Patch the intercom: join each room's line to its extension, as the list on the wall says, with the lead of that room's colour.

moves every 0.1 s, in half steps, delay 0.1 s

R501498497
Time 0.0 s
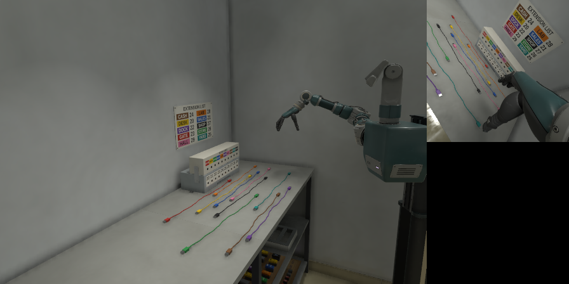C511 R614567679500600500400500510096t515488623i521606624m504606625r487607622l472604602e708549648

B502502498
B507508492
B516517483
B524527474
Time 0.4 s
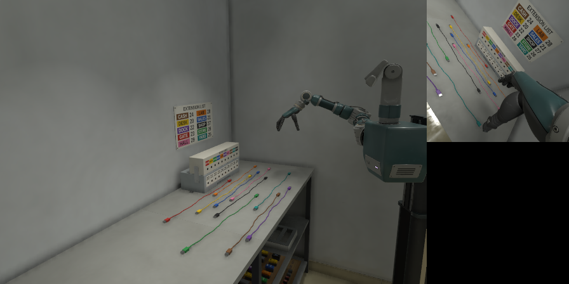C511 R615567678500600500401500512096t515488623i521606624m504606625r487607622l472604602e707549645

B532534466
B538540460
B544545455
B547549451
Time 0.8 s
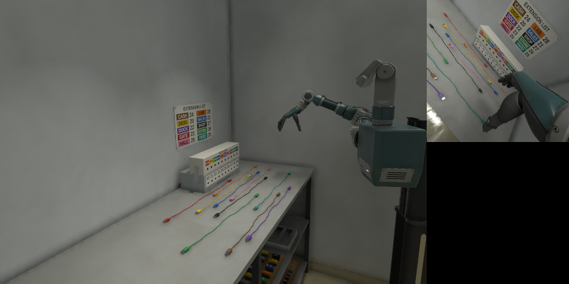C511 R615566671500600500403500522096t515488623i521606624m504606625r487607622l472604602e704549629

B549551448
B550551447
B550550448
B547548451
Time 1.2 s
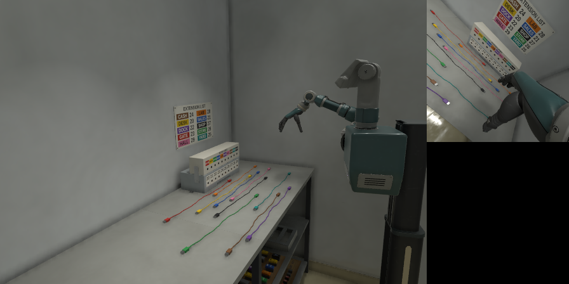C511 R615566662500600500407500536096t515488623i521606624m504606625r487607622l472604602e696549608

B543544455
B538539460
B532533466
B524526474
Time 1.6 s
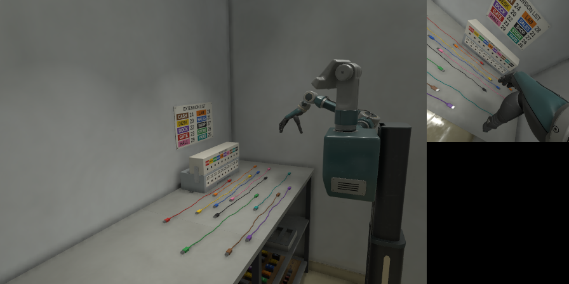C511 R613566655500600500412500547096t515488623i521606624m504606625r487607622l472604602e688549592

B516518482
B507509491
hold
hold
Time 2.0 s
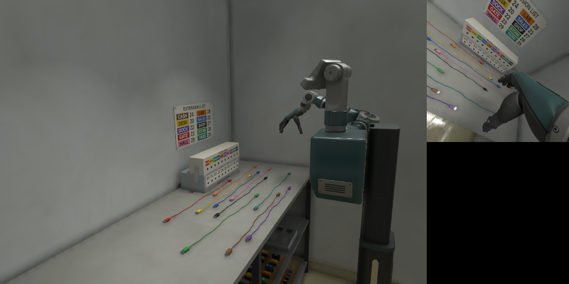C511 R612567653500600500413500550096t515488623i521606624m504606625r487607622l472604602e685549587

hold
hold
hold
hold
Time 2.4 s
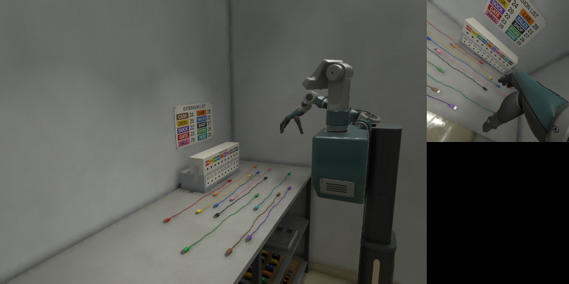C511 R613566653500600500413500550096t515488623i521606624m504606625r487607622l472604602e685549587

hold
hold
hold
Ri499500500m500490500r500497501
Ri497500500m500466493r500476499l501488505
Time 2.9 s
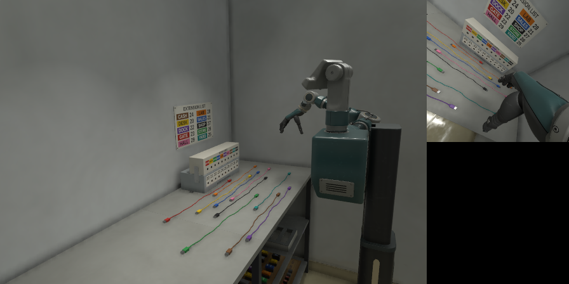C511 R613566653500600500413500550096t515488623i521606624m504604625r487606622l472604602e685549587

Ri495500500m501445471r501442481l504457504
Ri495500500m502450457r502440455l507437481
Rm502472461r503461449l506449456
Rm501492479r502489464l503477457
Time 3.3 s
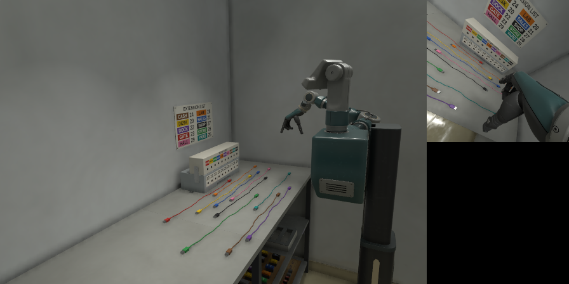C511 R613566653500600500413500550072t515488623i516605624m506545585r489541582l478541586e685549587

Rm501497492l500498474
Rm500500495r500500495l500501494
Rm500500496r500500498l501500498
Rl501500498
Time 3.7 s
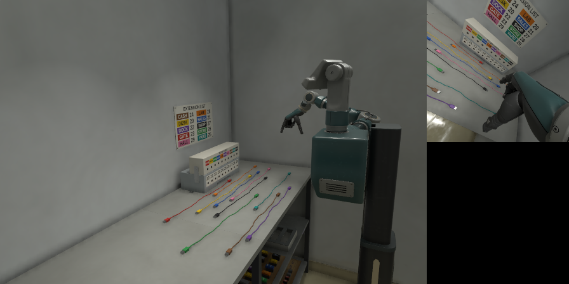C511 R613566653500600500413500550072t515488623i515605624m506544575r490540567l479538562e685549587

Rt500501500i500496501
R482508492t500506502i500488502
R458522487t500511501i500483501
R429538481502500499500t500515501i500486501
R410548476503500498500t500512500i500489500
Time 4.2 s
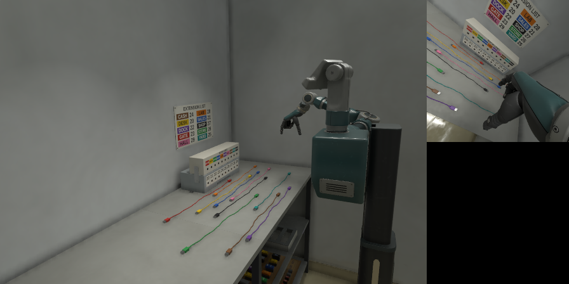C511 R608569652500600500413500550056t515496625i515591625m506544575r490540566l479539560e684549589

R399556473t500510500i500488500
R396556473t500512500i500489500
R399556473t500512500i500489500
R399556473498500501500t500510500i500490500
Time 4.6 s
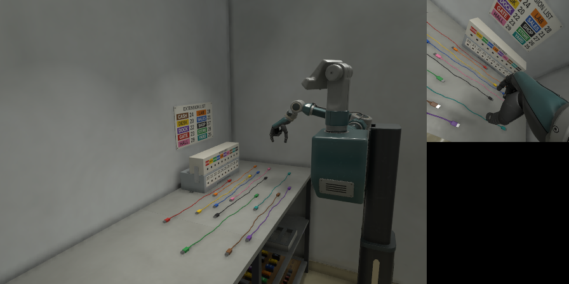C511 R588580648501600501413500550035t515511625i515577626m506544575r490540566l479539560e676551596

R400556475495500503500t500509500i500494500
R399556473494500506500t500509500i500496500
R400554475492500507500t500505499i500492498m500500499r500500499
R400554475489500509500t500500499i500499500m500500499
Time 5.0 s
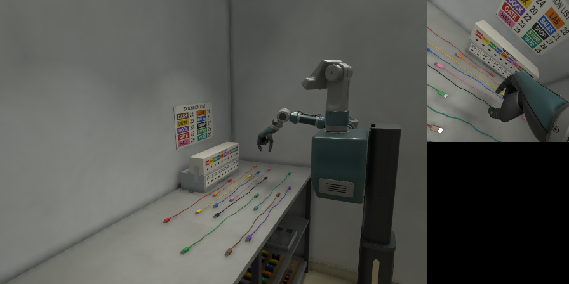C511 R567592643499600498413500550019t515522625i515570626m506543574r490540566l479539560e663557604

R401554477484500509500t500502500m500501500
R403556476483500510500t501514497i502488497m500500499r500500499l500501499
R403556476483500510500t500499500i500501500l500500499
R403556476480500514500t499500500m500500501r500500501l500501500
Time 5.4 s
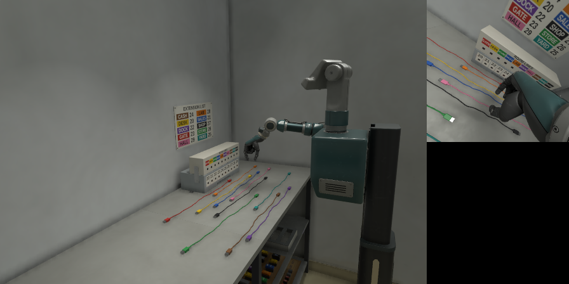C511 R547603638493599487413501550008t516529623i516562624m506544573r490540565l479539559e648565609

R401556477477500516500m500500501r500500501l500500501e422538513
R402556478474500515500
R405560479472500516500
R408566477471500517500
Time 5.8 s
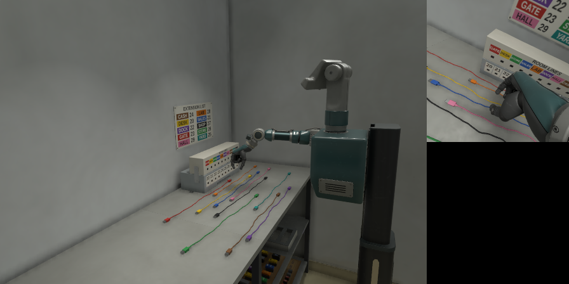C511 R526615634484594470413501549015t515525624i516568625m506544574r490540566l479539560e632573611

R416576479470502520500
R423580482468502521500
R439572487473502518500
R456554488483500510500
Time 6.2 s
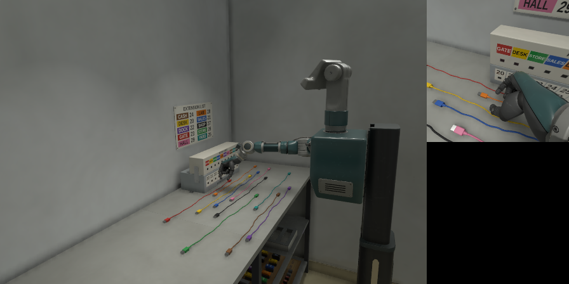C511 R509630630472582451413500549015t515525624i516569625m506544574r490540566l479539560e617586608

R476530491493500504500
hold
hold
hold
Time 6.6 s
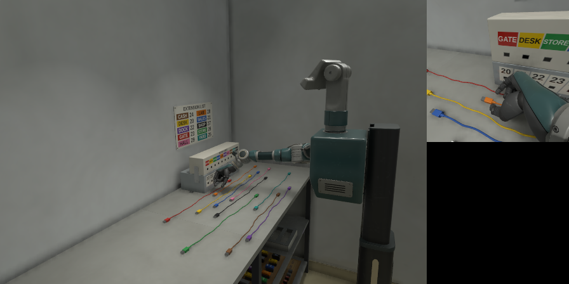C511 R504636629470579446413501549015t515525624i516569625m506544574r490540566l479539560e613589606

hold
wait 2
R502496496
hold
R502496496
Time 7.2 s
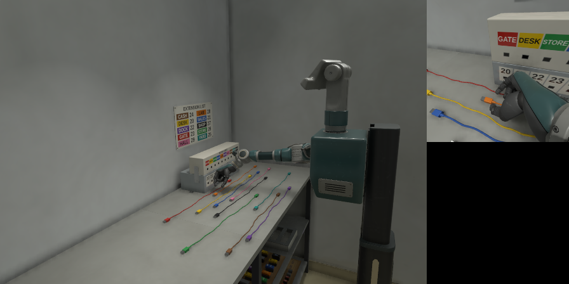C511 R504635629470579446413500549015t515525624i516569625m506544574r490540566l479539560e614589606

hold
hold
R491506489i499499500
R483518482501502502500t501503500i500497500
R473532474t501513497i501487496m500500498r500500498l500500498
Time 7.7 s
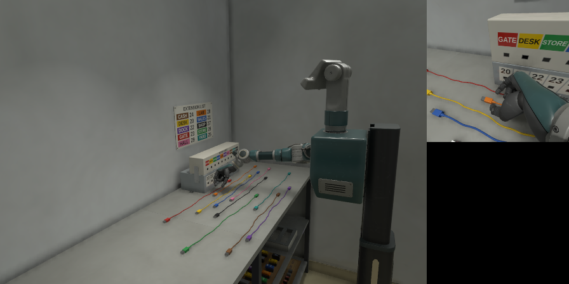C511 R503636628470579446413500549015t515526624i515568625m506544574r490540566l479539560e612590605

R474538476t500502500i500497499m499500500r499500500l500500499
R482532481t501511497i502488497m500500498r500500498l500500498
R492522491t500494502i499507502m500500501r500500501l500500501
R500510496i499506502e492502498
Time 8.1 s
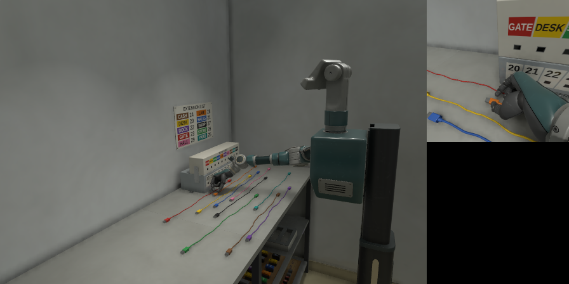C511 R499643624469579447413500550001t516534622i517558623m506544573r490540565l478539558e609593603

Re496498500
Rm500500501
R501496497
hold
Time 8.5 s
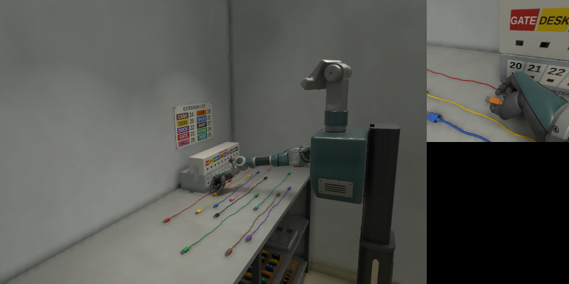C511 R499644624469579447413500550012t515527624i515566626m506544574r490540566l478539560e609593604

R501500497
R501504497
R501506497
R502506496
R502506496
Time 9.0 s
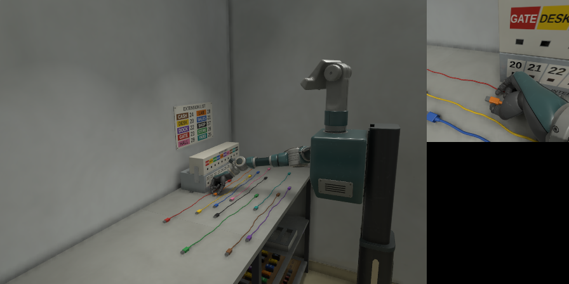C511 R499645624469579447413500550012t515527624i515566626m506544574r490540566l478539560e608594603

R501506497
R501506497
R501498497t499500500
hold
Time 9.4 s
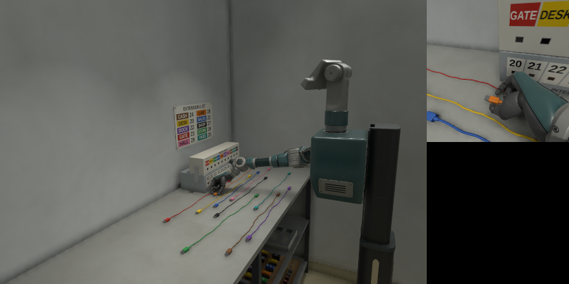C511 R499646624469579447413500550013t516527625i515566626m506544574r490540566l478539560e608594603

Rt498500500
hold
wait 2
Rt499504500i500496500
Rt499506500i500495500
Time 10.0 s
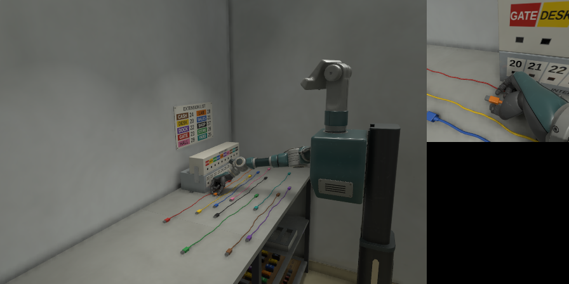C511 R499646624469579447413500550012t516527625i515566626m506544574r490540566l478539560e608594603

Ri500494500
Rt499506500i500494500
Rt499506500i500494500
Rt499504500i500497500
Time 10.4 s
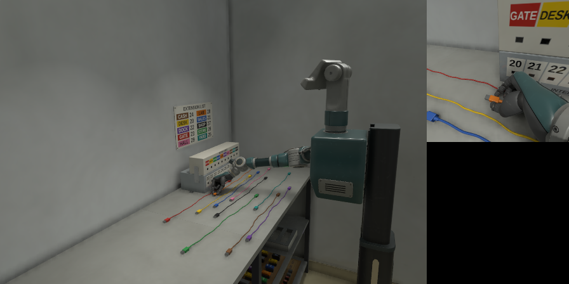C511 R499646624469579447413500550004t516532625i515560626m506544574r490540566l478539560e608594603

Rt500507497i501493497m500500499r500500499l501500499
Rt500513495i502486495m500500497r500500497l501500497
Rt501518493i503482493
R501498495t500513496i502488496m500500497r500500497
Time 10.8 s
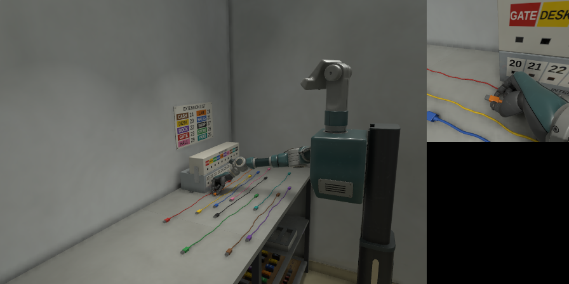C511 R499646624469579447413500550002t516534624i516558626m506544572r490540564l479539557e608594603

Rt500508498i501493498m500500497r500500497l501500498
Rm500500497l501500498
R501498497m500500497r500500497l500500498
Ri501492497m500500497r500500497l500500498
R496486489
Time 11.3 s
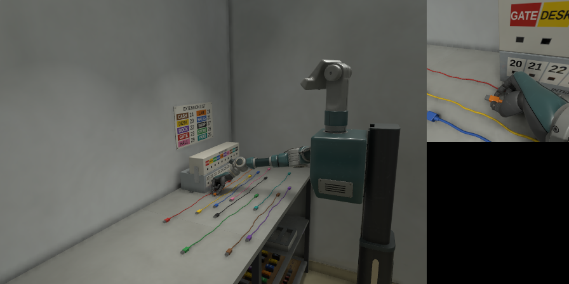C511 R499646624469579447413500550003t516533625i516559626m506544568r490540560l479539555e608594603

R487468473m500500497r500501498l500501498
R473460449
R459470422
R450484406m500501498r499501499l500501499
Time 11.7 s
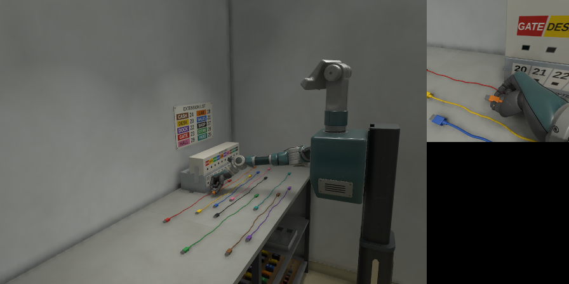C511 R495641618469579447413500550003t516533625i516559625m507544565r490540558l479540553e608592604

R444492400
R445504402498498501500e460502486
R449518405r500502499
R461524425
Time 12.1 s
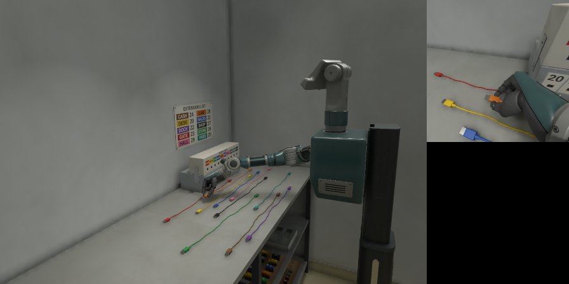C511 R484641599469579446413500549004t516533625i516559625m507545564r490541557l478541552e600592602

R477524453
R493516481
R501508495
hold
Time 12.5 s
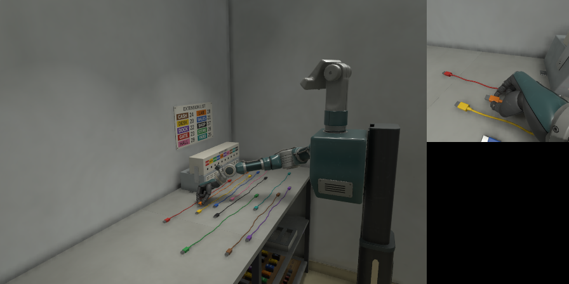C511 R480645591469578446413500549004t516533625i516559625m507545564r490543557l478541552e598594600

hold
Rt501508498i501493498
Rt500504499i500497499
Rt500499500i500501500
hold
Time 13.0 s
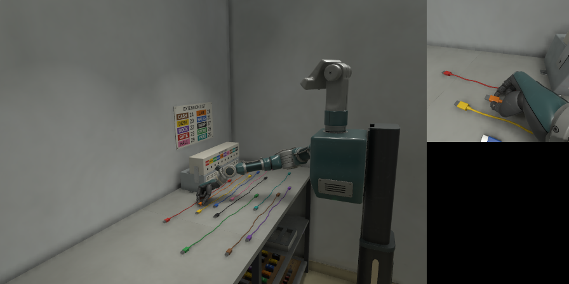C511 R480645591469578446413500549004t516533625i516560626m507545564r490543556l478541552e598594600

Rt500498500i500501500
Rt500498500i500502500
Rt500497500i499503500
Rt500494500i499507500m500500502r500499504l500499503
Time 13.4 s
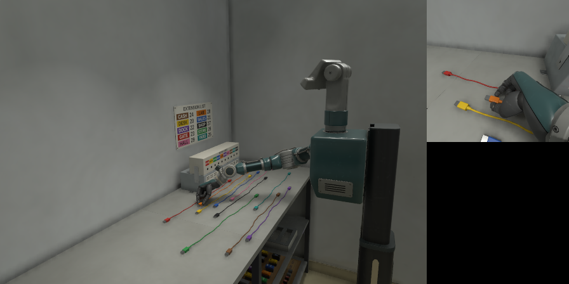C511 R480645591469578446413500549008t515530625i516562626m507545564r490543556l478541552e598594600

Rm500497505
Rm500499504r500499503
Ri500502500m500498505r500498504l501498503
Rm500499504r500498504l501498503
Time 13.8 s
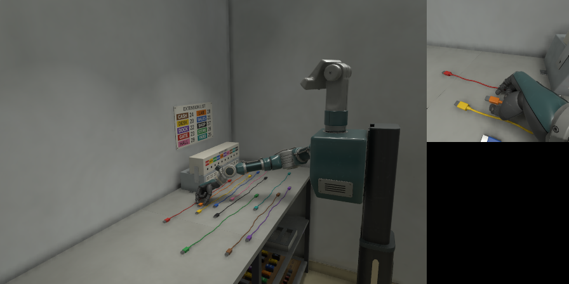C511 R480645591469578446413500549015t515525625i515568626m507543568r490541561l478540555e598594600

Rm500499504l501499503
R501484495r500500502
R501462495m500501502r500500502l500500501
R504438484l500500501
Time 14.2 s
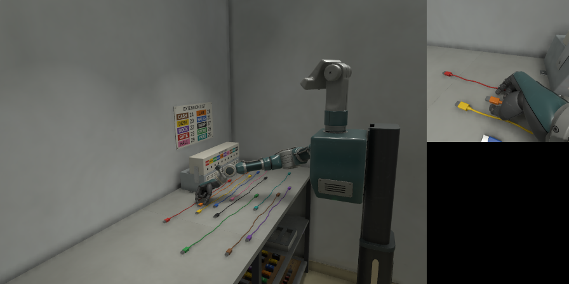C511 R480642591469578446413500549015t515525625i515569626m507542572r490540565l479538558e598593600

R511426468502502499500l500500501
R518442443m499501501
R523476429500502500500l500501501
R521512432
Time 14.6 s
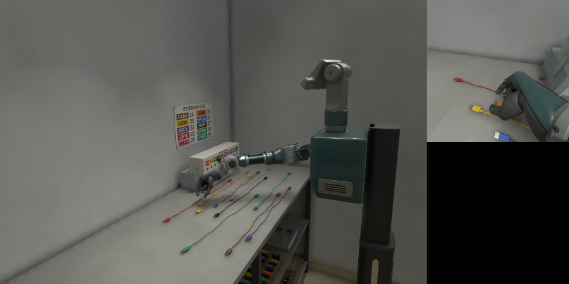C511 R483631582469579447414499550016t515525625i515569626m506543574r490540566l479539559e602589603

R514528453m500500501e507514496
R508526474e501508497
R503514489
hold
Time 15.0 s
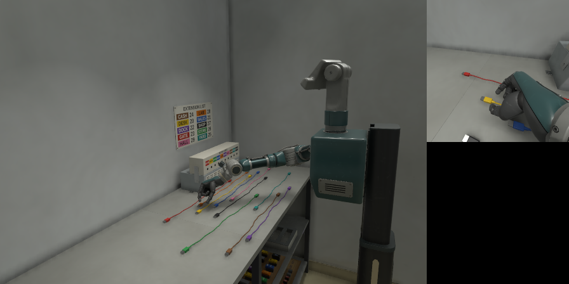C511 R485636575468579447414500551016t515525625i515569626m506543574r490540566l478539560e603591603

hold
R500500496500502500500t500502500i500498500
R491508489t500503499i500497499
R482518481t500508498i501492498m500500499r500501499l501500499
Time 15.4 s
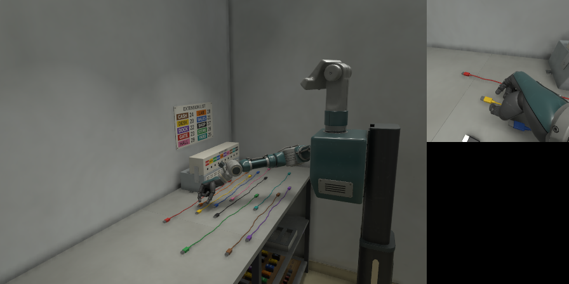C511 R484637575468578447414500551014t515526625i515567626m506543574r490540566l478539560e602592602

R473534474502502499500t500502499i500497499m500501500r500501500l501500500
R473544474t500507499i501493499m500500499r500501499l500500499
R483540482t501511497i502490497m500500497r500500497l500500497
R493526492t501514496i502487496
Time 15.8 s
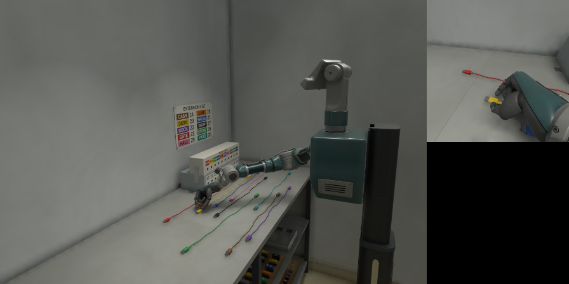C511 R479644571468579447415500552002t516534623i516559624m506543573r490541564l479539558e596596598

Rt500496501i499504501m500500501r500500502l500500501
Rt499493502i498509503m500500503
Rt498496502i499504502m500500502r500500502l500500502
R501506497t499502500i500498500m500500498r500500498l500500498
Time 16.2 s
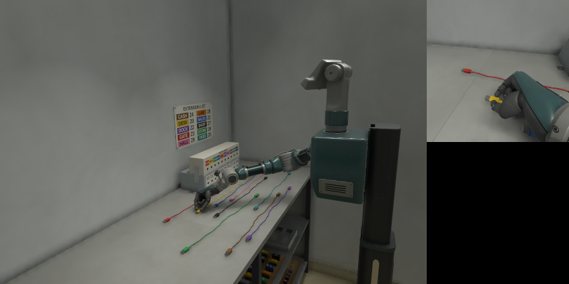C511 R479646571468579448415500552006t516532624i516562625m506543574r490540566l478539559e596597598

Rt500507498i501494498m500500497r500500497
Rt500508498i500493498m500500497r500500497
Rt500506499i500494499m500500497r500500497l501501498
Rt500505499i500495499m500500497r500500497l501501498
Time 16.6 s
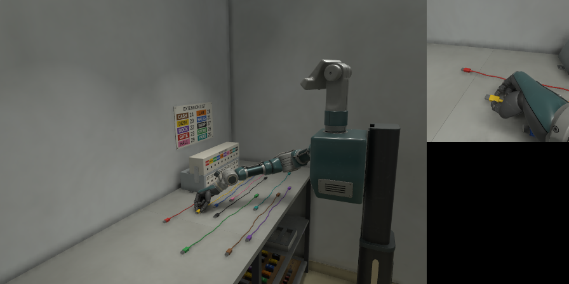C511 R479646571468579448415500552002t515534623i516560625m506544570r490540562l478540556e596597597

Rm500500497r500500497l501501498
Rt501506498i501494498m500500497r500500497l500500498
hold
Rt501506499m500500497r500501498l500500498
R500496496
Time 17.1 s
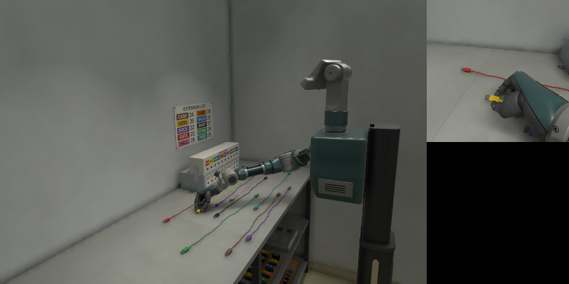C511 R479646571468579448415500552003t515534624i516560625m507544566r490540558l479540553e596597597

R494480485
R484464468m500501499r499501499l500501499
R466464441
R454478420e443504470
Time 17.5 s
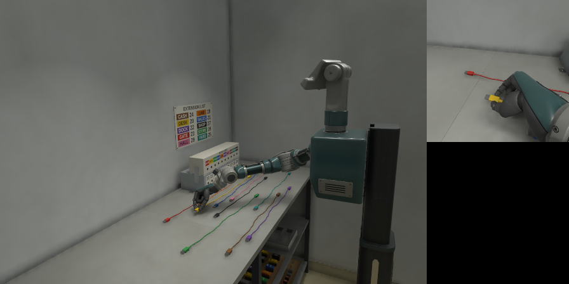C511 R475641566468579448415500552003t515534624i516560625m507544564r490542557l478541552e593597596

R448490410
R447494408500498500500
R447498408
R447498408
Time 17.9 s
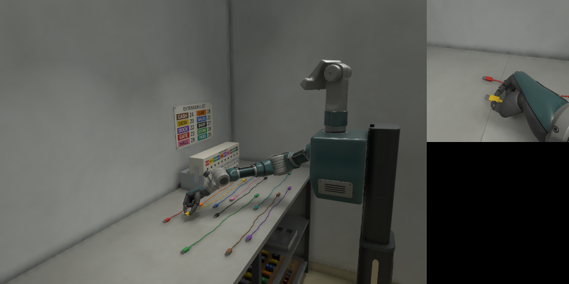C511 R464640548469579447414500551003t515534624i516560625m507545564r490542557l478541552e580599587

R447498408e434504439
R447498408e435498436
R447498408500498500500
R448500410
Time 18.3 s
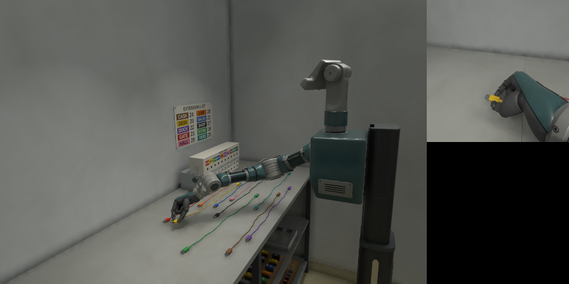C511 R453640530469579447414500551003t515534624i516560625m507545564r490542557l478541552e567600574

R449510412
R453522419
R469526442t501507498r500501499e465494439
R485522470t500509497i501492498m500500499e479490468
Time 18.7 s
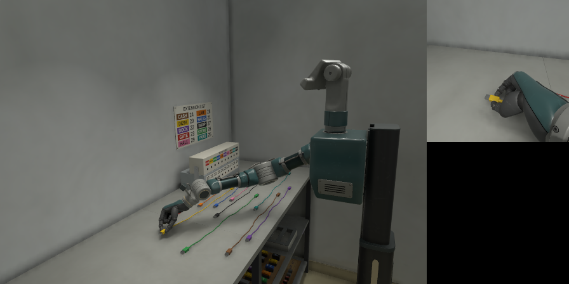C511 R444643514470579446413501550003t515534624i516560625m507545564r490542557l478541552e557599559

R496512493t501511496i502491497
Rt500506498i501495498l500500499
Ri501494498
hold
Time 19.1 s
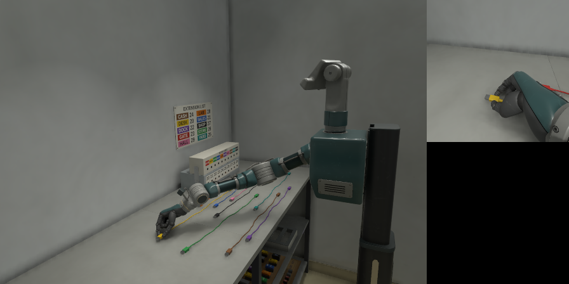C511 R443645513469579447414500550003t515535624i516561625m507545563r490543556l478541551e557599558

Rl501500500
hold
hold
R504500500
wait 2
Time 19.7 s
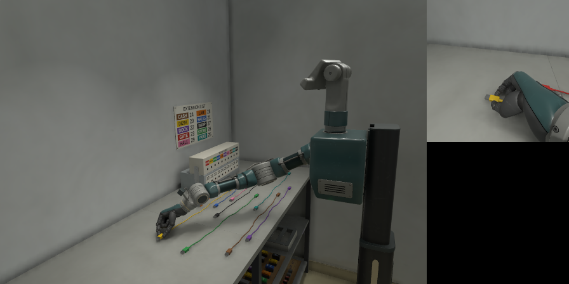C511 R443645514469579447414500550003t515535624i516561625m507545563r490543556l478541551e557599558

R501500497
hold
hold
R502498499t500503499i500497499
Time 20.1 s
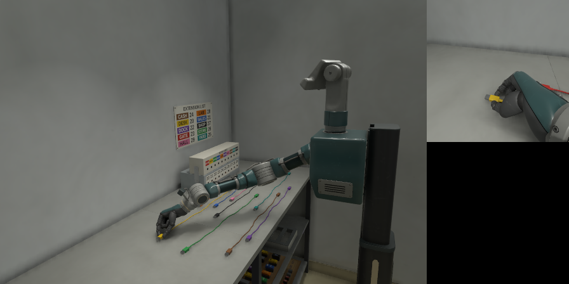C511 R443645514469579447414500550003t515535624i516561625m507545563r490543556l478541551e557599558

Rt501500500i500499500
Rt500499500i500501500
Rt500498500i500502500
Rt500498500i500502500
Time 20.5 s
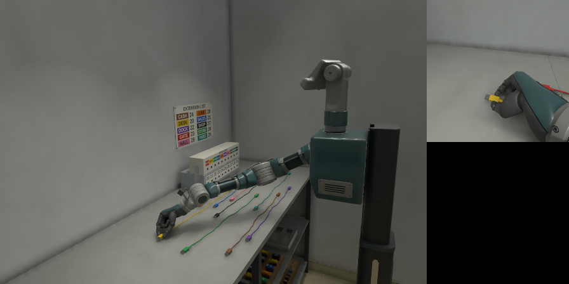C511 R443645514469579447414500550005t515533624i516562625m507545563r490543556l478541551e557599558

Rt500497500i500503500
Rt500494500i500504500m500500502r500500503l500500502
Ri500504500m500499507r500499504l500499503
Rt500496500m500498508l501498506
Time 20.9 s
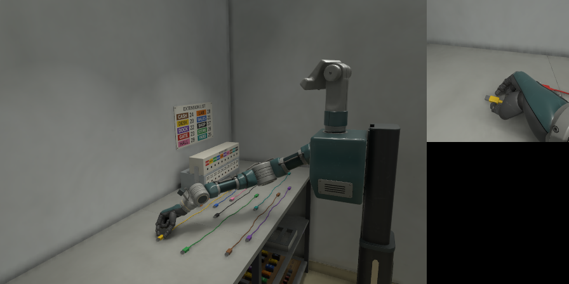C511 R443645514469579447414500550012t515528624i516566625m507544566r490542558l478541553e557599558

Ri499502500m500499507r500498506l501498505
R504486500m500500502r500500504l500500503
R507462505t500499500m500500502l500500502
R520444523m500500502r500500502l500500502
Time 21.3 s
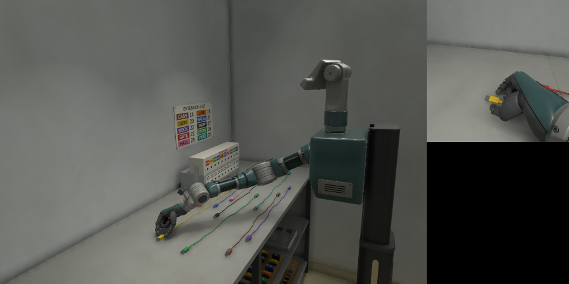C511 R444642514469579447414500550014t515526624i515568625m507543572r490541563l478540558e557598559

R540440549t500499501
R559452570e547488588
R568466581500498500500m499501501r500499501e558490591
R570478584e566492586
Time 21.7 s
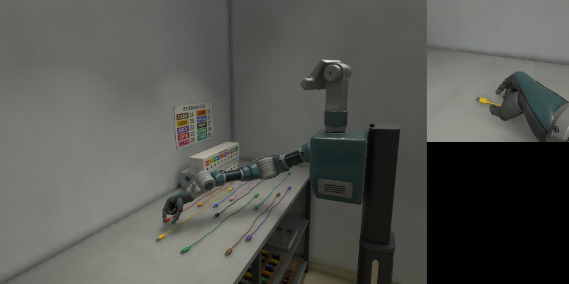C511 R454632527469579447414500550015t515525625i515568625m507543573r490541565l478539559e566596575

R570482584e571492579
R570480584e573488573
R569482583e574484568
R569482583
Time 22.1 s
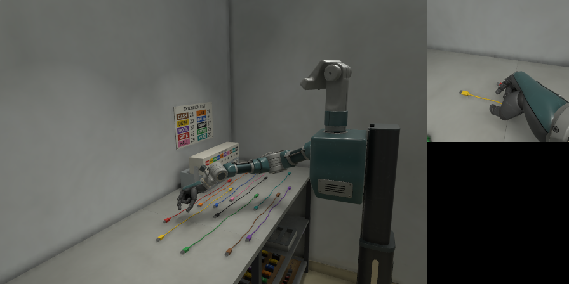C511 R468628544469579447413500550016t515525625i515569625m506543574r490540566l478539559e580594590

R567482584
R568482585
R570482584
R569482583500498500500e582466545
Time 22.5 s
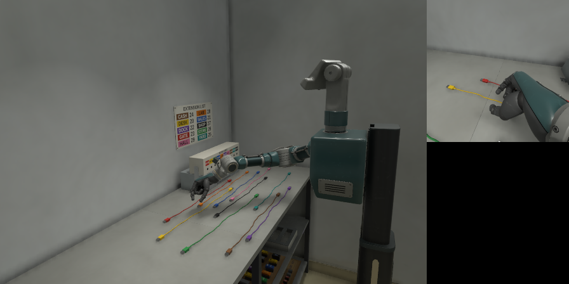C511 R481625562469579447413500550016t515525625i515569625m506543574r490540566l478539559e597590601

R569482583
R567490584
R569506583
R563530577
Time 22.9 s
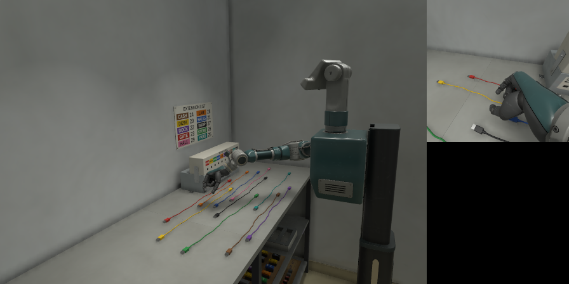C511 R495623579470579447413500549016t515525625i515569625m506543574r490540566l478539559e613584608

R556554569
R546564554
R531554537
R518534519
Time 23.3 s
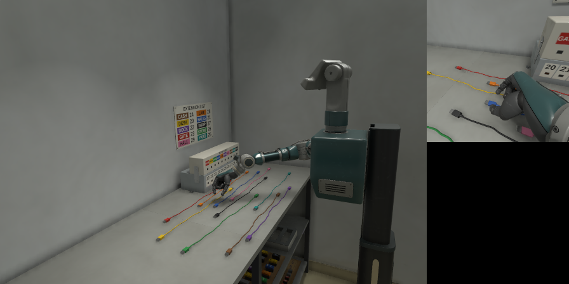C511 R504634591470579446413500549016t515525625i515569625m506543574r490540566l478539559e622585608

R508516507500500500500
hold
hold
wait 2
R500498496
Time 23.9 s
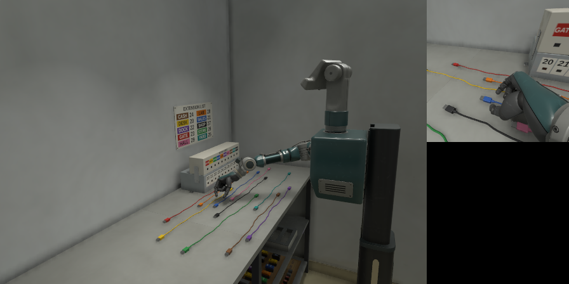C511 R505636592470579446413500549016t515525625i515569625m506543574r490540566l478539559e623586608

R499498494
hold
hold
hold
R490506487t500504500i500499501
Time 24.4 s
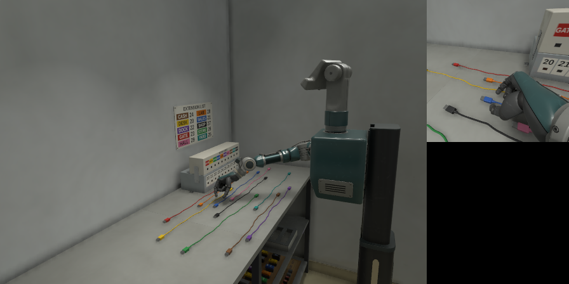C511 R505636592470579446413500549016t515525625i515569625m506543574r490540566l478539559e623586608

R481518479500498500500i500496501e476508495
R472534472i500495500
R474542476t500506499i500494499
R484538481t500501500i500498500
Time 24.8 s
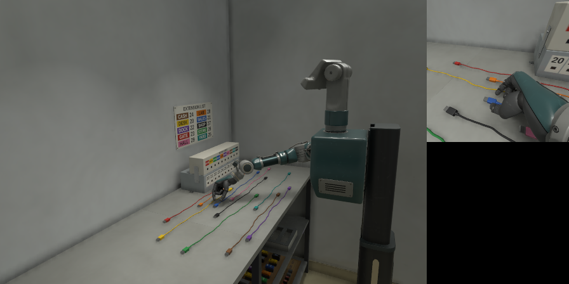C511 R500642588470579446412500548009t515530625i515564625m506543574r490540566l478539559e617589607

R495526491
R501512497t500498500i500501500
hold
hold
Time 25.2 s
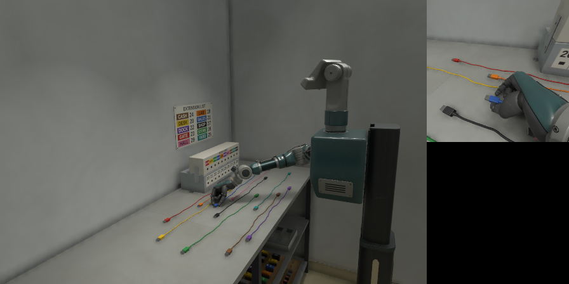C511 R500646587470579446412500548009t515530624i515564625m506544574r490540566l478539559e616591606

Rt500502500i500497500
Rt499504500i500495500
hold
Rt500505500i501495500
Rt500501500i500498500
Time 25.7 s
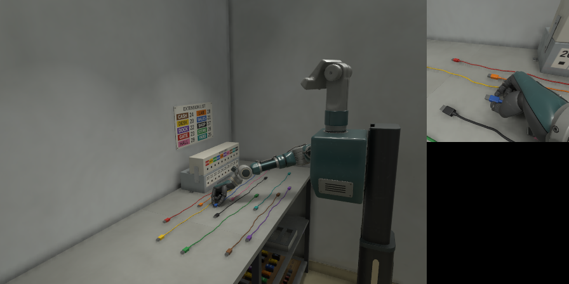C511 R500646587470579446412500548004t515533625i516560626m506544574r490540566l478539559e616591606

Rt500507498i501492498m500500499r500500499
Rt501513495i502486494m500500497r500500497l501500497
Rt501512496i502488496
Rt500507498i501494498m500500497r500500497
Rm500500497r500500497l501500498
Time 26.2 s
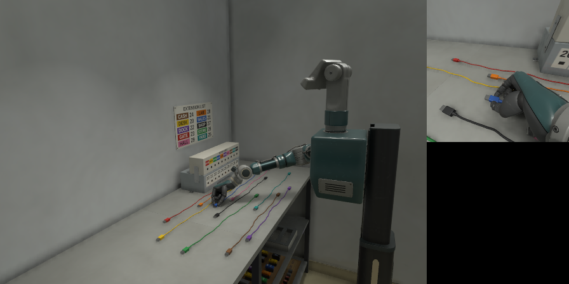C511 R500646587470579446412500548003t516533624i516558625m506544572r490540563l479539557e616591606

Rm500500497l500500498
Rm500500497r500500497l500500498
Rm500500497r500500497l500500498
hold
R496488489m500500497r500501498l500501498
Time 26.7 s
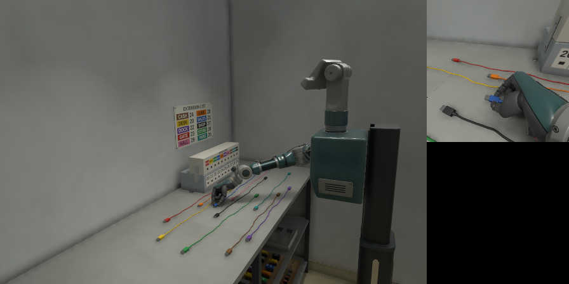C511 R500646587470579446412500548003t515533624i516559625m506544567r490540559l479539554e616591606

R489472477
R476462454
R463470429t501507498m500500498r499502499l500501499
R454484409
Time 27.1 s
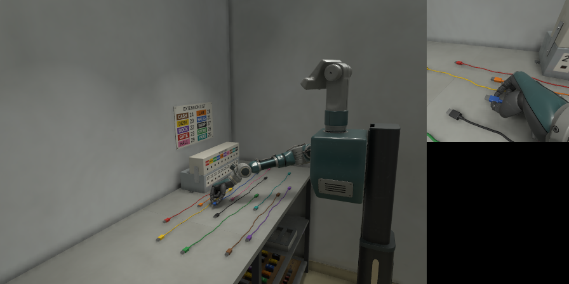C511 R497641582470579446412500548003t515533624i516559625m506544565r490541558l478540552e612591605

R449492405
R449498405e437526472
R449498405
R449498405
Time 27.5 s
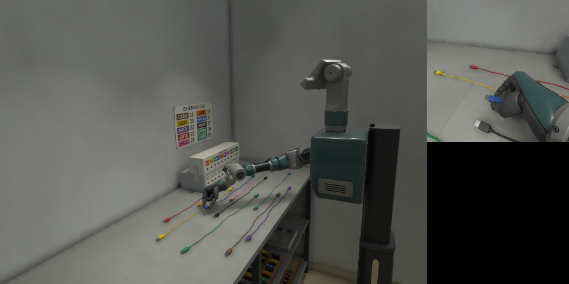C511 R486640563470579446412500548003t515533624i516559625m506544564r490542557l478541552e600597599

R449498405
R449498405500502500500
R450498406e433520449
R450498406e434516446
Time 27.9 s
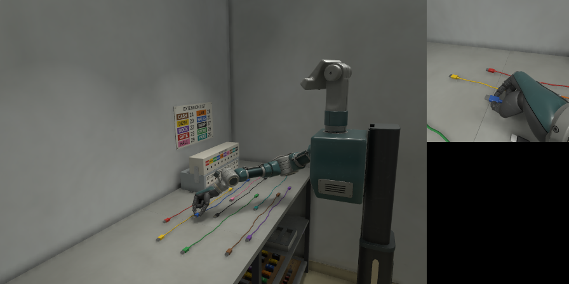C511 R476640544470579446413501549003t515533624i516559625m506544564r490542557l478541552e587602589

R450498406e434512441
R452506405e437516435
R452516410503502501500e441516430
R462526427
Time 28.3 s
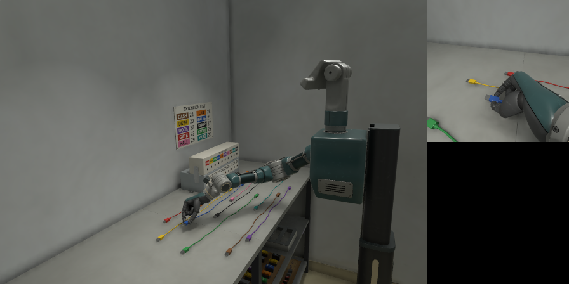C511 R465640526470579446413500549003t515533624i516559625m506544564r490542557l478541552e574605577

R478524455
R492518482t501509497i501492497
Rt501507498i501493498
hold
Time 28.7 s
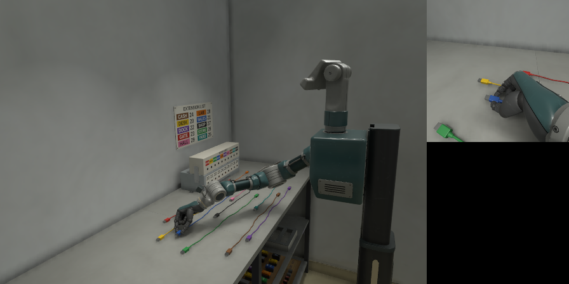C511 R461645518470579447413500550003t515534624i516559625m506544564r490542557l478541552e571607571

hold
hold
hold
R502500499
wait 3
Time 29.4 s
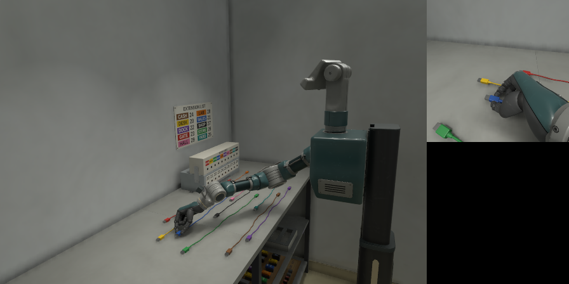C511 R461645519469579447413500550003t516534624i516559626m506544564r490542557l478541552e571607571

Rt500503499i500496499
Rt499500500i500499500
Rt500499500i500501500
Rt500498500i500502500
Ri500502500
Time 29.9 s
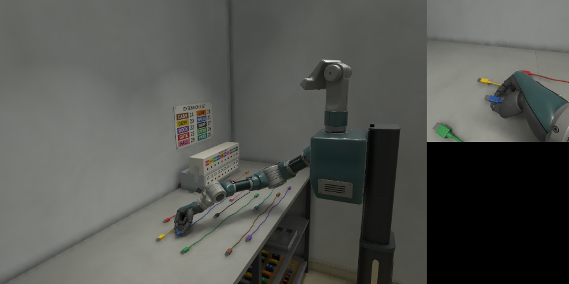C511 R461645519469579447413500550006t515532624i516561626m506544564r490542557l478541552e571607571

Rt500497500i499503500
Rt500494500i499507500m500500502r500498502l500499502
Rt500495500m500497504r501497504l501497503
Rm500499507r500499506l501498505
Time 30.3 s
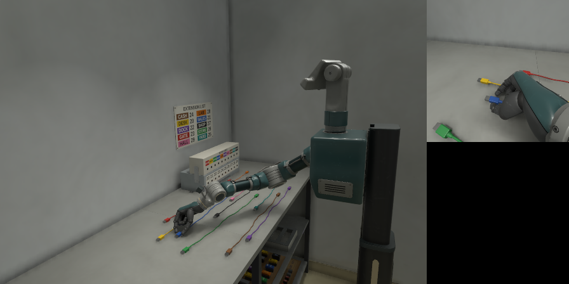C511 R461645519469579447413500550013t515527624i515567626m506544565r490540559l478540553e571607571

Rm500500505r500500505l500500504
Rm500500504r500500503l500500503
Rm500500502r500500502
R503486501m500500502r500500502l501500502
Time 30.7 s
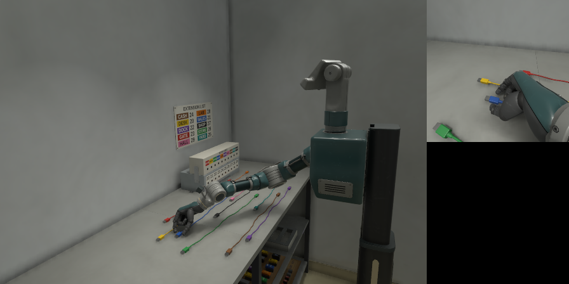C511 R461645519469579447413500550015t515526624i515569626m506542571r490540564l478539557e571607571

R505460509m500500502r500500502
R510442522507500496500r500500502
R519442540519500489500m500501502l500500501
R525456555531500482500e487442538
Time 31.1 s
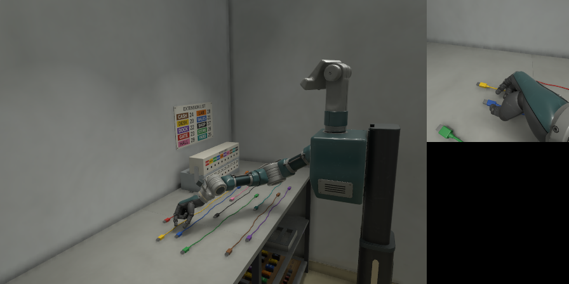C511 R463636523472582451413500550015t515526624i515569626m506542573r490540566l479539559e571603576

R529470562535500480500e489440537
R528478565536500479500
R531482565536500479500
R529482566536502479500
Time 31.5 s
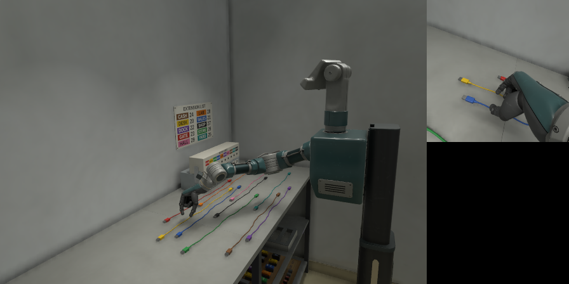C511 R469631537484595473413500550015t515526624i515569626m506543574r490540566l478539560e569592582

R529486566536502479500
R529486566536500479500
R529486566536500479500
R529484566535502480500e496460514
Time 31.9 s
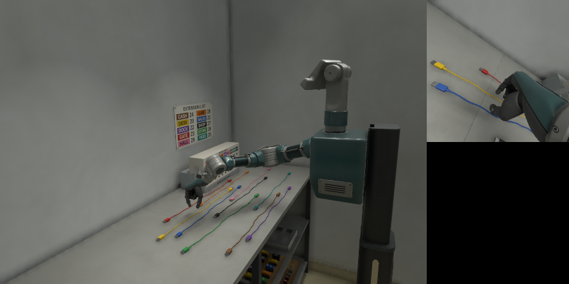C511 R476629552498600497414500551015t515526624i515569626m506543574r490540566l478539560e569585586

R529486566535502480500e495460512
R530486568535502477500
R529488566535500477500
R529486566536500479500
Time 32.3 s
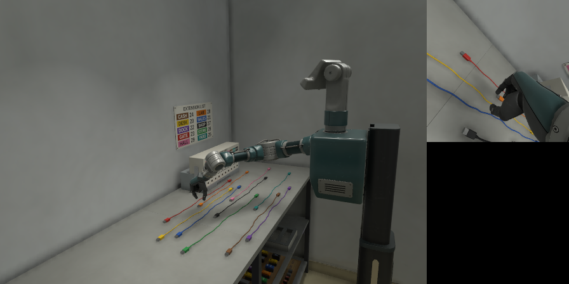C511 R482626567513597521414500552015t515526624i515569626m506543574r490540566l478539560e568577588

R529488566536500479500
R529488566536502479500
R529488566536502479500e499474505
R529488566535500480500
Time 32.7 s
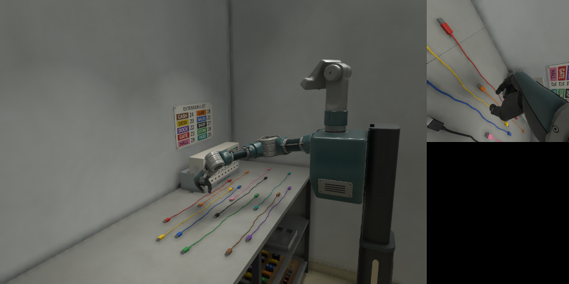C511 R488623582526586544415500552015t515526624i515569626m506543574r490540566l478539560e569573590

R530488568535500480500
R528490560530502480500
R522494545523502484500
R512496525516500491500
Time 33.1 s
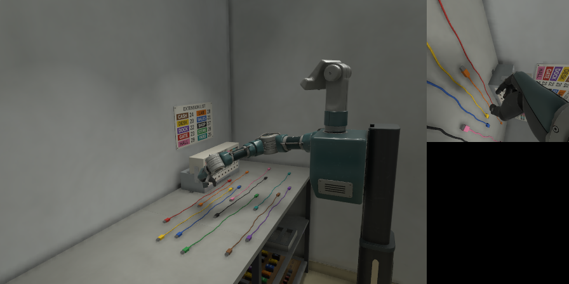C511 R494621595537571559415500553015t515526624i515569626m506543574r490540566l478539560e570570591

hold
R502498499
R501498497
hold
R501496497
R501488497e496486498
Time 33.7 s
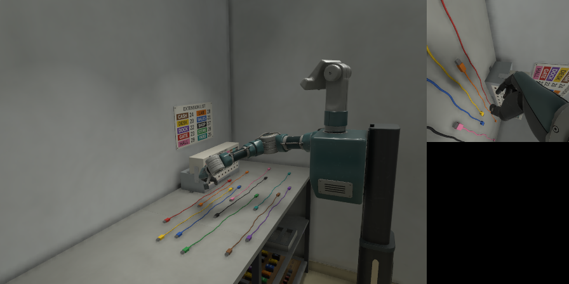C511 R495621597538569562415500552015t515526624i515569626m506543574r490540566l478539560e570570591

R501472497e496470498
R501456497e496456498
R501448497e499452498
R501448497e499452498
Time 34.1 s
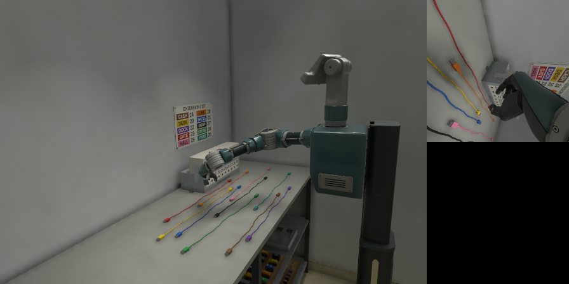C511 R495613597538569562415500552015t515526624i515569626m506543574r490540566l478539560e570562591

R501458497e498458497
R502474496e496472498
Re500490500
R501498497
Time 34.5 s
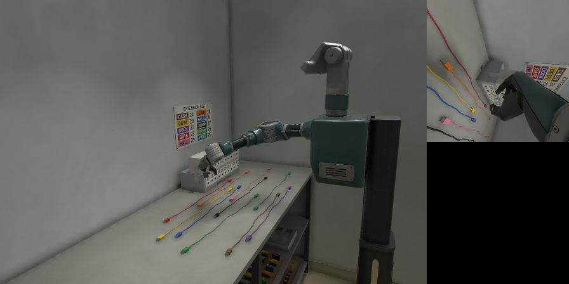C511 R495607597538569562415500552015t515526624i515569626m506543574r490540566l478539560e570556591

hold
hold
hold
B500498500
B500490500
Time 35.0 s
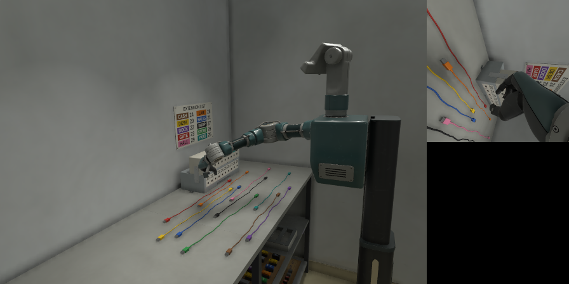C511 R495607597538569562415500552015t515526624i515569626m506543574r490540566l478539560e570556591

B500480500
B500468500
B499459499
B499452499
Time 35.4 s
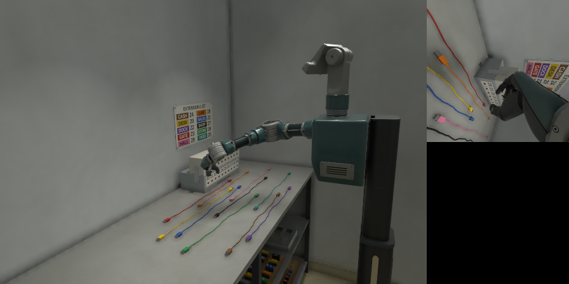C511 R500607606538569562415500552015t515526624i515569626m506543574r490540566l478539560e575556601

B499448499
B500447500
B500448500
B500453500
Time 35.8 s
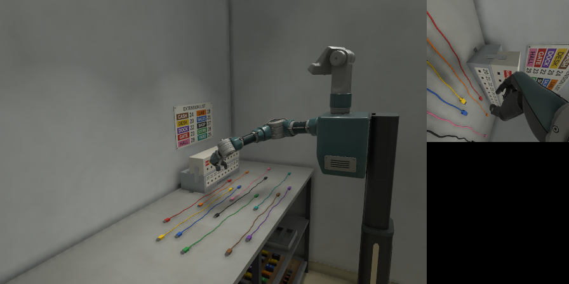C511 R511607625538569562415500553015t515526624i515569626m506543574r490540566l478539560e586556619

R499498494502500499500 B499459500
B499467500
B499476500
B500488500
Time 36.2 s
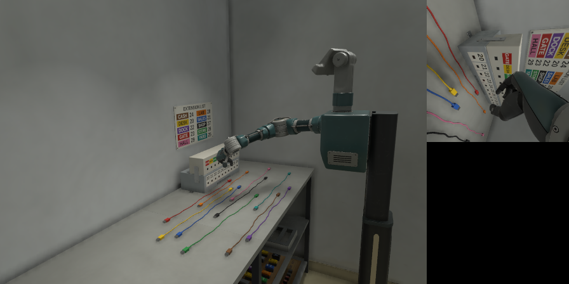C511 R519607637538568562415500553015t515526624i515569626m506543574r490540566l478539560e593556631

hold
hold
hold
hold
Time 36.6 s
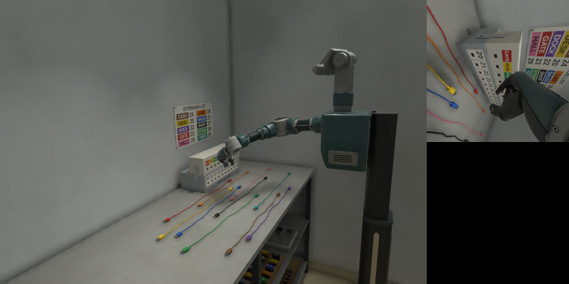C511 R518607637538568562415500552015t515526624i515569626m506543574r490540566l478539560e593556631

hold
hold
hold
hold
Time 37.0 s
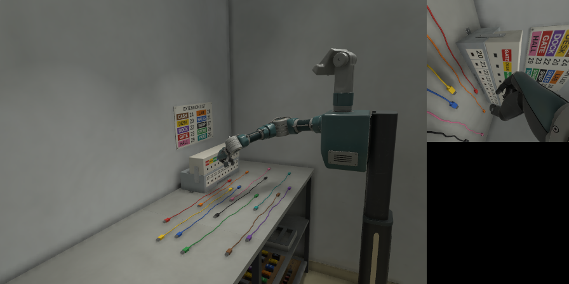C511 R519607638538568562415500553015t515526624i515569626m506543574r490540566l478539560e593556632

R501520497
R502544499
R502570499
R501582497
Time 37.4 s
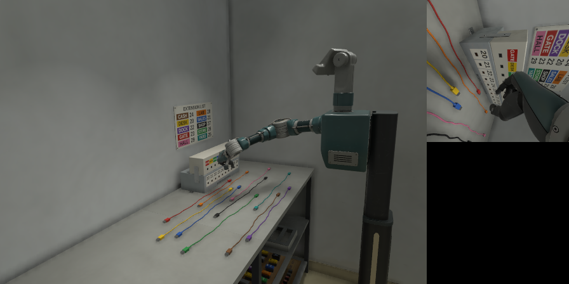C511 R519615638538568562415500553015t515526624i515569626m506543574r490540566l478539560e593560631

R502592496e493544481
R502588496
R502570499
R501550497
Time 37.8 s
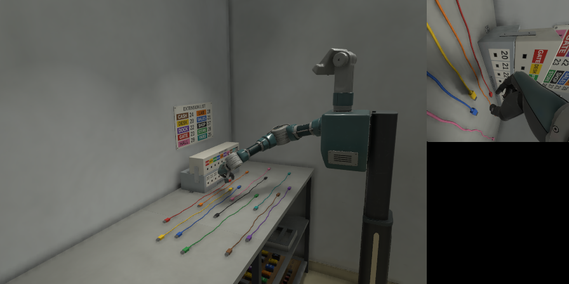C511 R519632638539568562415500553015t515526624i515569626m506543574r490540566l478539560e592568627

R502526499
hold
hold
hold
hold
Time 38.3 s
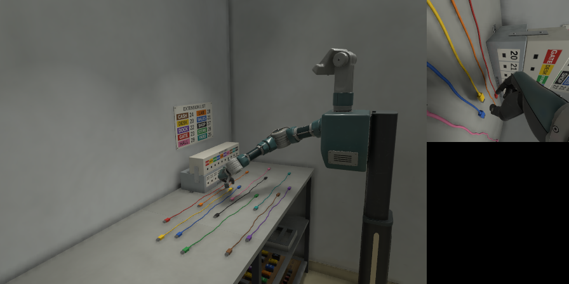C511 R519636638538568562415500553015t515526624i515569626m506543574r490540566l478539560e592570626

R502508499t500502500i500496499
R503520501
R504532500t500507499i501491498m500500499r500500498l500500499
R503536501t500502500i500498500m500500501r500501500l501500500
R502530499t501504499i501496499m500501500r500500499
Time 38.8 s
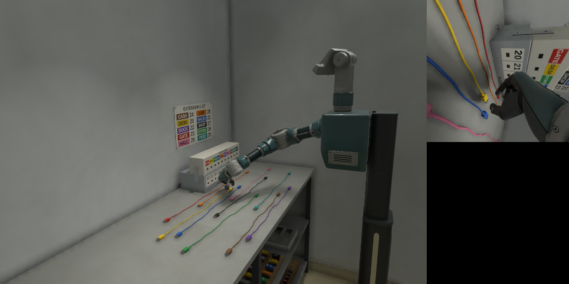C511 R519640639539568562415500553008t515530624i515563624m506543573r490540565l478539559e592573625

R502518499t500499501i500502501m500500501r500500501l500500501
R501506497t500503499i500497499l500500499
Rt500509498i501491498m500500497r500500497l500500498
Rt500499500i500502500m499500500r500500501l501500500
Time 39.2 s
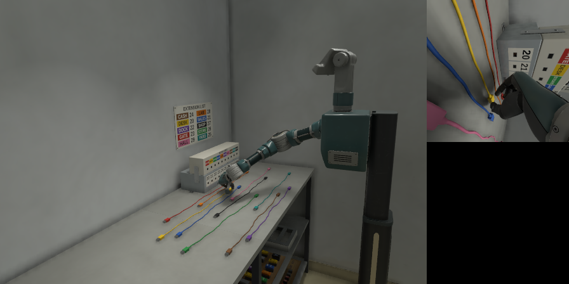C511 R519644639538568562415500553006t515532624i516562624m506543574r490540566l479539559e592575624

Rm500500501r500500501l500500501
Rt500493502i499507502m500500502
R502500499t500497501
R502504499
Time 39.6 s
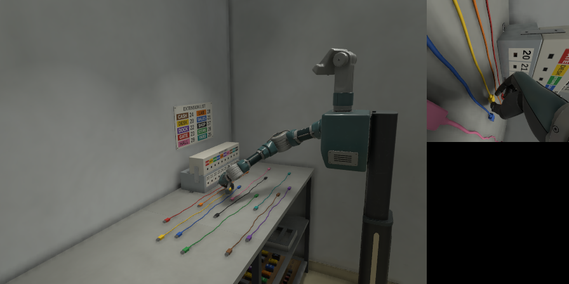C511 R519644639538568562415500553009t515530624i516564625m506543574r490540566l479539560e592575624

R501508497
R501508497
R501506497
R501506497
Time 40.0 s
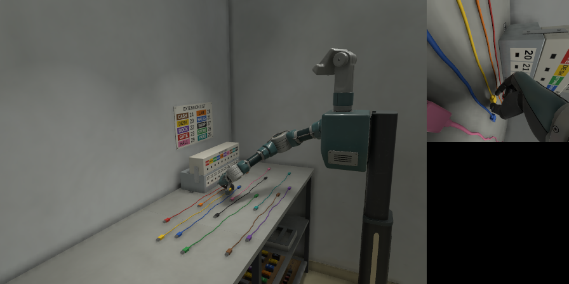C511 R519646639538568562415500553010t515529624i515565626m506543574r490540566l478539560e592576623

R501506497
R501506497
R501498497
hold
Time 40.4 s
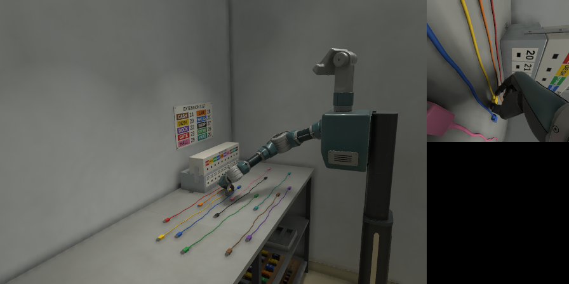C511 R519646639538568562415500553010t514529624i515564625m506543574r490540566l478539560e592576623

hold
hold
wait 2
R502498499
Rt500504500i500497500
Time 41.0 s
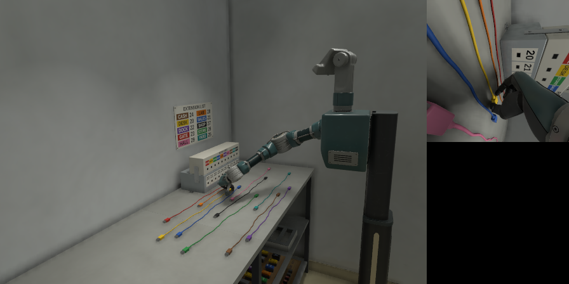C511 R519646639538568562415500553010t515529624i515564626m506543574r490540566l478539560e592576623

Rt500506500i500495500
R502498499i500494500
Rt500505500i501494500
Rt500503499i500496499
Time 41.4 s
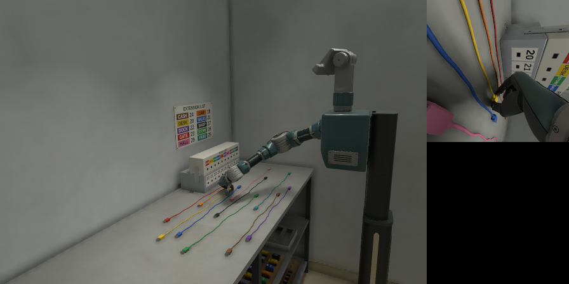C511 R519646639538568562415500553004t515533625i515561626m506543574r490540566l478539560e592576623

Rt501510497i502490497m500500498r500500498l500500498
Rt502516494i503485494m500500497r500500497l501500497
Rt502518493i503483493m500500497
R501500497t502518494i503482493m500500497r500500497l501501497
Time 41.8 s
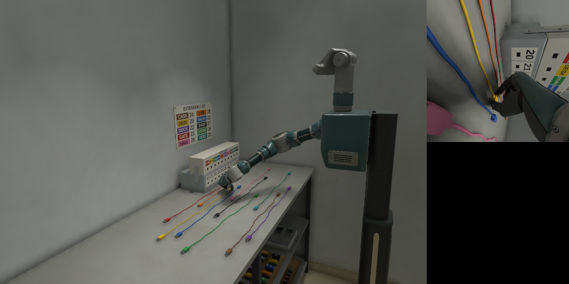C511 R520646639538568562415500553001t515535624i516559626m506544572r490540564l479539557e592576623

Rm500500497r500500497
Rm500500497l500500498
Rm500500497r500500497l500500498
hold
Rm500500497r500501497l500501498
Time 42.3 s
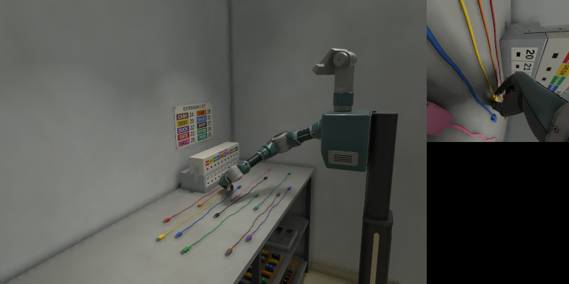C511 R520646639538568562415500553001t515535624i516559626m506544567r490540560l479540554e592576623

R501488497
R500468496500496500500m500500497r500501498l500501498
R498456497500488500500
R501460497500474500500
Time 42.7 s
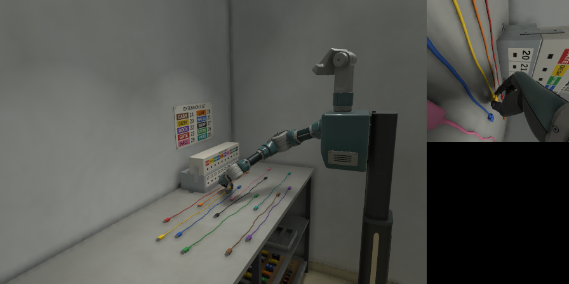C511 R519641639536568563413500550001t515535624i517559626m507544564r491541557l478541552e593574626

R502468496502466499500m500501498r499501499l500501499
R502472496502462499500
R499474494500462500500e533470536
R499474494500460500500r500502499e533468536
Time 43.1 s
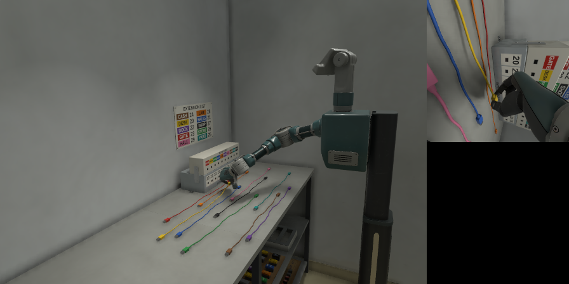C511 R518636639519568571404500526002t515535624i517559626m507545563r490542556l478542551e600568634

R498476492500460500500
R496476493500460500500
R495474491500462500500
R494476490500462500500
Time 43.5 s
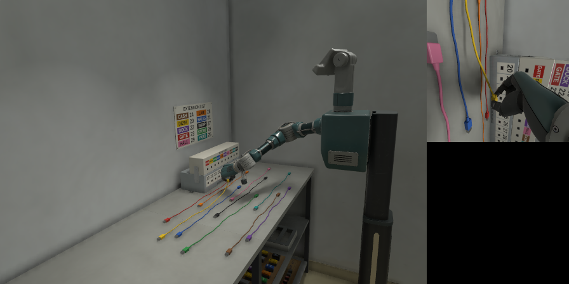C511 R517631638500568574400500499002t515535624i517559626m507545562r490543556l478542551e607563640

R493480488500462500500
R492484486500462500500
R492488482500460500500e522480515
R490492478498460501500e519480512
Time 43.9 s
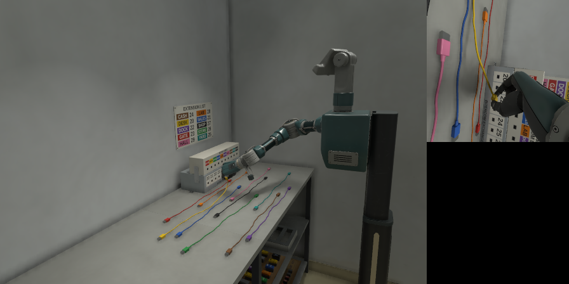C511 R514628635480568571404500473002t515535624i517559626m507545562r490543556l478542551e613559644

R490496478498462501500
R490500478499462498500
R489500481500462500500t503517494
R489504481500460500500
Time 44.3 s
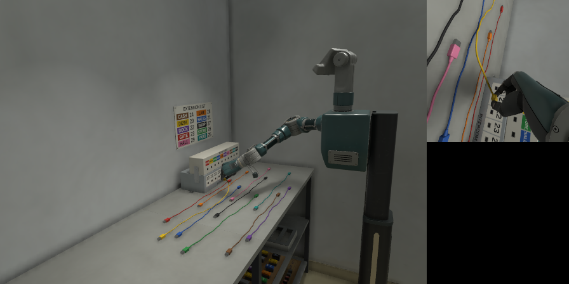C511 R511627631462568563415501448002t515535624i517559626m507545562r490543556l478542551e616556646

R488510484500460500500
R486510487500460500500
R486514492500462500500
R487516498500462500500
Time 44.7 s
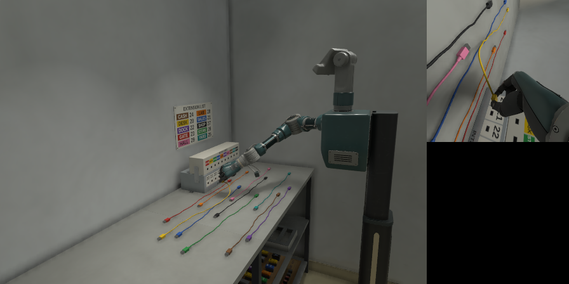C511 R508630629446568550432501427002t516535624i517559626m507545562r490543556l478542551e616554646

R482522508500464500500
R471524517498468501500
R465520520497478499500
R468510516
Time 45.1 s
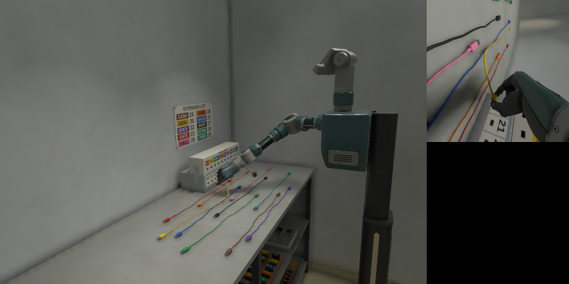C511 R502635631437568537449500414002t516535624i517559626m507545562r490543556l478542551e610554644

R477500511500498500500
hold
hold
hold
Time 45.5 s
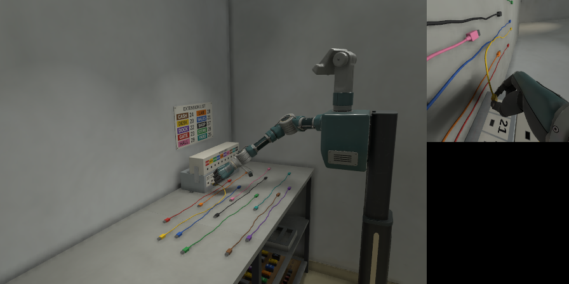C511 R499635633437568536450500413002t516535624i517559626m507545562r490543556l478542551e607554642

hold
R489498504495490499500
R480496509490484499500
R478496513492486498500
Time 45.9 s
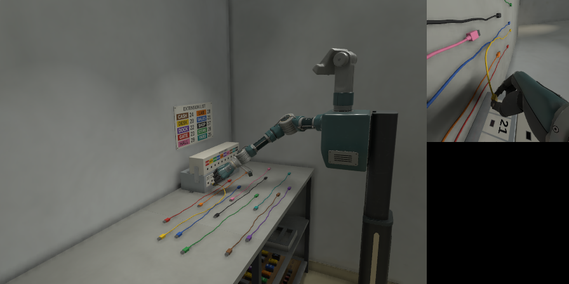C511 R497634634435570531455497411002t516535624i517559626m507545562r490543556l478542551e605554640

R485500506
R490496503
R494496501
R496498500
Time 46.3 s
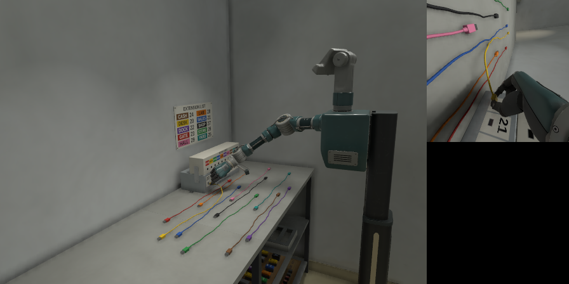C511 R495634635435571527458496410002t516535624i517559626m507545562r490543556l478542551e602554639

hold
hold
hold
R513498490
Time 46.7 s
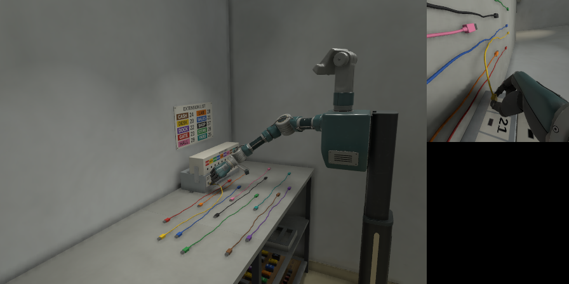C511 R495635635435571527458496410002t517535624i517559626m507545562r490543556l478542551e601554638

R525498483
hold
R507498496
R497498499
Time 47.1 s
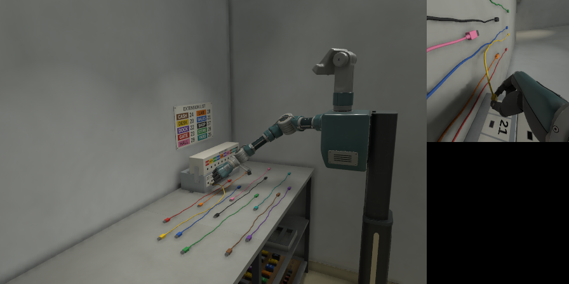C511 R497634634435571528457496410002t516535624i517559626m507545562r490543556l478542551e604553640

hold
hold
hold
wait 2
R498496501
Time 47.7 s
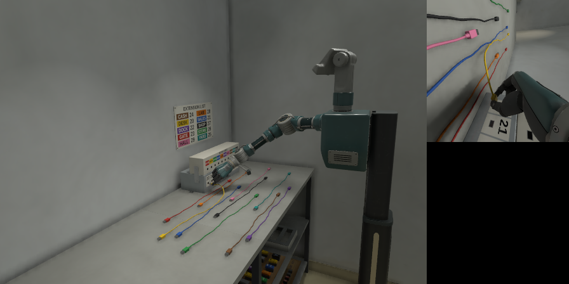C511 R497635634435571528457496410002t516535624i517559626m507545562r490543556l478542551e604553640

R496496505
R492496507
R490498506500498500500
R490498503
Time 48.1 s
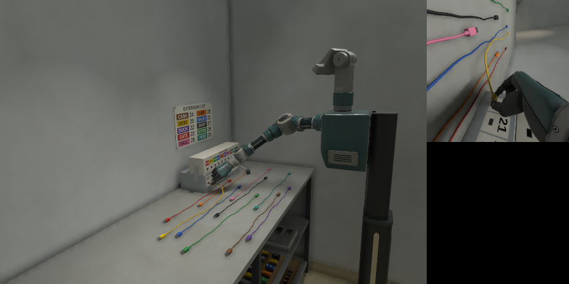C511 R496634635435571528457496410002t516535624i517559626m507545562r490543556l478542551e603554639

R492498502
hold
R499498498
hold
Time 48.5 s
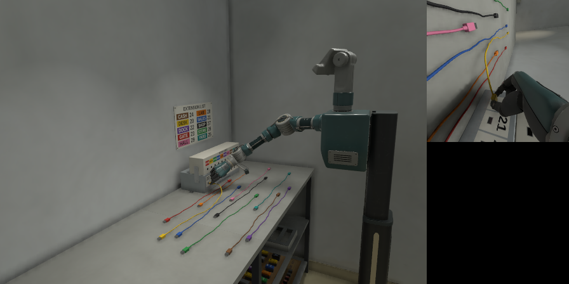C511 R494634636435571527458496409002t516535624i517559626m507545562r490543556l478542551e602554638

hold
R497498502t503528488i504472487m500500501r500499501l501499501
R494498506t506541477i508460475
R493498511t506542476i508459474
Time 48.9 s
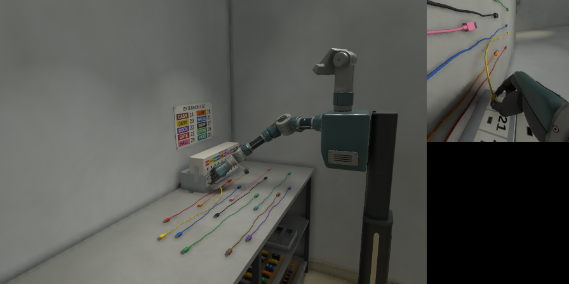C511 R494634637435571527458496409001t517536624i517559625m507545563r490542557l479541551e601554638

R492496514r500501499l500501500
R488496516i509458473
R485496518t505539477m500500499
R482496517
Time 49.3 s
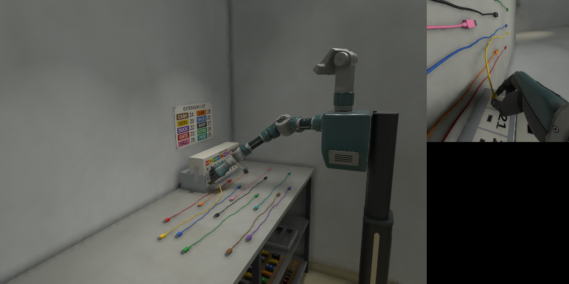C511 R493634638435571526459496409000t518539623i516562626m507545563r490543556l478542551e599555636

R482494517t504536479i510454471
hold
R491494512t502533481i510452469
hold
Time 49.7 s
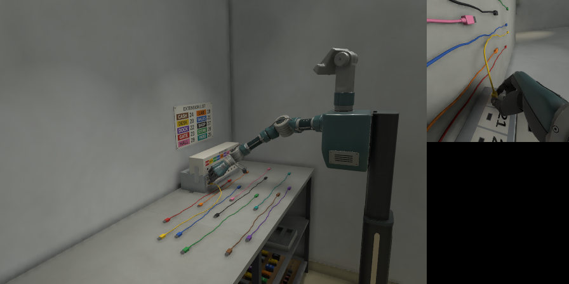C511 R492634639435571526460496409000t519542622i516564626m507545562r490543556l478542551e598556635

hold
Rt500532482
R495494507
R500496500
R503496494
R509496488
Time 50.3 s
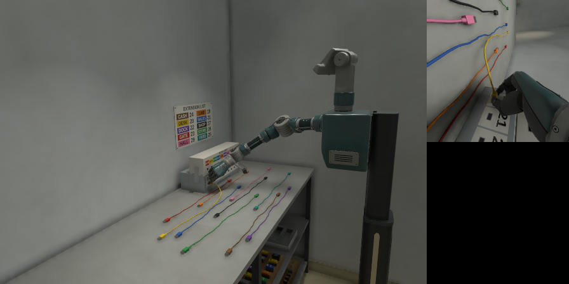C511 R492634638435571526459496409000t518541622i515564626m507545562r490543556l478542551e599555636

R508496486501502502500
hold
R507496489
hold
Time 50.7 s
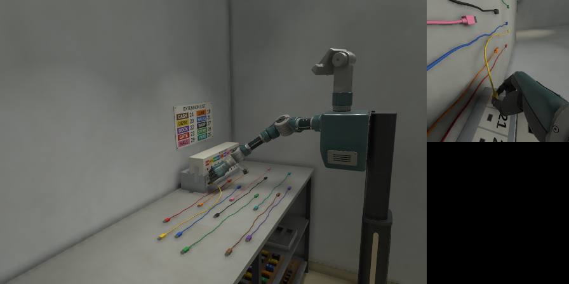C511 R492634638435570528458496410000t517541623i515563626m507545562r490543556l478542551e600555638

hold
R502496496500500500500
hold
hold
hold
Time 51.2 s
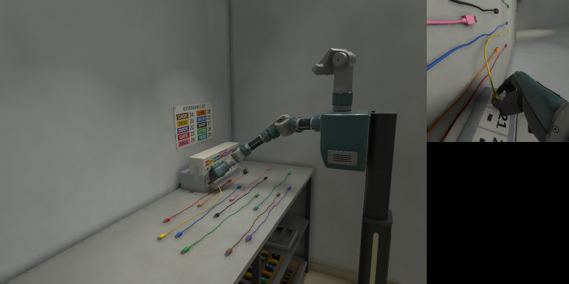C511 R492634638435570528457497410000t517541623i515564626m507545562r490543556l478542551e600555637

Rt500521491i506467486
Rt500504499i501494499
Rt500499500i500501500
Rt500500499i499503500
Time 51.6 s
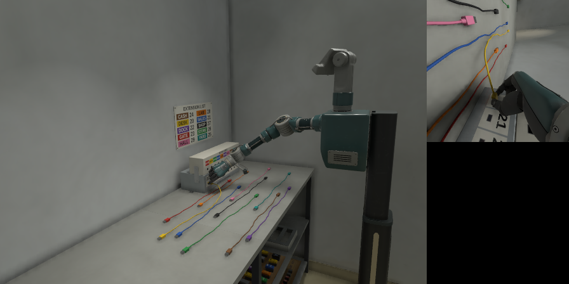C511 R492634638435570528457497410001t517538624i515564626m507545562r490543556l478542551e600555637

Rt500500499i500503499
Rt500499499i500503499
Rt500492500i500504499m500499503r500498502l500499502
Rt499489501i500503500m500499506r500497504l500499503
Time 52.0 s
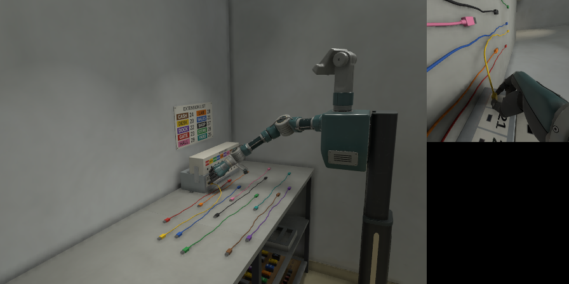C511 R493634638435570528457496410005t517535623i515568625m507545563r490543556l478542552e600555637

R508492493t499492501i500500501r500498507l501498505
R524474481t499496501i500498500m500500506l500499503
R538458473500504500500t499497501i500499500m500500503r500500503
R537458472500518500500r500500502l500500502
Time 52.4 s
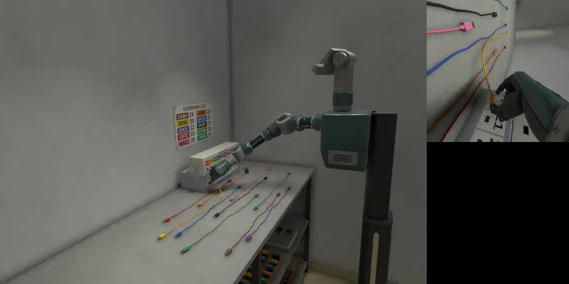C511 R496630635435570529457496410014t515527624i515568625m507544570r490541563l478540556e605550641

R531468473500530500500m500500502r500500502
R525476476500538500500
R525478479502540499500m500500502r500500502l500500501
R528480484502540499500m499500502l500500501
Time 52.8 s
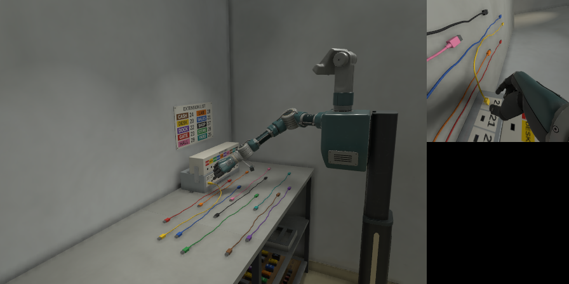C511 R502625631444570543437496423016t515525625i515568625m507543572r490541565l478540558e611546645

R531480486503538501500m499500502
R533484493503538501500m500500502
R532488500502540499500l501499501
R531490505502540499500
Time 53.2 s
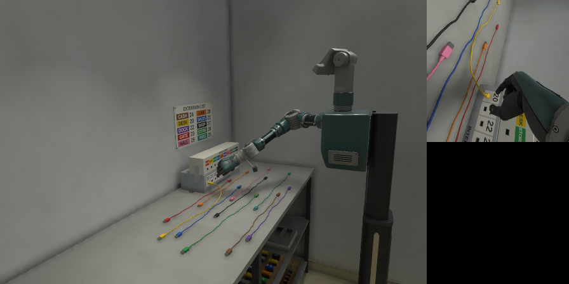C511 R509621631457570557418497442016t515525625i515569625m506543574r490541566l478540559e615548647

R531494510502540499500
R530496512503540501500
R528496516503540501500
R528500516502540499500e487508494
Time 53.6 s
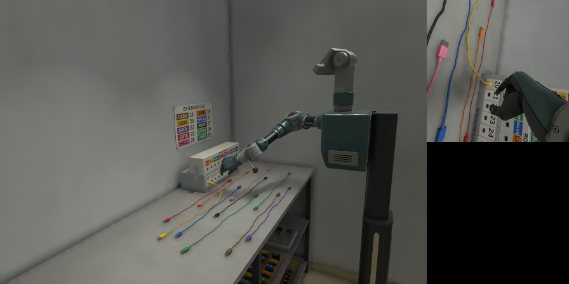C511 R516621634475569567406498467016t515525625i515569625m507543574r490541566l479539559e616551646

R526502517502540499500e484504493
R525506515503538498500
R525510515502538499500
R523512516502540499500
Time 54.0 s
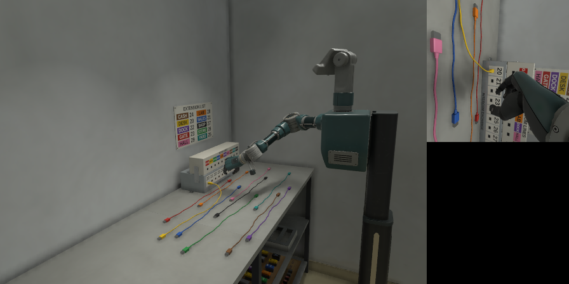C511 R521622638494569572400498494016t515525625i515569625m507543574r490541566l479539559e613553645

R523516516502540499500
R522518515502540499500
R521522513502540499500e474518483
R520524514501540497500e473518481
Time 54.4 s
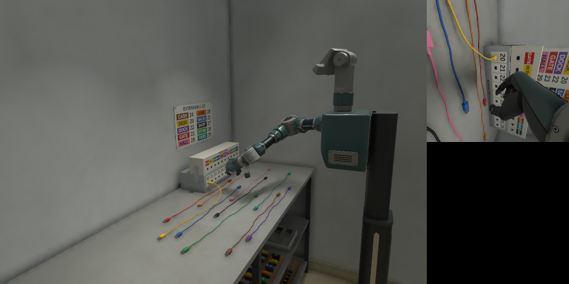C511 R527626642515569571402499521016t515525625i515569625m507543574r490541566l479539559e608557642

R517524513501538497500e468522477
R515528514501538497500e470526476
R515526514502534499500
R518528511502524499500
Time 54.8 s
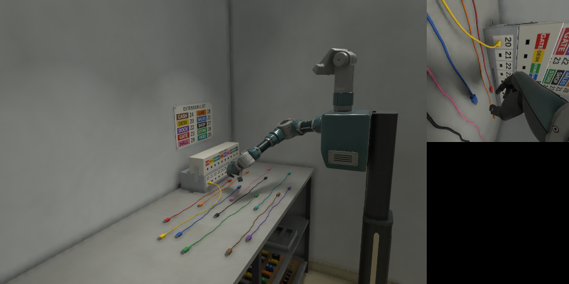C511 R531631645534568565411500546016t515525625i515569625m507543574r490541566l479539559e603561638

R517524509500512500500
R511514503500504500500
hold
hold
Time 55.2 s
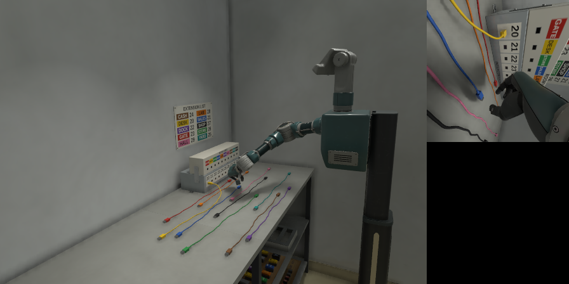C511 R533635646537568563414500551016t515525625i515569625m507543574r490541566l479539559e603564637

hold
hold
R500512500t500504500i500496500
R499528503t500505499i500496499
R499548503t500503500i500498500
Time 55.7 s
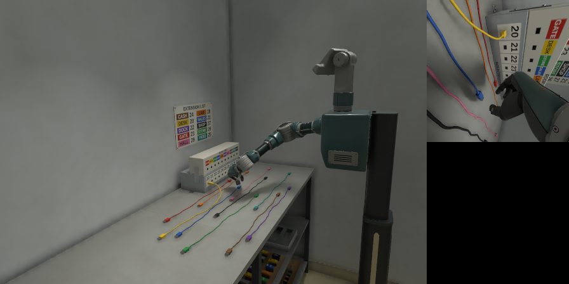C511 R533636647537568563414500551013t515527625i515567625m507543574r490541566l479539559e602565637

R498552501t500503499i500497499
R500542500t501508498i501492498m500500498r500500498l500500499
R501526497t500501500i500499500m499500500r500499500l500500501
R501512497t501505499i501496499m500500499r500500499l500500499
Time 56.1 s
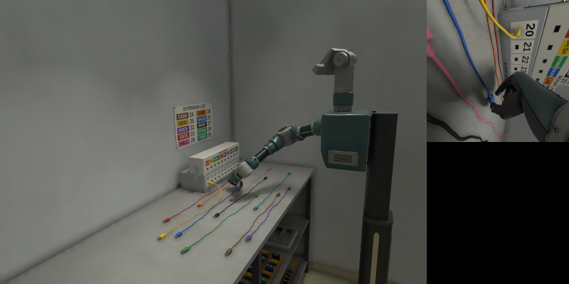C511 R532645647537568563414500551004t515533623i516561624m507543573r490541565l479539559e602570634

Rt501510497i501491497m500500497r500500497l500500497
Rt501514496i502487496l501500497
Rt501507498i501494498m500500497r500500497l501501497
Rt500502500i500498500m500500497r500500497l501501498
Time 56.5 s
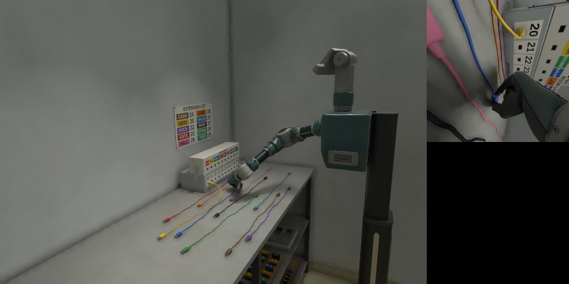C511 R532646647537568563414500551002t515535623i516560624m507543570r490540562l479539557e601571634

Rm500500497l500500498
Rm500500497r500500497l500500498
Rt501505499i501496499m500500497l500500498
Rm500500497r500501498l500501498
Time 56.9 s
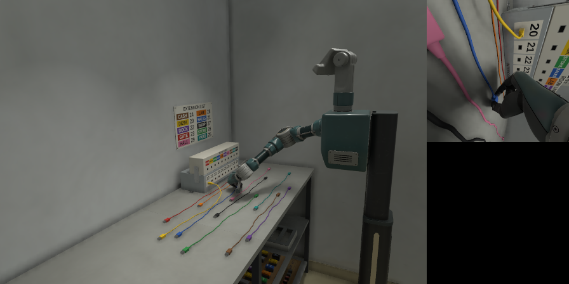C511 R532646647537568563414500551003t515534624i516560624m507543567r491540559l479540554e601571634

Rm500501498
Rm500501498r499501499l500501499
R501488497500498500500i500495499r499501499l500501499
R499468498500496500500e502476511
R498454497501488502500
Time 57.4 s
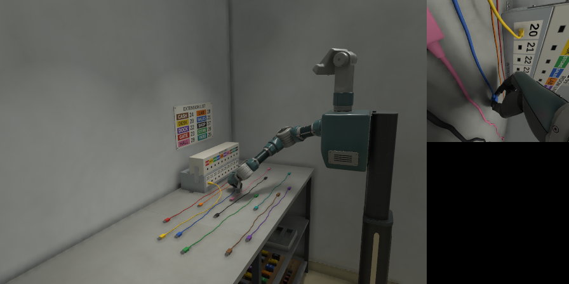C511 R532645647537568563413500550003t515534624i516560625m507544564r490542557l478541552e602569635

R497456495500476500500
R499466494500466500500
R497468495500462500500
R497472495500460500500
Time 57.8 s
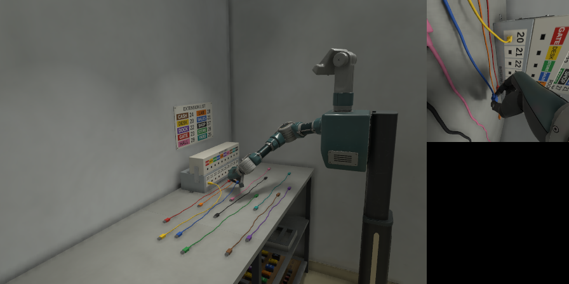C511 R531637647525568569406500534003t515534624i516560625m507544564r490542557l478542552e608563641

R494470494500462500500
R493472492500462500500t500507498i501494498r500501499e531468521
R491472492500462500500t500506499
R488476491500462500500
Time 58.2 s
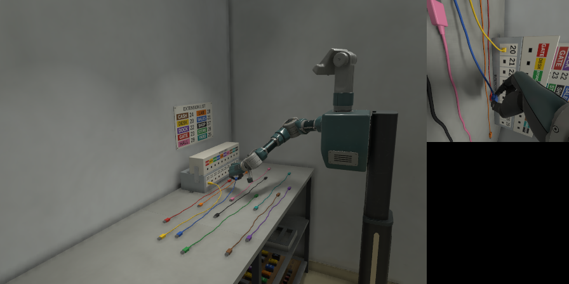C511 R529632646506568573400500508003t515534624i516560625m507544564r490542557l478542552e615556645

R487480489500462500500i501495499
R483482487500462500500
R482486485500462500500
R479492484500460500500t500506498i501493498
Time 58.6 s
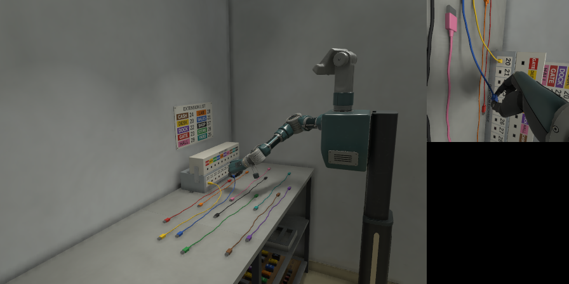C511 R525628644487568572402500481003t515535624i516561625m507544564r490542556l478542552e620553648

R479494484500460500500e513482506
R481498483500462500500t501508498i501491498
R480498482500462500500t501506498i501493498
R481502483500462500500
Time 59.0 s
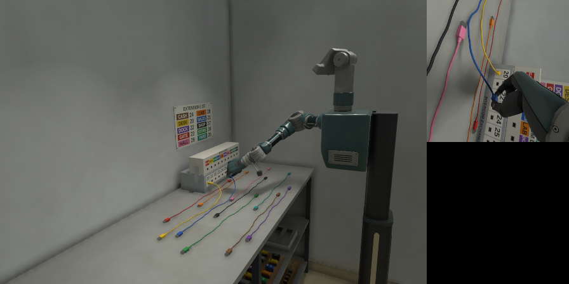C511 R520627641468568566410501456002t515535624i516560625m507544564r490542556l478542552e622550649

R479502484500462500500
R479506487498462501500
R477508488498462501500
R480512493499462498500
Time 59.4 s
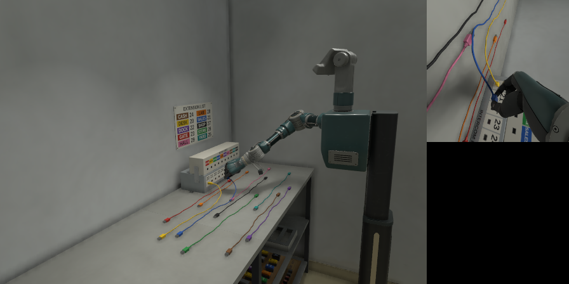C511 R515628638452568555425500434003t515534624i516560625m507544564r490542556l478542552e622550649

R480516498500462500500
R476520507500464500500
R470526515500468500500t501508498i501493498
R464520521500478500500t501507498
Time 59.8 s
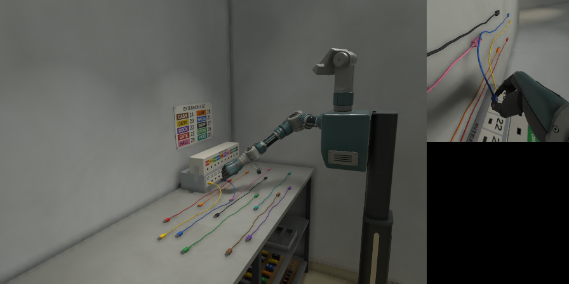C511 R510632639440568541444501417003t515534624i516560625m507544564r490542556l478542552e618552647

R466512517
R476502510
hold
hold
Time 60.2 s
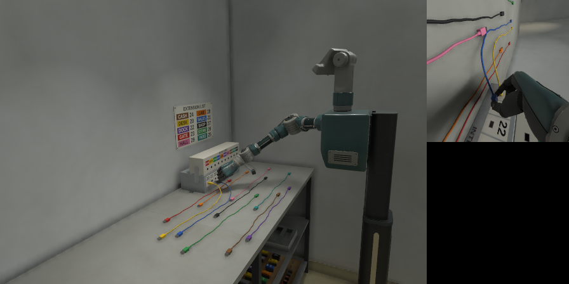C511 R504634642437568537450500413003t515534624i516560625m507544564r490542556l478542552e613555645

hold
R492498509495494499500
R484498516491488496500
R482498517493490495500
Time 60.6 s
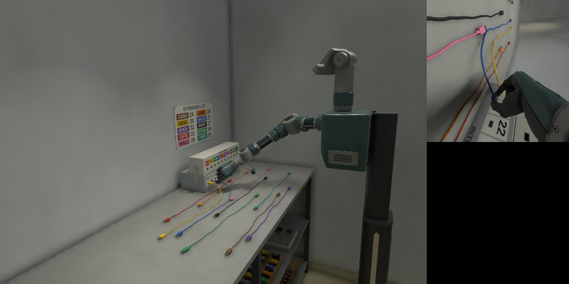C511 R503634643436569534452499412003t515534624i516560625m507544564r490542556l478542552e610555644

R486498508496496498500
R491498505
R494498501
hold
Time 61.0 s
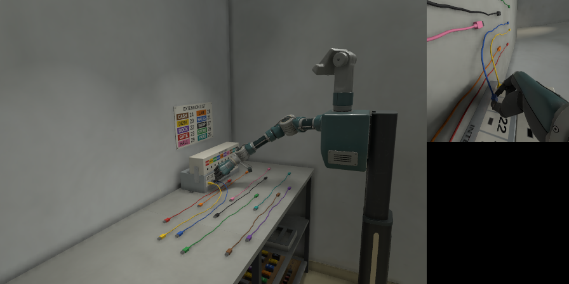C511 R500634646437571530455497411003t515534624i516560625m507544564r490542556l478542552e607556642

hold
R499500498
hold
hold
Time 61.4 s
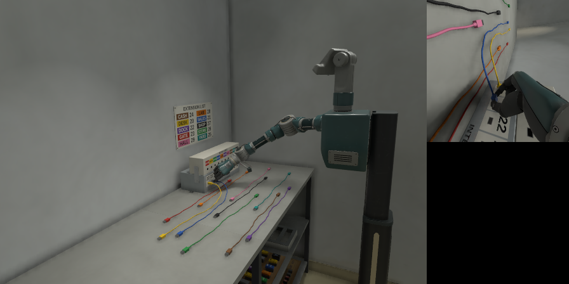C511 R500634646437571530455497411003t516534624i516560625m507544564r490542556l478542552e607556642

R498498504t500508498i501491497
R495496507t500517494i502483493m500500501r500500501l500500501
R493496511t502527489i505473488
R491496512t504534484i507467483
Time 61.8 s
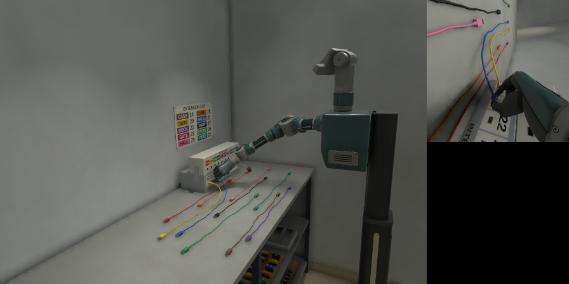C511 R499634646437572529455497411002t515535624i516559625m507544564r490542557l478542552e606556641

R487496514t505537480i508464479m500501499r500501499l500500499
R484496516t505539477i509461475
R484496516i509460475
R484496516t504537478
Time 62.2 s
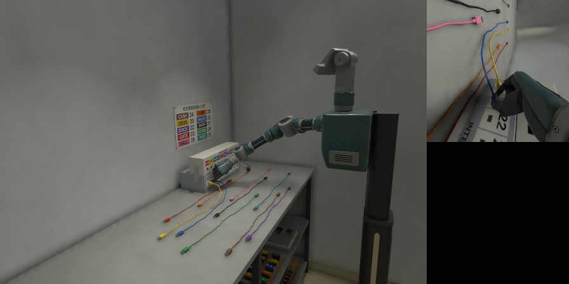C511 R498634647437572528456497410000t517538623i516561625m507545563r490543557l478542551e604557639

Rt504535480r500500499
hold
Rt502533481i509457473
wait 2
R498496504
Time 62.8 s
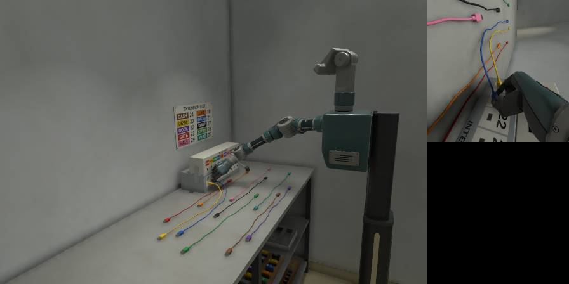C511 R497634648437572528456497410000t518540622i516562625m507545563r490543556l478542551e603558639

R503496498
R508498491
R513498486
R512496484t502531484i509459476m500500499
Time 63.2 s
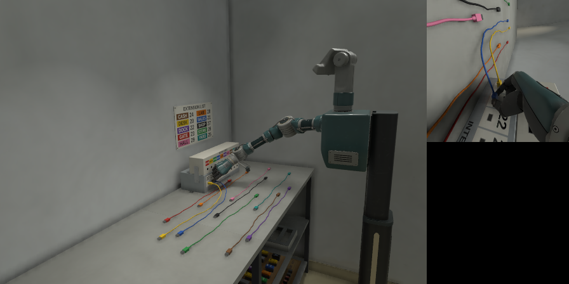C511 R498635648437571530455497411000t516539622i516562625m507545563r490543556l478542551e606557641

Rt503532483i509458475
R509496488t504534481i510457473
hold
Rt504535480i509457473
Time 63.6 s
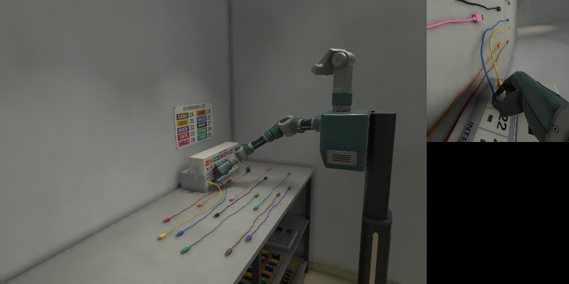C511 R498635647437571530454497411000t515538623i515561625m507545562r490543556l478542551e606556641

R504496495500500500500
hold
hold
hold
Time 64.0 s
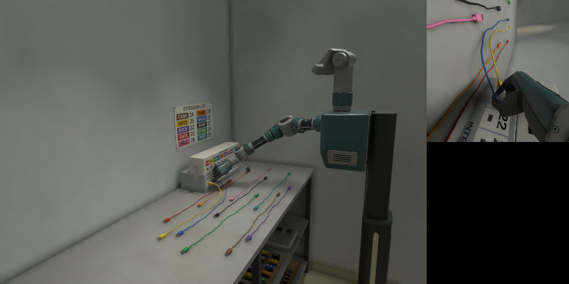C511 R498635647437571531454497411000t515538623i516562625m507545562r490543556l478542551e606556641

Rt502522490i505471487
Rt500504499i501495499
Rt500499500i500501500
Rt500499500i500502500
Rt500499499i500502499
Rt500498500i500502500
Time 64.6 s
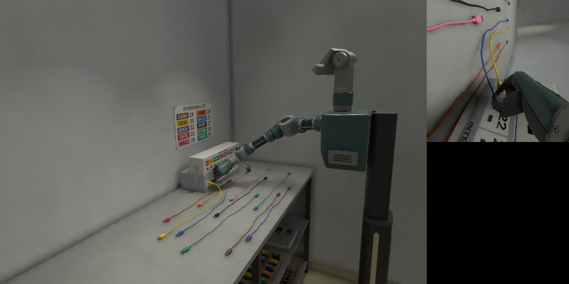C511 R499634647437571530454497411004t515536623i516565625m507545562r490543556l478542551e607556641

Rt500496500i500503500
Rt500497500
R508492493t500494501m500499505r500499502l500500502
R524472481t500495501i499500500m500499506r500498506l500500503
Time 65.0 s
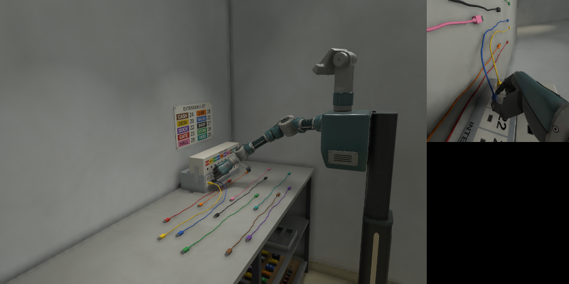C511 R499634647437571530454497411009t515532623i516568625m507545563r490543556l478542551e607556641

R538456473500504500500t500494501i499500500m500500506r500498504l501499504
R543452470500518500500m499500506r500497504l501498506
R541460471502532499500t500497500i500501500m499499505r500498504
R539464475502540499500
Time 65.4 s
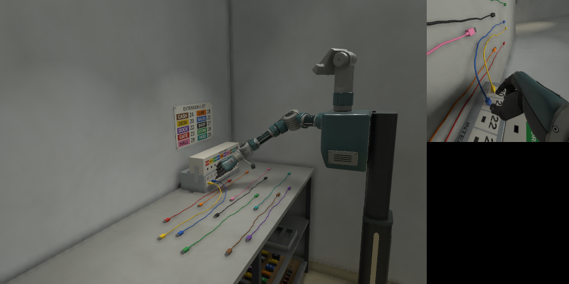C511 R506626642440571537445497417014t514527624i515568625m506544571r490539562l478540558e615546647

R540470486503542501500m500500502
R541476506503542501500m500500502r500501502l500500501
R539484524503540501500
R533488536502540499500
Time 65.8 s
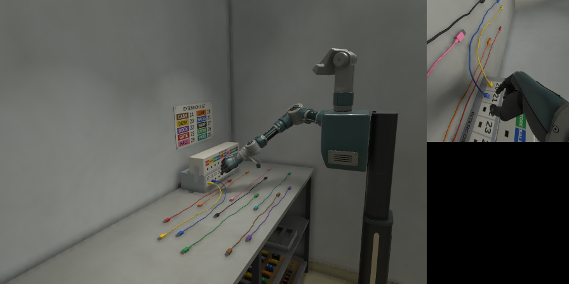C511 R515621643453570554423498436015t514526624i515569625m506543574r490540565l478540559e621540649

R528494539502542499500
R522498542503542501500e512516505
R519504545503542501500e506524503
R518508547502540499500e498526501
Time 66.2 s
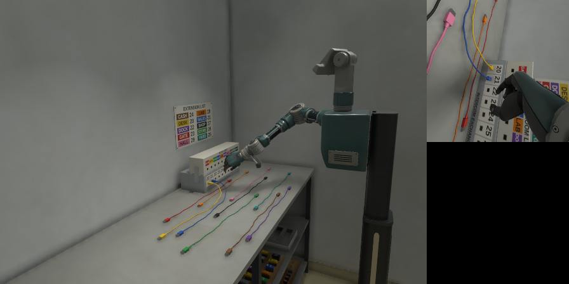C511 R520621653471570565408499460015t514526624i515569625m506543574r490540566l478540559e624542650

R511512547502540499500e485520495
R507518544503540501500e473520490
R502522543504542500500
R500526544503542498500
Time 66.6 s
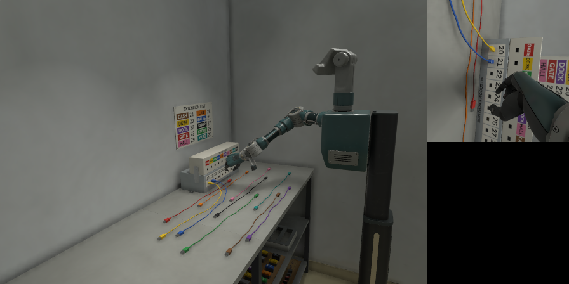C511 R523624663491569572401499488015t514526624i515569625m506543574r490540566l478540559e619545648

R496532541502540499500
R493534539502540499500
R492534537503536501500
R493530532502524499500
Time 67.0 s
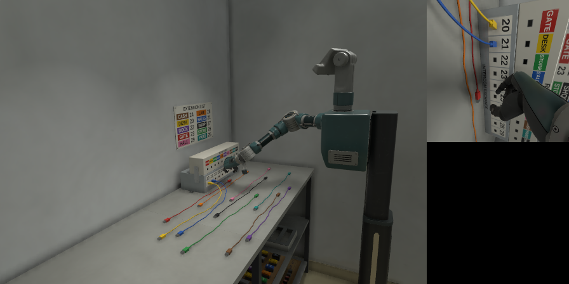C511 R522631672511568572401500515015t514526624i515569625m506543574r490540566l478540559e610552644

R498524524502512499500
R500510512
R500502500501502502500
hold
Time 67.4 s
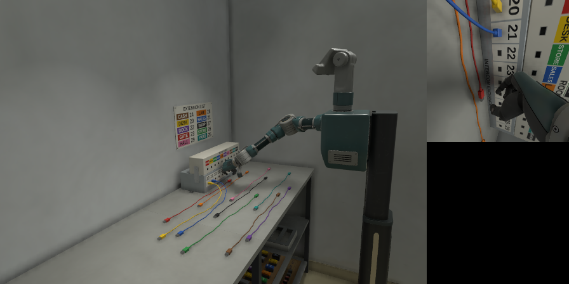C511 R522635675516568572402500521015t514526624i515569625m506543574r490540566l478540559e608555642

hold
hold
hold
R499512505500504500500t501503500i500496500e485504490
R495526512500510500500t501504500e476520482
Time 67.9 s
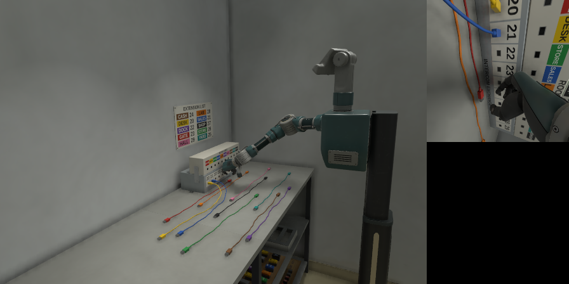C511 R522635676516568572402500522014t515526624i515568625m506543574r490540566l478540559e607555642

R494544513500512500500i500496500e467538475
R495552512500514500500t500504499i500496499e470548471
R498542508t501516495i502483494m500500498r500501498l501500498e477538476
R501524502500504500500t500501500i500498500m500501500r500500501l501500500e486522485
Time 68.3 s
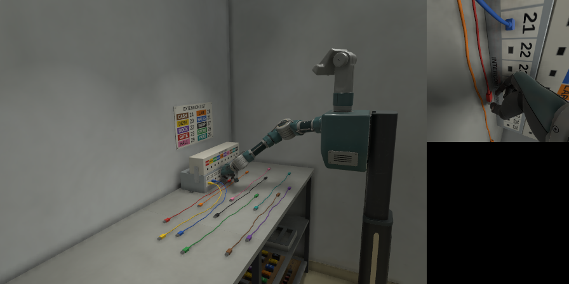C511 R521645679522568570405500530003t515533623i516561624m506543573r490540565l478540559e601562637

R506510494t501510497i502490497m500501499r500500499l501500499
R511508491t502511497i502489497m500501499r500500499l500500499
R515504489t501504499i501495498m500499499l500500499
R518502487t501499500i500499499m500499500r500501500
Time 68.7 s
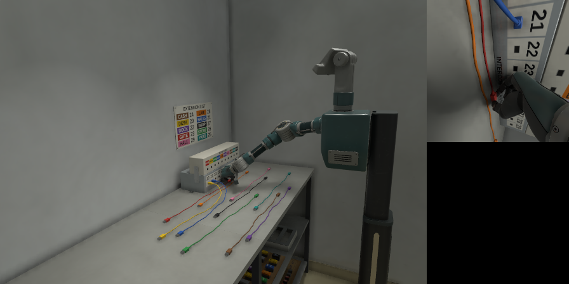C511 R522646678522568570405500530002t514535623i516561624m506544572r490540564l479540558e602562637

R520502486t501498500i500500499r500500501l500500501
R516498488t501498500
R509486492
R504474495500502500500
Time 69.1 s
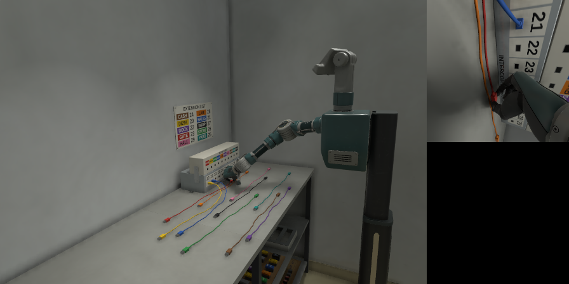C511 R525645676522568570405500530004t515532623i516561624m506543572r490540565l479540559e604561639

R500466496500510500500
R496464493500520500500
R493464492502528499500
R493466492502528499500
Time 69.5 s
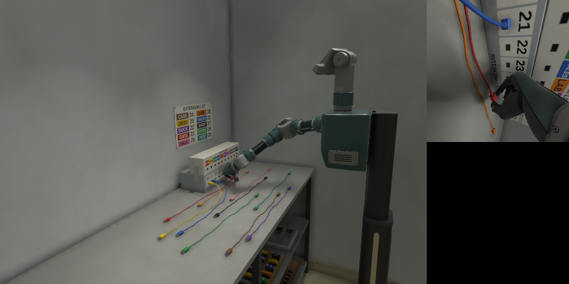C511 R525639676530568567409500541005t515532623i516561623m506543572r490540565l479540559e602559638

R495474491500524500500
R499480494500516500500
R500490496500508500500
Rt500501499
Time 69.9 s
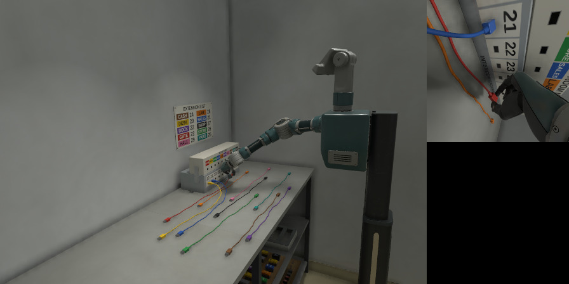C511 R524635674538568562415500552005t515532623i516561623m506543572r490540565l479540559e599559635

hold
hold
hold
hold
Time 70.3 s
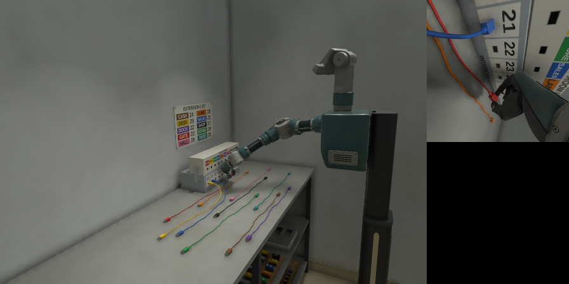C511 R524635674538568562415500552004t515532622i516561623m506543572r490540565l479540559e599559635

R514500487500502500500t500500501i499501501m500501502r500500501e498492501
R528502477500506500500t501511498i501490497m500501499r500500498l500500499e506494506
R544508468503508501500t502516496i502485495m500500497r500500497l500500497e513498511
R549518465503508501500i503485495l501500497
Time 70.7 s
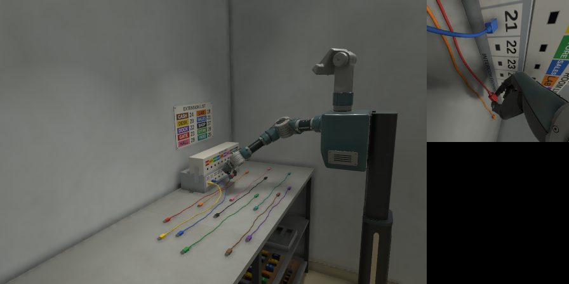C511 R529636671540568561416500555002t515535622i516560624m506544571r490540564l479540558e600557637

R544534468500508500500t502515495i503485495m500500497r500500497
R533544474499508498500m500500497r500500497l501501498
R519540482t502516495i502484495m500500497l500500498
R507524492i502484494m500500497r500500497l500500498
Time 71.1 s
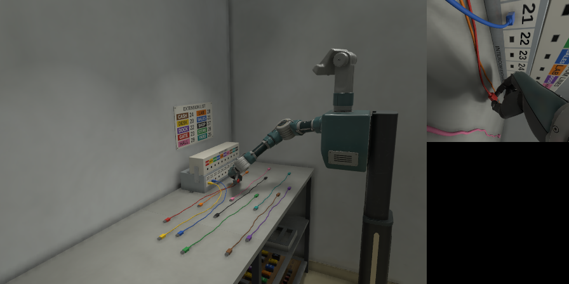C511 R536644666543568560419500558001t515535623i517559624m506543568r491540560l479540554e601561637

R503510498t502517495i502483494m500500497l500500498
hold
Rt503522492i502479491m500501498r499501498l500501498
R501500497500500500500t504526489i504474488m500501498
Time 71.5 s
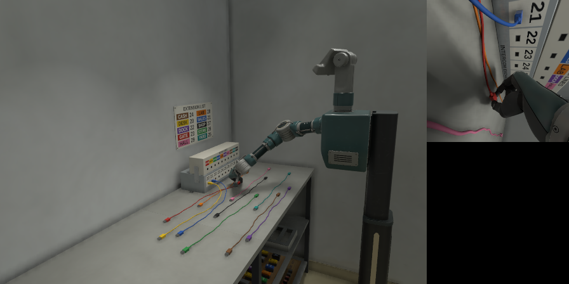C511 R536645666543568560419500559001t515535623i516559624m507544564r490540558l479540552e601562637

Rt505530485i506471485
Rt503520492i504481492
Rt500503499i500497499m500500501r500500501l500500501
Rt500499500i499501500m500499501
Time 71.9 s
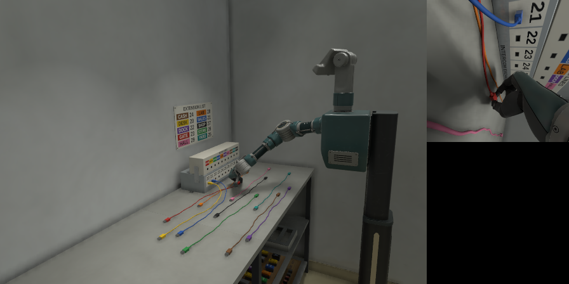C511 R536645666543568560419500559001t515535623i517560625m507544563r490541557l478541552e601562637

Rt500498500i499501500
Rt500498500i499502500
Rt500498500i500502500
Rt500491500i499508500m500500502r500500502l500500501
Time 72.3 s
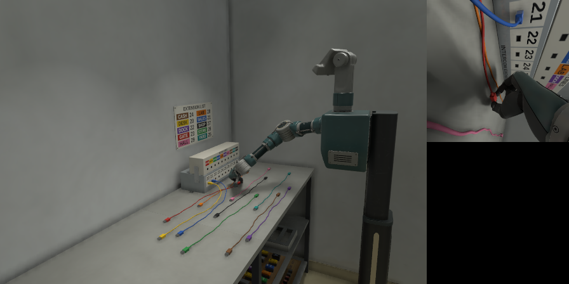C511 R536645666543568560419500559005t514532624i515562625m507543564r490541558l478541553e601563637

Rm500500504r500498503l500500503
Rt501493501r500499506l501498505
Rm500500507
R501490497
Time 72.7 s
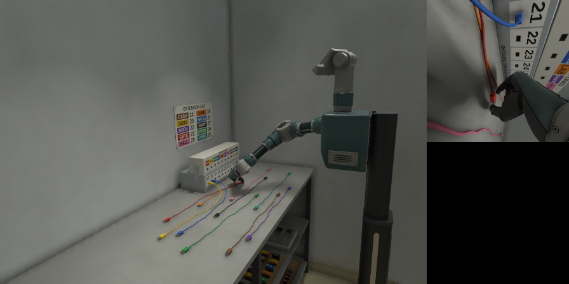C511 R536645666543568560419500559017t515524624i515570625m507543569r490539563l479539557e601562637

R501468497m500500505r500500502l500500502
R500450496r500500502
R496446493e502466508
R497458490r500501501
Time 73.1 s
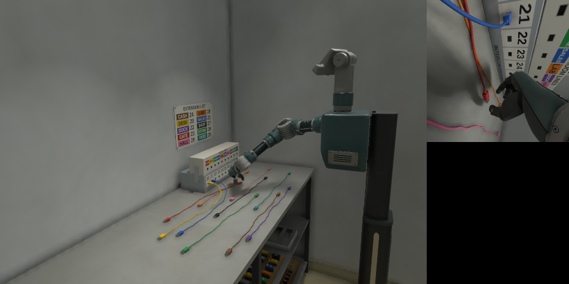C511 R536638666543568560419500558018t515524625i515570625m507543573r490540566l478539559e603558639

R498476492
R501492497
hold
hold
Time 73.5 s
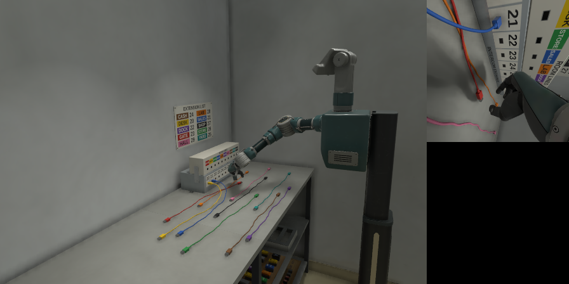C511 R535635665543568560419500559018t515524625i515570625m507543573r490540566l478539559e603556639

R499512498500508500500t500502500
R496528500500516500500t500506500i500496501
R493548500500522500500
R494552501501524502500i500495500
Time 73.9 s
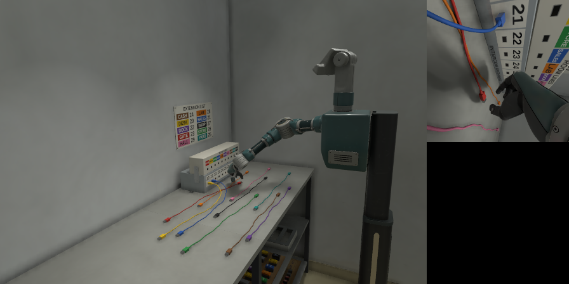C511 R534640666548568555425500566012t515528625i515568626m507543574r490540566l478539559e599561635

R497544499501516502500t500504499i501495499
R499524498t499500500i500498500
R501510497i500499500
Rt500499500
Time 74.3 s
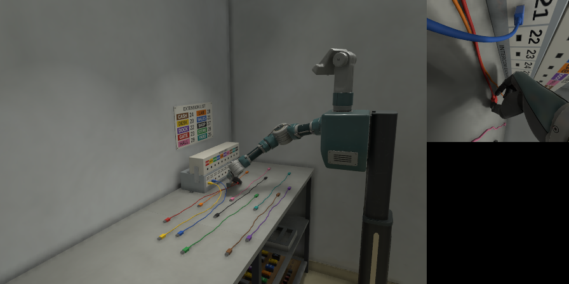C511 R534646666552568552430500571009t515530624i515564626m507543574r490540566l478539559e596566631

hold
Rt501503500i501496500
Rt501504500i501495500
Rt501504500i501494500
Rt500504500i501493499
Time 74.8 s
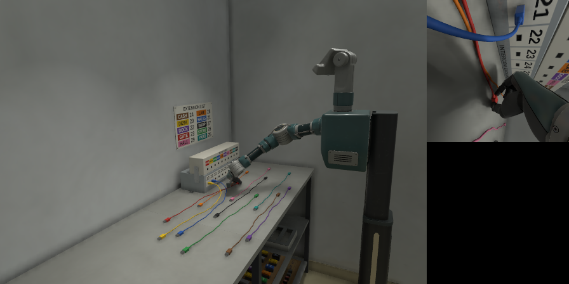C511 R534646666551568552429499571005t515533624i515562626m507543574r490540566l478539559e596566631

Rt500504500i501493499
Rt500502500i500495499
Rt501508497i502489497m500500499r500500498l501500499
Rt502515495i503483494m500500497r500500497l501500497
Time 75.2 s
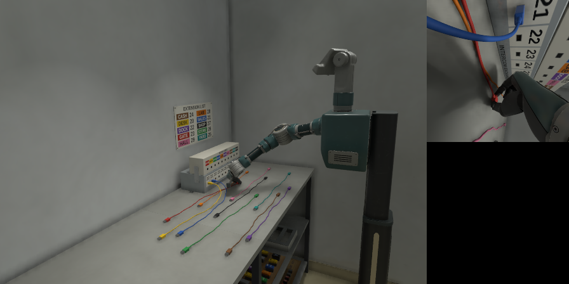C511 R534646666551568552429499571003t515534625i515560626m507543574r490540566l479539559e596566631

Rt502517494i503481493
Rt502517494i503481493m500500497r500500497
Rm500500497r500500497l500500498
Rm500500497l500500498
Rm500500497r500500497l500501498
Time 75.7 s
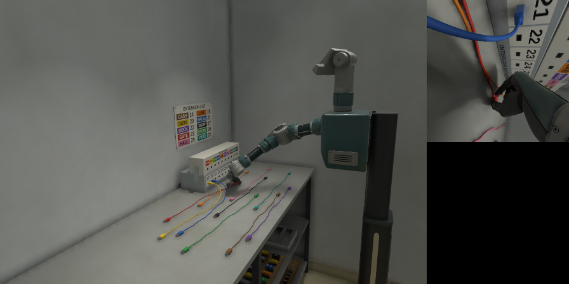C511 R534646666551568552429499571001t515535624i515559626m507543569r490540561l479539555e596566631

hold
R502490496m500500497r500501497l500501498
R502470496499496498500
R501456497500486500500t502514495i503484494m500500497r500501498l500501498e516464523
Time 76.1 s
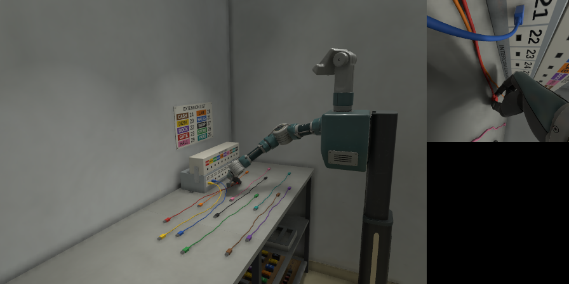C511 R534644666551568552429500570001t515535624i516559626m507544566r490541558l479541553e597565632

R501460495500472500500t501509497i502489496r500501498l500501498
R502470492500464500500t501507498i502491497m500501498
R501476495500460500500r499502499
R500474496500460500500
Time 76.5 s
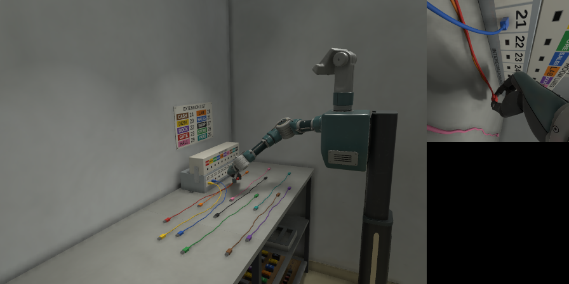C511 R533638665538568562415500553003t515534624i516559626m507544563r490542556l478542551e603557639

R501476495500458500500t501509498
R499476494500458500500e541470527
R499478494500460500500e539472524
R499478494500460500500e544474523
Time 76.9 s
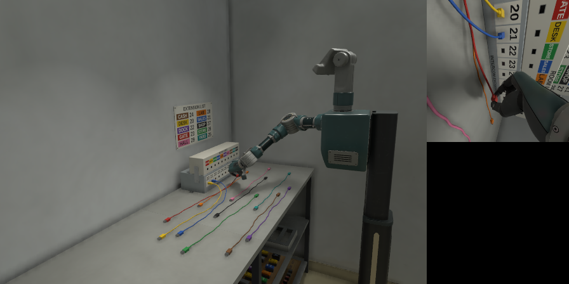C511 R532633665519568571404500526003t515534625i516559626m507545563r490543556l478542551e612551645

R499478494500460500500l500500501e544478521
R498478492500458500500e546486519
R494478490500458500500t502509497e551496519
R495486487499458498500e549504517
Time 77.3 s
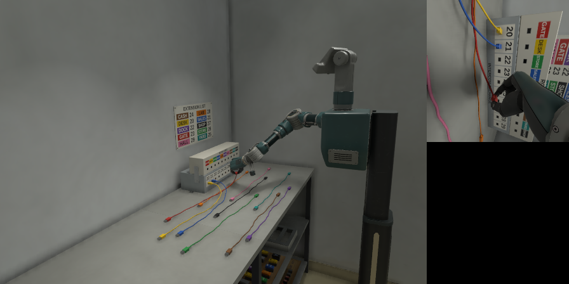C511 R531629664499568573400500498003t515534625i516559626m507545563r489543556l478542552e621548649

R492484486498460501500e542498513
R491486484498460501500e531490510
R492492482500460500500e525490507
R493500481500458500500e522496506
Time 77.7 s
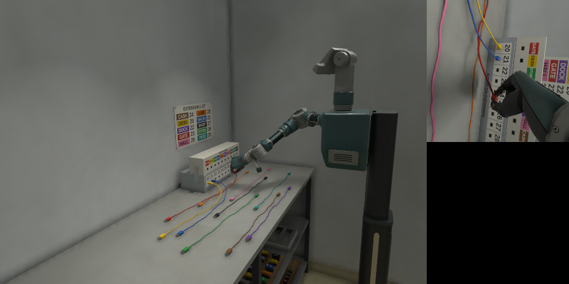C511 R528627661479568570405501470003t516534624i516559626m507545563r489543556l478542552e628547651

R492496482500458500500e524496505
R493504483500460500500t501510497i501490497l501500500e518504503
R489504485500460500500t501509498i501491498
R490510487500460500500
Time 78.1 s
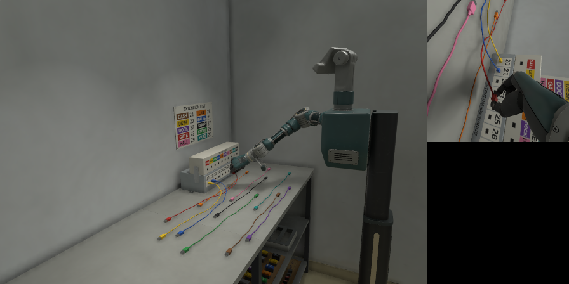C511 R526628658460568561417501444003t516534624i516559626m507545563r489543556l478542552e632547652

R489510493500458500500i501490497
R489514497498458501500i501491497
R489516502498458501500
R484518509500462500500t501510497i501490497
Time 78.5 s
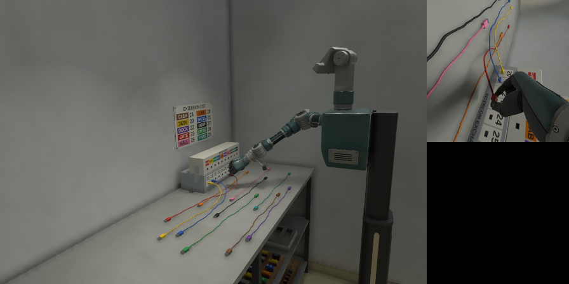C511 R523631657444568547436500423003t516534625i516559626m507545563r489543556l478542551e632551651

R472520516500468500500t501509497i501491497
R466518517500476500500e461540485
R467510515
R477502511
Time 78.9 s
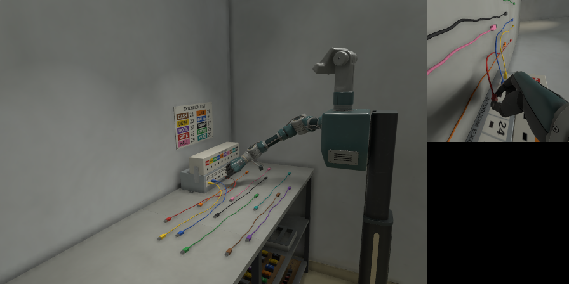C511 R517635660437568537450501413003t516534624i516559626m507545563r489543556l478542551e625557649

hold
hold
hold
R491500505497494499500
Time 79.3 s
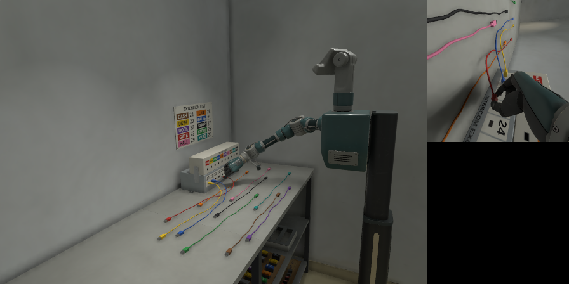C511 R515634661437568537450500413003t516534624i516559626m507545563r489543556l478542551e624558649

R483500515495488499500
R480498514496488500500
R486498508
R492496502
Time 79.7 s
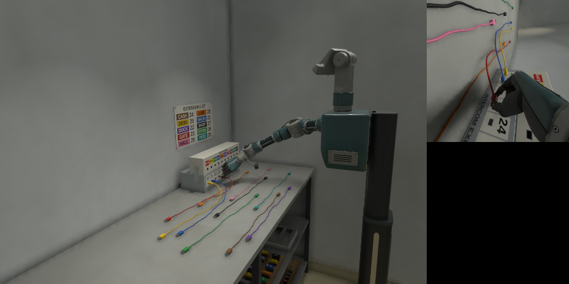C511 R511635664435569530456498410003t516534624i516559626m507545563r489543556l478542551e618560646

R494498501
hold
hold
Rt500508498
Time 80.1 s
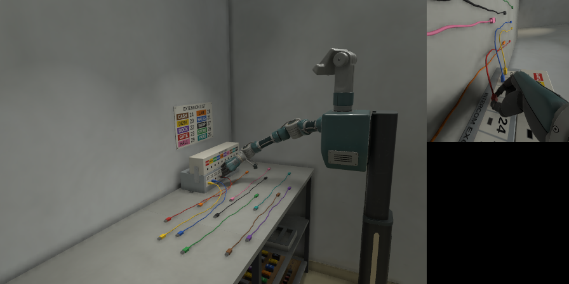C511 R511635664435569530456498410002t516534624i516560626m507545563r489543556l478542551e617561646

hold
hold
R497496502t500514495i502486495m500500501r500500501
R494496506t501521492i504479491
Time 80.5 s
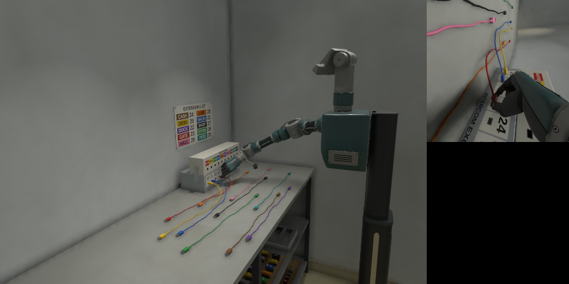C511 R511634665435569531456498410002t516534624i516559626m507545563r489543557l478542551e617561645

R492496509t502524491i505476490r501500500
R490496510t502527488i505472487m499500499r500500499
R488496512t503531486i506468484
R487496514t504535482i508464480l500500499
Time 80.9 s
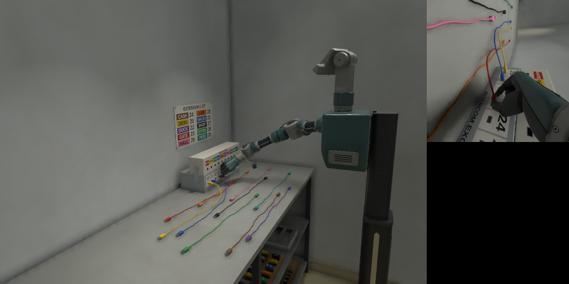C511 R509634666435570530457498410001t516536624i516559626m506545563r490543557l478542552e614562644

R485496514t504537479i508460476
R486496515t505541476i509457472
Rt504540477
R490494510t503537478
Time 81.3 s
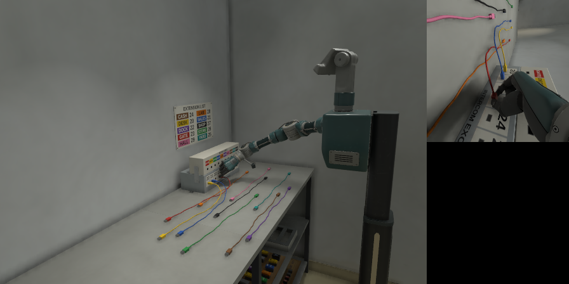C511 R508634667435570529457498410000t518539623i516562626m506545563r490543556l478542551e612563643

Rt502535479i510453470
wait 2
R496496500
R501496495t501534481
R506496487
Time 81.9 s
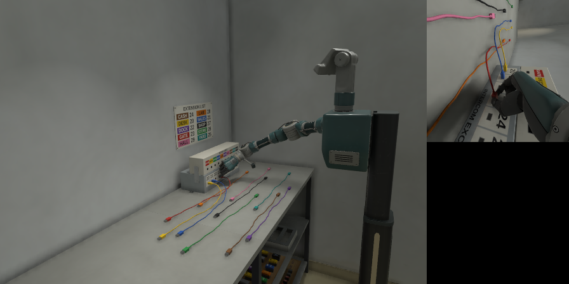C511 R508635667435570530457498410000t517540622i516563626m506545563r490543556l478542551e613563643

R511496482
R509496483
R508496486
Rt504536479
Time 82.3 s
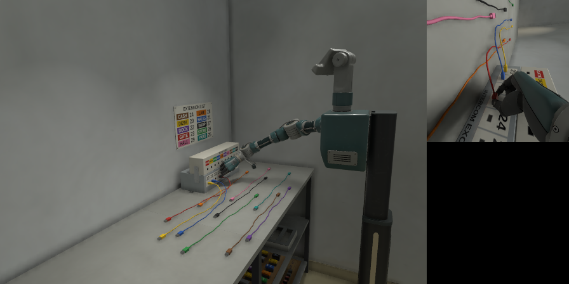C511 R509635666435569531456498410000t515539623i515562626m506544563r490543556l478542551e616561645

hold
hold
R504496495500500500500
hold
hold
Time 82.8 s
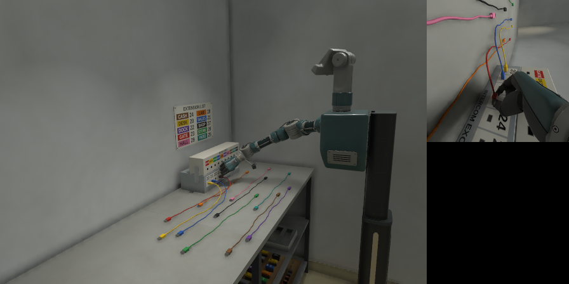C511 R509635666435569531455498411000t515539623i515562626m506544563r490543556l478542551e616562645

hold
Rt502523490i506468486
Rt500504499i501494499
Rt500499500i500501500
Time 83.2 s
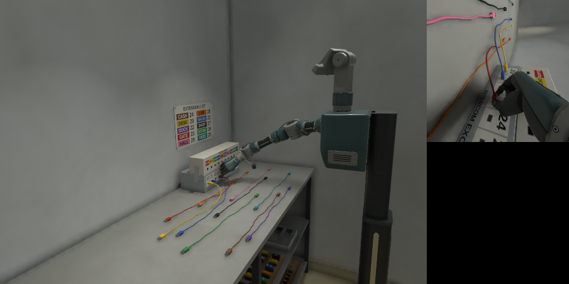C511 R509635666435569531455498411001t515537623i515562626m506544563r490543556l478542551e616562645

Rt500500499i500502499
Rt500499499i499502499
Rt500499500i499502500
Rt500492500i500506500m500500502r500499502l500499502
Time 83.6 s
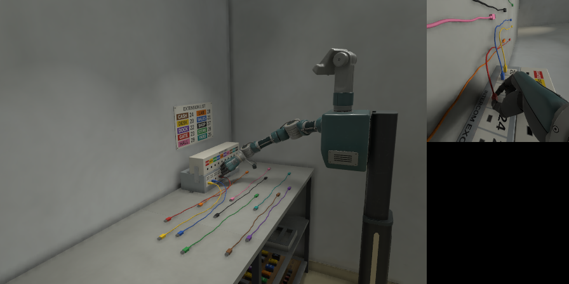C511 R510634666435569531455498411004t515536623i515565626m506544563r490543556l478542551e616562645

Rt500492501i500504500m500500504r500497504l500499503
Rt500493501i500501500m500497506r500498506l501498506
Ri500498500m500499507r500499504l501499504
R507490492l500500503
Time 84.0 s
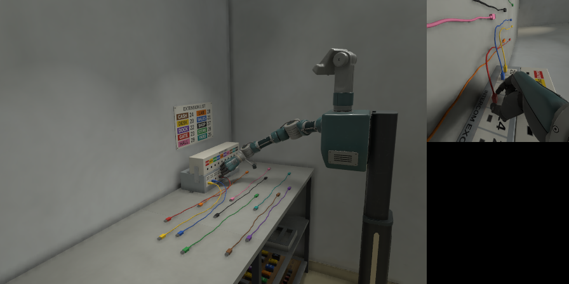C511 R509634666435569531455498411012t515528624i515569626m506542569r490540562l478540556e616562645

R523472480m500501503r500500502l500500502
R535458473500504500500t500498500i500500499m500500502r500500502
R532462475500518500500m500500502r500500502l501500502
R522474478500532500500i500501500m500500502r500500502
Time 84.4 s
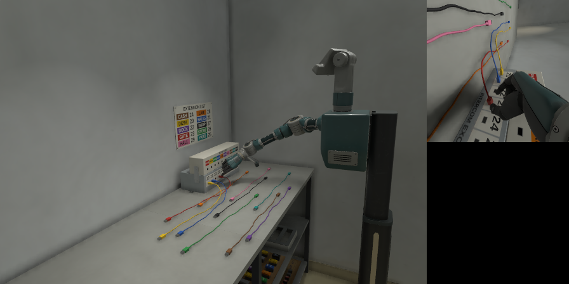C511 R514628663436569534451498413014t515526624i515568625m506543572r490540564l478540558e624555649

R515482482500540500500m500501502r500500502l501500501
R513482483500540500500
R514482485502540499500l500499501
R514484485502540499500
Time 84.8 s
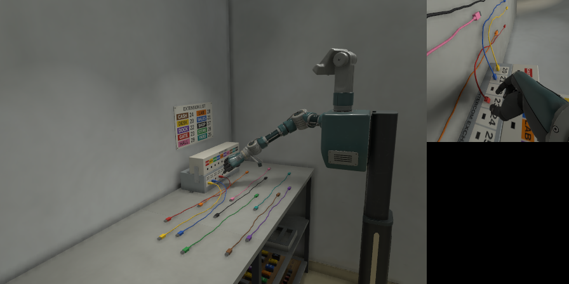C511 R518625660448569550429498429015t515526624i515569626m506543574r490540566l479540559e627546651

R515484486502542499500
R517486490500542500500
R519486493503542501500e494486497
R520490498502540499500e503508501
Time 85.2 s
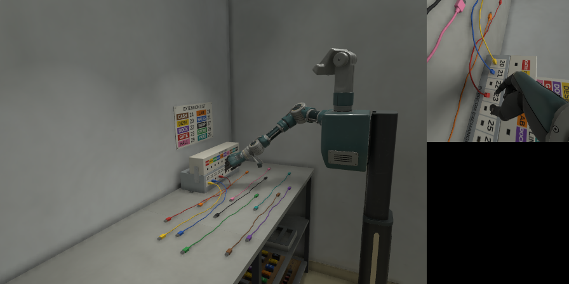C511 R521623659465569563412498453015t515526624i515569626m506544574r490540566l478539560e625539650

R519490501502540499500e504524502
R516490504502542499500e498526501
R516494504502542499500
R516494507502540499500
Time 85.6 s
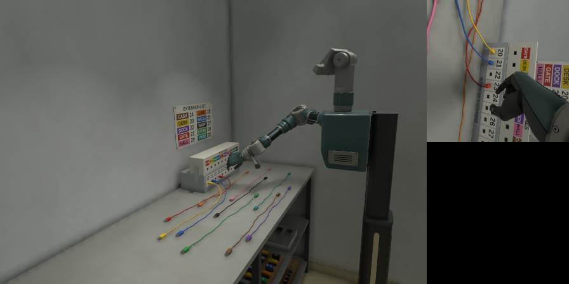C511 R526621660485569571402499480015t515526624i515569626m506544574r490540566l478539560e625543650

R515494510502540499500
R514494513500542500500
R514496513500542500500
R513496514502540499500
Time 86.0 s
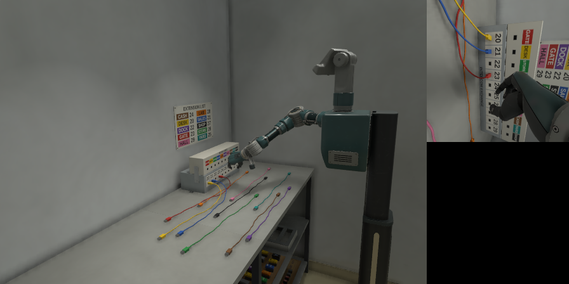C511 R529620663505569572400499508015t515526624i515569626m506544574r490540566l478539560e620545648

R514498515502540499500e464504486
R512498516502542499500
R512496516502542499500
R513498514502538499500
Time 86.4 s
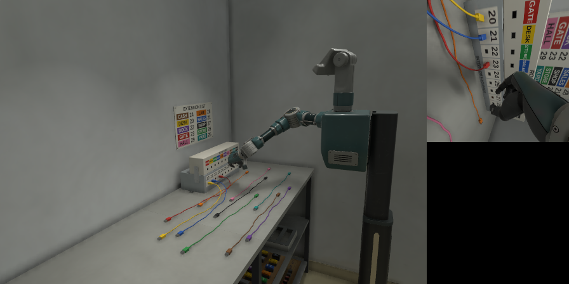C511 R533620667526568568407500536015t515526624i515569626m506544574r490540566l478539560e613546646

R512498512502530499500
R507500505500518500500
R503498501500508500500
hold
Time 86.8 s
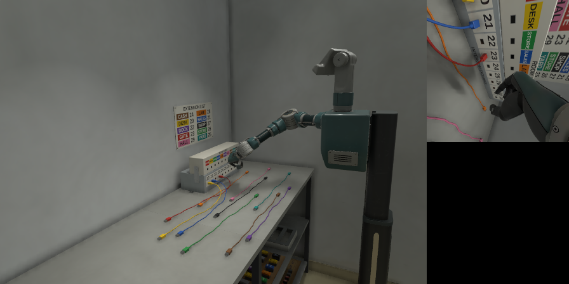C511 R535620669536568564413500549015t515526624i515569626m506544574r490540566l478539560e610547644

hold
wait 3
R499498498
hold
hold
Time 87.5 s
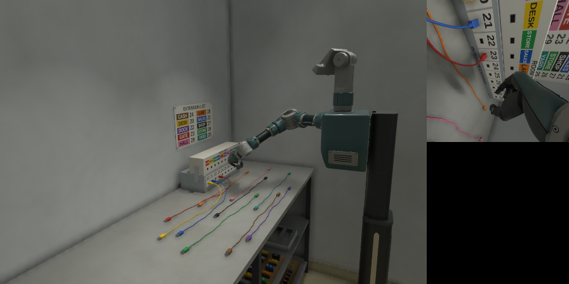C511 R534620669536568564413500549015t515526624i515569626m506544574r490540566l478539560e610547644

hold
B501498500
B501493500
B501484500
B500474501
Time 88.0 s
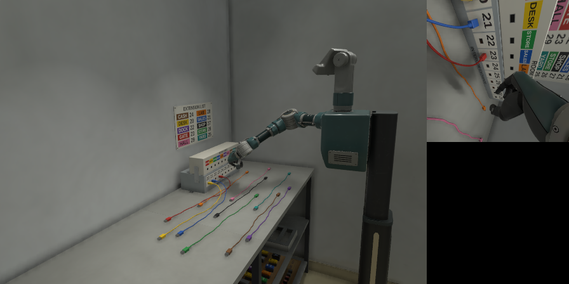C511 R534620670536568564413500549015t515526624i515569626m506544574r490540566l478539560e611547646

B500465501
B500458500
B500452500
B500449500
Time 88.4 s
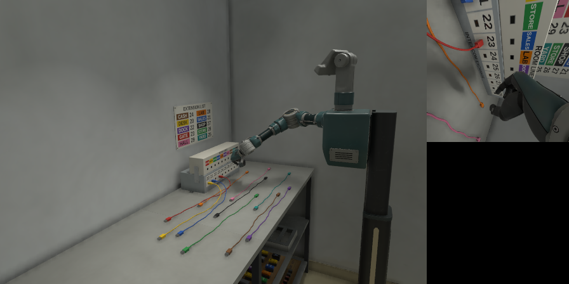C511 R542620683536568564413500549015t515526624i515569626m506544574r490540566l478539560e619547660

B500448501
B500449501
B500451501
B500456500
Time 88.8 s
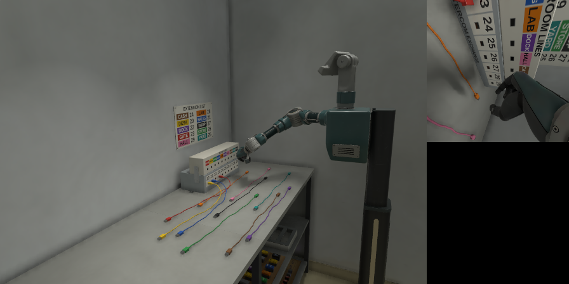C511 R552620701536568564413500549015t515526624i515569626m506544574r490540566l478539560e628547678

B500463500
B500471500
B500479501
B500489500
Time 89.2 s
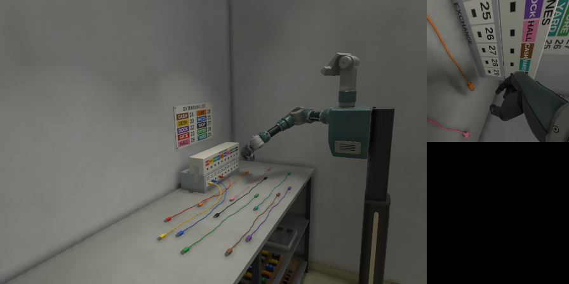C511 R559620713536568564413500549015t515526624i515569626m506544574r490540566l478539560e634547689

hold
hold
hold
hold
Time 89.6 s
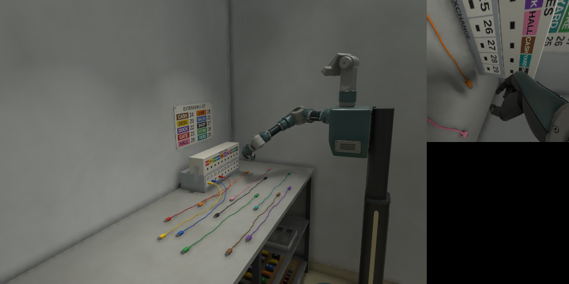C511 R559620714536568564413500549015t515526624i515569626m506544574r490540566l478539560e635547690

hold
hold
hold
hold
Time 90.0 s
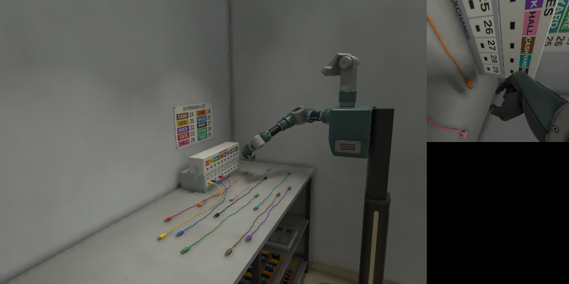C511 R560620714536568564413500549015t515526624i515569626m506544574r490540566l478539560e635547690

R499500498
R494514501
R485532506
R476552510
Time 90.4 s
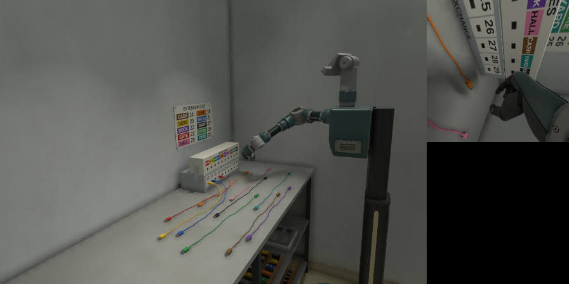C511 R558623715536568564413500549015t515526624i515569626m506544574r490540566l478539560e634549689

R470562513
R476554510
R483538507
R492516502499500503500
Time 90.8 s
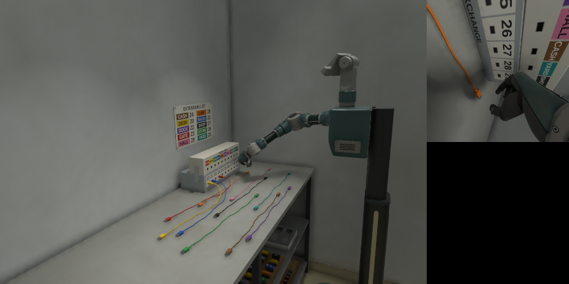C511 R553634718536568564413501549015t515526624i515569626m506544574r490540566l478539560e628557685

hold
hold
R501498497
hold
R501506497t500501500i500497500
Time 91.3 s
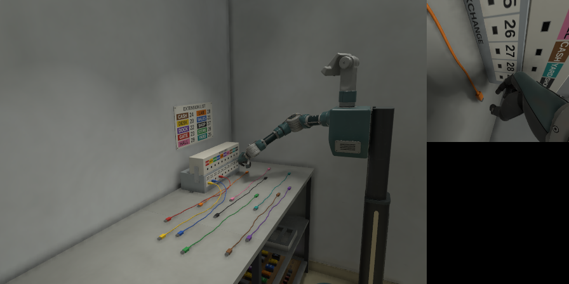C511 R553635718536569563413500549015t515526624i515569626m506544574r490540566l478539560e628558684

R502520499502500499500t501505500i501494499l500500499e490508490
R502536499t501501500i500497500l501500500
R500550500t500502500i500496499
R502550499500498500500t501508498i501491498m500500498r500500498l500500499
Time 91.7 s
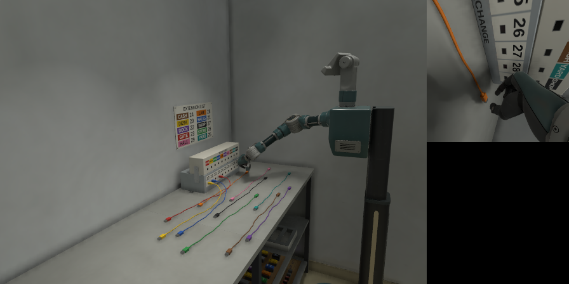C511 R553641719536568564413500549011t515528624i516565625m506544574r490540566l479539560e626561682

R502534499t500501500i500498500m500500501r500500501l500501500
R501516497t500507498i500494498m500500499r500500499l500500499
Rt500497501i499505501m500500501r500500501l500500501
hold
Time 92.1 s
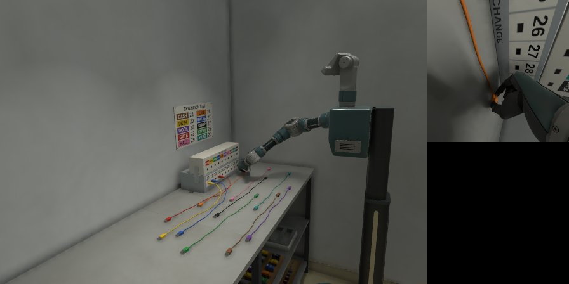C511 R553646719536568564412500548005t515532623i516560624m506544573r490540565l479539559e625564681

Ri499505501m500500501
Rt500504499i500497499l501500500
Rt501511497i501490497m500500497r500500497l501500497
Rt502517495i503484495
Rm500500497r500500497
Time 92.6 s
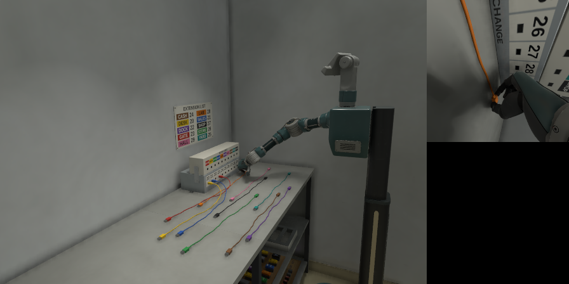C511 R552646719535568564412500548003t515534623i516560624m506544573r490540564l479539558e625564681

Rt501512496m500500497r500500497l501500497
Ri502486495m500500497
Rm500500497r500500497
Rm500500497r500500497l500500498
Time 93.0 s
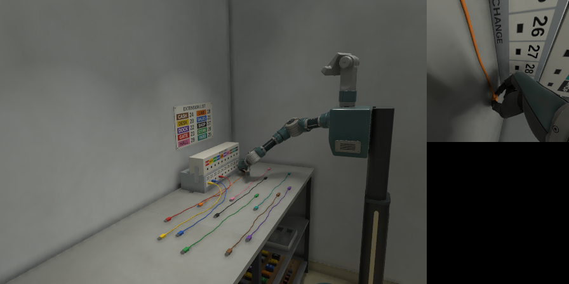C511 R552646719535568564412500548002t515535623i516560624m507544569r490540561l479539555e625564681

hold
R502496496m500500497r500501497l500501498
R502478496500498500500
R502458496500492500500t502510497i502489497m500500497l500501499
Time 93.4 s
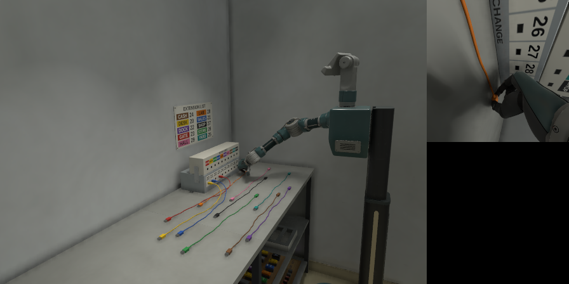C511 R553646718535568564412500548002t515535623i516559624m507544566r490540558l479540553e626564681

R504452495500480500500t501505499i501494499r500501499l500501499
R506464494500468500500t501503499i501496499m500501498e538464533
R508472493500460500500r499502499l500501499e542464533
R507472492500458500500
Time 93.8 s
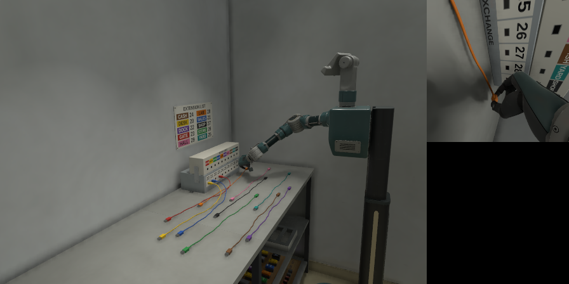C511 R553638718525568569406500534003t515533623i516560625m507545563r490541557l478541552e633556688

R506470490500458500500t500506499i500495499
R507472492500460500500
R506472490500460500500
R507474489500460500500i501493498m500500501
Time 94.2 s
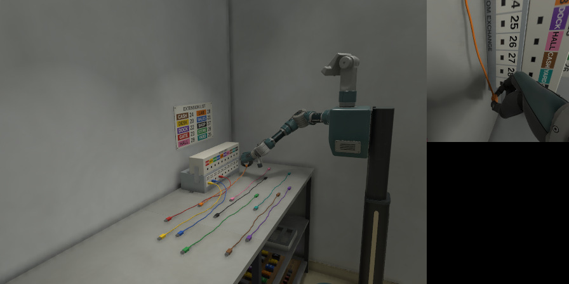C511 R553633717504568573400500505003t515534624i516560625m507545563r490542556l478542551e643551693

R507476484500458500500
R504478484500458500500t500507498i501492497e546478515
R504482479500458500500i501492498e539482512
R500484477498460501500t501507498e536486509
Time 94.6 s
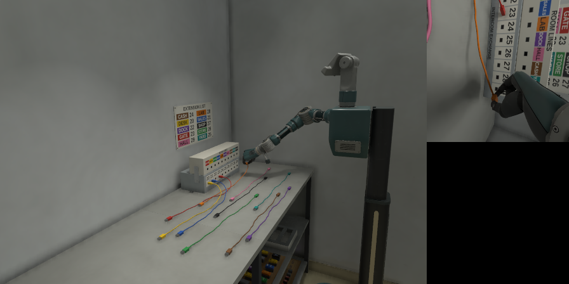C511 R553628714483568571403500477003t515534624i516560625m507545564r490542556l478542551e652547697

R501492474498460501500t501506498i501493498e527494507
R499494475500460500500e524498505
R501502474500458500500e521506504
R499502475500458500500e518512503
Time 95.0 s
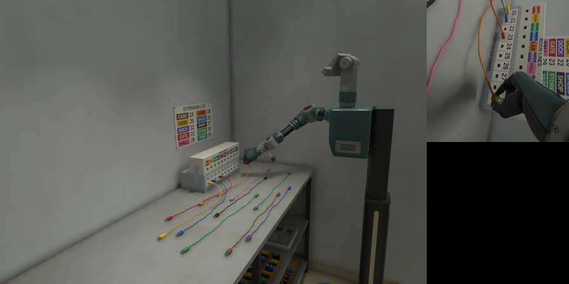C511 R552627709464568564413500450003t515534624i516559625m507545564r490542556l478542551e658546698

R497508479500458500500
R492510482500460500500
R491516492500460500500
R487520501498460501500i501494498
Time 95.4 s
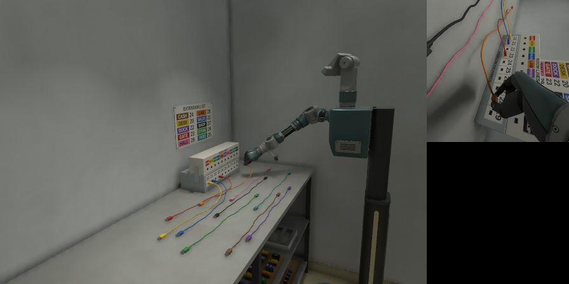C511 R551629705447568551431500428003t515534624i516559625m507545564r490542556l478542551e659550698

R477524511497464499500t500507499i501493498
R469524518499470498500t500506499i501494498
R463514517500482500500
R469506514
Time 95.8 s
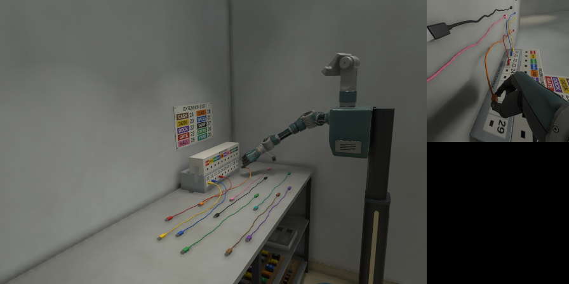C511 R545634708437569537449500414003t515534624i516560625m507545564r490542556l478542551e653557696

R482498506
R496498500
R502498499
hold
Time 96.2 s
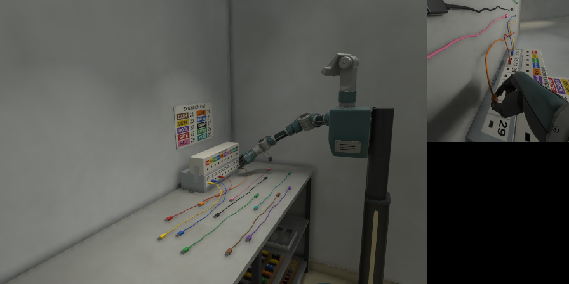C511 R542635709437569536450500413003t515534624i516560625m507545564r490542556l478542551e650558695

hold
hold
hold
R504498495
hold
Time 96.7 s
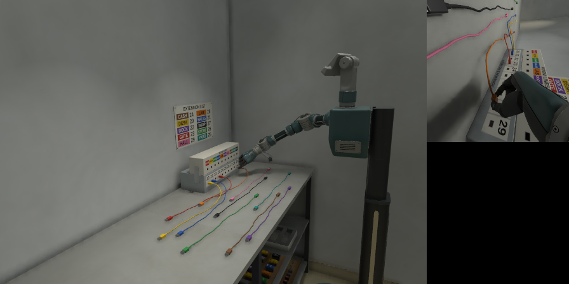C511 R542635709437569536450500413003t515534624i516560625m507545564r490542556l478542551e650558695

R502498496
hold
hold
R491498505496496498500
R482496513493494495500
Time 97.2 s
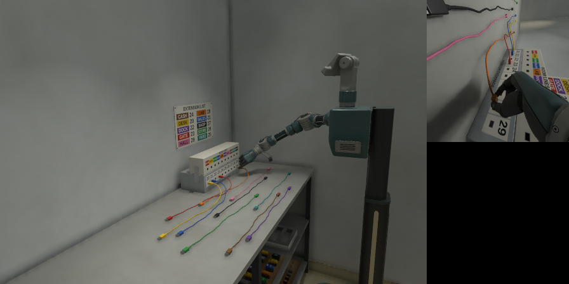C511 R542635710437569535451499413003t515534624i516560625m507545564r490542556l478542551e649558695

R480496514
R485498506
R492498502
R494496501
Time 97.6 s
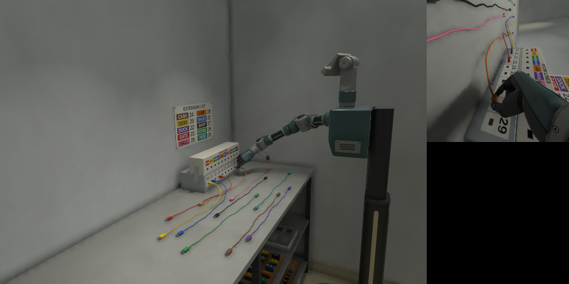C511 R538635712437571532453498412003t515534624i516560625m507545564r490542556l478542551e644559693

hold
R497498499
hold
hold
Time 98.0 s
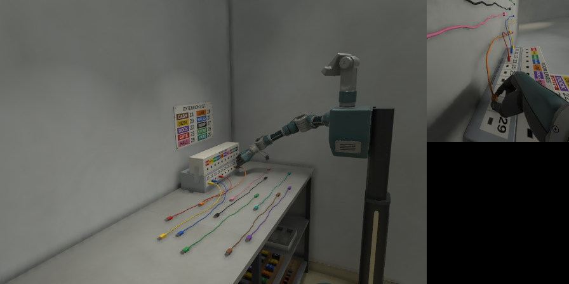C511 R538635712437571532453498412003t515534624i516559625m507545564r490542556l478542551e643560692

Rt501508498i501492498
R499498498t502517494i503484494r500500501l500500501
R497498502t503528488i505474488m500500501
R492496507t505537480i508464479
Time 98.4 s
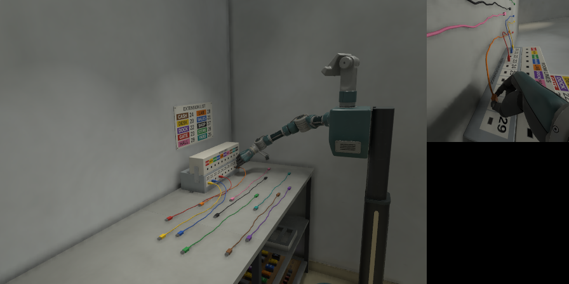C511 R537634713437571532453498412002t516535624i516559625m507545564r490542557l478542552e643560692

R492496509t505540477i508461475m500500499r500501499l501500500
R491496512
R487496514t505538478i509460475l500500499
R485496514t504537479l500500499
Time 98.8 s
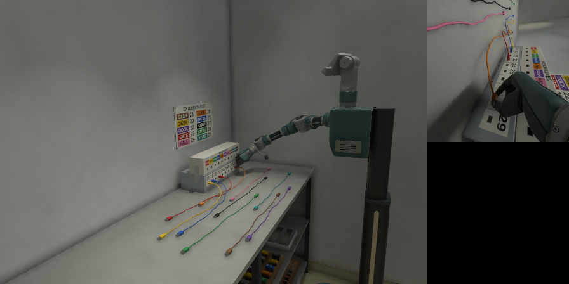C511 R536634714437572531453498412000t517538623i516560625m507545563r490543556l478542552e640561691

R483496515
R485496514
Rt504537478i508460475
hold
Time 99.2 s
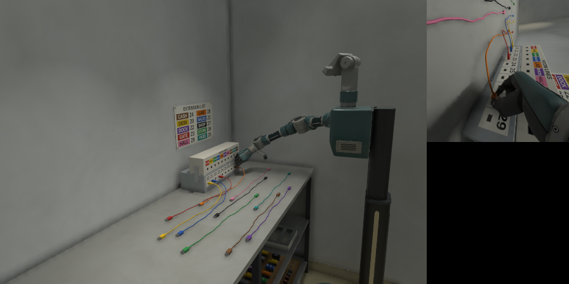C511 R535634714438572531454498411000t518538623i516561625m507545563r490543556l478542551e638562689

hold
hold
R497496502
R502496496
R507498489
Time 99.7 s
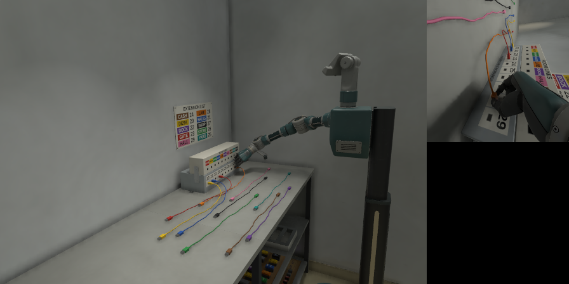C511 R535634715437571531453498412000t518539622i516561625m507545563r490543556l478542551e639561690

R512498484
hold
R508496486
hold
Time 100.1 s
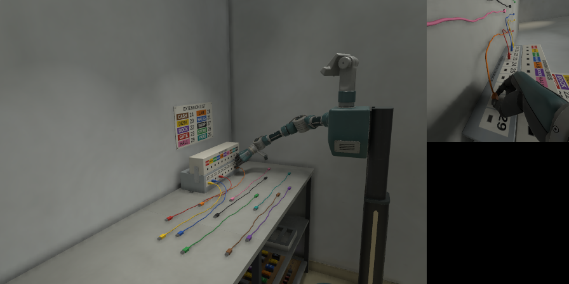C511 R536635714437571533452498412000t516538622i516561625m507545563r490543556l478542551e642560692

hold
R504496495500500500500 B500500500
hold
hold
hold
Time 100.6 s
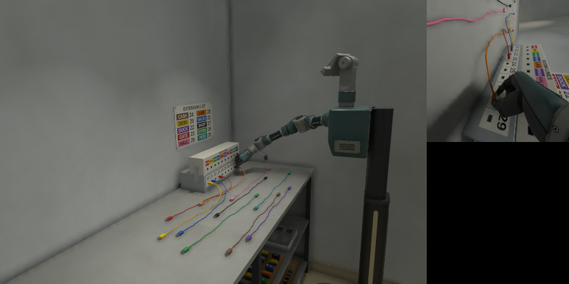C511 R536635714437571533452498412000t516539622i516561625m507545563r490543556l478542551e642560692

R502498496500500500500
hold
hold
hold
R502498496t506536479i509459476
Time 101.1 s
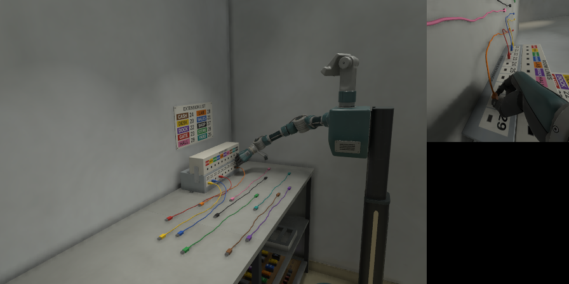C511 R536635714437571533452498412000t517539622i515561625m507545563r490543556l478542551e641561691

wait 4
Rt503522490i505475490
Rt500502499i500497499
Rt500499500i500501500
Rt500499500i500501500
R501498497t500499500i500501500
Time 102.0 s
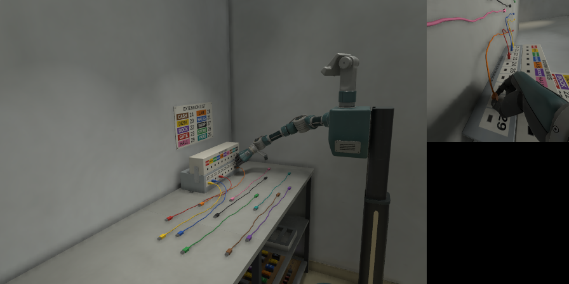C511 R536635714437571533452498412003t516536623i515564625m507545563r490543556l478542551e641561691

Rt500498500i500502500
Rt500492501i500504500m500500502r500499502l500499501
Rt499492501i500505500m500499507r500498506l501498505
Ri500502500m500500506r500499504l500499504
Rt499497501i500499500m499500506r500497504l501498504
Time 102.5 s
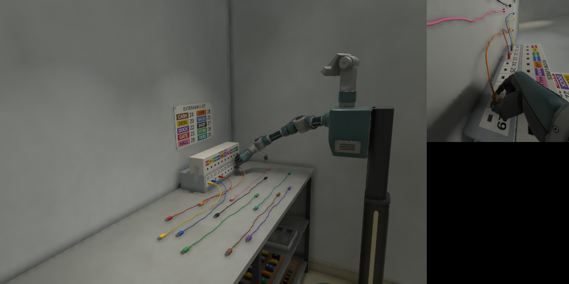C511 R536635714438571533452498412012t516529624i515569625m507544567r490542560l478540554e641561691

R510488490500498500500m499500505r500498504l501498503
R529468478m500499504l501499503
R543452470500506500500t500498500i500501500m500499503
R547450466500520500500i500501500m500500502r500500502l500500501
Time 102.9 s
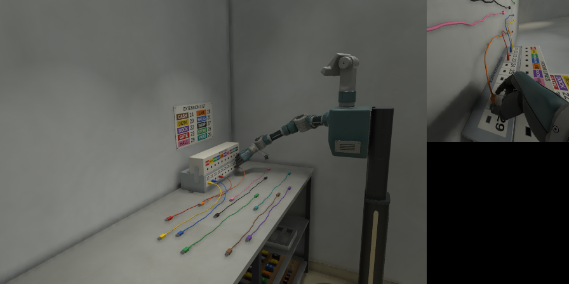C511 R539631712437571532452498412013t515527624i515568626m506543573r490539564l479538558e648555695

R544458468500534500500r500501502l500500501
R543464475502540499500
R547472485502542499500l500501501
R551478496500540500500
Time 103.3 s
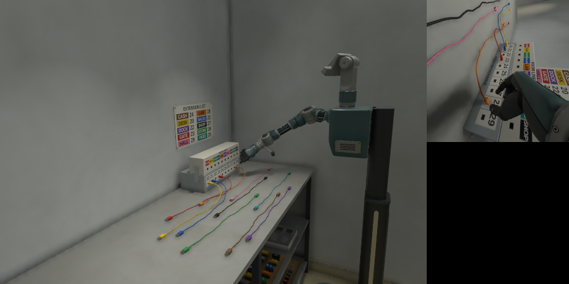C511 R548623707446571546434498425015t515526624i515569626m506544574r490540566l478538559e658542698

R553486508501542502500
R552490518503542501500e524476502
R548494523502542499500e527490503
R546496524502540499500e533508504
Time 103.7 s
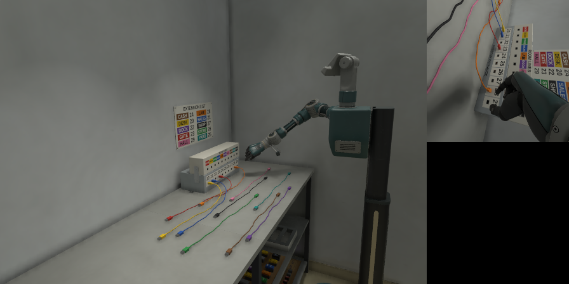C511 R559621710461570560415498447015t515526624i515569626m506544574r490540566l478539559e664537699

R546498527502540499500e535520505
R547498528502542499500e535530505
R545498529502542499500e533534504
R546500527502542499500e525534504
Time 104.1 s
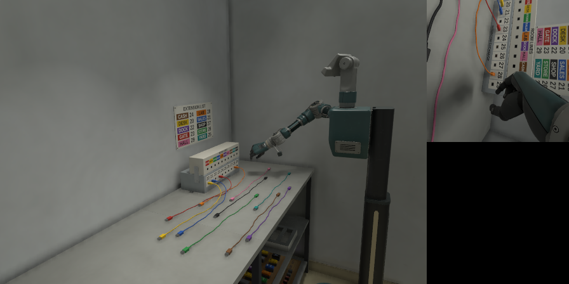C511 R569620716481570569403499474015t515526624i515569626m506544574r490540566l478539559e671542700

R544502528503542501500
R544504528503542501500
R545510529502540499500
R542514529502540499500
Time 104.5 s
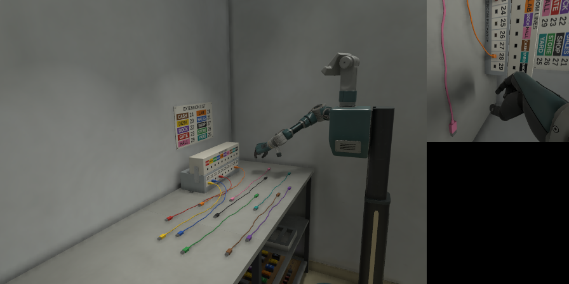C511 R579621723501569572400499503015t515526624i515569626m506544574r490540566l478539559e673546700

R541522527502542499500
R538528526502542499500
R535534524502542499500e471514498
R532536523502540499500e459516496
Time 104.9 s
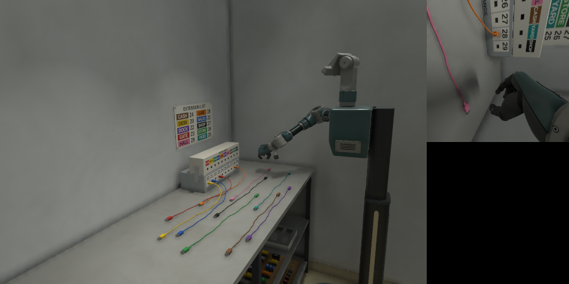C511 R588626729522569569405500531015t515526624i515569626m506544574r490540566l478539559e669549699

R529538518502536499500
R528536516502524499500
R520526511502512499500
hold
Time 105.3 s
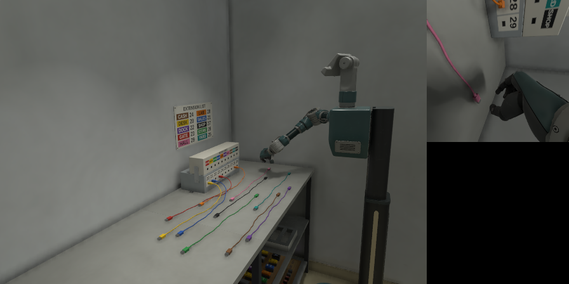C511 R594634733536568563413500550015t515526624i515569626m506544574r490540566l478539559e665552699

hold
hold
hold
R499512498t500502500i500497500
R500528500498498501500
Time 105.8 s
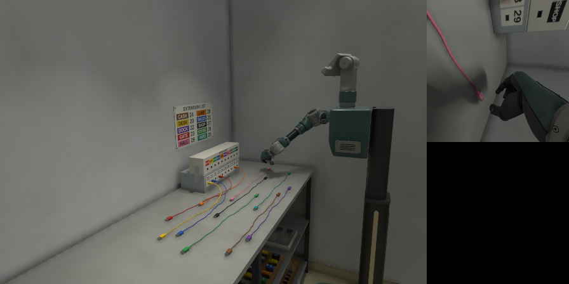C511 R595635733537568563414500551015t515526624i515569626m506544574r490540566l478539559e664552699

R500546500498496501500t501508498i501492498m500500498r500500498l501500499
R500550500500496500500t500501500i500499500m500500501r500500499l501500500
R499542498t500505499i500494499m500500499l501500500
R501526497t499498501i499501501m500500501r500500501l500500501
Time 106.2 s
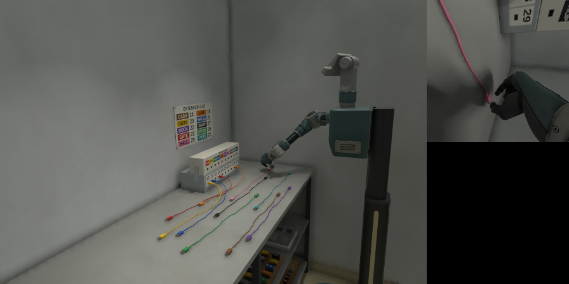C511 R594644734536568564413500549008t516530624i516564625m506543574r490540565l479539559e662557698

R501510497t500502500i500497499
Rt500498501i500502501
hold
Ri499503501
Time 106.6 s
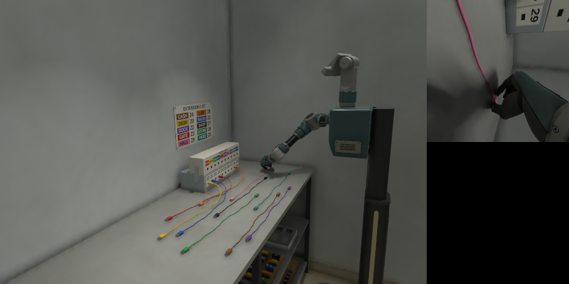C511 R594646734536568564413500549008t515530624i516562625m506543574r490540566l479539560e661558698

Rt500505500i500497500
Ri500495500
hold
Rt500505500i501493500
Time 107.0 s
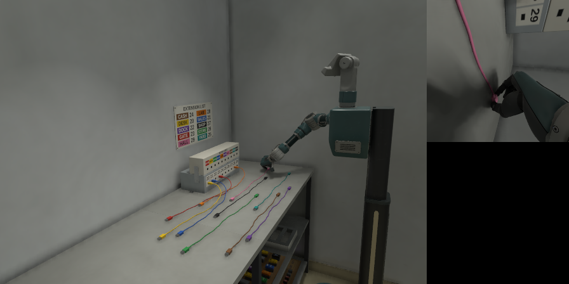C511 R594646734536568564413500549004t515533625i515561626m506544574r490540566l479539560e661558698

Rt501504499i501494498
Rt501510497i502488496m500500498r500500498l500500498
Rt502516494i503483493m500500497r500500497l501500497
Rt502517493i503483493
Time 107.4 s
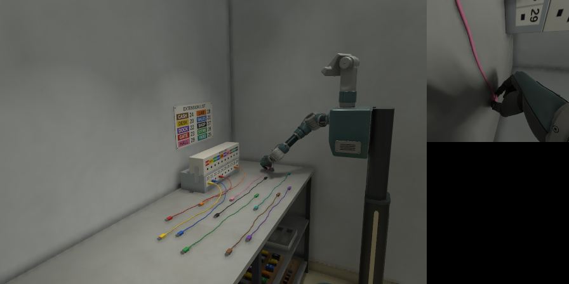C511 R594646734536568564413500549002t515535624i516559626m506544573r490540565l479539558e661558698

Rt501518494i503482493m500500497r500500497l501501497
Rm500500497r500500497
Rm500500497l500500498
Rt502517494m500500497r500500497l500500498
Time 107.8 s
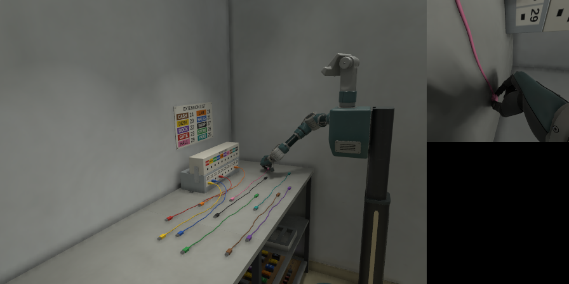C511 R594646734536568564413500549001t514535624i516559626m506544569r490540561l479540555e661558698

hold
R501498495m500500497r500501497l500501498
R493484481e496488500
R481468460m500500497r500501498l500501498e488484500
R461466433t502512497i502487496m500500497r500501498e467488496
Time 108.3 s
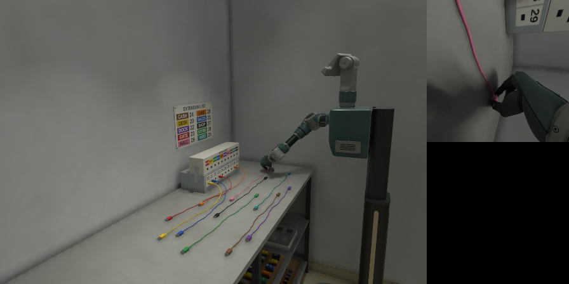C511 R593645732536568564413500549001t515535624i516559626m507544566r490541558l479541553e660556698

R450480411t502507498i502491498e450500490
R448492407500494500500t502508498i502490497m500501499r499501499l500501499
R456496417500486500500i501491497r499501499
R470496441500476500500
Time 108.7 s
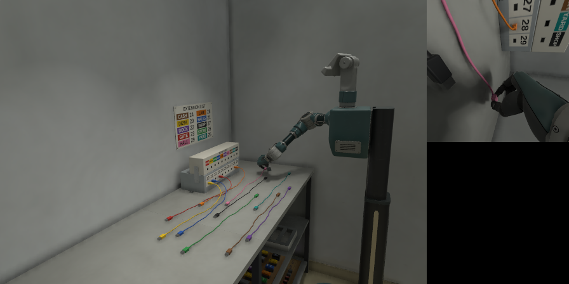C511 R584641716534568565412500547003t515534625i516559626m507545563r490542556l478542551e651557696

R478492462500466500500r500501500
R482490478500460500500t501510497i502490497e518482508
R481490483500458500500t500509497i501491497
R478486490500460500500l501499501
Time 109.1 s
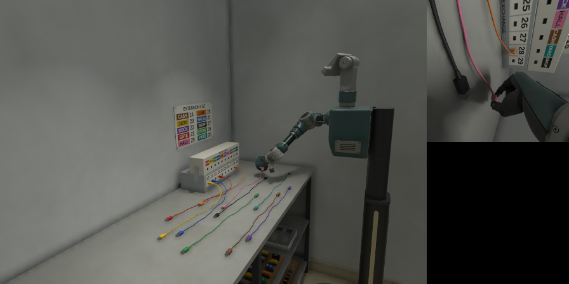C511 R578640709518568571403500525003t515534625i516559626m507545563r490543556l478542551e654555697

R475486493500460500500e537496508
R477482500500460500500e544498509
R479482503500458500500t501510497
R478482506500458500500t502511497i502489497
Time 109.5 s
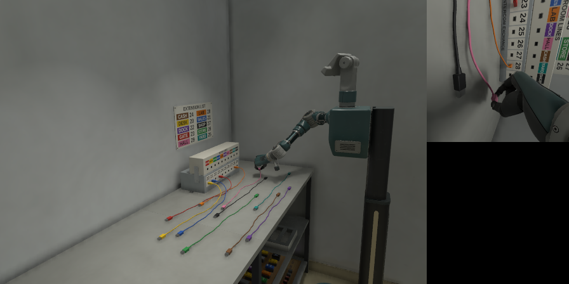C511 R573637708498568573400501497003t515534624i516559626m507545563r490543557l478541552e661553698

R478482506500460500500t502513496i502487496l500501499
R478482506498460501500t502515495i503485495
R478482506498460501500t502516495i503483494r500500499
R479482508500460500500t502518494i503482493m500500499
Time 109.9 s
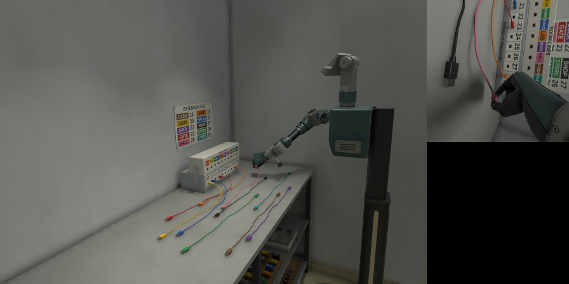C511 R567634710478569569405500469002t515535624i516559626m507545563r490543556l478542551e666550699

R479482508500458500500
R477484509500458500500t502516495i502483494
R476484510498460501500t501514496i502485495
R473486509498460501500t501512496i502487496
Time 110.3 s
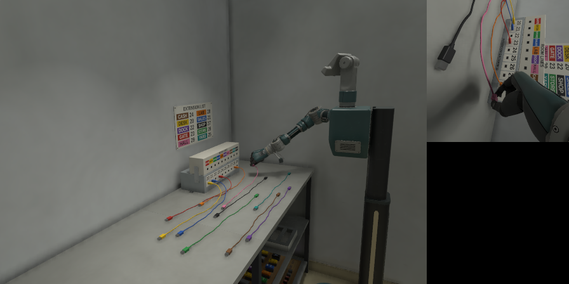C511 R562631712459568560417501444002t515535624i516559626m507545562r490543556l478542551e668549699

R473492509498460501500t501508497i502491497
R477502509500458500500m500500501e486534496
R478512510500460500500t501508498i501491497l500499501
R472522516500464500500t501510498i501490497
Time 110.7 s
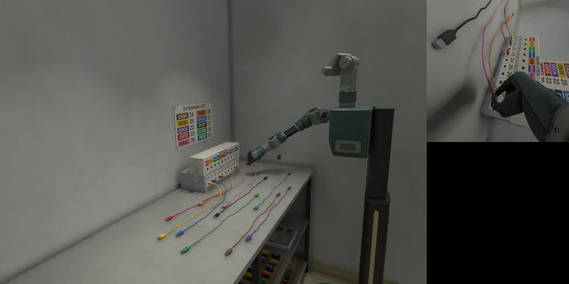C511 R556630714444569546437500423003t515534624i516559626m507545563r490543556l478542551e665553699

R464524521501472502500t501509498i501491497
R462518518500482500500
R469506514r500500501
R481498507
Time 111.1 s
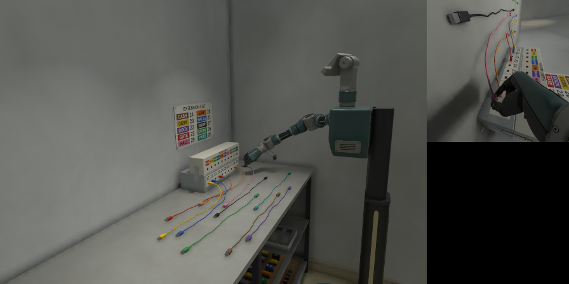C511 R549635718437569536451500413003t515534625i516560626m507545563r490543556l478541551e655560696

hold
hold
hold
hold
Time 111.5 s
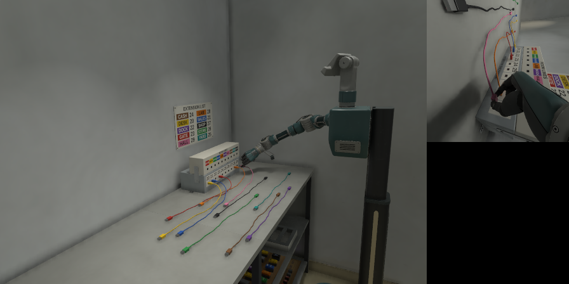C511 R547635719437569536451500413003t515534625i516560626m507545563r490543557l478541552e654560696

R491498508497496499500
R483496515496492500500
R480496514497494499500
R488498507
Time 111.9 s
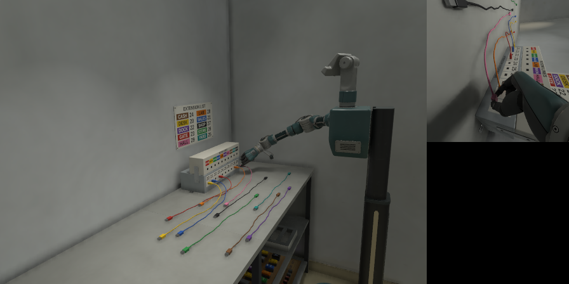C511 R545635721436570532454498411003t515534625i516560626m507545563r490543557l478541552e649562694

R490496503
R494496501
R495498499
hold
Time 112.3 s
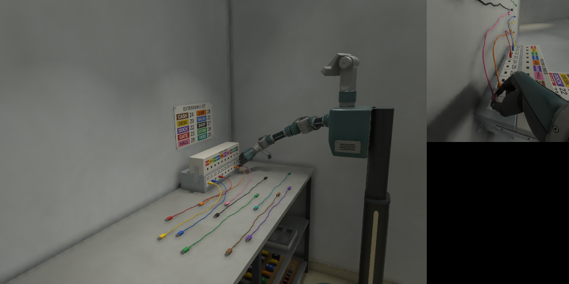C511 R543634722436570532454499411003t516534625i516560626m507545563r490543557l478541552e646563693

hold
Rt500511497i501490497
Rt500512496i502488496r500500499
R500496500t501522492i504479492m500500501r500499500l501500500
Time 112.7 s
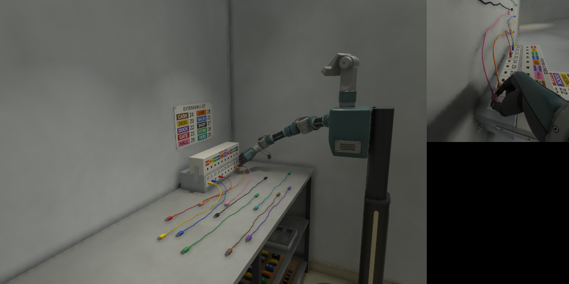C511 R543635722436570532454499411003t516534625i516560626m507545563r490543557l478541552e646563693

R498496504t503533484i506467483r500500501
R494496506t504537480i507462478r499500500
R491496508t503531485i504468483m500500499r500501499
R488496512t504534483i506464480l500501499
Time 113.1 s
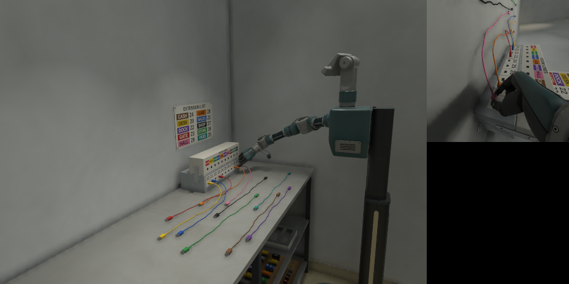C511 R542634723436570532454499411001t516537624i517559626m507545564r490543557l478541552e644564692

R486496513t505537479i508460476
R486496515t505541476i509457473
R485496514i509457472
R488496512t504538477
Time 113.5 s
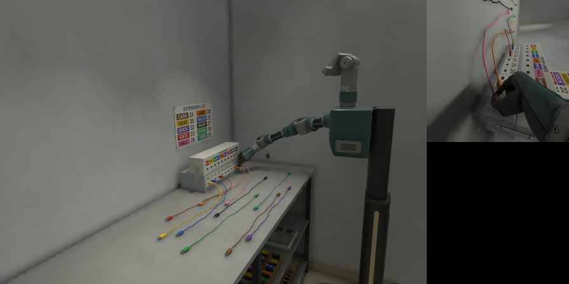C511 R541634724436570531455499411000t517539623i516561626m507545563r490543556l478542551e640565690

Rt503536479
hold
Rt502534480i510452470
Rt503536478i509454472
hold
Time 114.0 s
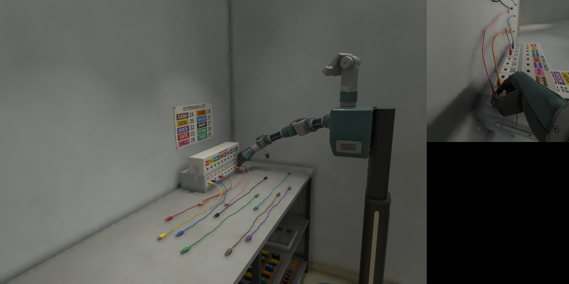C511 R541634725436570531455499411000t518541622i516563626m507545563r490543556l478542551e639566689

R496496500
R501496495
R507498489
R511498482
R509498483
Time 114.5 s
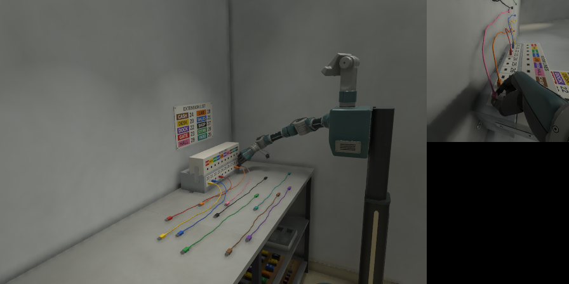C511 R541635724436570533454499411000t517540623i515563626m507545563r490543556l478542551e643564691

Rt504534481i509457477
Rt505537478i510454473
Rt505537477
hold
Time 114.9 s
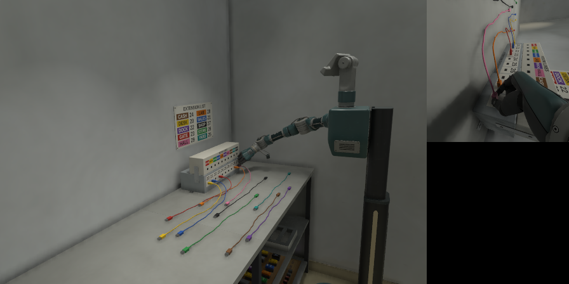C511 R541635724436569533453499412000t517540623i515563626m507545563r490543556l478542551e644564692

R504496495500500500500
hold
hold
hold
hold
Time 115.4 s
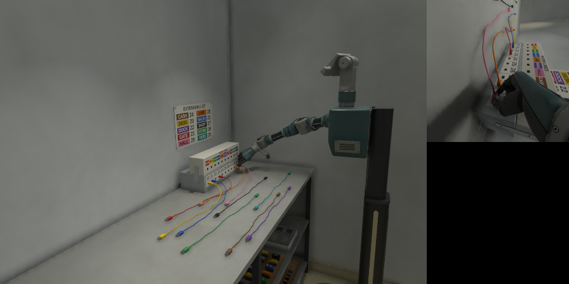C511 R541634724436569533453499412000t517540623i515563626m507545563r490543556l478542551e644564692

R502498496500500500500
hold
hold
hold
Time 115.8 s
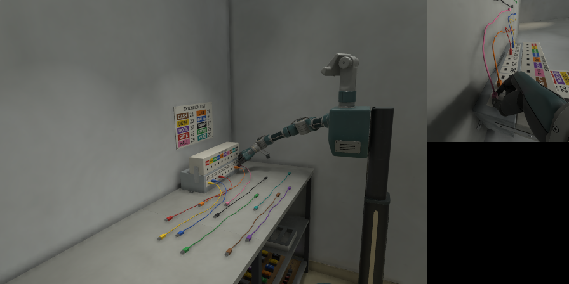C511 R541635724436569533453499412000t517540622i515563626m507545563r490543556l478542551e643564691

R502498496
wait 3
Rt505533482i509457477
Rt502516493i504479493
Rt500499500i500501500
hold
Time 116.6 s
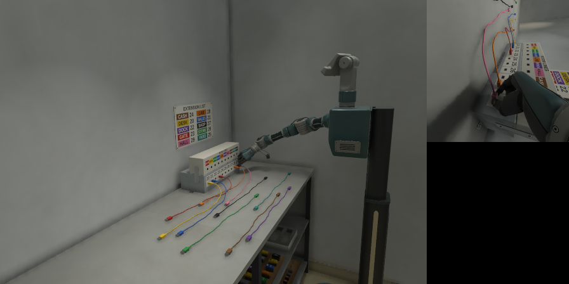C511 R541634724436569533453499412000t517539623i516564626m507545563r490543556l478542551e643564691

Rt500499500i499502500
Rt500499500i500501500
Rt500497499i500503499
Rt499490501i500505499m500498503r500498503l500498503
Ri500503499m500497505r500497504l500499503
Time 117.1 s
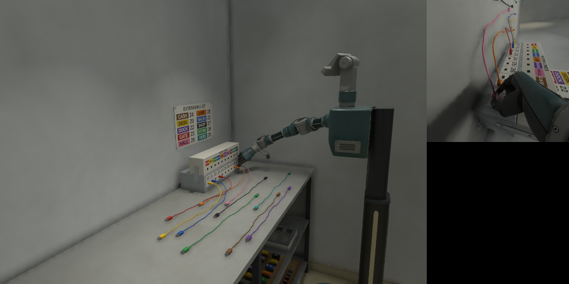C511 R541635724436569533453499412004t517536623i515567626m507545563r490543556l478542551e643564691

Ri500499500m500499509r500498506l501498506
Rt499497501i500497500l501499503
R514482487499498498500m499501506r500500502l501498503
R531464473t499498500i500499500m499500502r500500502l501499503
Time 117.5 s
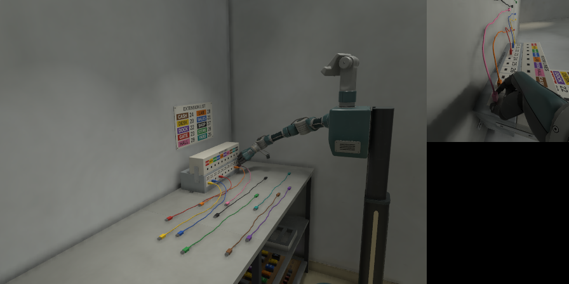C511 R541635724436569533453499412013t516528624i515568626m507543572r490541562l479540556e644563692

R542454469501508502500t500498500i500501500m500500502r500500502
R540460470504522507500t500498500r500500502l500500502
R534468471505532509500r500500502
R530472471507536508500r500500502l500500501
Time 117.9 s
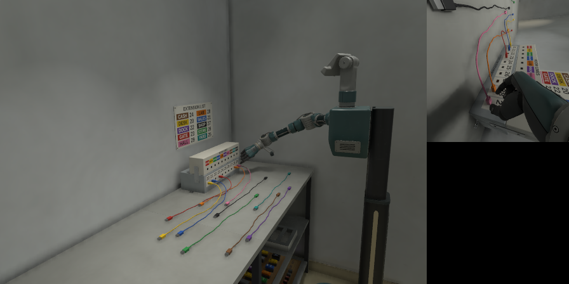C511 R549627719438568540445499417015t515526624i515569626m507543574r490540564l479539559e660555698

R529476470506538506500
R529480470506538506500
R529484467505538504500
R528486465505538504500
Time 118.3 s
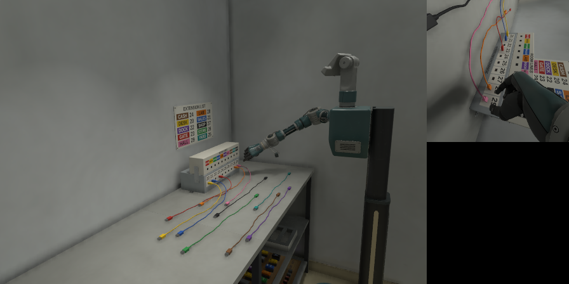C511 R555623714448563557425499433015t515525624i515569626m507543574r490540566l479539560e667547699

R527488463505538504500
R526492462505540501500e498498501
R526496462504540500500e493512500
R526498462502540499500e487522498
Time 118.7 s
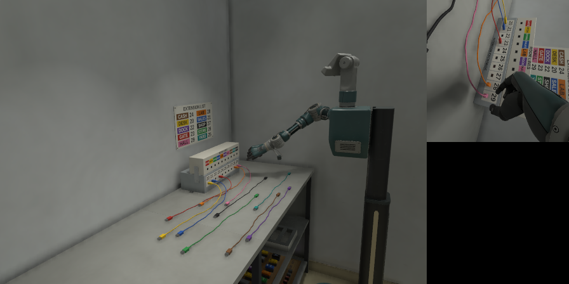C511 R561621708464561571410499456015t515525624i515569626m507543574r490540566l479539560e666545699

R525500460502538499500e480522498
R524500461502538499500
R524502461502540499500
R523504464500540500500
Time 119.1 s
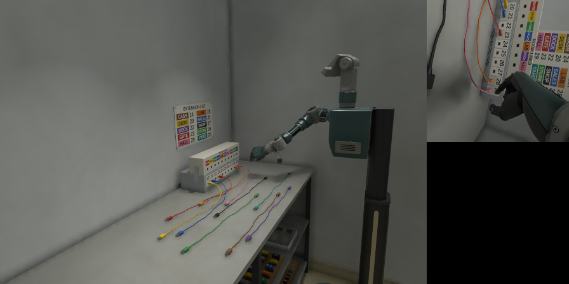C511 R566621701484560578402499481015t515525624i515569626m507543574r490540566l479539560e661549699

R523508464500540500500
R521512465497540499500
R520516467497538499500
R520520470496538500500e449524481
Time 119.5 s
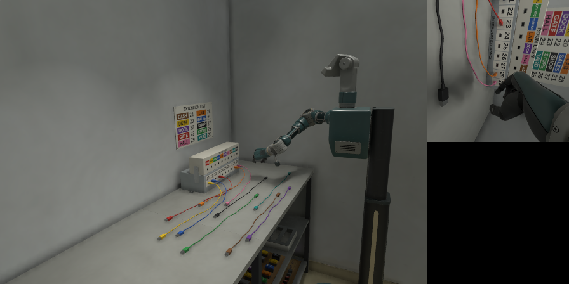C511 R572623694506562578400499508015t515525624i515569626m507543574r490540566l479539560e651553696

R520524470496538500500
R518524471494540501500
R516528472492538502500
R514528476492538502500e463524480
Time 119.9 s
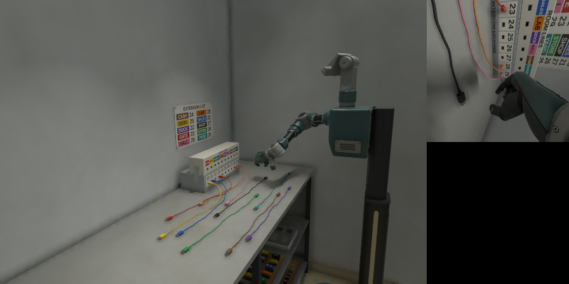C511 R576628688526565571406500534015t515525624i515569626m507543574r490540566l479539560e643559692

R515530478494530501500e469518483
R515528478497518502500e479514487
R512520484
R507508492500502500500
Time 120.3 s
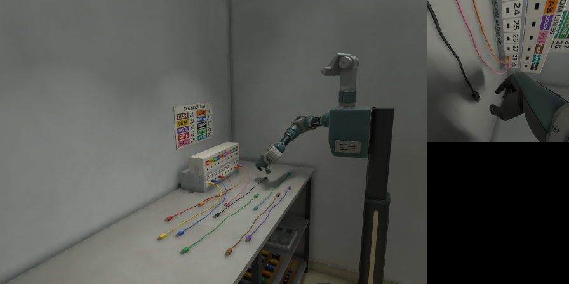C511 R579634684537568563414500550015t515525624i515569626m507543574r490540566l479539560e638562689

hold
hold
R499512498t500501500i500498500
R497526499500502500500t500502500
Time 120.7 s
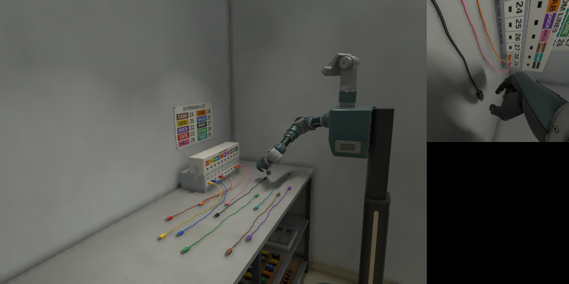C511 R580635683537568563414500551015t515525624i515569626m507543574r490540566l479539560e638563689

R497544499t501507498i501492498m500500499r500500499l500500499
R496550498500502500500t500501500i500499500m500501500r499500500l500501500
R498542497t500506499i500494499m500500499r500500499l500500499
R501526497t500510498i501490498m500500497r500500497l500500498
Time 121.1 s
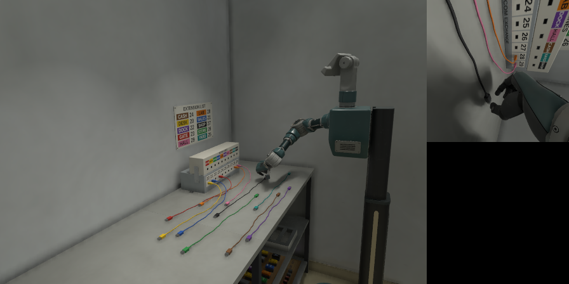C511 R579644684538568562415500552009t516529624i516564625m507543574r490540566l479539559e636569687

Rt500499500i499500500m499500501r500500501l501500500
Rt500503499i500497499m499500500r500500501
R501500497t500495501i499505501m500500502r500500502l500500502
Rt500502500i500497500l500500501
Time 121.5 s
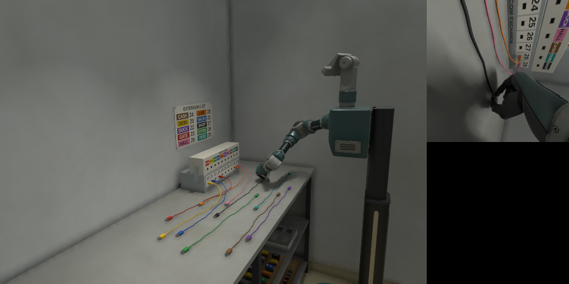C511 R579646684538568562415500552005t515532623i516561624m506543573r490540566l479539559e636569686

Rt501508498i502491498m500500497r500500497l500500498
Rt502516496i503484495
hold
Rt501514496i502487495m500500497r500500497l501501497
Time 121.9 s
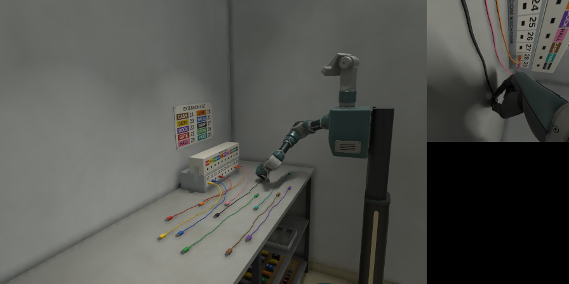C511 R579646684538568562415500552002t516534623i517559625m506543571r490540563l479539557e636569686

Ri502486495m500500497
Rm500500497r500500497
Rm500500497r500500497l500500498
hold
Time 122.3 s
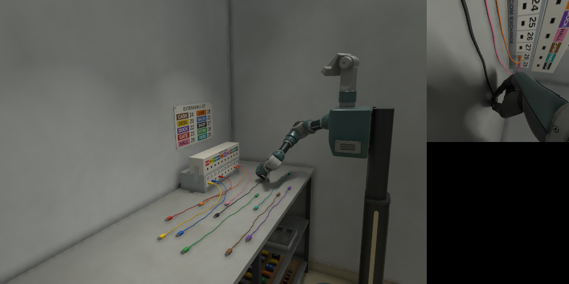C511 R579646684538568562415500552002t515534624i517559625m506544567r490540559l479540554e636569686

R501496497t502514495m500500497r500501497l500500498
R499478498500498500500
R497458499500494500500m500501497l500501498e504470511
R494450501500482500500
R492456502500470500500r499501499
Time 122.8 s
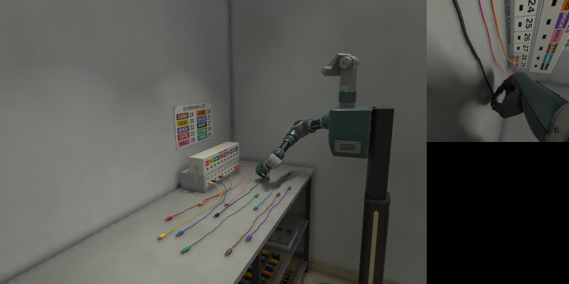C511 R578641684536568563413500549002t515535623i517559625m506544564r490541557l479541552e637564688

R492464502500462500500
R488466503500460500500
R484468505500460500500r500501499l500501499
R480468505500462500500
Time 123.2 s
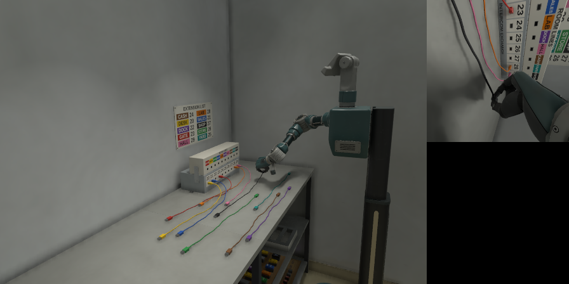C511 R575634685519568571403500525002t516535623i517559625m506545563r490542557l478541551e645558693

R478472506500462500500e532464516
R475478505501462502500
R472482507501462502500
R470488508500460500500
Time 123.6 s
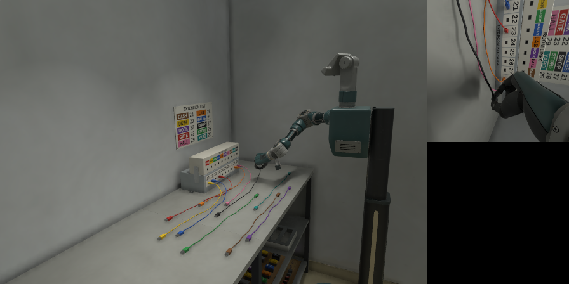C511 R570629687499568573400500499002t516535623i517559625m506545563r490543556l478542551e651552696

R468490512500460500500
R468494512498462501500
R468496509498462501500
R467496510500460500500
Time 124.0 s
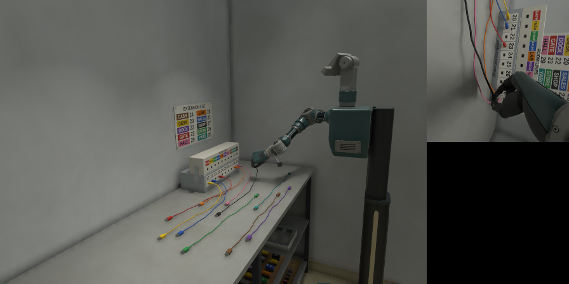C511 R562627689480568570404500473002t516535623i517559625m506545563r490543556l478542551e656549698

R467498510500460500500e508488502
R467500510500460500500e503490501
R467502510498462501500e500494500
R467504510498462501500e500498500
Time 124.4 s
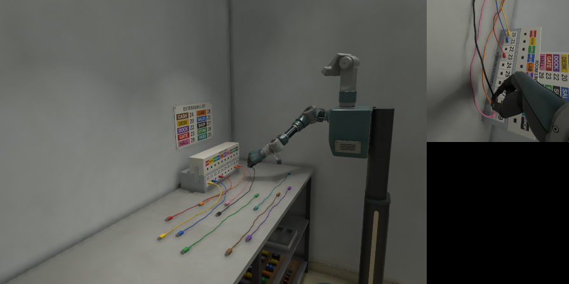C511 R555627691462568562415501447002t516535623i517559625m506545563r490543556l478542551e657547698

R468506512500460500500
R469508511500460500500
R470512513500460500500
R472518512500462500500
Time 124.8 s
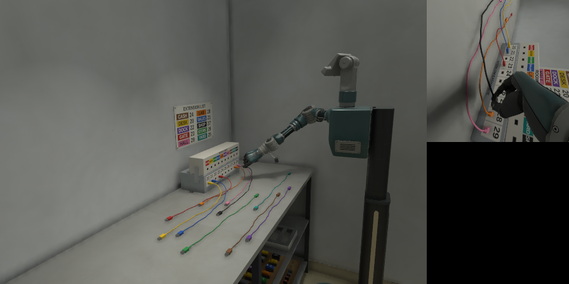C511 R547629694447568550432500427002t516535623i517559625m506545563r490543556l478542551e655549697

R466522517500466500500
R461526520498474501500
R461520520498484501500t503514496
R469508514
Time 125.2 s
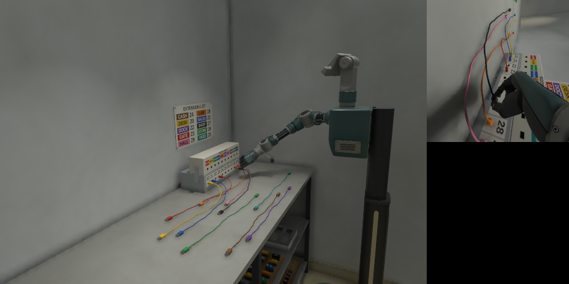C511 R540634698437569537449500414002t516535623i517559625m506545563r490543556l478542551e648556695

R482498506
hold
hold
hold
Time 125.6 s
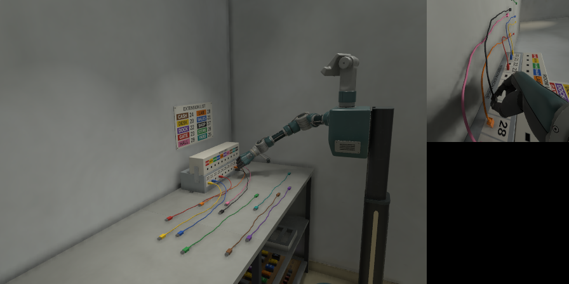C511 R537635699437569536451500413002t517535624i517559625m506545563r490543556l478542551e646557694

hold
R492498507500496500500
R483496515497492499500
R481496516
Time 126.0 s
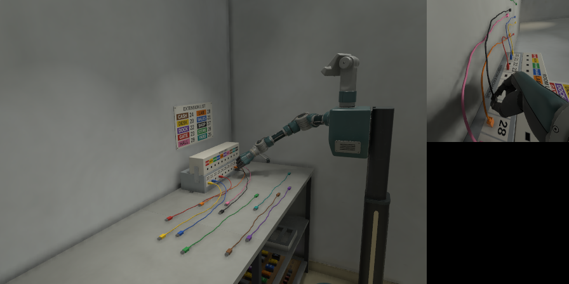C511 R535634701436569534453499412002t517535624i517559625m506545563r490543556l478542551e644558693

R486498508
R490498503
R492498502
hold
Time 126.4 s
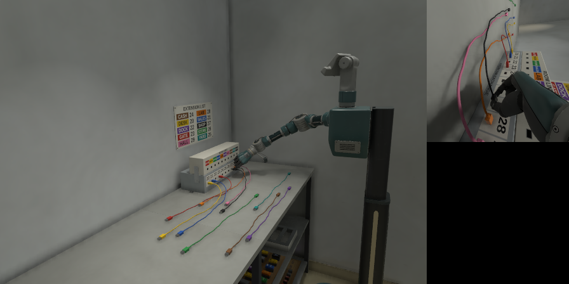C511 R533634703436569533454499411002t517535624i517559625m506545563r490543556l478542551e641559692

hold
hold
R498498501t502524490i504476489m500500501r500500501l501500501
R498498504t504537479i507464478
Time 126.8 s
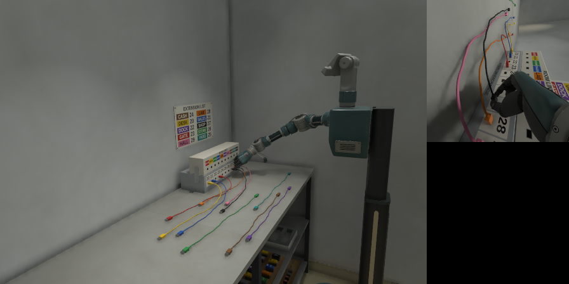C511 R532634703436569532454499411002t517535624i516559625m506545563r490543556l478542551e641559691

R496498505t504539478i508462477
R496496505501500502500t504539478i509461476m500501500r500501500
Rr500501499l500500499
Ri509460475m500500499
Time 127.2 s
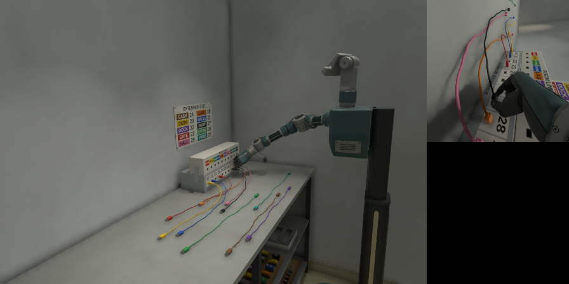C511 R532634703435569532454499411001t517537623i516560625m506545563r490543557l478542551e641559691

hold
hold
R498498504
R496498505
R493496508
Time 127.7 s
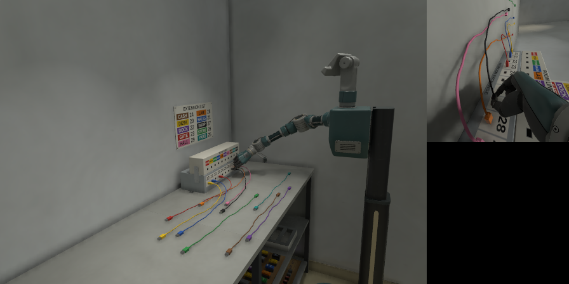C511 R532634703435569532454498411000t517537623i516560625m506545563r490543556l478542551e640560691

R489496513
R486496515
R483494519t503537479
R483494519
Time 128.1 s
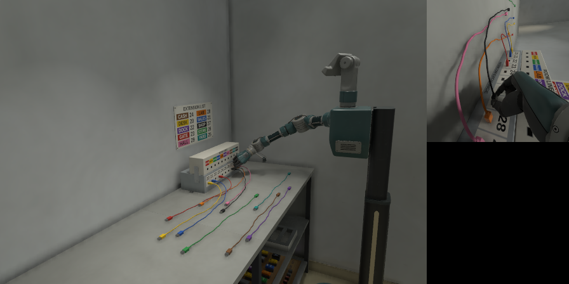C511 R531634704435569531455498411000t518538623i516560625m506545563r490543556l478542551e638561690

R482496517
R486494515
hold
hold
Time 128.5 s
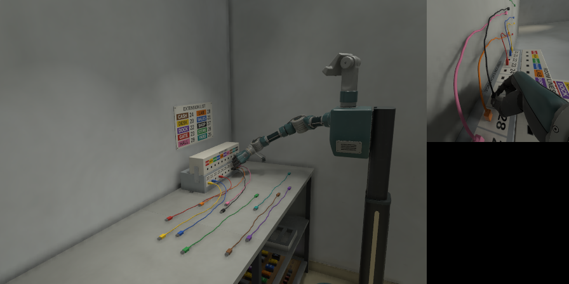C511 R530634705435570531455498411000t519539622i516562625m506545563r490543556l478542551e637561689

R494496506
R501496497
R507498492
R513498486
R512496484t504536479i509458475
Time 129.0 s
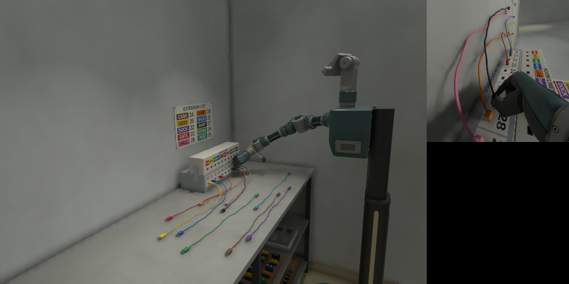C511 R531635705435569532454499411000t517539622i515562625m506545563r490543556l478542551e640560691

hold
R509496488
hold
hold
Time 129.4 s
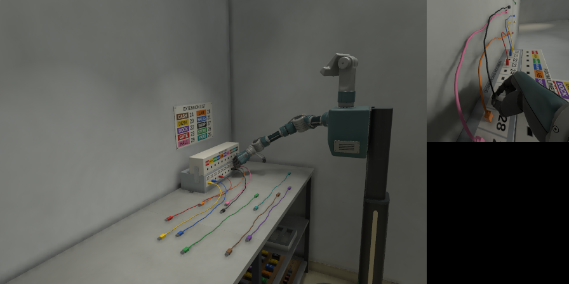C511 R531634704435569533453499412000t517539622i515562625m506545562r490543556l478542551e640559691

R504496495500500500500 B500500500
hold
hold
hold
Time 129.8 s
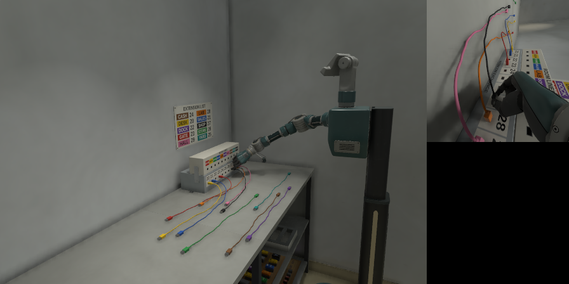C511 R531634704435569533453499412000t517539622i515562625m506545562r490543556l478542551e640560691

R502498496
hold
hold
R502498496
R501498497
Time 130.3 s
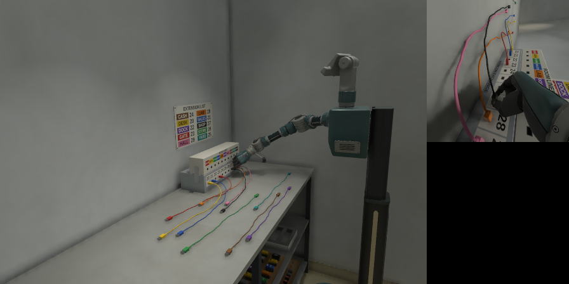C511 R531634704435569533453499412000t517539622i515562625m506545562r490543556l478542551e640560691

hold
hold
hold
Rt504530484i507465482
Rt501512495i502485495
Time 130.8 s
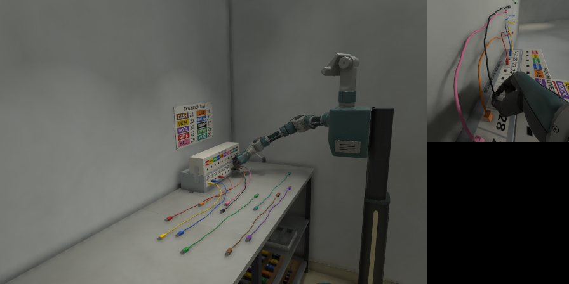C511 R531634704435569533453499412000t518539622i515562625m506545562r490543556l478542551e640560691

Rt500499500i500501500
Ri500501500
Rt500499500i500502500
Rt500498500i500502500
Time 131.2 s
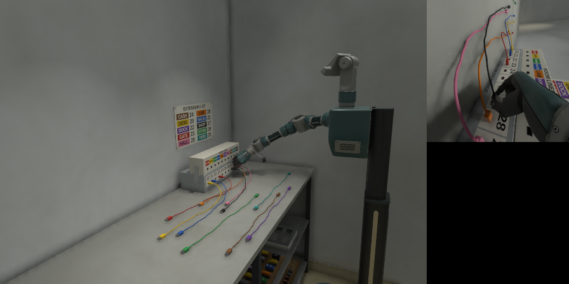C511 R531634704435569533453499412003t518537623i515564626m506545562r490543556l478542551e640560691

Rt499494500i500504500m500500501r500499501l500500501
Rt498491501i500504500m500499505r500498503l500498504
Ri500502500m500499506r500497505l500499503
Ri500499500m500500506r500498506l501498505
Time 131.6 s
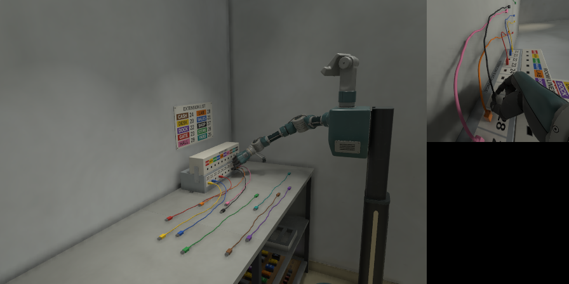C511 R530634704435569533453499412012t516529623i515569626m506544567r490541559l478540554e640560691

R504496495t499498501m500500503l500500503
R520480483500498500500m500500502l500500503
R539460472499500498500t500498501i500501500m500500502r500500502l500500502
R552446465498512497500t500498500m500500502r500500502
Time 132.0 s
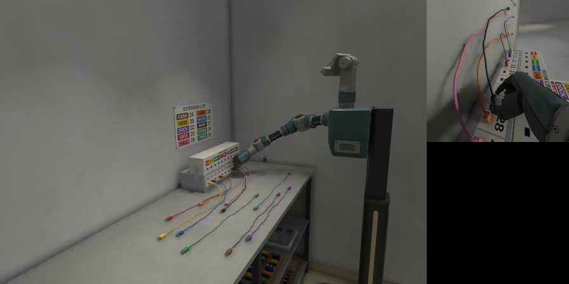C511 R534631702435569533454499411014t515527624i515567626m506544570r490540563l478540557e644556693

R551446461496526493500m500500502r500500502
R545454451496536493500m500500502r500500502l501500501
R537464439496540493500m500500502
R527478427496540493500m500500502
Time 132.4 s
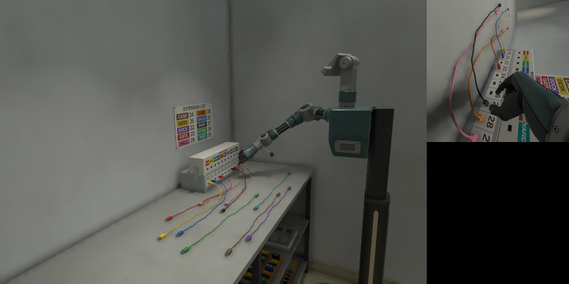C511 R544622693447572544435498424016t515525624i515569626m507543572r490540566l479540559e651539696

R519486422496540493500l500499501
R513494419495540496500e459474482
R507496417496540498500e465506488
R507500417498540497500e464532491
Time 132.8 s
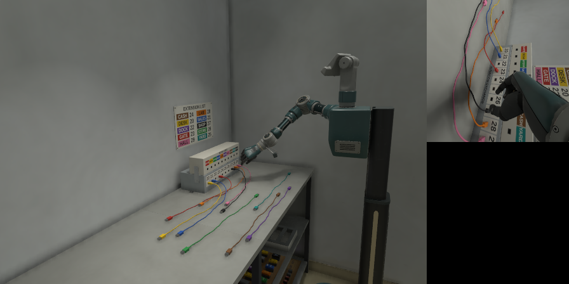C511 R547620678462576554417498444016t515525624i515569626m507543574r490540566l479539559e643532693

R506500415498540497500e458544487
R506500415499540498500e449552481
R506498415499542498500
R505498416502542499500
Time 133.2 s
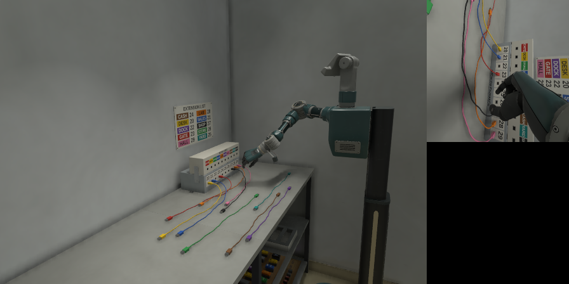C511 R549621662480577560405499470016t515525624i515569626m507543574r490540566l479539559e633540689

R505498416503540501500
R505500416503540501500
R506498418504540500500e416522431
R506498418504542500500
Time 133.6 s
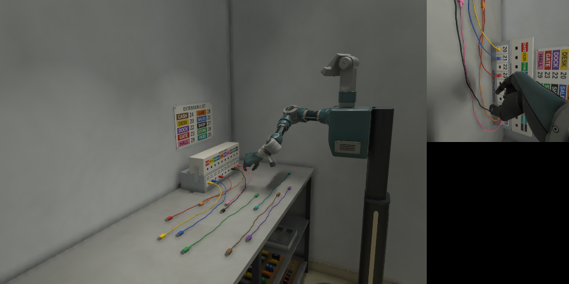C511 R550621646498577564400499497016t515525624i515569626m507543574r490540566l479539559e617546677

R506500418506540499500
R506504418506540499500
R505512421508540498500
R504522424508540498500
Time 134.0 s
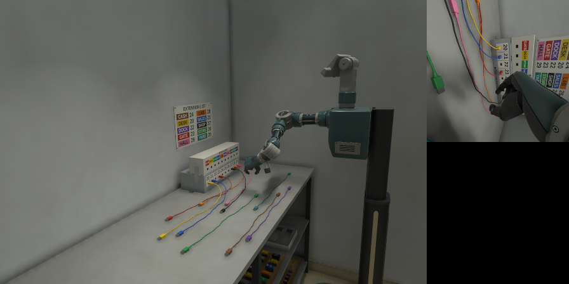C511 R552622630517574565403500525016t515525624i515569626m507543574r490540566l479539559e603553660

R503532426508540498500
R503544433510540497500e474576404
R504550440509538495500e481568404
R505550453507528496500e488546419
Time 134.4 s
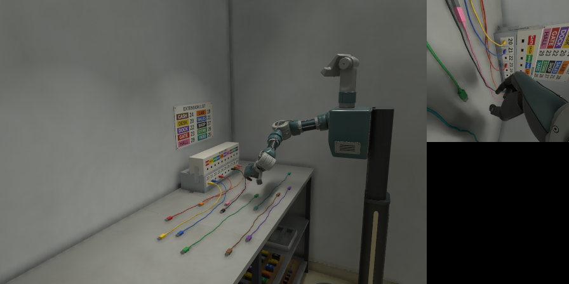C511 R553630616537570562414500551016t515525624i515569626m507543574r490540566l479539559e596567641

R504538463503514498500
R502522480502506499500
hold
hold
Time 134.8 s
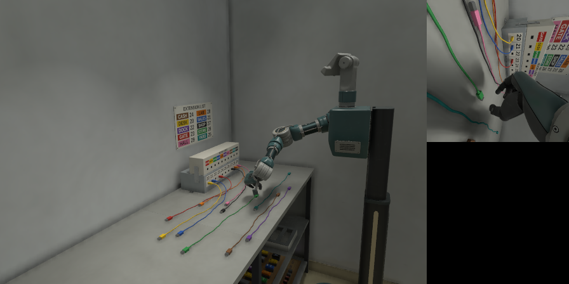C511 R554635611542568560418500557016t515525624i515569626m507543574r490540566l479539559e595570632

hold
hold
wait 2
R503500501
hold
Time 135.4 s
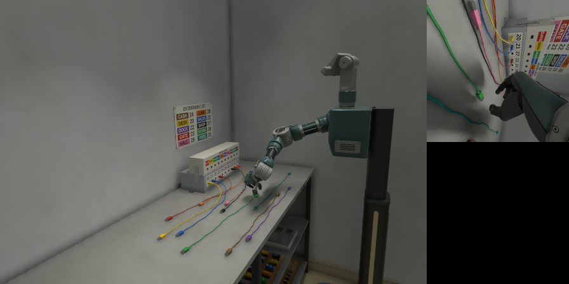C511 R554635611542568560418500557016t515525624i515569626m507543574r490540566l479539559e595570633

hold
hold
R500514500t500504500i500495500e506518499
R499528498t500504499i500495499e511534496
R500546500498498501500t500501500i500498500e515546494
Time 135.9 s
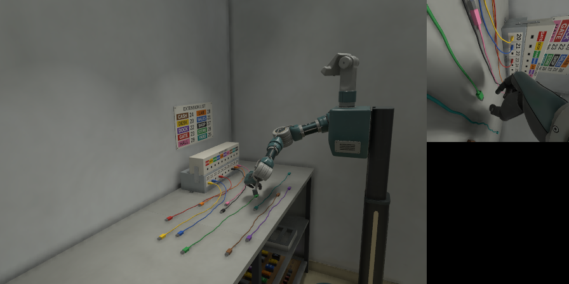C511 R554637612542568560418500557013t515527624i515567626m507543574r490540566l479539559e596574633

R499550498t500502500i500497499e517548490
R500542500t500508499i501491498m500500499r500500498l500501498e517544490
R502526499501500502500t500499500i499500500m500500501r499500500l501500500e511530491
Rt500504499i500495499m499500500r500500499e505514497
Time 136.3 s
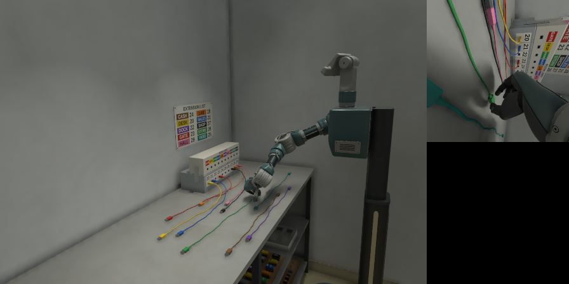C511 R553645612541568560417500556005t515532624i516560624m507543573r490540565l478539559e599582631

R502504499t500497501i499505501m500500501r500500501l500500501
Rt500499501i500503501
hold
Rt500502500i500498500
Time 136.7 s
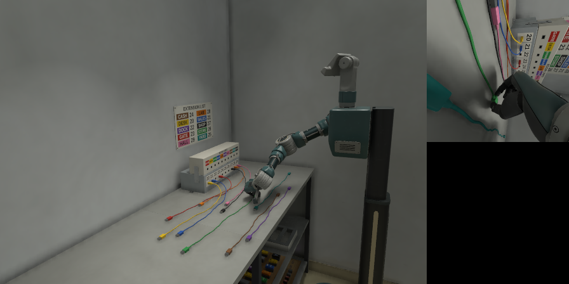C511 R553646612541568560417500556008t515530624i515564625m507543574r490540566l478539559e600582631

Rt500505500i500495500
hold
Rt501505500i501495500
Rt500501499i500498499
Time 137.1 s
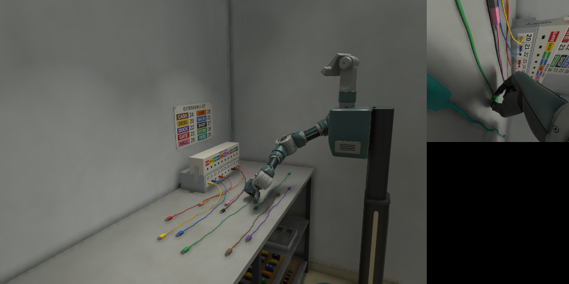C511 R553646612541568561417500556004t515533625i515561626m507543574r490540566l478539559e600582631

Rt501507497i501492497m500500499r500500499l501500499
Rt501513496i502486495m500500497r500500497l501500497
Rt501512496i502488496
Rt501507498i501493498m500500497r500500497
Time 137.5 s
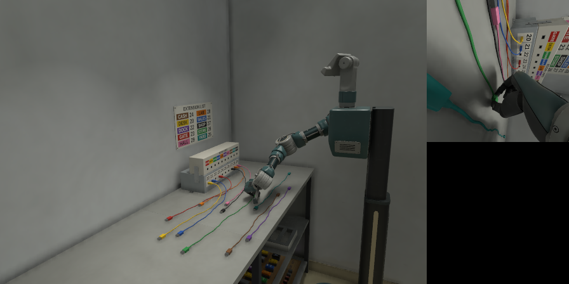C511 R553646612541568561417500556002t515535624i516560625m507544572r490540564l479539557e600582631

Rm500500497r500500497l500500498
Rm500500497l500500498
Rm500500497r500500497l500501498
Rm500500497r500500497l501501498
hold
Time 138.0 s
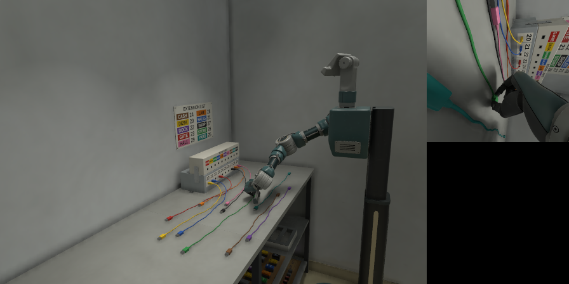C511 R553646612541568561417500556002t515534624i516560625m507544568r490540560l479540554e600582631

R501486502500498500500m500500497r500501498l500501498
R500464504500496500500
R500444512500488500500
R498436520500474500500m500501498r499501499e504474555
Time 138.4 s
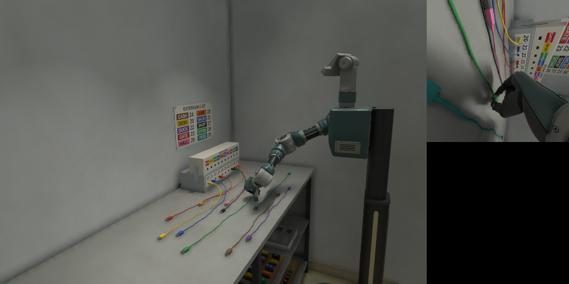C511 R553641613539569562415500553002t515534624i516560625m507544565r490541558l479541552e599579634

R498438532500464500500e516482572
R495446542500460500500i501492497r500501499l500500499e521478580
R493458552502460499500r500502499
R491470561502460499500i501493498
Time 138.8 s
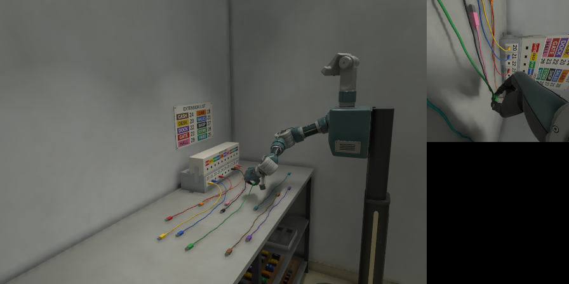C511 R551630621521568570404500529003t515534624i516559625m507545563r490542557l478541552e603574650

R492482565500460500500
R494490569500460500500e550472589
R494496569500462500500i501492498e557476587
R496500569500462500500e559470581
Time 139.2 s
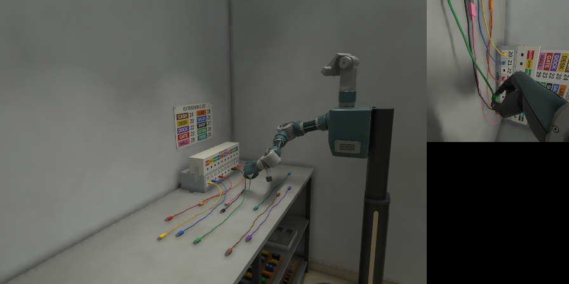C511 R548627635501568573400500502003t515534624i516560625m507545563r490543556l478541551e612568667

R494500569500460500500
R494500569500460500500
R494500569500460500500
R495500570498460501500t501509498i502490497
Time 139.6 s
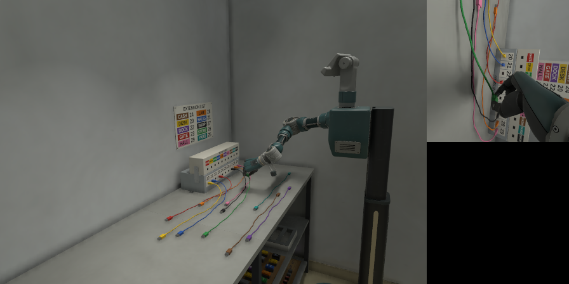C511 R546627649481568571403500474003t515534624i516560625m507545563r490543556l478541551e625561682

R495500570498460501500t501511497i502488496e575466554
R493500571500460500500t501513496i502487495l500501500e570466545
R492500570500460500500t501514495i502485494e566466538
R492500570500460500500t502516495i503484494r500500499
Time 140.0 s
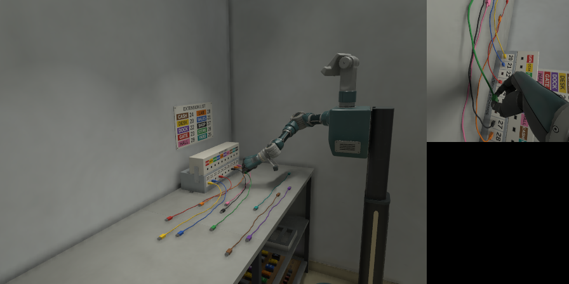C511 R544628664463568563414500449002t515534624i516559625m507545563r490543556l478542551e639554692

R492500570498460501500
R492502570497460499500m500500499
R490504571500460500500
R486510568500458500500
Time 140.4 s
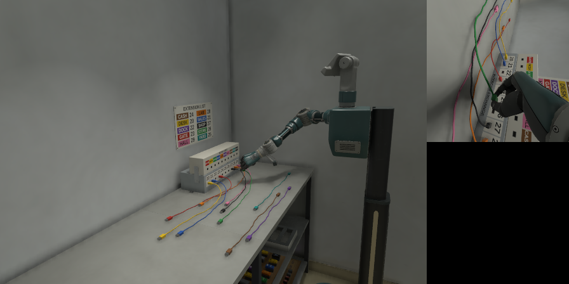C511 R542628678447568550431500428002t515535624i517559625m507545563r490543556l478542551e648550695

R475520561500462500500
R459532549500468500500t501514495i501486495
R455534533500476500500t501509497i501491497
R461522520t501506498i501493498
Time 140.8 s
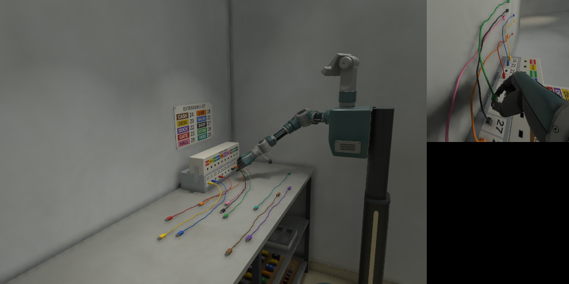C511 R534634689437568537449501414002t515535624i516559625m507545562r490543556l478542551e643553693

R475504512i501493498m499500501
hold
Rr500500501
hold
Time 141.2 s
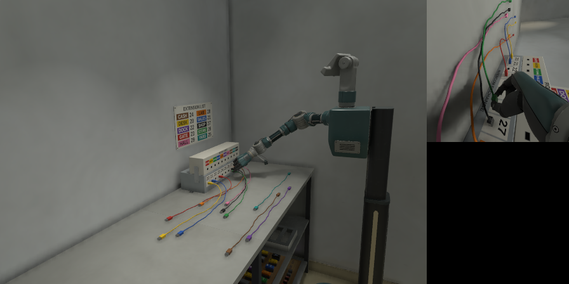C511 R531635690437568536451500413003t515534624i516560625m506545563r490543556l478542551e640555692

hold
R500500496
hold
hold
R501498495
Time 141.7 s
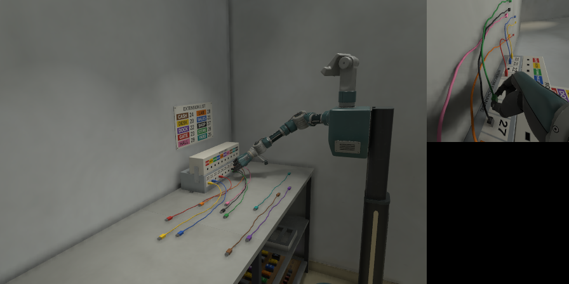C511 R531635690437568536450500413003t515534624i516560625m506545563r490543557l478542551e640555692

hold
hold
hold
R492498507495496499500
R485496514489494497500
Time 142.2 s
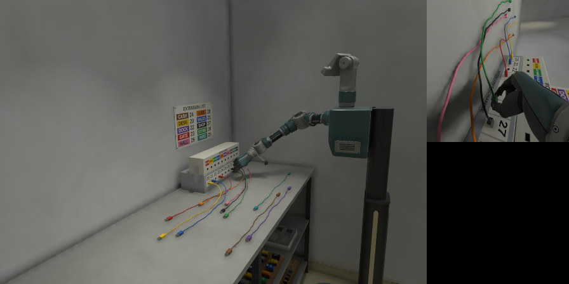C511 R531635690437568536451500413003t515534624i516560625m506545563r490543557l478542551e639555692

R482496513492494498500
R485498506
R490498503
R494498501
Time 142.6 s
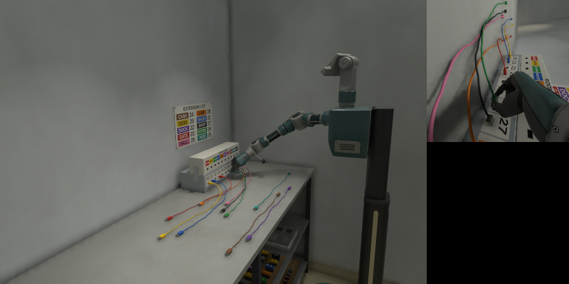C511 R527635693436571531454497411003t515534624i516560625m506545563r490543557l478542551e635556690

R496498500
hold
Rt499508498i501491497
Rt499510497i502489496r500500499
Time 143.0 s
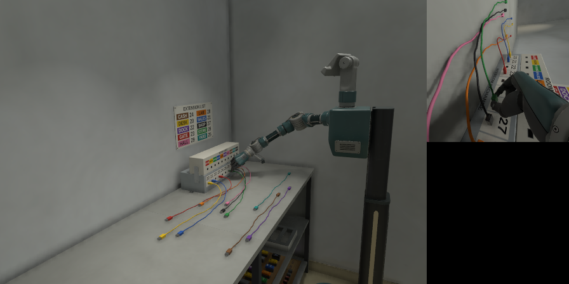C511 R527635693436571531454497411003t516534624i516560625m506545563r490543557l478542551e635556689

Rt499512497i502487496
Rt501522492i504478491m500500501r500500501l501499501
R498498501t504536482i507466481
R498496504t505541477i509460475r499500500l501500500
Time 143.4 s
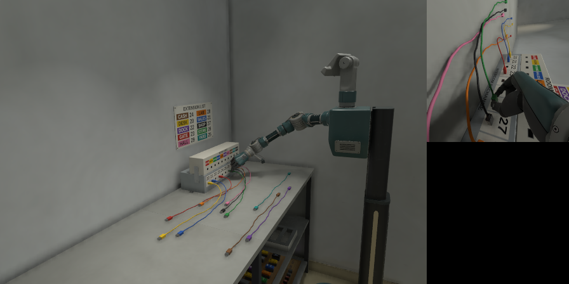C511 R527635693436571531454497411002t516535624i516559625m506545564r490543557l478542552e635556689

R498496504t505541476i509460474m500500499r500500499
R498496504
Rt504539477l500500499
Rt504539478i509458473
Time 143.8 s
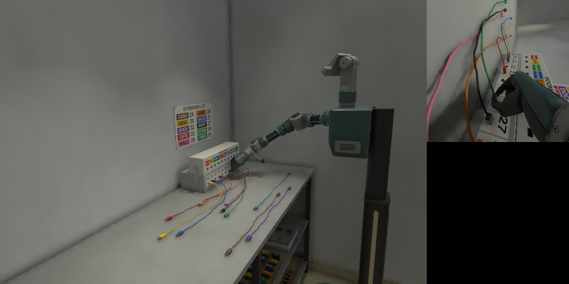C511 R527634693436571530454497411000t516537623i516560625m506545563r490543556l479542551e634556689

hold
hold
R497498502
R496498505
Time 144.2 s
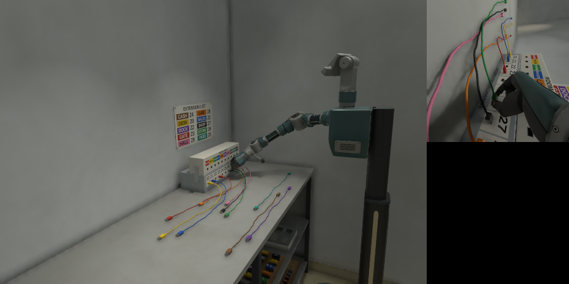C511 R527634693436571530454497411000t516537623i516560625m506545563r490543556l478542551e634556689

R493498508
R490496510
R487496514
R484496516
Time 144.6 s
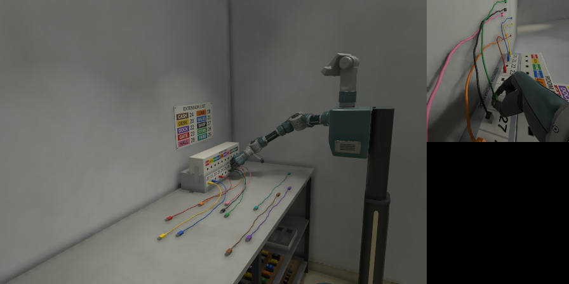C511 R526634694436571530454496411000t516538623i516560625m506545563r490543556l478542551e633557688

R482496517t504537479i509457472
R482496517
Rt505538478i509457474
hold
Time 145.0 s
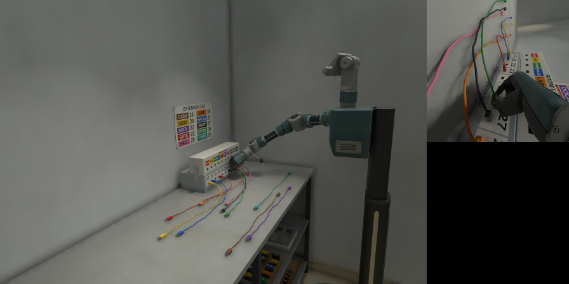C511 R525635695436571529455496411000t517538623i516561625m506545563r490543556l478542551e631558687

hold
R496496505
R501496497
R507498489
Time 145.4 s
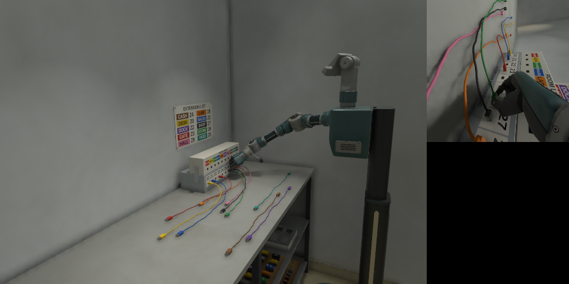C511 R525635695436571530454497411000t517539623i516562625m506545563r490543556l478542551e632557687

R512498484
hold
R508496486
hold
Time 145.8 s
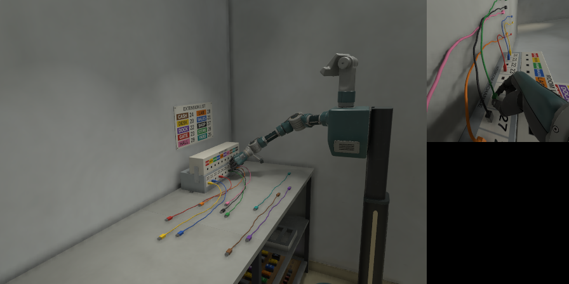C511 R525635695436571531453497412000t515539623i515562625m506545563r490543556l478542551e634556689

hold
R502496496500500500500 B500500500
hold
hold
hold
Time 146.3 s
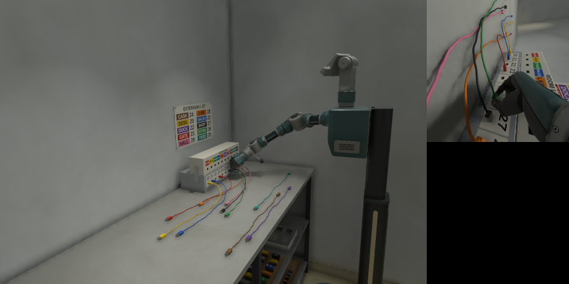C511 R525635695436570531453497412000t516539623i515562625m506545563r490543556l478542551e634557689

R501498497
hold
hold
hold
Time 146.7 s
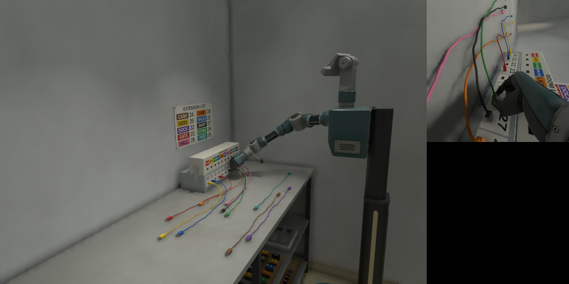C511 R525635695436571531453497412000t516539623i515562625m506545563r490543556l478542551e633557689

Rt505536479i509458475
Rt502518492i504478491
Rt500499500i500500501
Ri500501500
Rt500499500i500502500
Rt500499499i500502499
Rt500497500i500502500
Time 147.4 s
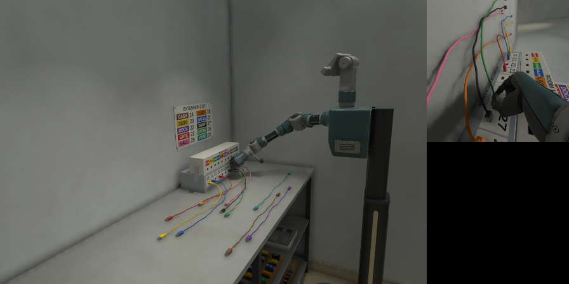C511 R525635695436571531453497412003t516536623i515565626m506545563r490543556l478542551e633557688

Rt500491501i500505500m500498503r500499504l500499501
R502498496m500499507l501498505
Ri500501500m500501507r500497504l500499504
Ri500498500m500500506r500499505l500499503
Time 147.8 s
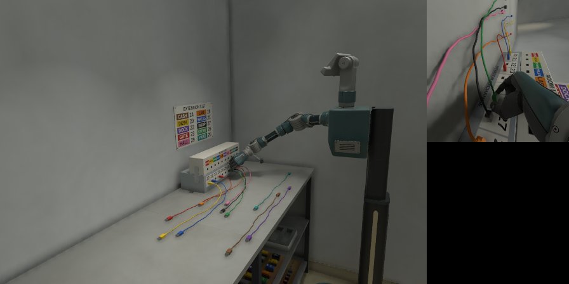C511 R525635695436571531453497412012t516529624i515569626m506543567r490542560l478540554e633557689

R510488490m500500502r500499505l501498503
R523476480t500498501m500500502l501498503
R539460472t500497500i500501499m500500502
R549452469r500500501l500500502
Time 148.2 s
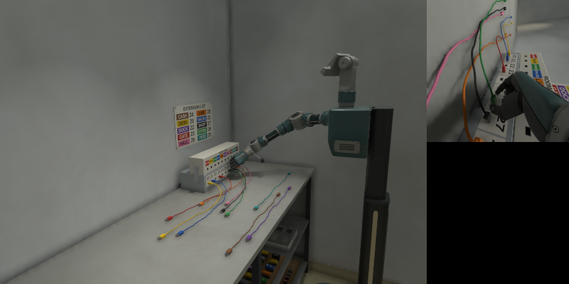C511 R528632693436570531453497412014t515527625i515567626m506544571r490540565l479538557e638552692

R555450468t500499500m500500502
R558454464m500500502l500501501
R553466467l500501501
R542478473
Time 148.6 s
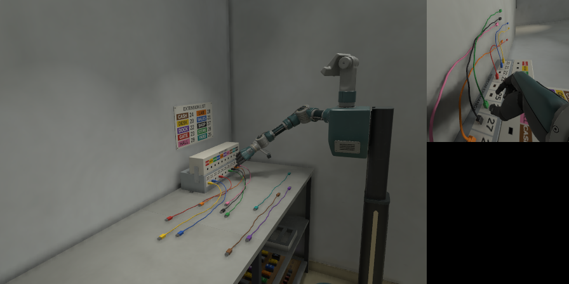C511 R539622686436570531453497412016t515525624i516569625m506543574r490540566l479539559e649543696

R525490483
R511496491
hold
hold
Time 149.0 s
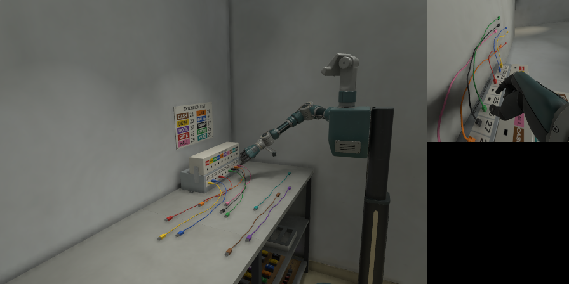C511 R543621684436570531453497412016t515525625i516569625m506543574r490540566l479539560e652541697

hold
hold
hold
R502498499
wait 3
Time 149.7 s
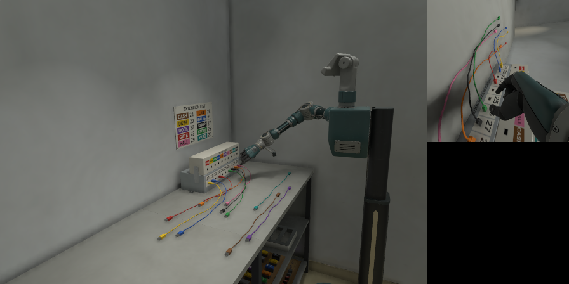C511 R543621684436571531453497412016t515525625i516569625m506543574r490540566l479539560e652541697

B500502500
B500511500
B499526500
B499543500
B498553500
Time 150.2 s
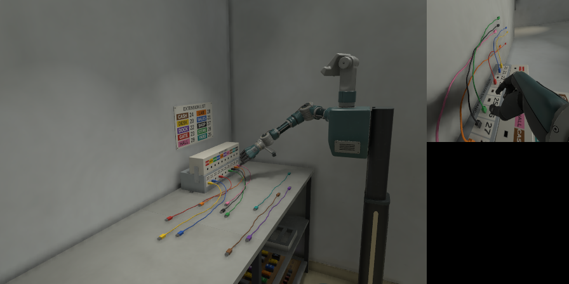C511 R541621680436571531453496412016t515525625i516569625m506543574r490540566l479539560e648541689

B498553500
B499543499
B500526499
hold
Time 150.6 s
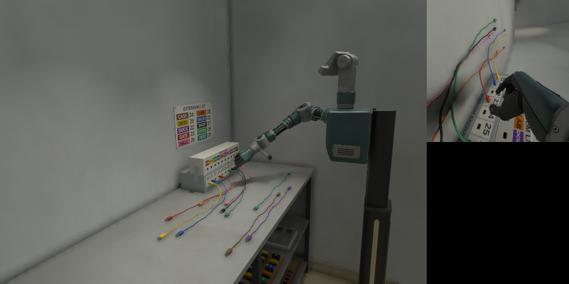C511 R531620660437570532453497412016t515525625i516569625m506543574r490540566l479539560e640541673

hold
hold
hold
hold
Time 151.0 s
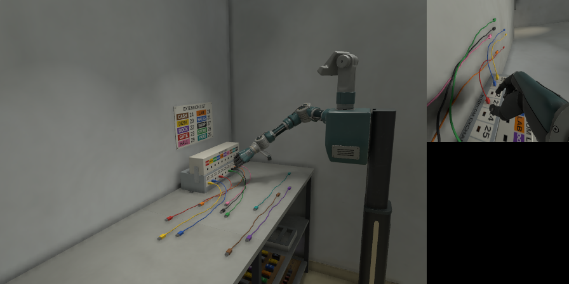C511 R532621662436571531453496412016t515525625i516569625m506543574r490540566l479539560e640542674

hold
hold
hold
hold
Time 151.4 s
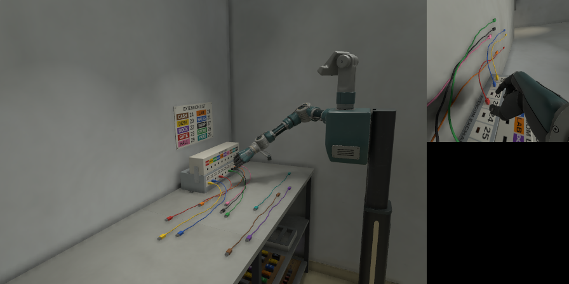C511 R531621661436571531453497412016t515525625i516569625m506543574r490540566l479539560e640541674

hold
R526498508
R551498519500502500500
R573498529500516500500
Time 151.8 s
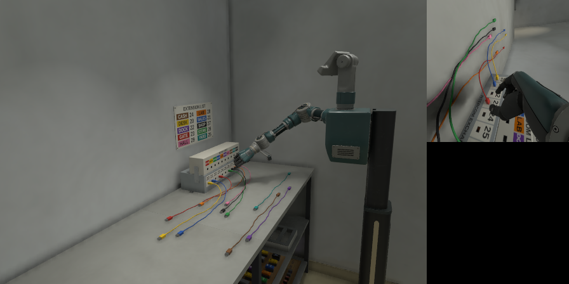C511 R534621662437571531453497412016t515525625i516569625m506543574r490540566l479539560e644541675

R577498529503530501500
R577498529503538501500
R574498528502540499500
R574500528500542500500
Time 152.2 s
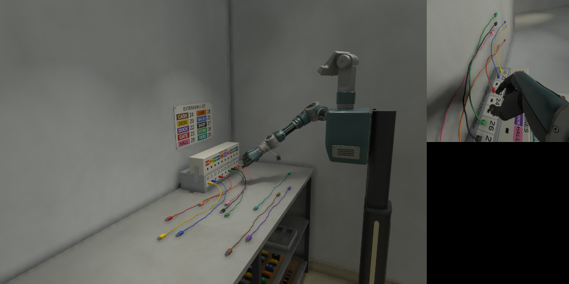C511 R549620669444570544436497423016t515525625i516569625m506543574r490540566l479539560e660540677

R574500528500542500500
R574500528502542499500e574524496
R573498529502540499500e572528493
R574500531502540499500
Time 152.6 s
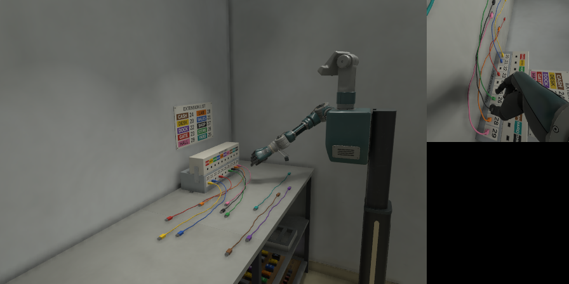C511 R565621676459570559417498445016t515525625i516569625m506543574r490540566l479539560e675544676

R574498531502542499500
R573496529502542499500
R573498529502542499500
R572498532503540501500
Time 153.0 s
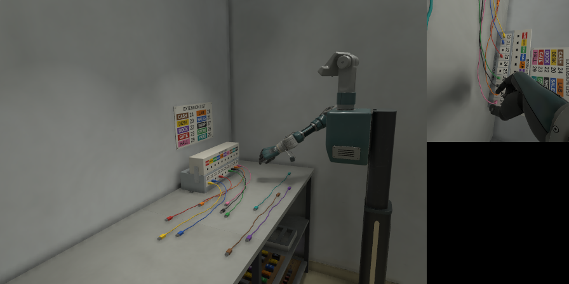C511 R580621683478570568404498471016t515525625i516569625m506543574r490540566l479539560e686547673

R572500532502540499500
R572500532502542499500
R572500532502542499500
R572502532502542499500
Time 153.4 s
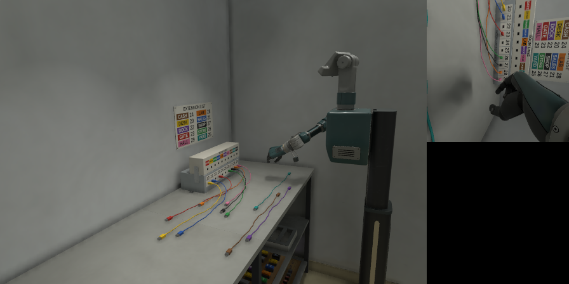C511 R596620691498569572400498499016t515525625i516569625m506543574r490540566l479539560e693548671

R572508532501542497500
R569520531501542497500
R565532532502542499500
R558544529502540499500
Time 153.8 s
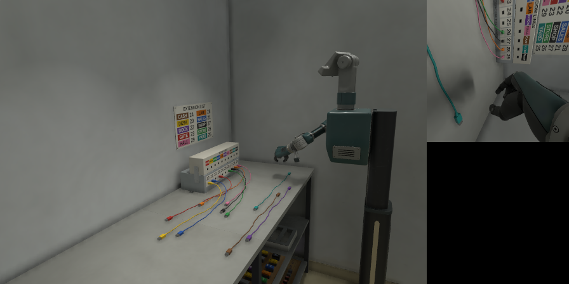C511 R611623697520569570404499528016t515525625i516569625m506543574r490540566l479539560e696548670

R552550525501538497500
R542548520501528497500
R533538513502518499500
R519522505
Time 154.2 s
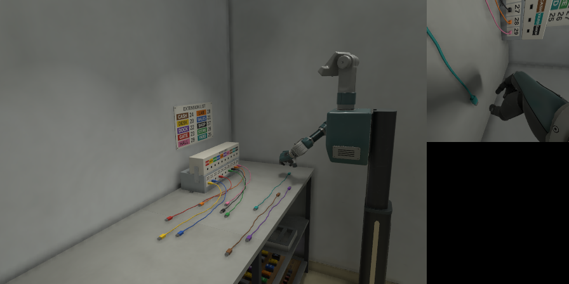C511 R621633703536568564413500549016t515525625i516569625m506543574r490540566l479539560e691550671

hold
hold
hold
hold
hold
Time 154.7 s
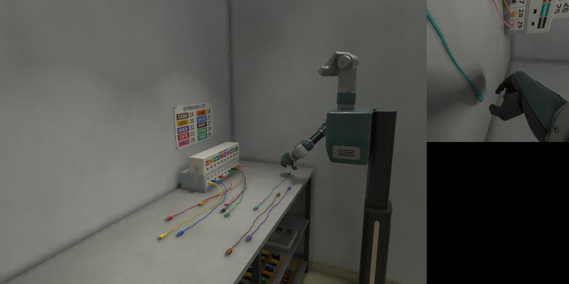C511 R623635703537568563414500550016t515525625i516569625m506543574r490540566l479539560e691550671

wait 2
R501512497t500504500i500497501
R501528497
R502544499i500496500
R503550498t500504499i500497499
R502540496t500509498i500492498m500500498r500500499l500500498
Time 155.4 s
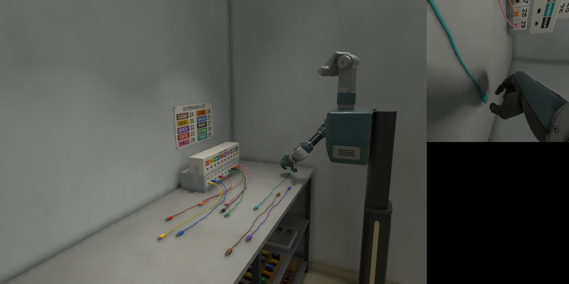C511 R623641703537568563414500550010t515529625i516566625m506543574r490540566l479539560e686552673

R502526496t500502499i500497499m500501500r499500500l501500500
R501510497t500506498i500493498m500500498r500500499l500500499
Rt500495501i500503501m500500501r500500501l500500501
Ri499504501
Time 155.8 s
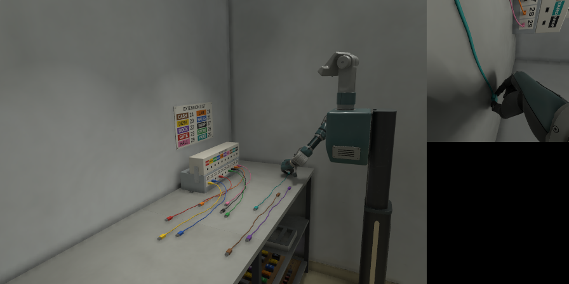C511 R623646703537568563414500550003t515534623i516561624m506544573r490540565l479539559e684554673

Rt500497501i500502501
Rt501508498i501493498m500500499r500500499l501500499
Rt501515496i502486496m500500497r500500497l501500497
Rt501516495i502485495
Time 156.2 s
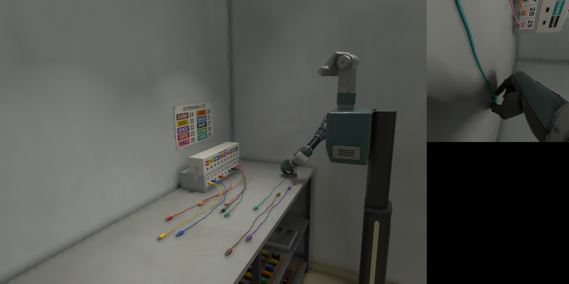C511 R623646703537568563414500550004t515533623i516561624m506543573r490540565l479539559e684554673

Rt501511497i502490497m500500497r500500497l501500497
Ri502489497m500500497r500500497l501500498
Rt501511497m500500497l500500498
Rt501512496i501488496m500500497r500500497l500500498
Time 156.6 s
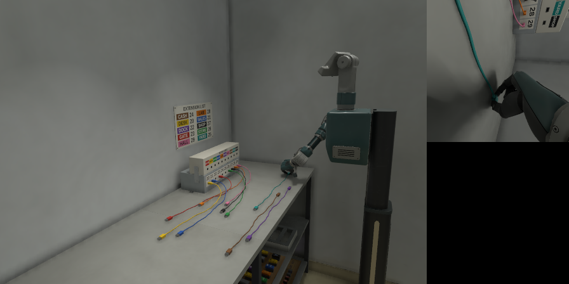C511 R623646703537568563414500550002t515535623i516560625m507544569r490540561l479539555e684554673

Rt501514496i501487496m500500497l500500498
Ri502487495m500500497r500501497l500501498
Ri503486495m500500497l500501498
R501494497t502514495m500500497
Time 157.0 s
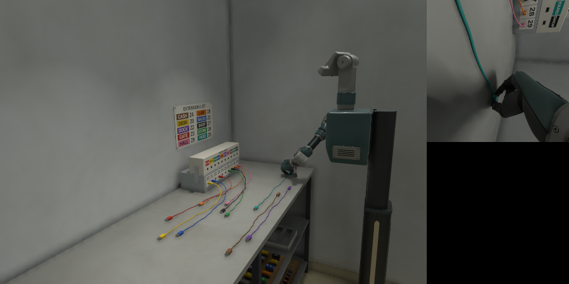C511 R623646703537568563414500550001t515535624i516560625m507544566r490540558l479540553e684554673

R498474497500498500500t502515495i502486495m500501498r499501498l500501499
R493452495500494500500
R481432490500482500500
R467426487500470500500m500501499r500502499l500501499
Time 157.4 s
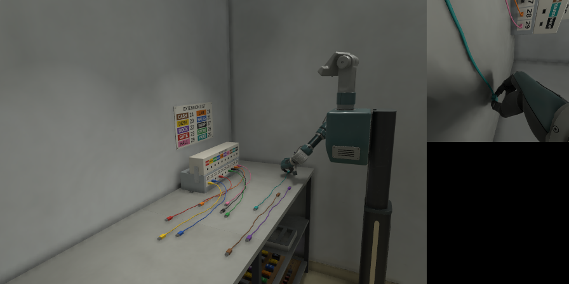C511 R622640703535568564412500548002t515535624i516560625m507545563r490541557l478541552e690551672

R451434483500462500500
R439448478500460500500
R428468475500460500500
R424480473500462500500
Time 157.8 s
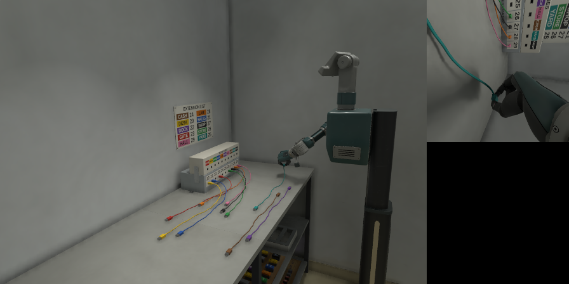C511 R611628700518568571403500524002t515535624i516560625m507545562r490543556l478542551e694549670

R423492471500462500500
R422496469501462502500
R422500469501462502500
R422500469500460500500
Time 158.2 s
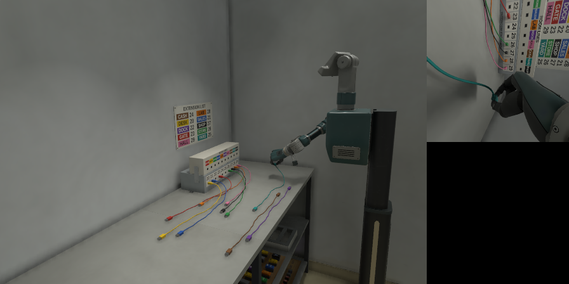C511 R594627695499568573400500498002t515535624i516560625m507545562r490543556l478542551e687550673

R420500470498460501500
R421498472498462501500
R423498471500462500500
R423498471500462500500
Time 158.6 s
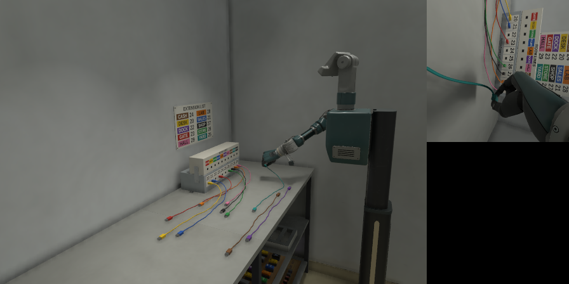C511 R577627689479568570404500471002t515535624i516560625m507545562r490543556l478542551e678550675

R421498472500462500500
R421500472500462500500e440494507
R421498472501460502500e434488506
R421498472499460503500
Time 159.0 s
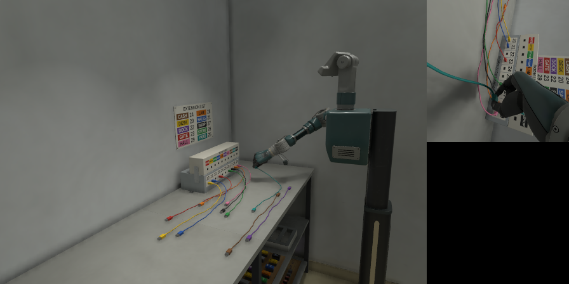C511 R561627684462568562415501447002t515535624i516560625m507545562r490543556l478542551e666549676

R422500474498462501500
R422500474500462500500
R420504477500462500500
R422514481500462500500
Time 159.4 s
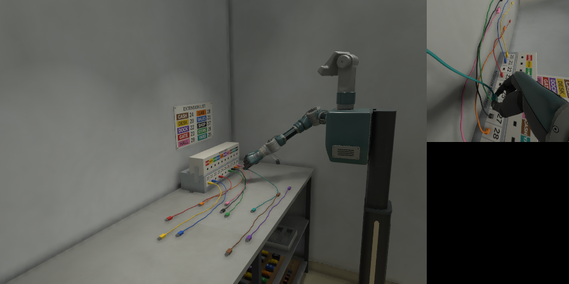C511 R544627678446568549433500426002t515535624i516560625m507545562r490543556l478542551e651548676

R426528499500468500500
R431538517500474500500
R448530521500484500500
R465512516
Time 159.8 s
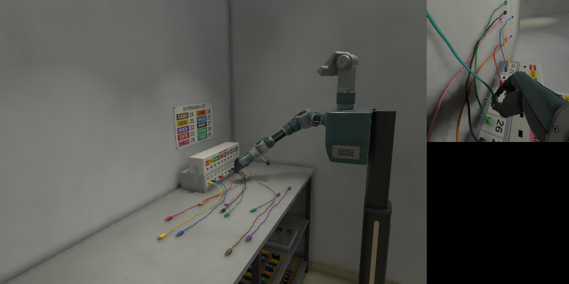C511 R528634679437569537450500414002t515535624i516560625m507545562r490543556l478542551e635554672

R483498507
hold
hold
hold
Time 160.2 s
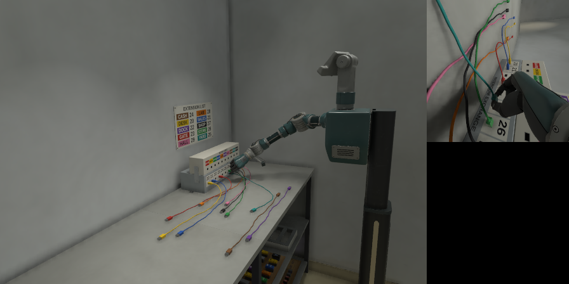C511 R525634681437568536451500413002t515535624i516560625m507545562r490543556l478542551e633555671

hold
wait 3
R496500505495500499500
R491500512492498498500
R486498513
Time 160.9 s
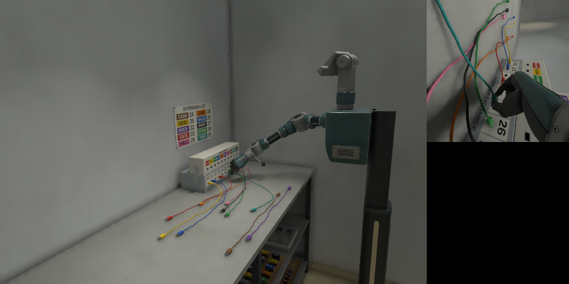C511 R525635682437570534451498413002t515535624i516560625m507545562r490543556l478542551e631556670

R488498507
R489496502500500500500
R494498501
R496496500
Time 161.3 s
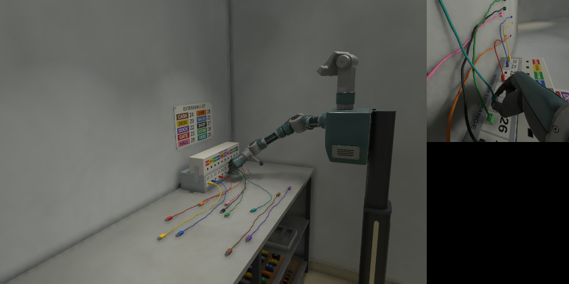C511 R522635683437571533452497413002t515535624i516560625m507545562r490543556l478542551e628557669

hold
hold
hold
R498498501t502519493i503482493m500500501
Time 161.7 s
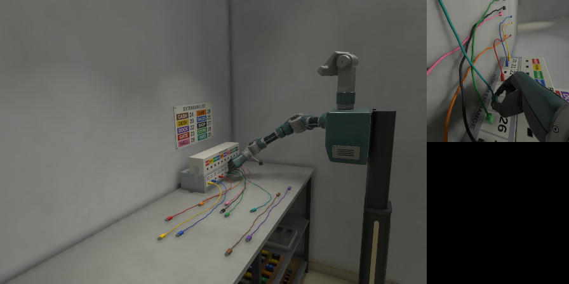C511 R522635684437571533452497413002t515535624i516560625m507545562r490543556l478542551e628557669

Rt504532485i506470484m500499501r500500501l501500501
R497498502t506539478i508462477
R498498504t506539477
Rt506540477i508461476r500500499
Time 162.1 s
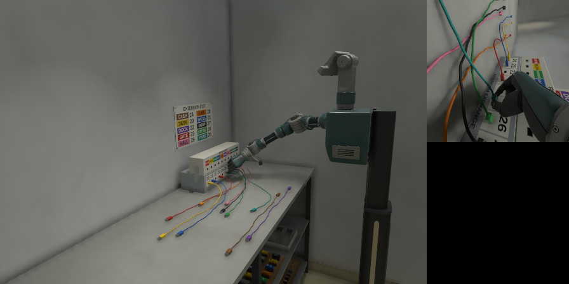C511 R521634684437571532452497412000t516537623i516560625m507544563r490543557l479542552e627557668

Rt505538478m500501499l500500499
Ri508460475
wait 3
R497498502
R492498507
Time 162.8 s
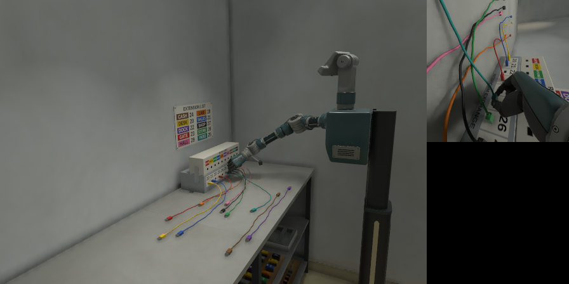C511 R521634684437571532452497412001t516537623i516560625m507545563r490543556l478542551e627557668

R490498510
R487498514
R487496514
R484496516
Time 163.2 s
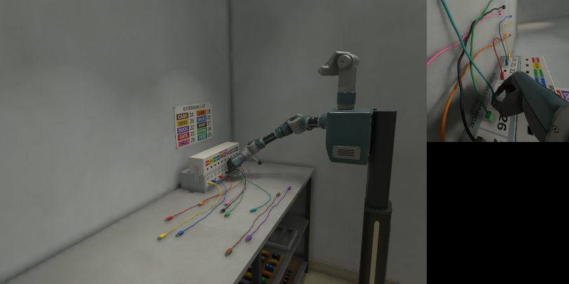C511 R520634685437571532453497412000t517538623i516561625m507545563r490543556l478542551e625558667

R484498516
R486498515
hold
hold
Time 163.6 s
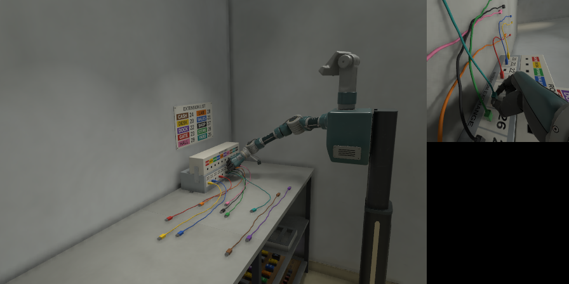C511 R519634686437571531453497412000t518539622i516562625m507545562r490543556l478542551e623559666

hold
hold
R498498504
R501498497
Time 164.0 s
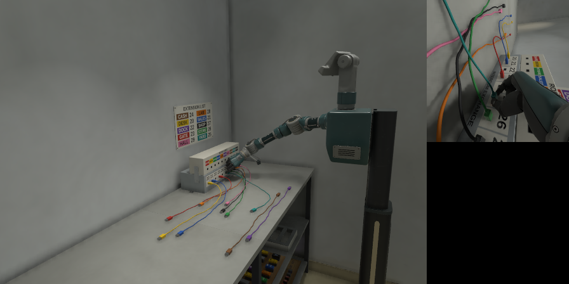C511 R519634686437571532453497412000t518539622i516562625m507545562r490543556l478542551e624559666

R505500493
R509500488
hold
R507498489
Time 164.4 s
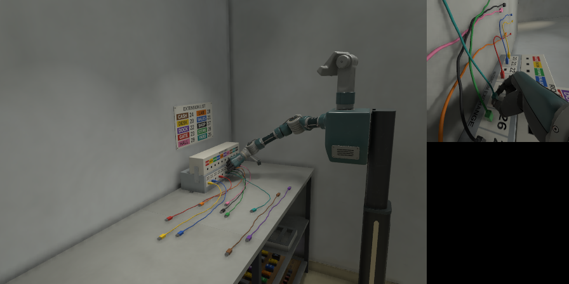C511 R520635685437570533451497413000t516539622i516562625m507545562r490543556l478542551e626558668

hold
R506498490
Rt506537478i509459475
R502496496500500500500
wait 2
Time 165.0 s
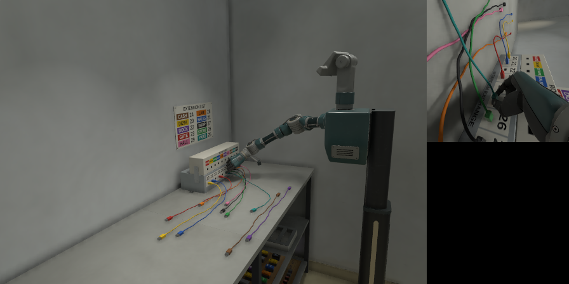C511 R519635686437570533451497413000t517539622i515562625m507545562r490543556l478542551e626558668

hold
Rt503524489i505473488
Rt501504499i501495499
Rt500499500i500501500
R504498495t500499500i500502500
Rt500499499i500502499
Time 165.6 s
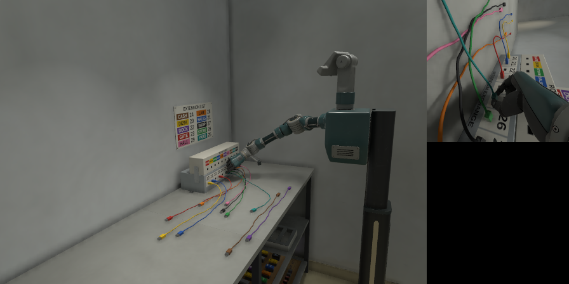C511 R520634685437570533451497413003t516537623i515564626m507545562r490543556l478542551e626558668

Rt500498499
Rt500492500i500504500m500499503r500499502l500499502
Rt499492501m500498507r500499504l500499503
R508492493t499493502m500498507r500497505l501498506
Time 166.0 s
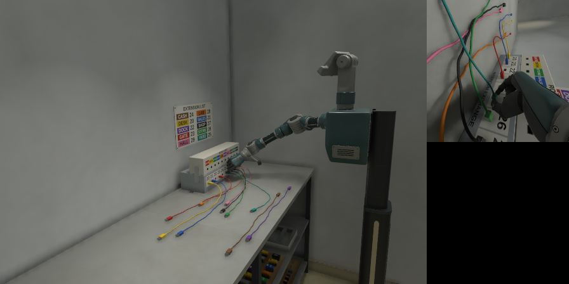C511 R520634685437570533451497413008t516532623i516567625m507545564r490542557l478541552e626558668

R524472481i499500500m499499507r500499506l500499504
R541454471500504500500t499497501m499500505
R553444464500518500500m500500502r500500504l500500502
R556448458500532500500m500500502
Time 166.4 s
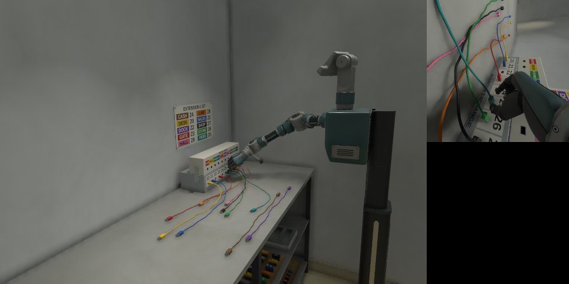C511 R525629682438570534449497414014t515526624i515569625m506543572r490541563l478540556e636549672

R558458448502540499500m500501502r500500502
R557472439502540499500l500500502
R556484433500540500500
R553492432500540500500
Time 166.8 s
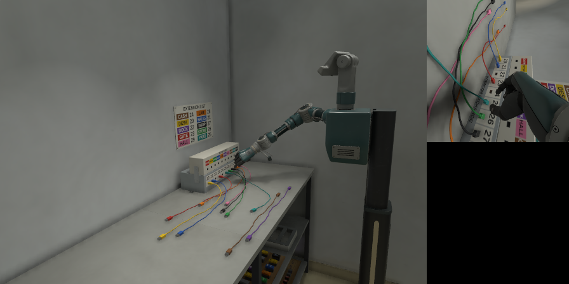C511 R537621672449570550428498430015t515526624i515568625m506544574r490540565l478540559e646541675

R551496429502540499500l501499501e516516504
R551498429502540499500e505532501
R551500429502542499500
R549500430502542499500
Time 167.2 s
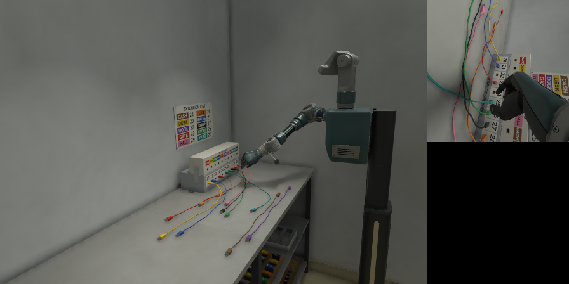C511 R548621659465570562412498453015t515526624i515568625m506544574r490540566l479539560e648546675

R548496428503542501500
R549498430502540499500
R550500431503540498500e432526479
R549500432503542498500e422528474
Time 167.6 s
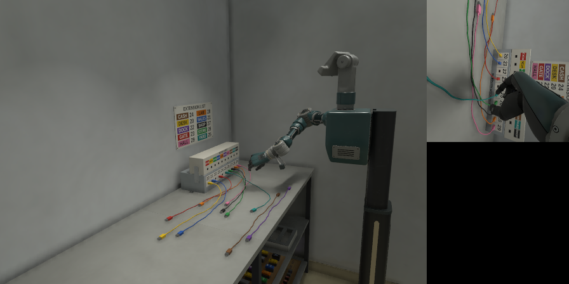C511 R559621645484570570402498479015t515526624i515568625m506544574r490540566l479539560e637551673

R549498430503542498500e418534467
R548500431502542499500
R549504432502542499500
R549514432502542499500e416540443
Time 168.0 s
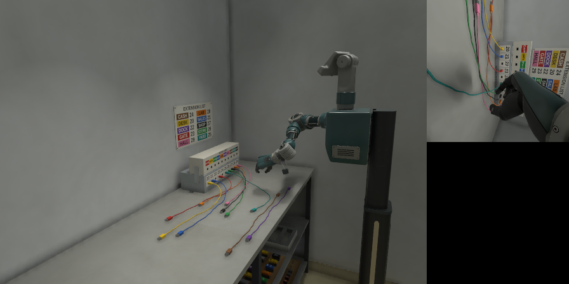C511 R569621632504569572400499507015t515526624i515568625m506544574r490540566l479539560e622560665

R546526432501540497500e378470421
R541536439503540498500e361432400
R535544449505542497500e383448399
R533550458503540498500e422490414
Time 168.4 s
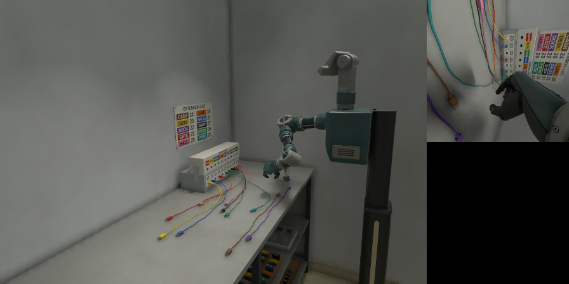C511 R579627619524569569406499534015t515526624i515568625m506544574r490540566l479539560e598554647

R528546468502528499500e454510441
R519534477500514500500e476516463
R511518487
R503506494
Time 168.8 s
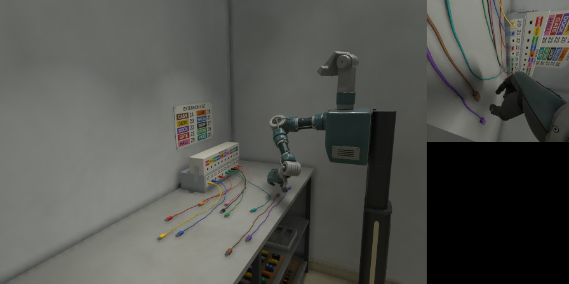C511 R584635613535568564413499549015t515526624i515568625m506544574r490540566l479539560e592556639

hold
hold
hold
hold
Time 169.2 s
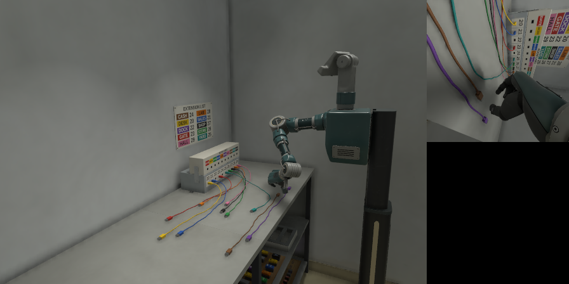C511 R584635613536568564413500549015t515526624i515568625m506544574r490540566l479539560e592556639

hold
R498500497
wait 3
R501512497500502500500t500504500i500496500
R501528497i500497500
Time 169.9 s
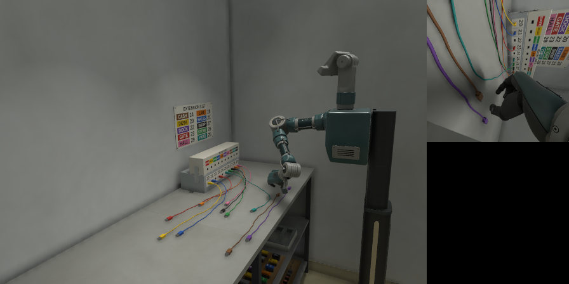C511 R584635613536568564413500549015t515526624i515568625m506544574r490540566l479539560e592557638

R501544497t501509498i502492498m500500498r500500498l500501498
R502550496t500500499i501500500m500500501r500500501l500500499
R502542496500502500500t500505499i500495499m500500499r499500500
R501528497t500497501i499503501m500500501r500500501l500500501
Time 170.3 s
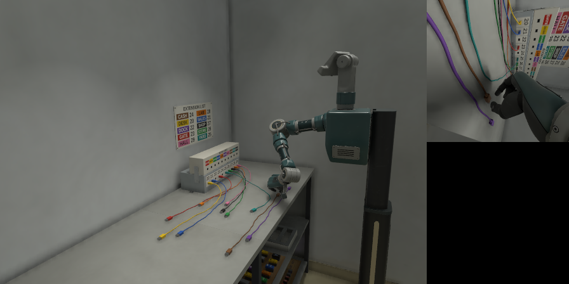C511 R584644613536568564413500550007t515531623i516564625m506544574r490540565l479539559e592564636

R499512498500500500500t500501500i500499500
Rt501507498i501493498m500500498r500500498l500500498
Rt500498501i500501501m500500501r500500501l500500501
Rt500500501i499500500m500500501r500500501l501500500
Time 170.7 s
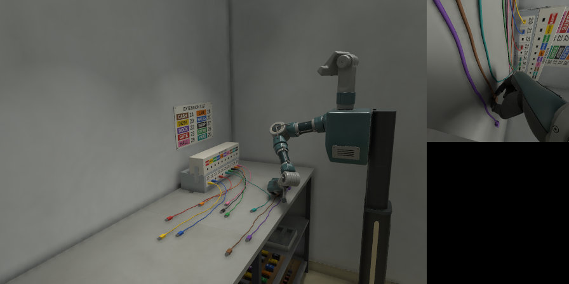C511 R584646613537568563413500550003t516534623i516561624m506544573r490540565l479539558e592565636

Rt500504499i500497499m500500499r500500499l500500499
Rt501507498i501494498m500500497r500500497l501500497
Rt501508498i501493498
Rt500504499i500495499m500500497r500500497l501501497
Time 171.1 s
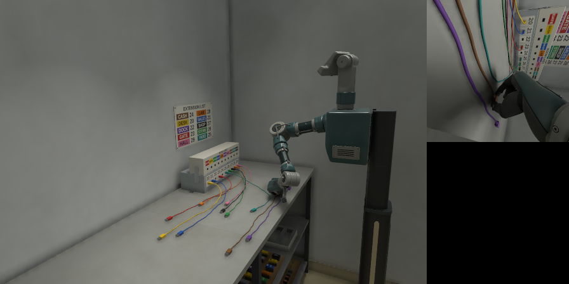C511 R584646613537568563413500550003t515534623i516561624m506544572r490540564l479539557e592565636

Rm500500497r500500497
Rt500504499m500500497l500500498
Rm500500497r500500497l500500498
R501496497
R500476500498498501500t501505499m500500497r500501498l500501498e499478505
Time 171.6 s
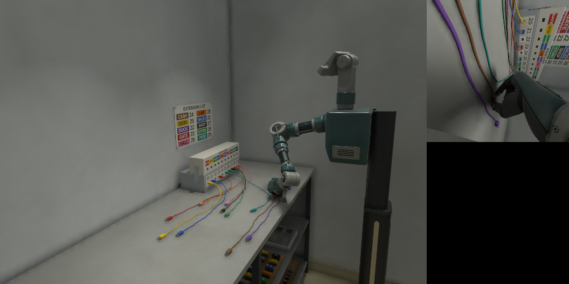C511 R584646613537568563413500550003t515534624i516560624m507544567r490540559l479540554e592564636

R497452502497494502500e500456516
R490438510491482505500e509434532
R485438518487472505500t500506499i501495499m500501498r499501499l500501499e521418548
R477442527485466506500e532410555
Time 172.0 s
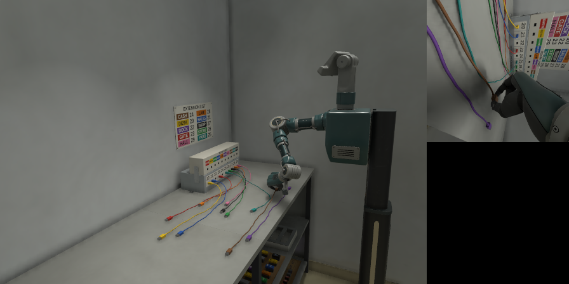C511 R582636615528573563408500540003t516534624i516561625m507544565r490541558l479541552e594553642

R470450531484464505500e543412554
R462460538484464505500t500507498i501493498r500501499e562422566
R455472542486462504500t500508497i501491497e581452576
R454484548488462503500t501510497i502489497m500500499r500501499l500500499e598482582
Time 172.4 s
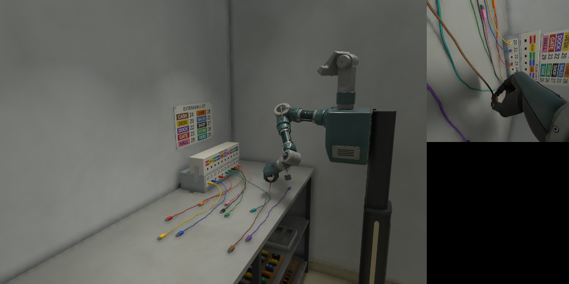C511 R573628623510580560401500516003t515535624i516561625m507545564r490542557l478542552e605538655

R450490550489460502500t501511496i502488496r500501499e608502578
R450494552491460501500t501513496i502486496e609512568
R447498552494460501500t502515495i502485495e603516558
R448502553496460500500e593518545
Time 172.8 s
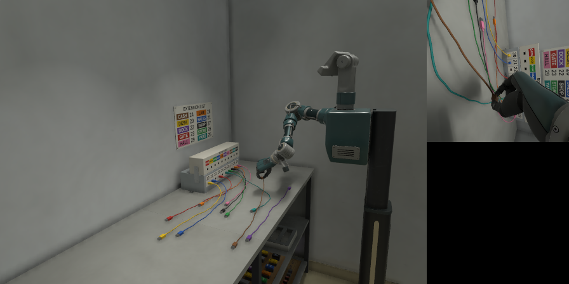C511 R563627633494583555401501488002t515535624i516560625m507545563r490543556l478542551e625539668

R448502553498460501500t502516495i503485494e583522535
R448502553501460502500e568522525
R446500554501460502500e551520516
R448502553504458502500
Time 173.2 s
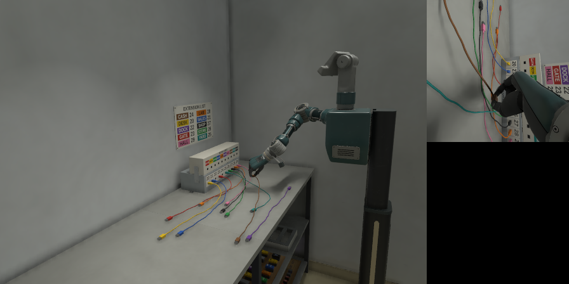C511 R552627644479583551408501461002t515535624i517560625m507545563r490543556l478542551e638543673

R448502553505460504500
R449502551507460505500
R450502550508462507500
R452502549509462508500
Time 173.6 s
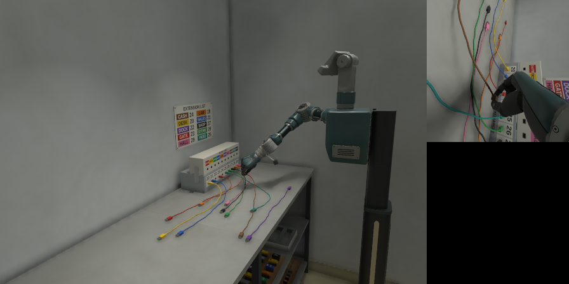C511 R540627655463580547422501438002t515536624i517560625m507545563r490543556l478542551e639540673

R452504549509462511500
R452508544510462513500
R452518542510464513500
R450530538510468513500t503513496i501487496
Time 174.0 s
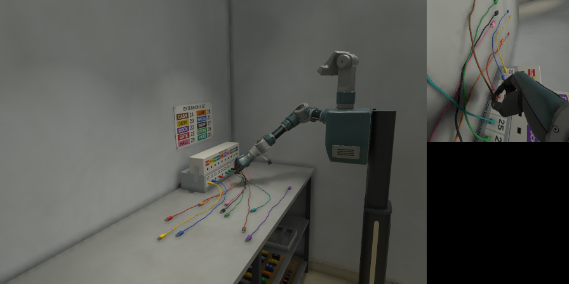C511 R530629665445573541440500420002t515536624i517560625m507545563r490543556l478542551e635544672

R448536535507474512500t503514495i501485495
R457528525505486509500t503509497i500490497
R468512516t501506498i500493498
R482500506501500502500t501507498
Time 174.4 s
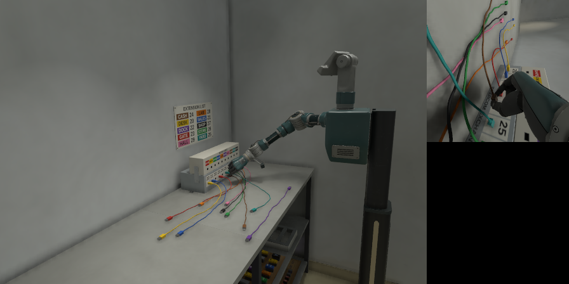C511 R521635671437568536450500413002t517535624i516560625m507545563r490543556l478542551e628553669

Rt500506498
Ri501493498m500500501
R502498499
hold
R497498502497496499500
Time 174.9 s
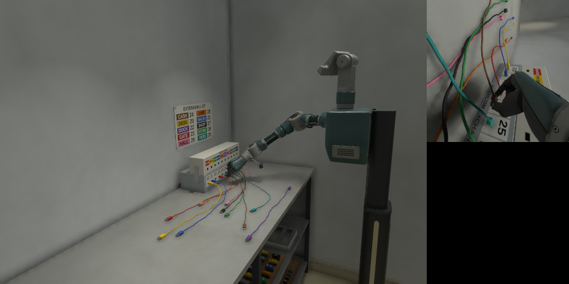C511 R520635671437568536450500413003t517535624i516560625m507545563r490543556l478542551e628553669

R488496512493488495500
R484496516493486495500
R484494512
R490498503499498498500
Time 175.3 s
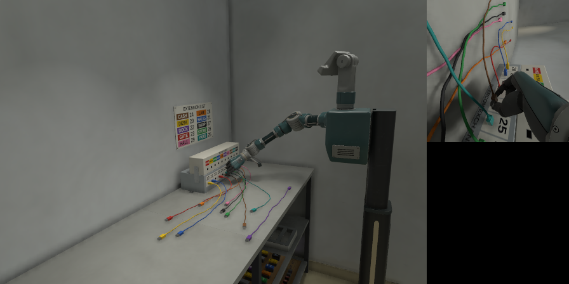C511 R517634674436571529456498410003t517535624i516560625m507545564r490543556l478542551e622554666

R492498502
R493498504t498507498i501492497
Rt497508498i501490497
Rt497506498i501491497m500500499
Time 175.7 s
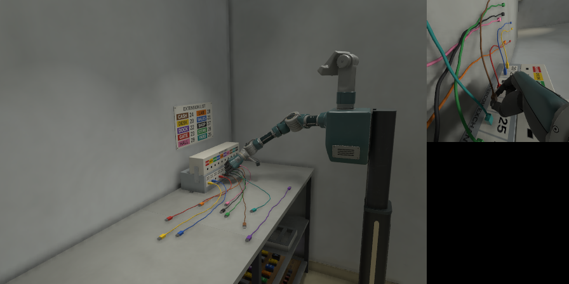C511 R516634675436572529457498410002t517535624i516560625m507545564r490543556l478542551e621554665

Ri501493498
Rt499508498i501491497
Rt500512497i502488496
R498498501t501518494i503482493m500500501
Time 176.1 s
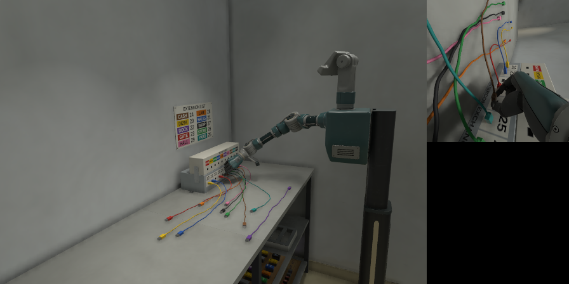C511 R516634675436572529456498410003t515534624i516560625m507545563r490543556l478542551e621554665

R496496505t501520493i503481492
R492496507t502521492i504478491
R492496509t502526489i505475488m500500499
R490498510t503530486i506471485
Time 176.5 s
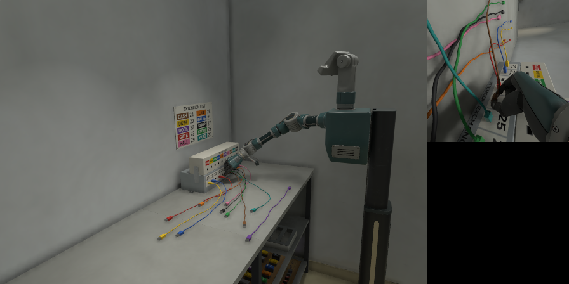C511 R515634676436572529456498410002t516535624i516559625m507545563r490543556l478542551e619555664

R489498509t501524490i504477489r500501499
R490498506i504477490
R490496506t502528487i504473487
Rt502532485i502469484
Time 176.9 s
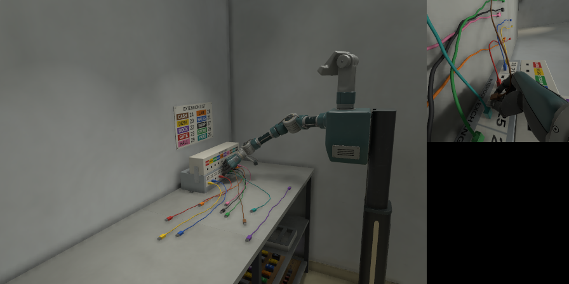C511 R513634678437572529457498410001t518537624i520560625m507545562r490544556l478542551e617556663

Rt502535481i503465480
Rt502538478i507461477
Rt502540476i508460475
R494498501
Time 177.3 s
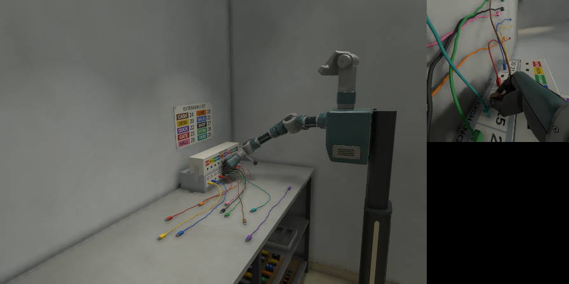C511 R513634678437572529457498410000t520538623i516560625m507545562r490544556l478542551e617556663

hold
hold
R492496502
R491496505
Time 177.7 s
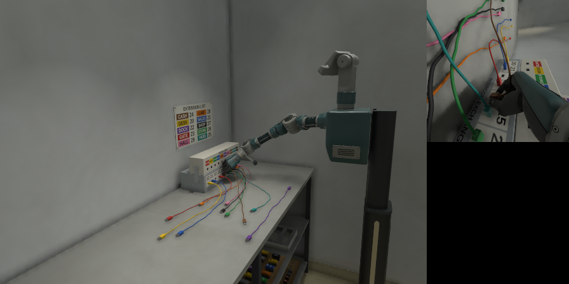C511 R513634678437572528457498410000t523538623i516560625m507545562r490544556l478542551e616556662

hold
R491496505
hold
hold
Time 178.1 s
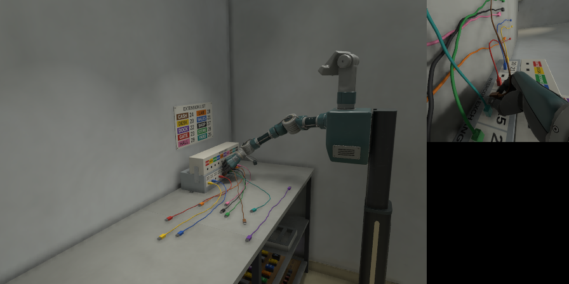C511 R513634678437572528457498410000t526539623i516559625m507545562r490544556l478542551e616557662

hold
hold
hold
Rt491533480
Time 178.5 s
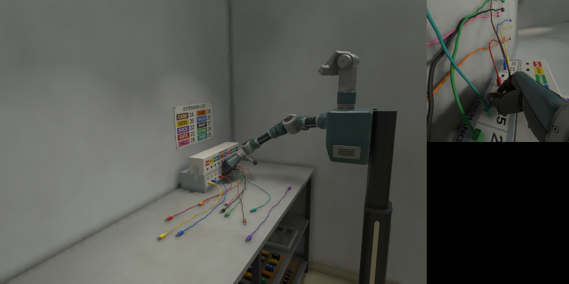C511 R513634678436572528458497409000t533545620i516559624m507545562r490544556l478542551e616557662

R491494505
Rt483517491i507469480
hold
hold
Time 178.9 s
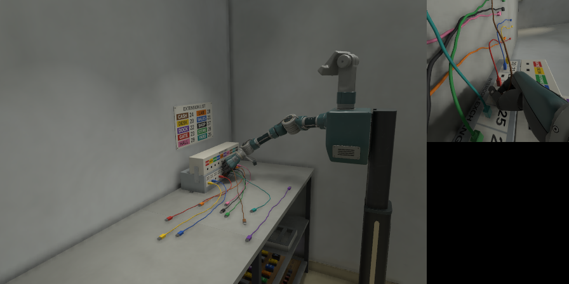C511 R512634678436571528458497409000t540558612i517551622m507545562r490544555l478542550e616557662

hold
hold
hold
hold
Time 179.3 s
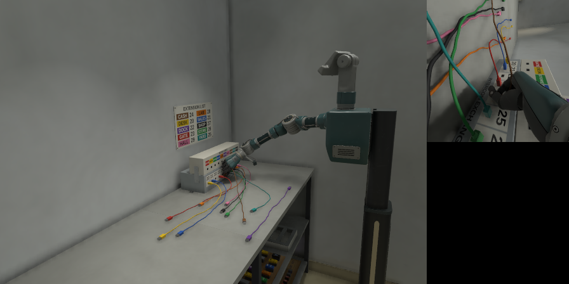C511 R512634678436572528457498410000t541559612i517551622m507545562r490544556l478542550e616557662

R512486497t485514493
R530476487t485508498i505477488m500500502r500499502l500499501
R556464477t481489507i501497498m499499507r500498506l500499503
R574460473t480471512i498514503m499499510r500498506l501498507
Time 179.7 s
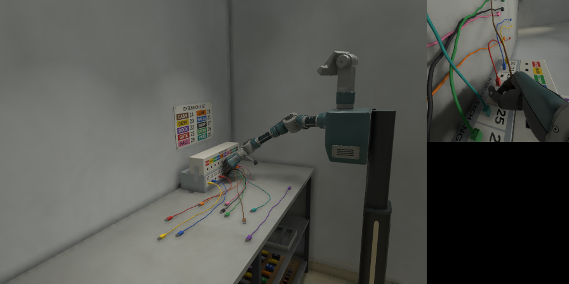C511 R515632677436571529456498410000t541558613i517552622m507545563r490543557l478541551e623551667

R583456484t477468512i498517503m500499506r500498508l501499505
R583460500t477466509i499516502m500500502
R580464518t485483502i499508501m500500503r500499503l500500502
R574468528t494497500i500501500m500500502r500500502
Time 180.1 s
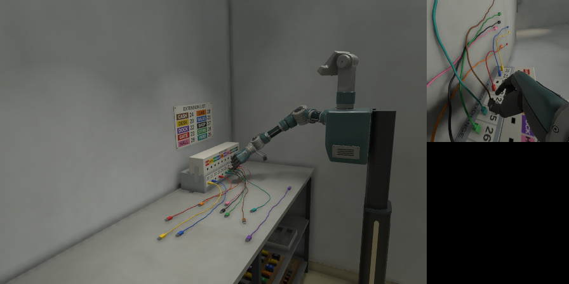C511 R532624676436571529456498410018t518523625i515570626m506543571r490540565l479540557e640542674

R558474529t498504500m500500502r500500501l500500502e558490512
R542482520m500500502e546500508
R522490510i500498500
Rl500499501
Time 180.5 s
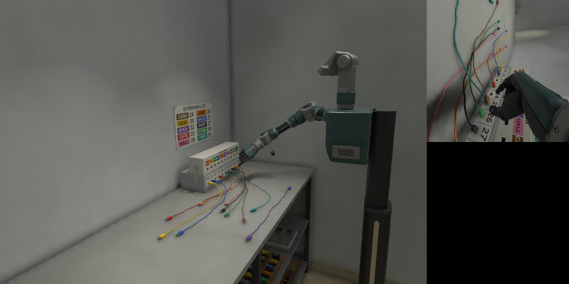C511 R543619681436571529456498410017t514524625i515569626m506543574r490540566l478540559e650541676

hold
hold
hold
R493502495500508504500
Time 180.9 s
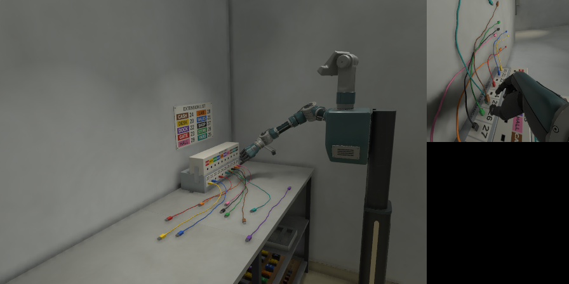C511 R543619681436572529457498410016t514525625i515568626m506543574r490540566l478539560e650541676

R481508495501516509500
R467514491503522512500
R460514491502526515500
R457516490503530517500
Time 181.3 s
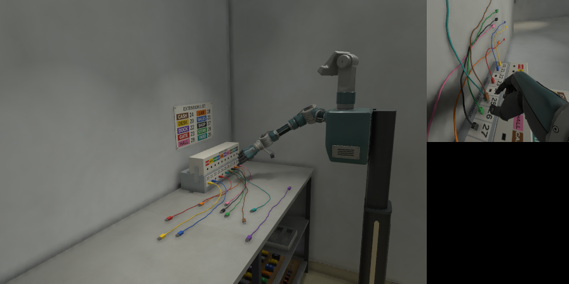C511 R537621681436566538445495417016t514525625i515568626m506543574r490540566l478539560e649547676

R457516490505530516500
R457516490505530516500
R457514490506528515500
R468514493505524513500
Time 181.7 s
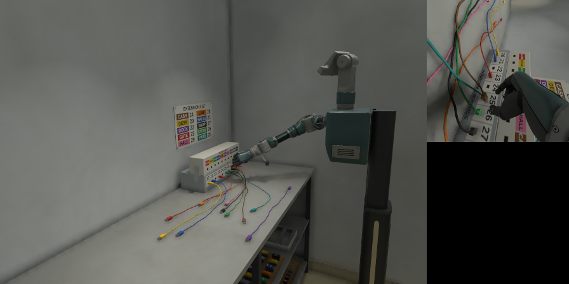C511 R528625680439559553430490430016t514525625i515568626m506543574r490540566l478539560e648563674

R476508495506518510500
R489504497503510505500
hold
hold
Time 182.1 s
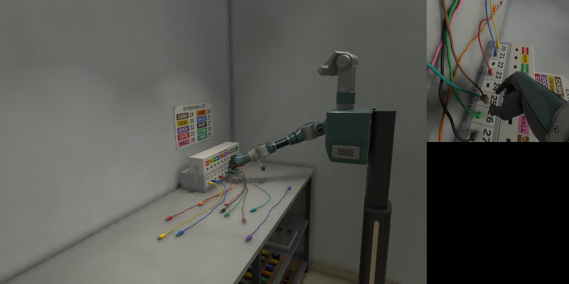C511 R525626681441555559424489435016t514525625i515568626m506543574r490540566l478539560e647571671

hold
hold
hold
R501498495
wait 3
R500506500501500502500
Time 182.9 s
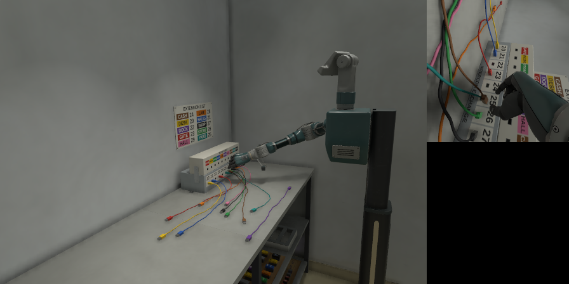C511 R525626680441555559425489435016t514525625i515568626m506543574r490540566l478539560e648571671

R499516503
R498528504499500503500
R498530504
R500526500
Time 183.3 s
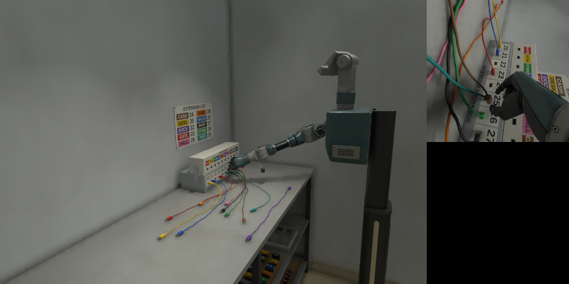C511 R525631681440555559425487435016t514525625i515568626m506543574r490540566l478539560e647576669

R502514499
R501504497
hold
hold
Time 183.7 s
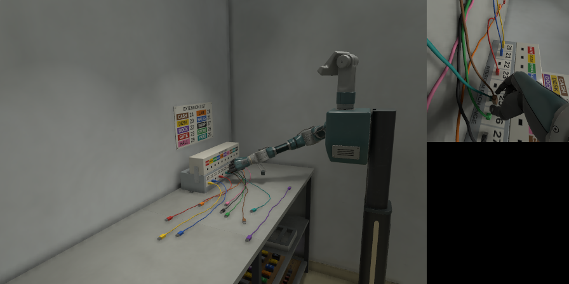C511 R525633681440554559425487435016t514525625i515568626m506543574r490540566l478539560e647578668

Rt501505500i500496500
Rt501507500i500494500
Rt501507500i500494500
Rt500507500i500493500
Rt500506500i501494500
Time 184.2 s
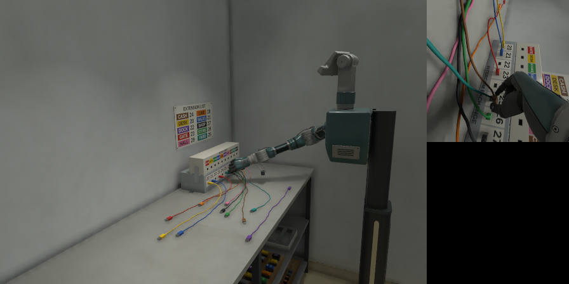C511 R525633681440554559425487435006t515531625i515563626m506543575r490540566l478539560e647578668

Rt500506500i501493500
Rt500505498i501495498m500500499
Rt501512496i502489496m500500497r500500498l501501498
Rt502518493i503483493r500500497
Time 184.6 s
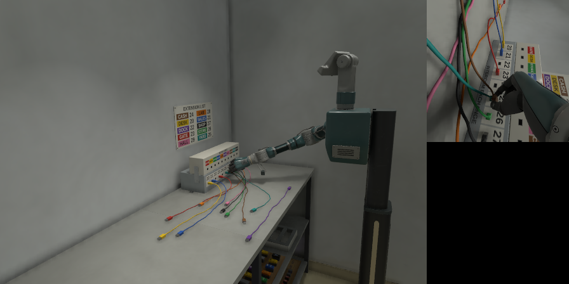C511 R525633681440554559425487435003t515533625i516560626m506543574r490540566l478539560e647578668

Rt502519493i503483493m500500497l501501497
Rt502519493i503481493m500500497r500500497
Rm500500497r500500497l500500498
Rm500500497l500500498
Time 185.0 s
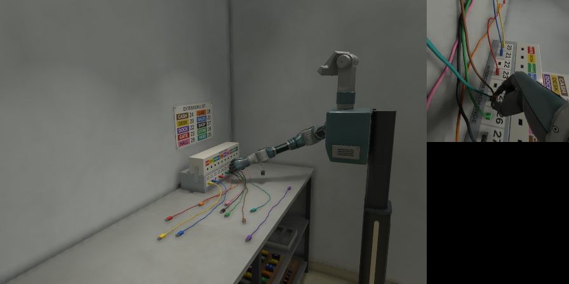C511 R525633682440554559425487435001t515535624i518559626m506543570r490540563l479540556e647578668

Rm500500497r500500497l500500498
R501500497
Rt503518494m500500497r500500497l500501498
hold
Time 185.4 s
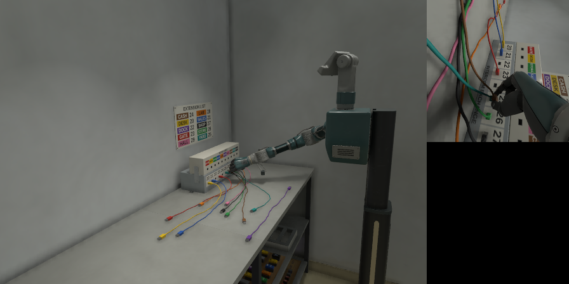C511 R525633682440554559425487435001t515535624i518559626m506543567r490540560l479540554e647578668

R500498496t504518494m500500497r500501498l500501498
R503488489502498499500
R505476481501494497500
R500476472499484491500m500501499r499501499l500501499
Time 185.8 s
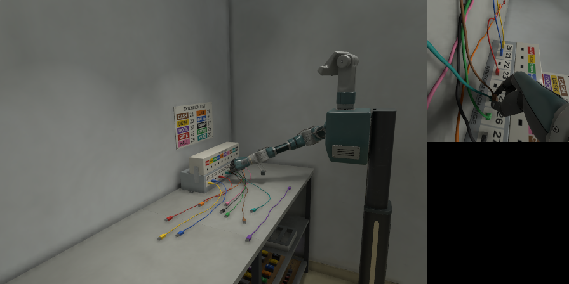C511 R525632681440554559425488435001t516535625i518559626m507543564r491541557l478541552e648576670

R492484466498474485500
R485494467498470480500
R483500471498470480500t504518494m500501500r500501499
R481510476499470482500
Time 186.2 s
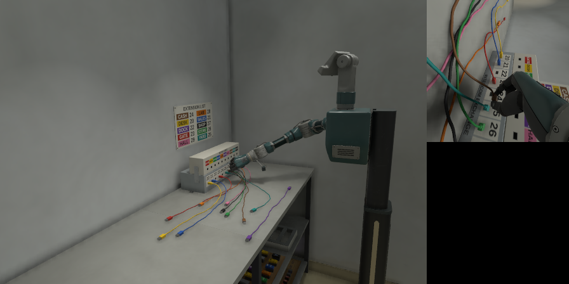C511 R523630674437561547437494423002t516535625i518559626m506544563r490542557l478542551e638559672

R481518483501472481500
R484520493502482487500
R487514498501492495500
R496510500499498498500
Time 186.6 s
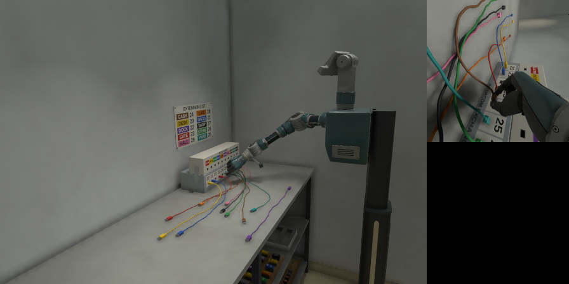C511 R519633671436567538449500414002t517535625i518559626m506545563r490542556l478542551e628554669

R499502498
hold
hold
hold
R497500502500500504500
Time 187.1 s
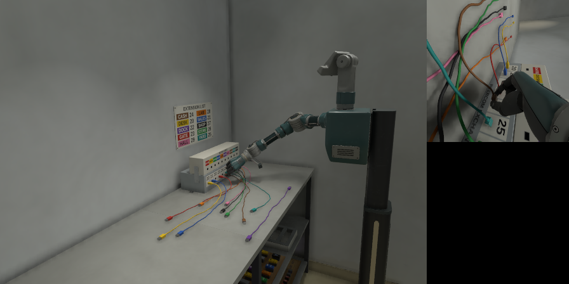C511 R518634672436568537450500414002t517535625i518559626m506545563r490542556l478542551e628555669

R495502507499500510500
R492502509
R492500507
R489496502
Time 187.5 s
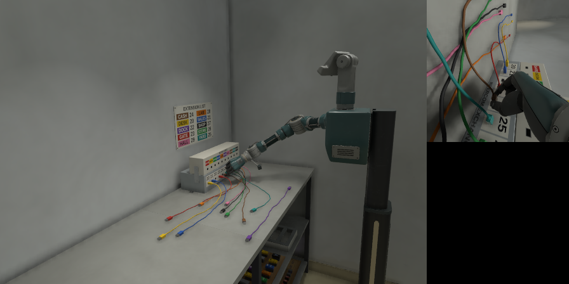C511 R517635674434565536450497414002t517535625i518559626m506545563r490542556l478542551e628559668

R491498501
hold
R498498501
hold
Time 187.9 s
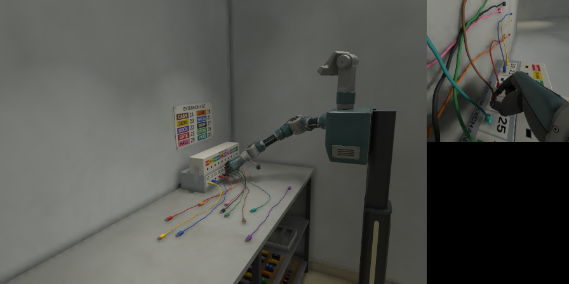C511 R516635674434565536450497414002t518535625i518559626m506545563r490542556l478542551e627559668

hold
hold
R498498501t504529487i503471486m500500501
R498498504t506542476i507459474r500500501
Rt506543475i508458473r500501500
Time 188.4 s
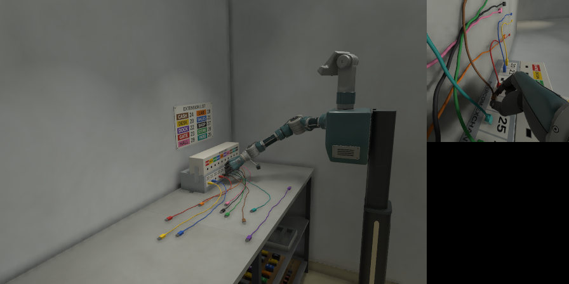C511 R516635674434565536450497413001t518535625i517559626m506545563r490542556l478542551e626559668

R497496506m500500499
R497496506501502502500
Rt505540476i511456472
hold
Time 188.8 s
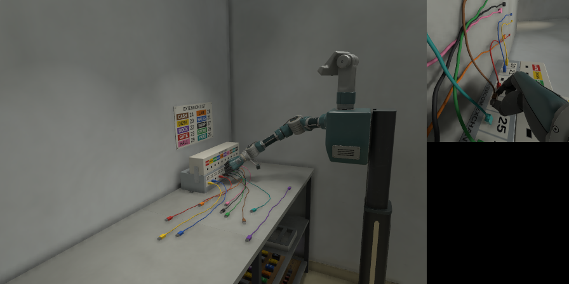C511 R515635674433565536450497413000t519538624i515560626m507545563r490543556l478542551e626559667

hold
R498498504t504539477i511455471
hold
R496498505
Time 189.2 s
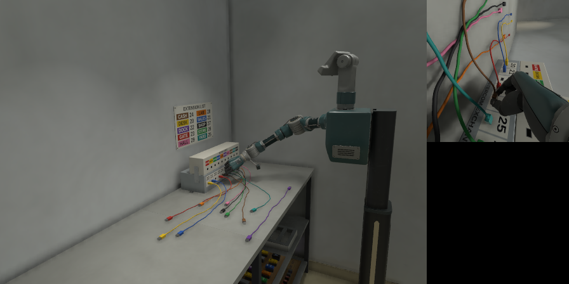C511 R515635674433565536450497413000t519538623i515561626m507545563r490543556l478542551e626559667

Rt504538478
R496498505
hold
hold
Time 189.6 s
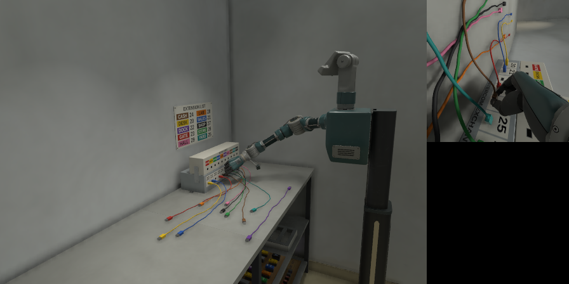C511 R515635674433565536450497413000t519538623i515561626m507545563r490543556l478542551e626560667

R500498504t503538478
R502498503
R503498501
Rt503537479i511454470
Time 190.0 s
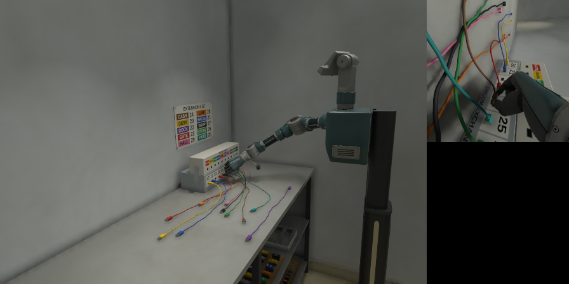C511 R515635674433565536450497413000t518539623i515561626m507545563r490543556l478542551e627560668

R501496502
hold
hold
R501498502500498500500
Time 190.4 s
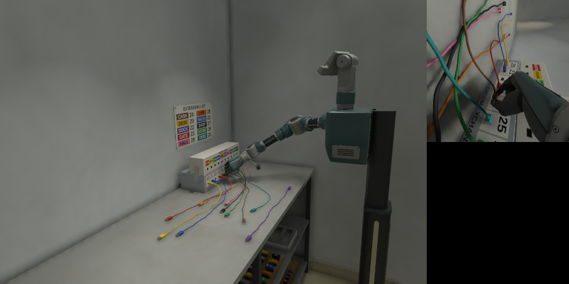C511 R515635674433565536450497413000t518539623i515561626m507545563r490543556l478542551e627559668

R504498502500494500500
R504498502500490500500t502537479
R501500502503490501500
R499500503
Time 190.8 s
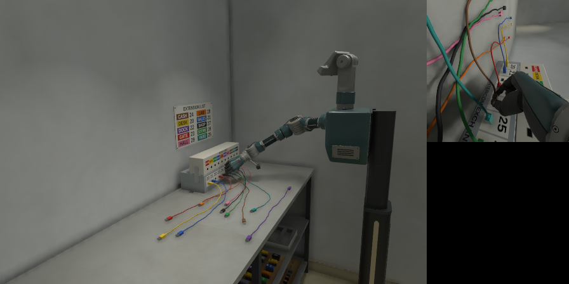C511 R516635674431565532455497411000t517539623i515561626m507545563r490543556l478542551e626560667

R497498502
R495498503500500500500
R494498506
hold
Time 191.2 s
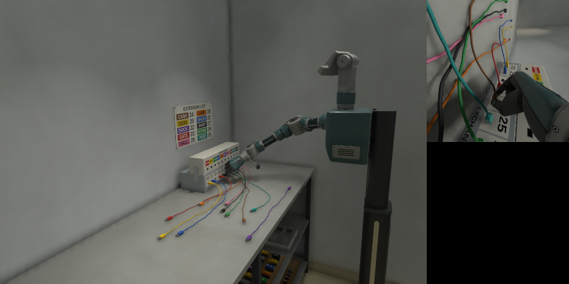C511 R515635675431565531456497410000t517539623i515561626m507545563r490543556l478542551e625560667

R497498502
Rt502537479i511453469
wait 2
R498498504
R499496505
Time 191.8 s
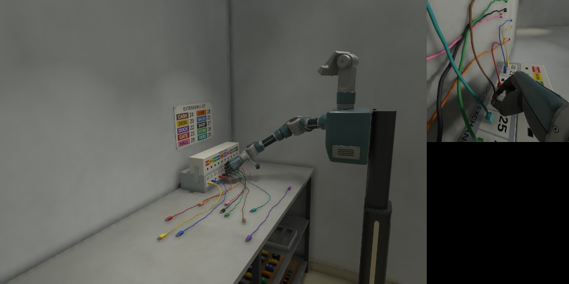C511 R515635675431565531456497410000t517539623i515561626m507545563r490543556l478542551e625560667

R493496508t501536480
R491496512
R487496517
R485496518
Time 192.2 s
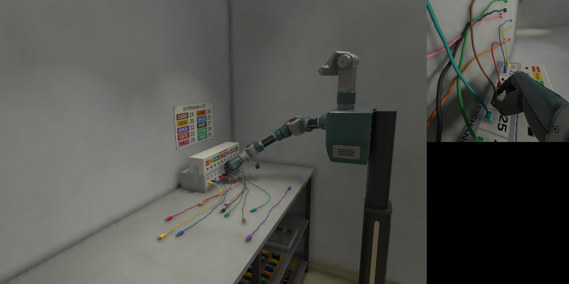C511 R515635675431565531457497410000t517539623i515562626m507545563r490543556l478542551e624560666

R483496519
R484496516t505539476i510455472
hold
R486494513
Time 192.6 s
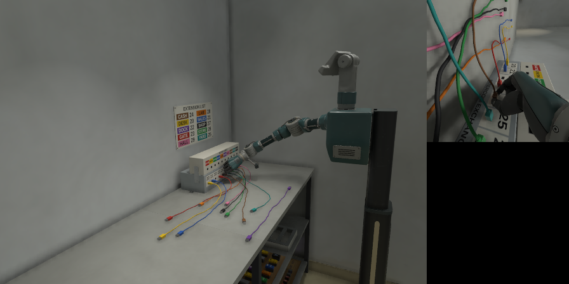C511 R514635677431566530457497410000t519541623i516564626m507545563r490543556l478542551e622561665

hold
Rt503536478i510452472
hold
R490496506
R494496501
R495498496
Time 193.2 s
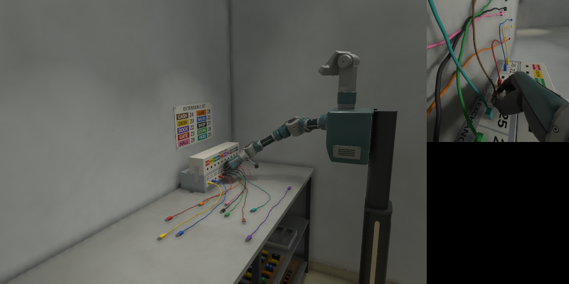C511 R514635677431566531457497410000t519542622i516564626m507545563r490543556l478542551e622561665

R498498492
R498498489
hold
hold
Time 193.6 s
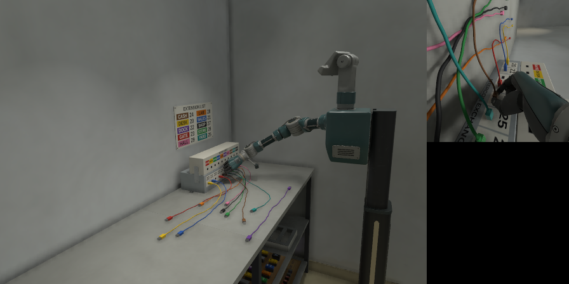C511 R514635677431565532456497410000t518541622i515564626m507545563r490543556l478542551e623560666

hold
R499498491
R504498491
R506498490
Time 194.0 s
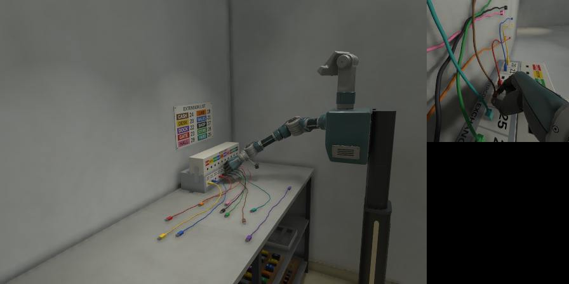C511 R514635677431565532456497410000t518541622i515564626m507545563r490543556l478542551e624560666

R507498489
R507498489
hold
hold
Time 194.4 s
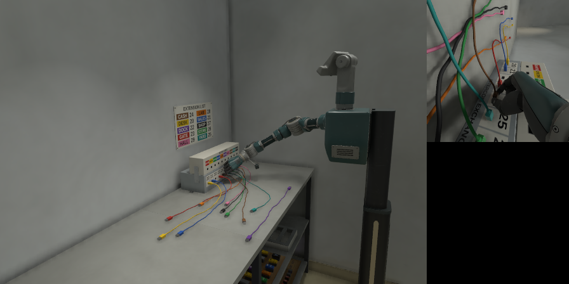C511 R514635676431565532456497410000t518541622i515564626m507545563r490543556l478542551e625560667

R502496496500500500500
hold
hold
hold
Rt502523488i506468487
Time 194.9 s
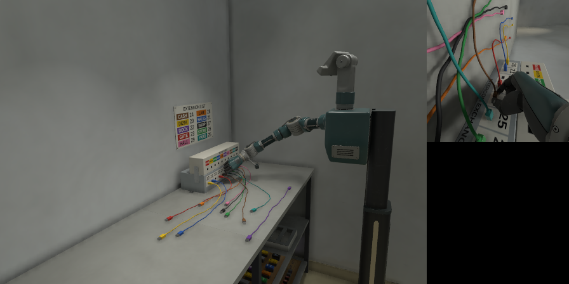C511 R514635677431565532456497410000t518541623i515564626m507545563r490543556l478542551e624560666

Rt500504499i501494499
Rt500499500i500501500
Rt500499500i500502500
Rt500499499i500502499
Rt500498499i500502499
Rt499490500i500504499m500499503r500499502l500499502
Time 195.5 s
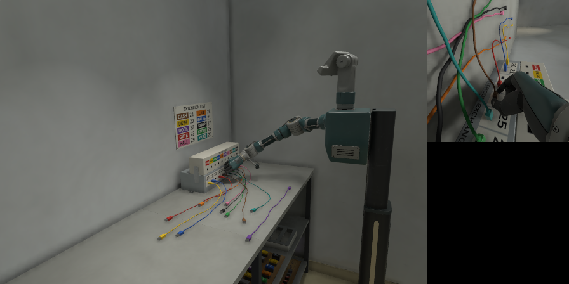C511 R515635677431565532455497410002t518539623i515568626m507545563r490543556l478542551e625560666

Rt498490502m500499506r500498504
Rt498491502i500501500m500500507r500498507l501498505
Ri500497500m500500506l500499504
R508492493t499496501i500496500m500500502l500500503
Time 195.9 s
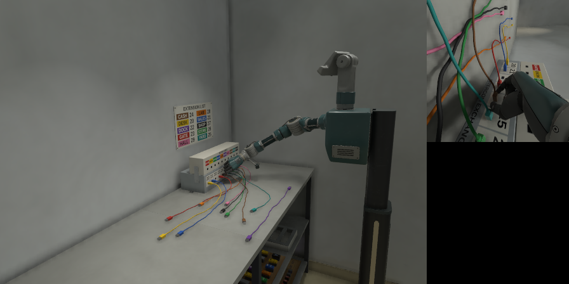C511 R514635676431565532456497410013t516530624i515571625m507544569r490541562l478540555e625560666

R524474481m500500502r500500502l500500502
R539456472500506500500t499496500i500499500m500500502r500500502
R548446467500520500500t500498500l500500502
R553450467499532498500m500500502l500500501
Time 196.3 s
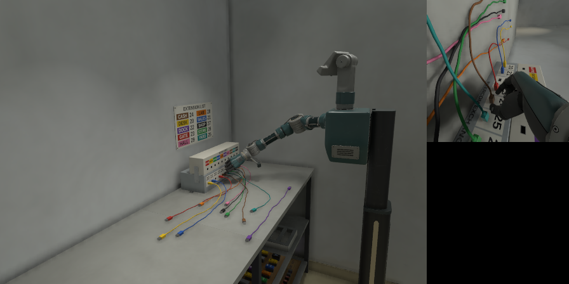C511 R520629673432565534453497412015t515526625i515568625m507544572r490541565l478540558e633553671

R557458471499538498500m500500502r500499501
R561468481499540498500l501499501
R566480494499542498500
R568488505499542498500
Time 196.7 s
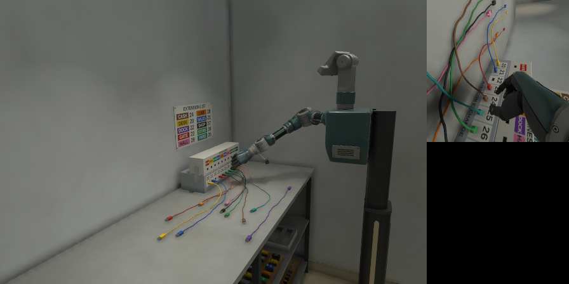C511 R532622669444566550431497427016t515525625i515568625m507544574r490540566l478540559e645548675

R569494511502542499500
R566496515502540499500
R567498516501540497500
R567498519499542498500
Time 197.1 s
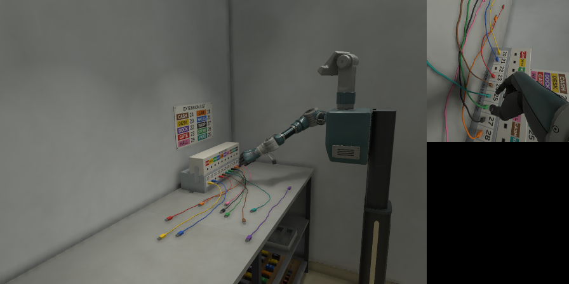C511 R546621673461566564414498450016t515525625i515568625m507544574r490540566l479539559e656550676

R567500519499542498500
R567500519500542500500
R567498519502542499500
R567498519501542497500e519498501
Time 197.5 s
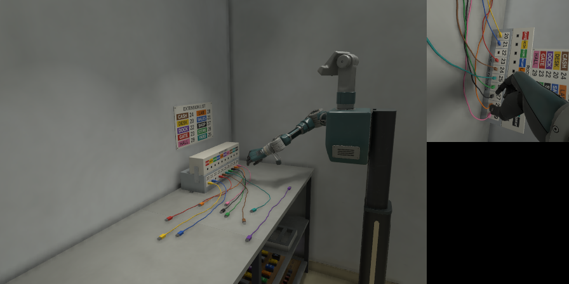C511 R560621677481567572403498477016t515525625i515568625m507544574r490540566l479539559e662552676

R564498518499540498500
R565500520499540498500
R567500519499542498500
R566498522500542500500
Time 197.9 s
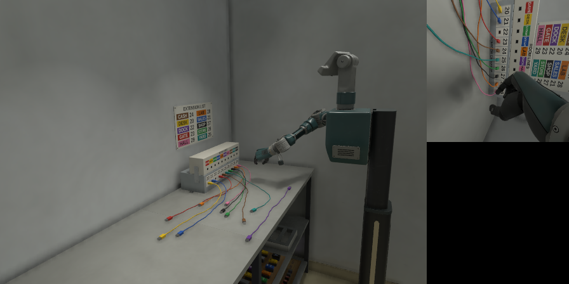C511 R574621682503568574400499505016t515525625i515568625m507544574r490540566l479539559e666552676

R565498520500542500500
R566500522499542498500
R566498522499540498500
R560498520499538498500
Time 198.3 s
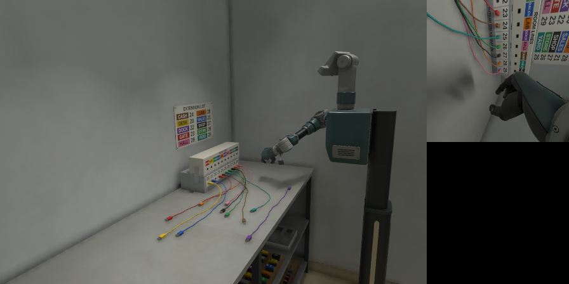C511 R588621686524568569406499533016t515525625i515568625m507544574r490540566l479539559e669552676

R548498516502530499500e509496499
R530500508502520499500
R515498503
hold
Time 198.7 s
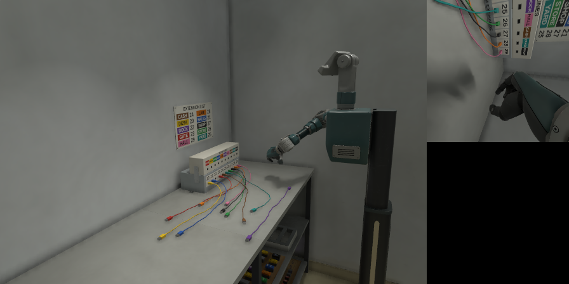C511 R597621689536568564413499550016t515525625i515568625m507544574r490540566l479539559e670552676

R501498497
R501498497500500500500
hold
B500506500
B500519500
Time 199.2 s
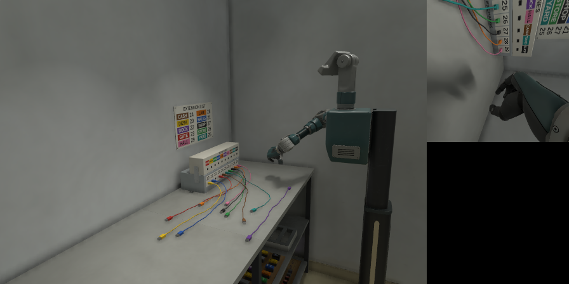C511 R598621690536568563414499550016t515525625i515568625m507544574r490540566l479539559e670552676

B501536500
R494496490 B501550501
B501560501
B500564500
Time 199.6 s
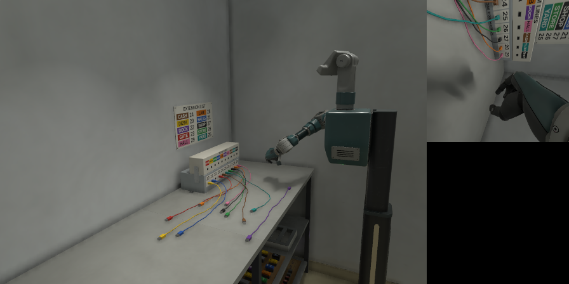C511 R590621677536568564413499550016t515525625i515568625m507544574r490540566l479539559e660552661

B500562499
B500554499
B500543500
B500528500
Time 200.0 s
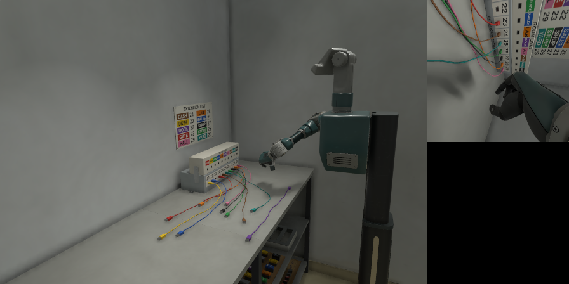C511 R578620655536568564413499550016t515525625i515568625m507544574r490540566l479539559e650552641

B500512500
hold
hold
hold
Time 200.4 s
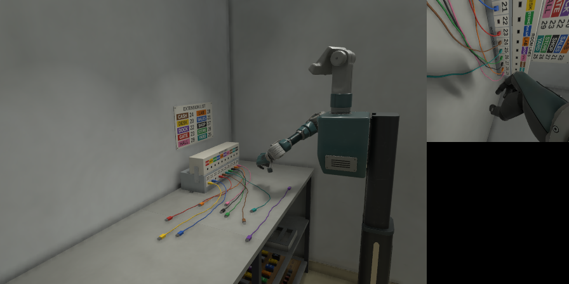C511 R576621652536568563414499550016t515525625i515568625m507544574r490540566l479539559e649552638

hold
R497496490
hold
hold
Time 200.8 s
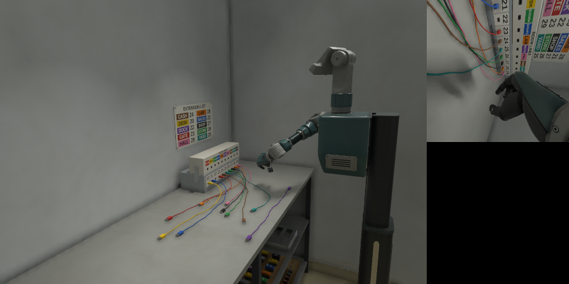C511 R576621652536568564413499550016t515525625i515568625m507544574r490540566l479539559e649552638

hold
hold
hold
R520498486
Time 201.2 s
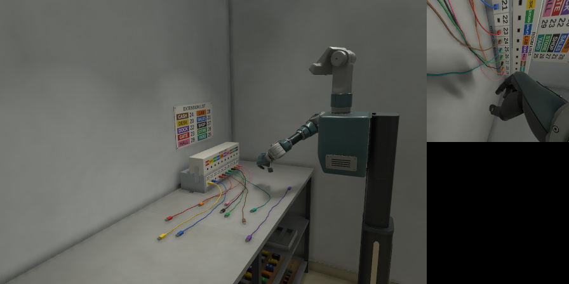C511 R576621652536568563413499550016t515525625i515568625m507544574r490540566l479539559e649552638

R540498474
R566500462
R578502455
R581516453
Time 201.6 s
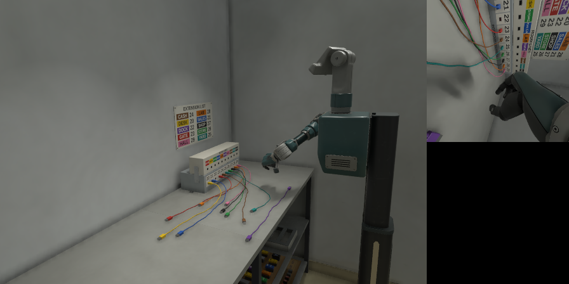C511 R587621645536568564413499550016t515525625i515568625m507544574r490540566l479539559e657552637

R577530453
R568548458
R560558463
R545552474
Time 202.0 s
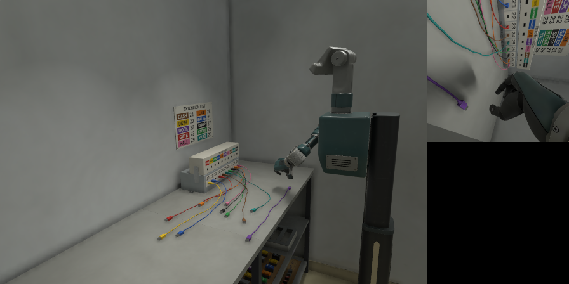C511 R601629637536568564413499550016t515525625i515568625m507544574r490540566l479539559e664554635

R530540480e496508500
R516520488
hold
hold
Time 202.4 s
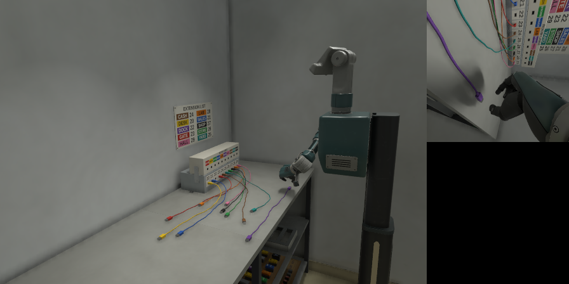C511 R605635635536568564413499550016t515525625i515568625m507544574r490540566l479539559e663556635

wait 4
R502500499
hold
hold
hold
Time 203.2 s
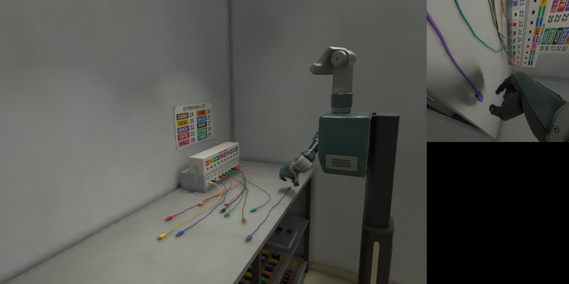C511 R605635635536568564413499550016t515525625i515568625m507544574r490540566l479539559e663555635

R499512498499500498500t500502500i500499500
R500528500t500507499i501494499r500500499
R502546499t500503500i500497500r500501500
R502552499t500504499i500496499
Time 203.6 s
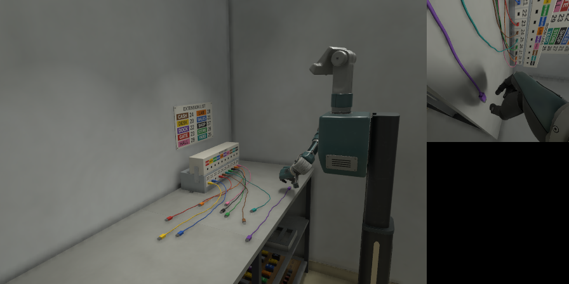C511 R605640636537568563413500550010t515529624i516564625m507544574r490540566l479539559e661557635

R501542497t501509498i501492498m500500498r500500498l500500498
R501526497t500502500i500498500m499500500r500499500l501500500
R501510497t500506499i501494499m500500499r500500499l500500499
Rt501508498i501492498m500500497r500500497l500500497
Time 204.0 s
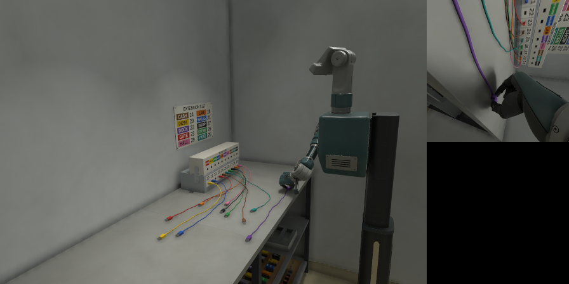C511 R605646636537568563413500550005t515533624i516561625m506544573r490540565l479539559e657561636

Rt501505498i501494498l500500497
Rt501505498i501494498m500500497
Ri501495498m500500497r500500497l501501498
Rt500502499i500498499m500500497l501501498
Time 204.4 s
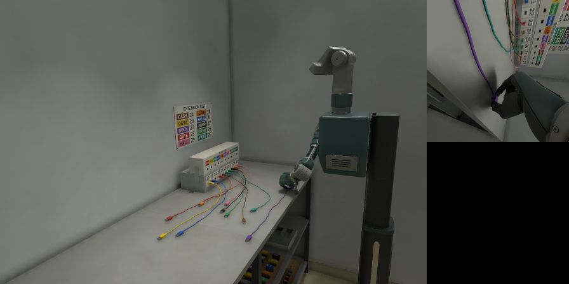C511 R605646636537568563413500550003t515534623i516560624m507544569r490540562l479539555e657561635

Rt500504499i500496499m500500497r500500497l500501498
Rm500500497r500501497l500500498
R501500497m500500497l500501498
hold
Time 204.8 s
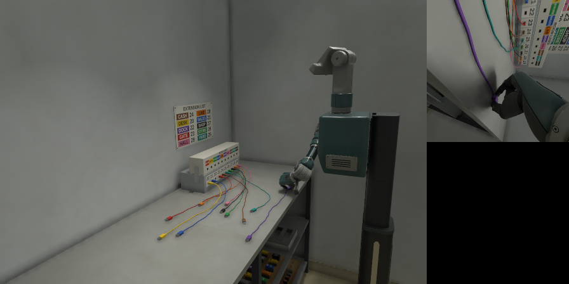C511 R605646636537568563413500550003t515533623i516560624m507544565r491541558l479541552e657561635

Rm500501498r499501499l500501499
Rt501506499i501494499
R499486498500498500500t501509498i501492497r499501499
R496462498500496500500t501510497i502490496r500501499
R487438501500486500500t501508498i502492497m500500499l500501499
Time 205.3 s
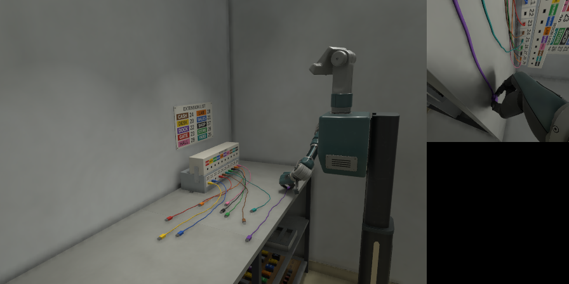C511 R605644636536568564413500549003t515534623i516559624m507545563r490542557l478541552e659559635

R473426502500472500500t501509498i502491498r500501499
R455428503500462500500
R440440505501458502500t501510497i501490497
R428458507501458502500t501512496i501488495
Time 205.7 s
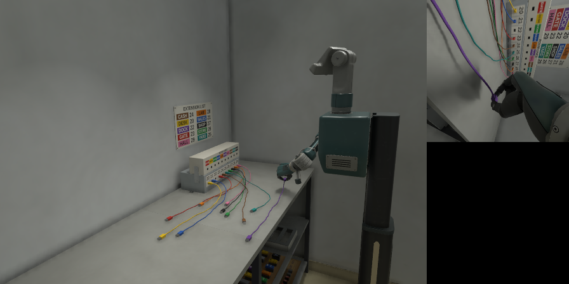C511 R596630637521568570404501528003t515534624i517559625m507545562r490543556l478542551e669552633

R420476510500458500500t502514495i502486494
R414488508500458500500
R414496508500458500500t502515495i502486495e482494508
R416498507501458502500e477494509
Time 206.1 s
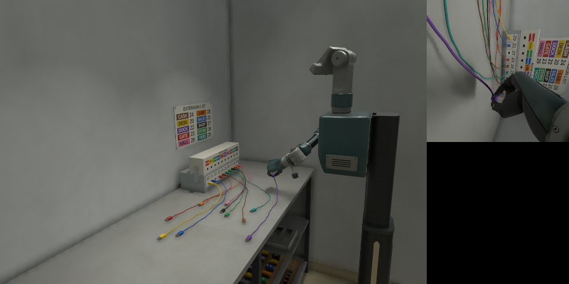C511 R579627639500568573400501499002t515535623i517559624m507545562r490543556l478542551e668551634

R416498507501458502500e473494509
R416500507498458501500
R415500510498458501500
R415500510498458501500
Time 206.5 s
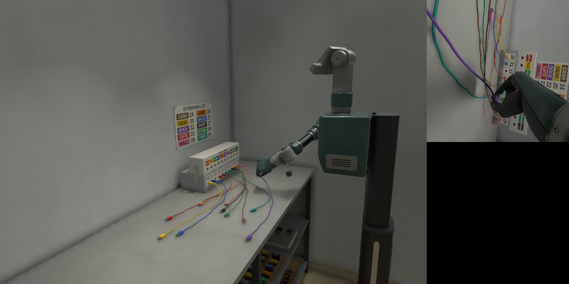C511 R561627642479568570404501471002t515535623i516559624m507545562r490543556l478542551e661550636

R414500508500458500500
R414498508501458502500
R414498511499458503500
R415500510498458501500
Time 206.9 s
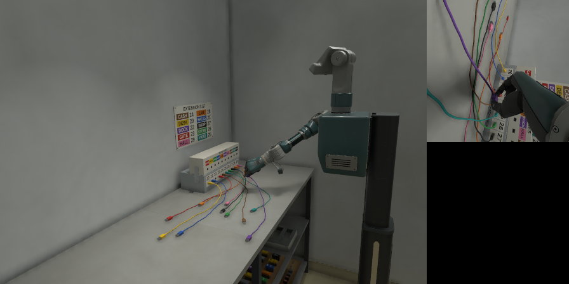C511 R542627644460568561417501445002t515535623i516559625m507545562r490543556l478542551e650550638

R414498511500458500500
R414500511500458500500
R415506513500460500500
R420520517500462500500
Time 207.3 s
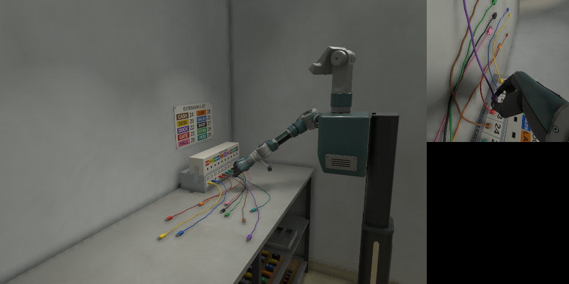C511 R524628646444568547436501423002t515535623i516559625m507545562r490543556l478542551e633547638

R425536525500466500500
R437536527498476501500
R453522523
R473504513
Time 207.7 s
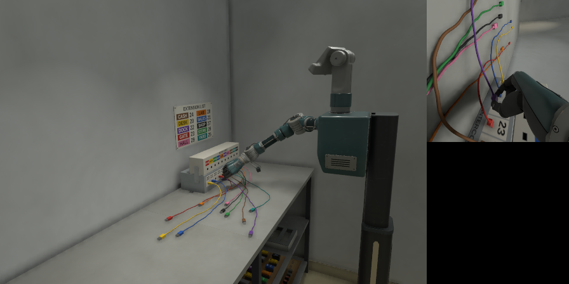C511 R511635651437569536450500413002t515535623i516559625m507545562r490543556l478542551e616554635

hold
hold
R501498497
hold
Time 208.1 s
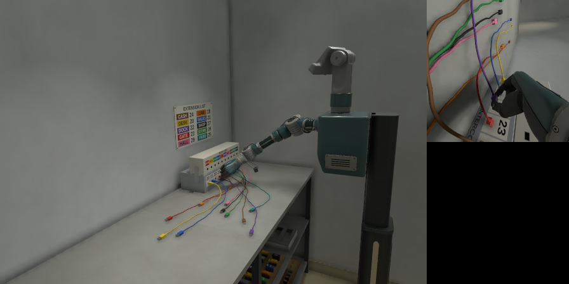C511 R509634652437568536450500413002t515535623i516559625m507545562r490543556l478542551e615555634

R497500499500498500500
R492500507498496497500
R485498514495494496500
R482496513
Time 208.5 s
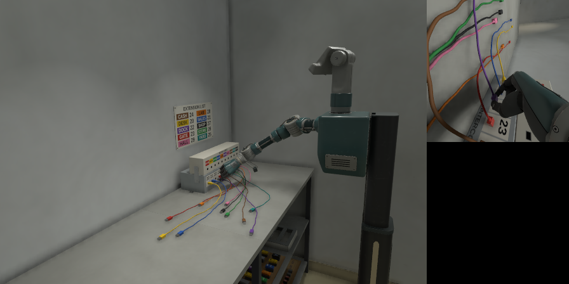C511 R508635654437570534452499412002t515535623i516559625m507545562r490543556l478542551e611555633

R485498506497498499500
R490498503
R494498501
hold
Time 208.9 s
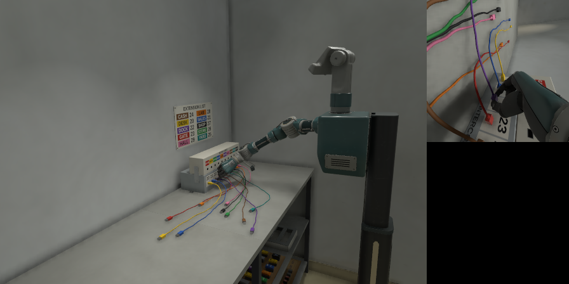C511 R505635655437571532453498412002t516535623i516559625m507545562r490543556l478542551e607557631

R497498499
hold
hold
hold
Rt502525490i505475489m500500501r500500501l500499501
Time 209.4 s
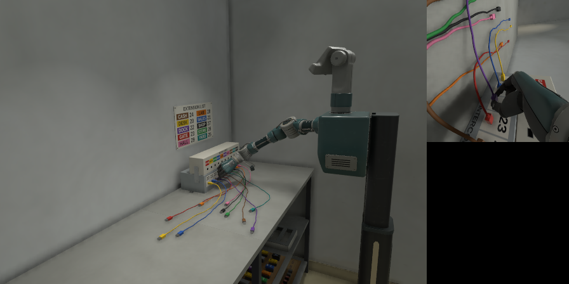C511 R505635655437571532453498412002t516535623i516559624m507545562r490543556l478542551e607557631

R498498501t504537480i508463478
R497498502t505539478i509461476
R495498503r500501499l501500500
R497498502
hold
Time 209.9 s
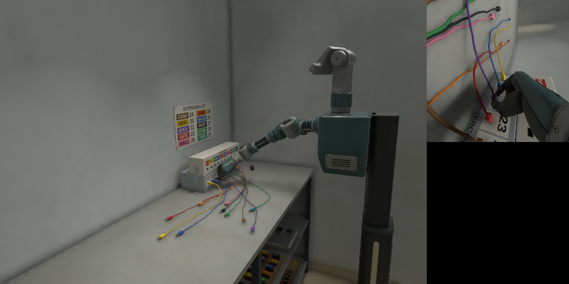C511 R505635655437571532453498412001t516537623i516559624m507545563r490543556l478542552e606558631

R498498501
hold
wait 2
R498498501
R494496506
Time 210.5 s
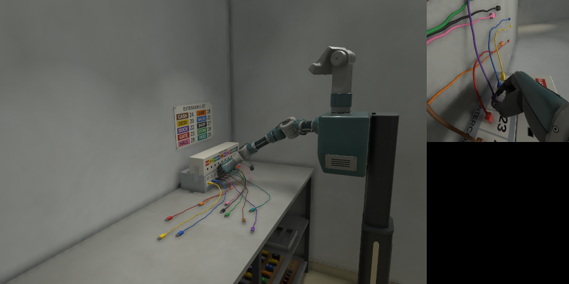C511 R504635656437571532453498412001t516537623i516559624m507545563r490543556l478542551e606558631

R490496510
R487496514
R486496515t504536480i509459475m500500499l500500499
R482496517
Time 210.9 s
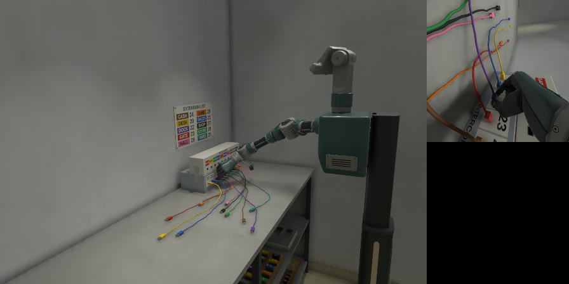C511 R504634656437571531454498411000t517538623i516560625m507545563r490543556l478542551e604559629

R482496517t504537479i508460476
hold
R488498512
hold
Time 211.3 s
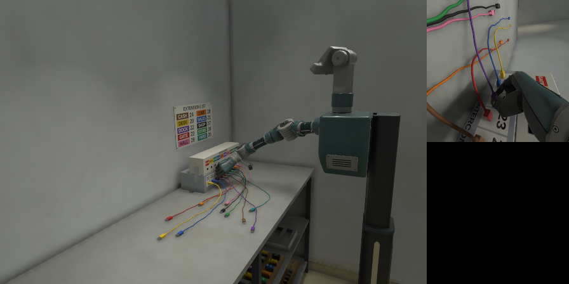C511 R502634657437571531454498411000t519539622i516562625m507545562r490543556l478542551e602560628

hold
R495498503
R501498497
R507500492
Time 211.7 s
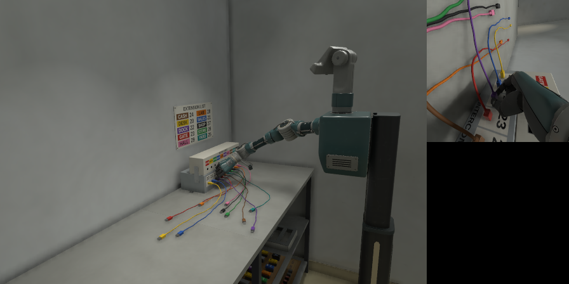C511 R503634657437571531454498411000t518539622i516562625m507545562r490543556l478542551e603559629

R508500486
R508498486
hold
R506498490
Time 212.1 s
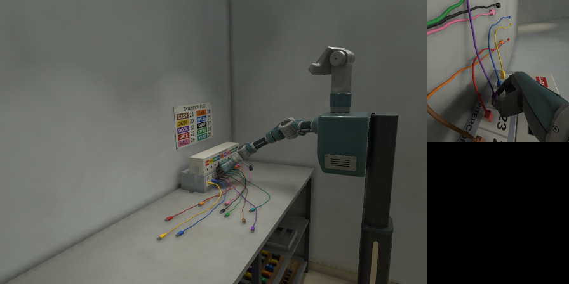C511 R503635657437570533453498412000t517539622i516562625m507545562r490543556l478542551e605558630

hold
hold
R502496496500500500500
hold
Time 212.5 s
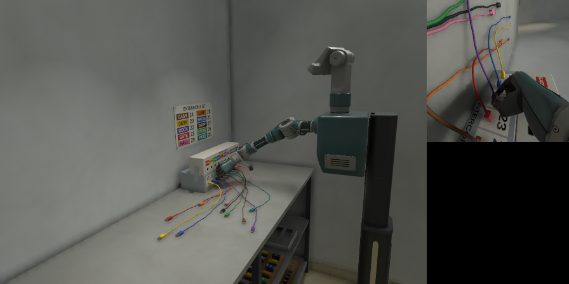C511 R503635657437570533452498412000t517539622i516562625m507545562r490543556l478542551e605558630

hold
Rt506536478
Rt503523489i505473488
Rt500504499i500495499
Rt500499500i500501500
Rt500499500i500502500
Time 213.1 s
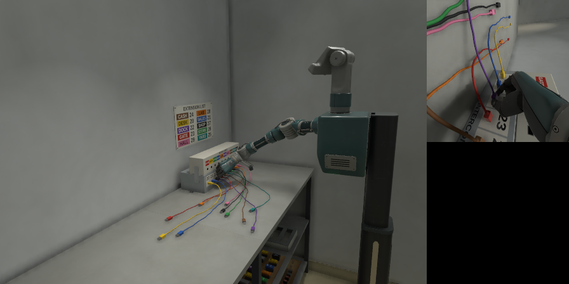C511 R503634657437570533452498412002t517537623i515563625m507545562r490543556l478542551e605558630

Rt500499499
Rt500498500i500502500
R502498496t499492501i500504500m500499503r500498502l500499502
Rt499492501i500504500m500499506r500499503l500499503
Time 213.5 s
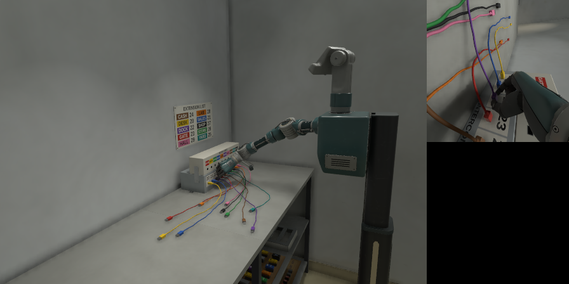C511 R503634657437570533452498412006t516534623i515566625m507545563r490543556l478541551e606558630

Rt499493501i500502500r500498507l501498506
Ri500499500m499500506r500500505l500500504
R507490492m499500506r500499503l500500502
R524474481m500500502r500500502l500500502
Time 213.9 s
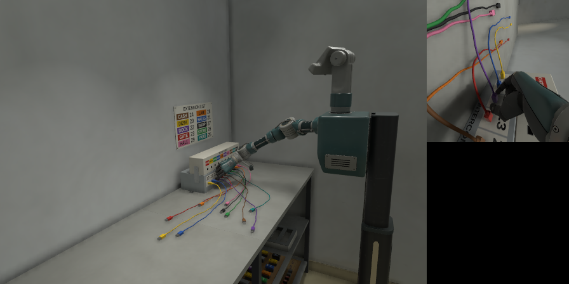C511 R504634656437570533452498412013t515527624i515568625m506544571r490542562l478540556e606557631

R539454472497500495500t500498500i500501500m500500502r500500502
R551444468491504484500m500500502r500500502
R550446462487508473500r500500502l500500502
R545456453483510466500m500500502e514428504
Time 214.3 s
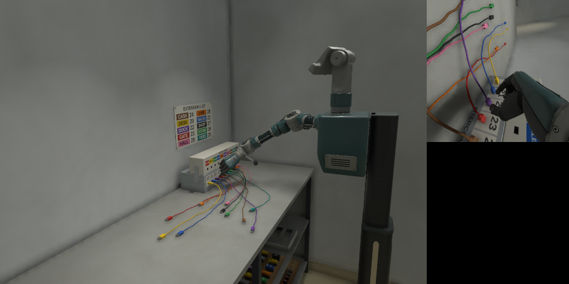C511 R513625651445577530450498413015t515526624i515569625m506543573r490541565l478540558e615544635

R538464441480512465500r500499501e509442499
R532476433479514468500r500499501l501499501e500450496
R525484423479514468500e491458492
R519492417479514468500e482470489
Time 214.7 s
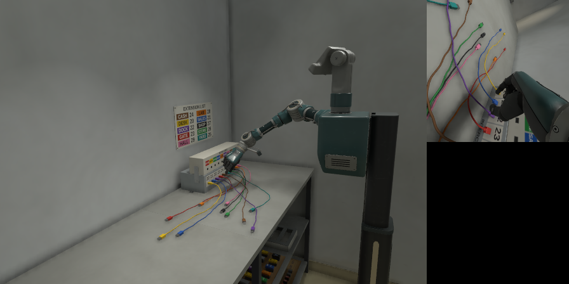C511 R520620638466591523442498418015t515526624i515569625m506543574r490540566l479539560e615532634

R515496415478516471500e482476489
R515498415477518472500e481482490
R514498413477520472500e482490492
R514498413478520474500e484494493
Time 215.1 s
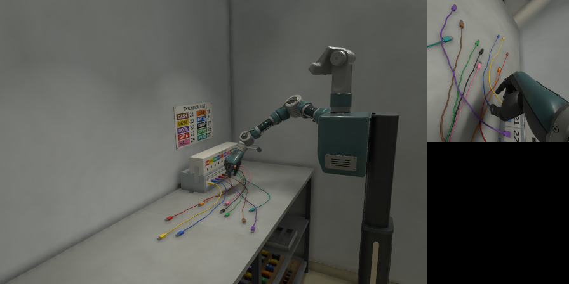C511 R524620621487599511433499426015t515526624i515569625m506543574r490540566l479539560e612527632

R516498412477522476500e488500495
R516498412475524477500e491500496
R517498409476524479500e491500496
R517498409477524481500e487496494
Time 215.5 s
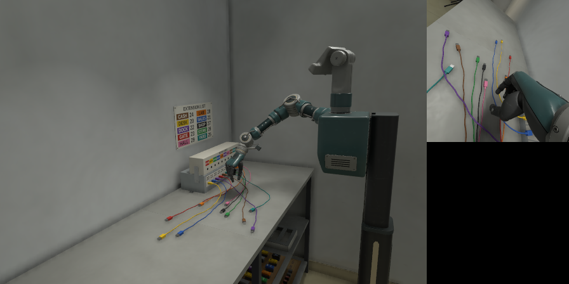C511 R527620603503600495422499438015t515526624i515569625m506543574r490540566l479539560e609526631

R518498408476526482500e486492492
R519500410475528485500e482488489
R519502410476528486500e482488489
R519500410477530488500e482490489
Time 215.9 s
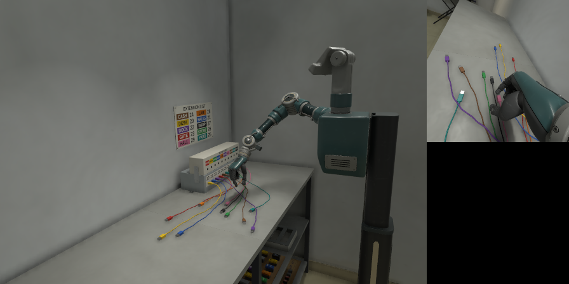C511 R531620584512597477412500453015t515526624i515569625m506543574r490540566l479539560e606523629

R519500410478530490500
R522500411479532491500
R522502411480532493500
R521500409479532496500
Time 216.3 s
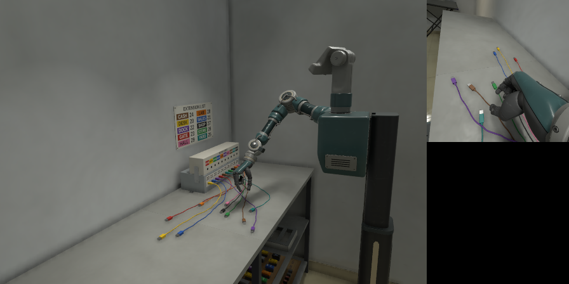C511 R535620566511591461404500474015t515526624i515569625m506543574r490540566l479539560e602521626

R521502409479534496500
R522508411482536497500e477534497
R522516415483536498500e482564506
R523530420486536499500e490604515
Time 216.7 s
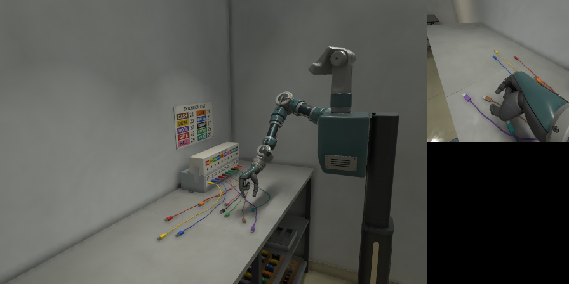C511 R539622548501585447400500497015t515526624i515569625m506543574r490540566l479539560e597527625

R520540426485536502500
R518554432488536503500e501658506
R515554443490532503500e512658497
R512548456494524501500e517628493
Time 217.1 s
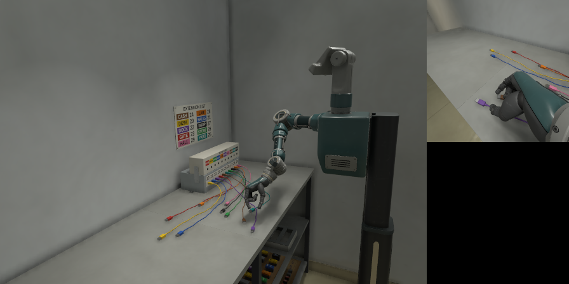C511 R542631535487580441402500521015t515525624i515569625m506543574r490540566l479539560e596555626

R508534470497512502500
R503518482498504501500
R500506493
hold
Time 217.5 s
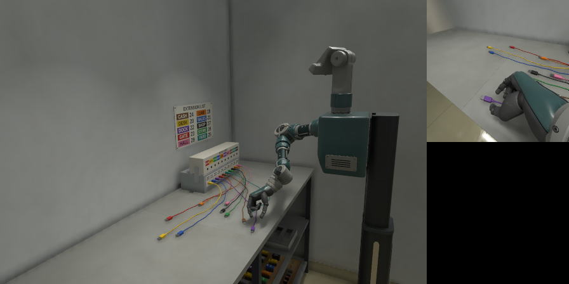C511 R543636531484579441404500527015t515525624i515569625m506543574r490540566l479539560e597565624

hold
R497506490i500498500
R489514481t500504501i500495500
R482522473
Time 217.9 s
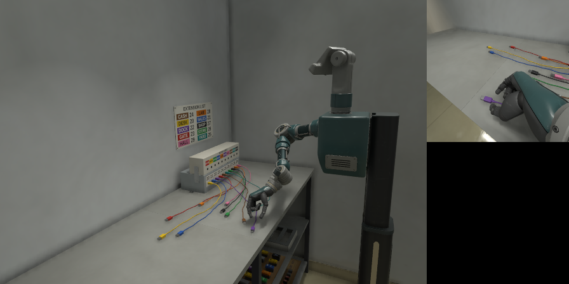C511 R542637530484579441404500527014t515526624i515567626m506543574r490540566l479539560e596566623

R478526471t500501500i500498500
R483534475t501507498i501492498m500500499r500500499l500500499e481526476
R490538483t500501500i499500500m500500501r499500500l500501500e489526481
R495532491i499501500e498522489
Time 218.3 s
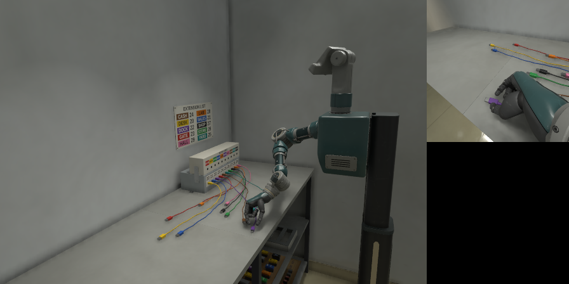C511 R538643525484579441404500527005t516532624i516561625m506543574r490540566l479539559e592572618

R500520496m500500501e501516495
R501508497i500501500e502506499
Rr501500500l500499500e500502500
hold
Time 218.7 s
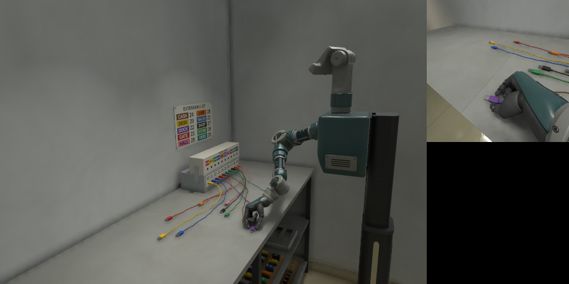C511 R538646525484579441404500527008t516530625i515564625m507543575r490540566l478539560e592574617

Rt499506500i500496500
hold
Ri500496500
Rt499502499
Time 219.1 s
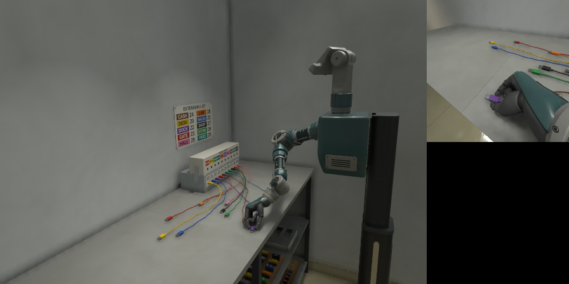C511 R538646525484579441404500527004t516533625i515561626m507543575r490540566l478539560e592574617

Rt500507497i501494498m500500499r500500499l501500499
Rt500514495i502488496m500500497r500500497l501501497
Rt500513496
Rt500508498i501493498m500500497r500500497l501500497
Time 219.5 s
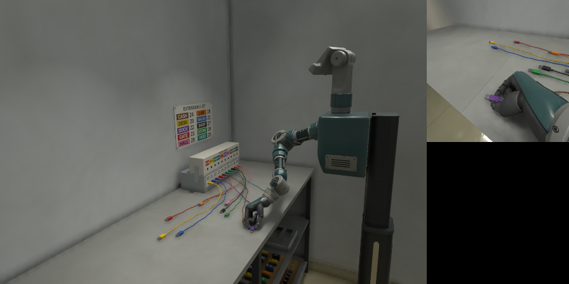C511 R538646525484579441404500527001t516535624i516560625m507544572r490540563l479540557e592574617

Rt500507498m500500497r500500497l500500498
Rm500500497l500500498
Rm500500497r500500497l500500498
hold
Rm500500497r499501497l500501498
hold
Rm500500497
Rm500500497r500501499l500501499
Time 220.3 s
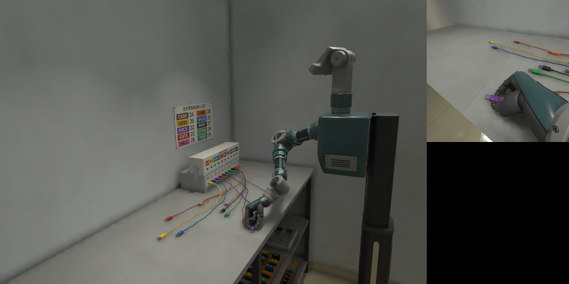C511 R538646525484579441404500527002t516535624i516560625m507544566r490541558l478540553e592574617

R501502497
hold
Rt500508498i501492498m500501499r500501499
Rt500510497i501490497l500500499
Rt501511496i502489496r500501499
R499498498t501514496i502486495
R500476500500502500500t501516495i503485494
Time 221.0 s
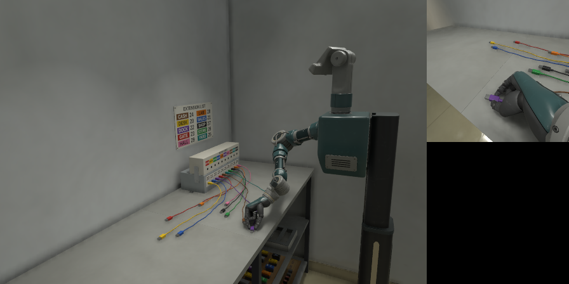C511 R538646525484579441404500527002t516535624i516560625m507545563r490542557l478541551e592574617

R501446502500504500500t501514495i502487495m500500499e497464511
R502416508501514502500t500508497i501492497r500501499l500501499e495450515
R501398513501524502500t500507498i501493498l500501500e495446515
R501390518500532500500i501492498e494446513
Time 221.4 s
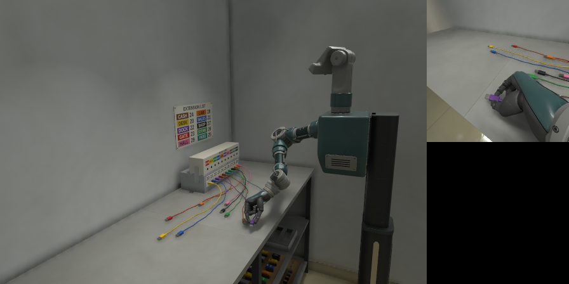C511 R538634527479579442406500533002t516535624i516560625m507545563r490543556l478542551e591566620

R499388522500532500500t501510497i502490497e494446510
R487392521500530500500t501512496i502488496e489440504
R474398522500530500500t501513496i502487496e486442499
R466410536500530500500t501515495i502485495e495438503
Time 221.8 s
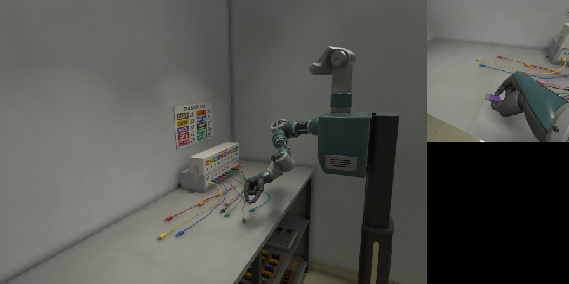C511 R536612532468579447415500552002t516535624i516560625m507545562r490543556l478542551e589554621

R465424555502530499500t502516495i503484494e514446515
R474450582502530499500t501511497i502489496e540462530
R486474599500530500500t501506498i501493498e560478539
R498494608500530500500m500500501e571488542
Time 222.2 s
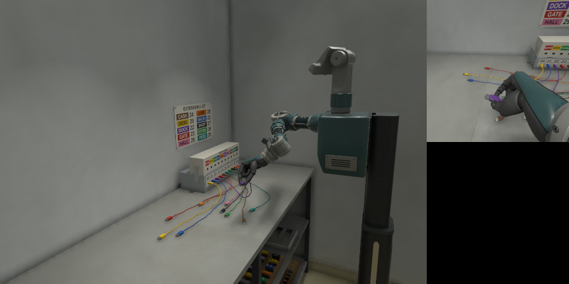C511 R529599545458579456427500569002t516535624i516560625m507545562r490543556l478542551e595546626

R504500606500530500500t501507498r500500501e574494540
R508502606501530502500e576496535
R513502606501530502500
R522504605502530499500
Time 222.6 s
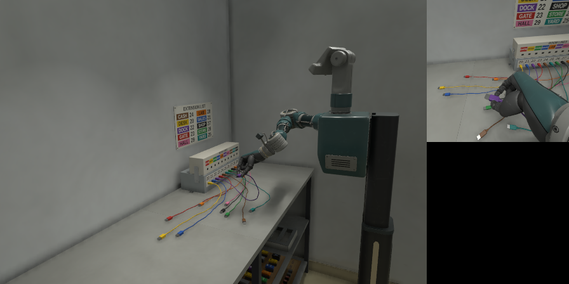C511 R530599568449579465443500582003t516535624i516560625m507545563r490543556l478542551e611545633

R526504605502530499500e581500524
R530504603500532500500e578496519
R527502602500534500500
R518502603502534499500
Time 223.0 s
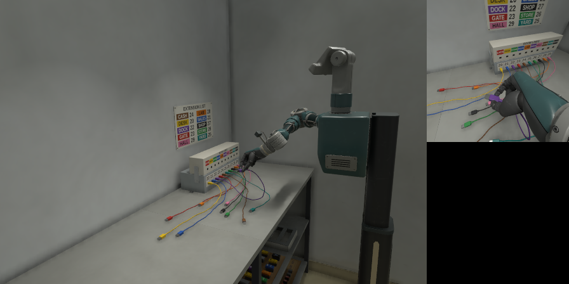C511 R535600590443579476462500593003t516535624i516560625m507545563r490543557l478542551e626545638

R506504605502532499500
R500504607502532499500e541496506
R498502608500532500500e532494502
R500500607501532502500e526494501
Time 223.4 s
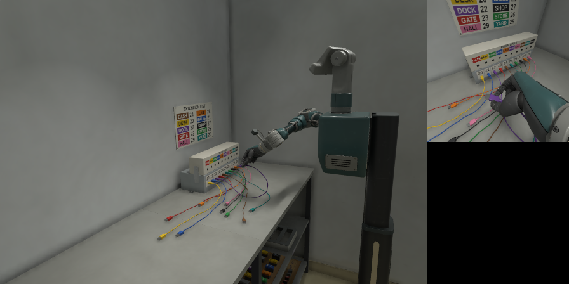C511 R536601612440579490484500599003t516535624i516560625m507545563r490543557l478542551e634545639

R499502605501532502500
R500502607502532499500
R499504605502532499500
R500502607500532500500e501498502
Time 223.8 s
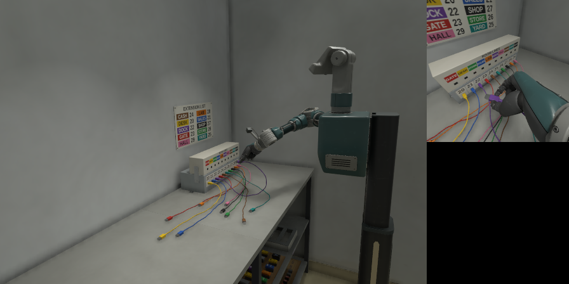C511 R536601635439579504506500600003t516535624i516560625m507545563r490543557l478542551e637545639

R499502605500532500500e493496500
R498500608502532499500e487496501
R497502606502532499500t501509498i501491497e478502499
R494508605503532501500t501510497i501489496e471504498
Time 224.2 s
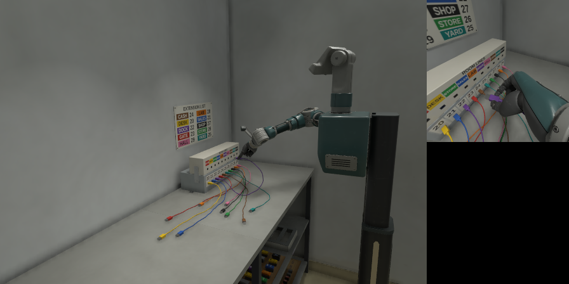C511 R536602658441579517528500596003t516535624i516560625m507545563r490543557l478542551e634544639

R488520599501530502500t501512496i502487496r499500499
R470542580500526500500t501514495i502486495
R453556555500522500500t502516495i503485495
R453546530502514499500i503484494
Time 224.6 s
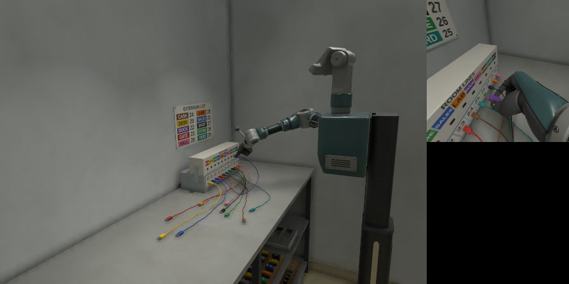C511 R532608677445579528546500589002t516536624i516560625m507545563r490543556l478542551e623548637

R465520516
R483502507i502483494
Rt500510497i501488496m500500499
R501498497t500506498i501493498
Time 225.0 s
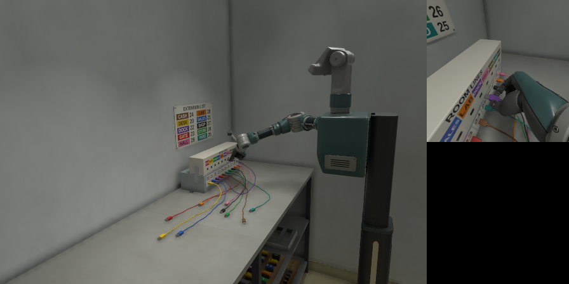C511 R525613681447579531550500587002t517536624i516560625m507545563r489543556l478542551e617550635

hold
Rm499500501
Rl501499500
hold
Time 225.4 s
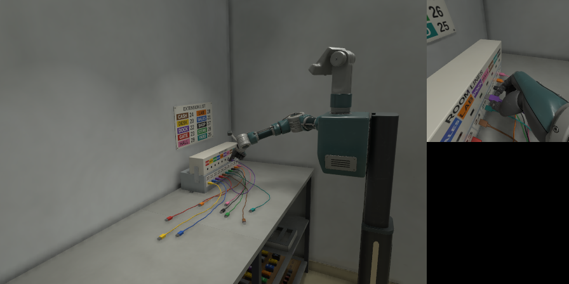C511 R525613681447579531549500587003t516535625i516560625m506545563r489543556l478542551e617550635

R501496495
hold
R501496497
hold
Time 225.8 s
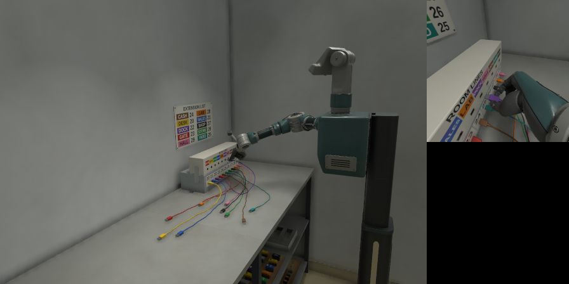C511 R525612681447579531549500587003t516535624i516560625m506545563r489543556l478541551e617550635

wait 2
R493498500500500496500
R486500504500500493500
R482500506499500494500
R486500504
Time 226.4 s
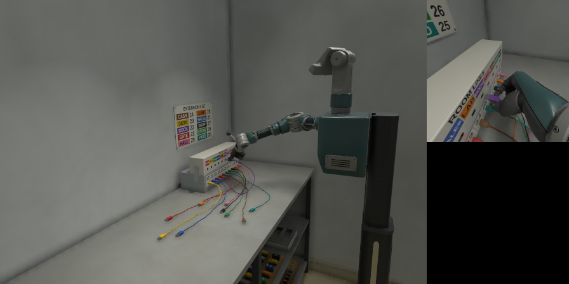C511 R524613682449581530549498587003t516535624i516560625m506545563r489543556l478541551e613551634

R492496502e481494495
R496496500e486498496
R497496499e489498497
Re495508499
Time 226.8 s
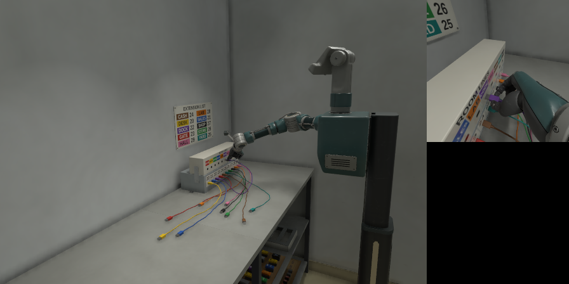C511 R522612683450581530550498587003t516535624i516560625m506545563r489543556l478541551e611550634

hold
Rt502508498i501492497
Rt502507498i501493498
R498498497t502512496i502488496m500500501r500499501l501500501
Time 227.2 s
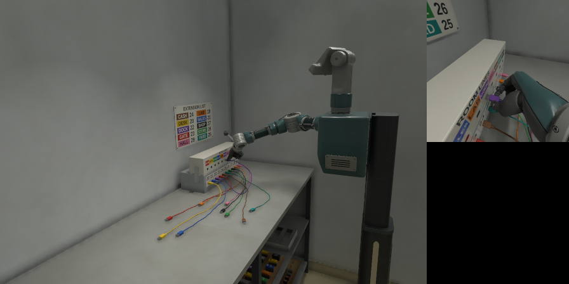C511 R522613683450581530549498587003t516535624i516560625m506545563r489543556l478541551e611550634

R492498498502502499500t503522492i504479492
R486498496502504499500t504532485i506469484
R479500496500504500500t505536482i506464480
R474500494501504502500t506538479i507461476m500500499r500501499l500500499
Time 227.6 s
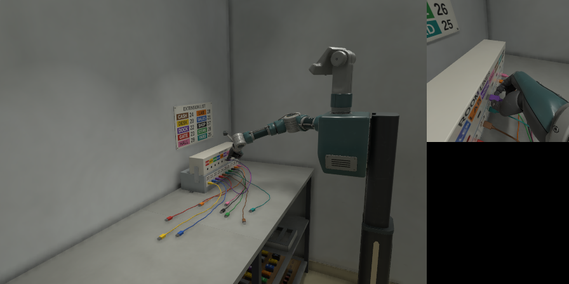C511 R521613683451581531551498586001t516537624i517560625m506545564r490542557l478541552e609551632

R472502495501504502500t507539477i509459474
R469500495
R467500496498502501500t508537479
R470500497t509535480i510456473
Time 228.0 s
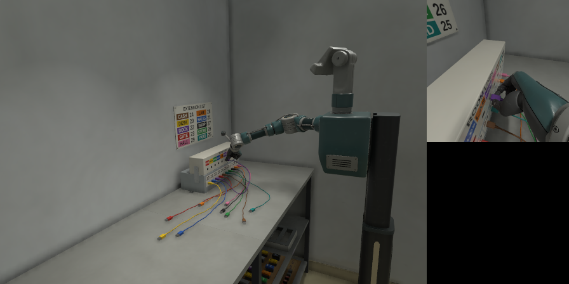C511 R519613683452581533554497584000t513541622i515564625m506545563r490543556l478541551e604552630

Rt508535479i510456474
hold
hold
R483500494
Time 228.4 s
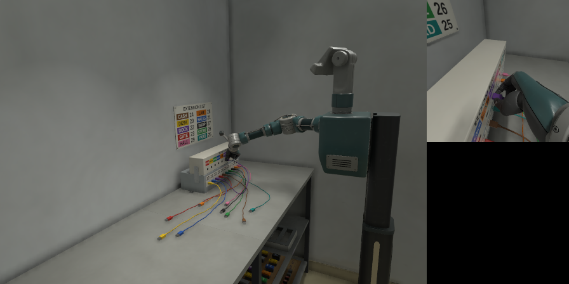C511 R517613683453582534556498583000t511544621i515567625m506545563r490543556l478541551e603552630

R485500495501496502500
R494500497501494502500
R503498498501490502500t510531481l500501500
R513498502499488503500
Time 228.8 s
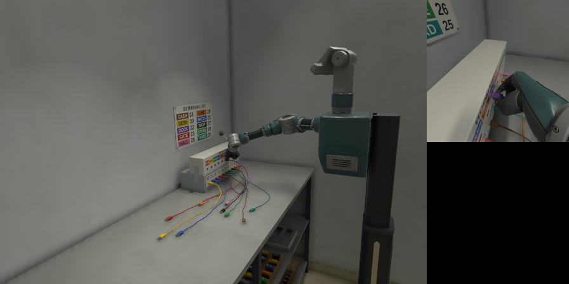C511 R517613683452581533555497584000t511545621i515567625m506545563r490543556l478541551e604552631

R518496503498490501500
R517496502500494500500
R512496500
hold
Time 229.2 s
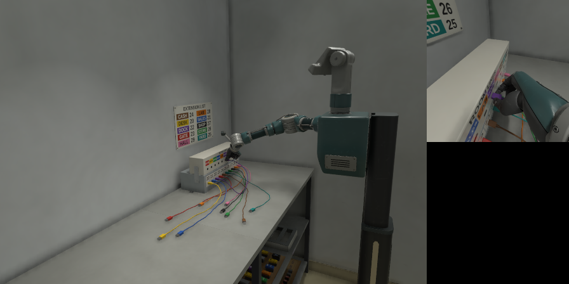C511 R518613683450581530549498587000t513543622i515566625m506545563r490543556l478542551e608551633

hold
R505496497t507534479i510455475 B500500500
R505496497
hold
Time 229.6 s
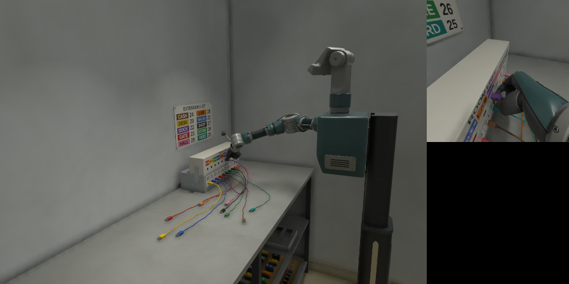C511 R518613683450581530549498587000t513543622i515566625m506545563r490543556l478542551e608551633

hold
Rt504524488i506468487
Rt501506498i501492498
R505496497500500500500t500499500i500501500
Rt500499500i500502500
Rt500499500i500502500
Rt500499500i500502500
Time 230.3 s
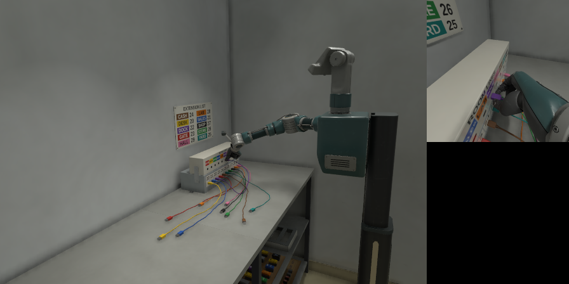C511 R518613683450581530549498587001t513540623i515568626m506545563r490543556l478542551e609551633

Rt500498499i500503499
Rt500498499i500502500
Ri500499500
Rt500496500i500497500m500499502r500499502l500499501
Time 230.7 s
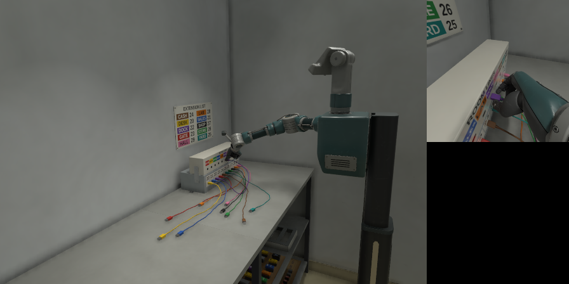C511 R519613683450581530549498587005t513538622i515571625m506545563r490543556l478542551e609551633

R506492494t501492502i500496500m500499506r500498503l501498503
R524474490t501491502r501497505l501498506
R546452483500498500500t501491502i500501500m500500504r500499506l501499503
R564436467500486500500t501494501i500501500m500500502r500500504
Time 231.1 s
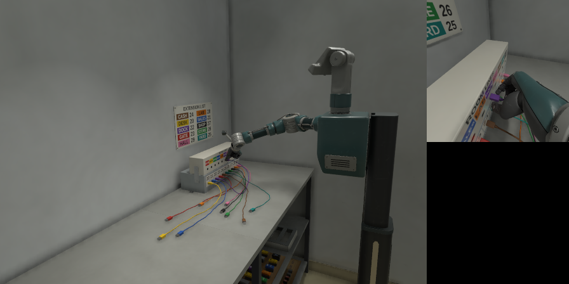C511 R521610682450581530549498587010t514530624i515567625m506543568r490541560l478540555e614549635

R570436450500476500500m500500502r500501503l500500502
R563450426499468503500m500500502r500500502l500500502
R548468407499466503500m500500502r500500502
R533486393500466500500m500500502l500500502
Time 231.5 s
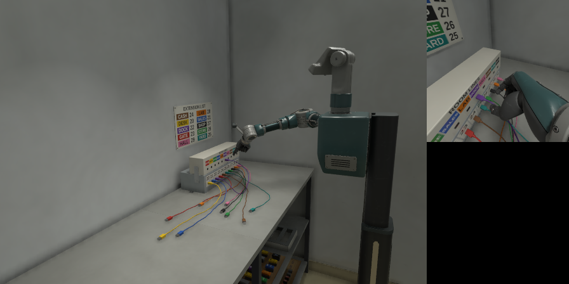C511 R534599671445581521534498594015t515525624i515569625m506543570r490541564l478540557e635545639

R522494387500468500500m500500502r500499501
R520500387498468501500m500500502r500499501
R521500388498468501500m500500502l501499501
R521500388498466501500
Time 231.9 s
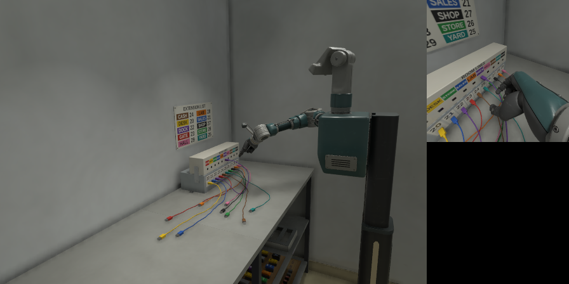C511 R539598649441580509513499599015t515525624i515569625m506543572r490540566l478540559e643546639

R520500387500466500500m500501502e522488501
R520500387500466500500m500501501e517488502
R518498388498466501500e512494500
R515502390498466501500e507504500
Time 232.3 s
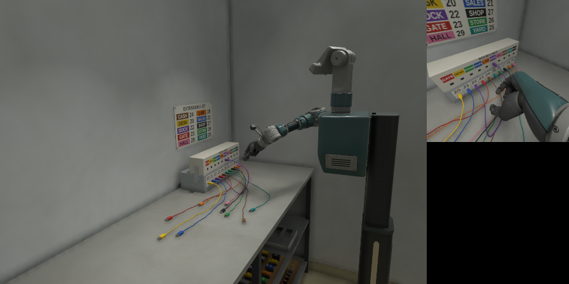C511 R543598626441580495490498599016t515525624i515569625m506543574r490540566l479539560e647545639

R503500394498466501500e491500501
R480500398498464501500e470500501
R465508405498462501500e458500504
R469528407500462500500
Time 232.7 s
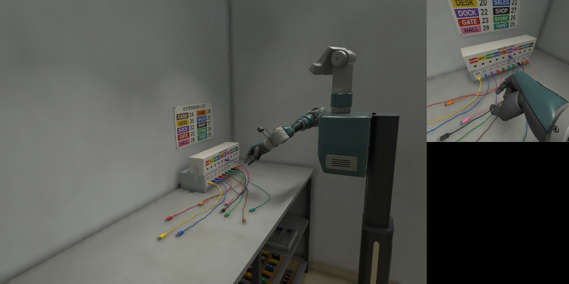C511 R541598605443580480466499594016t515525624i515569625m506543574r490540566l479539560e641545639

R486552413500464500500
R510574425498466501500
R529586439498470501500
R543588447498472501500e520540498
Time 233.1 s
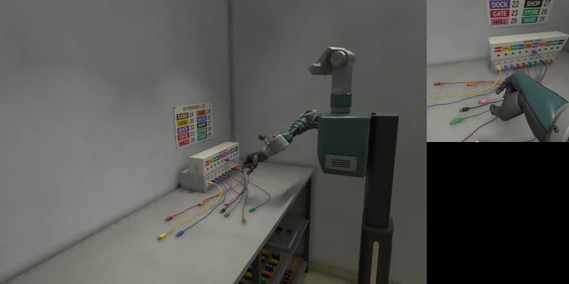C511 R540609589449579466444500583016t515525624i515569625m506543574r490540566l479539560e636552638

R548586447498474501500
R548586447498474501500
R541582451500476500500
R526568464500482500500e499532494
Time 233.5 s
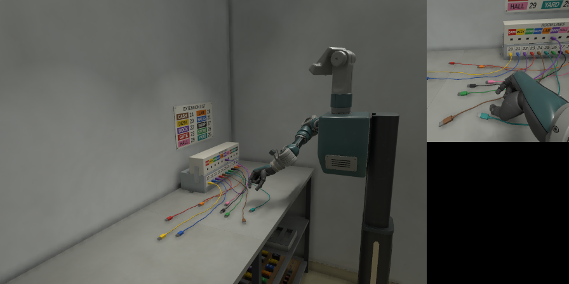C511 R549627578456579457430500571016t515525624i515569625m506543574r490540566l479539560e639561637

R510550478
R501526490
R501508495
R501498497500498500500
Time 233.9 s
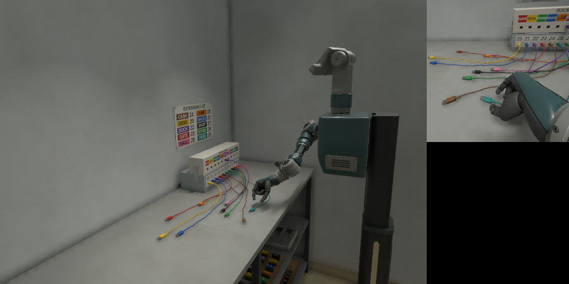C511 R551636575459579455426500567016t515525624i515569625m506543574r490540566l479539560e637564637

hold
R499498498500500500500
hold
Rt500501500i500499500
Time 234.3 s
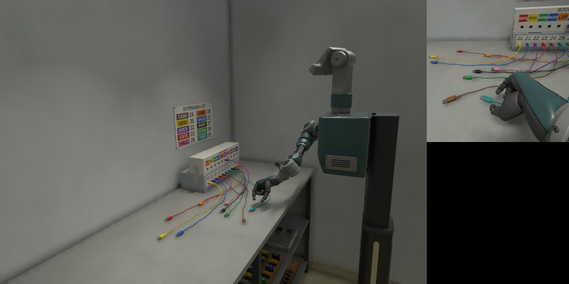C511 R551636574459579454426500567016t515525624i515569625m506543574r490540566l479539560e637564637

R494504494
R488510491t501506499i501494499m500500499r500500499l500500499
R478518485t500503500i500497500m500500501r500501500l500501500
R470524485t500504499i500496499m499500500l500501500
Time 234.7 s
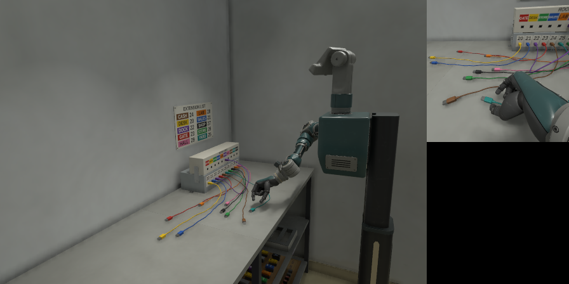C511 R550637574459579454426500567011t515528624i516566625m506543574r490540566l479539559e634566636

R472532484t500498500i500501500m500500501r500500501l500500501
R479538487t500501500i500498500
R491534492t501507498i501492498m500500498r500500498l500500498e481518490
R497522495t502514496i502486496m500500497r500500497l501500497
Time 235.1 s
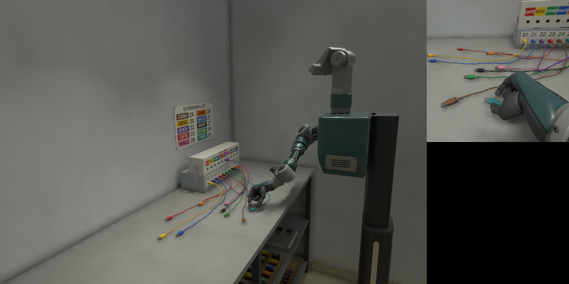C511 R544644571459579454426500567009t515529624i516564625m506543574r490540566l479539560e628571634

R501510497t500498501i499502501m500500501r499500500l501500500
Rt499500500i499500500m500500501r500500501l500500501
Rt500506499i501494499m500500498r500501498l500500499
Rt499498501i499503501m500500499r500500499l500500499
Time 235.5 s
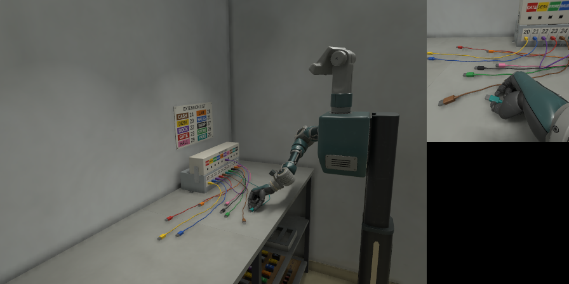C511 R545646571459579454426500567005t515532623i516561624m506543574r490540565l479539559e627571634

Ri499504501m500500501r500500501l500500501
Rt500501500i500499499m500500502r500500502l500500501
Rt500507498i501492498m500500498r500501498l500500498
Rt500509498i501491498r500500497l501500497
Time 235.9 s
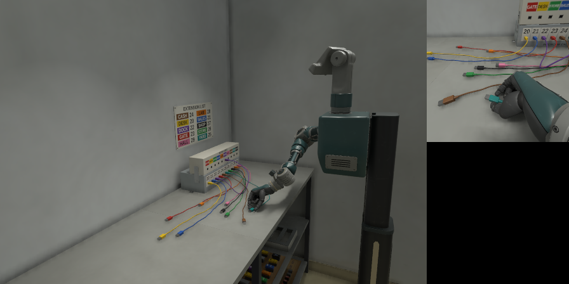C511 R544646571459579454426500567005t515532624i516561625m506543574r490540565l478539559e627571634

Rt501506499i501495499m500500497r500500497
R501500497i501495499m500500497r500500497l501501498
Rm500500497l500501498
Rt500506498m500500497r500500497l500500498
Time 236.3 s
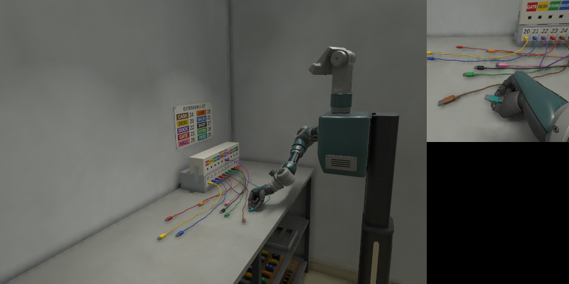C511 R544646571459579454426500567003t516534624i516560625m507543569r490541561l479540555e627571634

R502494499i501494498m500500497r500500497l500500498
R507472508500502500500
R516452523499506503500m500500497r500501498l500501498
R532448551498514504500
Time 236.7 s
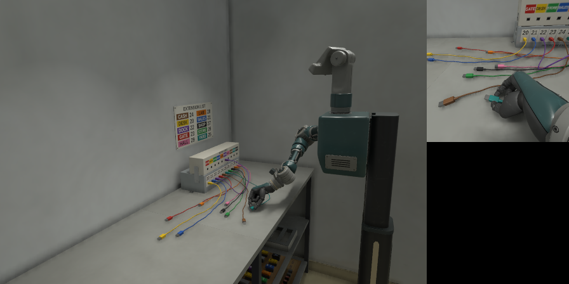C511 R546641573458579455427500568003t515534624i516559625m507543566r490541558l479540553e631568635

R548456574496522505500e594458515
R556466588494526506500t501507499m500501499r499501499e605456509
R556474592494526506500e606458499
R556478592496528505500
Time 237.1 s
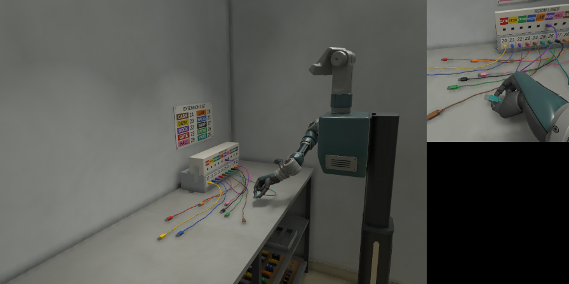C511 R556634590448575460439500579003t515534624i516560625m507544564r490542557l478541552e651560637

R555476591499526505500
R557478590499526505500
R556476592498526504500
R556478592498528504500
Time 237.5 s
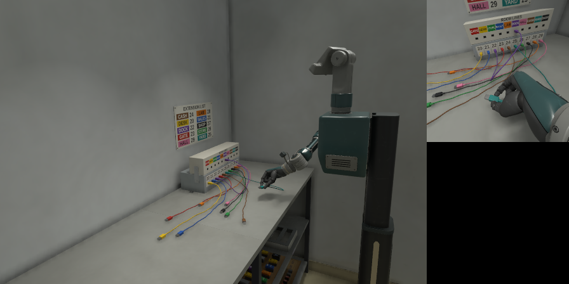C511 R567629610439573469454500589003t515534624i516560625m507544564r490542557l478541552e670553633

R555476591499526503500
R556478588501526502500
R553474592501526502500
R547474593501528502500e555476471
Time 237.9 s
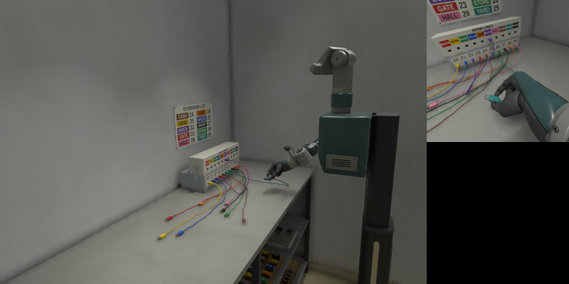C511 R577625629433572480471500596003t515534624i516560625m507544564r490542557l478541552e683546627

R536468597501528502500e543484475
R519464596500526500500
R499458598500526500500
R482458596500526500500
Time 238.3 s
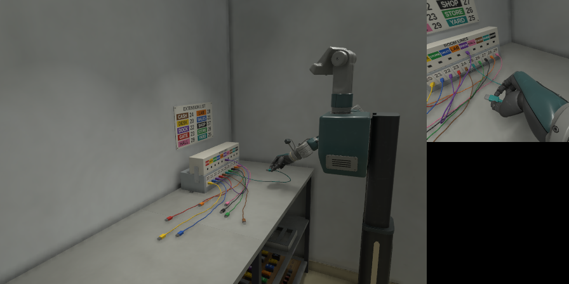C511 R582618649430571493490500599003t515534624i516560625m507544564r490542557l478541552e689543623

R472456595501526497500
R469454594501526497500
R468452593501526497500
R470454592501528497500
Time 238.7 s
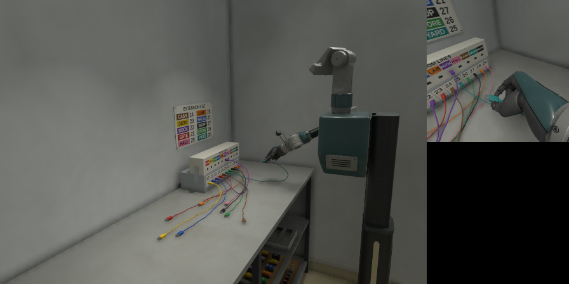C511 R576609669431572505507500600003t515534624i516560625m507544564r490542557l478541552e683545627

R468454593501528495500
R464456593501526495500
R456462591500526496500t502507498
R442478583499528494500t502509497i501492498r500501499l500501500
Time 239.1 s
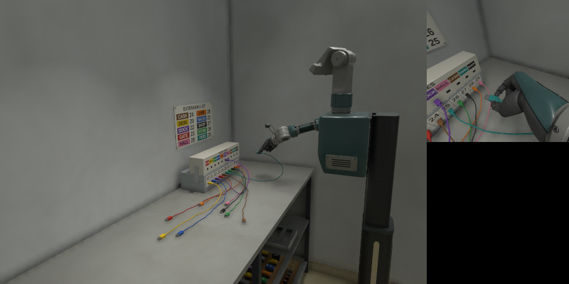C511 R569601689435574517526500597003t515534624i516560625m507544564r490542557l478541552e671548633

R429496573499528494500t502510497i501490497m500501499e386514534
R418520562499526494500t501512496i501488496l500501499
R416538551500526493500t501513496i502486495
R422560541498522492500t502514495i503484494
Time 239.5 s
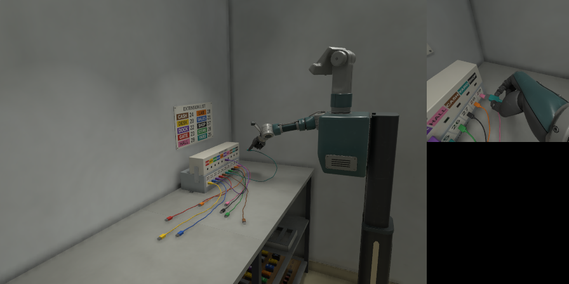C511 R554604703443578527543500590002t516535624i516560625m507545563r490543556l478542551e647551638

R431562533499518494500
R451540524t501515495
R469516514
R490500506t501514495i502485495
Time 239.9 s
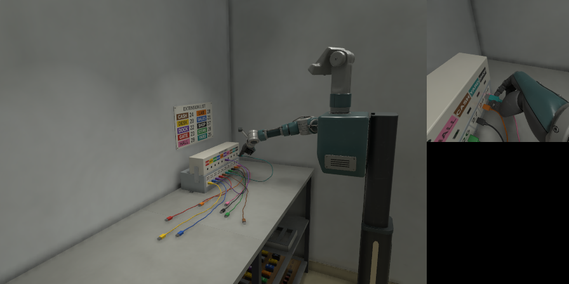C511 R543613709447579530550500587002t516535624i516560625m507545563r490543556l478542551e629556637

Rt501508497i501490497
R501498497t500505498i500494498
hold
hold
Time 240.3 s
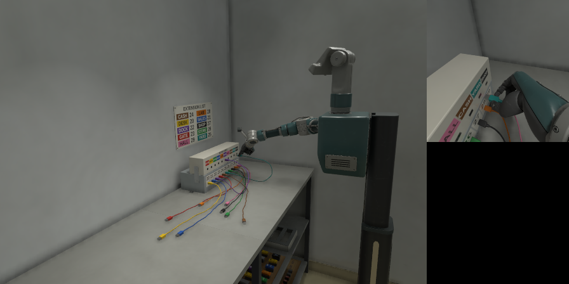C511 R542613710447579530550500587003t516534624i516560625m507545563r490543556l478542551e629557637

R493498500501500497500m500499501l501499501
R486498504501502495500
R480498505501502495500
R484498505
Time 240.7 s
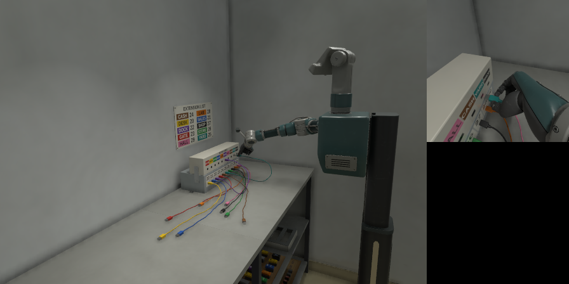C511 R540613711449581531550498586003t516534624i516560625m507544564r490543556l478541551e624557636

R490498503
R494496501
hold
Ri501493498
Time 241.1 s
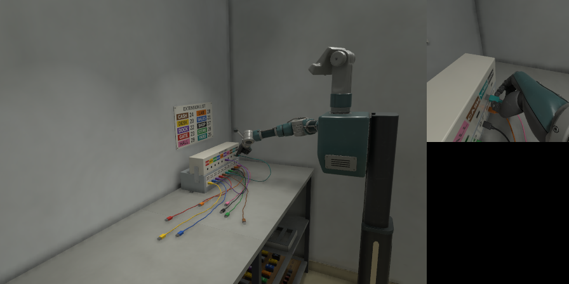C511 R538613712450581531550498586003t515534624i516560625m507544564r490543556l478541551e622558636

Rt501508498i501491497
Rt502510498i502490497m500501499
Rt502512497i502488496l500501500
R498500497t503519493i503481492m499500500
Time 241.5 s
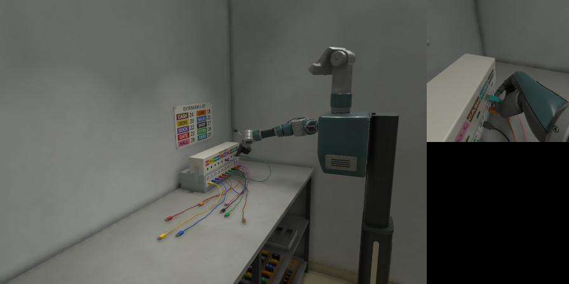C511 R538613712450581531550498586003t515534624i516560625m507545563r490543556l478541551e622558636

R492500498t505532485i506469484m500499501r500500501l500500501
R486500496500502500500t507540477i509461476m500500501l501499500
R479498496500504500500r500500499
R474498494500504500500i509460475m500501499r500500499l500500499
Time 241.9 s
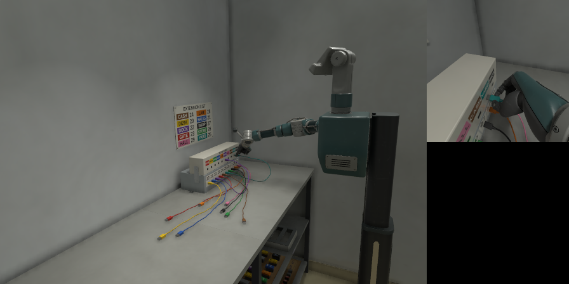C511 R537613712451581532552498585000t515537623i516560625m507545564r490543557l478541552e619558635

R471500494500504500500t507538479
R466500494t508536479
R464502493501500502500
R466502494501500502500t508536479i509458475e468498489
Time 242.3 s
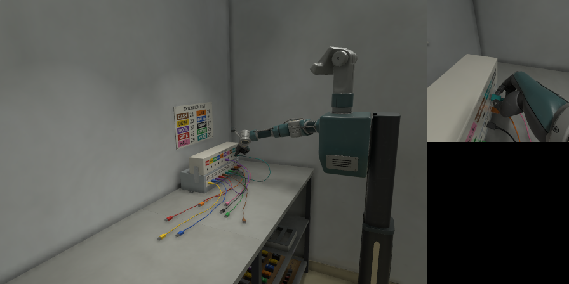C511 R535612712452581534555497583000t512541621i515563625m507545563r490543556l478542551e614559633

R471502494
R477500492
hold
hold
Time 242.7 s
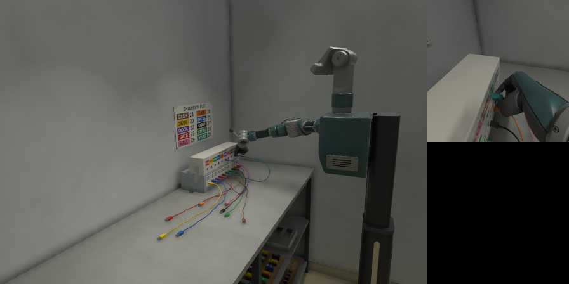C511 R534613712453581535556497583000t510544620i515566626m507545563r490543556l478542551e611558633

R491500496499492503500
R502500499499490503500
R511500503498488501500t510530482i510453474
R516498504500490500500
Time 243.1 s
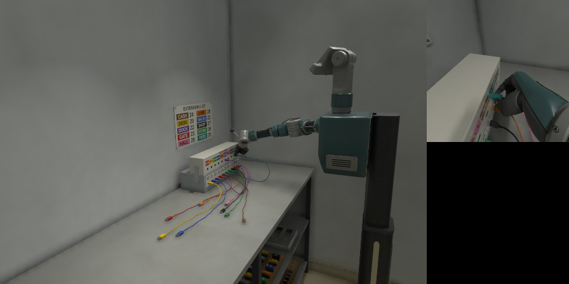C511 R534613712451581532553498585000t511543621i515566625m507545563r490543556l478542551e615558634

R514498504t509532481
R510498501
R507498500500498500500
Rt508534479i509456475
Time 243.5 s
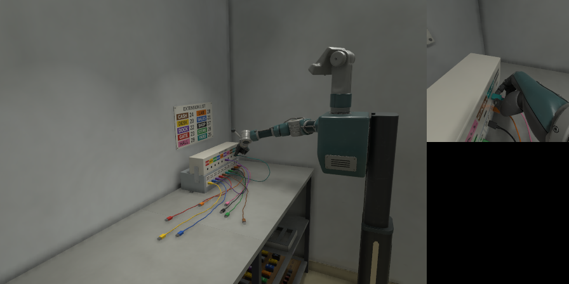C511 R535613712450581531550498587000t512542622i515564625m507545563r490543556l478542551e617557635

hold
hold
R502498496 B500500500
hold
hold
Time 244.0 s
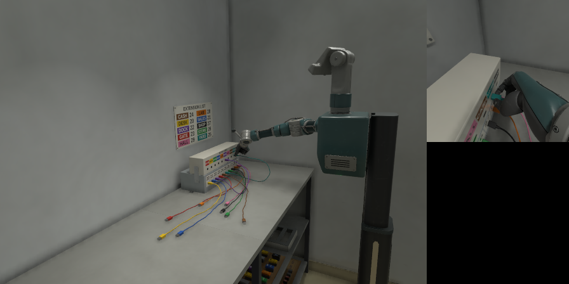C511 R535613712450581531550498587000t512542622i516565625m507545563r490543556l478542551e618557635

hold
R502498496
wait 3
Rt505527486i506465484
Rt502510496i502487496
Rt500499500i500501500
R500498496t500499500i500502500
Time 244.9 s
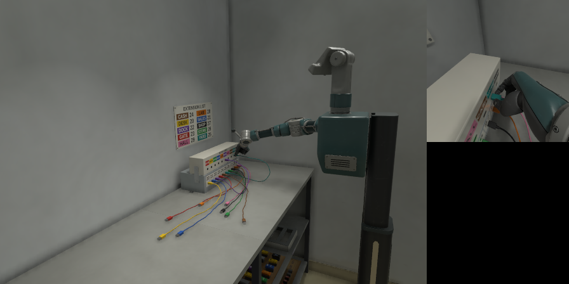C511 R535613712450581531550498587000t512540622i516565626m507545563r490543556l478542551e618557635

Rt500499500i500502500
Rt500498500i500502500
Rt500496500i500503500
hold
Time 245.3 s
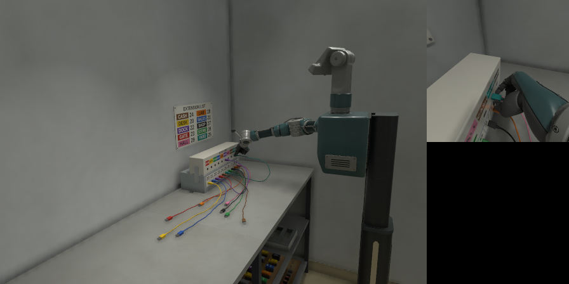C511 R535613712450581531550498587004t512538622i516569626m507545563r490543556l478542551e617557635

Rt501493501i500501500m500499504r500498502l500499501
Rt502492502i500498500m500499506r500499504l501498505
R504494495t502493502i499497500l500499504
R522476490m500500506r500499506l501499503
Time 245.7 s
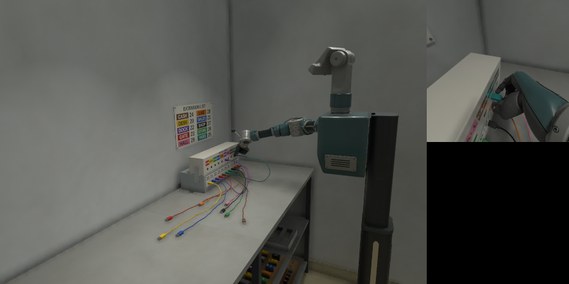C511 R535613712450581531550498587012t514530624i516568626m507544568r490541560l478540555e618557635

R543456482500498500500t501496501i499500500m500499505r500499505l500500502
R563436468501488502500r500499505
R567432452501478502500m499500502r500500502l501500502
R550444427500472500500m499500502r500500502l501500502
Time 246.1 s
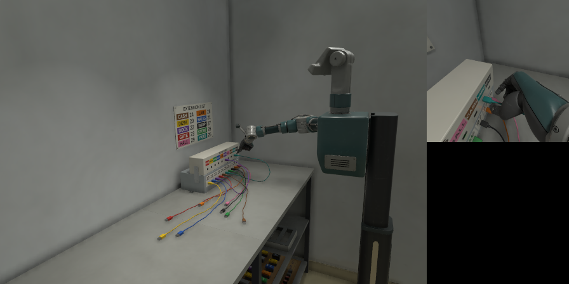C511 R545602707448580528544497590015t514526625i515569626m507543573r490540565l478540557e636552638

R522464402498468501500r500500501
R493484388498468501500l500500502e555484498
R479494385500468500500
R474498383500468500500
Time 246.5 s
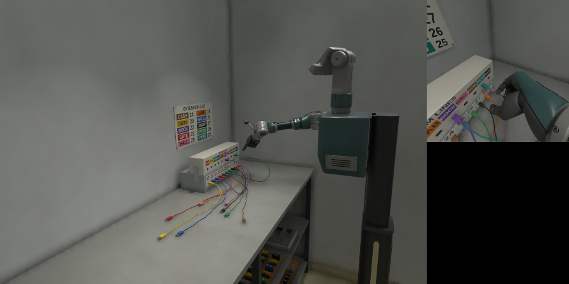C511 R546597686442580516524498597015t514526625i515569626m506543574r490540566l478540559e648549638

R475500385499468498500
R476502387497468499500
R476500387498468501500
R476498387498468501500
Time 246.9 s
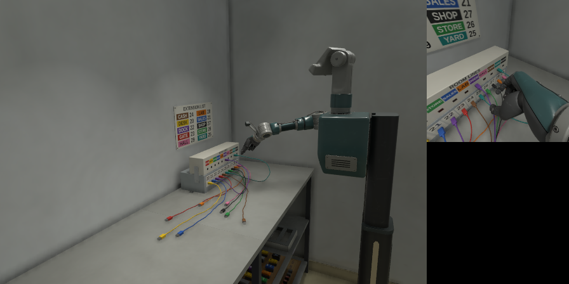C511 R541598663441580503502498600015t514526625i515569626m506543574r490540566l478540559e651550638

R475498385500468500500e498498501
R475500385500468500500e489498502
R473500386498470501500e485502502
R474500388498470501500e480504502
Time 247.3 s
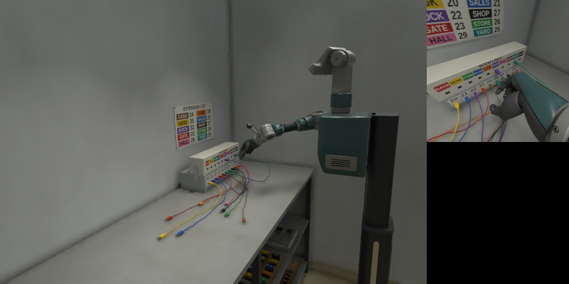C511 R535598640441580490481498598015t514526625i515569626m506543574r490540566l478540559e649550638

R474498388498468501500e473502502
R474498388500468500500
R475498385500468500500
R475498385500470500500
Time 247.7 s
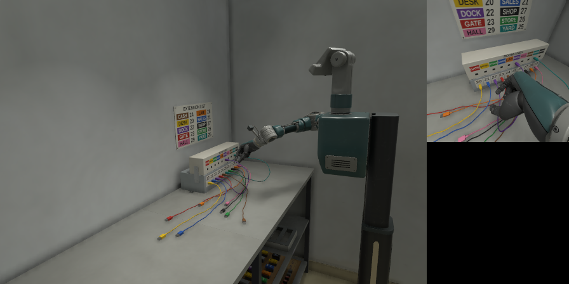C511 R530598618445580477460499592015t514526625i515569626m506543574r490540566l478540559e642551639

R473500386498470501500
R474500388498468501500e450506497
R474500388498468501500e443504494
R474498388500470500500e439500494
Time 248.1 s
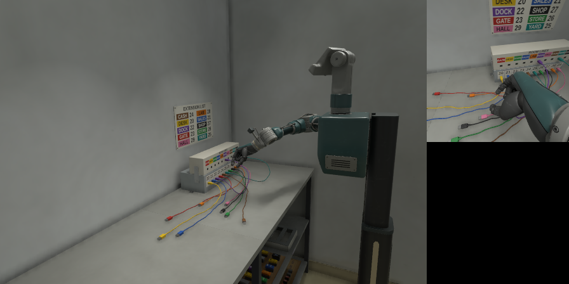C511 R525598595451580466442499581015t514526625i515569626m506543574r490540566l478540559e631553638

R475500385500470500500e434508490
R473498386500468500500e432506486
R473500386498468501500e429506481
R473500386498470501500
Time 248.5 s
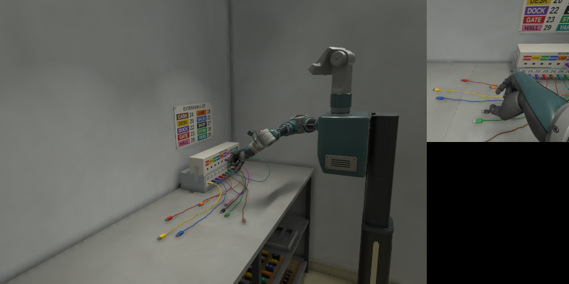C511 R520598572459580455426499567015t514526625i515569626m506543574r490540566l478540559e616554635

R473500386500470500500
R473498386500470500500e425506470
R473498386500468500500e423500464
R473500386498468501500e425500458
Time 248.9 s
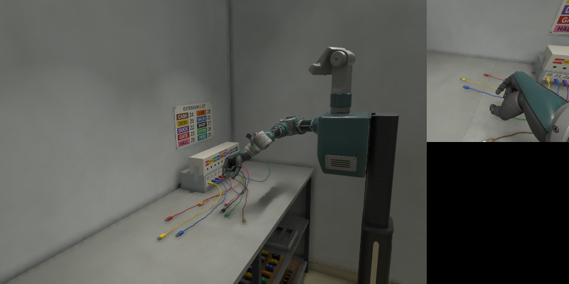C511 R514598549470580448413500550015t514526625i515569626m506543574r490540566l478540559e600555628

R473500386498470501500e424498454
R473500386498470501500
R473498386500470500500
R473498386500470500500e430496439
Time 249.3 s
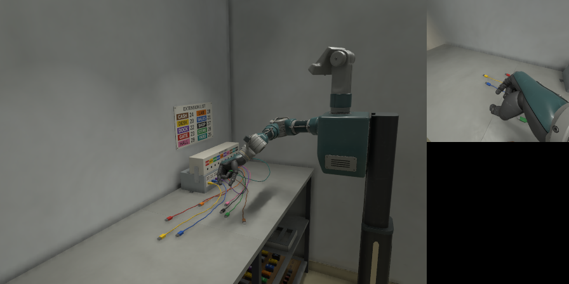C511 R509598527482579442405500530015t514526625i515569626m506543574r490540566l478540559e585555618

R473498386500470500500e431490434
R473500386500470500500e435490429
R473500391500470500500e439486427
R479500408498476501500
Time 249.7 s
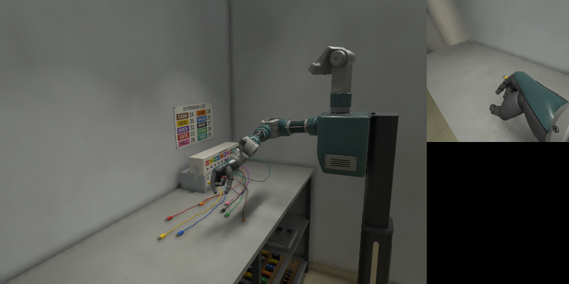C511 R504598504495579439400500509015t514526625i515569626m506543574r490540566l478540559e571553603

R485500435498484501500
R494496466500492500500
hold
hold
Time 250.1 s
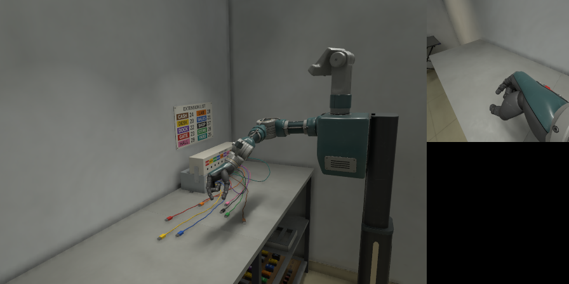C511 R502598495500579439400500501015t514526625i515569626m506543574r490540566l478540559e567552597

hold
hold
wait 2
R502502499
hold
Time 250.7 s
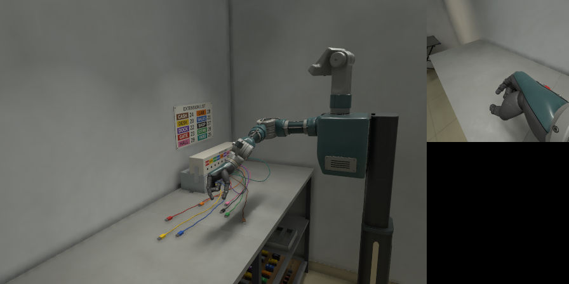C511 R502598496499579439400500501015t514526625i515569626m506543574r490540566l478540559e567552597

hold
R503500498
hold
hold
B500498500
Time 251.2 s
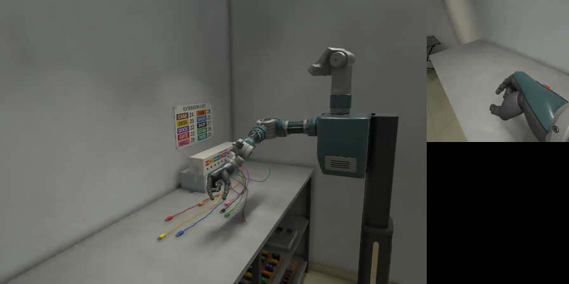C511 R502598496499579439400500501015t514526625i515569626m506543574r490540566l478540559e567552597

B500491500
B500480499
B500468499
R506496506498500501500 B500459499
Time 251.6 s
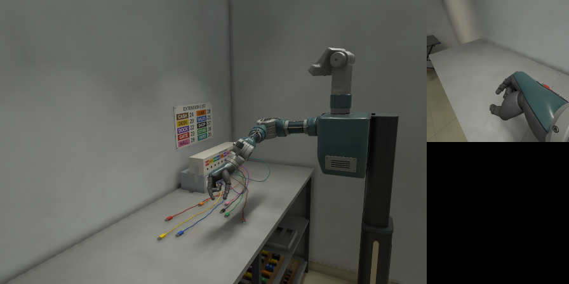C511 R504599499500579439400501501015t514526625i515569626m506543574r490540566l478540559e570552603

B500451499
B500446499
B500442499
R502500499 B500441499
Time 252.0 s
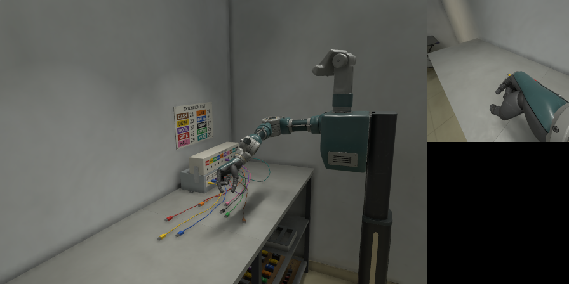C511 R514598517499579438400500502015t514526625i515569626m506543574r490540566l478540559e581552622

B500442499
B500445499
B500449499
B500456500
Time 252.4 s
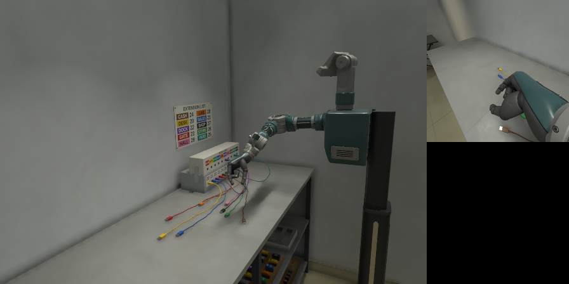C511 R526598538499579438400500502015t514526625i515569626m506543574r490540566l478540559e592552642

B500464500
B500474500
B500485499
hold
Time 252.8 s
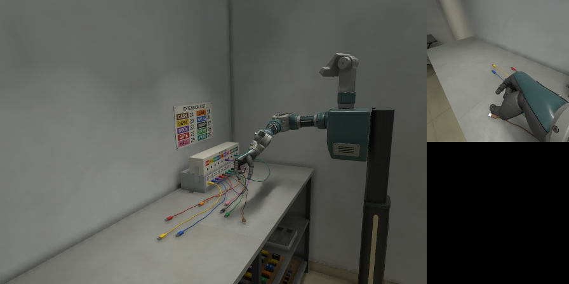C511 R532598550499579438400500502015t514526625i515569626m506543574r490540566l478540559e598553651

hold
hold
hold
hold
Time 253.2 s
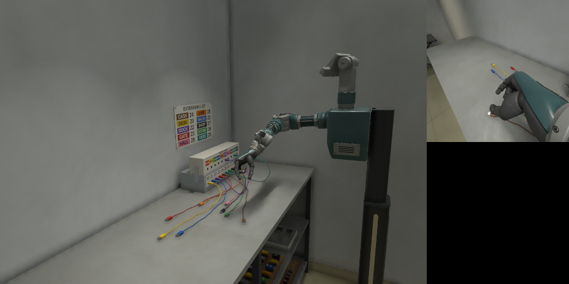C511 R532598550499579439400500502015t514526625i515569626m506543574r490540566l478540559e598553652

hold
hold
hold
R501522497
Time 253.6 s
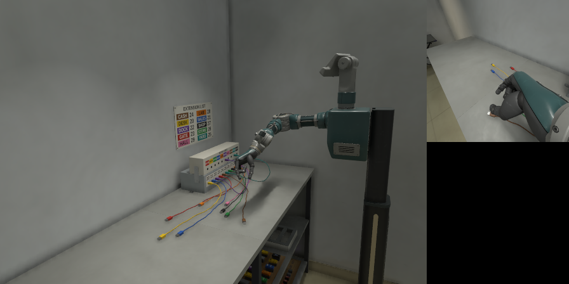C511 R532598551499579438400500502015t514526625i515569626m506543574r490540566l478540559e598552652

R502544499
R502572499
R502582499e506554494
R502592499e508560491
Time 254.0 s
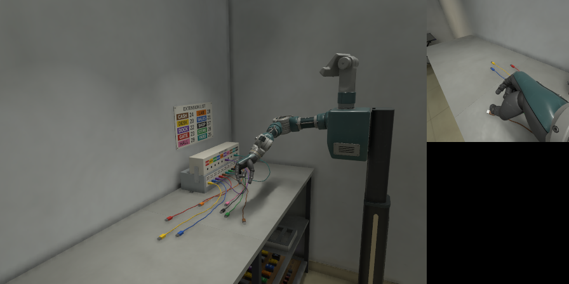C511 R532608551499579439400500502015t514526625i515569626m506543574r490540566l478540559e599561651

R502590499e510560490
R502592499e514562487
R502588499e513558486
R502572499e511546487
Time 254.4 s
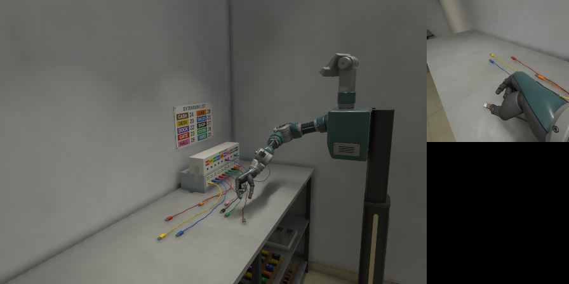C511 R532627551499579438400500502015t514526625i515569626m506543574r490540566l478540559e601573648

R502552499
R502526499
hold
hold
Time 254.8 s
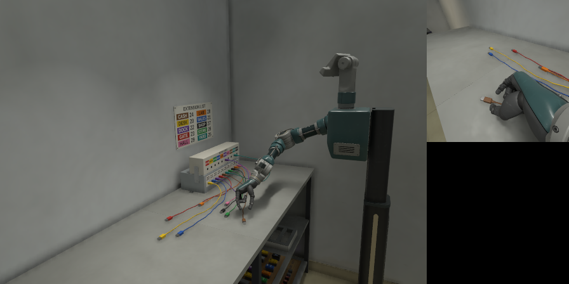C511 R533636551499579439400500502015t514526625i515569626m506543574r490540566l478540559e602578647

hold
hold
hold
R501498497
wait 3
R498506489t501503499i501496499
R493514481t501509498i501490498m500500499r500500499l501500499
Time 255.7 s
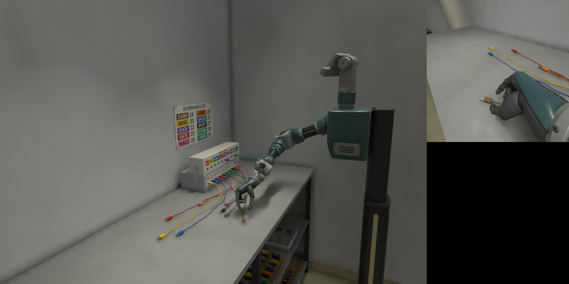C511 R532636551499579439400500502014t515526625i515568626m506543574r490540566l478540559e602578646

R490522471500498500500t500503499i500496499m500501500r500500499l501500500
R488528468t501507498i501493498m500500499r500500498l500500499
R490534471500498500500t500498501i500502501m500500501r500500501l500499501
R495540480500498500500t500501500i500498500r500500501
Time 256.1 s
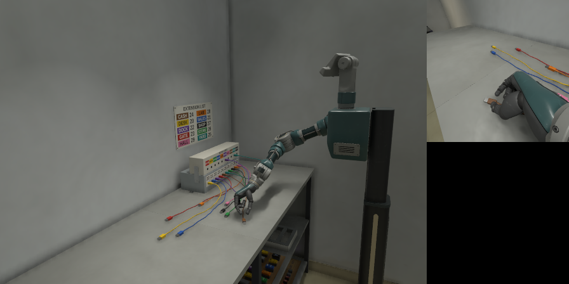C511 R530641545500579438400501501004t516533623i516561624m506543573r490540565l479539559e600581640

R498532492t501506498i501493498m500500498r500501498l500500498e507528484
R501520497t500498501i499502501m500500501r500500501l500501500e511528491
R500508500i499504501r500500501l500500501e508516498
Rt499495502i499506502e503506498
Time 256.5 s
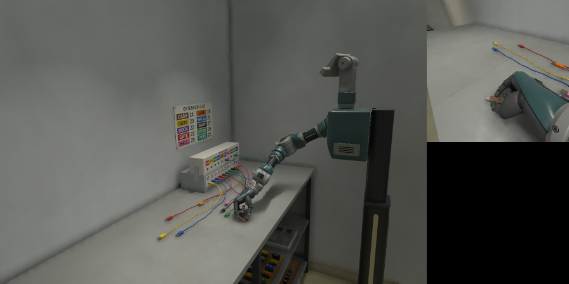C511 R530646544500579438400501500007t516531624i516563625m506543574r490540566l479539559e602586638

Ri499502500
Rt499499500
hold
Rt499506500i500495500
hold
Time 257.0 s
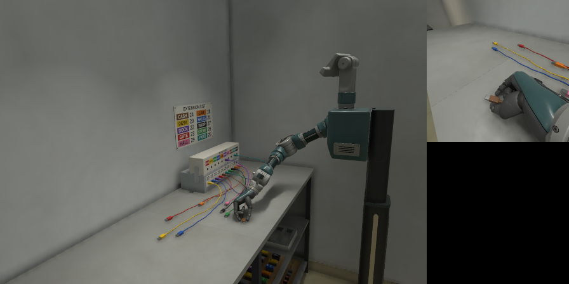C511 R530646544500579438400501500008t515530625i515564625m506543575r490540566l478539560e602586637

Ri501495500
Rt500506500i501494500
Rt500507498i501494498m500500499r500500499l500500499
Rt501513495i502488495m500500497r500500497l501500497
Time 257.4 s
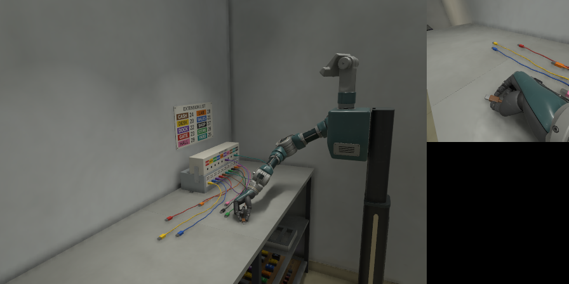C511 R530646544500579438400501500003t516533625i516560626m506543575r490540566l478539560e602586638

Rt501518493i503483493
Rt500513496i502489496m500500497r500500497l501501497
Rt500507498i501493498m500500497r500500497l501501497
Rm500500497r500500497
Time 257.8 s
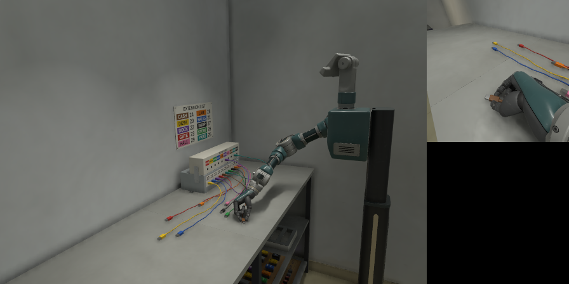C511 R529646544500579438400501500002t516534624i516559625m506543571r490540563l479540556e602586637

Rm500500497r500500497l500500498
Rm500500497r500500497l500500498
hold
R504496500m500500497r500501498l500501498
R508476507503502501500
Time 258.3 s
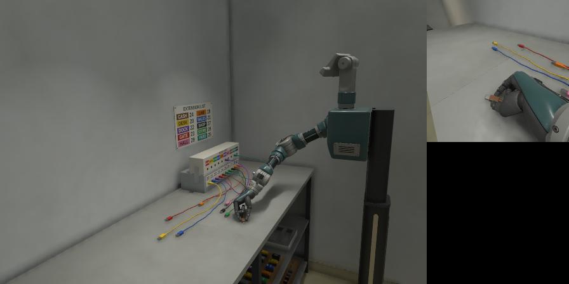C511 R530646544500579438400501500002t516534624i516560625m506544567r490540559l479540553e602586638

R513456518505506501500
R526450540513514499500m500501498r499501499l500501499e511480542
R540458560522524499500t501509497i501492497e517482550
R548468574526530497500t501510497i501490497m500501498r500501499e520484551
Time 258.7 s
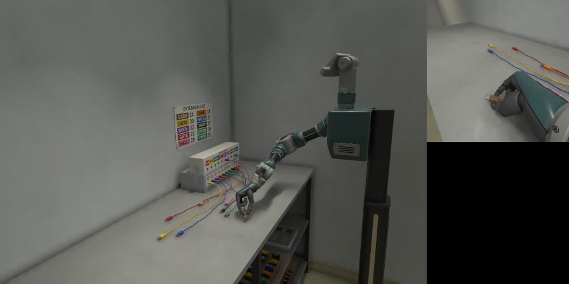C511 R534638552495584446400500510003t516534624i516560625m506544564r490541557l478541552e604583645

R551476579526532497500t501512496i501488496r500501499e520486546
R551482584525532495500t501514496i502487496e521484544
R552482585524534493500t501515495i502485495r500501499e520482542
R554482589523534491500t502517494i503484494e520482539
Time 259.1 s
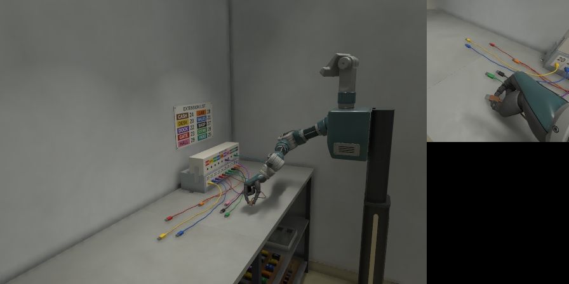C511 R544633569487592462405500532002t516535624i516559625m506545563r490542557l478542551e609581654

R555482591522536490500e520482539
R556482592519536489500e525484539
R557482594517538490500e528484539
R558480596515538489500e534486543
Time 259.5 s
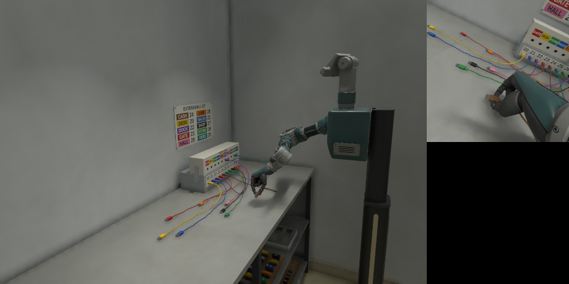C511 R555630588485596478416500554002t516535624i516559625m506545563r490543556l478542551e614577662

R559480598513538490500e540486544
R557482599508538491500e546486547
R557482599508538493500e551486549
R557482599505538493500e559486549
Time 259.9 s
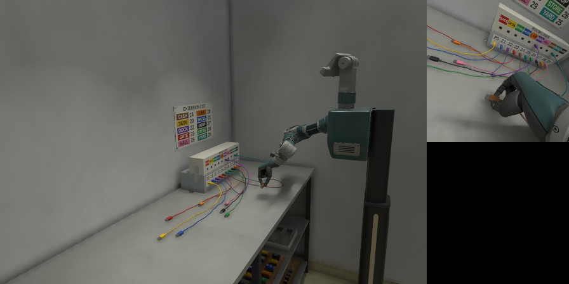C511 R566626609486598487433500574002t516535624i516559625m506545563r490543556l478542551e623575672

R556480600504538495500e565484548
R548478602502540496500e569480548
R537472603502540499500e573478546
R517464606500538500500e567470540
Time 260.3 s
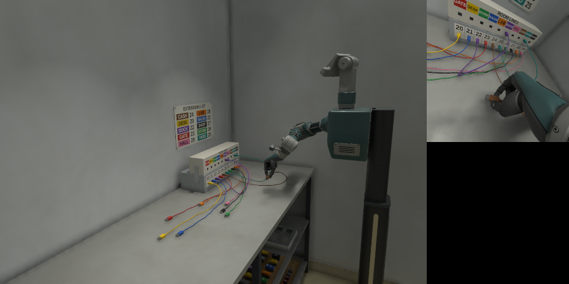C511 R576621630485599492455500589002t516535624i516559625m506545563r490543556l478542551e637571681

R497460606499538503500t501511497i501488496m500500499l500500499e556468532
R480456604500538507500t501506498i501493497e545468525
R473454601499538510500i501493498e536472518
R472452599500538512500t501507498m500500501l500500501e530474515
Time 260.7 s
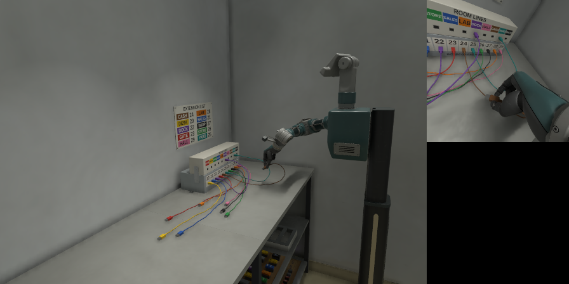C511 R573612652479598496480500598003t516534624i516559625m506545562r490543556l478542550e646565687

R471452598498538513500e523476512
R471454598500538516500e519478510
R469456594501538518500
R467464591503536521500
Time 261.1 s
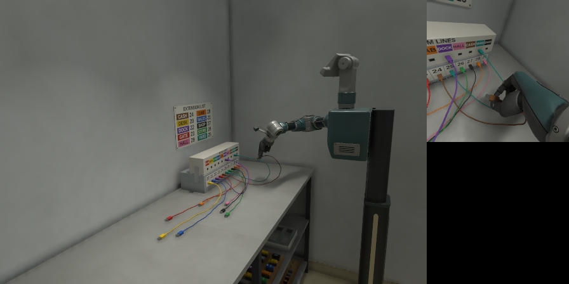C511 R567603672469595502507500600003t516534624i516560626m506545563r490543556l478542551e650561689

R459472584503534521500
R446488575506534522500t501508498i501491497
R432506563509534523500t501510497i501490496e453514483
R427526549510534524500t501512497i502488496l501500500e446520478
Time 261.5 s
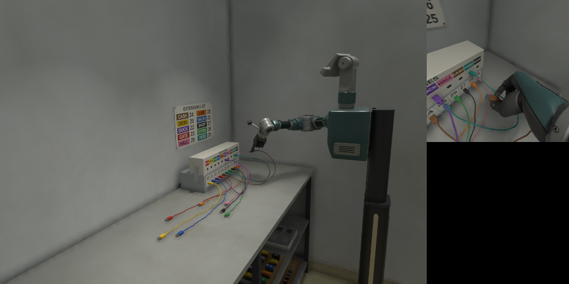C511 R556600689457589513530500595003t516534624i516559625m506545563r490543556l478542551e645562687

R431540540510532524500t501514496i502487496m500500499e443526473
R436556533510528522500t501515495i502485495
R442562527511522519500t501516494i502483493
R452546521
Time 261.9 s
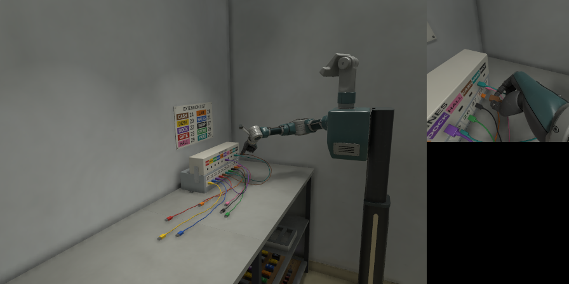C511 R542610698448581528548500588002t516535624i516559625m506545563r490543556l478542551e634568681

R465522516503504505500
R482504508i503484494
R495500499t501512496i502489496l500500499
Rt500507498i501493498
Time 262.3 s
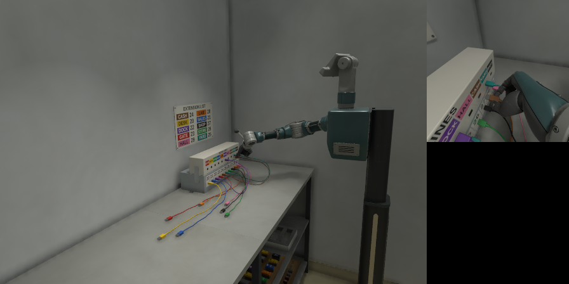C511 R537613700447579530550500587002t516534624i516559625m506545563r490543556l478542551e630569679

hold
Rm500500501l500500501
hold
hold
R499498498500502496500
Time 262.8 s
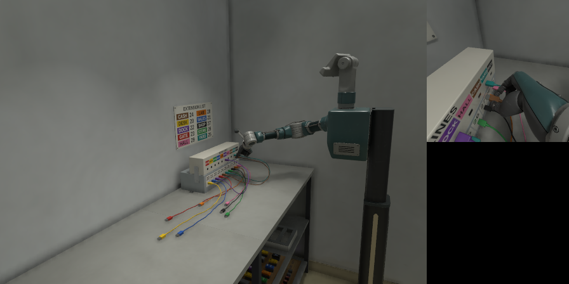C511 R537613700447579530550500587003t516534624i516560625m507545563r490543556l478542551e630569679

R497498499498502492500
R493496500496504489500
R491496501492504486500
R491496501491506484500
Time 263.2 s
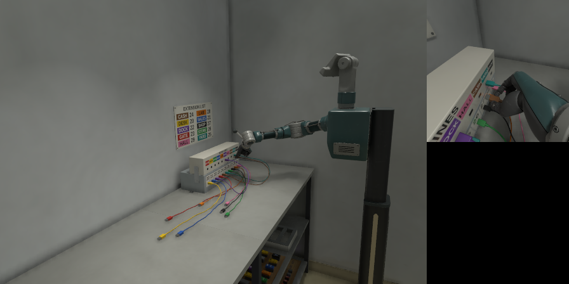C511 R536613700452583529551499586003t516534624i516560625m507545563r490543556l478542551e627568677

R491496501491506484500
R495496499495504487500
R495496499497502490500
R490498503
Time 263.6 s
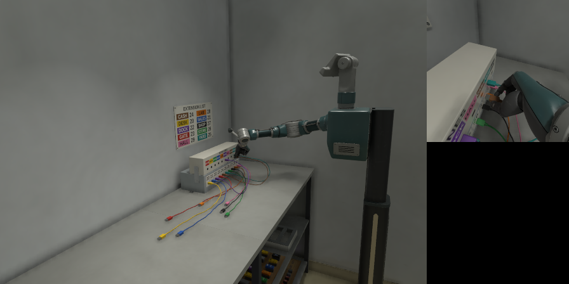C511 R535613701462589526554499584003t516534624i516560625m507545563r490543556l478542551e621567674

R485498506499500498500e480488489
R487498505e483490491
R492496502
R496498500
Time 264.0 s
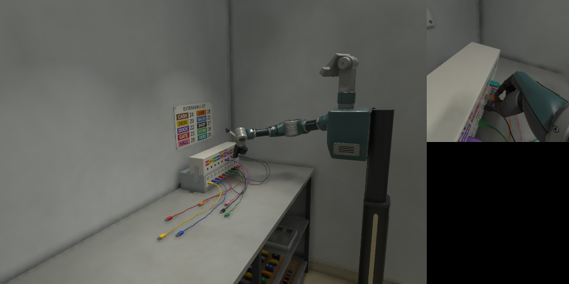C511 R533613702463590525554499584003t515534624i516560625m507545563r490543556l478542551e619565672

Rt502509498i502490497
Rt503510497i502489496l501500500
Rt503512496i502487495
Rt503514496i502485495m500500499
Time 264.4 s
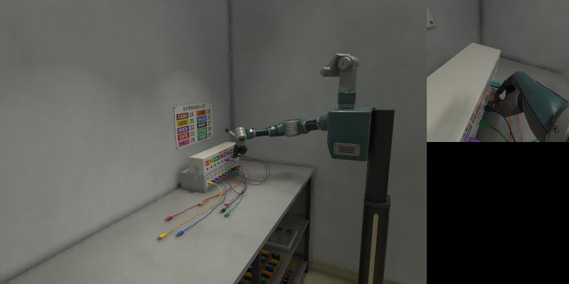C511 R532612703463590525554499584002t515535624i516560625m507545563r490543556l478542551e619565672

R496500498500502500500t505525490i505475489m500500501r500500501
R491500496500504500500t507538480i508463478
R484500496501506502500t507541477i509460475m500500501
R477500497501506502500t508540477i509459474m500500499r500500499
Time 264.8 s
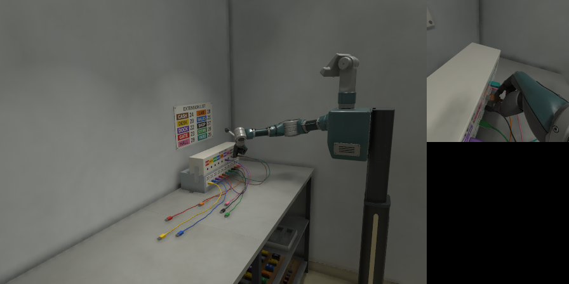C511 R532612702464590526556498583001t514537624i516560625m507545564r490543557l478542551e617565670

R473502497
R471504498500504500500t512538478i510458473
R478502499t510540477i509458474
R486498496501504502500t509529484i506472483l500500499
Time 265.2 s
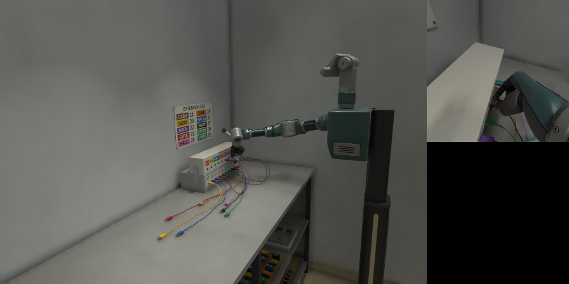C511 R527613702465590527559498581000t511545620i517550622m507545563r490543556l478542551e611565665

R487498498t510531481i507469479
R487498498501500502500t506492506i498511504m500499512r500497510l500497508
R498500497500500500500t506489508
Rt507491506i498511504
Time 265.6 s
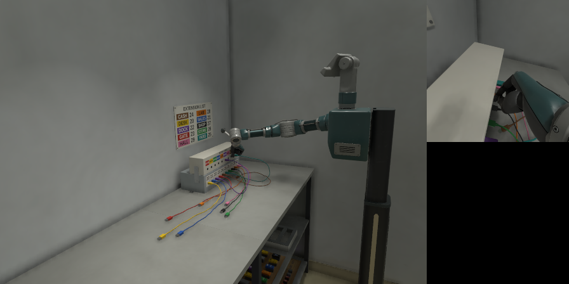C511 R527613703466590528560499580000t508550620i518548622m507543568r490540561l478539555e610565664

Rt509507497i502490496m500500502r500501501l501501501
Rt511524486i505474485m500500497r500500497l501501498
Rt512530478i508467477
Rt510524484i506474483m500500497r500500497l501500497
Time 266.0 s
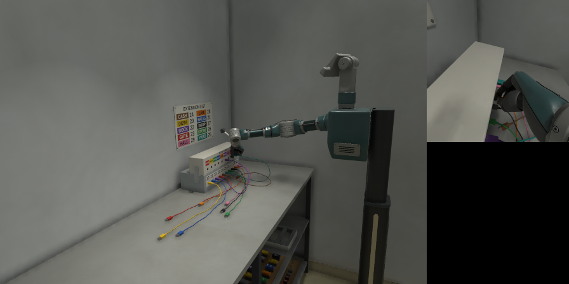C511 R527614703466590528561498579000t508553619i518546622m507544572r490540564l479539557e610565665

Rt508514491i504486491m500500497r500500497
Rt507505498i502496498m500500497r500500497l500500498
R495496496t505498502i501504502r500500497l500500498
Rt505491505i501511505m500500497r500500497l500500498
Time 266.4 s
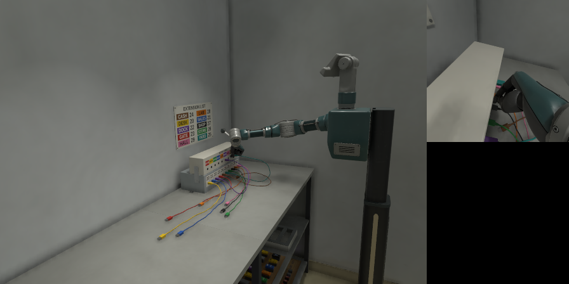C511 R527614703466590528561498579000t509554618i519541619m506546569r491540561l479539555e610565665

Rt504490504i501512505m500500497l500501498
Rm500500497r499501499
R500498500m500499498r499502500l500501500
R517498490t503492503i501510504m500498500r499502501l500500501
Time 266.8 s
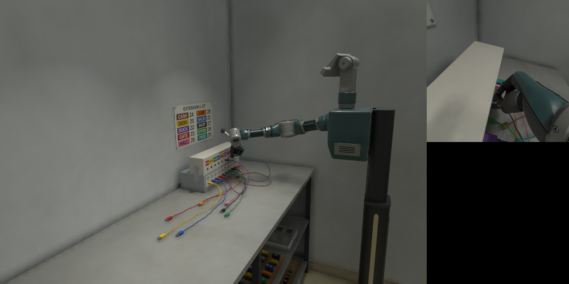C511 R527614702466590527560499580000t509550619i519544621m507546566r490540558l479540553e610565665

R537502481503498501500i502510505m500499501r500501501
R554508473503488505500t503490503i502509504m500499503r500500502l500500502
R556510470506476510500t502487502i501509502m500500506l501499504
R555518471507470512500t501487502i499509501m500500506r500497504l500499503
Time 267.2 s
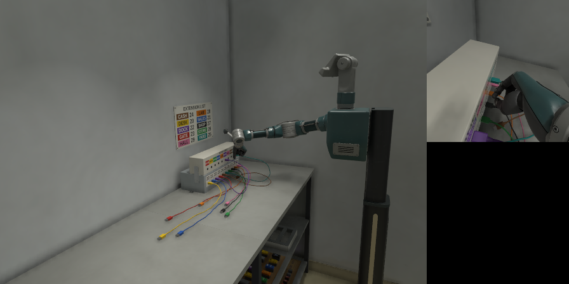C511 R534615699462589527556499583000t511541622i521555626m507544567r490541560l478540554e622568674

R547524473507470512500t501491501i498507500m500500506r500498504e579514544
R541532476505470513500i498504500l500500502e575512537
R538534478504470514500t502499501i498501500r500500502e574512531
R538538478504468514500
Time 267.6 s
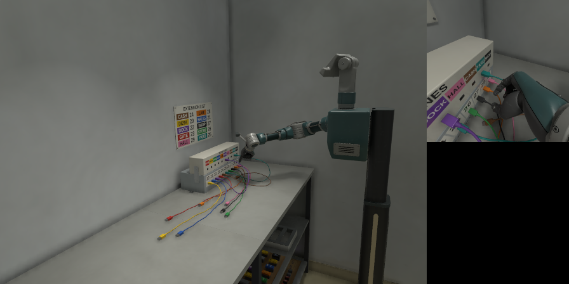C511 R543620694450584522538499593007t512531624i519563626m507544574r490539564l478539558e638571682

R536538479503470512500i498500500r500501501l501500501
R530534480501480509500r500501501
R521524485500490504500i498499500r500501501l500500501
R512514488499496503500t501501500
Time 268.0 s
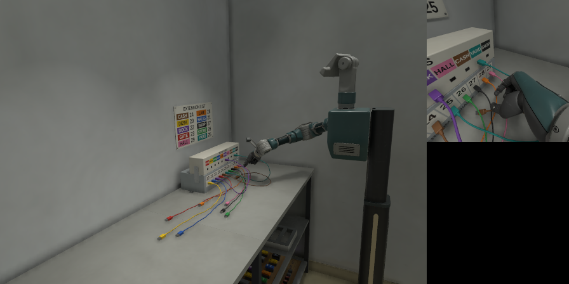C511 R549627690440579513521500598007t514531625i517563626m507544574r490540565l479539559e649574685

Ri498499500
Ri499500499
hold
hold
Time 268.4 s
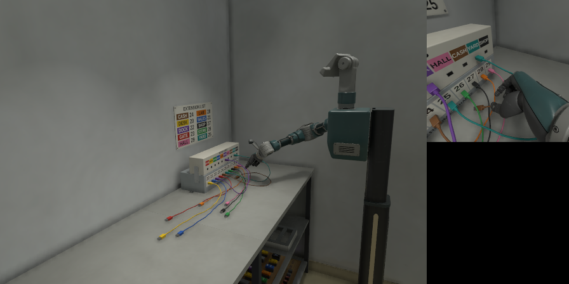C511 R550628689440579512520500598006t514531624i516562625m507544575r490540566l478540559e650574685

hold
hold
R502498499
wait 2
R501498497
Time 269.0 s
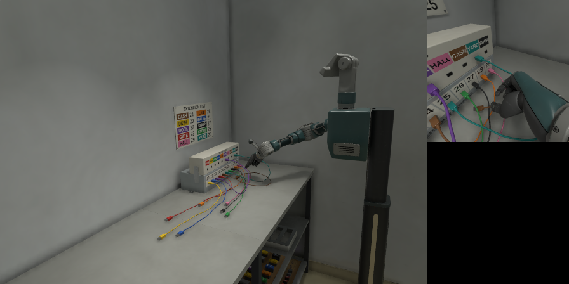C511 R550628689440579512520500598006t515531624i516562625m507544575r490540566l478540559e650574685

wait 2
R501506497
R498520497502500499500
R498538497
R497550495e492518491
R500546496e493516492
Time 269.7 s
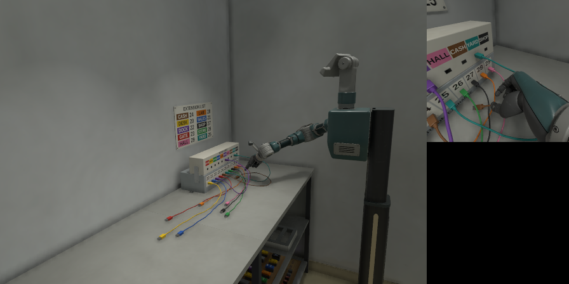C511 R549633689440579513520499598006t515531624i516562625m507544575r490540566l478540559e648577683

R501532497e494510494
R501516497
R501504497
hold
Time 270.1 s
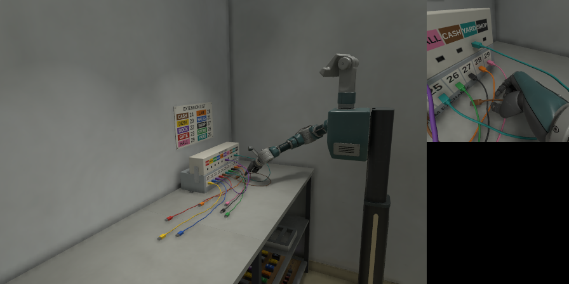C511 R549639689440579513520499598006t515531624i516562625m507544575r490540566l478540559e647579683

Rt501501500
Rt500505500i500496500
hold
Rt500505500
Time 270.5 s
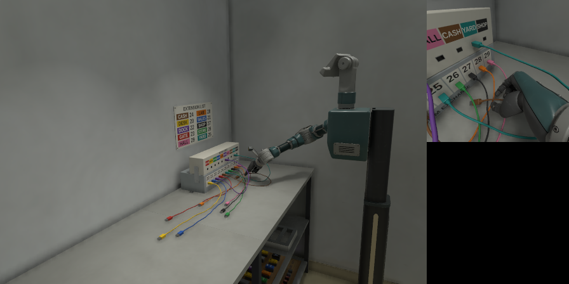C511 R549639689440579513520499598003t515534625i516561625m507544575r490540566l478540559e648579683

Rt500505500i500496500
Rt500505500i500496501
Rt500505500i500496500
Rt500506500i501494500
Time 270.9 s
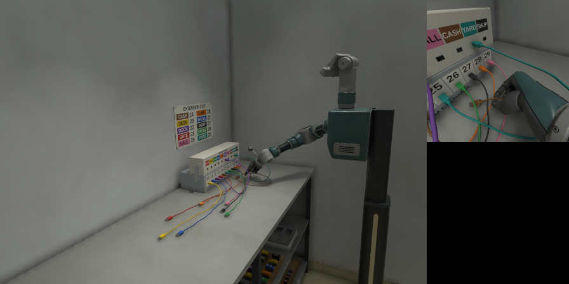C511 R549639689440579513520499598000t515539625i516557626m507544575r490540566l478540559e648579683

Rt500507500i501493499
Rt500507499
Ri501491498
Rt500510497i501490497m500500499
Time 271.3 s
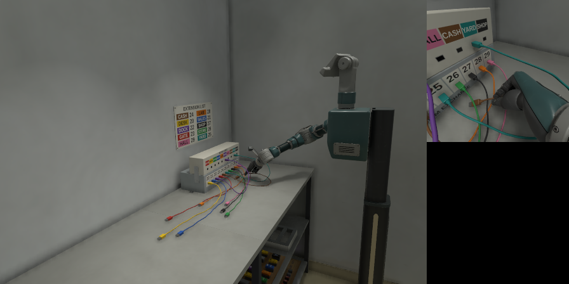C511 R549639689440579513520499598000t515541626i516555626m507544575r490540566l478540559e648579683

Rt501514495i503486495m500500497r500500497l501500498
Rt501514495
Rm500500497r500500497l501501497
Ri501486495m500500497r500500497
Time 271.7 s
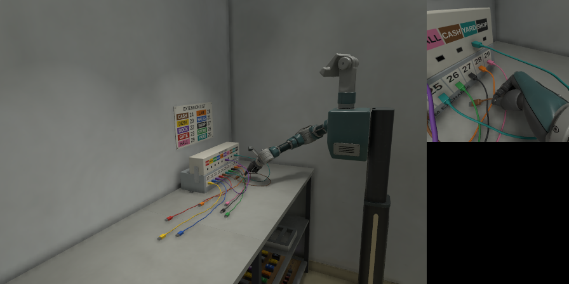C511 R549639689440579513520499598000t516542625i518554626m507544572r490540563l479540558e648579683

Rm500500497r500500497l500500498
Rm500500497r500500497l500500498
Rm500500497r500500497l500500498
Rm500500497l500501498
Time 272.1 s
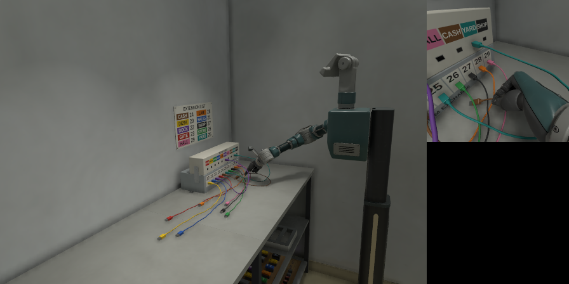C511 R549639689440579513520499598000t515542625i516553626m507544568r490540560l479540555e648579683

R503496498m500500497r500501497l500501498
R514484496m500500497l500501498
R526468497m500500497l500501498
R533450497m500501498r500501499
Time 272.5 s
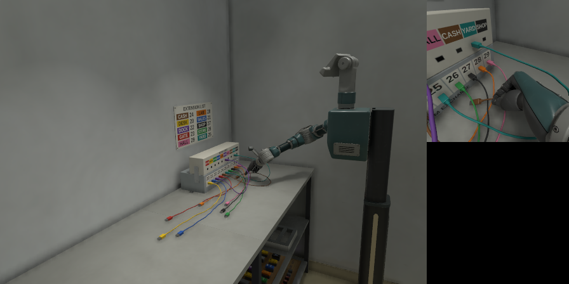C511 R551638689440579513520499598000t515542625i516553626m507544564r490541557l478541552e650577684

R537440497
R543440491r499502499
R549446485e543470519
R557460478e546476515
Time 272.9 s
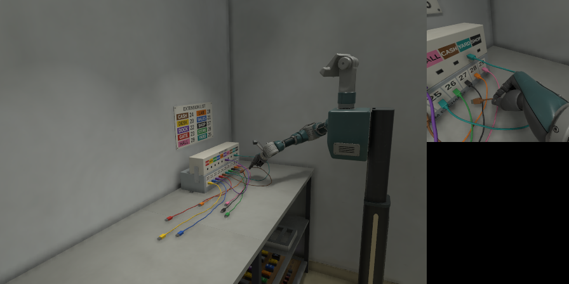C511 R559626688440579513520499598000t515542625i516553626m507545563r490542556l478542551e658572687

R561472474e546480512
R551484477
R536490482
R517496490
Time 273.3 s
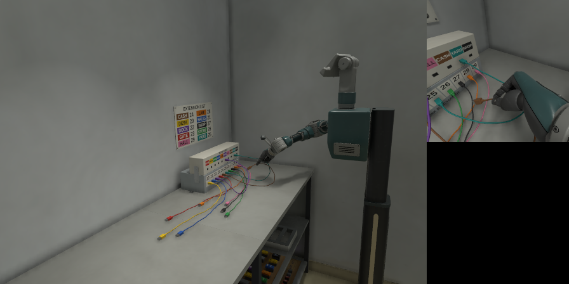C511 R570621684440579513520499598000t515542625i516553626m507545563r490543556l478542551e665570689

hold
hold
hold
hold
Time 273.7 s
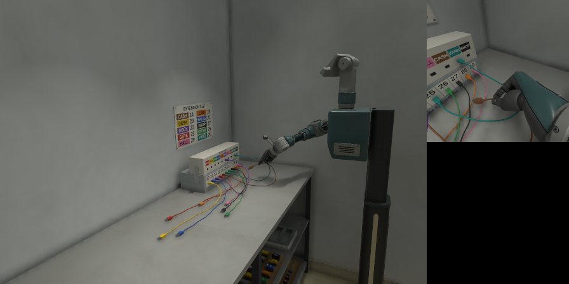C511 R571621684440579513520499598000t515542625i516553626m507545563r490543556l478542551e666569689

hold
hold
R524492490493500504500
R551486484486502504500
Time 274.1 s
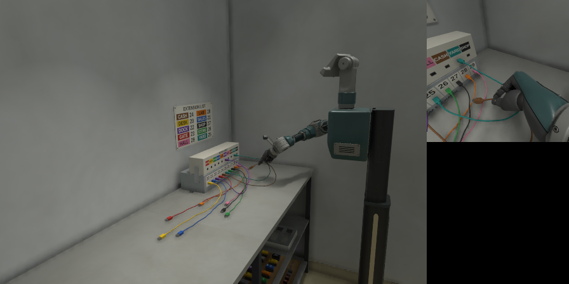C511 R571621684440579513520500598000t515542625i516553626m507545563r490543556l478542551e667569689

R582480478478504506500
R595478477474504506500
R602484485474502506500
R600494497477502504500
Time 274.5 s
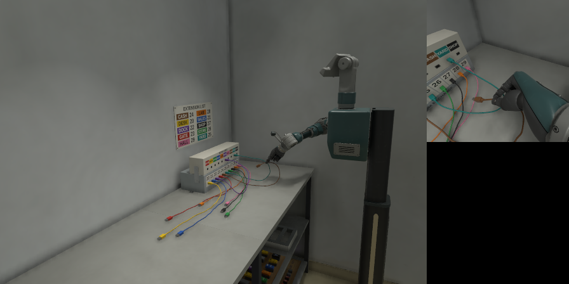C511 R587617679437577502522516596000t515542625i516553626m507545563r490543556l478542551e687562690

R593518513486502504500
R585540527
R568566534
R549582536
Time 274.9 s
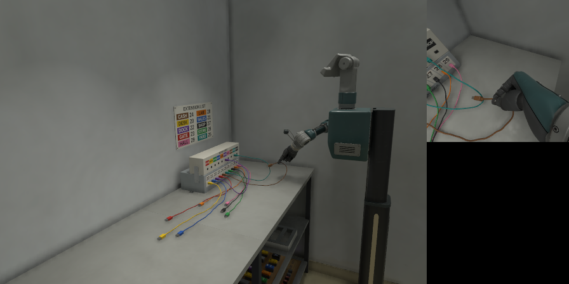C511 R606622683435576496523524594000t515542625i516553626m507545563r490543556l478542551e704553685

R528596528
R515598517
R506574506
R504544500
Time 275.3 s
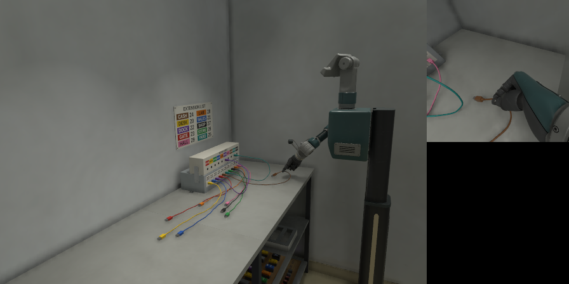C511 R611641688435576496522524594000t515542625i516553626m507545563r490543556l478542551e702558686

R501516497
R501504497
hold
hold
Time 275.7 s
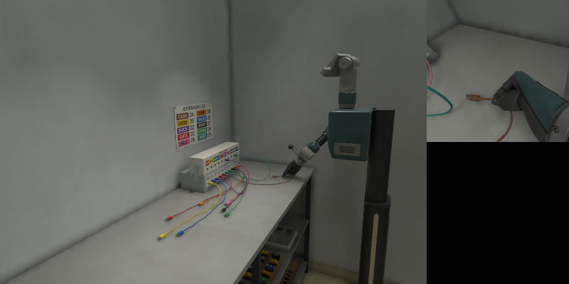C511 R611645688435576496523524594000t515542625i516553626m507545563r490543556l478542551e702559686

hold
hold
R502498499494498501500
R500500500485494502500
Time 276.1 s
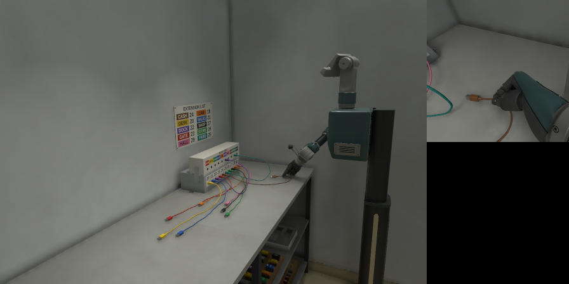C511 R611645688435576496523524594000t515542625i516553626m507545563r490543556l478542551e702558686

R501502502477490504500
R501504502472488504500
R501502502475490505500
R501500502481494504500
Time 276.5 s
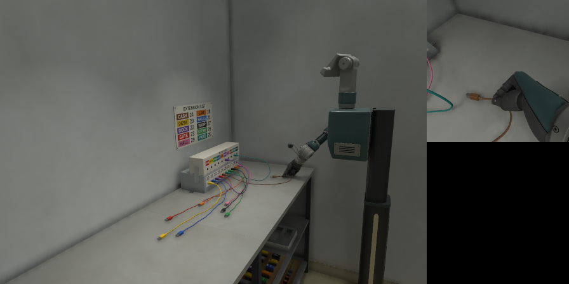C511 R611645689434572480516540590000t515542625i516553626m507545563r490543556l478542551e705554685

Rt500507498i501493498m500499502r500499502l501499501
Rt500496499i500503499m500499506r500499504l501499503
R500500496500498500500t500488499i499511500m500499510r500498508l501498504
Rt500487499i499512499m500500509l501498507
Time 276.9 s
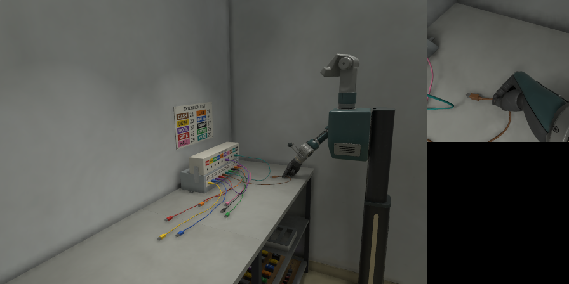C511 R611645689433570474514545588000t515540625i516555626m507544567r490541559l478541553e706553685

R501500497t500489499i499512499
Rt500496500i498511500r500500502l500499504
Ri498511501r500500502
R502498499t500497500i498513501
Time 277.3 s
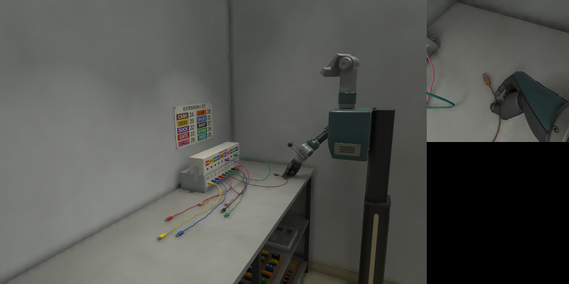C511 R611645689433570473513546588010t515528624i516562623m507544574r490540565l479539559e706553685

R502484499504500500500i498514501
R501470497508500498500i498514502
R497464495519500496500i499509501
R493468492530500496500i500497501
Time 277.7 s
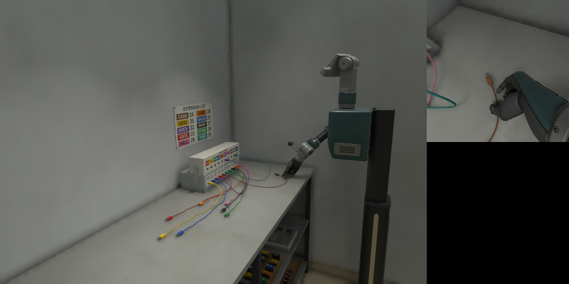C511 R611642689434571476513542590019t515525624i514576625m507544574r490540566l478539560e707552684

R485476490537500497500i501492500
R480482489538498494500e469524511
R474488487538498494500
R474490487536498495500
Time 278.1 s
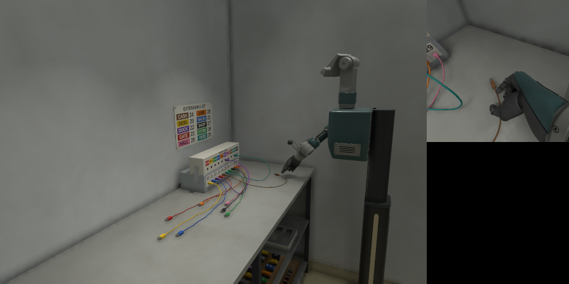C511 R608637688437578494513518597017t515525624i515570625m507544574r490540566l478539560e702556686

R481496488529500497500i500499500
R486496492521500500500
R494498494512500500500
R498498497
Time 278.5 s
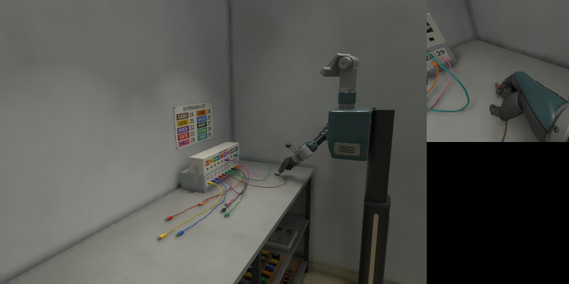C511 R604636687438578508513500599016t515525624i515569625m507544574r490540566l478539560e696562687

hold
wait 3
R502498499 B500501499
R504498502 B500503499
R506500506 B500504500
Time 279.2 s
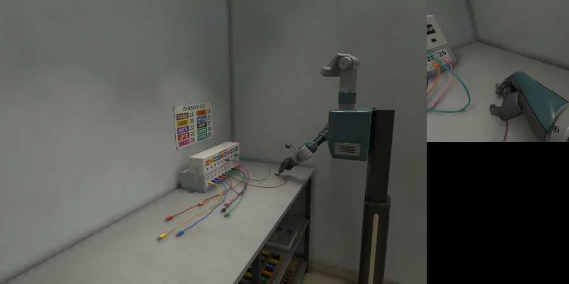C511 R604636687439578509513499599016t515525624i515569625m507544574r490540566l478539560e696562687

R506500506 B500506500
R508498509 B500507500
R510498513 B500508500
R511498515 B500509500
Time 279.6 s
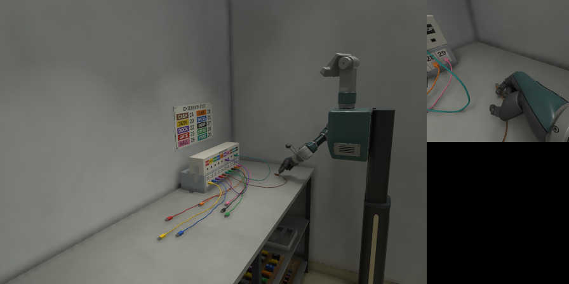C511 R605636687439578509513499599016t515525624i515569625m507544574r490540566l478539560e697560684

R510500517 B500511500
R511498519 B499512500
R513498518 B499513500
R514498520 B499513500
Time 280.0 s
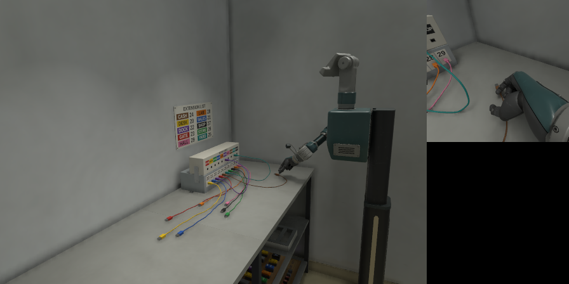C511 R604636687439578509513499599016t515525624i515569625m507544574r490540566l478539560e697558679

R516500523 B500515500
R515500526 B500515500
R515498526 B500516500
R515498526 B500517500
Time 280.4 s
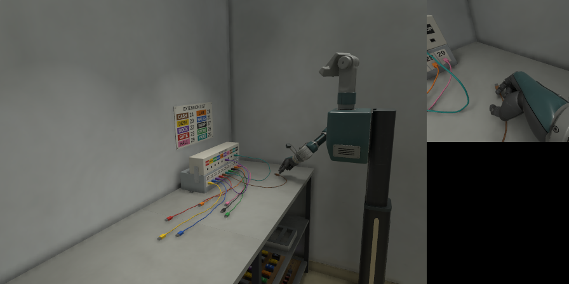C511 R605636687439578509513499599016t515525624i515569625m507544574r490540566l478539560e697555673

R519498528 B500518500
R519498528 B500518500
R517498529 B499518500
R518500531 B499518500
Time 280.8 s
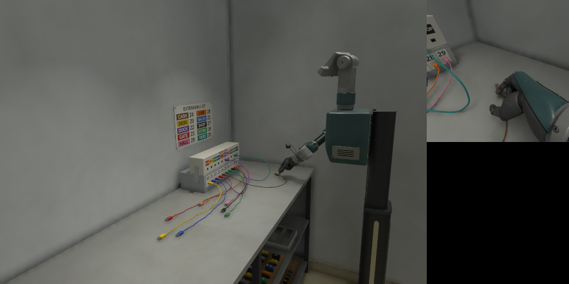C511 R604636687439578509513499599016t515525624i515569625m507544574r490540566l478539560e697552666

R519498528 B499518500
R519498528 B500518500
R517498529 B500518500
R517500529 B500518500
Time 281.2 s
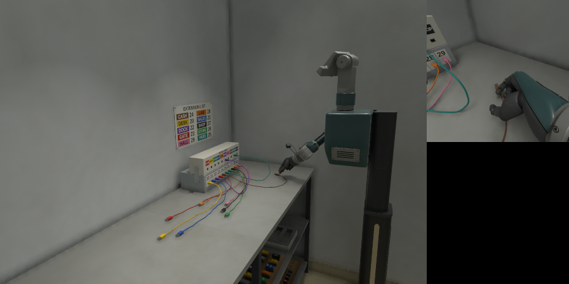C511 R605636687439578509513499599016t515525624i515569625m507544574r490540566l478539560e696550659

R517498529 B500518500
R518498527 B500517500
R517498525 B499517500
R517498525 B499516500
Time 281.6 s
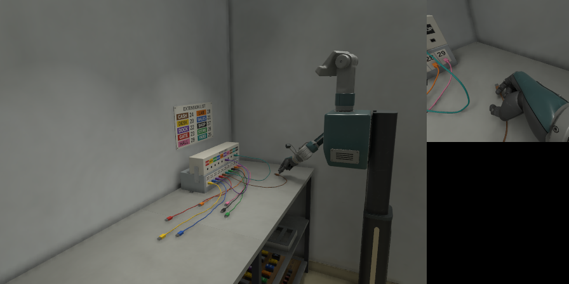C511 R604636687439578509513499599016t515525624i515569625m507544574r490540566l478539560e694548652

R517498525 B499515500
R513498522 B500514500
R512500521 B500513500
R511498519 B500513500
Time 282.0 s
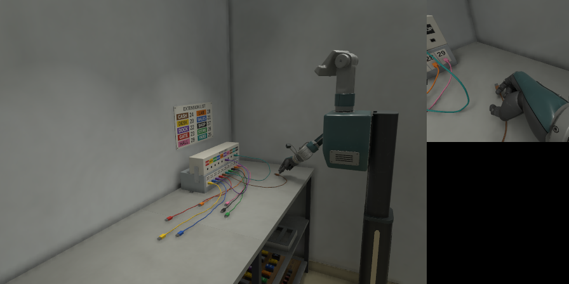C511 R605636687439578509513499599016t515525624i515569625m507544574r490540566l478539560e692547646

R510498517 B500511500
R511498515 B500510500
R510498513 B500508500
R509498511 B500508500
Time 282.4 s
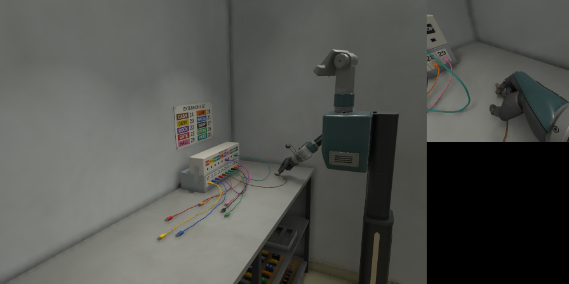C511 R605636687439578509513499599016t515525624i515569625m507544574r490540566l478539560e691546642

R507498508 B500506500
R505498504 B500505500
R502498503 B500503500
hold
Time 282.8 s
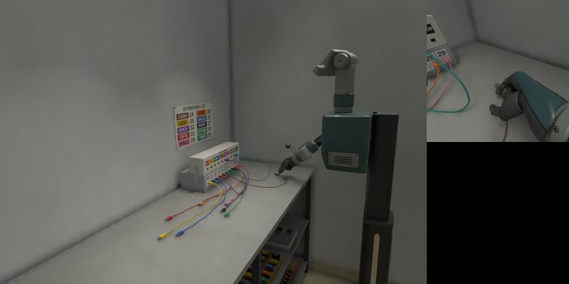C511 R604636687439578509513499599016t515525624i515569625m507544574r490540566l478539560e690546640

R502498499
hold
hold
hold
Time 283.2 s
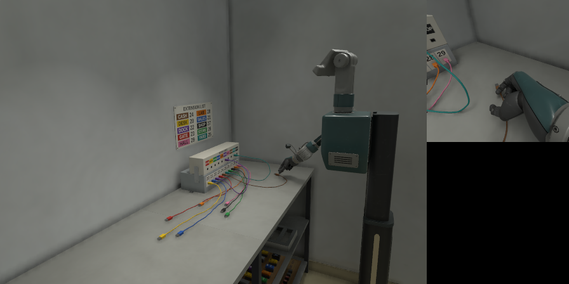C511 R605636687439578509513499599016t515525624i515569625m507544574r490540566l478539560e690546640

R501498497500508500500
R501498497500518500500
R499498498500530500500
R499498498500536500500
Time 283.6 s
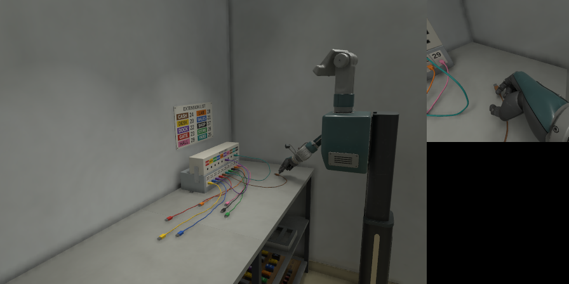C511 R605636688440578515524500597016t515525624i515569625m507544574r490540566l478539560e689547641

R499498498500538500500
R499498498500538500500
R499498498500538500500
R499498498500540500500
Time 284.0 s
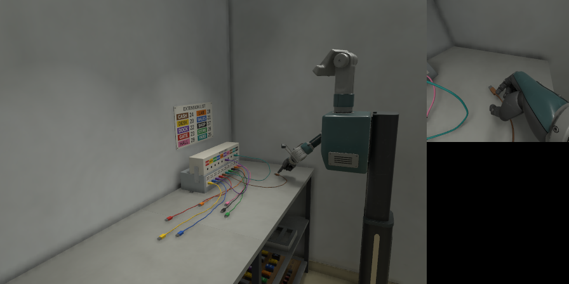C511 R605636689446578530549500587016t515525624i515569625m507544574r490540566l478539560e684552643

R499498498501540497500
R497498499501538497500
R497498499500538500500
R497498499500538500500e468540505
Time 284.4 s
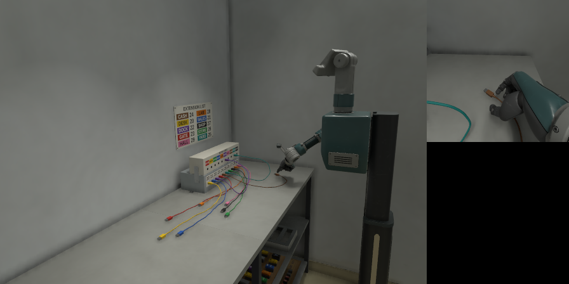C511 R605636689456579544570500571016t515525624i515569625m507544574r490540566l478539560e677558645

R497498499500538500500e474552499
R500500500500538500500e478560494
R502498508500528500500
R504498514500516500500
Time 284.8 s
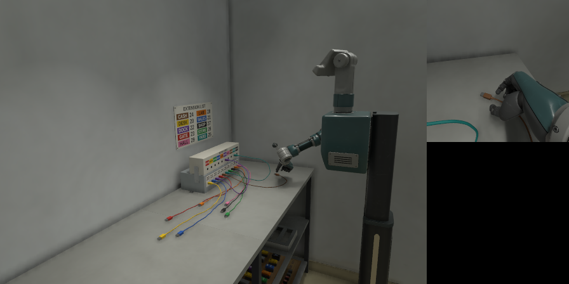C511 R605636691468579552585500552016t515525624i515569625m507544574r490540566l478539560e673568645

R503496512
R502498503
hold
hold
R501498497
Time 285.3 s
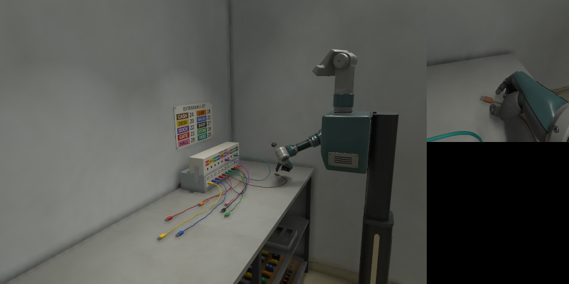C511 R605636692469579553587500550016t515525624i515569625m507544574r490540566l478539560e672568645

hold
hold
hold
R500498496
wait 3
R500504507t500502500i500498500
R498512517
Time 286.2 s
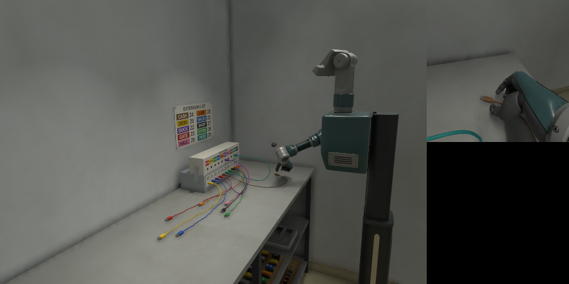C511 R605636693469579553587500550016t515525624i515569625m507544574r490540566l478539560e672568645

R495520528t501507499i501493499m500500499r500500499l501500498
R496526533t500503500i500497500m499500500r501500500l501500500
R497532527t500505499i500495499r500500499l500500499
R498536517500498500500t499499501i499500501m500500501r500500501l500500501
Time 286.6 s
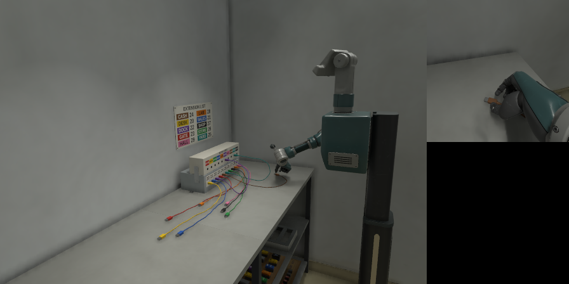C511 R604642699469579553587500550009t515530624i515564625m506544574r490540566l479539559e669571644

R501530506t500503499i500497499m500499500r499500500l500501500
R500520500t501509498i502491498m500500497r500500498l500501498
Rt500499500i500501500m500500501r500500501l501500500
R501502497m500500501r500500501l500500501
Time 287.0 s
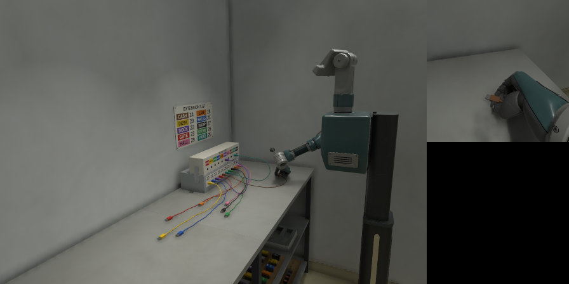C511 R604646700469579553586500551003t516533623i516560625m506544572r490540565l479540558e668573644

Rt499498501i499501501
Rt500506499i501494499m500500498r500500498l500500499
Rt500513496i502487496m500500497r500500497l501500497
Rt500516495i502484494m500500497
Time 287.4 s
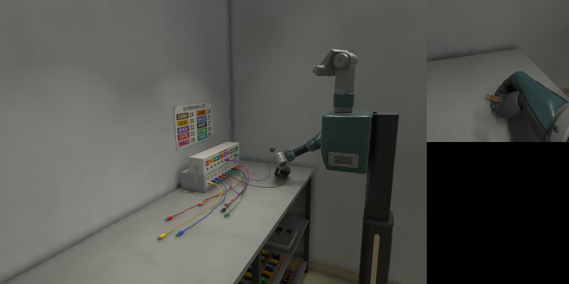C511 R604646700469579553586500551003t517534624i516560625m506543572r490540564l479539558e668573644

Rt500515495m500500497r500500497l501501497
Ri502486495m500500497r500500497
Rm500500497l500500498
Rm500500497r500500497l500500498
hold
Rm500500497r500501497l500501498
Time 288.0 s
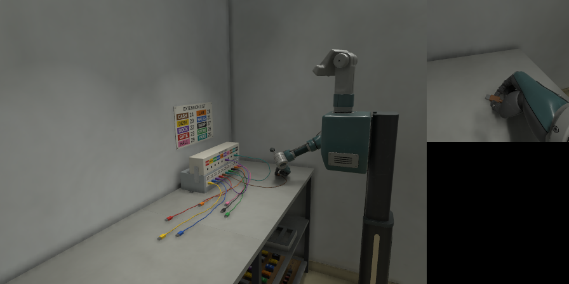C511 R604646700469579553586500551002t516534623i516559624m506544567r490540560l479540554e668573644

R504488495
R509462492499500498500m500500497r500501498l500501498
R524436481496496498500t500512496i502489496r500501498l500501498
R542424461494490497500t500507498i501494498m500501498
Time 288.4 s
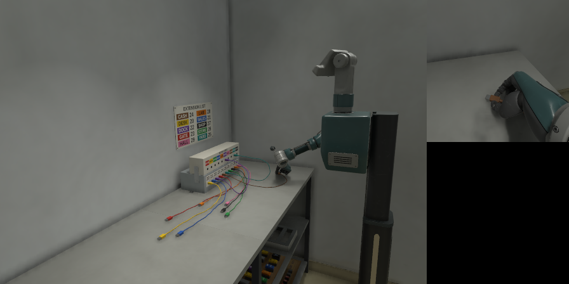C511 R606640699469580552586500551002t516534623i516559625m507544564r490541557l478541552e672569644

R538428438493486495500t501506499r500501499
R510438418492484493500t501508498i501492498m500501499r499502499
R473450407492484493500t501510497i501490497
R449456405493484495500t501511496i502489496
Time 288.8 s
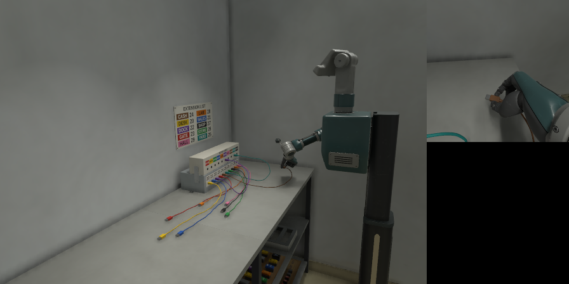C511 R609627684467584544580500560003t516534624i516560625m507545563r490543556l478542551e680559644

R434456418495484496500t501513496i502487495
R420448442496484498500t501514495i502485494
R411442475499486498500i502486495e447528512
R409440507499486498500t501512496i502489496
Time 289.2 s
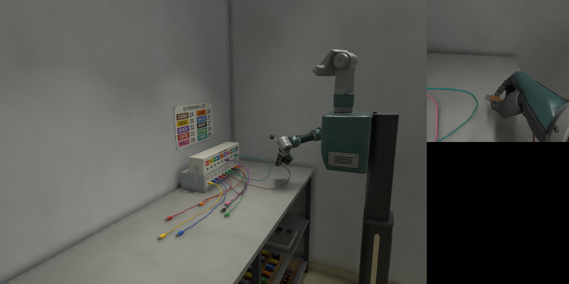C511 R594618672465585538573500568002t516534623i516559625m507545563r489543556l478542551e672564646

R408438528500486500500t501507498i501494498
R409438534501484502500t501505499i501495499
R410442536502484503500t501506498i501493498
R408446537505484504500t501508498i502491497
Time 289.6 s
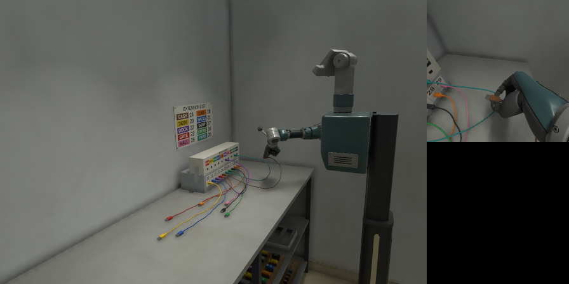C511 R575606679461585534566500575003t516534624i516560625m507545563r489543556l478542551e659568648

R404458542505484504500t501510497i502489496e433506504
R403474547506484506500t501512496i502488496e431506501
R406498553505484509500t501514495i501487495e433510497
R410524552506486510500t502515495i502486495e438518492
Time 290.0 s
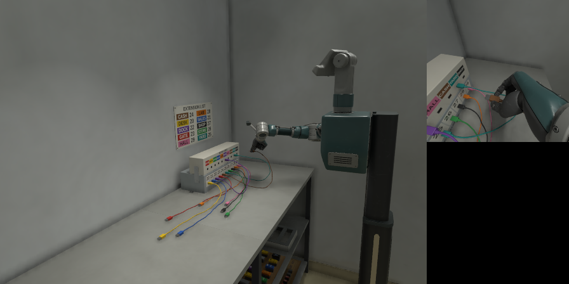C511 R555600689455583532557500582003t516534624i516559625m507545563r489543556l478542551e645570648

R418548550508486509500
R424566544508488509500
R438562533504490507500
R456536523503496505500
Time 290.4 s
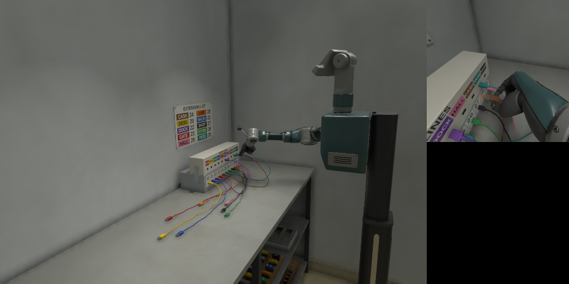C511 R539611698448580530550500587002t516535623i517559625m507545563r489543556l478542551e634575645

R478512513
R491500505
R499500498t501509497i501490497
Rt501505499i500495499
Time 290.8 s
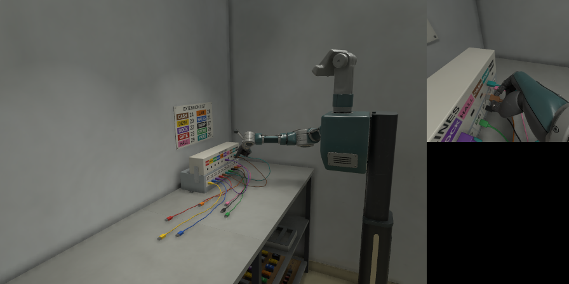C511 R536613700447579531550500587002t516535623i516559625m507545563r489543556l478542551e630576644

hold
hold
Rt501506499i501493498r500500501
R497496499501502497500
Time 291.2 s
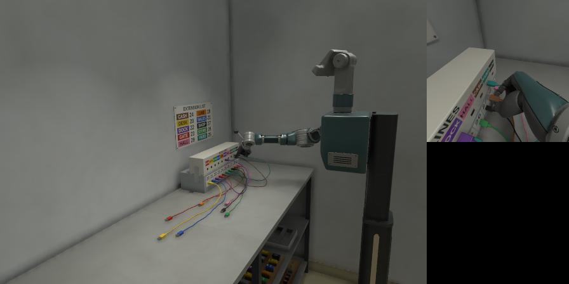C511 R536613700447579531550500587003t516534624i516560625m507545563r490543556l478542551e630576644

R489496502499506491500
R483494503498506489500
R483496503
R490496503
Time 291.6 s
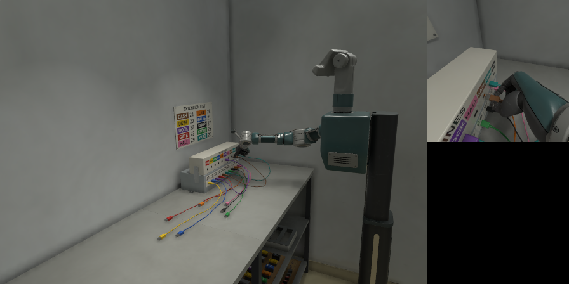C511 R533613701452582532552498585003t516534624i516560625m507545563r490543557l478542551e624575642

R494498501
hold
R499498498
hold
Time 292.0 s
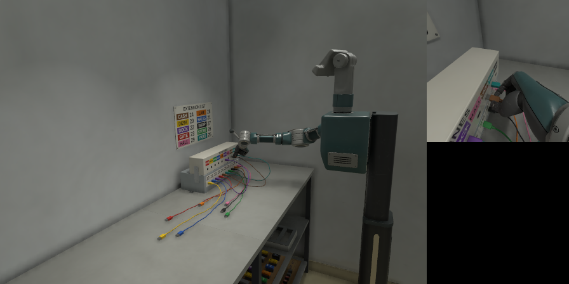C511 R533613702452582532552498585003t516534624i516560625m507545563r490543557l478542551e623575642

hold
hold
R494498497500502500500t502512496i502488496m500500501r500499500l501500501
R489500497t502519493i503481493
R482500497500504500500t502520492i503480492
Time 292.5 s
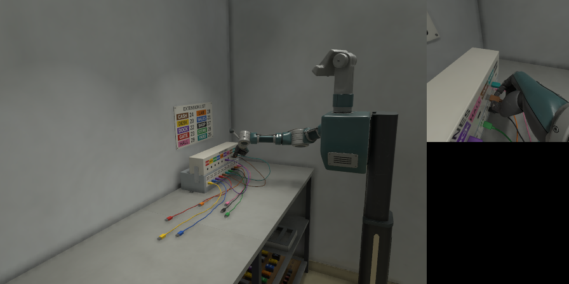C511 R532613702452582532553498585002t516535624i516560625m507545563r490543557l478542551e621575641

R479498496500504500500t503523490i504476489r500501499
R475498496500504500500t504527488i506471486m500500499l500500499
R472498495501504502500t505530486i507467483
R469500495501502502500t506533483i508463479
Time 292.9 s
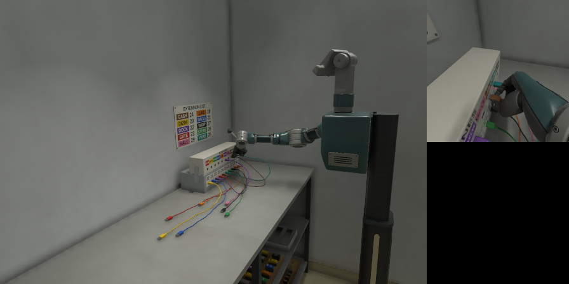C511 R530613703454582534556498583001t515537623i515560625m507545563r490543556l478542551e616575639

R469500495501500502500t508536480i509460476
R473500493t509537479i510458474
Rt508536479
hold
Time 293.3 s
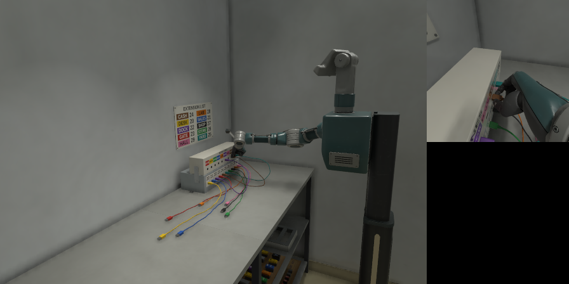C511 R528613703455582535558497581000t512542621i515565626m507545563r490543556l478542551e613575638

hold
Rt509530482i510452473
R488498495
R497498499499492503500e515494510
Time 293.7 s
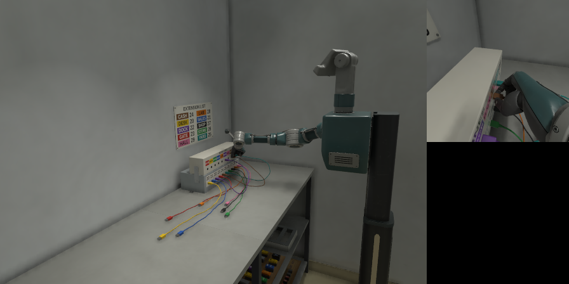C511 R528613703455582535558497581000t511545620i515567626m507545563r490543556l478542551e613575638

R507496500499490503500
R515496503500488500500
R515496503
R513496502500494500500
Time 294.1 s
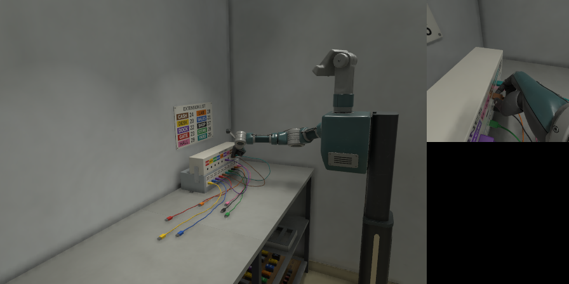C511 R528613703453582532553497585000t513543621i515566626m507545563r490543556l478542551e618574641

Rt508532480i510453473
hold
hold
R502496496i510455474 B500500500
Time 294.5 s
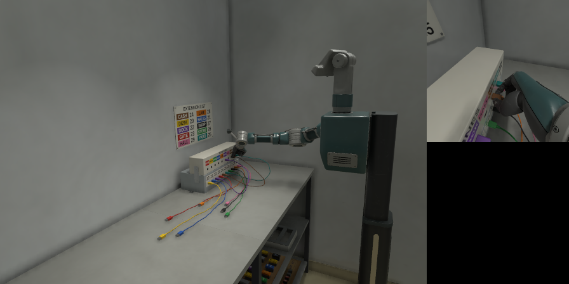C511 R529613703452582531552498585000t514542622i515564626m507545563r490543556l478542551e619574641

hold
hold
hold
R502498496
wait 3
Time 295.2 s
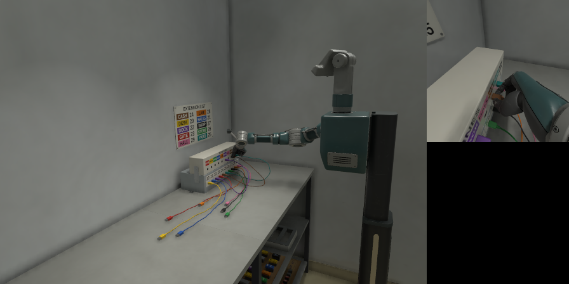C511 R529613703452582532552497585000t513541622i515564626m507545563r490543556l478542551e619574641

hold
Rt507534479i510455474
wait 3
Rt503520490i505472489
Rt500502499i500497499
Rt500499500i500501500
Rt500499500i500502500
Rt500499500i500502500
R501498497t500498500i500502500
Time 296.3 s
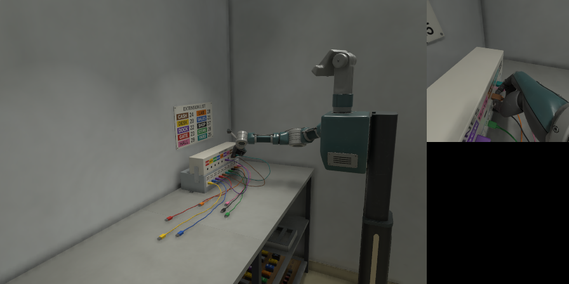C511 R529613703452582532552498585002t513539622i515568626m507545563r490543556l478542551e619574641

Rt501491501i500504500m500499504r500499502l500499501
Rt501488502i500502500m500498507r500498506l501498505
Rt501491502i500499500m500499509r500499504l500499504
Rt501495501i500497499r500497504l500499503
R510488494m500501504r500498504l500500502
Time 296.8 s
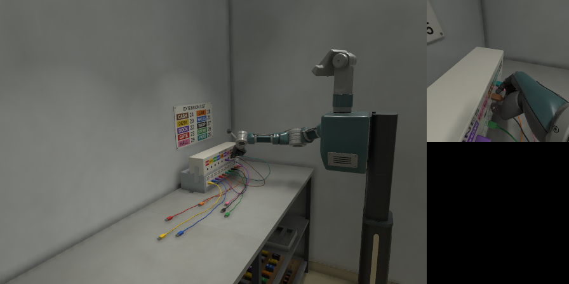C511 R529613703452582532552498585013t514528624i515569626m507543570r490542561l478540555e619574641

R530468487
R551446477501496502500t500498500i500501500m499500502l501500502
R568432463501484502500r500500502
R565436441500472500500r500501502l500500502
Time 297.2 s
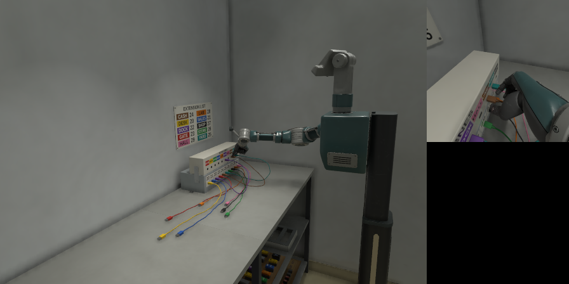C511 R535606700451582531551498586014t515526624i515568625m506543573r490539564l478540557e630572645

R543454415500466500500l500500502e590478519
R512474393498464501500
R488490384498464501500
R478496383498464501500l501499501
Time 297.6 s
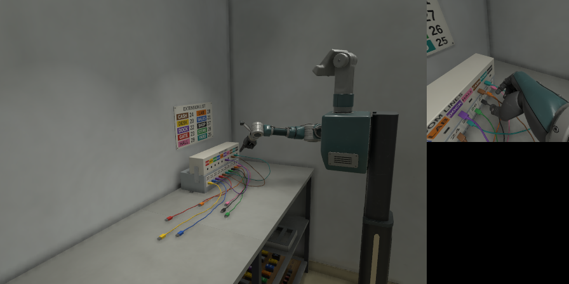C511 R542598683445581519530498595015t514526624i515569625m506543574r490540566l478540559e644570648

R478498386500466500500
R480498387500466500500e504502500
R478498386498464501500e500502500
R478500386498464501500e495504499
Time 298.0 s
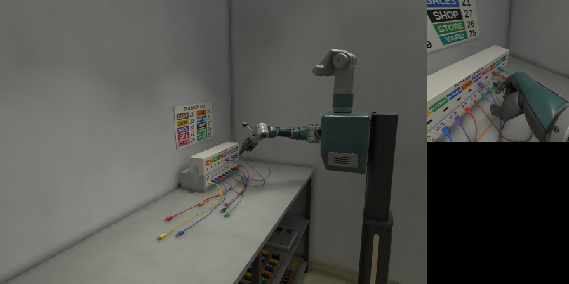C511 R538598660442581506507498600015t514526624i515569625m506543574r490540566l479539560e644571647

R478500386498466501500e486510496
R478500386498466501500e481510495
R478498386499466503500e478512494
R476498387499464503500e472514491
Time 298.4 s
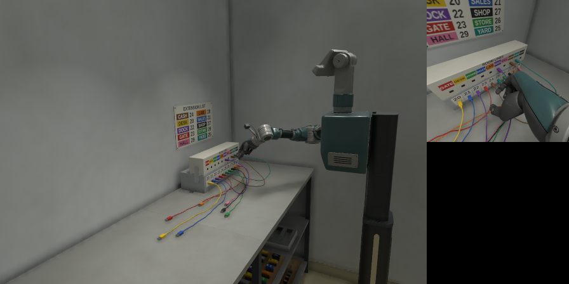C511 R533598637442581491483499598015t514526624i515569625m506543574r490540566l479539560e641573646

R476498387500464500500e467514491
R476500387500466500500e462514490
R477498384498466501500e458514487
R478500386498466501500e457516486
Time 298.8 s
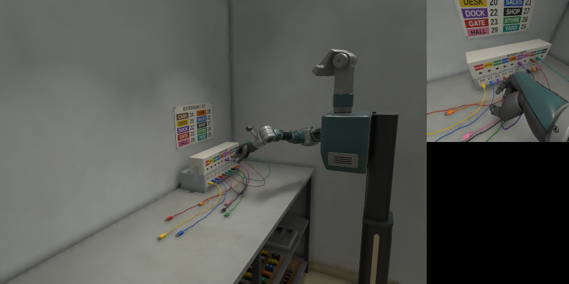C511 R528598614445580477460498592015t514526624i515569625m506543574r490540566l479539560e633576644

R478498386498466501500e453516483
R476502387498466501500e449516481
R476510387498466501500e449518476
R476528396500466500500e458522476
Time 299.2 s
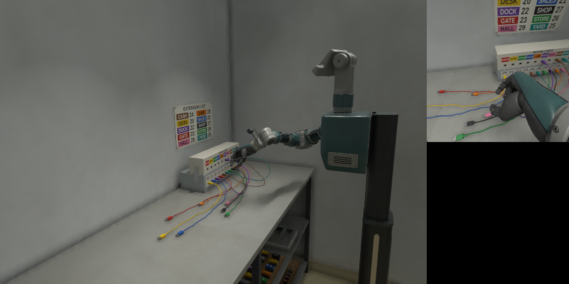C511 R523598591452580464439499580015t514526624i515569625m506543574r490540566l479539560e622579640

R481556412500464500500
R485582430498466501500
R489600449498466501500
R491608461498466501500e514530487
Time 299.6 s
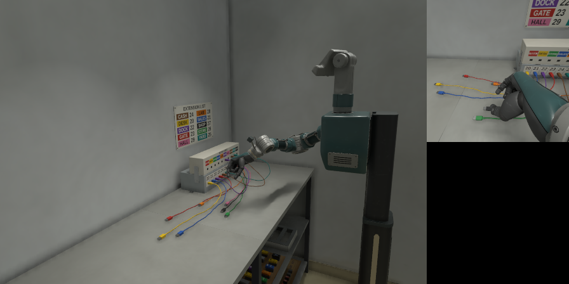C511 R520611574462580453422500563015t514526624i515569625m506543574r490540566l479539560e619586635

R492612466498466501500e507524489
R494602469498472501500
R495580475500480500500
R498550485500490500500
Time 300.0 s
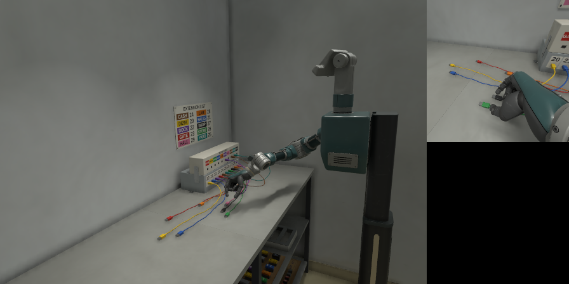C511 R518632567473579445411500545015t514526624i515569625m506543574r490540566l479539560e619591632

R499522491
hold
hold
hold
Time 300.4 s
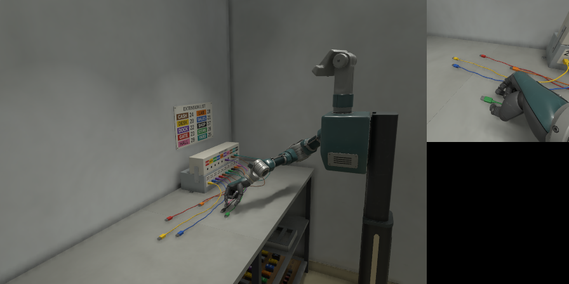C511 R518636566474579444409500542015t514526624i515569625m506543574r490540566l479539560e619593631

hold
hold
R500500500
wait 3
R495506491t501504500i500496500
R488512484
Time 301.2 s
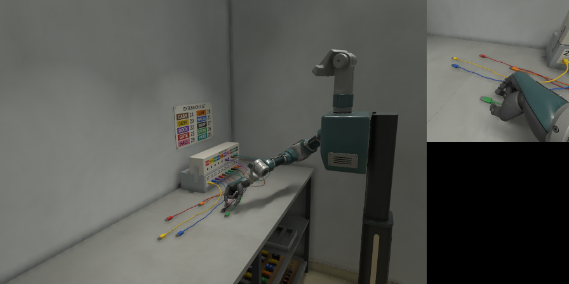C511 R518637566474579445409500542014t515526624i515568625m506543574r490540566l479539560e619593631

R480520474t501500500i499500500
R477524472t500504499i500495499r500500499l500500499
R482534478t500500501i500498500l500501500
R488538484t500503499i501496499
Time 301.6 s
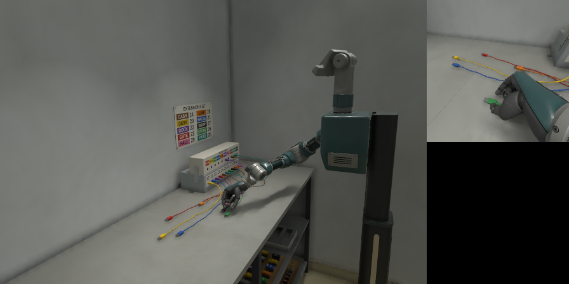C511 R513642561474579444409500542009t515530624i515564625m506543574r490540566l479539559e615596626

R495530491t501509498i502491498m500500497r500500497l500501498e496508489
R498518497t500502500i500498500m501500500r500500501l500499500
R501508497t500506499i500495499m500500499r500500499l500500499
R501506497500498500500t500509497i500492497m500500497r500500497l500500498
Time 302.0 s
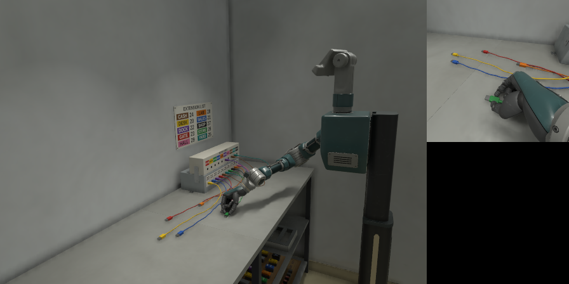C511 R513646561474579444409500542004t516533624i516561625m506543573r490540565l479539559e615598625

R501500497t500505498i500495498r500500497l501501497
Rt500501500i500499500m500500497r500500497
Rm500500497r500500497l500501498
Rr500501498l500500498
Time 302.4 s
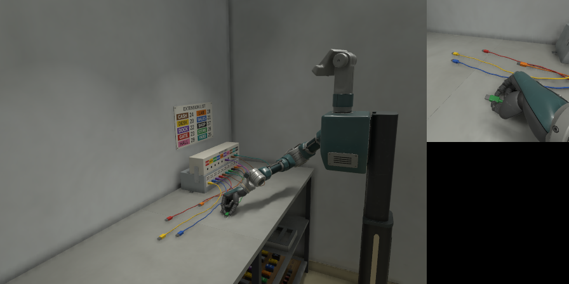C511 R513646561475579444409500541004t515533623i516560624m506543569r490540561l479540556e615598625

Rt500504499i501496499m500501498r500501498l500500498
Rt500505499i501495499m500501498r500501498l500501498
Rm500501498l500501498
Rt500505499m500500497r500501498
Rt500506499i500495499l500500499
hold
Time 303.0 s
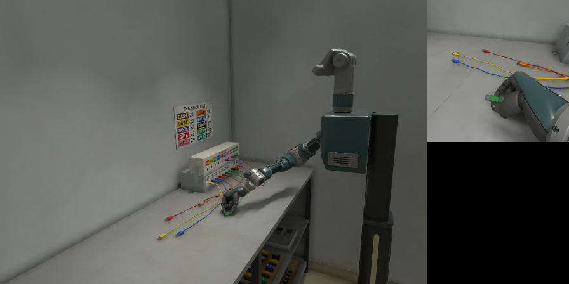C511 R513646561475579444409500541003t515534624i516560625m506545565r490542558l478541553e615598625

Ri501494498r499501499
hold
R502498499500502500500
R509478504500504500500
R521456513500506500500
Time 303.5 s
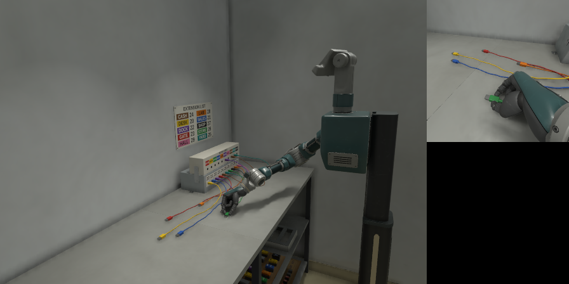C511 R513646561474579444409500542003t515534624i516560625m506544564r490543557l478541552e615598625

R550450534501518502500
R577462553500530500500e579502533
R594476563500536500500t501508498i501493498l501500499e597504532
R594480566500536500500t501510497i501491498m500501499r500500499e599498528
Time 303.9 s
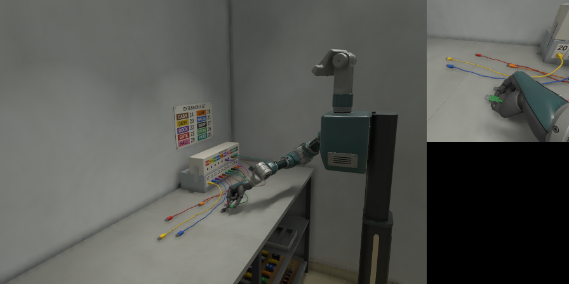C511 R524637569466579449416500555003t515534624i516560625m506544564r490543557l478541552e629597631

R594486566500538500500t501511497i501490497l500501499e600494521
R594486566500538500500t501513496i502487496e597486520
R596486565500538500500t501514495i502486495r500501499e596480518
R592484567500538500500t502516494i503484494e591472517
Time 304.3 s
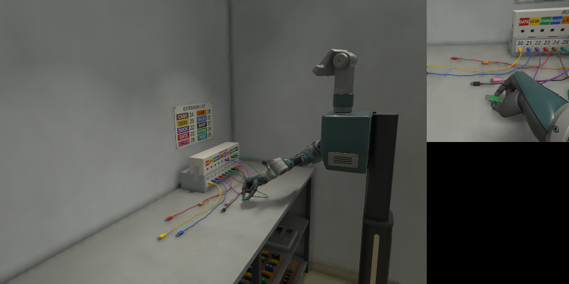C511 R542634583454579459433500574003t515535624i516560625m506545563r490543556l478542551e649595635

R587480570500538500500e584462518
R576474576502536499500
R550466586502536499500t502515495
R523460595502534499500
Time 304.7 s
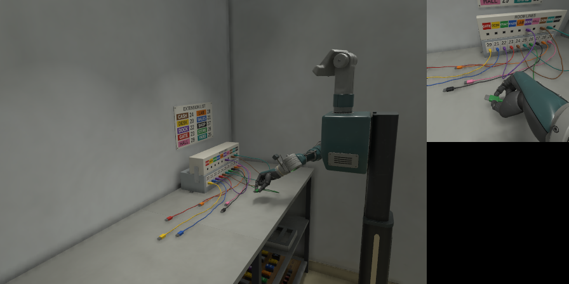C511 R558630599445579472454500589002t515535624i517560625m506545563r490543556l478542551e663587639

R501450594500536500500
R492440586500536500500t501510497i500489496e494466517
R480434565500538500500t501508498i500491497
R467432547502540499500t501505499i500493498
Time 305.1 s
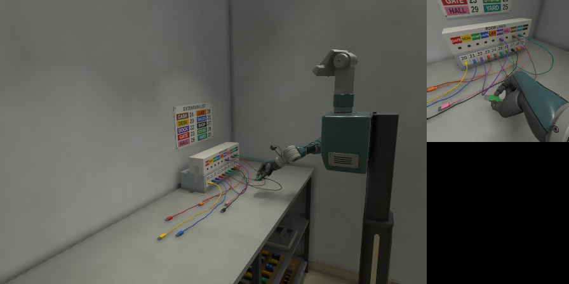C511 R559619618440579486477500597002t515535624i516560625m506545563r490543556l478542551e662581642

R447436540502538499500t501507498
R429438546500538500500t501509497i501491497
R417444553500538500500t501508498i501493498e388514491
R416450554500538500500t501506498
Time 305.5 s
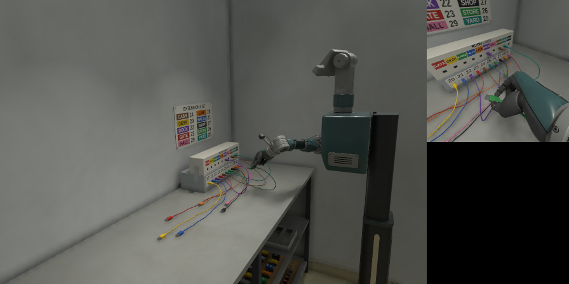C511 R547606628438579502504500600003t515534624i516560625m506545563r490543556l478542551e643587641

R412464556502536499500
R409482555502538499500t500507498
R407510554502538499500t501509497i502491497e395500466
R408532549501536502500t501511496i502489496e402500460
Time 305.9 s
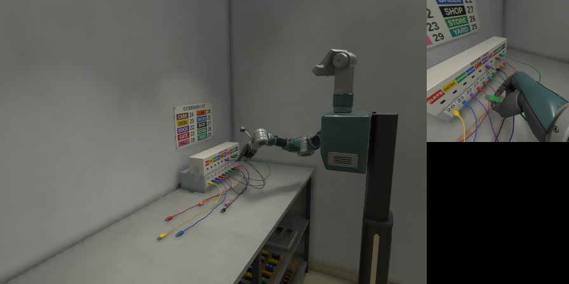C511 R529601641442579518530500595003t515534624i516560625m506545563r490543556l478542551e620587635

R417556544501532502500t501513496i502488496e417506456
R429566537501526502500t501514496i502486495e427508454
R447550528503516501500t501516495i502485494
R463522519
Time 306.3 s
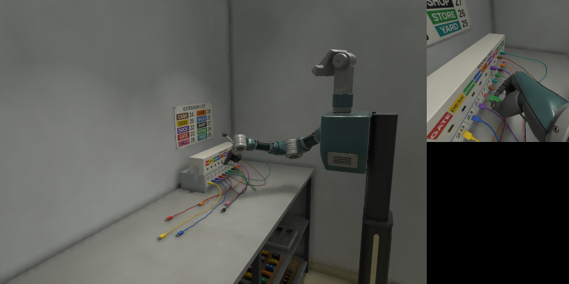C511 R513612650447579530549500587002t515535624i516559625m506545563r490543556l478542551e605588627

R482504508
Rt501510497i502490497
Rt501506498i501494498
hold
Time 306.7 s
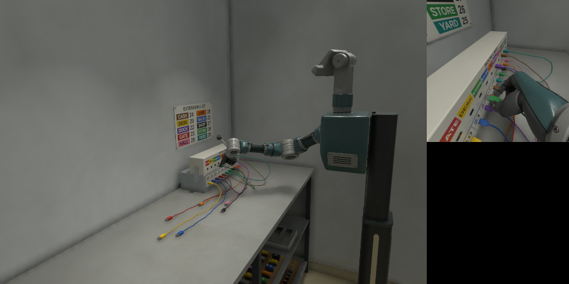C511 R509613652447579531550500587003t515534624i516559625m506545563r490543556l478542551e603587626

R501500497
Rr500500501
hold
R502500496
hold
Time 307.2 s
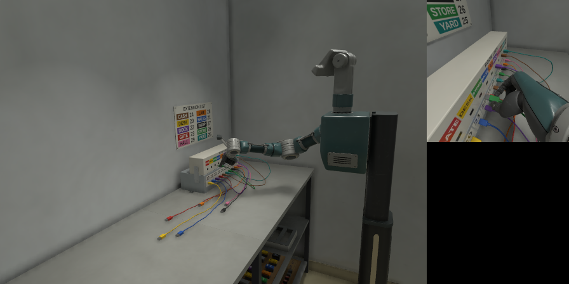C511 R509613652447579531550500587003t515534624i516560625m506545563r490543556l478542551e603587626

hold
hold
R492496502500500496500
R484494509499500491500
R482494508
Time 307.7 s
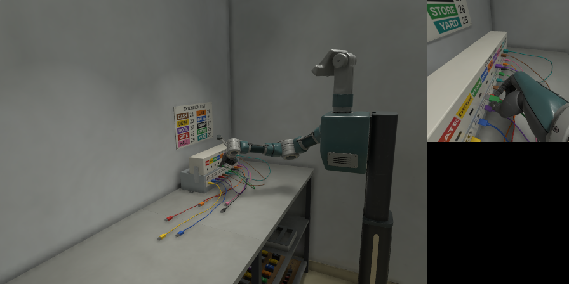C511 R509613653448580531550499587003t515534624i516560625m506545563r490543557l478542551e601586625

R487496505
R492496502500500500500
R494496501
hold
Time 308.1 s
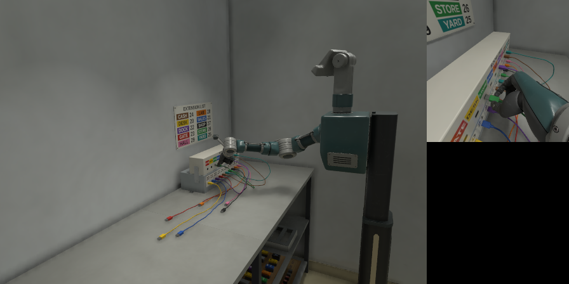C511 R506613654450581530550498587003t515534624i516560625m506545563r490543557l478542551e599585624

R499498498
hold
hold
hold
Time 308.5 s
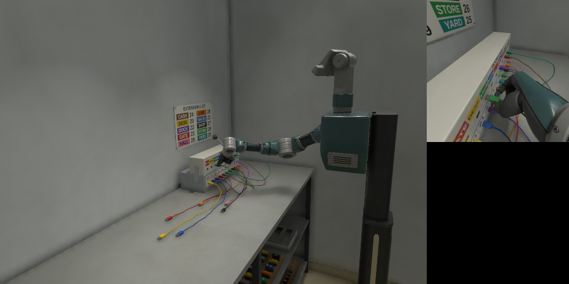C511 R506613655450581530550498587003t515534624i516560625m506545563r490543557l478542551e599585624

R494500497500504500500t501512496i502488496m500499501r500499501l501499501
R488500495500508500500t502519493i503482493r500499500
R482500497500508500500t503522492i504479491
R479500496500506500500t504525490i505474488r500501499
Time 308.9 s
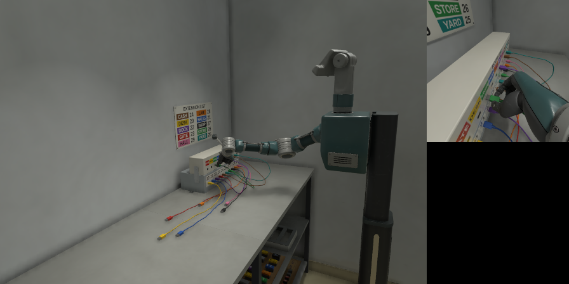C511 R505613654451581532553498585001t514535623i516560625m506544564r490542557l478541552e596584622

R476500498500504500500t505528487i506470485m500501499l500501499
R472500495500504500500t506531485i506466482
R470502497t507535481i508463478
R470502497501500502500t509538478i509460475
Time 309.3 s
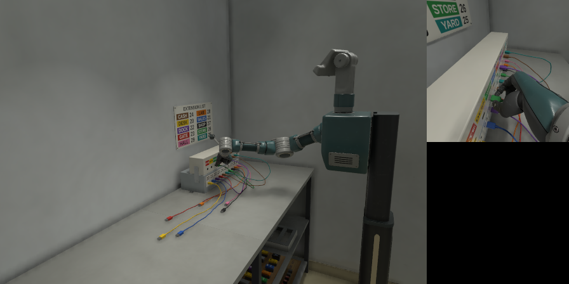C511 R503613655454582534557498582000t511538622i515561625m507545563r490543556l478542551e591582618

hold
Rt511534480r500500499
Rt510531482i510454473
Rt510529483
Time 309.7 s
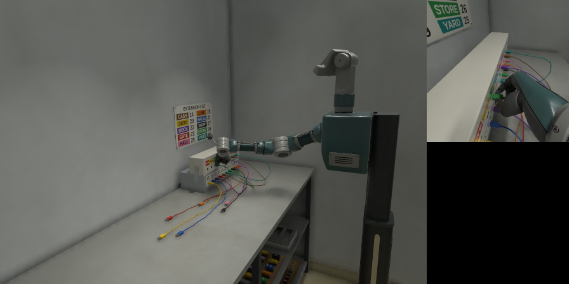C511 R501613655454582535557497582000t509544620i515566626m507545563r490543556l478542551e590582617

hold
R492502498
R500500500499492503500
R508500502498490501500
R514500504498490501500
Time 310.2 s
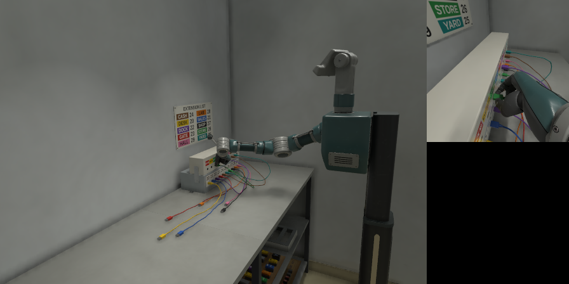C511 R501613655452581534556498583000t509543620i515566625m507545563r490543556l478542551e592583619

R515498503500492500500
hold
R509498499t508532481i509455475
hold
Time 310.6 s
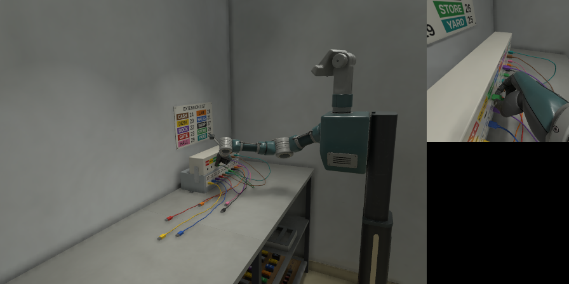C511 R502613655451581531552498586000t511541621i516564625m507545563r490543556l478542551e595584621

hold
R502498496 B500500500
Rt508534480i509457475
hold
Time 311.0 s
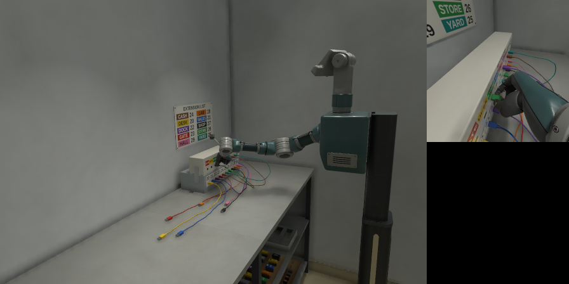C511 R502613655451581532552498585000t511541622i516563625m507545563r490543556l478542551e595584621

hold
R501498497
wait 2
R502498496
Rt507533482i508458477
Rt503517493i503478492
Rt500499500i499500500
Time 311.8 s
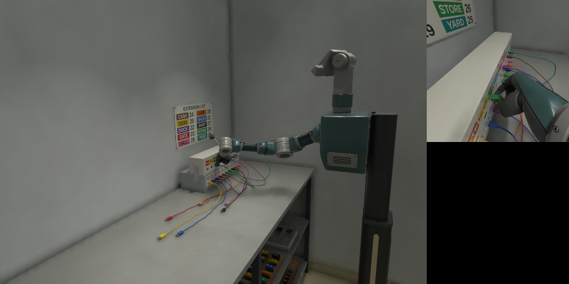C511 R502613655451581532552498585000t511540622i515563625m507545563r490543556l478542551e595584621

Ri500501500
Rt500499500i500502500
Rt500499500i500502500
Rt500497500i500502500
Rt500496499i500503499
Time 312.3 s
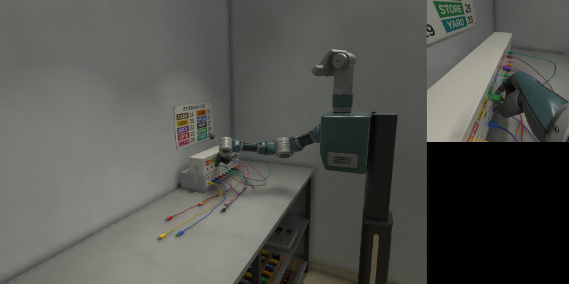C511 R502613655451581531552498586003t511538622i515567626m507545563r490543556l478542551e595584621

Rt501497500m500500501r500500501
Rt502493502i500501500m500499505r500499502l500499501
Rt503493502i500498500m500499506r500498506l501498505
R515486494t503494502m500500506r500499504l501497505
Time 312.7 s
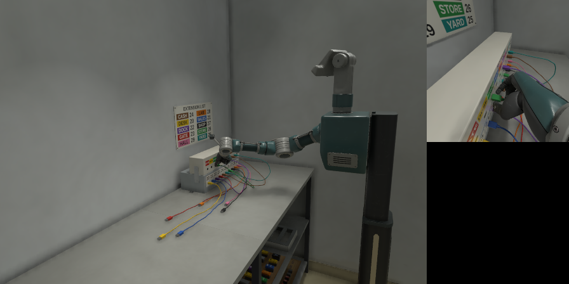C511 R502613655451581531552498586010t512532623i515569625m507544566r490543557l478542551e595584621

R534466487t502495501i500499500m500500503r500498506l501498505
R552450479500490500500m500500502r500499505l500500503
R562442471500476500500i500501500m500500502l500500503
R560450456501464502500
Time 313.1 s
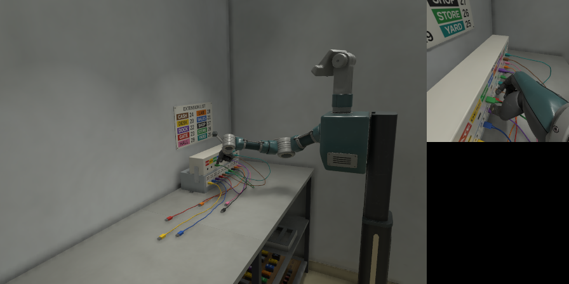C511 R509606652450581529548498588015t514526624i515568625m507544570r490540564l478539557e603585627

R549460437501460502500m500500502r500500501e567502540
R531476422500458500500t501499500m500500502l501500501
R512488414498458501500
R502500411498458501500m499500502
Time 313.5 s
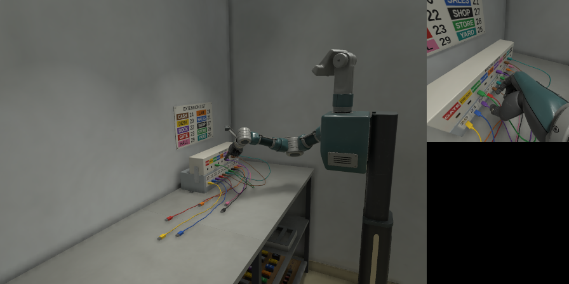C511 R517599640443581515522498597016t515526624i515569625m507544572r490540566l479539559e614586633

R499502410498460501500
R499504410500460500500e514506504
R496504410501458502500m500500501e509502504
R496504410499458503500
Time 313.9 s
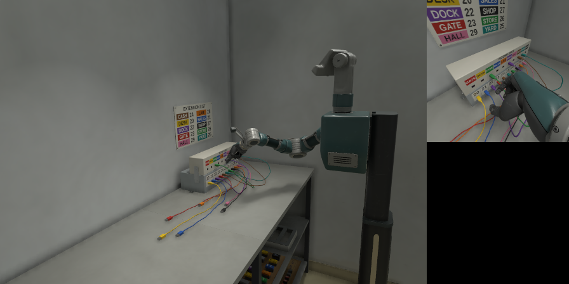C511 R517600621441581498494498600016t515525624i515569625m506544574r490540566l479539559e616588633

R497502411498458501500
R497504411498458501500
R494508411498458501500
R495520415498460501500e502506496
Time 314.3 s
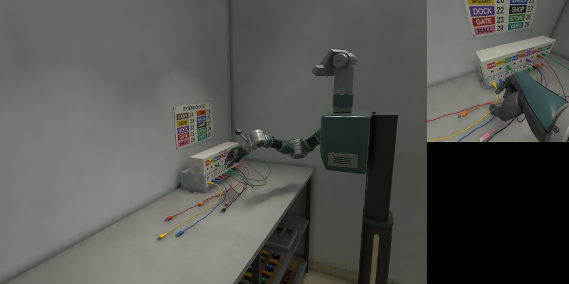C511 R516601603443580480466499594016t515525624i515569625m506544574r490540566l479539559e617590632

R495534420498460501500
R497552435500460500500
R497568446500458500500
R496578461498458501500
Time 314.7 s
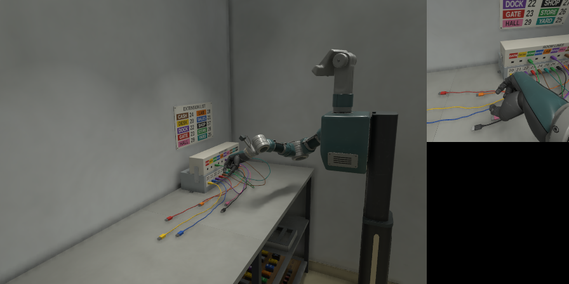C511 R515609588451580465441499581016t515525624i515569625m506544574r490540566l479539559e619592631

R497584467498458501500e529510506
R497584471498460501500e522504506
R497586471498460501500e514502504
R498576476498468501500e506504499
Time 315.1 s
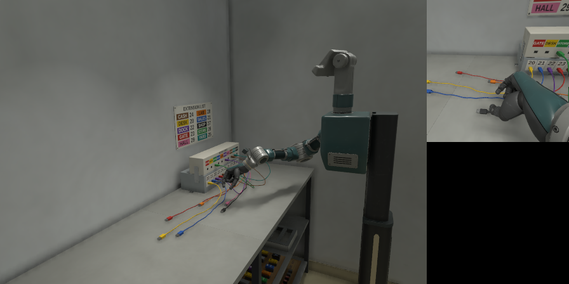C511 R514625581463579452421500561016t515525624i515569625m506544574r490540566l479539559e623594632

R498560480500480500500
R498536485500490500500
R499518491
hold
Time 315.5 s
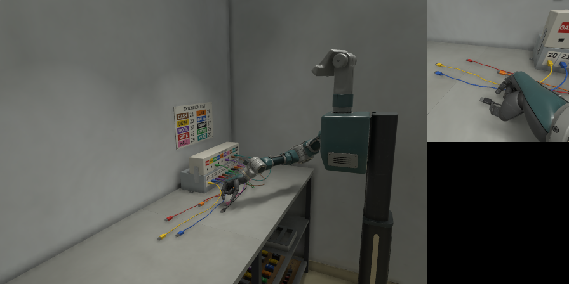C511 R514636578470579447413500549016t515525624i515569625m506544574r490540566l479539559e623595631

hold
hold
R491508489t500503500i500498500
R480518482t500504500i500496500
R473534474
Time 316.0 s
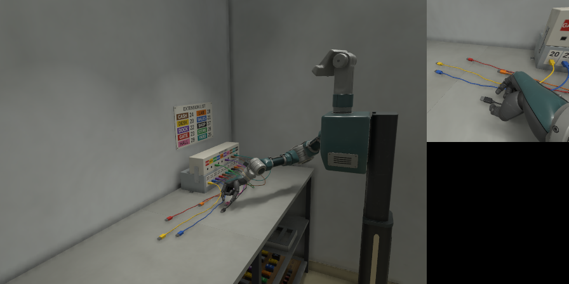C511 R513637577470579447413500550014t515526624i515568625m506544574r490540566l479539559e621597629

R474544476
R484540481t500507498i501493498m500500498r500500498l500500499
R493526492t500501500i500498500m500499500r499500500l500500501
Rt500506498i500493498m500500499r500500499l500500499
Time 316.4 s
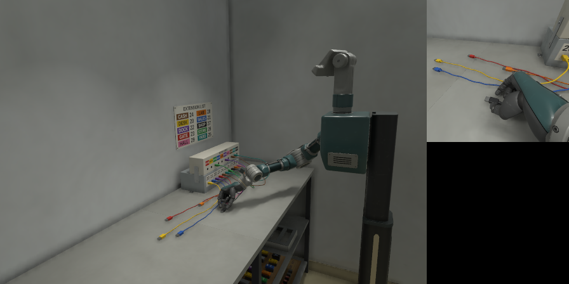C511 R509645573470579447413500549006t515532623i516562624m506544573r490540565l479539559e618601624

Rt501510497i501490497m500500497r500500497l500500497
Rt500499500i499500500m500500501r500500501l500500501
R501500497t500503500i500497500m500500499r500500499l500500499
Rt500507498i501493498m500500497r500501498l500501498
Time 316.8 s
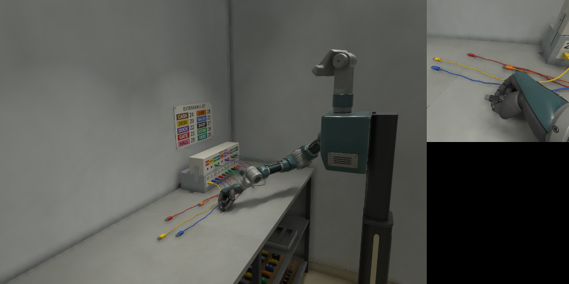C511 R509646573470579447413500550004t515533623i516561624m506543573r490540564l479539558e619601624

Rt501509498m500500497r500500497l501501497
Rt501510497i502491497m500500497r500500497l501501498
Rm500500497r500500497l501501498
Ri501490497l500500498
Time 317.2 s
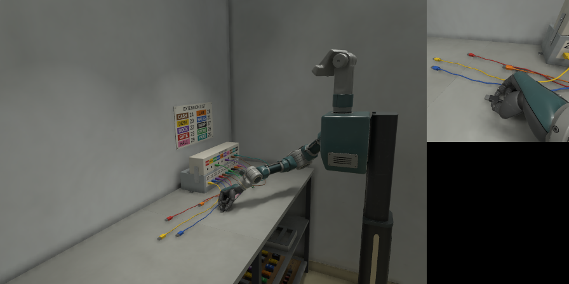C511 R509646573470579447413500550002t515534623i516559624m506543569r490540561l479540556e619601624

Rt501510497i501490497m500500497r500500497l500500498
R503494498t501511497m500500497r500501497l500500498
R513476502500502500500i502489496m500500497l500501498
R526456508500504500500t501512497i502488496l500501498e520484523
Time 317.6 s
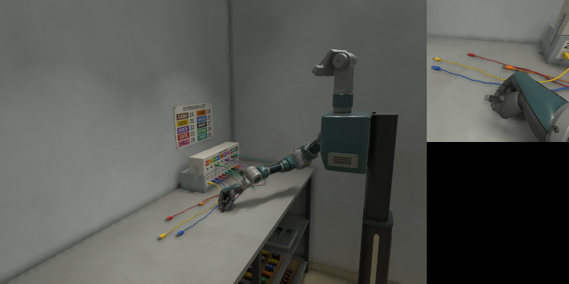C511 R509646573470579447413500550002t515534623i516559624m506544565r490541558l479541553e619601625

R554452522500512500500m500501498r500501499e549486532
R585460534500520500500t502513496i502487496e579494533
R605476541500526500500t502514495i502486495r499501499e600500530
R608482543500526500500r499501499
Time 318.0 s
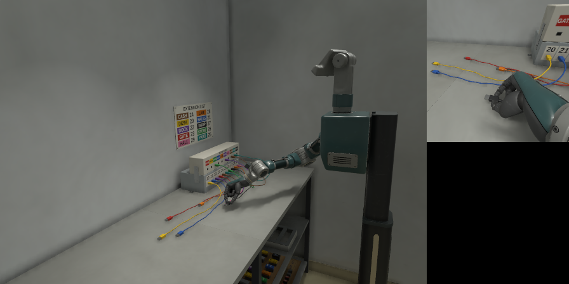C511 R521637579464579450419500558002t515534624i516559625m506545563r490542557l478541551e633599631

R606486543500524500500t501515495i502485495
R606486543500524500500
R605488545500526500500
R604488548500526500500e602454520
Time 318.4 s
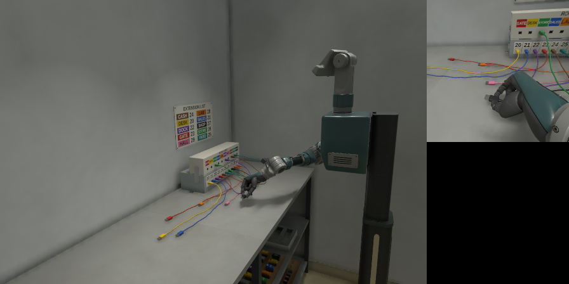C511 R542634588456579457430500571002t515535623i516559625m506545563r490543556l478542551e655596635

R596488558500526500500e595436524
R589486569502524499500
R575486581501524497500
R567484588499524498500
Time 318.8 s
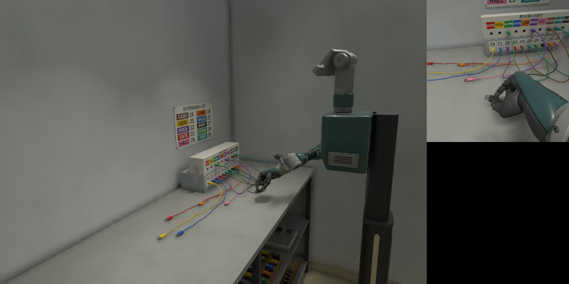C511 R561631601449579466444499583002t515535623i516559625m506545563r490543556l478542551e672582639

R560484592500526500500
R559484593500526500500
R557484594500526500500
R555484595500526500500
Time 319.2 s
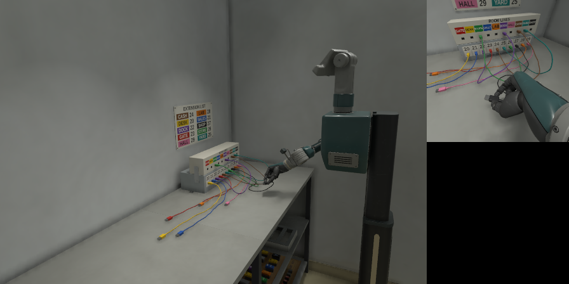C511 R573628621444579475459500591002t515535623i516559625m506545563r490543556l478542551e683563642

R557486594502526499500
R557486594502524499500
R558484596502524499500
R555482595500526500500
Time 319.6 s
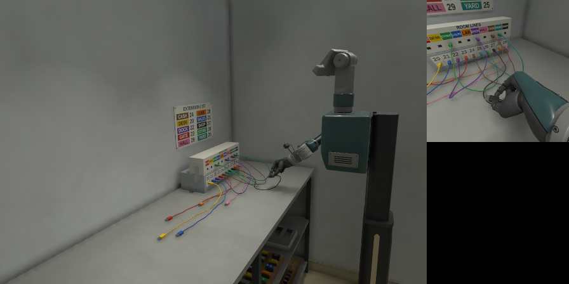C511 R584625641440579485475500597002t515535623i516559625m506545563r490543556l478542551e687543642

R545478597500526500500
R530472599500526500500
R504462599502526499500
R483456598502526499500
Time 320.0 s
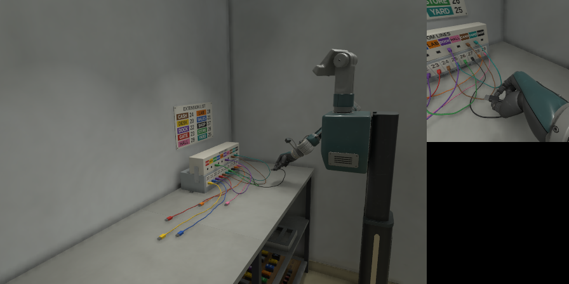C511 R592620661438579496493500600002t515535623i516559625m506545563r490543556l478542551e688532640

R465450592500526500500
R457448590500526500500
R454446587502526499500
R454448587502524499500
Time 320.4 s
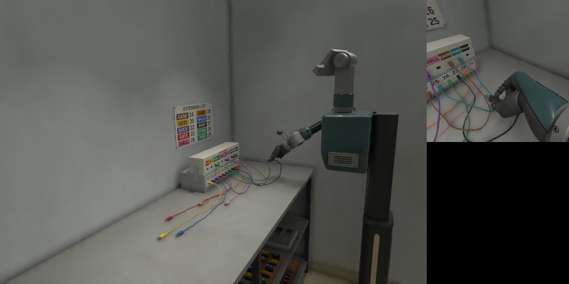C511 R585610681439579507511500599002t515535623i516559625m506545563r490543556l478542551e686542642

R451450586502524499500
R446456587500526500500e434624513
R436472581500526500500e405618511
R423486575503526501500
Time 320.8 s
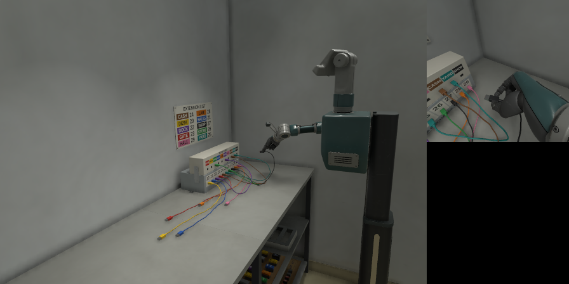C511 R575601700441579517528501596002t515535623i516559625m506545563r490543556l478542551e674566644

R414514564503526501500
R411534554503526501500
R417556544503522498500
R426562536503518498500
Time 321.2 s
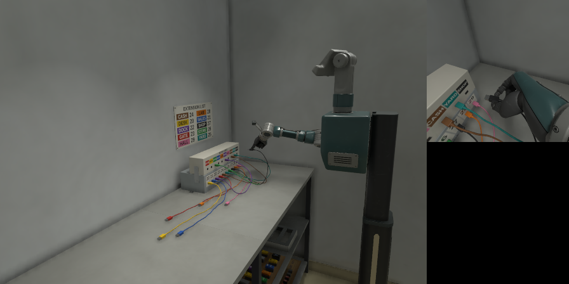C511 R558605713445579526544501590002t515535623i516559625m506545563r490543556l478542551e646581643

R446546527504512500500t503514496i503484494
R464520518
R485502511
hold
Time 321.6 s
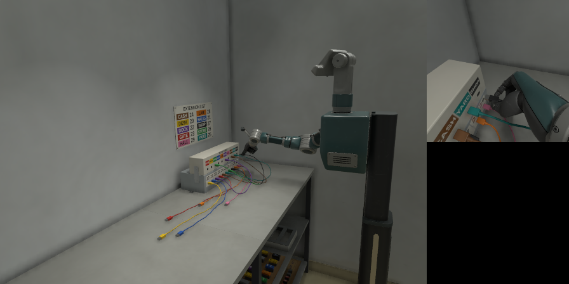C511 R548613719447579530550500587002t516535624i516559625m506545563r490543556l478542551e634584641

hold
hold
R492496502501502497500
R484494505501502495500
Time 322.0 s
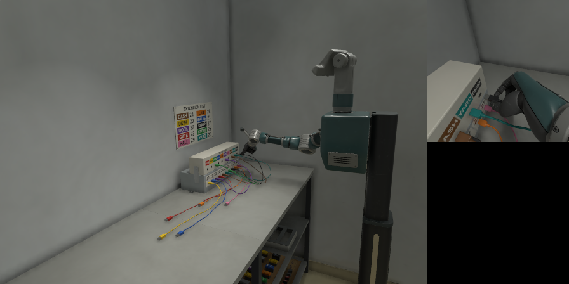C511 R548613719447579531550499587002t516535624i516559625m506545563r490543556l478542551e633584641

R481494507500502496500
R487496505t500515495
R492496502
R496496500
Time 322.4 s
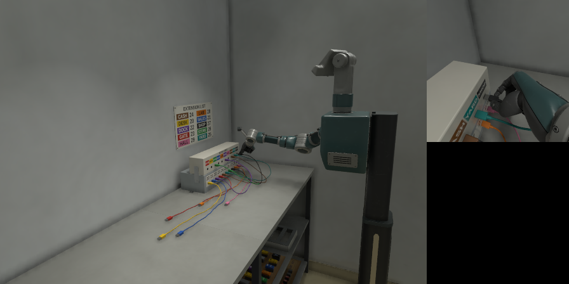C511 R544613721450581531551498586002t516535624i516559625m506545563r490543556l478542551e627582640

hold
hold
hold
R494498497500504500500t504525489i505474487m500500501
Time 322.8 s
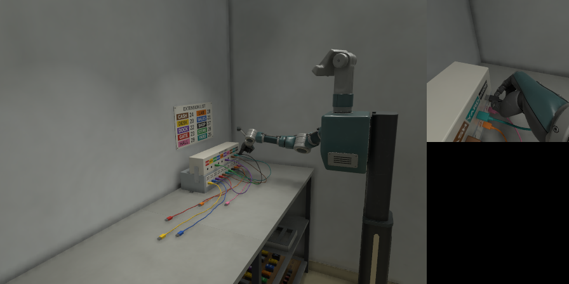C511 R544613721450580531551498586002t515535624i516559625m506545563r490543556l478542551e627582640

R485498495502508499500t506538479i508463477r500500501
R478498494502508499500t507540477i509462475
R475500496500506500500i509461475m500501500r500501500
R473500497t507539478
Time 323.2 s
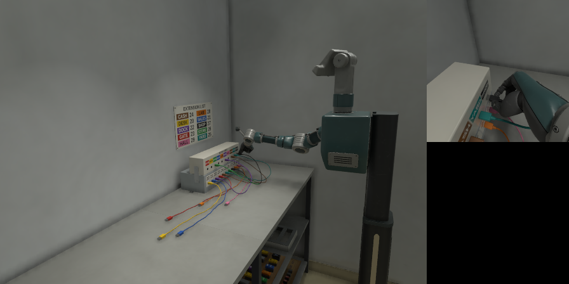C511 R542612721452581534555497583000t515537623i516560625m507544564r490543557l478542551e622581639

R470500497501502502500t507537479i509458474
R467500496501502502500
R467502496501502502500t509534481i510456473m500500499r500500499
Rt509534480i510456475
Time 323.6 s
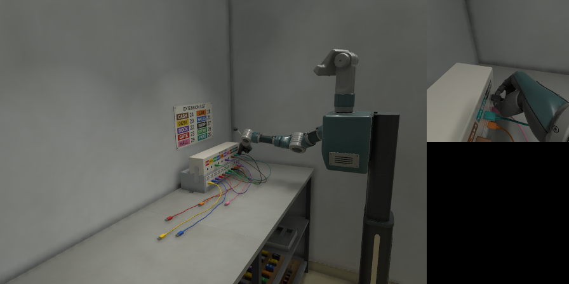C511 R541612721453581536558498581000t511541621i515564625m507545563r490543556l478542551e617580637

hold
hold
hold
hold
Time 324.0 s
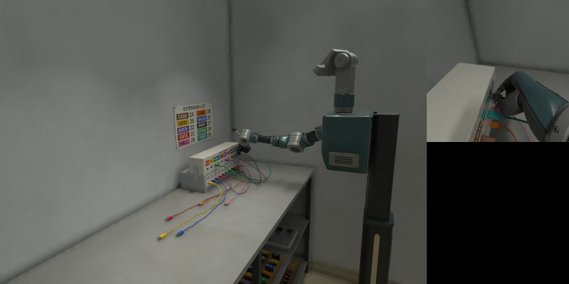C511 R539613721454581537559497581000t510544620i515566626m507545562r490543556l478542551e616580637

R492500498499494503500t510530482i510453474e508494507
R502500499499490503500
R511500503498488501500
R515500503500490500500
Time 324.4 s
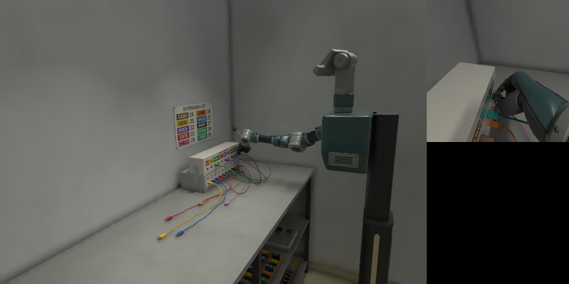C511 R540613721452581534555498583000t511543621i515566626m507545562r490543556l478542551e619580639

R514498501
hold
Rt507532480
hold
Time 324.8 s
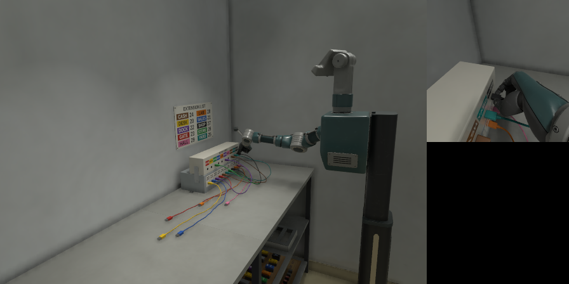C511 R540613722451580533553498585000t513542621i515565625m507545562r490543556l478542551e622581640

hold
Rt503518492i504475491
Rt500501500i500501500
Rt500500499
Rt500501499i499503500
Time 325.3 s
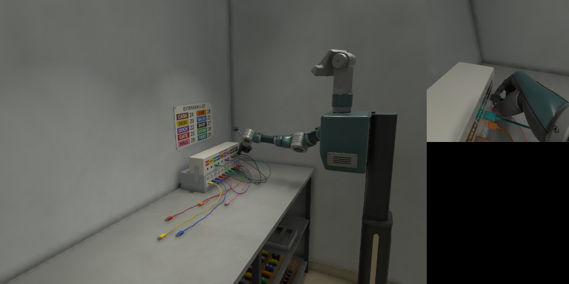C511 R541613722451580533553498585001t513539623i516564626m507545562r490543556l478542551e623581640

R506500499500500500500t500501499i500503500
Rt500500499i500504500
R504498500t499499499
Rt499500499i500501500
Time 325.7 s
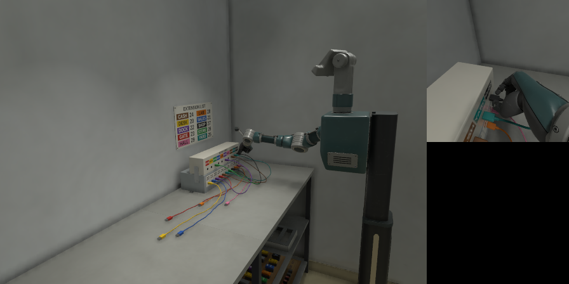C511 R542613722451580533553498585006t513536622i516568626m507545562r490543556l478542551e623581640

R510486494t499501499i500498500
R525468483
R546446471500494500500t501494501i499500500m500499505r500498503l500500503
R563434457500482500500t502491502i500501500m500498507r500499503l500499503
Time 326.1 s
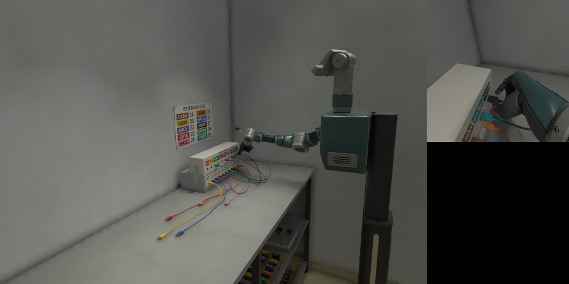C511 R544609721451580533553498585005t512536621i516567626m507545562r490543556l478542551e630581642

R555438436500474500500i500501500m500499508r500498506l501498506
R527456410498468501500t501495502m500500504r500499504l500499504e586490512
R491476392498468501500m500501504l500500503e556494505
R470490388498468501500t501499501m500500502r500500502l500500502
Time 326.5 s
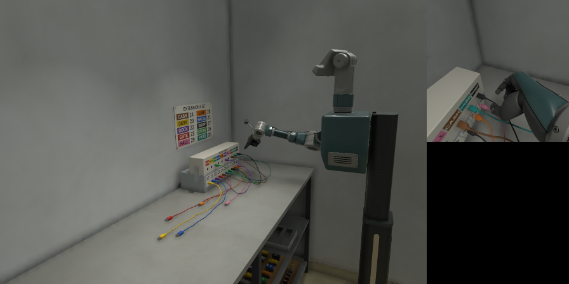C511 R553598707445580524538498593015t514526624i515569626m507544570r490541562l478540557e647579644

R460498387500468500500t501499500m500500502r500500502
R461500389500468500500m500500502r500500502
R461500389498468501500r500500502l501500501
R462500390498468501500e499506498
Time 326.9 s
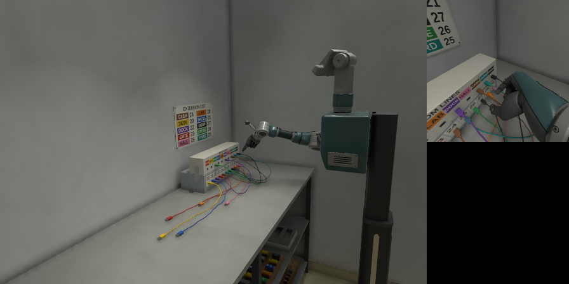C511 R545598684441580512517498599016t515525624i515568626m507544573r490541564l478540558e649582643

R460498391498468501500
R460498391500468500500r500499501l500499501
R462498390500468500500
R462498390500468500500
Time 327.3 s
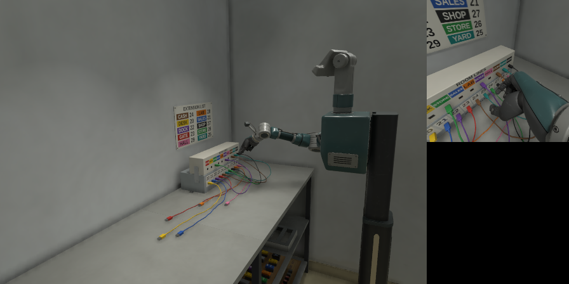C511 R537598662440580498495498600016t515525624i515568626m507544574r490540566l479539559e646584642

R462498390498470501500e474512492
R459498390498468501500
R459500390498468501500
R460498391500468500500
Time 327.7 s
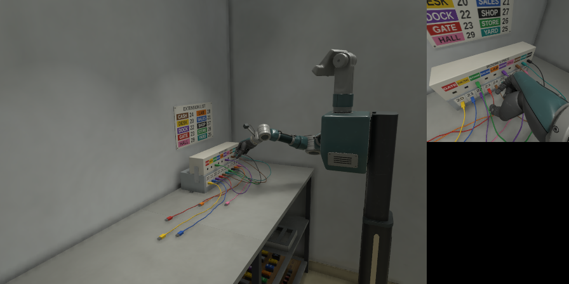C511 R529598640442580485474499596016t515525624i515568626m507544574r490540566l478539560e639587640

R460498391500470500500
R460498391498470501500e454512485
R460500391498470501500e453512483
R460498391499468503500e449510481
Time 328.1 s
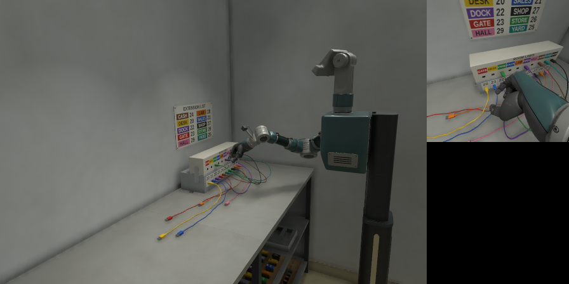C511 R520598618446580473454500589016t515525624i515568626m507544574r490540566l478539560e630590636

R459498390500468500500e446510478
R460498391500468500500
R460498391500470500500
R460500391498470501500
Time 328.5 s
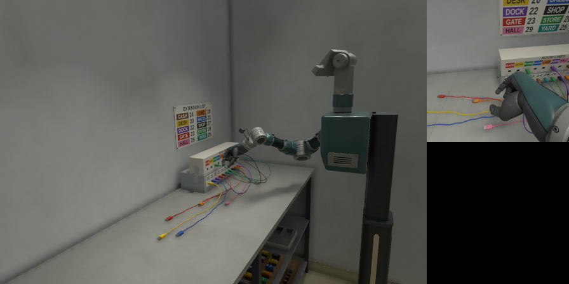C511 R512598597453580461436499577016t515525624i515568626m507544574r490540566l478539560e618592631

R459498390498470501500
R459500390498468501500e440498465
R459498390500468500500e438492465
R460498391500470500500e437492460
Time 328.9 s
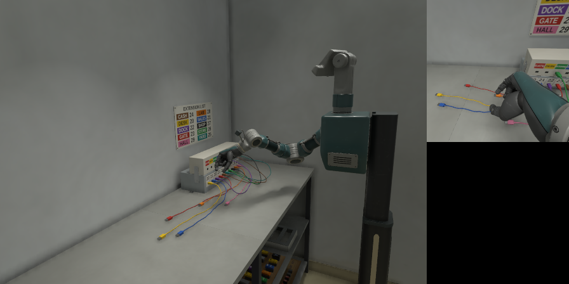C511 R504598575462579452421500561016t515525624i515568626m507544574r490540566l478539560e605592623

R464498403500474500500e445496458
R472500424498480501500e459494466
R485498453498488501500
R494500478500494500500
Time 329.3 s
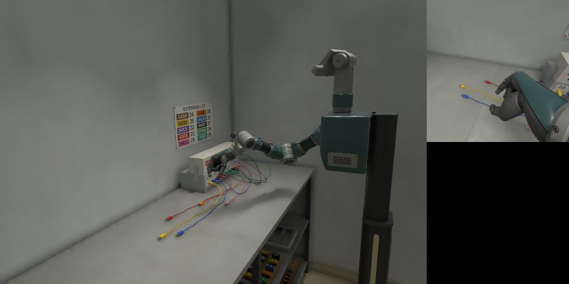C511 R497598557471579446412500547016t515525624i515568626m507544574r490540566l478539560e596591616

hold
hold
hold
hold
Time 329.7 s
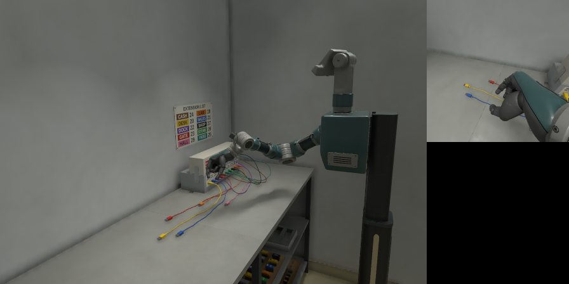C511 R497598556472579445411500546016t515525624i515568626m507544574r490540566l478539560e596591616

B500494500
B500484500
B500472499
B501461499
B501453499
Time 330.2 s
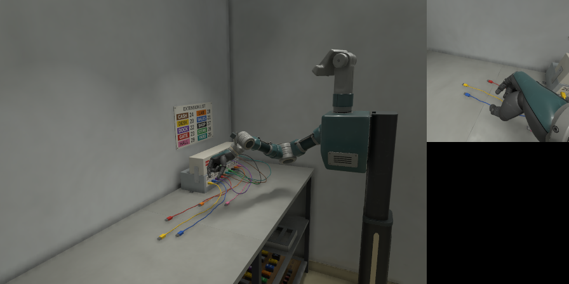C511 R500598561472579446411500546016t515525624i515568626m507544574r490540566l478539560e601591624

B501447500
B501445499
R502498496 B501446499
B501451499
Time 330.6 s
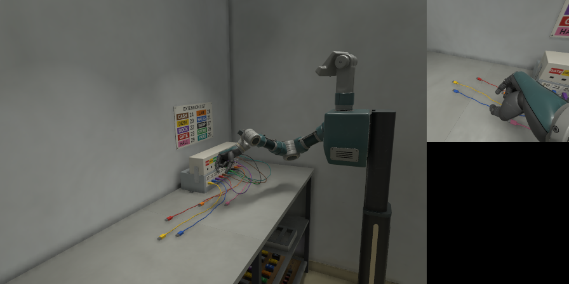C511 R511598581472579446411500546016t515525624i515568626m507544574r490540566l478539560e611591643

B500457500
B500466500
B500476500
B500488500
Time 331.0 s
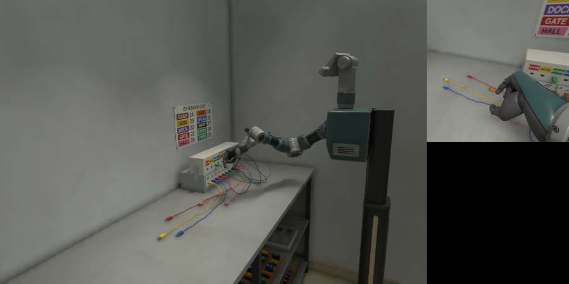C511 R519598596472579445411500546016t515525624i515568626m507544574r490540566l478539560e618591656

hold
hold
hold
hold
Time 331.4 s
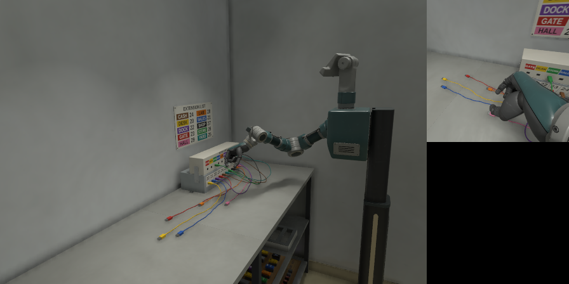C511 R520598596472579446411500546016t515525624i515568626m507544574r490540566l478539560e618591657

hold
hold
hold
hold
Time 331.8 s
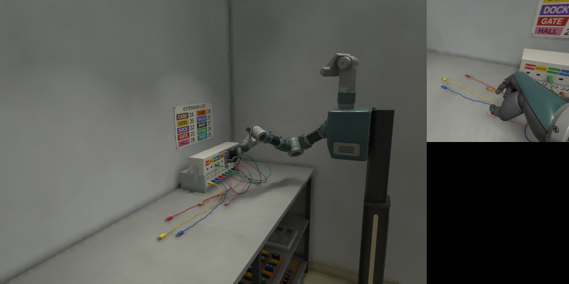C511 R520598597472579446411500546016t515525624i515568626m507544574r490540566l478539560e619591657

R501522497
R502544499
R502572499
R502582499
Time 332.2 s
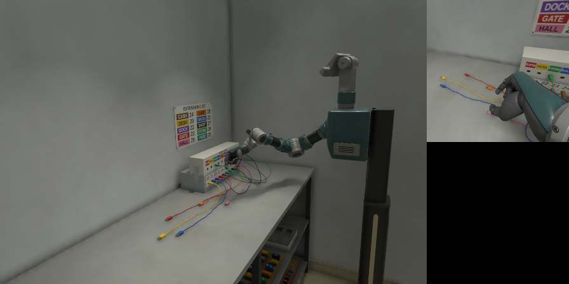C511 R520604597472579446411500546016t515525624i515568626m507544574r490540566l478539560e621595656

R501594497
R502592499e526532489
R502592499e523530489
R500588500e522528487
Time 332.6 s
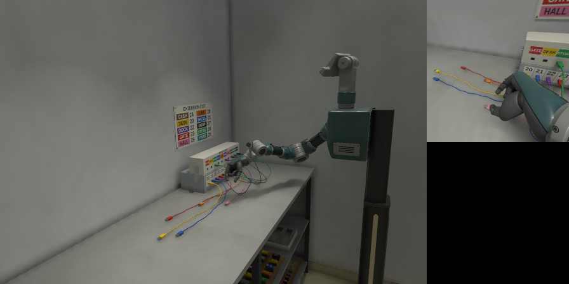C511 R520622598472579446411500546016t515525624i515568626m507544574r490540566l478539560e627602654

R501572497e516524484
R501550497e510514490
R501526497e504508495
Re502502499
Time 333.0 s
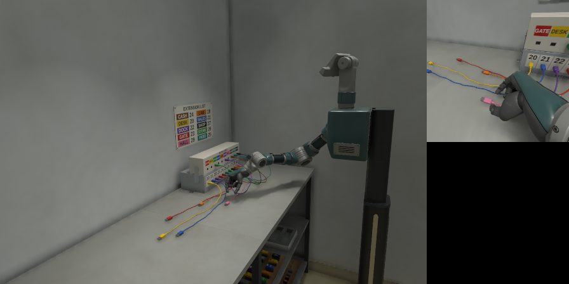C511 R520636598472579446411500546016t515525624i515568626m507544574r490540566l478539560e629605652

hold
hold
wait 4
R499498498
hold
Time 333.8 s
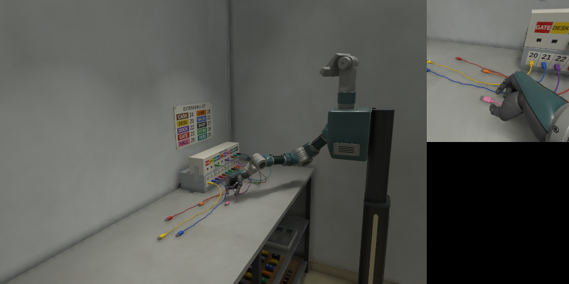C511 R520636598472579446411500546016t515525624i515568626m507544574r490540566l478539560e629605651

hold
hold
R494506490t500502500i500498500
R488514484t500505499i500494499l501500499
R479522475t500502500i500497500l501500500
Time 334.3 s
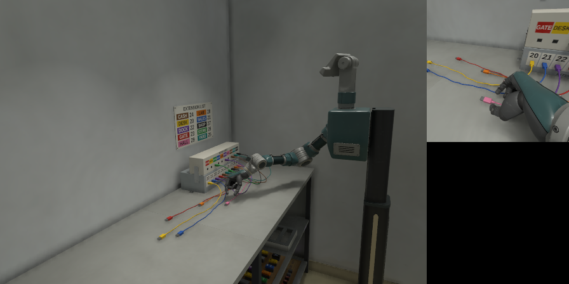C511 R519637597472579446411500546013t515527624i515567625m507544574r490540566l479539560e628605650

R476526475499500503500t500502499i500497499
R480534477t501508498i501492498m500500498r500501498l500501499
R488538484t500499500i500499500m499500501r500501500l500501500
R494530490t500504499i500495499m499500500r500500499l500500499
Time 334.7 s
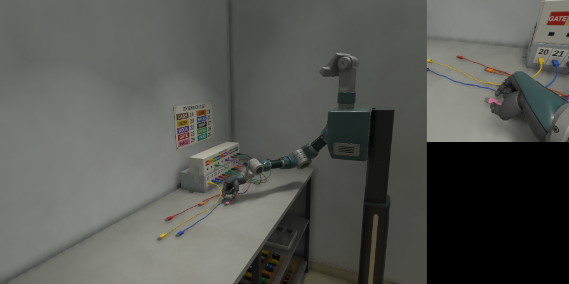C511 R514644593471579445411500546005t516532623i516560624m507544573r490541565l479539559e625607644

R500520496t499497501i499504501m500500501r500500501l500500501
R501510497t500501500i500498500
Rt501507499i501493498m500500497r500500498l500500498
Rt500499501i500503501m500500501r500500501l501500500
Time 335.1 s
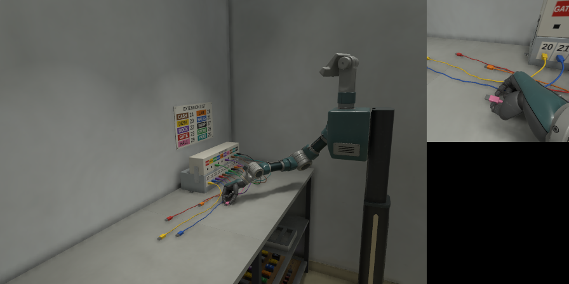C511 R514646592471579445411500546005t515532623i516560624m506544573r490541565l479539559e625608643

Ri500503501
Rt500503499i501497499m500500501r500500501
Rt500510497i501488496m500500497r500500497l500500497
Rt501512497i502487496r500500497l500500497
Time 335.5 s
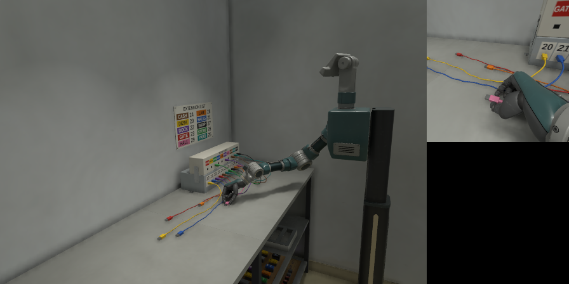C511 R514646592471579445411500546004t516533623i516559624m506544573r490540565l479539559e625608643

Rt500505499i500495499m500500497r500500497
Ri500496499m500500497r500500497l501500498
Rm500500497l501501498
Rt500506498i501494498m500500497r500500497l500501498
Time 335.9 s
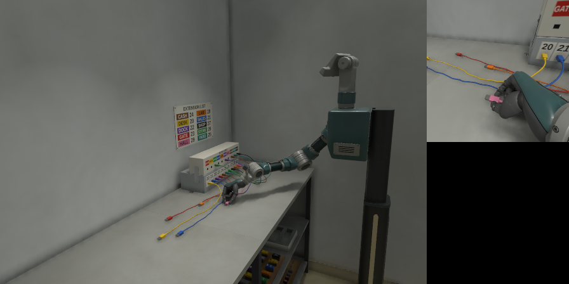C511 R514646592471579445411500546003t516533624i516559625m507544569r490540561l479540555e625608643

Ri501493498m500500497r500500497l500500498
hold
R506486499t500507498m500500497r500501497l500501498
R515464498i501493498m500500497l500501498e502490520
R540448497i501492498
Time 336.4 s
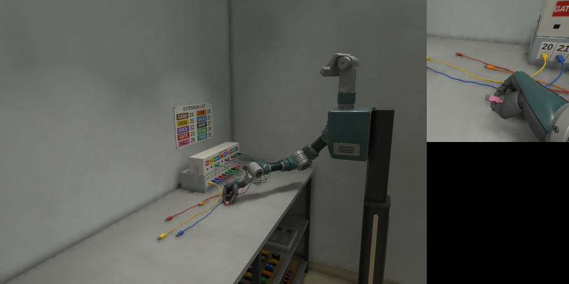C511 R515645592471579445411500546003t515533623i516559625m507544566r490541558l479540553e626608645

R574450496t501508498m500501498r499501499l500501499
R601462495t501509498i501491497l500501499
R610470498500498500500t501511497i502489496r499501499
R611478505t501513496i502488495r500502499e579508544
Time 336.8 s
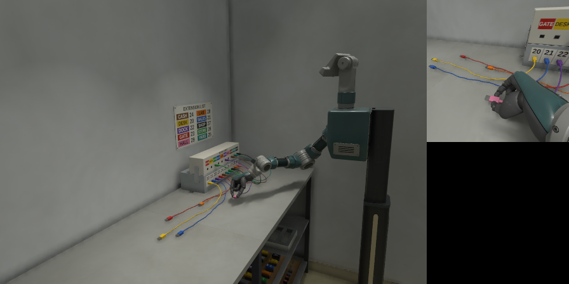C511 R530636592471579445411499546003t515533624i516558625m507545563r490542556l478542551e638610652

R613484511t502515496i503486495e584502546
R608486523t502515495e588494548
R603484537t502515495i502486495e593482552
R591484558i501485494e593464561
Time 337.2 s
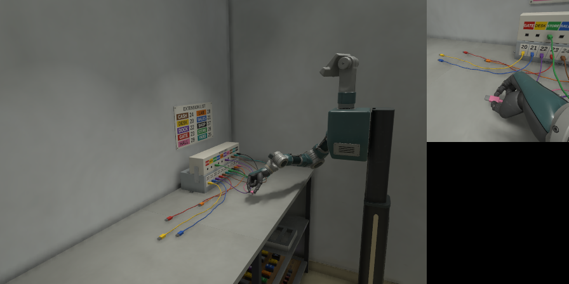C511 R552632596471579445411499546003t515534624i517559625m507545563r490543556l478542551e656609661

R578484575e592448567
R565484587e589434566
R559484593e587424563
R555482591500508500500e586428549
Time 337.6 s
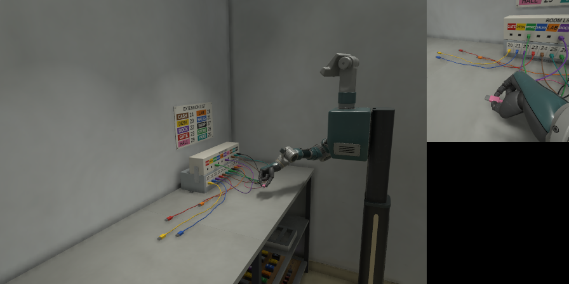C511 R567629611471579445411499546003t515534624i516558625m507545563r490543556l478542551e674597674

R553484583500524500500e582446529
R550484575500536500500
R547486572500540500500
R544486576502540499500
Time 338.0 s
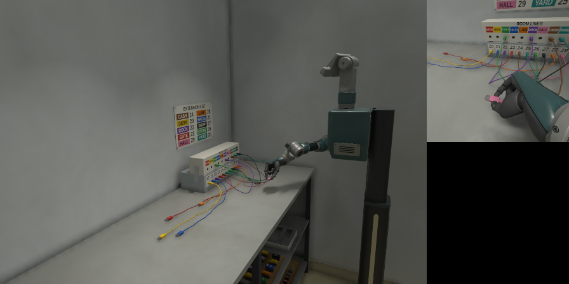C511 R577625629462578451420499560003t515534624i516558625m507545563r490543556l478542551e689588678

R537486580501540497500
R528482583500540500500
R517476585500540500500
R500468576500538500500
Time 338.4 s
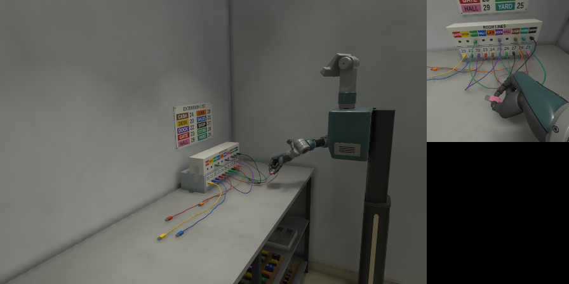C511 R584622646450578463440500580003t515534624i516558625m507545563r490543556l478542551e698581679

R484460560502538499500e480504505
R466456545502540499500e452532500
R453454539502540499500
R445454537500540500500
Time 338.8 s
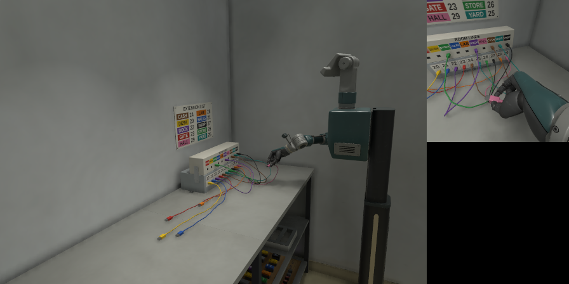C511 R580614659442579478464500593003t515534624i516558625m507545563r490543556l478542551e690586679

R440452537500540500500
R437452539500540500500
R435454540502540499500
R434462541502540499500e387514485
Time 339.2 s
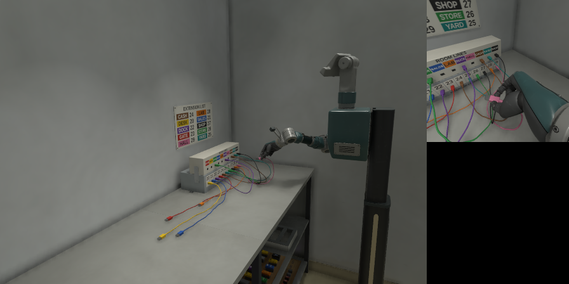C511 R567605668439579494490500600003t515534624i516558625m507545563r490543556l478542551e668595676

R431470540502540499500e390504483
R427484542500540500500e395500478
R425498542500540500500e400500470
R426516540502540499500e406498466
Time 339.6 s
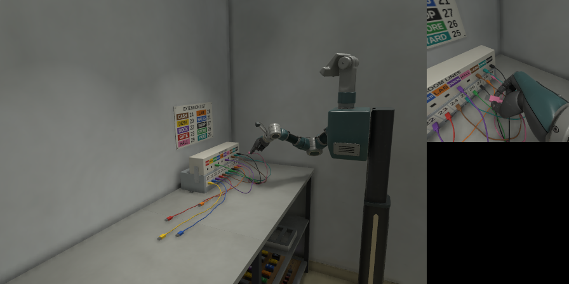C511 R553600678440579511518500598003t515534624i516558625m507545563r490543556l478542551e646596672

R431530536503540501500
R434546534501536502500
R436558530501532502500
R446552527500522500500
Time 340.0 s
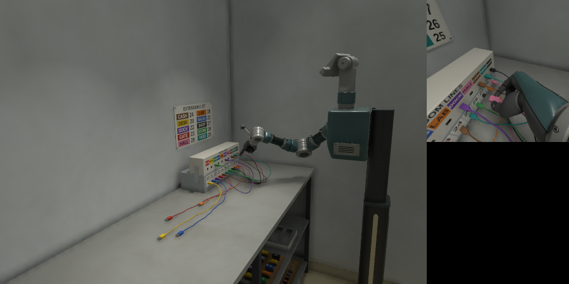C511 R539607686445579526543500590003t515534624i516558625m507545563r490543556l478542551e630595663

R460530519
R476508514
R491500505501500502500
hold
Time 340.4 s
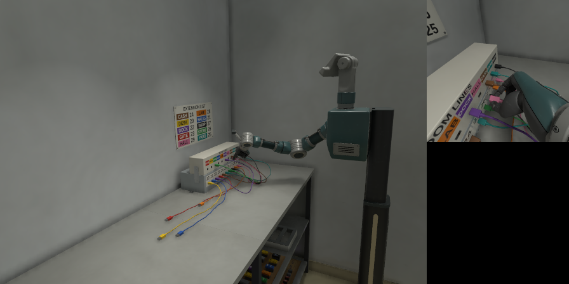C511 R531613691447579530549500587003t515534624i516558625m507545563r490543556l478542551e625594660

hold
hold
R489500502501506495500
R481498507502510492500
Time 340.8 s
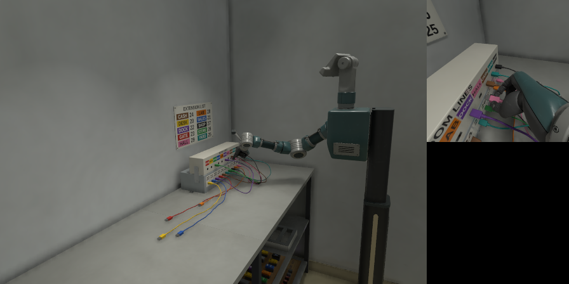C511 R531613691447579531550500587003t515534624i516558625m507545563r490543556l478542551e624594659

R478496506503508494500
R484498505
R491498505
R495498503500500500500e491488501
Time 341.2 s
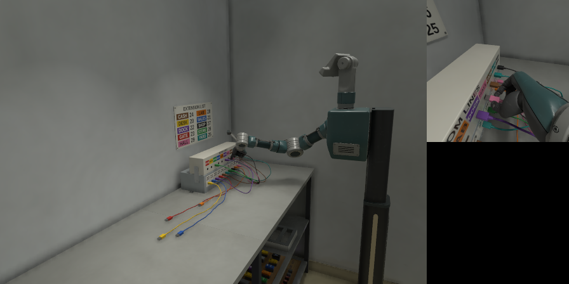C511 R527613693451580534554497584003t515534624i516558625m507545563r490543556l478542551e618591657

R497498499
hold
hold
Rt504514495
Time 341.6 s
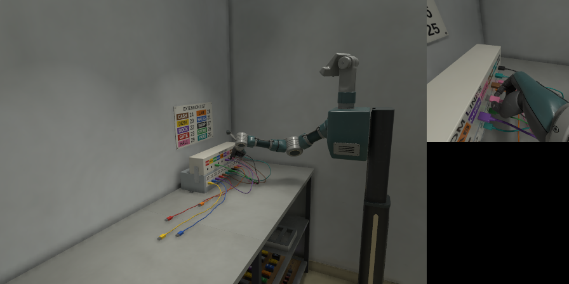C511 R527613693452581534554497584003t515534623i516558625m507545563r490543556l478542551e618590657

hold
R498498497t505525490i505475488m500500501r500500501l500500501
R496498498t506538480i508463478
R494498497t507540478i509462476
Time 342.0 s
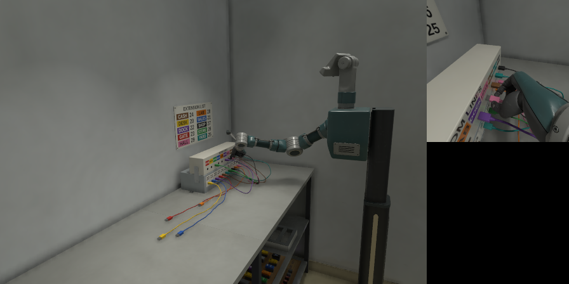C511 R527613693452581534554497584002t515534623i516558625m507545563r490543556l478542551e618590657

R494496497i509461476m500500499r500500499
R493496495i509461475l501500499
hold
hold
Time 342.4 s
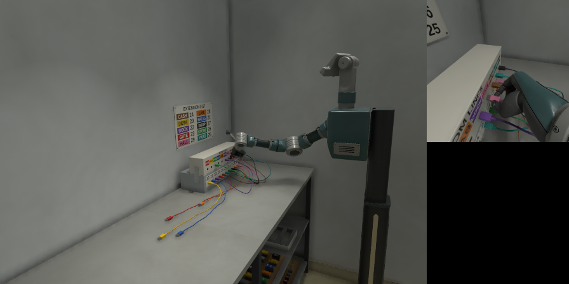C511 R526613693452581534554497584001t515536623i516559625m507545563r490543556l478542551e617590656

hold
R495500499500500500500
R493500500500502500500
R487500501501504502500
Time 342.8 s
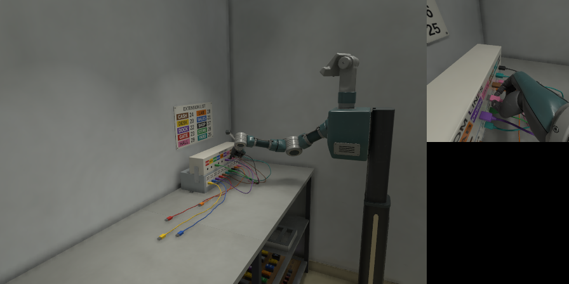C511 R526613693453581534555497584001t515536623i516559625m507545563r490543556l478542551e616589656

R479500500501504502500
R476500498501504502500
R471500498t508536480i510458474
R469502499499502503500
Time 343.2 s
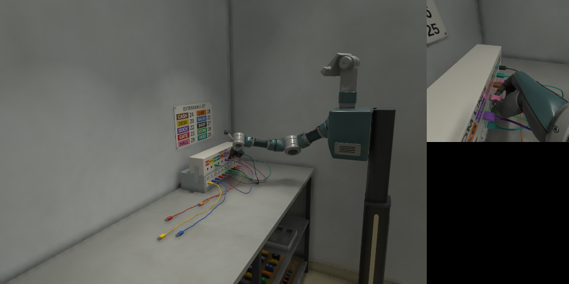C511 R524613693454581537558496581000t512540622i515562625m507545563r490543556l478542551e613587653

R470502501t508534480i509456474
hold
R483500498500498500500
R485500497
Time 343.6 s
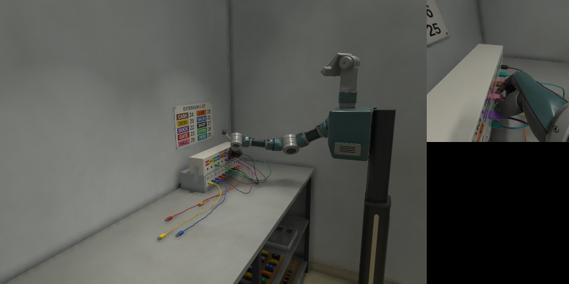C511 R522613693455581537559497580000t509543620i515566626m507545563r490543556l478542551e610586652

hold
hold
R496500500499494503500
R504498502499490503500
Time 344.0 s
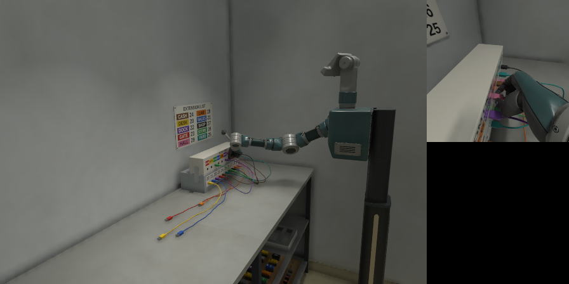C511 R522613693455581537559496581000t509544620i515566626m507545563r490543556l478542551e610586652

R512498505501488502500
R516498504501490502500
R516498504
R511496503
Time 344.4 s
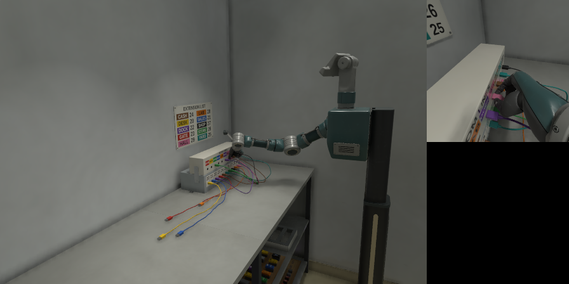C511 R523613693452581534554497584000t512542621i516564626m507545563r490543556l478542551e615589655

hold
Rt507534480i508456475
hold
R503498498 B500500500
hold
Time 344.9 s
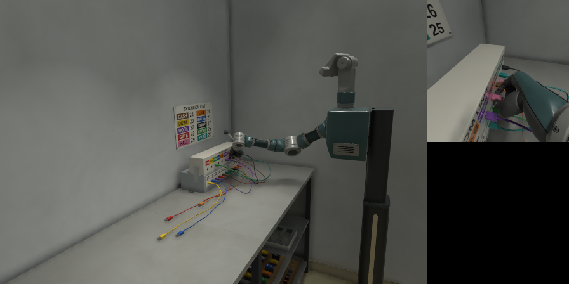C511 R523613694451581534554497584000t512541621i516563626m507545563r490543556l478542551e615589655

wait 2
Rt504523489i504472488
Rt501504499i501495499
Rt500499500i500501500
Rt500499500i499502500
Rt500499499i499502499
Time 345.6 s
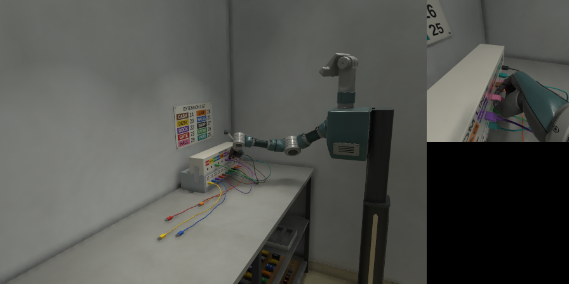C511 R524613694452581534554497584002t512538622i516565626m507545563r490543556l478542551e615589655

Rt500499499i500502499
Rt501493501i500504500m500499503r500498502l500499502
Rt502490502i499502500m500499506r500499504l500499503
R508490493t503491502i499500500r500497505l501497504
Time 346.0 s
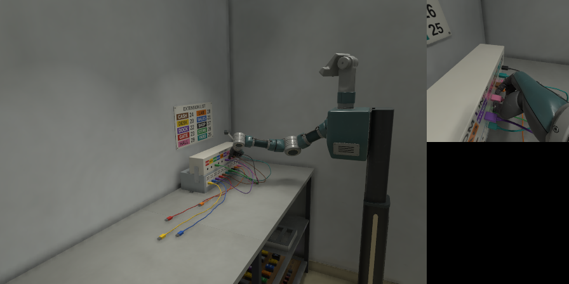C511 R524613694452581534554497584009t512532623i516568626m507544565r490542558l478541552e615589655

R525472488m499500506r500499506l501498505
R546452480500494500500t502497501i500501500m499500506l500499503
R562440471500482500500t501498501i500501500r500500504l500500503
R560438456500470500500m500500503l500500503
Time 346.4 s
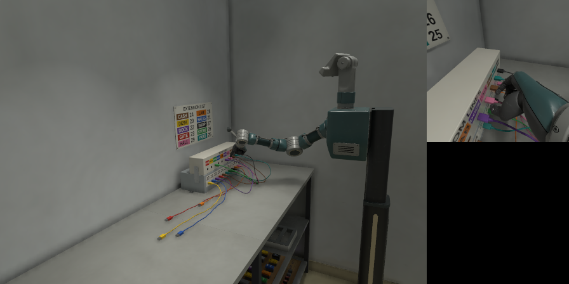C511 R531605690450581532550497587015t515526624i515569625m506544573r490540564l478539557e622591660

R541450432500462500500r500500502l500500502e551510533
R514466413500460500500m500500501e529506518
R488482403498460501500r500500501e507506500
R471494403498460501500l501500501e496508489
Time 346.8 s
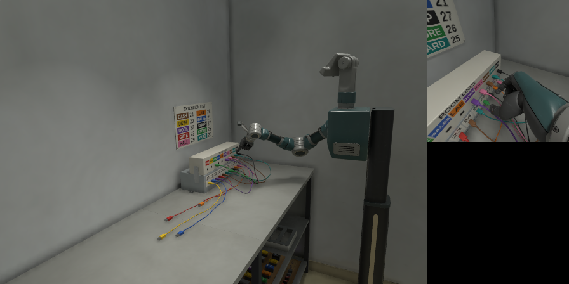C511 R535598675443580517525497597016t515525625i515569625m506544574r490540566l478539559e629593664

R464498403498460501500e489508485
R464500403501460502500e486506485
R464498403499460503500e484504484
R464498406498460501500
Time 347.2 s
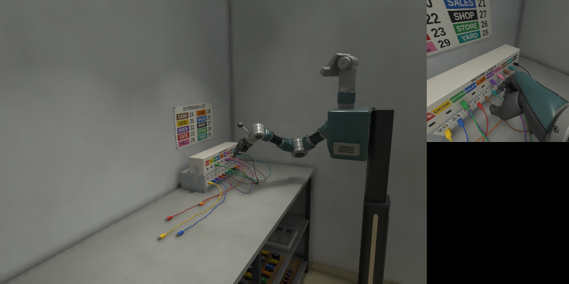C511 R528598655440580501498498600016t515525625i515569625m506544574r490540566l479539560e626594661

R464498406498460501500
R463498404500460500500
R463498404498460501500e477498481
R464498406498460501500e477494484
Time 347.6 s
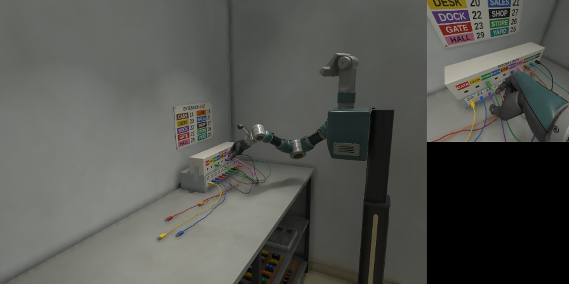C511 R520598636442580483471499596016t515525625i515569625m506544574r490540566l479539560e621595656

R464500406498460501500e476492482
R463498404498460501500e473494477
R463498404498460501500e471492473
R461498405498460501500e468490472
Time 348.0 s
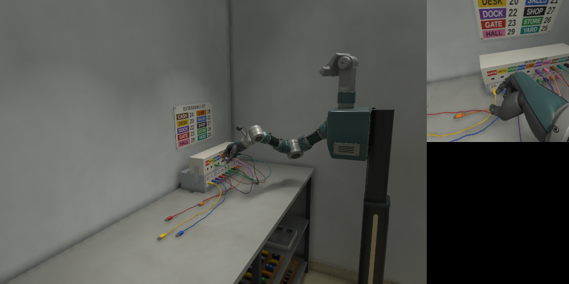C511 R512598616449580467445500584016t515525625i515569625m506544574r490540566l479539560e616593652

R461498405499460503500e467486471
R461500405500460500500
R463498404500460500500
R465498412498464501500
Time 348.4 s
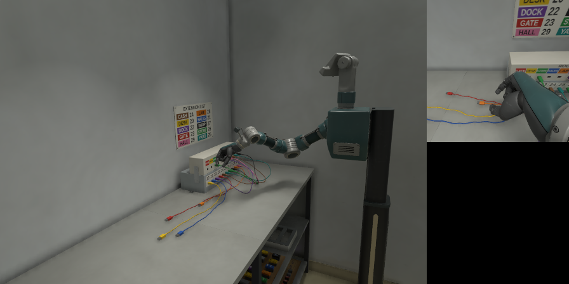C511 R505598597460579454424500566016t515525625i515569625m506544574r490540566l479539560e608590645

R472500428498472501500
R482500453498480501500
R493498476
hold
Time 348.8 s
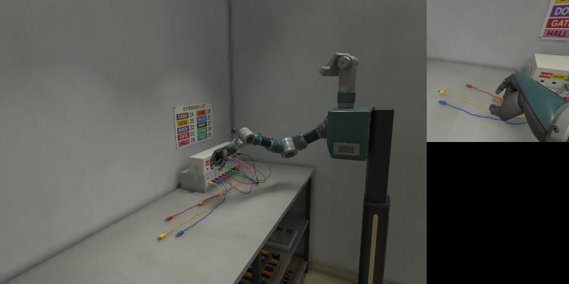C511 R500598586467579448415500553016t515525625i515569625m506544574r490540566l479539560e604588640

hold
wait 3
R502500499
R503502498
hold
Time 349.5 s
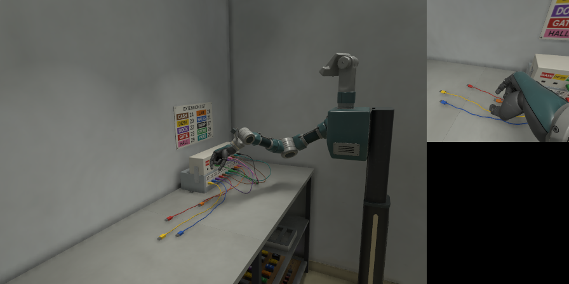C511 R501598587467579448416500554016t515525625i515569625m506544574r490540566l479539560e605588640

hold
hold
B500502500
B500508500
B500518500
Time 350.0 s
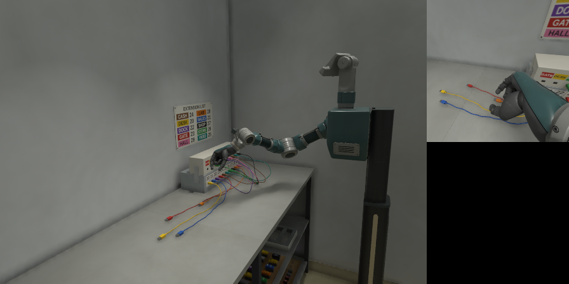C511 R501598586467579448416500554016t515525625i515569625m506544574r490540566l479539560e604588639

B500530500
R498500492 B499542500
B499551500
B499558500
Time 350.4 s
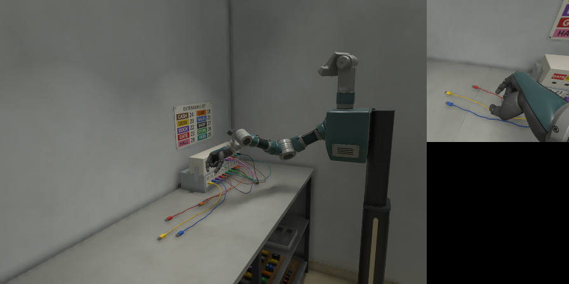C511 R493598573467579448416500554016t515525625i515569625m506544574r490540566l479539560e597588626

B499562500
B499564500
B499564500
B499562500
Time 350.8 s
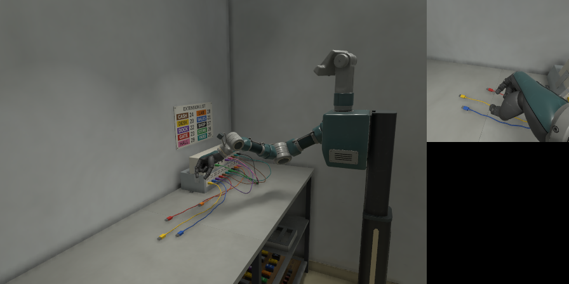C511 R481598550467579448416500554016t515525625i515569625m506544574r490540566l479539560e585588604

B499558500
B499552500
B499545500
B499535500
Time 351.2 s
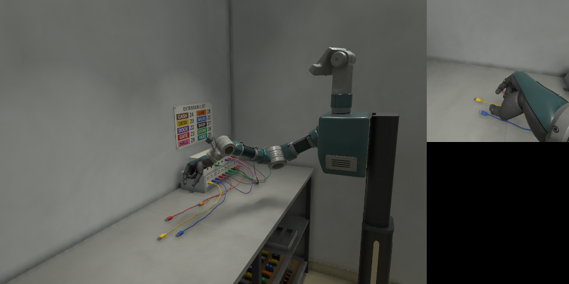C511 R470598531467579448416500554016t515525625i515569625m506544574r490540566l479539560e574588585

B500524500
B500512500
hold
hold
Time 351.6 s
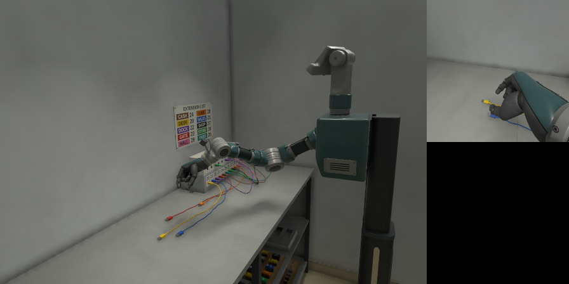C511 R467598525467579448416500554016t515525625i515569625m506544574r490540566l479539560e571588579

hold
hold
hold
R500522496 B500500500
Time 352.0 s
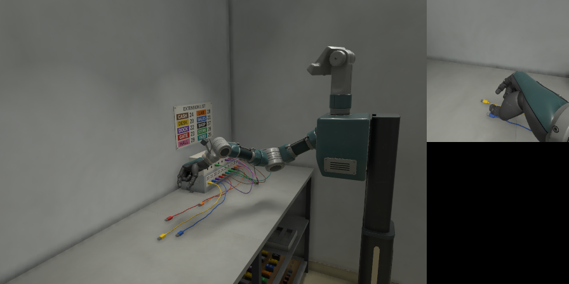C511 R467598526467579448416500554016t515525625i515569625m506544574r490540566l479539560e571588580

R501546497
R502572499
R502584499
R501594497
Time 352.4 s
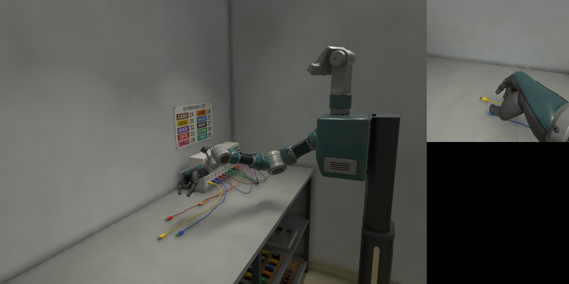C511 R467610526467579448416500554016t515525625i515569625m506544574r490540566l479539560e575594578

R501594495e518530487
R500592496e515526486
R501590497e514524485
R501574497
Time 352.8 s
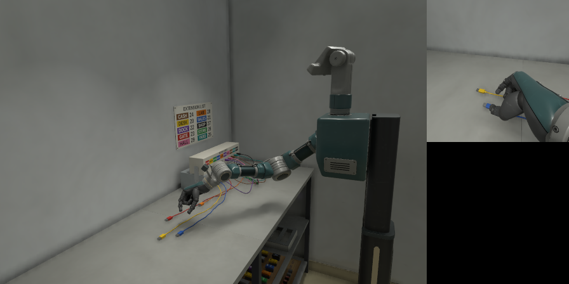C511 R467629526467579448415500553016t515525625i515569625m506544574r490540566l479539560e578600575

R502552496
R501524497
R502508499
hold
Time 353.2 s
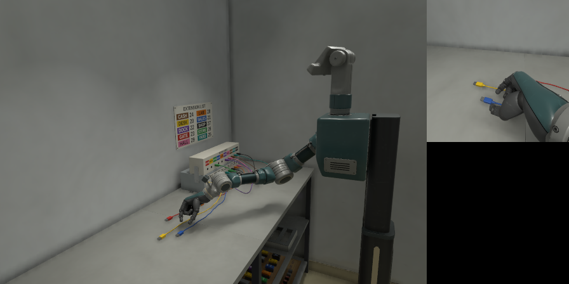C511 R467636525467579448416500553016t515525625i515569625m506544574r490540566l479539560e579602573

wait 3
R491508489t500503500i500497500
R482520481i500498500e478486483
R477538472502498499500t501508498i501493498m500500499r500500499l500500499e468474481
R477546476t500502500i500497500m500500501r499500500e467470482
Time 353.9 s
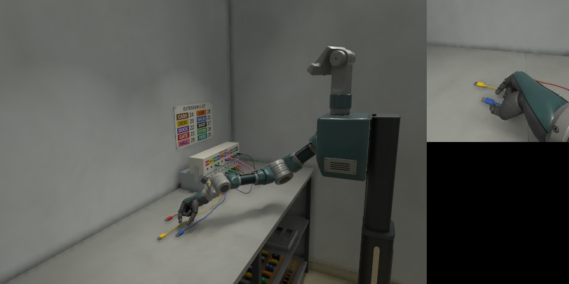C511 R465639523467579448415500553012t515528625i516567625m506544574r490540566l479539560e576600571

R485540486t500505499i500495499m500500499r500500499e475478485
R494526494t499498501i499502501m500500501r500500501e486486492
R502512499t500502500i500498500r500500501
Rt501507498i501493498m500500498r500500498l500500499
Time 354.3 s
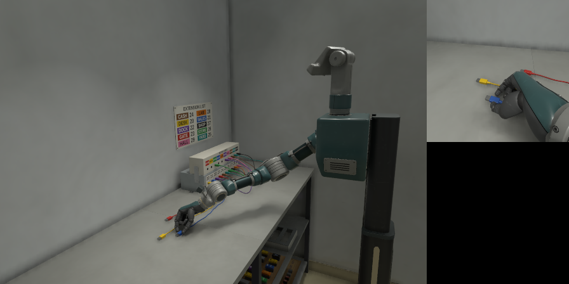C511 R462646521468579448415500553007t515531624i516564625m506543574r490540566l479539559e573597569

Rt499498500i499500500m500500501r499500500l500500501
Rt499502501i499498501m500500501r500500501l500500501
Rt500503500i500498500m500500501r500500501
Rt500509497i501491497m500500497r500500497l501500497
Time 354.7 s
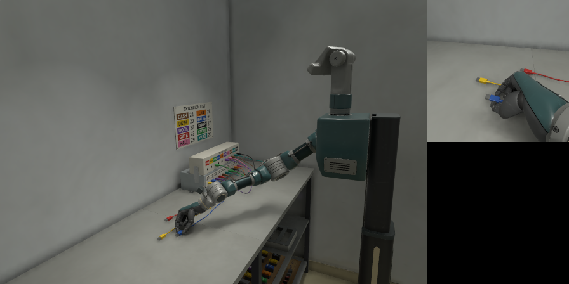C511 R462646521468579448415500553005t515533624i515562626m506543574r490540566l479539560e573597569

Rt501510497i502490497r500500497l501500497
Rt500507498i501494498m500500497r500500497
Rm500500497r500500497l501500497
Rm500500497
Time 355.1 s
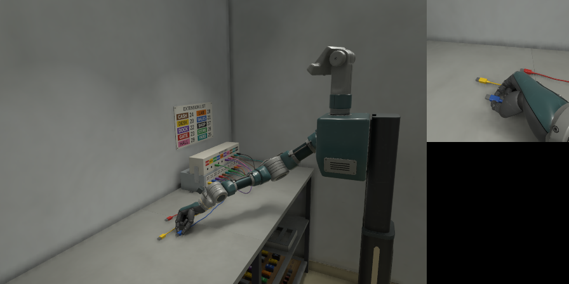C511 R462646521468579448415500553002t516535624i516560625m506544571r490540563l479539557e573597569

Rm500500497r500500497
Rm500500497r500500497l500500498
R504496500t500507498i501493498m500500497
R510476506503502501500m500500497r500501497l500501498e499484526
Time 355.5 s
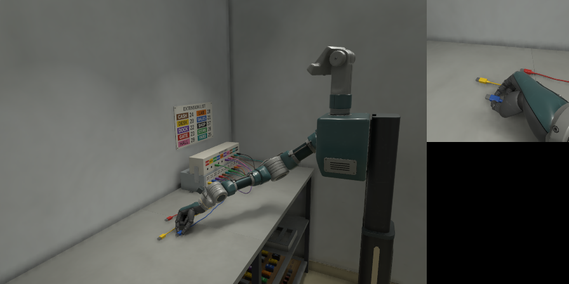C511 R462646521468579448415500553002t515535624i516560625m506544567r490540559l479539553e573597569

R523456516505504497500t500508498i501492498m500500497e501476546
R551452535512512493500t501509498i501491498l500501499e516482563
R578466554520520486500t501511497i501490497m500501498r500501499l500501499e529496566
R593480564522524482500t501512496i502488496e536502562
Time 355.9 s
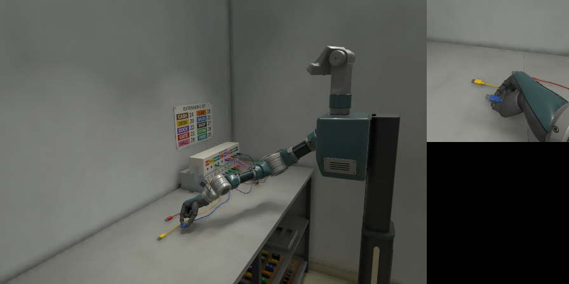C511 R471639528468584457420499560002t515535624i516560625m507544564r490541557l479540552e576594580

R594486566521524481500t501514495i502486495m500501499r500501499l500501499e538500557
R594492566519524482500t502515494i503485494r499501499l500501499e539500551
R595494568518524483500t502515495e540500549
R595494568516524484500r499502499e542500548
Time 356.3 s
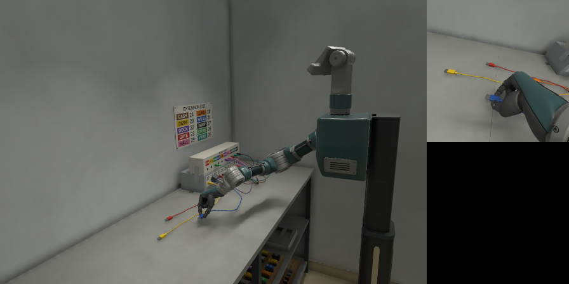C511 R490637542472592474431500572002t515535624i516560625m507545563r490542556l478542551e584594591

R593492569513524483500e543498547
R593492569512524484500e544498544
R593492569510524485500e548498544
R593494569508526486500e551498544
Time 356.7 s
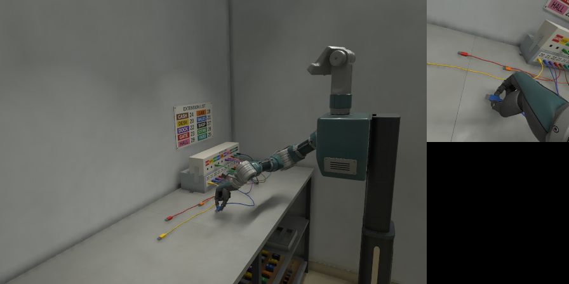C511 R509635557478596485444500583002t516535624i517560625m507545563r489543556l478542551e593594601

R593494569507526489500e556496544
R593494569506524490500e562494543
R594494570504524491500e568492541
R594494570502526492500e573490541
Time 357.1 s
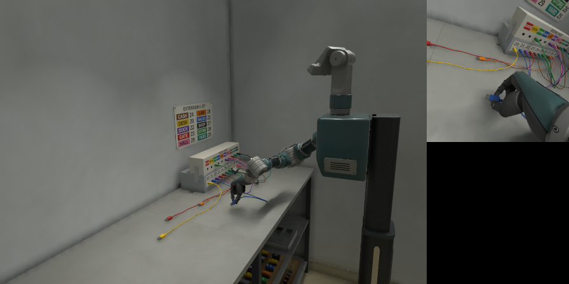C511 R527634571482598492459500591002t516535624i517560625m507545563r489543556l478542551e606593610

R594492570503526494500e577486541
R593492569501524495500e583482540
R593492569501524497500e589476538
R591486570500524500500e595468535
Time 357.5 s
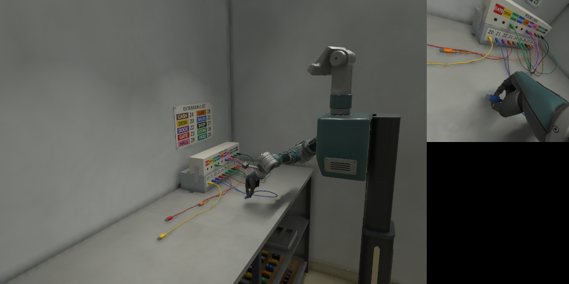C511 R546632586484599496475500597002t516535624i517560625m507545563r489543556l478542551e622589618

R586476573501524502500e594458534
R567456575501524502500e580450530
R543438577500526504500e562446527
R508430581500526507500e535450521
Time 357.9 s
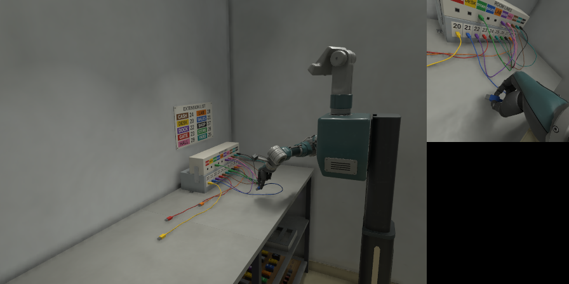C511 R560624602481598499492500600002t516535624i517560625m507545563r489543556l478542551e638580624

R481434587501524509500
R463440591501524509500
R457446592502524511500t503515495i501486495
R456448591502526515500
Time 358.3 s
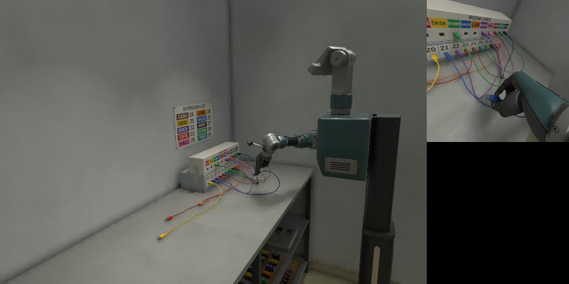C511 R554612620475597502509500600002t516535624i516560625m507545563r489543556l478542551e639574626

R456448591503526517500
R455448589504524519500e480484505
R449454587507524519500e472488504
R440468584509524523500e460500498
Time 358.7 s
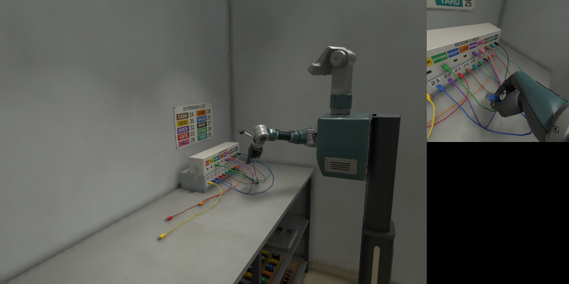C511 R544602639464593509526500596002t517535624i516560625m507545563r489543556l478542551e634571627

R427488577510524524500e447512492
R419512568511526523500e435522484
R415536556512526525500e428538475
R417560544513522522500e433548468
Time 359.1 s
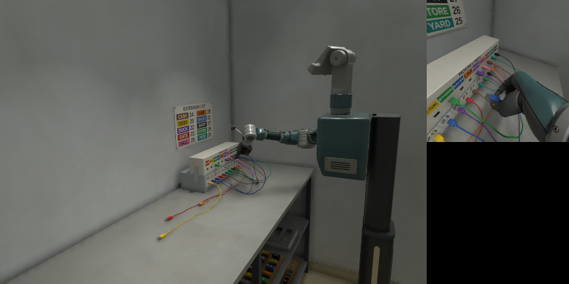C511 R528603655453585522543500590002t517535624i516560625m507545563r489543556l478542551e622575624

R428570535512518521500
R446552527
R463524517
R482504506t500515495
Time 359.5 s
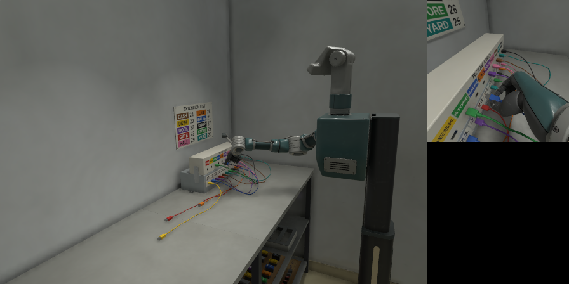C511 R516613662447579530550500587002t517535624i516560625m507545563r489543556l478542551e611581619

R495500499501500502500
hold
hold
hold
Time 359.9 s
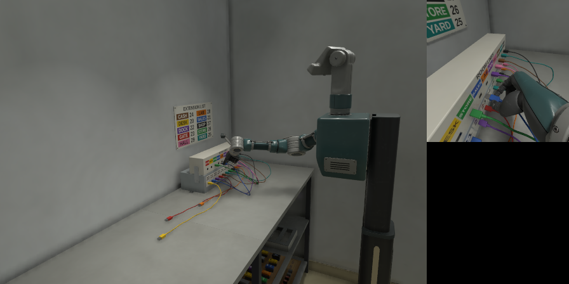C511 R515613662447579531550500587002t516535624i516560625m507545563r489543556l478542551e610581619

hold
hold
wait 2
R491498501500496496500
R481496504499492491500
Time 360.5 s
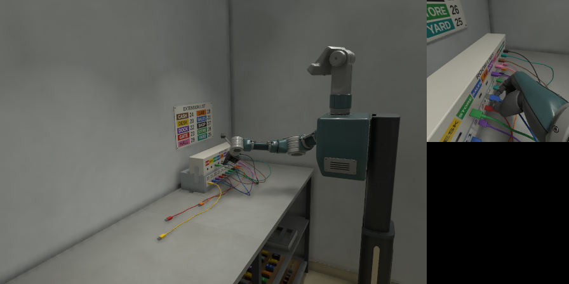C511 R515613662447579531550500587002t516535624i516560625m507545563r489543556l478542551e610581619

R480494505
R485496502
R491498501
R494498501
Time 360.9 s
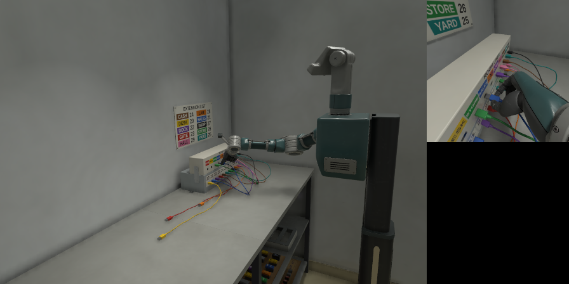C511 R511613663449581528547498588002t516535624i516560625m507545563r489543556l478542551e606580618

hold
R499498498
hold
hold
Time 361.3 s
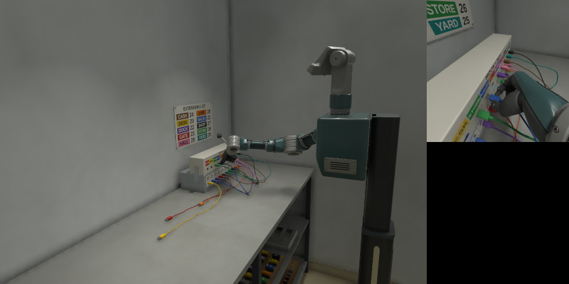C511 R511613664449581529547498588002t516536624i516560625m507545563r489543556l478542551e606580618

hold
hold
R498498497
hold
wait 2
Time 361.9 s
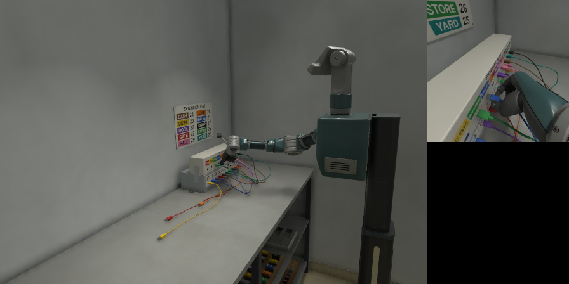C511 R511613664449581529547498588002t516536624i516560625m507545563r489543556l478542551e606580617

R494498497t502525489i505475489m500500501r500500501l500500501
R489498497t505538478i508463478
R482498497502502499500t505540477i508461477
R477498497500504500500i509460476m500500499r500500499
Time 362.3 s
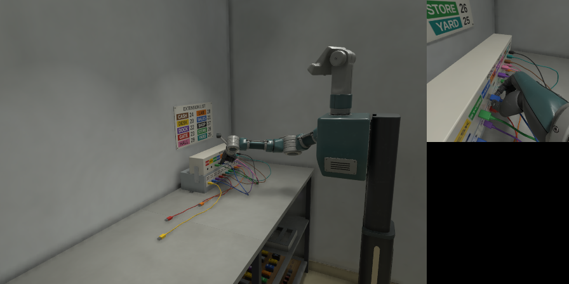C511 R510613664450581529548498588000t516538623i516560625m507545564r490543557l478542551e604580617

R474500494500504500500
R472498495500504500500i509459475l501500499
R469500495501502502500t507535480i509457474
R470500497t509533481i510455473
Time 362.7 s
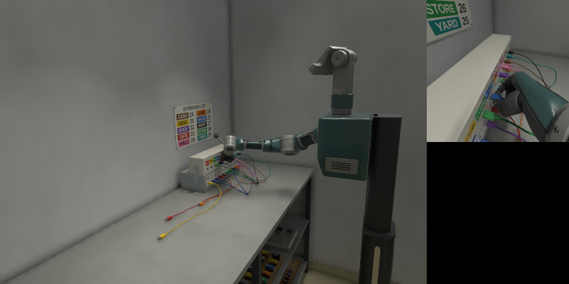C511 R507613664452582531552497586000t511543621i515566626m507545563r490543556l478542551e598579614

R476500495t510532480i510455474
hold
hold
hold
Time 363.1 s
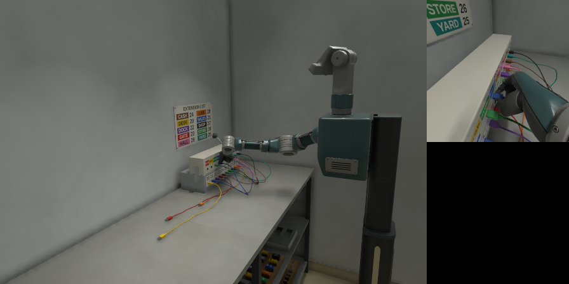C511 R506613664452582532552497585000t510545620i515568625m507545563r490543556l478542551e597579614

hold
R494498497499494503500
R503498498499492503500
R512496500500490500500
R517496502500490500500
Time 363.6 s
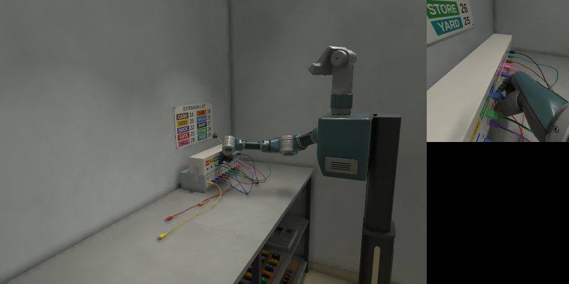C511 R506613664451581531550498587000t511545620i515567625m507545563r490543556l478542551e600580615

Re525492515
hold
R508494498500498500500t507532480i510454476
hold
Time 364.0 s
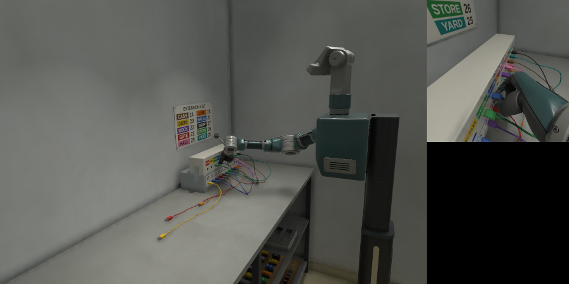C511 R507613664449581529546498589000t513543621i515566625m507545563r490543556l478542551e603579617

hold
R502498496 B500500500
Rt506534479i509456476
hold
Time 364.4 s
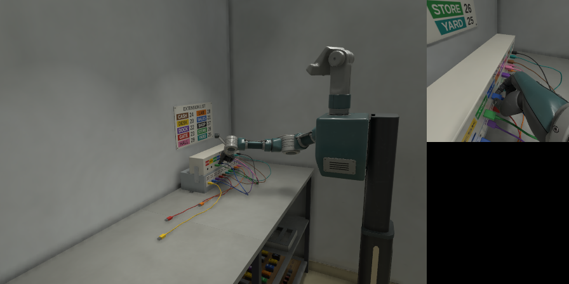C511 R507613664449581528546498589000t513543621i515566625m507545563r490543556l478542551e603579617

hold
R501498497
hold
hold
hold
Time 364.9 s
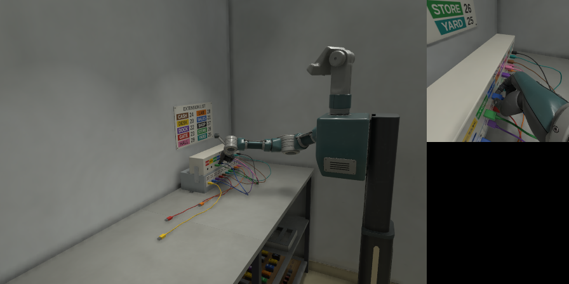C511 R507613664449581529546498589000t513543621i515566625m507545563r490543556l478542551e602579617

Rt504525487i506466486
Rt501508497i501490498
Rt500499500i500501500
Ri500502500
Rt500499499i500502499
Rt500498500i500502500
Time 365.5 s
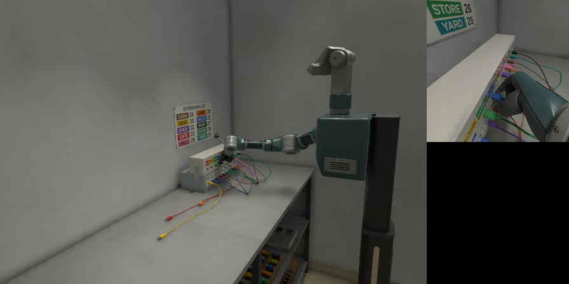C511 R507613664449581528546498589001t512540622i515569626m507545563r490543556l478542551e602579617

Rt500497500i500503500
hold
R507492496t501493501i500501500m500499503r500498502l500499502
R524474490t502491502i500498500m500499506r500499504l500499503
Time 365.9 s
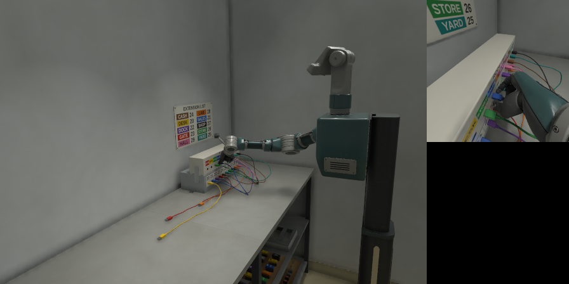C511 R507613664449581528546498589006t512537622i515571626m507545563r490542556l478542551e603579617

R546452480500498500500t502490502r500497505l501498506
R565434465500486500500t502492502i500497500m500500506r500499506l500499504
R564432447500474500500m500500503r500500504l500500502
R533448421501466502500r500500504l500500502e562486524
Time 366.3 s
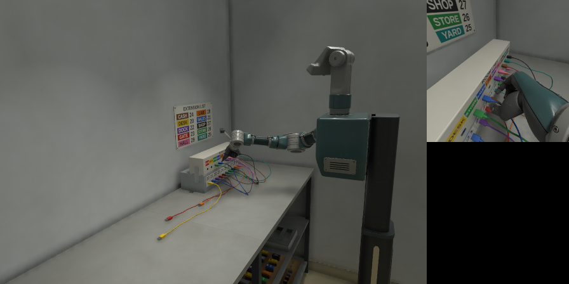C511 R518602658447581524538498592014t515526624i515569626m507544570r490540563l478540556e616577623

R493470400499464503500m500500502r500500502e524492509
R460488391498464501500r500500502e492502498
R447494392498464501500m499500502r500500502l501500502e476508491
R445500393500464500500m499500502e470510488
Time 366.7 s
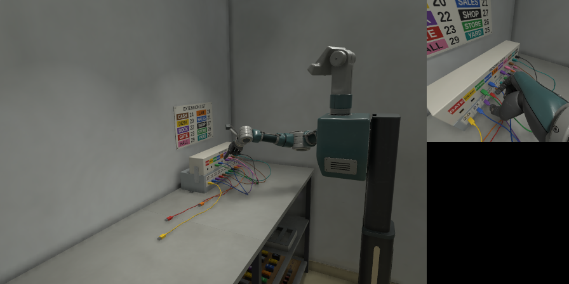C511 R512598638442581510515498599015t515526624i515568626m507543572r490540565l478540558e617576623

R448498394500464500500m500500502e466510485
R447498397500466500500m500500502l500499501e463510484
R446498395498464501500e459510482
R444500396498464501500e458508480
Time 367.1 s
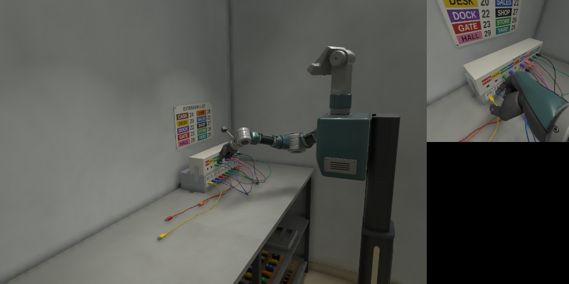C511 R501598616441581495490499600015t515526624i515568626m506543574r490540566l479539560e609578620

R444498396499464503500e457506478
R444498396499466503500e454506476
R446498395498466501500e452506473
R446498395498464501500e451504471
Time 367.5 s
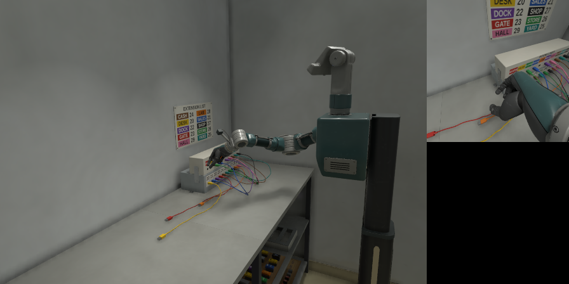C511 R490598595444580481467499594015t515526624i515568626m506543574r490540566l478539560e599580615

R444498396498464501500e450500469
R444500396499464503500e448500466
R444498396499466503500e446498462
R443498394500466500500e444494459
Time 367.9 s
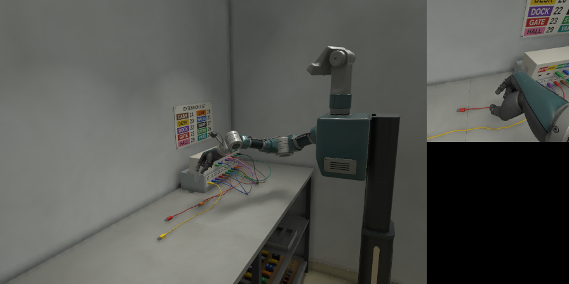C511 R479598574449580467444499583015t515526624i515568626m506543574r490540566l478539560e589580608

R443498394500466500500e443492454
R443500394498464501500e444490452
R444498396498464501500e447490448
R444498396498464501500e444486443
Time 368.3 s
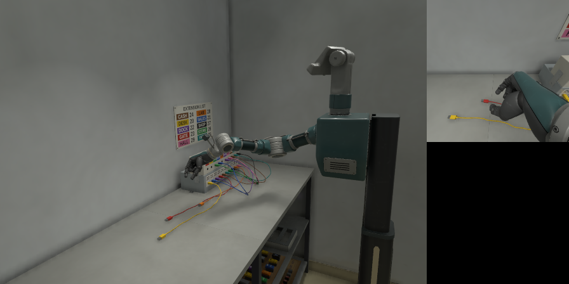C511 R467598553459579455426500567015t515526624i515568626m506543574r490540566l478539560e577577598

R446498399498468501500e446484439
R458500420499474503500e456486449
R472498444501482502500
R488498472
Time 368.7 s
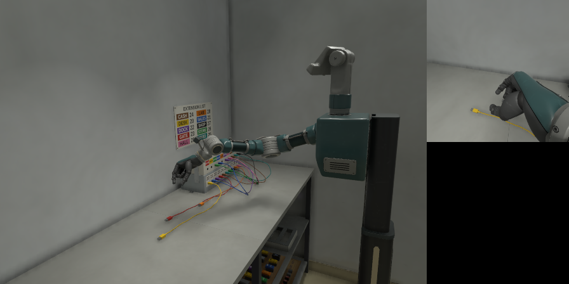C511 R458598537468579448414500552015t515526624i515568626m506543574r490540566l478539560e568575588

R497498488500498500500
hold
R502500499
hold
hold
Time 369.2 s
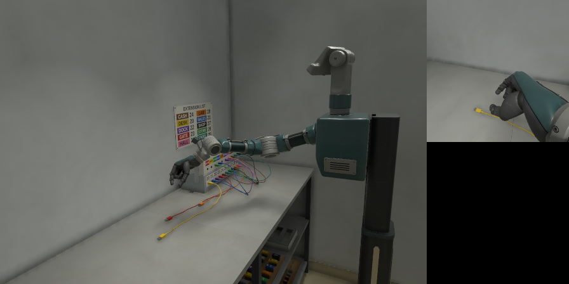C511 R458598536469579447414500551015t515526624i515568626m506543574r490540566l478539560e567574587

R502500499
hold
R502500499
hold
R503500498
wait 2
B500505500
B500517500
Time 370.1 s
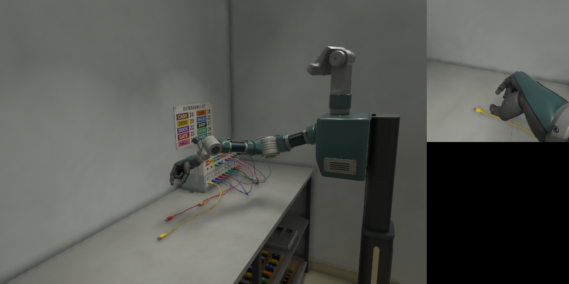C511 R458598536469579447414500551015t515526624i515568626m506543574r490540566l478539560e567575587

B500532500
B501542500
B501541500
B501529500
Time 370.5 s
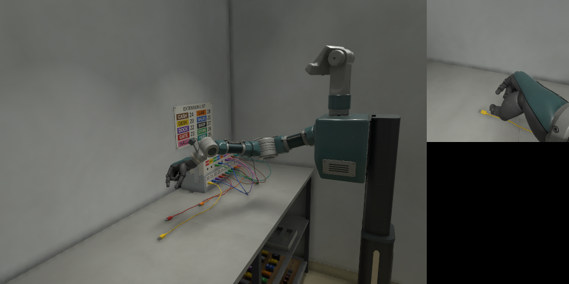C511 R452598524469579447414500551015t515526624i515568626m506543574r490540566l478539560e560574574

hold
hold
hold
hold
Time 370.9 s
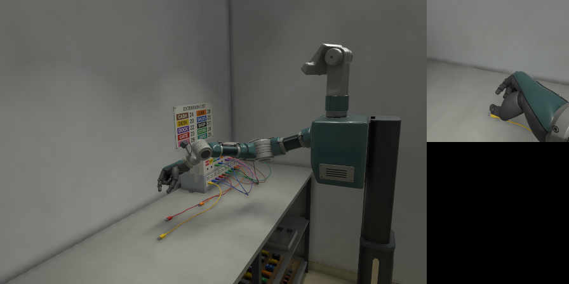C511 R449598521469579447414500551015t515526624i515568626m506543574r490540566l478539560e559575572

hold
hold
hold
hold
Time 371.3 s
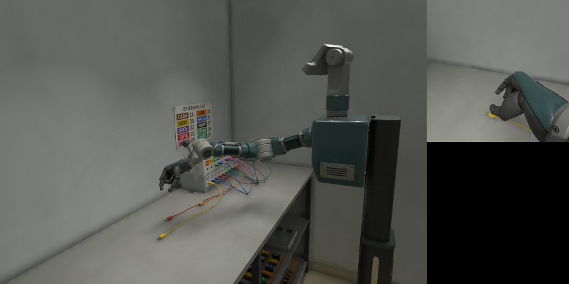C511 R449598521469579447414500551015t515526624i515568626m506543574r490540566l478539560e559574572

hold
hold
R501520497
R501546497
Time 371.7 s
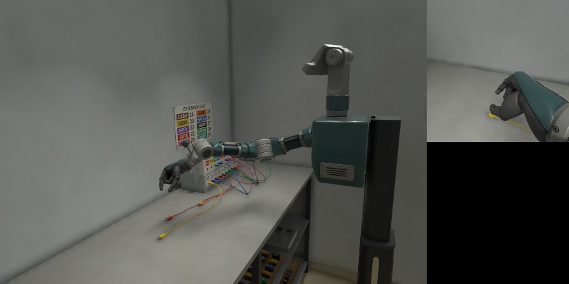C511 R449598521469579447414500551015t515526624i515568626m506543574r490540566l478539560e559575572

R502574496
R501584497
R502592496
R502592496e510534481
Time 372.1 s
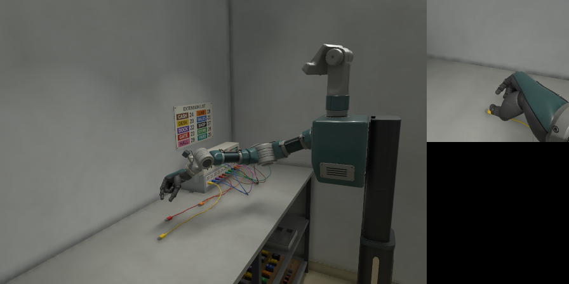C511 R449613521469579447414500551015t515526624i515568626m506543574r490540566l478539560e561583569

R502594496e507532480
R501590497e505530476
R501574497e505526476
R501550497
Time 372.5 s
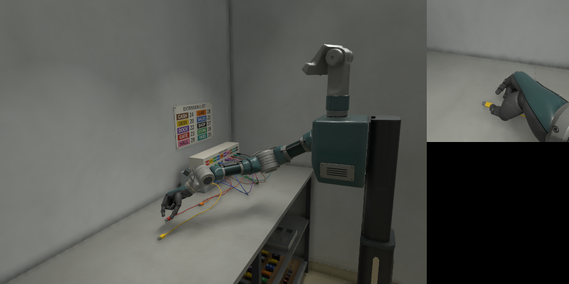C511 R449631521469579447414500551015t515526624i515568626m506543574r490540566l478539560e563589565

R502524499
hold
hold
R502498499
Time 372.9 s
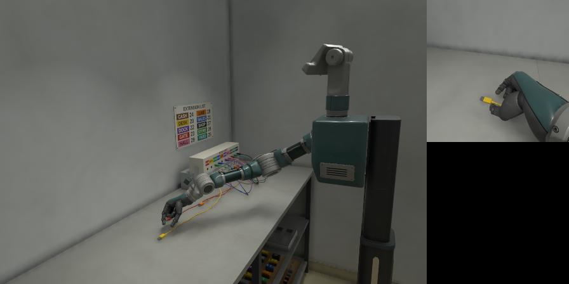C511 R449636521469579447414500551015t515526624i515568626m506543574r490540566l478539560e563590564

hold
R499502494t500501500i500498500
R493508488t501506499i501493499m500500499r500500499l501500499
R484516481t500502500i500497500m500501500l501500500
R479522475498502501500t500503499i500496499e473486462
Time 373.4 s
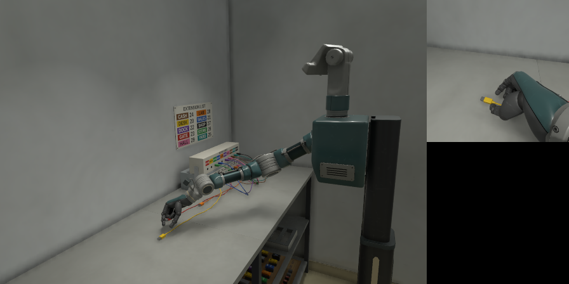C511 R448638519469579447414500551009t515529624i516564625m506543574r490540566l479539559e562590561

R479530475t501508498i501491497m500500498r500500498l500501498e471480462
R484536481t499500500i500498500m500500501r500500501l500501500e474480464
R492534491t500505499i500495499m500500499r500500499l500500499e482490469
R498522497t500508498i501492498m500500497r500500497l500500498
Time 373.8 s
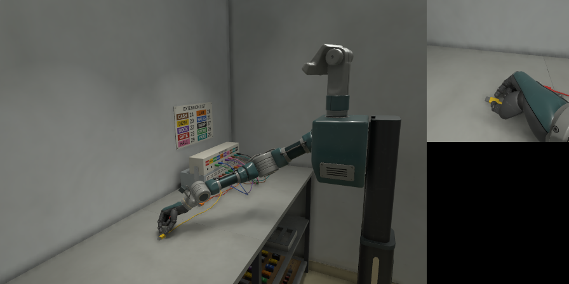C511 R444645516468578447414500552005t515532623i516560625m506544574r490540566l479539559e557587554

R502512499t500497501i499504501m500500501r500500501l500500501
R503508498i499507501m500500502r500500502
Rt499495502i499508502m500500502r500500502l500500502
Rt499498501i499504501m500500501
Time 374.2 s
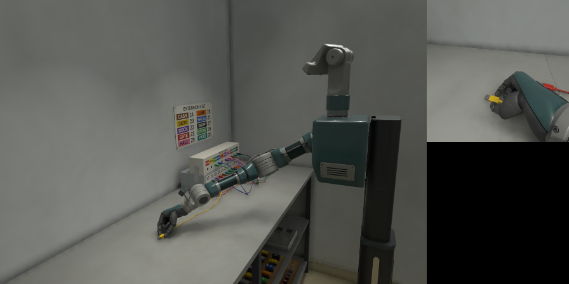C511 R444646516468578447414500552008t516530624i515563625m506544574r490540566l479539559e557587553

Rt499502500i500499500
Rt499506500i500494500
hold
Rt499505500i500494500
Rt500503499i501496499
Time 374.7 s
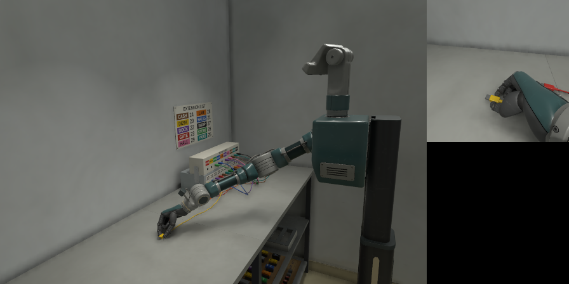C511 R444646515468578447414500552004t516533625i515561626m506544575r490540566l478539559e557587553

Rt500510497i502490497m500500498r500500498l500500499
Rt501516494i503484494m500500497r500500497l501500497
Rt501518493i503483493
Rt501519493i503482493m500500497r500500497
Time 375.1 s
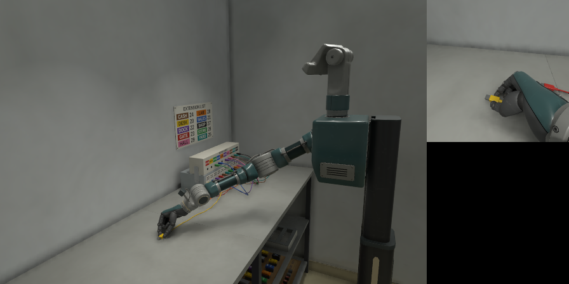C511 R444646515468578447414500552002t516534624i516559626m506544572r490540564l479539558e557587553

Rt500518494m500500497r500500497l501500498
Rm500500497l501500498
Rm500500497r500500497l500500498
Rm500500497l500500498
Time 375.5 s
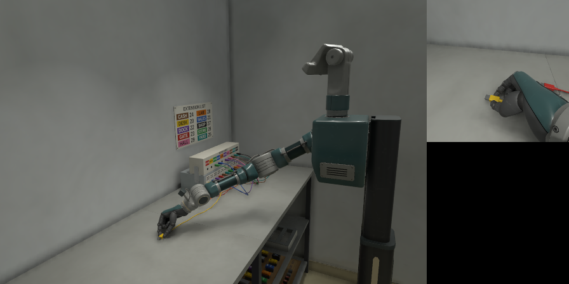C511 R444646515468579447414500552001t516535624i517559626m506544568r490540560l479539554e557587553

hold
R508488502502502499500m500500497r500501498l500501498
R517466509503502498500e506488538
R537452520509508495500t501515495i501485494m500500497r500501498l500501498e518486566
R566458538516514491500t503513496i501486495m500501498r500501498e531492581
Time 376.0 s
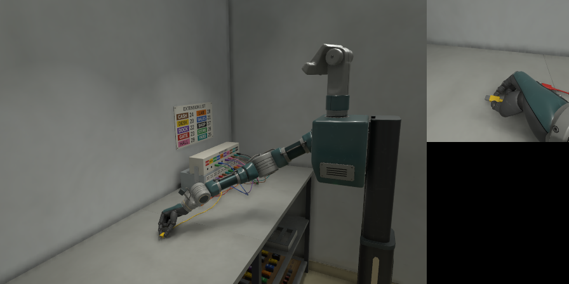C511 R445642517468580449415500553001t515535624i517559626m507544565r490541558l479540552e558586560

R589472550520520486500t503515495i501485494m500501498l500501499e541500583
R598482557520522483500t503517495i503483494r499501499e542498573
R597488555520524483500t502518494r499502499e541498562
R597492555519524484500e539496556
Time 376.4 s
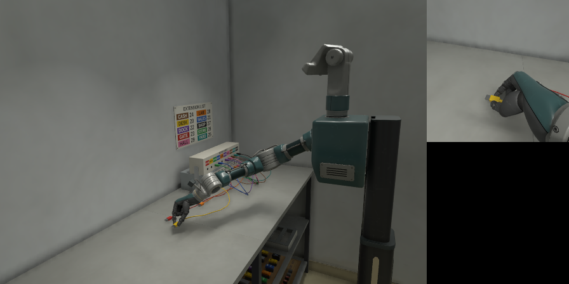C511 R463637528470588464423500564002t516534624i516559626m507545563r490542556l478541551e567586575

R597494555516522484500i503482493e540496553
R596494558513522483500e541494550
R596494558512524484500e541494546
R596494558512524484500
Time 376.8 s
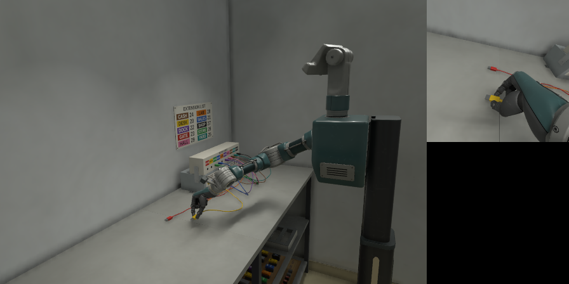C511 R482636540474594478435500576002t516535624i516559626m507545563r490543556l478541551e576585586

R596494558510522485500
R596494558508522486500
R596494558507524489500e552492542
R596494558506524490500e551480544
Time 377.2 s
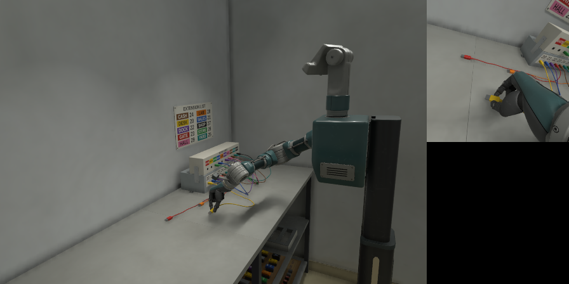C511 R501635553479597488448500585002t516535624i516559626m507545563r490543556l478541551e586584595

R594494559504524491500e556478544
R594494559504524491500e564484542
R597496559502524492500e573488538
R597494559501522495500e579486537
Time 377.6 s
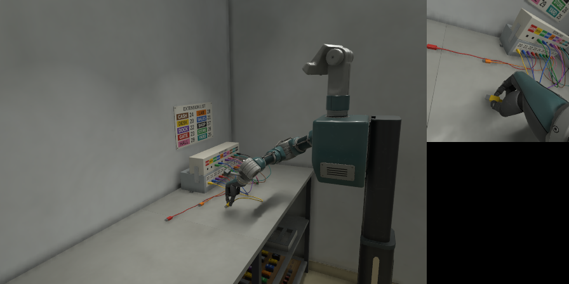C511 R520633565483598494463499593002t516535624i516559626m507545563r490543556l478541551e599581603

R597494559501524497500e586482536
R596494558502524499500e588478532
R594490559500524500500t503515495i502485494
R592484560500522500500t502510497i501490497
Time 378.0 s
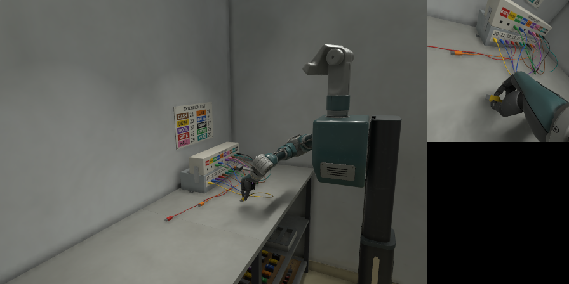C511 R540632577483599497479499598002t516535624i516559626m507545563r490543556l478541551e617577610

R581470564499524503500t502508498i501492498
R562450566500524504500
R528434572500524507500i502490497
R490430575501524509500t500509497
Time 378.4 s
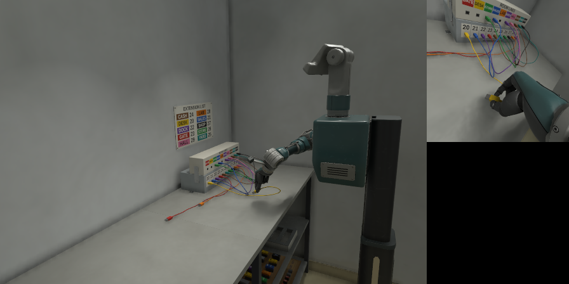C511 R555625591480598499495500600003t517534625i516560626m507545563r490543556l478541551e633568613

R461434576502524511500i501491497m500500501r500500501e501468509
R446440575502524511500e482474508
R441442574503522512500
R441444574502522515500
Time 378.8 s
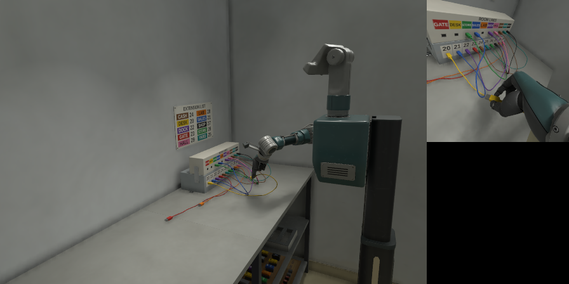C511 R547612607473596503511500599003t517534624i516560626m507545563r490543557l478542551e630563614

R439446575504524519500
R437450574507524519500
R430462571508524521500i502490497
R424480568508524521500e441504495
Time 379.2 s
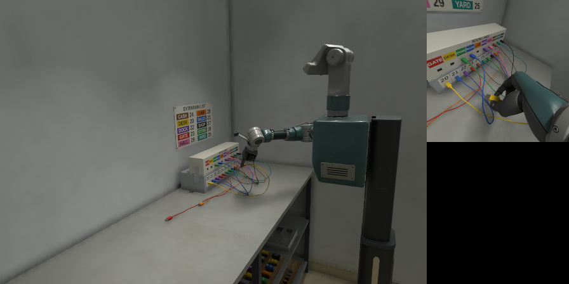C511 R534602623463592511527500596003t517534624i516560626m507545563r490543557l478541551e622563614

R418502562509524523500t500511497i502488496r500500499e436516489
R416526554511524523500t500512496i502486495m500500499e431536480
R418550546511522523500t500514495i502484494e432546475
R425568539512518521500t501516495i503483494e435544471
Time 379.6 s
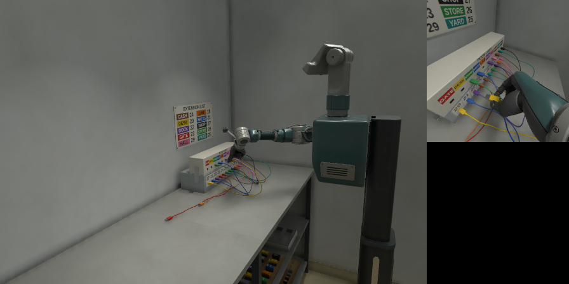C511 R516603636452585523543500590002t517534624i516559626m507545563r490543556l478541551e609568611

R439560531509514516500t501518494i503482493
R456536521
R474512511
hold
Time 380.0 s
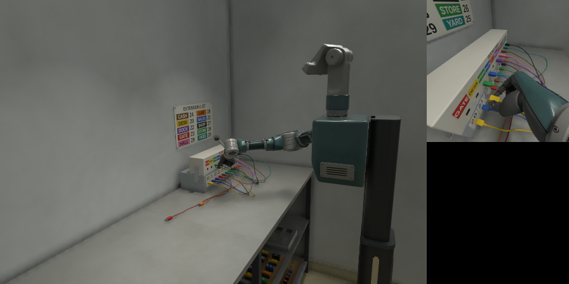C511 R505613643447579530550500587002t517535624i516559626m507545563r490543556l478541551e600573607

Rt500512496i502487495
Rt500508498i501491497
hold
Rm500500501
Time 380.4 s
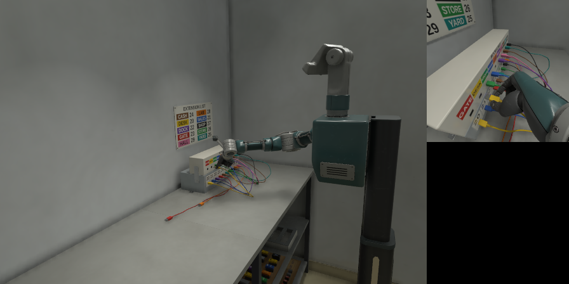C511 R504613643447579530550500587003t517534625i516559626m507545563r490543556l478541551e599573607

hold
hold
R500496496
hold
hold
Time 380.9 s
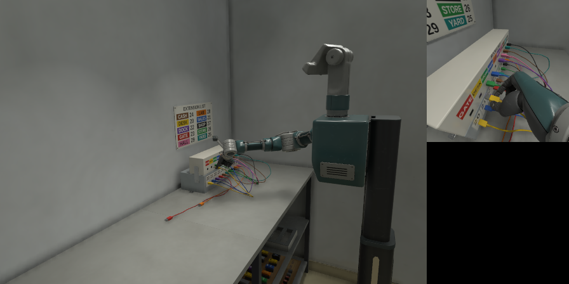C511 R504613643447579530550500587003t516534625i516559626m507545563r490543556l478541551e599573607

hold
R492498502502494496500
R484498509503490494500
R482498508
R487500505
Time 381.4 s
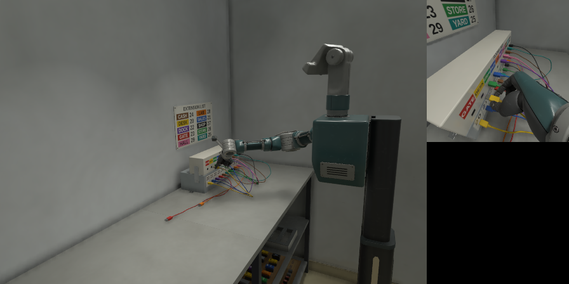C511 R502613644448580529546498589003t516534625i516559626m507545563r490543556l478541551e598572606

R491498501500498500500
R494498501
hold
R499498498
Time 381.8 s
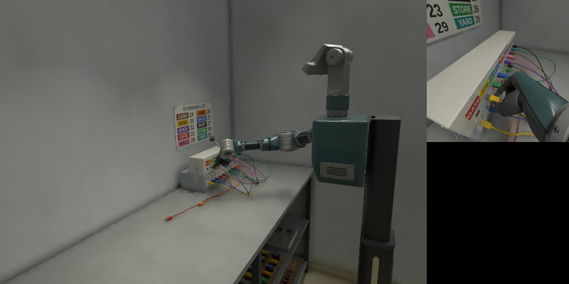C511 R500613645448581529545498589003t516534625i516559626m507545563r490543556l478541551e596572606

hold
hold
R495498499500502500500t501515495i502486495m500500501r500500501l501500501
R489498497t502523491i504477491
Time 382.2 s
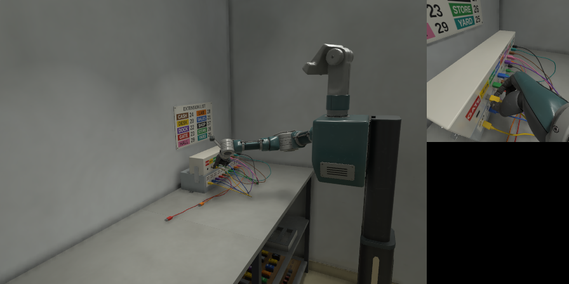C511 R500613645448581529545498589003t516534625i516559626m507545563r490543556l478541551e596572605

R482500497500504500500t504533485i507468484
R479500496501504502500t505535482i507464480m500500499
R474500494501504502500t506537480i507460475r500500499l500500499
R472500495t507540477i510457472
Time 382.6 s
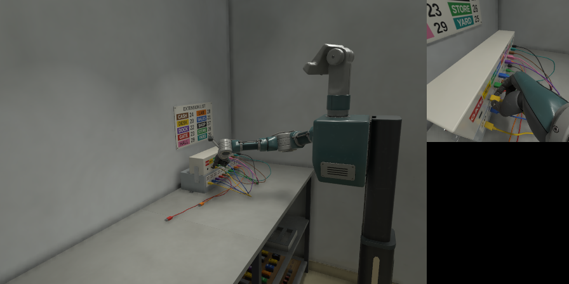C511 R498613646449581530549498587001t515537624i516560626m507545564r490543557l479541552e592572603

R469500495500502500500
R472500495r500501499
R478500494t508536479i511453470
Rt508536478i510453472
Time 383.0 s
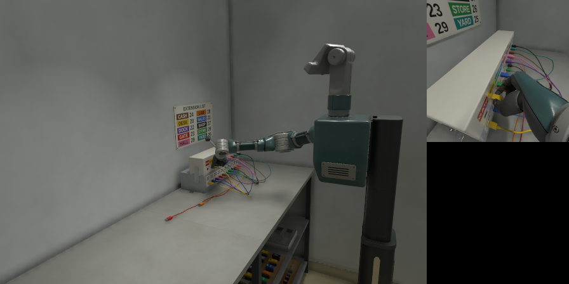C511 R496613646451581532551497586000t512542622i515565626m507545563r490543556l478541551e588572601

hold
hold
Rt509533480
R490500499
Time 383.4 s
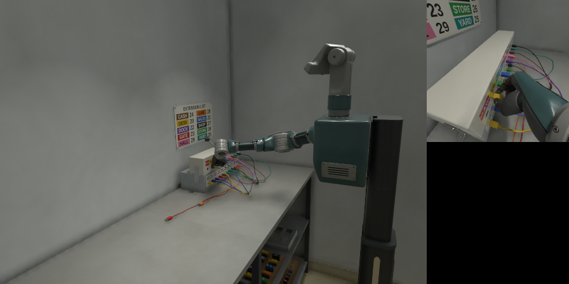C511 R495613645451581532551497586000t511544621i515566626m507545563r490543556l478541551e588572601

R500498500499492503500i511450471
R508498502499490503500
R515498503501490502500e534494519
R518496503501492502500
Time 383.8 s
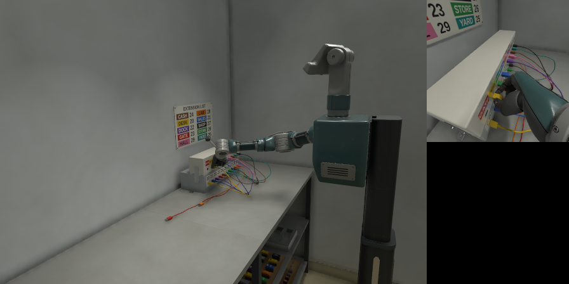C511 R496613645449581530548498588000t513543622i515566626m507545563r490543556l478541551e591572603

hold
R510496501500498500500
Rt506535478i510452472
hold
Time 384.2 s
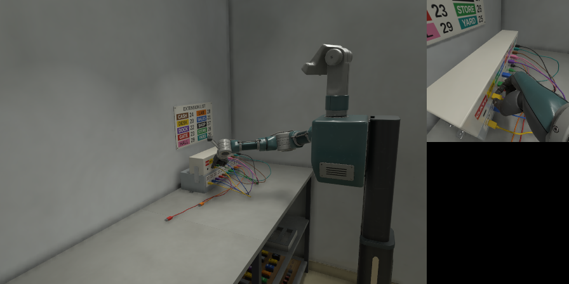C511 R496613645447580528545498589000t514542622i515565626m507545563r490543556l478541551e593572605

R502498496500500500500 B500500500
hold
hold
hold
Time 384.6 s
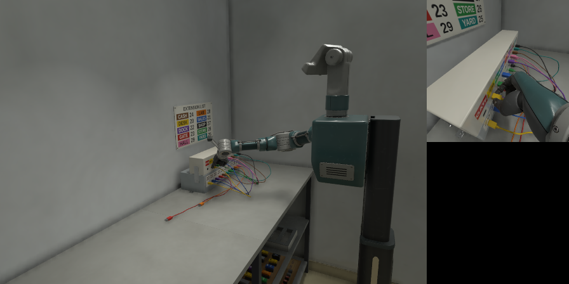C511 R496613645447580528545498589000t514542622i515565626m507545563r490543556l478541551e593572605

R501498497
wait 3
Rt506534480i509454475
Rt503517493i504475492
Rt500499500i500500501
Ri500501500
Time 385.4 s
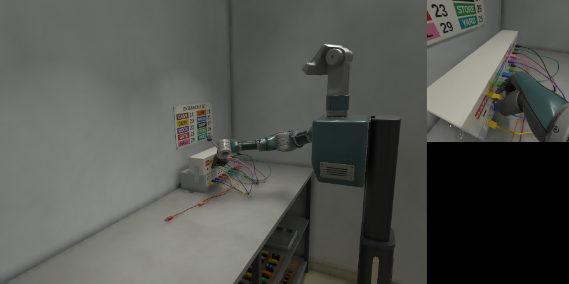C511 R496613645448580529545498589000t514541623i516565626m507545563r490543556l478541551e593572604

Rt500499499i499502499
Rt500499499i500502499
Rt500498499i500503499
Rt501490501i500504499m500499505r500500503l501498502
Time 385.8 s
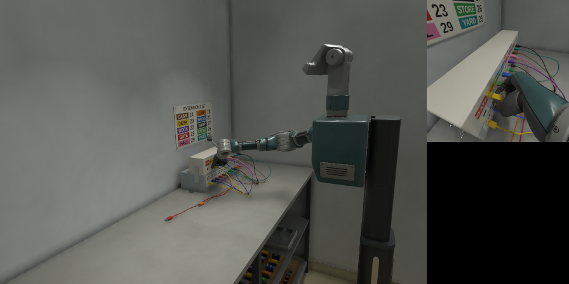C511 R496613645448580528545498589002t514539622i515568626m507545563r490543556l478541551e593572604

R502498496t501490502i500502499m500500506r500498506l500498505
R515486494t501491502i500499500m500500506r500499504l500499504
R535466489t501493501i500499500m499500507r500498505l500499507
R555444479500494500500t501496501i500498500r500499503
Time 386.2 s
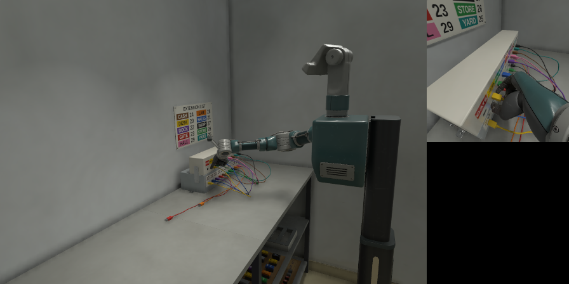C511 R498612645448580528545498589013t515529624i515570625m507544569r490542561l478540555e596571606

R566434466500482500500m500500502r500500503
R551440445500472500500m500500502r500500502
R518454420500468500500m500500501r500500502e545480518
R481472404500466500500e507488505
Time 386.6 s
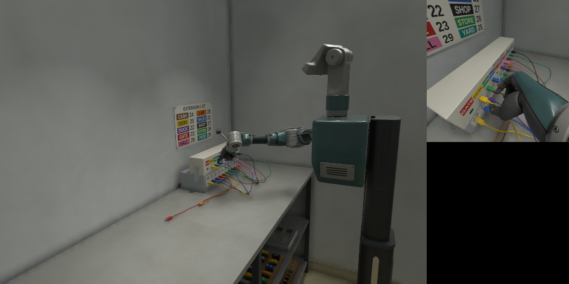C511 R508600637444580521533498594016t515526624i516569625m506544574r490541564l478539560e609567612

R456488401500466500500r500499501e485498497
R448498403500466500500e472506491
R446500404498466501500e468508489
R447496406498466501500e467510487
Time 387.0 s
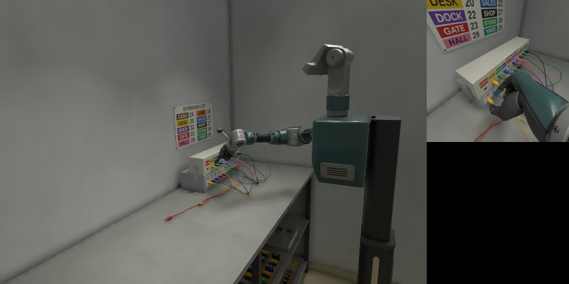C511 R500598617441580508510498599016t515525624i516569625m506544574r490540566l478539560e604567610

R447498406498466501500e461508485
R445498405500466500500e459504485
R445498405501466502500e457506481
R445498405499466503500e456506479
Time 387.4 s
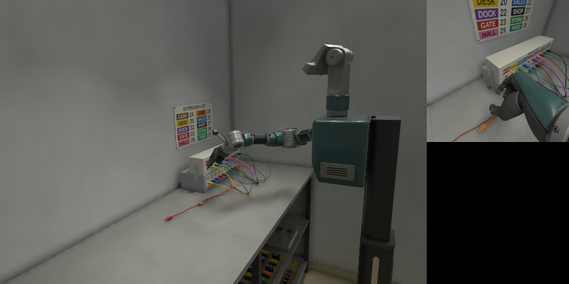C511 R489598598440580493487499599016t515525624i516569625m506544574r490540566l478539560e596569607

R446500407498468501500e455506478
R444498408500468500500e451502475
R443500406500466500500e452502473
R443510410498466501500e452504470
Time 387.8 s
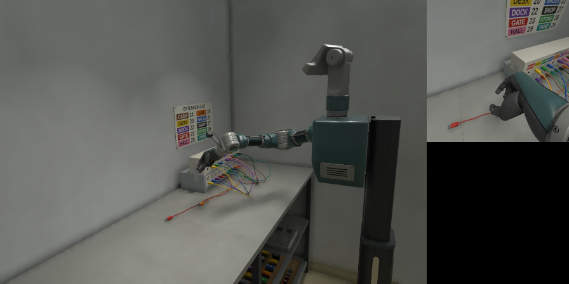C511 R477598579443580480465499594016t515525624i516569625m506544574r490540566l478539560e586569602

R443526418498466501500
R441550435498468501500
R444574456500468500500
R448590475500468500500e477528469
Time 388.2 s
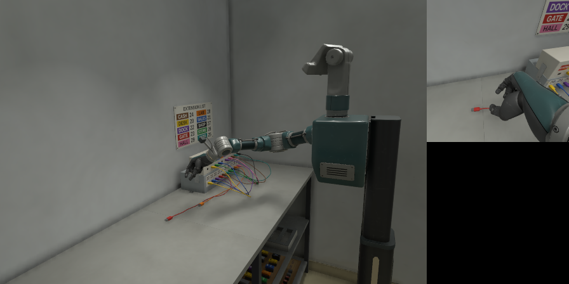C511 R465605564450579466444500583016t515525624i516569625m506544574r490540566l478539560e578573595

R453598486499466503500e478524471
R455598489499466503500
R456602491498468501500
R461588493500474500500
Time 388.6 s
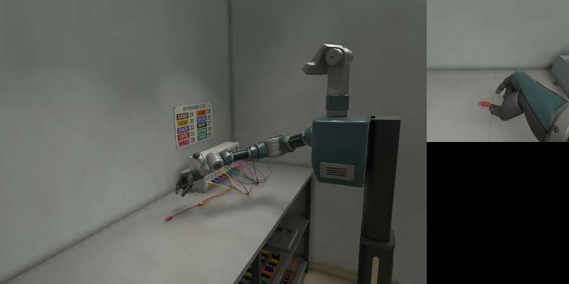C511 R456624560459579455426500567016t515525624i516569625m506544574r490540566l478539560e572577588

R470566497501484502500
R483536498
hold
hold
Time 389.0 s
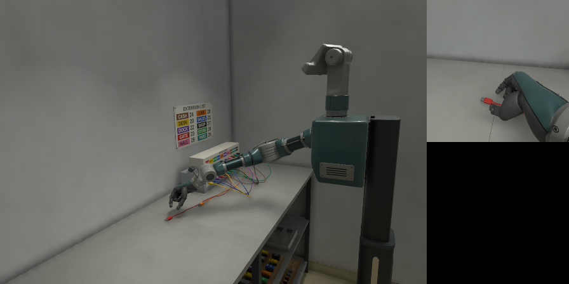C511 R450636559463579451419500559016t515525624i516569625m506544574r490540566l478539560e568579582

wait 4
R502500496
hold
R502500496
R502500496
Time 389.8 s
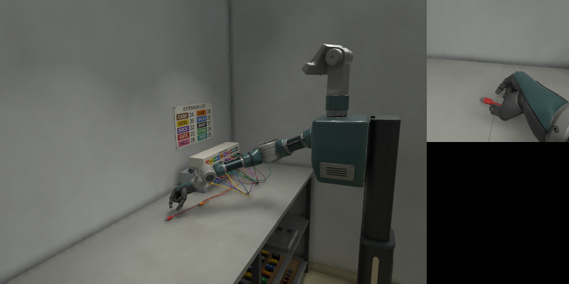C511 R450636560463579451420499560016t515525624i516569625m506544574r490540566l478539560e568580582

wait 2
R495504491t500503500i500498500
R487512486t500504500i500496500
R481520479499500498500
R478526478t500501500i500499500
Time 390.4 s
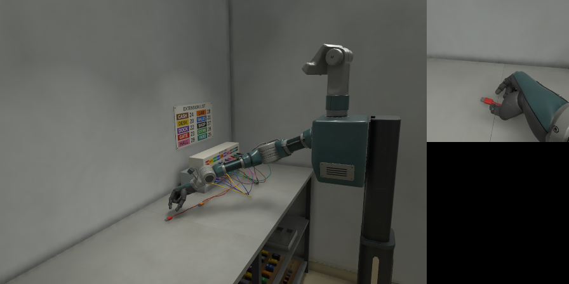C511 R449638558463579451420500560012t515528624i516567625m506544574r490540566l478539560e565580578

R482532481t500507498i500494498m500500499r500500499l500500499
R487536486t500501500i500499500m500500501r499500500
R496530493t500506498i500494498m500500499r500500499
R500518496t501510497i502490497m500500497r500500497l501501497
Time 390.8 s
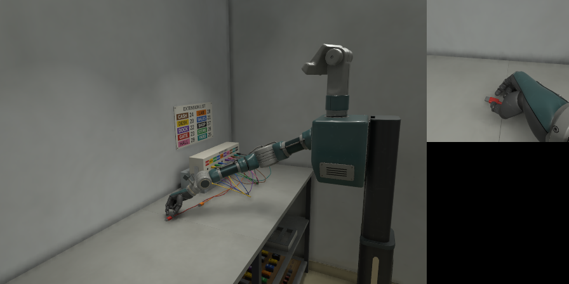C511 R445645555464579450420501560006t515532624i516564625m506543574r490540565l478539559e561583570

Rt499497501i499501501m500500501r500500501l501500501
Rt500501500i500501501m500500501r500500501l501500501
Rt500507498i500494498m500500499r500501499l500500499
Rt501513496i502488496m500500497r500500497
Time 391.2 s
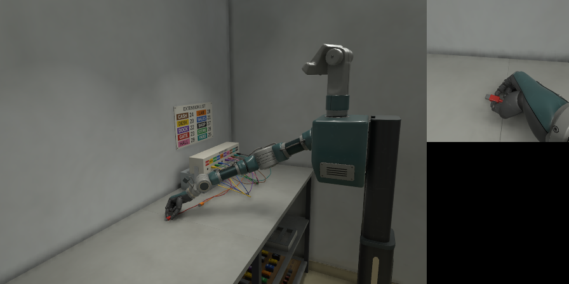C511 R445646556463579450420500560004t516533623i516562625m506543574r490540565l479539559e561583569

Rt500510497i501491497m500500497r500500497l501500497
Rt499504500i500497500m500500497r500500497l501501497
Rm500500497r500500497
Rt500504499i501495499m500500497l500500498
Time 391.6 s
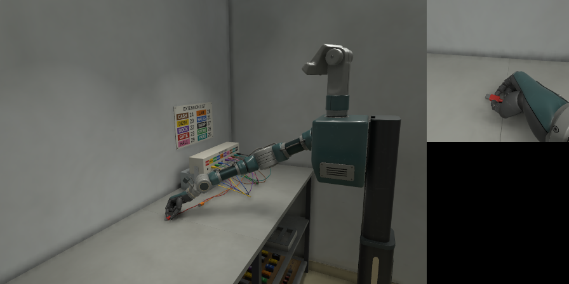C511 R445646556464579451420500560002t516535623i516561625m506544570r490540561l479540555e561583569

Rt500506498i501493498m500500497r500501497l500500498
Rt500508497i501491497m500500497l500500498
R504496495t499505498i500495498m500500497r500501497l500501498
R507472496502500499500t500506498i501494498m500500497e503482521
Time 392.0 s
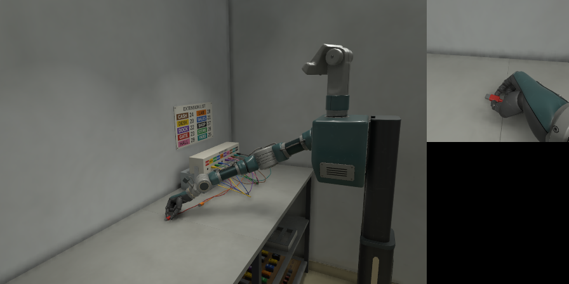C511 R445646555464579451420500560002t516535623i516561625m507544566r490541558l479540553e561583569

R511442498505504497500t500507498i501493498m500501498r499501498l500501499
R520408502511510491500t501508498i502492498m500501498l500501499
R533394504519518484500t501510497i502490497r500502499
R546388503522522482500t501511496i502489496e511438551
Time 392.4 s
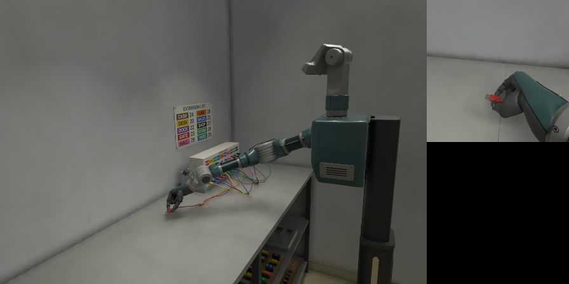C511 R448631557465584459424501565002t515535623i516561625m507545563r490542556l478541551e564575579

R561398497521524481500t501513495i501487495r500501500e510436545
R583422487517522481500e511448540
R600448477517522481500t502514496i502487496e517464534
R611472468515522482500e517480525
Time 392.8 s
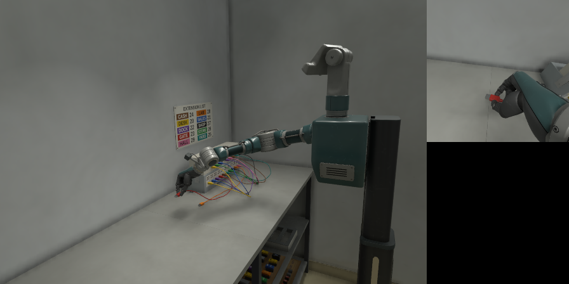C511 R464615556470592475436500577002t515536623i516560624m507545563r490543556l478542551e567565588

R612484462512522481500e516488519
R614494466509522483500e514494515
R617500478509524483500e516498516
R617508499507524484500e526506522
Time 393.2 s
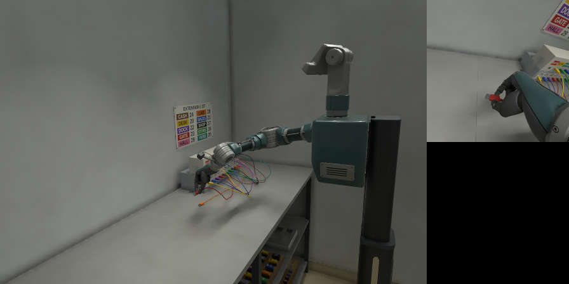C511 R486613551476596486449499586001t516536623i516561625m507545563r490543556l478542551e571563593

R614512517505524485500e538510529
R609520536505522488500e548510535
R607524544505522488500e554508538
R605526550503522489500e565512541
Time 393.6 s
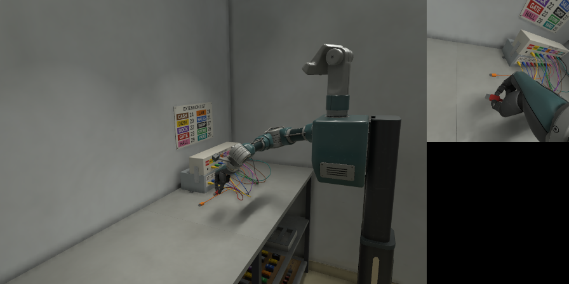C511 R508616557481598493464499593001t516536623i516561625m507545563r490543556l478542551e580565599

R604524551502524492500e570510540
R604524551501524495500
R604524551501524497500
R602520556499522498500
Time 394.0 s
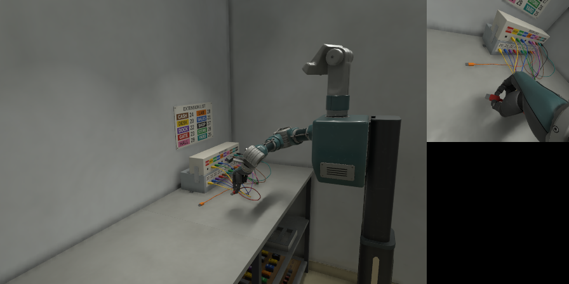C511 R529621568483599497479500598001t516536623i516561625m507545563r490543556l478542551e595567607

R598514565500522500500e603494535
R591504572499524503500e607478533
R582494577500524504500
R560480588501524506500
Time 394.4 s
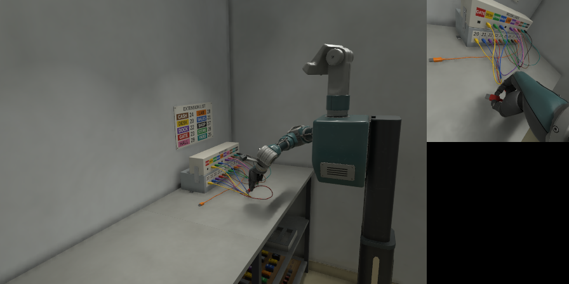C511 R547623583481598499495500600001t516536623i516561625m507545563r490543556l478542551e617565614

R533466592501524509500
R488454586501524509500
R450444573502522511500e496472505
R425440562504522514500
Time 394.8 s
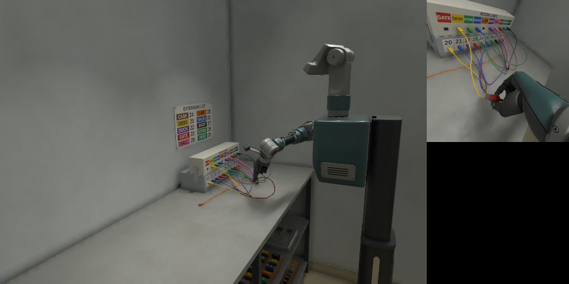C511 R547614601475597503511500599001t516536623i516561625m507545563r490543556l478542551e626559615

R420438558505524516500
R419442556506524518500
R419446556507524519500
R416462558509524523500e445496493
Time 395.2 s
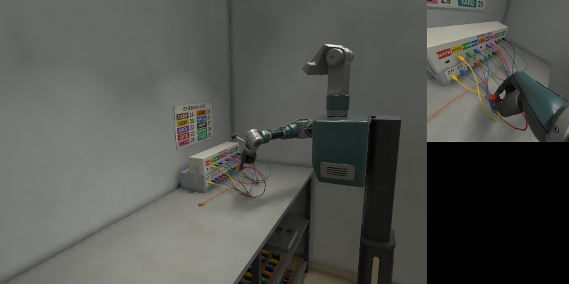C511 R530603613465593511528500596001t516536623i516561625m507545563r490543556l478542551e616557615

R411482558509522523500e441498490
R408508556510522524500
R409534551512522525500
R418560543512520525500
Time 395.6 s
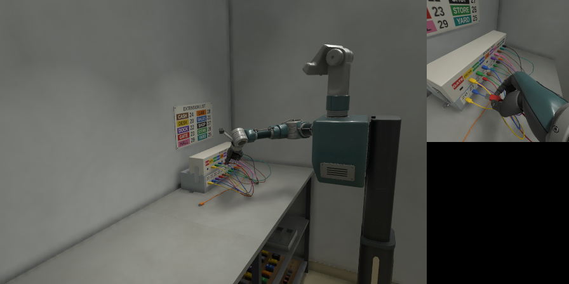C511 R512603626453585523543500590001t516536623i516561625m507545563r490543556l478542551e603559612

R429570537512516521500
R447552528507510512500e453528474
R464524518e467510482
R483504507e484498493
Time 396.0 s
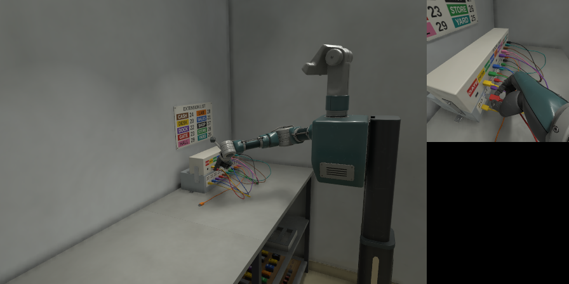C511 R499613633447579531550500587001t516536624i516561625m507545563r490543556l478542551e593565607

R497502499501500502500
hold
R500498496
hold
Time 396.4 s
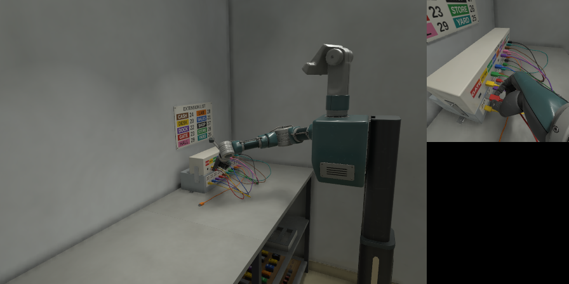C511 R499613633447579531550500587001t516536624i516561625m507545563r490543556l478542551e593565606

hold
hold
R489498502501502495500
R480498505501504490500
R477498504499504491500
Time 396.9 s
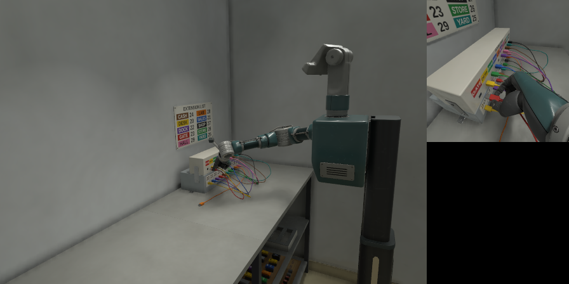C511 R498613634449580532550498586001t516536623i516561625m507545563r490543556l478542551e589565605

R485498502
R492498502
R495498503
hold
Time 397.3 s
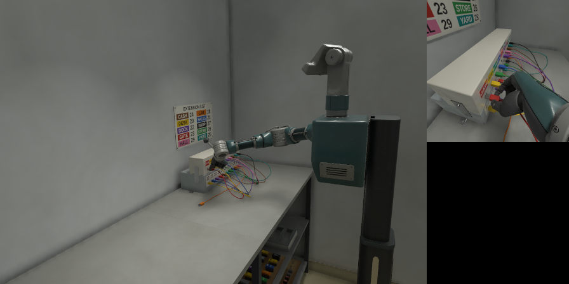C511 R494613635452582532552497586001t516536623i516561625m507545563r490543556l478542551e586565603

hold
hold
R494498497t504523490i504475489m500500501
R489500497500502500500t506536480i507463479
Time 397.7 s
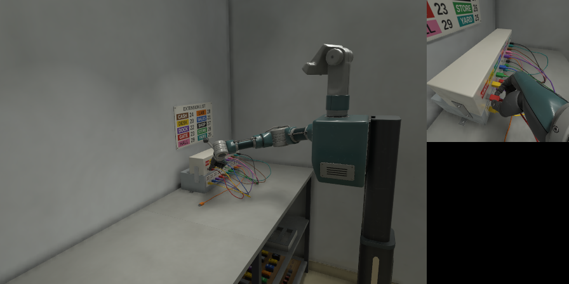C511 R494613635451581532552497586001t516536623i516561625m507545563r490543556l478542551e586565603

R482500497500504500500t506538478i508462477
R479500496500504500500t506538478i508461476
R476498495501504502500i509460476m500500499
R473500497501504502500
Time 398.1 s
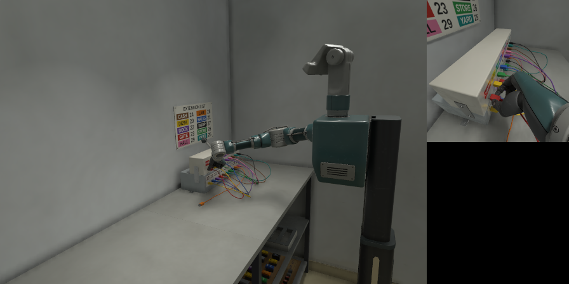C511 R492613635453582533554497584000t515539623i515562625m507545563r490543556l478542551e582565600

R473502497t507535480i510458475
R474502494500502500500
R476500495t508531482i510455473
Rt508532480i510456475
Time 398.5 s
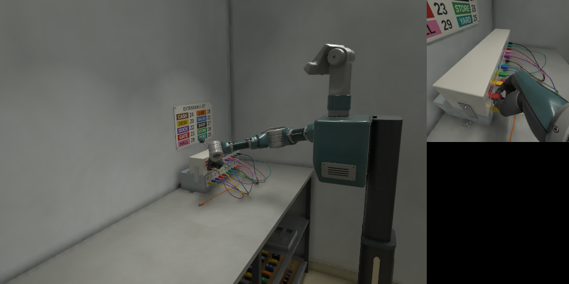C511 R490613635455582535557496582000t512544621i515566625m507545562r490543556l478542551e578565597

hold
hold
hold
R495498499499492503500t509528483i510453475
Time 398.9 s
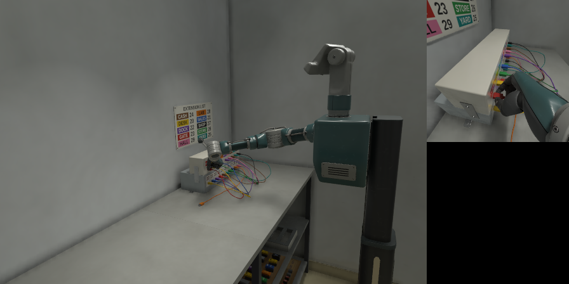C511 R489613635455582536558496582000t511546619i514568625m507545562r490543556l478542551e577565597

R505498501499490503500
R514498504499488503500
R518496503501490502500
R515496503t508530481i510454476
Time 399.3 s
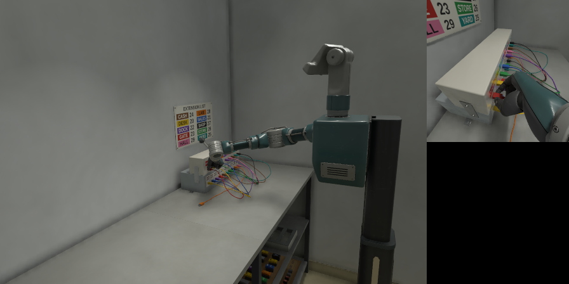C511 R490613635452581533553497585000t512544620i515567625m507545562r490543556l478542551e582565601

hold
Rt507533479i509456477
hold
R509496499
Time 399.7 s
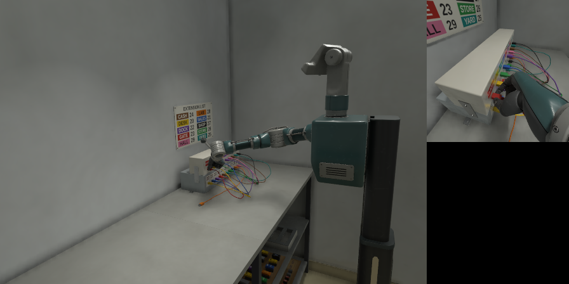C511 R491613635451581532551497586000t513543621i515566625m507545562r490543556l478542551e584565602

R503498498500500500500 B500500500
hold
hold
hold
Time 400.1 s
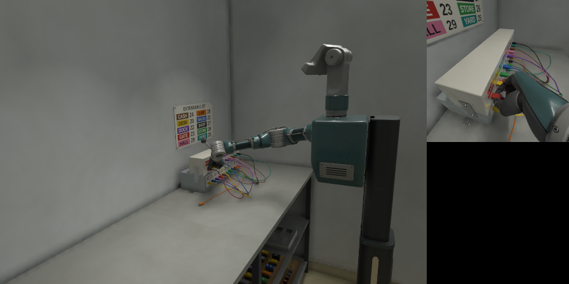C511 R491613636451581532551497586000t513543621i515566625m507545562r490543556l478542551e584565602

R501498497
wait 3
Rt504525487i506467487
Rt501508497i501490498
Rt500499500i500501500
Rt501499500i501502500
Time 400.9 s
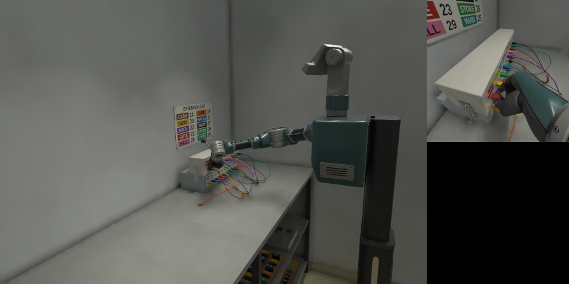C511 R491613636451581532551497586000t512542622i515566626m507545562r490543556l478542551e583565601

Rt501499499i501502499
Rt500498500i500502500
Rt500497500i500503500
Ri500502500
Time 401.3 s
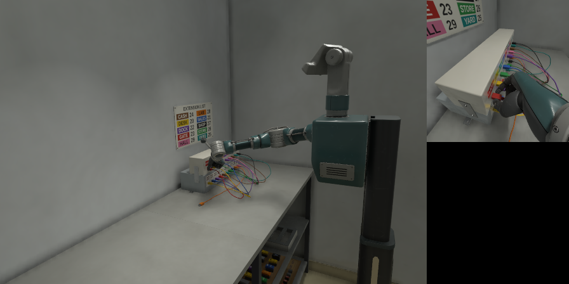C511 R491613636451581532551497586002t513540621i515570626m507545562r490543556l478542551e583565601

R506494494t501493501i500500499m500499503r500499502l500499501
R524476490t502491502i500497500m500498507r500497504l501497503
R540460489500498500500t502490502i500498500m500498507r500498506l501498505
R540458489500486500500t501492502m500500506r500499504l500499503
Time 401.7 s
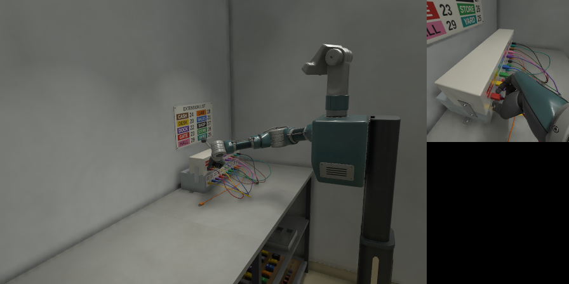C511 R493610635451581532551497586009t514532623i515569625m507543567r490541559l478539553e587564604

R528472488500472500500m500500503l500500502
R518480492500464500500m500500502r500500502l500500502
R517484493500462500500m500500502
R517484493498462501500m500500502r500500502e561482525
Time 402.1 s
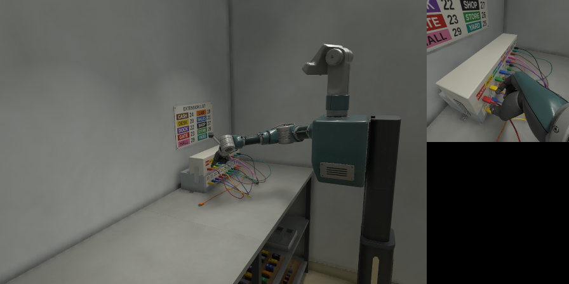C511 R499605633446581522534497594015t514526624i515569625m507542571r490541563l478539557e599562610

R516486491499460503500r500500502l501500502
R516484491499460503500m499501502r500500502
R516486491500462500500r500500502
R516486491500462500500l500500501
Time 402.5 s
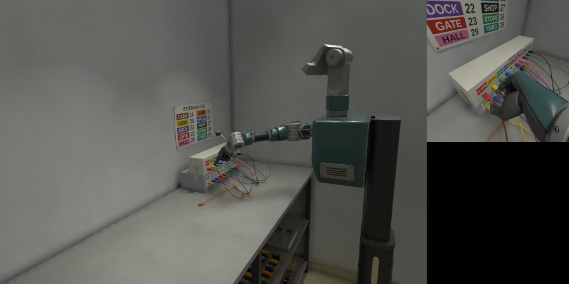C511 R501602631441581506508498600015t514526624i515569625m506543573r490541565l479539559e611559614

R514488487498462501500
R513488486499462503500
R510488485499460503500
R507488484498460501500e535482505
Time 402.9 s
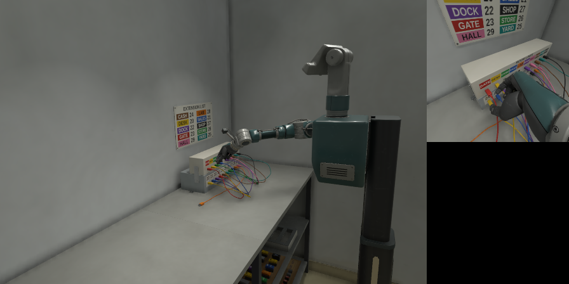C511 R504600628441580490481498598015t514526624i516569625m506543574r490541566l479539559e621557615

R506490483498462501500
R505492481498462501500
R504494479500462500500
R501492481500462500500
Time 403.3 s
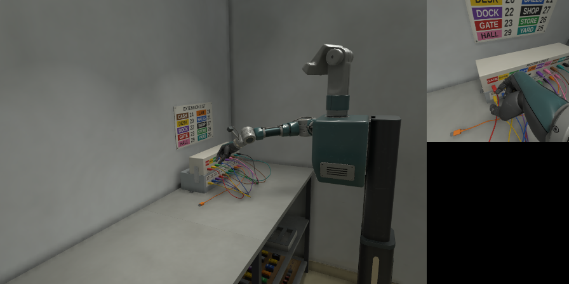C511 R505599625446580474456499590015t514526624i516569625m506543574r490541566l479539559e626554616

R500496479498462501500
R497498479498460501500
R497496479498460501500
R494496478500460500500
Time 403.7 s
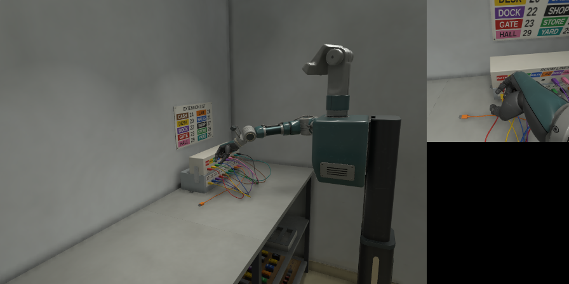C511 R505598621454579460433500575015t514526624i516569625m506543574r490541566l479539559e626553616

R494496478500464500500
R496498481500470500500
R498498485498478501500e486504499
hold
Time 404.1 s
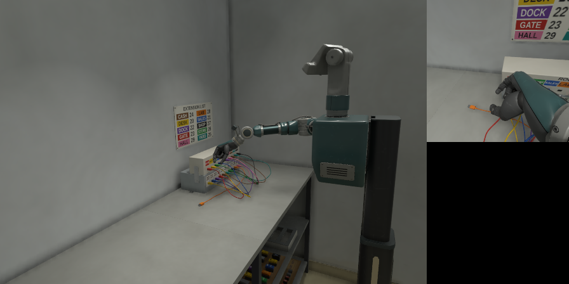C511 R504598617465579450418500558015t514526624i516569625m506543574r490541566l479539559e623554616

hold
hold
B500502500
B500511499
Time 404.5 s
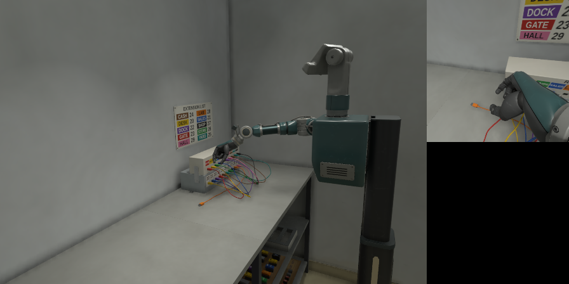C511 R504598617466579448417500555015t514526624i516569625m506543574r490541566l479539559e623554616

B500526499
B500543498
B500553498
B500553498
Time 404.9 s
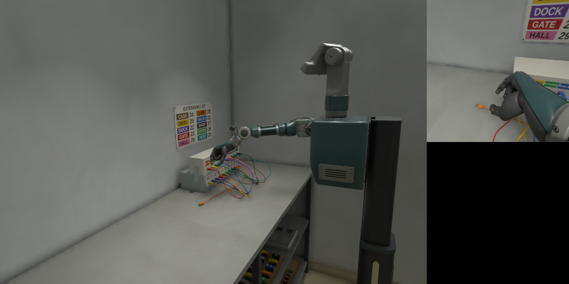C511 R498598605466579449417500556015t514526624i516569625m506543574r490541566l479539559e616554603

B500543498
B500526499
hold
hold
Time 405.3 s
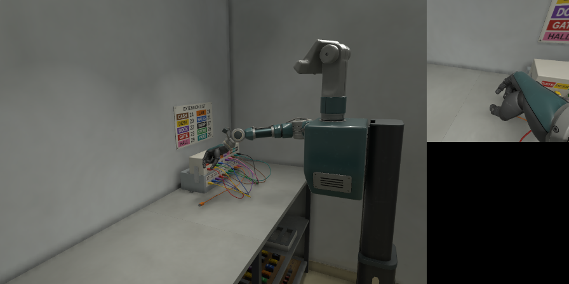C511 R491598593466579449417500556015t514526624i516569625m506543574r490541566l479539559e610554592

hold
hold
hold
hold
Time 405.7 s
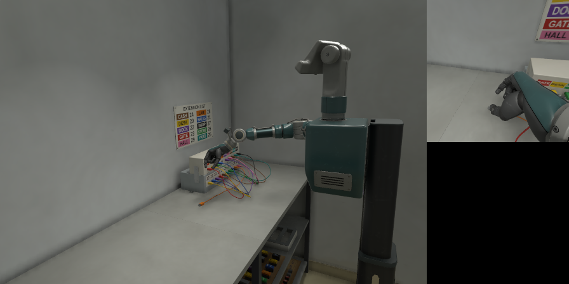C511 R492598595466579449417500556015t514526624i516569625m506543574r490541566l479539559e611554593

hold
hold
hold
hold
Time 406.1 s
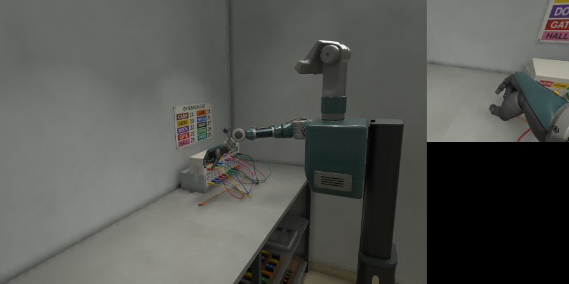C511 R492598595466579449417500556015t514526624i516569625m506543574r490541566l479539559e611554593

R498520497
R495544499
R490572503
R487584505
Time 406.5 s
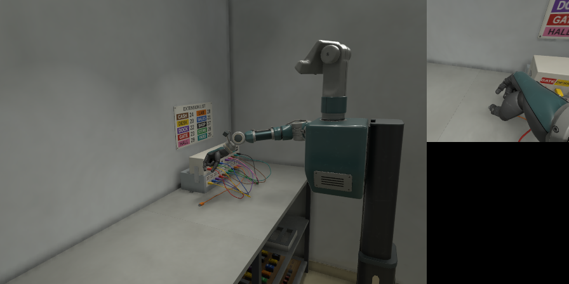C511 R491605595466579449417500556015t514526624i516569625m506543574r490541566l479539559e609557592

R489594504
R489594504
R489592504e468548484
R488588503e468548481
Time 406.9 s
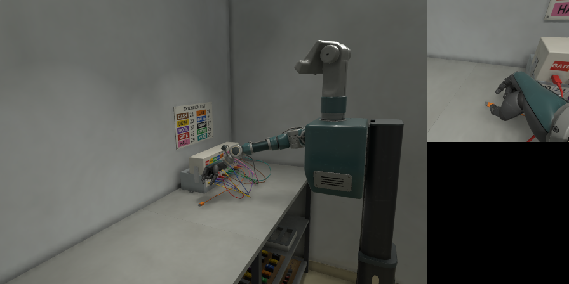C511 R488625597466579449417500556015t514526624i516569625m506543574r490541566l479539559e603567590

R492572502e474542483
R496552500
R497524499
hold
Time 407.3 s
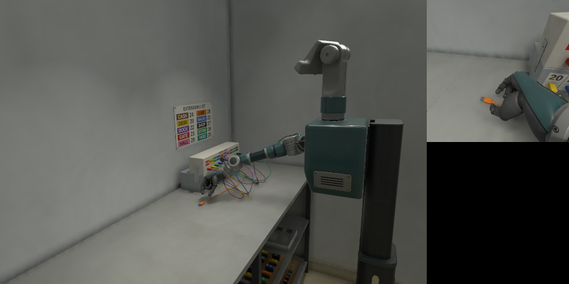C511 R487636598466579449417500556015t514526624i516569625m506543574r490541566l479539559e599573587

hold
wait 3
R501496497
hold
R500496496
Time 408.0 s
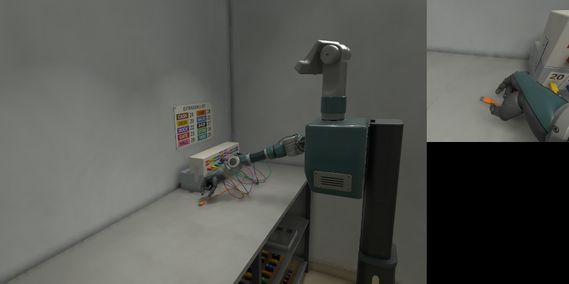C511 R487636598466579449417500556015t514526624i516569625m506543574r490541566l479539559e599573587

hold
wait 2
R495504491t501504500i500495500
R486512485
R480520477t501501500i500499500
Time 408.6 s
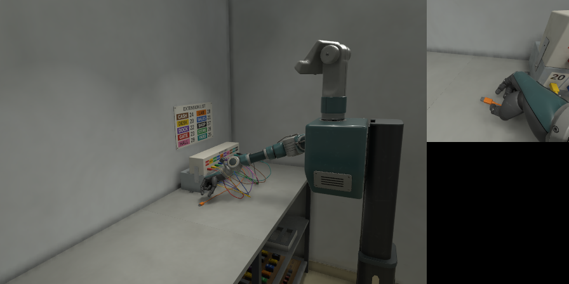C511 R485637597466579449417500556011t515528624i516566626m506543574r490541566l479539559e598574587

R477526476500502500500t500506499i500495499m500500499r500500499l500500499
R482532481t500501500i499499500m501500500r500499500l501500500
R487536486t500505499i500494499m500500499
R495530491503502501500t500498500i500501500m500500501r500500501l500500501
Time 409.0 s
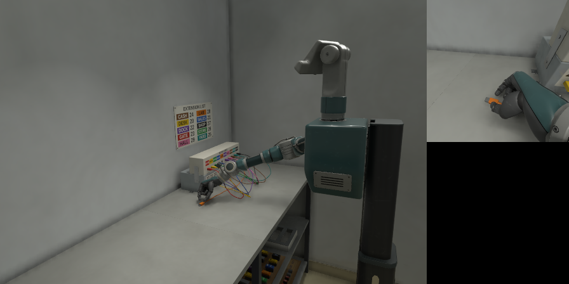C511 R481644593466579449417500556007t515531624i515563625m506543574r490540566l479539559e593578584

R500520496i500501500
Rt500497501
hold
hold
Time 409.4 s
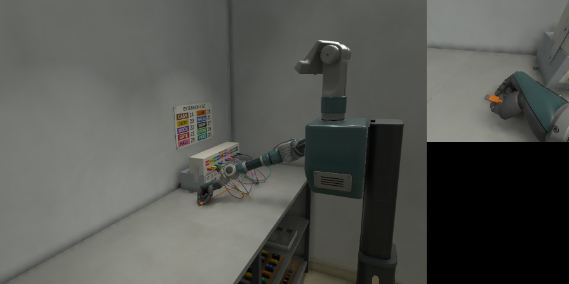C511 R481646594465579450418499557008t516531624i516564625m506543574r490540566l478539560e593579583

Rt499503500i500496500
Rt499504500
hold
R500502496t498504500i500496500
Rt499503499i500497499
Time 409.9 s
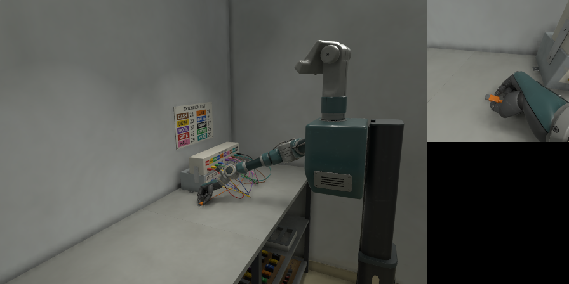C511 R481646594465579450418499557004t516533625i516560626m506543574r490540566l478539560e592579583

Rt499509497i501491497m500500498r500500498l501501498
Rt500516494i502486494m500500497r500500497
Rt500517494i502485494m500500497l501500497
R502500496500500500500i503485495m500500497r500500497l501500497
Rm500500497r500500497
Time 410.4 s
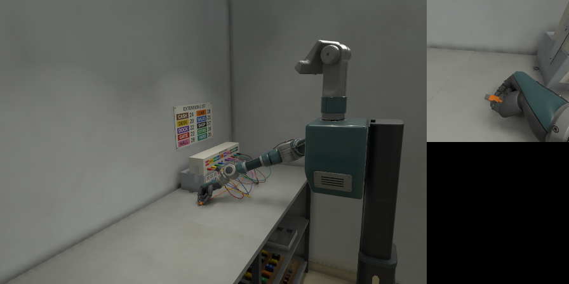C511 R481646593465579450418500557002t517534624i516559625m506544572r490540564l479539557e592580583

Rm500500497r500500497l500500498
Ri502485494m500500497r500500497l500500498
hold
Rm500500497r500501497l500501498
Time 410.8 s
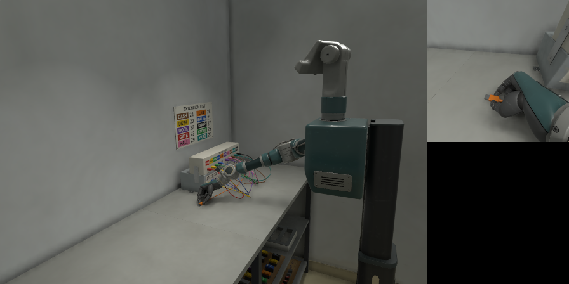C511 R481646593465579450418500557002t517535624i517559625m506544568r490540560l479540554e592580583

Re503512494
Rm500500497r500501498l500501498e503526489
Rt500513496i502487496m500500497r499501498l500501498e504536484
Rt500514495i502486495e504540479
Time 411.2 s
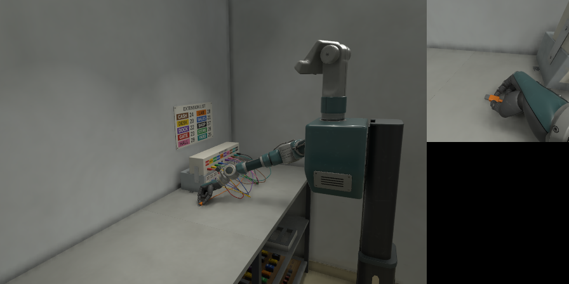C511 R481646593465579450418500557002t517535624i516559625m506544565r490541558l479541552e593583581

Rt500515495i502485494m500501498r499501499l500501499e503540477
R500500496r500502499e500540477
Re499540475
Re496540472
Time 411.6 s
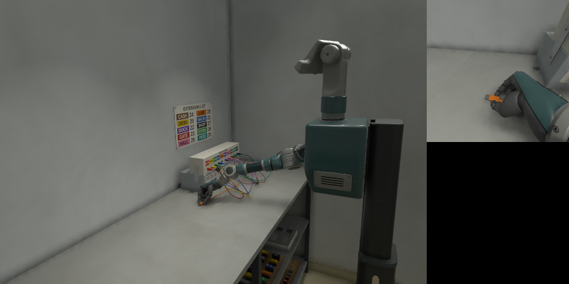C511 R481646593465579450418500557002t516535624i516559625m506545563r490543556l478542551e594591577

Re494540469
Re492540466
R501500497e489538465
Re486536464
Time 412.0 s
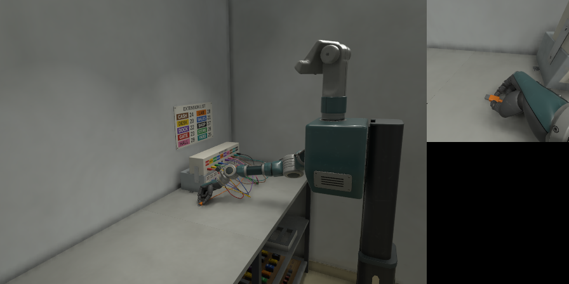C511 R481646593465579450418500557002t516535624i516559625m506545563r490543556l478542551e593598571

Re483534463
R504492495e488530468
R512472493498502501500e510518485
R530452487496506505500t501512496i502488496e542512501
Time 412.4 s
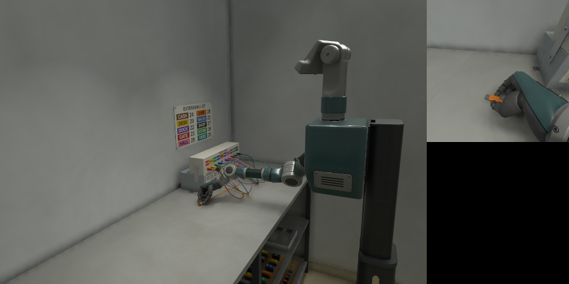C511 R482646593465579450418500557002t516535624i516559625m506545563r490543556l478542551e593604565

R565446481491514508500t501507498i501493498e588518504
R594456471485522511500i501494498
R611468468485526514500t500508498i501492498
R614478469486524515500t501510497i502490497
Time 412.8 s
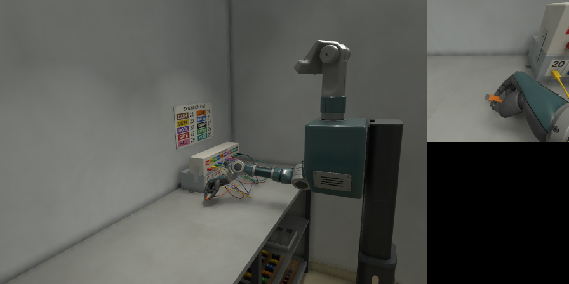C511 R495636589455573449425500566003t516534624i516560625m506545563r490543556l478542551e615609564

R614486473486524515500t501512496i502488496
R615490479486524513500t501514496i502486495
R617492483488526512500t501515495i502484494
R617494483491524512500
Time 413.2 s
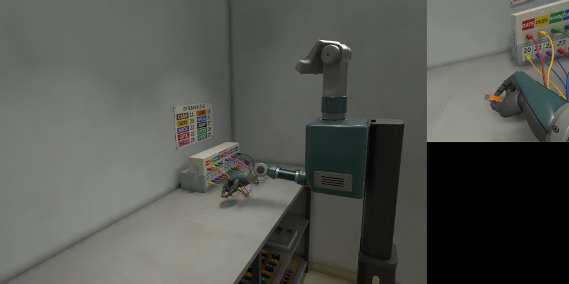C511 R518633585440564452437500578002t516535624i516560625m506545563r490543556l478542551e642610556

R618494484493524511500i503484494
R616494493493524508500t501516494
R610490515493526508500
R602488536495526507500
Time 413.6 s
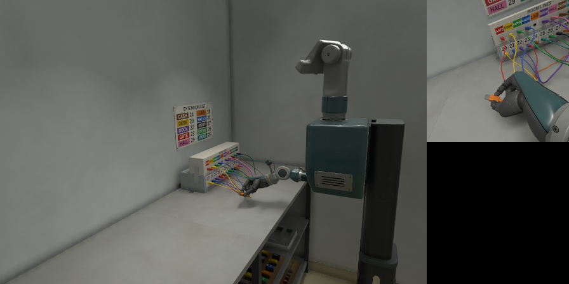C511 R541632584428557461452500588002t516535624i516560625m506545563r490543556l478542551e663606542

R587486563497526506500
R573484578499524505500
R565482587499524503500
R561480589499526503500t501512496i502487495
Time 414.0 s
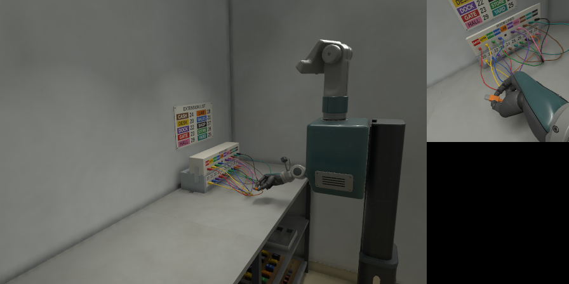C511 R557628597420553473468500595002t516535624i516560625m506545563r490543556l478542551e671601538

R561480589500526500500t500507498i501492497
R559480590500526500500t500506499i500493498
R558478591501526497500m500500501
R547474593502526496500
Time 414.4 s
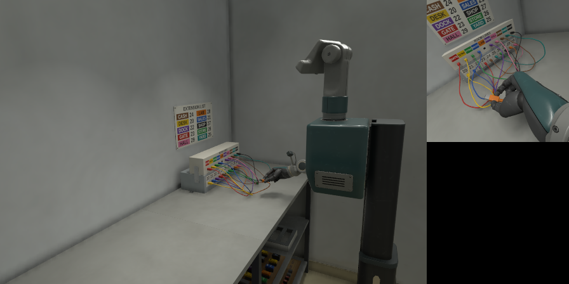C511 R570624617416552487485500599003t515534624i516560625m506545563r490543556l478542551e672600539

R521464592501526495500t500508498i501492498r500500501
R488454586500526493500t501509497i502490497
R453444574499526491500t501511496i502488496
R431440564498526489500t501513495i502486495r500500499
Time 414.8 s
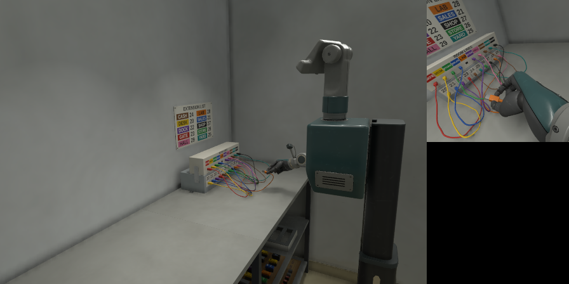C511 R573617635417556502503500600002t515535624i516560625m506545563r490543557l478542551e663603547

R419438556500526488500t501514495i502485494m500500499
R417440555499526487500t501516495i503483494
R414442555498526485500i503484494
R412450556498526485500t501512496i502488496
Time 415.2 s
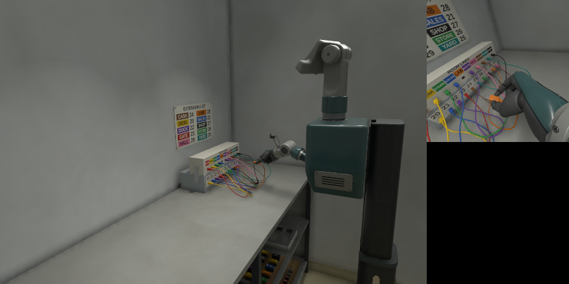C511 R557605648423562516520500598002t515535624i516559625m506545562r490543556l478542551e642605563

R408466556495524484500t501513495i502487495e383468573
R405486555494524482500t501512496i502488496e373466560
R407508554494526482500t501513495i502486495e363468543
R408532549494524482500t501515495i502485495e361472523
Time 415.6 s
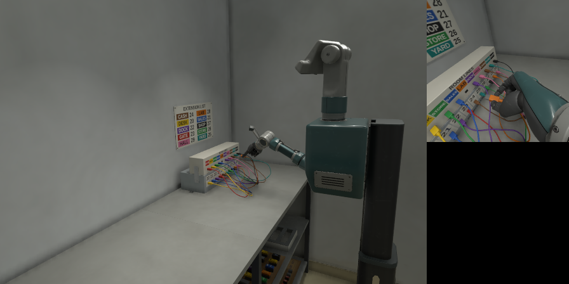C511 R539601661435571526537500593002t515535624i516560625m506545562r490543556l478542551e617598575

R416554542493520483500t502516494i503484494e370472511
R427560533495516487500i503484494e388470503
R446540522
R466516513
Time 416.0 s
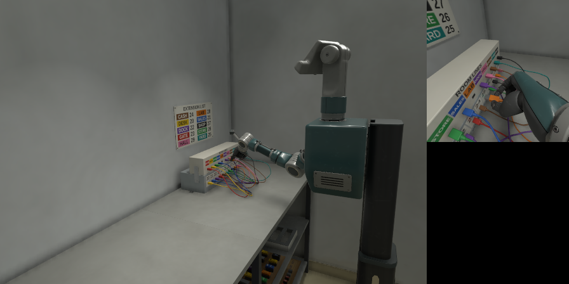C511 R524611670447579531550500587002t516535624i517560625m506545562r490543556l478542551e595593576

R486502504500500500500t501515495
Rt501510497i501489496
Rt500506499i500493498
Rm500500501
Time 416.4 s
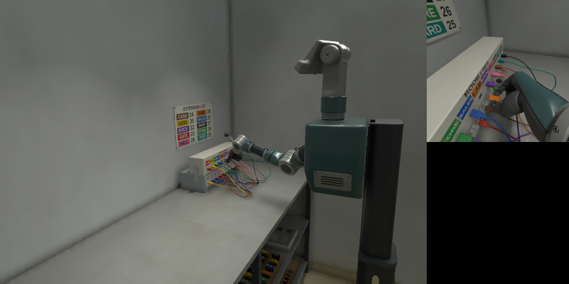C511 R521612671447579531550500587002t516535624i516560625m506545562r490543556l478542551e592591576

Ri501493498
Rt501508498r500500501
R497498499
R489500502501504497500
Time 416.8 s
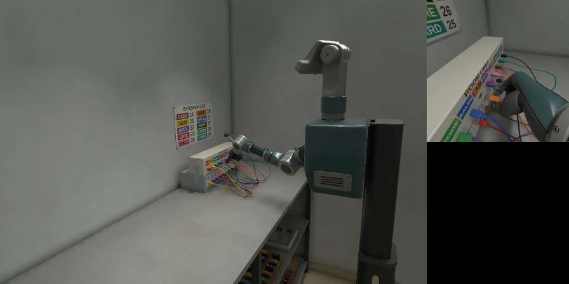C511 R520613671447579531550500587003t516534624i516560625m507545563r490543556l478542551e592591576

R481498504501506495500
R480498502
R486496504501502497500
R492498502
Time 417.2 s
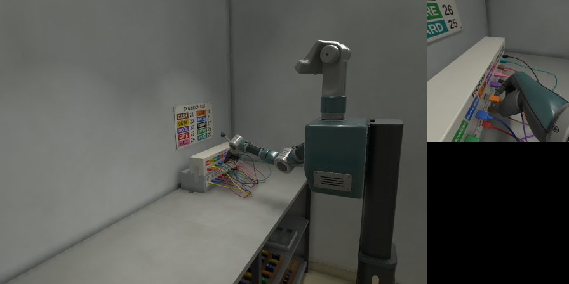C511 R517613673450580532552498585003t516534624i516560625m507545563r490543557l478542551e586588576

R496498500
hold
hold
R494498497t501510497i502490497m500500501l500499501
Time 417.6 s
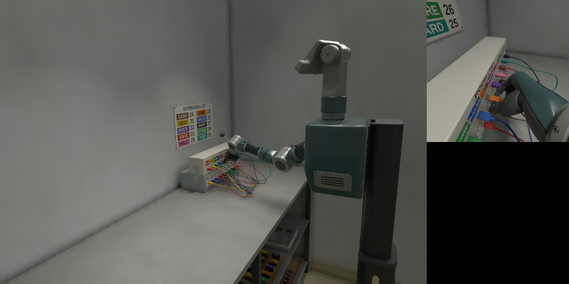C511 R516613673450581532552498585003t515534624i516560625m507545563r490543557l478542551e585587576

R487498498500502500500t502516494i503484494
R482498497500504500500t503524490i505476490
R477498497500504500500t503528487i505471486l501500500
R475498496501504502500t505531485i507467483m500500499r500500499
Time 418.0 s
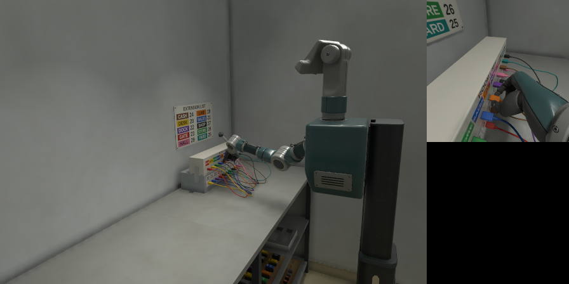C511 R515613674452581534554498584001t515536624i515560625m507545564r490543557l478541552e582585576

R470498497501504502500t506534482i508464480l500501499
R472500495t507537479i509460476
R471498494501502502500t507538478i509458474
Rt509537479i510457473
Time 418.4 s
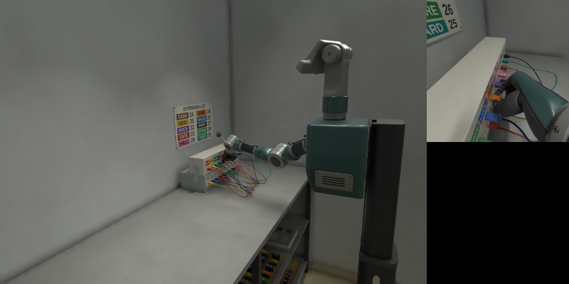C511 R513613674453581535557497582000t512540622i515563626m507545563r490543556l478542551e578582575

Rt510534480i510455472
Rt510533480i510454473
hold
hold
R492498498501494502500
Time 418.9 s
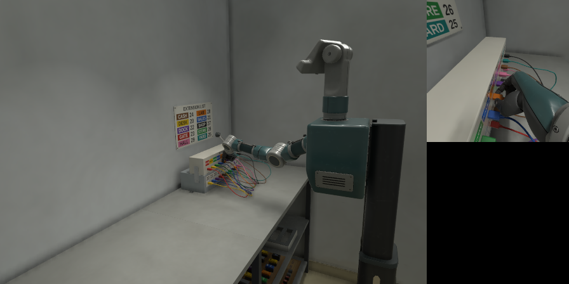C511 R512613674453581536558497581000t510544621i515566626m507545563r490543556l478542551e577582575

R503498501501490502500
R513498502499488503500
R517498502499490503500
R513498502
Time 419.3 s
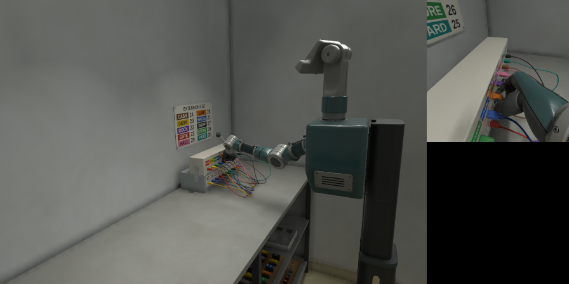C511 R512613674451581533554498584000t512543621i515565626m507545563r490543556l478542551e580585576

R510496501500496500500
hold
hold
hold
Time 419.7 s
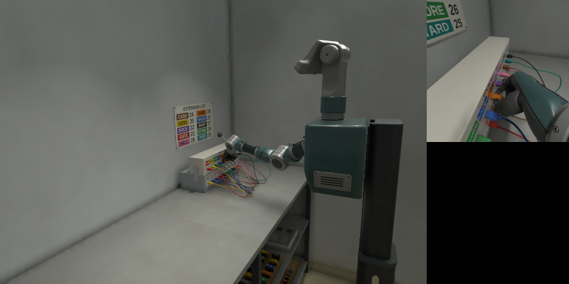C511 R513613674450581532552498586000t512542621i515564626m507545563r490543556l478542551e582585576

R502498496t507534479i509455474 B500500500
hold
hold
hold
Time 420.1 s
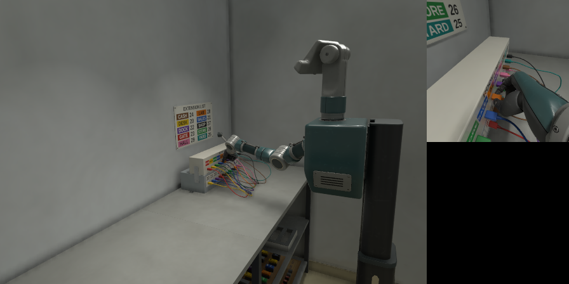C511 R513613674450580532552498585000t512542621i516564626m507545563r490543556l478542551e582585576

R502498496
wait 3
Rt505526487i506466485
Rt501508497i501489497
Rt500499500i500501500
R501498495t500499500i500502500
Rt500499500i500502500
Rt500498500i500502500
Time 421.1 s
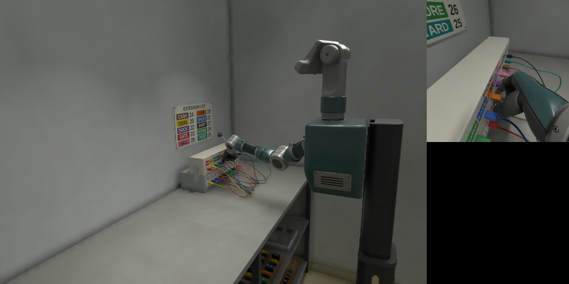C511 R513613674450581532552498585002t512539622i515567626m507545563r490543556l478542551e582585576

Rt501492500i500504499m500499502r500499502l500499501
Rt502489501m500499506r500497503l501498504
Rt502491502i500501500m500499508r500498506l501497504
Rt502495502i500498500m500499507r500499504l501499505
Rt501498501i500496500m500500505r500500503
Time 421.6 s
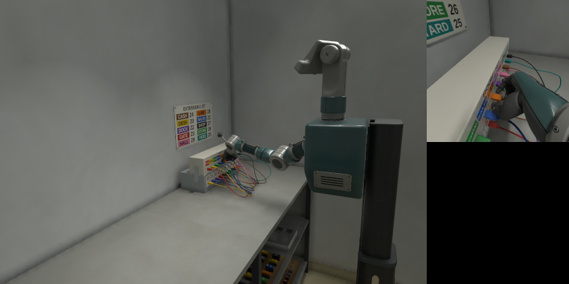C511 R513613674450581532552498585013t514529623i515570625m507543569r490540560l478539555e582585576

Rt501498501r500500502l500500503
R504492495t501498501r500500502l501499502
R523474489t501498501m500501502r500500502l500500502
R546452483t501495500i500503500r500500502l500500502
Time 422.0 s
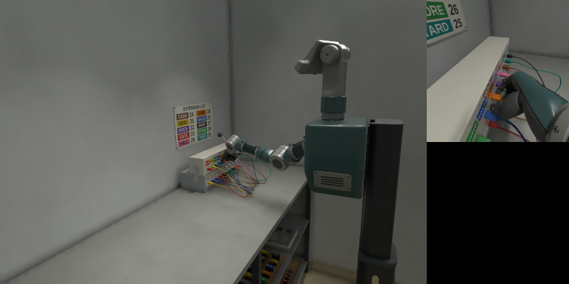C511 R513612674450581532552498585013t515527625i515567625m507543573r490540563l479539558e583586576

R568434470t500492500i500508500r500500502
R576426460
R579424452
R579422452
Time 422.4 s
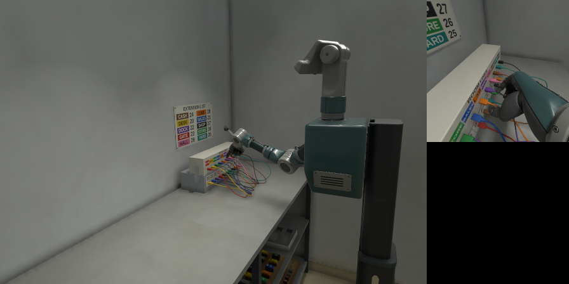C511 R526600668450580533552498585024t515520625i515574625m507544574r490540566l478539560e597592577

R580422451e569502511
R581424453e567496512
R581424453e562492510
R576426456e552490509
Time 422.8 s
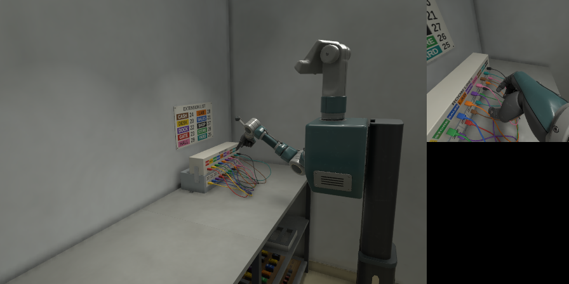C511 R542585659450580533552498585026t515519625i515575625m507544574r490540566l478539560e611592579

R561440462e539490507
R542458473e526492506
R521478485
hold
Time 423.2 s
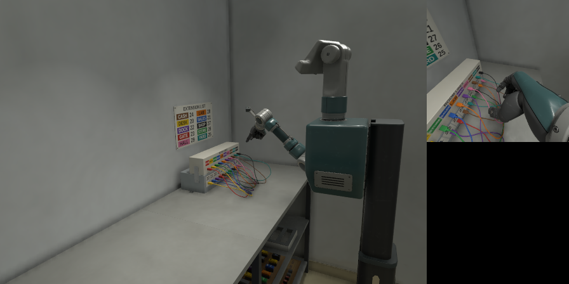C511 R553574652450580533552498585026t515519625i515575625m507544574r490540566l478539560e617591580

hold
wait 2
R502498496
hold
hold
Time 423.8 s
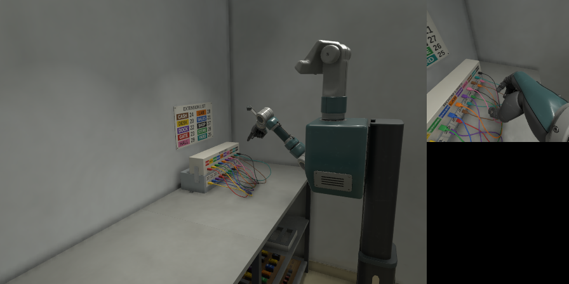C511 R553574652450580532552498585026t515519625i515575625m507544574r490540566l478539560e617591580

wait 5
R502498496
hold
hold
R501498497
hold
hold
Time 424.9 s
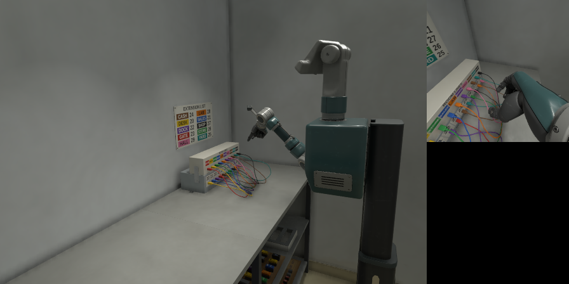C511 R554574652450581532552498586026t515519625i515575625m507544574r490540566l478539560e617591580

hold
hold
hold
hold
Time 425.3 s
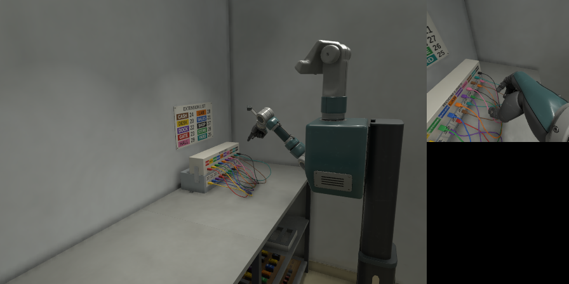C511 R554574652450581532552498586026t515519625i515575625m507544574r490540566l478539560e617591580

done
